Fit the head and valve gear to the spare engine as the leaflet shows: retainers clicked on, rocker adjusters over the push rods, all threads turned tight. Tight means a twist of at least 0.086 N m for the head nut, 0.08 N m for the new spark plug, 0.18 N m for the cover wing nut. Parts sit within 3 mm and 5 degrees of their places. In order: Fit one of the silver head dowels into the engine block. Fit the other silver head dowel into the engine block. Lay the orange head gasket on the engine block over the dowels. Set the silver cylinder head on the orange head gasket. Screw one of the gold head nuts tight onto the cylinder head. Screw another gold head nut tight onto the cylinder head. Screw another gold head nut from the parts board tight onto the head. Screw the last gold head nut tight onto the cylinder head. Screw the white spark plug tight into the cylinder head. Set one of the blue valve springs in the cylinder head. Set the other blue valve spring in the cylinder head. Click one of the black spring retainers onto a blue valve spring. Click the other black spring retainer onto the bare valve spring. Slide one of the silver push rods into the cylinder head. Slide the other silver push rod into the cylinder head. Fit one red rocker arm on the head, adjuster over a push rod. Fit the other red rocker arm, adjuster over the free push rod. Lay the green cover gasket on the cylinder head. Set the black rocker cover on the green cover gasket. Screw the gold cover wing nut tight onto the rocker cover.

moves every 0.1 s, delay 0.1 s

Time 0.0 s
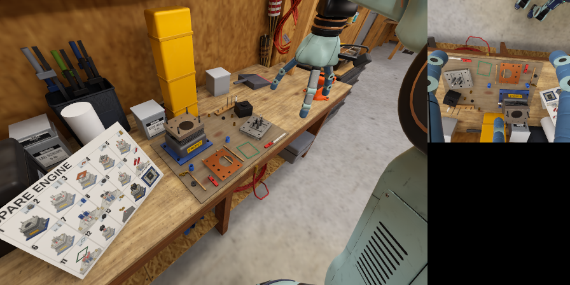C545 R561562358500600501404501472142t500418647i571541647m429541647e550511272 E484545

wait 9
Rt500501500i499500500m501500500
Rt500512500i490494500m510494500
hold
Rt500511499i491495499m509495499
Rt500507499i491495499m509495499
Rt500506500i490495500m510495500
Rt500505500i490494500m510494500
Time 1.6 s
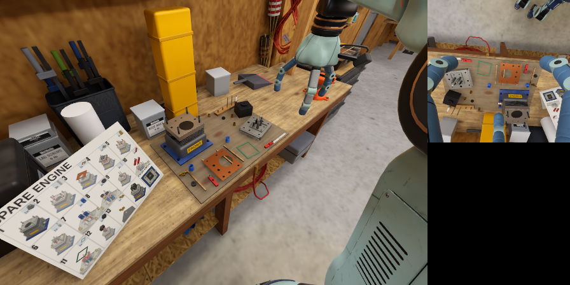C545 R561562358500600501404501472115t500434646i556533646m444533646e550511272 E484545

Rt500505500i489494500m511494500
Rt500507500i490494500m510494500
Rt500508500i490494500m510494500
Rt500509500i490494500m510494500
Rt500509500i490494500m510494500
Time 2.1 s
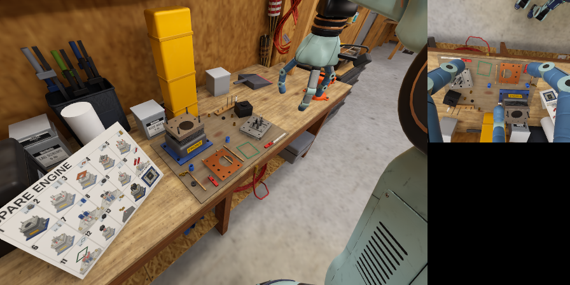C545 R561562358500600501404501472085t500444647i541524647m459524647e550511272 E484545

Rt500509500i490494500m510494500
Rt500510500i490494500m510494500
Rt500512500i490494500m510494500
Rt500512500i489494500m511494500
Rt500512500i489494500m511494500
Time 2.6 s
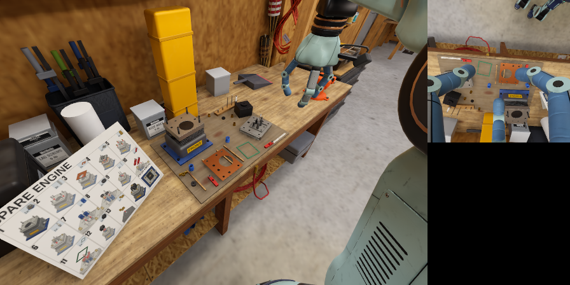C545 R561562358500600501404501472052t500460647i527516647m473516647e550511272 E484545

Rt500512500i490494500m510494500
Rt500512500i495497500m505497500
Rt500512500i497498500m503498500
Rt500504499i494496498m506496498
Rt500513494i481489489m519489489
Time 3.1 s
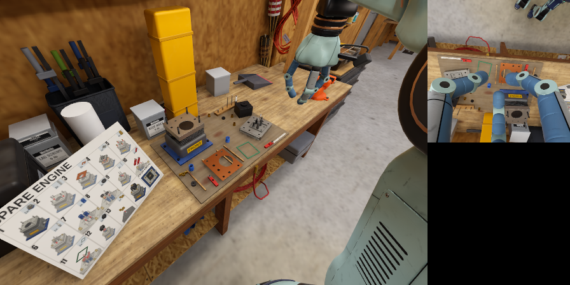C545 R561562358500600501404501472024t500478647i517510647m483510647e550511272 E484545

Rt500505498i494497497m506497497
Rt500513495i488493492m512493492
Rt500497504i509506505m491506505
Rt500500501i499500500m501500500
Rt500494504i509506505m491506505
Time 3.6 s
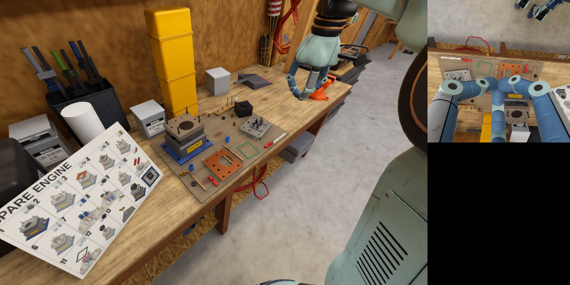C545 R561562358500600501404501472006t500486644i509504643m491504643e550511272 E484545

hold
R500496500
R500488501e500489500
R500481501501500500500e500478499
R499481503e500474498
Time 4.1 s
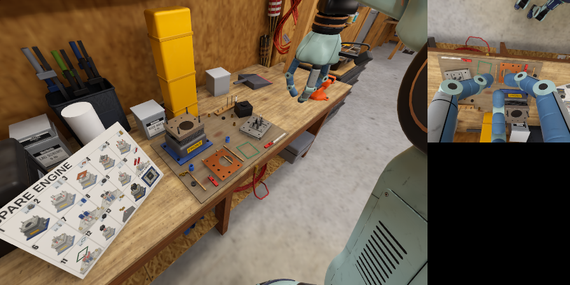C545 R561560358500600502404501472019t500483647i515509647m485509647e549509273 E484545

R499492502499500500500e500482499
R500499499
R501501497
hold
R501498498500500500500
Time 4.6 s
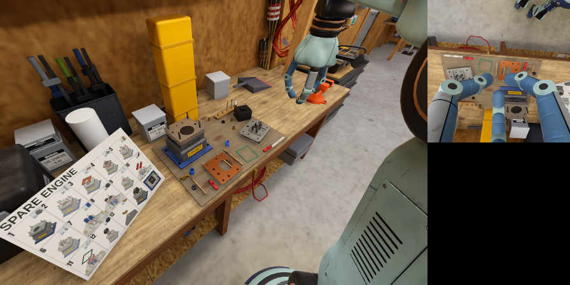C545 R561562359500600501404501472019t500482647i515509647m485509647e550510273 E484545

hold
hold
B501498503
B503495508
B505491513
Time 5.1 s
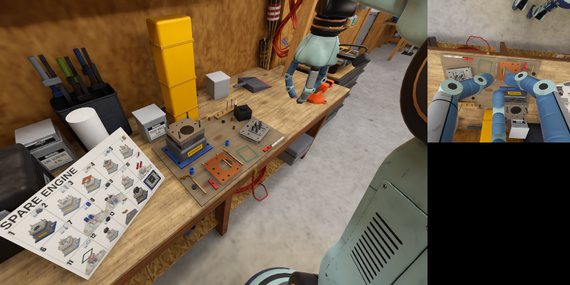C545 R561562359500600501404501472019t500482647i515509647m485509647e550510274 E484545

B507487518
B509483523
B511480528
B513478533
B514476537
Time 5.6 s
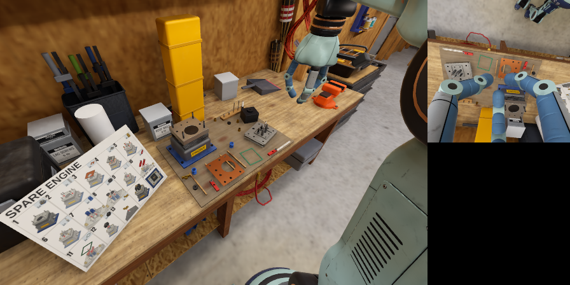C545 R561562359500600501404501472019t500482647i515509647m485509647e550510274 E484545

B516473540
R500500501 B517470543
B519468547
B520466550
B520465551
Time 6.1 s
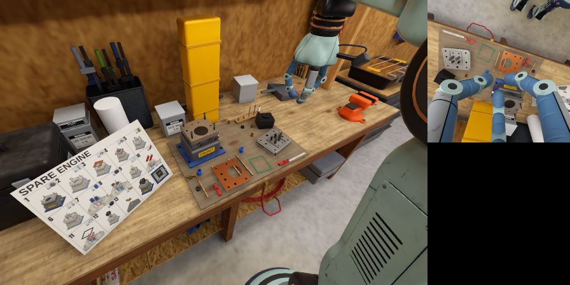C545 R561562359500600501404501472019t500482647i515509647m485509647e551510275 E484545

B521464553
B522463555
B522463555
B522464554
B522464554
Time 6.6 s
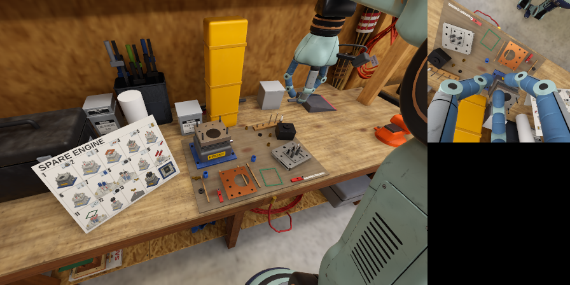C545 R561562359500600501404501472019t500482647i515509647m485509647e550510275 E484545

B521464553
B521464553
B520466550
B519468548
B518469546
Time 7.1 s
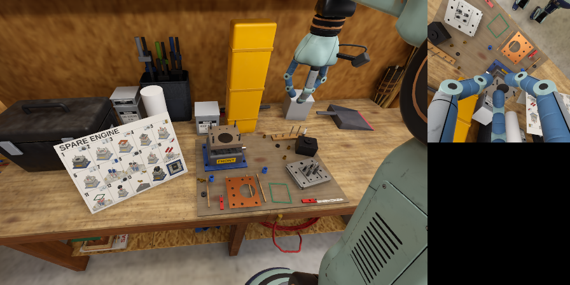C545 R561562359500600501404501472019t500482647i515509647m485509647e550510274 E484545

B516471542
B515474538
B513477534
B512480530
B510482526
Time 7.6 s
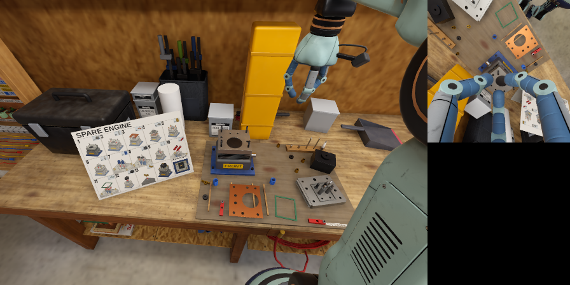C545 R561562359500600501404501472019t500482647i515509647m485509647e550510274 E484545

B508485521
B506489516
B504493510
B501497505
hold
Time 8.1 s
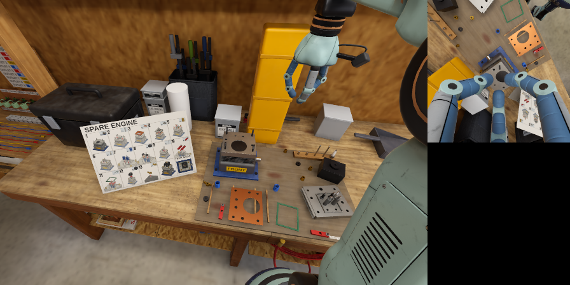C545 R561562359500600501404500472019t500482647i515509647m485509647e549510273 E484545

hold
hold
hold
E497501
E478507
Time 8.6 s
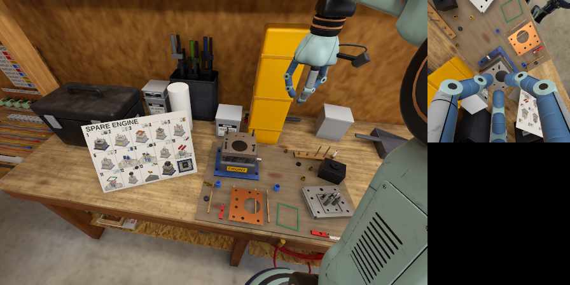C545 R561562359500600501404501472019t500482647i515509647m485509647e550510273 E484545

E449516
E422525
E410528
E421525
E449516
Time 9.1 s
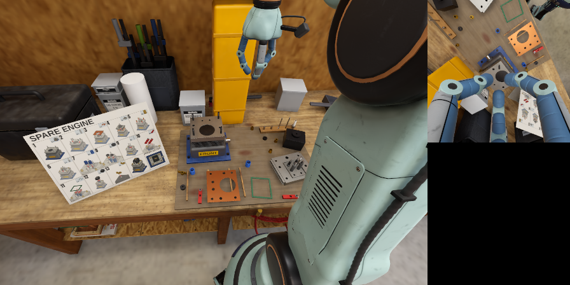C551 R516560372500600501418501443019t500482647i515509647m485509647e533508288 E465551

hold
hold
hold
hold
hold
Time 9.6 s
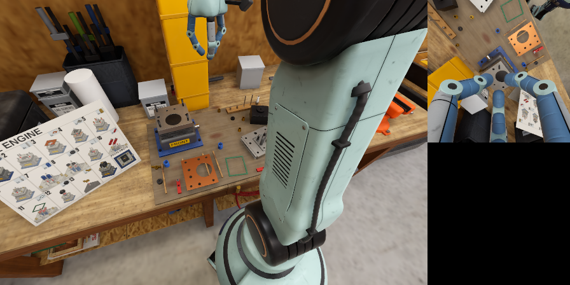C553 R498559374500600501426501433019t500482647i515509647m485509647e525507292 E458553

hold
R504510508
R508521517
R511532527500501500500
R513539533
R515544536500501500500
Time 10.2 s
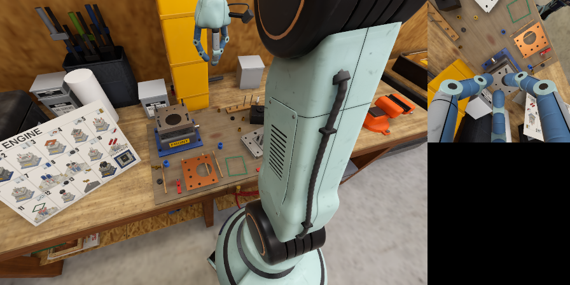C553 R502572385500600500426500433019t500482647i516509647m485509647e524510301 E458553

R516544536
R516544536
R516544537501501500500
R516544537
R515545537
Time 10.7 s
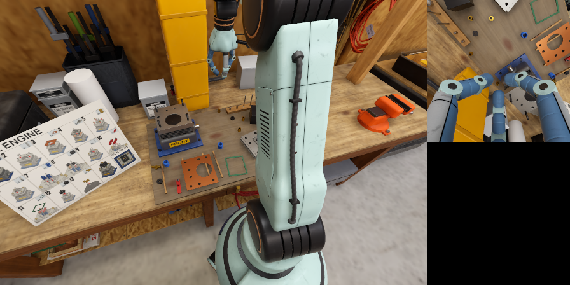C553 R511596405500600500425499434019t500482647i516509647m485509647e524519320 E458553

R515545537
R516544537501501499500
R516544537
R515545536501501500500
R514548532
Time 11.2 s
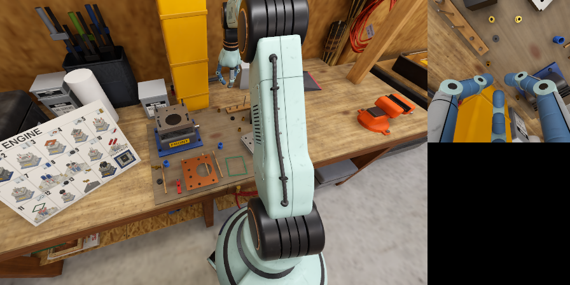C553 R520621425500600499424500435019t500482647i516509647m485509647e526537341 E458553

R511551526501501500500
R508553519
R505552512
R502541506
R500530502
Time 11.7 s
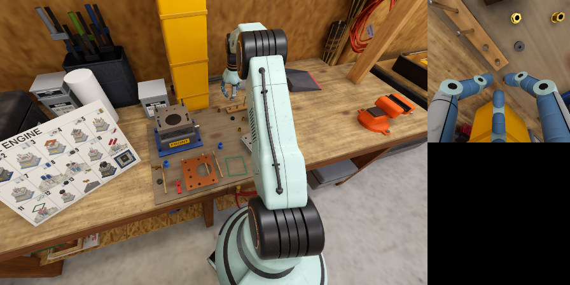C553 R524648434500600500423500436019t500482647i516509647m485509647e527554353 E458553

R500515500
R500505500
hold
hold
R501511499
R502523498
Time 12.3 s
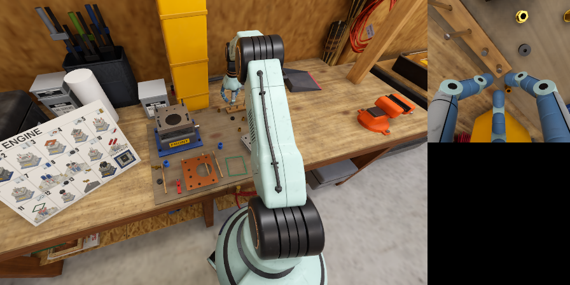C553 R524652434500600500423500436019t500482647i516509647m485509647e527556354 E458553

R501526499
R500523499
R500513500500500500500
hold
hold
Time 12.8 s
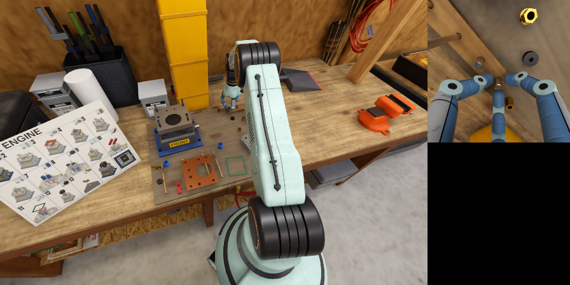C553 R524663434500600500423500436019t500482647i516509647m485509647e527561356 E458553

Rt500505500i496498500m504498500
hold
Rt500506500i495498500m505498500
Rt500506500i495497500m505497500
Rt500505500i495497500m505497500
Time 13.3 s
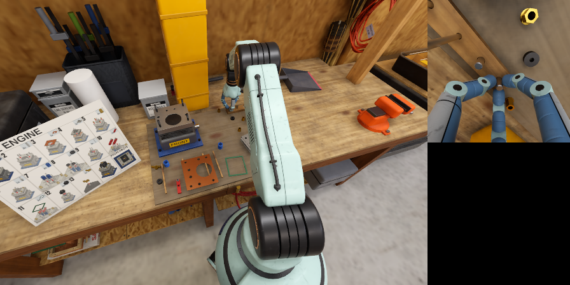C553 R524663434500600500423500436008t500489647i511507647m489506647e527560356 E458553

Rt500500499i499499500m505497500
Rt500504498i496498498m503498498
Rt500508496i491495495m508495495
Rt500512494i486492491m511494492
Rt500509496i489493493m509495494
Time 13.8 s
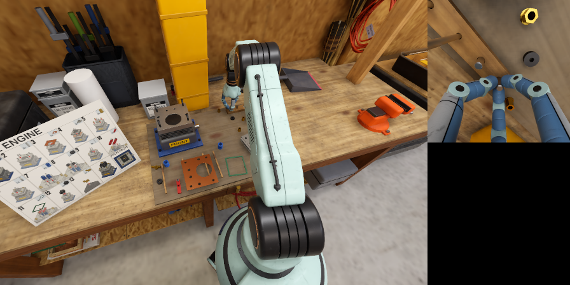C553 R524663434500600500423500436005t500490647i510506647m491505647e527560356 E458553

hold
hold
R500488500
R499475499
R493467494500501500500
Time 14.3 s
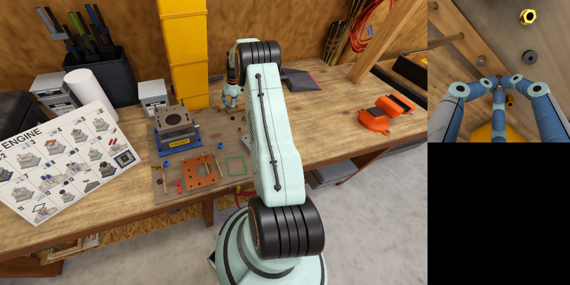C553 R524657433500600500423500436005t500490647i510506647m491505646e527557355 E458553

R485465488500503500500
R475468479500505500500
R467473471499506500500
R462474468499506500500t500509495i489492493m511494494
R462474468499506500500t500510495i488491493m512493493
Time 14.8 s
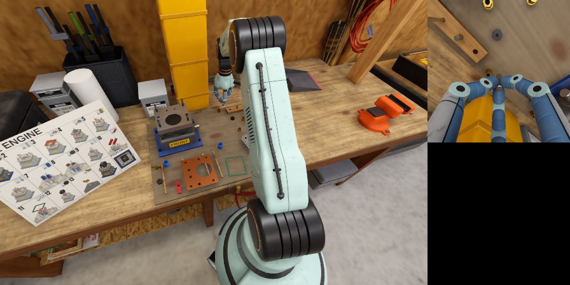C553 R510641421500600501418500443004t500490647i509506647m491505646e520541343 E458553

R462474467499506500500t500512494i487490491m513493492
R461474467499507500500
R461475467499507500500i486490491
R461475467499507500500t500511494
R461474467500507500500
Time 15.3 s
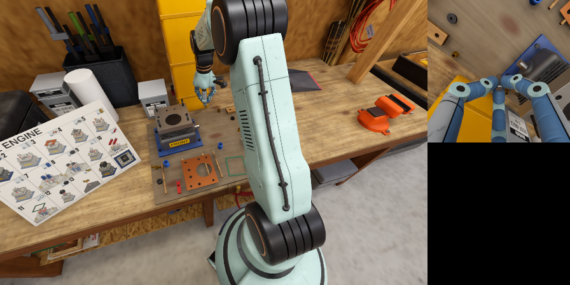C553 R488627403500600500411500454004t500491647i509506647m491505646e512527328 E458553

R463475469500506500500
R468481473499505500500
R474489478499504500500
R484503487499503501500
R494513494
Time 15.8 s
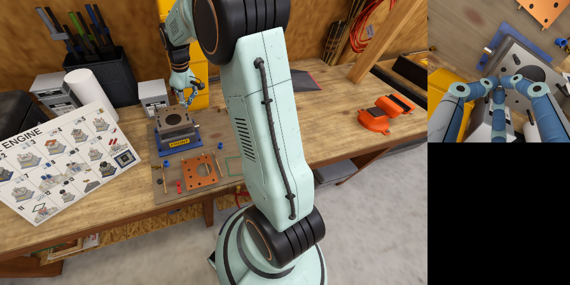C553 R472619390500600500407500463004t500491647i509506647m491505646e508522319 E458553

R498511499
hold
R500500500
hold
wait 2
R500501500
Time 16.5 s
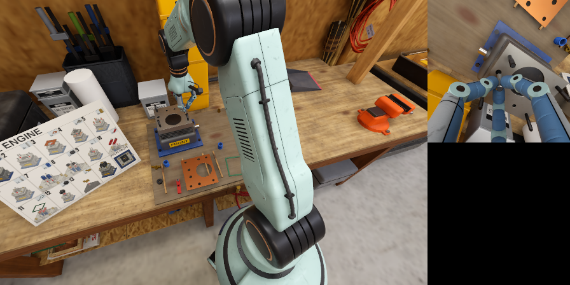C553 R472622389500600500407500463004t500491647i509506647m491505646e508523320 E458553

R501503500
R501505501
R500506501
R500506501499500501500
R500506500
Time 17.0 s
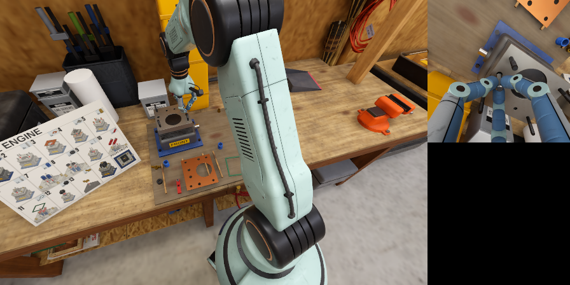C553 R472625390499600499407499463004t500491647i509506647m491505646e507524321 E458553

R500506500500500500500
R500505500
R500505500
R500506500
R500506500
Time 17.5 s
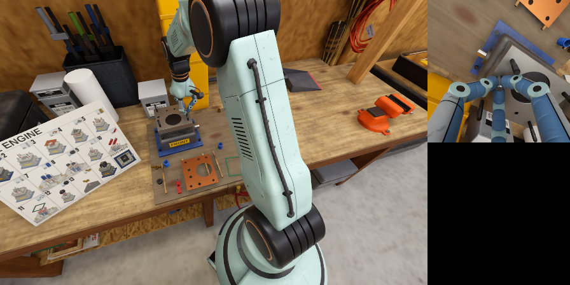C553 R472628390499600499407499463004t500491647i509506647m491505646e507525322 E458553

R500505500
R500504499
hold
hold
hold
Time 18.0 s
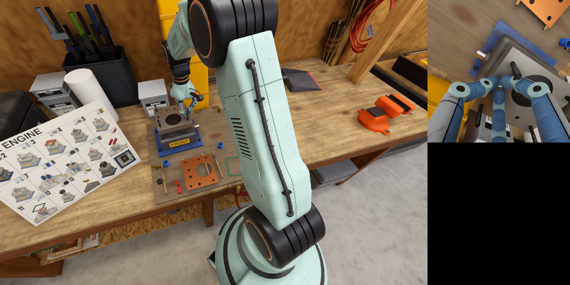C553 R472630390499600499407499463004t500491647i509506647m491505646e506525322 E458553

Rt500506497i493494496m507496496
Rt500500499i499500500m501500500
Rt500498500i502501500m498501500
Rt500496500i504502500m496502500
Rt500493500i506503500m494504500
Rt500493500i505503500m494503500
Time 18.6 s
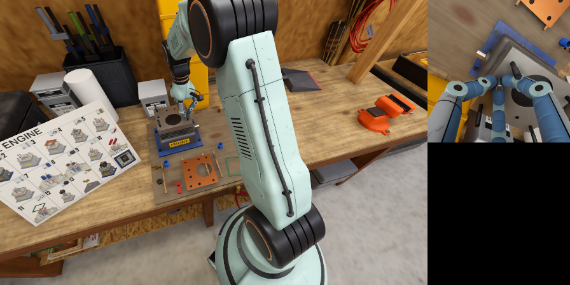C553 R472630390499600499407499463013t500486647i513508647m488507646e507525322 E458553

Rt500496500i503501500m497502500
hold
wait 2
R501487501
R502474502
R508470506501498499500
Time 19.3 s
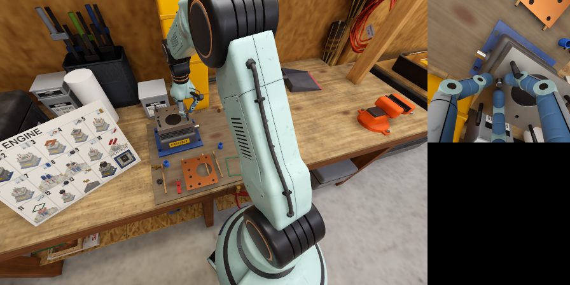C553 R472626390499600499407499463020t500482647i516509647m485509646e508523320 E458553

R516474512501497499500
R527491521500495499500
R536510528500493500500
R540522532500492500500
R541526532500492500500
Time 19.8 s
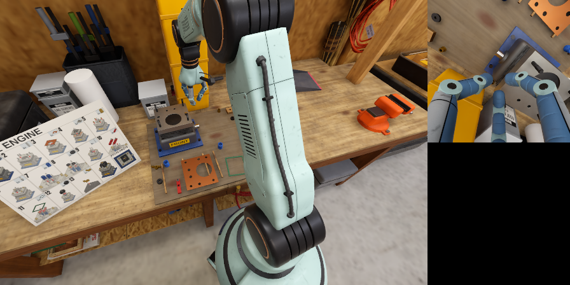C553 R486621400500600500411500454020t500482647i516509647m485509646e513526326 E458553

R541527531500492500500
R541526531501492500500
R541526532501492500500
R540526532501492499500
R540527531501492499500
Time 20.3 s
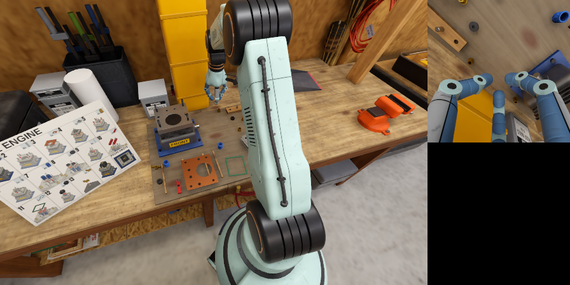C553 R509635418500600500419499441020t500482647i516509647m485509646e521538341 E458553

R541527531501492500500
R540525531501493500500
R538524529501493500500
R529520522501494500500
R520514516501496500500
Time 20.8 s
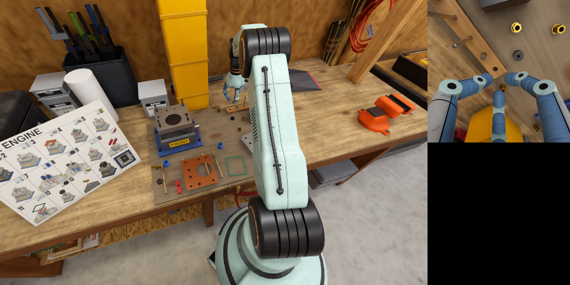C553 R531649433500600500428500430020t500482647i516509647m485509646e531555354 E458553

R510506508
hold
R499500500
R499500500
hold
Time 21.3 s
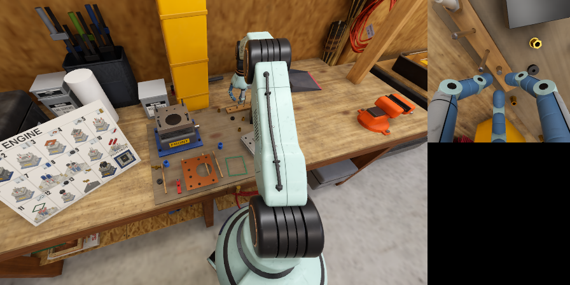C553 R534652437500600500430500429020t500482647i516509647m485509646e532558356 E458553

hold
R499511499
R499522499
R500526500
R500523500
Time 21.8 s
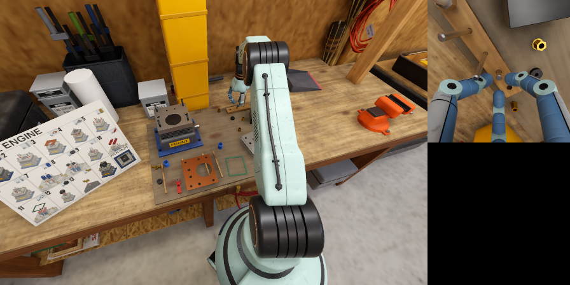C553 R534659436500600500430500429020t500482647i516509647m485509646e532561357 E458553

R500513500
hold
R500500500
R500500500t500506500i495497500m504498500
hold
Rt500506500i495497500m504497500
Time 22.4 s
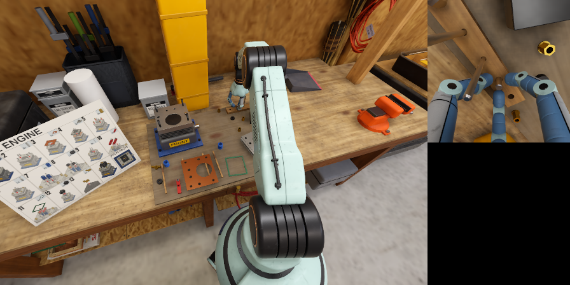C553 R534663436500600500430500429016t500485647i514508647m486508647e532563358 E458553

Rt500506500i494497499m504497500
Rt500506500i494497499m504497500
Rt500501499i499499499m505498500
Rt500503498i496498498m503498498
R500501500499499499500t500508496i491494495m508496495
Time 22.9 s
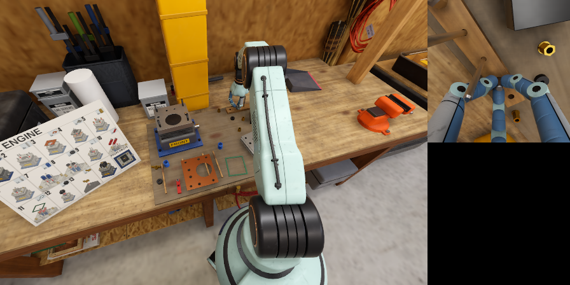C553 R534663436500600501430500429007t500489647i511506648m490506648e532563358 E458553

R500500500t500510495i488493493m509495493
R500500500500500500500
Rm509495495
Rt500508496
hold
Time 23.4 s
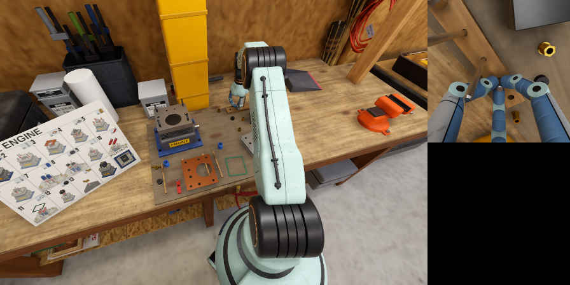C553 R534663436500600500430500428005t500491647i509506647m491506646e532563358 E458553

hold
R500488500
R499474500
R496461498
R491453495
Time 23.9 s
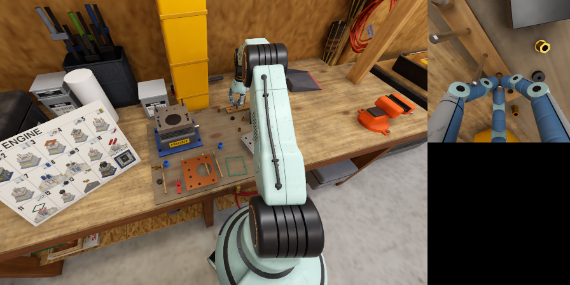C553 R534655436500600500430500428005t500491647i509506647m491506646e532558355 E458553

R483452490
R474456485500501500500t500509496i488492493m510493494
R465464481t500510495i487491492m512493493
R460472478499501500500t500511494i486491491m513492492
R456478476t500510495i488492492m511494493
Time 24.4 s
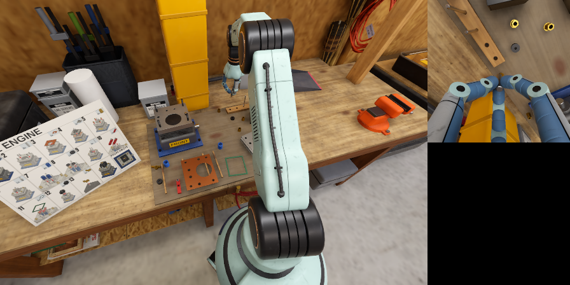C553 R520632429500600501430501429004t500491647i509506647m491505646e524541345 E458553

R455481475499501500500i486491492m512493493
R454483474t500511494i486491491m513492492
R454483474499501500500t500509495i488492492m511494493
R455483474t500508496i489493493m509495495
R455483474500501501500i490493494
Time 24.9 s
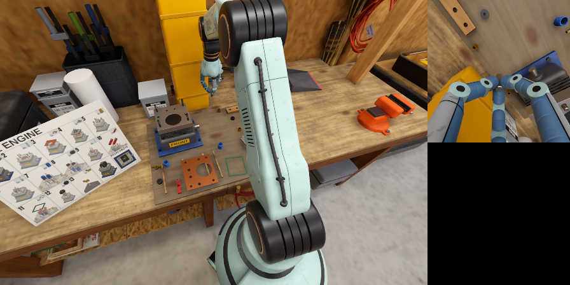C553 R495622415501600500428501430004t500491647i509506647m491505646e514532334 E458553

R454482475500501501500i489493494
R455482475499501500500
R454483475499501500500i490493494
R454483474
R455483474500501500500i489492493
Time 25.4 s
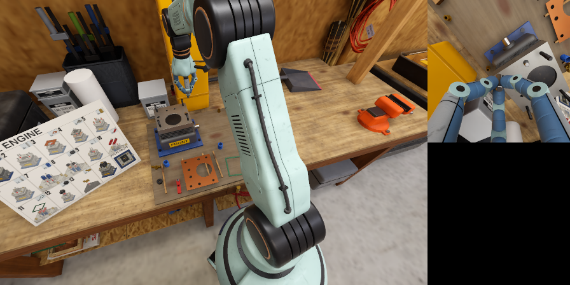C553 R469612401501600500427501432004t500491647i509506647m491505646e505527325 E458553

R455484474
R455491476500501501500
R458501477499501501500
R469519483
R481535489
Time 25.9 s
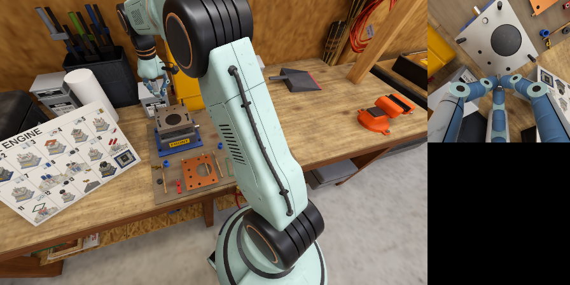C553 R445608388501600500426501433004t500491647i509505647m491505646e496529320 E458553

R492534495
R499525499t500510495i487492492m511494494
R501513500t500511495i486491491m512493493
Rt500508496i490493493m509495495
R500501500
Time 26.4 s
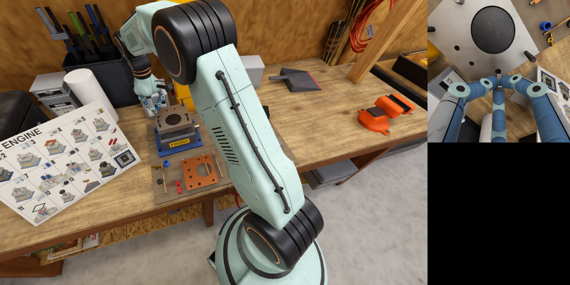C553 R442622386500600500426500433004t500491647i509505647m491505646e493531322 E458553

Ri490493494
hold
hold
R500501500
R501503501
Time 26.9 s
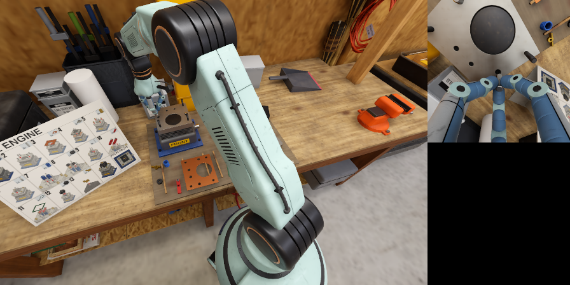C553 R442622386500600500426500433005t500491647i510506647m491506646e493532322 E458553

R501504501501501500500
R501505501
R500505500
R500505500
R500505500
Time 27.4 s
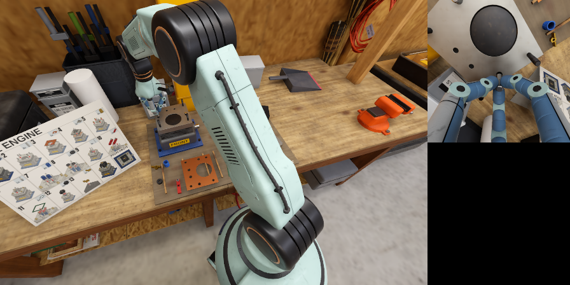C553 R442625386500600501425500434005t500491647i510506647m491506646e493532322 E458553

R500505500
R500505500
R500505500
R500505500
R500504500
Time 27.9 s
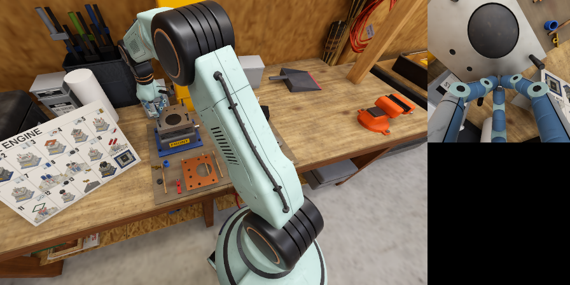C553 R442627386500600500425500434005t500491647i510506647m491506646e492533323 E458553

R500504500
R500505500
R500504500
hold
hold
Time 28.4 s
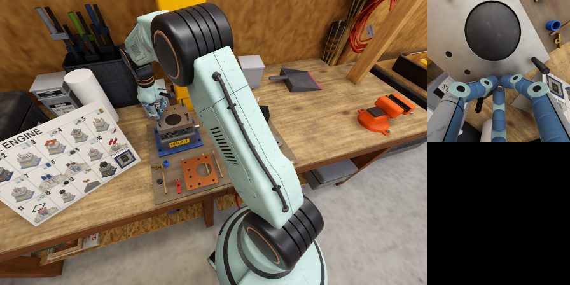C553 R442630386500600501425500434005t500491647i510506647m491506646e492533323 E458553

Rt500506497i492494495m506496496
Rt500502499i497498499m502499499
Rt500499500i501501500m499501500
Rt500497500i503502500m497502500
Rt500495500i504502500m496502500
Rt500492499i506503499m494503500
Rt500494500i504502500m496502501
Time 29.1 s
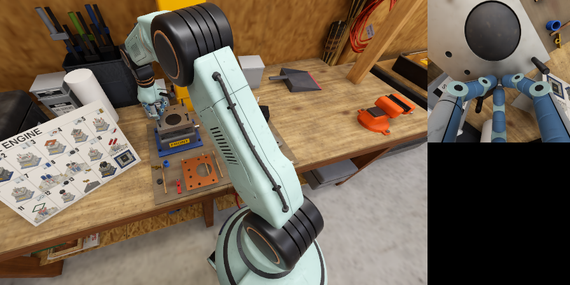C553 R442630386500600501425500434013t500486647i513508647m487507646e492533323 E458553

Rt500497500i502501500m498501500
hold
hold
R500487500
R501473499500498500500
R507465492500494500500
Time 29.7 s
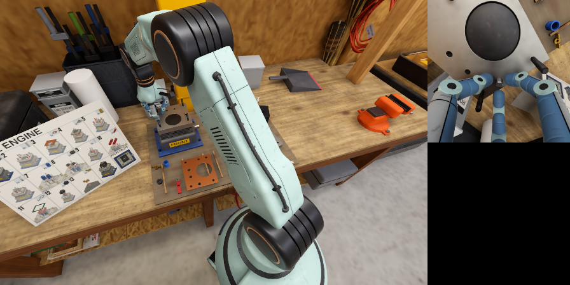C553 R443626386500600501426500433020t500482647i516509647m485509646e493531322 E458553

R514467484500488500500t500494500i505503500m495503500
R523481472499479500500t500482500i515509500m484509500
R531498462499472500500t500473500i524514500m476514501
R535507458500468500500i520511500
R536511456500467500500m488507500
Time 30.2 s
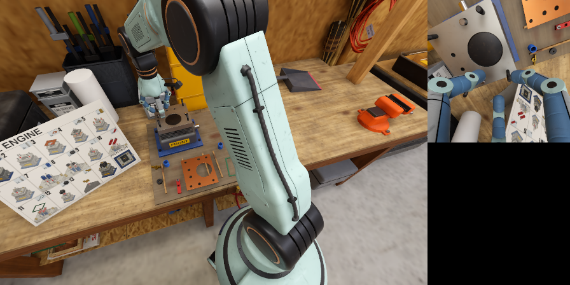C553 R454616372499600501455500411059t500461647i532519647m468519647e505517307 E458553

R536515456499467499500
R534520458499469499500
R529531465499473500500
R522542473499479500500
R514551483500487499500
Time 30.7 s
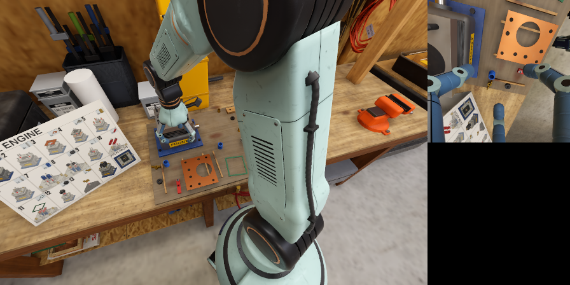C553 R472629350499600500511500401076t500454647i540523647m460523647e513511298 E458553

R507551492500494499500
R503542497
R501529499
R500514499
R500504500
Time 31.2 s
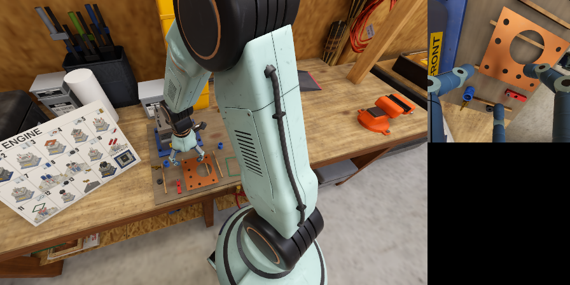C553 R475651346500600500519500402076t500454647i540523647m460523647e505517307 E458553

hold
hold
hold
R498510500500499501500
R496520501
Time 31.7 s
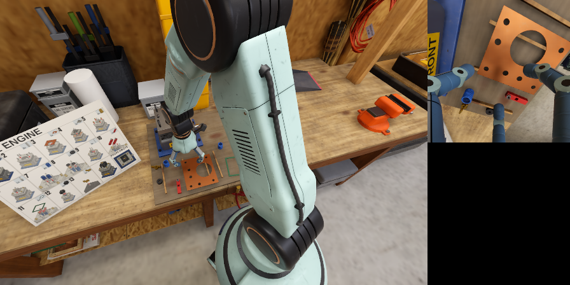C553 R474653346500600500520500402076t500454647i540523647m460523647e504518309 E458553

R497524502500499500500
R499524501
R500523499
R500519499
R500510500
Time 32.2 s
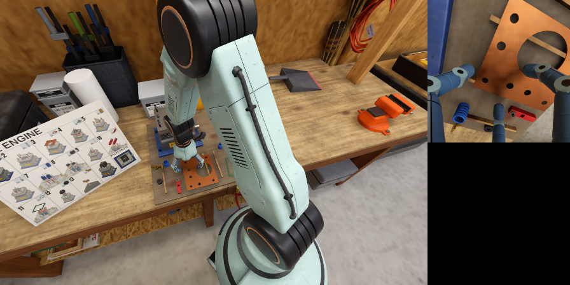C553 R474666347500600500520500402076t500454647i540523647m460523647e497525316 E458553

hold
R500500500
Rt500506500i495497500m505497500
Rt500512500i489494500m511494500
Rt500512500
Rt500512500i489494500m511494500
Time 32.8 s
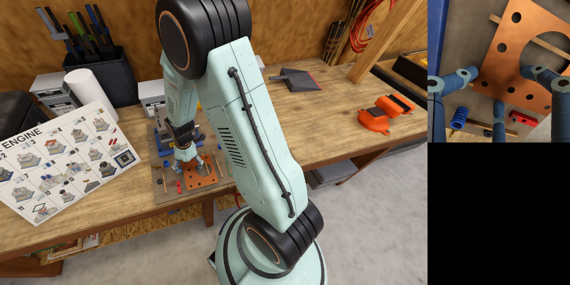C553 R473666347500600500520500402059t500462647i533518647m467519647e497526317 E458553

Rt500503499i497498499m504498499
Rt500504498i495498498m505497498
Rt500509497i491496497m510494497
Ri491496498
Rt500508499i491496498
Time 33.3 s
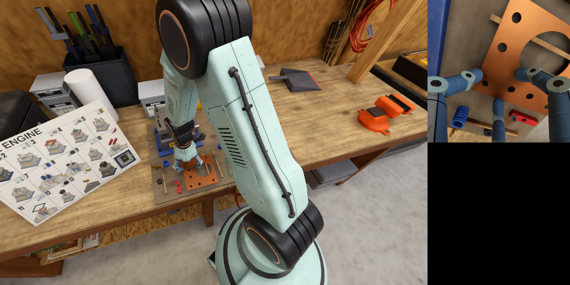C553 R473666347499600500521500402049t500469645i529516646m471516646e497526317 E458553

Rt500506499i490496498m510495498
Rt500507499i489495497m511495497
Rt500508498i488494496m512494496
Ri487493496m513493496
Rt500509497i486493495m515492495
Rt500510497i485492495
Rt500511496i483492494m517491494
hold
Rt500513496i481491493m519490493
R500500500t500514495i480490492m520489492
R500491500t500515495i479489492m521489492
R500478501500501500500i479489491m522488491
R499467504500504500500
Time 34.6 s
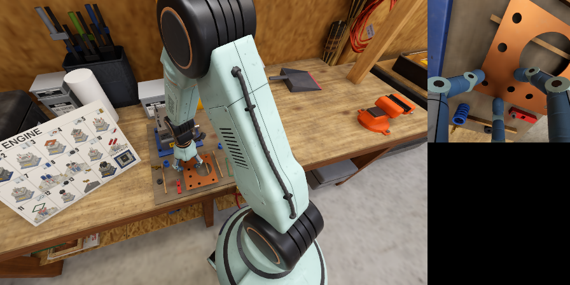C553 R474661347499600500520501402048t500469646i528515647m471516647e500523314 E458553

R498461508500508500500
R496457514500514499500
R495454519499519499500
R494452521499521499500
R493452522500521499500
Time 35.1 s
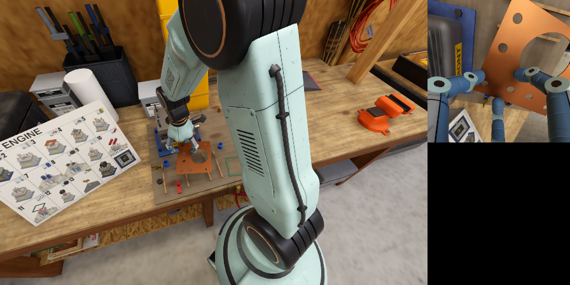C553 R471637355500600500492500400047t500470646i528515646m471515647e509515304 E458553

R493453524500523500500
R493455526500526500500
R491461532500531499500
R489470537500536499500
R488482540500539500500
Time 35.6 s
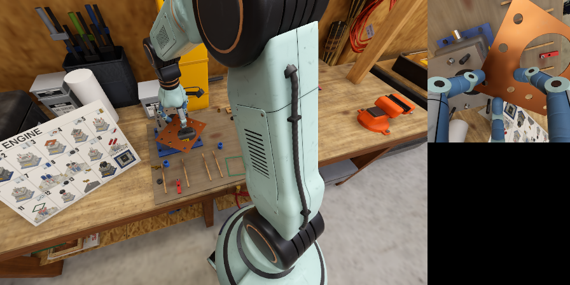C553 R467615371500600501440501420046t500470646i528515646m471514646e510515306 E458553

R489494540500539500500
R491505536500535500500
R492510531501531500500
R493510522501522500500
R495507515500515500500
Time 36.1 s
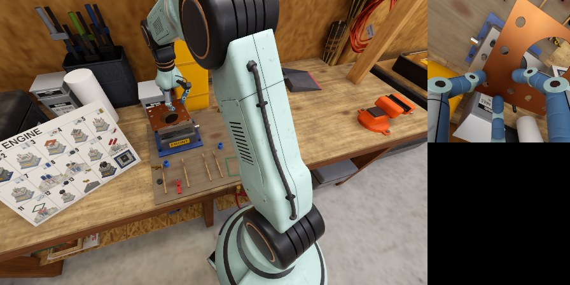C553 R462616389501600501405501468025t500475645i518515644m488507640e504524319 E458553

R498504507500508500500t500506498i494491496m500501501
Rt500502499i498494498m492505504
Rt500499500i501496499m489507505
R500499499500500501500t500497500i503497500m489506504
Rt500497501i504499500m491505503
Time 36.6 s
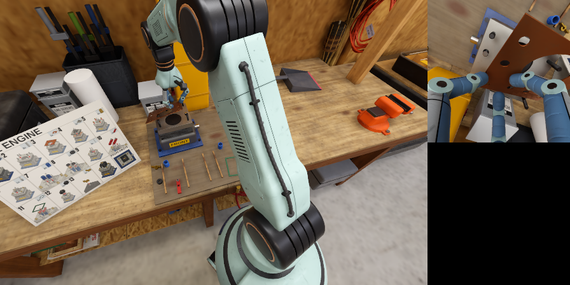C553 R462617391501600501403501476032t500474644i521514645m482511643e503525321 E458553

Rt500499501i501499500m496502502
Rt500507499i492495497m507496498
R500494500t500513496i485491494m515491494
R500491501t500497501i504502502m497502502
R501494500t500492503
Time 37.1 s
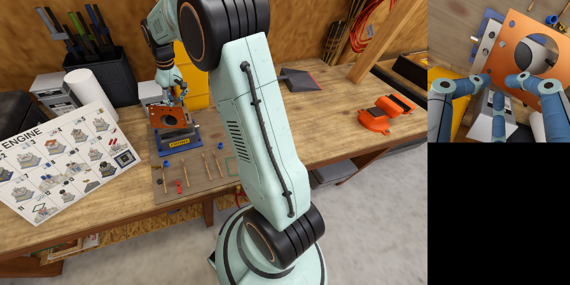C553 R462615391500600501403501476017t500481643i513508642m487508642e504525320 E458553

hold
Rm495503502
Rt500497501i503502501m496502501
R499497500500498501500t500486500i513507500m487508500
R498494499500495501500t500479500i518510500m481511500
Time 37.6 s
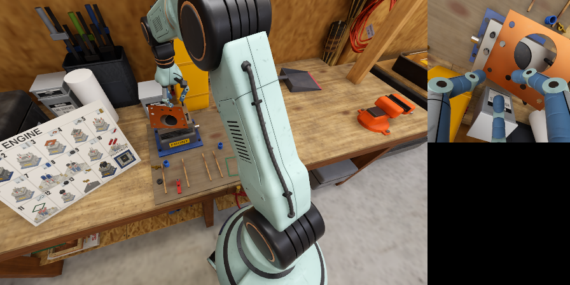C553 R462614391500600501403500474047t500468647i527516647m473516647e504524320 E458553

R496495498499488503500i516509500m484509500
R492500497499479506500
R488504497499470509500
R485505496500462511500
R483505495502459513500
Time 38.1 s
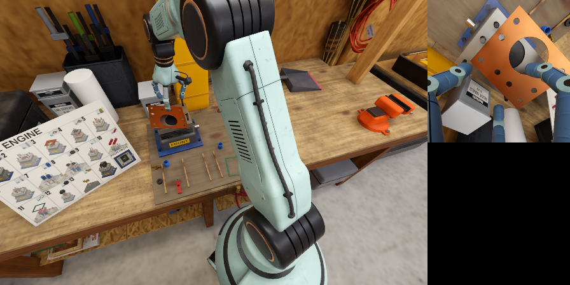C553 R456614389488599497426489434082t500450647i543524647m457524647e505524320 E458553

R483505494503458514500
R484505495505460514500
R486504496506464513500
R489503496506472511500
R492502498504481508500
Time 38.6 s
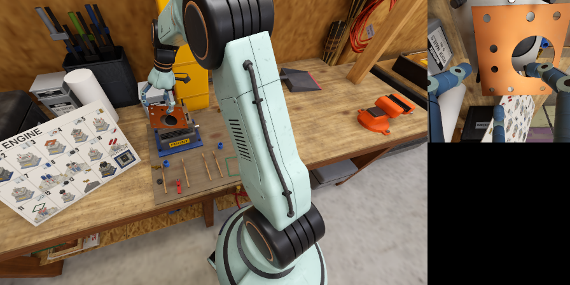C553 R447617387470595491488487402082t500450647i543525647m457524647e505525321 E458553

R496501499503489505500
R498501499501496502500
hold
R500500500
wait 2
R498507500
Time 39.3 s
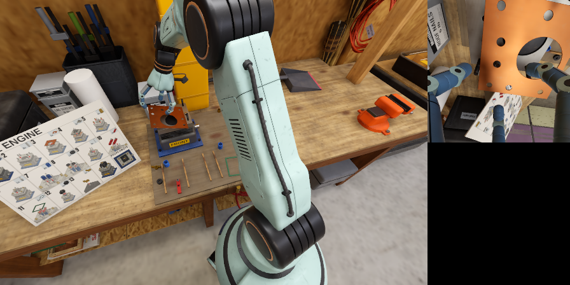C553 R446617386467594490499489401082t500450647i543525647m457524647e505525322 E458553

R495513499500499499500
R494515498
R495513499
R498507499
hold
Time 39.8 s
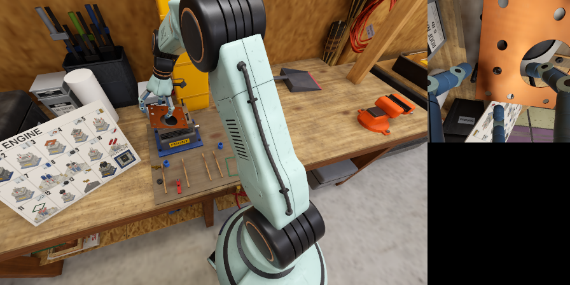C553 R444623386468594490499489401082t500450647i543525647m457524647e503528324 E458553

R500500500
Rt500506500i495497500m505497500
Rt500502500i498499500m502499500
Rt500506499i492495499m508495499
Rt500505500i496498500m504498500
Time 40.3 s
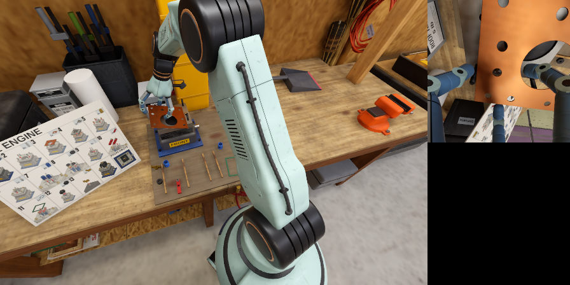C553 R444623386467594490499489401075t500454647i539523646m461523647e503528324 E458553

Ri496498500m505498500
Rt500504500i497499500m503499500
Rt500505499i493496499m507496499
Rt500510498i486492497m514492497
Rt500514497i483490495m518489495
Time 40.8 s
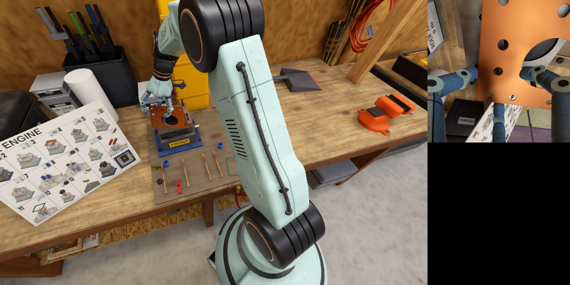C553 R444623386467594490499489401060t500461646i532519646m468519646e503528324 E458553

Rt500511498i488492497m513493496
Rt500507498i496493498m506497498
Rt500504500i500496501m501500501
Rt500502501i502497502m498501502
Rt500501501i503498502m498501502
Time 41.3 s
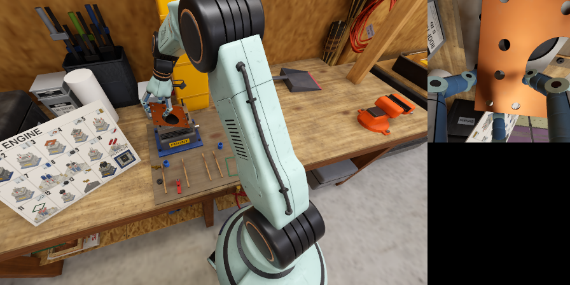C553 R444623386467594490499489401041t500468646i525515645m478513644e503528324 E458553

Rm497502502
Rt499500500i502498500m497502501
Ri501499500
Rm498501500
Ri501500500
Rt499500500
Rm499500500
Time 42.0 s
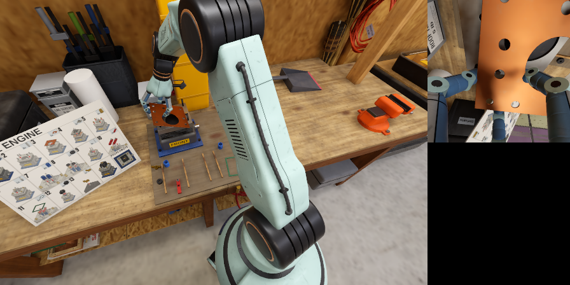C553 R444623386467594490499489401048t500467646i528516647m474515646e503528324 E458553

hold
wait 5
R500500501
R499500503
R498500505
R497499505
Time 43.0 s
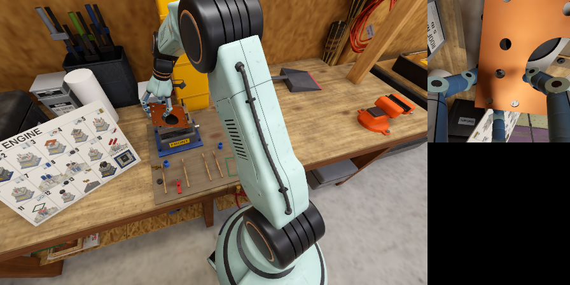C553 R443624387467594490499489401049t500466646i528517647m473515646e502529325 E458553

R498499505
R498499505
R498500506
R498500506
R499500506
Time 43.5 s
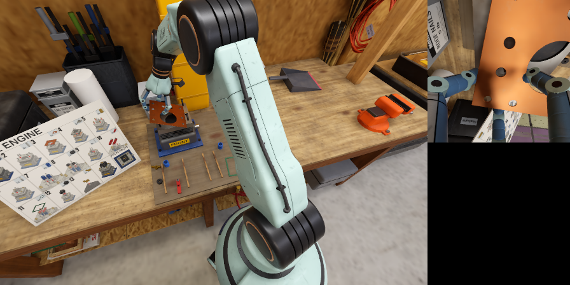C553 R442624390467594490499489401049t500466646i529517647m473515646e501531327 E458553

R499499505
R498499505
R498500506
R498500506
R498500506
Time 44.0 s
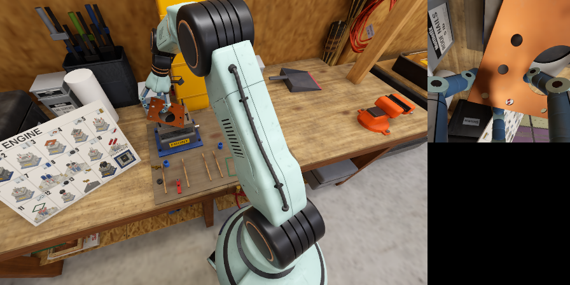C553 R441624393467594490499489401050t500466646i529518647m473515646e501533329 E458553

R499499504500500500500
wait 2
R500500500
hold
Rt500501500i500498499m499501500
Rt500499500i501499500m497502501
Rt500498500i503499500m496503501
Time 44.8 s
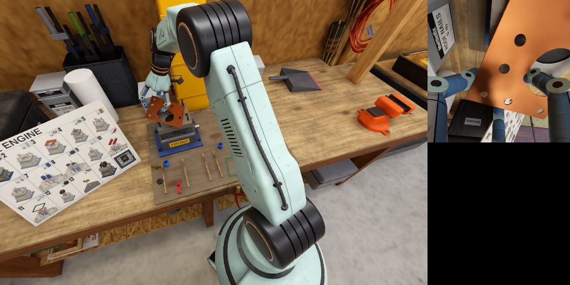C553 R441623394467594490499489401051t500465647i529519647m472516646e500534329 E458553

Rt500498500i503500500m496503500
Ri503499500
Rt500499500i503499500m498501500
Rt500496500i505501499m496502500
Ri505501499
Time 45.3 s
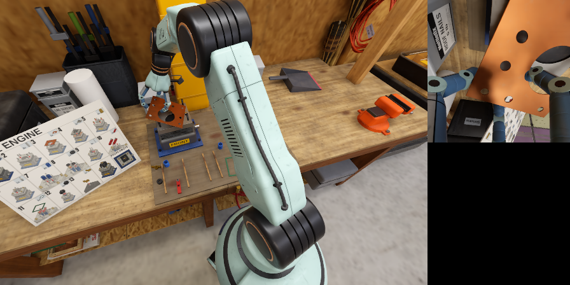C553 R441623394467594490499489401060t500462647i533519647m468519647e500534329 E458553

Ri505501499
hold
Rt500496500i505502500m496502500
hold
Ri502502500
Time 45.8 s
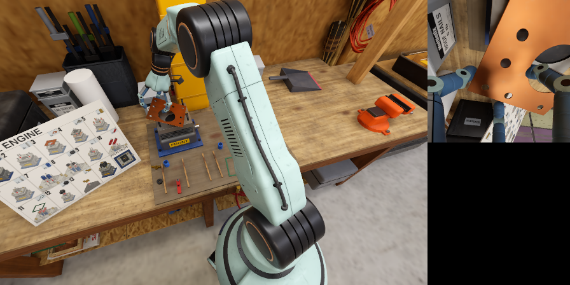C553 R441623394467594490499489401071t500457647i540522646m463521646e500534329 E458553

Ri499500500
Rt500497500i501501500m497502500
hold
hold
hold
Rt500496500i503502500m496502500
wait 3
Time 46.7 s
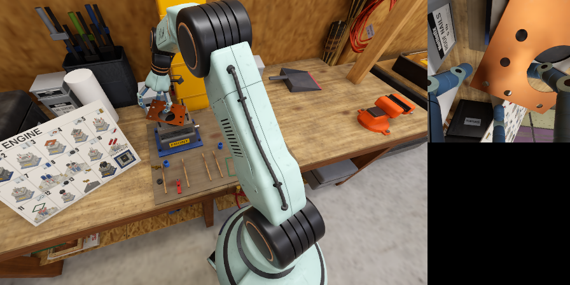C553 R441623394467594490499489401084t500450647i543525646m457525646e500534329 E458553

hold
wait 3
R502491501
R505483502499502500500
R505486502497509499500
R502494501494518497500
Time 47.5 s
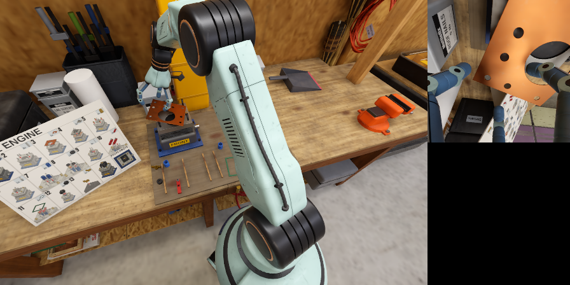C553 R442619394467594490493487401085t500449647i544525646m456525646e501532328 E458553

R501498501490528496500
R501500500488535496500
R501500500487538495500
R501499501487540494500
R501500501487540494500
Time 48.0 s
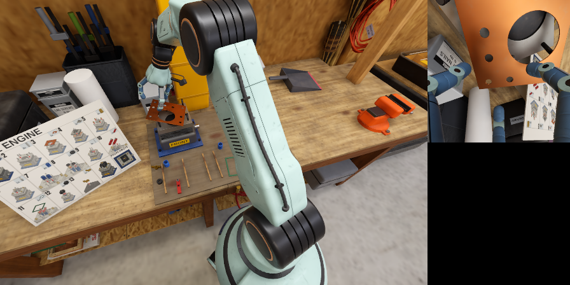C553 R443618395468594490434471431085t500449647i544525646m456525646e502532328 E458553

R501500501487540495500t500504500i496498500m504498500
R501500501487541495500i495497500m505497500
R501499501487541495500t500504500i497498500m504498500
R501499500487540495500t500505500i494497500m506496500
R501500500487540495500t500501500i500500501m501500500
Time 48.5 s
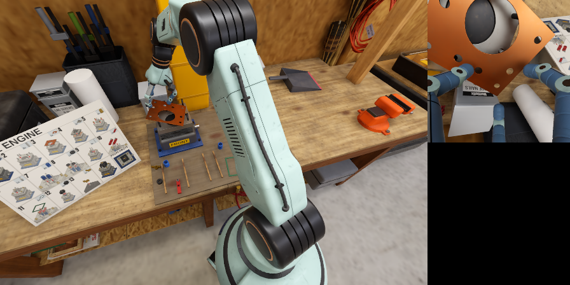C553 R444618395469595491405470505075t500454647i539523646m461523646e502532328 E458553

R501500501487540495500m499500500
R501500501487541495500i502501500
R501500501487540495500
R501499500487540495500
R501500500487541495500
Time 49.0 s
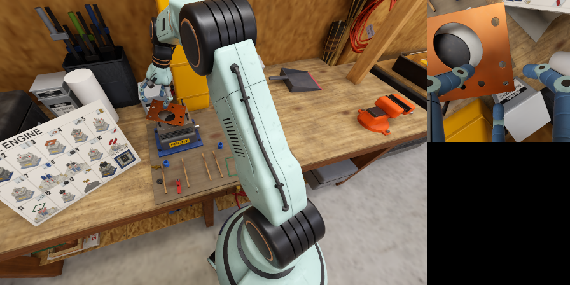C553 R444618395470595490436488576075t500454647i540523646m460522646e502532329 E458553

R502500500488541495500
R502500501488540495500
R501499501488540495500
R501500501488541495500
R501500500488541495500
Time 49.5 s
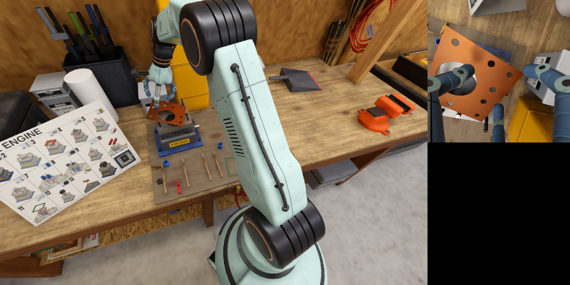C553 R445617396471595491509512599075t500454647i540523646m460523646e502532328 E458553

R501499500488540495500
R501499501488541495500
R501500501488541495500
R501500501488540495500
R501500500489540495500
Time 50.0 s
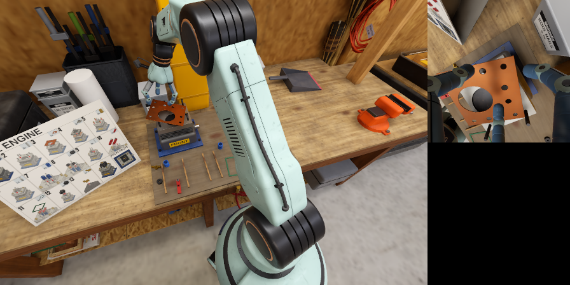C553 R446617396472596490576528559075t500454647i540523646m460523646e502532329 E458553

R501500500490537496500
R501499500492529497500
R501500501494520497500
R500500501497510499500
R500500500499503500500
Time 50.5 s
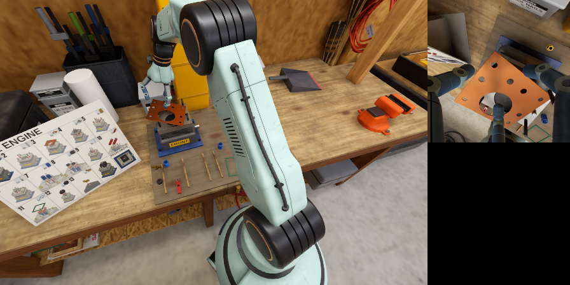C553 R446617396473596491595529514075t500454647i540523646m460523646e502532329 E458553

hold
hold
hold
R499506499501500500500
R498512499
R497513498501500500500
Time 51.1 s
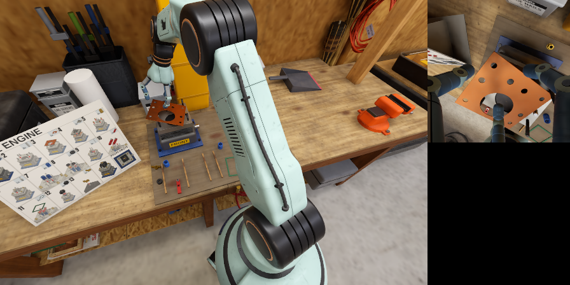C553 R446619396473596491595528514075t500454647i540523646m460523646e502533329 E458553

R497511499
hold
R500502500
hold
Rt500512500i490494500m510494500
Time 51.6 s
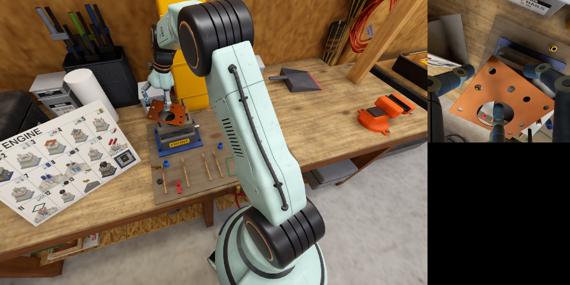C553 R445623396473596492595528514075t500454647i540523646m460523646e501533329 E458553

hold
Rt500512500i490494500m511494500
Rt500501500i499500500m501500500
Rt500506498i495497498m505498498
hold
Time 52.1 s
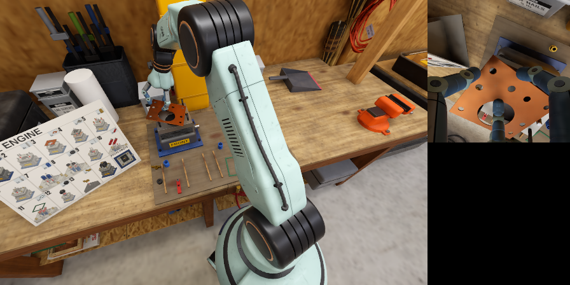C553 R445622396472596492595528514056t500463647i531518646m469517646e501533329 E458553

Rt500509498i493496498m507497498
Ri493497499m507497499
Rt500505499i492496498m508496498
Rt500506499i491496498m509496498
Rt500507498i490495497m510495497
Rt500508498i489494497m512495497
Ri488494496m513494496
Rt500510498i486493496m514493496
hold
Rt500511496i484492494m516492494
Rt500512496i483491494m517492494
Rt500513495i482490493m518491493
R500500499500500499500t500514495i481490492m519491492
R500497498
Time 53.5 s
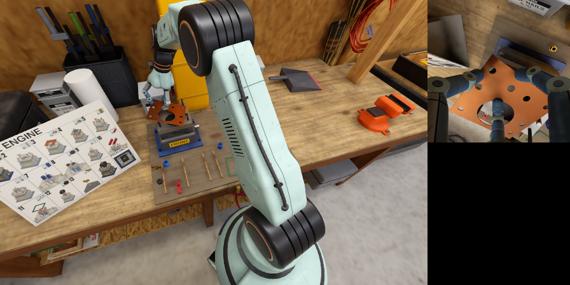C553 R445622396472596492595529514049t500468646i530516646m471515646e501533329 E458553

R500494497501500497500
R499494498502500493500
R498495499503500489500
R497496498504500485500
R497496499504501485500
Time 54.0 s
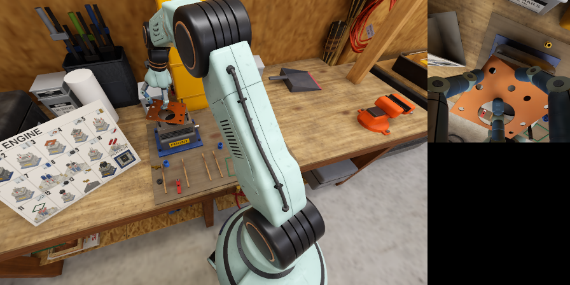C553 R445620395484599496598516514049t500469646i530516646m471515646e497533327 E458553

R497496499504501488500
R499497499503500492500
R500498499501500496500
hold
hold
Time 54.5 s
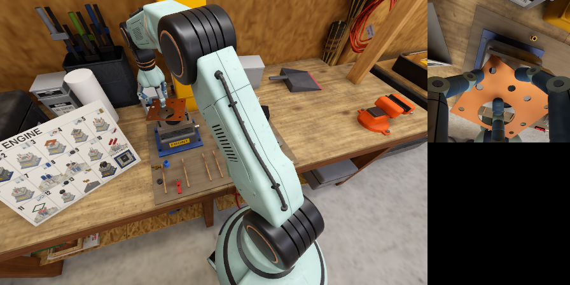C553 R444619394500600501599500514049t500469646i530516646m471515646e493535326 E458553

hold
R504499498499490500500
R508498496499481500500
R509497496500479500500
R507498496500481500500
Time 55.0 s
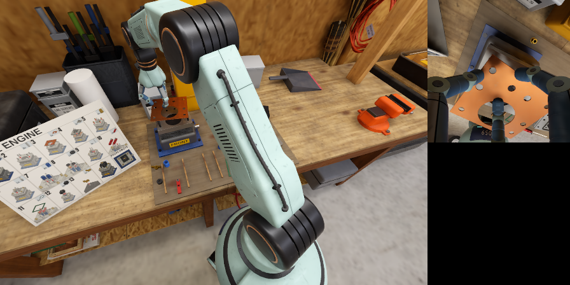C553 R447618393500600500594500535049t500469646i530516646m471515646e495533325 E458553

R504499497500489500500
hold
hold
hold
R498501500
R496502501500499500500
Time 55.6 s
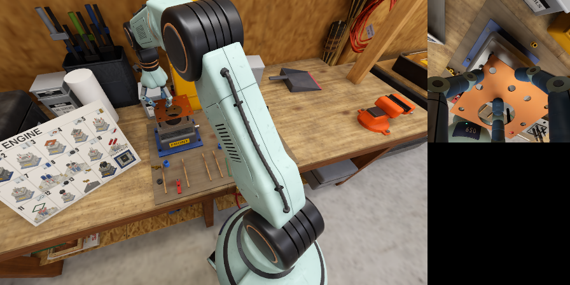C553 R448618393500600500590500544049t500469646i530516646m471515646e496532324 E458553

R496503501
R496503501500500499500
R496503500500500499500
R497503500
R498504500
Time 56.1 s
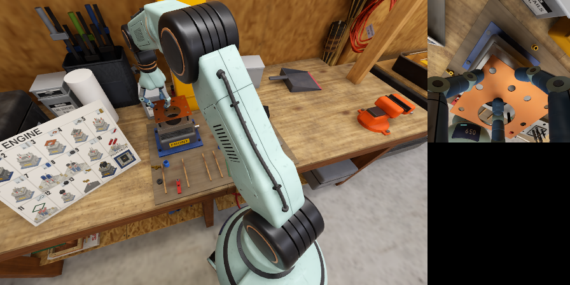C553 R445620393500600500589500545049t500469646i530516646m471515646e494534325 E458553

R500505500
R500505500
R500505500
R500505500
R501505499
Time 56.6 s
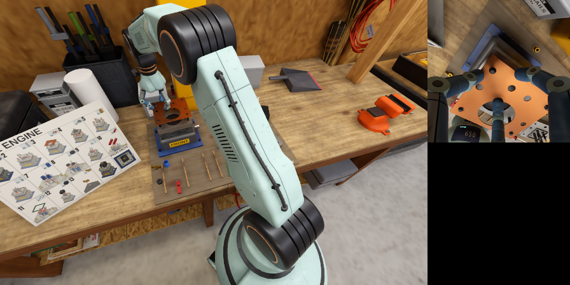C553 R445623393500600500589500545049t500469646i530516646m471515646e493535326 E458553

R501505499
R500504500
R500505500
R500505500
R500505500
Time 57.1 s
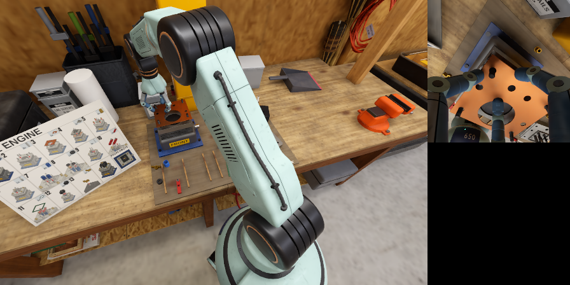C553 R445627393500600500589500545049t500469646i530516646m471515646e493535326 E458553

R500505500
R500505500
R500505500
R500505500
R500505499
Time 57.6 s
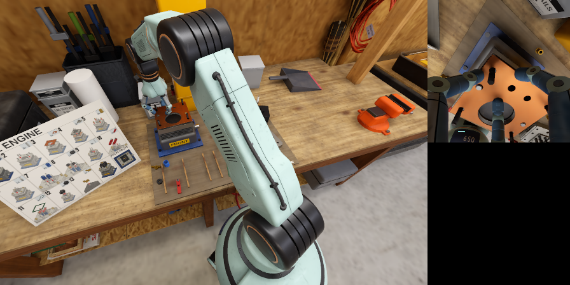C553 R445630393500600501589500545049t500469646i530516646m471515646e493536327 E458553

hold
R500499500
hold
hold
hold
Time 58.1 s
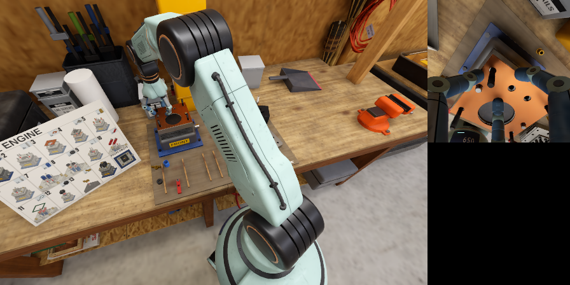C553 R445630393500600501589500545049t500469646i530516646m471515646e492537327 E458553

hold
hold
R501500499t500514495i480490492m519490492
Rt500510497i485493495m514493495
R500500500t500500499i496499499m503499499
Rt500492501i504504501m495505501
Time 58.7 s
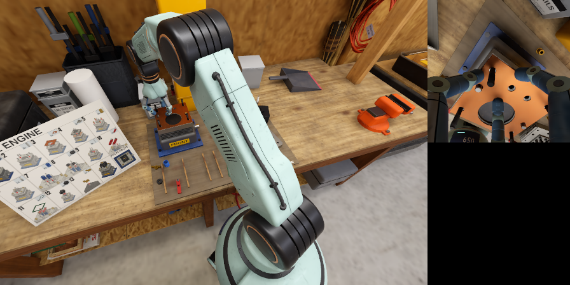C553 R445630393500600501589500545049t500468646i530516646m471515646e493536327 E458553

R500500500t500490501i506505501m493506501
Rt500491501i507506501m493507501
Ri506504500m496503500
Rt500499500i502501500
Rm500499500
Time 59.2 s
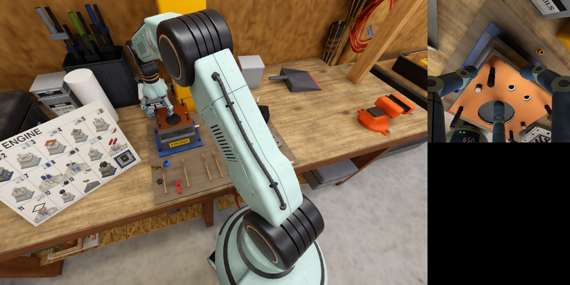C553 R445630393500600500589500545067t500459647i536521647m464521647e492537327 E458553

Ri499499500
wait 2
R500487500
R501473500
R508463499
R517461498500502500500t500501500i499499500m501499500
R532473496500504500500t500505499i493496498m507496498
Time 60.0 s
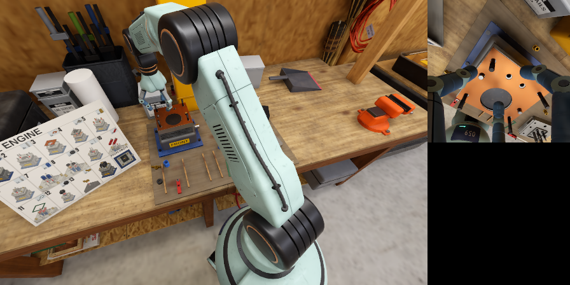C553 R448618393500600501590500545066t500459647i536521647m464520647e497531323 E458553

R547489494500506500500t500501500i499500500m501500500
R554502493499507500500t500507499i491495498m509495498
R556508493499507500500t500500501i502501501m498501501
R556510494500507499500t500499500
R556509493500507499500
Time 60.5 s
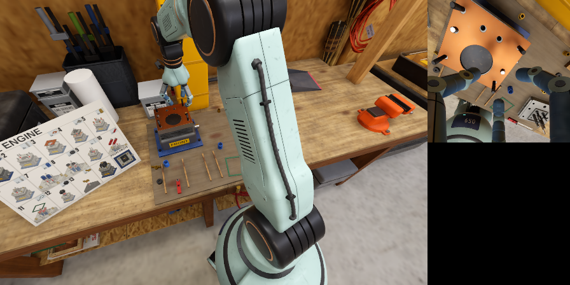C553 R474615389499600500594501534055t500463646i531518646m470517646e511520316 E458553

R556509492500507499500i502501500
R556510493500507499500
R556510493500507500500
R556509493499507500500
R555509493499507499500
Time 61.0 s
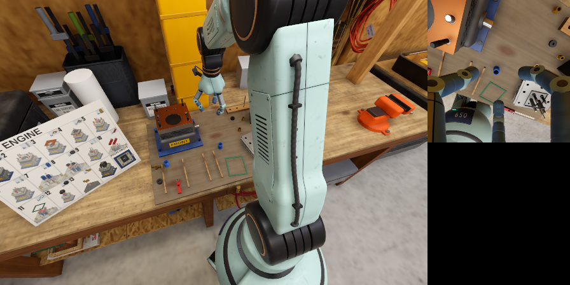C553 R506621385499600501598501520061t500461646i534519646m466519647e523514311 E458553

R555510493500507499500
R556510493500507499500
R556510493500507499500
R555510493500506499500
R552509494500506499500
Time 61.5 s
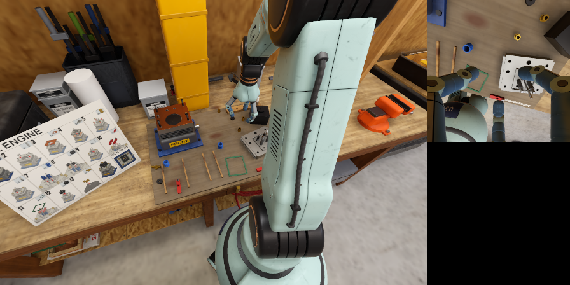C553 R537626381499600500600501507062t500461646i534519646m466519647e533513311 E458553

R545510495500506499500
R536513496500505499500
R525520497500503499500
R516525498500502499500
R508526499
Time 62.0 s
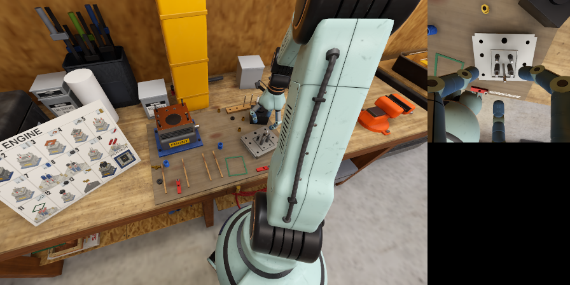C553 R557635378499600500600501498062t500461646i534519646m466519647e540516316 E458553

R503523500
R501514500
hold
hold
hold
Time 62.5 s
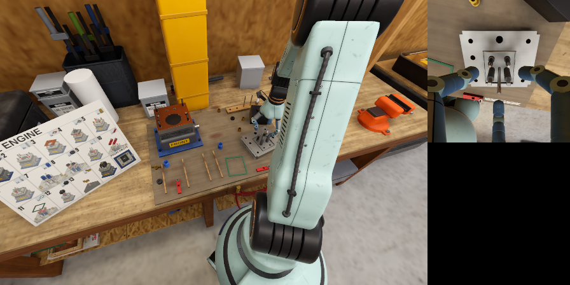C553 R558643378500600500600500498062t500461646i534519646m466519647e541518320 E458553

hold
R500510501
R501521501500501500500
R501525501
R501525500
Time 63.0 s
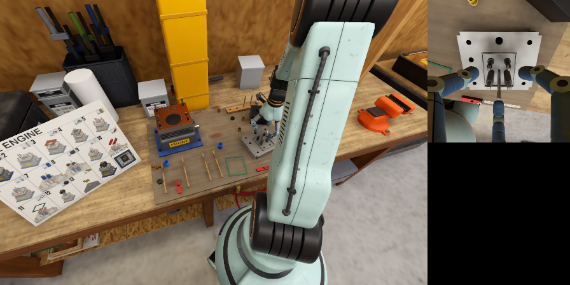C553 R559649378500600500600500497062t500461646i534519646m466519647e542521324 E458553

R500523500
R500519500
R500511500
hold
hold
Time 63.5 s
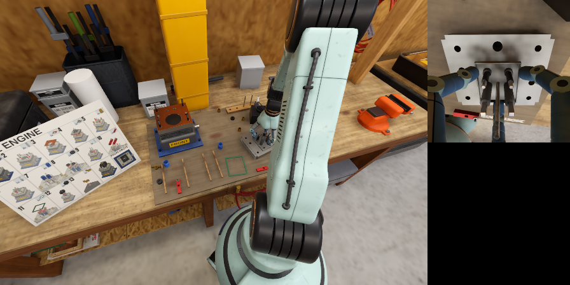C553 R559658378500600500600500497062t500461646i534519646m466519647e543525330 E458553

Rt500504500i496498500m505498500
hold
Rt500504500i496498500m505497500
Rt500504500i496498500m505497500
Rt500504500i496498500m505497500
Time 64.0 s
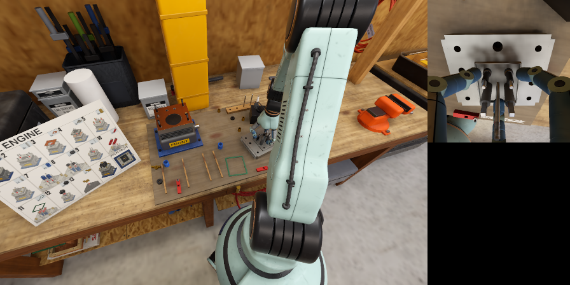C553 R559658378500600500600500497052t500465646i530517646m471517647e543525330 E458553

Rt500504500i496498500m505497500
Rt500504500i496498500m505497500
Rt500499500i496498500m505497500
Ri496498500m505497500
Ri501500500m505497500
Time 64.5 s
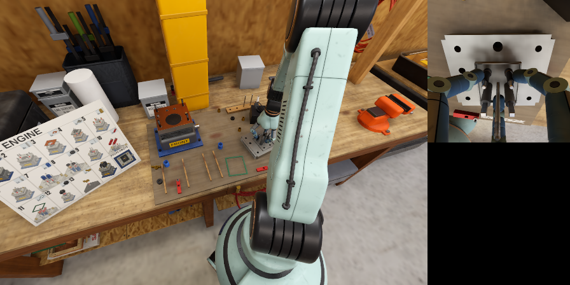C553 R559658378500600500600500497042t500468647i526515647m478513647e543525329 E458553

Rm505497500
Rt500506499i492495498m507496497
Rt500519493i476486488m522487486
Rt500530486i463479476m534480473
Rt500533483i460477471m537478468
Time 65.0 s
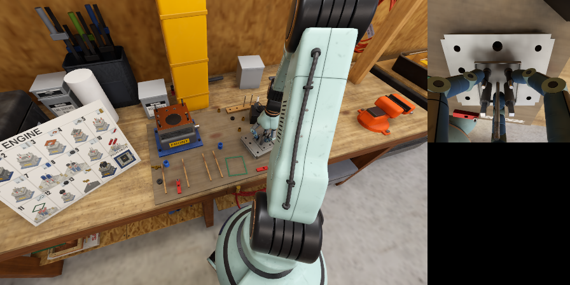C553 R559658378500600500600500497036t500469646i524514646m484511646e543525330 E458553

hold
Ri462478472m534476471
Rt500531484m533476471
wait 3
R499499499
hold
Rm532475471
hold
hold
R499487499
R498474499500499500500
R493461498500493500500
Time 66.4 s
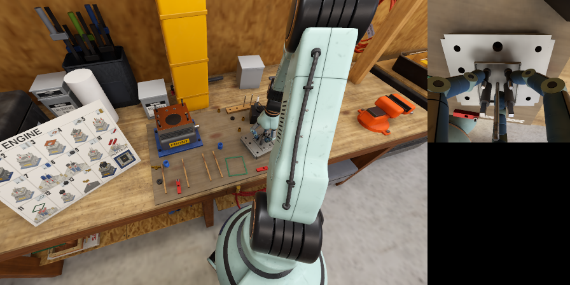C553 R559655378500600500600500497034t500470646i522514646m484511646e542523326 E458553

R485453496500486500500
R474454492500475500500
R465460489500466500500
R459462487500462500500
R458462487500460500500
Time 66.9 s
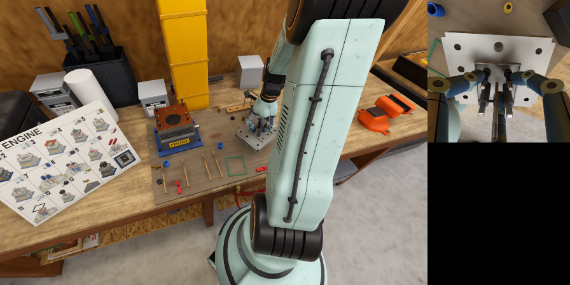C553 R546634374501600501592499539034t500470646i521514646m483510646e534512308 E458553

R459462487499460500500t500532484m533475471
R458463487499460500500
R457465490499459501500
R457468494499458501500i466476473
R458473499499457501500
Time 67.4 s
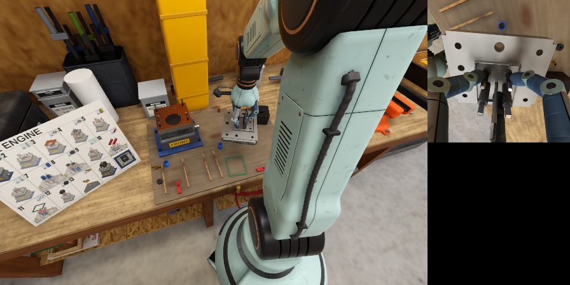C553 R522616368501600501538499592034t500469646i520514646m482509646e528507293 E458553

R458478504499458501500
R457484509499458501500
R458489513499458501500
R458493516500457501500
R459495519500459501500
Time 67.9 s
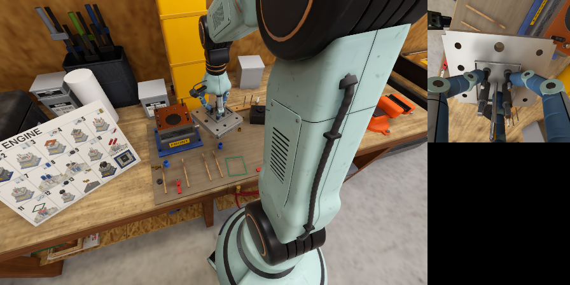C553 R499608372501600500459500591034t500469646i521514646m482509646e523509298 E458553

R459497520500458500500
R461497520500459500500
R463497518500463501500
R469497515500469501500i467475473m535477470
R477497511500476501500
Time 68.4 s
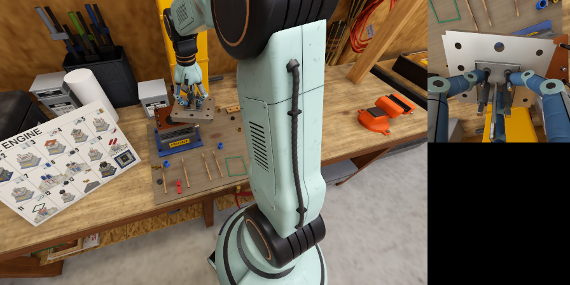C553 R478608383501600500408501539034t500469646i521514646m482509646e513516310 E458553

R485497507500484501500
R493496503500492500500
R499496500
hold
hold
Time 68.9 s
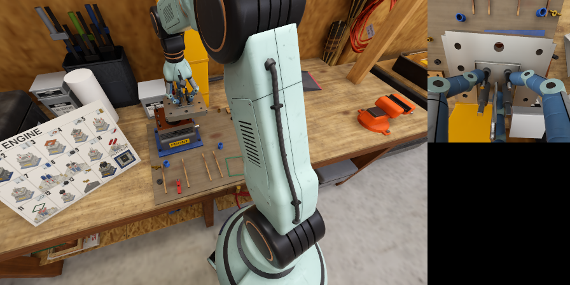C553 R472608386501600500402501519034t500469646i521514646m482510646e510518313 E458553

Ri468475474
hold
hold
hold
R501497499
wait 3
R492497500501498500500
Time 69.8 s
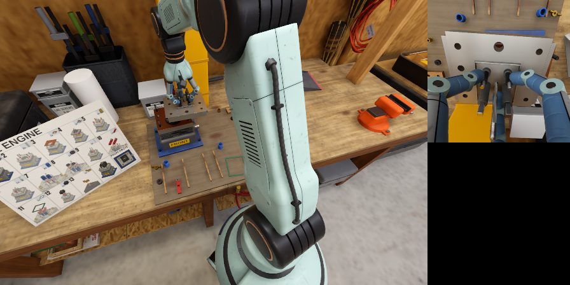C553 R472608385501600500402501519034t500469646i521513646m483510646e510518313 E458553

R483497501502497500500
R478497501502497500500
R477497501502498500500
R478497501502498500500t499533483i469475475
R480497501502497500500
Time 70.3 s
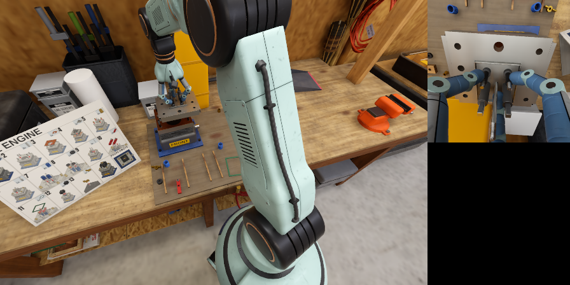C553 R462608386501600503401501515034t500469646i521513646m483510646e505521314 E458553

R486500501
R492502500
hold
hold
hold
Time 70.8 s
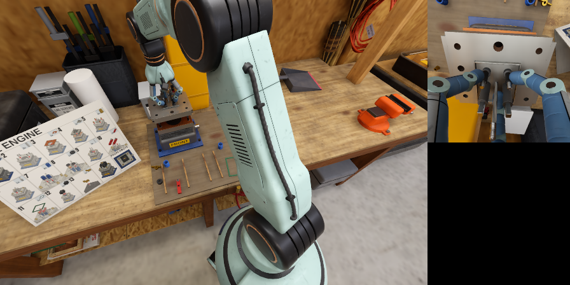C553 R457610387501600504401501513034t500469646i522513646m483510646e503522315 E458553

hold
R500497500
R500499501
R500501501
R500502500500501500500
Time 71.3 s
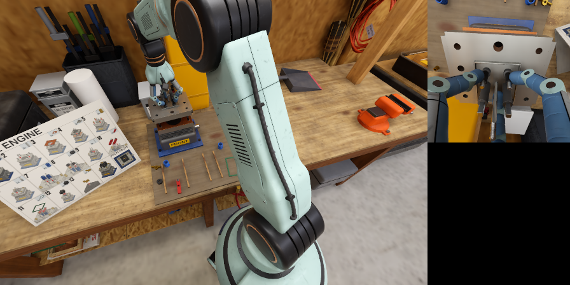C553 R457611387501600504401501513034t500469646i522513646m483510646e503523316 E458553

R500502499i469476476
R501503499
R501505500
R501502500
R500502499
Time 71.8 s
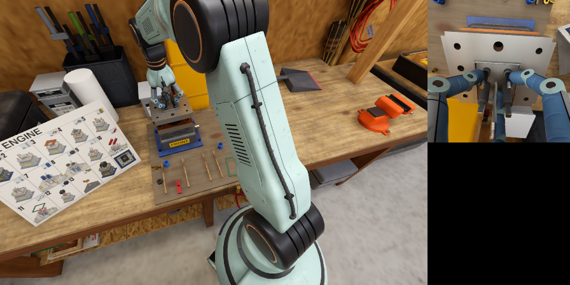C553 R457614387501600504401501514034t500469646i522513646m483510646e502524317 E458553

R500502499
R500502500
R501502500
R501502500t499533483i470476477
R500502499
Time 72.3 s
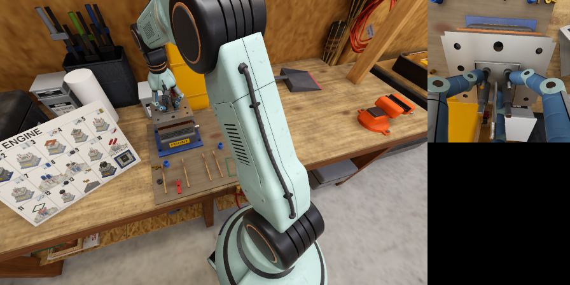C553 R457617387501600504401501514034t500469646i522513646m483510646e502524318 E458553

R500502499
R501502500
R501502500
R500502499
R500502499
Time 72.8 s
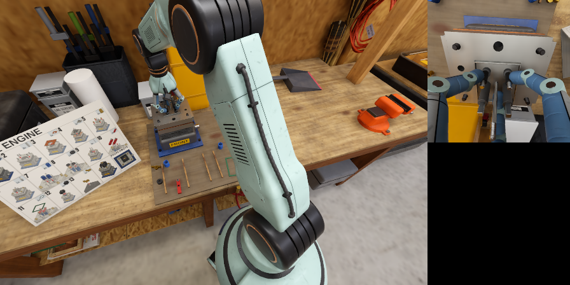C553 R456620387501600504401501514034t500468646i522512646m483509646e501525318 E458553

Rt499534482i471476477m533476471
R500497500t499534482m532476472
hold
Rt499534482m533476471
hold
hold
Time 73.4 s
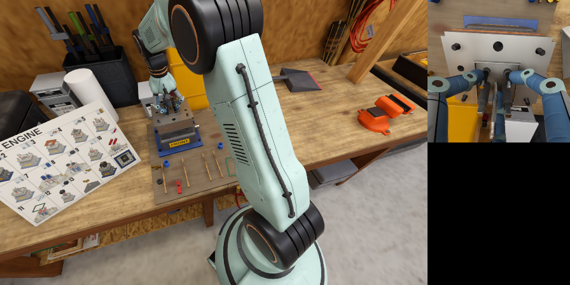C553 R456620387501600504401500514035t500468646i522513646m483509646e501525319 E458553

hold
R501500500t499530486i474480482m530480477
Rt500513496i489490495m513490493
Rt500499500i501500500m499500500
Rt500497500i502501500m498501500
Rt500495500i503502500m496502500
Rt500491500i509505500m485509500
Rt500493500i510506500m483510499
Rt500499500i507504500m487508499
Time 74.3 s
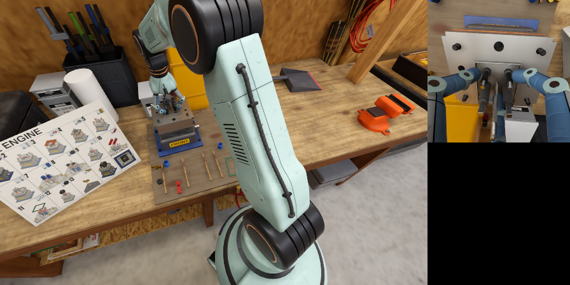C553 R457620387501600504401501514052t500461646i529516646m474515647e501525318 E458553

Rt500503500i502501500m496503500
hold
hold
Rm501499500
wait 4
R499500500
hold
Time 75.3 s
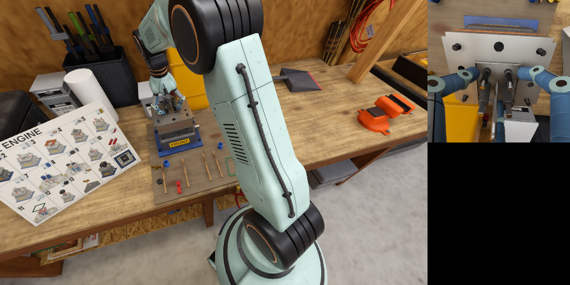C553 R457620387501600504401501514060t500462646i533519646m467519646e501525319 E458553

hold
hold
R500487501
R500472501499500500500
R501461500498500501500
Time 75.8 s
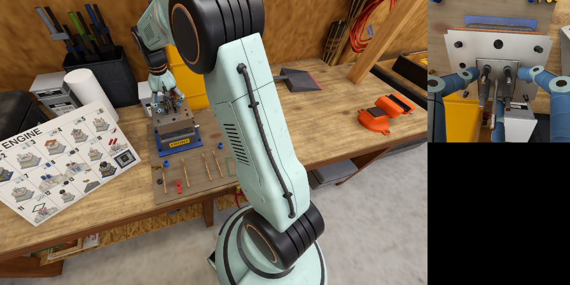C553 R456614388501600503401501514060t500462646i533519646m467519646e502524317 E458553

R502457500498499501500t500505500i495497500m505497500
R508468501498497500500t500511500i490494500m510494500
R516485503498494500500t500511500i490494500m510494500
R527506505499490500500t500511500i490494500m510494500
R537523506500487500500t500503500i495498499m505498499
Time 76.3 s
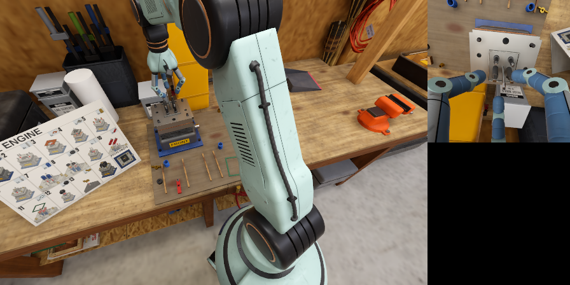C553 R464602389500600501400500504036t500474646i523513647m477513646e507521315 E458553

R543532507500486500500t500513495i483490492m517490492
R546534507500485500500t500503499i496498498m504498498
R547534507500483500500t500513495i484490492m516491492
R546534507500483500500t500497503i506503504m495503504
R546534507500484500500t500504499i495497499m505497499
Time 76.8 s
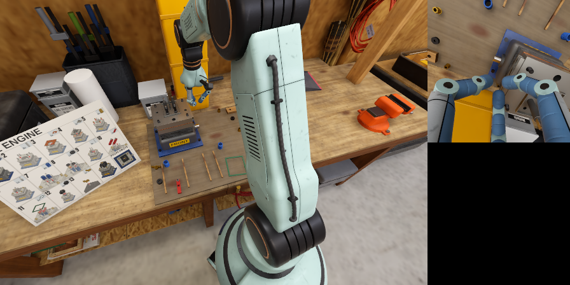C553 R488621392499600500403499474007t500485643i509505641m491505641e515520319 E458553

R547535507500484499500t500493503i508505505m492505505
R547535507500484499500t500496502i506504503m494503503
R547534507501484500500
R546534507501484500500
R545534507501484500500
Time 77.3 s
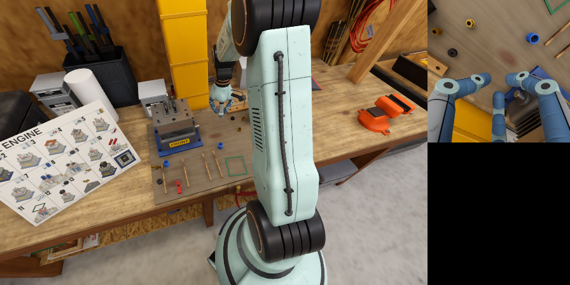C553 R514640396499600500416499446025t500479646i517510646m482510646e523525328 E458553

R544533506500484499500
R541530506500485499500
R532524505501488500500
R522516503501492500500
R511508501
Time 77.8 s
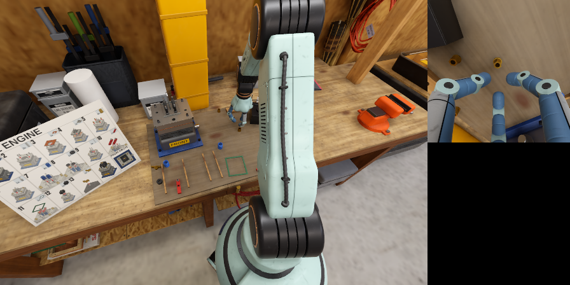C553 R534655399499600500432499427025t500479647i518510646m482510646e531532337 E458553

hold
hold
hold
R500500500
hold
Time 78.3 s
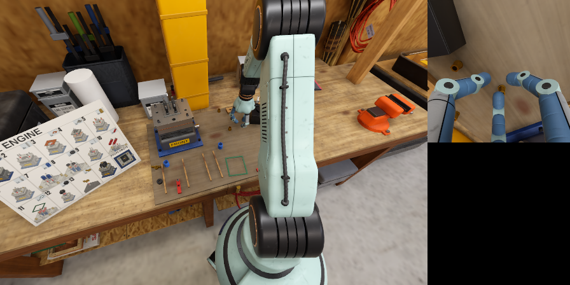C553 R535655399499600500432500427025t500479647i518510646m482510646e532532337 E458553

hold
R499500500
R492500501
R483500502
R476500502
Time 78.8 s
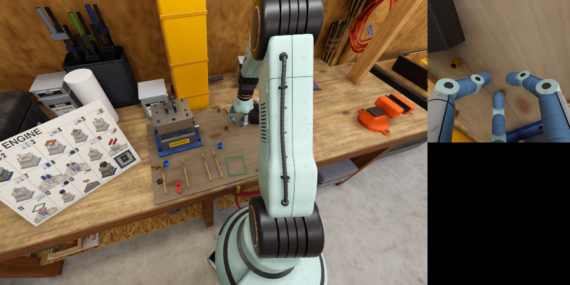C553 R531655399499600500432500427025t500479647i518510646m482510646e530532337 E458553

R473500502500500499500
R476500501
R483500501
R491500501
hold
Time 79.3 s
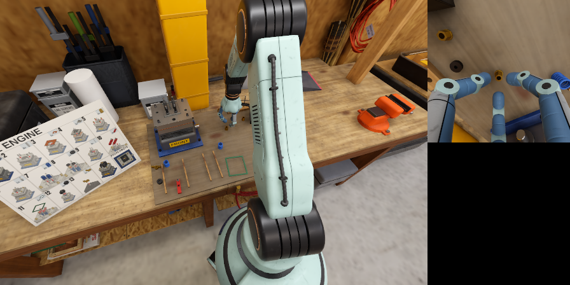C553 R521655400501600500432501427025t500479647i518510646m482510646e524533337 E458553

hold
hold
R498501500500509500500
R496501501500519500500
R494502502500525500500
R494504501500526500500
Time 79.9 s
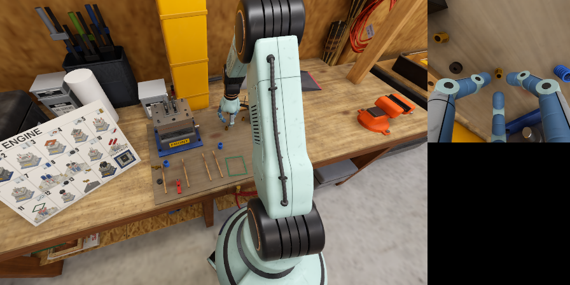C553 R519656401500600500419500441025t500479647i518510646m482510646e524534338 E458553

R496512500500518500500
R499520500500508501500
R500524500
R500522500500500500500t500505500i496498500m504498500
R500513500
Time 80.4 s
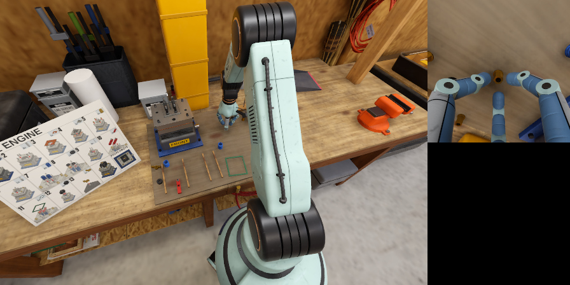C553 R518665401499600500408499460025t500479647i518510646m482510646e523539343 E458553

R500504500t500505500i496498500m504498500
Rt500505500i496497500m504498500
Rt500505500i496497500m504498500
Rt500505500i496497500m504498500
Rt500501500i498499500m504498500
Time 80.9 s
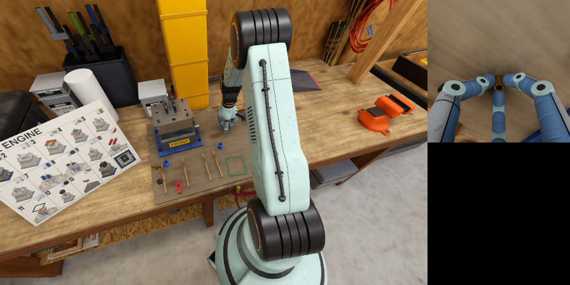C553 R518667401500600500408500460011t500487647i512507647m488507647e522540343 E458553

Rt500502499i497498499m503499499
Rt500506496i492495495m508496495
Rt500509496i489494494m510494494
hold
Rm508495495
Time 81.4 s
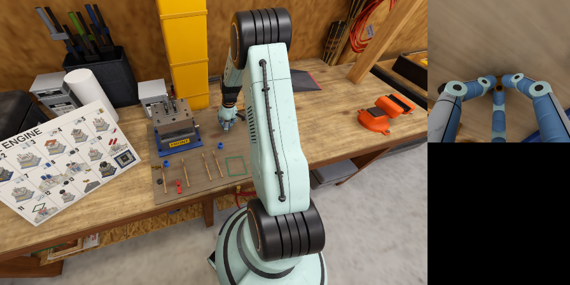C553 R518667401500600500408500460009t500488646i511507647m489506646e522540343 E458553

hold
Rt500507496
hold
R500498500
R500488500
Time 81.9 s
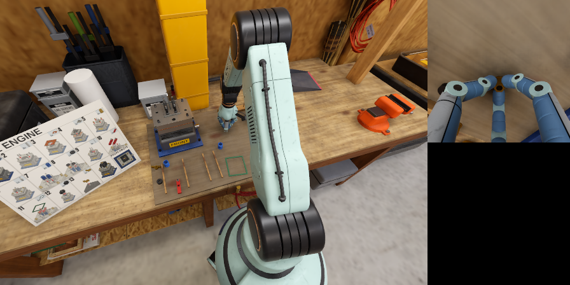C553 R518667401500600500408500460009t500488646i511507647m489506646e523539343 E458553

R500476500
R500462500
R500452500
R498447500i490493494m509494495
R496446499499499500500t500509496i489492493m511494494
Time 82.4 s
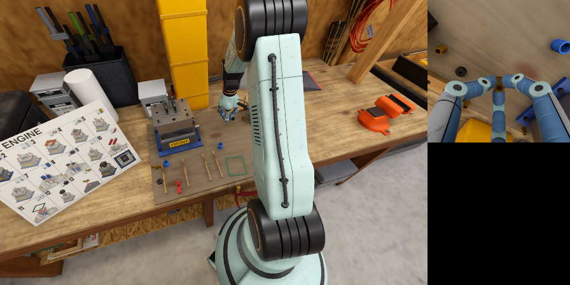C553 R518645401500600501408500460009t500488646i511507647m489506646e524528333 E458553

R488448495499497500500t500510495i487492492m512493493
R479451492500494500500i487492492m513493493
R470460488499491500500
R461468484499488500500
R455478482500487500500
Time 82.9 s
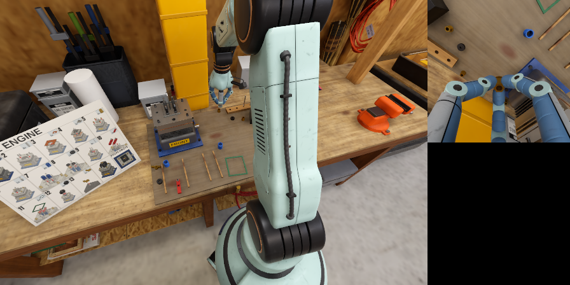C553 R504621395500600500415500448008t500488646i511506646m489506646e520519319 E458553

R452484481500486500500
R450488480499486501500t500509496i489493493m510494494
R450488479499486501500t500510495i488492492m511493493
R451489479499486501500t500509496i489493493m510494494
R451489480500485501500t500510495i488492493m512493493
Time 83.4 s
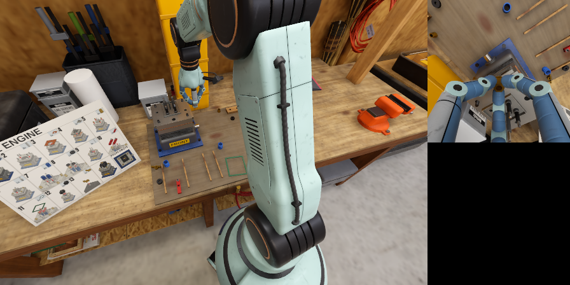C553 R477613384500600500431500427008t500488646i511506646m489506646e512517312 E458553

R450489480500485500500i487492493
R452490480499486500500
R458493483499488501500t500509496i489493494m510494495
R465497486500490501500t500510495i488492492m511494493
R473508489500493501500t500509495i489493493m510494494
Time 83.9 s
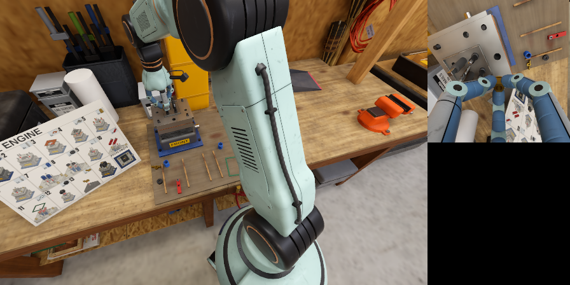C553 R452609374500600500451500413008t500488646i511506646m489506646e503519310 E458553

R482520492500495501500t500507497i491494495m508495496
R491524496500497501500
R497521499
R500513500t500508496m509495495
R500504500500500500500
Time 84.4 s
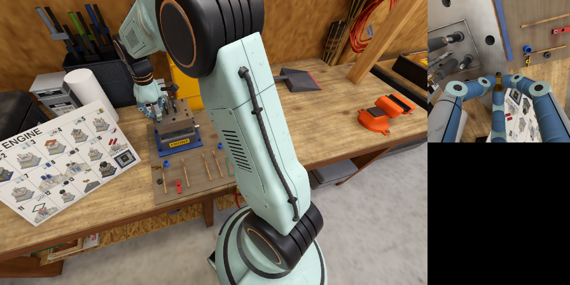C553 R447619372500600500456500410009t500488647i511506646m489506646e499522312 E458553

hold
hold
R501501500
R501503500501500500500
R501504499501500499500
R500505499
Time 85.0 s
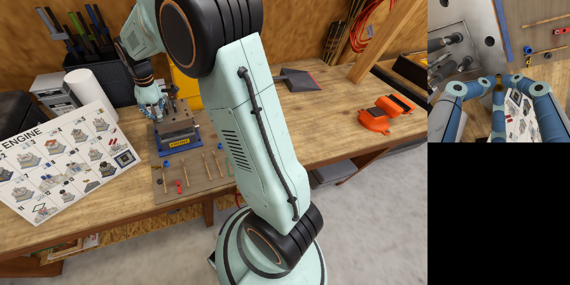C553 R447620372500600500456500410008t500488646i511506646m489506646e499522312 E458553

R500506500
R500500500t500509496i489493494m509494495
Ri488493493m509494495
hold
hold
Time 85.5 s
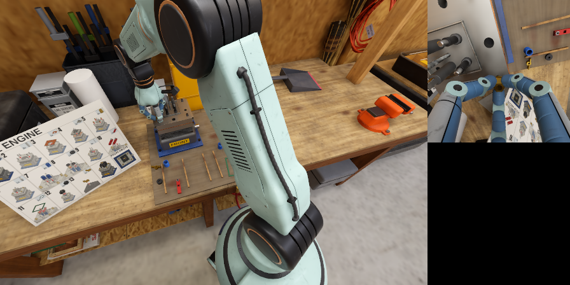C553 R448620372501600501456501410008t500488646i511506646m489506646e499522312 E458553

hold
hold
R499498501t500508496i491494495m508495496
R499496501
R500497500
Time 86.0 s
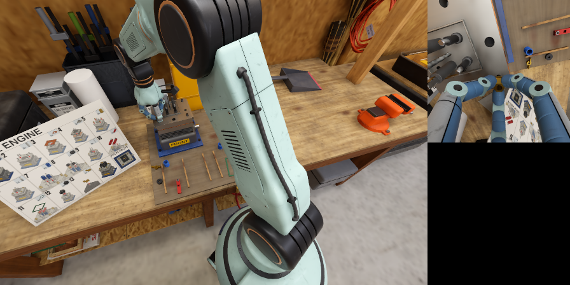C553 R447619372501600501456501410008t500488647i511506646m489506646e499522312 E458553

hold
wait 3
R500501500
R500503500
R500504500501500499500
R500505500
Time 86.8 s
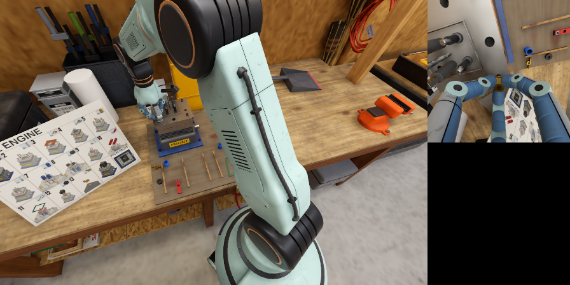C553 R447620372501600501456501410008t500488646i511506646m489506646e499522312 E458553

R500505500500500500500
R500500500
Rt500509496i489493494m509494495
hold
hold
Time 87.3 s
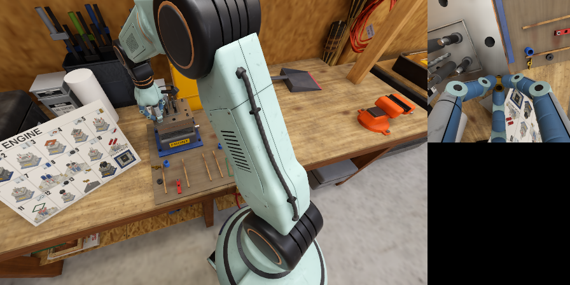C553 R447620372501600501456501410008t500488646i511506646m489506646e499522312 E458553

Ri490493494
hold
R500499500t500508496i491494495m508495495
R501497500
R501495500
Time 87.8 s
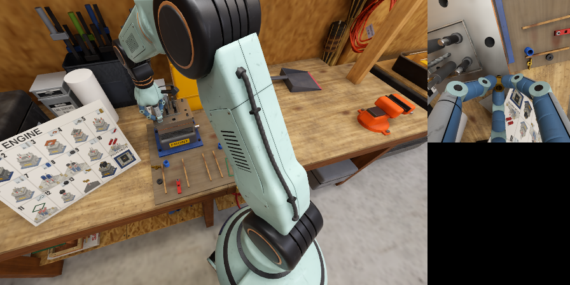C553 R447620372501600501456501410008t500488647i511506646m489506646e499522312 E458553

R501496500
R500498500
hold
hold
hold
R500501500500500499500
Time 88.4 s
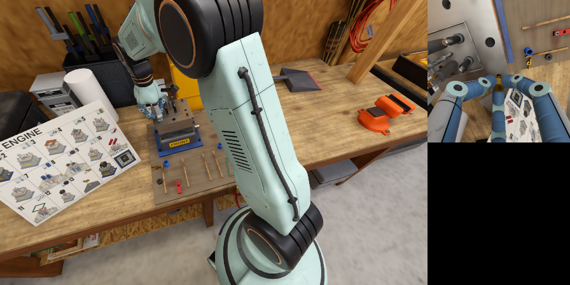C553 R448619372501600501456501410008t500488647i511506646m489506646e499522311 E458553

R500503500500500498500
R499505500500500498500
R499506500
R500506500
R500500500
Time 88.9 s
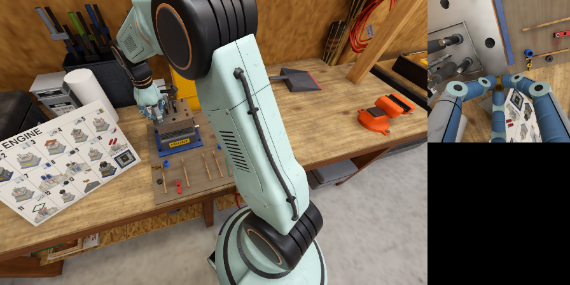C553 R447621372503600501456503410008t500488647i511506646m489506645e498523312 E458553

Rt500509495i490493494m509496496
hold
Rm509495496
hold
R500500500
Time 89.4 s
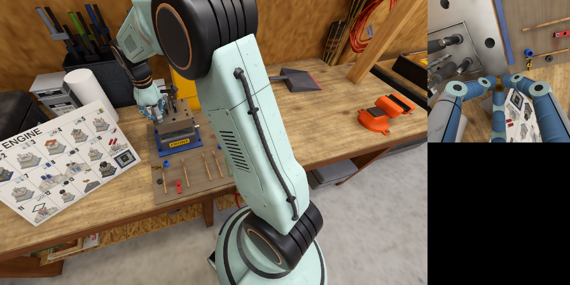C553 R447620372503600501456503410008t500488646i511506646m489506646e498523312 E458553

Rt500508496i491494495m508495496
R501498500
R501496499
R500496499
hold
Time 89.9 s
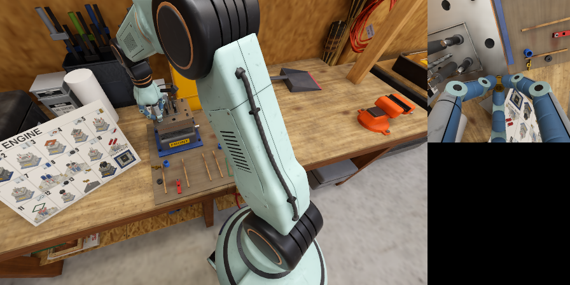C553 R448619372503600501456502410008t500488646i511506646m489506646e498522312 E458553

hold
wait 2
R500501501
R500503502
R500505502
R499505501
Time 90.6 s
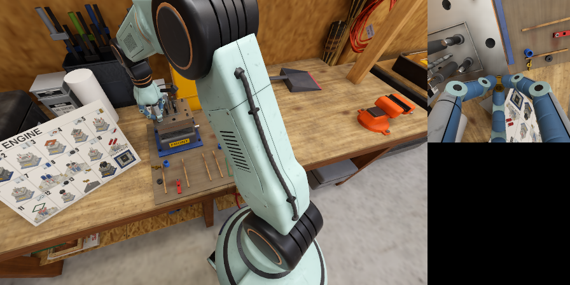C553 R448620373503600501456502410008t500488646i511506646m489506646e498523312 E458553

R500505500
R500500500t500509495i489492493m510494494
Rm510495495
hold
hold
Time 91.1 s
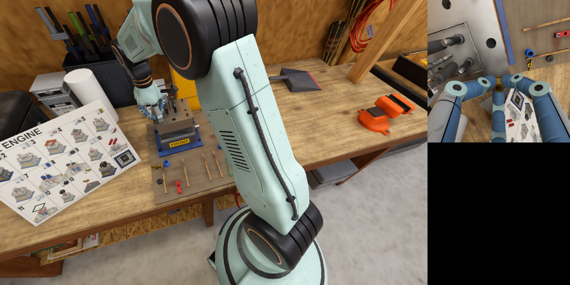C553 R448620373503600501456502410008t500488646i511506646m489506646e498523312 E458553

hold
hold
R500497499
R500495499
hold
hold
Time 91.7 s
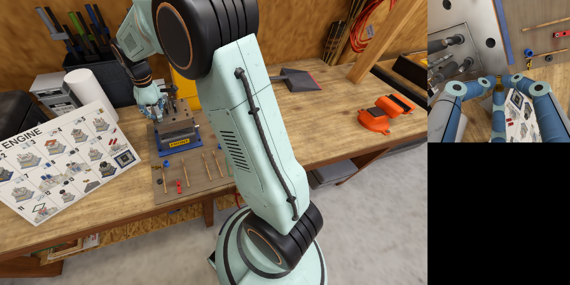C553 R447619372503600501456503410008t500488646i511506646m489506646e498522312 E458553

R499500500
hold
hold
hold
R500501500
R500503499499500500500
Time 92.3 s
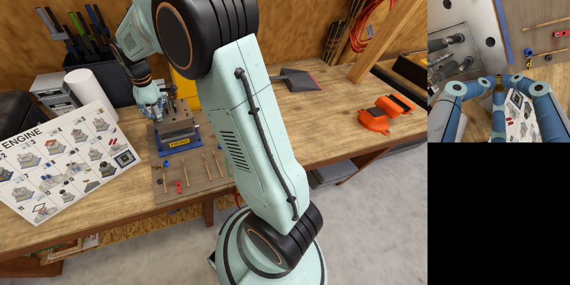C553 R447619372503600501456503410008t500488646i511506646m489506646e498523312 E458553

R500505499t500509496i489493494m509494495
R500506500
R500505500
R501505500t500508497i491494495m508495496
R501504500
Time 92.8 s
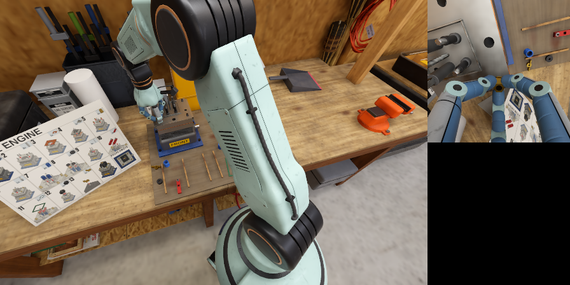C553 R447622372503600500456502410008t500488646i511506646m489506646e497523313 E458553

Rt500508496m509494495
R501499500t500509495i489492493m511494494
hold
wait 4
R501500500500505501500t500510495i488491492m513492492
R502500500500512502500
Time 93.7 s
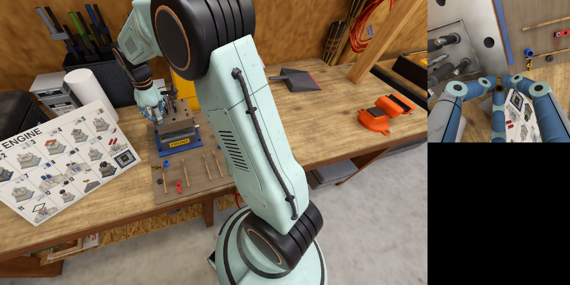C553 R447622372503600500453501412008t500489646i511506646m489506646e498523313 E458553

R502500500500522502500
R502500500501531501500
R502500500501540501500
R502500500500547501500
R502500500500550500500
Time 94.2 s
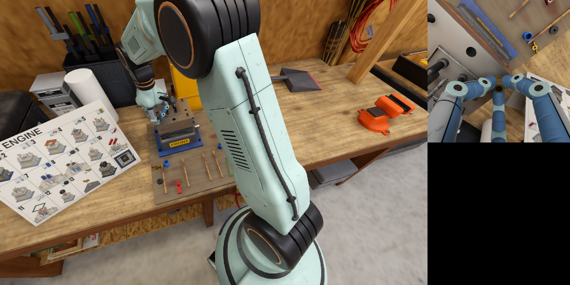C553 R447622372499600500410500457008t500489646i511506646m489506646e499522312 E458553

R502500500500550500500
R501500499500550500500
R501500499500551499500
R501500500500550499500
R501500500500550500500
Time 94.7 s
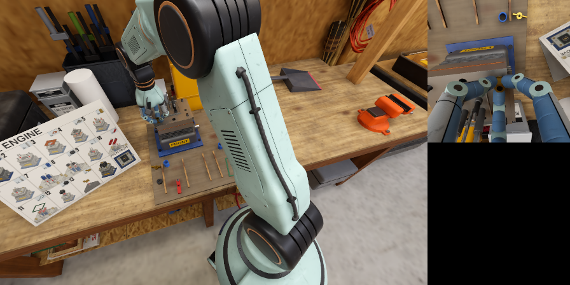C553 R447622372500600501413500548008t500489646i511506646m489507646e499522312 E458553

R502500499500550500500
R501500499500550499500
R501500500500550499500
R501500500500550500500i486492492m511491493
R501500499500551500500
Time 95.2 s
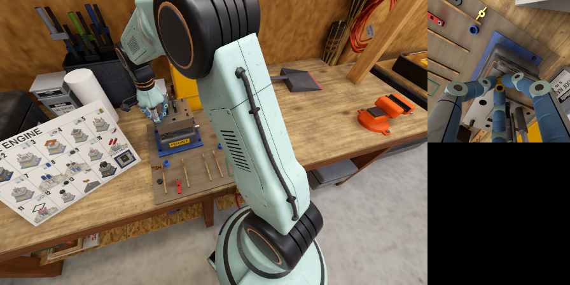C553 R447622372500600500488500599008t500489646i512506646m490507646e499522312 E458553

R501500500500550499500
R501500500500550499500
R501500500501550499500i485494492m510491493
R501500500501550499500
R501500500500550500500
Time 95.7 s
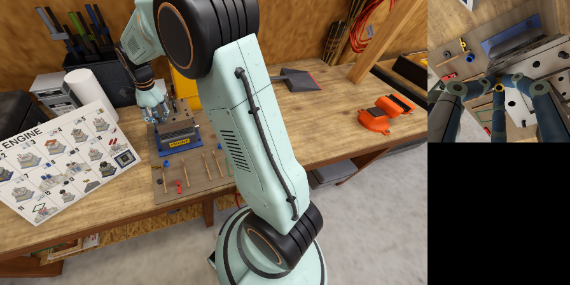C553 R447622372501600500574499567008t500488646i512506646m490506646e498523312 E458553

R501500500500550500500
R501500500500550499500
R501500500500549499500
R501500500500549499500
R501500500500544500500
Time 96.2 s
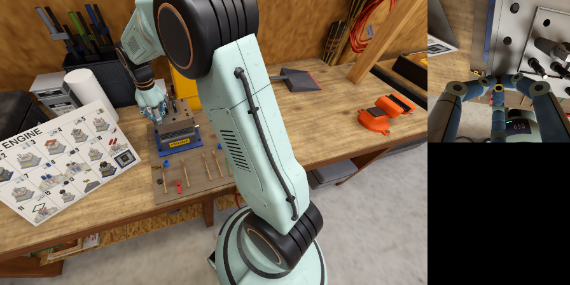C553 R447622372500600499598500481008t500488646i511506646m489505646e498523313 E458553

R501500500500537500500t500508496i490495494m508494495
R501500500500526499500t500503499i497498499m503498499
R501500500500515499500t500499500i501500500m499501500
R501501500500502500500t500497500i503502500m498502500
R501501500500490500500t500495500i505503500m496502500
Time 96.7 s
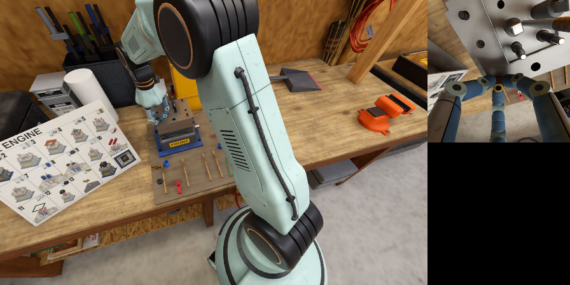C553 R447622372500600499583500444012t500486647i512506646m487506646e498523313 E458553

R501501500500477500500t500495500i505504500m496503500
R500500500500465500500i503502500
R500500500500455500500
R500500500500448501500
R500500500499446501500
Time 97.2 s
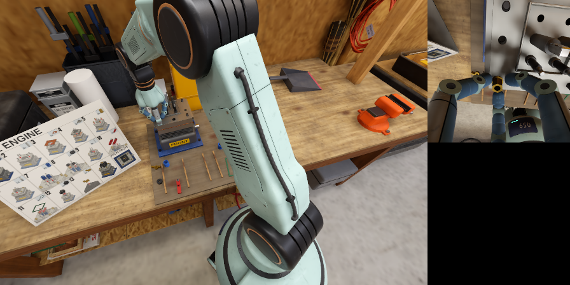C553 R447623372500600500599500511021t500481647i516509646m484509646e498523313 E458553

R500500500500444500500
R500500500500444500500
R500500499499445501500
R500500500499446501500
R500500500500445500500
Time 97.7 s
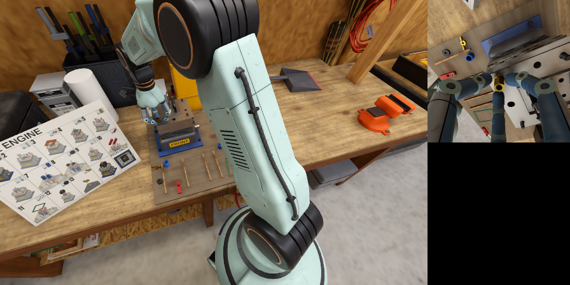C553 R447623372500600500540500592022t500481647i516509646m484509646e498523313 E458553

R500500500500445500500
R500500500500445501500
R500500500500445501500
R500500500500445500500
R500500500499444500500
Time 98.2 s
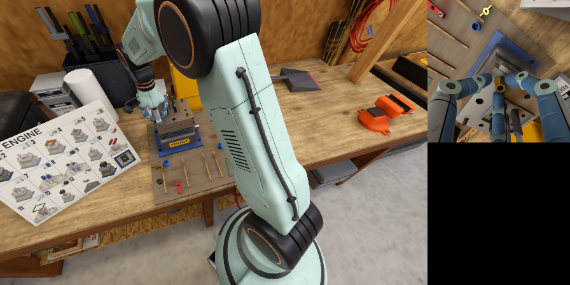C553 R447622372500600501440499580022t500481647i516509646m484509646e498522312 E458553

R500500500499444500500
R500500500500445500500
R500500500500445501500
R500500500500445501500
R500500500500445500500
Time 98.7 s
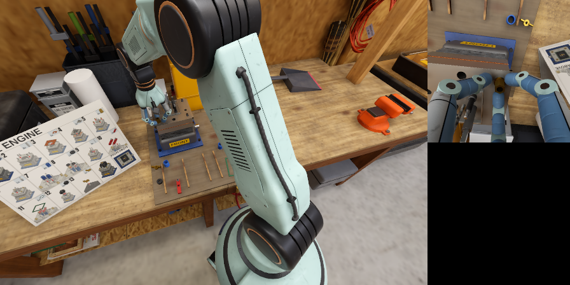C553 R447622372499600500401499486022t500481647i516509646m484509646e499522312 E458553

R500500500500446500500
R500500500500446500500
R500500500500445500500
R500500500500444500500
R500500500500444501500
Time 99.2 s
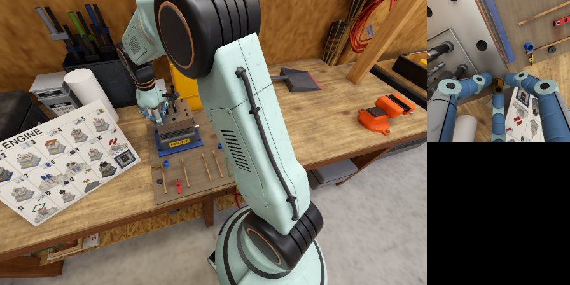C553 R447622372500600500462500408022t500481647i516509646m484509646e499522312 E458553

R500500500499445501500t500506500i497498501m504498500
R500500500500452500500
R500500501500460500500t500506499i496498500m504498500
R500500500500472500500t500506500i495497500m505498500
R500500500500482500500t500501500i495498500m501500500
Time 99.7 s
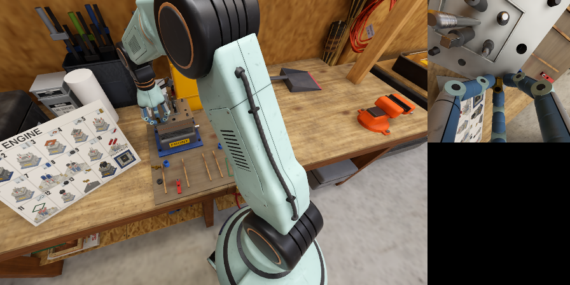C553 R447622372500600499542500409013t500486647i513507647m486508647e498523313 E458553

R500500499500491500500i495498500
Rt500505498i497499498m504497498
Rt500510496i493496495m510494495
Rt500513494i489494493m514492493
R500500500500501500500t500514493i487492492m516491491
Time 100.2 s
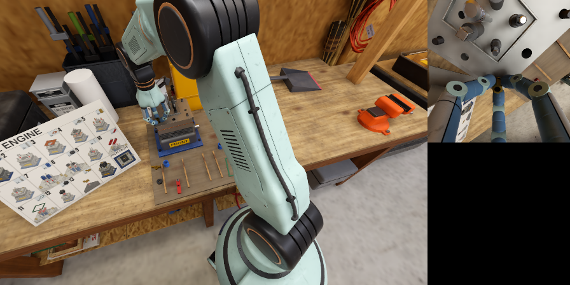C553 R447622372500600500549500413010t500487647i510506646m488508647e498523313 E458553

R501500500500506500500
R502500500500513500500m514490491
R502500499500524500500m513489492
R501500499500535500500
R501500499500545500500
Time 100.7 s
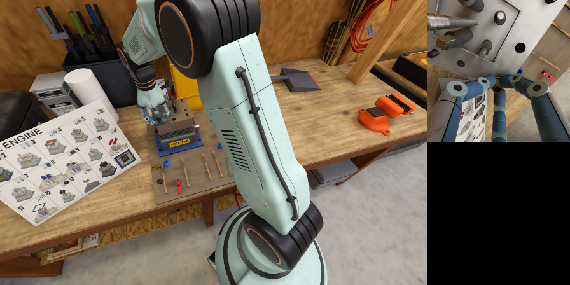C553 R448623372499600500516500401008t500487647i510504646m489508647e499522312 E458553

R501500499500553499500
R501500499500556499500
R501500499500556499500
R501500499500556499500
R501500499500556499500i487495493m512488492
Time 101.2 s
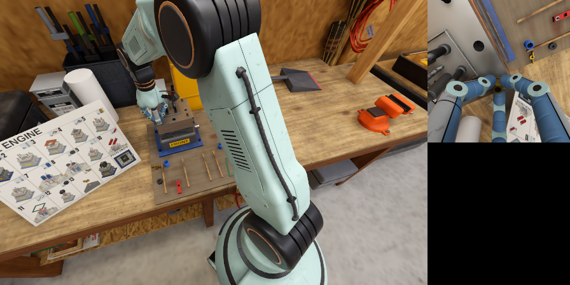C553 R447623372500600500424500435008t500488647i510504646m489508647e499522312 E458553

R501500500500556500500
R501500500500556500500
R501500500500557499500
R500500500500557499500
R500500500500556500500i486493492m512487491
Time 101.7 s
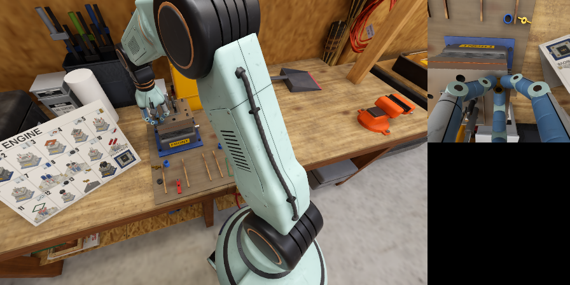C553 R447623372500600501406500535008t500489647i510505646m489508647e498522312 E458553

R501500500500556500500
R501500501500555499500
R501500501500556499500
R501500501500556500500
R501500501501556500500
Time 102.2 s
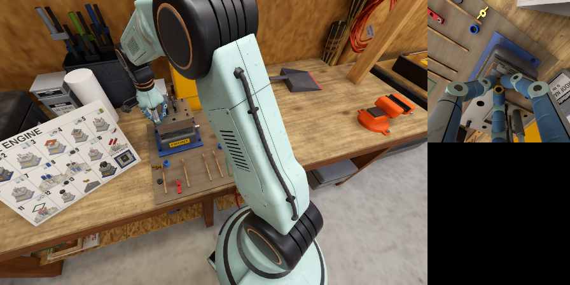C553 R447623372500600500486500599008t500488647i511505646m489507646e498523313 E458553

R501500501501555499500
R502500501500556499500
R502500501500556500500
R502500500500556500500
R502500500500555499500
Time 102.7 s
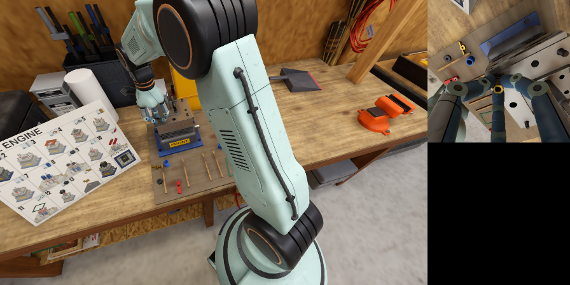C553 R447623372500600500579500561008t500488647i511505646m489506646e498523313 E458553

R502500500500556499500
R502500500500556499500i485495492m511490493
R502500500500555499500
R502500499501548499500
R502500499501541500500t500510495i489496494m509492494
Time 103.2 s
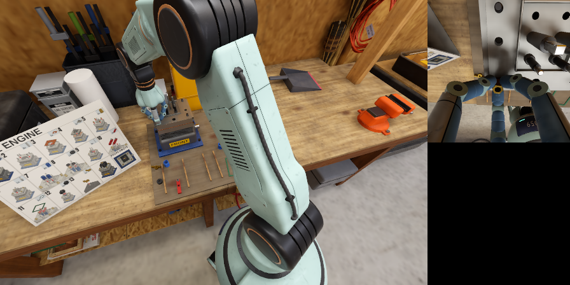C553 R447623372500600500594500465008t500488647i510505646m488505647e498523313 E458553

R502500499500530500500t500503498i497499498m503498498
R502500499500518500500t500499500i501500500m499501500
R501500500500503500500t500497500i503502500m498502500
R501500500500489500500t500496500i505503500m496503500
R500500500500476500500t500495499i506504500m495504500
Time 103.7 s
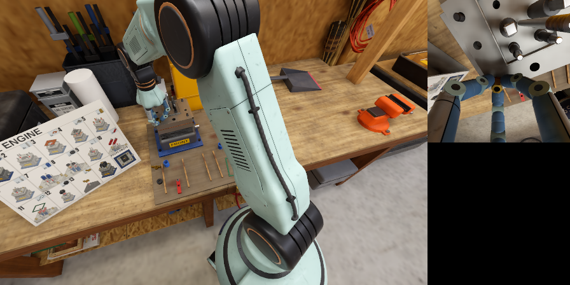C553 R448623372500600500584500446015t500483647i512506646m486507647e498523313 E458553

R499500500500465500500t500496499m498502500
R499500500500455500500t500499499
R499500500500448500500
R500500499500446500500t500501500i500501500
R500500499499445500500
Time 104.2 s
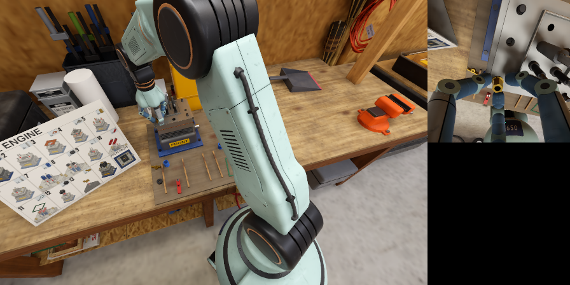C553 R447623372501600500596499528022t500481646i517509646m483509647e498523313 E458553

R500499500499444501500
R500500500500444501500
R500500500500445501500
R500500500500446500500
R500500500500445500500
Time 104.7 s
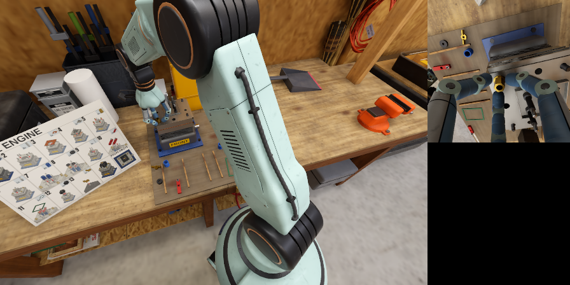C553 R447623372500600501523499597022t500481646i517510646m484509647e498523312 E458553

R500500500499445500500
R500500500499444500500
R500501500500445501500
R500500500500445501500
R500500500500445500500
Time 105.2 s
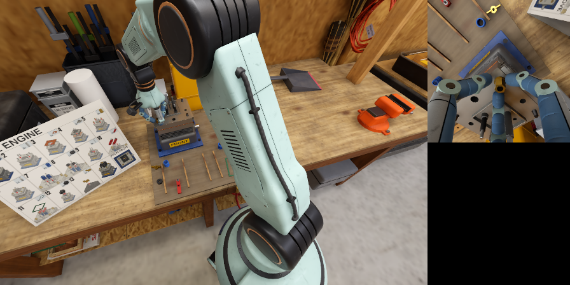C553 R447623372500600501427499568022t500481646i517510646m484509647e498522312 E458553

R500500500500444500500
R500500500500445500500
R500500500500445500500
R500500500499445500500
R500500500499445500500
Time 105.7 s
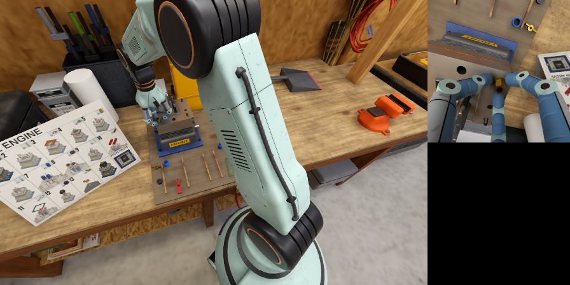C553 R447623372500600500405500470022t500481646i517510646m484509647e498523312 E458553

R500500500500445501500
R500500500500445501500
R500500500500444500500
R500500500500445500500
R500500500500446501500t500505500i496498500m505498500
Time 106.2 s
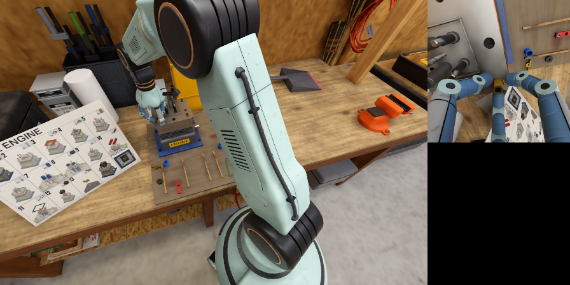C553 R447623372500600500479499402022t500481646i517510646m484509647e498523313 E458553

R500500500500452501500
R500500500500461500500t500505500i496498500m505498500
R500500500500472500500t500501500i496498500
R500500500500482500500t500500499i496498500m500500499
R500500500500491500500i496497500
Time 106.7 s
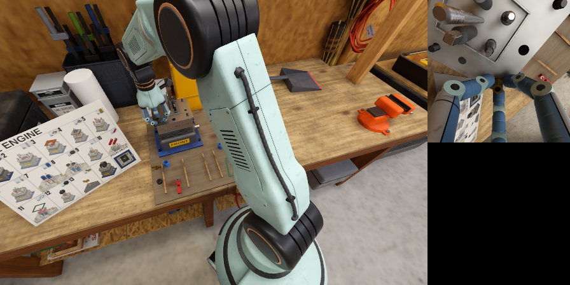C553 R447623372500600499544499410013t500484647i511507647m487508647e498523313 E458553

Ri496497500
R500500500t500505499i496498498m506497498
Rt500508497i493496495m509494496
R500500500500501500500t500506498i495497496m507495497
R501500500500506500500t500506497i493496495m507495496
R502500499500513500500t500507497i492495495m508494496
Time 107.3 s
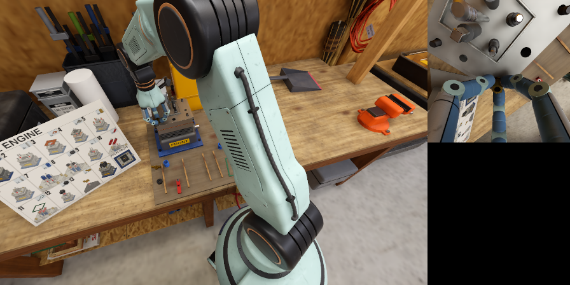C553 R448623372500600499543499410010t500485646i510506646m489507646e498523313 E458553

R502500499500524500500m509494495
R501500499500535500500t500509496i492495495m510494495
R500500499500545499500i491495495m511493494
R500500499500552499500t500511495i490494494m513492493
R500500499500555499500i489494494m513492492
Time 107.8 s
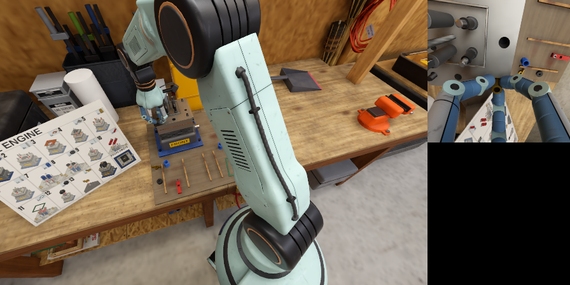C553 R448623371499600500473500404009t500486646i509505645m488507646e499522312 E458553

R500500499500555500500m513491492
R500500499500555500500
R500500500500556499500
R500500500500556499500
R500500500500555499500
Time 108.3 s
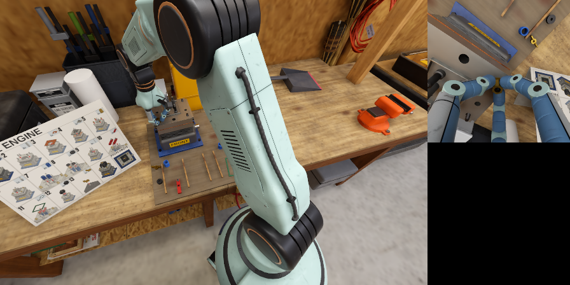C553 R447623371499600500403500476009t500486646i509505646m489507646e499522312 E458553

R500500500500555500500
R500500501500555500500
R500500501500555499500
R500500501500555499500
R501500501500555500500
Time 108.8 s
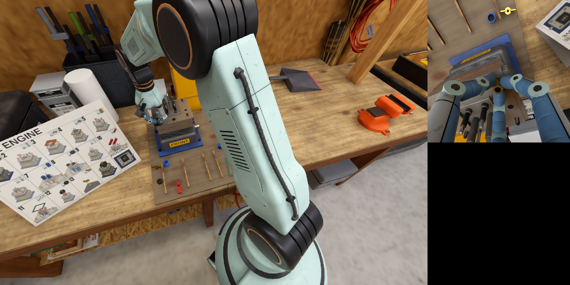C553 R447623372500600501431500572009t500486646i509505646m489507646e498523313 E458553

R501500501500555500500
R501500501500556500500i488494493m512489492
R501500501500555499500
R502500501500556499500
R502500501501555500500
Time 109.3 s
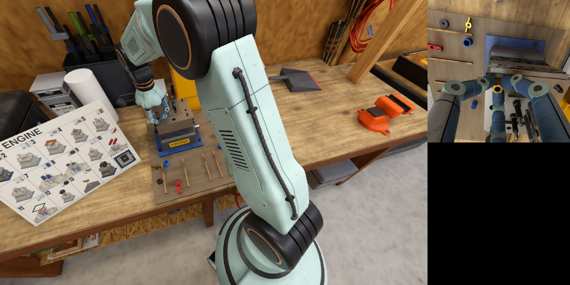C553 R447623372501600500529500596008t500486646i509506646m489505646e498523313 E458553

R502500500501556500500
R502500500500555499500m513492492
R502500500500555499500
R502500500500555500500
R502500499500556500500
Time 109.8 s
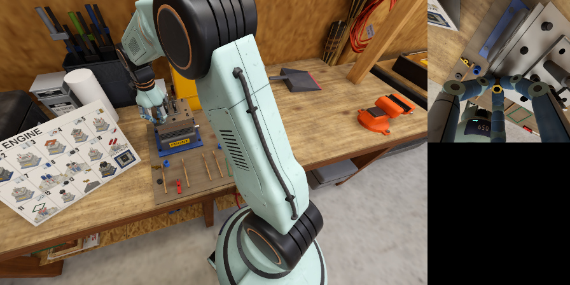C553 R448623372500600500598500522008t500486646i509505646m489505646e498523313 E458553

R502500499500554499500
R502500499500548499500i490494494m513493492
R501500499501540499500t500508496i493495495m510495494
R501500500500528500500t500503499i498498499m504498499
R501500500500517500500t500499500i501501500m499501500
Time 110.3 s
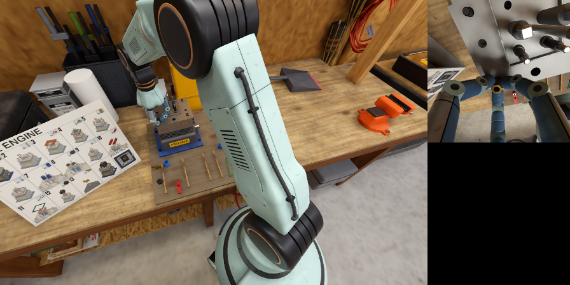C553 R448623372500600499583500444009t500485647i509505646m488505646e498523313 E458553

R501500500500503500500t500497500i503502500m497502500
R501500500500490500500t500496499i504503500m497502499
R500500500500476500500i503502500
R499500500500465500500
R498500500500455500500t500501500i503502500m499501500
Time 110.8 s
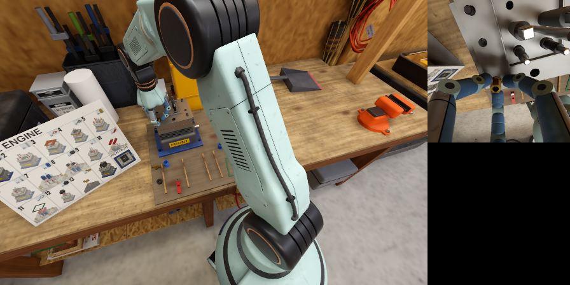C553 R448623372500600499595500468018t500480646i513508646m485507646e498523313 E458553

R498500500500448500500t500501501i503502501m499502501
R499500499500445501500
R500500499499445501500
R500500500499445500500
R500500501500445500500i501500500
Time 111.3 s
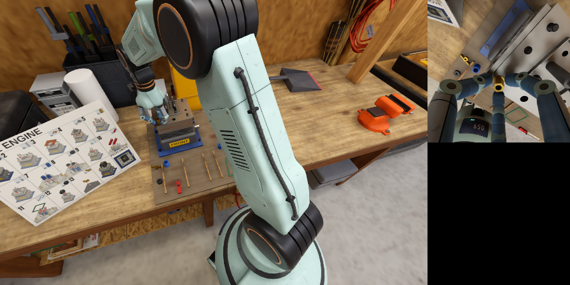C553 R447623372501600500576500565020t500481647i516509646m484509646e498523313 E458553

R500500500500445501500
R500500499500445501500
R500500500500445500500
R500500500499445500500
R500500500499445500500
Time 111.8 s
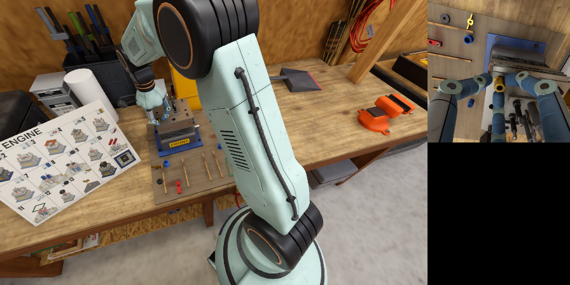C553 R447623372501600500481500598021t500481647i516509646m484509646e498523313 E458553

R500500500500445501500
R500500500500444501500
R500500500500445500500
R500500500500445500500
R500500500499445500500
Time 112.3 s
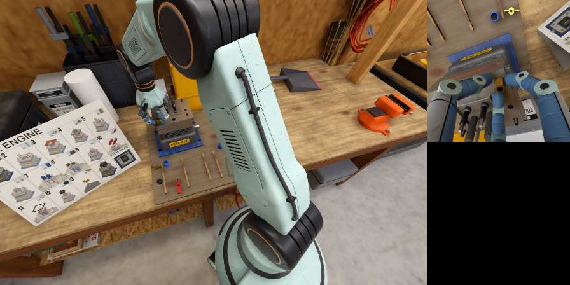C553 R447623372500600501405499532021t500481647i516509646m484509646e498522312 E458553

R500500500499445500500
R500501500500444500500
R500500500500445501500
R500500500500445501500
R500500500500445500500
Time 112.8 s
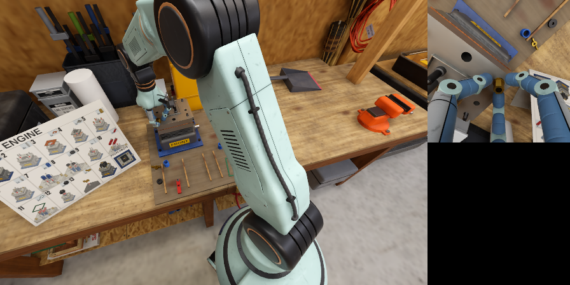C553 R447623372499600500425499434021t500481647i516509646m484509646e498523313 E458553

R500500500500445500500
R500500500500445501500
R500500500500446501500t500506499i496498500m504498500
R500500500500451500500
R500500500500460500500t500505500i496498500m504498500
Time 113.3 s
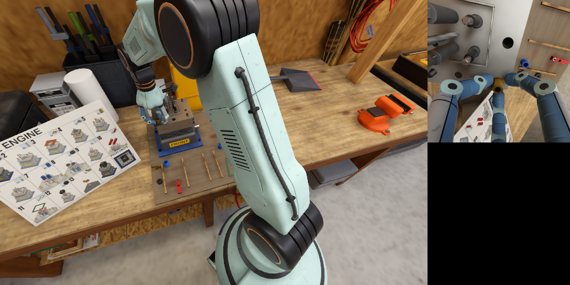C553 R447623372500600499517500401015t500485646i514508647m486508647e498523313 E458553

R500500500500472500500t500499500i496498500m504498500
R500500500500482500500t500499500i496498500m501500500
R500500500500491500500i496498500m500500499
Rt500502500i499499500m503499499
Rt500506497i495497496m508496496
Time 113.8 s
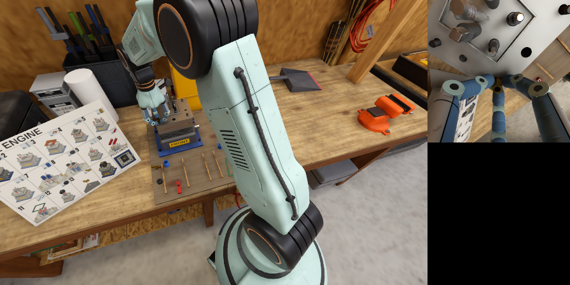C553 R447623372500600499546499411013t500484647i511506647m487507647e498523313 E458553

Rt500509496i491494494m512493494
R500500500500501500500m512493494
R501499500500506500500
R501499500500513500500i491495495
R501500500500524500500t500508496m511492494
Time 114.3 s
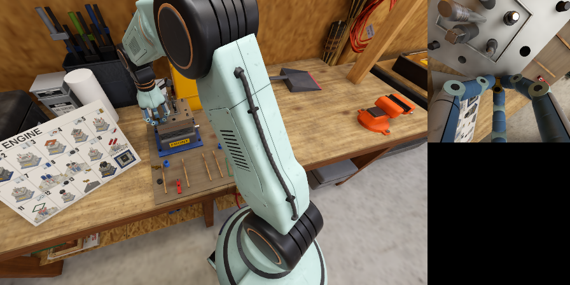C553 R448623372500600499537499407009t500486646i510505646m489507647e498523313 E458553

R501500500500535500500t500509496i489495494m511491493
R501499499500545500500t500510495i488495493m512490492
R501499499500552499500i487495493m513490492
R501500500500554499500
R500500500500555499500m513489492
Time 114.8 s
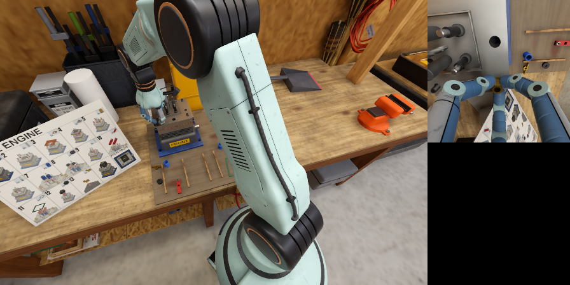C553 R447623372499600500454499411008t500487646i510504646m489507647e499523313 E458553

R500499500500556499500
R501499500500555499500
R501500500501555499500
R501500500501555499500
R501499500500555500500i487496493m512488492
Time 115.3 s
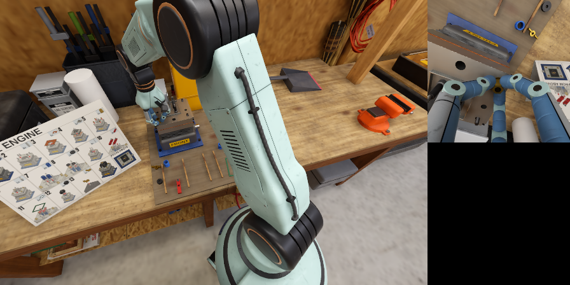C553 R447623372500600501400500496008t500487646i510505646m489507647e498523312 E458553

R501499500500555500500
R501499501500556500500
R501499501500556500500
R501499500500555499500
R501499500500555499500i486496492m511487491
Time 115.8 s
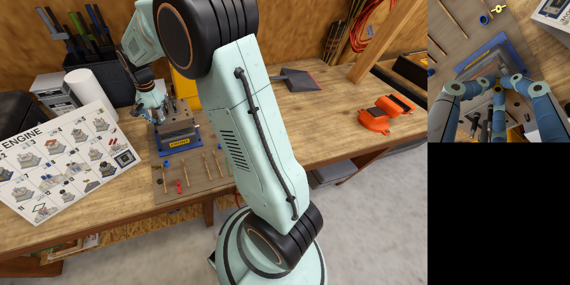C553 R447623372500600501448499585008t500487646i510505646m490507647e498523313 E458553

R502499500500555500500
R502499500500555500500
R502499500500556500500
R502499500500555500500
R502499500500555499500
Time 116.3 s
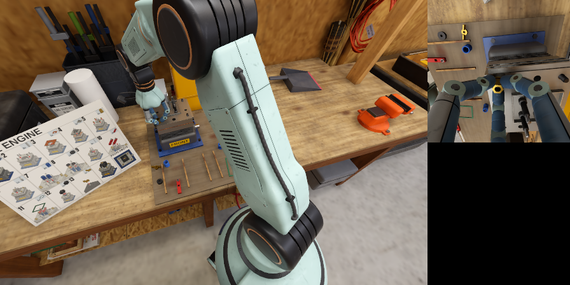C553 R447623372500600500548500588008t500486646i510505646m489505646e498523313 E458553

R502499500500555499500m511490492
R501499499500556500500
R501499499500555500500
R501499499500556499500
R501499499500554499500
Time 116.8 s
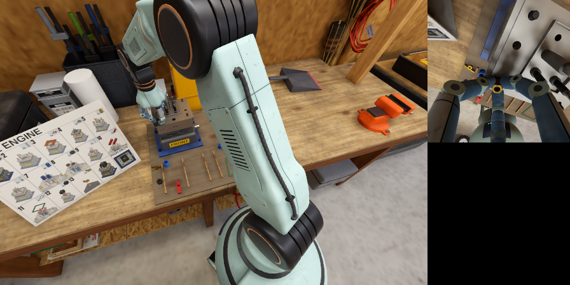C553 R447624372500600499600500501008t500486646i509505645m489505646e498523313 E458553

R501499499501548499500
R501499499501540500500t500508496i491497495m509493494
R501499499500528500500t500503499i497499499m503498499
R501499500500517500500t500499500i501500500m499501500
R500499500500503500500t500497500i503502500m497502500
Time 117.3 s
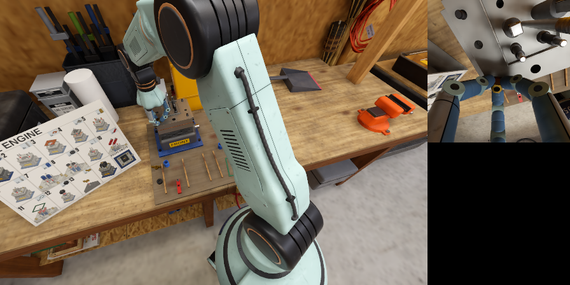C553 R448623372500600500580500440010t500485647i509506646m488506647e498523313 E458553

R500499500500490500500t500496500i504502500
R500500500500476500500m498501500
R499500500500464500500t500499500i503502501m497502500
R499500500500455500500i503502501m498502500
R499500500500448500500i503502501
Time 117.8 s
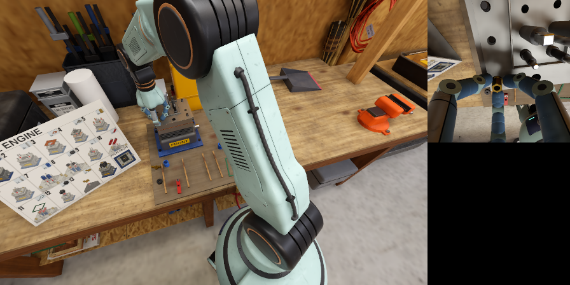C553 R448623372500600500599500487019t500481647i514508646m484508646e498523313 E458553

R499500500499445500500
R500500500499445501500m500501500
R500500500500445501500
R500500500500444501500i501500500
R500500499500444500500
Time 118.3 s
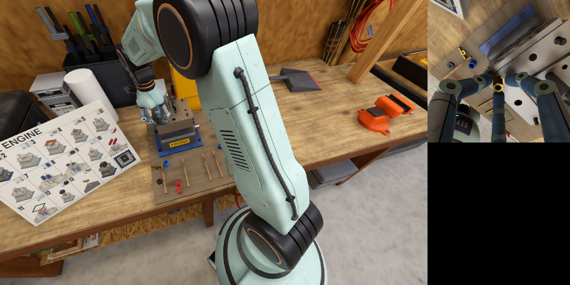C553 R447623372500600500561500579021t500481647i516509647m484509647e498523313 E458553

R500500500500444500500
R500500500499445500500
R500500500499446500500
R500500500500445501500
R500500500500445501500
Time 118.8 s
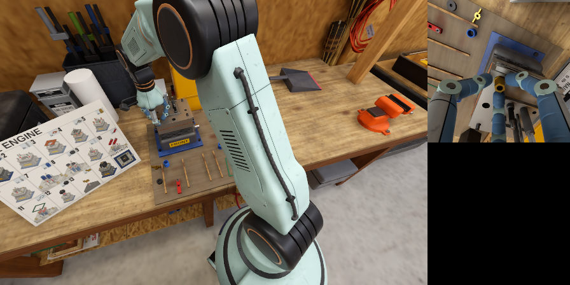C553 R447623372500600501461499592021t500481647i516509647m484509647e498523312 E458553

R500500500500444500500
R500500500500444500500
R500500500499445500500
R500500500499445500500
R500501500500444500500
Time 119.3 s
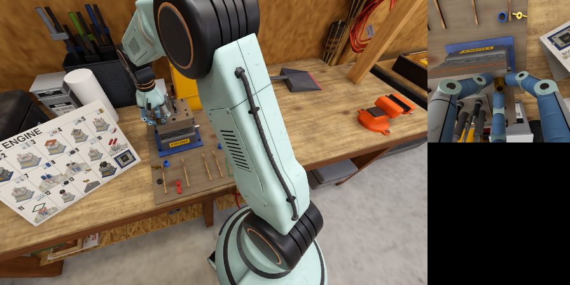C553 R447623372500600500401500511021t500481647i516509647m484509647e498523313 E458553

R500500500500445501500
R500500500500445501500
R500500500500445500500
R500500500500445500500
R500500500500444500500
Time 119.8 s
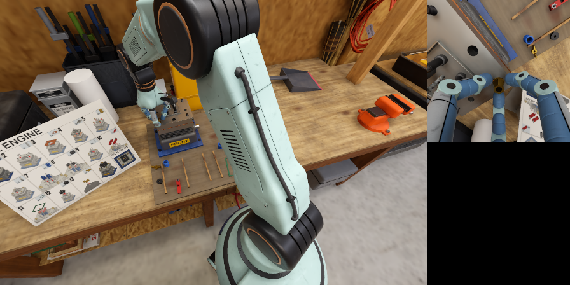C553 R447623372499600500442500419021t500481647i516509647m484509647e498523313 E458553

R500500500500445500500
R500500500500446500500t500505500i496498500m504498500
R500500500500453501500
R500500500500459501500t500505500i496498500m504497500
R500500500500471500500t500501500i495497500m504497500
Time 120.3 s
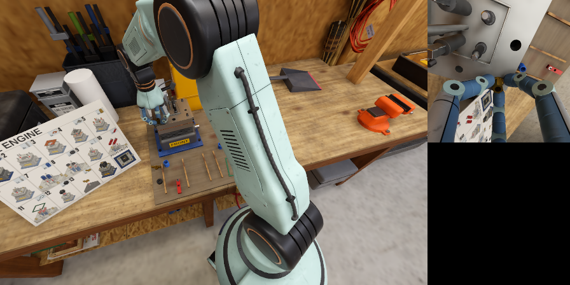C553 R447623372499600500531500405014t500485647i513508647m487508647e498523313 E458553

R500500500500482500500m501500500
R500500500500492500500i495497500
R500500500500498500500t500505498i496498497m505497497
R500500500t500509496i492495495m510494495
Rt500510496i491495494m511493494
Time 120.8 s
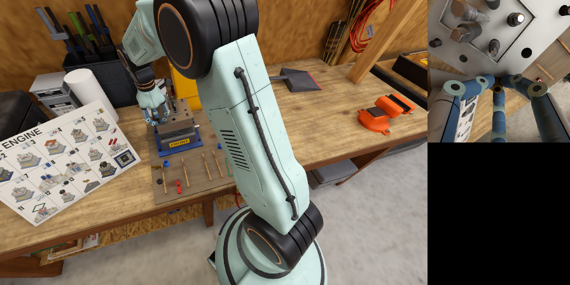C553 R447623372500600500546500411011t500485647i510506647m488507647e498523313 E458553

R500499500500502500500t500511495i490494494m511492494
R501499499500510500500t500511494i488493492m512491492
R501499499500520500500t500511494
R501499499500536500500t500512494m513491492
R501499499500549500500i487493492m514490491
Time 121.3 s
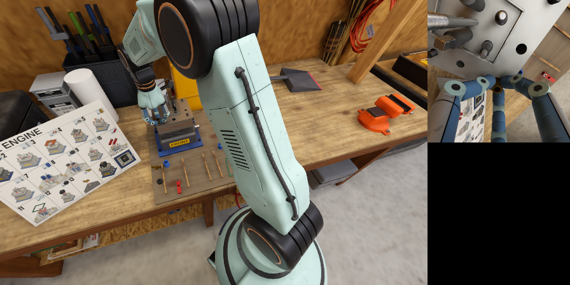C553 R448623372499600500515500401009t500486647i509505646m488507646e499523313 E458553

R500499499500554499500t500514493m515490490
R500499499500556499500t500515492i485491490m517488489
R500499499500556500500t500516492i484491490m518488488
R500499499500557500500i484490489
R500499500500556499500m519489488
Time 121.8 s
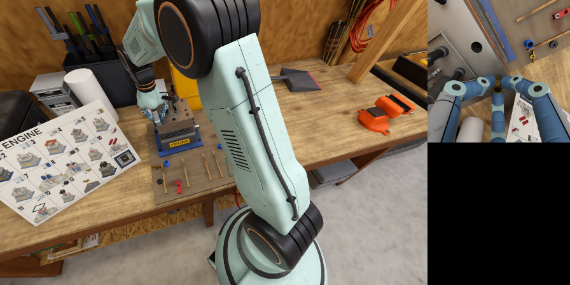C553 R447624371499600500421499439008t500487646i508506645m488505646e499522312 E458553

R499499500500556499500i486489490
R499499500500556500500
R500499501500556500500
R500499501500556500500
R500499501500557499500
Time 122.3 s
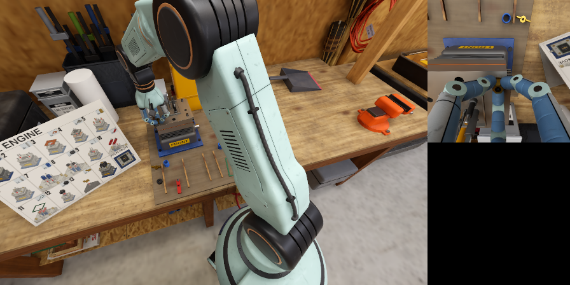C553 R447624372500600501408500539008t500487646i509506646m488506646e498523313 E458553

R501499501500557499500
R501499501500554500500
R501498501501541500500
R501498501501529500500
R501499501500523500500
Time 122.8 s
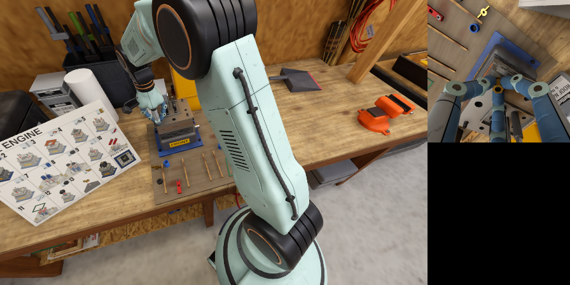C553 R447624372500600501470499596008t500487646i509506646m489506646e498523313 E458553

R501499501500521500500
R501498501500520500500
R501498501500520500500
R501499501500520500500
R501499501501520500500
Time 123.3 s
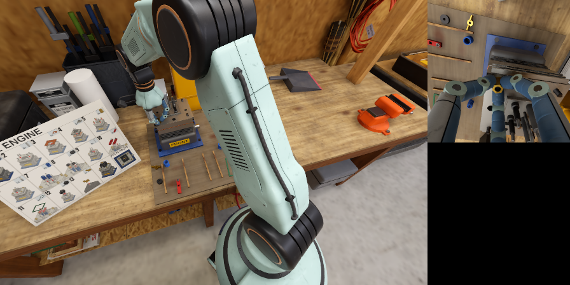C553 R447624372500600500509500600008t500487647i509505646m489505646e498523313 E458553

R502498501501521500500
R502498500500521500500
R501499500500520500500
R501499501500520500500i484489489m517490489
R502498501500520500500
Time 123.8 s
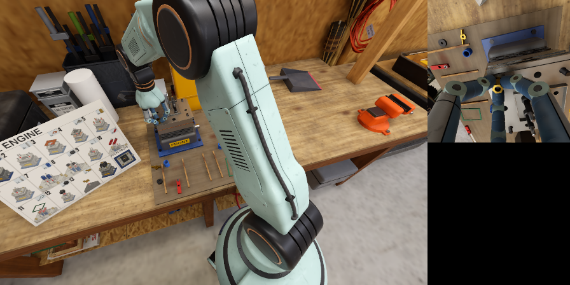C553 R447624372500600500547500588008t500487647i510505646m489505646e498523313 E458553

R502498500500520500500
R502499500500520499500
R502499500500521499500
R501498500501520500500
R502498500501520500500
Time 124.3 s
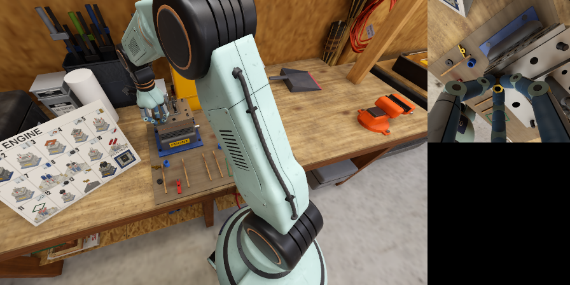C553 R447624372501600500577500564008t500487647i510504646m490506646e498523313 E458553

R502499501500520500500
R501499501500520500500t500516491i482492489m515488490
R501498500500521500500
R502499500500521500500m514486489
R502499500500520500500
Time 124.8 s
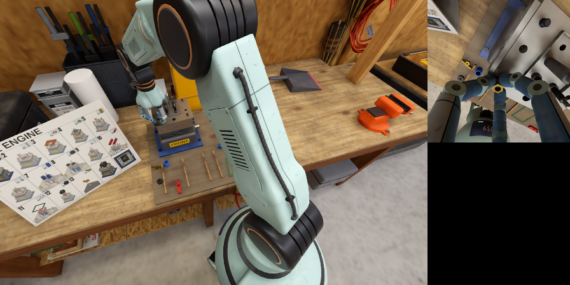C553 R447624372500600499596500529009t500486647i512502646m491508646e498523313 E458553

R502499500500520499500i481495489m513484489
R502499500500521499500
R501498499500521500500i481497490m512483489
R501498499500520500500
R501499499501520500500t500517491i481498490m511481489
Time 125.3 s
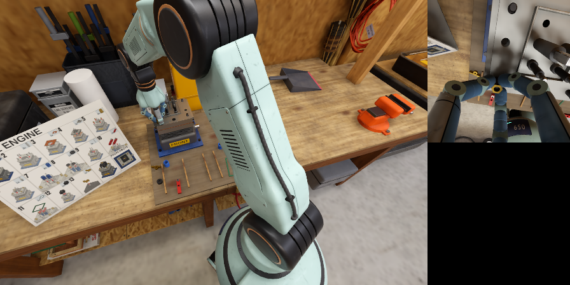C553 R448624372500600499600500491008t500486647i510503645m491508646e498523313 E458553

R501499499501520500500t500515492i486498493m508482491
R501499499500520500500t500516491i484497491m510480489
R501499500500515499500t500517491i483497491
R501499500500509499500m511480489
R501499500500507500500m513484489
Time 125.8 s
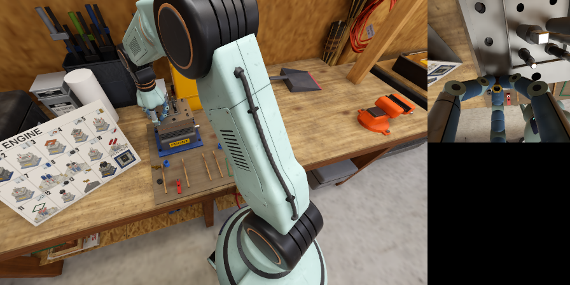C553 R448624372500600500592499462008t500486647i510503645m489504646e498523313 E458553

R501500500500499500500
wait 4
Rt500514493i487496493m512490492
Rt500505497i494499497m504495497
Rt500499500i501500500m499500500
Rt500497500i502502500m497501500
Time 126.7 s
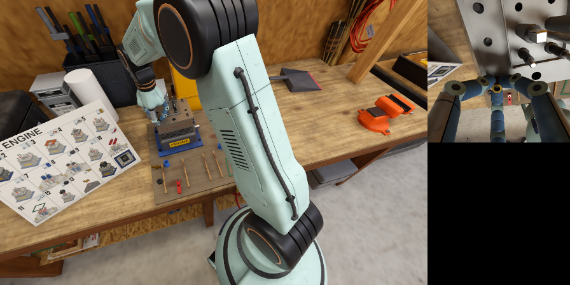C553 R448624372500600500593499462009t500485647i510503646m488504646e498523313 E458553

Rt500496500i504503500m496502500
hold
hold
Rt500500499i502502501m499502500
R499500500500498500500t500501500i502502501m499502500
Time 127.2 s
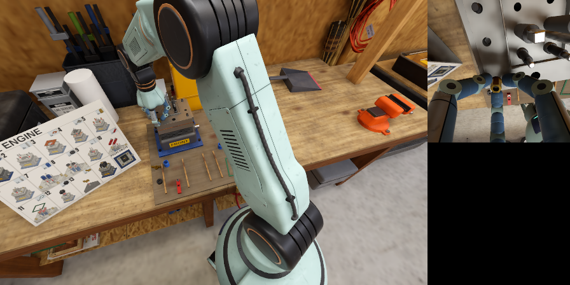C553 R448624372501600500593499462018t500481647i514506646m484506646e498523313 E458553

R499499500500481500500i501503501m500502500
R500499500500461501500i501502500m500502500
R500499499500454501500
R499499499500454501500
R499499500500459500500
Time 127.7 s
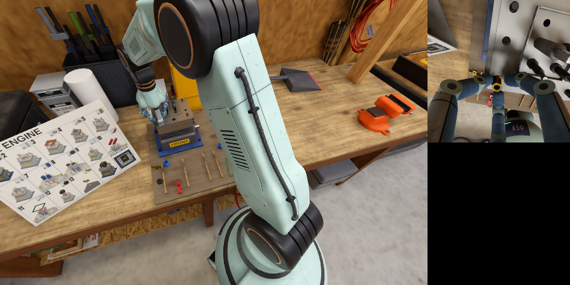C553 R448623372500600500598500518020t500482647i516509646m484509646e498523313 E458553

R500500500500463500500
R500500500500469500500
R500499500500475500500
R500499500499483500500
R500500500499489500500
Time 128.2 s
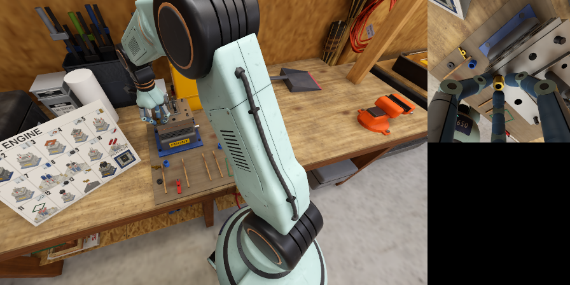C553 R447623372500600500571499570020t500482647i516509646m484509646e498523313 E458553

R500501500500495500500
hold
hold
R499499500500499501500
R499499500500498501500
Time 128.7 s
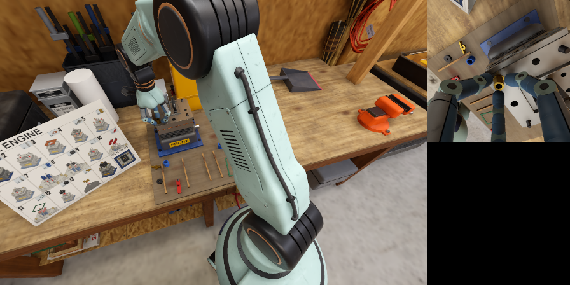C553 R447623372500600500566500575020t500482647i516509646m484509646e498523312 E458553

hold
R500500500500499500500t500506499i496498500m504498500
hold
Rt500505500m504498500
Rt500499500i496498500m504498500
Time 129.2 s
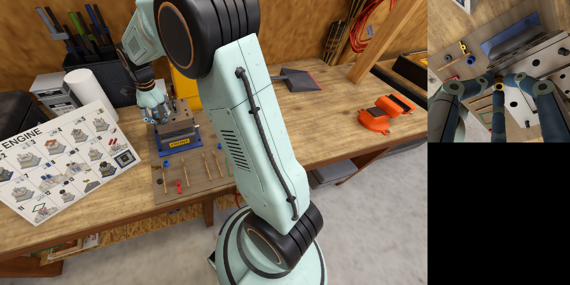C553 R447623372500600500564500577013t500486646i513508647m487507646e498523312 E458553

Rt500499500i501500500m504498500
Ri501500500m504498500
Rt500506498i494496497m506497497
Rt500513494i485492491m513493491
R499501500500501500500t500514493i482490490m516491489
R499500500500507500500t500515492i481489488m518490487
R500500500500514500500t500514493i482489489m518490488
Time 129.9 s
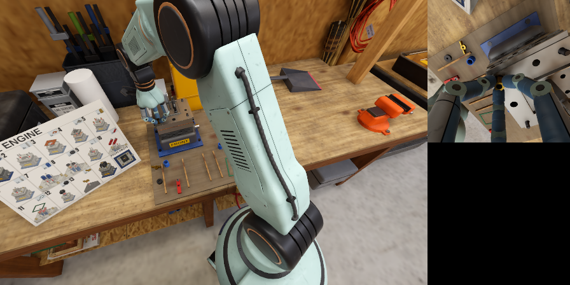C553 R447623372500600500566500575008t500488646i511507646m490506646e498523312 E458553

R500500500500521500500
R499499500500526500500
R499500500500528500500
R499500501500528500500t500514492i479491487m516487487
R499499501500525499500t500516491i475491485m517484486
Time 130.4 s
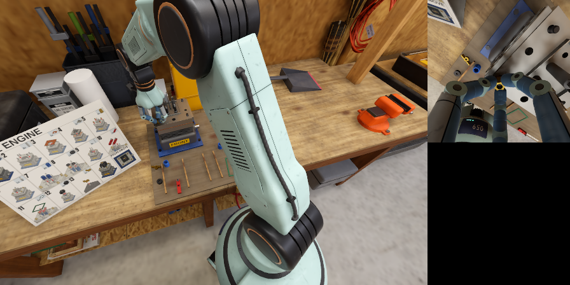C553 R447623372499600500592501539008t500489646i513504646m493508645e498523313 E458553

R499500501500521499500t500518489i472492482m519482483
R499500501501518500500t500519489i470492481m519480483
R500499501501515500500i470493481m518479483
R500499501500508500500
R500499502500503500500i469495481m516478483
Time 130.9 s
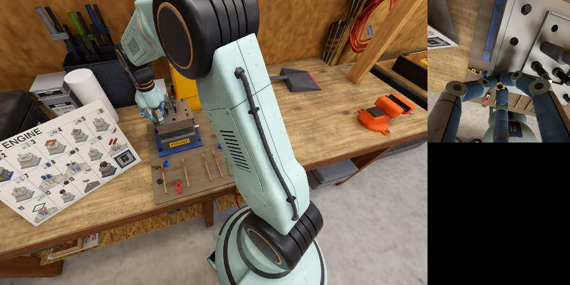C553 R447623372500600500600500506008t500489646i514503646m494509645e498523313 E458553

hold
hold
R500500500i468496481m516477483
hold
Rt501519489i467497481m515476483
hold
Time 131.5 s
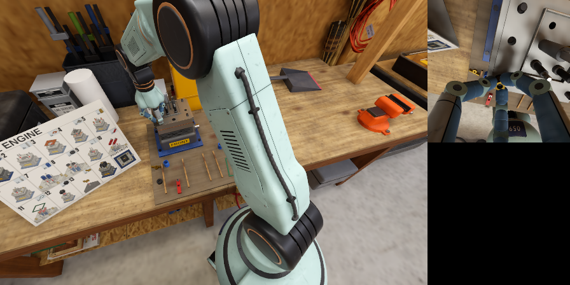C553 R447623371500600501600500505007t500489646i514503646m494509645e498523312 E458553

R500500500500500500500
Rt501519489i467498480m515475483
hold
Rt501519489i466499480m514474483
Rt501513492i475494486m514484488
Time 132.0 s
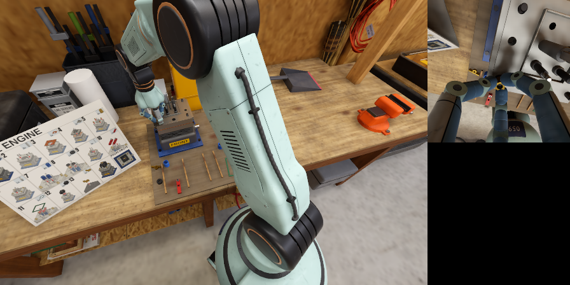C553 R447623371500600501600500506007t500489646i513504646m493508645e498522312 E458553

Rt500504498i492499497m503494497
Rt500499500i501500500m499501500
Rt500497500i503502500m497501500
Rt500495500i504504500m494503500
Rt500493500i503506500m491501500
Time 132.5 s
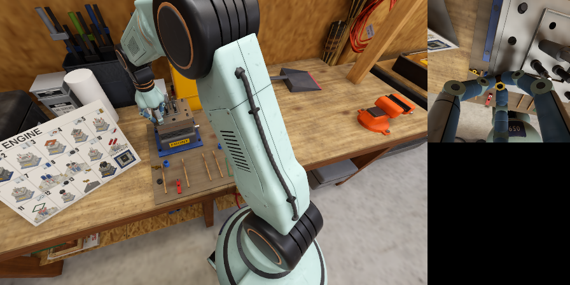C553 R447623371500600501600500505014t500485646i517505646m491510645e498523312 E458553

Rm492500501
Ri500503500
Rt500499501
hold
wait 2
R500487501
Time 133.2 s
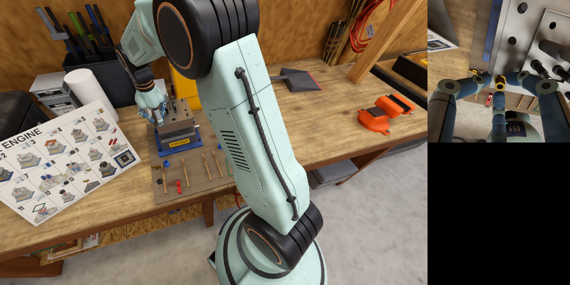C553 R447623371500600501600500505024t500480647i518510646m483510646e498523312 E458553

R502475502500499500500t500499499i500501500m499500500
R510472505500494500500
R520476509500488500500t500499500
R533486515499481500500
R543496520499474500500
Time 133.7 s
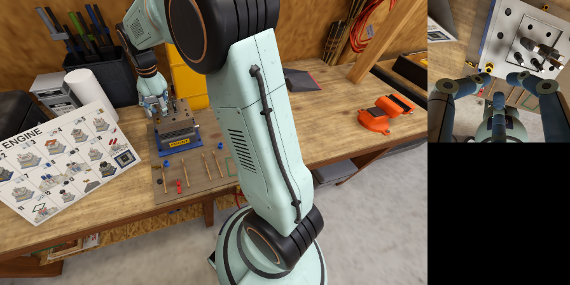C553 R456611376500600500597500523025t500479646i518510646m482510646e505519310 E458553

R549501523500470500500
R550502524500469500500
R549506525500469499500
R546511529500468499500
R541518533500468500500
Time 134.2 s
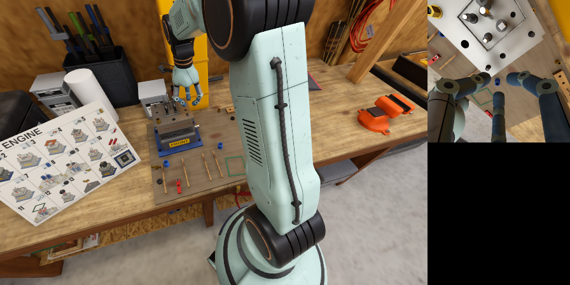C553 R483614389500600500568500574025t500479647i518511646m482510646e514518316 E458553

R535524535500470500500
R530530536500472500500
R525534538501474500500
R520537539501475500500
R517538538501476500500
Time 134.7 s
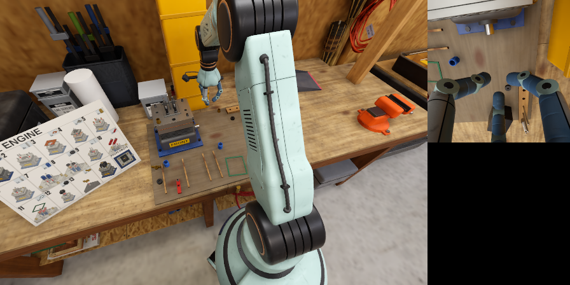C553 R499630409500600499522501598025t500479647i518511646m482510646e516531334 E458553

R516539538501477500500
R516539538501477500500
R514537535501478500500
R513534532501480500500
R509526525501485500500
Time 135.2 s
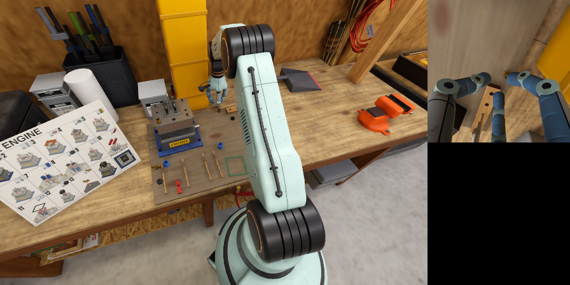C553 R508651429500600499480501598025t500479647i518511646m482510646e519553351 E458553

R506517517501490500500
R503508509
hold
R499500500501500500500
hold
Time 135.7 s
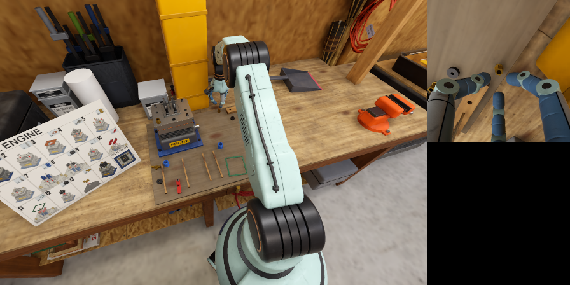C553 R509655434500600500471500596025t500479647i518511646m482510646e520559355 E458553

hold
hold
R501489499500497500500
R504480498500492500500
R509484495501481500500
R511495494500471501500
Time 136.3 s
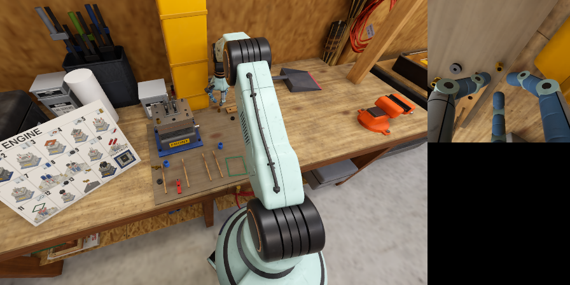C553 R511650433500600500462500593025t500479647i518511646m482510646e521554353 E458553

R505506498500465501500
R496514504500464500500
R491515506500470500500
R491511505500480500500
R495506503500490500500
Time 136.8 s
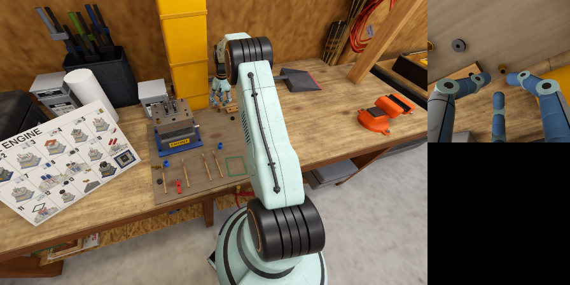C553 R510655434500600500417500556025t500479647i518511646m482510646e520558354 E458553

hold
hold
hold
R500511499
R499522499
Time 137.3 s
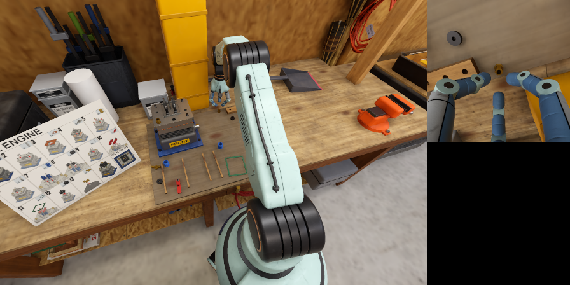C553 R510657434500600500414500551025t500479647i518511646m482510646e520560355 E458553

R499526500
R500523500
R500514500
hold
hold
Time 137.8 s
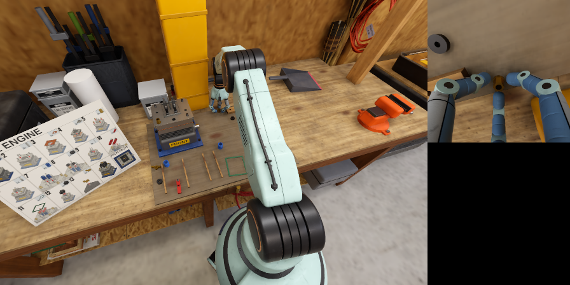C553 R509667434500600500414500551025t500479647i518511646m482510646e519565357 E458553

Rt500505500i496498500m504498500
hold
Rt500505500i496498500m504498500
Rt500505500i496497500m504498500
Rt500505500i496497500m504498500
Rt500505500i496497500m504498500
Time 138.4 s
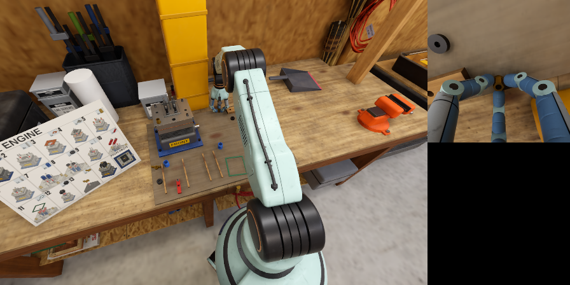C553 R509667434500600500414500551014t500486647i513508647m487508646e519565357 E458553

Ri495497500m504497500
Rt500503499i497498499m502498499
Rt500507496i492495495m507495495
Rt500511494i487493491m512493492
Rt500511494i486492491m514492492
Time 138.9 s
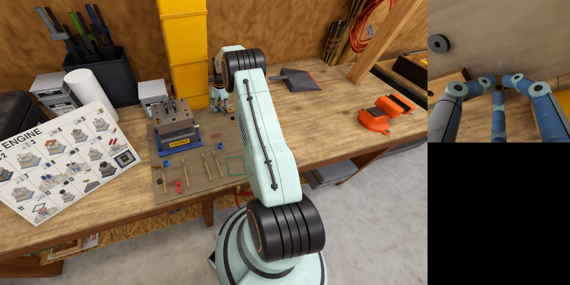C553 R509667434500600500414500551008t500488647i511507647m489506646e519565357 E458553

Rm513493492
hold
hold
R500488500
R500474499500499500500t500507496i491494495m509495495
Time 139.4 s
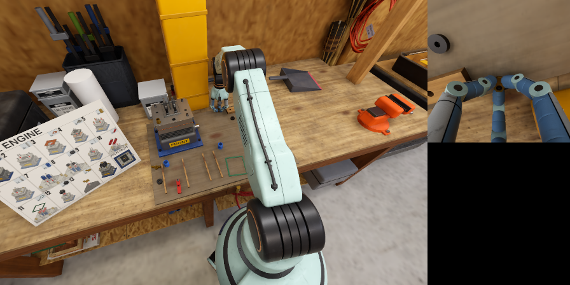C553 R509665434500600500414500551008t500488646i511506646m489506646e519564357 E458553

R499464495500495500500
R496460490500489500500
R493456482500481500500
R491454476500474500500
R490453473499471500500t500509495i489493493m511494494
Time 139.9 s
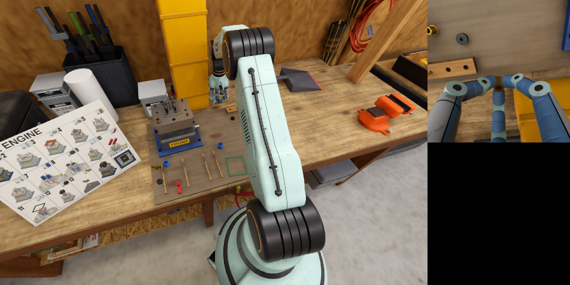C553 R506642427500600501403499526008t500488646i511506646m489506646e519546347 E458553

R490452472499469500500t500510495i488493493m512494493
R489452471499468500500t500511495i487492492m513493493
R488452471499467500500
R483454473499463500500
R477460476499459500500
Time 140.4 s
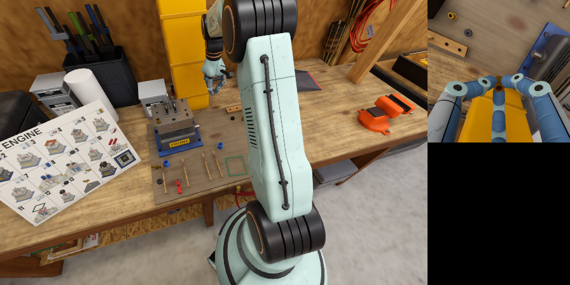C553 R499616411499600501407500463008t500488646i511506646m490506646e518527330 E458553

R471469482499458500500
R466479487499457500500
R462488492500457500500
R460495496500457501500
R460500498499458501500
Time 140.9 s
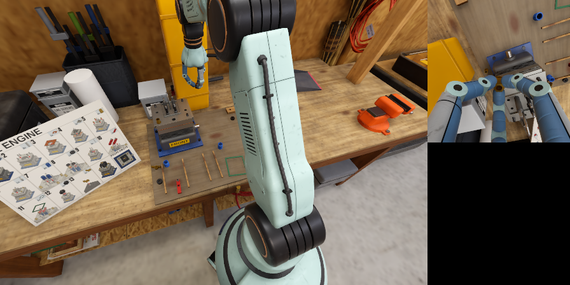C553 R480606405500600500463500407008t500488646i511506646m490506646e511525325 E458553

R463505499499462500500
R472515499500472501500
R482524499500482501500
R492526499500491501500
R498523500
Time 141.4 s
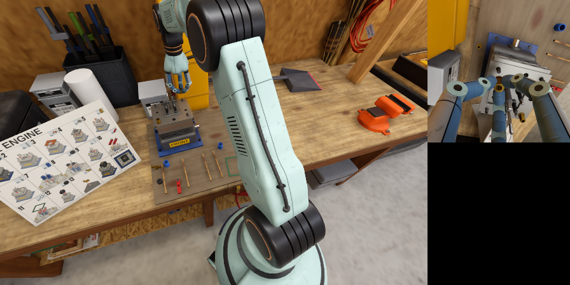C553 R467614404500600499509499400008t500488646i511506646m490506646e504531329 E458553

R500514500501499500500
R500505500
hold
hold
hold
R501502500
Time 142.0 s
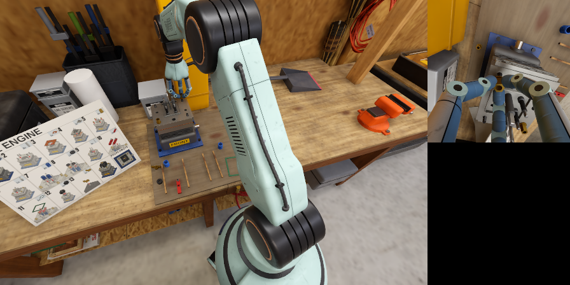C553 R467618404500600500510500401008t500488646i511506646m490506646e504532329 E458553

R501504499499500500500
R500505499
R500504499
R500504499
R500505500
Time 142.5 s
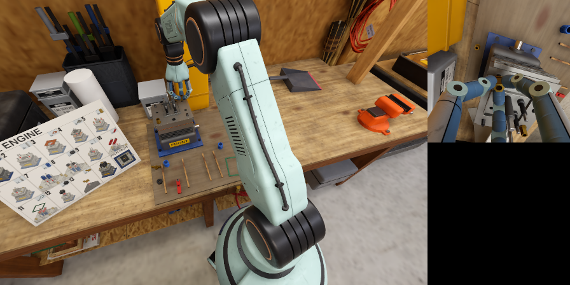C553 R467620404500600499510499401008t500488646i511506646m490506646e504532330 E458553

R500505500
R500504500
R500502500
Rt500509495i489493493m511493493
R500500500t500510494i487492492m513493492
hold
Rt500510495
hold
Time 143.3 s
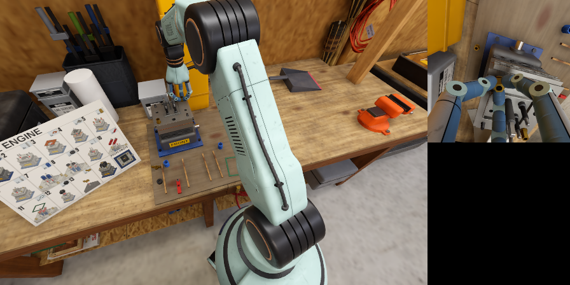C553 R467622404500600499510499401008t500488646i511506646m490506646e503533330 E458553

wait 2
R501500501497506502500t500507497i492495495m508495495
R501500501493512504500
R501500502491521504500i491495495
R501500502490531502500
R501500501489539500500
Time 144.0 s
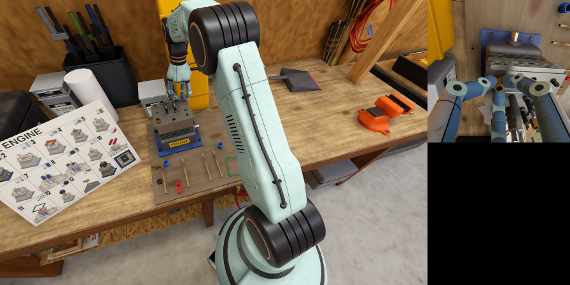C553 R467622404493599488479487403009t500488646i511506646m489507646e505536334 E458553

R501501501488545499500t500508496i489494494m510493494
R501500501490546496500t500509496i488493493m512492493
R501500500492547492500t500510495i486492492m513492492
R500500500493547491500
R500500500494547491500m512491492
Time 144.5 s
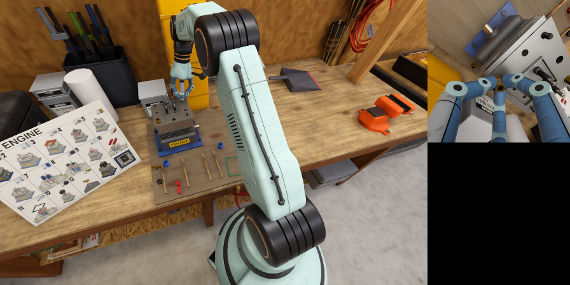C553 R468622404487597481411480458008t500489646i512506647m490507646e506539338 E458553

R500500500494547491500i485492491m511491493
R500500500493547491500
R500500500493547491500
R500500500494547490500
R500500500494547490500i484493491m510491494
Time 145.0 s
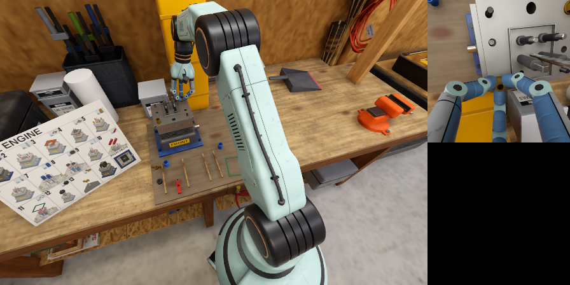C553 R468622404487597481411497546008t500489646i513506647m491507645e506539337 E458553

R501500500493547491500
R501500500493548491500
R500500500494547491500i483494490m509491494
R500500500494547491500
R500500500493547491500
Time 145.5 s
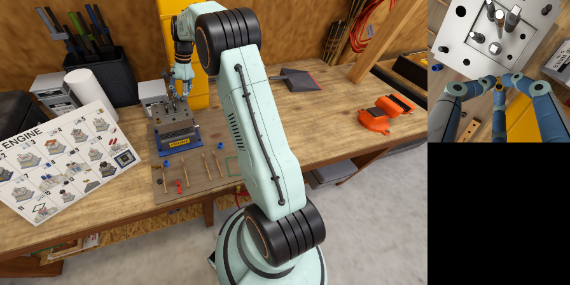C553 R468622404486597482482515597008t500488647i512505646m491506645e506538337 E458553

R501500500493547491500
R501500499493548490500i485495492m509493495
R500500499493548490500
R500500499494546491500
R500500499495541492500
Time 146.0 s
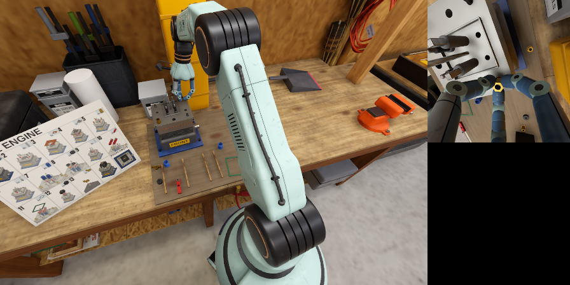C553 R468622404486597482567522571008t500487647i511505645m490505646e506538337 E458553

R500500500495534493500t500509496i489497495m508495496
R500500500496525495500t500503499i496499499m503498499
R501500499498515497500t500499500i501500500m499500500
R501500499500502500500t500497499i503502500m498501499
R500500500501490502500t500495499i504503500m496503499
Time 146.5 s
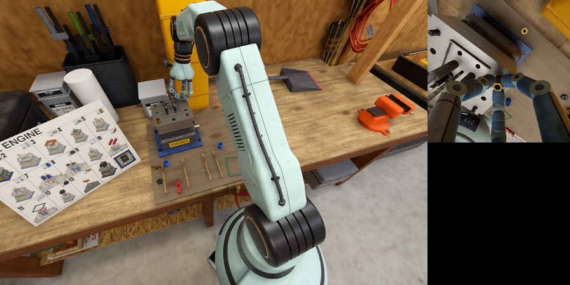C553 R468622404487598482590520540012t500485647i513506646m488506646e506538337 E458553

R500500500503477504500
R500500500504467507500
R499500500505458509500m498501501
R500500501507451510500i501501501
R500500501507449510500m499501501
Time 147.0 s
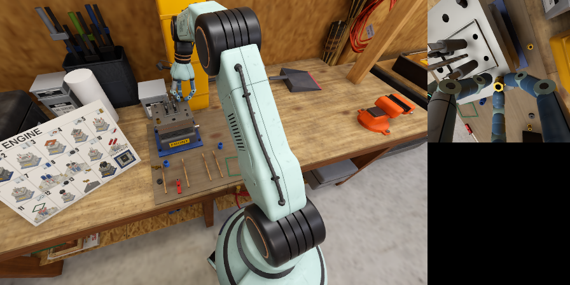C553 R468622404486597482542522588020t500481647i516508646m484509646e506538337 E458553

R500500500507448510500
R500500500507449510500i500501500
R500500500507448510500m499500500
R500500500507448510500
R500500500507448510500
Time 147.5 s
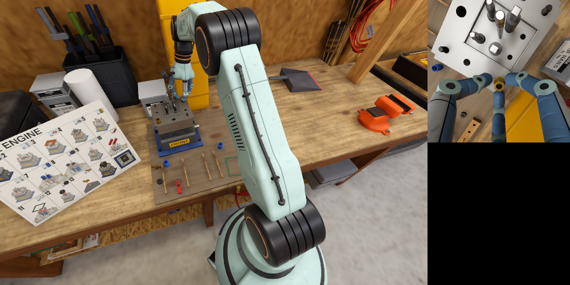C553 R468622404486597482446508584021t500481647i516509647m484509646e506538337 E458553

R500500500507448510500
R500500500507448510500
R500500500506448510500
R500500500506449510500
R500500500507449510500
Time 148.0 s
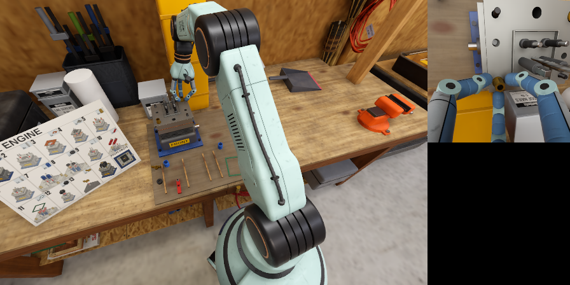C553 R468622404487597481401487501022t500481647i516509647m483509646e506539338 E458553

R500500500507448510500
R499500500507448510500
R499500500507449510500
R500500500507448511500
R500500500507449510500t500505500i496498500m504498500
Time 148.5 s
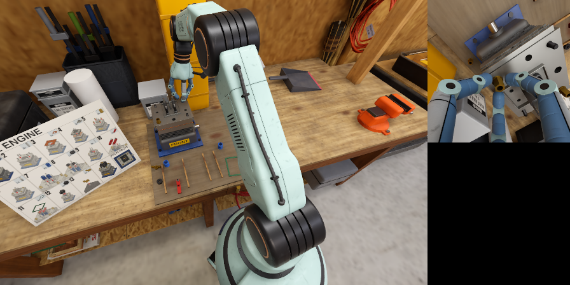C553 R468622404487597481449477417022t500481647i516509647m483509646e506539337 E458553

R500500500506455509500
R500500500505463507500t500505500i496497500m504498500
R501501500504473505500t500505500i496497500m504498500
R500501500502483504500t500505500i496497500m504498500
R500500500501492502500t500500499i495497500m501500500
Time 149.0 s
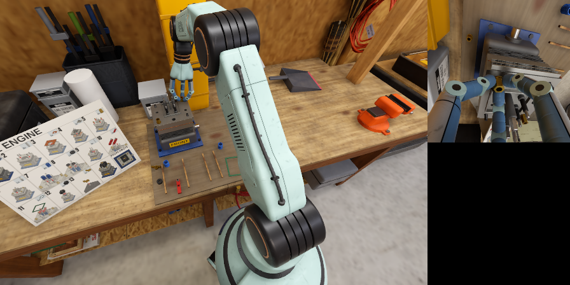C553 R468622404487597482510483402011t500487647i512507647m487507647e506539337 E458553

Rt500504498i495497497m505497497
Rt500508495i490494493m511494493
hold
R500500500500501500500
R501500500499506499500t500507497m510495495
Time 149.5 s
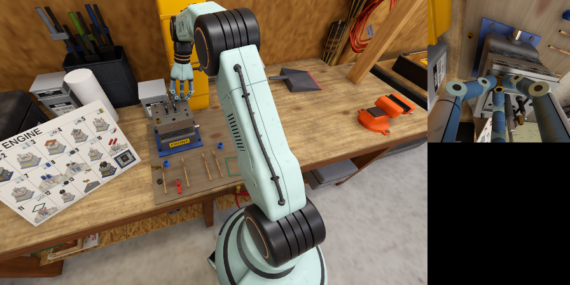C553 R468622404487598482512484402009t500488646i510506646m488506646e506538337 E458553

R501500500498512497500
R501500500497522495500i491495495
R501500500496533494500
R501500500494542492500
R501500499493548491500t500508496i489494493m511492493
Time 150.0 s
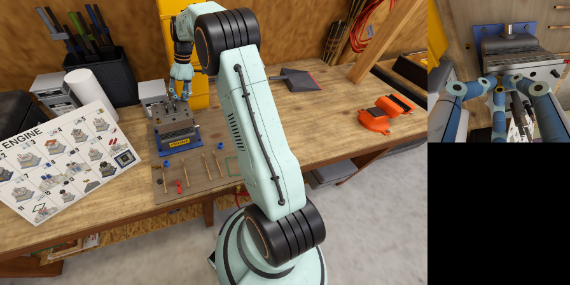C553 R468622404487597482462478410009t500488646i511506646m489508646e506539337 E458553

R501500499493552490500t500509495i487493492m512491492
R501500499493552489500t500510495
R500500499493552489500i486493492
R500499499493551490500
R500499499493551490500
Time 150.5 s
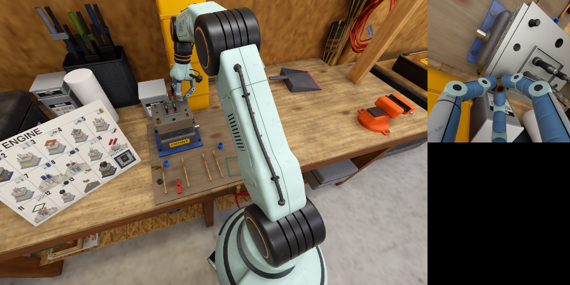C553 R468622404487597482402484486008t500489646i511505647m490507645e506538337 E458553

R500499499492552490500
R500499499493552490500i485494491m510490494
R500500499493552490500
R499500499493551490500
R499500500492552490500
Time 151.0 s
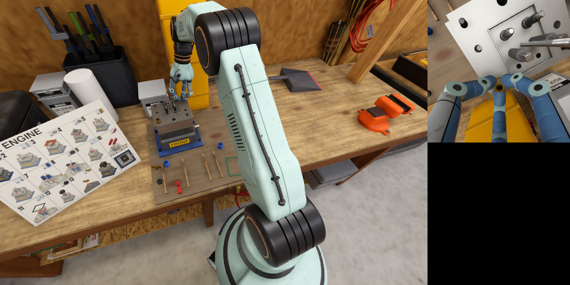C553 R467622404487597482435505576008t500488646i511505646m490507645e506538337 E458553

R499500500492552490500m509490495
R499500500493551490500
R499500500493552490500i485496492m508491495
R500500500493552490500
R500500500493552490500
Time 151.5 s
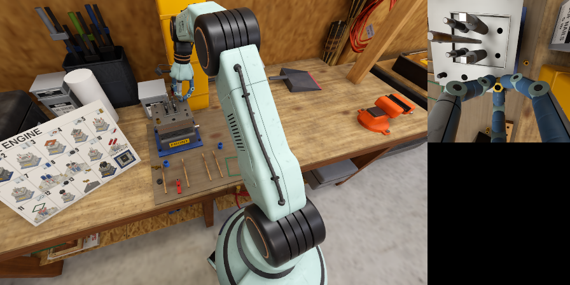C553 R467622404487598482530521593008t500487647i510505646m489506645e506538337 E458553

R499500500493550491500
R500500500494545491500
R500501500495537493500t500509495i491496495m508493495
R500500500496527495500t500503499i497498499m503498499
R500500500497516497500t500499500i502500500m500501500
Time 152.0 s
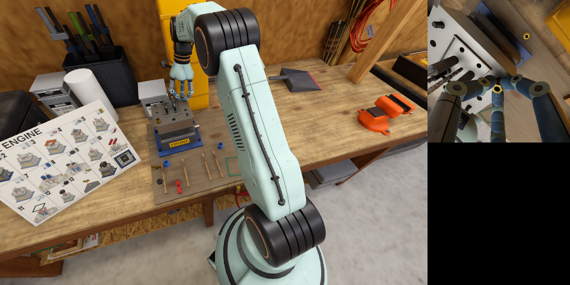C553 R467622404487598482588520543009t500487647i510506645m487506646e506539337 E458553

R500500500500503499500t500497500i503501500m498502500
R500500500502491502500t500495499i504503500m497502499
R500499499503478505500
R501499500504467506500t500497500
R501500500505458508500i502501501m499501501
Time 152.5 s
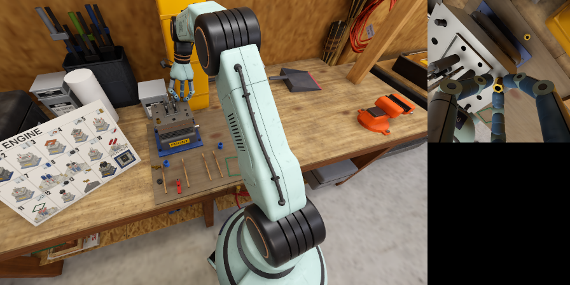C553 R467622404487598482573522565018t500482646i514508645m484508645e506538337 E458553

R500501500506451510500i502501501
R500500500507449510500
R500500500507448510500m500501500
R500500500507449510500
R500500500507449510500
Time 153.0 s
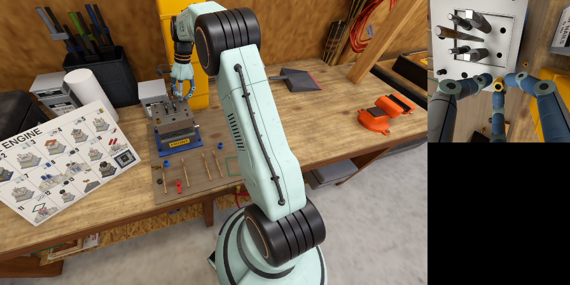C553 R468622404486597482484516597021t500481647i516509646m484509646e506538337 E458553

R500500500506449510500
R500500500506448510500
R500500500507448510500
R500500500507448510500
R500500500507449510500
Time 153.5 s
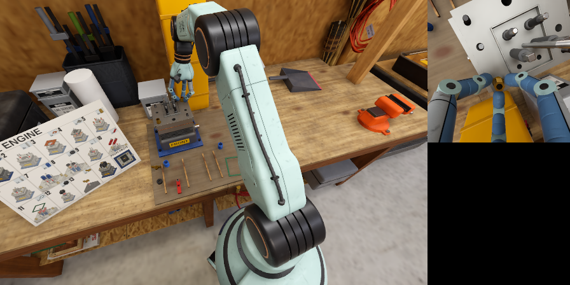C553 R468622404487597481409495540021t500481647i516509646m484509646e506539338 E458553

R500500500507449510500
R500500500507449510500
R500500500507449510500
R500500500507448510500
R500500500507448510500
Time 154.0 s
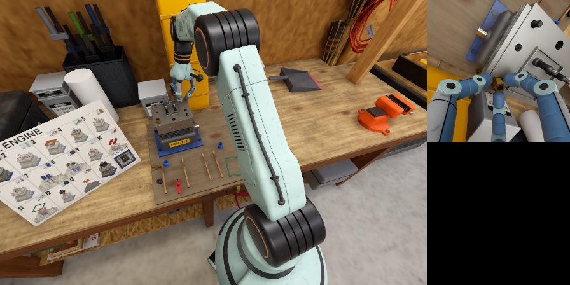C553 R468622404487597482419479446021t500481647i516509646m484509646e506539337 E458553

R500500500506449510500
R500500500506450510500t500505500i496498500m504498500
R500500500506455509500
R500500499505462508500t500505500i496498500m504498500
R500500499504473505500t500505500i496498500m504497500
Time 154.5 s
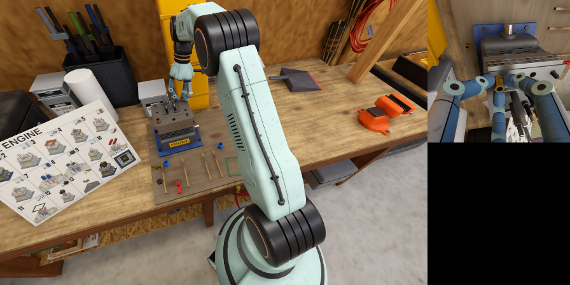C553 R468622404487597481494480402013t500486647i512507646m487508646e506539337 E458553

R500501500503484503500t500501500i496498500m504497500
R500501500501492502500i498499500m500500499
Rt500505498i495497497m506497497
Rt500510496i491494494m511495494
Rt500512494i487492492m515492492
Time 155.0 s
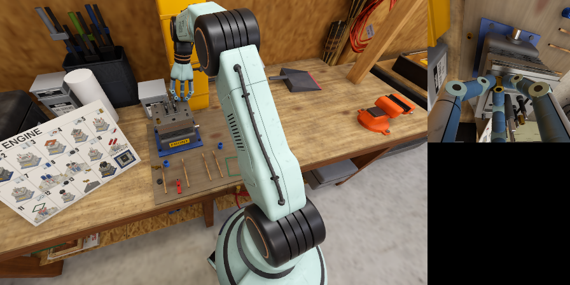C553 R468622404487597482510483402010t500487647i510507646m488507647e506539337 E458553

R500500500500501500500
R500500500499506499500i488492492m514492492
R501500500498512497500
R501500500497522495500
R501500500496532494500
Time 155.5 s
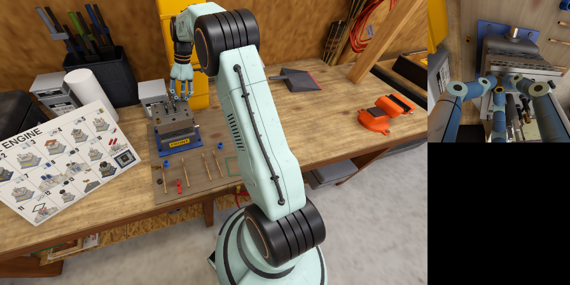C553 R468623404488597482490480403008t500488646i510506646m489507646e506539337 E458553

R501500499495542492500
R501500499493548490500
R501500499493550490500
R501500499493551490500
R500499499493552490500i486493491m511490492
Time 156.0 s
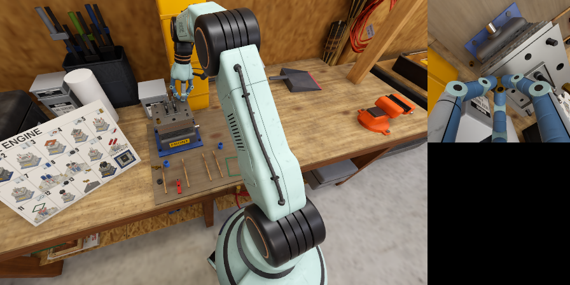C553 R468623404487597482415479451008t500489646i511506646m490508646e506538337 E458553

R500499499493552490500
R500499499493551490500
R500499499492552490500
R500499499492552490500i485494491m510490494
R499500499493551490500
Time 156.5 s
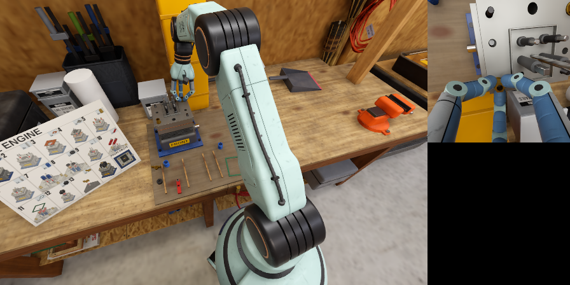C553 R468623404486597482412496547009t500488646i511505646m490508645e506538337 E458553

R499500499493551490500
R499500499492551490500
R499500499492551490500i485495492m509489494
R499500500493551490500
R499500500493552490500
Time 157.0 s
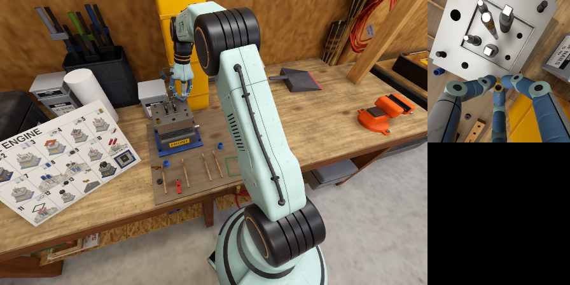C553 R467623404487598482490516598009t500487647i510506646m488507646e506538337 E458553

R500500500493552490500
R500500500493552490500
R500500500493550491500
R500500500494545492500i489495494m512491493
R500500500495537493500t500509496i492496496m509493495
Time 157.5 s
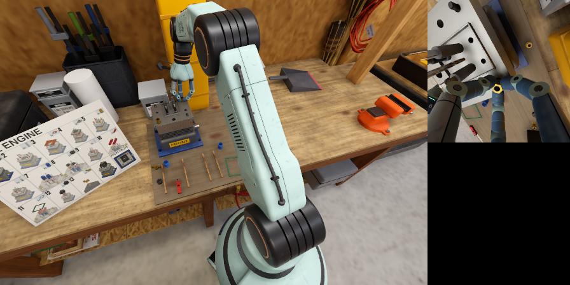C553 R467623404487598483576521562008t500488647i509506645m488506646e506539337 E458553

R500500500496526495500t500503499i497499499m503498499
R500500500497516497500t500499500i501501500m499500500
R500500500499503500500t500497499i503502500m498501499
R500500499502490502500t500495499i504503500m496502499
R500499499503478504500t500496500i503502500
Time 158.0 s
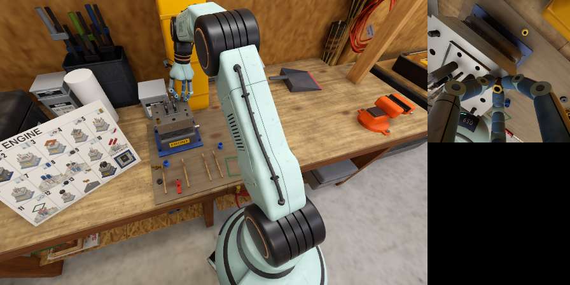C553 R467623404487597482587520545014t500484646i511508645m485507646e506539337 E458553

R500499499504468506500t500496500m498501500
R501500500506458508500i503501501
R501500500507451510500t500499500m500501501
R501500500506449510500
R500500500506448510500
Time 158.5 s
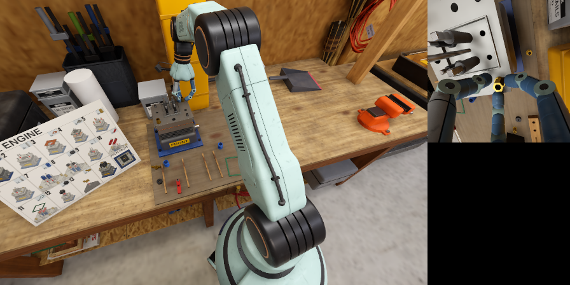C553 R468622404486597482524521595021t500481646i515509646m483509647e506538337 E458553

R500500500507449510500i501500501
R500500500507449510500
R500500500507449510500
R500500500506449510500
R500500500506448510500
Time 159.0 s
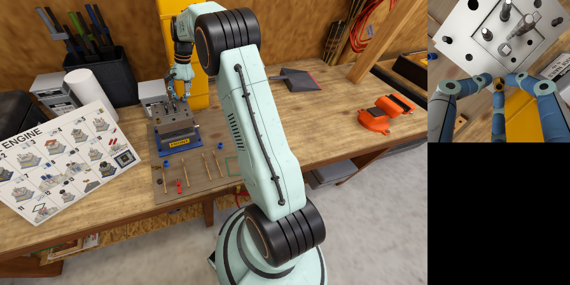C553 R468622404486597481431504572022t500481647i516509647m483510647e506539337 E458553

R500500500507449510500
R500500500507449510500
R500500500507449510500
R500501500507448510500
R500500500507449510500
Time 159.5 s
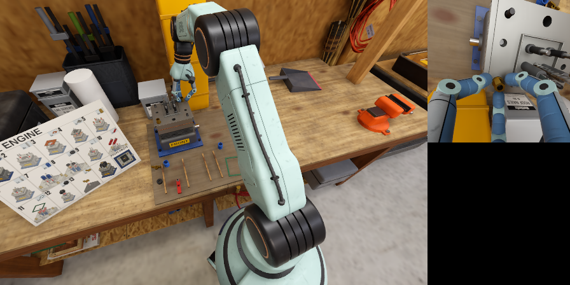C553 R468623404487597481403484483022t500481647i516509647m483510647e506539337 E458553

R500500500507449510500
R500500500507448510500
R499500500506448510500
R499500500506449510500t500505500i495497500m505497500
R500500500506456509500
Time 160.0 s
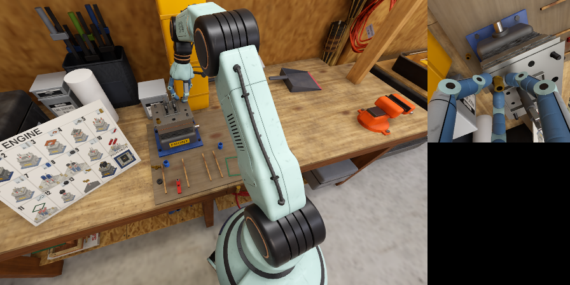C553 R467623404487597481464478409020t500482647i515509647m484509647e506539338 E458553

R501499500505463508500t500505500i495497500m505497500
R500500500504474505500t500505500i495497499m505497499
R500501500503483503500t500505500i495497499m501499499
R500501500501492502500t500502499i496497498m505498498
Rt500506496i491494494m510495494
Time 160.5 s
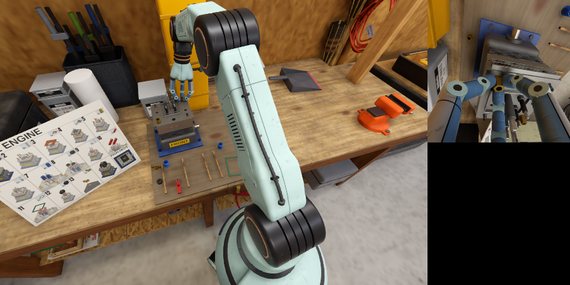C553 R468622404487598482509483402011t500487647i511507648m487507647e506539337 E458553

R500501500500500500500t500510494i486491491m516492491
Ri486491491
R500500500500501500500
R500500500499505499500
R501500500498512497500
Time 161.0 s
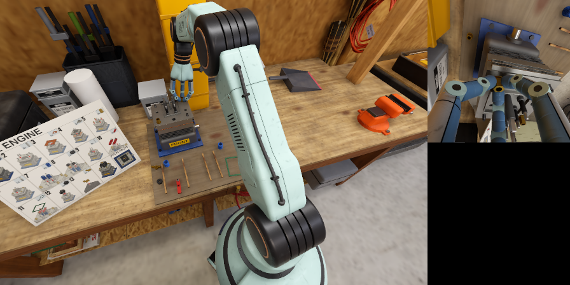C553 R468623404487597482506482402008t500488646i510506646m489506646e506539337 E458553

R501500500497522495500
R501500500496532494500
R501500500495542492500
R501500499493549491500
R500500499493551490500
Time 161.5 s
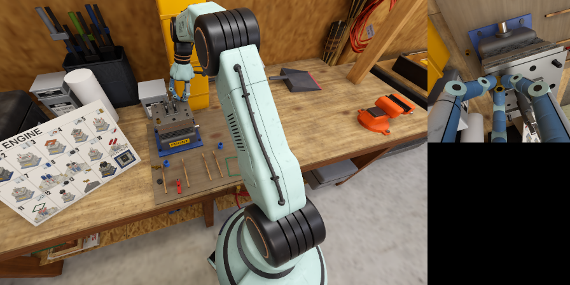C553 R468623404487597482442477422008t500488646i511505647m489507646e506538337 E458553

R500500499493551490500
R500500499493552490500i485494491m512491492
R500500499492551490500
R500500499492551490500
R500500499493551490500i484494491m511491494
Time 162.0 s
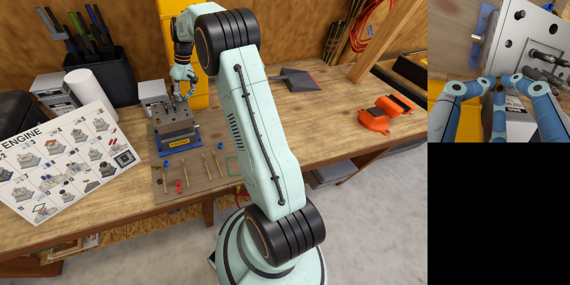C553 R467623404486597482401488509008t500488646i511505647m490507645e506539337 E458553

R500500499493551490500
R500500499492551490500
R500500500492551490500
R500500500493551490500
R500500499493552490500t500510494i484495491m510490493
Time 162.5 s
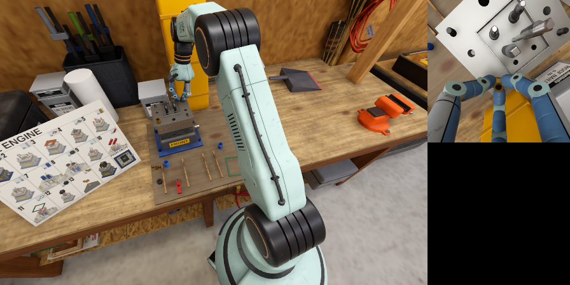C553 R467623404486597482453509588009t500487647i511505647m490507646e506538337 E458553

R500500499492551490500
R500500500492551490500
R500500500493552490500
R500500500493552490500
R500500500493550490500t500511494i487495493m511491494
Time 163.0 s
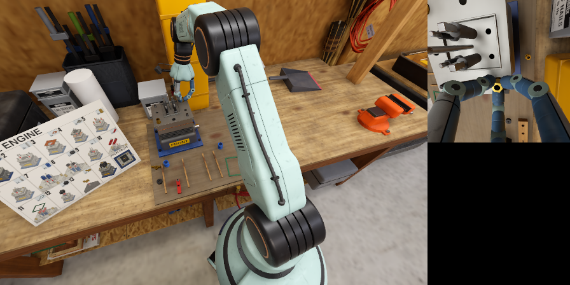C553 R467623404486597482548522585008t500487646i509506646m489506646e506539337 E458553

R500500500494545491500
R500500499495537493500t500509496i490496495m509494495
R500500499496526495500t500503499i497498499m504498498
R500500499497516497500t500499500i501500500m500501499
R500500499499503500500t500497500i503502500m498501499
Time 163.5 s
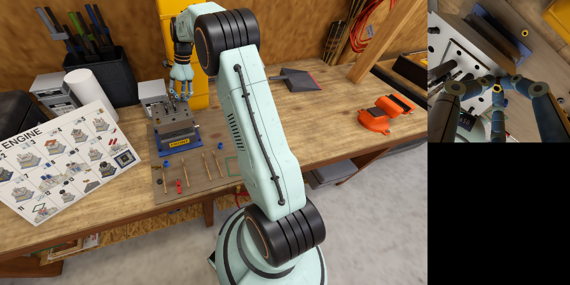C553 R467623404487598482590519539010t500486647i510506646m488506647e506539337 E458553

R500499500501490502500t500495500i503502500m497501500
R500499500503478504500m497501500
R500500499505468507500t500498500i503502500
R500500499506458509500i503502500m499502500
R500500500506452509500m499501500
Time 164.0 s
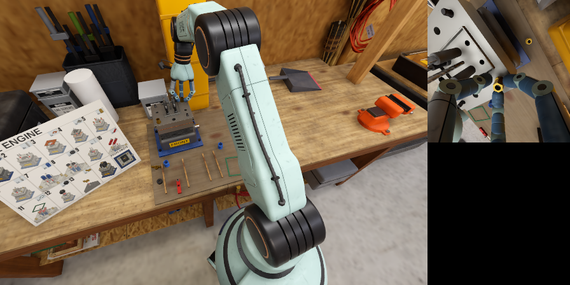C553 R467623404486597482559522577019t500481647i514508646m484508646e506538337 E458553

R500500500507449509500m499501500
R500500500507448510500
R500500500506448510500i501500500
R500500500506449510500m500501500
R500500500507449510500
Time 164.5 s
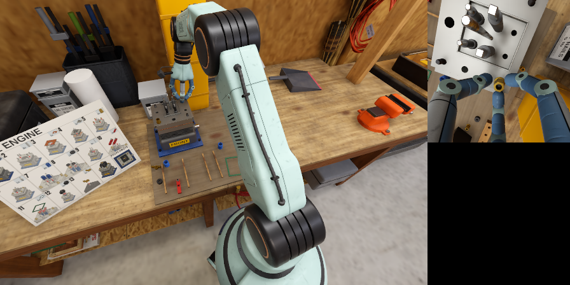C553 R467623404487597481465513593021t500481647i516509646m484509646e506539337 E458553

R500500500507448511500
R500500500507449510500
R500500501507449510500
R500500500507448510500
R500500500507448510500
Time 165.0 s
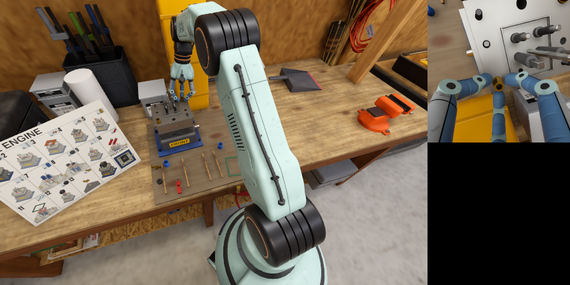C553 R468623404487597482403491522021t500481647i516509646m484510646e506539337 E458553

R500500500507449510500
R500500500506449510500
R500500500507448510500
R500500500507449510500
R500500499507449510500
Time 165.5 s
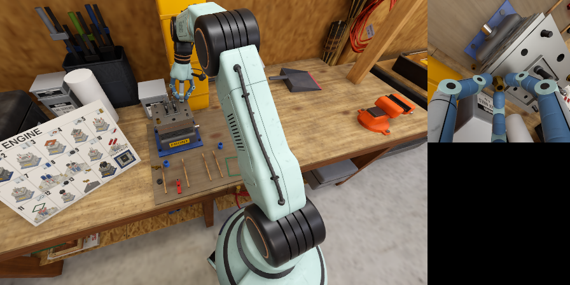C553 R468622404487597481432478431021t500481647i516509646m484510646e506539337 E458553

R500500500507450510500t500505500i497498500m504498500
R500500500506455509500
R500500500505463507500t500505500m504498500
R500501500504474505500t500505500i496498500m504497500
R500501500502483503500t500500499m504497500
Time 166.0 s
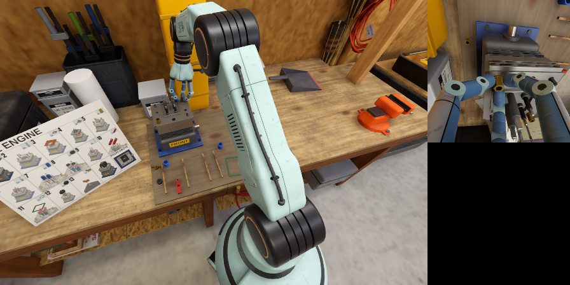C553 R468623404487598482502482402013t500486647i513507646m487508647e506539337 E458553

R500501500501492501500t500499500i496498501m499500500
Rt500504498i498499499m503498498
Rt500509497i494496496m509496495
R500500500t500510496i492495494m511494494
R500500500500501500500
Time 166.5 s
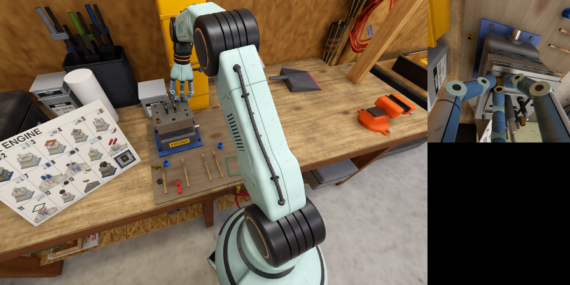C553 R468623404488598482509483402010t500488646i511507646m488507646e506539337 E458553

R500499500499505499500
R501499500498512498500i492494495
R501500500497523496500
R501500500496533494500
R501499500494542492500t500508496i490495494m510492494
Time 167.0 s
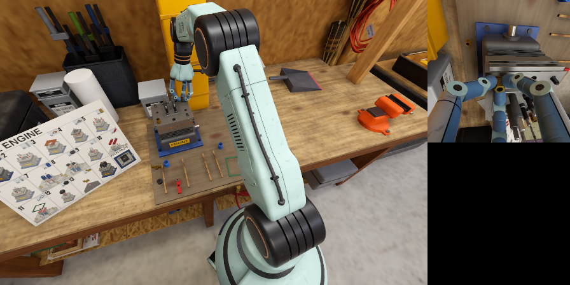C553 R468623404487598482475479405009t500488646i512506646m489508646e506539337 E458553

R501499500493547491500t500509495i488495493m511491493
R501499499493551490500t500510495i487494492m512490492
R501499499493552489500i486494492
R501499499493551490500
R501499499493552490500
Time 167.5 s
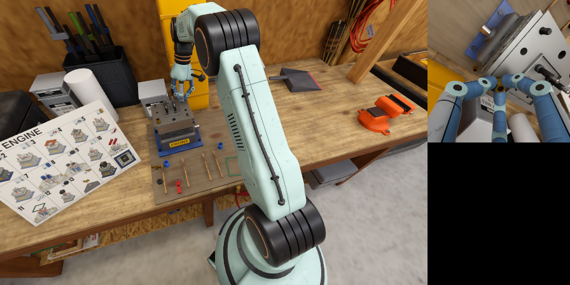C553 R468623404487597482407482469008t500489646i512506646m490508646e506539337 E458553

R500499499493551490500
R500499499492551490500m510489493
R500499499492551490500
R500499499493552490500
R500499499493552490500
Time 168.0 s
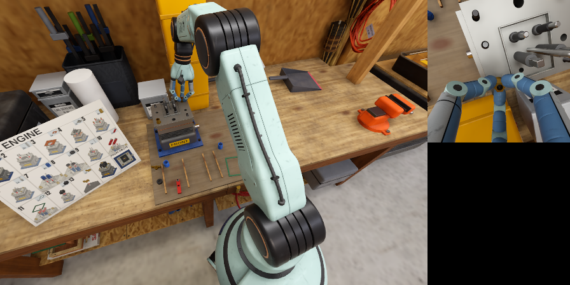C553 R468623404486597482422501563008t500488646i512505646m490507645e506538337 E458553

R500499499493551490500
R500500499492551490500
R500499499493551490500t500511495i485495492m509490495
R499499499493551490500
R499499499493551490500
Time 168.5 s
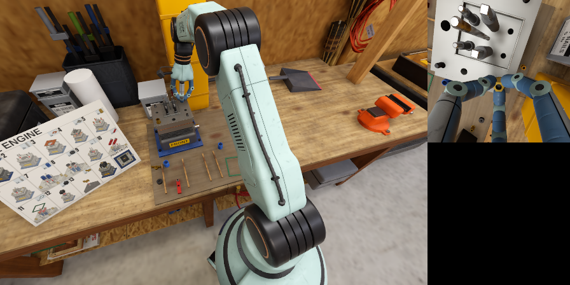C553 R467623403487597482510519598008t500488647i511506646m490507646e506538337 E458553

R500500500493552490500
R500500500493551490500i487494492m510489493
R500500500494544492500
R500500500495537493500t500509496i490496495m508492495
R500499500496527495500t500503499i497499499m503498499
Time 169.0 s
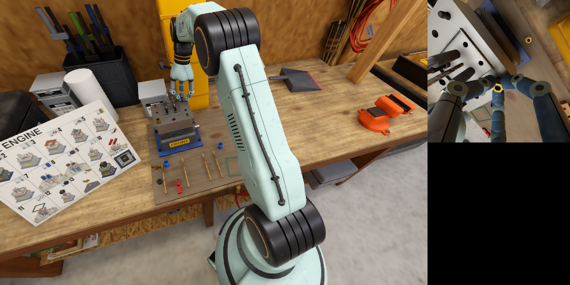C553 R467623404487598482583521551008t500488647i510506645m489506646e506538337 E458553

R500499499498516497500t500499500i501501501m500501500
R500499499500503500500t500497500i503502501m498502500
R500499500501491502500t500495499i504503500m496502499
R500500500503478504500t500494499i506504500m495503499
R500500500504467506500m497502500
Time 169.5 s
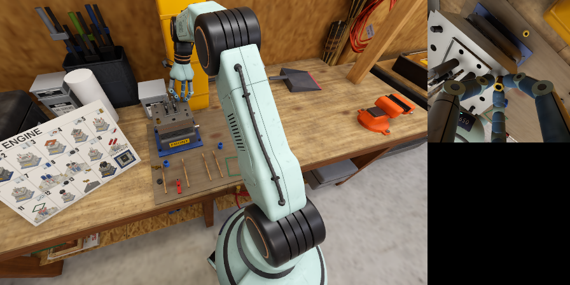C553 R467622404486598483582521554018t500483647i515508646m485508646e506538337 E458553

R501500500505458508500t500498500i502501501
R501500500506452510500
R500500500507449510500
R500500500507448510500
R500500500507448510500
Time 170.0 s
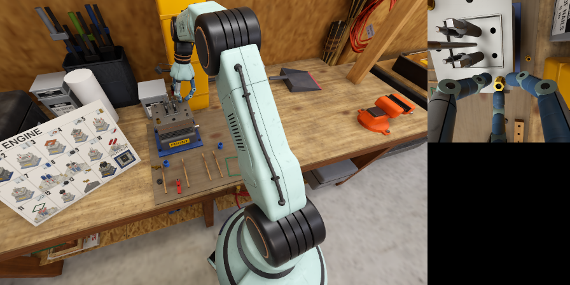C553 R468622404486597482504519598022t500481647i517510647m484510647e506538337 E458553

R500500501507448510500
R500500500507449510500
R500500500506449510500
R500500500506448510500
R500501500507449510500
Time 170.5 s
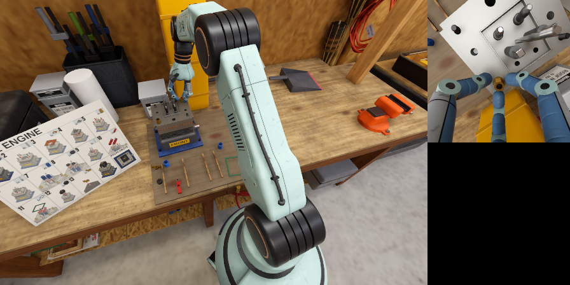C553 R468622404487597481418500557022t500481647i517510647m484510647e506539338 E458553

R500500500507449510500
R500500500507449510500
R500500500507449510500
R500500500507448510500
R500500500507448510500
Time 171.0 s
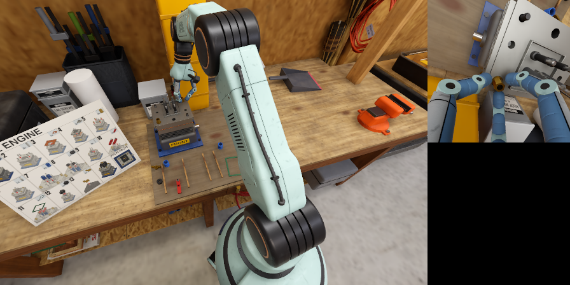C553 R468622404487597482409481463022t500481647i517510647m484510647e506539337 E458553

R500500500506449510500
R500500500507449510500
R500500500507450510500t500505500i496498500m504498500
R500500500506455509500
R500500500505463507500t500505500i496498500m504497500
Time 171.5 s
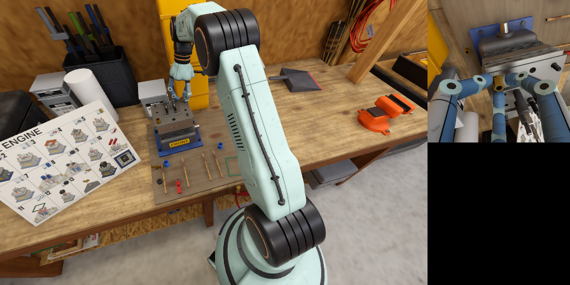C553 R468623404487597482481479404016t500484647i514508647m486508647e506539337 E458553

R500500500503474505500t500505500i496497500m504497500
R500501500502483504500t500505500i496497500m505497500
R500501500501492502500t500500499i495497500m501500500
Rt500503498i497498498m504498497
Rt500507496i492496495m510495494
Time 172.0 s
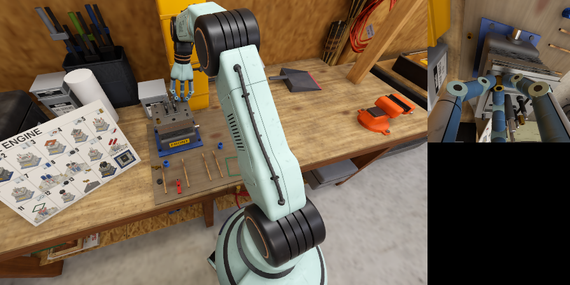C553 R468623404487597481510483402011t500486647i511506647m487507647e506539337 E458553

Rt500511495i489493492m514493492
R500500500500502500500i489494493
R500500500499509498500t500511495i488493493m514492492
R500500500497519496500m514492492
R501500500495534493500i487493493m514491492
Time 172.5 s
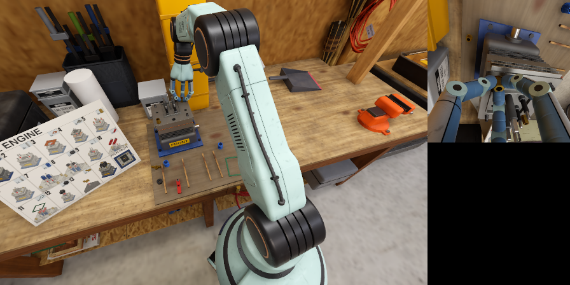C553 R468623404487597481495481402008t500488646i511506646m489507646e506539338 E458553

R501500500494547491500
R501500499493551490500i486493491m514490491
R501500499493552490500t500512494i483492490m515488490
R500500499493553489500t500514493i481491488m517487488
R500499499493553489500i480490487
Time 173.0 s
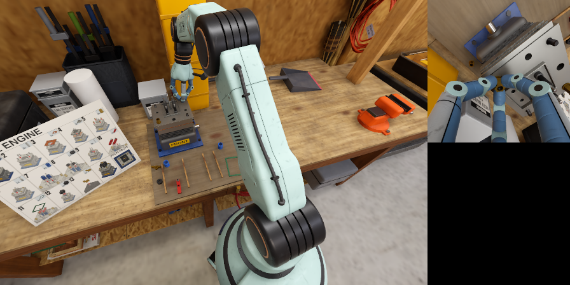C553 R468623404487597482415479451008t500489646i511506647m490507646e506539337 E458553

R500499499492553490500
R500499499492553490500
R500499499492553489500
R500499499493552489500
R500499499493553490500
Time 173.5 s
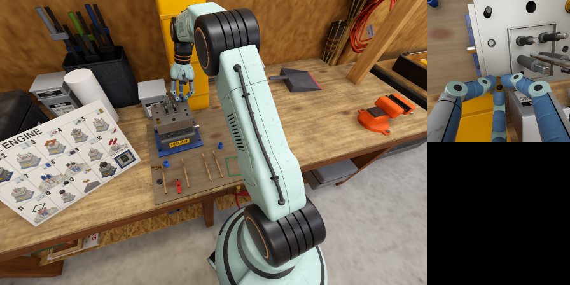C553 R468623404487597482413498549008t500488647i512505647m491507645e506539337 E458553

R500499499493553490500t500515492i479492487m515487491
R500499499493553490500
R500499499492553490500
R500499499492553490500
R499499500493553490500
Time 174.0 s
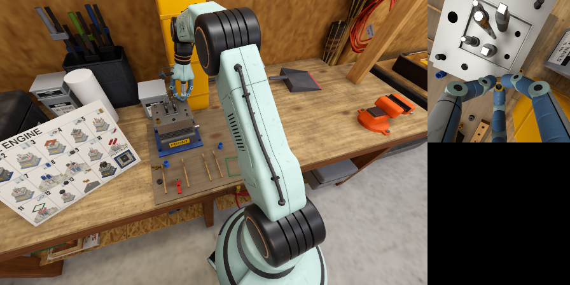C553 R468623404486597482496518598008t500488647i511505646m490506646e506538337 E458553

R499499500493553490500i479493487m514486490
R500499500493550490500
R500500500494540492500
R500499500496527495500
R500499499497519497500t500516491i482492489m517488489
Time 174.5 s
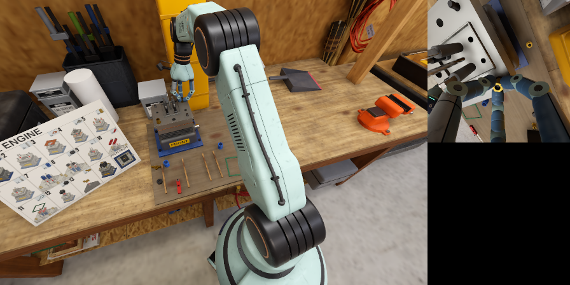C553 R467623404487598482571522567008t500488647i509506645m488504646e506538337 E458553

R500499499498516497500
R500499499498515497500
R500499499498514498500
R500499500498514498500
R500499500498513497500
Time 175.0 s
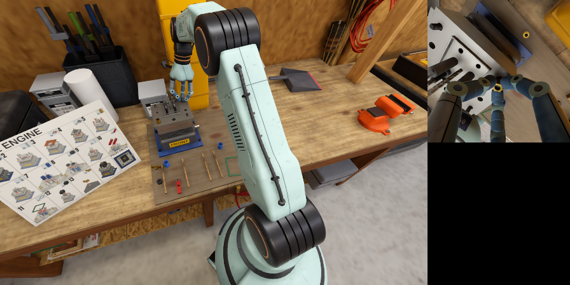C553 R467623404486598483588520543008t500488647i509506645m488505647e506538337 E458553

R500499499499508498500i484491490m518489488
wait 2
Rt500513493i487493492m515491491
Rt500505497i495497497m506496497
Rt500499500i501500500m499500500
Rt500497500i502501500m497501500
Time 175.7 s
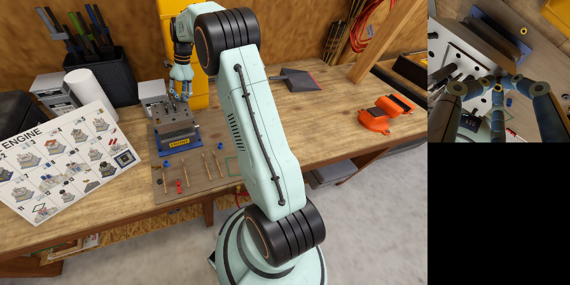C553 R467623404487598483591519537010t500487647i511506646m488505647e506538337 E458553

R500500500t500495500i503502500m496502500
Rt500494499i505503500m495504499
Rt500496500i506504501m497503500
Ri503502501m499502500
R500500500500499500500
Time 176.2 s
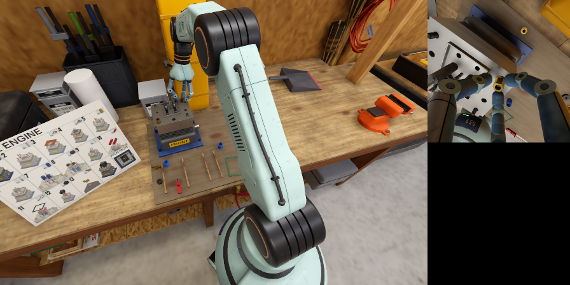C553 R467623404487598483591519537023t500480647i517510646m483509647e506538337 E458553

R500499500500495501500
R500499500501488503500
R500500500503477505500
R500500500505466506500
R500500500506456508500
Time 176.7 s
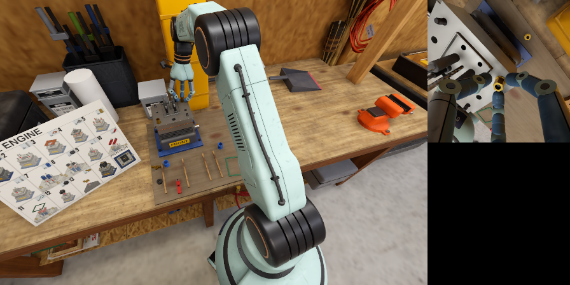C553 R467623404487598482572522566022t500480647i516510646m483509647e506538337 E458553

R501500500507449510500
R501500500507446511500
R500500500507445511500
R500500500507445511500
R500500500507445511500
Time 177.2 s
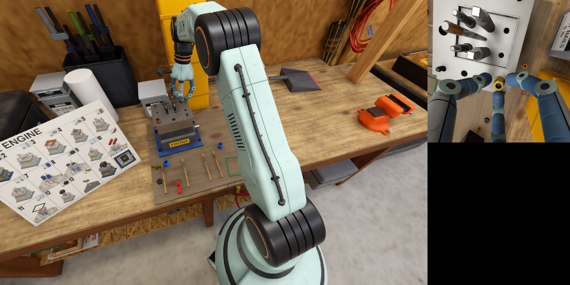C553 R468622404486597482477515596022t500480647i516510646m483509647e506538337 E458553

R500500500507445511500
R500500500508444511500
R500500500508444511500
R500500500507445510500t500506500i496498500m505498500
R500500500506451509500i496497500
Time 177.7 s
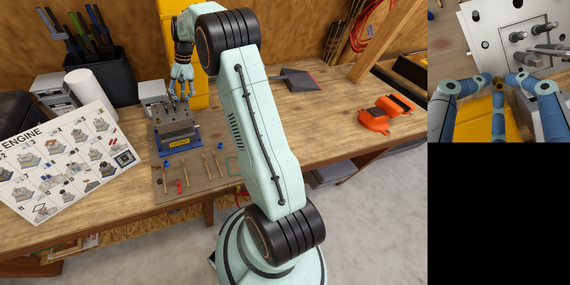C553 R468622404487597481404492526021t500482647i516510647m484509647e506539338 E458553

R499500500506459508500t500506500i496497500m505497500
R500500500504470506500t500506500i496497500m505497500
R500501500502482504500t500502500i495497500m505497500
R500501500501491502500t500502499i499499499m502499499
Rt500506497i494496496m507496496
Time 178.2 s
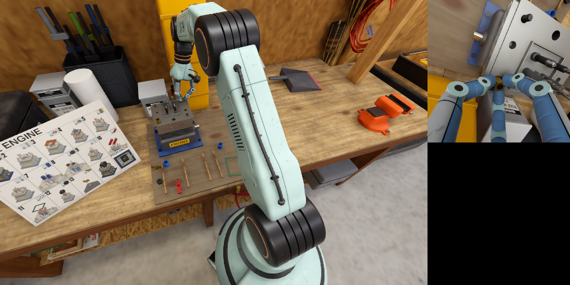C553 R468623404487597481404482477011t500487648i512507648m488506648e506539338 E458553

Rt500510495i489494493m512493492
Rt500512493i486492491m515492490
Rt500513493i485491491m516491490
R500500500499507499500t500515492i482489489m519490488
R500500500498515497500i482489488
R500499500498519496500t500513493i483490489m517490489
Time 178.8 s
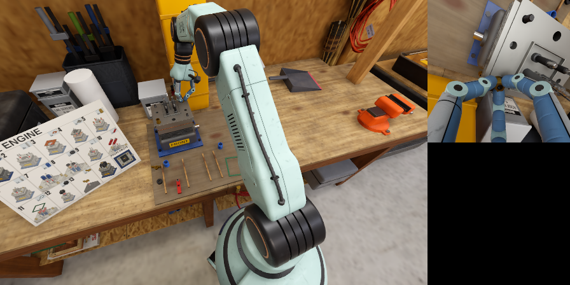C553 R468623404487597481403483484008t500489646i511506646m490506646e506539338 E458553

R500499500498520496500t500510495i487493492m513491492
R500500500497520496500i486493492
R500500500497520496500
R500500500497520496500
R500499500497520496500
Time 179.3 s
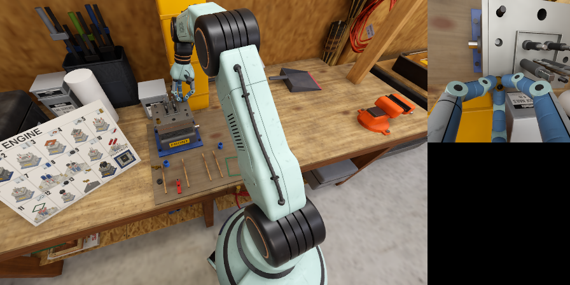C553 R468623404487597482403491522008t500489647i512506646m490507646e506539337 E458553

R500500500497520496500
R500500500497520496500
R500499500497520496500i485495492m512491493
R500499500498520496500
R500500499498520497500i484496492m511490493
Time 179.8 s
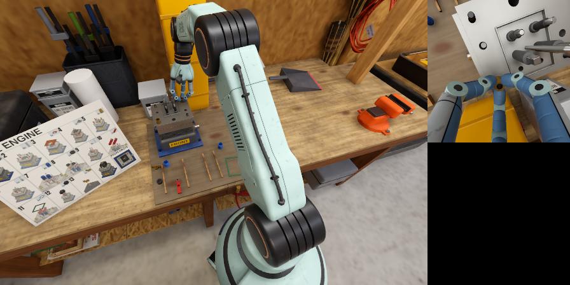C553 R468623404487597481418500558008t500488647i513505646m491507646e506539337 E458553

R500500499497520497500
R500499500497520496500t500512493i482496490m512488491
R500499500497519496500t500514493i480495489m514487490
R500500499498515497500t500515492i478494488m515485489
R500500500498510498500i478495488
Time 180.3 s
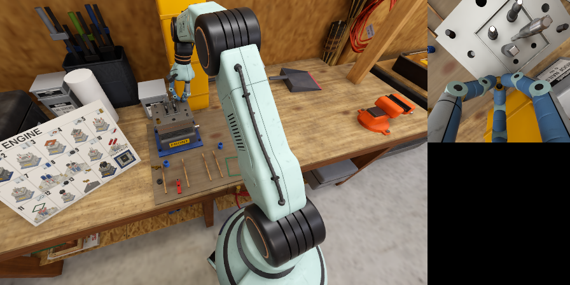C553 R468623404486597482445508583008t500488647i512505646m491507646e506538337 E458553

R500500500500498500500
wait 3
Ri477496488m514484489
Rt501512494i483496491m512490492
Rt500504498i494499498m504496498
Rt500499500i501500500m499501500
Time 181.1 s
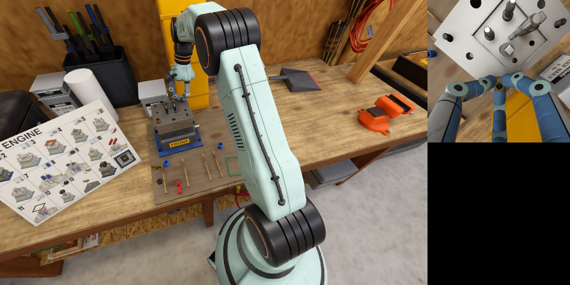C553 R468623404487597482445508583008t500488647i512505646m491507646e506538337 E458553

Rt500497500i503502500m497501500
Rt500495500i504503500m496502500
Rt500494499i504504499m494501500
Ri501503500
Rt500498500
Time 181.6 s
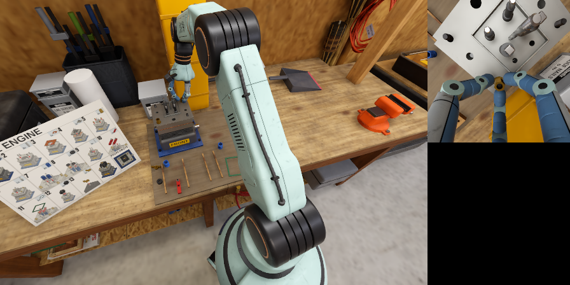C553 R468623404487597482445508583019t500482647i517508646m486509646e506538337 E458553

R500500500500498501500
R500500500502485503500t500501500
R500500501504472505500
R500500501503474505500
R500500500502482504500
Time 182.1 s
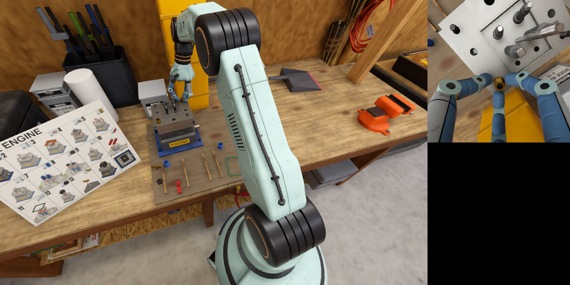C553 R468623404487597482424502565021t500481646i517509646m484509646e506539338 E458553

R500500500501491502500
hold
hold
R500500500500499500500
R500500500501498500500
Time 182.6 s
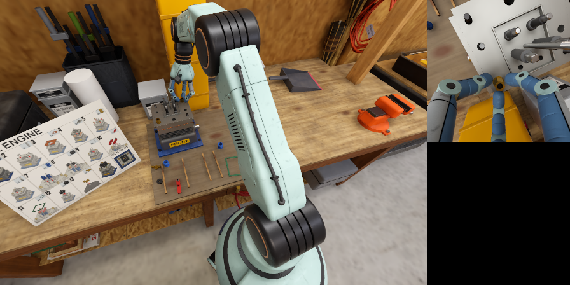C553 R468623404487597481417499556021t500482646i516509646m484509646e506539338 E458553

hold
Rt500504500i496498500m504498500
hold
Rt500504500i496498500
Rt500504500i496498500m504498500
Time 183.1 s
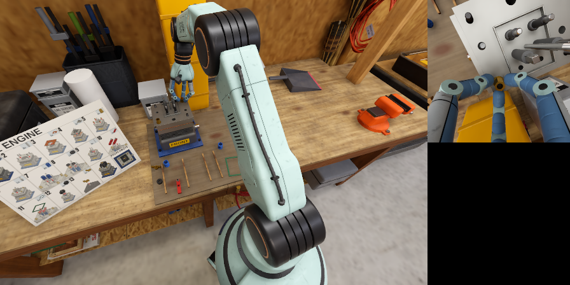C553 R468623404487597482416499555015t500485646i514508647m487508646e506539337 E458553

Rt500504500i499500500m504498500
Rt500499500m504498500
Rt500504498i494496497m504497498
Rt500511494i484490491m513492492
R499501500500501500500t500516492i479488487m518489488
R500500500499506499500m517490488
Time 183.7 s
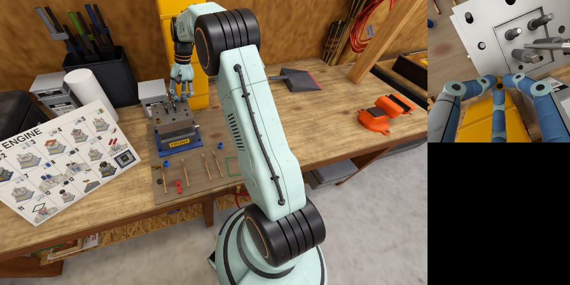C553 R468623404487597482416499555009t500487646i512507647m490506646e506539337 E458553

R500500500498513497500i482489488m517491489
R500500500497520496500
R500500500497526495500i481490488
R500500500497527495500
R500500499496527495500i479492488m514489490
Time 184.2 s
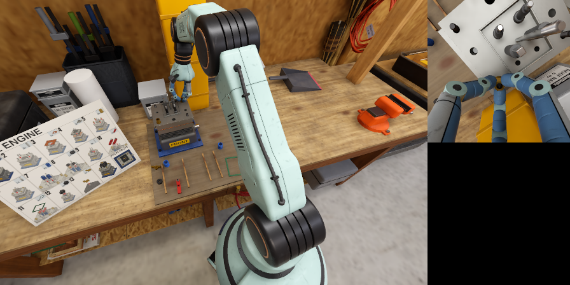C553 R468623404487598482440507580008t500488646i513504646m492507645e506539337 E458553

R499499499496525495500
R499499500497521496500t500515492i476494487m513485489
R499500500498517497500t500517491i473494484m515482487
R499500500499514498500t500519489i471493482m516481485
R499499500499508498500t501520488i469493480m517479483
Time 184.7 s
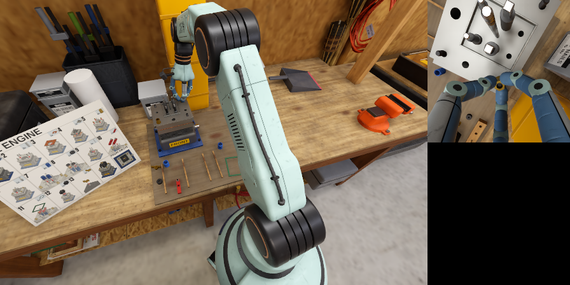C553 R468623404487597482477515596008t500488646i514502646m494509645e506538337 E458553

hold
Rt501519488i469494480m516478483
hold
R499499500500501501500t501519488i468495480
R499499500499504500500t501519488m515477483
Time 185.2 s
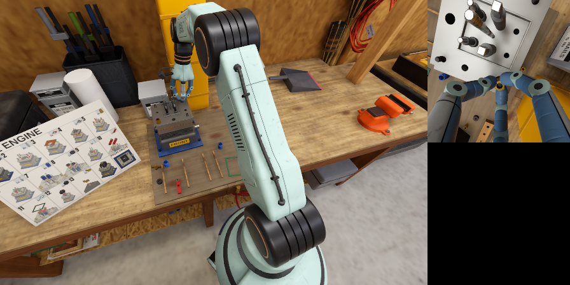C553 R468623404487598482482516597008t500489646i514503646m494509645e506538337 E458553

R499499500499507499500
R498499500499505499500t501519488i468496480m515476483
Rt501520488i467497480
Rt501520488m514475483
R499499500t501520488i467498480
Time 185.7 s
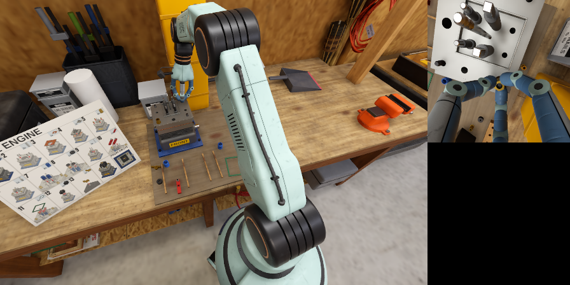C553 R468623404487597482488517598008t500488646i513503646m493508645e506539337 E458553

Rt501515491i474495485m514482487
Rt500505498i491499497m505494497
Rt500499500i501500500m499501500
Rt500497500i503502500m497502500
R499500500t500495500i504503500m496502500
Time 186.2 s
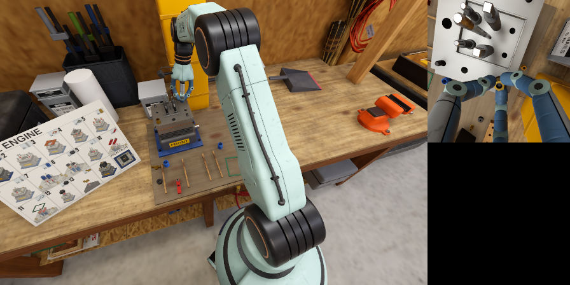C553 R468623404487597482489517598011t500486647i515503647m492510646e506539337 E458553

Rt500494499i504506499m492501500
Rt500495500i502505500m492500501
Rm494500501
hold
Rm499500500
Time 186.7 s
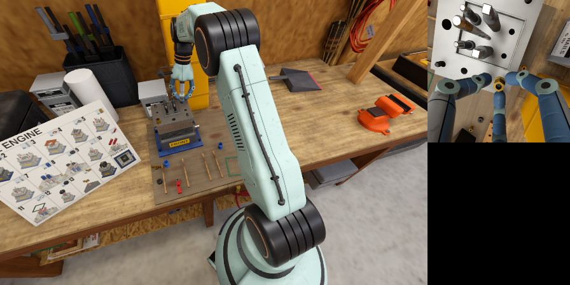C553 R468623404487597482488517598024t500480646i518510646m483510646e506539337 E458553

Ri499501500
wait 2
R500488500
R502476501t500499500i501501500m499500500
R510478502501499499500
R519489504502499498500
R531505506502498496500
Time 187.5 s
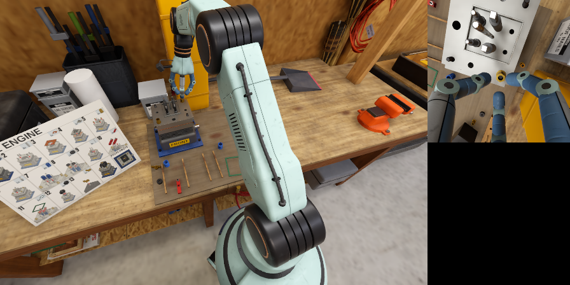C553 R471615404488598483488516598025t500479646i518511646m483510646e508536336 E458553

R541520508503497495500
R545527509503496495500
R548529509503496494500
R549529510503496494500
R549529510503495494500
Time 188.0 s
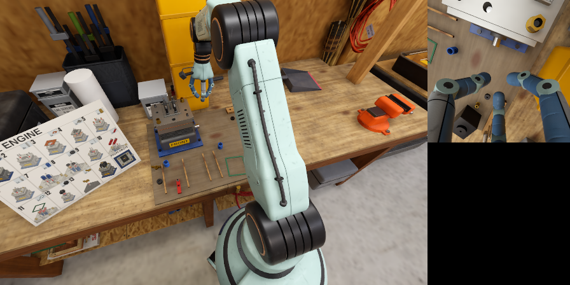C553 R495627409498599487483512598026t500479646i518511646m482510646e516536338 E458553

R548529509504495493500
R549530509504496493500
R548529509503496494500
R548529509503496494500
R546528509503496493500
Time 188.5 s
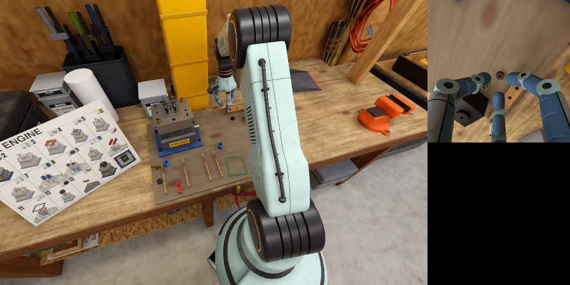C553 R522644414510599493476509597026t500479646i518511646m482510646e524540344 E458553

R543526509503496494500
R534520507502497495500
R524514504502498496500
R512507502
R503502501
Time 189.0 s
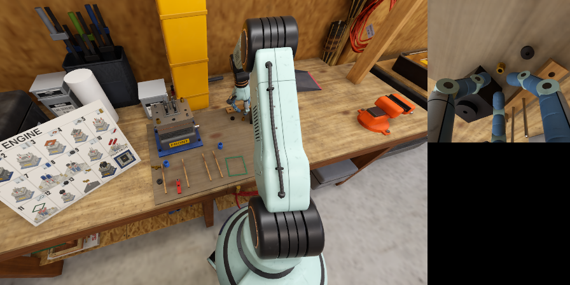C553 R541655418519598497471508595026t500479646i518511646m482510646e529544348 E458553

hold
hold
hold
R499500500500498505500t500502499i497498499m502498499
R497501500500496510500t500506498i493496497m506496497
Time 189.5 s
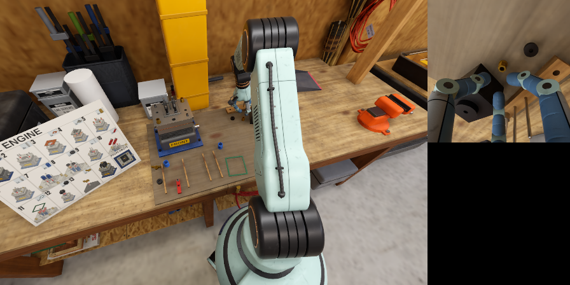C553 R541655418516599498470507595025t500479646i518511646m483510646e530544348 E458553

R497502500501495512500t500502499i498499499m502499499
R498505500501496512500t500504499i496497498m504498498
R498513500501497508500t500497501i504502502m496502502
R499522500
R500525500500500501500
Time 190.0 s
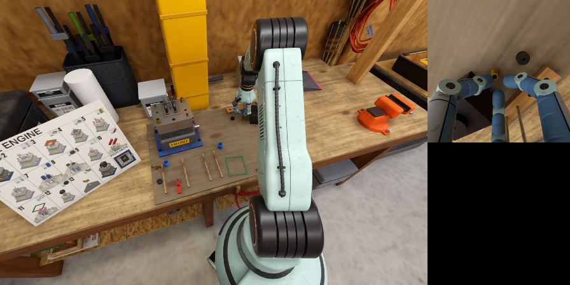C553 R539661418501600500463501593021t500481646i516509646m484509645e534546349 E458553

R500522500500500501500
R500512500
R500504500
hold
Rt500504500i496498500m503498500
hold
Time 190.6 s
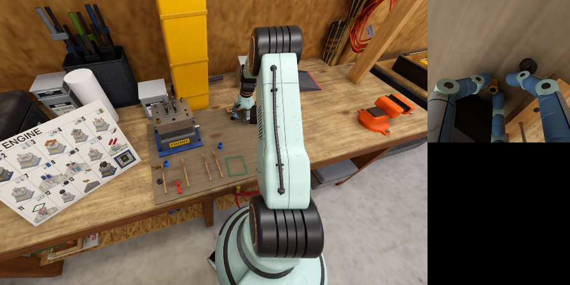C553 R539667418500600500463500593024t500480646i517510646m482510646e534549351 E458553

Ri496498500m504498500
Rt500504500i496498500m504498500
Rt500501500i499499500m501500500
Rt500503498i495497497m505497497
Rt500505498i493496496m507495496
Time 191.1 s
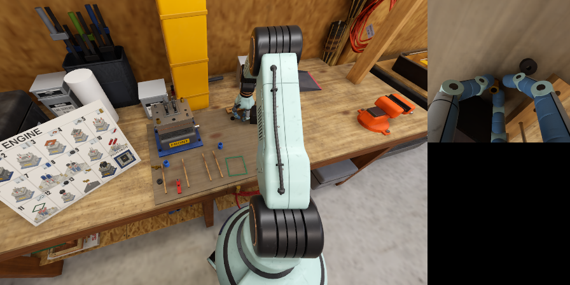C553 R539667418500600500463500593015t500484646i513507646m486508647e534549351 E458553

hold
Rt500505498
Rt500505498
Ri498499499
R499499499m505494497
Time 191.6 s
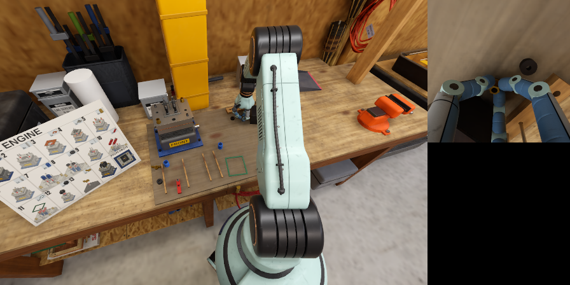C553 R539667418500600500463500593008t500486646i507504643m488508645e534549351 E458553

R497497496
R494495492
R490497488
R488499487
R492500491
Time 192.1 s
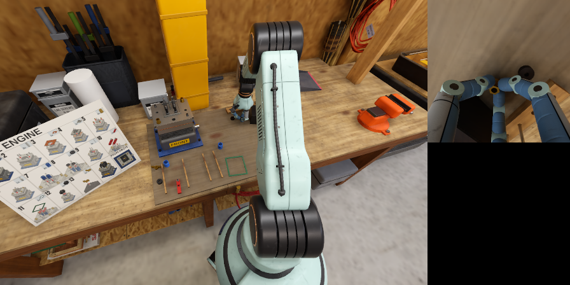C553 R536666414500600500463500593008t500486646i506504643m488508645e532545349 E458553

hold
hold
hold
R500502500
R500504500t500504498m503495498
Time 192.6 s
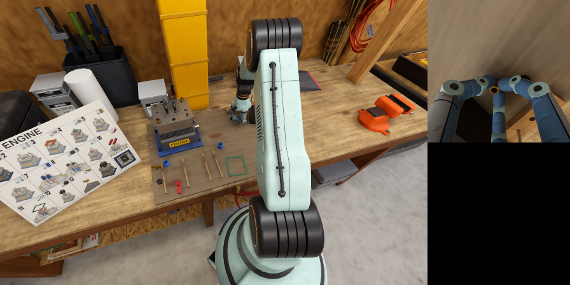C553 R535666412500600500463500593008t500486646i506504643m488508645e532545348 E458553

Rt500501500i499500500m501498500
R500501501t500499500i501501500m499501500
Rt500497500i503502500m498502500
Rt500495499i505503500m496502499
Rt500494500i509504502m495502500
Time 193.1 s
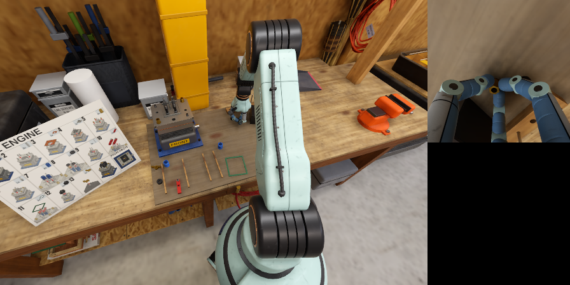C553 R535667413500600500463500593012t500483646i508505643m486509646e532546349 E458553

Ri509504503
Rt500498501i507504503
Ri505503502m499500501
hold
hold
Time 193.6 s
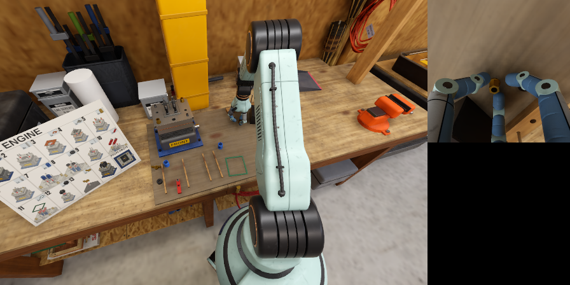C553 R535667413500600500463500593026t500478647i518510646m481511646e532546349 E458553

R500492500500498500500t500501500
R500485500500495500500
R501485499500485500500
R503488499500474500500
R504487500500466500500
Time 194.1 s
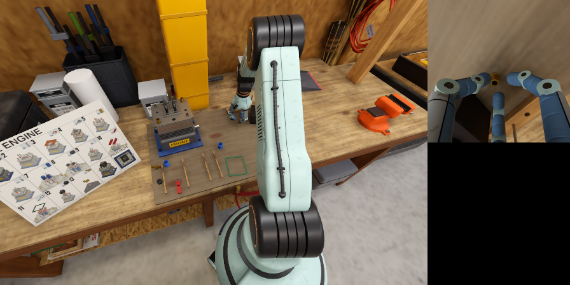C553 R535661412500600500448500585026t500479647i519511646m481511647e532542346 E458553

R504486500500463500500
R503489500500468501500
R502492500500477501500
R501496500500488500500
hold
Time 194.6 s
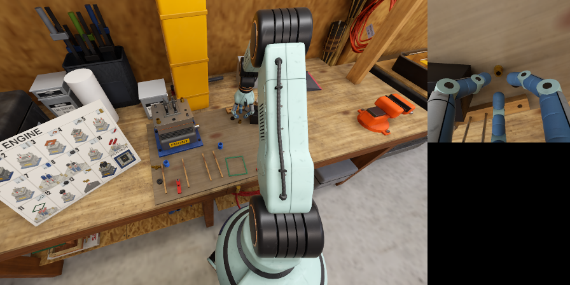C553 R537655412500600500411500546026t500479647i519511646m481511647e533539344 E458553

hold
R500507501500504500500
R500513502500507500500
R499518502500506499500
R499520501500503499500
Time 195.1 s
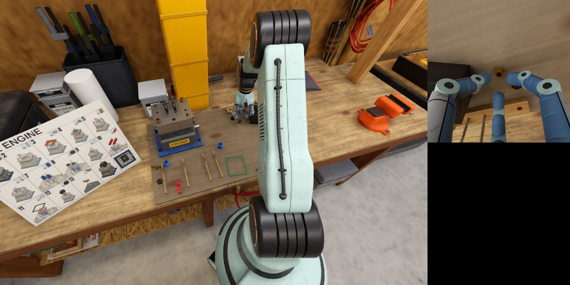C553 R536659413500600500413500550026t500479647i519511646m481511647e532542346 E458553

R500519500
R500515500
R500509499
hold
hold
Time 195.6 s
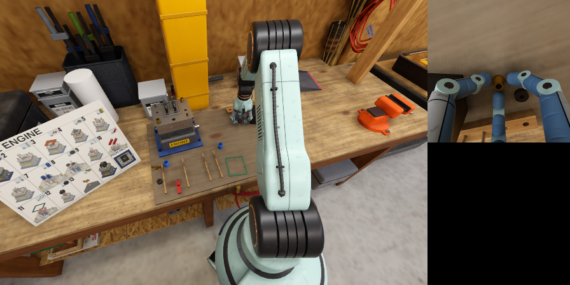C553 R536667413501600500414501551026t500479647i519511646m481511647e532546349 E458553

Rt500505500i496498500m505497500
hold
Rt500505500i496498500m505497500
Rt500505500i496497500m505497500
Rt500505500i496497500m505497500
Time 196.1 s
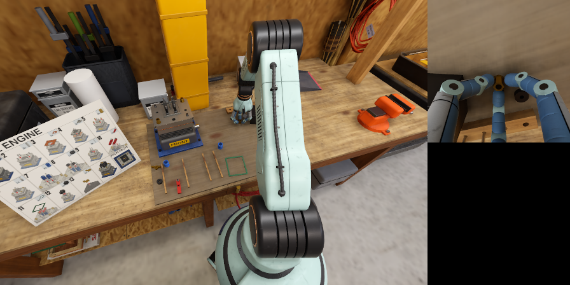C553 R536667413501600500414501551015t500485647i515509647m487508647e532546349 E458553

Rt500505500i496497500m505497500
Rt500501500i498499500m505497500
Rt500503498i496498498m505497497
Rt500507496i491495495m509495494
Rt500510495i487493493m512493492
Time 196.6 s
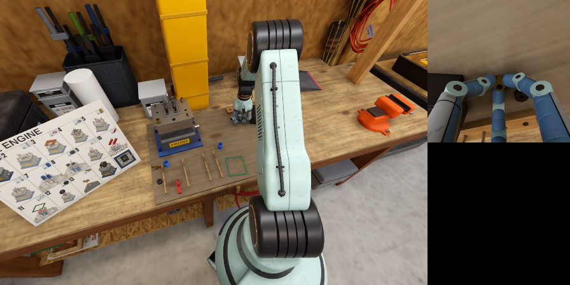C553 R536667413501600500414501551009t500488647i513507647m490506647e532546349 E458553

Rt500508496i490494494m509495494
Rm509495494
Rm510495494
Rm510494494
Rt500508496
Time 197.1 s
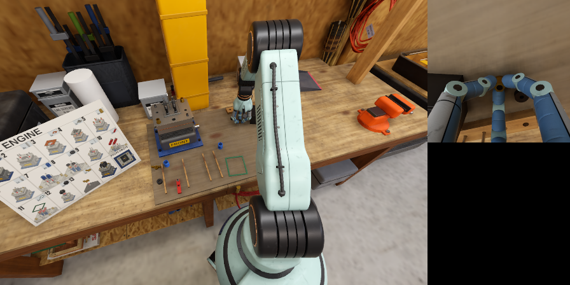C553 R536667413501600500414501551008t500488646i512507646m490506646e532546349 E458553

R500498500i490494494m511494494
R500488500i489493494
R499477499500499500500t500509496
R493469497500494500500
R485466493500487501500m512493493
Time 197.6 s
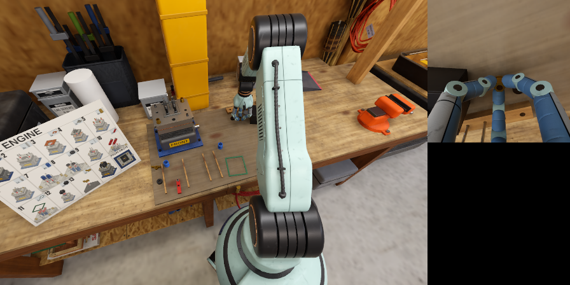C553 R535658412501600500412500548008t500488646i512507646m490506646e531541345 E458553

R475468487499476501500t500509495i488493493
R466471482499467500500t500510495i487492493
R460472480500462500500i487492492m513492492
R459472480500461500500
R459472479500461500500
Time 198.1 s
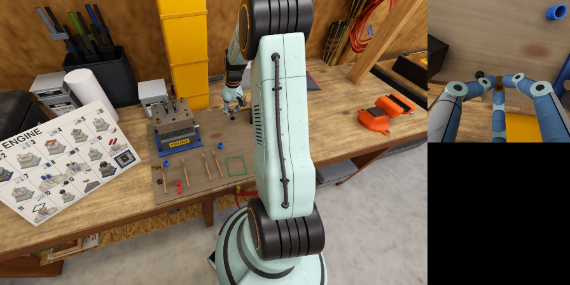C553 R517641403501600501401501489008t500489646i512507646m490506646e523528332 E458553

R459471479499461500500
R459471479499461501500
R459471479499460501500
R459472479499460500500
R459472480500461500500
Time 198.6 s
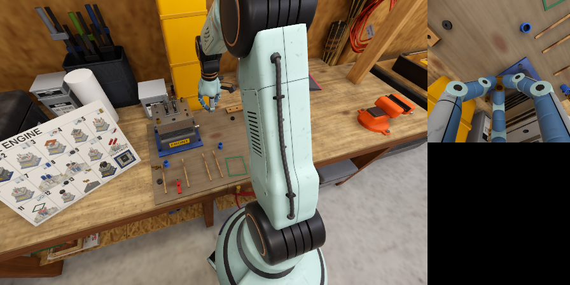C553 R494625391501600501436501423008t500489646i512507646m490506646e516520319 E458553

R461473481500463501500
R465476482499466501500
R473484486499473501500
R480492490499481500500
R488504494499489500500
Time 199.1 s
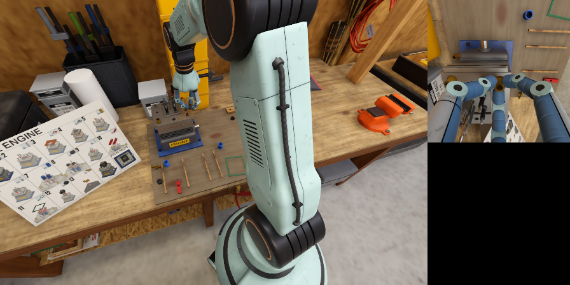C553 R476615383501600501488501401008t500489646i512507646m490506646e512517312 E458553

R494514498500495501500
R499512500500498501500
R500504500
hold
hold
R500501499
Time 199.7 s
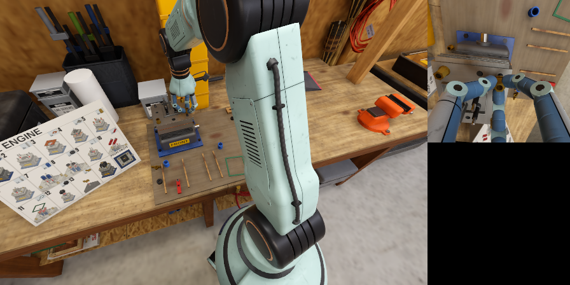C553 R475619382500600500493500400008t500489646i512507646m490506646e511518313 E458553

R500502498501500500500
R499503498
R499504498
R500505499
R500504500
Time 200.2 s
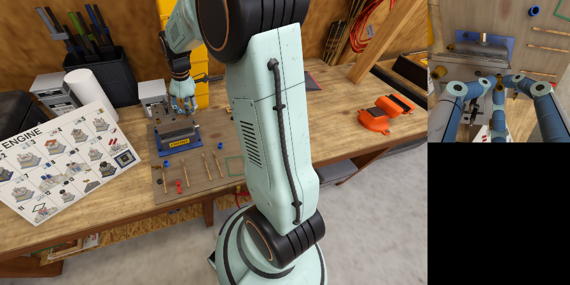C553 R474620381500600501493501400008t500489646i512507646m490506646e511518312 E458553

R500504500
R500505500
R500504500
hold
R500500500
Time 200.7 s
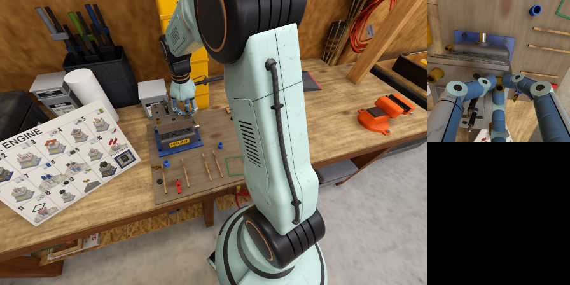C553 R474622381500600501493501400008t500489646i512507646m490505646e510518313 E458553

hold
Ri488491493m513493493
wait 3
R501500500500506499500
R501500500500514499500
R501501500500525500500
R501501500499536500500
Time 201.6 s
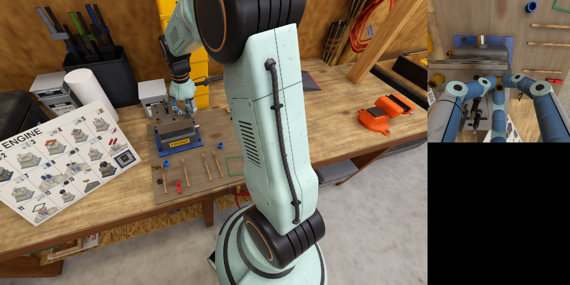C553 R475622381500600501471501404008t500489646i512506646m490506647e510518313 E458553

R502500500499545500500
R502500500499552500500
R502501500500556499500
R502501499500557499500
R502500499500557500500
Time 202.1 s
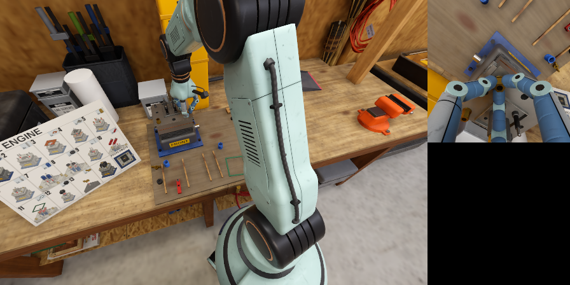C553 R475622381501600500405501470008t500489646i512506646m490506647e510518314 E458553

R502500499500556500500
R502501499499556499500
R501501498499556499500
R501500498500557500500
R501500498500557500500
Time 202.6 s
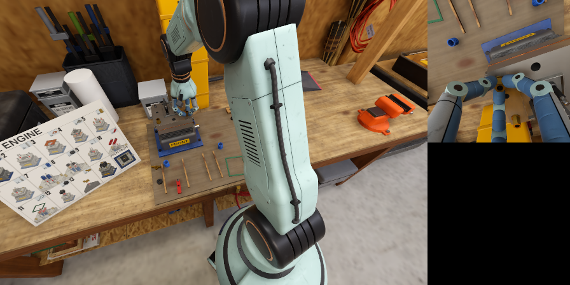C553 R475622381500600500428500569008t500489646i512507646m490506647e510518313 E458553

R501501498500556500500
R500501498500556499500
R500500498500557499500t500510495i487492492m512491492
R500501499500556500500
R500501499500556500500
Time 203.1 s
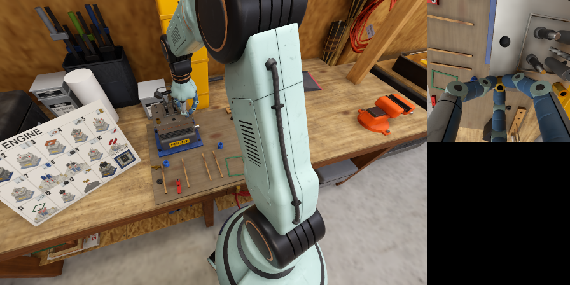C553 R475622381499600500526500597008t500489646i512506646m491506646e511518313 E458553

R500500499500557500500
R500501499500556500500
R500501499500556499500
R499500500500556499500
R499500500500557500500i485494492m510491493
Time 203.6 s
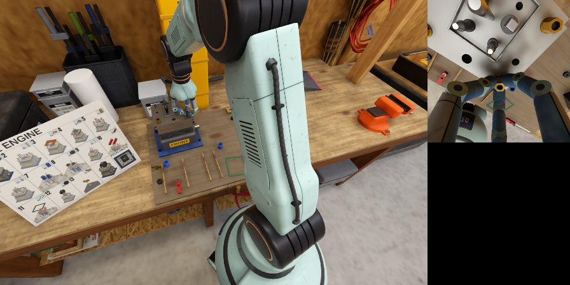C553 R475622381500600500597500524008t500489646i513506646m491506646e510518313 E458553

R500501500500557500500
R500501500500555499500
R500500500500548499500
R500501500500541500500t500508496i489495495m508494495
R501501500500529500500t500503499i496498499m503498499
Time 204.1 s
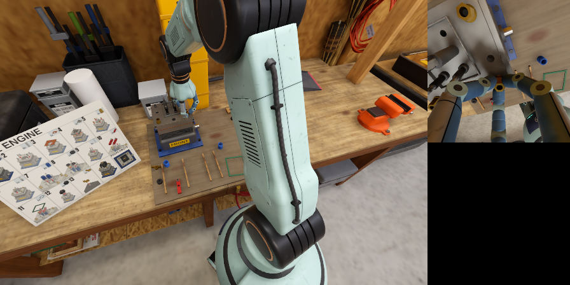C553 R474622381500600501575501434008t500488646i512506646m490506646e510518313 E458553

R501500500500517499500t500499500i501500500m499500500
R500501500500503499500t500497500i503502500m498502500
R500502500500490500500t500495499i505503499m496503499
R501501500500476501500t500494500i505504500m494504500
R501500500500464500500i502502500m495503500
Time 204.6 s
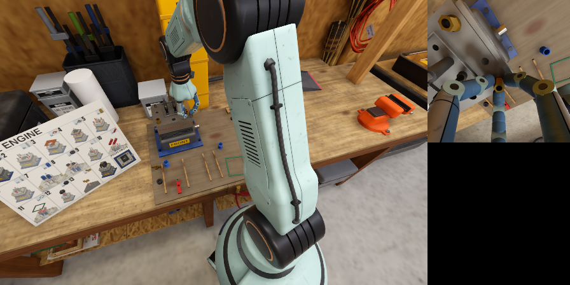C553 R475623381500600501577501437018t500483646i516509646m486508646e510518313 E458553

R501500500500455500500i500501501
R501500500500448501500t500499500m499500500
R501500500500446501500t500501500
R500500500500445500500t500501500
R500500500500444500500
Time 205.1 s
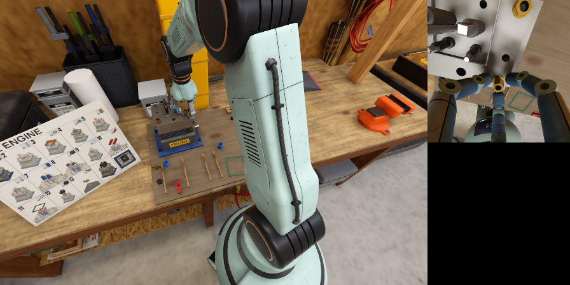C553 R475623381500600501596500528022t500481647i517510647m483509646e510518313 E458553

R500500501500445501500
R500500501499446501500
R500500500499445500500
R500500500500444500500
R500500500500445501500
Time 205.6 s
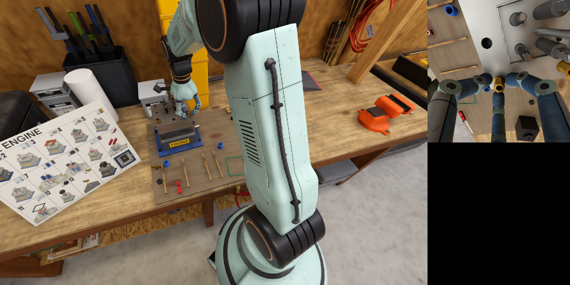C553 R475623381500600500523500597022t500481647i517510647m483509646e510518314 E458553

R500500500500445501500
R500500500500445500500
R500500500500445500500
R500500500500445500500
R500500500500445500500
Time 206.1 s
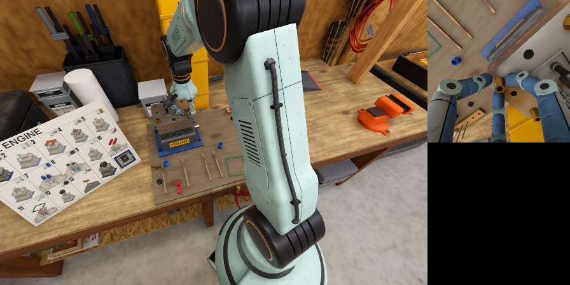C553 R475623381500600500427500568022t500481647i517510647m483509646e510518314 E458553

R500500499499445500500
R500500500499445500500
R500500500500445501500
R500500500500445501500
R500500500500445500500
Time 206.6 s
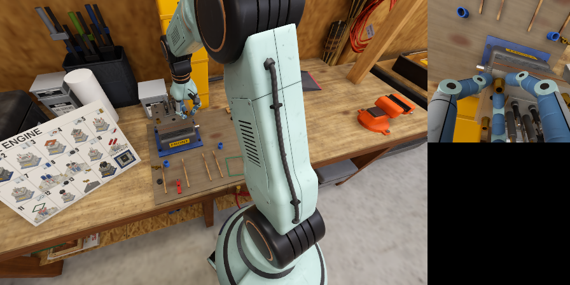C553 R475623381500600499405500470022t500481647i517510647m483509646e510519314 E458553

R499501500500445500500
R500500500500445501500
R500500500500445501500
R500500500500446500500t500505500i495497500m504498500
R500500500500451500500
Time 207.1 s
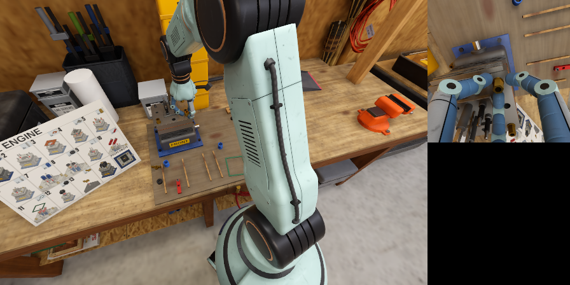C553 R475623381501600500478500402020t500482647i516509647m484509646e510519314 E458553

R500500500500460500500t500505500i495497500m504498500
R500500500500472500500t500505500i495497500m504498500
R500500499500483500500t500501500i495497500m500501500
R500500499500491500500t500503499i497498499m502499499
Rt500507496i493496495m508496496
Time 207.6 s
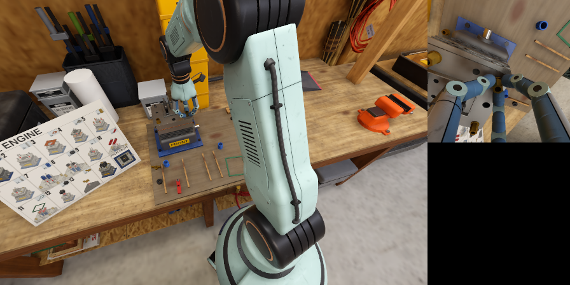C553 R475623381501600500526500403012t500485648i511506648m486508647e510518313 E458553

Rt500512494i488493492m513492493
Rt500513493i487492491m514492492
R500500500500502501500
R501500500500506500500i488493492m511492493
R501499499500513500500m511491493
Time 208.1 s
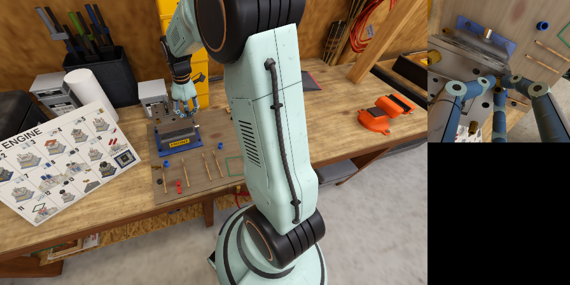C553 R475623381500600500522500402009t500487647i510505646m489508646e510518313 E458553

R501500499500524500500
R501500499500535500500
R501499499500545499500
R501499499500552499500i488495493m510491493
R500500499500555499500
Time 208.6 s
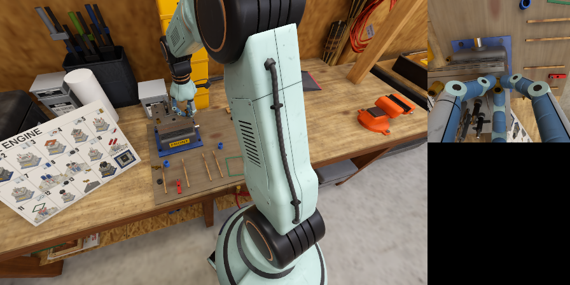C553 R475623381501600500454500411008t500487646i510505646m489507646e510518313 E458553

R500500499500556500500
R500499499500556500500
R500499499500556499500i488495493m511490493
R500500500500556499500
R500500500500555500500
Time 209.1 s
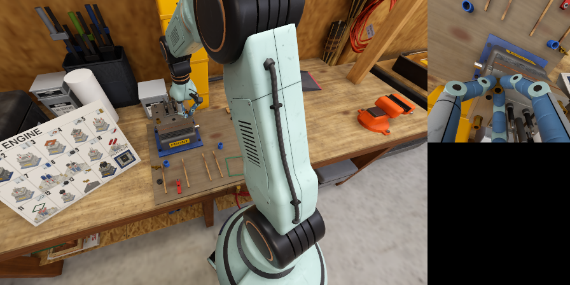C553 R475623381501600500400501497008t500488646i510505646m488507646e510519314 E458553

R501499500500555500500
R501499500500555500500m511489493
R500500500500556499500
R500500500500555499500
R501499500500555500500
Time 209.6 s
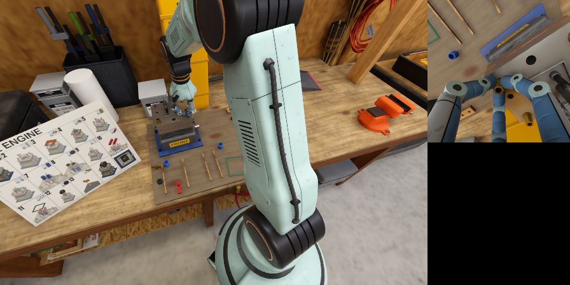C553 R474623381500600500448500585008t500488646i510506646m488507646e510519314 E458553

R501499500500556500500
R501500500500555500500
R501500500500555500500t500510495i486495493m510489493
R501499500500555499500
R502500500500555499500
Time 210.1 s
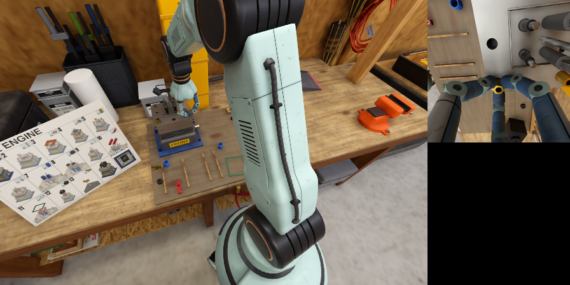C553 R475623381500600500549500587008t500488646i510506646m489506646e510519314 E458553

R502500500500555500500
R502499499500556500500
R502500499500555499500
R502500499500555499500
R502500499500556499500
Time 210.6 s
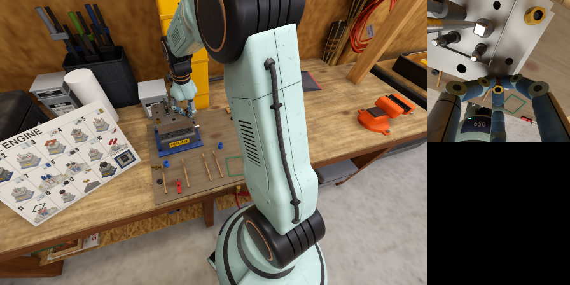C553 R475623381500600500600500501008t500487646i510505646m488505646e510519314 E458553

R502500499500554499500
R501500499500548499500
R501500499501540500500t500509496i491497495m508494495
R501500499501529500500t500503499i497499499m503498499
R501500499500517500500t500499500i501500500m499501500
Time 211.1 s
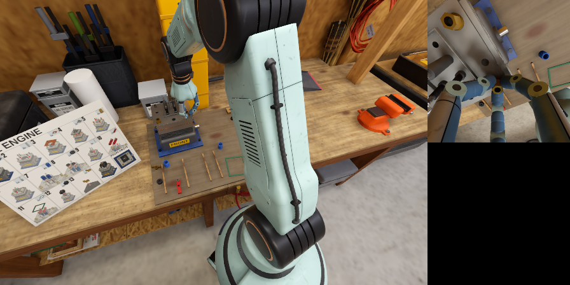C553 R475623381500600501569501427009t500487647i510505646m487505646e510518313 E458553

R501500499499502500500t500497500i503502500m498502500
R500500500500489500500t500496500i504503500m496502500
R500500500500476500500t500497499
R499500500500465500500m499501500
R499500500500455500500i503502500m500501500
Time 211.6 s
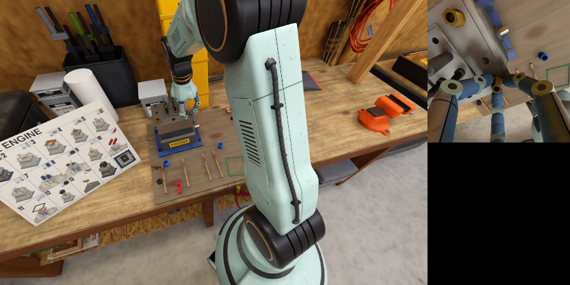C553 R475623381500600501586500450018t500482647i514508646m484507646e510518313 E458553

R499500500500449500500m500502500
R500500500500445501500
R500500500500445501500
R500500500500444500500
R500500500500445500500
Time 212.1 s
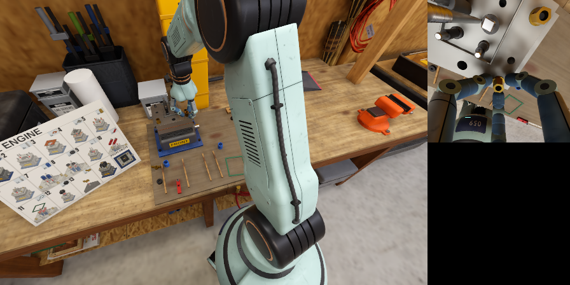C553 R475623381500600501588500547021t500481646i516509646m484509646e510518313 E458553

R500500500499445501500
R500500500499445501500
R500500500500445501500
R500500500500444500500
R500500500500444500500
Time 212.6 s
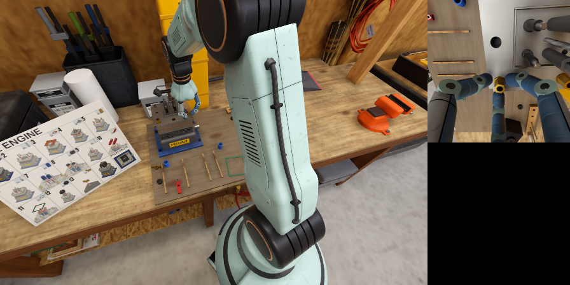C553 R475623381500600500503500600021t500481646i516509646m484509646e510519314 E458553

R500500500500444501500
R500500500500445501500
R500500500500445500500
R500500500500444500500
R500500500500444500500
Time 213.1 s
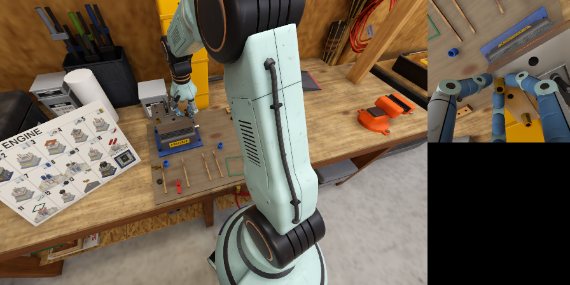C553 R475623381500600500414500551021t500481646i516509646m484509646e510519314 E458553

R500500500500445500500
R500500500500445500500
R500500500500445500500
R500500500500445500500
R500500500499445500500
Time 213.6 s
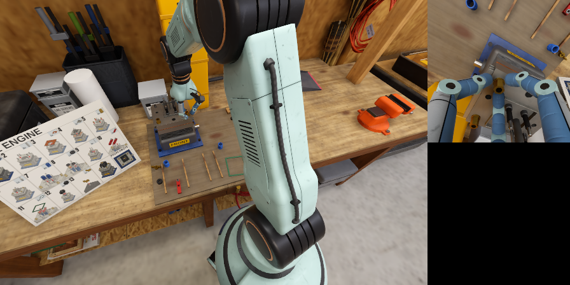C553 R475623381501600500413501451021t500481646i516509646m484509646e510519314 E458553

R500500500499445500500
R500500500500446501500
R500500500500446501500t500504500i497498500m503498500
R500500499500451500500
R500500500500460500500t500504500i497498500m503498500
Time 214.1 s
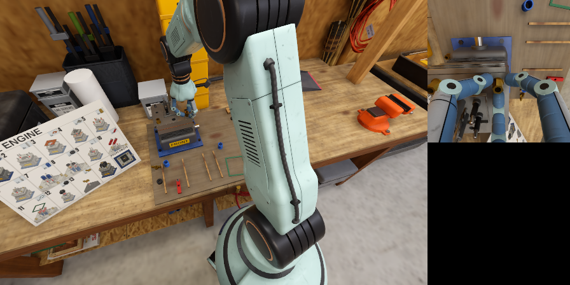C553 R475623381501600500495500400016t500484646i514508646m486508646e510519314 E458553

R500500500500471501500i496498500m504498500
R500500500500482501500t500499500m502500500
R500500500500492500500t500499500i496498500m499501500
R500500500500498500500i496498500m499501500
Rt500505499i496498498m505497498
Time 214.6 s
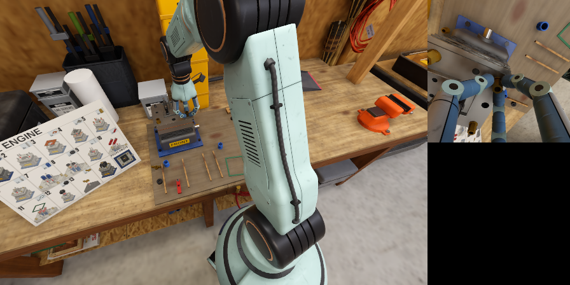C553 R475623381500600500526500403014t500483647i511506647m486508647e510518314 E458553

Rt500508497i492495495m510494496
R500500500500501500500t500506498i495497496m507496497
R500500499500506500500t500506497i494496496m507496496
R501500499500513500500t500507497i492496496m508495496
R501500499500524499500t500508496i491496495m508495495
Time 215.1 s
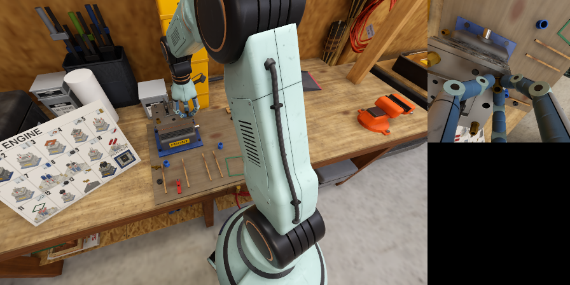C553 R475623381500600500516500401010t500485647i510505646m489507646e510518313 E458553

R501500499500535499500
R500500499500545500500t500509496i491495495m510494495
R500500499500552500500t500510495i490494494m512493493
R500500499500554499500t500511495i489494494m513493493
R500500499500555499500
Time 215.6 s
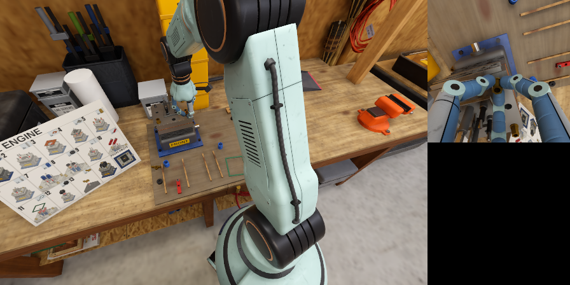C553 R475623380501600500435500424009t500486646i509505645m488507646e510518313 E458553

R500500500500555499500t500510495i490494494
R500500500500555500500m513492492
R500500499500555500500
R500500500500555499500
R500500500500556499500
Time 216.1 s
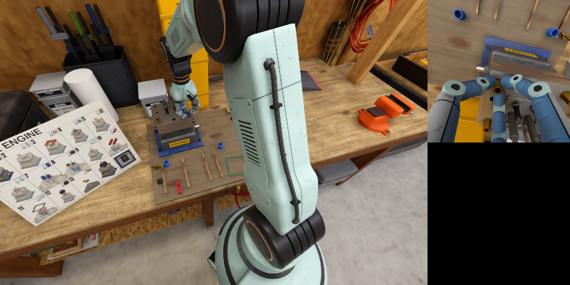C553 R475623381500600500402500518009t500487646i509506646m489508646e510519314 E458553

R500500500500556500500
R501500500500556500500
R501500500500555500500
R501500500500555500500
R501500500500556499500
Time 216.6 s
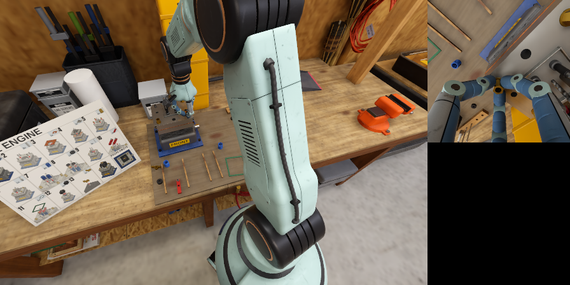C553 R474623381499600500467500594009t500487646i510506646m489508646e510519314 E458553

R501500500500556499500
R501500500500555500500
R501500500500555500500
R501500500500555500500i488494493
R501500500500555500500
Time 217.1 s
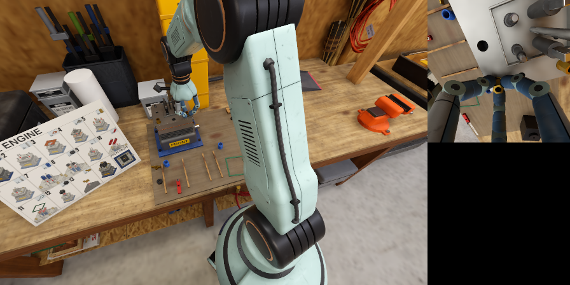C553 R475623381499600500566500575009t500487646i510506646m489507645e510519314 E458553

R501499499500556499500
R501499499500556499500
R501500499500556500500
R502499499500555500500
R501499499500554499500
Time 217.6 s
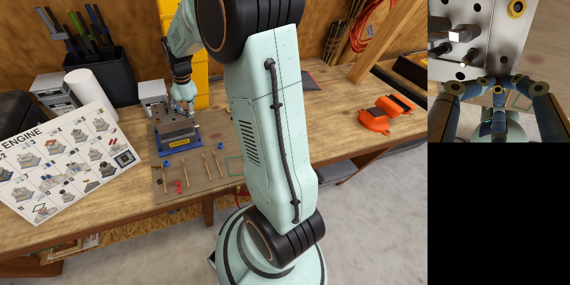C553 R475623381499600500598501480009t500486646i510506646m489506645e510519314 E458553

R501500499500549499500
R501499499500540499500t500508496i491496495m510495495
R501499499500529500500t500503499i497499499m503498499
R501499499500517500500t500499500i501501500m499501500
R501499500500503500500t500497500i503502500m498502500
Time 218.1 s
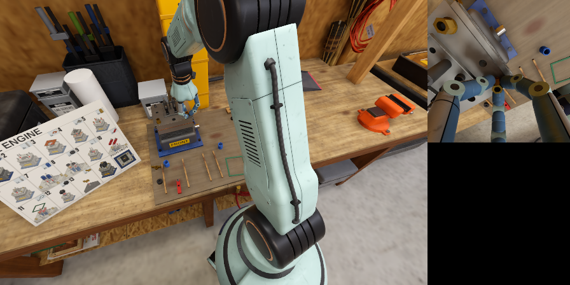C553 R475623381500600500565500424011t500484647i510506646m488506646e510518313 E458553

R500500500500489500500t500497500i503502500m497502500
R499500500500476500500t500498499
R499500500500465500500i503501500m499501500
R499500500500455500500i503502500m499501500
R499500499500448501500m499501500
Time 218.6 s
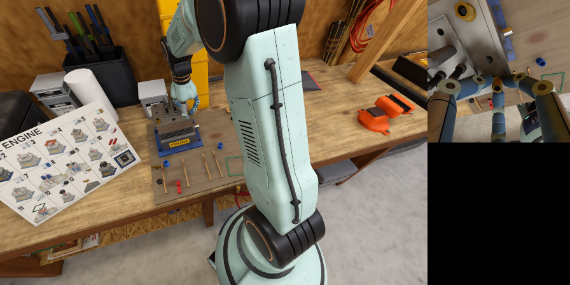C553 R475623381500600500594500466018t500481646i514508646m486508646e510518314 E458553

R500500499500446501500t500500501i502501501m498501501
R500500500500444501500
R500500501500444500500
R500500501500445500500
R500500500500445501500
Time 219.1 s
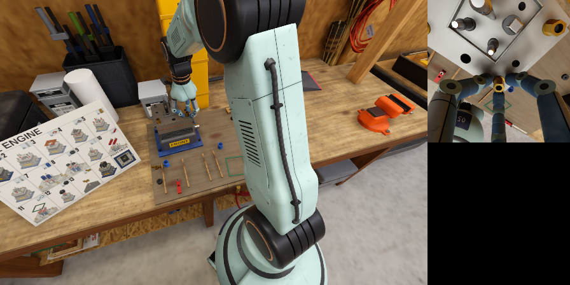C553 R475623381500600500577500564021t500481647i516509647m484509647e510518313 E458553

R500500500500445501500
R500500500500446500500
R500500500499445500500
R500500500499444500500
R500500500500445501500
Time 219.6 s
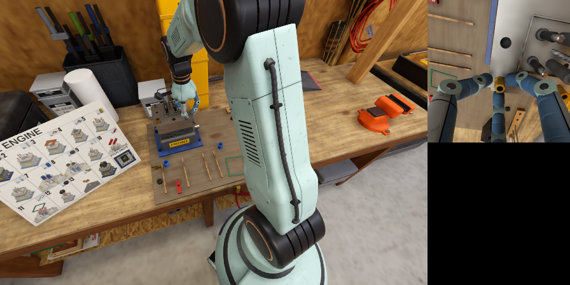C553 R475623381500600500481500598021t500481647i516509647m484509647e510519314 E458553

R500500500500445501500
R500500500500445500500
R500501500500446500500
R500500500500445500500
R500500500500445500500
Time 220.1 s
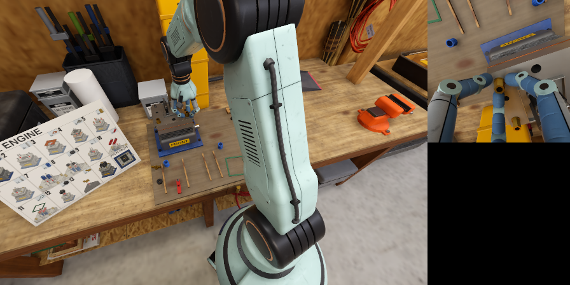C553 R475623381500600500406500533021t500481647i516509647m484509647e510519314 E458553

R500500500500445500500
R500500500499445500500
R500500499499445500500
R500500500500444501500
R500500500500445501500
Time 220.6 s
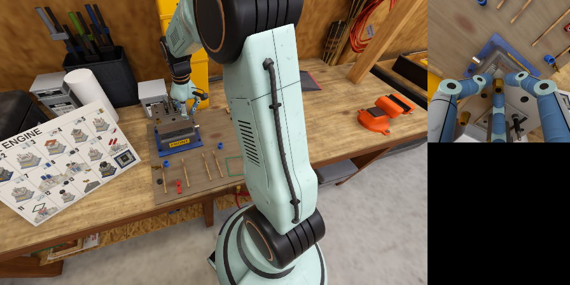C553 R475623381500600500425500434021t500481647i516509647m484509647e510519314 E458553

R500500500500446500500
R500500500500446500500t500505500i495498500m505497500
R500500500500452501500
R500500500500460501500t500505500i495497500m505497500
R500500500500472500500t500503500i495497500m505497500
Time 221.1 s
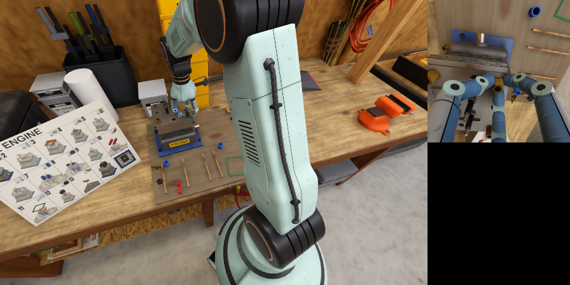C553 R475623381500600500508500400013t500485647i512507647m487507647e510519314 E458553

R500500500500482500500t500500499m501500499
R500500499500491500500t500502499i499499499m503499498
Rt500507497i494496496m508496495
Rt500511495i490494493m513493493
R500500500i490495494m512494494
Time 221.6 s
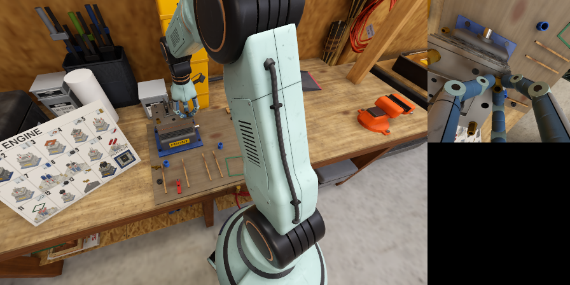C553 R475623381501600500525500403009t500486647i510506646m489506647e510519313 E458553

R500500500500501500500t500509496m511494495
R501500499500506500500i491495495m510494495
R501500499500513500500
R501500499500524500500
R501500499500535500500t500511495i489495494m512492493
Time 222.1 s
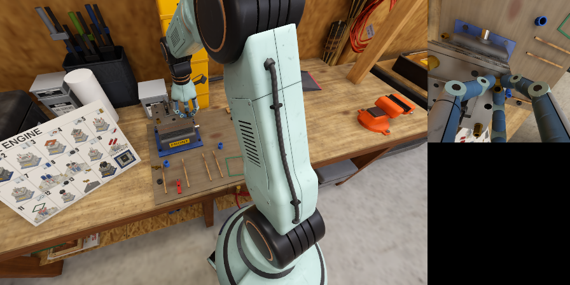C553 R475623381500600500505500400009t500486647i510505646m489506647e510518313 E458553

R501500499500545499500t500512494i487494493m513491492
R501500499500552499500
R500500499500556499500t500512494
R500499499500556500500
R501499499500556500500m513490492
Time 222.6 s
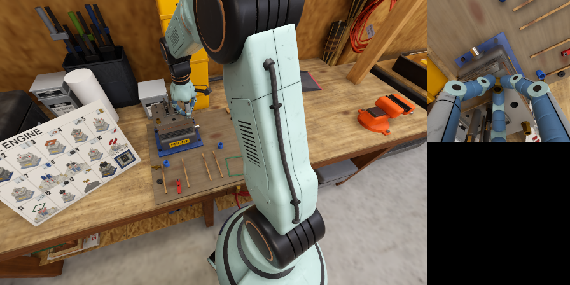C553 R475623381500600500421500439008t500487647i510505646m489506647e510519313 E458553

R501500499500556499500
R500500499500556499500
R501499499500556500500
R501499500500556500500
R501500500499555500500
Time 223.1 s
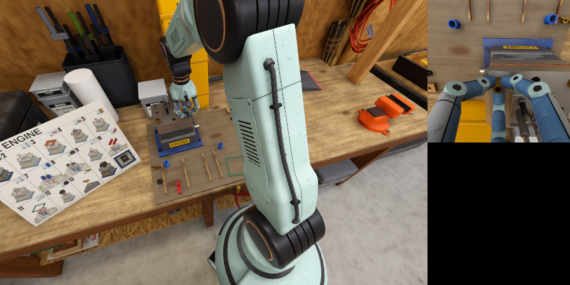C553 R475623381500600500407500538008t500487646i510506646m489507647e510519314 E458553

R501499499499556500500i487493492
R501499499500556499500
R501500500500556499500
R501499500500555500500
R501499500500556500500
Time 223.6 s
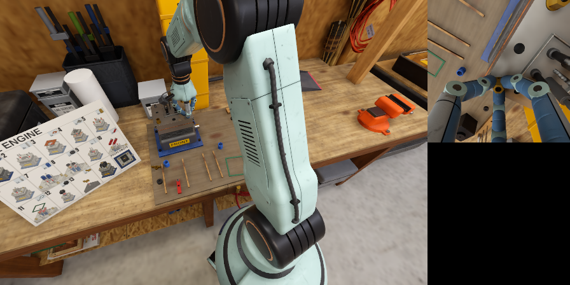C553 R475623381499600500487500599008t500487646i510506646m489507647e510519314 E458553

R501499499500556500500
R501499499500556499500
R501499499500555499500i485493491m512488491
R501499499500556500500
R501499499500556500500
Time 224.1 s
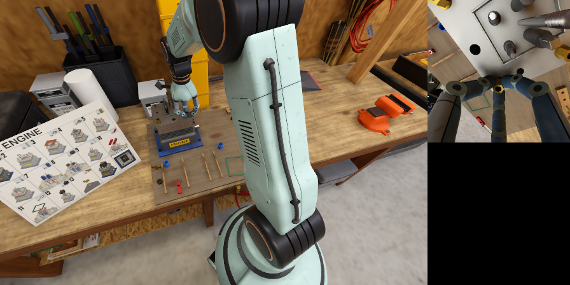C553 R475623381499600500580500560008t500487647i510506646m490506647e510519314 E458553

R501499499500556500500
R501499499500557499500
R501499499500556499500
R501499499500555499500m511489492
R501499499501549500500
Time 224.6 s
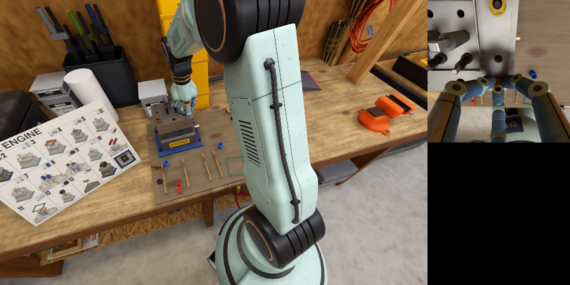C553 R475624381500600500592500460008t500486647i510505646m489505647e510519314 E458553

R501499499501540500500t500509496i489496495m509492495
R501499499500529500500t500503498i497499498m503498498
R500499500500517500500t500499500i501501500m500501500
R500499500500502500500t500497500i503502500m498502500
R500499500500490500500t500496500i505503500m496502500
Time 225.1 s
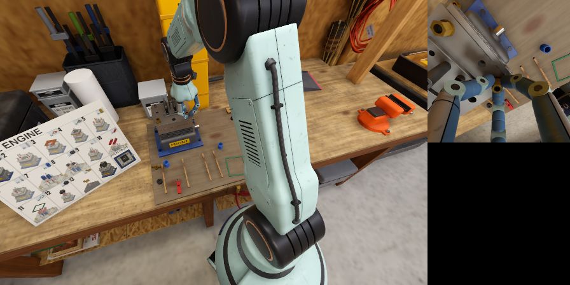C553 R475623381500600501566501425012t500484647i511506646m488507647e510518313 E458553

R500500500500477500500t500495499i506503500m495503499
R500500500500466500500t500498499i504503500
R499500500500456500500m498502500
R499500500500449500500t500501500
R500500500500447500500
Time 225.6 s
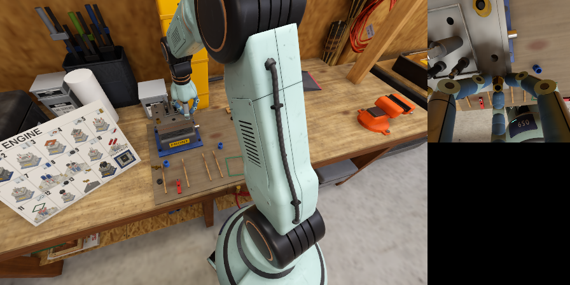C553 R475623381500600501599500484022t500481646i516509646m483510647e510518313 E458553

R500500500500446500500
R500500500499446501500
R500500500499447501500
R500500500500447501500
R500500500500446500500
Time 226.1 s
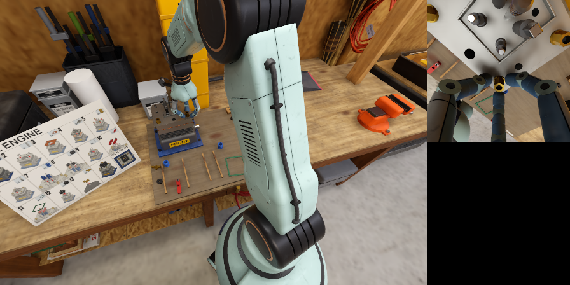C553 R475623381499600500565500576022t500481646i516509646m483510647e510518313 E458553

R500500500500446500500
R500500500500446501500
R500500500500447501500
R500500500500447500500
R500500500500446500500
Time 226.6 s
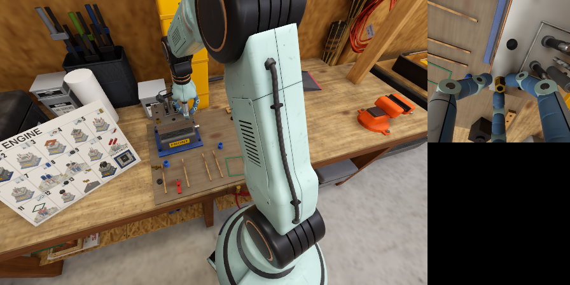C553 R475623381499600500469500595022t500481646i516509646m483510647e510518314 E458553

R500500500499446500500
R500500500499446500500
R500500500500446500500
R500500500500447501500
R500500500500447501500
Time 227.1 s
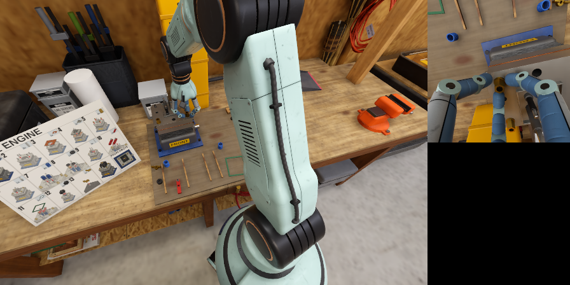C553 R475623381500600499402500522022t500481646i516509646m483510647e510519314 E458553

R500500500500447500500
R500500500500446500500
R500500500500445500500
R500500500500446500500
R500500500500446501500
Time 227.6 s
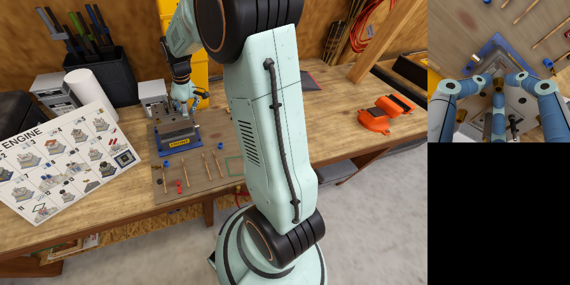C553 R475623381501600500431500428022t500481646i516509646m483510647e510519314 E458553

R500500500500448501500t500504500i496498500m505497500
R500500500500454500500
R500500500500461500500t500505500m505497500
R500500500500472500500t500505500i496498500m505497499
R500500500500482500500t500499500i496498500m501500499
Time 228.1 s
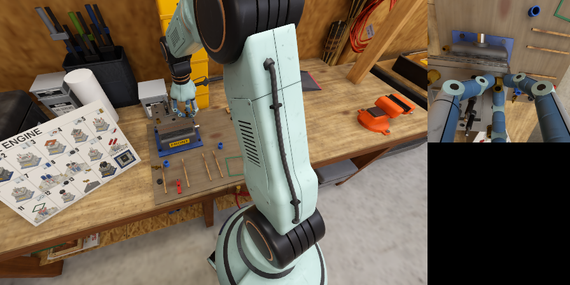C553 R475623381501600500503500400013t500485647i512507646m487507647e510519314 E458553

R500500499500491500500t500499500i496498500
Rt500504499i498498499m505498498
Rt500509497i495496496m509495496
Rt500511496i492495495m511493495
R500501500500502500500t500511494i490494494m512492493
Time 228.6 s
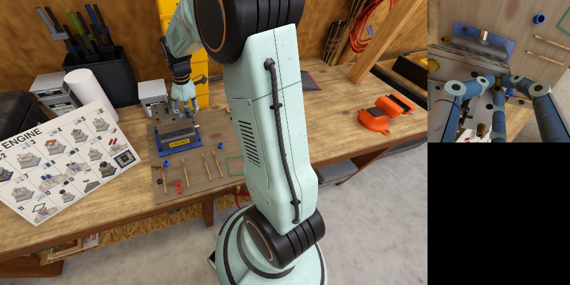C553 R475623381501600500511500401010t500486647i510506646m489507647e510519313 E458553

R501500500500509500500t500512494i489494493m513490492
R501500499500519500500
R501500499500534500500t500512494i488493493m513489492
R501500499500547500500t500514493i487493492m515488490
R500500499500553499500t500516492i485492491m516487489
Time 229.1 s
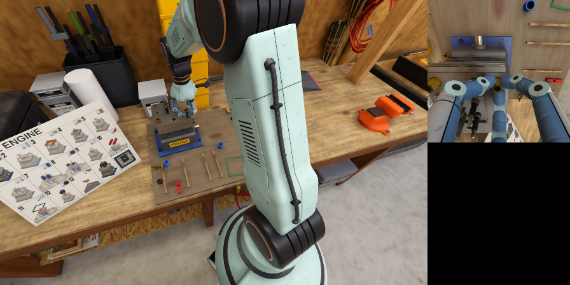C553 R475623381500600500462500407009t500487647i509505645m489507646e510518313 E458553

R500500500500554499500t500516491i484492490m517486488
R501500500500553499500
R501500499500553500500m517485488
R501499499500554500500
R501499499500554499500
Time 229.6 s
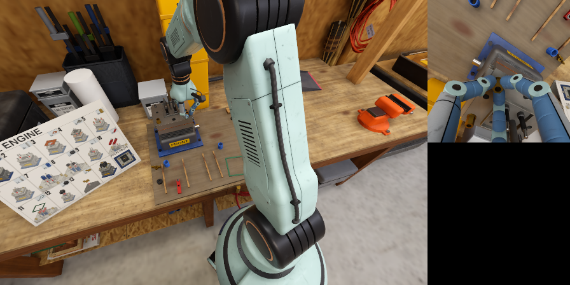C553 R475623381500600500401500483008t500488646i509505645m489507647e510519313 E458553

R501500500500553499500
R501499500500554500500
R501499499500553500500
R501499499500551500500
R501499500499540500500
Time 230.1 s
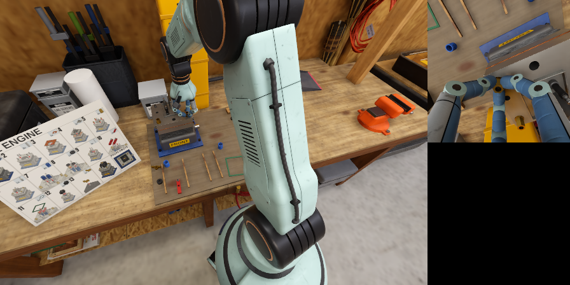C553 R475623381500600500432500574008t500488646i510506646m489507646e510519314 E458553

R501499499499528500500t500514492i483492489m516484487
R501499499500522500500
R501499499500521500500
R501499499500520500500
R501499499500520499500
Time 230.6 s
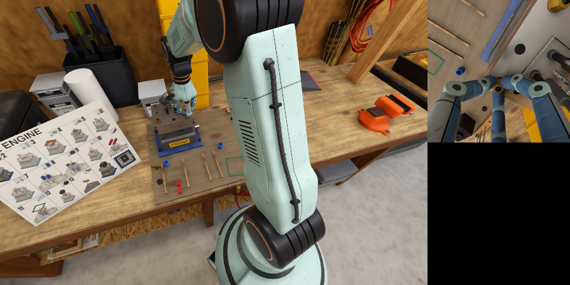C553 R475623381499600500472500596008t500488646i510506646m489506646e510519314 E458553

R501499499500520499500
R501499499500521500500
R501499499500520500500
R501499499500520500500
R501499499500520500500m516487488
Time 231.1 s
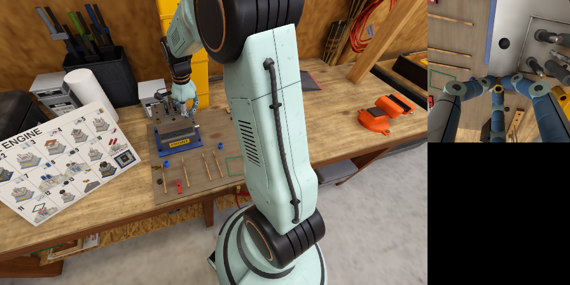C553 R475624381500600500510500599008t500488646i510506646m489505646e510519314 E458553

R501499499500520500500
R501499499500521500500
R501499499500521500500
R501499499500520500500
R501499499500520500500
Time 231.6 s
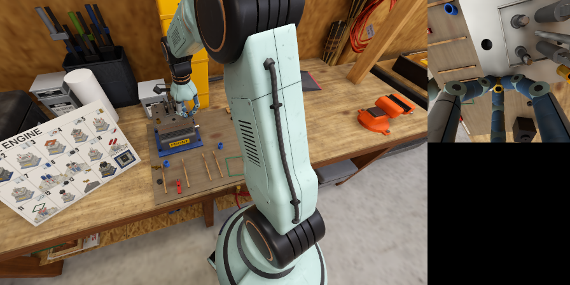C553 R475624381499600500547500588008t500488646i510506646m489505646e510519314 E458553

R501499499500521500500
R501499499500521500500
R501499499500520500500
R501499499500520500500
R501499499500520500500
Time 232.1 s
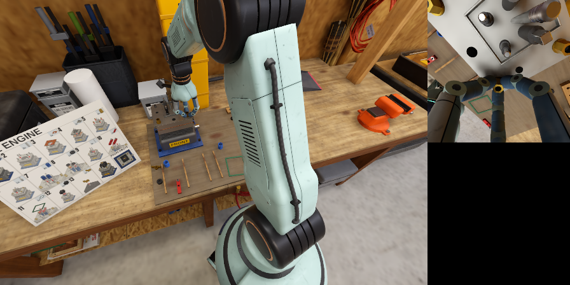C553 R475624381499600501577500564008t500488646i510506646m489505646e510518313 E458553

R501499499499520500500
R501499499499521500500
R501499499500520499500
R501499499500520499500t500515492m516488489
R501499499500521500500
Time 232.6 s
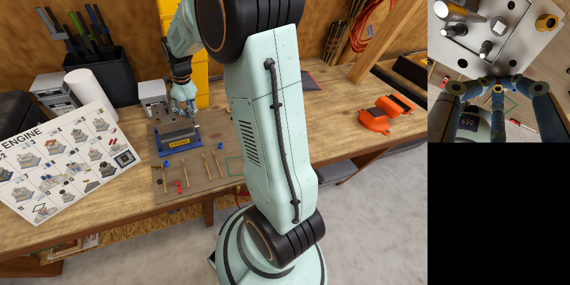C553 R475624381500600500595500530008t500487646i510505645m489505646e510519314 E458553

R501499499500521500500
R501499499500520500500
R501499499500520500500
R501499499500520500500
R501499499500520500500i481495489m514487490
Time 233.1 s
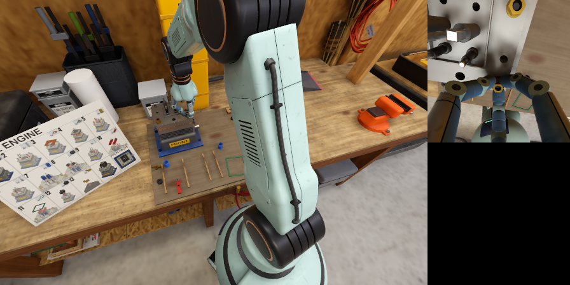C553 R475624381499600500600501492008t500487646i511504645m491506646e510518314 E458553

R501499500500521499500
R501499500500521499500i480496488m512486490
R501499500500520500500
R501499500500515500500
R501499500500510500500i479497489m512484490
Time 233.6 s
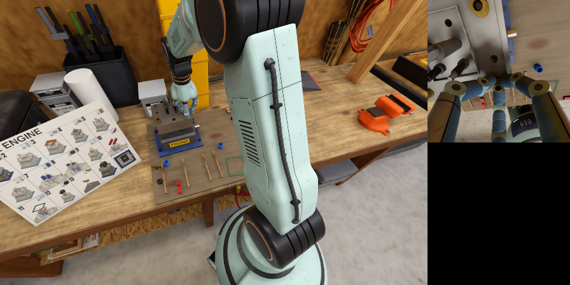C553 R475624381500600500591500458008t500487646i511503645m491506646e510519314 E458553

R501500500500495500500
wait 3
Ri479498489m511483490
Rt500508496i490498495m507492495
Rt500501500i500499500m501500500
Rt500498500i502501500m498501500
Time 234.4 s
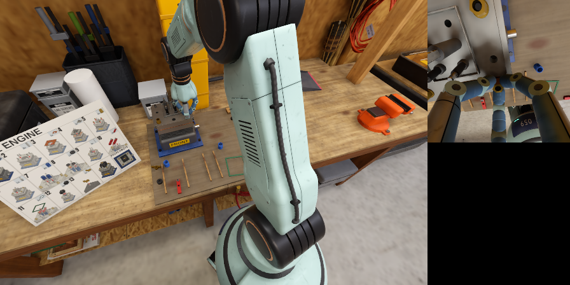C553 R475624381500600500592500462008t500487646i511503645m490506646e510519314 E458553

R500500500t500496500i503503500m496502500
hold
hold
Ri501502500m497501500
Ri501502501
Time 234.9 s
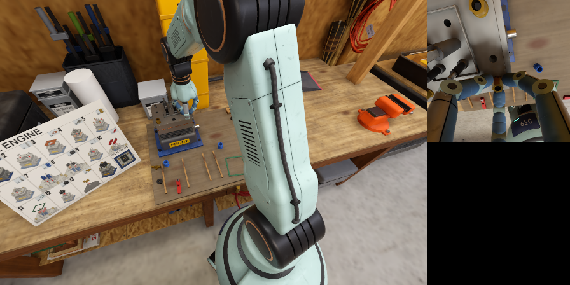C553 R475624381500600500592500462017t500482647i515506645m486509646e510519314 E458553

R500500500500488500500t500499500i501503501
R500499500500465500500
R500499500500451501500
R500499500500449501500
R500499500500452500500m499500500
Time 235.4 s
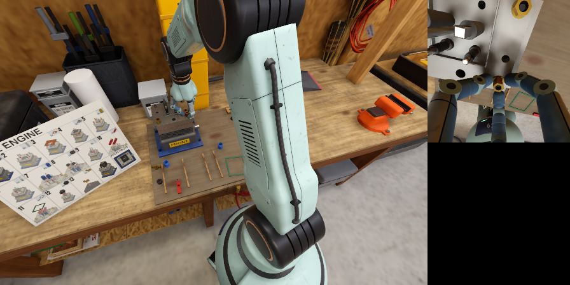C553 R475623381500600500597500524020t500481647i516509646m485509646e510518314 E458553

R500499500500456500500
R500499500500463500500
R500499500499470500500
R500500500499478500500
R500500500500485500500
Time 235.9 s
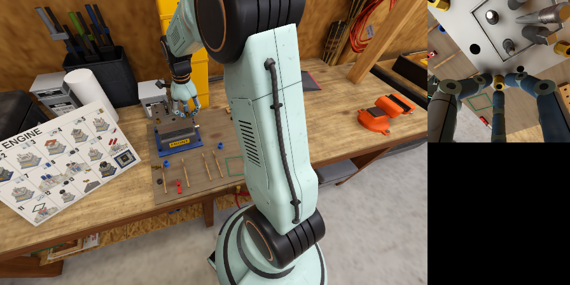C553 R475623381500600500563500578020t500481647i516509646m484509646e510519314 E458553

R500500499500492500500
hold
hold
R500500501500500500500
hold
R500500500500499500500
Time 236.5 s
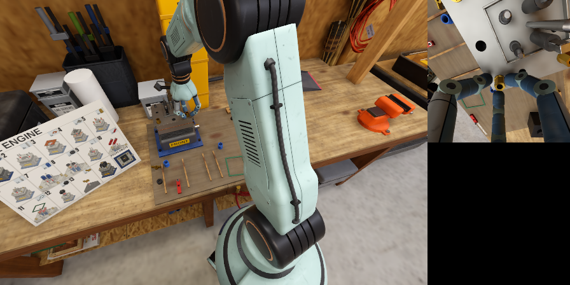C553 R475623381500600500557500582020t500481647i516509646m484509646e510519314 E458553

R500500500500497500500
R500500501500497501500
R500500501500498501500
R500500501500499500500t500505500i496498500m503498500
R500500500
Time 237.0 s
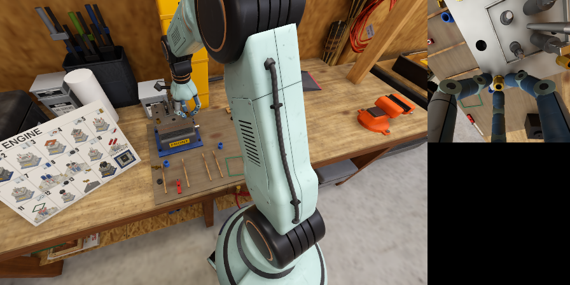C553 R475623381499600500553500585020t500482647i516509646m484509646e510519314 E458553

Rt500505500i496498500m504498500
Rt500501500i496498500m504498500
Ri499500500m504498500
hold
Rt500505498i495497497m504498498
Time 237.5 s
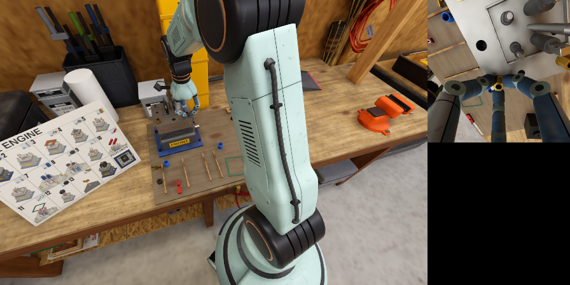C553 R475623381500600500553500585010t500486647i512507647m489506646e510519314 E458553

Rt500512494i485491491m512493492
Rt500517491i480488487m518490488
Rt500515492
R500500500500503500500i482489488
R500500500500508500500
R500500500500513500500
R500500500501518500500
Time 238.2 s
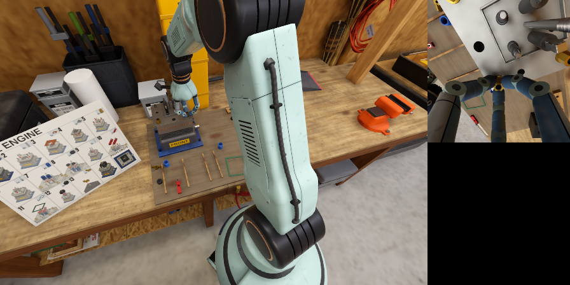C553 R475623381500600500563500578008t500487646i511506646m490506646e510519314 E458553

R500499500501522500500
R500499500500522500500
R499500500500520500500i480492488m514489489
R499500501500518499500
R499499501500515499500t500515492i478493487m514486489
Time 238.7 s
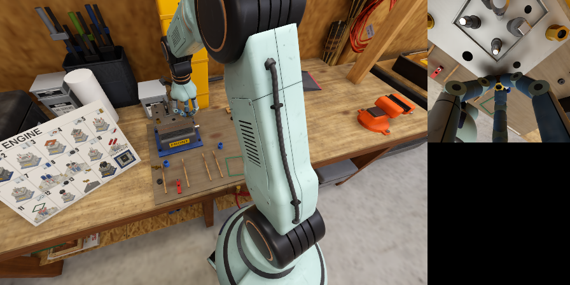C553 R475623381500600500587500549008t500487646i512503646m493508645e510519314 E458553

R499499501500513500500t500517490i475493485m516484487
R500500501500509500500t500519489i472492483m517482485
Rt500520488i471492481m518480483
hold
Rt501520488i470493481m517479483
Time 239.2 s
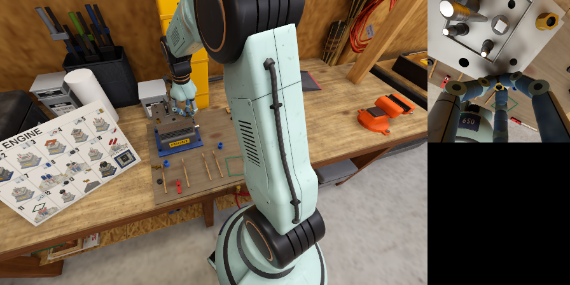C553 R475623381500600500593500537008t500488646i512503646m493508645e510519314 E458553

R500499501
Rt500510495i485495492m510490493
Rt500499500i500499500m501500500
Rt500498500i502501500m498501500
Rt500496500i503502500m496502500
Rt500495500i504505500m493502500
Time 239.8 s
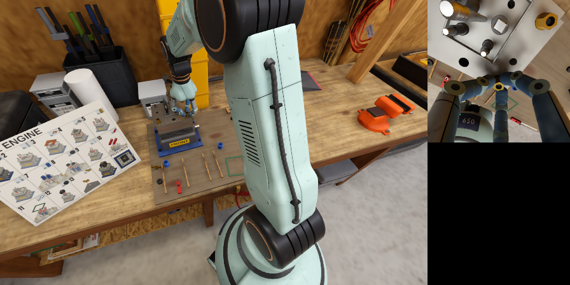C553 R475623381500600500593500536012t500485646i514503646m492510646e510519314 E458553

Rt500495500i503506500m492501500
Rt500497500m494500501
Rm496499501
hold
Ri500501500
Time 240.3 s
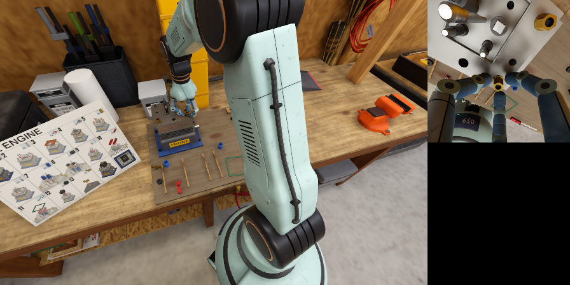C553 R475623381500600500593500537023t500480646i517509646m483510646e510519314 E458553

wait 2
R500490500500500498500
R499478500501500495500
R497466502501499492500
R495459506501497490500i499500500m501499500
R490462517500492490500t500504499i495498498m505497498
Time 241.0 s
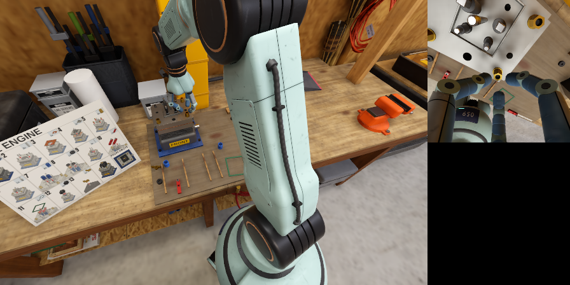C553 R474611382509600501592491538023t500480646i517510646m483510646e509518311 E458553

R483471529498486491500t500500501i500501500m501500500
R477489540497481494500i501500501m499500501
R474503546496477496500m498501501
R474511547495476498500
R475514546495477500500t500500499
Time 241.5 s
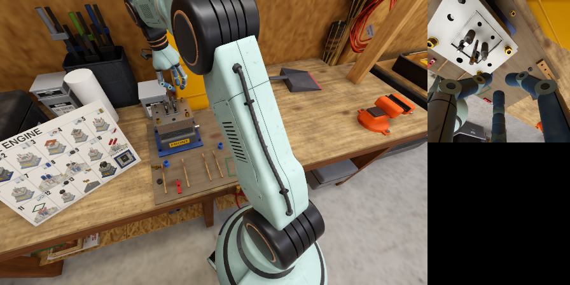C553 R464602400520598502574484565022t500480647i517510647m484509647e496536329 E458553

R479516539496480500500
R483518530498485500500
R488523521499489500500
R493528513499493500500
R496528507
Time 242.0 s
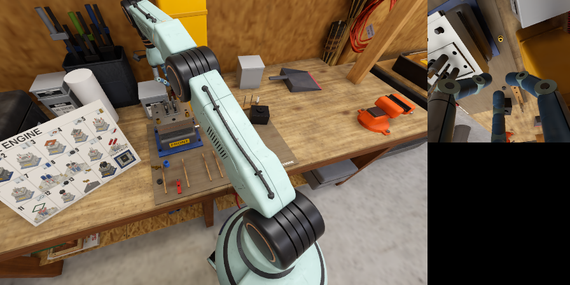C553 R455612417520598502552488585022t500480646i517510647m484509647e488562343 E458553

R498523503
R500513501500499500500
R500504500
hold
hold
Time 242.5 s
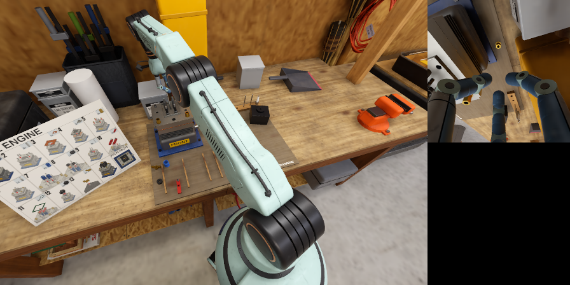C553 R454620418521598502550488586022t500480646i517510647m484509647e487564344 E458553

R500510499
R500521498
R500526497
R500527498501500501500
R501528499
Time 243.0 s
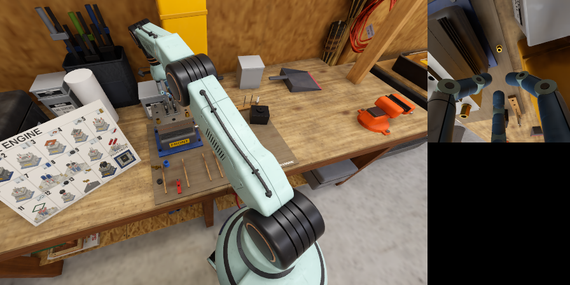C553 R454629418520598502550488586022t500480646i517510647m484509647e488562343 E458553

R502527499
R503526500
R503524501
R503522501
R503520501
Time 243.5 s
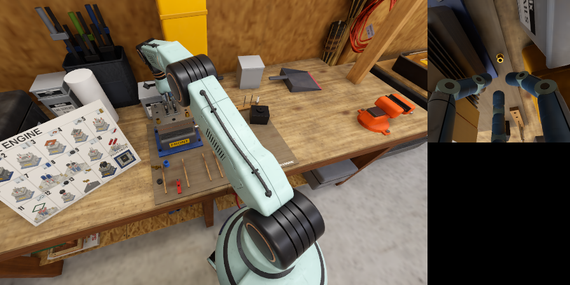C553 R455644418520598502550488586022t500480646i517510647m484509647e488564344 E458553

R503518501
R503516501
R501509501
R500503500
hold
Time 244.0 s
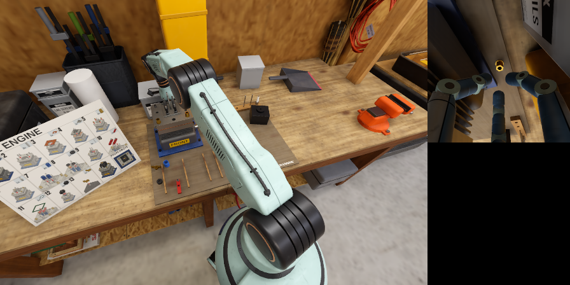C553 R457651418520598502550488586022t500480646i517510647m484509647e488566345 E458553

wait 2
R500501500
R500504500
R500506501499501500500
R500506501
R500505500
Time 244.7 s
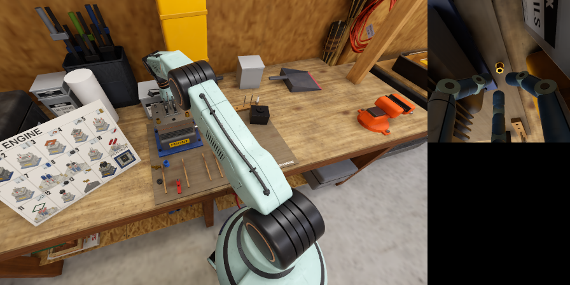C553 R457653418520598501551489585022t500480646i517510647m484509647e487568346 E458553

R501505500
R501506500500500499500
R501506500
R500505500
R501505501
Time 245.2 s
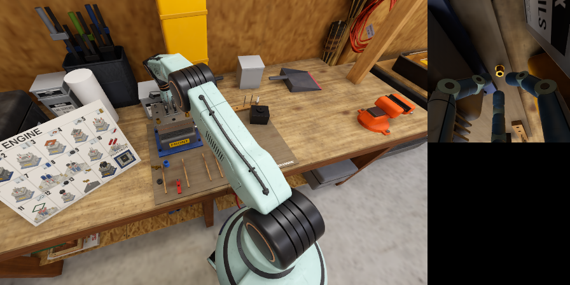C553 R457656418521598501551488585022t500480646i517510647m484509647e487570346 E458553

R501506501
R501506500
R501505500
R501505500
R502505501
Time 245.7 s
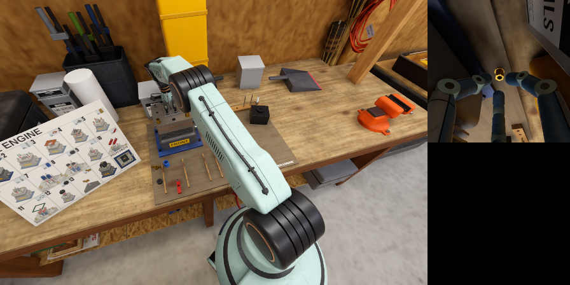C553 R457659418521598501551488585022t500480646i517510647m484509647e487571347 E458553

R502505501
R502505500
R503505500
R503505501
R503505501
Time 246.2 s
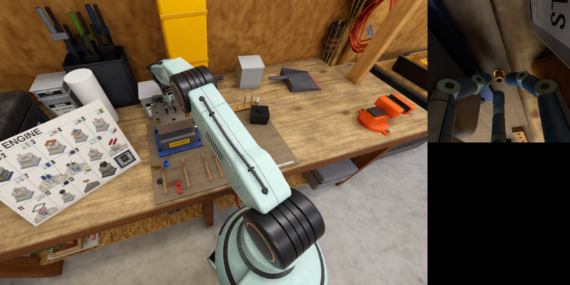C553 R459662419521598501551488585022t500480646i517510647m484509647e487572347 E458553

R503505501
R502505501
R501505500
R501505500
R501505500
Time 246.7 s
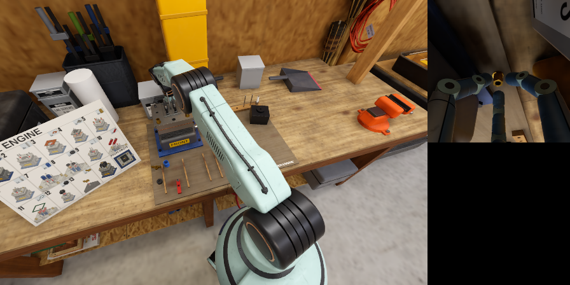C553 R460665419521598501551488585022t500480646i517510647m484509647e488573348 E458553

R501506500
R500504500
R500502500
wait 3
Rt500504501i495497500m504498500
hold
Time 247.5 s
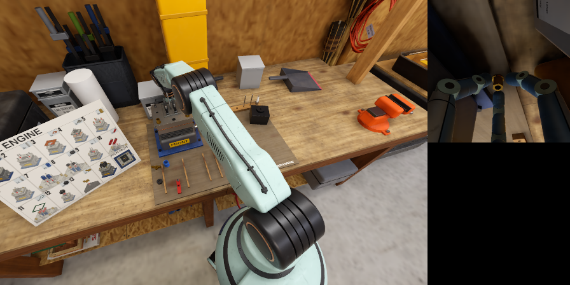C553 R460667419521598501551488585022t500481646i517510647m484509647e488574348 E458553

Rt500505500i495497500m504497500
Rt500506500i495497500m505497500
Rt500506500i495497500
Rt500501499i498499499m502499499
Rt500504497i493496496m507496496
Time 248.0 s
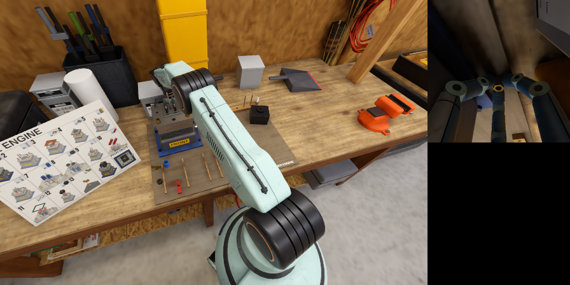C553 R460667419521598501551488585011t500487648i512507648m488507648e488574348 E458553

Rt500508495i488493492m512493493
Rt500511494i485492491m514492491
Ri486492491m513493492
Ri487492492
hold
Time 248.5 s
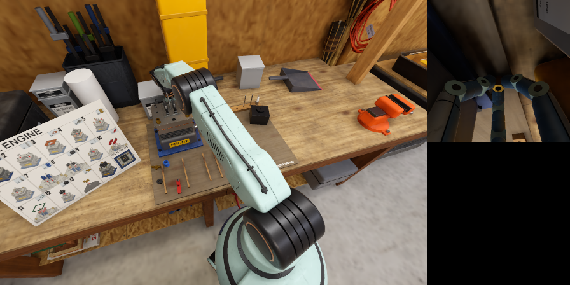C553 R460667419521598501551488585008t500487646i510506646m489505646e488574348 E458553

hold
R499495500
R498490500
R497489499
R496489499
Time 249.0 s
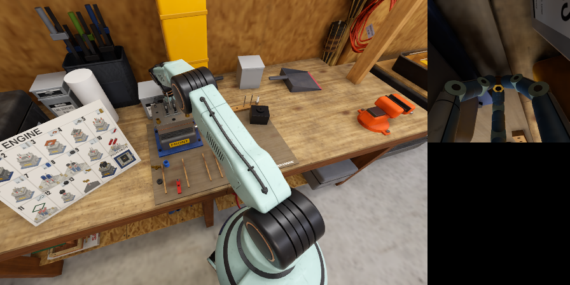C553 R459663419520598501551488585008t500487646i510506646m489505646e488572348 E458553

R495489499
R495489499
R496488499
R497486499
R498483499
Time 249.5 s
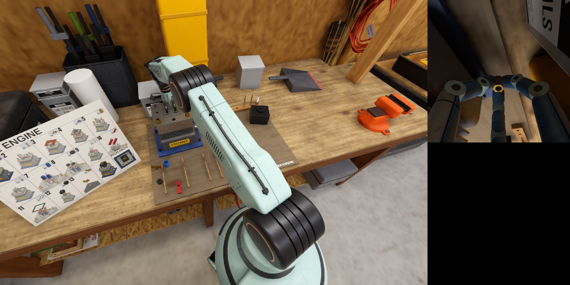C553 R457657418521598501551488585008t500487646i510506646m489505646e487570346 E458553

R498480499
R498477498
R497474498
R496471498
R495468498
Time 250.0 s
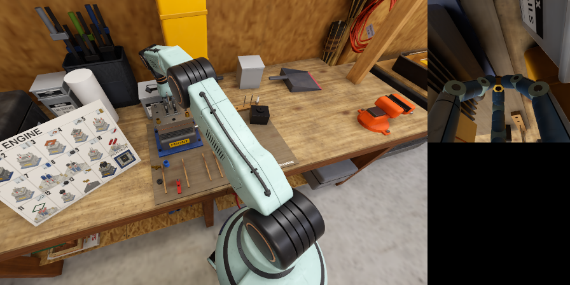C553 R456643417520598502551488585008t500487646i510506646m489505646e487564344 E458553

R494463497i488491492m513494493
R494460496
R493459494
R492462492
R493469493
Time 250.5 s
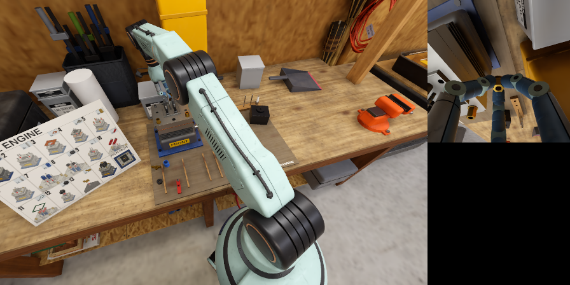C553 R452622415520598502551488585008t500487646i511505646m490506646e487559341 E458553

R494476494
R497487497
R499496499
hold
hold
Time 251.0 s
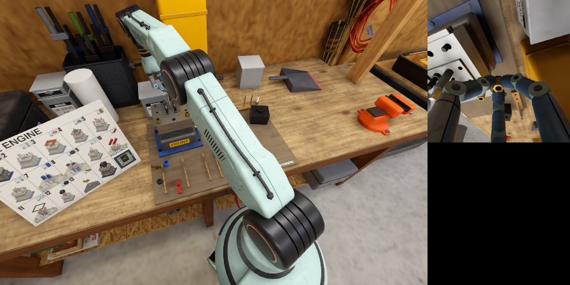C553 R450615413520598501551488585008t500487646i511505646m490506646e486559340 E458553

hold
R500490500
R500482500500498500500
R499486499498492501500
R498495496496484502500
R497500494494472502500
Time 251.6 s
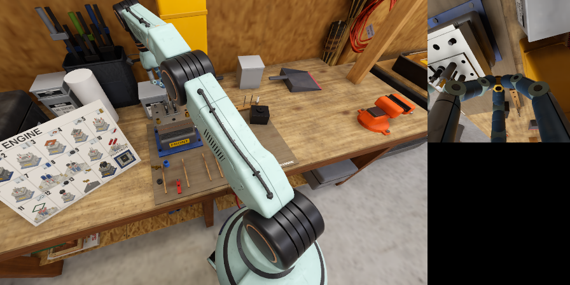C553 R450610413519598501543490590008t500487646i511505646m490506646e486558340 E458553

R497500492493463503500
R496501492493459504500
R496501491493457504500
R495501491493456504500
R496501491494456504500
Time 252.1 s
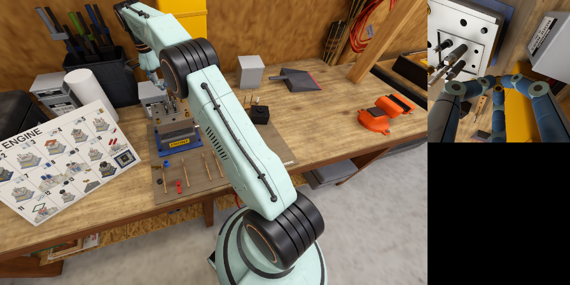C553 R448611408513599501472503596008t500487646i511505646m490506646e489549336 E458553

R496501491494455505500
R496501491495455505500
R495501491496456505500
R495501491497456505500
R496501491498456505500
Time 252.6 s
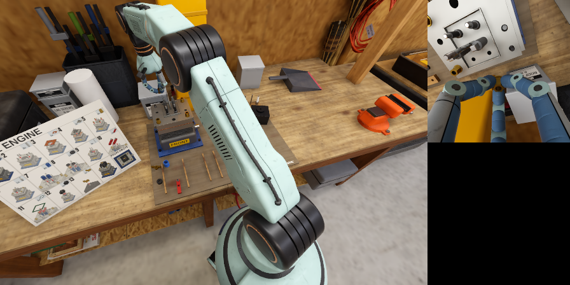C553 R445612403505600499409504541008t500487646i511505646m490506646e491542332 E458553

R496501491498455504500
R496501491499455504500
R495501491500455505500
R496501491500455506500
R496502491501456505500
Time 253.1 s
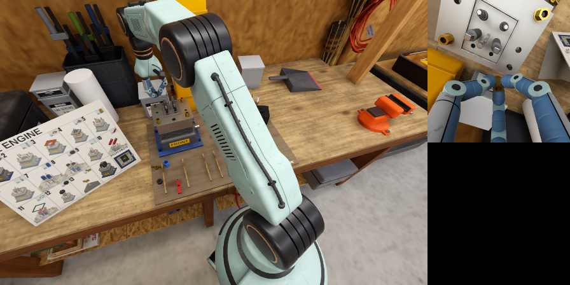C553 R442612398497600499409497458008t500487646i511505646m490506646e493537328 E458553

R496503492502460505500
R496506493502466504500
R498513496501478503500i487491492m512493493
R499518498500490501500
R500513500
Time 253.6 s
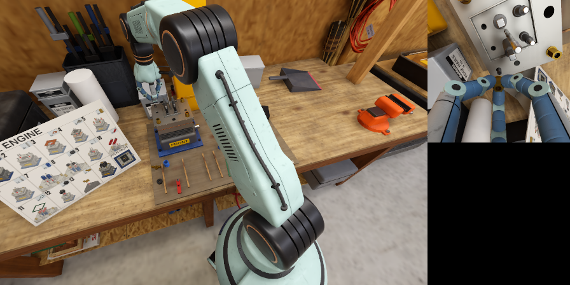C553 R440617395491600498449493414008t500487646i511505646m490506646e494536327 E458553

R500504500
hold
hold
hold
hold
R499502500501499501500
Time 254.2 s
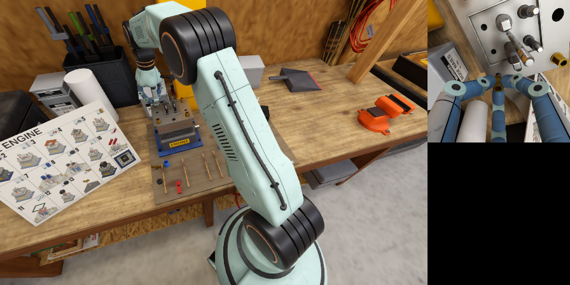C553 R440619395491600498450494414008t500487646i511505646m490506646e494536327 E458553

R499504499501499502500
R499505499
R500505500
R500505500
R500505500
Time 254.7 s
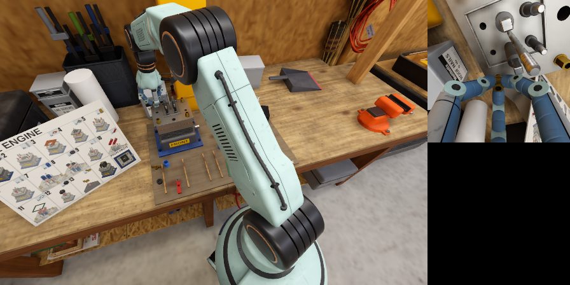C553 R440622394490599498451493413008t500487646i511505646m490506646e494535327 E458553

hold
R500500500
hold
hold
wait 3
R499500501499505494500
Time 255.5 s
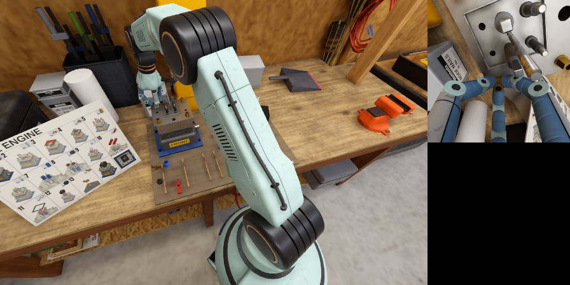C553 R440622394490599498451494413008t500487646i511505646m490506646e494535327 E458553

R498500501498512488500
R498501501499522485500
R498501501500531484500
R498501501502539484500i486491491m510492494
R498501501505545485500
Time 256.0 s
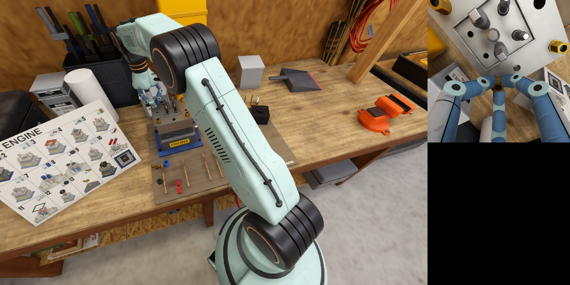C553 R439622394512599496421507439008t500487646i511505647m491506645e484547331 E458553

R499500501508547489500
R500500501509548493500i485492491m509493495
R501500501510547496500
R501500501511547497500
R501500500511548497500
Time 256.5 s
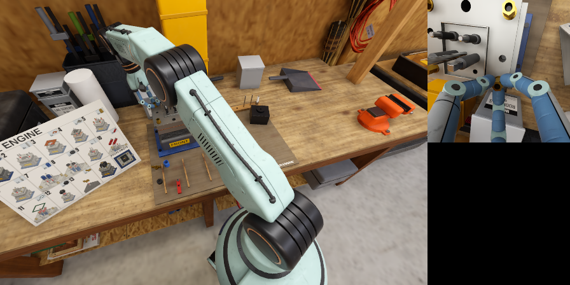C553 R439622395522597494406522526008t500486647i512504646m491505645e481552332 E458553

R501500500510547497500
R501500501510548496500
R501500501511548496500t500512494i486494492m509493495
R501500500511547496500
R501500500511548497500
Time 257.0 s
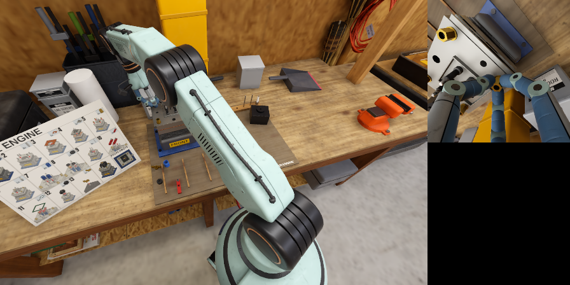C553 R439622395522597494466514593009t500486647i511504646m489505646e481553333 E458553

R501500500511547497500
R501500500510547496500
R501500500510547496500
R501500500511548496500m511493493
R501500500511548497500
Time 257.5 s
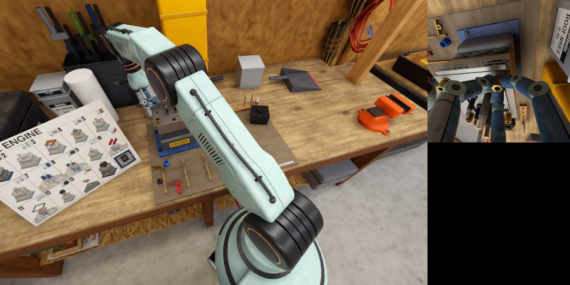C553 R440622395522597493553494585008t500487646i510505646m489505647e482553333 E458553

R501500500511548497500
R501500500511548496500
R500500500511547496500
R500500500511547496500
R500500500511546497500i488492492m512492492
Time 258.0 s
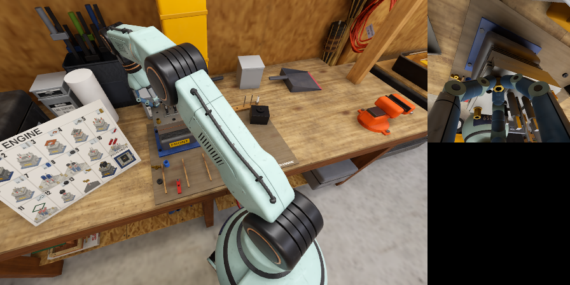C553 R440622395521597493598479507008t500488646i510506646m489506647e482552333 E458553

R500501500509541497500
R501500500508534497500t500507497i490494495m509494495
R501500500506525498500t500502499i496498498m503498499
R500500500503515499500t500499500i500501500m499500500
R501501500500502499500t500497500i502502499m497501500
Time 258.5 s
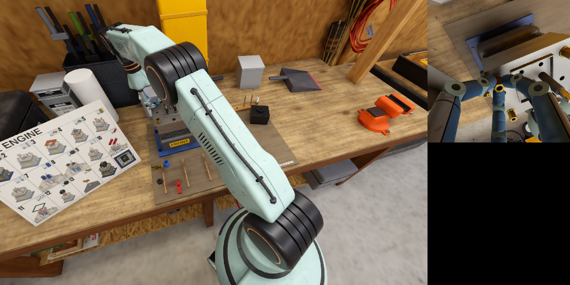C553 R440622394521598494581479445009t500487646i511506647m489507647e482552332 E458553

R501501501498489500500t500496500i503502499m495502500
R500500500495476502500
R500500500492466503500m498501500
R500500500490457503500t500499500i502501500m498501500
R499500501489450503500t500499501m499501500
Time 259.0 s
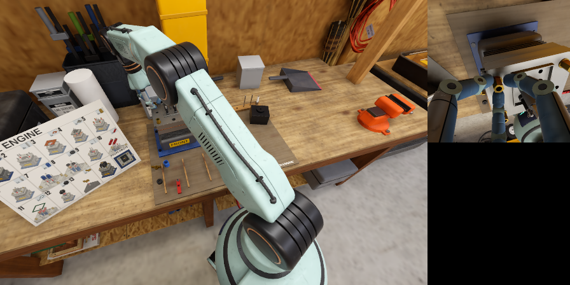C553 R440622395521598494596478483018t500483646i514508646m484508647e482552332 E458553

R499500500488447504500
R500500500488447504500t500499501i501501501
R500500500488446504500t500499500
R500500500488446504500
R500500500488446504500
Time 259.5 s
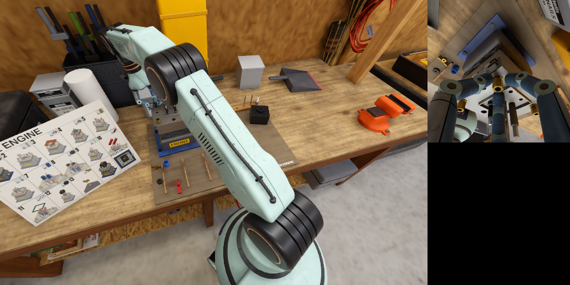C553 R439622395521597494565491576021t500481647i516509647m484509647e482552332 E458553

R500500500488446503500
R500500500488446503500
R500500500487446504500
R500500500487446504500
R500500500488447504500
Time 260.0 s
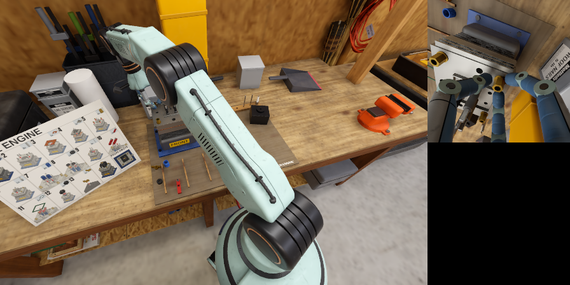C553 R440622395522597494468513594022t500481647i516510647m484509647e482552333 E458553

R500500500488446504500
R500500500488447503500
R500500500488447503500
R500500500488446504500
R500500500488446504500
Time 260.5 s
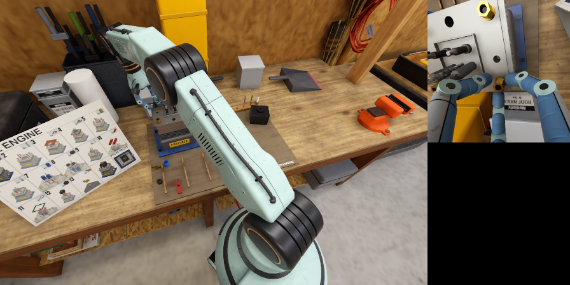C553 R440622395522597494404523517022t500481647i516510647m484509647e482552332 E458553

R500500500488447504500
R500500500488447504500
R500500500488446503500
R500500500488446503500
R500500500488447504500
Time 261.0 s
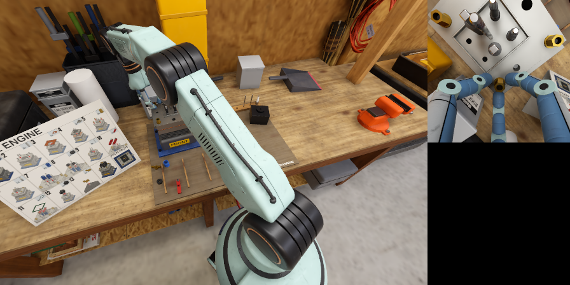C553 R440622395522597494438509422022t500481647i516510647m484509647e481552332 E458553

R500500500488447504500
R500500500488447504500t500505500i495497500m505498500
R500500500489452503500
R500500500492462503500t500505500i495497500m505497500
R500500500494472502500t500505500i494497499
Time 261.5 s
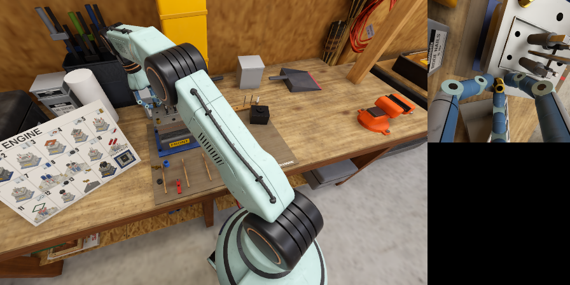C553 R440622395522597494527488405014t500485647i513507647m487508647e482552332 E458553

R500501500496483501500t500501500i498499499m502499499
R500501500498492501500t500504497i493495496m508497496
R500501500t500508495i489492493m513494493
Rt500511494i485490491m516492491
Ri486492491
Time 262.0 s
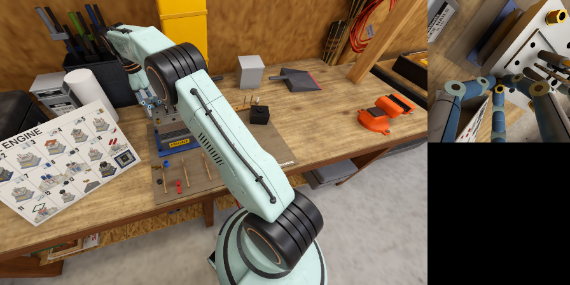C553 R439623395521598494548484414010t500487646i511506647m488507646e482552332 E458553

Rm513492492
R500500501501506499500t500509496i485493492
R501499501503513499500
R501499501506523498500
R501499500508534497500
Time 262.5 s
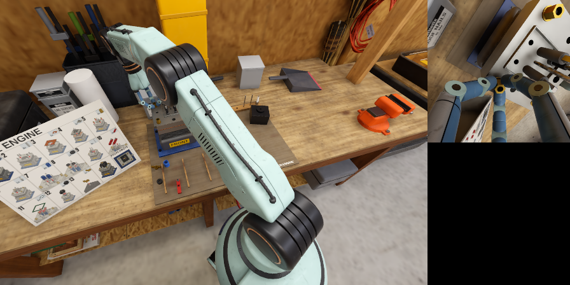C553 R440623395521598494535486407008t500488645i511505647m489508646e482552332 E458553

R500500500510544497500
R500500500511551497500
R500500500512554496500i484495492m511489493
R500500500512554496500
R500500500512554496500i483497491m509488493
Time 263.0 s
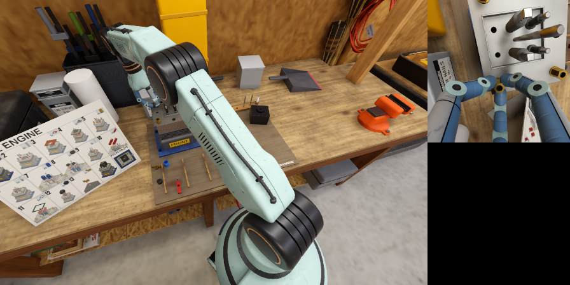C553 R439623394521598494449506414009t500488646i512504647m491509646e482552332 E458553

R500500500512554496500
R500500500512554495500
R500501501512555495500
R500501501512554496500
R500500501513555496500i485498492m509489493
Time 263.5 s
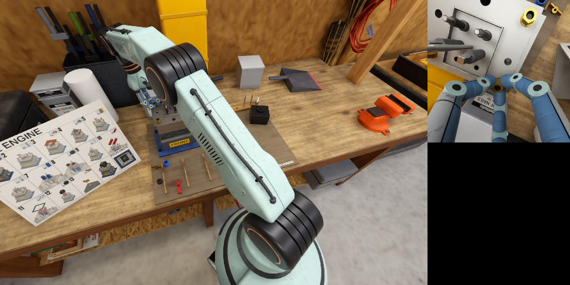C553 R439623394522597494402522503008t500487647i510504646m490507646e482552333 E458553

R500500501512554496500
R500500501512553496500
R501500501512553496500
R501500501512554496500t500511494i487497494m511491493
R501500501512555496500
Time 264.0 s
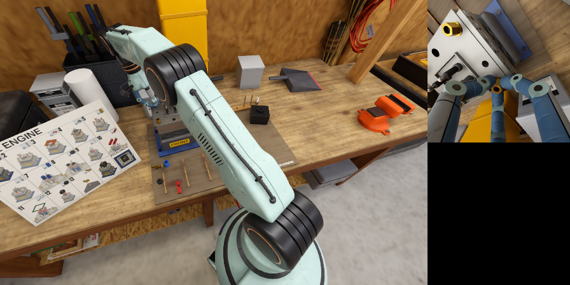C553 R439623394522597494456516588008t500487646i509506645m488505646e481553333 E458553

R501500501512554496500
R501500501513554496500
R501500501513554496500
R501500501512553496500i489495495m513491492
R501500501512554496500
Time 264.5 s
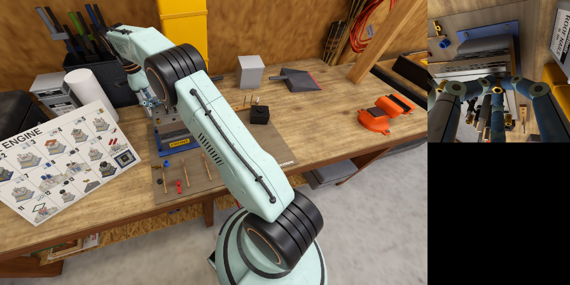C553 R439623395521598494554494584008t500488646i509507645m487505647e481553333 E458553

R501500501512555496500
R501500501512554496500
R501500500512554496500i489494493m514491491
R501500500512552496500
R501500500511547496500
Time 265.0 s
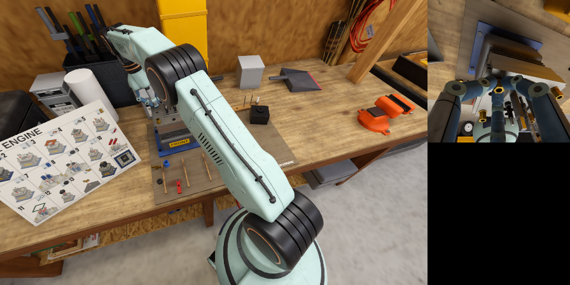C553 R439623395521598493598479494008t500489645i509507646m487505646e482552333 E458553

R501500500509539496500t500506497i491495495m511494494
R501500500506528498500t500502499i497498498m504498498
R501500500504516499500t500499500i501501500m499500500
R501500500501503499500t500497500i502502500m497501500
R500500500498490500500t500496500i503503500m496502500
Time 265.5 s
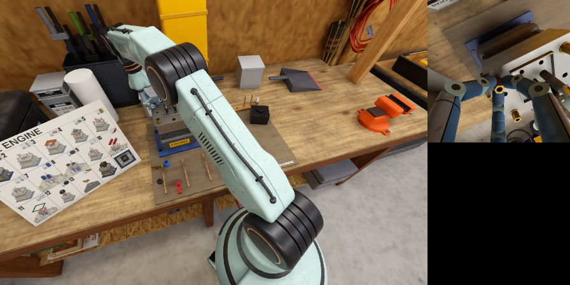C553 R440623395521598494579479442011t500487646i511507647m486506647e482552333 E458553

R499500500494477502500i503502500
R499499500492466503500i503502500m498501500
R500500500490456503500t500498500i503501500m499501500
R500500500489450503500t500498501i503500500m500501500
R500500500488447504500
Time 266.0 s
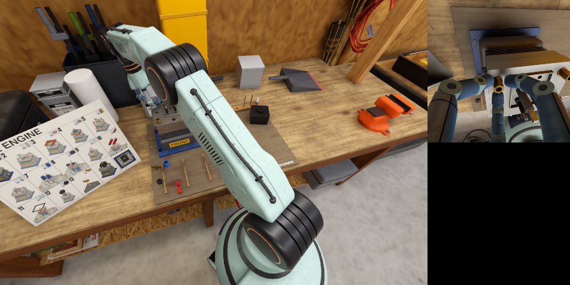C553 R440623395522597493598478499019t500483646i515510647m483508646e481553333 E458553

R500500500488446504500
R500500500488447504500t500499500
R500500500488446504500
R500500500488446504500
R500500500488447503500
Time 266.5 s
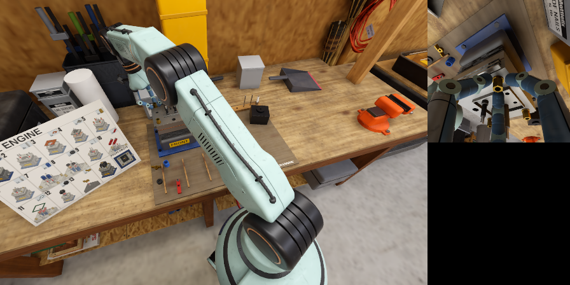C553 R440623395521597494550494586021t500481646i516510647m483509646e482552332 E458553

R500500500487446503500
R500500500487446504500
R500500500488446504500
R500500500488446504500
R500500500488446504500
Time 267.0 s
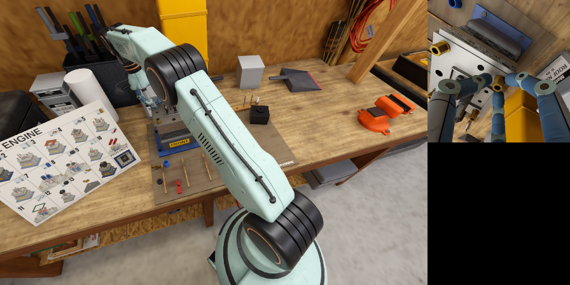C553 R440623395522597494452516586022t500481646i516510647m483509646e481552332 E458553

R500500500488447504500
R500500500488446503500
R500500500488446503500
R500500500488447504500
R500500500487446504500
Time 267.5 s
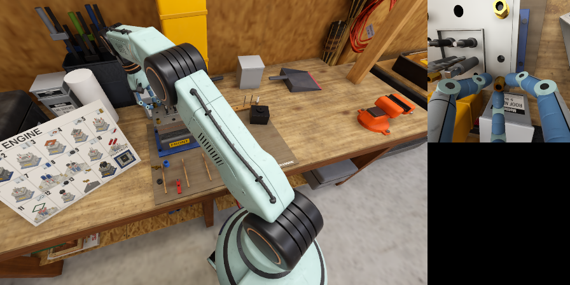C553 R440623395522597494402522498022t500481646i516510647m483509646e482552332 E458553

R500500500488446503500
R500500500488446504500
R500500500488447504500
R500500500488447504500
R500500500488446504500
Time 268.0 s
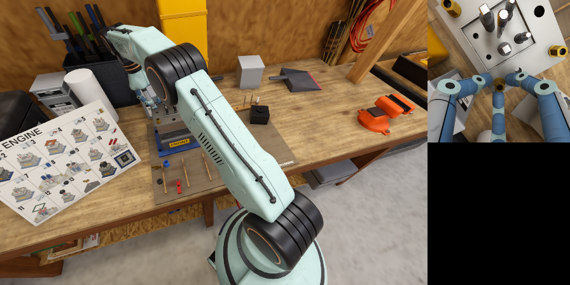C553 R440623395521598494451505413022t500481646i516510647m483509646e482552333 E458553

R500500500488447504500t500504500i496497500m504498500
R500500500490452503500
R500500500492460502500t500504500i496497500m504498500
R500500500494473502500t500504500i495497500m505498500
R500501500496483501500t500504501i499500500m501501500
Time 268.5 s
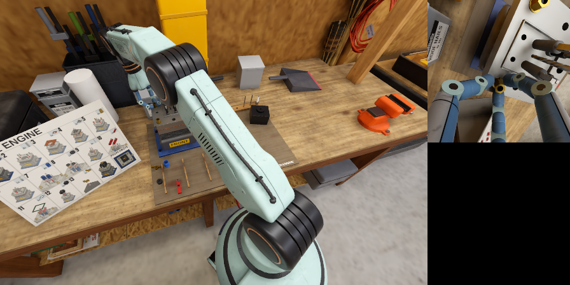C553 R439623395522597494536486408014t500485646i513507647m486507647e482552333 E458553

R500501500498492501500t500502500
R500501500t500503498i494496496m507497496
R500500500500500500500t500506496i488493494m512493494
R500500500
R500500500500501500500t500506497i490495495
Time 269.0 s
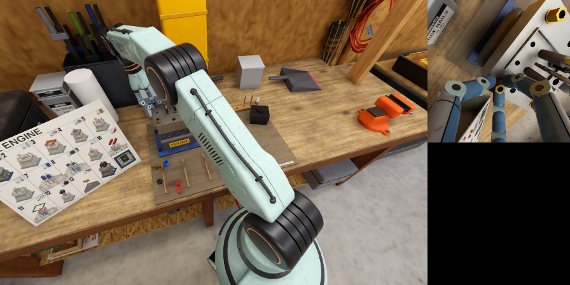C553 R439623395521597494546484412010t500487646i511506647m488507647e481552333 E458553

R500500501501506500500
R500500501503513499500m509494495
R500500501506523498500t500506497i490494494m510493494
R500500501508534497500t500507496i489493493m512492493
R501500501510544497500t500508496i487492492m513492492
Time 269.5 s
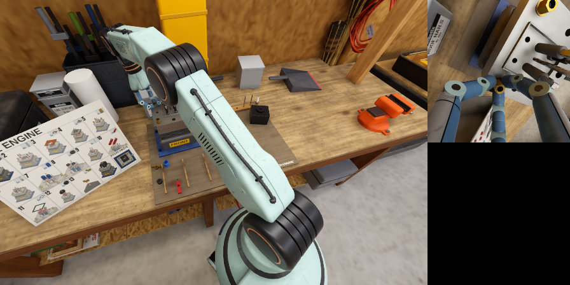C553 R440623395521598494520490403010t500488646i511507647m488506646e481552333 E458553

R501500501511551497500m514492492
R501500501512553496500t500508496
R501500501512555496500
R501500500512555496500m512492493
R501500500512555495500
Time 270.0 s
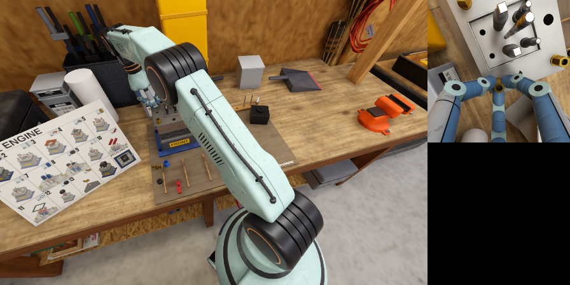C553 R440623395521598494431510429008t500488646i511506646m489506646e482552332 E458553

R501500500512554495500
R501500500513555496500
R501499500513554496500
R501500501512554496500
R500500501512554496500
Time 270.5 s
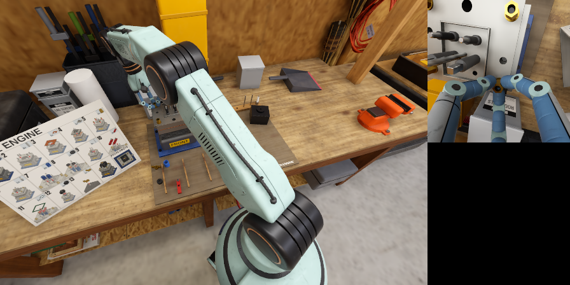C553 R440623394521598494406522525008t500487646i510506646m490506646e482551332 E458553

R501500500512554496500t500510495m510492494
R501500500512554496500
R501500500512555496500
R501500500512554496500
R501500500512554496500
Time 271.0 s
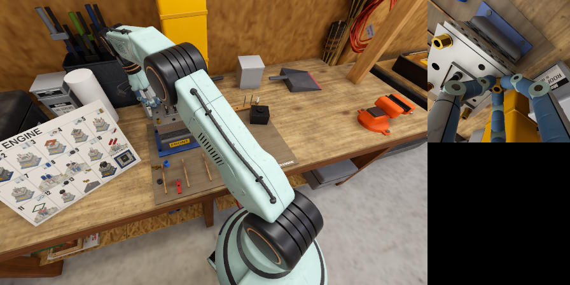C553 R439623394521598494476511596009t500487646i510506646m488505647e482552332 E458553

R501500500512555496500i489493494m513492492
R500500500512554496500
R500500500512554496500
R500500500512554496500
R500500501512554496500
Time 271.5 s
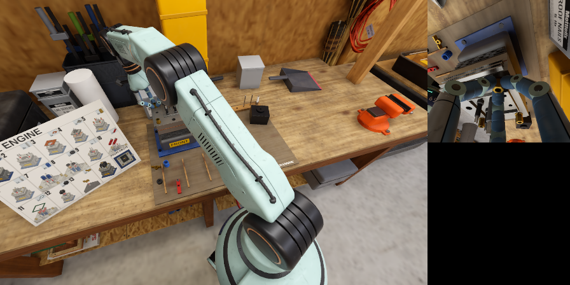C553 R439623394521598494571489570008t500488645i510506646m488506647e481552332 E458553

R500500501512554496500
R500500501512554496500
R500500501512553496500
R500500501511548496500
R500500501509539497500t500506497i491494495m510492494
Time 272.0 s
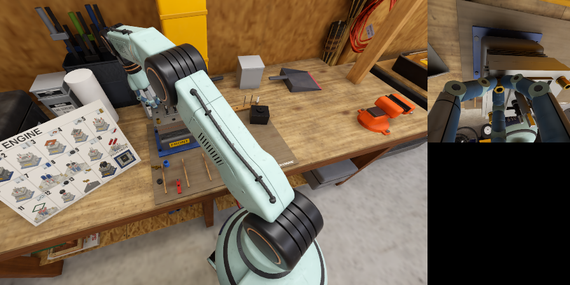C553 R439623395521598494594478474008t500489645i510506646m488506647e481553333 E458553

R500500501506527498500t500502499i497498498m503497498
R500500501504516498500t500499500i501500500m499500500
R500500501501503499500t500497500i502501500m497501500
R500500500498490501500t500495500i503502500m496502500
R500500500494477502500i503502499
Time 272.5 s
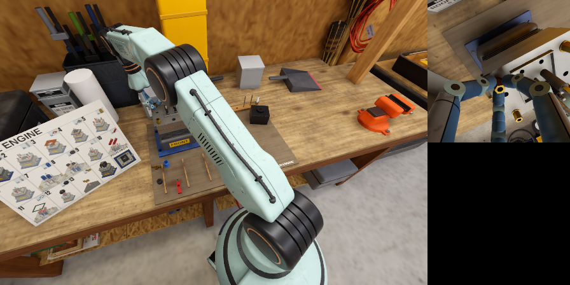C553 R439623395522597494580479444013t500487645i512507647m486508647e482552333 E458553

R500499499492466502500t500498500i503502499
R500500499490456503500t500499501i503501500
R500500499489449504500t500499501
R501500500488446504500t500498501
R500499500488446504500m500500499
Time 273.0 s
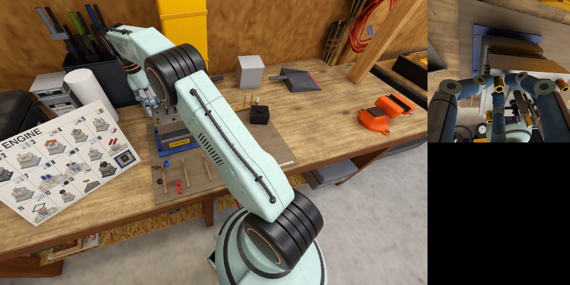C553 R439623395521597494596480520020t500483646i516509646m483509647e482552332 E458553

R500500500488447504500
R500500500488447504500
R500500500488446503500
R500500500488446503500
R500500500487447504500
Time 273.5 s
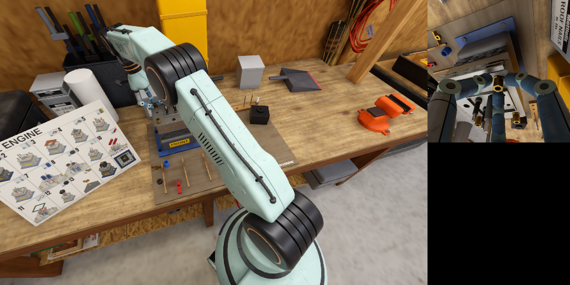C553 R439623395522597494531499595021t500481646i516509646m484509646e481552332 E458553

R500500500487446504500
R500500501488446504500
R500500500488446504500
R500500500488446504500
R500500500488446503500
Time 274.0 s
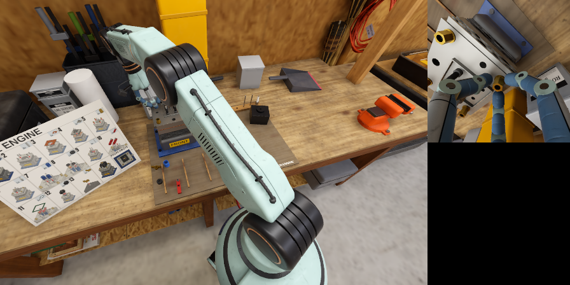C553 R439623395521597494435519574021t500481646i516509646m484509646e482552332 E458553

R500500500488446503500
R500500500488446504500
R500500500488447504500
R500500500488446503500
R500500500488446503500
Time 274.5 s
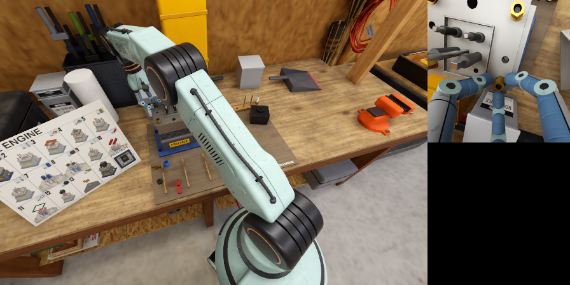C553 R439623395521597494404520478021t500481646i516509646m484509646e481552332 E458553

R500500500487446504500
R500500500488447504500
R500500500488446504500
R500500499488446504500
R500500500488447503500t500504500i496498500m504498500
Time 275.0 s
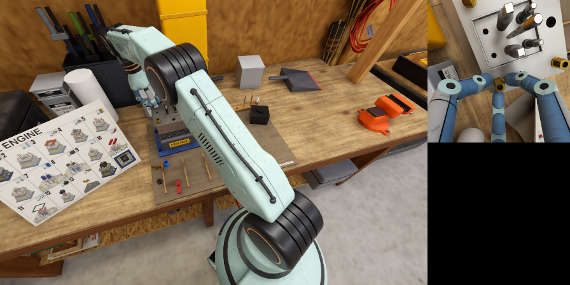C553 R439623395521598494471500404021t500481646i516509646m484509646e482552332 E458553

R500500500490454503500
R500500500491461503500t500504500i496498500m504498500
R500500500494472502500t500504500i496498500m504498500
R500501500496482501500t500504500i499500500m500501500
R500501500498491501500t500502499i496498498m504498498
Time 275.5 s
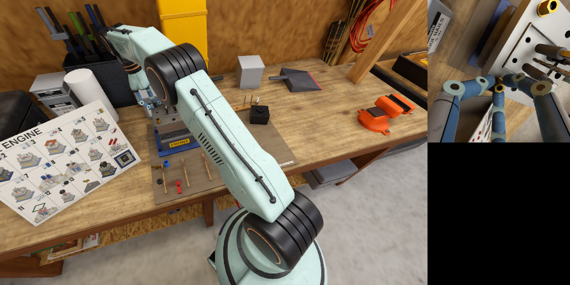C553 R439623395522597494541485410013t500486647i513508647m487507647e481552332 E458553

Rt500505497i491494495m509495495
Rt500509495i487491492m514492492
Rt500506497i491494495m510495495
R500500500500501500500
R500500501501506499500
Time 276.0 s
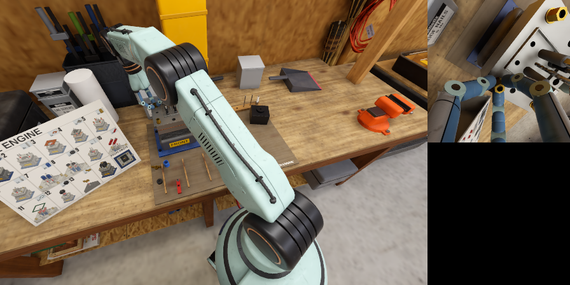C553 R439623395521598494545485412011t500487646i512506646m487507646e482552332 E458553

R500500501503513499500
R500500501506524498500
R500500501508534498500
R500500501510543497500t500506497i488496494m510493494
R500500500511550496500t500506497i486496493m511491494
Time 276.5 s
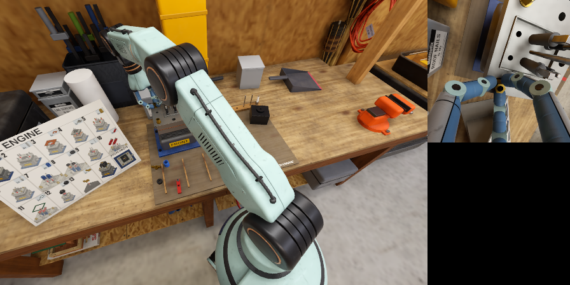C553 R440623395521598494494495400010t500489645i512505646m489509646e482552333 E458553

R500500500512553496500t500507496i485496492m511489492
R500500500512554496500
R500499501512554496500i485497492
R500499501512554496500m510489493
R501499501513554496500i485498492m509488493
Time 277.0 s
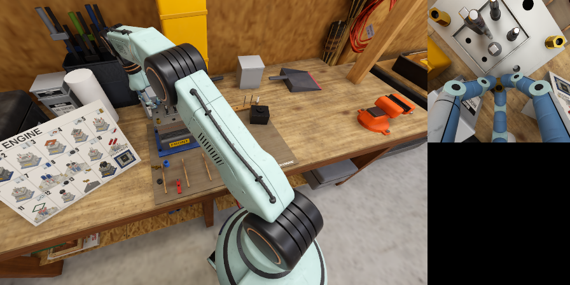C553 R440623394522597494413516454009t500488645i512505646m490508645e482552333 E458553

R501499501513554496500
R500499501512554496500
R500500501512553496500
R501499501512553496500
R501499501512554496500i486499494m510491494
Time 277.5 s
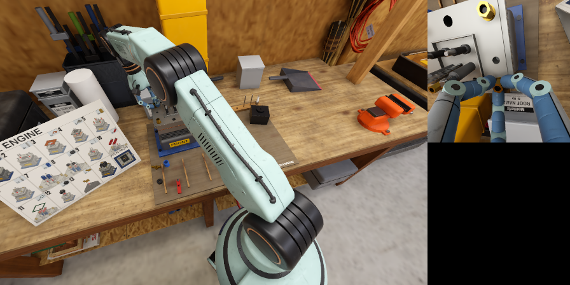C553 R440623394522597494419522554009t500487646i511506645m488506645e482552333 E458553

R501499501513554496500
R501500501513554496500
R501500501512554496500i488496494m512493493
R501499501512555496500
R501499501513554496500
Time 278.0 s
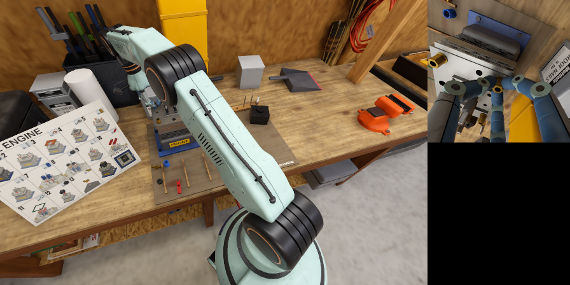C553 R439623394522597493507505600009t500488645i509508645m487505646e481553333 E458553

R501499500513554496500i489494494m513493492
R500499500512554496500
R500500501512553496500
R500500501512554496500
R500499500512554496500
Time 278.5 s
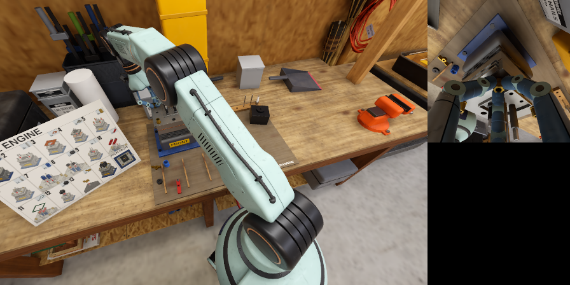C553 R439623395521597493589484543008t500488645i510507645m488506646e481553333 E458553

R500500501512553496500
R500500501512552496500
R500499501511547496500
R500499501509539497500t500505498i491494495m510494494
R500500500507528498500t500502499i497498498m503498498
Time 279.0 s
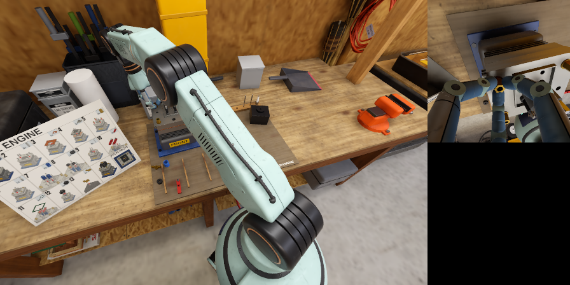C553 R439623395521598493586478454009t500489644i510508646m488506646e481553333 E458553

R500500500504517498500t500499500i501500500m499500500
R500499500500502499500t500497500i502502500m497501500
R500499500498490501500t500497500i502502499m497501500
R501499500495477502500
R501499500492466502500i502501500m498501500
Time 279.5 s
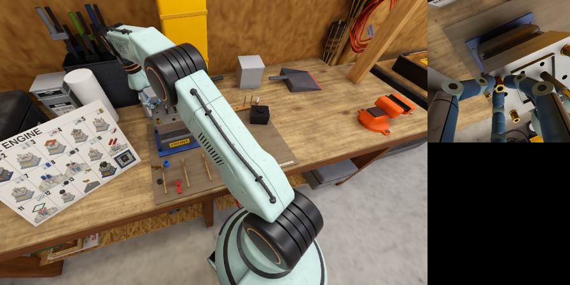C553 R439623395521598494587478457015t500485645i513509645m485508646e482552333 E458553

R500500500490456503500t500498501i503500501
R500501500489450504500t500498501m499501500
R500500500488447504500
R500499500488446504500
R500500500488447504500t500498500i501500500
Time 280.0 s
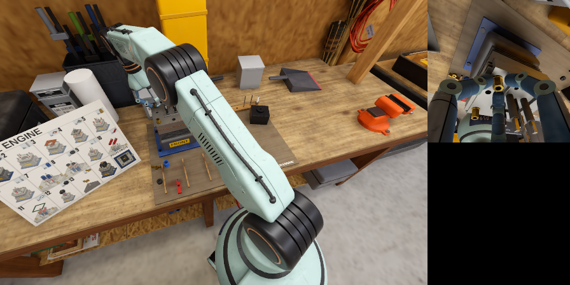C553 R439623395521597494586485549019t500483646i515509646m484509646e481552333 E458553

R500500500488446504500t500498500
R500500500488446503500t500498500
R500500500488447503500t500499501
R500500500488447504500
R500500500488447504500
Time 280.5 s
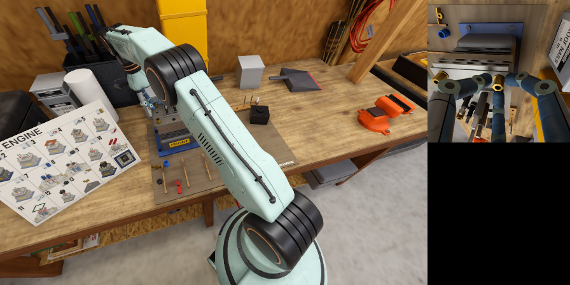C553 R440623395522597494502506600021t500481646i516509646m484509646e481552332 E458553

R500500500487446504500
R500500500487446504500
R500500500488446504500
R500500500488446504500
R500500500488446503500
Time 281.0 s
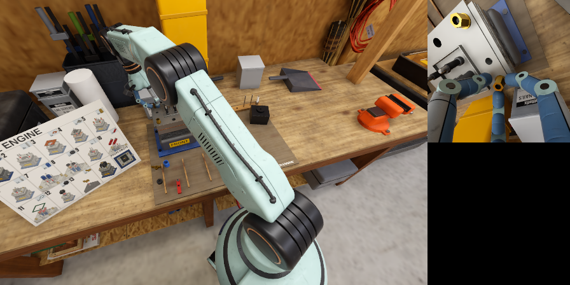C553 R439623395521597494416522549021t500481647i516509646m484509646e481552333 E458553

R500500500488447503500
R500500500488447504500
R500500500488447504500
R500500500488447504500
R500500500488446504500
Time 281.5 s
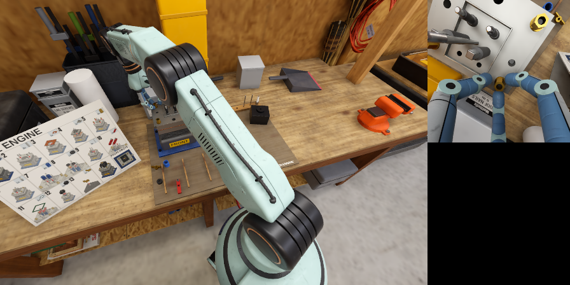C553 R439623395521597494415515449021t500481647i516509646m484509646e481552333 E458553

R500500500488446504500
R500500500488446504500
R500500500488447503500
R500500500488447503500t500505500i496498500m504498500
R500500500490453504500
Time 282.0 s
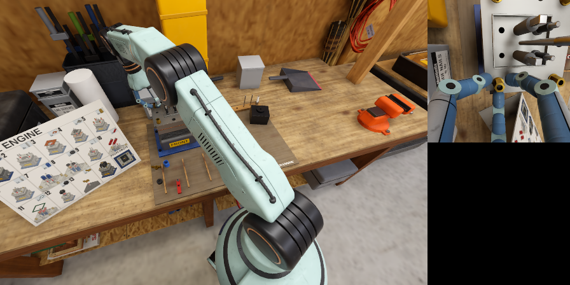C553 R440623395522597493500493400020t500482647i516509646m485509646e481553333 E458553

R500500500491461503500t500505500i496498500
R500500500494472502500t500505500i496497500m504498500
R500501500496483501500t500501500i496497500m500501500
R500501500498492501500t500503498i496497498m504498498
Rt500507496i492495495m510495495
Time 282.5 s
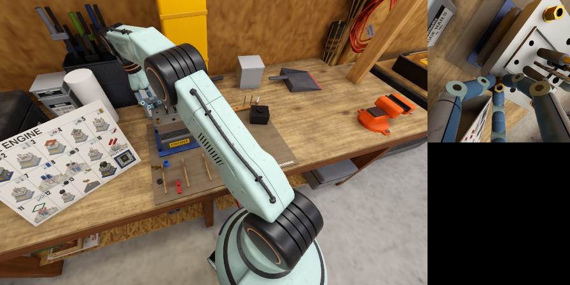C553 R439623395521597493545484412013t500486647i512507647m486507647e481552333 E458553

Rt500508496i491495494m511494494
hold
R500500500501501500500t500508496i489496494m511493494
R500500500502509499500t500509496i488495493m513492493
R501500500504520498500i487495493
R501500501508536497500
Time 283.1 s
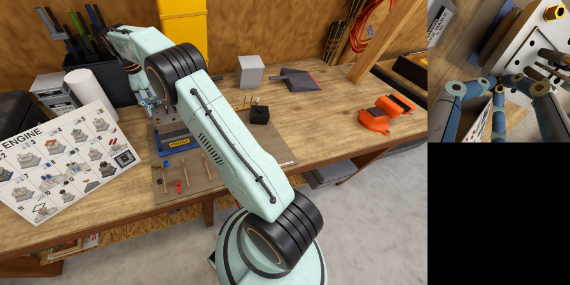C553 R439623395521597494536486408010t500488646i511506646m488507646e481552333 E458553

R501499500511549496500
R500499500513555496500t500509495i487494492m514491492
R500500500513556496500t500511494i486491491m516492491
R501500500513556496500t500512493i484490489m517491489
R501500500512556496500i483489488m518491488
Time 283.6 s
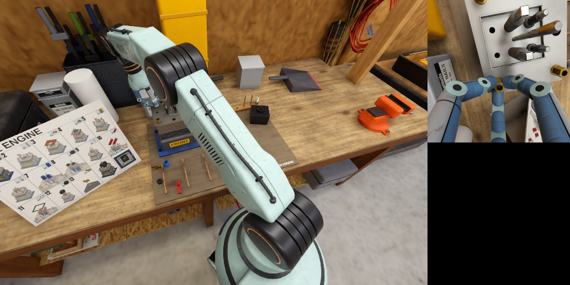C553 R440623395521598494445507417009t500489646i510507646m488506646e482552332 E458553

R501499500512556496500i483490489m518490489
R501499500513556496500
R500499500513556495500t500513493
R500499500512556495500
R500499500512556496500
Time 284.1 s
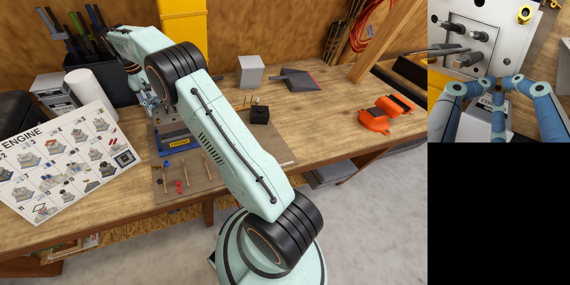C553 R440623394522597494403522512008t500488646i510507645m489505646e482552332 E458553

R500499500513555496500
R500499500513556496500i485491491m517492489
R500499500512554496500
R500499500510542497500
R500499500507529497500
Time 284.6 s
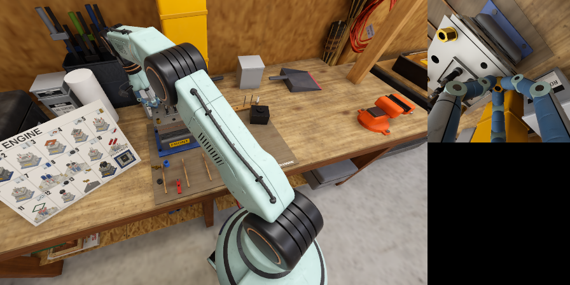C553 R439623394521597494462514591008t500488646i509506645m489506646e482552332 E458553

R500499500505522498500t500511494i489493494m515493491
R500500500504520499500t500509495i491494495m512494493
R500499500504520499500
R500499500504519498500
R500500500505519498500m512493492
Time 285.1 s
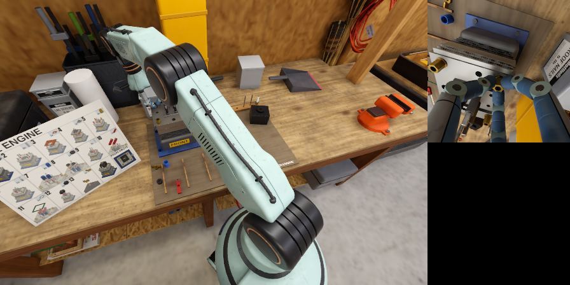C553 R439623394521597493504506600008t500488646i510506645m489506646e481553333 E458553

R500500500505519498500
R500500500504519499500
R500500500504519499500
R500499500505519498500
R500499500505519498500
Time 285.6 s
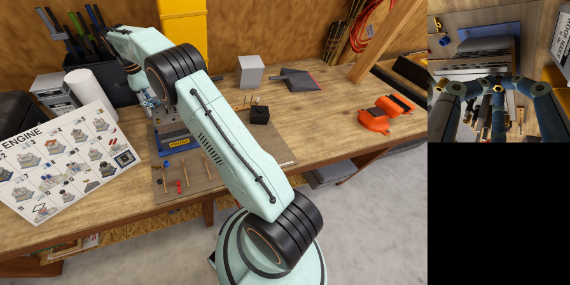C553 R439623394521597494539497592008t500488646i510506645m489506646e481552332 E458553

R500500500504520498500
R500500500504520499500
R500500501504519499500
R500499501504519498500i491494496m512491492
R500500500505519498500
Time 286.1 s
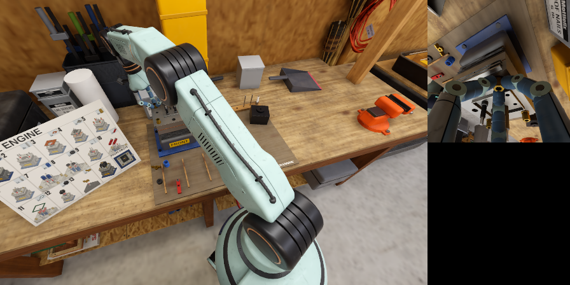C553 R439623394521597493570490571008t500488646i510506645m489507646e481553333 E458553

R500500500505519498500t500510495i489494494m512490491
R500500501504519499500t500511494i487493493m514489490
R500500501504519499500t500509495i489496494m511490492
R500500501505519498500t500510495i489495494
R500500501504518498500t500511494i486495493m513488490
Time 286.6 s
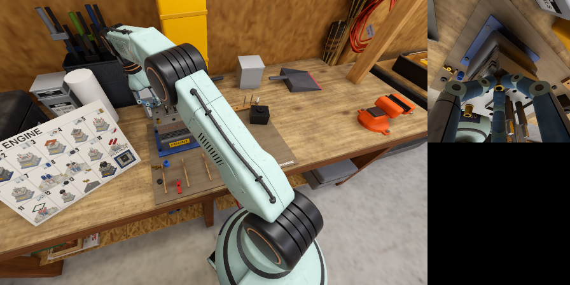C553 R439623394521598494590483539009t500488646i511505646m489507646e481552333 E458553

R500500501503514499500t500513493i484494491m515487488
R500500501502510499500i483494490m515485488
R500500500499496500500
Ri482495490
R500500501
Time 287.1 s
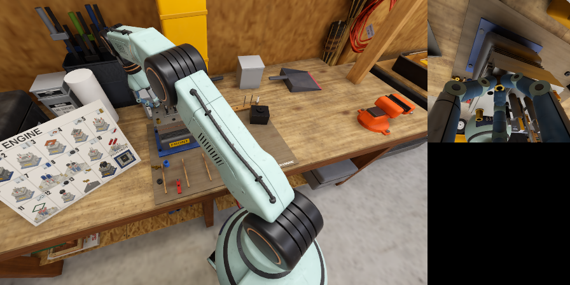C553 R439623394521597493594481528008t500488645i511505645m490507646e481552333 E458553

hold
Rm514484488
Rt500507496i490497495m508492494
Rt500501500i499500500m501499500
Rt500498500i502501500m498501500
Rt500497500i503502500m497502500
Rm498501499
hold
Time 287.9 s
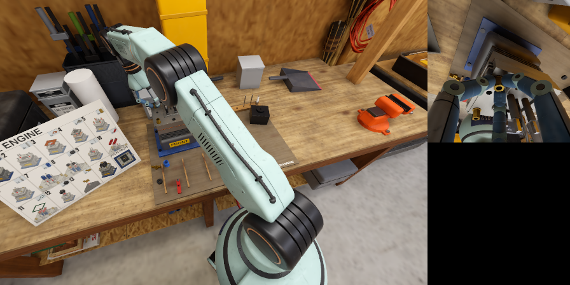C553 R439623395522597493594481529014t500485646i513506646m487509646e481553333 E458553

hold
hold
R500500500498493501500
R500500499495478502500t500499500m499500500
R500499499494471502500t500498501i501501501m498500501
R500499500495475501500t500498501i501502501
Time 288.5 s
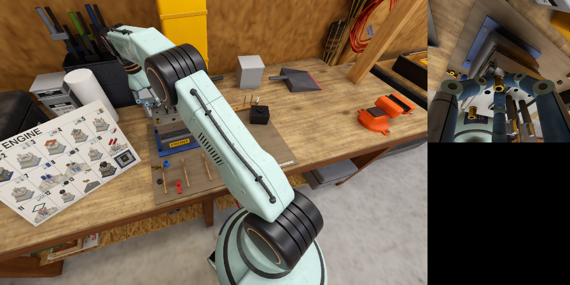C553 R439623394521597493586484548016t500484646i514507646m486509645e481552332 E458553

R500499500497485501500t500498501
R500500500499494501500i501501500
Rm499500500
hold
hold
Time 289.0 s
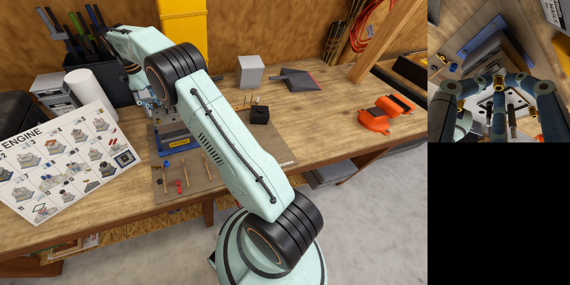C553 R439623394521598494575487565020t500482647i516509646m484509646e482552332 E458553

R500500500499499499500
R501500500
R501500500500499500500
Rt500505500i496498500m504498500
hold
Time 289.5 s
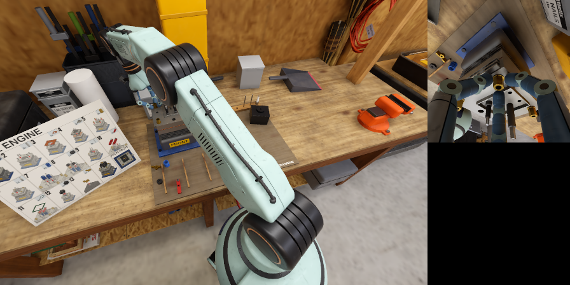C553 R440623394522597494574487566019t500483647i515509646m485509646e481552332 E458553

Rt500505500i496498500m504498500
Rt500500499i496498500m504497500
R500500500t500499499i500499500m504497500
Rm504497500
Rt500506498i494496497m505497497
Rt500513495i484491491m514492491
R500500500500501500500t500516492i480489487m518490487
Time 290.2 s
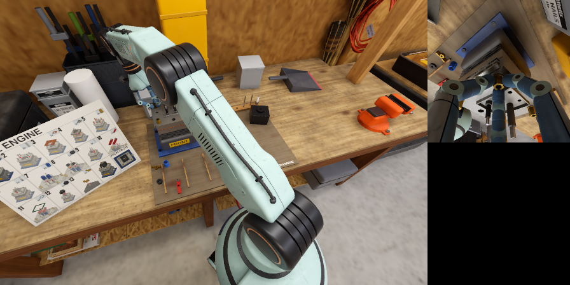C553 R440623394522597494574487566009t500486646i511507646m490506647e481552332 E458553

R500500500501505500500
R500500500502510499500t500514493i482489488
R500500500503516499500
R500500500505520499500
R500500500505521498500
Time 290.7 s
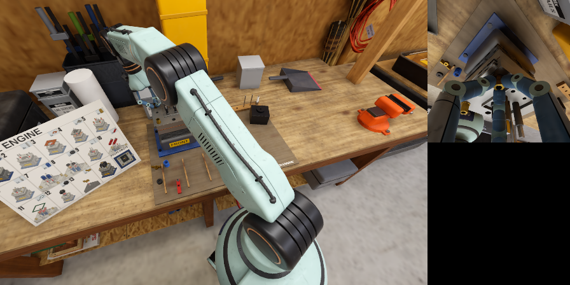C553 R440623394521597494587484546008t500487646i512505646m491507646e482552332 E458553

R499500500505521498500t500515492i479491487m517488487
R499500501504519498500i478492487m516487488
R500499501504516499500t500516491i475491484m518484485
R500499501503514499500t500518489i472491482m519482483
R500500501502511499500t500519489i471491481m520481482
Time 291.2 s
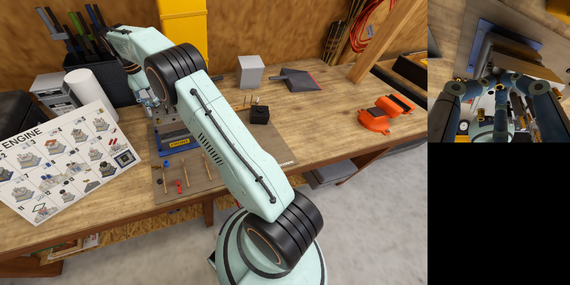C553 R440623394522597493597479514008t500488646i513503646m493509646e481552333 E458553

R500499501502506499500i470492481m519480482
R500499501501502500500
hold
Ri470494481m518478482
Rt500515492i475492485m517484486
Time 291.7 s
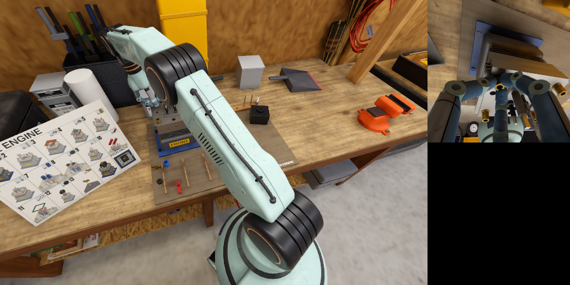C553 R440623394522597493597479508008t500488645i513503646m493509645e481552332 E458553

Rt500506497i490498496m506493496
Rt500499500i501500500m499500500
Rt500497500i502501500m497501500
Rt500495500i504502500m496502500
Rt500494500i504505500m492502500
Rt500494500i503505500m492501500
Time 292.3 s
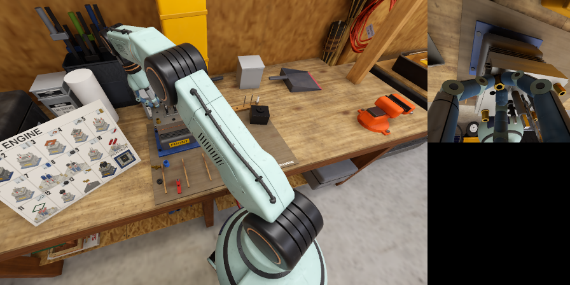C553 R440623394522597493597479508016t500483646i516505646m490511646e481552333 E458553

Rt500498500i501504500m494500500
Rm497499500
Rt500501501
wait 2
Ri500501500m500500501
R500499500
R500489500
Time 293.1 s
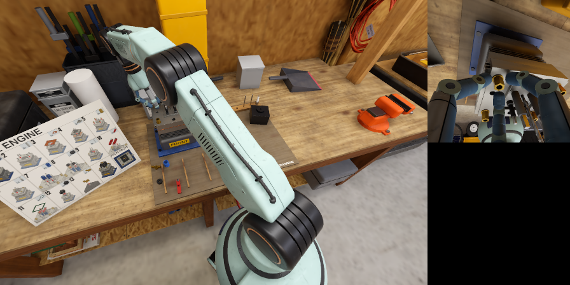C553 R440623394522597493597479508024t500480647i518510646m483511647e481552333 E458553

R500478499500499500500t500501500m500499500
R503474494499494502500i499500500m501499500
R505476488498486504500
R508485480497476507500
R511495473497467509500
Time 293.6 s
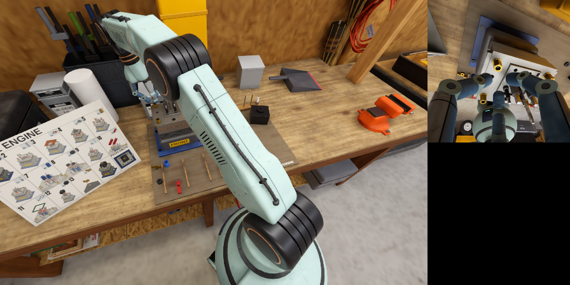C553 R441612391518598495596483524022t500481647i517510646m483510647e486540326 E458553

R513500469497462510500
R513501469498461510500
R511503472499465509500
R509506478500473507500
R505513487500484504500
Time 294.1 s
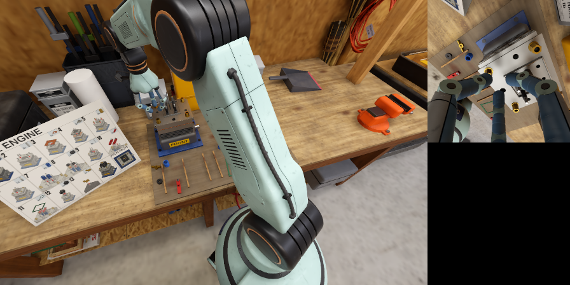C553 R447613375503600500561498579022t500481647i517510646m484510647e499522312 E458553

R503518494500492502500
R500513499
R500504500
hold
hold
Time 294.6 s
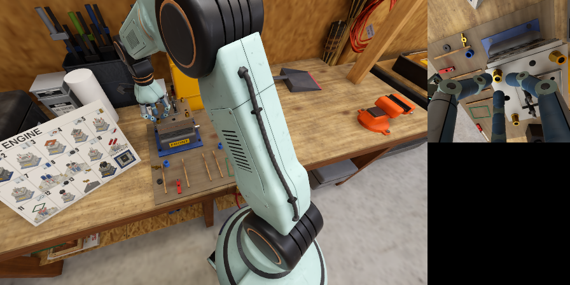C553 R448618372500600500552500586022t500481647i517510646m484510647e499522312 E458553

hold
R499507500500513500500i499499500
R498513499500525500500
R498512499500524500500
R499507499500516500500t500505500i496498500m505497500
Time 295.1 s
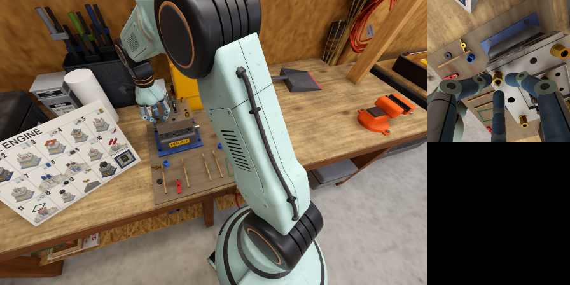C553 R447622372500600500570500571021t500481647i516509646m484510647e498523313 E458553

R500503499500508500500i496498500
R500501500t500505500i496498500m505497500
Rt500505500i496497500m505497500
R500500500500500500500t500501500i496497500m505497500
Rt500504498i496497498m505497497
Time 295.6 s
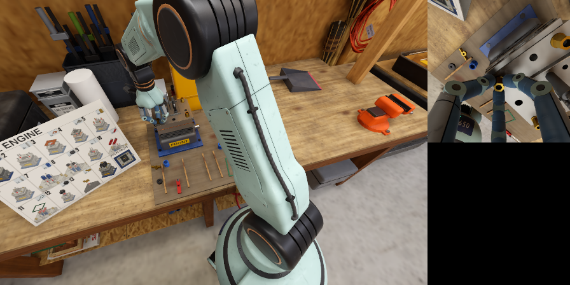C553 R447623372500600500577500563011t500486648i512507647m489507648e498523313 E458553

Rt500512493i486492491m515491490
Rt500520488i477487483m523487482
R500500500500501500500t500522487i475485481m526486480
R500499500500505500500
R500499500500511500500m525486481
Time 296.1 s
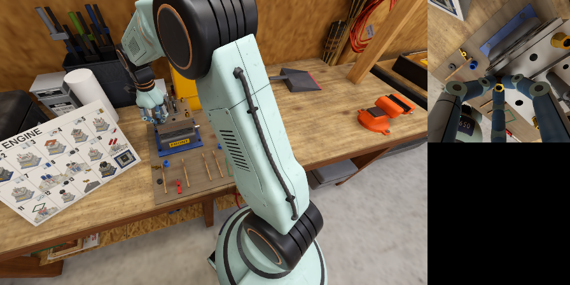C553 R447623372500600500580500561007t500488646i511506646m491505646e498523313 E458553

R500499501500516500500t500520488
R500499501500520500500
R500499501500522500500
R499499501500522500500i474488481m523484481
R499499501501519500500
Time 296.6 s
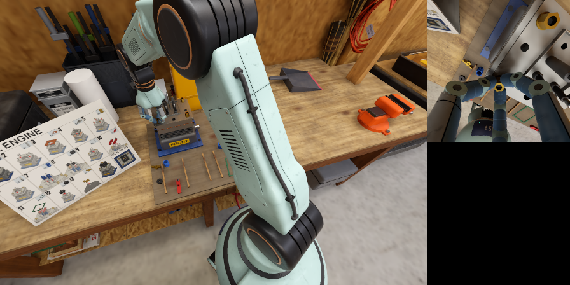C553 R447623372500600499596500528007t500488646i513503646m493508646e498523313 E458553

R500499501501517500500i473490481m521482482
R500499501500515500500
R500499502500512500500i471492481m519480482
hold
R500499501500502500500i470494481m518479482
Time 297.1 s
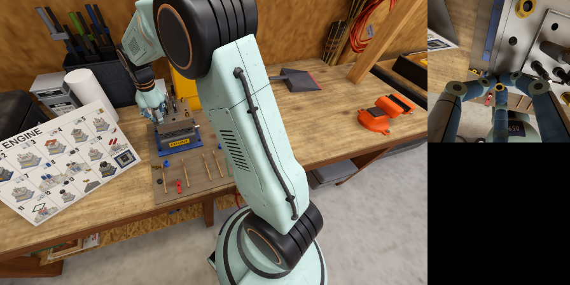C553 R447623372500600500600500505007t500488646i513502646m494508646e498523313 E458553

hold
Rm517478483
Rt501516491i475493485m516483486
Rt500506497i490498496m506493496
Rt500499500i501500500m499501500
R500499501t500497500i502502500m497502500
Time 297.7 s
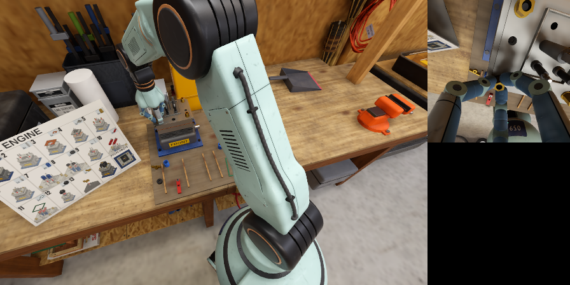C553 R447623372500600499600500505009t500487646i514503646m494508646e498523313 E458553

Rt500496500i504503500m496502500
Rt500494500i504506500m491502500
Rt500494500i502505500
Rt500497500m494500500
hold
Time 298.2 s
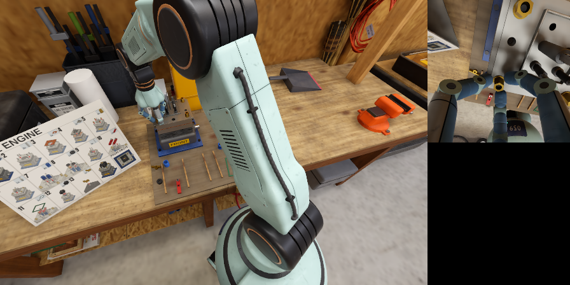C553 R447623372500600499600500505023t500480646i518508646m485511646e498523313 E458553

Ri500501500
hold
hold
R500488500
R501477501i499500500m499499500
R508472502499497501500t500504498i495498498m504497498
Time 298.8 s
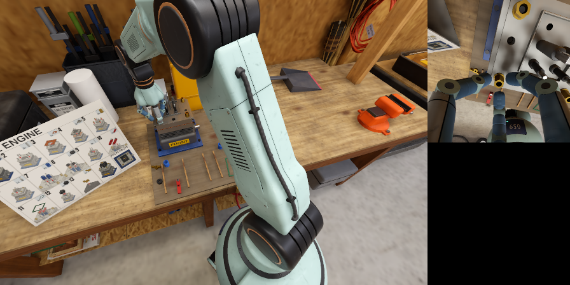C553 R447618372500600500600500505024t500480646i518509646m483510646e499522312 E458553

R517472505497493502500t500501500i499500500m499500500
R530478509494487505500t500505498i494497497m506497497
R540487513492482508500t500508497i489494495m511494495
R542491521492479509500t500511495i486492492m514492493
R536492529493477509500t500496502i505503503m495502503
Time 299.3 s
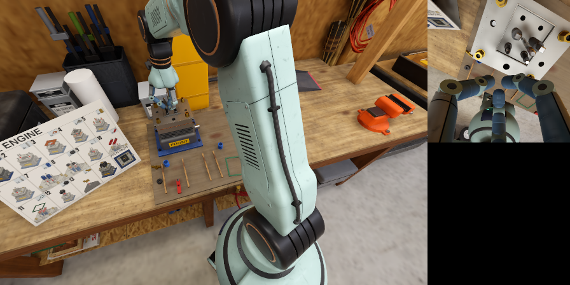C553 R463607378490599488594513530002t500489643i507504641m493504641e509519314 E458553

R521495540496476507500
R507499547500476506500
R498504545502479505500m496503502
R494508537502484503500
R495516525502489502500
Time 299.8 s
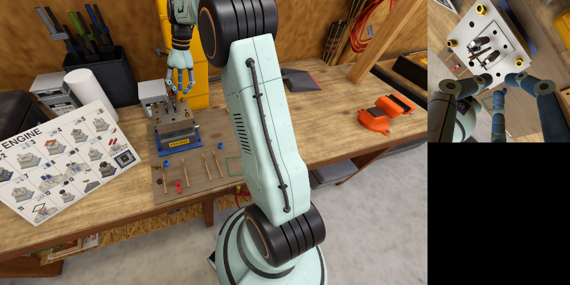C553 R468607400487597481573523565021t500481646i516509647m484509646e508533332 E458553

R496524515501494501500
R498525507501497500500
R499522503
R500512500
hold
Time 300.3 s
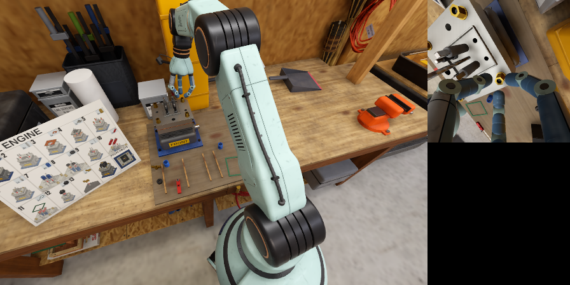C553 R468619404487597481569522569021t500481646i516509647m484509647e506539337 E458553

hold
R500502500503480505500
R500505499505459509500
R501505499506454509500
R501505500506455509500
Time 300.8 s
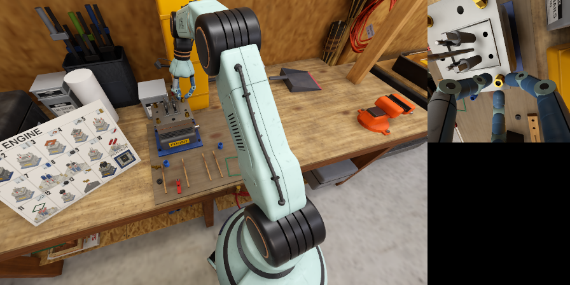C553 R468620404487597481526522594021t500481646i516509647m484509647e506538337 E458553

R501504500506457509500
R501504499506461508500
R501504499505466507500
R500504499504469506500
R500503500503474505500
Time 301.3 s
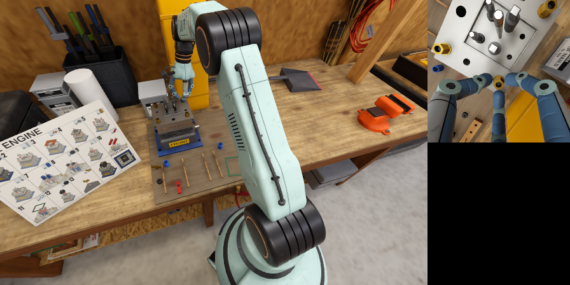C553 R468622404486597482455510589021t500481646i516509647m484509647e507538337 E458553

R501502500503480504500
R501501500502487503500
R500500500501492501500t500505500i496498500m504497500
hold
R500500500500499500500t500505500i495497500m504497500
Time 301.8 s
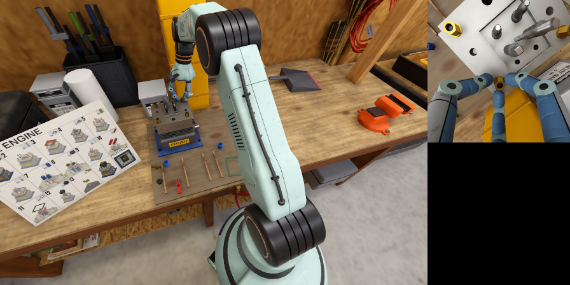C553 R468623404487597481436506576015t500485646i514508647m486508647e506539337 E458553

Rt500505500i495497500m505498500
R500500500t500499500i500500499m505498500
Rt500499500i500500499m505498500
R500501500t500506497i492495495m506497496
Rt500513494i483490491m514492491
R500500499500501500500t500515493i481489489m516491489
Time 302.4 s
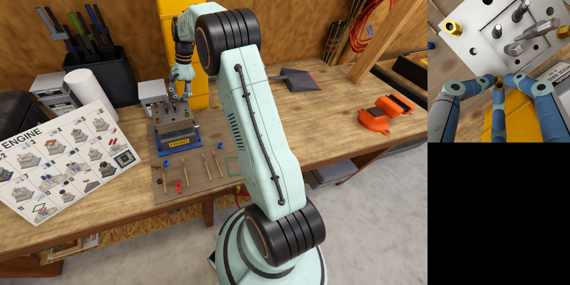C553 R468623404486597481435506576010t500487646i513508647m490506647e506539337 E458553

R500500500500505499500t500515492i479488487m518490487
R500500500499510498500
R500500499497516497500
R500499500497520497500m517490489
R500499500497522496500t500515492i478489487m518489488
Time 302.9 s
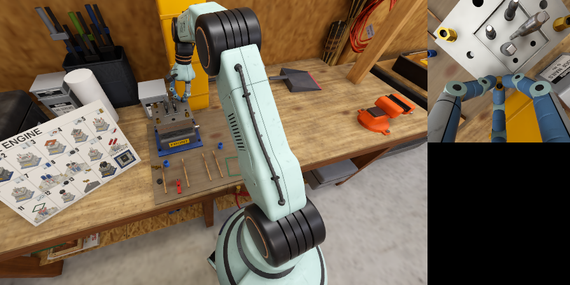C553 R468623404486597482451510587008t500488646i512506646m492506646e507538337 E458553

R500499499497521496500i478491487m515489489
R499499499497519496500
R499499500498516497500t500515492i475492486m515486489
R499500500498513498500t500517490i472491483m517484486
R499500500499511498500t500519489i469491481m518482484
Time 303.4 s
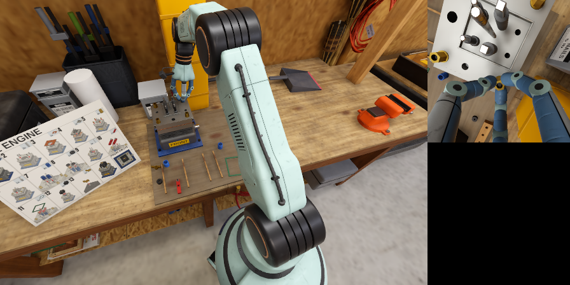C553 R468623404486597482485516598008t500488646i514504647m493508645e507538337 E458553

R499499500499507499500t500520488i468491479m519480483
Ri468492479m518480483
Ri467493479
hold
Rt500516491i475491485m516487488
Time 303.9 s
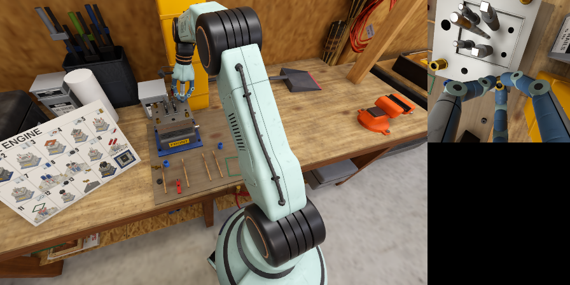C553 R468623404486597482493517598008t500488646i514503646m493508645e507538337 E458553

Rt500505497i491498496m505494496
Rt500499500i501500500m499500500
Rt500497500i502502500m497501500
R499500500t500495500i504503500m496502500
Rt500494500i504505500m492502500
Rt500494500i502505500m491501501
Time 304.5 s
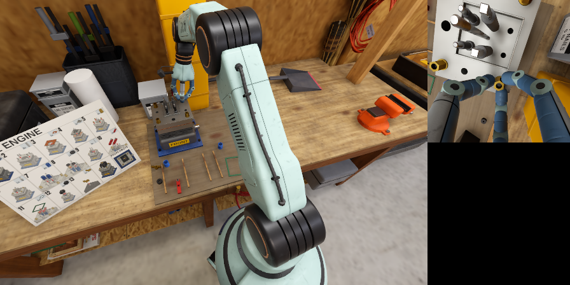C553 R468623404485597482493517598016t500484646i517505647m490510646e507538337 E458553

Rt500497500m494500501
hold
Rt500501500m499499500
hold
hold
R500488500
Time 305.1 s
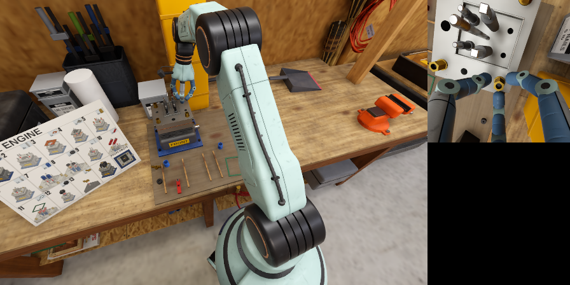C553 R468623404485597482493517598023t500480646i518509647m483510646e507538337 E458553

R502477501500499500500
R509475504501497500500i499500500
R517482507502494500500t500499500i500501500
R529495513503489500500
R539508518504485501500
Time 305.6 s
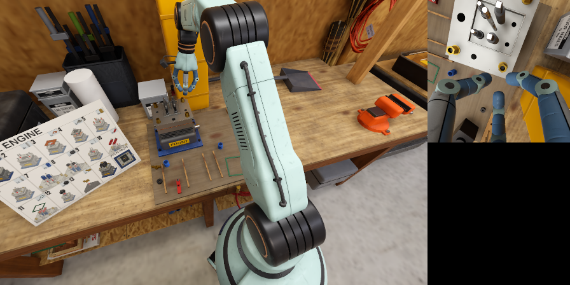C553 R476614407487598483483514598024t500480646i518510647m483510646e510536337 E458553

R545514521504483501500
R547515521504482501500
R547515521505482501500
R548516521505482500500
R548515521505482499500
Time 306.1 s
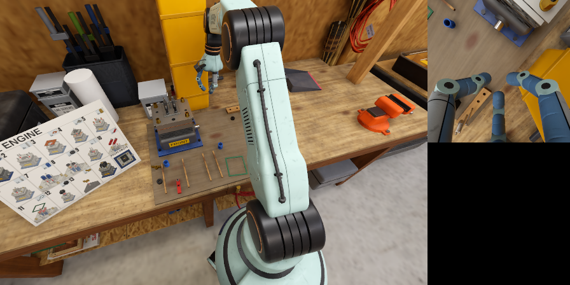C553 R502622418490599488451506587024t500479646i518510647m483510646e520540343 E458553

R548515521505482500500
R547515521504482500500
R547516521504482499500
R547516522504482499500
R547515521504481499500
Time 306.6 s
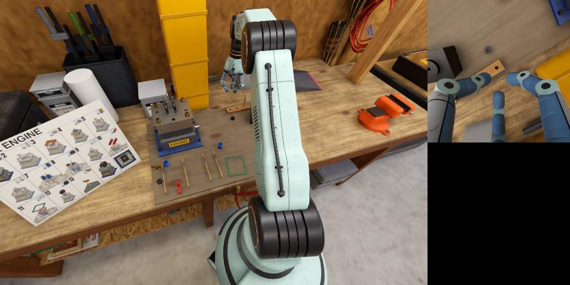C553 R529630430494600492424501565024t500479646i518510647m483510646e531549351 E458553

R548515521504481499500
R548515521504482499500
R546516521504483498500
R543515520504483498500
R537515517503485498500
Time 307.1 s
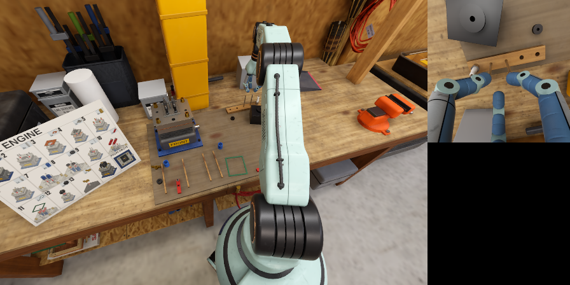C553 R555639441498600497406499535024t500479646i518510647m483510646e544564358 E458553

R528516513502489499500
R516519508502494499500
R506519503
R502512501
R500504501500500500500
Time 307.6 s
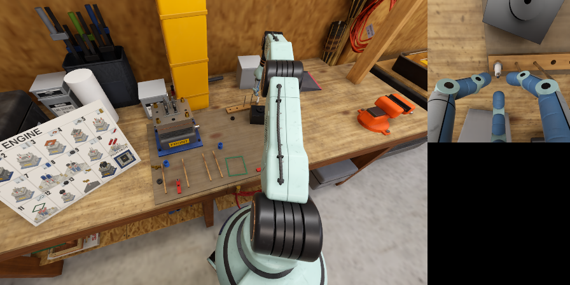C553 R563648445500600499403500525024t500479646i518510647m483510646e548574361 E458553

hold
R500500500
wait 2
R500511499501499500500
R501522498
R501525498
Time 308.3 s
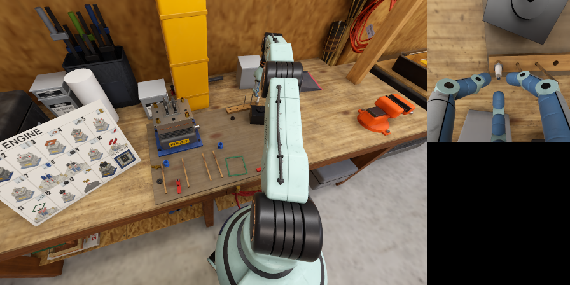C553 R563651445500600500403500524024t500479646i518510647m483510646e548574361 E458553

R500522500
R500513500
hold
R500500500
Rt500505500i495497500m504498500
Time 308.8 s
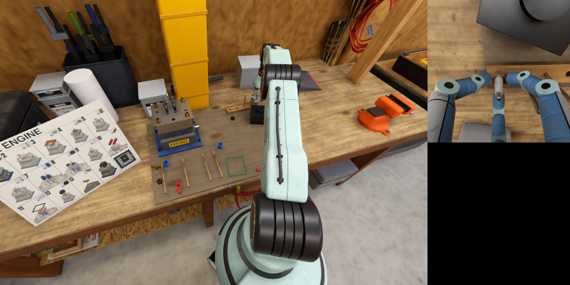C553 R563658445500600500403500524024t500479646i518510647m483510646e548577361 E458553

hold
Ri495497500
Rt500505500i495497500m504498500
Ri495497500m504498500
Rt500505500i495497499m504498500
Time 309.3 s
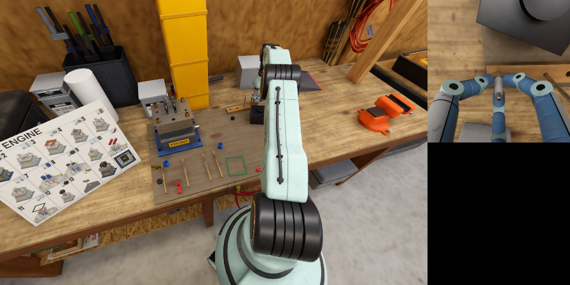C553 R563659445500600500403500524012t500486646i512507647m487507646e548577361 E458553

Rt500503500i499499499m504497500
Rt500503498i495497497m503498498
Rt500507496i489494494m509495494
Rt500509495i486492492m511493493
Ri487493493
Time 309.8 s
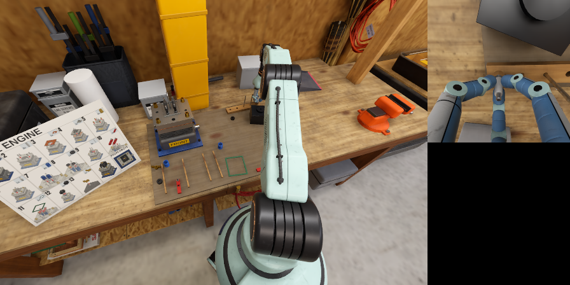C553 R563659445500600500403500524007t500488646i510506647m490506646e548577361 E458553

Ri488493493m511494494
hold
hold
R500487500
R500473500
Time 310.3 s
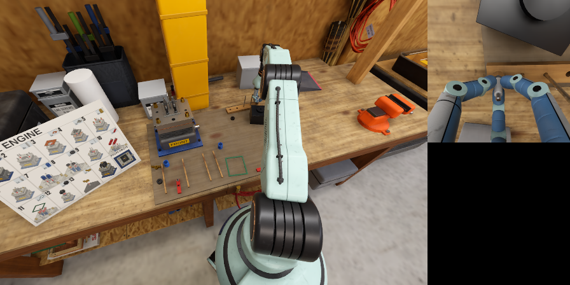C553 R563656445500600500403500524007t500488646i509506646m490506646e548576361 E458553

R500460500
R499452499
R494452496500498500500
R487459491500494500500t500510495i488492492m512494493
R473471482500489500500t500509496i489493494m511495494
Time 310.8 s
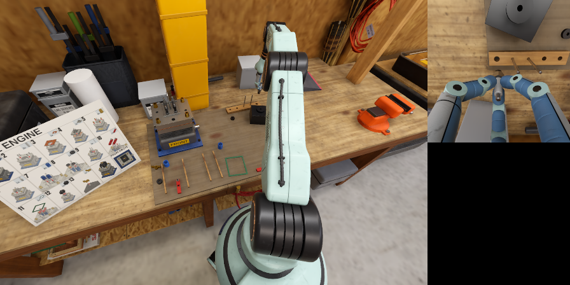C553 R561633443500600501402500520007t500488646i509506646m490506646e546563357 E458553

R462481474499485500500
R457485470499482500500t500509495i488492493m511494493
R455486469500481500500t500510494i486491491m513493492
R455486469500481500500t500511494i485490490m514492491
R455485469499482500500t500512494i484490490m515492491
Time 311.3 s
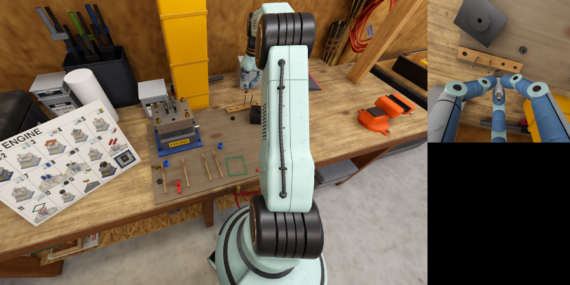C553 R537624427500600501401501487006t500488646i509505647m490506646e533538343 E458553

R455486469499482500500
R456486469499481500500
R455486469499481501500
R455486470499482501500
R456486470499482500500
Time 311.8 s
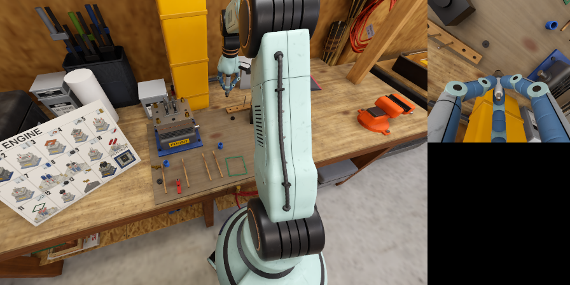C553 R512617410500600501412501453006t500489646i509505647m490506646e523525329 E458553

R456485470499482500500
R455486470499482501500
R455486469500481501500
R455486469500481501500t500510495i487491492m512493493
R456486469499482500500t500511494i485490490m514492491
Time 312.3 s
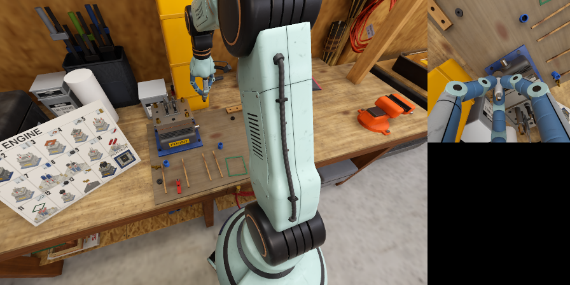C553 R487609393500600501434501425006t500489646i509505647m490506646e515518316 E458553

R455486470499482500500t500512494m515492491
R456486470499482501500
R461490473499484501500
R468495478499486500500
R478508486500491500500
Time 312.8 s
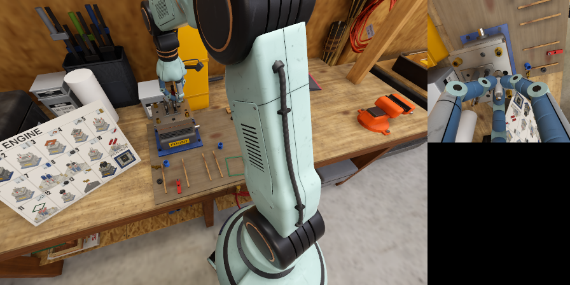C553 R465603378500600500461500408006t500489646i509505647m490506646e509516308 E458553

R488521492500495501500t500508496i489493494m510494495
R495525496
R499521500t500510495i488492492m512493493
R501513500t500508496i489492493m510494494
hold
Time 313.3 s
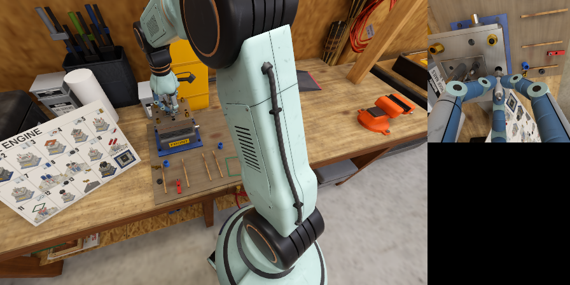C553 R461614376500600500465500406006t500488646i510505647m490506646e507518310 E458553

hold
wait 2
R500501500
R499503500499500499500
R499504500
R499505500500500499500
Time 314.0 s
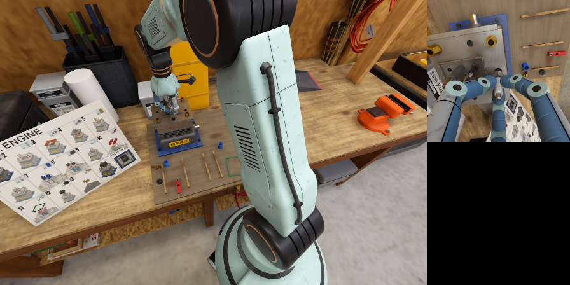C553 R461615376500600499465500406007t500488646i510505647m490506646e506518311 E458553

R499505500
R499505500
R500505500
R500505500
R500504500
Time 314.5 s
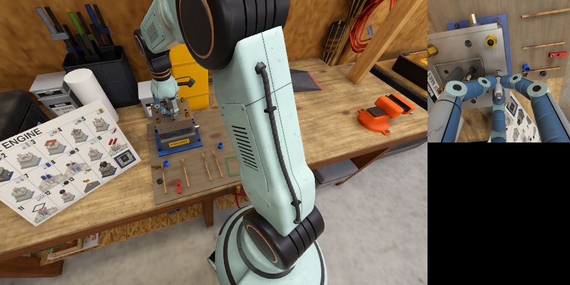C553 R461617376501600500465500406007t500488646i510505647m490506646e505519312 E458553

hold
R500500500t500511495i487491492m513493493
hold
hold
Rm512493492
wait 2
R500500500500506500500t500508496i490493494m510495495
R500500500500514500500m509495495
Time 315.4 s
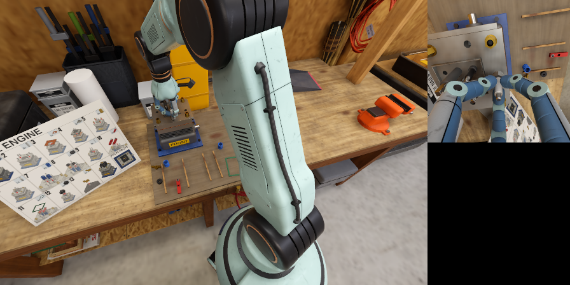C553 R461618376501600500464500407006t500488646i510505647m490506646e505519312 E458553

R500500500500525500500i490494494
R500500500500535500500
R500500500501545500500
R500500500501553500500t500509495i488494493m510493494
R500500500500556500500t500510495i486493492m511492493
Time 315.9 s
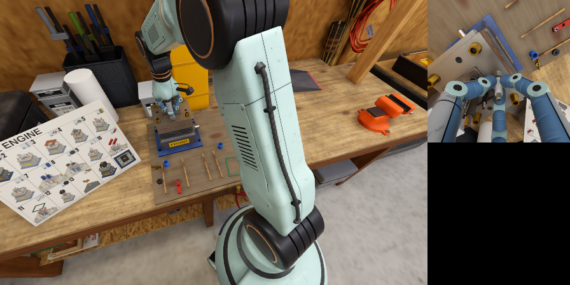C553 R461618376500600500415500447007t500488646i510504647m491507646e505519311 E458553

R500500501500556500500t500511494m511491492
R500500501500557500500
R500500500500557500500i485494492m511491493
R500500500500556499500
R500500501500556499500
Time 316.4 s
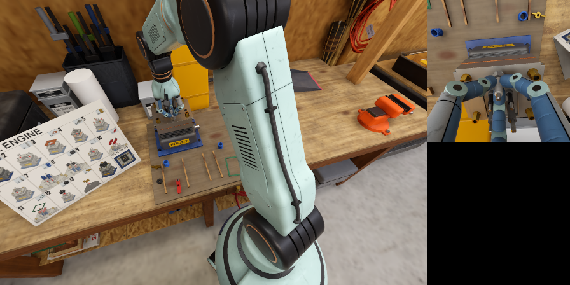C553 R461618376500600500413500549006t500489646i510505647m491506646e505519311 E458553

R500500501500557500500
R501500500500557500500
R501500500500556499500
R501500500500557499500
R501500500501557499500
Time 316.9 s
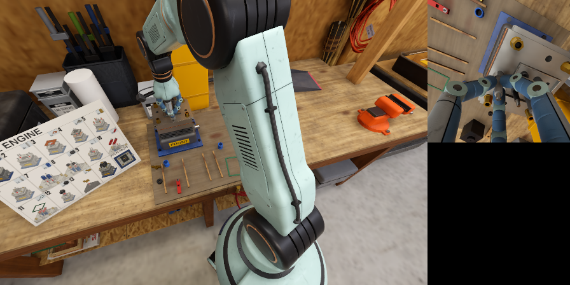C553 R461618376500600500502500600006t500488646i510505647m491506646e506519311 E458553

R501500500501556500500
R500500500500556500500
R501500500500557500500
R501500500500556499500i485495492m510491493
R500500500500556499500
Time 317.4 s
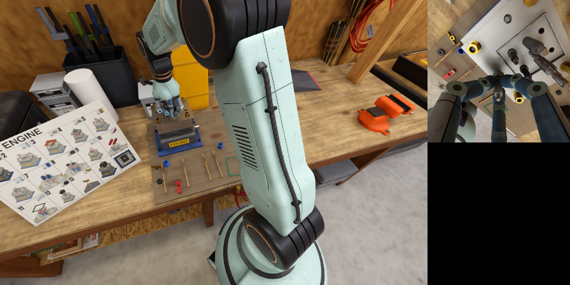C553 R461618376500600500589500546006t500488646i510504647m491506646e506519311 E458553

R500500500500557499500
R500500500500556500500
R500500500500549500500
R500501499500541499500t500508496i489496494m508493495
R500501500500529499500t500503499i496499499m503497499
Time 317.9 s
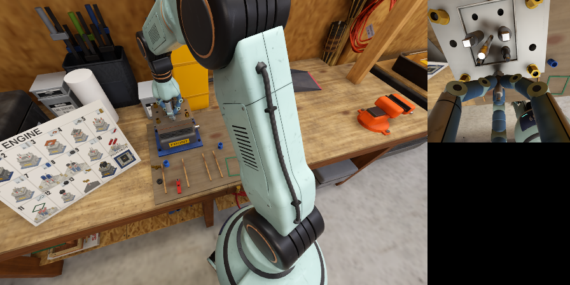C553 R461618376500600500587500450006t500488646i510505647m490506646e505519311 E458553

R500500500500517500500t500499500i501500500m499501500
R500500500500503500500t500497500i503502500m497501500
R500501500500489500500t500495500i504502500m496502500
R500501500500476500500i503502500m497502500
R500500500500465500500t500498500i503502500
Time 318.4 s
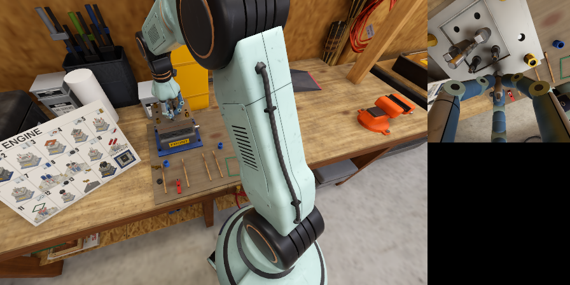C553 R461618376500600500581500442014t500484646i513506647m487508646e505519311 E458553

R500500500500455501500t500499500i502502500m498501500
R500500500500448501500
R500500500500445500500
R500500500500445500500
R500500500500445501500
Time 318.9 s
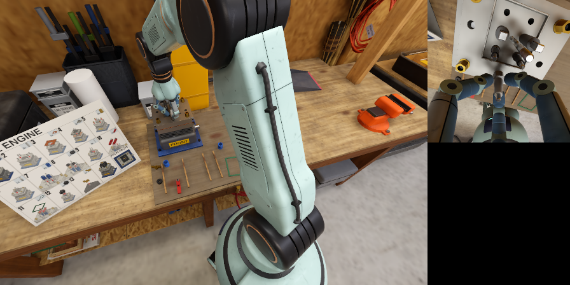C553 R461618376500600500596499530019t500483646i516509647m485509646e505519311 E458553

R500500500499445501500
R500500501499445500500
R500500501500445500500
R500500500500445501500
R500500500500445501500i501500500
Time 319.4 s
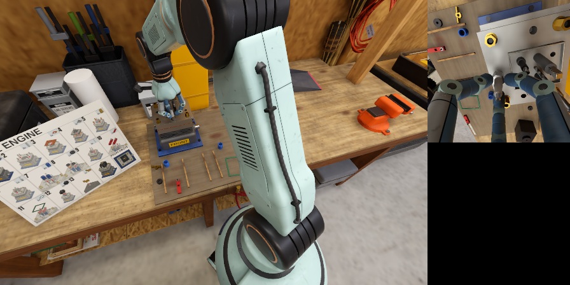C553 R461618376500600500522500598019t500483646i515509647m485509646e506519311 E458553

R500500500500445500500
R500500500500445500500
R500500500500445500500
R500500500500444500500
R500500500499445500500
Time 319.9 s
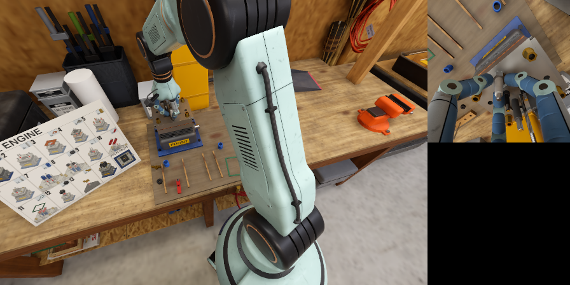C553 R461618376500600500426500567019t500483646i516509647m485509646e506519311 E458553

R500500500499445500500
R500500500500445501500
R500500500500444501500
R500500500500445500500
R500500500500444500500
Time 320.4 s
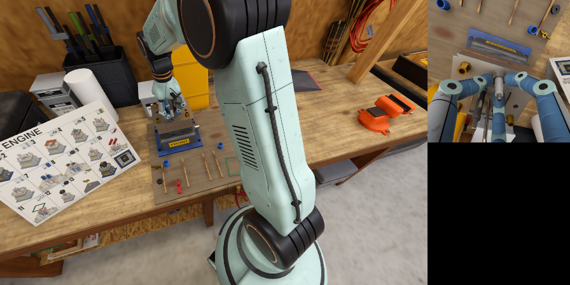C553 R461618376500600500405500468019t500483646i516509647m485509646e506519312 E458553

R500500500500445500500
R500500500500445500500
R500500500500445501500
R500500500500446501500t500505500i495497500m504498500
R500500500500451500500
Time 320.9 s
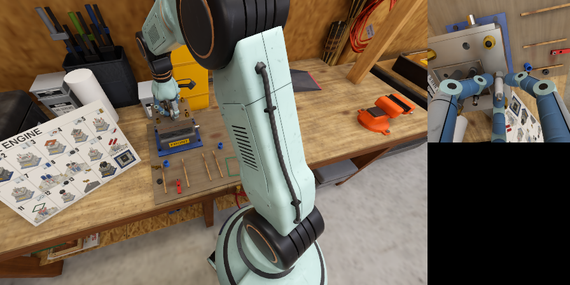C553 R461618376500600500480500402019t500483646i515509647m485509646e506519311 E458553

R500500500500459500500m504498500
R500500500500472500500t500505500i495497500m504497500
R500500500500483500500t500505500i495497500m504497500
R500500500500491500500t500501499i498499499m502499499
Rt500504497i493496495m507497496
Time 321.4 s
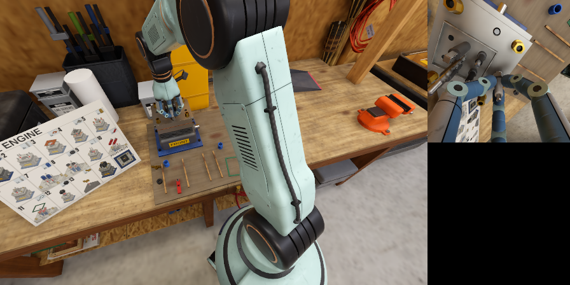C553 R461618376500600500537500407008t500488648i510506648m488506648e505519311 E458553

Rt500508495i489493492m512494493
Rt500511494i486491491m514493491
R500500500500501500500i487492492
R500500500500506500500
R500500500500513500500
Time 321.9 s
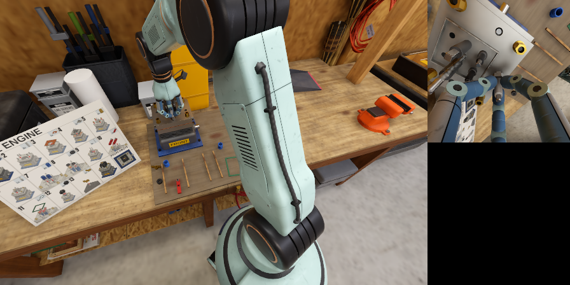C553 R461618376500600500536500407006t500489646i509506646m489506646e505519311 E458553

R501500500500524500500
R501500500500535500500
R500500499500545500500
R500500499500552499500
R500500500500555499500
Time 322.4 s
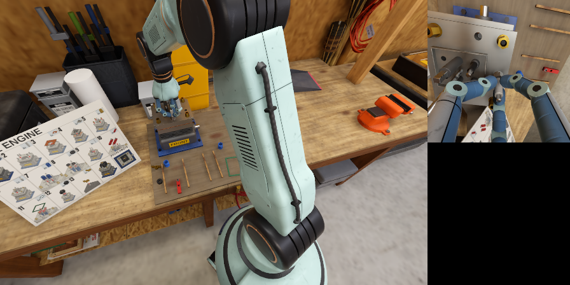C553 R461618376500600500474500403006t500489646i510504646m490506646e506519311 E458553

R500500500500555500500
R500500499500555500500
R500500500500555499500i486494492m511492493
R500500500500556499500
R500500500500556500500
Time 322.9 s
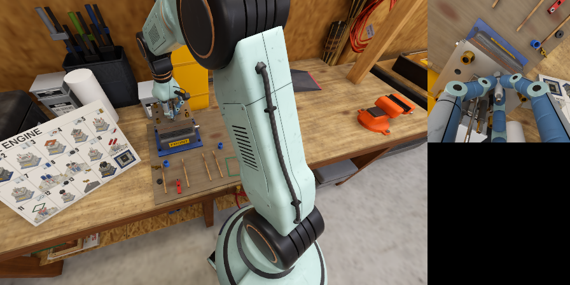C553 R461618376500600500403500474006t500489646i510505646m490507646e505519311 E458553

R500500500500555500500
R499500500500555499500
R499500500500555499500
R500500500501555500500
R500500500501556500500
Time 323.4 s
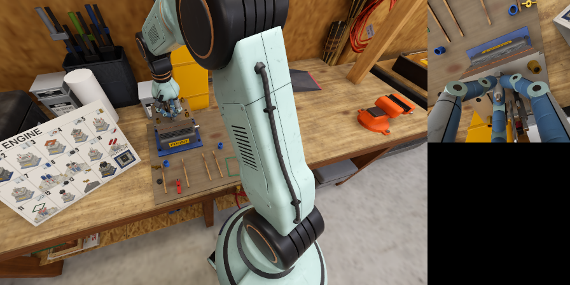C553 R461618376500600500430500572006t500489646i510505646m490506646e505519311 E458553

R500500501500555500500
R500500501500556500500
R500500501500556499500
R500500501500555499500i485495492m511491493
R500500501500555500500
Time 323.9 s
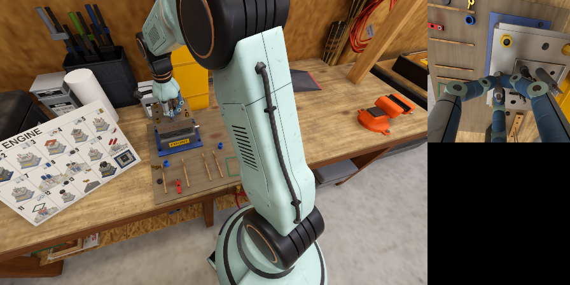C553 R461618376500600500528500596006t500489646i510504646m490506646e505519312 E458553

R500500501501555500500
R501500500500556499500
R501500500500555500500
R501500500500556500500
R501500500500556499500
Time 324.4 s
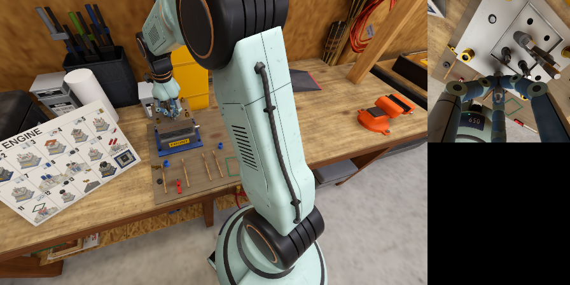C553 R461619376500600500597500523006t500489646i509505646m490506646e506519312 E458553

R500500500500555499500
R500500500501548499500
R501500500500540500500t500507496i489496494m509493494
R501500500500529500500t500502499i496499498m503498498
R500500500500517500500t500499500i501500500m499501500
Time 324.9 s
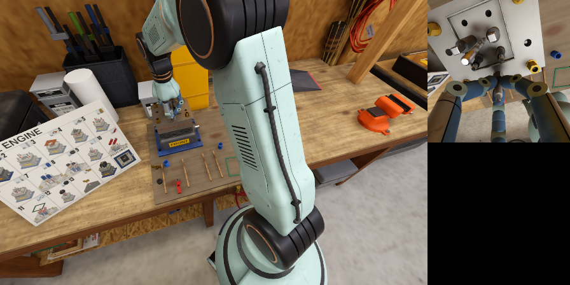C553 R461619376500600500579500439007t500488646i509505646m489506646e506519312 E458553

R500500500500503500500t500497500i503502500m498502500
R500500500500490500500t500496500i504502500m496502500
R500500500500476500500
R500500500500465500500i503502500m498501500
R500500500500455500500t500499500i502502500
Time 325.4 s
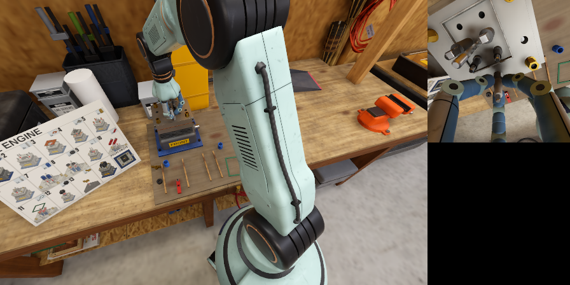C553 R461619376500600500588500453016t500484646i513507646m485508646e505519312 E458553

R499500499500448500500t500499500
R499500499500445501500i501501500
R500500500500445501500t500499500
R501500501500445500500
R500500501500444500500
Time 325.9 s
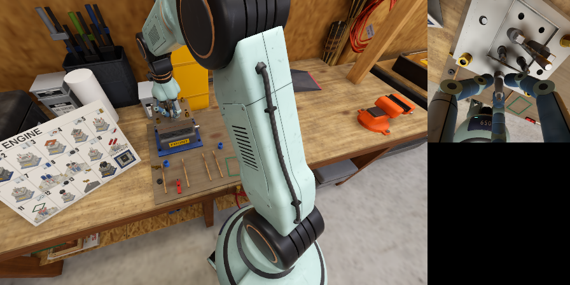C553 R461618376500600501588500548018t500483646i514509646m485509646e506519311 E458553

R499500500499445500500
R500500500499445500500
R500500500500444501500
R500500500500445501500
R500500500500445500500m499500500
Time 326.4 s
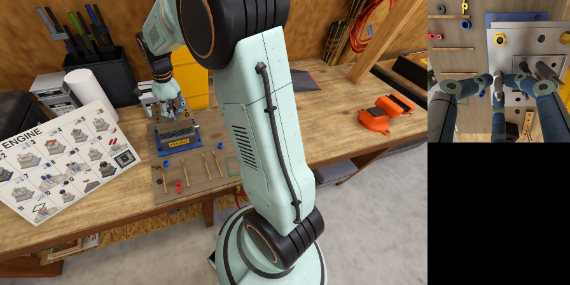C553 R461618376499600501502499600018t500482646i515509646m485509646e506519311 E458553

R500500500499444500500
R500500500499445500500
R500501500500446500500
R500500500500445501500
R500500500500444501500m500502501
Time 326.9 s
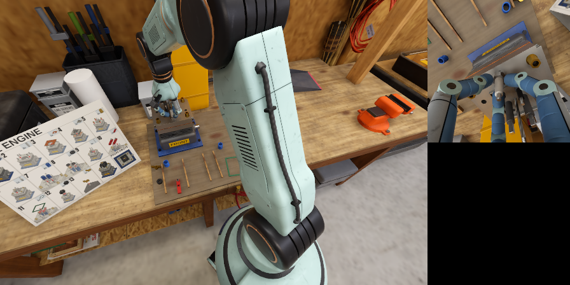C553 R461619376500600500414500551018t500482646i515509646m485507646e506519311 E458553

R500500501500444500500
R500500500500445500500
R500500500500445500500
R499500500500445500500
R499500500500445500500
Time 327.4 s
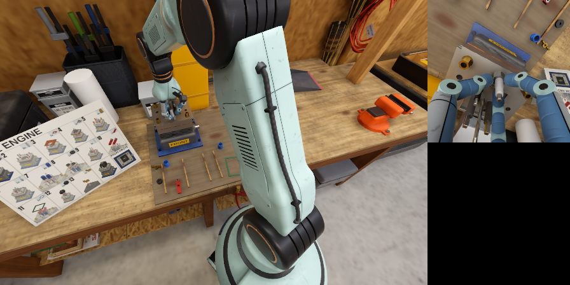C553 R461618376500600500414500450018t500482646i515509646m485508647e505519312 E458553

R500500500499445500500
R501500500499445500500
R500500500500446501500t500504500i496498500m505498500
R500500500500452501500
R500500500500460500500m505497500
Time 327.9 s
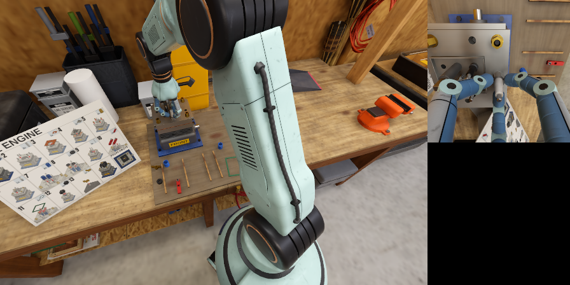C553 R461618376500600500498500400015t500484646i514508646m487508647e505519312 E458553

R500500500500471500500t500504500i496498500m505497499
R500500500500482500500t500504500i496498500m500499499
R500500500500492500500t500504500i501500500
Rt500502498i496497497m507497496
Rt500505496i492494494m512494494
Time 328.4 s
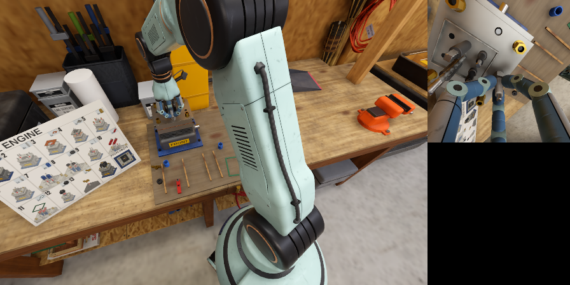C553 R461618376501600500536500407009t500488647i511507647m488506647e505519312 E458553

Rt500506496i490494494m513494494
Rm511495495
R501500501500505500500
R501500501500513500500
R500500500500524500500
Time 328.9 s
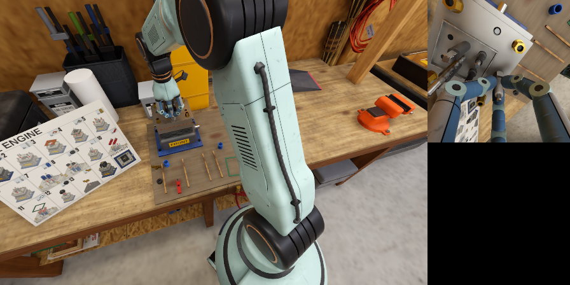C553 R461619376501600500527500404007t500488646i510506646m490506646e505519312 E458553

R500500500500535500500t500507496i489494494m512493493
R501500501500545500500t500506497i490496495m510494495
R501500501501552499500
R501500500500554499500t500507497i488495494m511493494
R501500500500555500500t500508496i487494493m513492492
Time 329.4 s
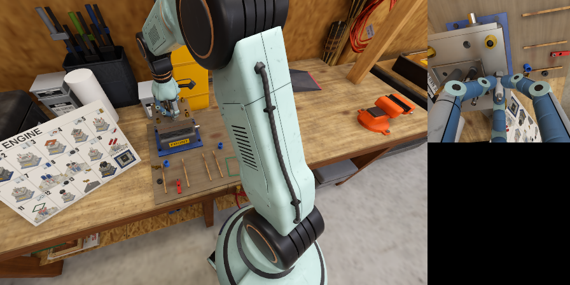C553 R461619376500600500445500417007t500488645i511505646m491506646e506519312 E458553

R501500500500555499500t500509496i486494493m513492492
R501500500500555499500m513491492
R501500500500555499500
R501500500500555500500i486494492
R500500500500555500500
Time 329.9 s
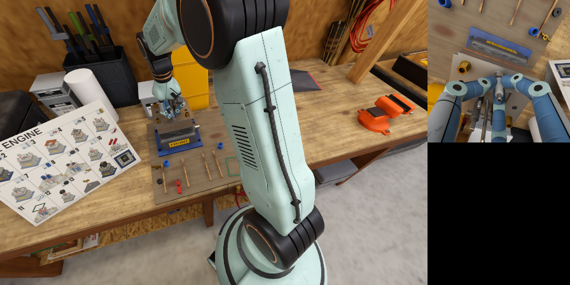C553 R461619376500600500400500506006t500489646i510506646m491506646e506519312 E458553

R500500499500556499500
R500500499500556499500
R500500500500555500500
R500500500500554500500
R500500499500555499500
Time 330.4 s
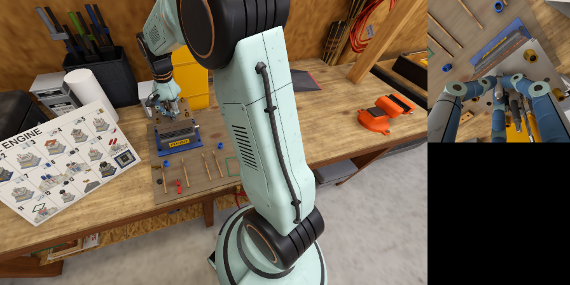C553 R461619376499600500456500590006t500489646i510505646m491506646e506519312 E458553

R500500499500555499500
R500500500500555500500
R500500500500556500500
R500500500500555499500t500509495i486495492
R500500500500554499500
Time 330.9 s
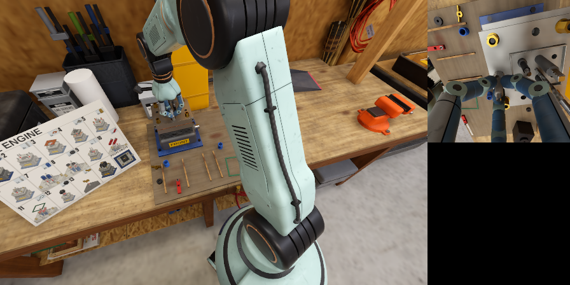C553 R461619376500600500557500582006t500489646i510505646m491506646e505519312 E458553

R500500500501554500500
R500500500501555500500
R500500500500556499500
R500500500500556499500
R500500500500554500500
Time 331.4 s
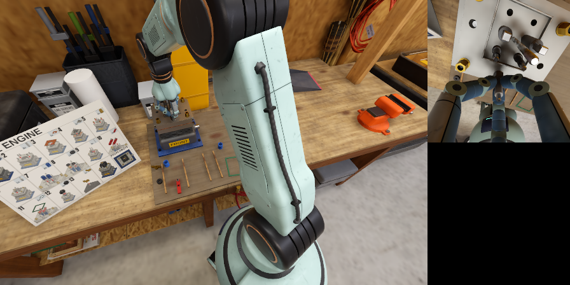C553 R461619376500600500600500492006t500488646i510505646m490505646e505519312 E458553

R500500500500548500500
R500500501500540499500t500507497i489497495m509493495
R500500501500529499500t500502499i496499498m503498498
R500500500501517500500t500499500i501500500m499501500
R500500500501503500500t500497500i503501500m498501500
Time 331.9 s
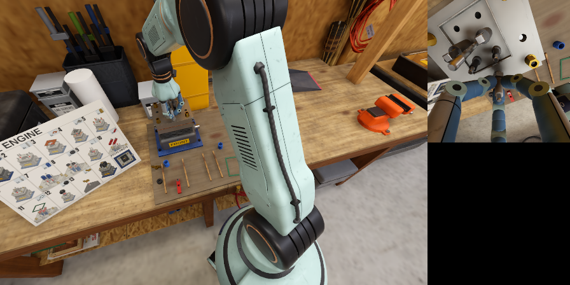C553 R461619376500600500574500433009t500488646i511506646m489506647e505519312 E458553

R500501500500490500500t500496500i504502500m497502500
R500501500499476500500
R500500500500465500500t500499500m497502500
R500500500500455501500t500499500i501501500
R500500500500448501500t500499500i501501500m498501500
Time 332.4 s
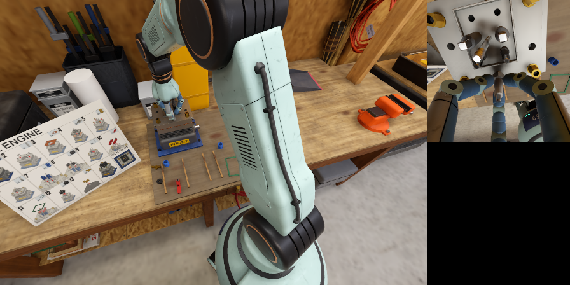C553 R461619376500600500597500478017t500484646i515508646m486509647e505519312 E458553

R501500500500445500500
R500500500500445500500t500499501
R500500500499444501500
R500500500499445501500
R500500501500444500500
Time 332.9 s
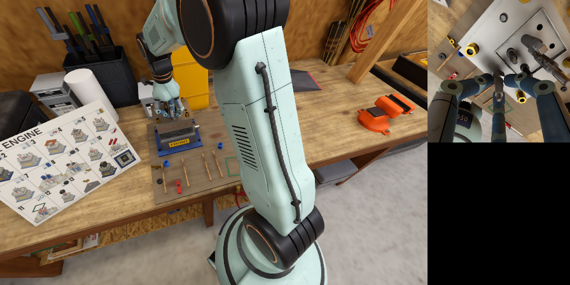C553 R461619376500600500568500573019t500482647i515508646m485509647e505519312 E458553

R500500500500445500500
R500500500500445501500
R499500500500444501500i502500501
R500500500500445500500
R500500500500445500500
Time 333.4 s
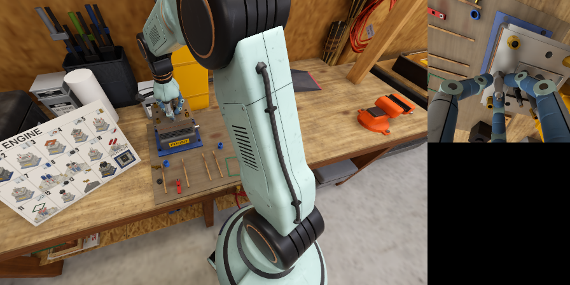C553 R461619376500600501470499595019t500482647i515509646m485509647e506519311 E458553

R500500500499445500500
R500500500499445500500
R500500500500445500500
R500500501500445501500
R500501501500445501500
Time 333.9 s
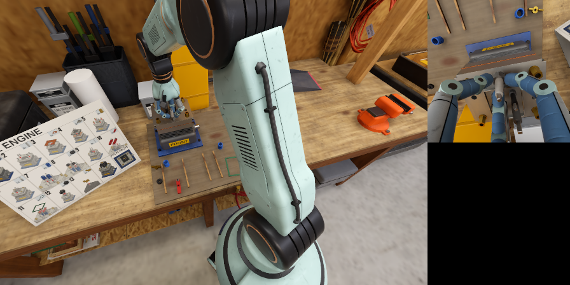C553 R461619376500600500402500521019t500482647i516509647m485509647e506519312 E458553

R500501500500445500500
R500500499500444500500
R499500500500445500500
R499500500500445500500
R500500500500444500500
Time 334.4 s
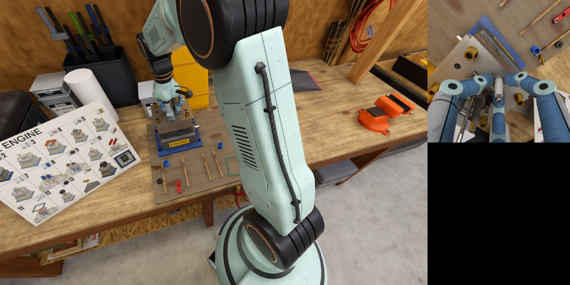C553 R461619376500600500434500425019t500482647i516509647m485509647e505519312 E458553

R500500500500445501500
R500500500500446501500t500506500i496498500m504497500
R500500500500451500500
R500500500500460500500t500506500i495497500m505497500
R500500500500471500500t500504500i495497500m505498500
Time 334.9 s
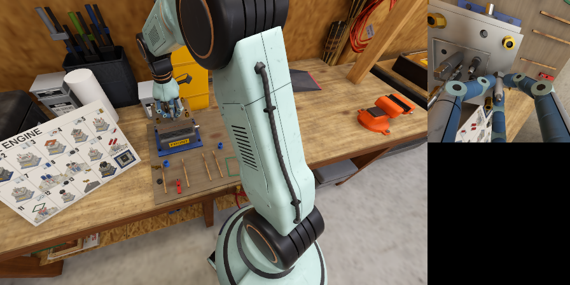C553 R461619376500600500522500402011t500487647i512507647m488506647e505519312 E458553

R500500500500483500500t500501499i495497500m503499500
R500500500500492500500t500503499i498499499m503499499
Rt500507496i494496495m508496495
Rt500511495i489493493m513494493
R500500500500500500500t500510495i491494494m511495493
R500499499500501500500m511495494
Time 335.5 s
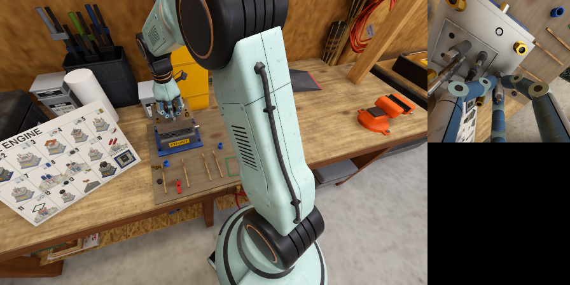C553 R461619376500600500537500407007t500489647i510506646m489505647e505519312 E458553

R500499500500506500500
R500500500500513500500i491494494
R500500500500524500500i490493494m512494494
R501499500500534500500t500508496i490494494m510494494
R501499500500545500500t500509496i489495494m510493494
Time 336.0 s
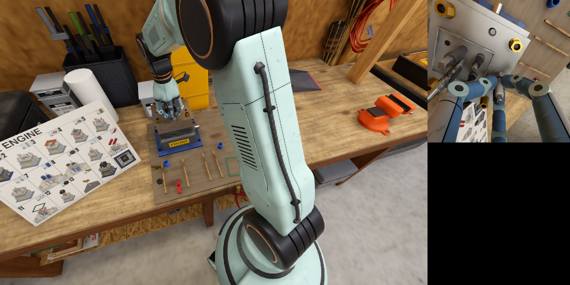C553 R461619376500600500510500400007t500489647i511505646m490507647e505519312 E458553

R501500500500552499500t500510495i487495493m511492493
R501500500500554499500t500511494i486494492m512491492
R500500500500555500500t500511494i486493492m513490491
R500499499500555500500
R500499499500555499500i485494492
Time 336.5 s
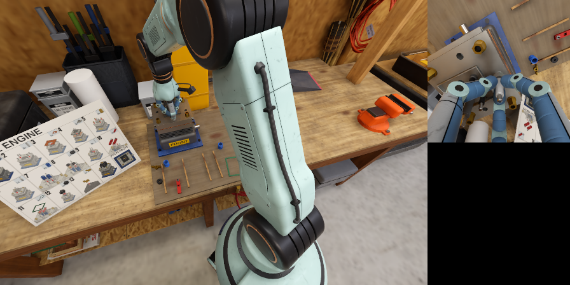C553 R461619376500600500422500438006t500490647i511505646m490507646e505519312 E458553

R500500500500555499500
R500499500500556500500
R500499500500555500500
R500500500500556500500
R500500500500556499500
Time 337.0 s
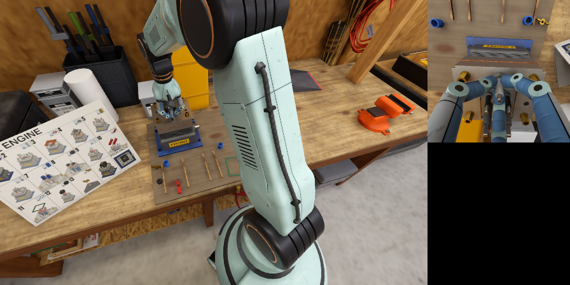C553 R461619376500600500407500537006t500489647i511505646m490506646e505519312 E458553

R500499500500555499500m512489492
R500499500500555500500
R500500500501555500500
R500500500500555499500
R500500500500555500500
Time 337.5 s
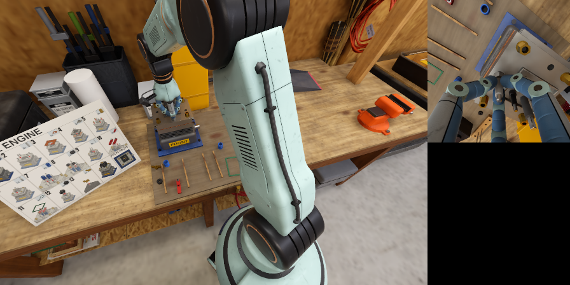C553 R461619376500600500486500599006t500489647i511505646m490506646e505519312 E458553

R500500500500556500500
R500499500500556499500
R500500500500555499500
R500500500501555500500i485495492
R500499500501555500500
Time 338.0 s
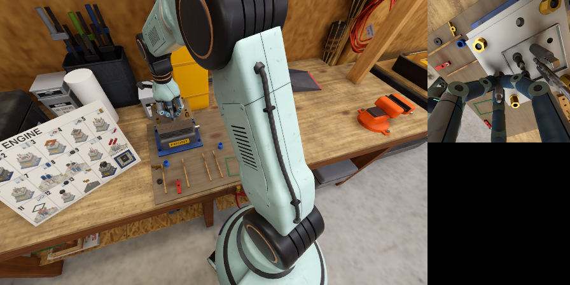C553 R461619376500600500579500561006t500489647i510505646m490506647e505519312 E458553

R500500500500556499500
R500500500500556499500
R501500500500554500500
R501500500500548500500
R500500500500541499500t500509496i488497494m509491494
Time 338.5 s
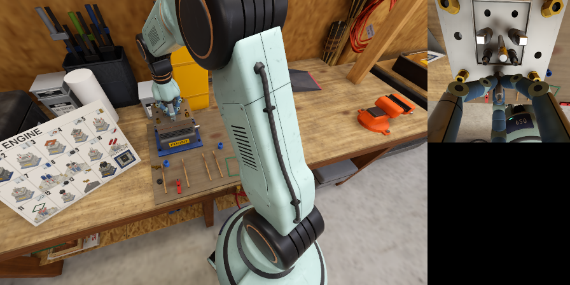C553 R461619376500600500593500464006t500489647i510505646m490506647e505519312 E458553

R500500500500529499500t500503499i496499498m503497498
R500499500500517500500t500499500i501500500m499501500
R500500500500503500500t500497500i503501500m498502500
R500500500500490500500t500495500i504503500m496502500
R500500500500476500500t500494500i505504500m495503500
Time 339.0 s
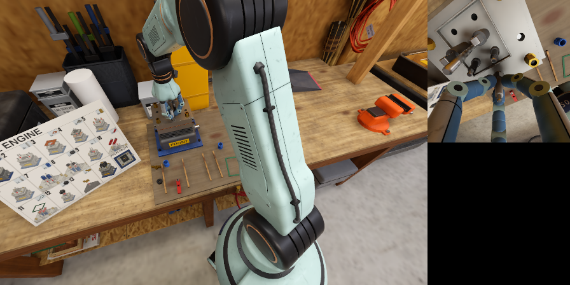C553 R461619376500600500576500435011t500487647i512506646m488507647e505519312 E458553

R500500500500465500500i503502500m497502500
R500500499500455501500t500498499
R501500500500448501500
R501500500500446501500
R500500500500445500500
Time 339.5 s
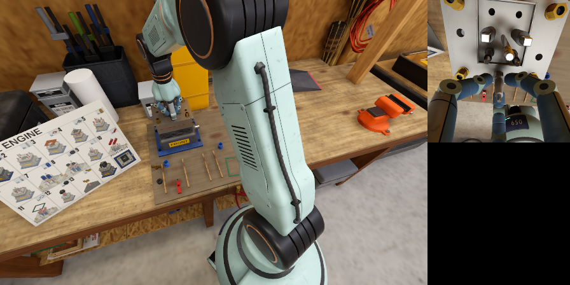C553 R461619376500600500600500508020t500482646i516509646m484509647e505519312 E458553

R500500500500445500500
R499500501500446501500
R500501501499445501500
R500500500499444500500
R500500500500444500500
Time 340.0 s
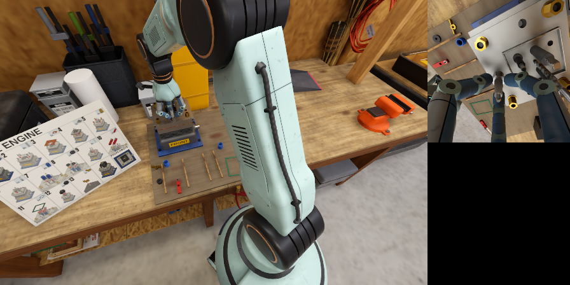C553 R461619376500600500542500591019t500482646i514509646m484509647e505519312 E458553

R499500500500445501500
R499500500500445500500
R500500500500444500500
R500500500500445500500
R500500500500446500500
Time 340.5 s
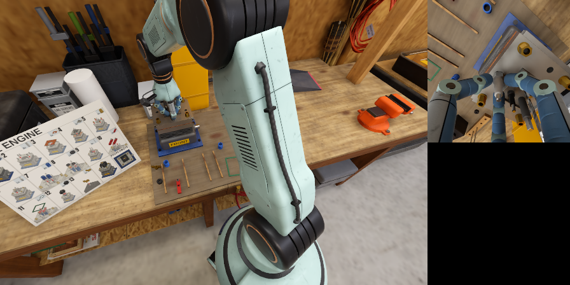C553 R461619376500600500442500582020t500482646i515508646m484509647e505519312 E458553

R500500500499445500500
R500500501499445501500
R500501501500445501500
R500500500500444500500
R500500499500445500500
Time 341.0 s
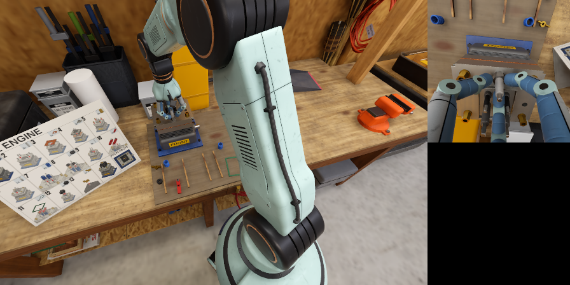C553 R461619376500600500400500491019t500482646i515508646m485508647e505519312 E458553

R499500500500445500500t500504500i496498500m504500500
R499500500500452500500m504498500
R500500500500460500500t500504500
R500500500500471500500t500504500i496498500m504497500
R500500500500482500500t500504500i496498500m501500500
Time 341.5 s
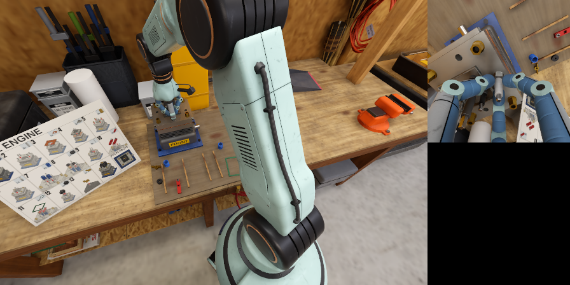C553 R461619376500600500445500417011t500486646i512507646m488507647e505519312 E458553

R500500500500492500500t500504500i496498500m500500499
Rt500501499i497498498m505498498
Rt500505497i493495495m510495495
Rt500506496i491494494m512494494
R500500500500502500500t500508496i489493493m513493493
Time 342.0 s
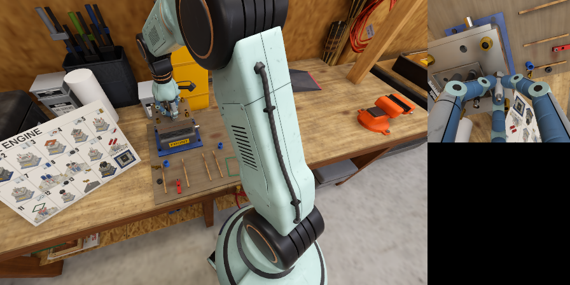C553 R461619376500600500454500411007t500488646i510506646m489506646e505519312 E458553

R501500500500509500500t500513493i483490489m518490489
R501500500500520500500t500514492i481489487m520489487
R501500500500536500500t500515492m520489486
R501500500500550500500t500516490i478488484m523487483
R501500500500555500500t500517489i476487482m524486482
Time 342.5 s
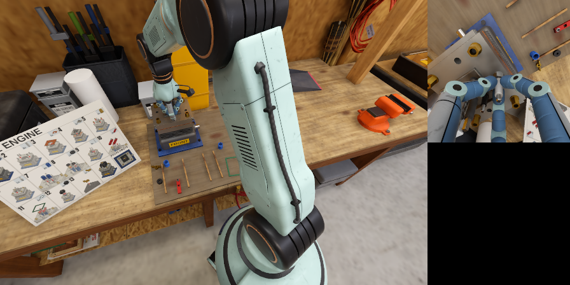C553 R461619376500600500416500446006t500489645i510505646m490506646e505519312 E458553

R500500500500556499500t500519488i474486480m526485480
R500500499500556499500t500519488i473485479m527484479
R500499499500556500500
R500499500500556500500
R500500500500554499500
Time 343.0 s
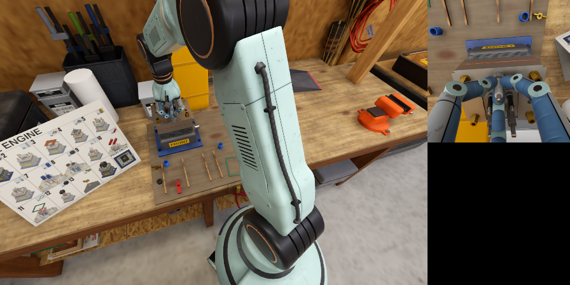C553 R461619376500600500412500548005t500489645i510505646m490505646e505519312 E458553

R500500500500542499500
R500499500500529500500
R500499500500523500500
R500499500500520500500
R500499500500519500500
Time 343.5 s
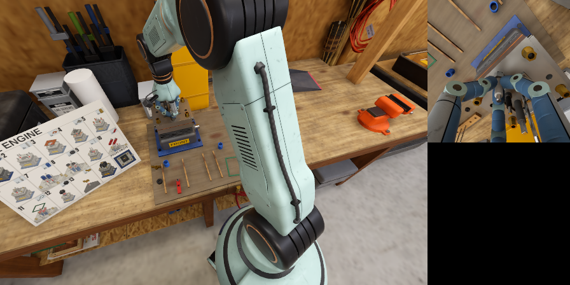C553 R461619376500600500454500589005t500489645i510505646m491505646e505519312 E458553

R500499500500520500500
R500499500500520500500
R500499500500520500500
R500499500500520500500
R500499500500520500500
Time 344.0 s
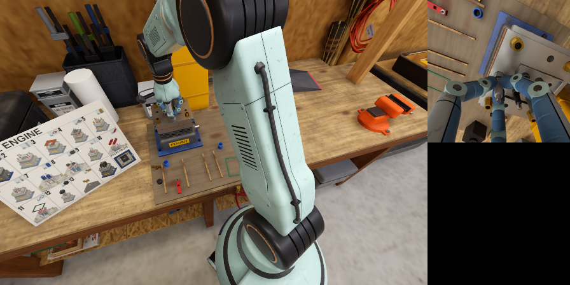C553 R461619376500600500491500600005t500489645i510505646m491505646e505519312 E458553

R500499500500520500500
R500499500500520499500
R500499500500520499500
R500499500500520500500
R500499500500520500500
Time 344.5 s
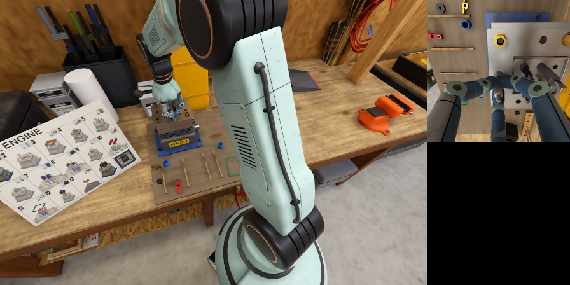C553 R461619376500600500529500596005t500489645i510505646m491505646e505519312 E458553

R500499500500520500500i472487479m526484479
R499499500500520500500
R500499500500520500500t500514492i477492485m519486486
R500499501501520500500m518485486
R499499501501520500500t500513493i478494487m516486488
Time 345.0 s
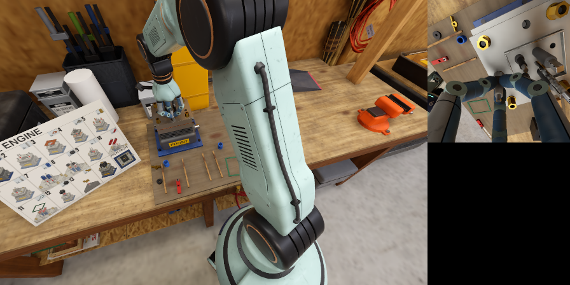C553 R461619376500600500563500578006t500489645i511503646m492507646e505519312 E458553

R499499501500521500500t500515492i476494485m517485486
R500499501500521500500t500517490i474493482m520483483
R500500501500520500500t500519488i471492480m522481481
R499499501500519500500t500520488i470492479m523480480
R500500500500498500500m522479480
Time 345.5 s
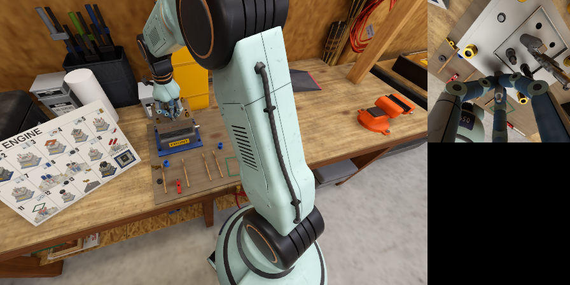C553 R461619376500600500588500548005t500489645i511502645m493508646e505519312 E458553

Ri469493479m521478480
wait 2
Rt501520488i468494479m521478480
hold
R500499501500505500500
R500499501500510500500t501520488i468495478m520477480
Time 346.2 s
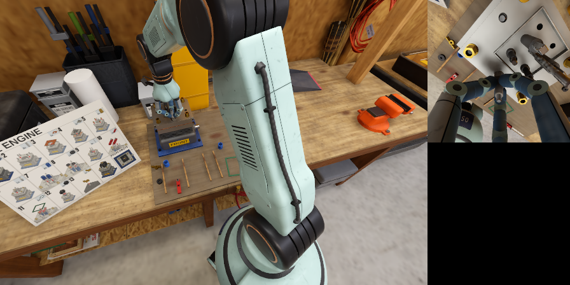C553 R461620376500600500583500556005t500489645i511503645m492507646e505519312 E458553

R500499501500508500500
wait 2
Rt501516491i473494483m518481484
Rt500506497i489498495m507492495
Rt500499500i501500500m499500500
Rt500497500i502502500m497501500
Rt500496500i504503500m496502500
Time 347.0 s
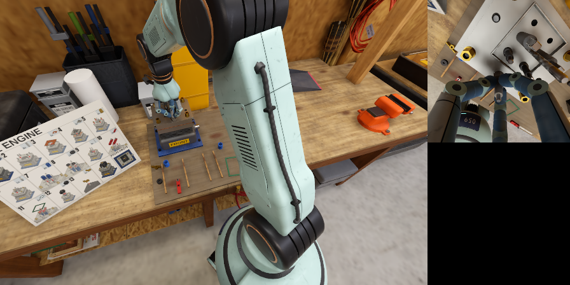C553 R461619376500600500588500548009t500487646i512502646m491508646e505519312 E458553

hold
hold
Rt500499500i502503500m497501500
Rt500499500
Ri502503501
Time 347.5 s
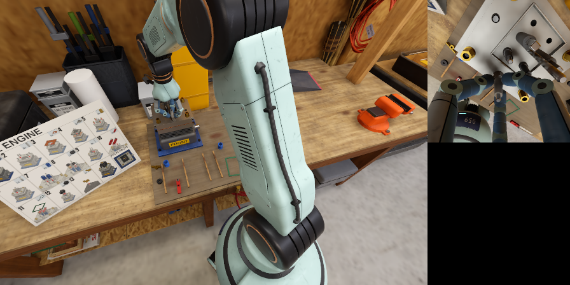C553 R461619376500600500588500548017t500483646i515505645m486510646e505519312 E458553

Ri502503501
Ri503503501
Ri503504501
R500498501
R500488501i503504502
R500476500
R499466498499499500500i500501501m499500500
R498462495499497500500t500494501i503502500m495502501
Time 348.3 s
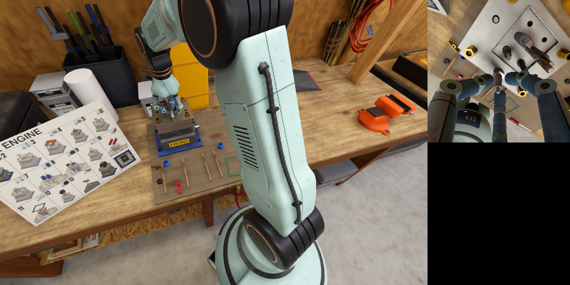C553 R461612376500600500588500548020t500483646i518509647m486510646e507517309 E458553

R496477488500493500500t500492501i504503500m493502501
R493497480500488500500m494502500
R490519473500484499500
R489534468500482500500
R488542465499481500500m499500500
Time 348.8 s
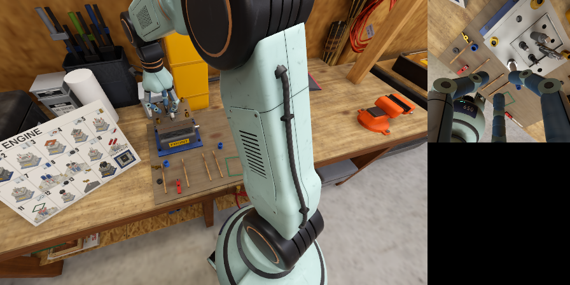C553 R457610366500600500576499565033t500475647i522512647m479513646e507515303 E458553

R489543466500480500500
R490546469500482501500
R491549473500485501500
R494552481500489500500
R497551490499493500500
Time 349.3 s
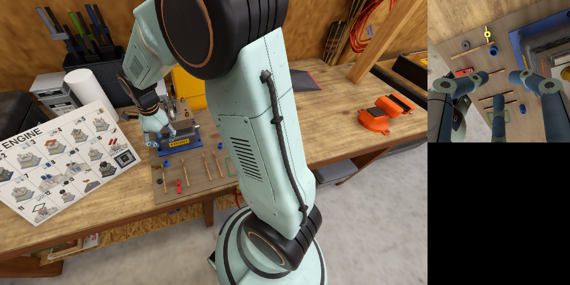C553 R451635350500600501551499586033t500475647i522512647m479512646e499519305 E458553

R498541495
R500529498
R501515500
hold
R500500500
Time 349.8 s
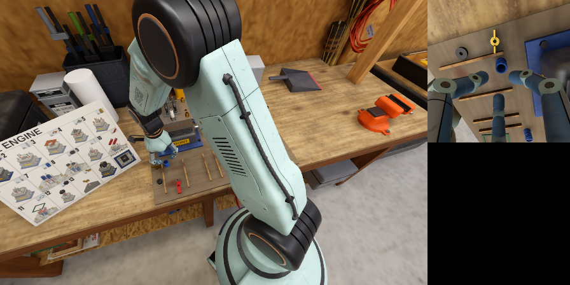C553 R451652348500600500547500588033t500475647i522512647m479512646e493524310 E458553

hold
hold
R497505502501500500500
R495511504
R496517504
R498520502500500501500
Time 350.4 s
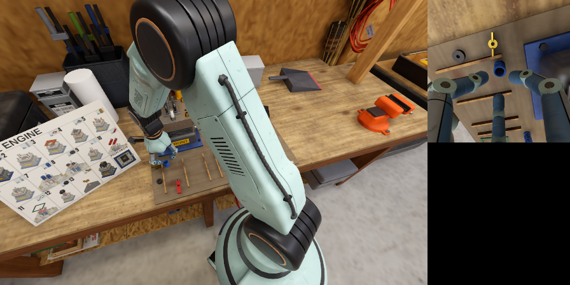C553 R449655349500600500547499588033t500475647i522512647m479512646e490527312 E458553

R500519500
R501516499
R500508500
hold
R500500500
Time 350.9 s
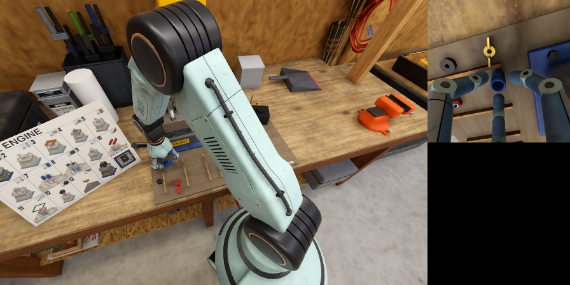C553 R449663349500600500547500588033t500475647i522512647m479512646e487530314 E458553

Rt500505500i495497500m504498500
hold
Rt500505500i495497500m504498500
Rt500505500i494497500m504498500
Rt500505500i495497500m504498500
Rt500506500i494497500m504498500
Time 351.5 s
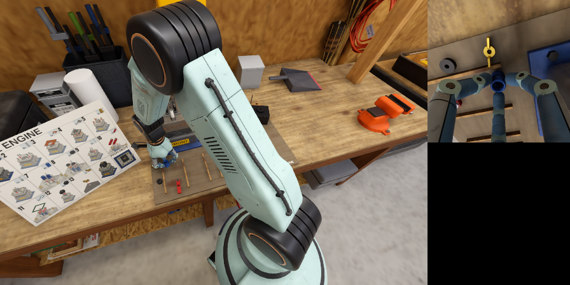C553 R449663349500600500547500588021t500482647i515509647m483510647e487530314 E458553

Rt500502500i497499499m501499500
Rt500505497i493496496m505497497
Rt500508496i489494494m509494495
Rt500510495i488492493m512493494
Rm511494494
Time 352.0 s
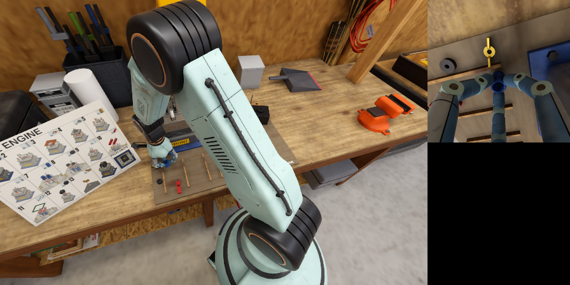C553 R449663349500600500547500588017t500484647i514508647m484509646e487530314 E458553

Rt500508496i490494494m509495495
Rt500506497i492495495m507496496
Rm507496497
Ri492495496
R500493500
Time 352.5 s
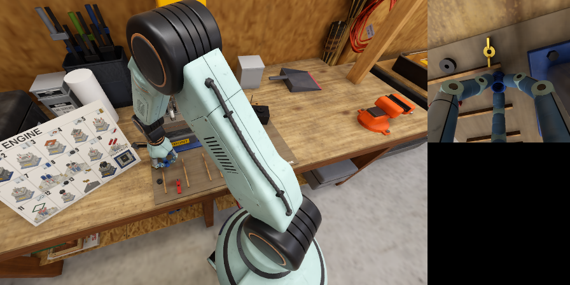C553 R449663349500600500547500588017t500483647i514508647m485509646e487530314 E458553

R500482500
R500469500
R500456501500501500500
R501449504500503500500
R502447507500506499500t500508497i490494495m509495496
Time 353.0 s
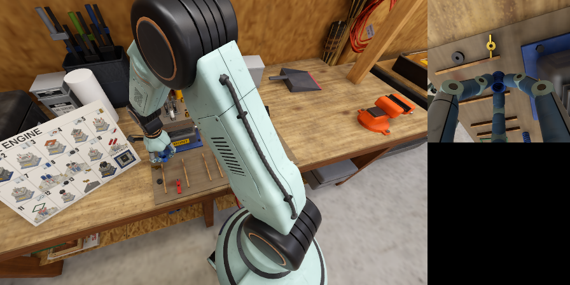C553 R449647349499600501548500588017t500484647i514508647m485509646e496521307 E458553

R504447512500510499500t500508496i489493494m510494495
R505448518500515500500t500509496m511494495
R507451525500521500500
R509456531499525499500
R510459534499528499500i488493494
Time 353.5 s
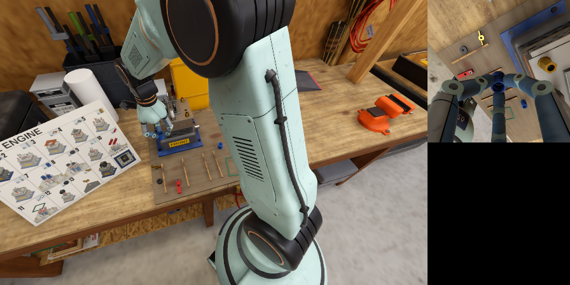C553 R453619359499600501571500571017t500484646i514508647m485509646e505515303 E458553

R510460535500530499500
R511460536501531499500
R511462536501530500500
R510469533500528500500
R509481529500524499500
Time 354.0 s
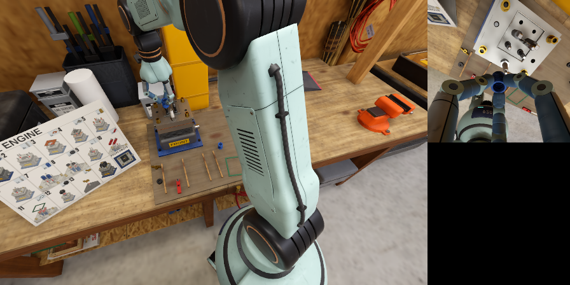C553 R459597378500600501598500521017t500484646i514508647m485509646e508517309 E458553

R507500524500519499500
R504522516500513500500
R502532508501507500500t500507497i490494495m508494496
R501528502t500506497i491495496m507495496
R500519500t500507497i490494495m509494496
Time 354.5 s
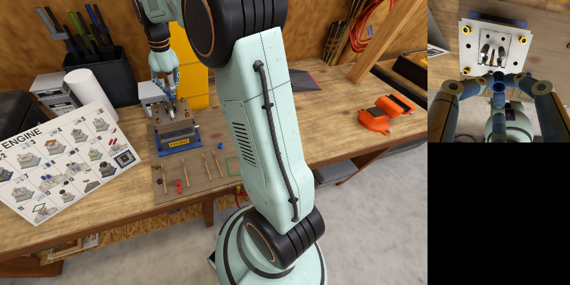C553 R462603387500600500600500494017t500484647i514508647m485509646e506521315 E458553

R500508499500500500500t500507497i491495496m508495496
R500501500t500506497i492495496m507496496
hold
hold
R500501500
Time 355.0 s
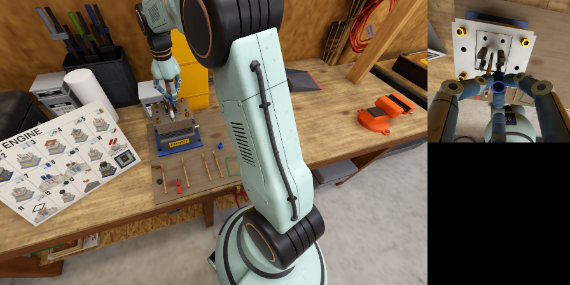C553 R462607387500600500600500494017t500483646i514508647m485509646e505521316 E458553

R500503500
R500505500
R501506500
R501506500
R500505500500500499500
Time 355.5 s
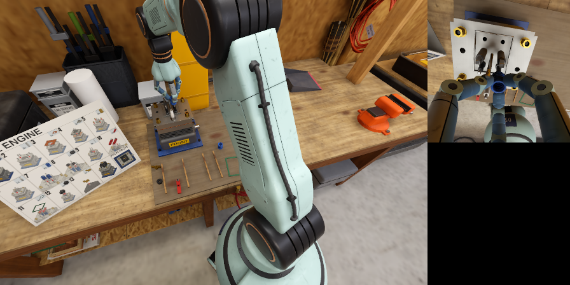C553 R462609387500600500600500494017t500483646i514508647m485509646e505522316 E458553

R500505500
R500506500
R500506500
R500505500
R500505500
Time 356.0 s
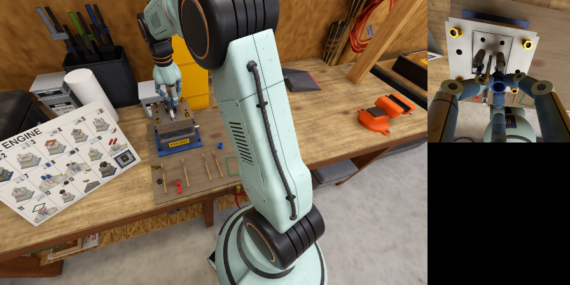C553 R462612387501600500600499494017t500483646i514508647m485509646e505522317 E458553

R500506500
R500506500
R500505500
R500505500
R500505500
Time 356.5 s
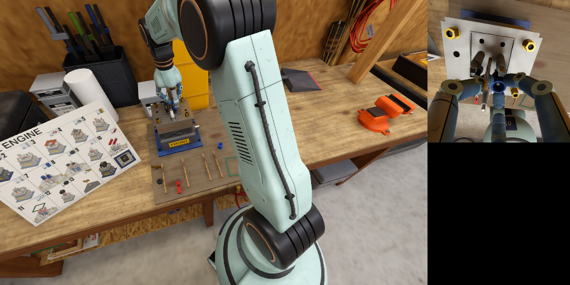C553 R462615387501600500600499494017t500483646i514508647m485509646e504523318 E458553

R500505500
R500505500
R500505500
R500506500
R500505500
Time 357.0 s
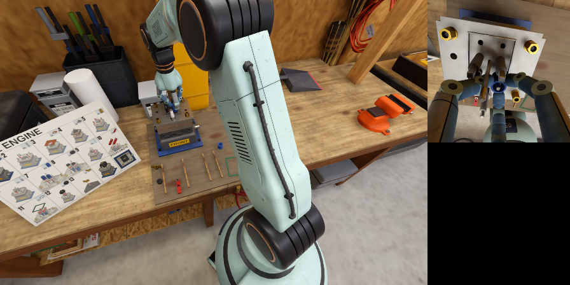C553 R462618387501600501600499494017t500483646i514508647m485509646e504524318 E458553

hold
hold
hold
Rt500503499i496497498m504498499
Rt500500501i499500500m501500500
Rt500498500i502501500m498501500
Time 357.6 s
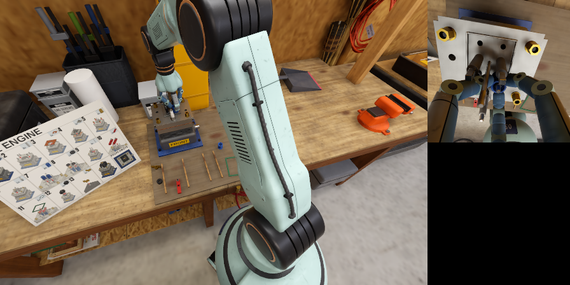C553 R462619387501600501600499494018t500483647i514508647m484509646e504524319 E458553

Rt500497500i502501500m498501500
Rt500498499
hold
Rm501499500
hold
Rt500498501
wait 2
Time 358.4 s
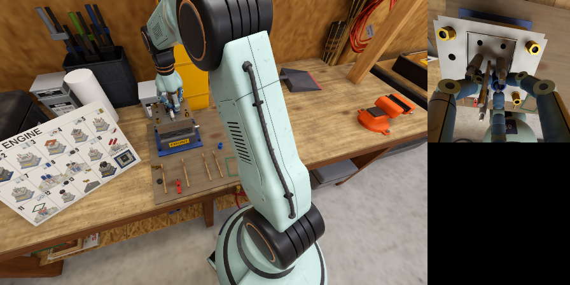C553 R462619387501600501600499495022t500480647i516509647m483510646e504524319 E458553

R499489500
R500477500t500499500
R505473498i502501500
R513476496499501500500t500496500i506504500m496503500
R525489492m495503500
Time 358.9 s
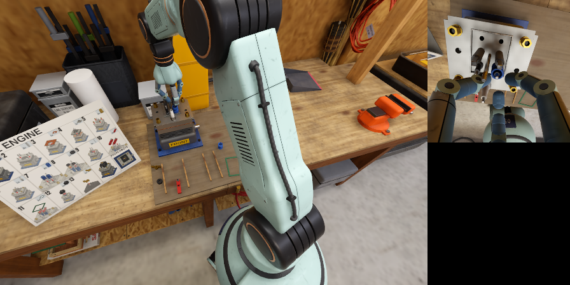C553 R465608386501600500600499494025t500478647i518510647m483510646e507521315 E458553

R536505489500502500500
R543514486500502500500
R546517485500503500500
R548519484500503500500
R546520485500502500500
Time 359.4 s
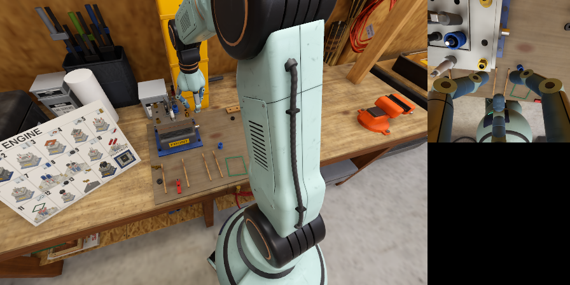C553 R488615379500600500599500489034t500475647i522513647m479512646e517513307 E458553

R542526486500502500500
R539533487500502500500
R531539490
R523544492500501499500
R514548495
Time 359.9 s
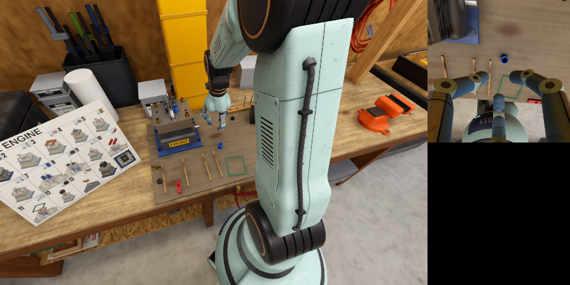C553 R507635372500600500599500487034t500475647i522513647m479512646e521514310 E458553

R507546498
R503536499
R501524499
R500512499
R499504500
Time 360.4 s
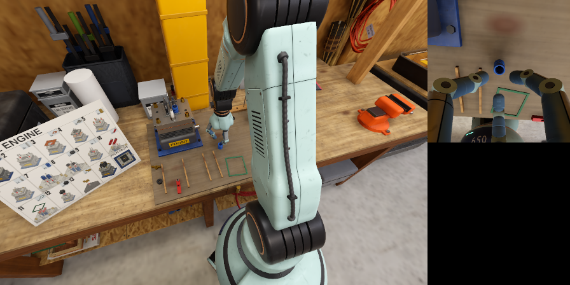C553 R509652371500600500599500486034t500475647i522513647m479512646e519520320 E458553

hold
hold
hold
R502511501500501500500
R503523501
R502526501
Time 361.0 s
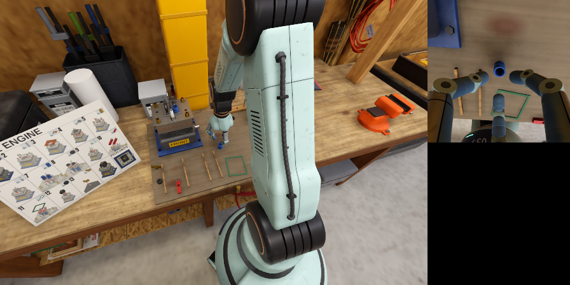C553 R509655372500600500599500485034t500475647i522513647m479512646e519523324 E458553

R500523500
R500513500
R500504500500500501500
hold
Rt500506499i495497499m504498500
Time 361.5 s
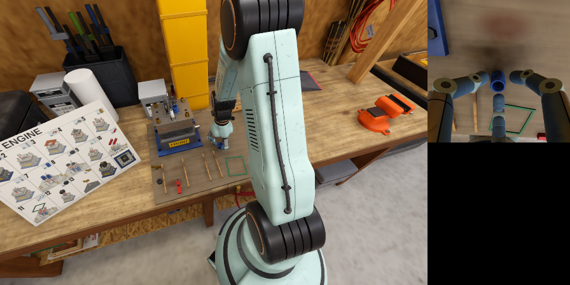C553 R509663372499600500599501485034t500475647i522513647m479512646e518526328 E458553

hold
Rt500505500i495497500
Rt500504500i496497500m504498500
Rt500504500i496497500m504498500
Rt500505500i495497500m504498500
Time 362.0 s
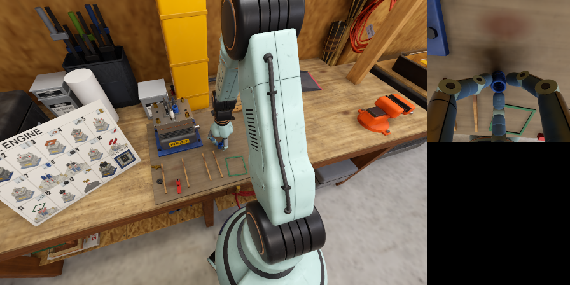C553 R509663372499600500599501485021t500482646i516509647m483510646e518526328 E458553

Rt500501500i498499500m501499500
Rt500503498i494497497m504497497
Rt500507496i490495494m509494495
Rt500509495i489494493m511493494
Rt500508496i490494494m510494495
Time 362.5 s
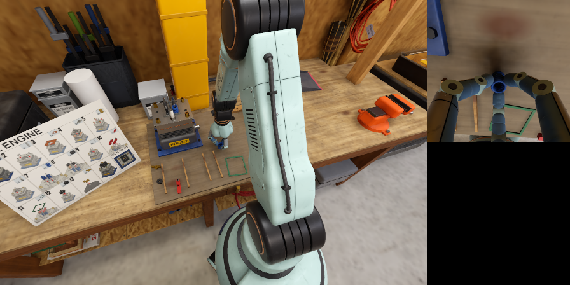C553 R509663372499600500599501485018t500484646i514508646m484509646e518526328 E458553

hold
hold
R500488500
R500475500
R500462500
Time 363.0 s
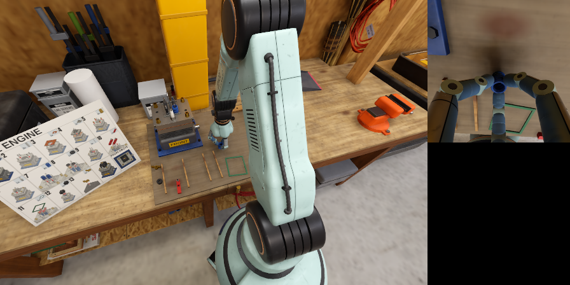C553 R509660372499600500599501485017t500484646i514508646m485509646e519523324 E458553

R500452500
R499448501
R496447501
R489448503499501500500
R480452505499502500500
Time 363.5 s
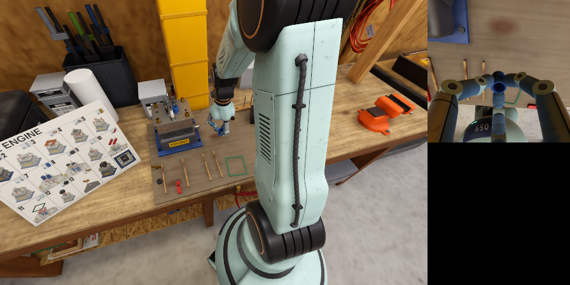C553 R508632372499600501599501485017t500484646i514508646m485509646e523512307 E458553

R470458507499503499500
R462464509500504499500
R456472511500504500500
R452479511499504501500
R451482511499504501500
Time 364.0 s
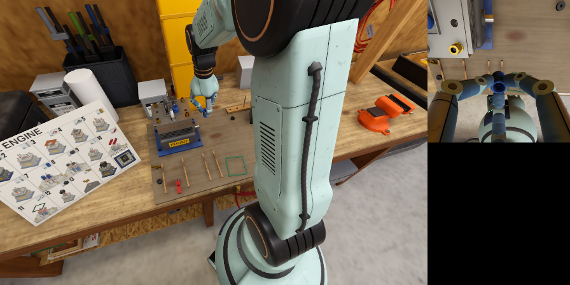C553 R489612377500600500598500479017t500484646i514508646m485509646e517513305 E458553

R450483511500505500500
R450483511500505500500
R452485511500504501500
R459489510500504501500
R468496508500503500500
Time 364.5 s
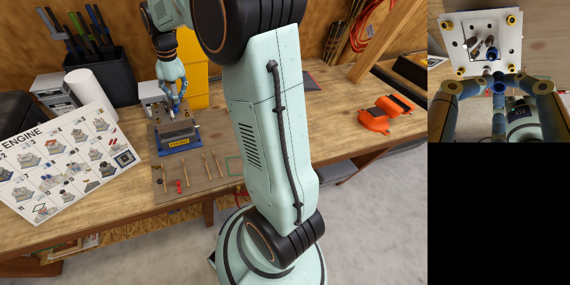C553 R462603383500600500596500470017t500484646i514508646m485509646e506520313 E458553

R480507505
R491515502501501501500
R498511500
hold
hold
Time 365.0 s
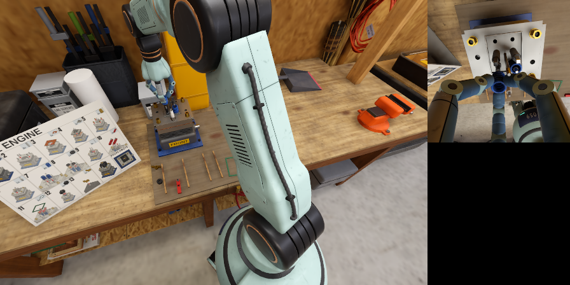C553 R454607385500600500595500468017t500484646i514508646m485509646e502523316 E458553

hold
hold
R500501500i491495496
R499503500499500500500
R499505501
R499505501499500499500
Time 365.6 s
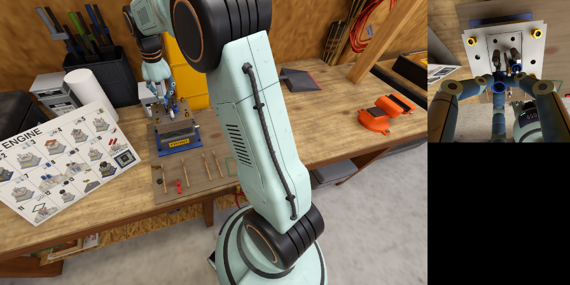C553 R454607385499600500595500468017t500484646i515508646m485509646e502523316 E458553

R499505500
R500505500
R501505500
R500505500
R500505500
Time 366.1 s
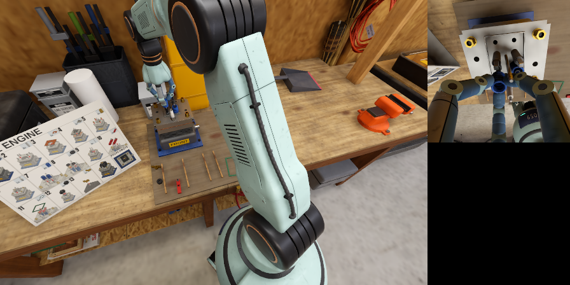C553 R454610385500600499595499468017t500484646i515508646m485509646e501524317 E458553

R500506500
R500505500
R500505500
R500505500
R500505500
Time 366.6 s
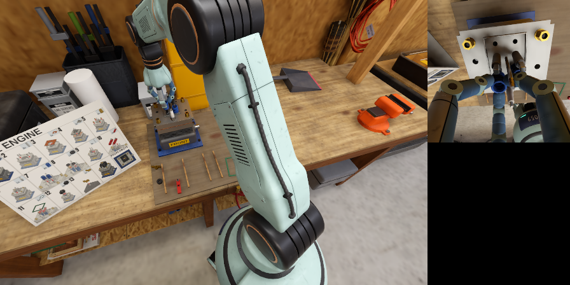C553 R454613385500600499595499468017t500484646i515508646m485509646e501525318 E458553

R500505500
R500505500
R500506500
R500506500
R500505501
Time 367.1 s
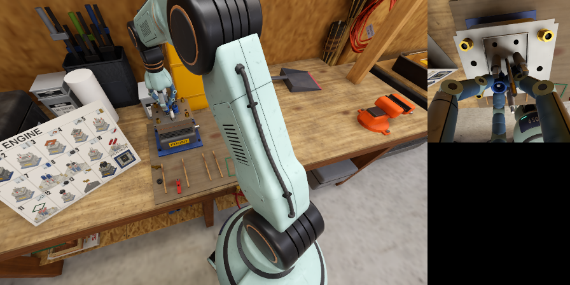C553 R454616385500600499595499468017t500484646i514509646m485509646e500525318 E458553

R500500500
hold
R500499501
hold
Ri492493495m510493495
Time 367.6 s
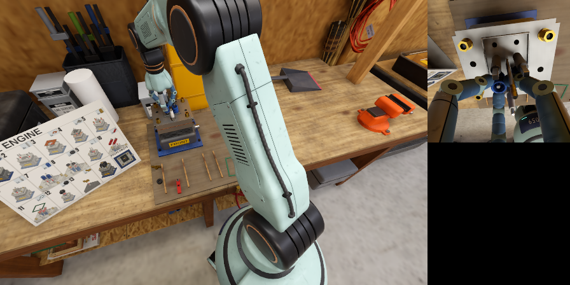C553 R454616385500600499595499468017t500484646i514509646m485509646e500525318 E458553

hold
hold
R499496501
R499490501
R499487501
R500486501
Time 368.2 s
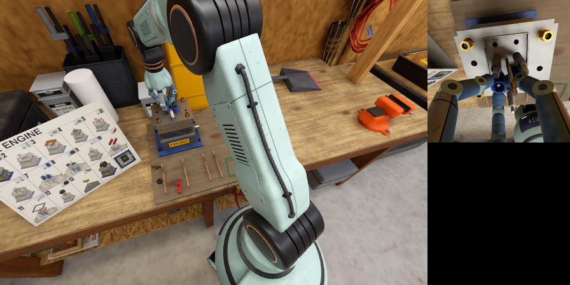C553 R454614385500600499595500468017t500484646i514508646m485508646e501524318 E458553

R500487500
R499487500
R499491500
hold
hold
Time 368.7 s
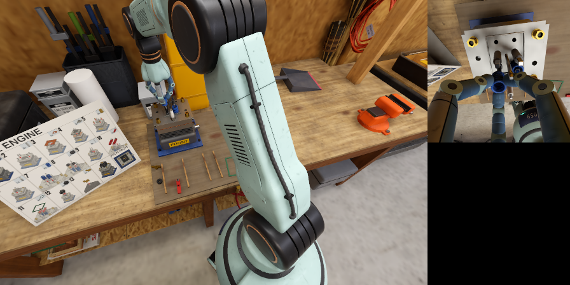C553 R454608385500600499595499468017t500484646i515507646m485508646e501524317 E458553

hold
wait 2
R501502500
R501505499499500499500
R501506499
R500505500
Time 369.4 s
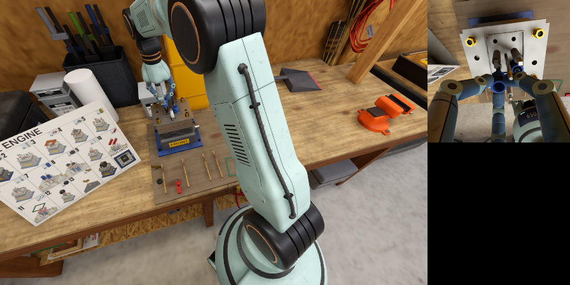C553 R454609385501600498595498468017t500484646i515507646m485508646e501524317 E458553

R500505500
R500506499
R500506500
R500505500
R500505500
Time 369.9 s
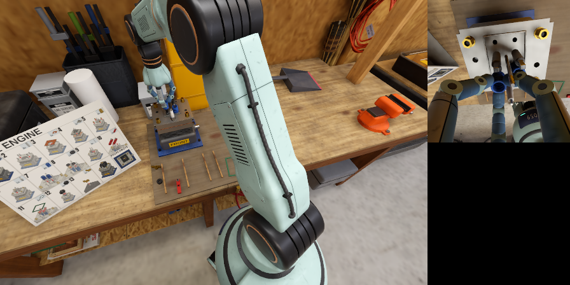C553 R454612385501600498595498468017t500484646i515507646m485508646e501525318 E458553

R500505500
R500505500
R500505500
R500505500
R500506500
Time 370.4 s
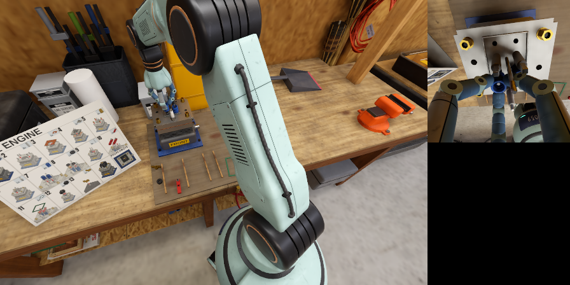C553 R454615385501600498595498468017t500484646i515507646m485508646e500525318 E458553

R500506500
R500506501
R500506501
R500499500
R500497501
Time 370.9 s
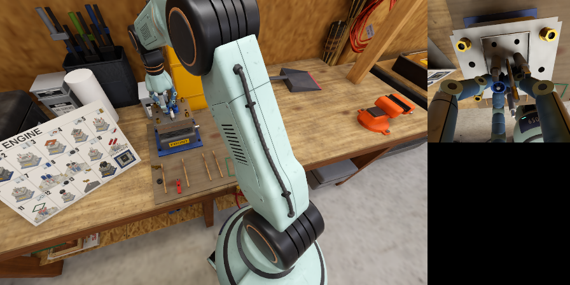C553 R454617384501600498595498468017t500484646i514508646m485508646e500525319 E458553

hold
hold
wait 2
R499495501
R499489501
R500486501
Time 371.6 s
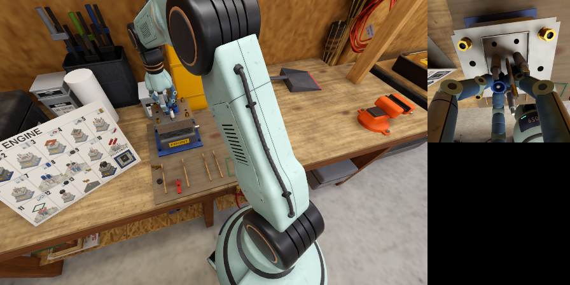C553 R454615385501600498595498468017t500484646i514508646m485508646e500525318 E458553

R500487500
R500487500
R499488500
R500493500
hold
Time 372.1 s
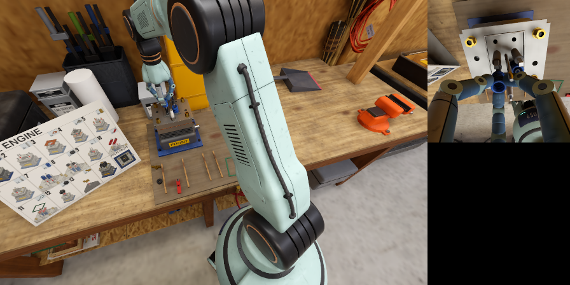C553 R454608385501600498595498468017t500483646i515507646m485508646e501524317 E458553

hold
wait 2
R500501500
R501503499500500499500
R501504499
R500505500
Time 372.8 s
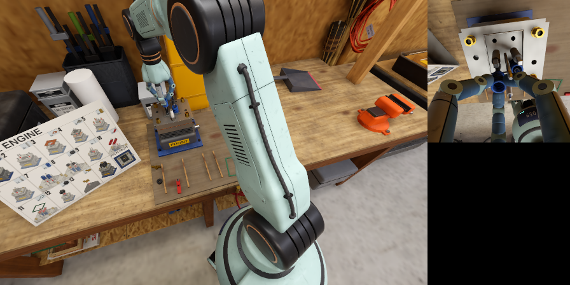C553 R454609385502600498595497468017t500483646i515507646m485508646e501524317 E458553

R500505500
R500505500
R500505500
R500505500
R500505500t499509496i491495496
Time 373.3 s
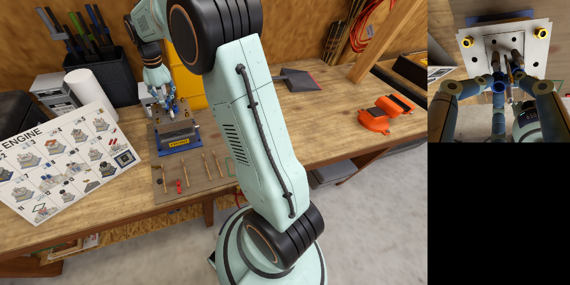C553 R454612385502600498595497468017t500483646i515507646m485508646e500525318 E458553

R500505500
R500505500
R500505499
R500505499
R500505500
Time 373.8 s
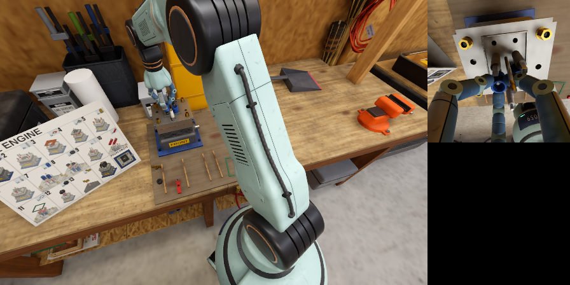C553 R454615384502600498595497468017t500484646i515507646m485508646e500525318 E458553

R500505501
R500505500
R500505500
R500505500
R500504501
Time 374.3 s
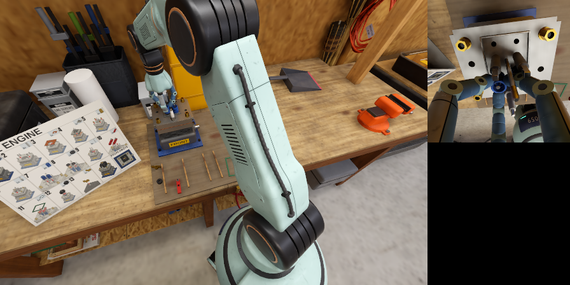C553 R454618384502600498595497468017t500484646i514508646m485508646e500526319 E458553

R499503501
R500500500
R500499500
hold
hold
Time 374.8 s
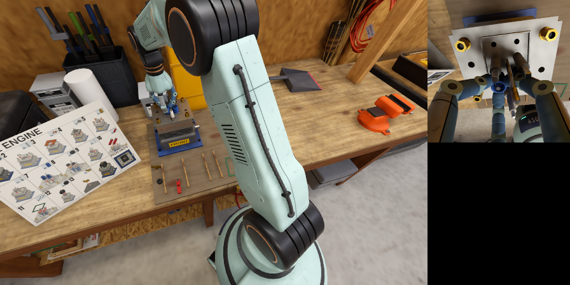C553 R454618384502600498595498468017t500484646i514508646m485508646e500526319 E458553

hold
hold
R500500501t500505498i495496498m506496497
Rt500501499i499499499m502499499
Rt500498500i501501500m499501500
Rt500498500i502501500m498501500
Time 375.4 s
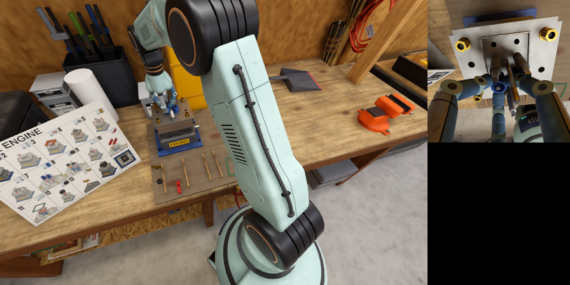C553 R454618384502600498595498468019t500483646i515509647m483509646e500526319 E458553

hold
Rt500499500
Ri503500500
Rm501500500
Ri504500500
Ri504500501
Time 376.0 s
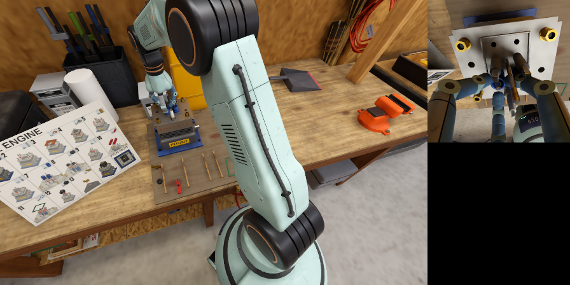C553 R454618384502600498595497468021t500481646i515510646m483510646e500526319 E458553

Ri504500501
R500496501i504500501
R500484501i505500501
R500470501501499500500
R500457500501499501500
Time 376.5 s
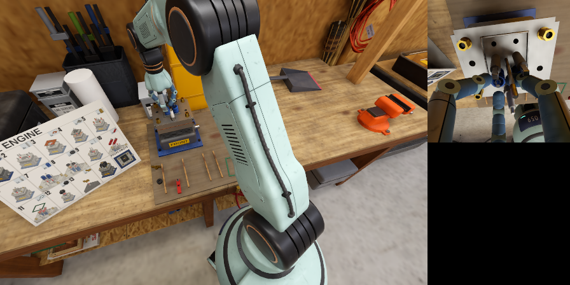C553 R454613385502600498595498468023t500481646i518510646m483510646e501524317 E458553

R501452500501500501500i500501500m499500500
R504459502501500501500t500499500i499501500
R510476505t500495500i502502500m496502500
R521499510500498500500i502502500
R530518515m497502500
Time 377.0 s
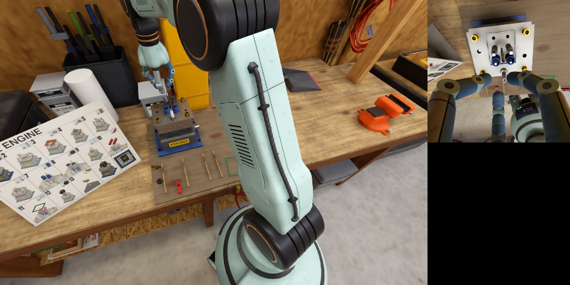C553 R458594386500600501595500469028t500478646i520511647m481510646e506521314 E458553

R537529519500498500500
R541534521500497500500
R543535522500496500500
R543535521500496500500
R543535521500497500500
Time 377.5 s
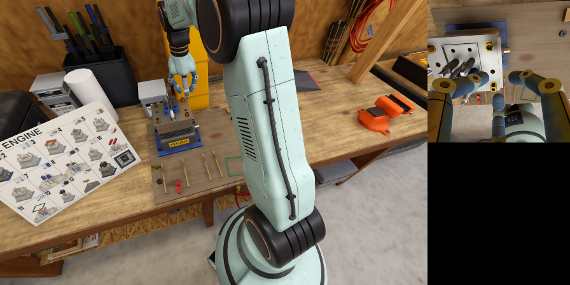C553 R479611397500600500597500475032t500476646i521512647m479512646e512523322 E458553

R542535521501497500500
R543535521501497500500
R542534521500497499500
R543535521500497499500
R542536521501497500500
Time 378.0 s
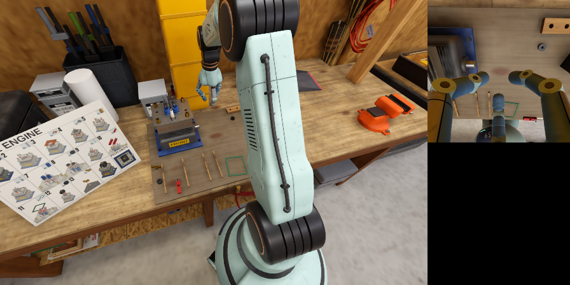C553 R503630408500600499598500480032t500476646i521512647m479512646e519531334 E458553

R542535521501497500500
R540533520501497500500
R533530517501497500500
R524527511
R513525506
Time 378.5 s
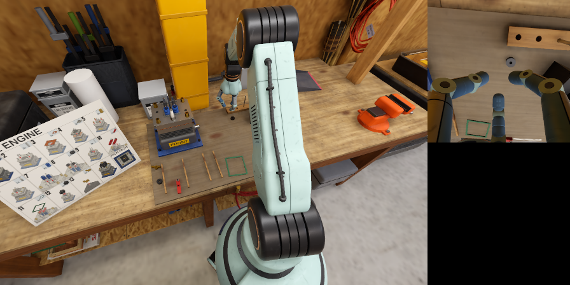C553 R524649419500600500599500486032t500476646i521512647m479512646e527542345 E458553

R505521503
R501512501
hold
hold
hold
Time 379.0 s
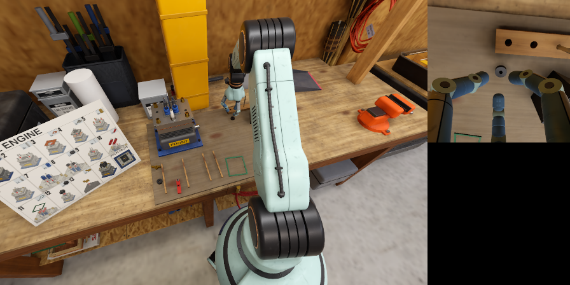C553 R526656420500600500599500486032t500476646i521512647m479512646e528545348 E458553

hold
R503506499
R506512498
R505517499
R502519500
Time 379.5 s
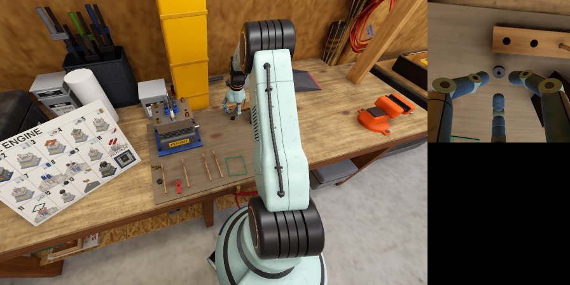C553 R528660419500600500599500486032t500476646i521512647m479512646e528547349 E458553

R500519500
R499515500
R500509500
hold
hold
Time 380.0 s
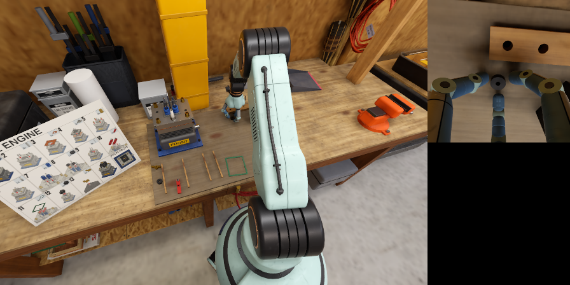C553 R528667419500600500599500486032t500476646i521512647m479512646e528550351 E458553

Rt500504501i495497500m504498500
hold
Rt500504500m504498500
Rt500506500i495497500m504498500
Rt500506500i495497500m504498500
Rt500505500i495497500m504498500
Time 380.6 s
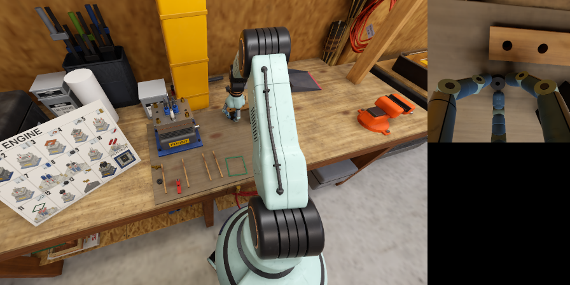C553 R528667419500600500599500486020t500482647i515509647m484509646e528550351 E458553

Rt500500499i499499499m504498500
Rt500504498i495497497m504498498
Rt500507497i491495495m507496496
hold
Ri493496497
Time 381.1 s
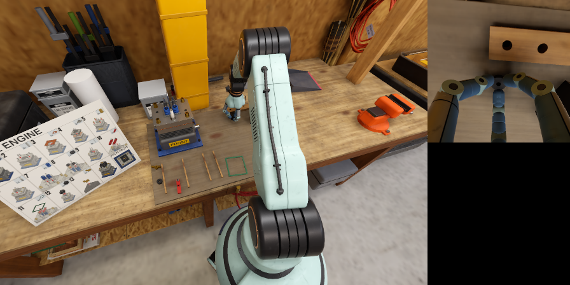C553 R528667419500600500599500486013t500485646i512507646m487508646e528550351 E458553

Ri494497497
Rt500503499i494497497m505497498
R499501499t500503499i492496497m507496497
R497494498499499500500t500504498i491495495m508496496
R493485497t500505497m509495495
R484476493500499500500t500506497i489495494
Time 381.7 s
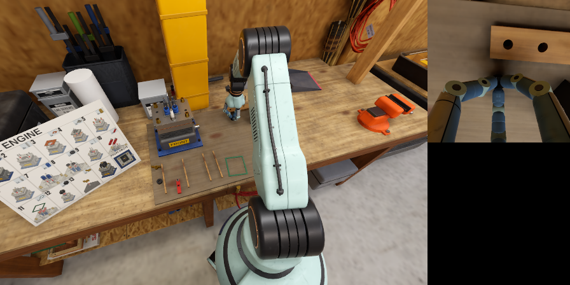C553 R527665419500600500599500487008t500489645i511505646m488506645e528548350 E458553

R475471487t500507496i488494493m511495494
R468467484500498500500t500508496i487494492m512494493
R465464483500497500500t500509495i486493491m513493492
R464463482
R463463482499498500500t500510495i484492490m515492491
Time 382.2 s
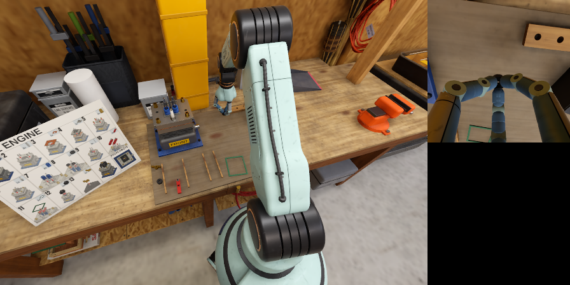C553 R511647411500600501599500490008t500489645i511505646m488506645e520535338 E458553

R464464482499497500500t500511494i483491489m516492490
R464463482t500512493i482491488m517491489
R464463482499498500500t500513493
R463463482499498500500i481490487m518490488
R464464483500498500500
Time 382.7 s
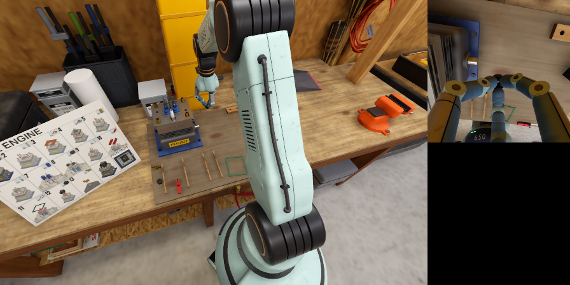C553 R491627401500600500600500494008t500489645i511505646m488506645e513525326 E458553

R464464483500498500500
R464464482499498500500
R465465483499498501500
R468469484500498501500
R472476486500498500500
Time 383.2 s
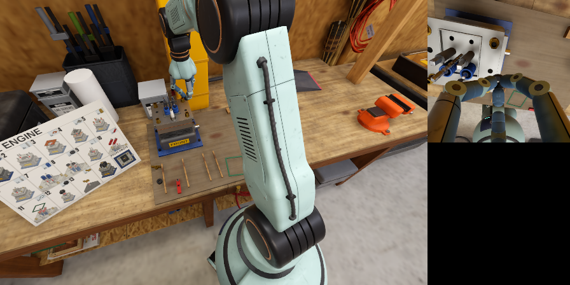C553 R471607392500600501600500498008t500489645i511505646m489506645e509521316 E458553

R478492489t500511494i483492490m515492491
R483508493499499500500t500509495i485493491m513493492
R491518496i486494492m512494493
R497520498
R500513500
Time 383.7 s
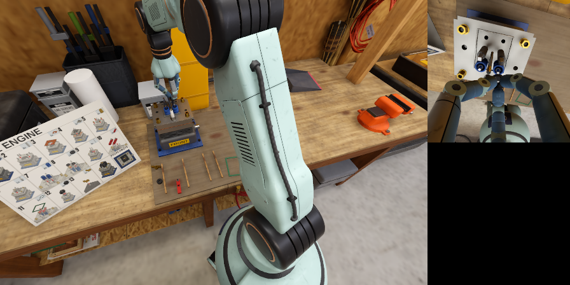C553 R462608387501600500600499500008t500489645i511505646m489506645e505522316 E458553

hold
R500500500
hold
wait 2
R501501500
R501504500501500500500
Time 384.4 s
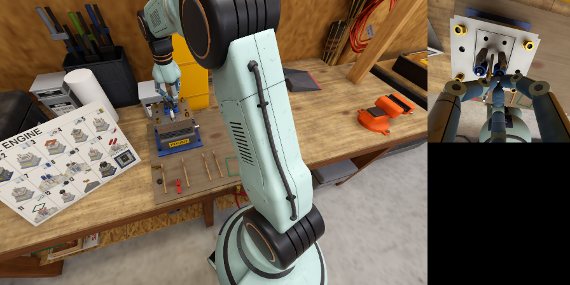C553 R462610387500600500600500500008t500489645i511505646m489506645e505522317 E458553

R501505500
R501505500
R500506500
R500506500500500501500
R500506500
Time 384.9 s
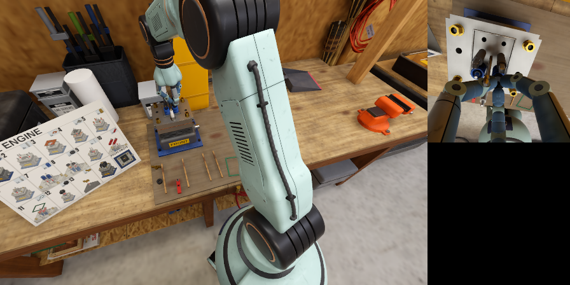C553 R462613387500600501600500500008t500489645i511505646m489506645e505522317 E458553

R500505500
R500505500
hold
R500500500t500510494i485492490m514492491
Rt500511494i484492489m515492490
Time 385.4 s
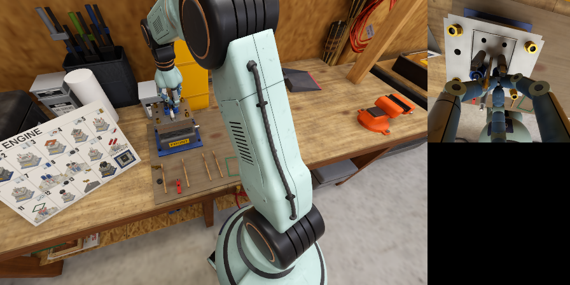C553 R462615387499600501600501500008t500489645i511505646m488506645e505522317 E458553

hold
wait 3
Rt500508496i486494492m512494493
R500502500
R500504500
R500506500t500509495i486493491m513493492
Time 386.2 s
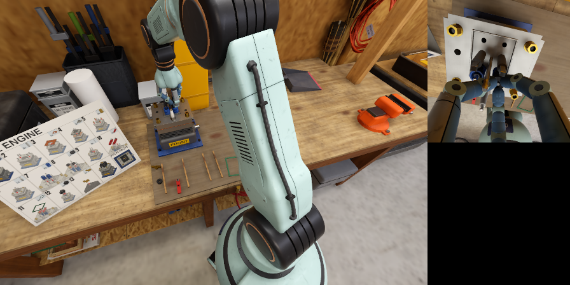C553 R462615387499600501600501500008t500489645i511505646m488506645e505522317 E458553

R500507500t500511494i484492489m515492490
R500508500t500513493i482491488m517491489
Ri481490487m518490488
hold
hold
R499500501500500500500
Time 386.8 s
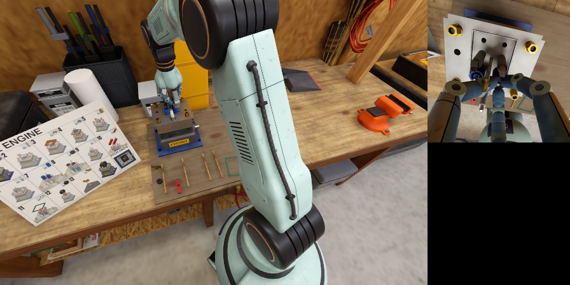C553 R462615388499600501600501500008t500489645i511505645m488506645e505522318 E458553

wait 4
R500500500
hold
hold
hold
Rt500510495i484492490m515492491
Rt500502498i493497496m507496496
Rt500495501i502502500m498501500
Rt500493502i505504501m496503502
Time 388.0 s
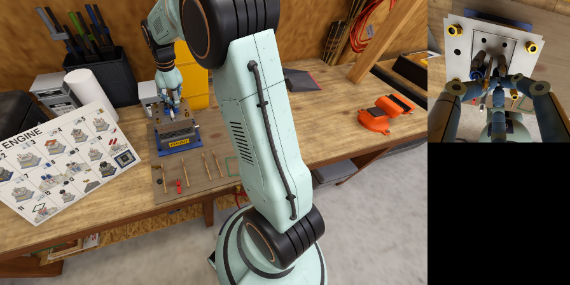C553 R462615387499600501600501500008t500488645i511505645m488506645e505522317 E458553

Rt500492503i506505502m495503502
Rt500496501i504503501
Rt500499500m499501500
hold
hold
R500492500500500498500
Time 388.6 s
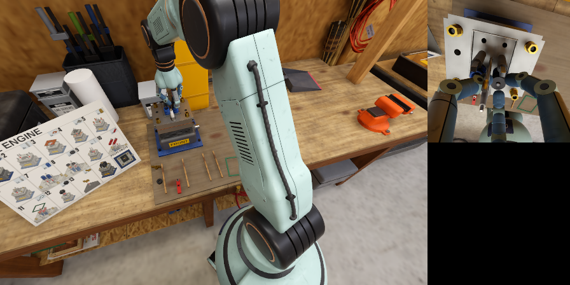C553 R462615387499600501600501500020t500482647i516509646m485509646e505522317 E458553

R500482499501500497500
R498470495502500497500
R496464488503501496500t500494500i505503500m494503500
R493475476502501496500
R490494465502502497500
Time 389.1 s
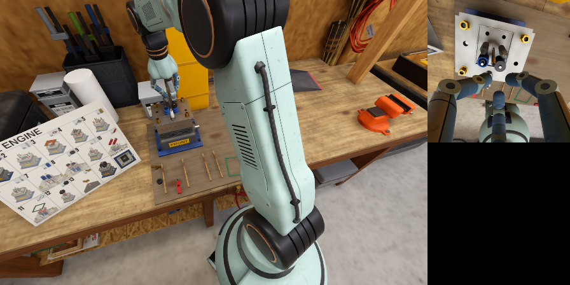C553 R461601382505600505600495499028t500478647i519511646m481511646e506518310 E458553

R489513459501503498500
R489525456500503499500
R489531456500503500500
R489531456500503500500
R489531456500503500500
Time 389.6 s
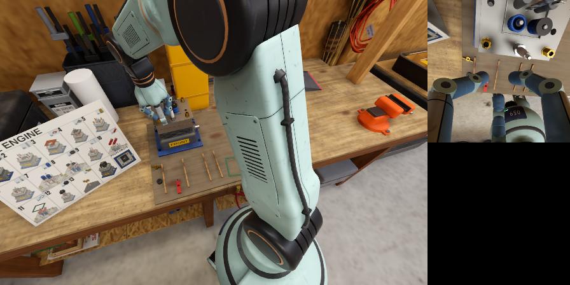C553 R454614358508600506599493493032t500476647i521512646m479512646e505514300 E458553

R488531456499503500500
R488532456499503501500
R489534458500503501500
R491537464500503501500
R493542470
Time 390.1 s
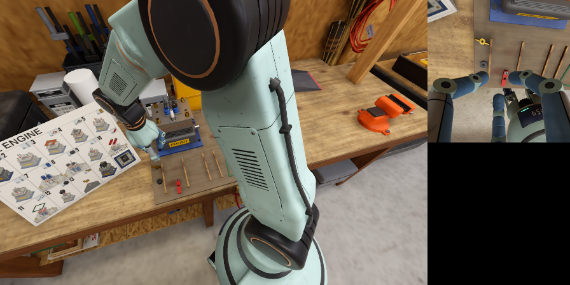C553 R448633335507600506599493487032t500476647i521512646m479512646e499515296 E458553

R495546479499501500500
R497547487
R499537494
R500526498
R500513500
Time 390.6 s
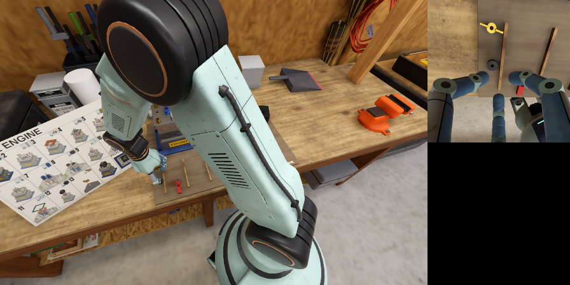C553 R446655328508600505599493486032t500476647i521512646m479512646e487523300 E458553

hold
R500500500
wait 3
R499501500
R498503500501501500500
R497504501
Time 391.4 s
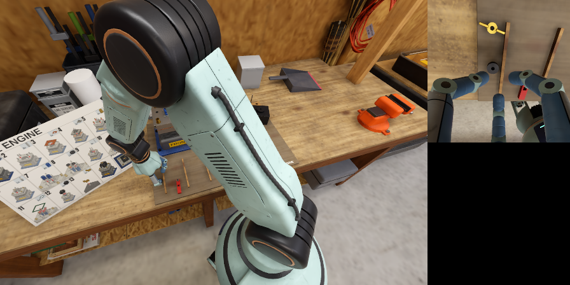C553 R446656328507600505599493486032t500476647i521512646m479512646e486524300 E458553

R497505501
R497505501
R498504500500500501500
R499505500
R500506500
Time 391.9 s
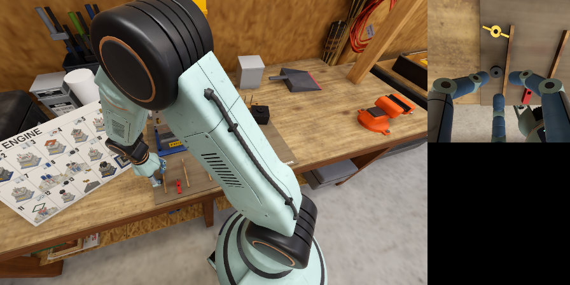C553 R444658329507600506599494485032t500476647i521512646m479512646e484526301 E458553

R500506500
R500505500
R500505500
R500506500
R500506500
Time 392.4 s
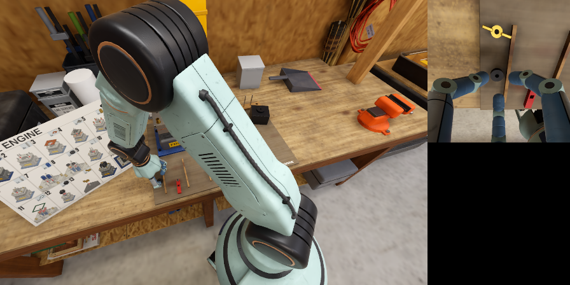C553 R444662329507600506599494485032t500476647i521512646m479512646e482527302 E458553

R500506500
R500505500
R500505500
R500506500
R500506500
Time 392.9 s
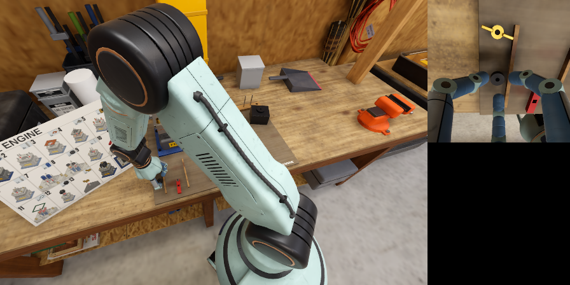C553 R444665329507600506599494485032t500476647i521512646m479512646e481529303 E458553

R500505500
R500503500
hold
R500500500
Ri501500501
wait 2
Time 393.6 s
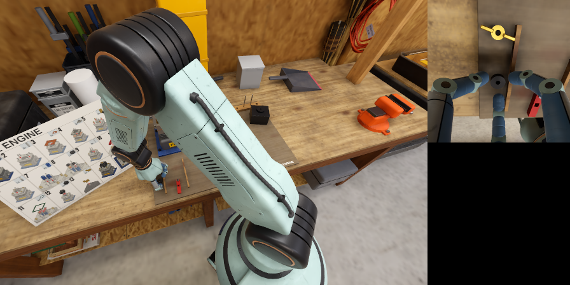C553 R444666329507600506599494485032t500476647i521512647m479512646e480530304 E458553

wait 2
R500498500499496500500t500502499i498498499m502499499
R500495500498491501500t500507497i491495496m509495496
R499496500496482502500t500513495i484491492m515491493
R499499500495475503500t500515494i482490490m518490491
R498501500496476503500t500498502i502501502m498501502
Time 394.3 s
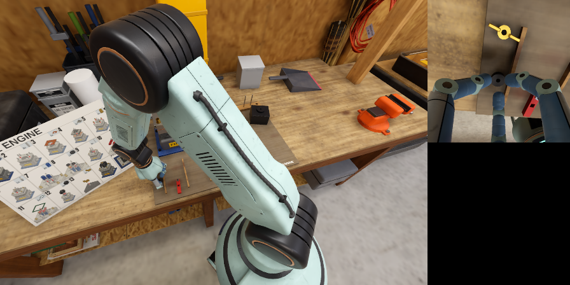C553 R444665329504600503600496506010t500485643i510506642m489506642e482529304 E458553

R499501500497481503500t500490504i512507506m489507506
R500500500498489502500t500489505i513508507
Rm493504503
Rt500498501
hold
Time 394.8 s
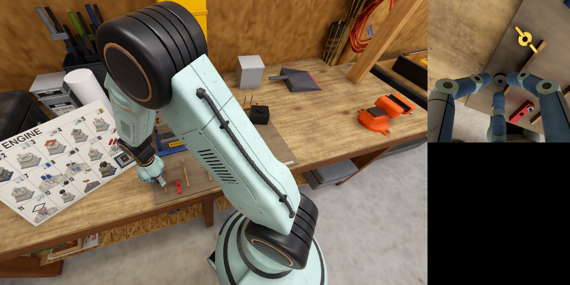C553 R444665329500600500596500529028t500478647i519511647m481511646e483529305 E458553

R499501500
R500503500
R500505500
R500505500
R500503500
hold
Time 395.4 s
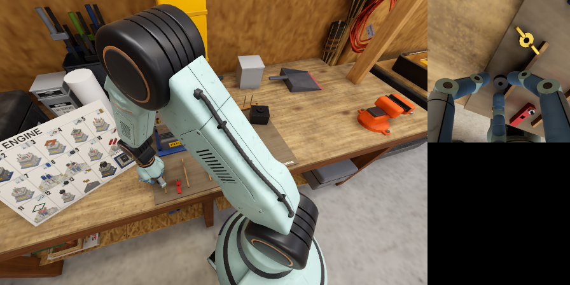C553 R444667329500600500596500529028t500478647i519511647m481511646e481530306 E458553

hold
Rt500504500i497498500m503498500
Rt500506500i496498500m504498500
Ri495497500m504498500
Rt500504500i495497500m504498500
Rt500504498i495497498m505497498
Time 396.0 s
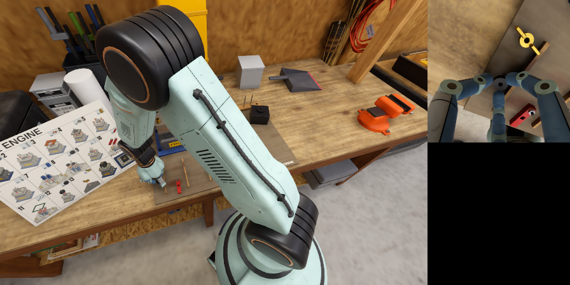C553 R444667329500600500596500529019t500483647i516509647m484509647e481530306 E458553

Rt500506497i493496496m507496496
Rt500506497i493496496m507496496
Rt500504499
Ri495498498m506497498
Rt500502499i494497497m507497497
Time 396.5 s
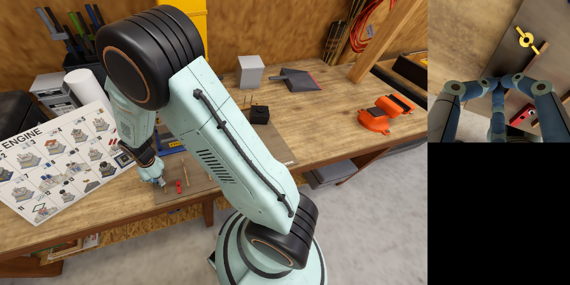C553 R444667329500600500596500529009t500490644i512506645m487506645e481530306 E458553

Rt500503499i493497497m508496497
Rt500504498i491496496m509496496
Rt500505498i490496495m510495495
Rt500506497i489495494m511495494
Ri488494494m512494494
Rt500507496i487494493m513493493
Rt500508496i486493492m514493492
Rt500509495i485493491m515492491
Ri484492490m516492490
R499491500t500511494i483492490m517491489
R499478500i482491489m518491489
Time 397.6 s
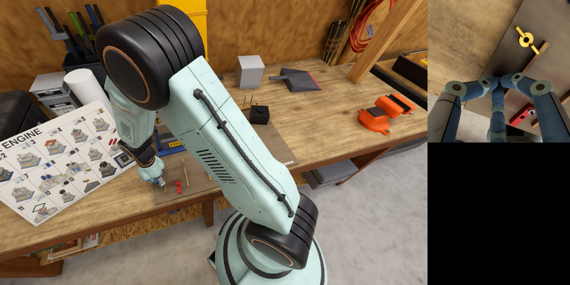C553 R444665329500600500596500529008t500490645i511505645m488506645e483529305 E458553

R500462501t500512493i482491488m519490488
R501450504500501500500
R502445511500503500500
R503447519500505500500
R504452529499509499500
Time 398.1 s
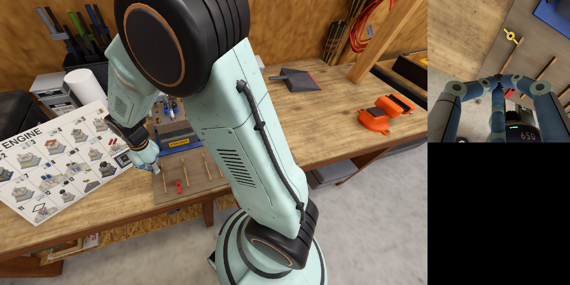C553 R444639333499600500597501525008t500490645i512505645m488505645e497517298 E458553

R506457537499512499500
R507463544500513499500
R508469548500514499500
R508472550500516500500
R508473551501516500500
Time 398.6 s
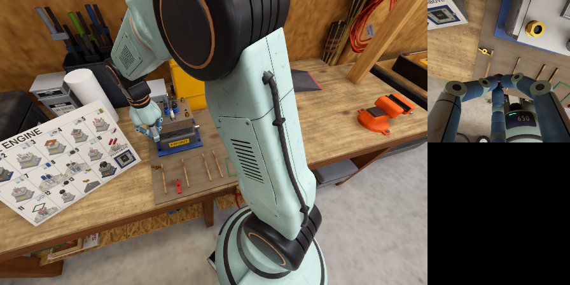C553 R449619357500600499600500499008t500490645i512505645m488505645e503516303 E458553

R508473550501515499500
R508473549500515499500
R507479543500513500500
R506486536501511500500
R504499523501507500500
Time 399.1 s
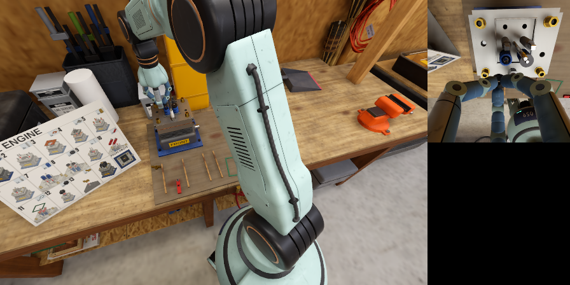C553 R453607382500600499596500473008t500490645i512505645m488505645e502522314 E458553

R502512511
R500512503500501499500
R500505501
R500501500501500500500
hold
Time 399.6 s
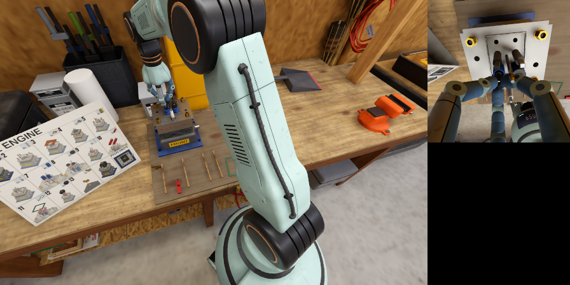C553 R454610385500600499595499470008t500490645i511505645m488505645e501524317 E458553

hold
hold
R500502500
R500504499
R501505499
R500505500
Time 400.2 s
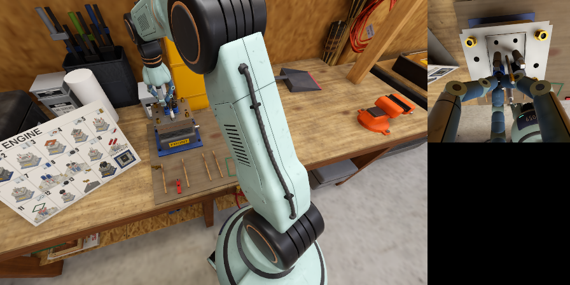C553 R454611385500600500595500470008t500490645i512505645m488505645e501524317 E458553

R500506500
R500506500
R500505500
R500505500
R500504500
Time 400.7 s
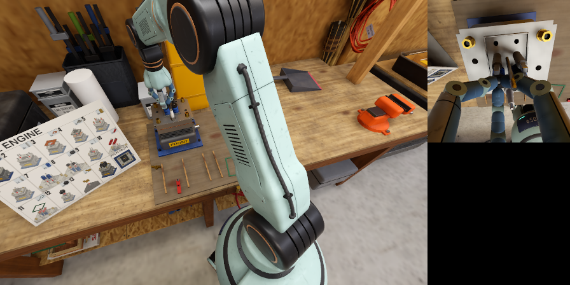C553 R454614385500600500595500470008t500490645i512505645m488505645e501524317 E458553

hold
R500500500
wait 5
R500501500
R500503500
R500505500
R500507500
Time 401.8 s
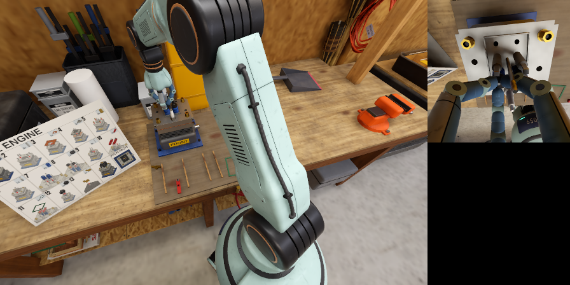C553 R454615385500600500595500470008t500490645i512505645m488505645e501524318 E458553

R500508500
hold
hold
R499500501500500500500
hold
hold
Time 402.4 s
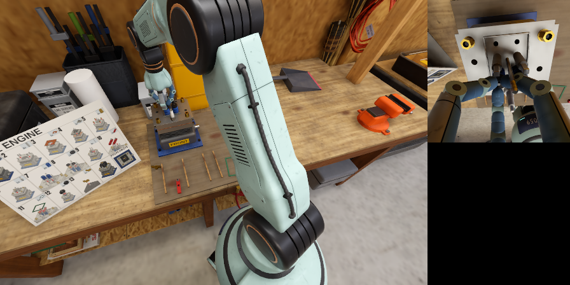C553 R454615385500600500595500470008t500490645i511505645m488506645e501524317 E458553

hold
R500500500
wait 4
Rt500511494i483492490m517492489
Rt500504498i491497495m509496495
Rt500495501i501502500m500502500
Rt500492502i504504501m497504501
Rt500491502i505505501m496504501
Rt500496501
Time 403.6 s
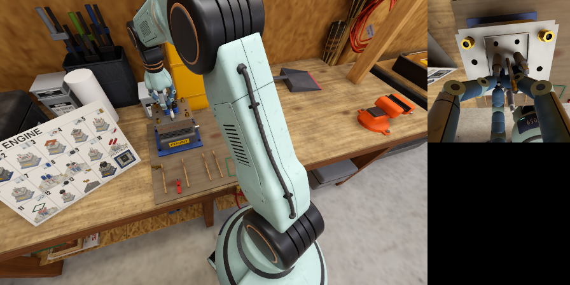C553 R454615385500600500595500470014t500484646i513507645m487508646e501524317 E458553

Ri502501501m498501501
hold
hold
R500491500499500500500
R501479501
R506464502500499500500
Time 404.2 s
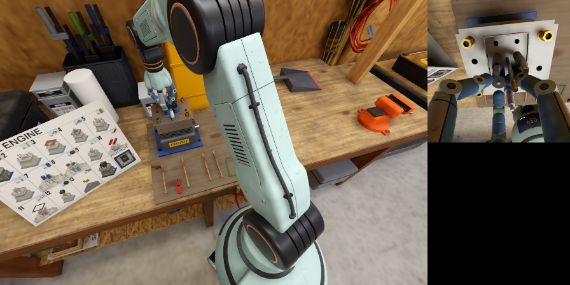C553 R454612384500600499595500470021t500482646i516509647m484509647e502524317 E458553

R515454504500498500500i499499500m501499499
R530459507500496500500t500504499i495497498m506496498
R544472511500495500500t500501500i499500500m501499500
R553486513500494500500t500504499i495497498m505497498
R555496513500493500500t500499501i501501501m498501501
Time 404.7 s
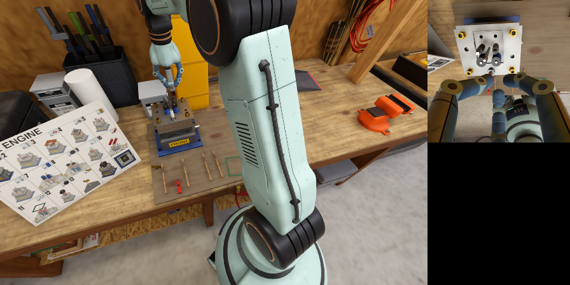C553 R470593388499600500597501476015t500484646i514508646m487507646e512517313 E458553

R555502515500492500500
R556505517500492499500
R553510520500493499500t500499500
R550515523500493499500
R547520526500493499500
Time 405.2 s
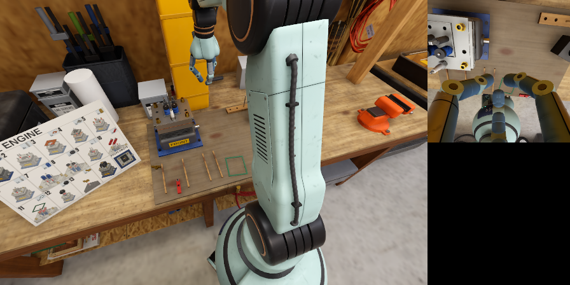C553 R500596397499600500600501490017t500483647i514508647m486508647e521517316 E458553

R543526529500493500500
R537531531500494500500
R534534534501494499500
R531536535501494499500
R528537534501494500500
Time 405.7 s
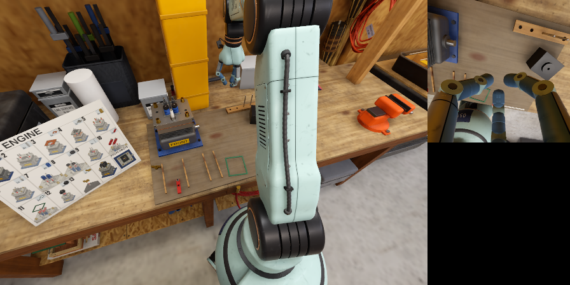C553 R522612414500600499600500503017t500483647i514508647m485508647e528528333 E458553

R528539534501495500500
R528539535501495500500
R527538534501495500500
R524535532501495500500
R519527525501496500500
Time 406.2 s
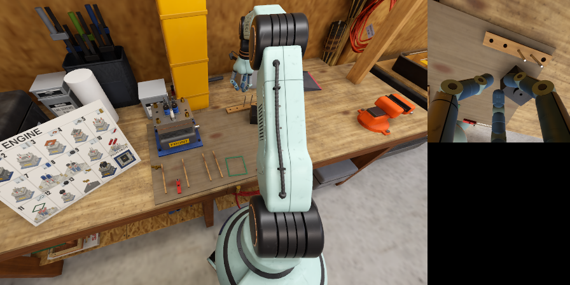C553 R538632432500600499599501513017t500483647i514508647m485508647e535550351 E458553

R513519517501497500500
R506510509
hold
hold
hold
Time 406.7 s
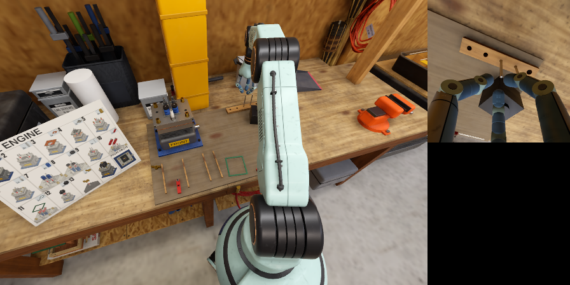C553 R543639439500600499599501517017t500483647i514508647m485508647e537557355 E458553

hold
R503508500
R506516500501500499500
R505521500
R502519500
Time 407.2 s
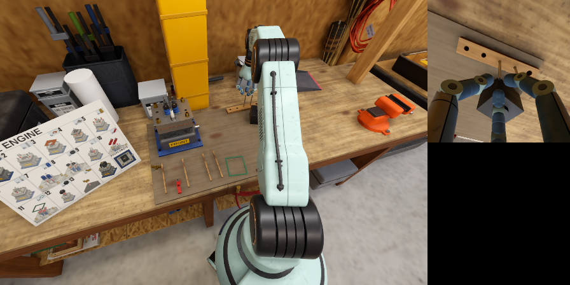C553 R544644439500600500599500517017t500483647i514508647m485508647e537558356 E458553

R500513500
hold
hold
Rt500505500i496497500m505498500
hold
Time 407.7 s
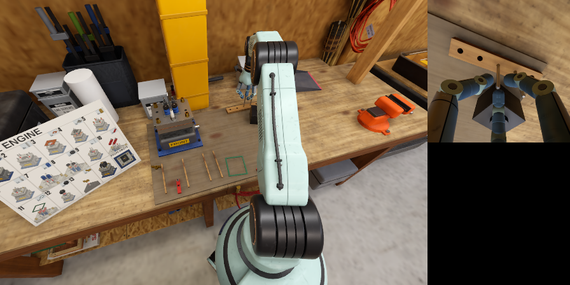C553 R545648439500600501599499517016t500484647i514508647m486508647e537559356 E458553

Rt500505500i495497500m505497500
Rt500505500i495497500m505497500
Rt500505500i495497500m505497500
Rt500505500i495497500m505497500
Rt500502499i497498498m503498498
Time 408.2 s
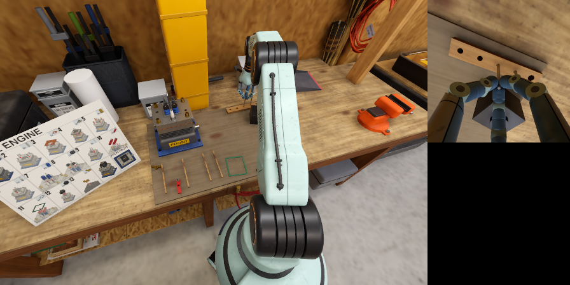C553 R545648439500600501599499517003t500491647i508505648m492505648e537559356 E458553

Rt500504497i493496495m507496495
Rt500508495i489494492m511494492
Rt500509495i488494493m512494493
Ri489494493m511494493
hold
hold
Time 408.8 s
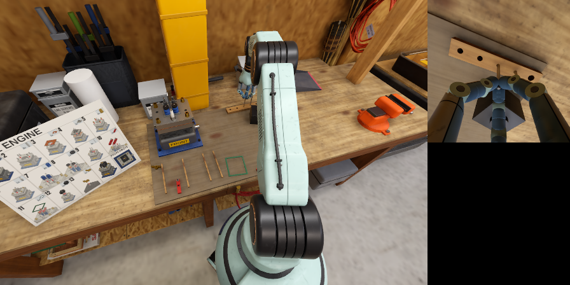C553 R545648439500600501599499517001t500491646i507504646m493504646e537559356 E458553

R500488500
R499475499
R496465495500499500500
R491461490500498500500
R482461482499497500500
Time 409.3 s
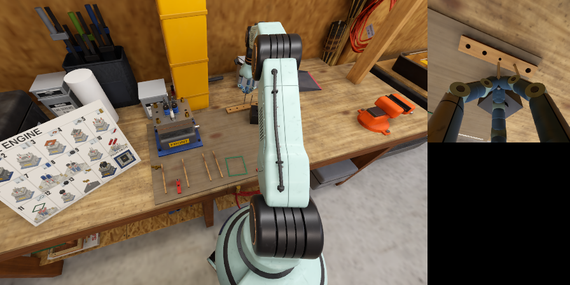C553 R542635437500600501598499518001t500491646i507504646m493504646e536551352 E458553

R475462475499496500500
R473463472499495500500
R472462471499494500500
R471461470499494500500
R471462471499495500500
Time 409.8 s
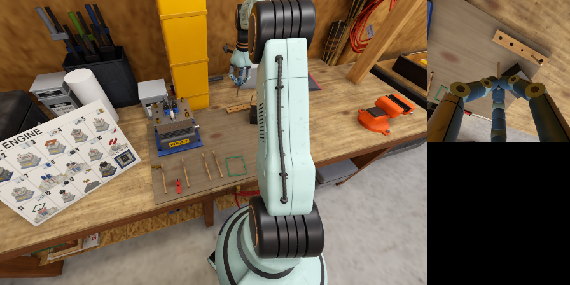C553 R528614422501600501596499528001t500491646i507504646m493504646e529532337 E458553

R469463472499495500500
R467464472499494500500
R464468474499494500500
R459471476499494500500
R454477481499493500500
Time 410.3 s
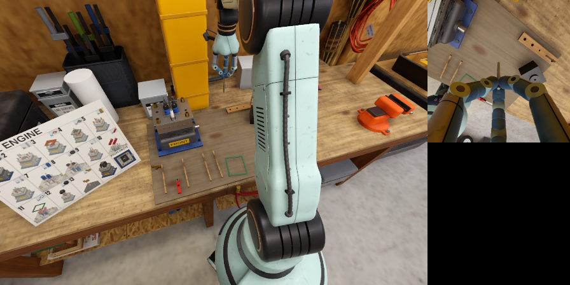C553 R508595407501600500592499538001t500491646i507504646m493504646e522521323 E458553

R450483484500493501500
R447489488500493501500
R445493491499493500500
R445498493499492500500
R446501495500493501500
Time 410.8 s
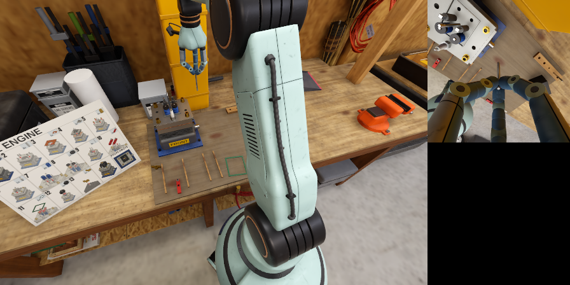C553 R479589401501600500586499551001t500491646i507504646m493504646e511522321 E458553

R452503496500494501500
R460507497500495501500
R472515498500496501500i490494494m510494494
R482523498500497500500
R491525499
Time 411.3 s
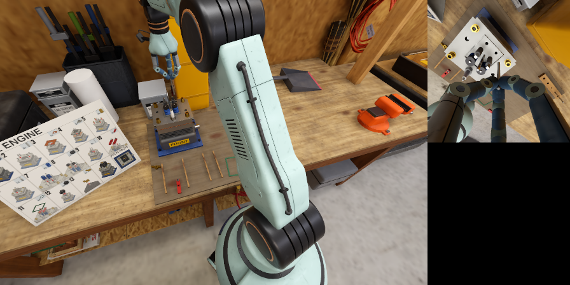C553 R459596399501600500581499558001t500491646i507504646m493504646e502529324 E458553

R497522500
R499513500500500501500
hold
hold
hold
R501501500
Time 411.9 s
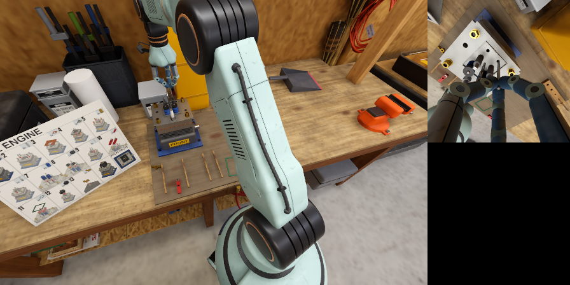C553 R458602399501600500581499559001t500491646i507504646m493504646e501529325 E458553

R501503499500500501500
R501505499
R501505499501500501500
R500505500
R500505499
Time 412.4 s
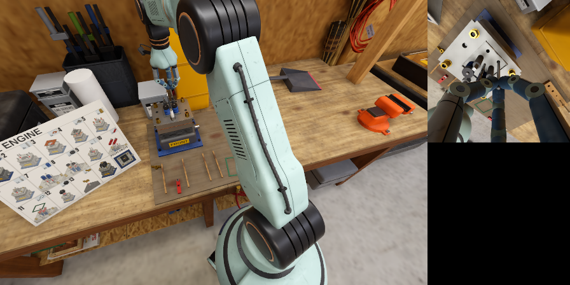C553 R459604399499600501581500558001t500491646i507504646m493504646e502529324 E458553

R500506500
R500505500
R500505500
R500505500
R500506500
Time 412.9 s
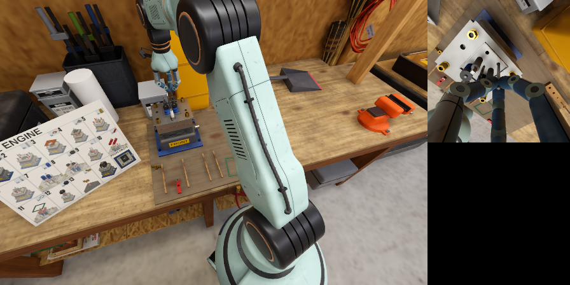C553 R459607399499600501581500558001t500491646i507504646m493504646e502529325 E458553

R500506500
R500506500
R500505500
R500505500
R500505500
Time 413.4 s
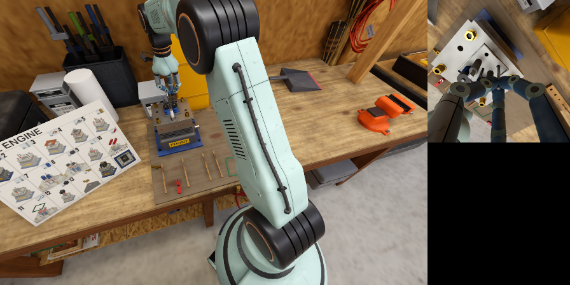C553 R459610399499600501581500558001t500491646i507504646m493504646e502529325 E458553

R500506500t500509495i491493494
R500506500
R500506500
R500505500
R500505500
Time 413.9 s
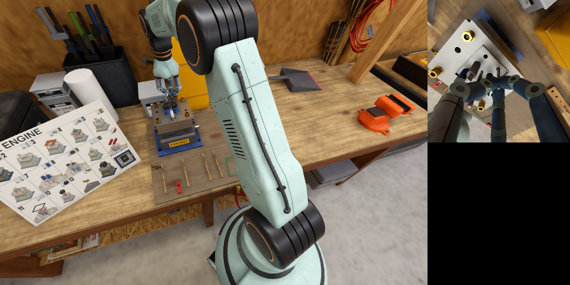C553 R459614399499600501581500559001t500491646i508504646m493504646e501530326 E458553

R500505500
R500506500
R500506500
R500504500
hold
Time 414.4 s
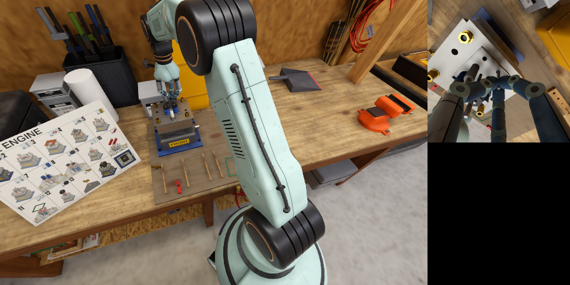C553 R459617399499600501581500559001t500491646i508504646m493504646e501531326 E458553

hold
Rt500507496i492495495m508495495
Rt500503498i497498498m503498498
Rt500499500i501500500m499500500
Rt500497500i503501500m497501500
Rt500496500i503502500m497502500
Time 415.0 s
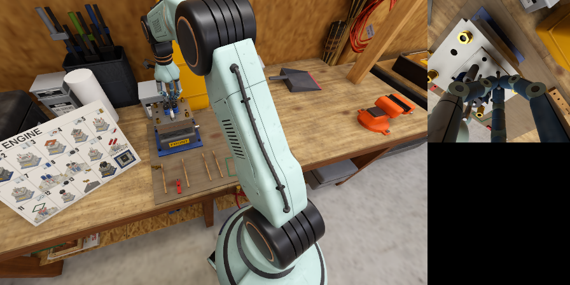C553 R459617399499600501581500559004t500489646i509504647m491505647e501531326 E458553

hold
Ri502502500m497502500
hold
hold
hold
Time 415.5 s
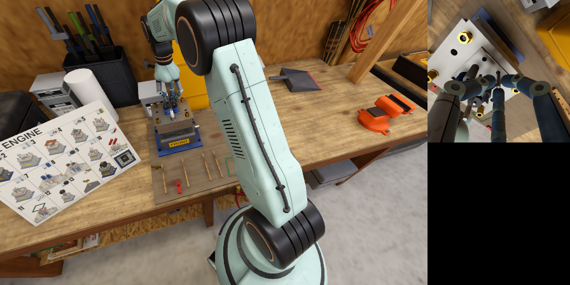C553 R459617399499600501581500559011t500486646i512506646m488507647e501531326 E458553

hold
hold
R500488500
R502475501
R510468504
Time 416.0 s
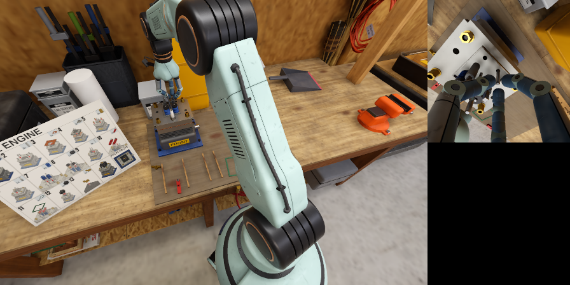C553 R459611399499600501581500559011t500486646i512507646m487507647e502529325 E458553

R520471509499499499500t500497500i503502500m498502500
R533486516499498499500
R543505520499498500500
R548516522500498500500
R548520523500497500500
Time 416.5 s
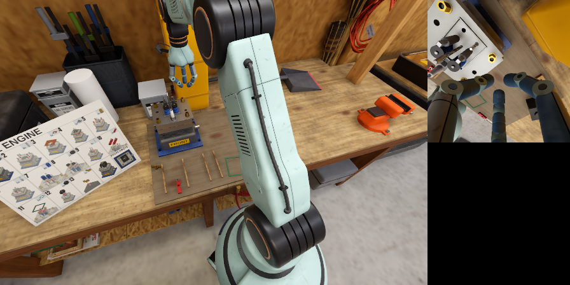C553 R478607408500600500579500561017t500484646i515508647m486509647e509529328 E458553

R548521522500497500500
R548520523
R549520523501498499500
R549520523501497499500
R549521522500497500500
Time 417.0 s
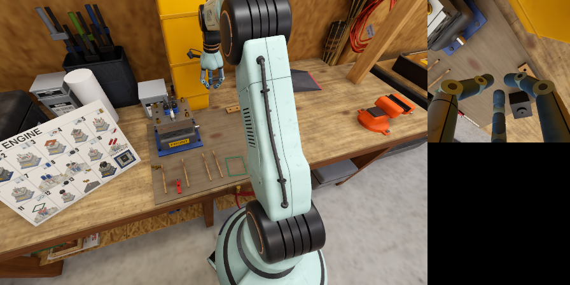C553 R505618420500600500576500565017t500483646i515508647m486509647e520534337 E458553

R548521522500497500500
R549521523
R549521523501498500500
R548520523501497500500
R547520522500497499500
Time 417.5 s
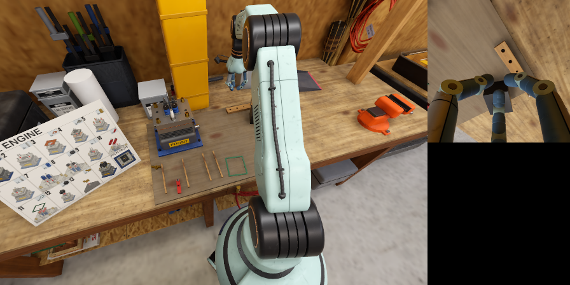C553 R532630432499600500573501569017t500483646i515508647m486509647e532546349 E458553

R546520521500498499500
R544519520501498500500
R535515516501498500500
R524510511
R512505506
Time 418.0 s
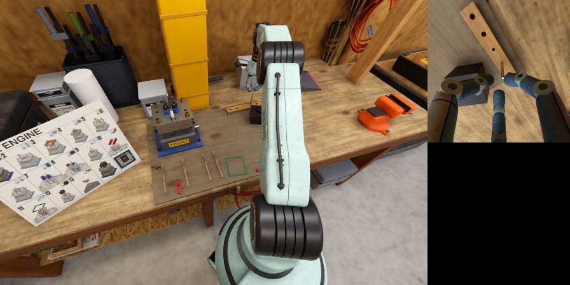C553 R553639442499600500570501571017t500483646i515508647m486509647e542561357 E458553

hold
hold
hold
R499509500500499500500
R499519499
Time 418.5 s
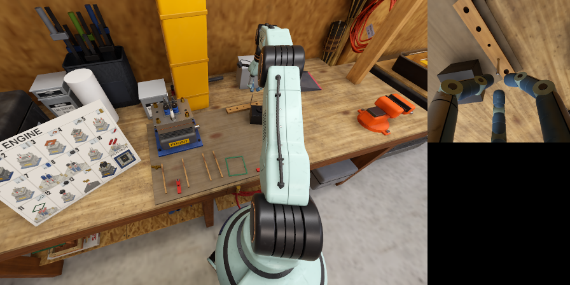C553 R554640442500600500570500572017t500483646i515508647m486509647e543563358 E458553

R499522499
R500518500
R500511500
hold
hold
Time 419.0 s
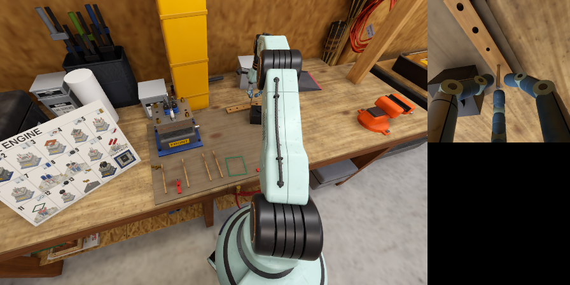C553 R554648442500600500569500572017t500483646i515508647m486509647e543565358 E458553

Rt500504500i496498500m504497500
hold
Rt500504500i496498500m504497500
Rt500504500i495497500m505497500
Rt500504500m505497500
Rt500504501i495497500m505497500
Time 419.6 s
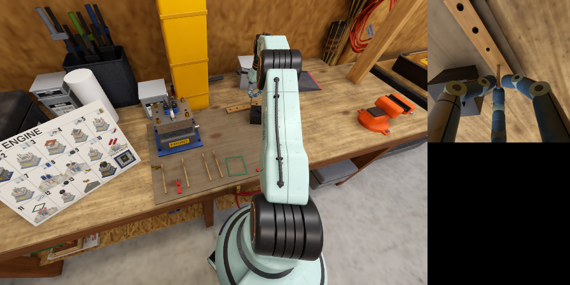C553 R554648442500600500569500572006t500489646i510506647m491505647e543565358 E458553

Rt500504500i495497499
Rt500502498i496498497m504498497
Rt500505496i492495494m509495494
Rt500508494i489494492m512493491
Rt500508496m511494493
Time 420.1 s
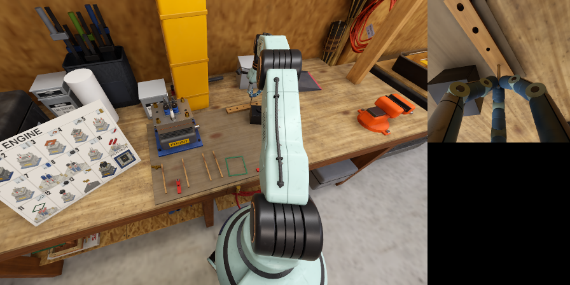C553 R554648442500600500570500572001t500491646i508504646m493504647e543565358 E458553

Ri490495494
hold
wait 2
R500487500
R499473500
R493460497500499499500
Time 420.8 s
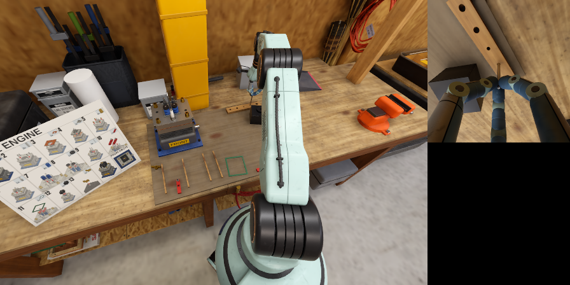C553 R554643442500600500569500572001t500491646i508504646m493504646e543563358 E458553

R484453493
R471457487499498500500
R461467482499497500500
R455473480500496500500
R452476479500496500500
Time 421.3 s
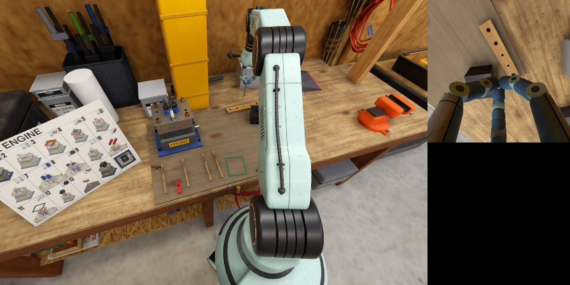C553 R537622435501600500566499575001t500491646i508504646m493504646e533546349 E458553

R451477478499496500500
R451477478499497500500
R452477479499497501500
R452477479499496501500
R452478479500496500500
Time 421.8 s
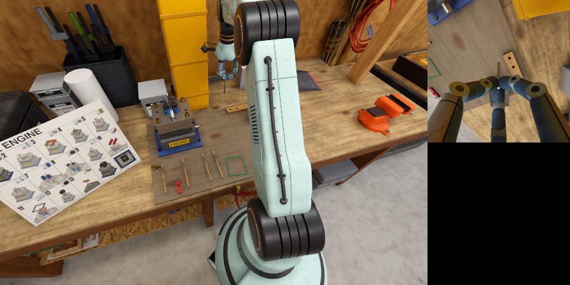C553 R509609423500600500560500580001t500491646i508504646m493504646e522534338 E458553

R452478479500496500500
R451477478499496501500
R452478478499496501500
R452477479500496500500
R452477479500497500500
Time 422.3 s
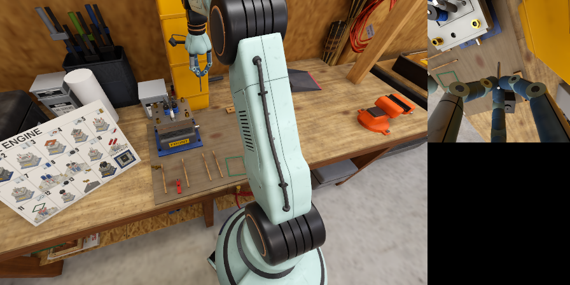C553 R483597411501600500554499584001t500491646i508504646m493504646e511529329 E458553

R452478479499497500500
R451479479499496501500
R452485479500496501500t500508496m509494495
R456495480500497500500
R466514484500497500500
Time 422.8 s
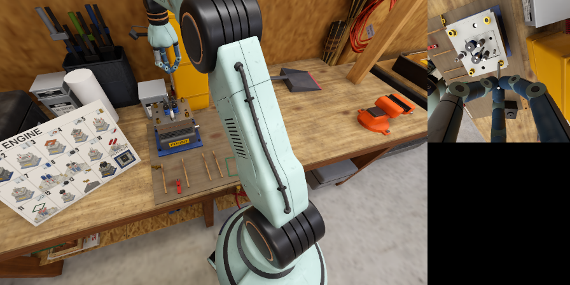C553 R456588400501600500549499587001t500491646i507504646m493504647e500530325 E458553

R479532491i491494495m510494494
R491534496
R498526499
R500514500
R500505500
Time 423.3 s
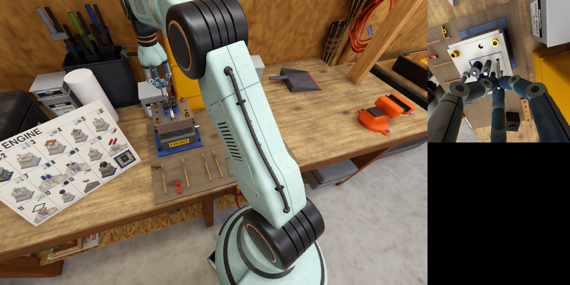C553 R450602397500600500547500588001t500491646i508504646m493504647e498531325 E458553

hold
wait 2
R500502499
R500504498
R500505498
R500505499
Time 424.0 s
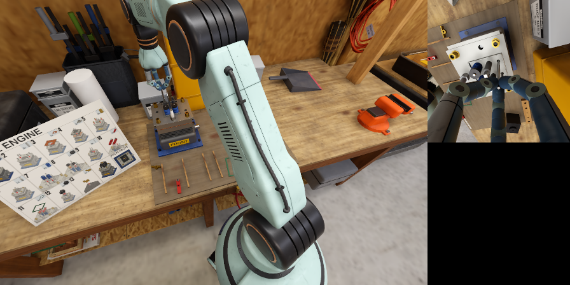C553 R451603396500600500547500588001t500491646i508504646m493504647e498531325 E458553

R500505500
R500506500
R500506500
R500505500
R500505500
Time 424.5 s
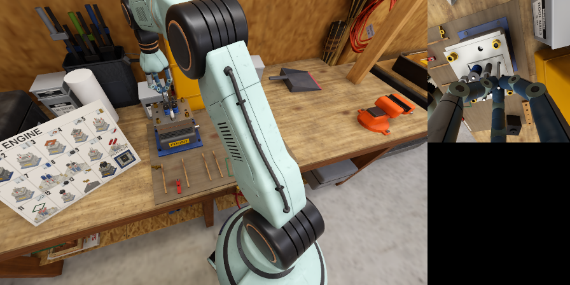C553 R451606396500600500547500588001t500491646i508504646m493504647e498531325 E458553

R500506500
R500506500
R500506500
R500506500
R500505500
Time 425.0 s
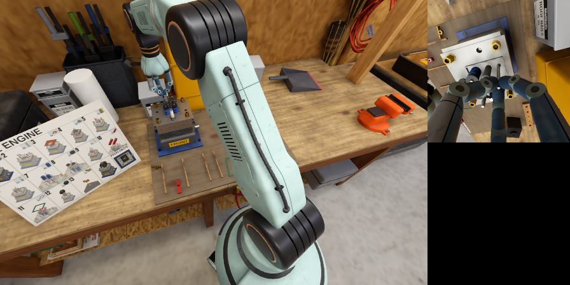C553 R451609396500600500547500588001t500491646i508504646m493504647e497532325 E458553

R500505500
R500506500
R500506500
R500505500501500500500
R500505500
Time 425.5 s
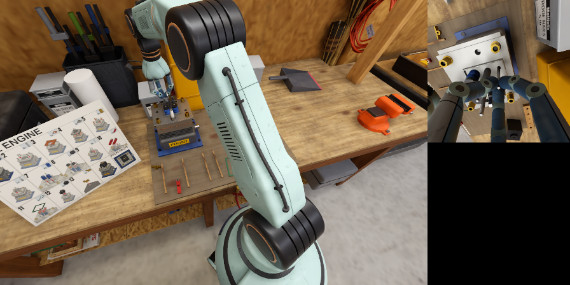C553 R451613396500600500547500588001t500491646i508504646m493504647e497532325 E458553

R500505499
R500506500
R500506500
R500506500
R500505500
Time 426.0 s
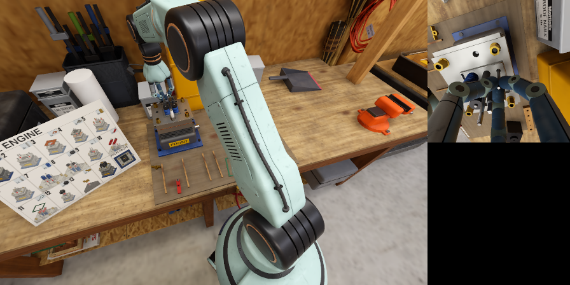C553 R451616396500600501547499588001t500491646i508504646m493504647e497532326 E458553

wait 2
R500500500
hold
Rt500506497i493496496m508495495
Rt500502499i498499499m503498499
Rt500499500i501501500m499501500
Rt500497500i503502500m497502500
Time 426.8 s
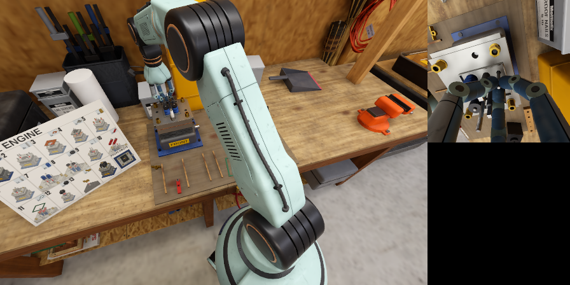C553 R451617396500600501547499588003t500490646i509505647m492504647e497533326 E458553

Rt500496500i503502500m497502500
hold
Rt500499500i502501500m497502500
hold
Rt500499500
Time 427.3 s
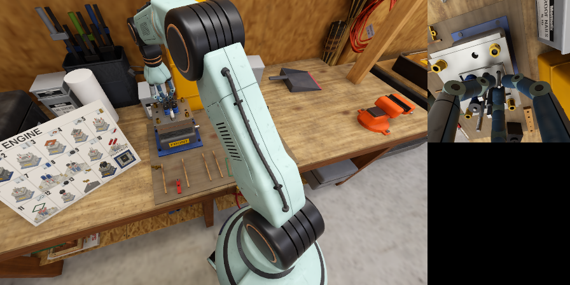C553 R451617396500600501547499588010t500487646i512507646m488507647e497533326 E458553

hold
hold
hold
R500487500
R500472500499500500500
R500459500
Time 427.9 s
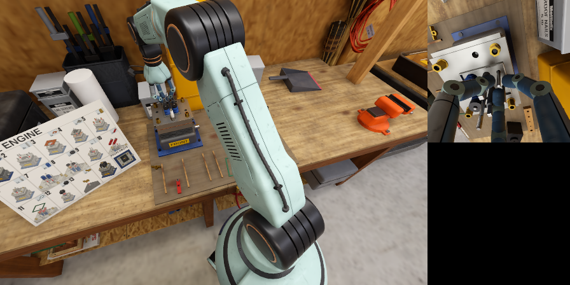C553 R451613396500600501547499588012t500486646i512507646m488507647e497532325 E458553

R500454499t500494500i506504500m495503500
R502463494499499500500t500482500i516509500m484509500
R505479486t500471500i526515500m475515500
R508501475500498500500t500472500i525515500m475515500
R511519465500497500500
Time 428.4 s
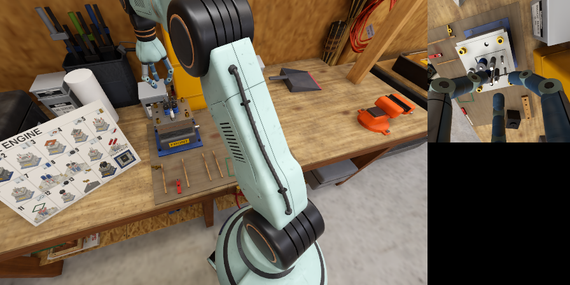C553 R452595392500600500546500589053t500464647i530517647m471517647e501525319 E458553

R513528457500496500500
R514531455500496500500
R515532454499496500500
R515533453499496500500m499500500
R515532453500496500500
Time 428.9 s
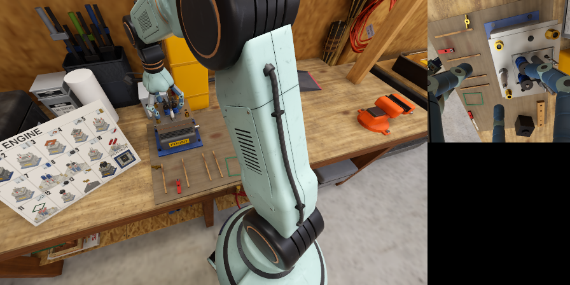C553 R459612368500600500539500592081t500451646i542525646m458524647e508514304 E458553

R515532452500496500500
R515532453499496500500
R515533454499496500500
R514532454499496500500
R514532455499496500500
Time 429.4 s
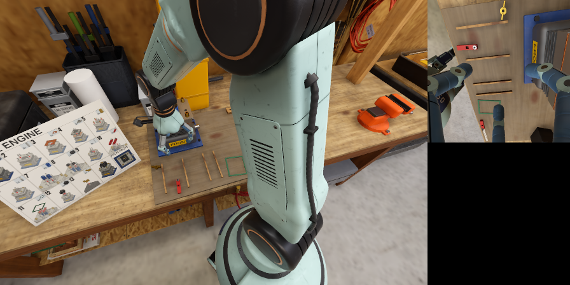C553 R467630342500600500532500595081t500451646i542525646m458524647e512510294 E458553

R513529461500497500500
R510526469500498500500
R506528480
R503531489499499500500
R501529496
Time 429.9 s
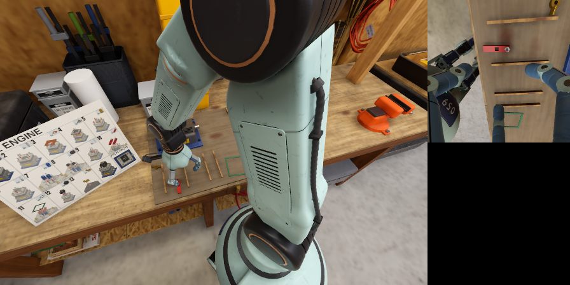C553 R472647325500600500528500596081t500451646i542525646m458524647e507512296 E458553

R501524499
R501514500
hold
hold
hold
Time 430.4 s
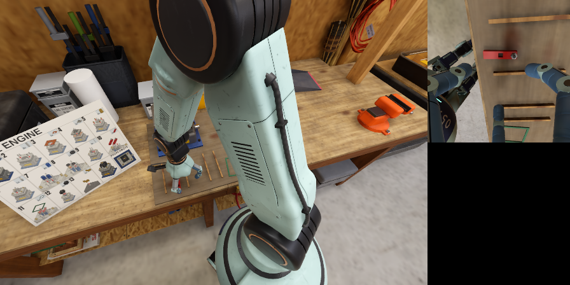C553 R472655324500600500527501596081t500451646i542525646m458524647e502515300 E458553

hold
R496505500
R492512501501501499500
R494518501
R498520500
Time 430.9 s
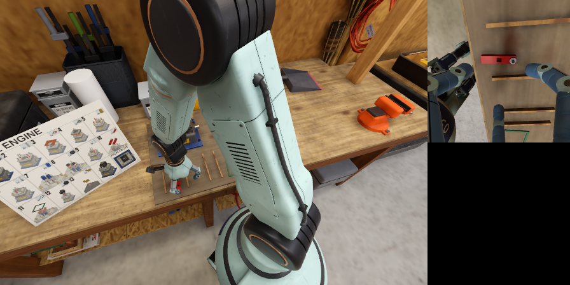C553 R470660325501600500528500596081t500451646i542525646m458524647e498518302 E458553

R500519500
R500516500
R500509500
R500503500
hold
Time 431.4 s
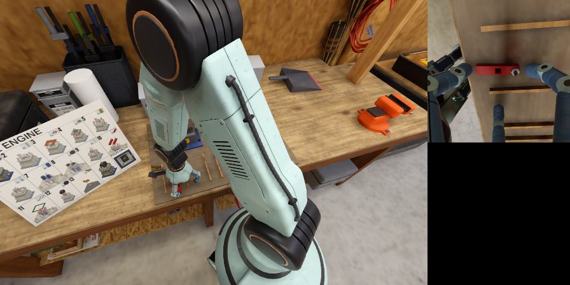C553 R470667325501600500528500596081t500451646i542525646m458524647e493522306 E458553

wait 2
R500501500
R500503500
R500504500
R500503500
hold
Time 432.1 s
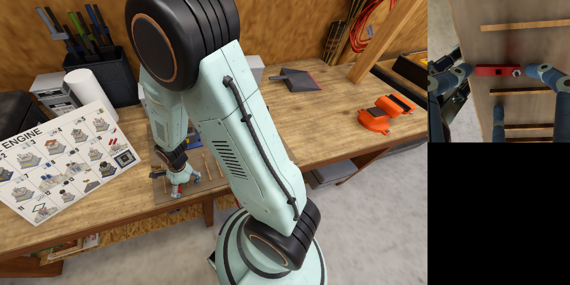C553 R470668325501600500528500596081t500451646i542525646m458524647e492523307 E458553

R500500500
hold
Ri501500501
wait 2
Ri501500500
Rt500510500i492495500m508495500
Rt500503500i496498499m504498499
Rt500506500i491495499m508495499
Rt500505499i492495498m507496498
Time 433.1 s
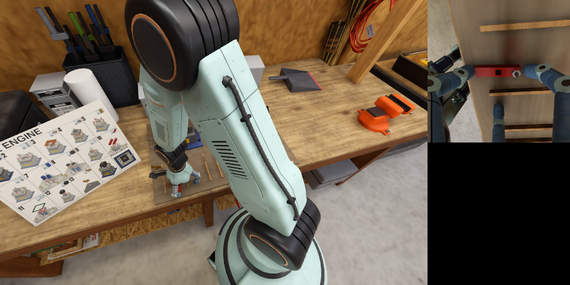C553 R470668325500600500528499596071t500456646i538522646m463521646e492523307 E458553

Rt500508499i491494499m509495499
Rt500508499i492494499m507496499
Rt500508499i492493499m505497500
Rt500508499
hold
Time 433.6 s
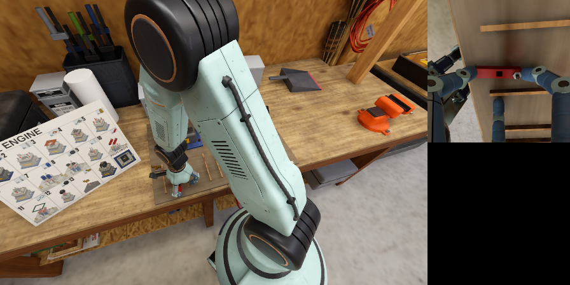C553 R470668325500600500528499596059t500459646i534522646m472516645e492523307 E458553

R500500500i493492498
hold
R500495500
R500483500
R500469500
R500454502
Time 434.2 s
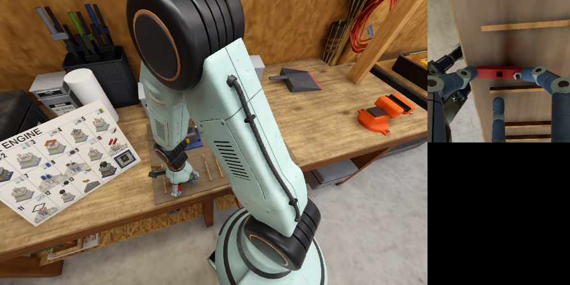C553 R470663325500600501528499596058t500459647i534522646m473515645e497518302 E458553

R500446506
R499444513i494490498
R498447521
R497450530500499499500
R496456537
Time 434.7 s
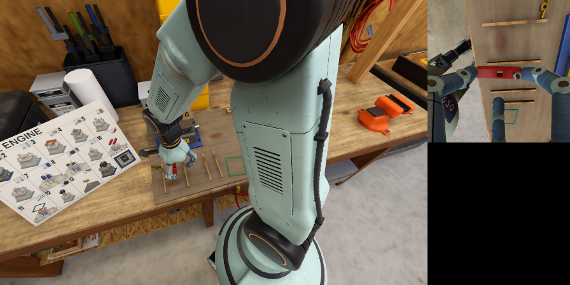C553 R470634332500600501528499596058t500459647i534522646m473515645e515509290 E458553

R496461543500499500500
R496464548500498500500
R496467549
R496468550500499499500
R496468549500498500500
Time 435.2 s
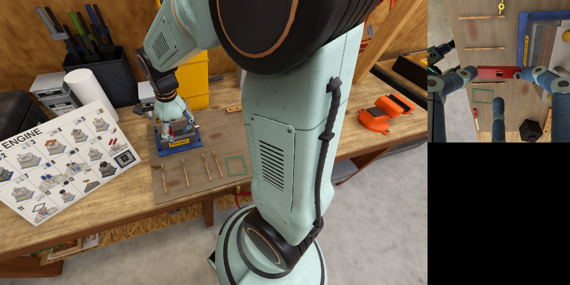C553 R468613356500600500525500597058t500459647i534522646m473515645e514510297 E458553

R495467550
R496468549501498500500
R496471549
R496477547501499499500
R496491542500499500500
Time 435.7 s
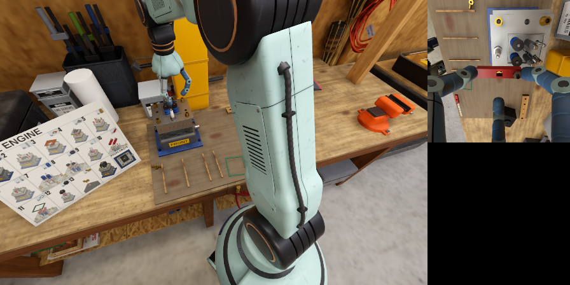C553 R466595384500600500522500598058t500459647i534522646m473515645e509518312 E458553

R497514531500499500500
R499530518501499500500
R500532507
R500523501
R500512500
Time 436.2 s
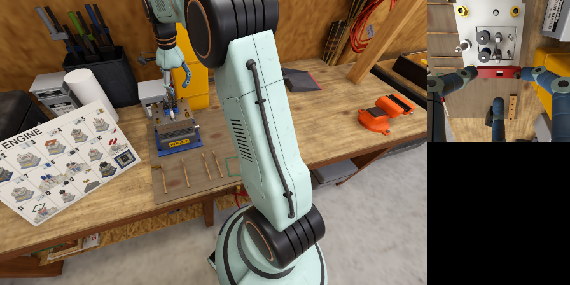C553 R465605395501600500521500598058t500459647i534522646m473515645e506525321 E458553

hold
hold
hold
R499501499i495490498
R499503498
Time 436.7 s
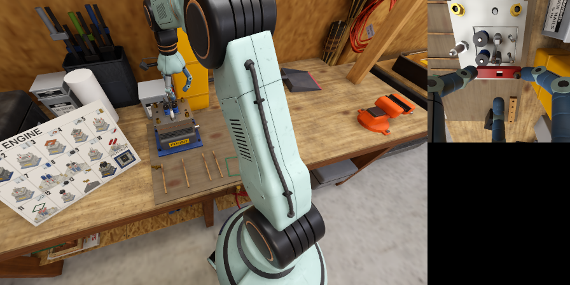C553 R465607395500600501521499598058t500459647i534521646m473515645e505525321 E458553

R499504498
R499504498
R499505498
R500505499500499500500
R500505500
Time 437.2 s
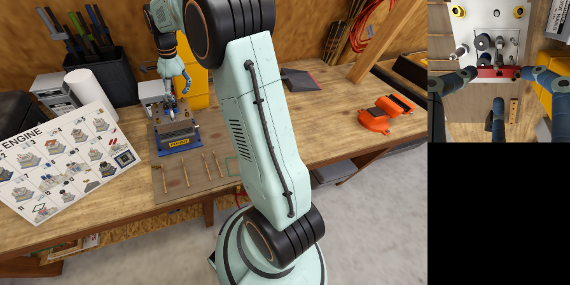C553 R465609394500600501520499598059t500459647i535521646m473515645e505525321 E458553

R500505500
R500505500
R500505500
R500505500
R500505500
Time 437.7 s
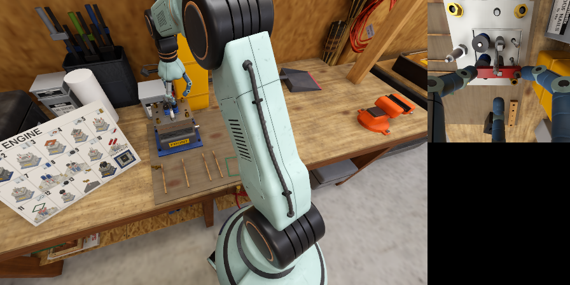C553 R465612394500600501520499598059t500459647i535521646m473515645e505525321 E458553

R500503500
hold
R500500500
hold
Rt500506499i494493499
Rt500503500i497497500
R501500500t500499500i501500500m499500500
R503500501t500497500i502501500m497502500
R503500501t500495500i504502500m495503500
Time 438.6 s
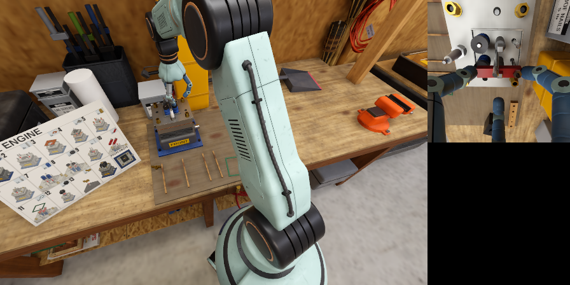C553 R465613395500600501520499598061t500458647i536522647m473515645e505525322 E458553

R502500501t500491500i508504500m487508501
R502500501t500495500i506503500m488507501
Rt500498500i503501500
R501500500
hold
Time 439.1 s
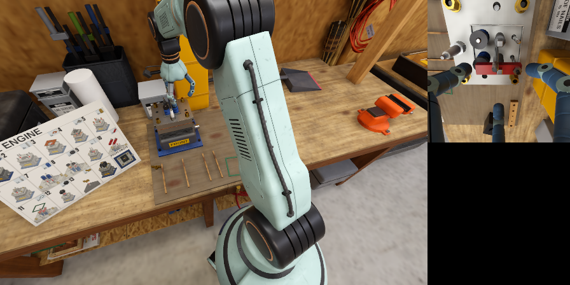C553 R466613395500600501520499598080t500451647i543525647m460523646e505525322 E458553

Rm498501501
hold
Rm499501500
R500499500
R500490500
R500478499
R507478496500502500500
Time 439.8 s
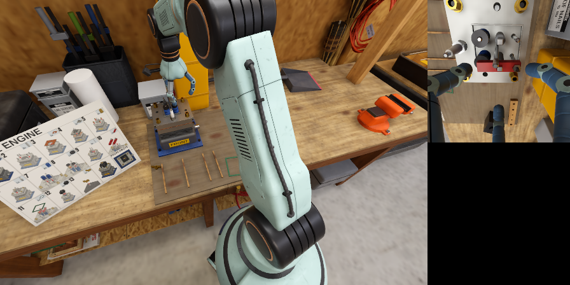C553 R466608395500600501520499598082t500451647i543525647m458524646e506524320 E458553

R516486492500504500500
R528501486500506500500
R537516481499507500500
R542524478499508500500
R545527477500509500500
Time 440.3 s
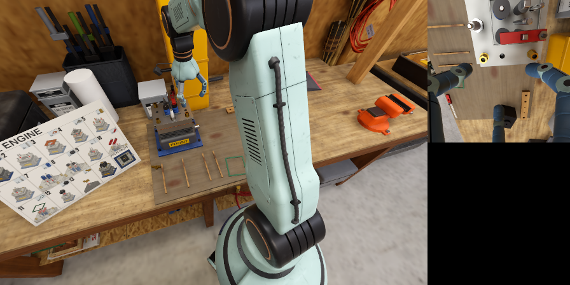C553 R482611386500600500531500595082t500451647i543525647m458524646e514517312 E458553

R545527477500509499500
R545528477500509499500
R545528477500509500500
R546527476499509500500
R545526477499509499500
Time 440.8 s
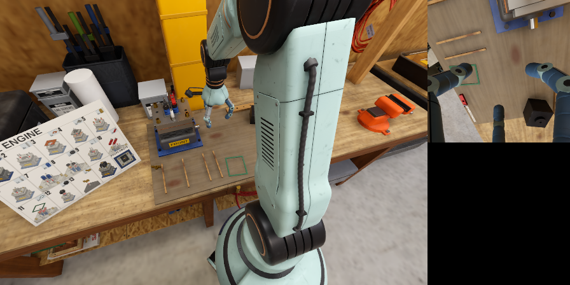C553 R507627373499600500547500588082t500451647i543525647m458524646e523512306 E458553

R545527477500509499500
R545528477500509499500
R545527477500509500500
R545527477500509500500
R545527476500509499500
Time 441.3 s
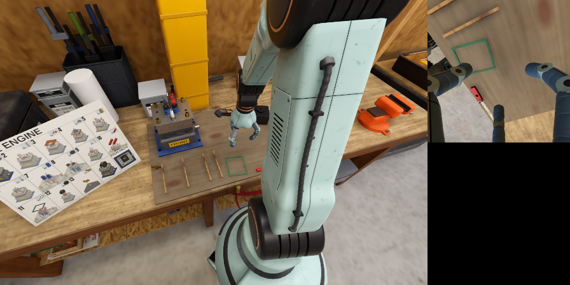C553 R533642360499600500562500579082t500451647i543525647m458524646e530511307 E458553

R543527478500509499500
R541526479499508499500
R534521482499507499500
R524514487500505499500
R513508494
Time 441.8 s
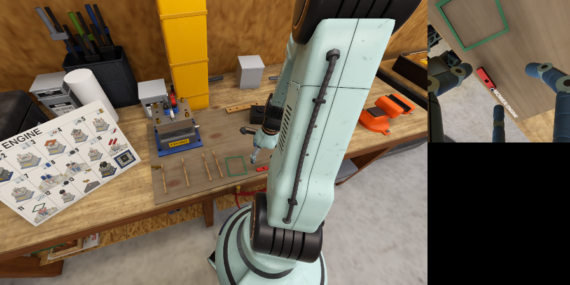C553 R552654350499600500572501569082t500451647i543525647m458524646e539514313 E458553

R504503498500501499500
hold
hold
R501512498500499500500
R503523496
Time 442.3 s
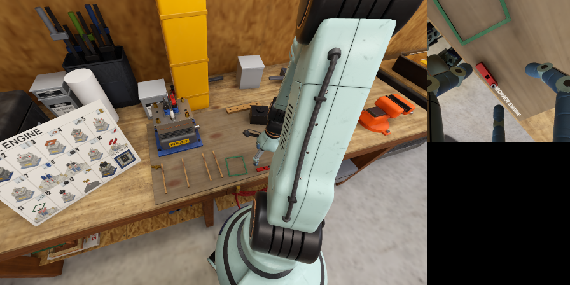C553 R554657349500600500572500569082t500451647i543525647m458524646e540516316 E458553

R502526497
R501523499
R500514500
R500504500
hold
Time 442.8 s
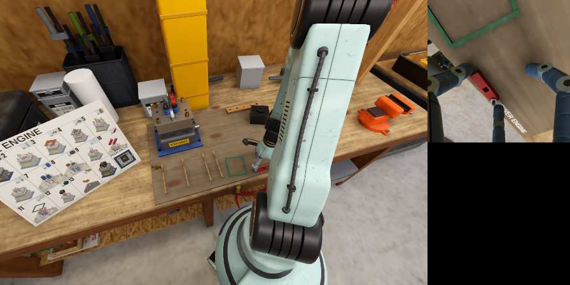C553 R554667348500600500572500569082t500451647i543525647m458524646e543521324 E458553

hold
hold
R500501500
R500503500
R500504500
R500503501
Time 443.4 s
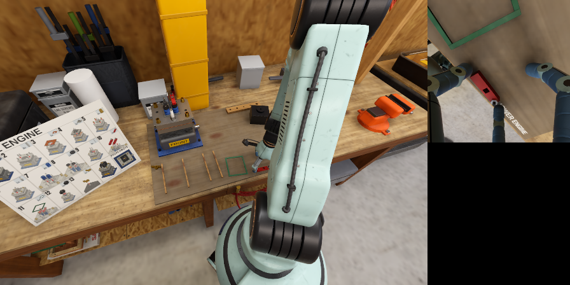C553 R554668348500600500572500569082t500451647i543525647m458524646e543522325 E458553

R500502501
R500500500
hold
hold
hold
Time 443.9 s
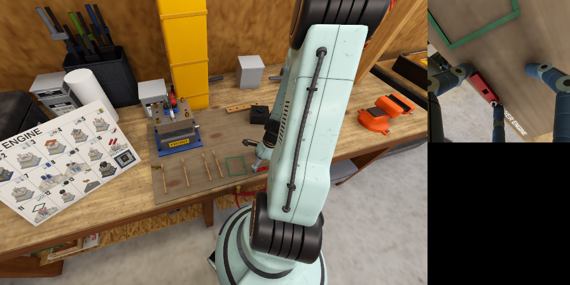C553 R554668348500600500572500569081t500451647i542525647m458524646e543522325 E458553

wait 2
Rt500511500i491495500m509495500
Rt500503500i496498500m504498500
Rt500506499i491495499m508495499
Rt500505498i491495498m508495498
Rt500508498i491494498m509494498
Rt500508499i493496499m508494499
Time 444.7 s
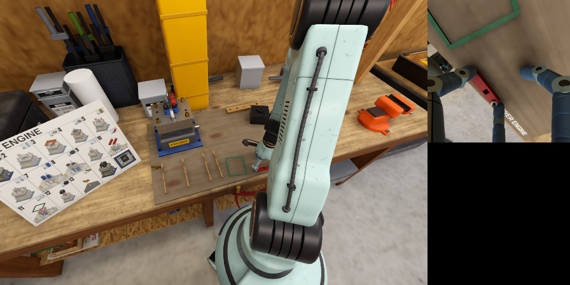C553 R554668348500600500572500569064t500458646i532519646m465521646e543522326 E458553

Rt500508499m508493499
Rm507492499
hold
R499496500m506491498
R499487500500499500500
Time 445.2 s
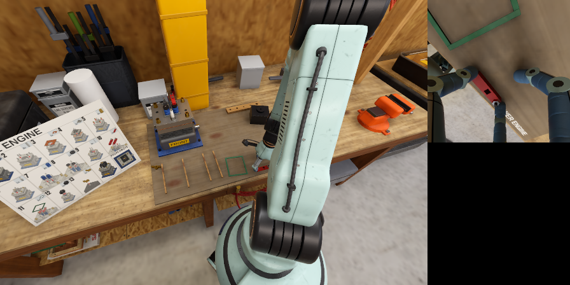C553 R554668348500600500572500569059t500459646i527516645m467522646e543522325 E458553

R494481502500497500500
R483479506500493500500
R472478511500488500500
R463474514500484500500
R458470516500481500500m506490498
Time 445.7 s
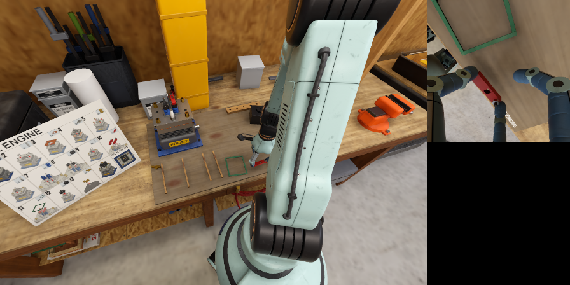C553 R545657352500600500562499579059t500459646i527516645m467522646e534515314 E458553

R456469516500480501500
R455468517499480501500
R455468518499481501500
R454468518500480501500
R455468517500480501500
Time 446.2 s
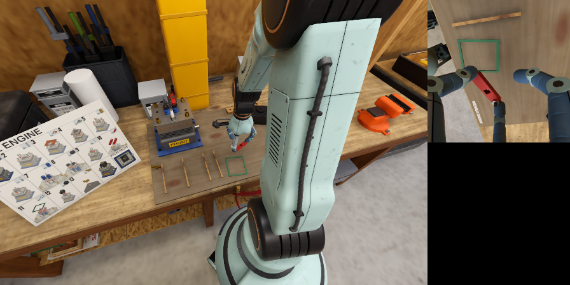C553 R521639361501600500529500596059t500459646i527516645m466522646e526511304 E458553

R455468517500480501500
R455468517499480501500
R455468518499480501500
R455469518500481501500
R455470517500481501500m505490498
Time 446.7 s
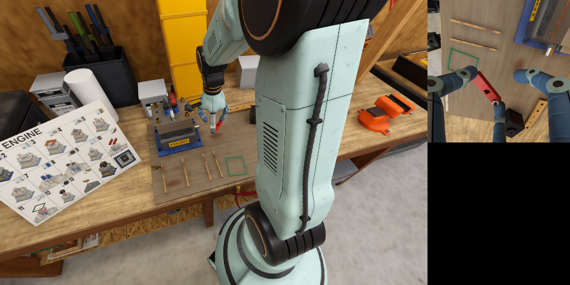C553 R496621371501600500491500600059t500459646i527516645m466522646e520511303 E458553

R455469517500480501500
R455468517500480501500
R456469517500481500500
R455469517500481500500
R454468517500480501500
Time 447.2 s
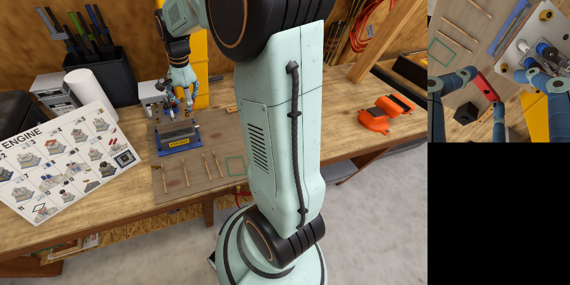C553 R471604380501600500455500589059t500459646i527516645m465521646e510516309 E458553

R456473517500481501500
R458481516500481501500
R466497513500485501500
R476519509500490500500
R487532506500494500500
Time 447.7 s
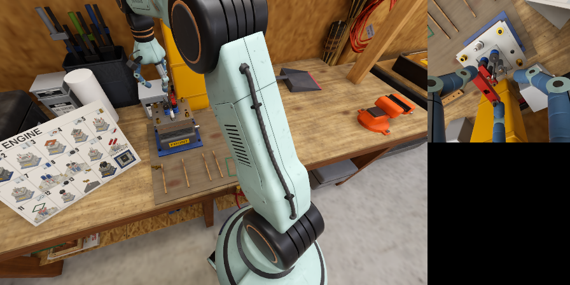C553 R450595388500600500429500570059t500459646i527516645m465521646e499526319 E458553

R494531503
R499521500
R501510499
R501502500
hold
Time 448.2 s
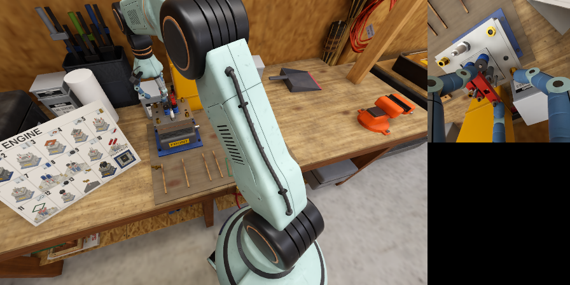C553 R447606389500600500426500567059t500459646i527516645m465521646e497528321 E458553

R500500500
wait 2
R500501500
R500503500
R500504500
R500504499
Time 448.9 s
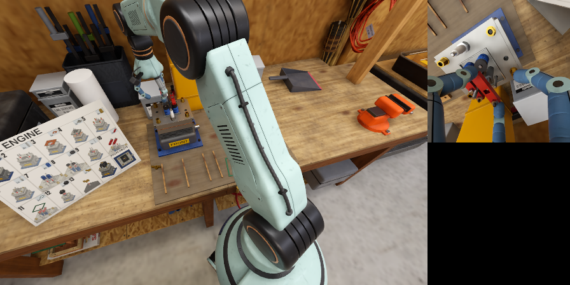C553 R447607389500600500426500568059t500459646i527516645m465521646e497528321 E458553

R500505499
R500505500
R500505500
R500505500
R500505500
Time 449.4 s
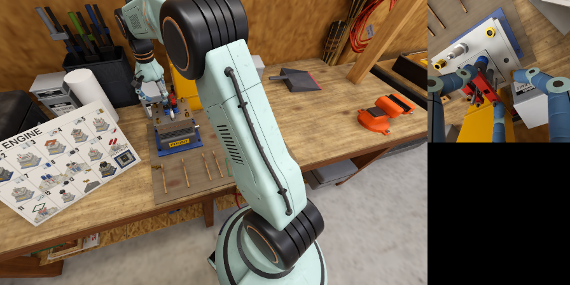C553 R447610389500600500426500568059t500459646i527516645m465521646e497529321 E458553

R500504500
R500504500
R500505500
R500504500
hold
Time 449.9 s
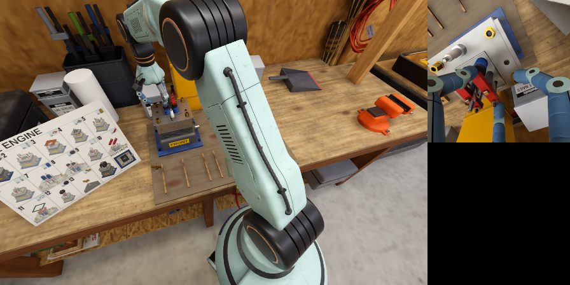C553 R447613389500600500426500568059t500459646i527516645m465521646e496529321 E458553

hold
R499500500t500506500m506493499
R498500500t500502500m502497500
R498500499t500499500i501500500m499500500
R497500499t500497499i503502500m498502500
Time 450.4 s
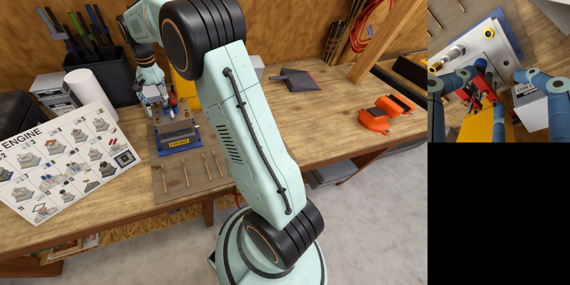C553 R446613389500600500426500568060t500458647i527516645m464521647e496529321 E458553

R497500499t500496499i505503500m496503499
R498500499t500492500i512507501m493504500
R499500500t500495500i512507501m495502500
Rt500498500i509505501
Rt500501500
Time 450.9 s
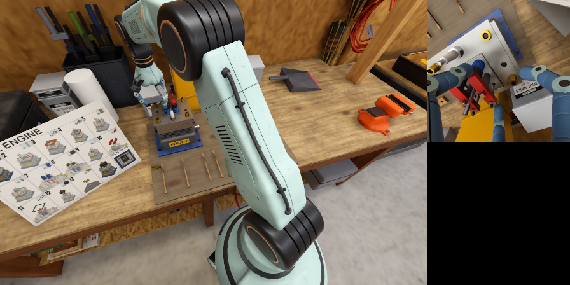C553 R445613389500600500426500567079t500450646i539522646m458525647e496530321 E458553

hold
Ri501501500
hold
R500498500
R500487500
R501476499
R509469496500499500500
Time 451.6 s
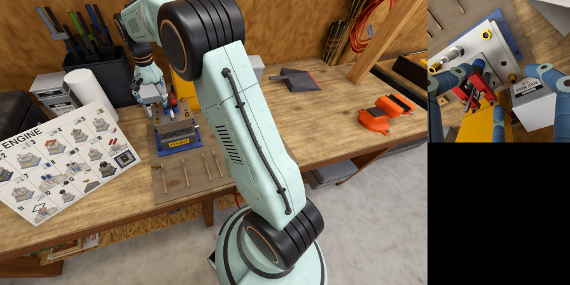C553 R445609389500600500426500567080t500452646i541524646m458524647e496529320 E458553

R519470493500498501500t500494500i506503500m495503500
R533487488500496501500t500489500i510505500m491505500
R544506483500494500500
R549517481500494499500t500495500
R549522481499494499500i502501500
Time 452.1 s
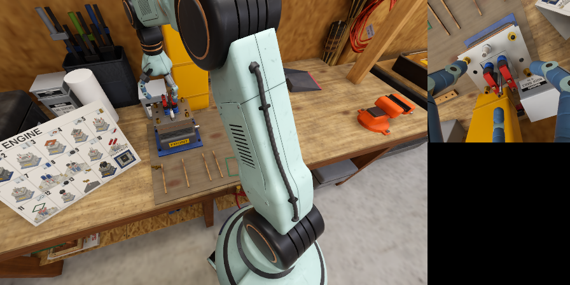C553 R462603382499600501422499562099t500442646i550529646m450529647e509517310 E458553

R549523481499494500500
R549523481500494500500
R549522481500494499500
R549523481500494499500
R549523481500494499500
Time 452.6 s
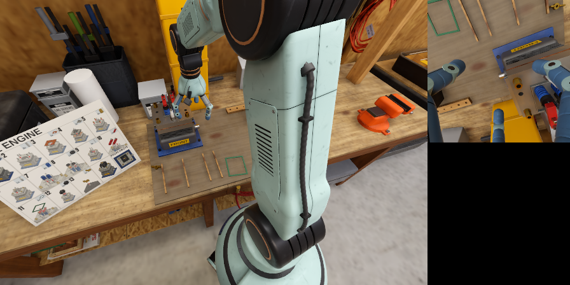C553 R489616372499600500415499552101t500441646i551529646m449529647e520511301 E458553

R549523481499494499500
R549522481500494499500
R549524481500493500500
R544529483500494500500
R539536485500495499500
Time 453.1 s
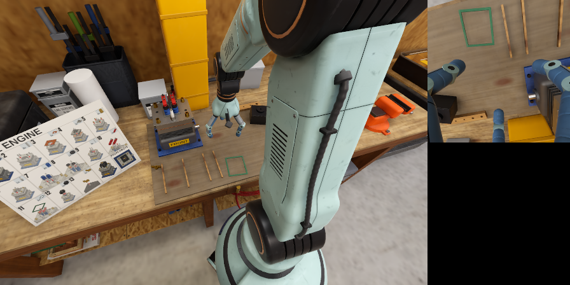C553 R516630361498600500409498541101t500441646i551529646m449529647e527509298 E458553

R528543489
R517547494500498499500
R508540498
R502528499
R500514499
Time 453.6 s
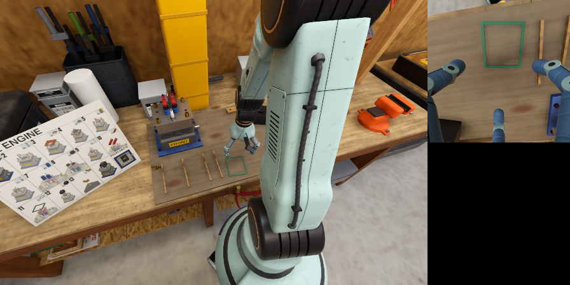C553 R527652357499600500407499537101t500441646i551529646m449529647e528515313 E458553

hold
hold
R500500500
hold
hold
R494506501
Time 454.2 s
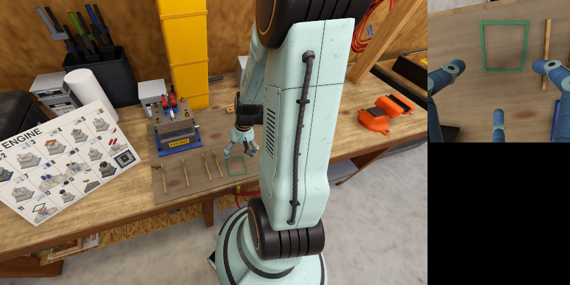C553 R527654357500600500407500537101t500441646i551529646m449529647e528515314 E458553

R490513501
R493519501500500499500
R498523500
R500522500
R500518500
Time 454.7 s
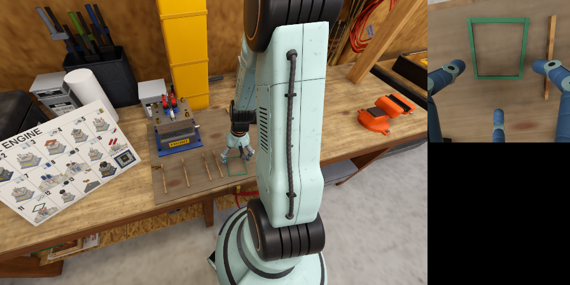C553 R525664357501600500407501537101t500441646i551529646m449529647e525521324 E458553

R500510500
R500503500
hold
hold
R500501500
R500502500
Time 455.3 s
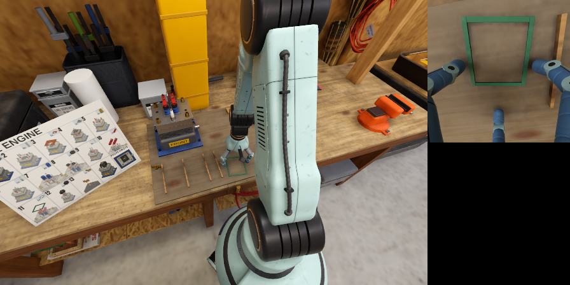C553 R525667357500600500407500537101t500441646i551529646m449529647e524523326 E458553

R500503500
R500503500
R500502500
R500500500
hold
hold
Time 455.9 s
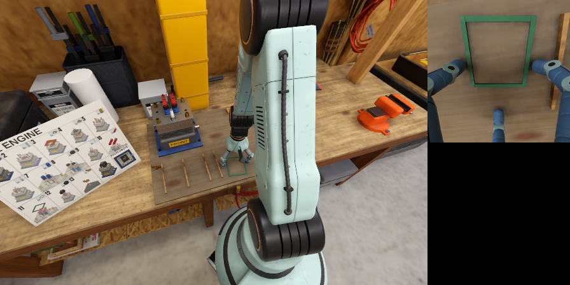C553 R525668357500600500407500537101t500441646i551529646m449529646e524524327 E458553

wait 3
Rt500510500i492496500m508496500
Rt500513500i489494500m511494500
Ri489494500
Ri495497500m509495500
Rt500503500i500499500m504497500
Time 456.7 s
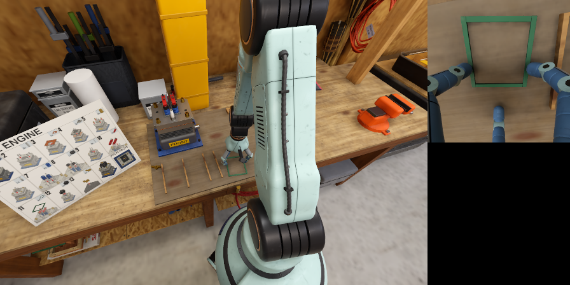C553 R525668357500600500407500537081t500453647i543525646m458524646e524524327 E458553

Rt500501500i498498500m501499500
Rt500507499i489493499m508495499
Rt500514498i481488497m517491496
Rt500517497i476486495m520489495
Rm514492496
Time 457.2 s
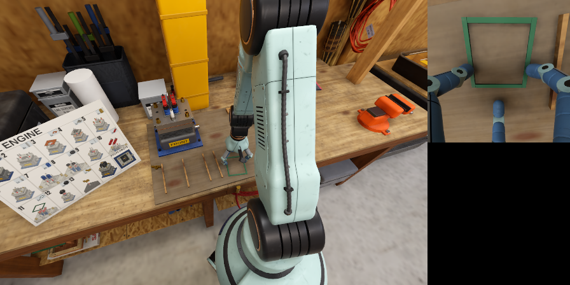C553 R525668357500600500407500537066t500454647i540528646m475515644e524524327 E458553

Rt500515497i481484496m505497499
Rt500511498i487486497m496502502
Rt500507499i494488498m490506503
R500497500t500503499i499490499m486508503
R500486500501500500500t500502500i501492500m488507503
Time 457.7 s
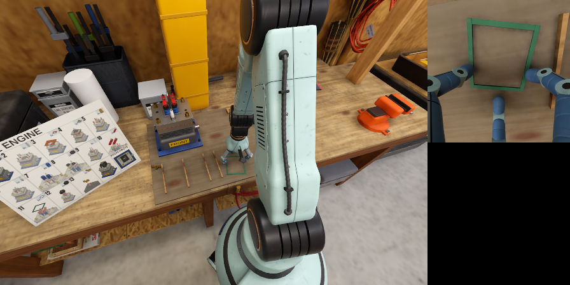C553 R525667357500600500407500537068t500453646i537529646m472516645e524523326 E458553

R499473500502500501500m492504501
R496459502503500501500t500507499i494491499m501499499
R490451505503500501500t500513498i486488497m511494497
R482449511503499501500t500518497i480485495m516491496
R476453515502498501500
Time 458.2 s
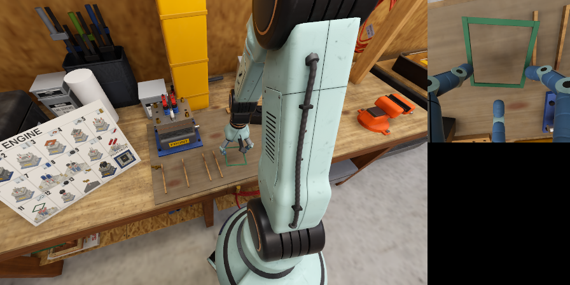C553 R520645360498600506407497537066t500453647i537528647m474515644e526512307 E458553

R468458520501497500500t500516497i484484496m505497499
R463463522t500511498i492485497m495503501
R461466524500498500500t500507499i497487499m490506503
R460467525500497501500t500504499i500489499m488507503
R459468524500497501500t500503500i502491500m489506503
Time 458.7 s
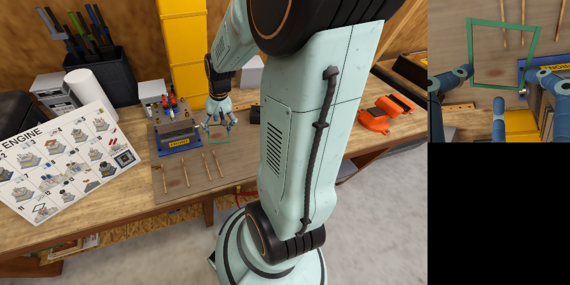C553 R501624372498600507405496532068t500453646i536528647m472517645e522510301 E458553

R459468524500497500500m493504501
R460468524500497500500t500508499i493491498m501499499
R460468524500497501500t500514498i485488497m511494497
R460468524500497501500t500518497i480485495m515491496
R460468524500497500500
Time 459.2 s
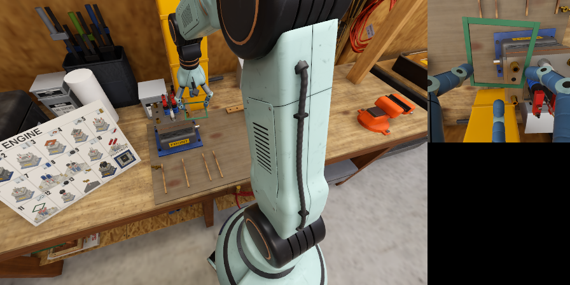C553 R478605385498600506404497527065t500453647i536529647m474515644e515514307 E458553

R460468524500497500500t500515497i486484496m504498499
R461470524t500510498i493486498m495503502
R464473522501498501500t500507499i498488499m489506503
R470482518501497501500t500504499i501490499m488507503
R475497515t500503500i502492500m490506502
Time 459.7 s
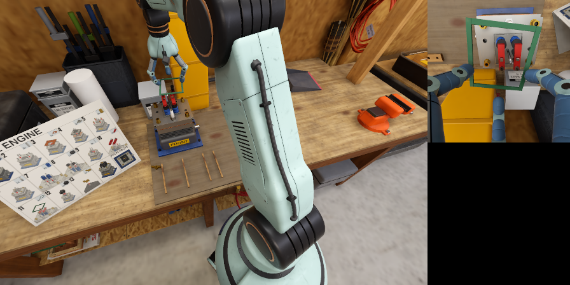C553 R458590397498600507403497522068t500453646i537528647m471517645e504523318 E458553

R482512511500499500500
R491520506t500508499i493491498m502499499
R497520502t500514498i485487497m511494497
R500511500t500518497i480485495m515491496
Rt500517497
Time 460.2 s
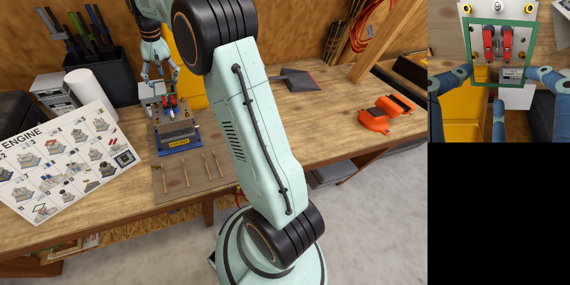C553 R453598400498600506402497522065t500454647i537529647m475515644e500528323 E458553

Rt500515497i485484496m504498499
Rt500510498i493486498m495503502
Rt500506499i498488499m489506503
Rt500504499i500490499m488507503
R500502499500498500500t500502500i503492500m489506502
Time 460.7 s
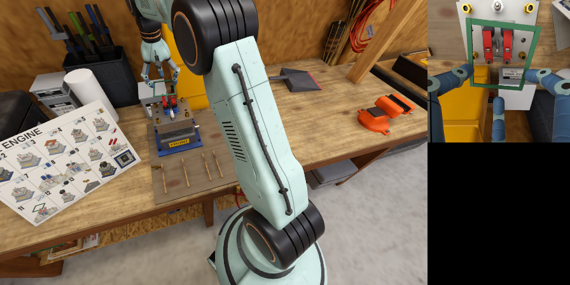C553 R453598400498600507402497522068t500453646i537528647m471517645e501528323 E458553

R501506497500492500500t500503500i500493500
R501511496500489499500t500507499i494491498m502499499
R501521497501492499500t500514498i485488497m511494497
R500529499t500518497i480485495m516491496
R500532500
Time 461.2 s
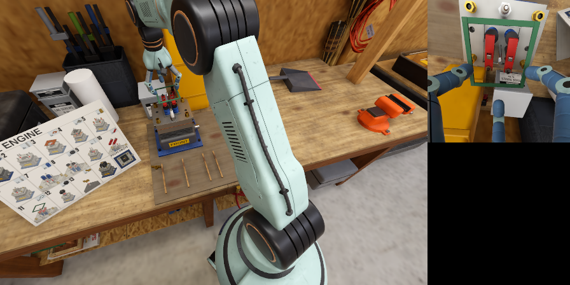C553 R454607398498600507400498509066t500453647i537529646m474515644e500528322 E458553

R500532500t500515497i485484496m505497499
R500529500t500511498i492485498m495503502
R500521500t500507499i497488499m490506503
R500511500t500504499i500490499m488507503
Rt500503500i502491500m489506502
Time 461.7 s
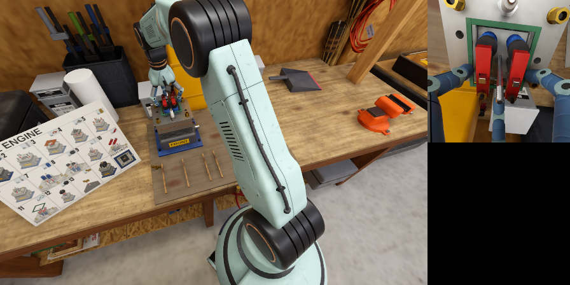C553 R453620398498600507400498509068t500453647i536529647m471517645e499530324 E458553

hold
Rt500507499i494491499m501500500
R500500500t500513498i486488497m510494497
Rt500518496i480485494m516491495
R500500501500501500500
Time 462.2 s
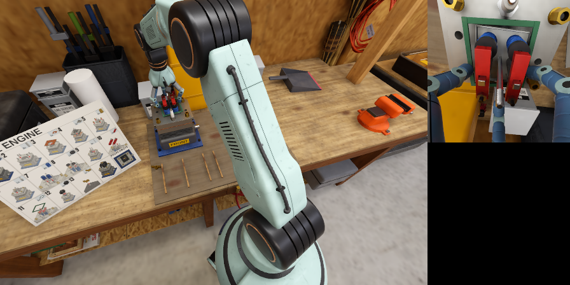C553 R453620398498600507400498509066t500453646i537528647m474515644e499530324 E458553

R500501502501505501500t500515498i485484496m504497499
R500503503501507502500t500511499i492485498m495503502
R500504502501504501500t500507499i497488499m490506503
R500506500t500504499i500490499m488507503
R499506499t500503500i502492500m489506503
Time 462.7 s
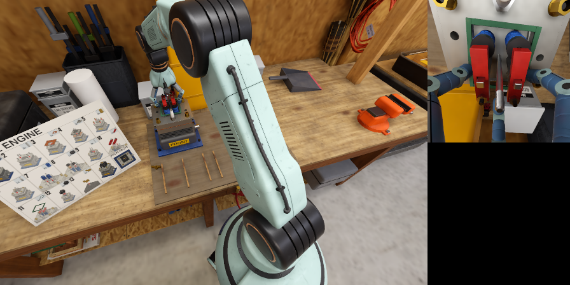C553 R453621399497600509401496516068t500453646i536529646m471517645e499531325 E458553

R500500500t500505500i499492500m495503501
Rt500509499i493489499m503498499
Rt500511498i489489498m508496498
hold
Rm504498499
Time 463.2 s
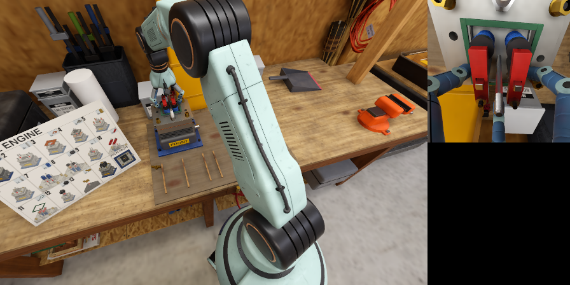C553 R453621399497600509401496516068t500454646i537528646m472516644e499531325 E458553

Rm501499500
Rt500509499i492488498m498501500
R500500499t500507499i494489499m497502501
R500500499500499500500i495490499m496502501
R500499498
R500499498500498500500t500508499i493489498m499500500
Rt500510499i491488498m503498499
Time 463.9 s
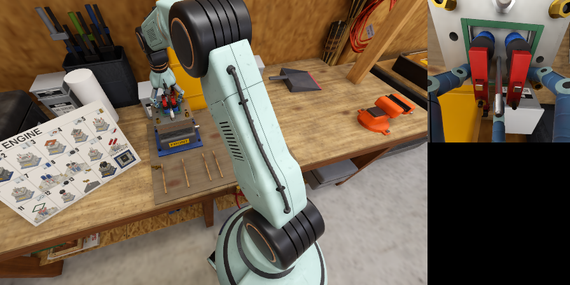C553 R453621399497600509401496514069t500453646i538528647m470517645e499530324 E458553

Rt500511498i489487497m505497498
Rm504498499
Ri490487498
Rt500509499i492488498m499501501
Rt500508499i493489498m497502501
Rt500507499i495490499m495503501
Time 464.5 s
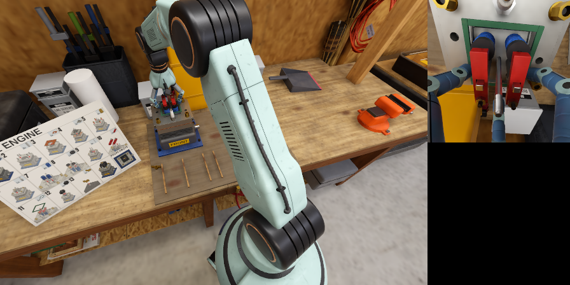C553 R453621399497600509401496513067t500453646i537529646m473516644e499530324 E458553

R501501500t500506499
Rt500507499
R501502500500499500500t500509499i492488498m502499500
R500503500t500512498i488486497m506496498
R500503500t500513498i487486497m507496498
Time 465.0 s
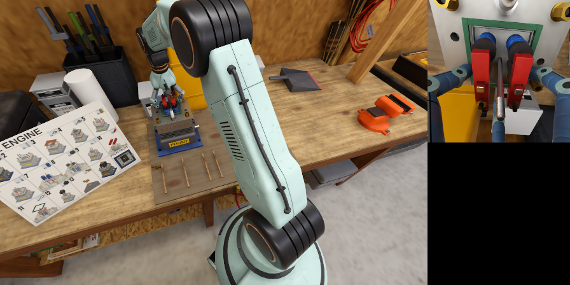C553 R454622399497600509401496512068t500453646i537528646m471517645e499530324 E458553

R500503500i488486497
R500502500t500511499i490487498m500500501
Rt500509499i493488499m496502502
Rt500506499i496490499m493504502
Rt500504499i498491499m492504501
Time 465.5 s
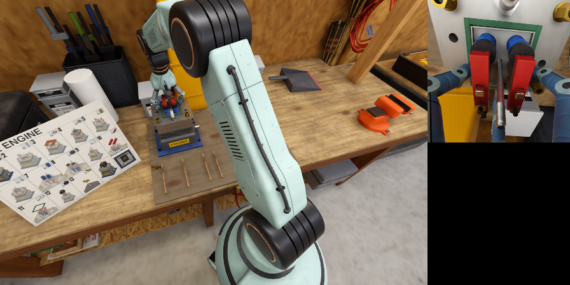C553 R454623399497600509401496512067t500453646i537529647m472516645e499530325 E458553

Ri497494499m494504501
Rt500502500i499496500m494504501
Rt500497500i505499500m490506501
Rt500491500i510502500m486508501
Rt500490500i511502500m487507500
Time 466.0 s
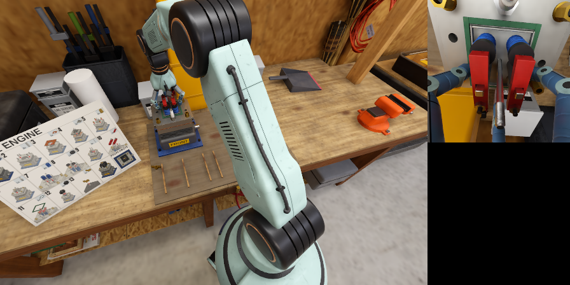C553 R454623399497600509401496513081t500450646i541528647m459524647e499530325 E458553

Ri509501500m491505500
hold
Ri502499500
hold
hold
R500488500499500499500
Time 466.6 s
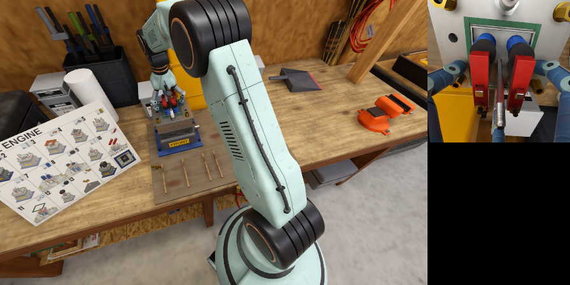C553 R454623399497600509401496512098t500443646i549528647m451528647e499530325 E458553

R500473500498500499500
R500459500496500499500
R501452501495500498500
R504456502495500498500
R511466502496500499500t500507500i495497500m505497500
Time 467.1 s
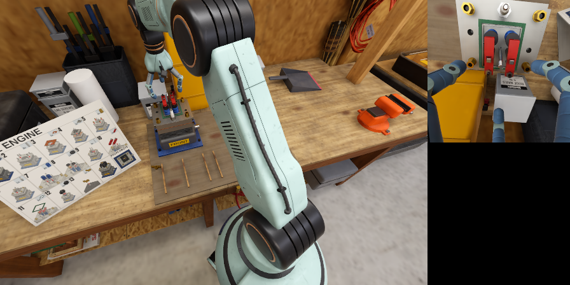C553 R455602399500600502401499513098t500443646i549528647m451528647e500530324 E458553

R526485505t500513500i489494500m510494500
R541502508m510494500
R550511510t500511500i489494500m510494500
R553514510499499500500t500511500i490494500m510494500
R555515510t500504500i497498500m504498500
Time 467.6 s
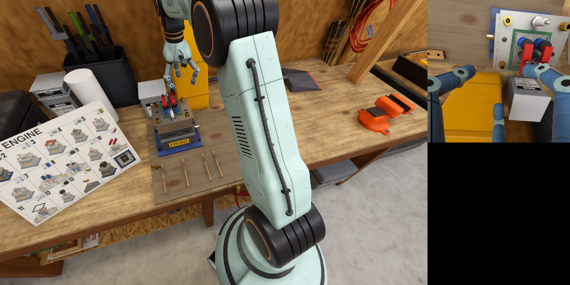C553 R477602403499600500401499512066t500459646i536521647m464521647e510525324 E458553

R555515511t500505500i493496499m507496499
R555514511t500504500i496498500m504498500
R554515510501499499500i496498500m504498500
R555515510t500505499i494497499m506497499
R555515510t500511497i486492496m514492496
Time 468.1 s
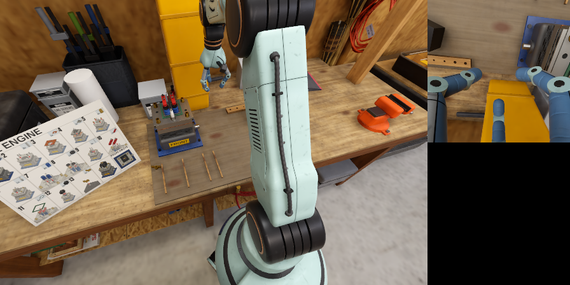C553 R507610409500600500401500511052t500466646i529517646m470517646e522524326 E458553

R554515510t500503499i496498499m504498499
R555516511500499499500t500497501i504502501m496502501
R555515511
R555515511
R555515510500500500500m498501501
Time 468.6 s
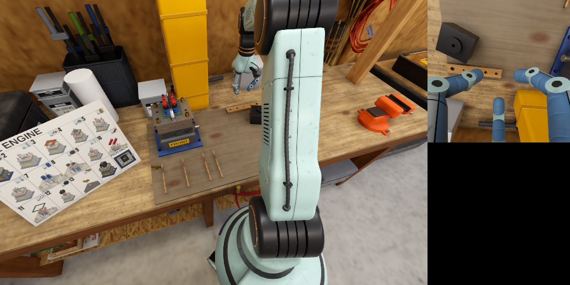C553 R538618414500600500400500510050t500467646i529517646m471517646e533527332 E458553

R553515510
R547515509
R538516507501499499500
R525521505
R514527503
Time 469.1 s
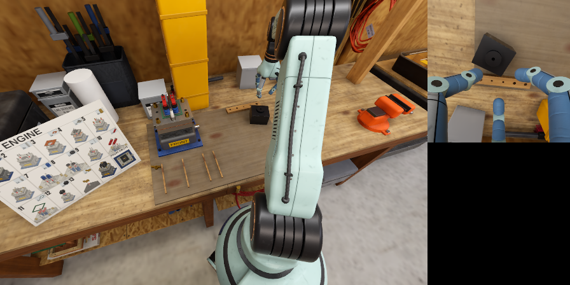C553 R561628418500600500400500509051t500467646i529517646m470517647e544534339 E458553

R505527501
R501523500
R500514500500500500500
hold
hold
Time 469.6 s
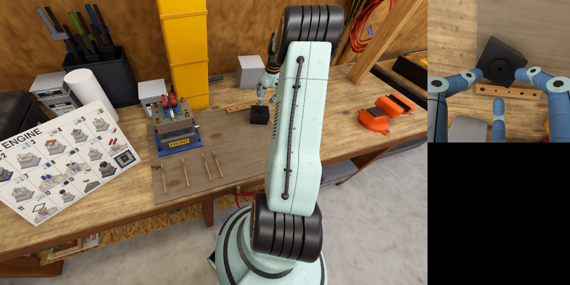C553 R562638419500600500400500509051t500467646i529517646m470517647e545538342 E458553

hold
hold
R498508499
R497517499500499500500
R498521500
R499522500
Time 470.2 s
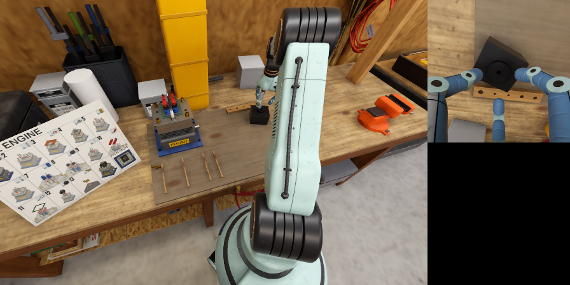C553 R562644418500600500400500508051t500467646i529517646m470517647e545540344 E458553

R500519500
R500516500
R500509499
hold
hold
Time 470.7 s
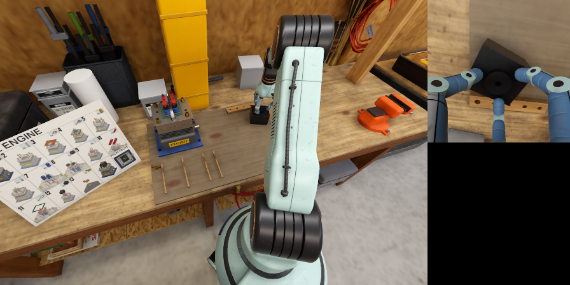C553 R561650418500600500400500508051t500467646i529517646m470517647e545543346 E458553

R500500500
R500502500
R500503500
R500504500
R500503500
R500500500
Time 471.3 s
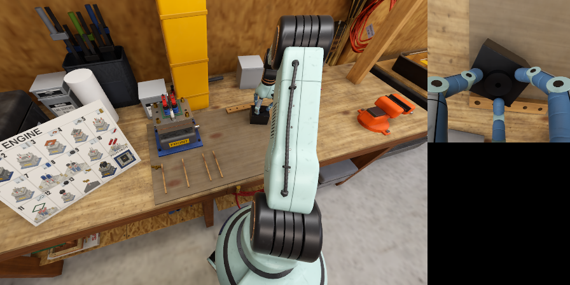C553 R561652418500600500400500508051t500467646i529517646m471517647e545543346 E458553

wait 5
Rt500502500i499499500m502499500
Rt500504500i496498500m505497500
Rt500504500
Rt500504500i496498500m505497500
Rt500504500i496498500m505497500
Rt500504500m505497500
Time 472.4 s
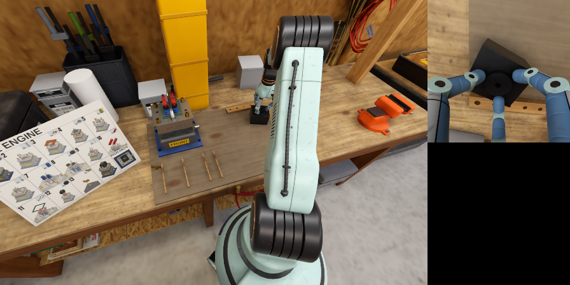C553 R561651418500600500400500508041t500471646i525515646m476514647e545543346 E458553

Rt500499500i497498500m505497500
Ri497498500m501500500
Ri497498501
Ri500500501m502499499
Rt500506499i494497498m508495497
Rt500510497i489494494m513492494
Rt500510497i488493494m514492494
Rt500508497i489494495
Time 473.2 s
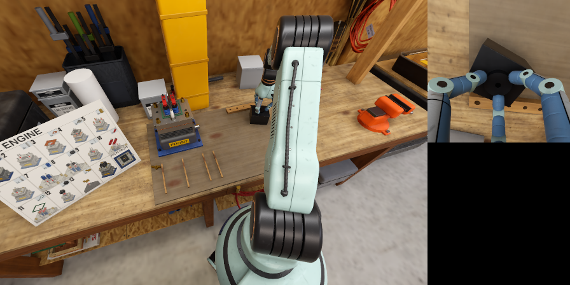C553 R561652418500600500400500508033t500473646i521512646m480511646e545543346 E458553

Ri490495495
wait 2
R500487500
R499474500
R493461498500502500500t500509497i488494495m514493494
R484453495500505500500i489494495m513493494
R472455493500509500500t500510496i487494494m515492493
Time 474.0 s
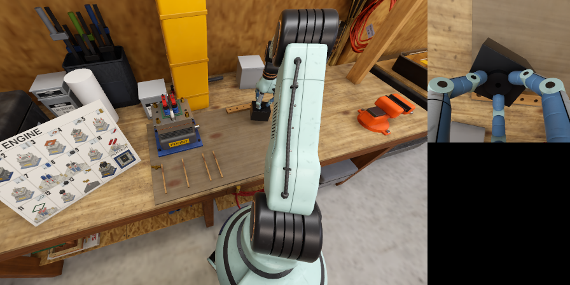C553 R559639418500600500401500510033t500473646i521512646m480512646e542536340 E458553

R461463490499513500500t500511496i486493494m516491492
R455469488499515500500t500512495i485493493m517491491
R453472488500515500500
R452473487500515500500m517491492
R452474487499515500500
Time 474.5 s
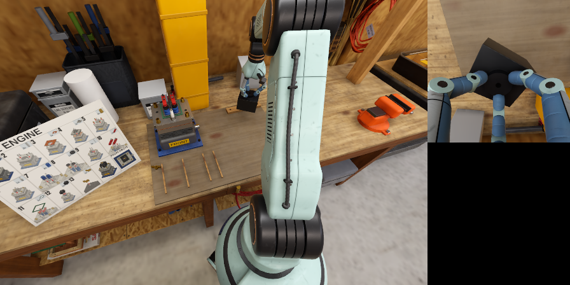C553 R537620412501600501406500535033t500474646i521512646m480512646e531525330 E458553

R452473487499516500500
R453473488500516500500
R453473488500515500500
R452473488500515501500
R452474488500515501500
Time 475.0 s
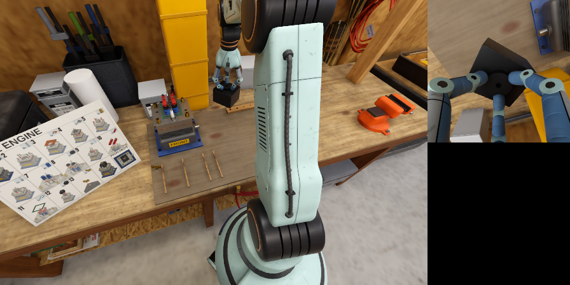C553 R510606405501600500421501561033t500474646i521512646m480512646e522520321 E458553

R453474487499515500500
R452474487499515500500
R452473488500515501500
R453473488500516501500
R452473487500516500500
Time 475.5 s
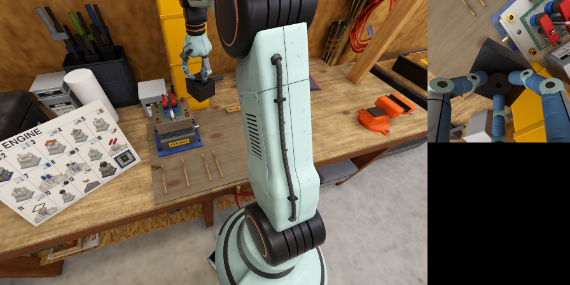C553 R483591398501600500442500582033t500474646i521512646m480512646e513520318 E458553

R453475488500515500500
R455476489500514500500
R462481490500512500500
R470490492500510501500
R482503495500506501500
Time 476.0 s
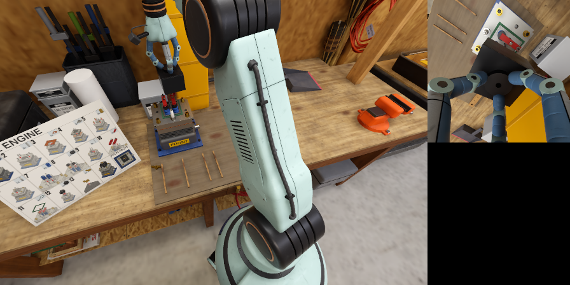C553 R460579392501600500466500594033t500474646i521512646m480512646e504524318 E458553

R492513497
R498510499499501500500t500511496i484494494m517490491
R500503500
R501500500500500501500
hold
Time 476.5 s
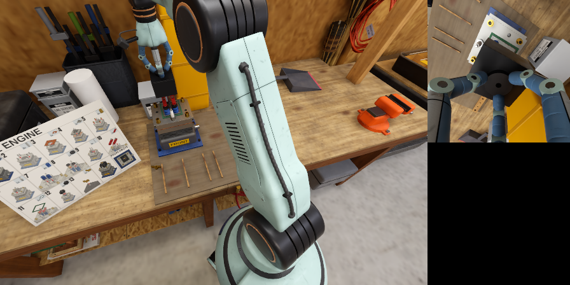C553 R456583391501600499470501595033t500474646i521513646m480511646e503524319 E458553

hold
hold
R500508501501499500500
R501517501502499501500
R501525500
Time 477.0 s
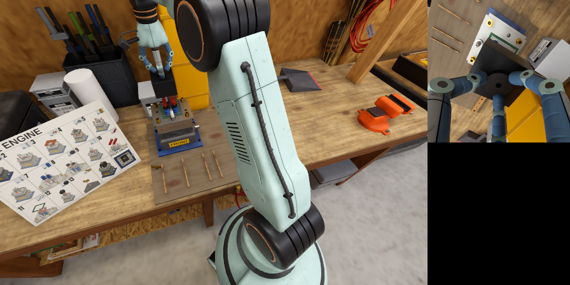C553 R456586391500600501469499595033t500474646i521513646m480511646e503524318 E458553

R501529500
R500527500i485493493m518491491
R500522500
R500512499
hold
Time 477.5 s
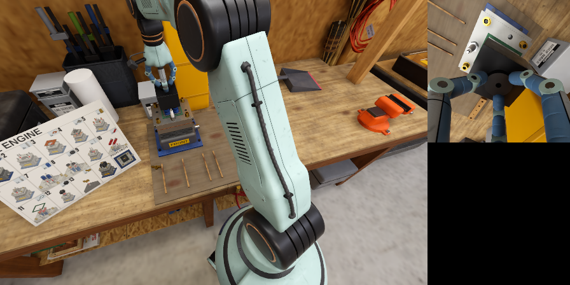C553 R456599392499600501469499595033t500474646i521513646m480512646e503524318 E458553

hold
hold
hold
R501501500
R501503500
R501504499
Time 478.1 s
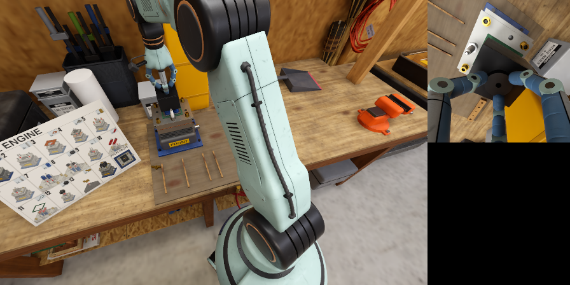C553 R457600391499600501469498595033t500474646i521513646m480512646e503524318 E458553

R500505499
R500505500
R500505500
R500505500
R500505500
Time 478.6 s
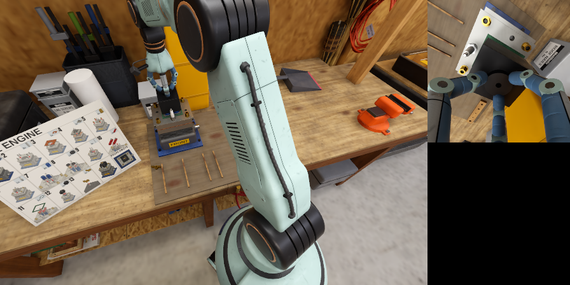C553 R457603391499600501469499595033t500474646i521513646m480512646e503524319 E458553

R500505500m519492491
R500505499
R500505499
R500505500
R500499500
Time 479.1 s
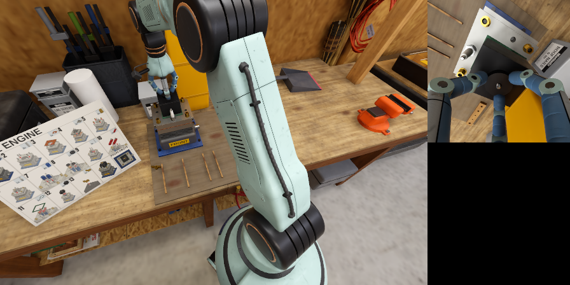C553 R456606391499600501469498595033t500474646i521512646m481512646e502525319 E458553

R500499500
hold
hold
hold
hold
R500493500
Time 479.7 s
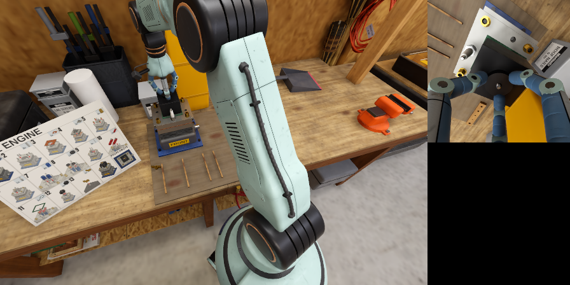C553 R456606391499600501469499595033t500474646i521512646m481512646e502525319 E458553

R500487500
R501485500
R501487500
R500492500
hold
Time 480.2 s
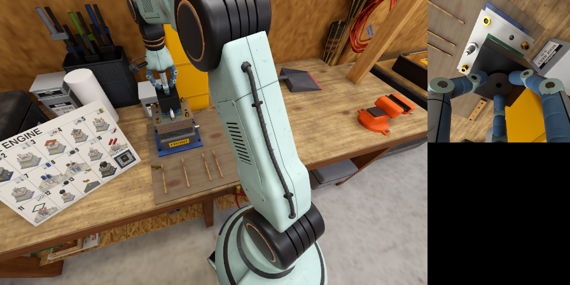C553 R457600391499600501469498595033t500474646i521512646m481512646e503524318 E458553

Ri484494493m518490491
hold
hold
R500500500
R500503500500502500500
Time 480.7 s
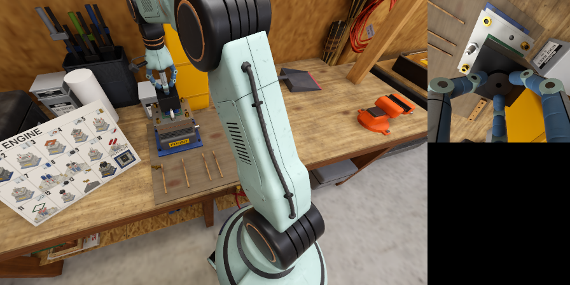C553 R457600391499600501469498595033t500474646i521513646m481512646e503524318 E458553

R500505500
R500505500
R500505500
R500505500
R500504500
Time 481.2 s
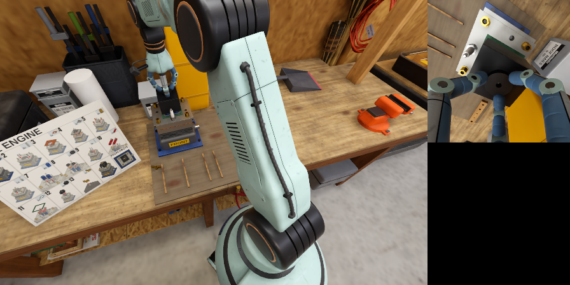C553 R457603391499600501471499596033t500474646i521513646m480512646e503524319 E458553

R500504500
R500504500
R500505499
R500505499
R500505500
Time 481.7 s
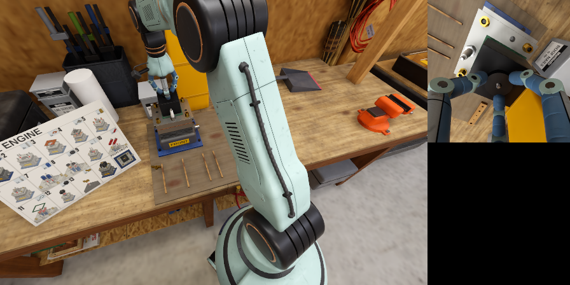C553 R456606391499600501470499596033t500474646i521513646m480512646e502525319 E458553

R500503500
hold
R500499500
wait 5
R500500500t500506498i491497497m510495496
Rt500501500i499500500m501499500
Rt500498500i502501500m498501500
Rt500496500i503502500m497502500
Rt500496500i503502500m497502500
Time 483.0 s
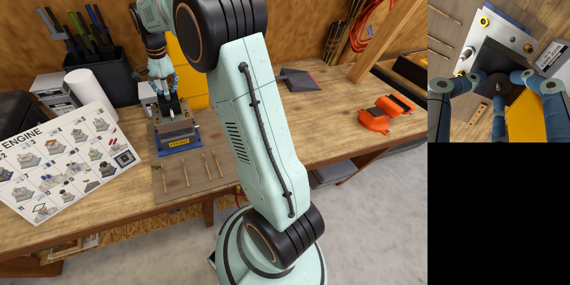C553 R456607391499600501470498596038t500472646i523514646m478513647e502525319 E458553

Rt500497500
Rt500500499m498501500
Rt500501500
Rm498501500
Rm499500500
hold
Ri501501500
hold
R500495500
R500484500
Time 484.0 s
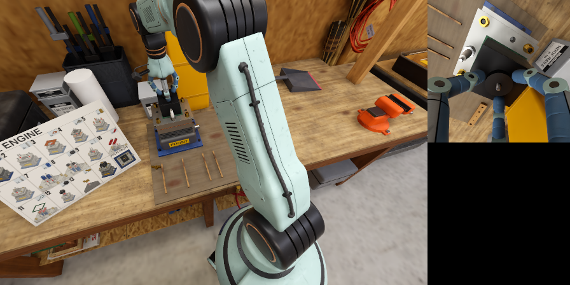C553 R456607391499600501470499596043t500470646i526515647m475515646e502525319 E458553

R499473497500499500500t500499500i501500500m498502500
R497468491499496500500m497502500
R494476482499491499500t500509501i491494500m504497500
R490495470499486499500t500510501m509494500
R486512460499482500500t500502499i495497498m506496498
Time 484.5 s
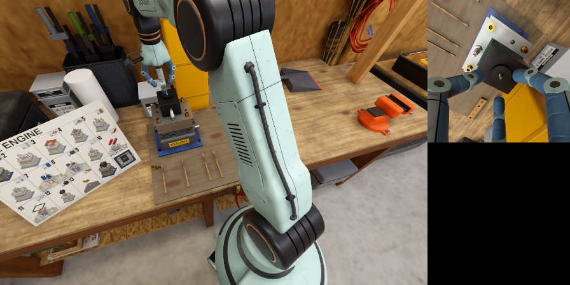C553 R454595385500600501461499592038t500474647i523513647m475514647e503521313 E458553

R485521456500480500500t500503500i497498500m502499500
R484525454500479500500t500504499i496498499m503498499
R484527454499478500500t500510497i490494496m509495497
R485529456499479500500t500501500i499499500m501499500
R486533458499480501500t500504499i495497498m505497498
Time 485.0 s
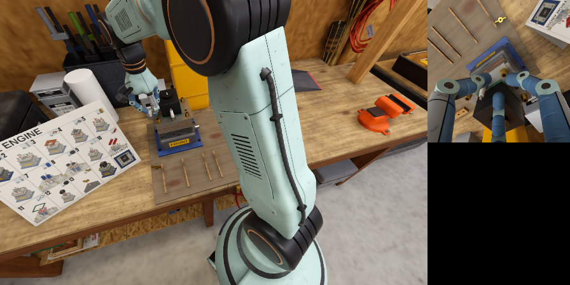C553 R446607361500600501429500570017t500483645i513508644m485509645e503516302 E458553

R488538463499483501500t500498501i502501501m499501501
R490544470500486500500t500498501i503502502m498501502
R492549478500490500500
R495552487500494500500
R498554493500497501500
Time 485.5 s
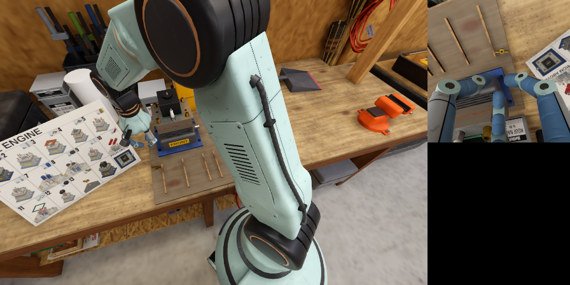C553 R440631345500600500413500549022t500481646i516509646m483510646e495520302 E458553

R500553497
R501546500
R501534500500500500500
R500521500
R500509500
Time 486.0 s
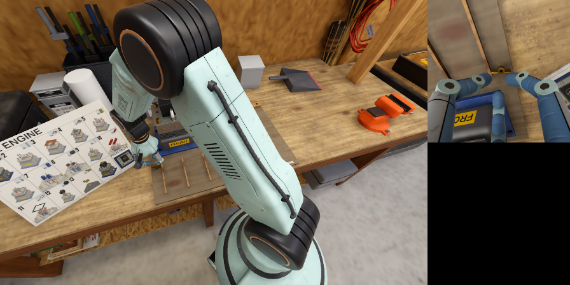C553 R440655343500600500412500547023t500480646i517510647m483510647e486528309 E458553

hold
hold
hold
hold
R496509503
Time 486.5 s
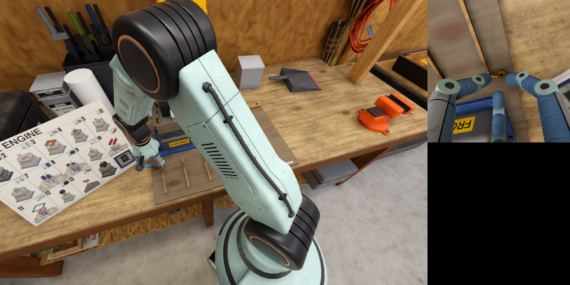C553 R440657343500600500412500547023t500480646i517510647m483510647e485529309 E458553

R494519504
R496524503499499500500
R499522501
R500513500
hold
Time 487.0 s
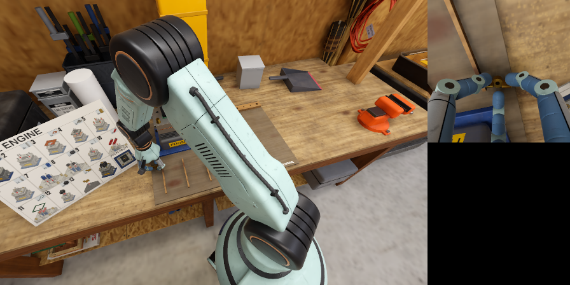C553 R438667345500600499411500546023t500480646i517510647m483510647e480535313 E458553

R500500500
hold
hold
R500502500
R500503500
R500503500
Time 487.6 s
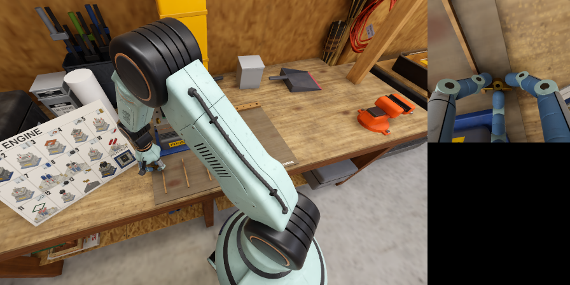C553 R438667345500600500411500546023t500480646i517510647m483510647e480536313 E458553

R500503500
hold
R500500500
Ri501501500
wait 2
Rm500501500
hold
Rt500504500i496497500m504498500
hold
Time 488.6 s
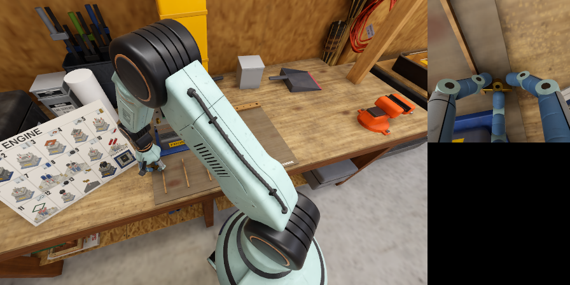C553 R438668345500600500411500546023t500481646i517510647m483510647e480536314 E458553

Rt500504500i496497500
Rt500501500i499499500m501499500
Rt500504499i495497498m505497498
Rt500507497i491495495m509495495
Rt500508496i489494494m511493494
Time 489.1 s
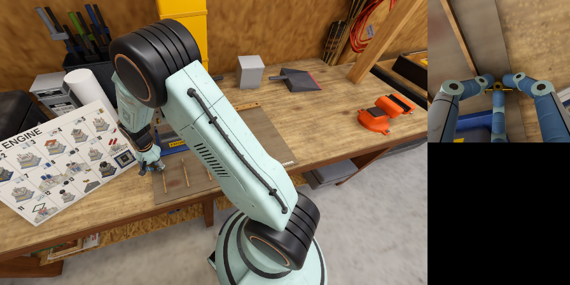C553 R438668345500600500411500546013t500485646i512506646m487508646e480536314 E458553

Ri492496495
hold
Ri493497497
Ri494497497
R500496500
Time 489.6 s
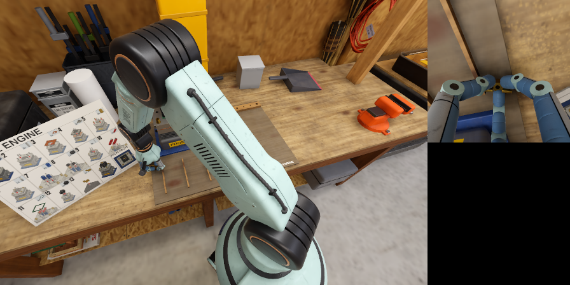C553 R438668345500600500411500546011t500486646i511505645m487508646e480536314 E458553

R500484500
R500470500
R501456501
R501447503500499500500
R503444508500496500500
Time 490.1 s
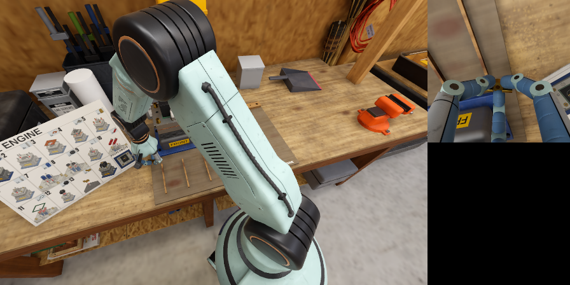C553 R438649345499600500411499546011t500486646i511505645m487508646e488526308 E458553

R505445514500494499500
R507447521499491499500i494498497m509492494
R510451527499488500500
R512455533500485500500
R513457537500483500500
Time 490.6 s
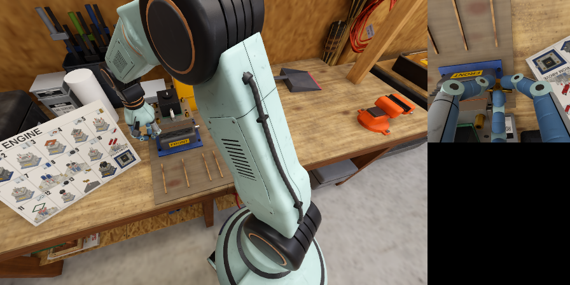C553 R443621358499600500404499527011t500486646i510505645m487507646e499518305 E458553

R514459539500482499500
R515460540500482499500
R514461539500483500500
R514462538500483500500
R513465536500483500500
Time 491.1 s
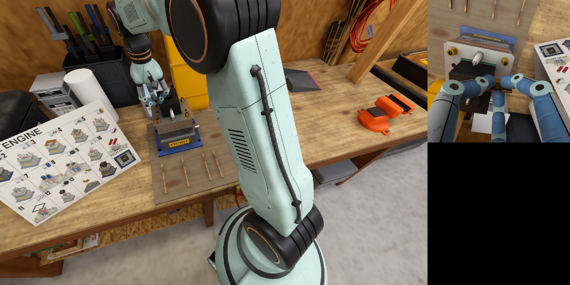C553 R451598379500600499400500494011t500486646i510505645m487507646e503520312 E458553

R512473532500485500500
R509492525501489499500
R506508518501493499500
R503518509500496500500
R501520503
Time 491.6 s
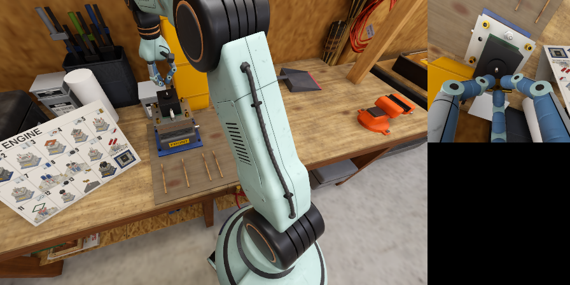C553 R456595391500600499403500475011t500486646i510505645m487507646e503524319 E458553

R500513500
hold
hold
hold
hold
R500501500501500500500
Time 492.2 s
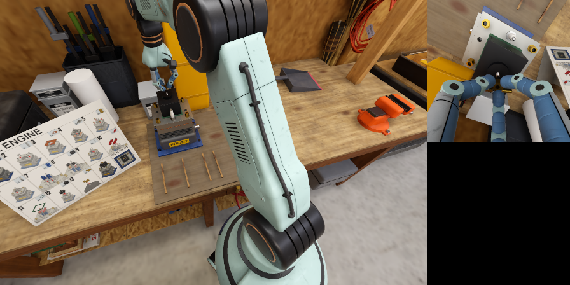C553 R456598391500600499403500475011t500486646i510505645m487507646e502525319 E458553

R500503499502500500500
R501504499502500500500t499507496i495498498m509491494
R501505499502500500500
R500505499502500500500
R500505499502500499500
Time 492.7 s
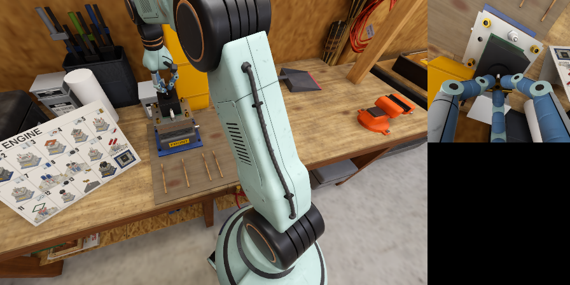C553 R456601391500600503403501475011t500486645i510505645m487507646e503523317 E458553

R500505499
R500505499501500500500
R500505500
R500504500
R500503500
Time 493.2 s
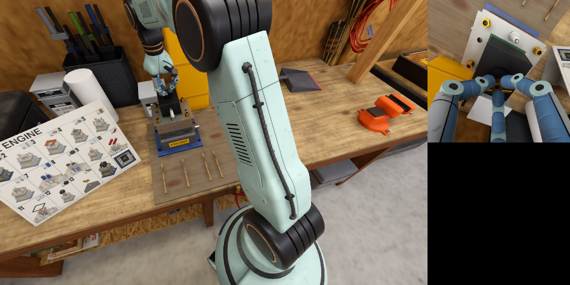C553 R456603390501600505403502475011t500486645i510505645m487507646e503523317 E458553

hold
hold
R500500500500506500500
R500500500500514500500
R500500500500522500500
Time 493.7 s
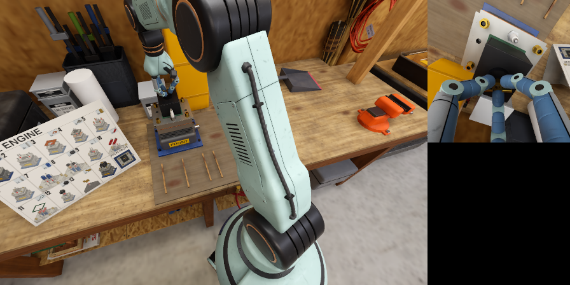C553 R456604390501600504401502485011t500486645i511505645m487507646e503523317 E458553

R499500500500530500500
R499500501500539499500
R499500501500546499500
R499500501500548500500t499508497i495499498m510492494
R499500501500547500500
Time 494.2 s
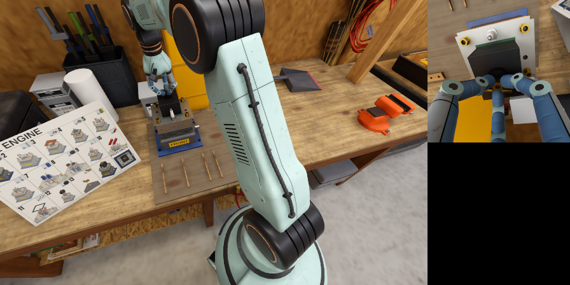C553 R456604391504600502417502556011t500486645i511505645m487507646e501525319 E458553

R499500501500548500500
R499500501500549499500
R500500501500548499500
R500500501500547500500
R500500501501542500500
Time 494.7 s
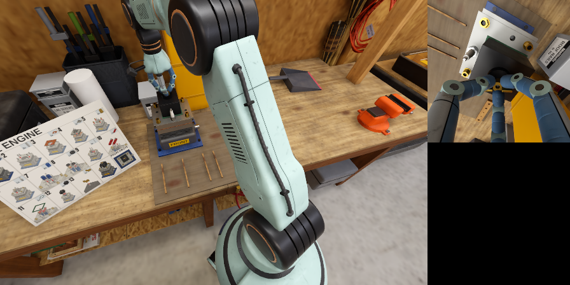C553 R456604391504600498494502600011t500486646i511505645m487507646e500527321 E458553

R500500501501535500500
R500500501500526500500
R500500501500518500500t499506497i497499499m507494496
R499500500500509500500t500502499i499500500m503498499
Rt500499500i501501500m499501500
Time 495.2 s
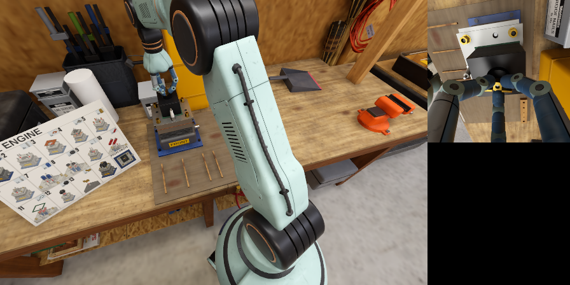C553 R456604391503600497537502593012t500486646i511505645m487508646e500527322 E458553

Rt500497500i503502500m497501500
Rt500495500i505503500m496502499
Rt500484501i514509501m487507500
Rt500486501i513508501m487507500
Rm491505501
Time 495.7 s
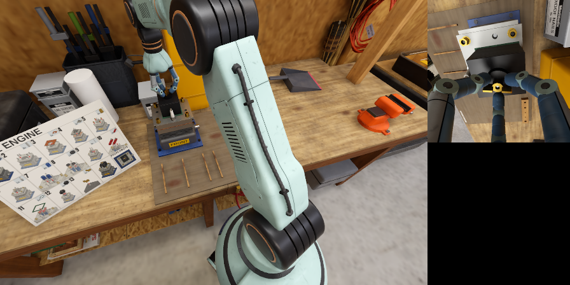C553 R456604391503600497537502593037t500472647i522512646m476513646e500527322 E458553

hold
Ri502502500m500501500
hold
R501500500
R501500500501500501500
R501499499
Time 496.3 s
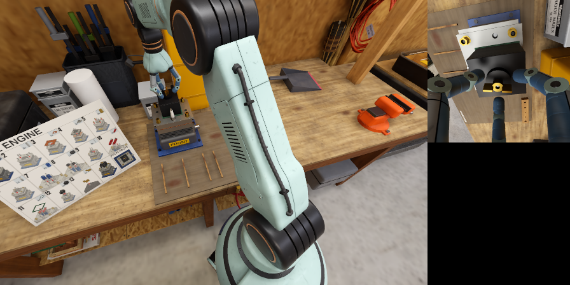C553 R456604391502600497537502593046t500469647i527515646m473516646e501527321 E458553

R501498499502500501500
R501499500502500501500
R501500499501500501500
hold
hold
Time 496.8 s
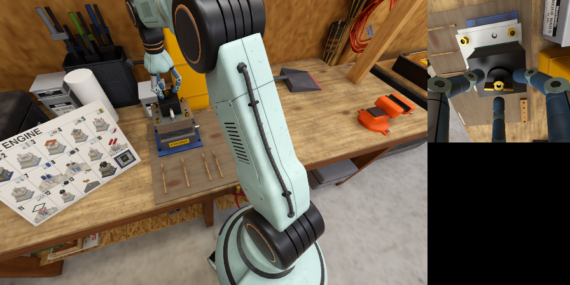C553 R456603391501600500537500593046t500469647i527516646m473516646e502525320 E458553

R502500505500500501500
R504500509
R504500509
R502500506
R499501504
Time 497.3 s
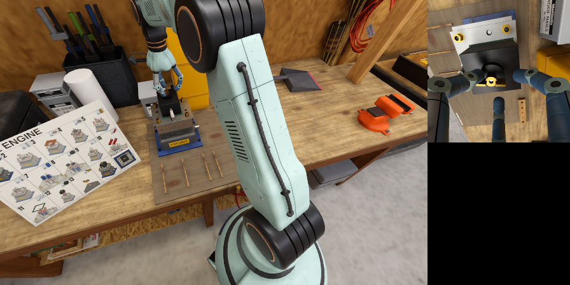C553 R458603394500600500537500593046t500468647i527516646m473516646e502526321 E458553

R497500503
R495500504
R494500506
R495500509501499500500
R497500513
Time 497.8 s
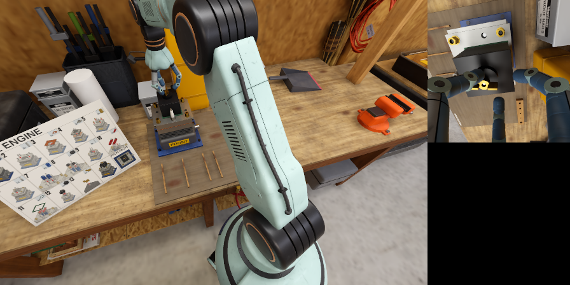C553 R455603397500600500536500593046t500469647i527516646m473516646e500529324 E458553

R502500514500499501500
R507501512
R511500508500499500500
R513500504
R514500499500498500500
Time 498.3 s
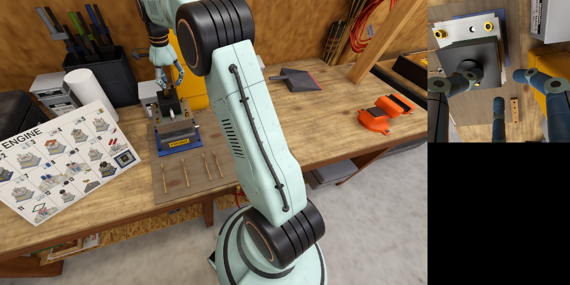C553 R459603403499600500535500594047t500468647i527516646m473516646e502531327 E458553

R514500494t500502499
R511500489
R506500485500499500500
R499500484500498500500t500498501
R493500485t500497501
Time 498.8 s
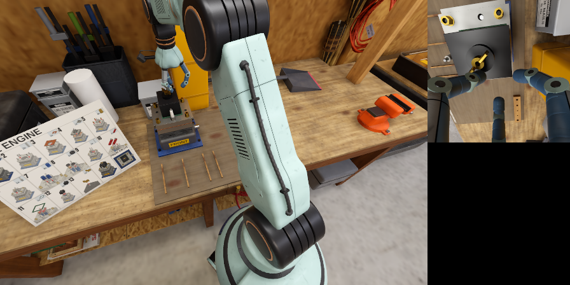C553 R463603397499600500532500595044t500472645i527516646m473516646e504526322 E458553

R488500489500499499500t500496501
R486500495500499499500t500496501
R485500500500499500500t500496501
R485500505500499500500t500497501
R488501510500499500500t500498501
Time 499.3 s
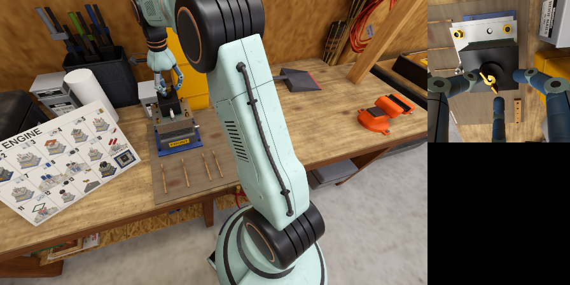C553 R456603395500600500530500595047t500467647i527516646m473516646e501528323 E458553

R493501514
R499500516500499501500t500501500
R504500514t500503499
R509500511501499500500t500504499
R513501508t500505499
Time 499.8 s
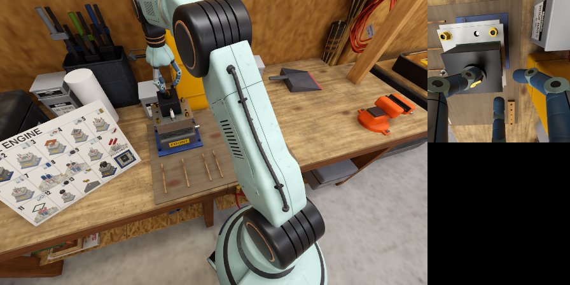C553 R456603402499600500529500596048t500465648i527516646m473516646e500532328 E458553

R515500502500499500500t500506499
R516500496
R513500491500498500500
R509500487
R502500485
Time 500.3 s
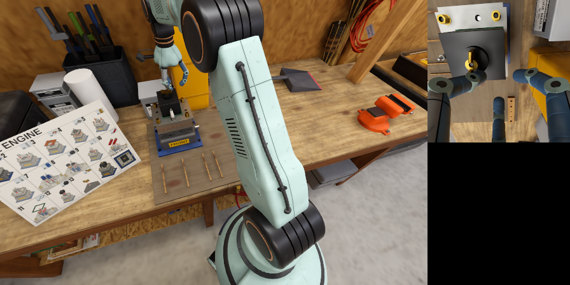C553 R463604400499600500527500596043t500473646i527516646m473516646e504528324 E458553

R496500485500499500500t500497500
R491500488500498500500t500496500
R489500491t500494501
R492500495
R496500498t500495501
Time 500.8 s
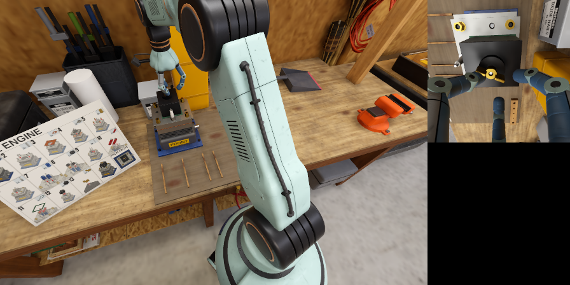C553 R459603394499600500525500597045t500470646i527516646m473516646e503526321 E458553

hold
Rt500497501
R498500500
R493500502
R488501504500499500500t500500501
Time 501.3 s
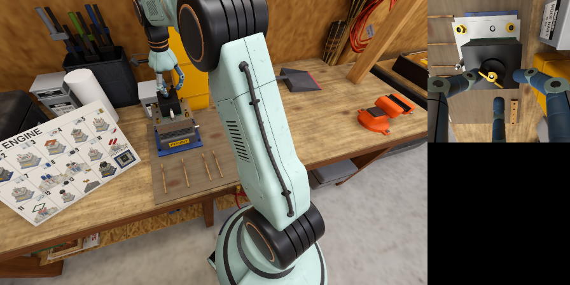C553 R458603395499600500525500597047t500467647i527516646m473516646e502526321 E458553

R487501508
R490500512500499500500t500501499
R496500514t500502499
R501500515500499500500t500503498
R506500513t500505499
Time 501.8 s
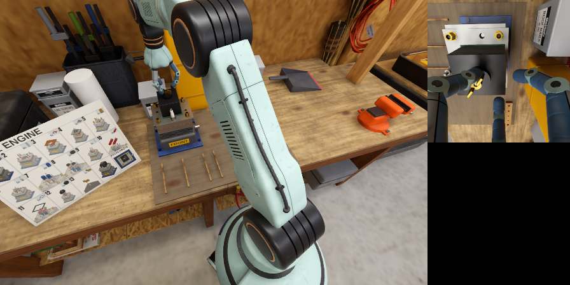C553 R454603401499600500522500597048t500465647i527516646m473516646e499532327 E458553

R511501510500499500500
R514500505t500506499
R515500500501499500500t500506499
R514500494501499500500
R511500489500499500500
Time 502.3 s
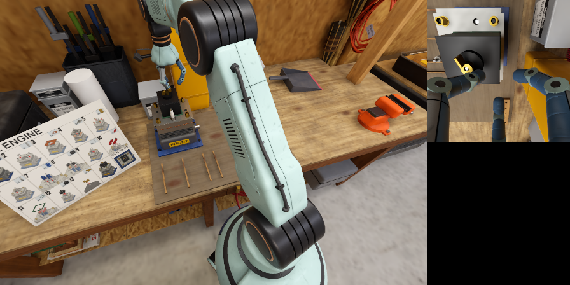C553 R461604402499600500521500598043t500473646i527516646m473516646e503530326 E458553

R506500486500498500500t500499500
R500500485t500497500
R494500486t500495501
R490500489500499500500t500494502
R486500493t500493502
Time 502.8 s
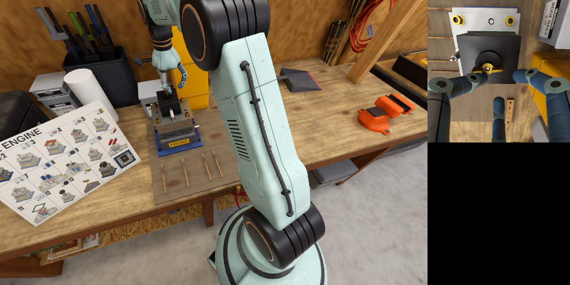C553 R460603395499600500519500598043t500473645i527516646m473516646e503526321 E458553

R484500498500499500500t500494502
R485501505500499500500t500495501
R487501510500499500500
R492500513500499500500
R497500515500499500500t500502500
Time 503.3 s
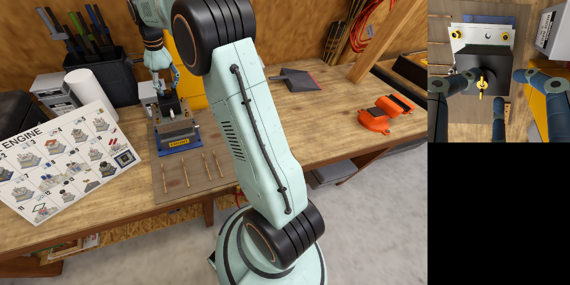C553 R454603398500600500517500599049t500464647i527516646m473516646e499530325 E458553

R504500514500499500500
R509500512500499500500t500505499
R512500508500499500500t500506498
R515501503500499500500t500507498
R517500497
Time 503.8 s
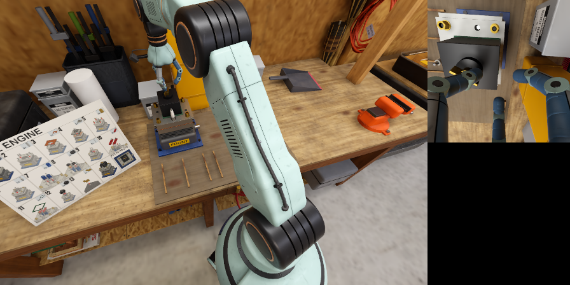C553 R458604403500600500515500599046t500468646i527516646m473516646e501532328 E458553

R514499492500499500500
R509500488500498500500
R503500485t500498501
R497500485500499500500t500497501
R493500487500499500500t500495502
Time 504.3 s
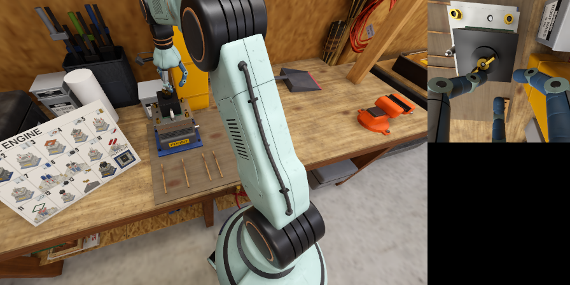C553 R461603397499600500513500599043t500474645i527516646m473516646e504527323 E458553

R491500492500499500500t500494502
R490500495500499500500t500494502
R492501498t500495501
R494501500
R497500500500500500500
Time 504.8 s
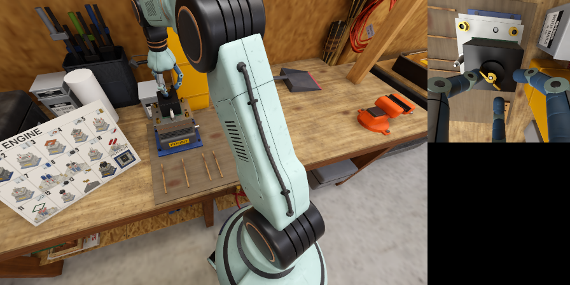C553 R457604395499600500512500599047t500467647i527516646m473516646e502527322 E458553

hold
hold
R499500501t500501500
hold
Rt500506499i496498500m504497500
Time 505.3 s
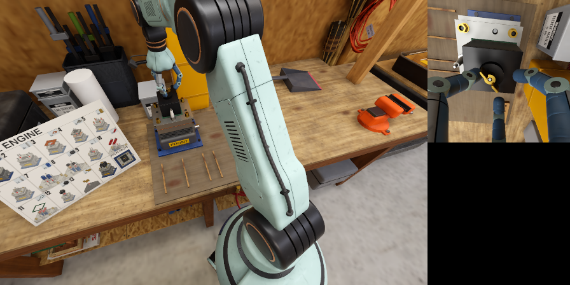C553 R457604395499600500512500599047t500466647i527516646m473516646e502527322 E458553

R499500499500499499500t500507499
R499500497500498499500
R499500497500498500500t500507499i496498500m504498500
R499501496500497500500t500506499i496498500m504498500
R499501495500497500500t500506499i496498500m504498500
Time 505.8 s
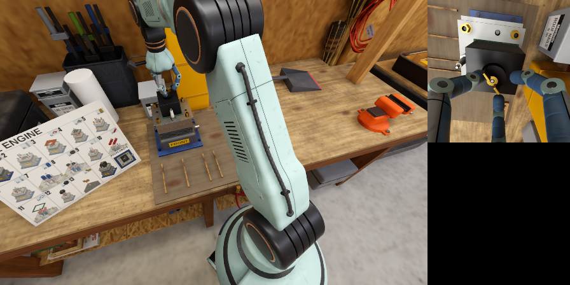C553 R456604393500600500508500600034t500473647i521513646m479512646e502526321 E458553

R499501495500497500500t500501500i496497500m504498500
R499500496i496497500m504498500
R500500497500498500500t500498500m499500500
Ri496498500m500500499
Rt500499500i496498500
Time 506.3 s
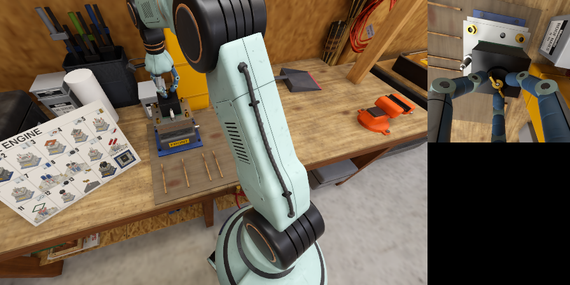C553 R456604391500600500504500600028t500474646i516509646m480511647e502525319 E458553

Ri496498500
Ri496498500
Ri496498500m499501500
Ri496497500
Rt500501500i499499499m500500501
Rt500506498i493496496m507496498
Rt500512495i486492490m515491493
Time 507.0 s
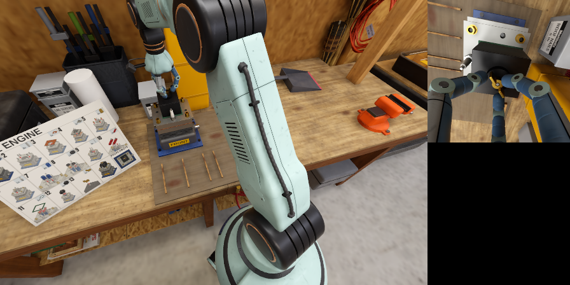C553 R456604391500600500504500600025t500474647i511507647m480512647e502525319 E458553

Rt500517493i479488486m521488488
R500500499t500512494
Rt500506498i488491493m510499497
Rt500501500i494493497m501507502
Rt500498501i497493498m498510503
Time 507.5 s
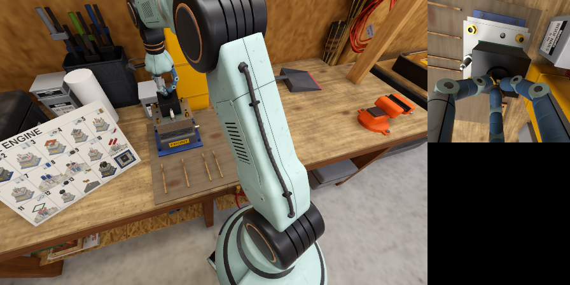C553 R456604391500600501504499600009t500483643i507506644m488502642e502525319 E458553

Rt500500501i496492497m500509502
Rt500501500i494494497m503502500
Rt500503499i493494496m505499498
Rt500504499i491493496m507499498
R499502500499504500500t500505498i490492494m508499497
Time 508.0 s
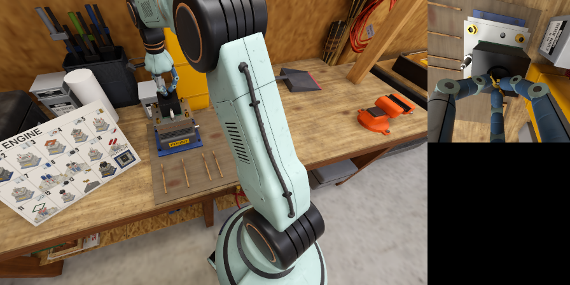C553 R456603391500600501504499600011t500483645i507506645m487505644e502525319 E458553

R500502500499512500500t500505498i489492494m509499497
R500502500500519499500t500507497i487491492m510498495
R499502499500521499500t500508496i486490491m511498495
R499502499499521500500t500509496i485490490m512498494
R499502500499522500500t500509496i484489490m513497494
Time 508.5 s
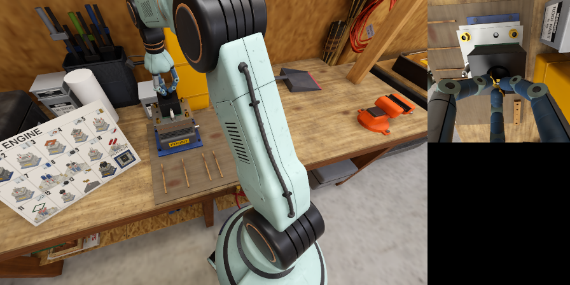C553 R456603391500600500535500594010t500483644i507506645m487504644e502525319 E458553

R499502500500522499500t500510496i483488489m514497493
R499502500500522499500t500510495i482487488m515497493
R499502500499521500500t500511495i481486487m516497492
R499503500499521500500t500512494i480485485m517496491
R499503500500521499500
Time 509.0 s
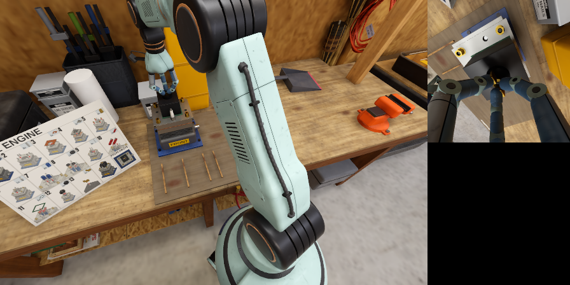C553 R456603391500600500569500572008t500484645i507506646m488502644e502525320 E458553

R499503500500522499500
R499503500499522500500t500513494i480484485m517499492
R499503500499522500500
R499503500499522500500
R499503500499521500500
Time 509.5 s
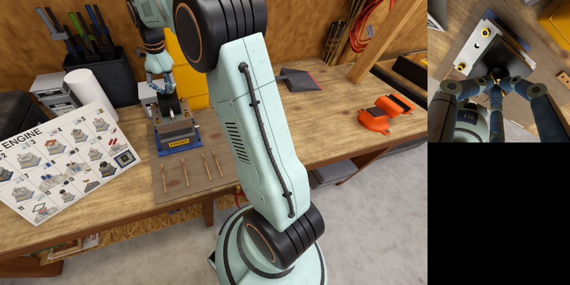C553 R456603391500600501592500539007t500485645i507506646m489502644e502525319 E458553

R499503501499522500500i479483484
R499503501499522500500i479486485m516495490
R499503501499522500500
R499503501499522500500
R499503501499522500500
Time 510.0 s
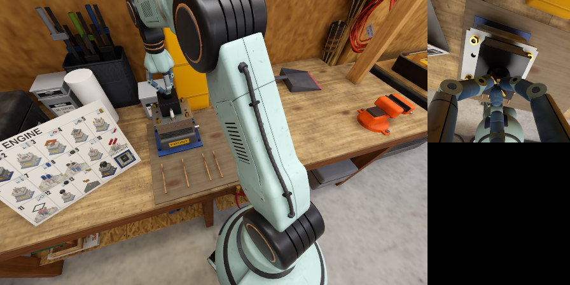C553 R456603391500600500600500499007t500485645i507506646m490502644e502525320 E458553

R499503501499522500500
R499503501500519500500
R499503501500514501500
R499503501499509501500
R499503502499508501500
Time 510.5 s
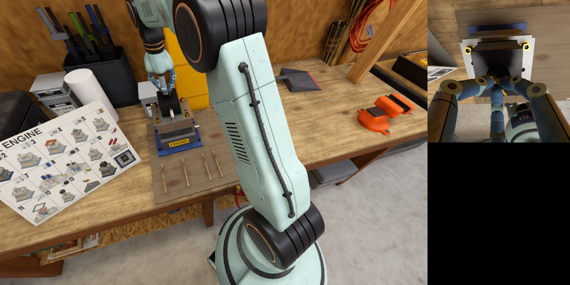C553 R456603391500600500596500470007t500484645i508506646m490503643e502525320 E458553

R499501501500500500500
hold
hold
hold
hold
R500502502499520501500
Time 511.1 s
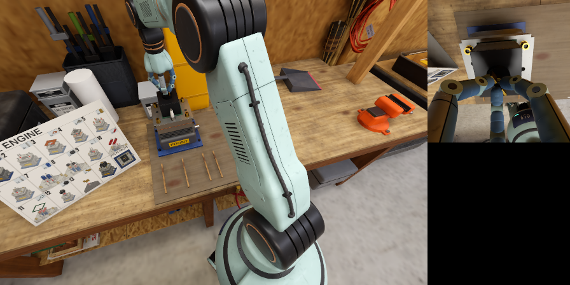C553 R456603391501600501596499471007t500485645i508506646m490502643e502525319 E458553

R499504502499536502500
R499504502499527501500
R500505502500510501500
Rm505499497
R500505502
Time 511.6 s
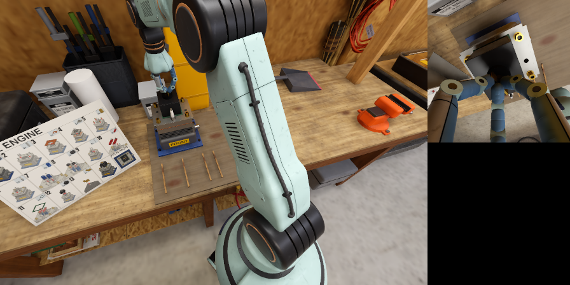C553 R456603391500600501580501441002t500485645i509506647m500498637e502525319 E458553

R500501501500500500500
hold
R500501501
hold
R500500500500500500500
hold
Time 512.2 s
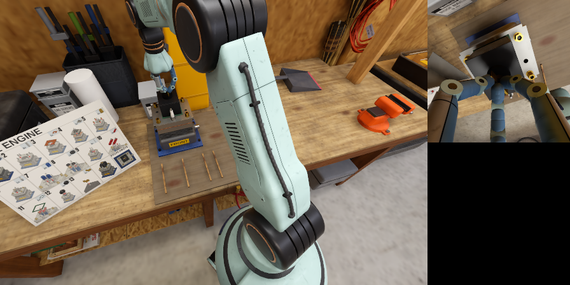C553 R456603391501600501581500442002t500485645i509506647m500498637e502525319 E458553

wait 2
Ri477486484m504499498
Rt500510494i481488487m501501500
Rt500501498i495496494m491507505
Rt500492501i509504499m481513508
Rt500490502i514507500m479514509
Rt500489502i515508501m477516509
Rt500493501i509505501m488508504
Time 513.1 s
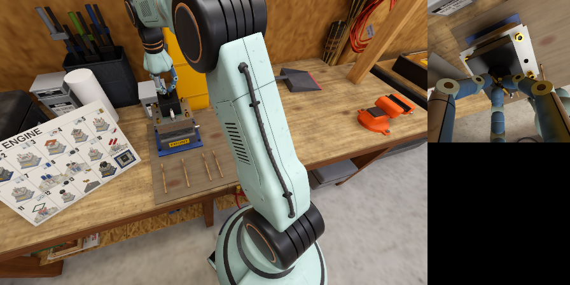C553 R456603391501600501581500441025t500477646i517510646m483509645e502525319 E458553

Rt500498500m496502501
Rt500501500i500500501m501500500
Ri499500500m502499499
hold
hold
R500490502499502501500
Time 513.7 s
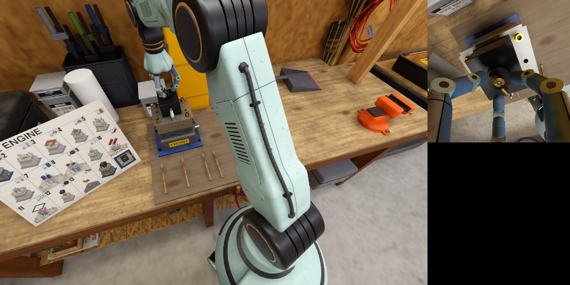C553 R456603391500600501581500441036t500474647i522513646m478513646e502525319 E458553

R501480502t500494500i506503500m495503500
R504477496500499501500t500488500i511506500m490506500
R508478488500497500500
R515475477499494500500
R520472470499492500500
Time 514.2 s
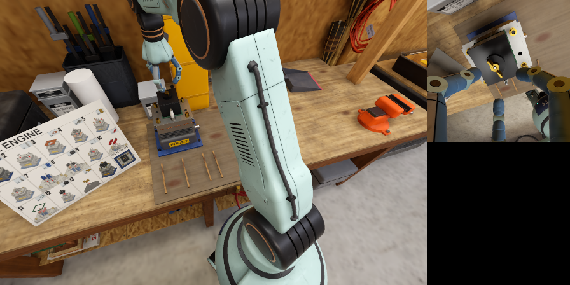C553 R460591386499600500583501444058t500463647i532519647m469518646e507519313 E458553

R519475473499493500500
R514483480499495500500m499500500
R507492490
hold
hold
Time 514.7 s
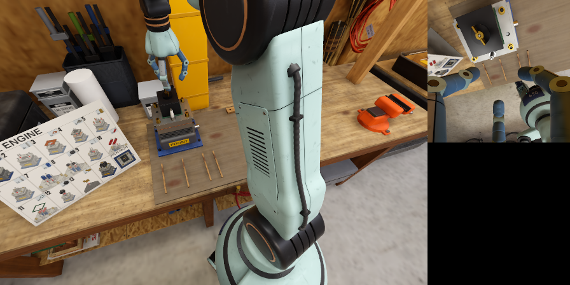C553 R466583377499600499587501450060t500462647i533519647m467519646e513513304 E458553

hold
hold
hold
hold
hold
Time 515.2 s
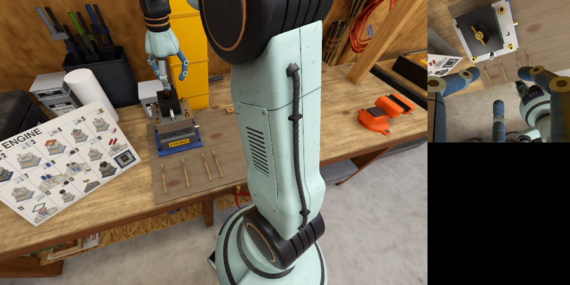C553 R466583377499600499587500450060t500462647i533519647m467519646e512514304 E458553

hold
hold
hold
hold
hold
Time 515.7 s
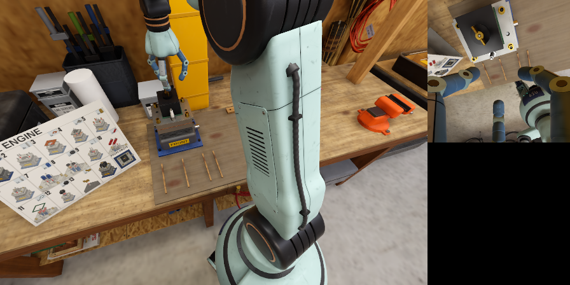C553 R466583377499600499587500450060t500462647i533519647m467519646e512514304 E458553

done
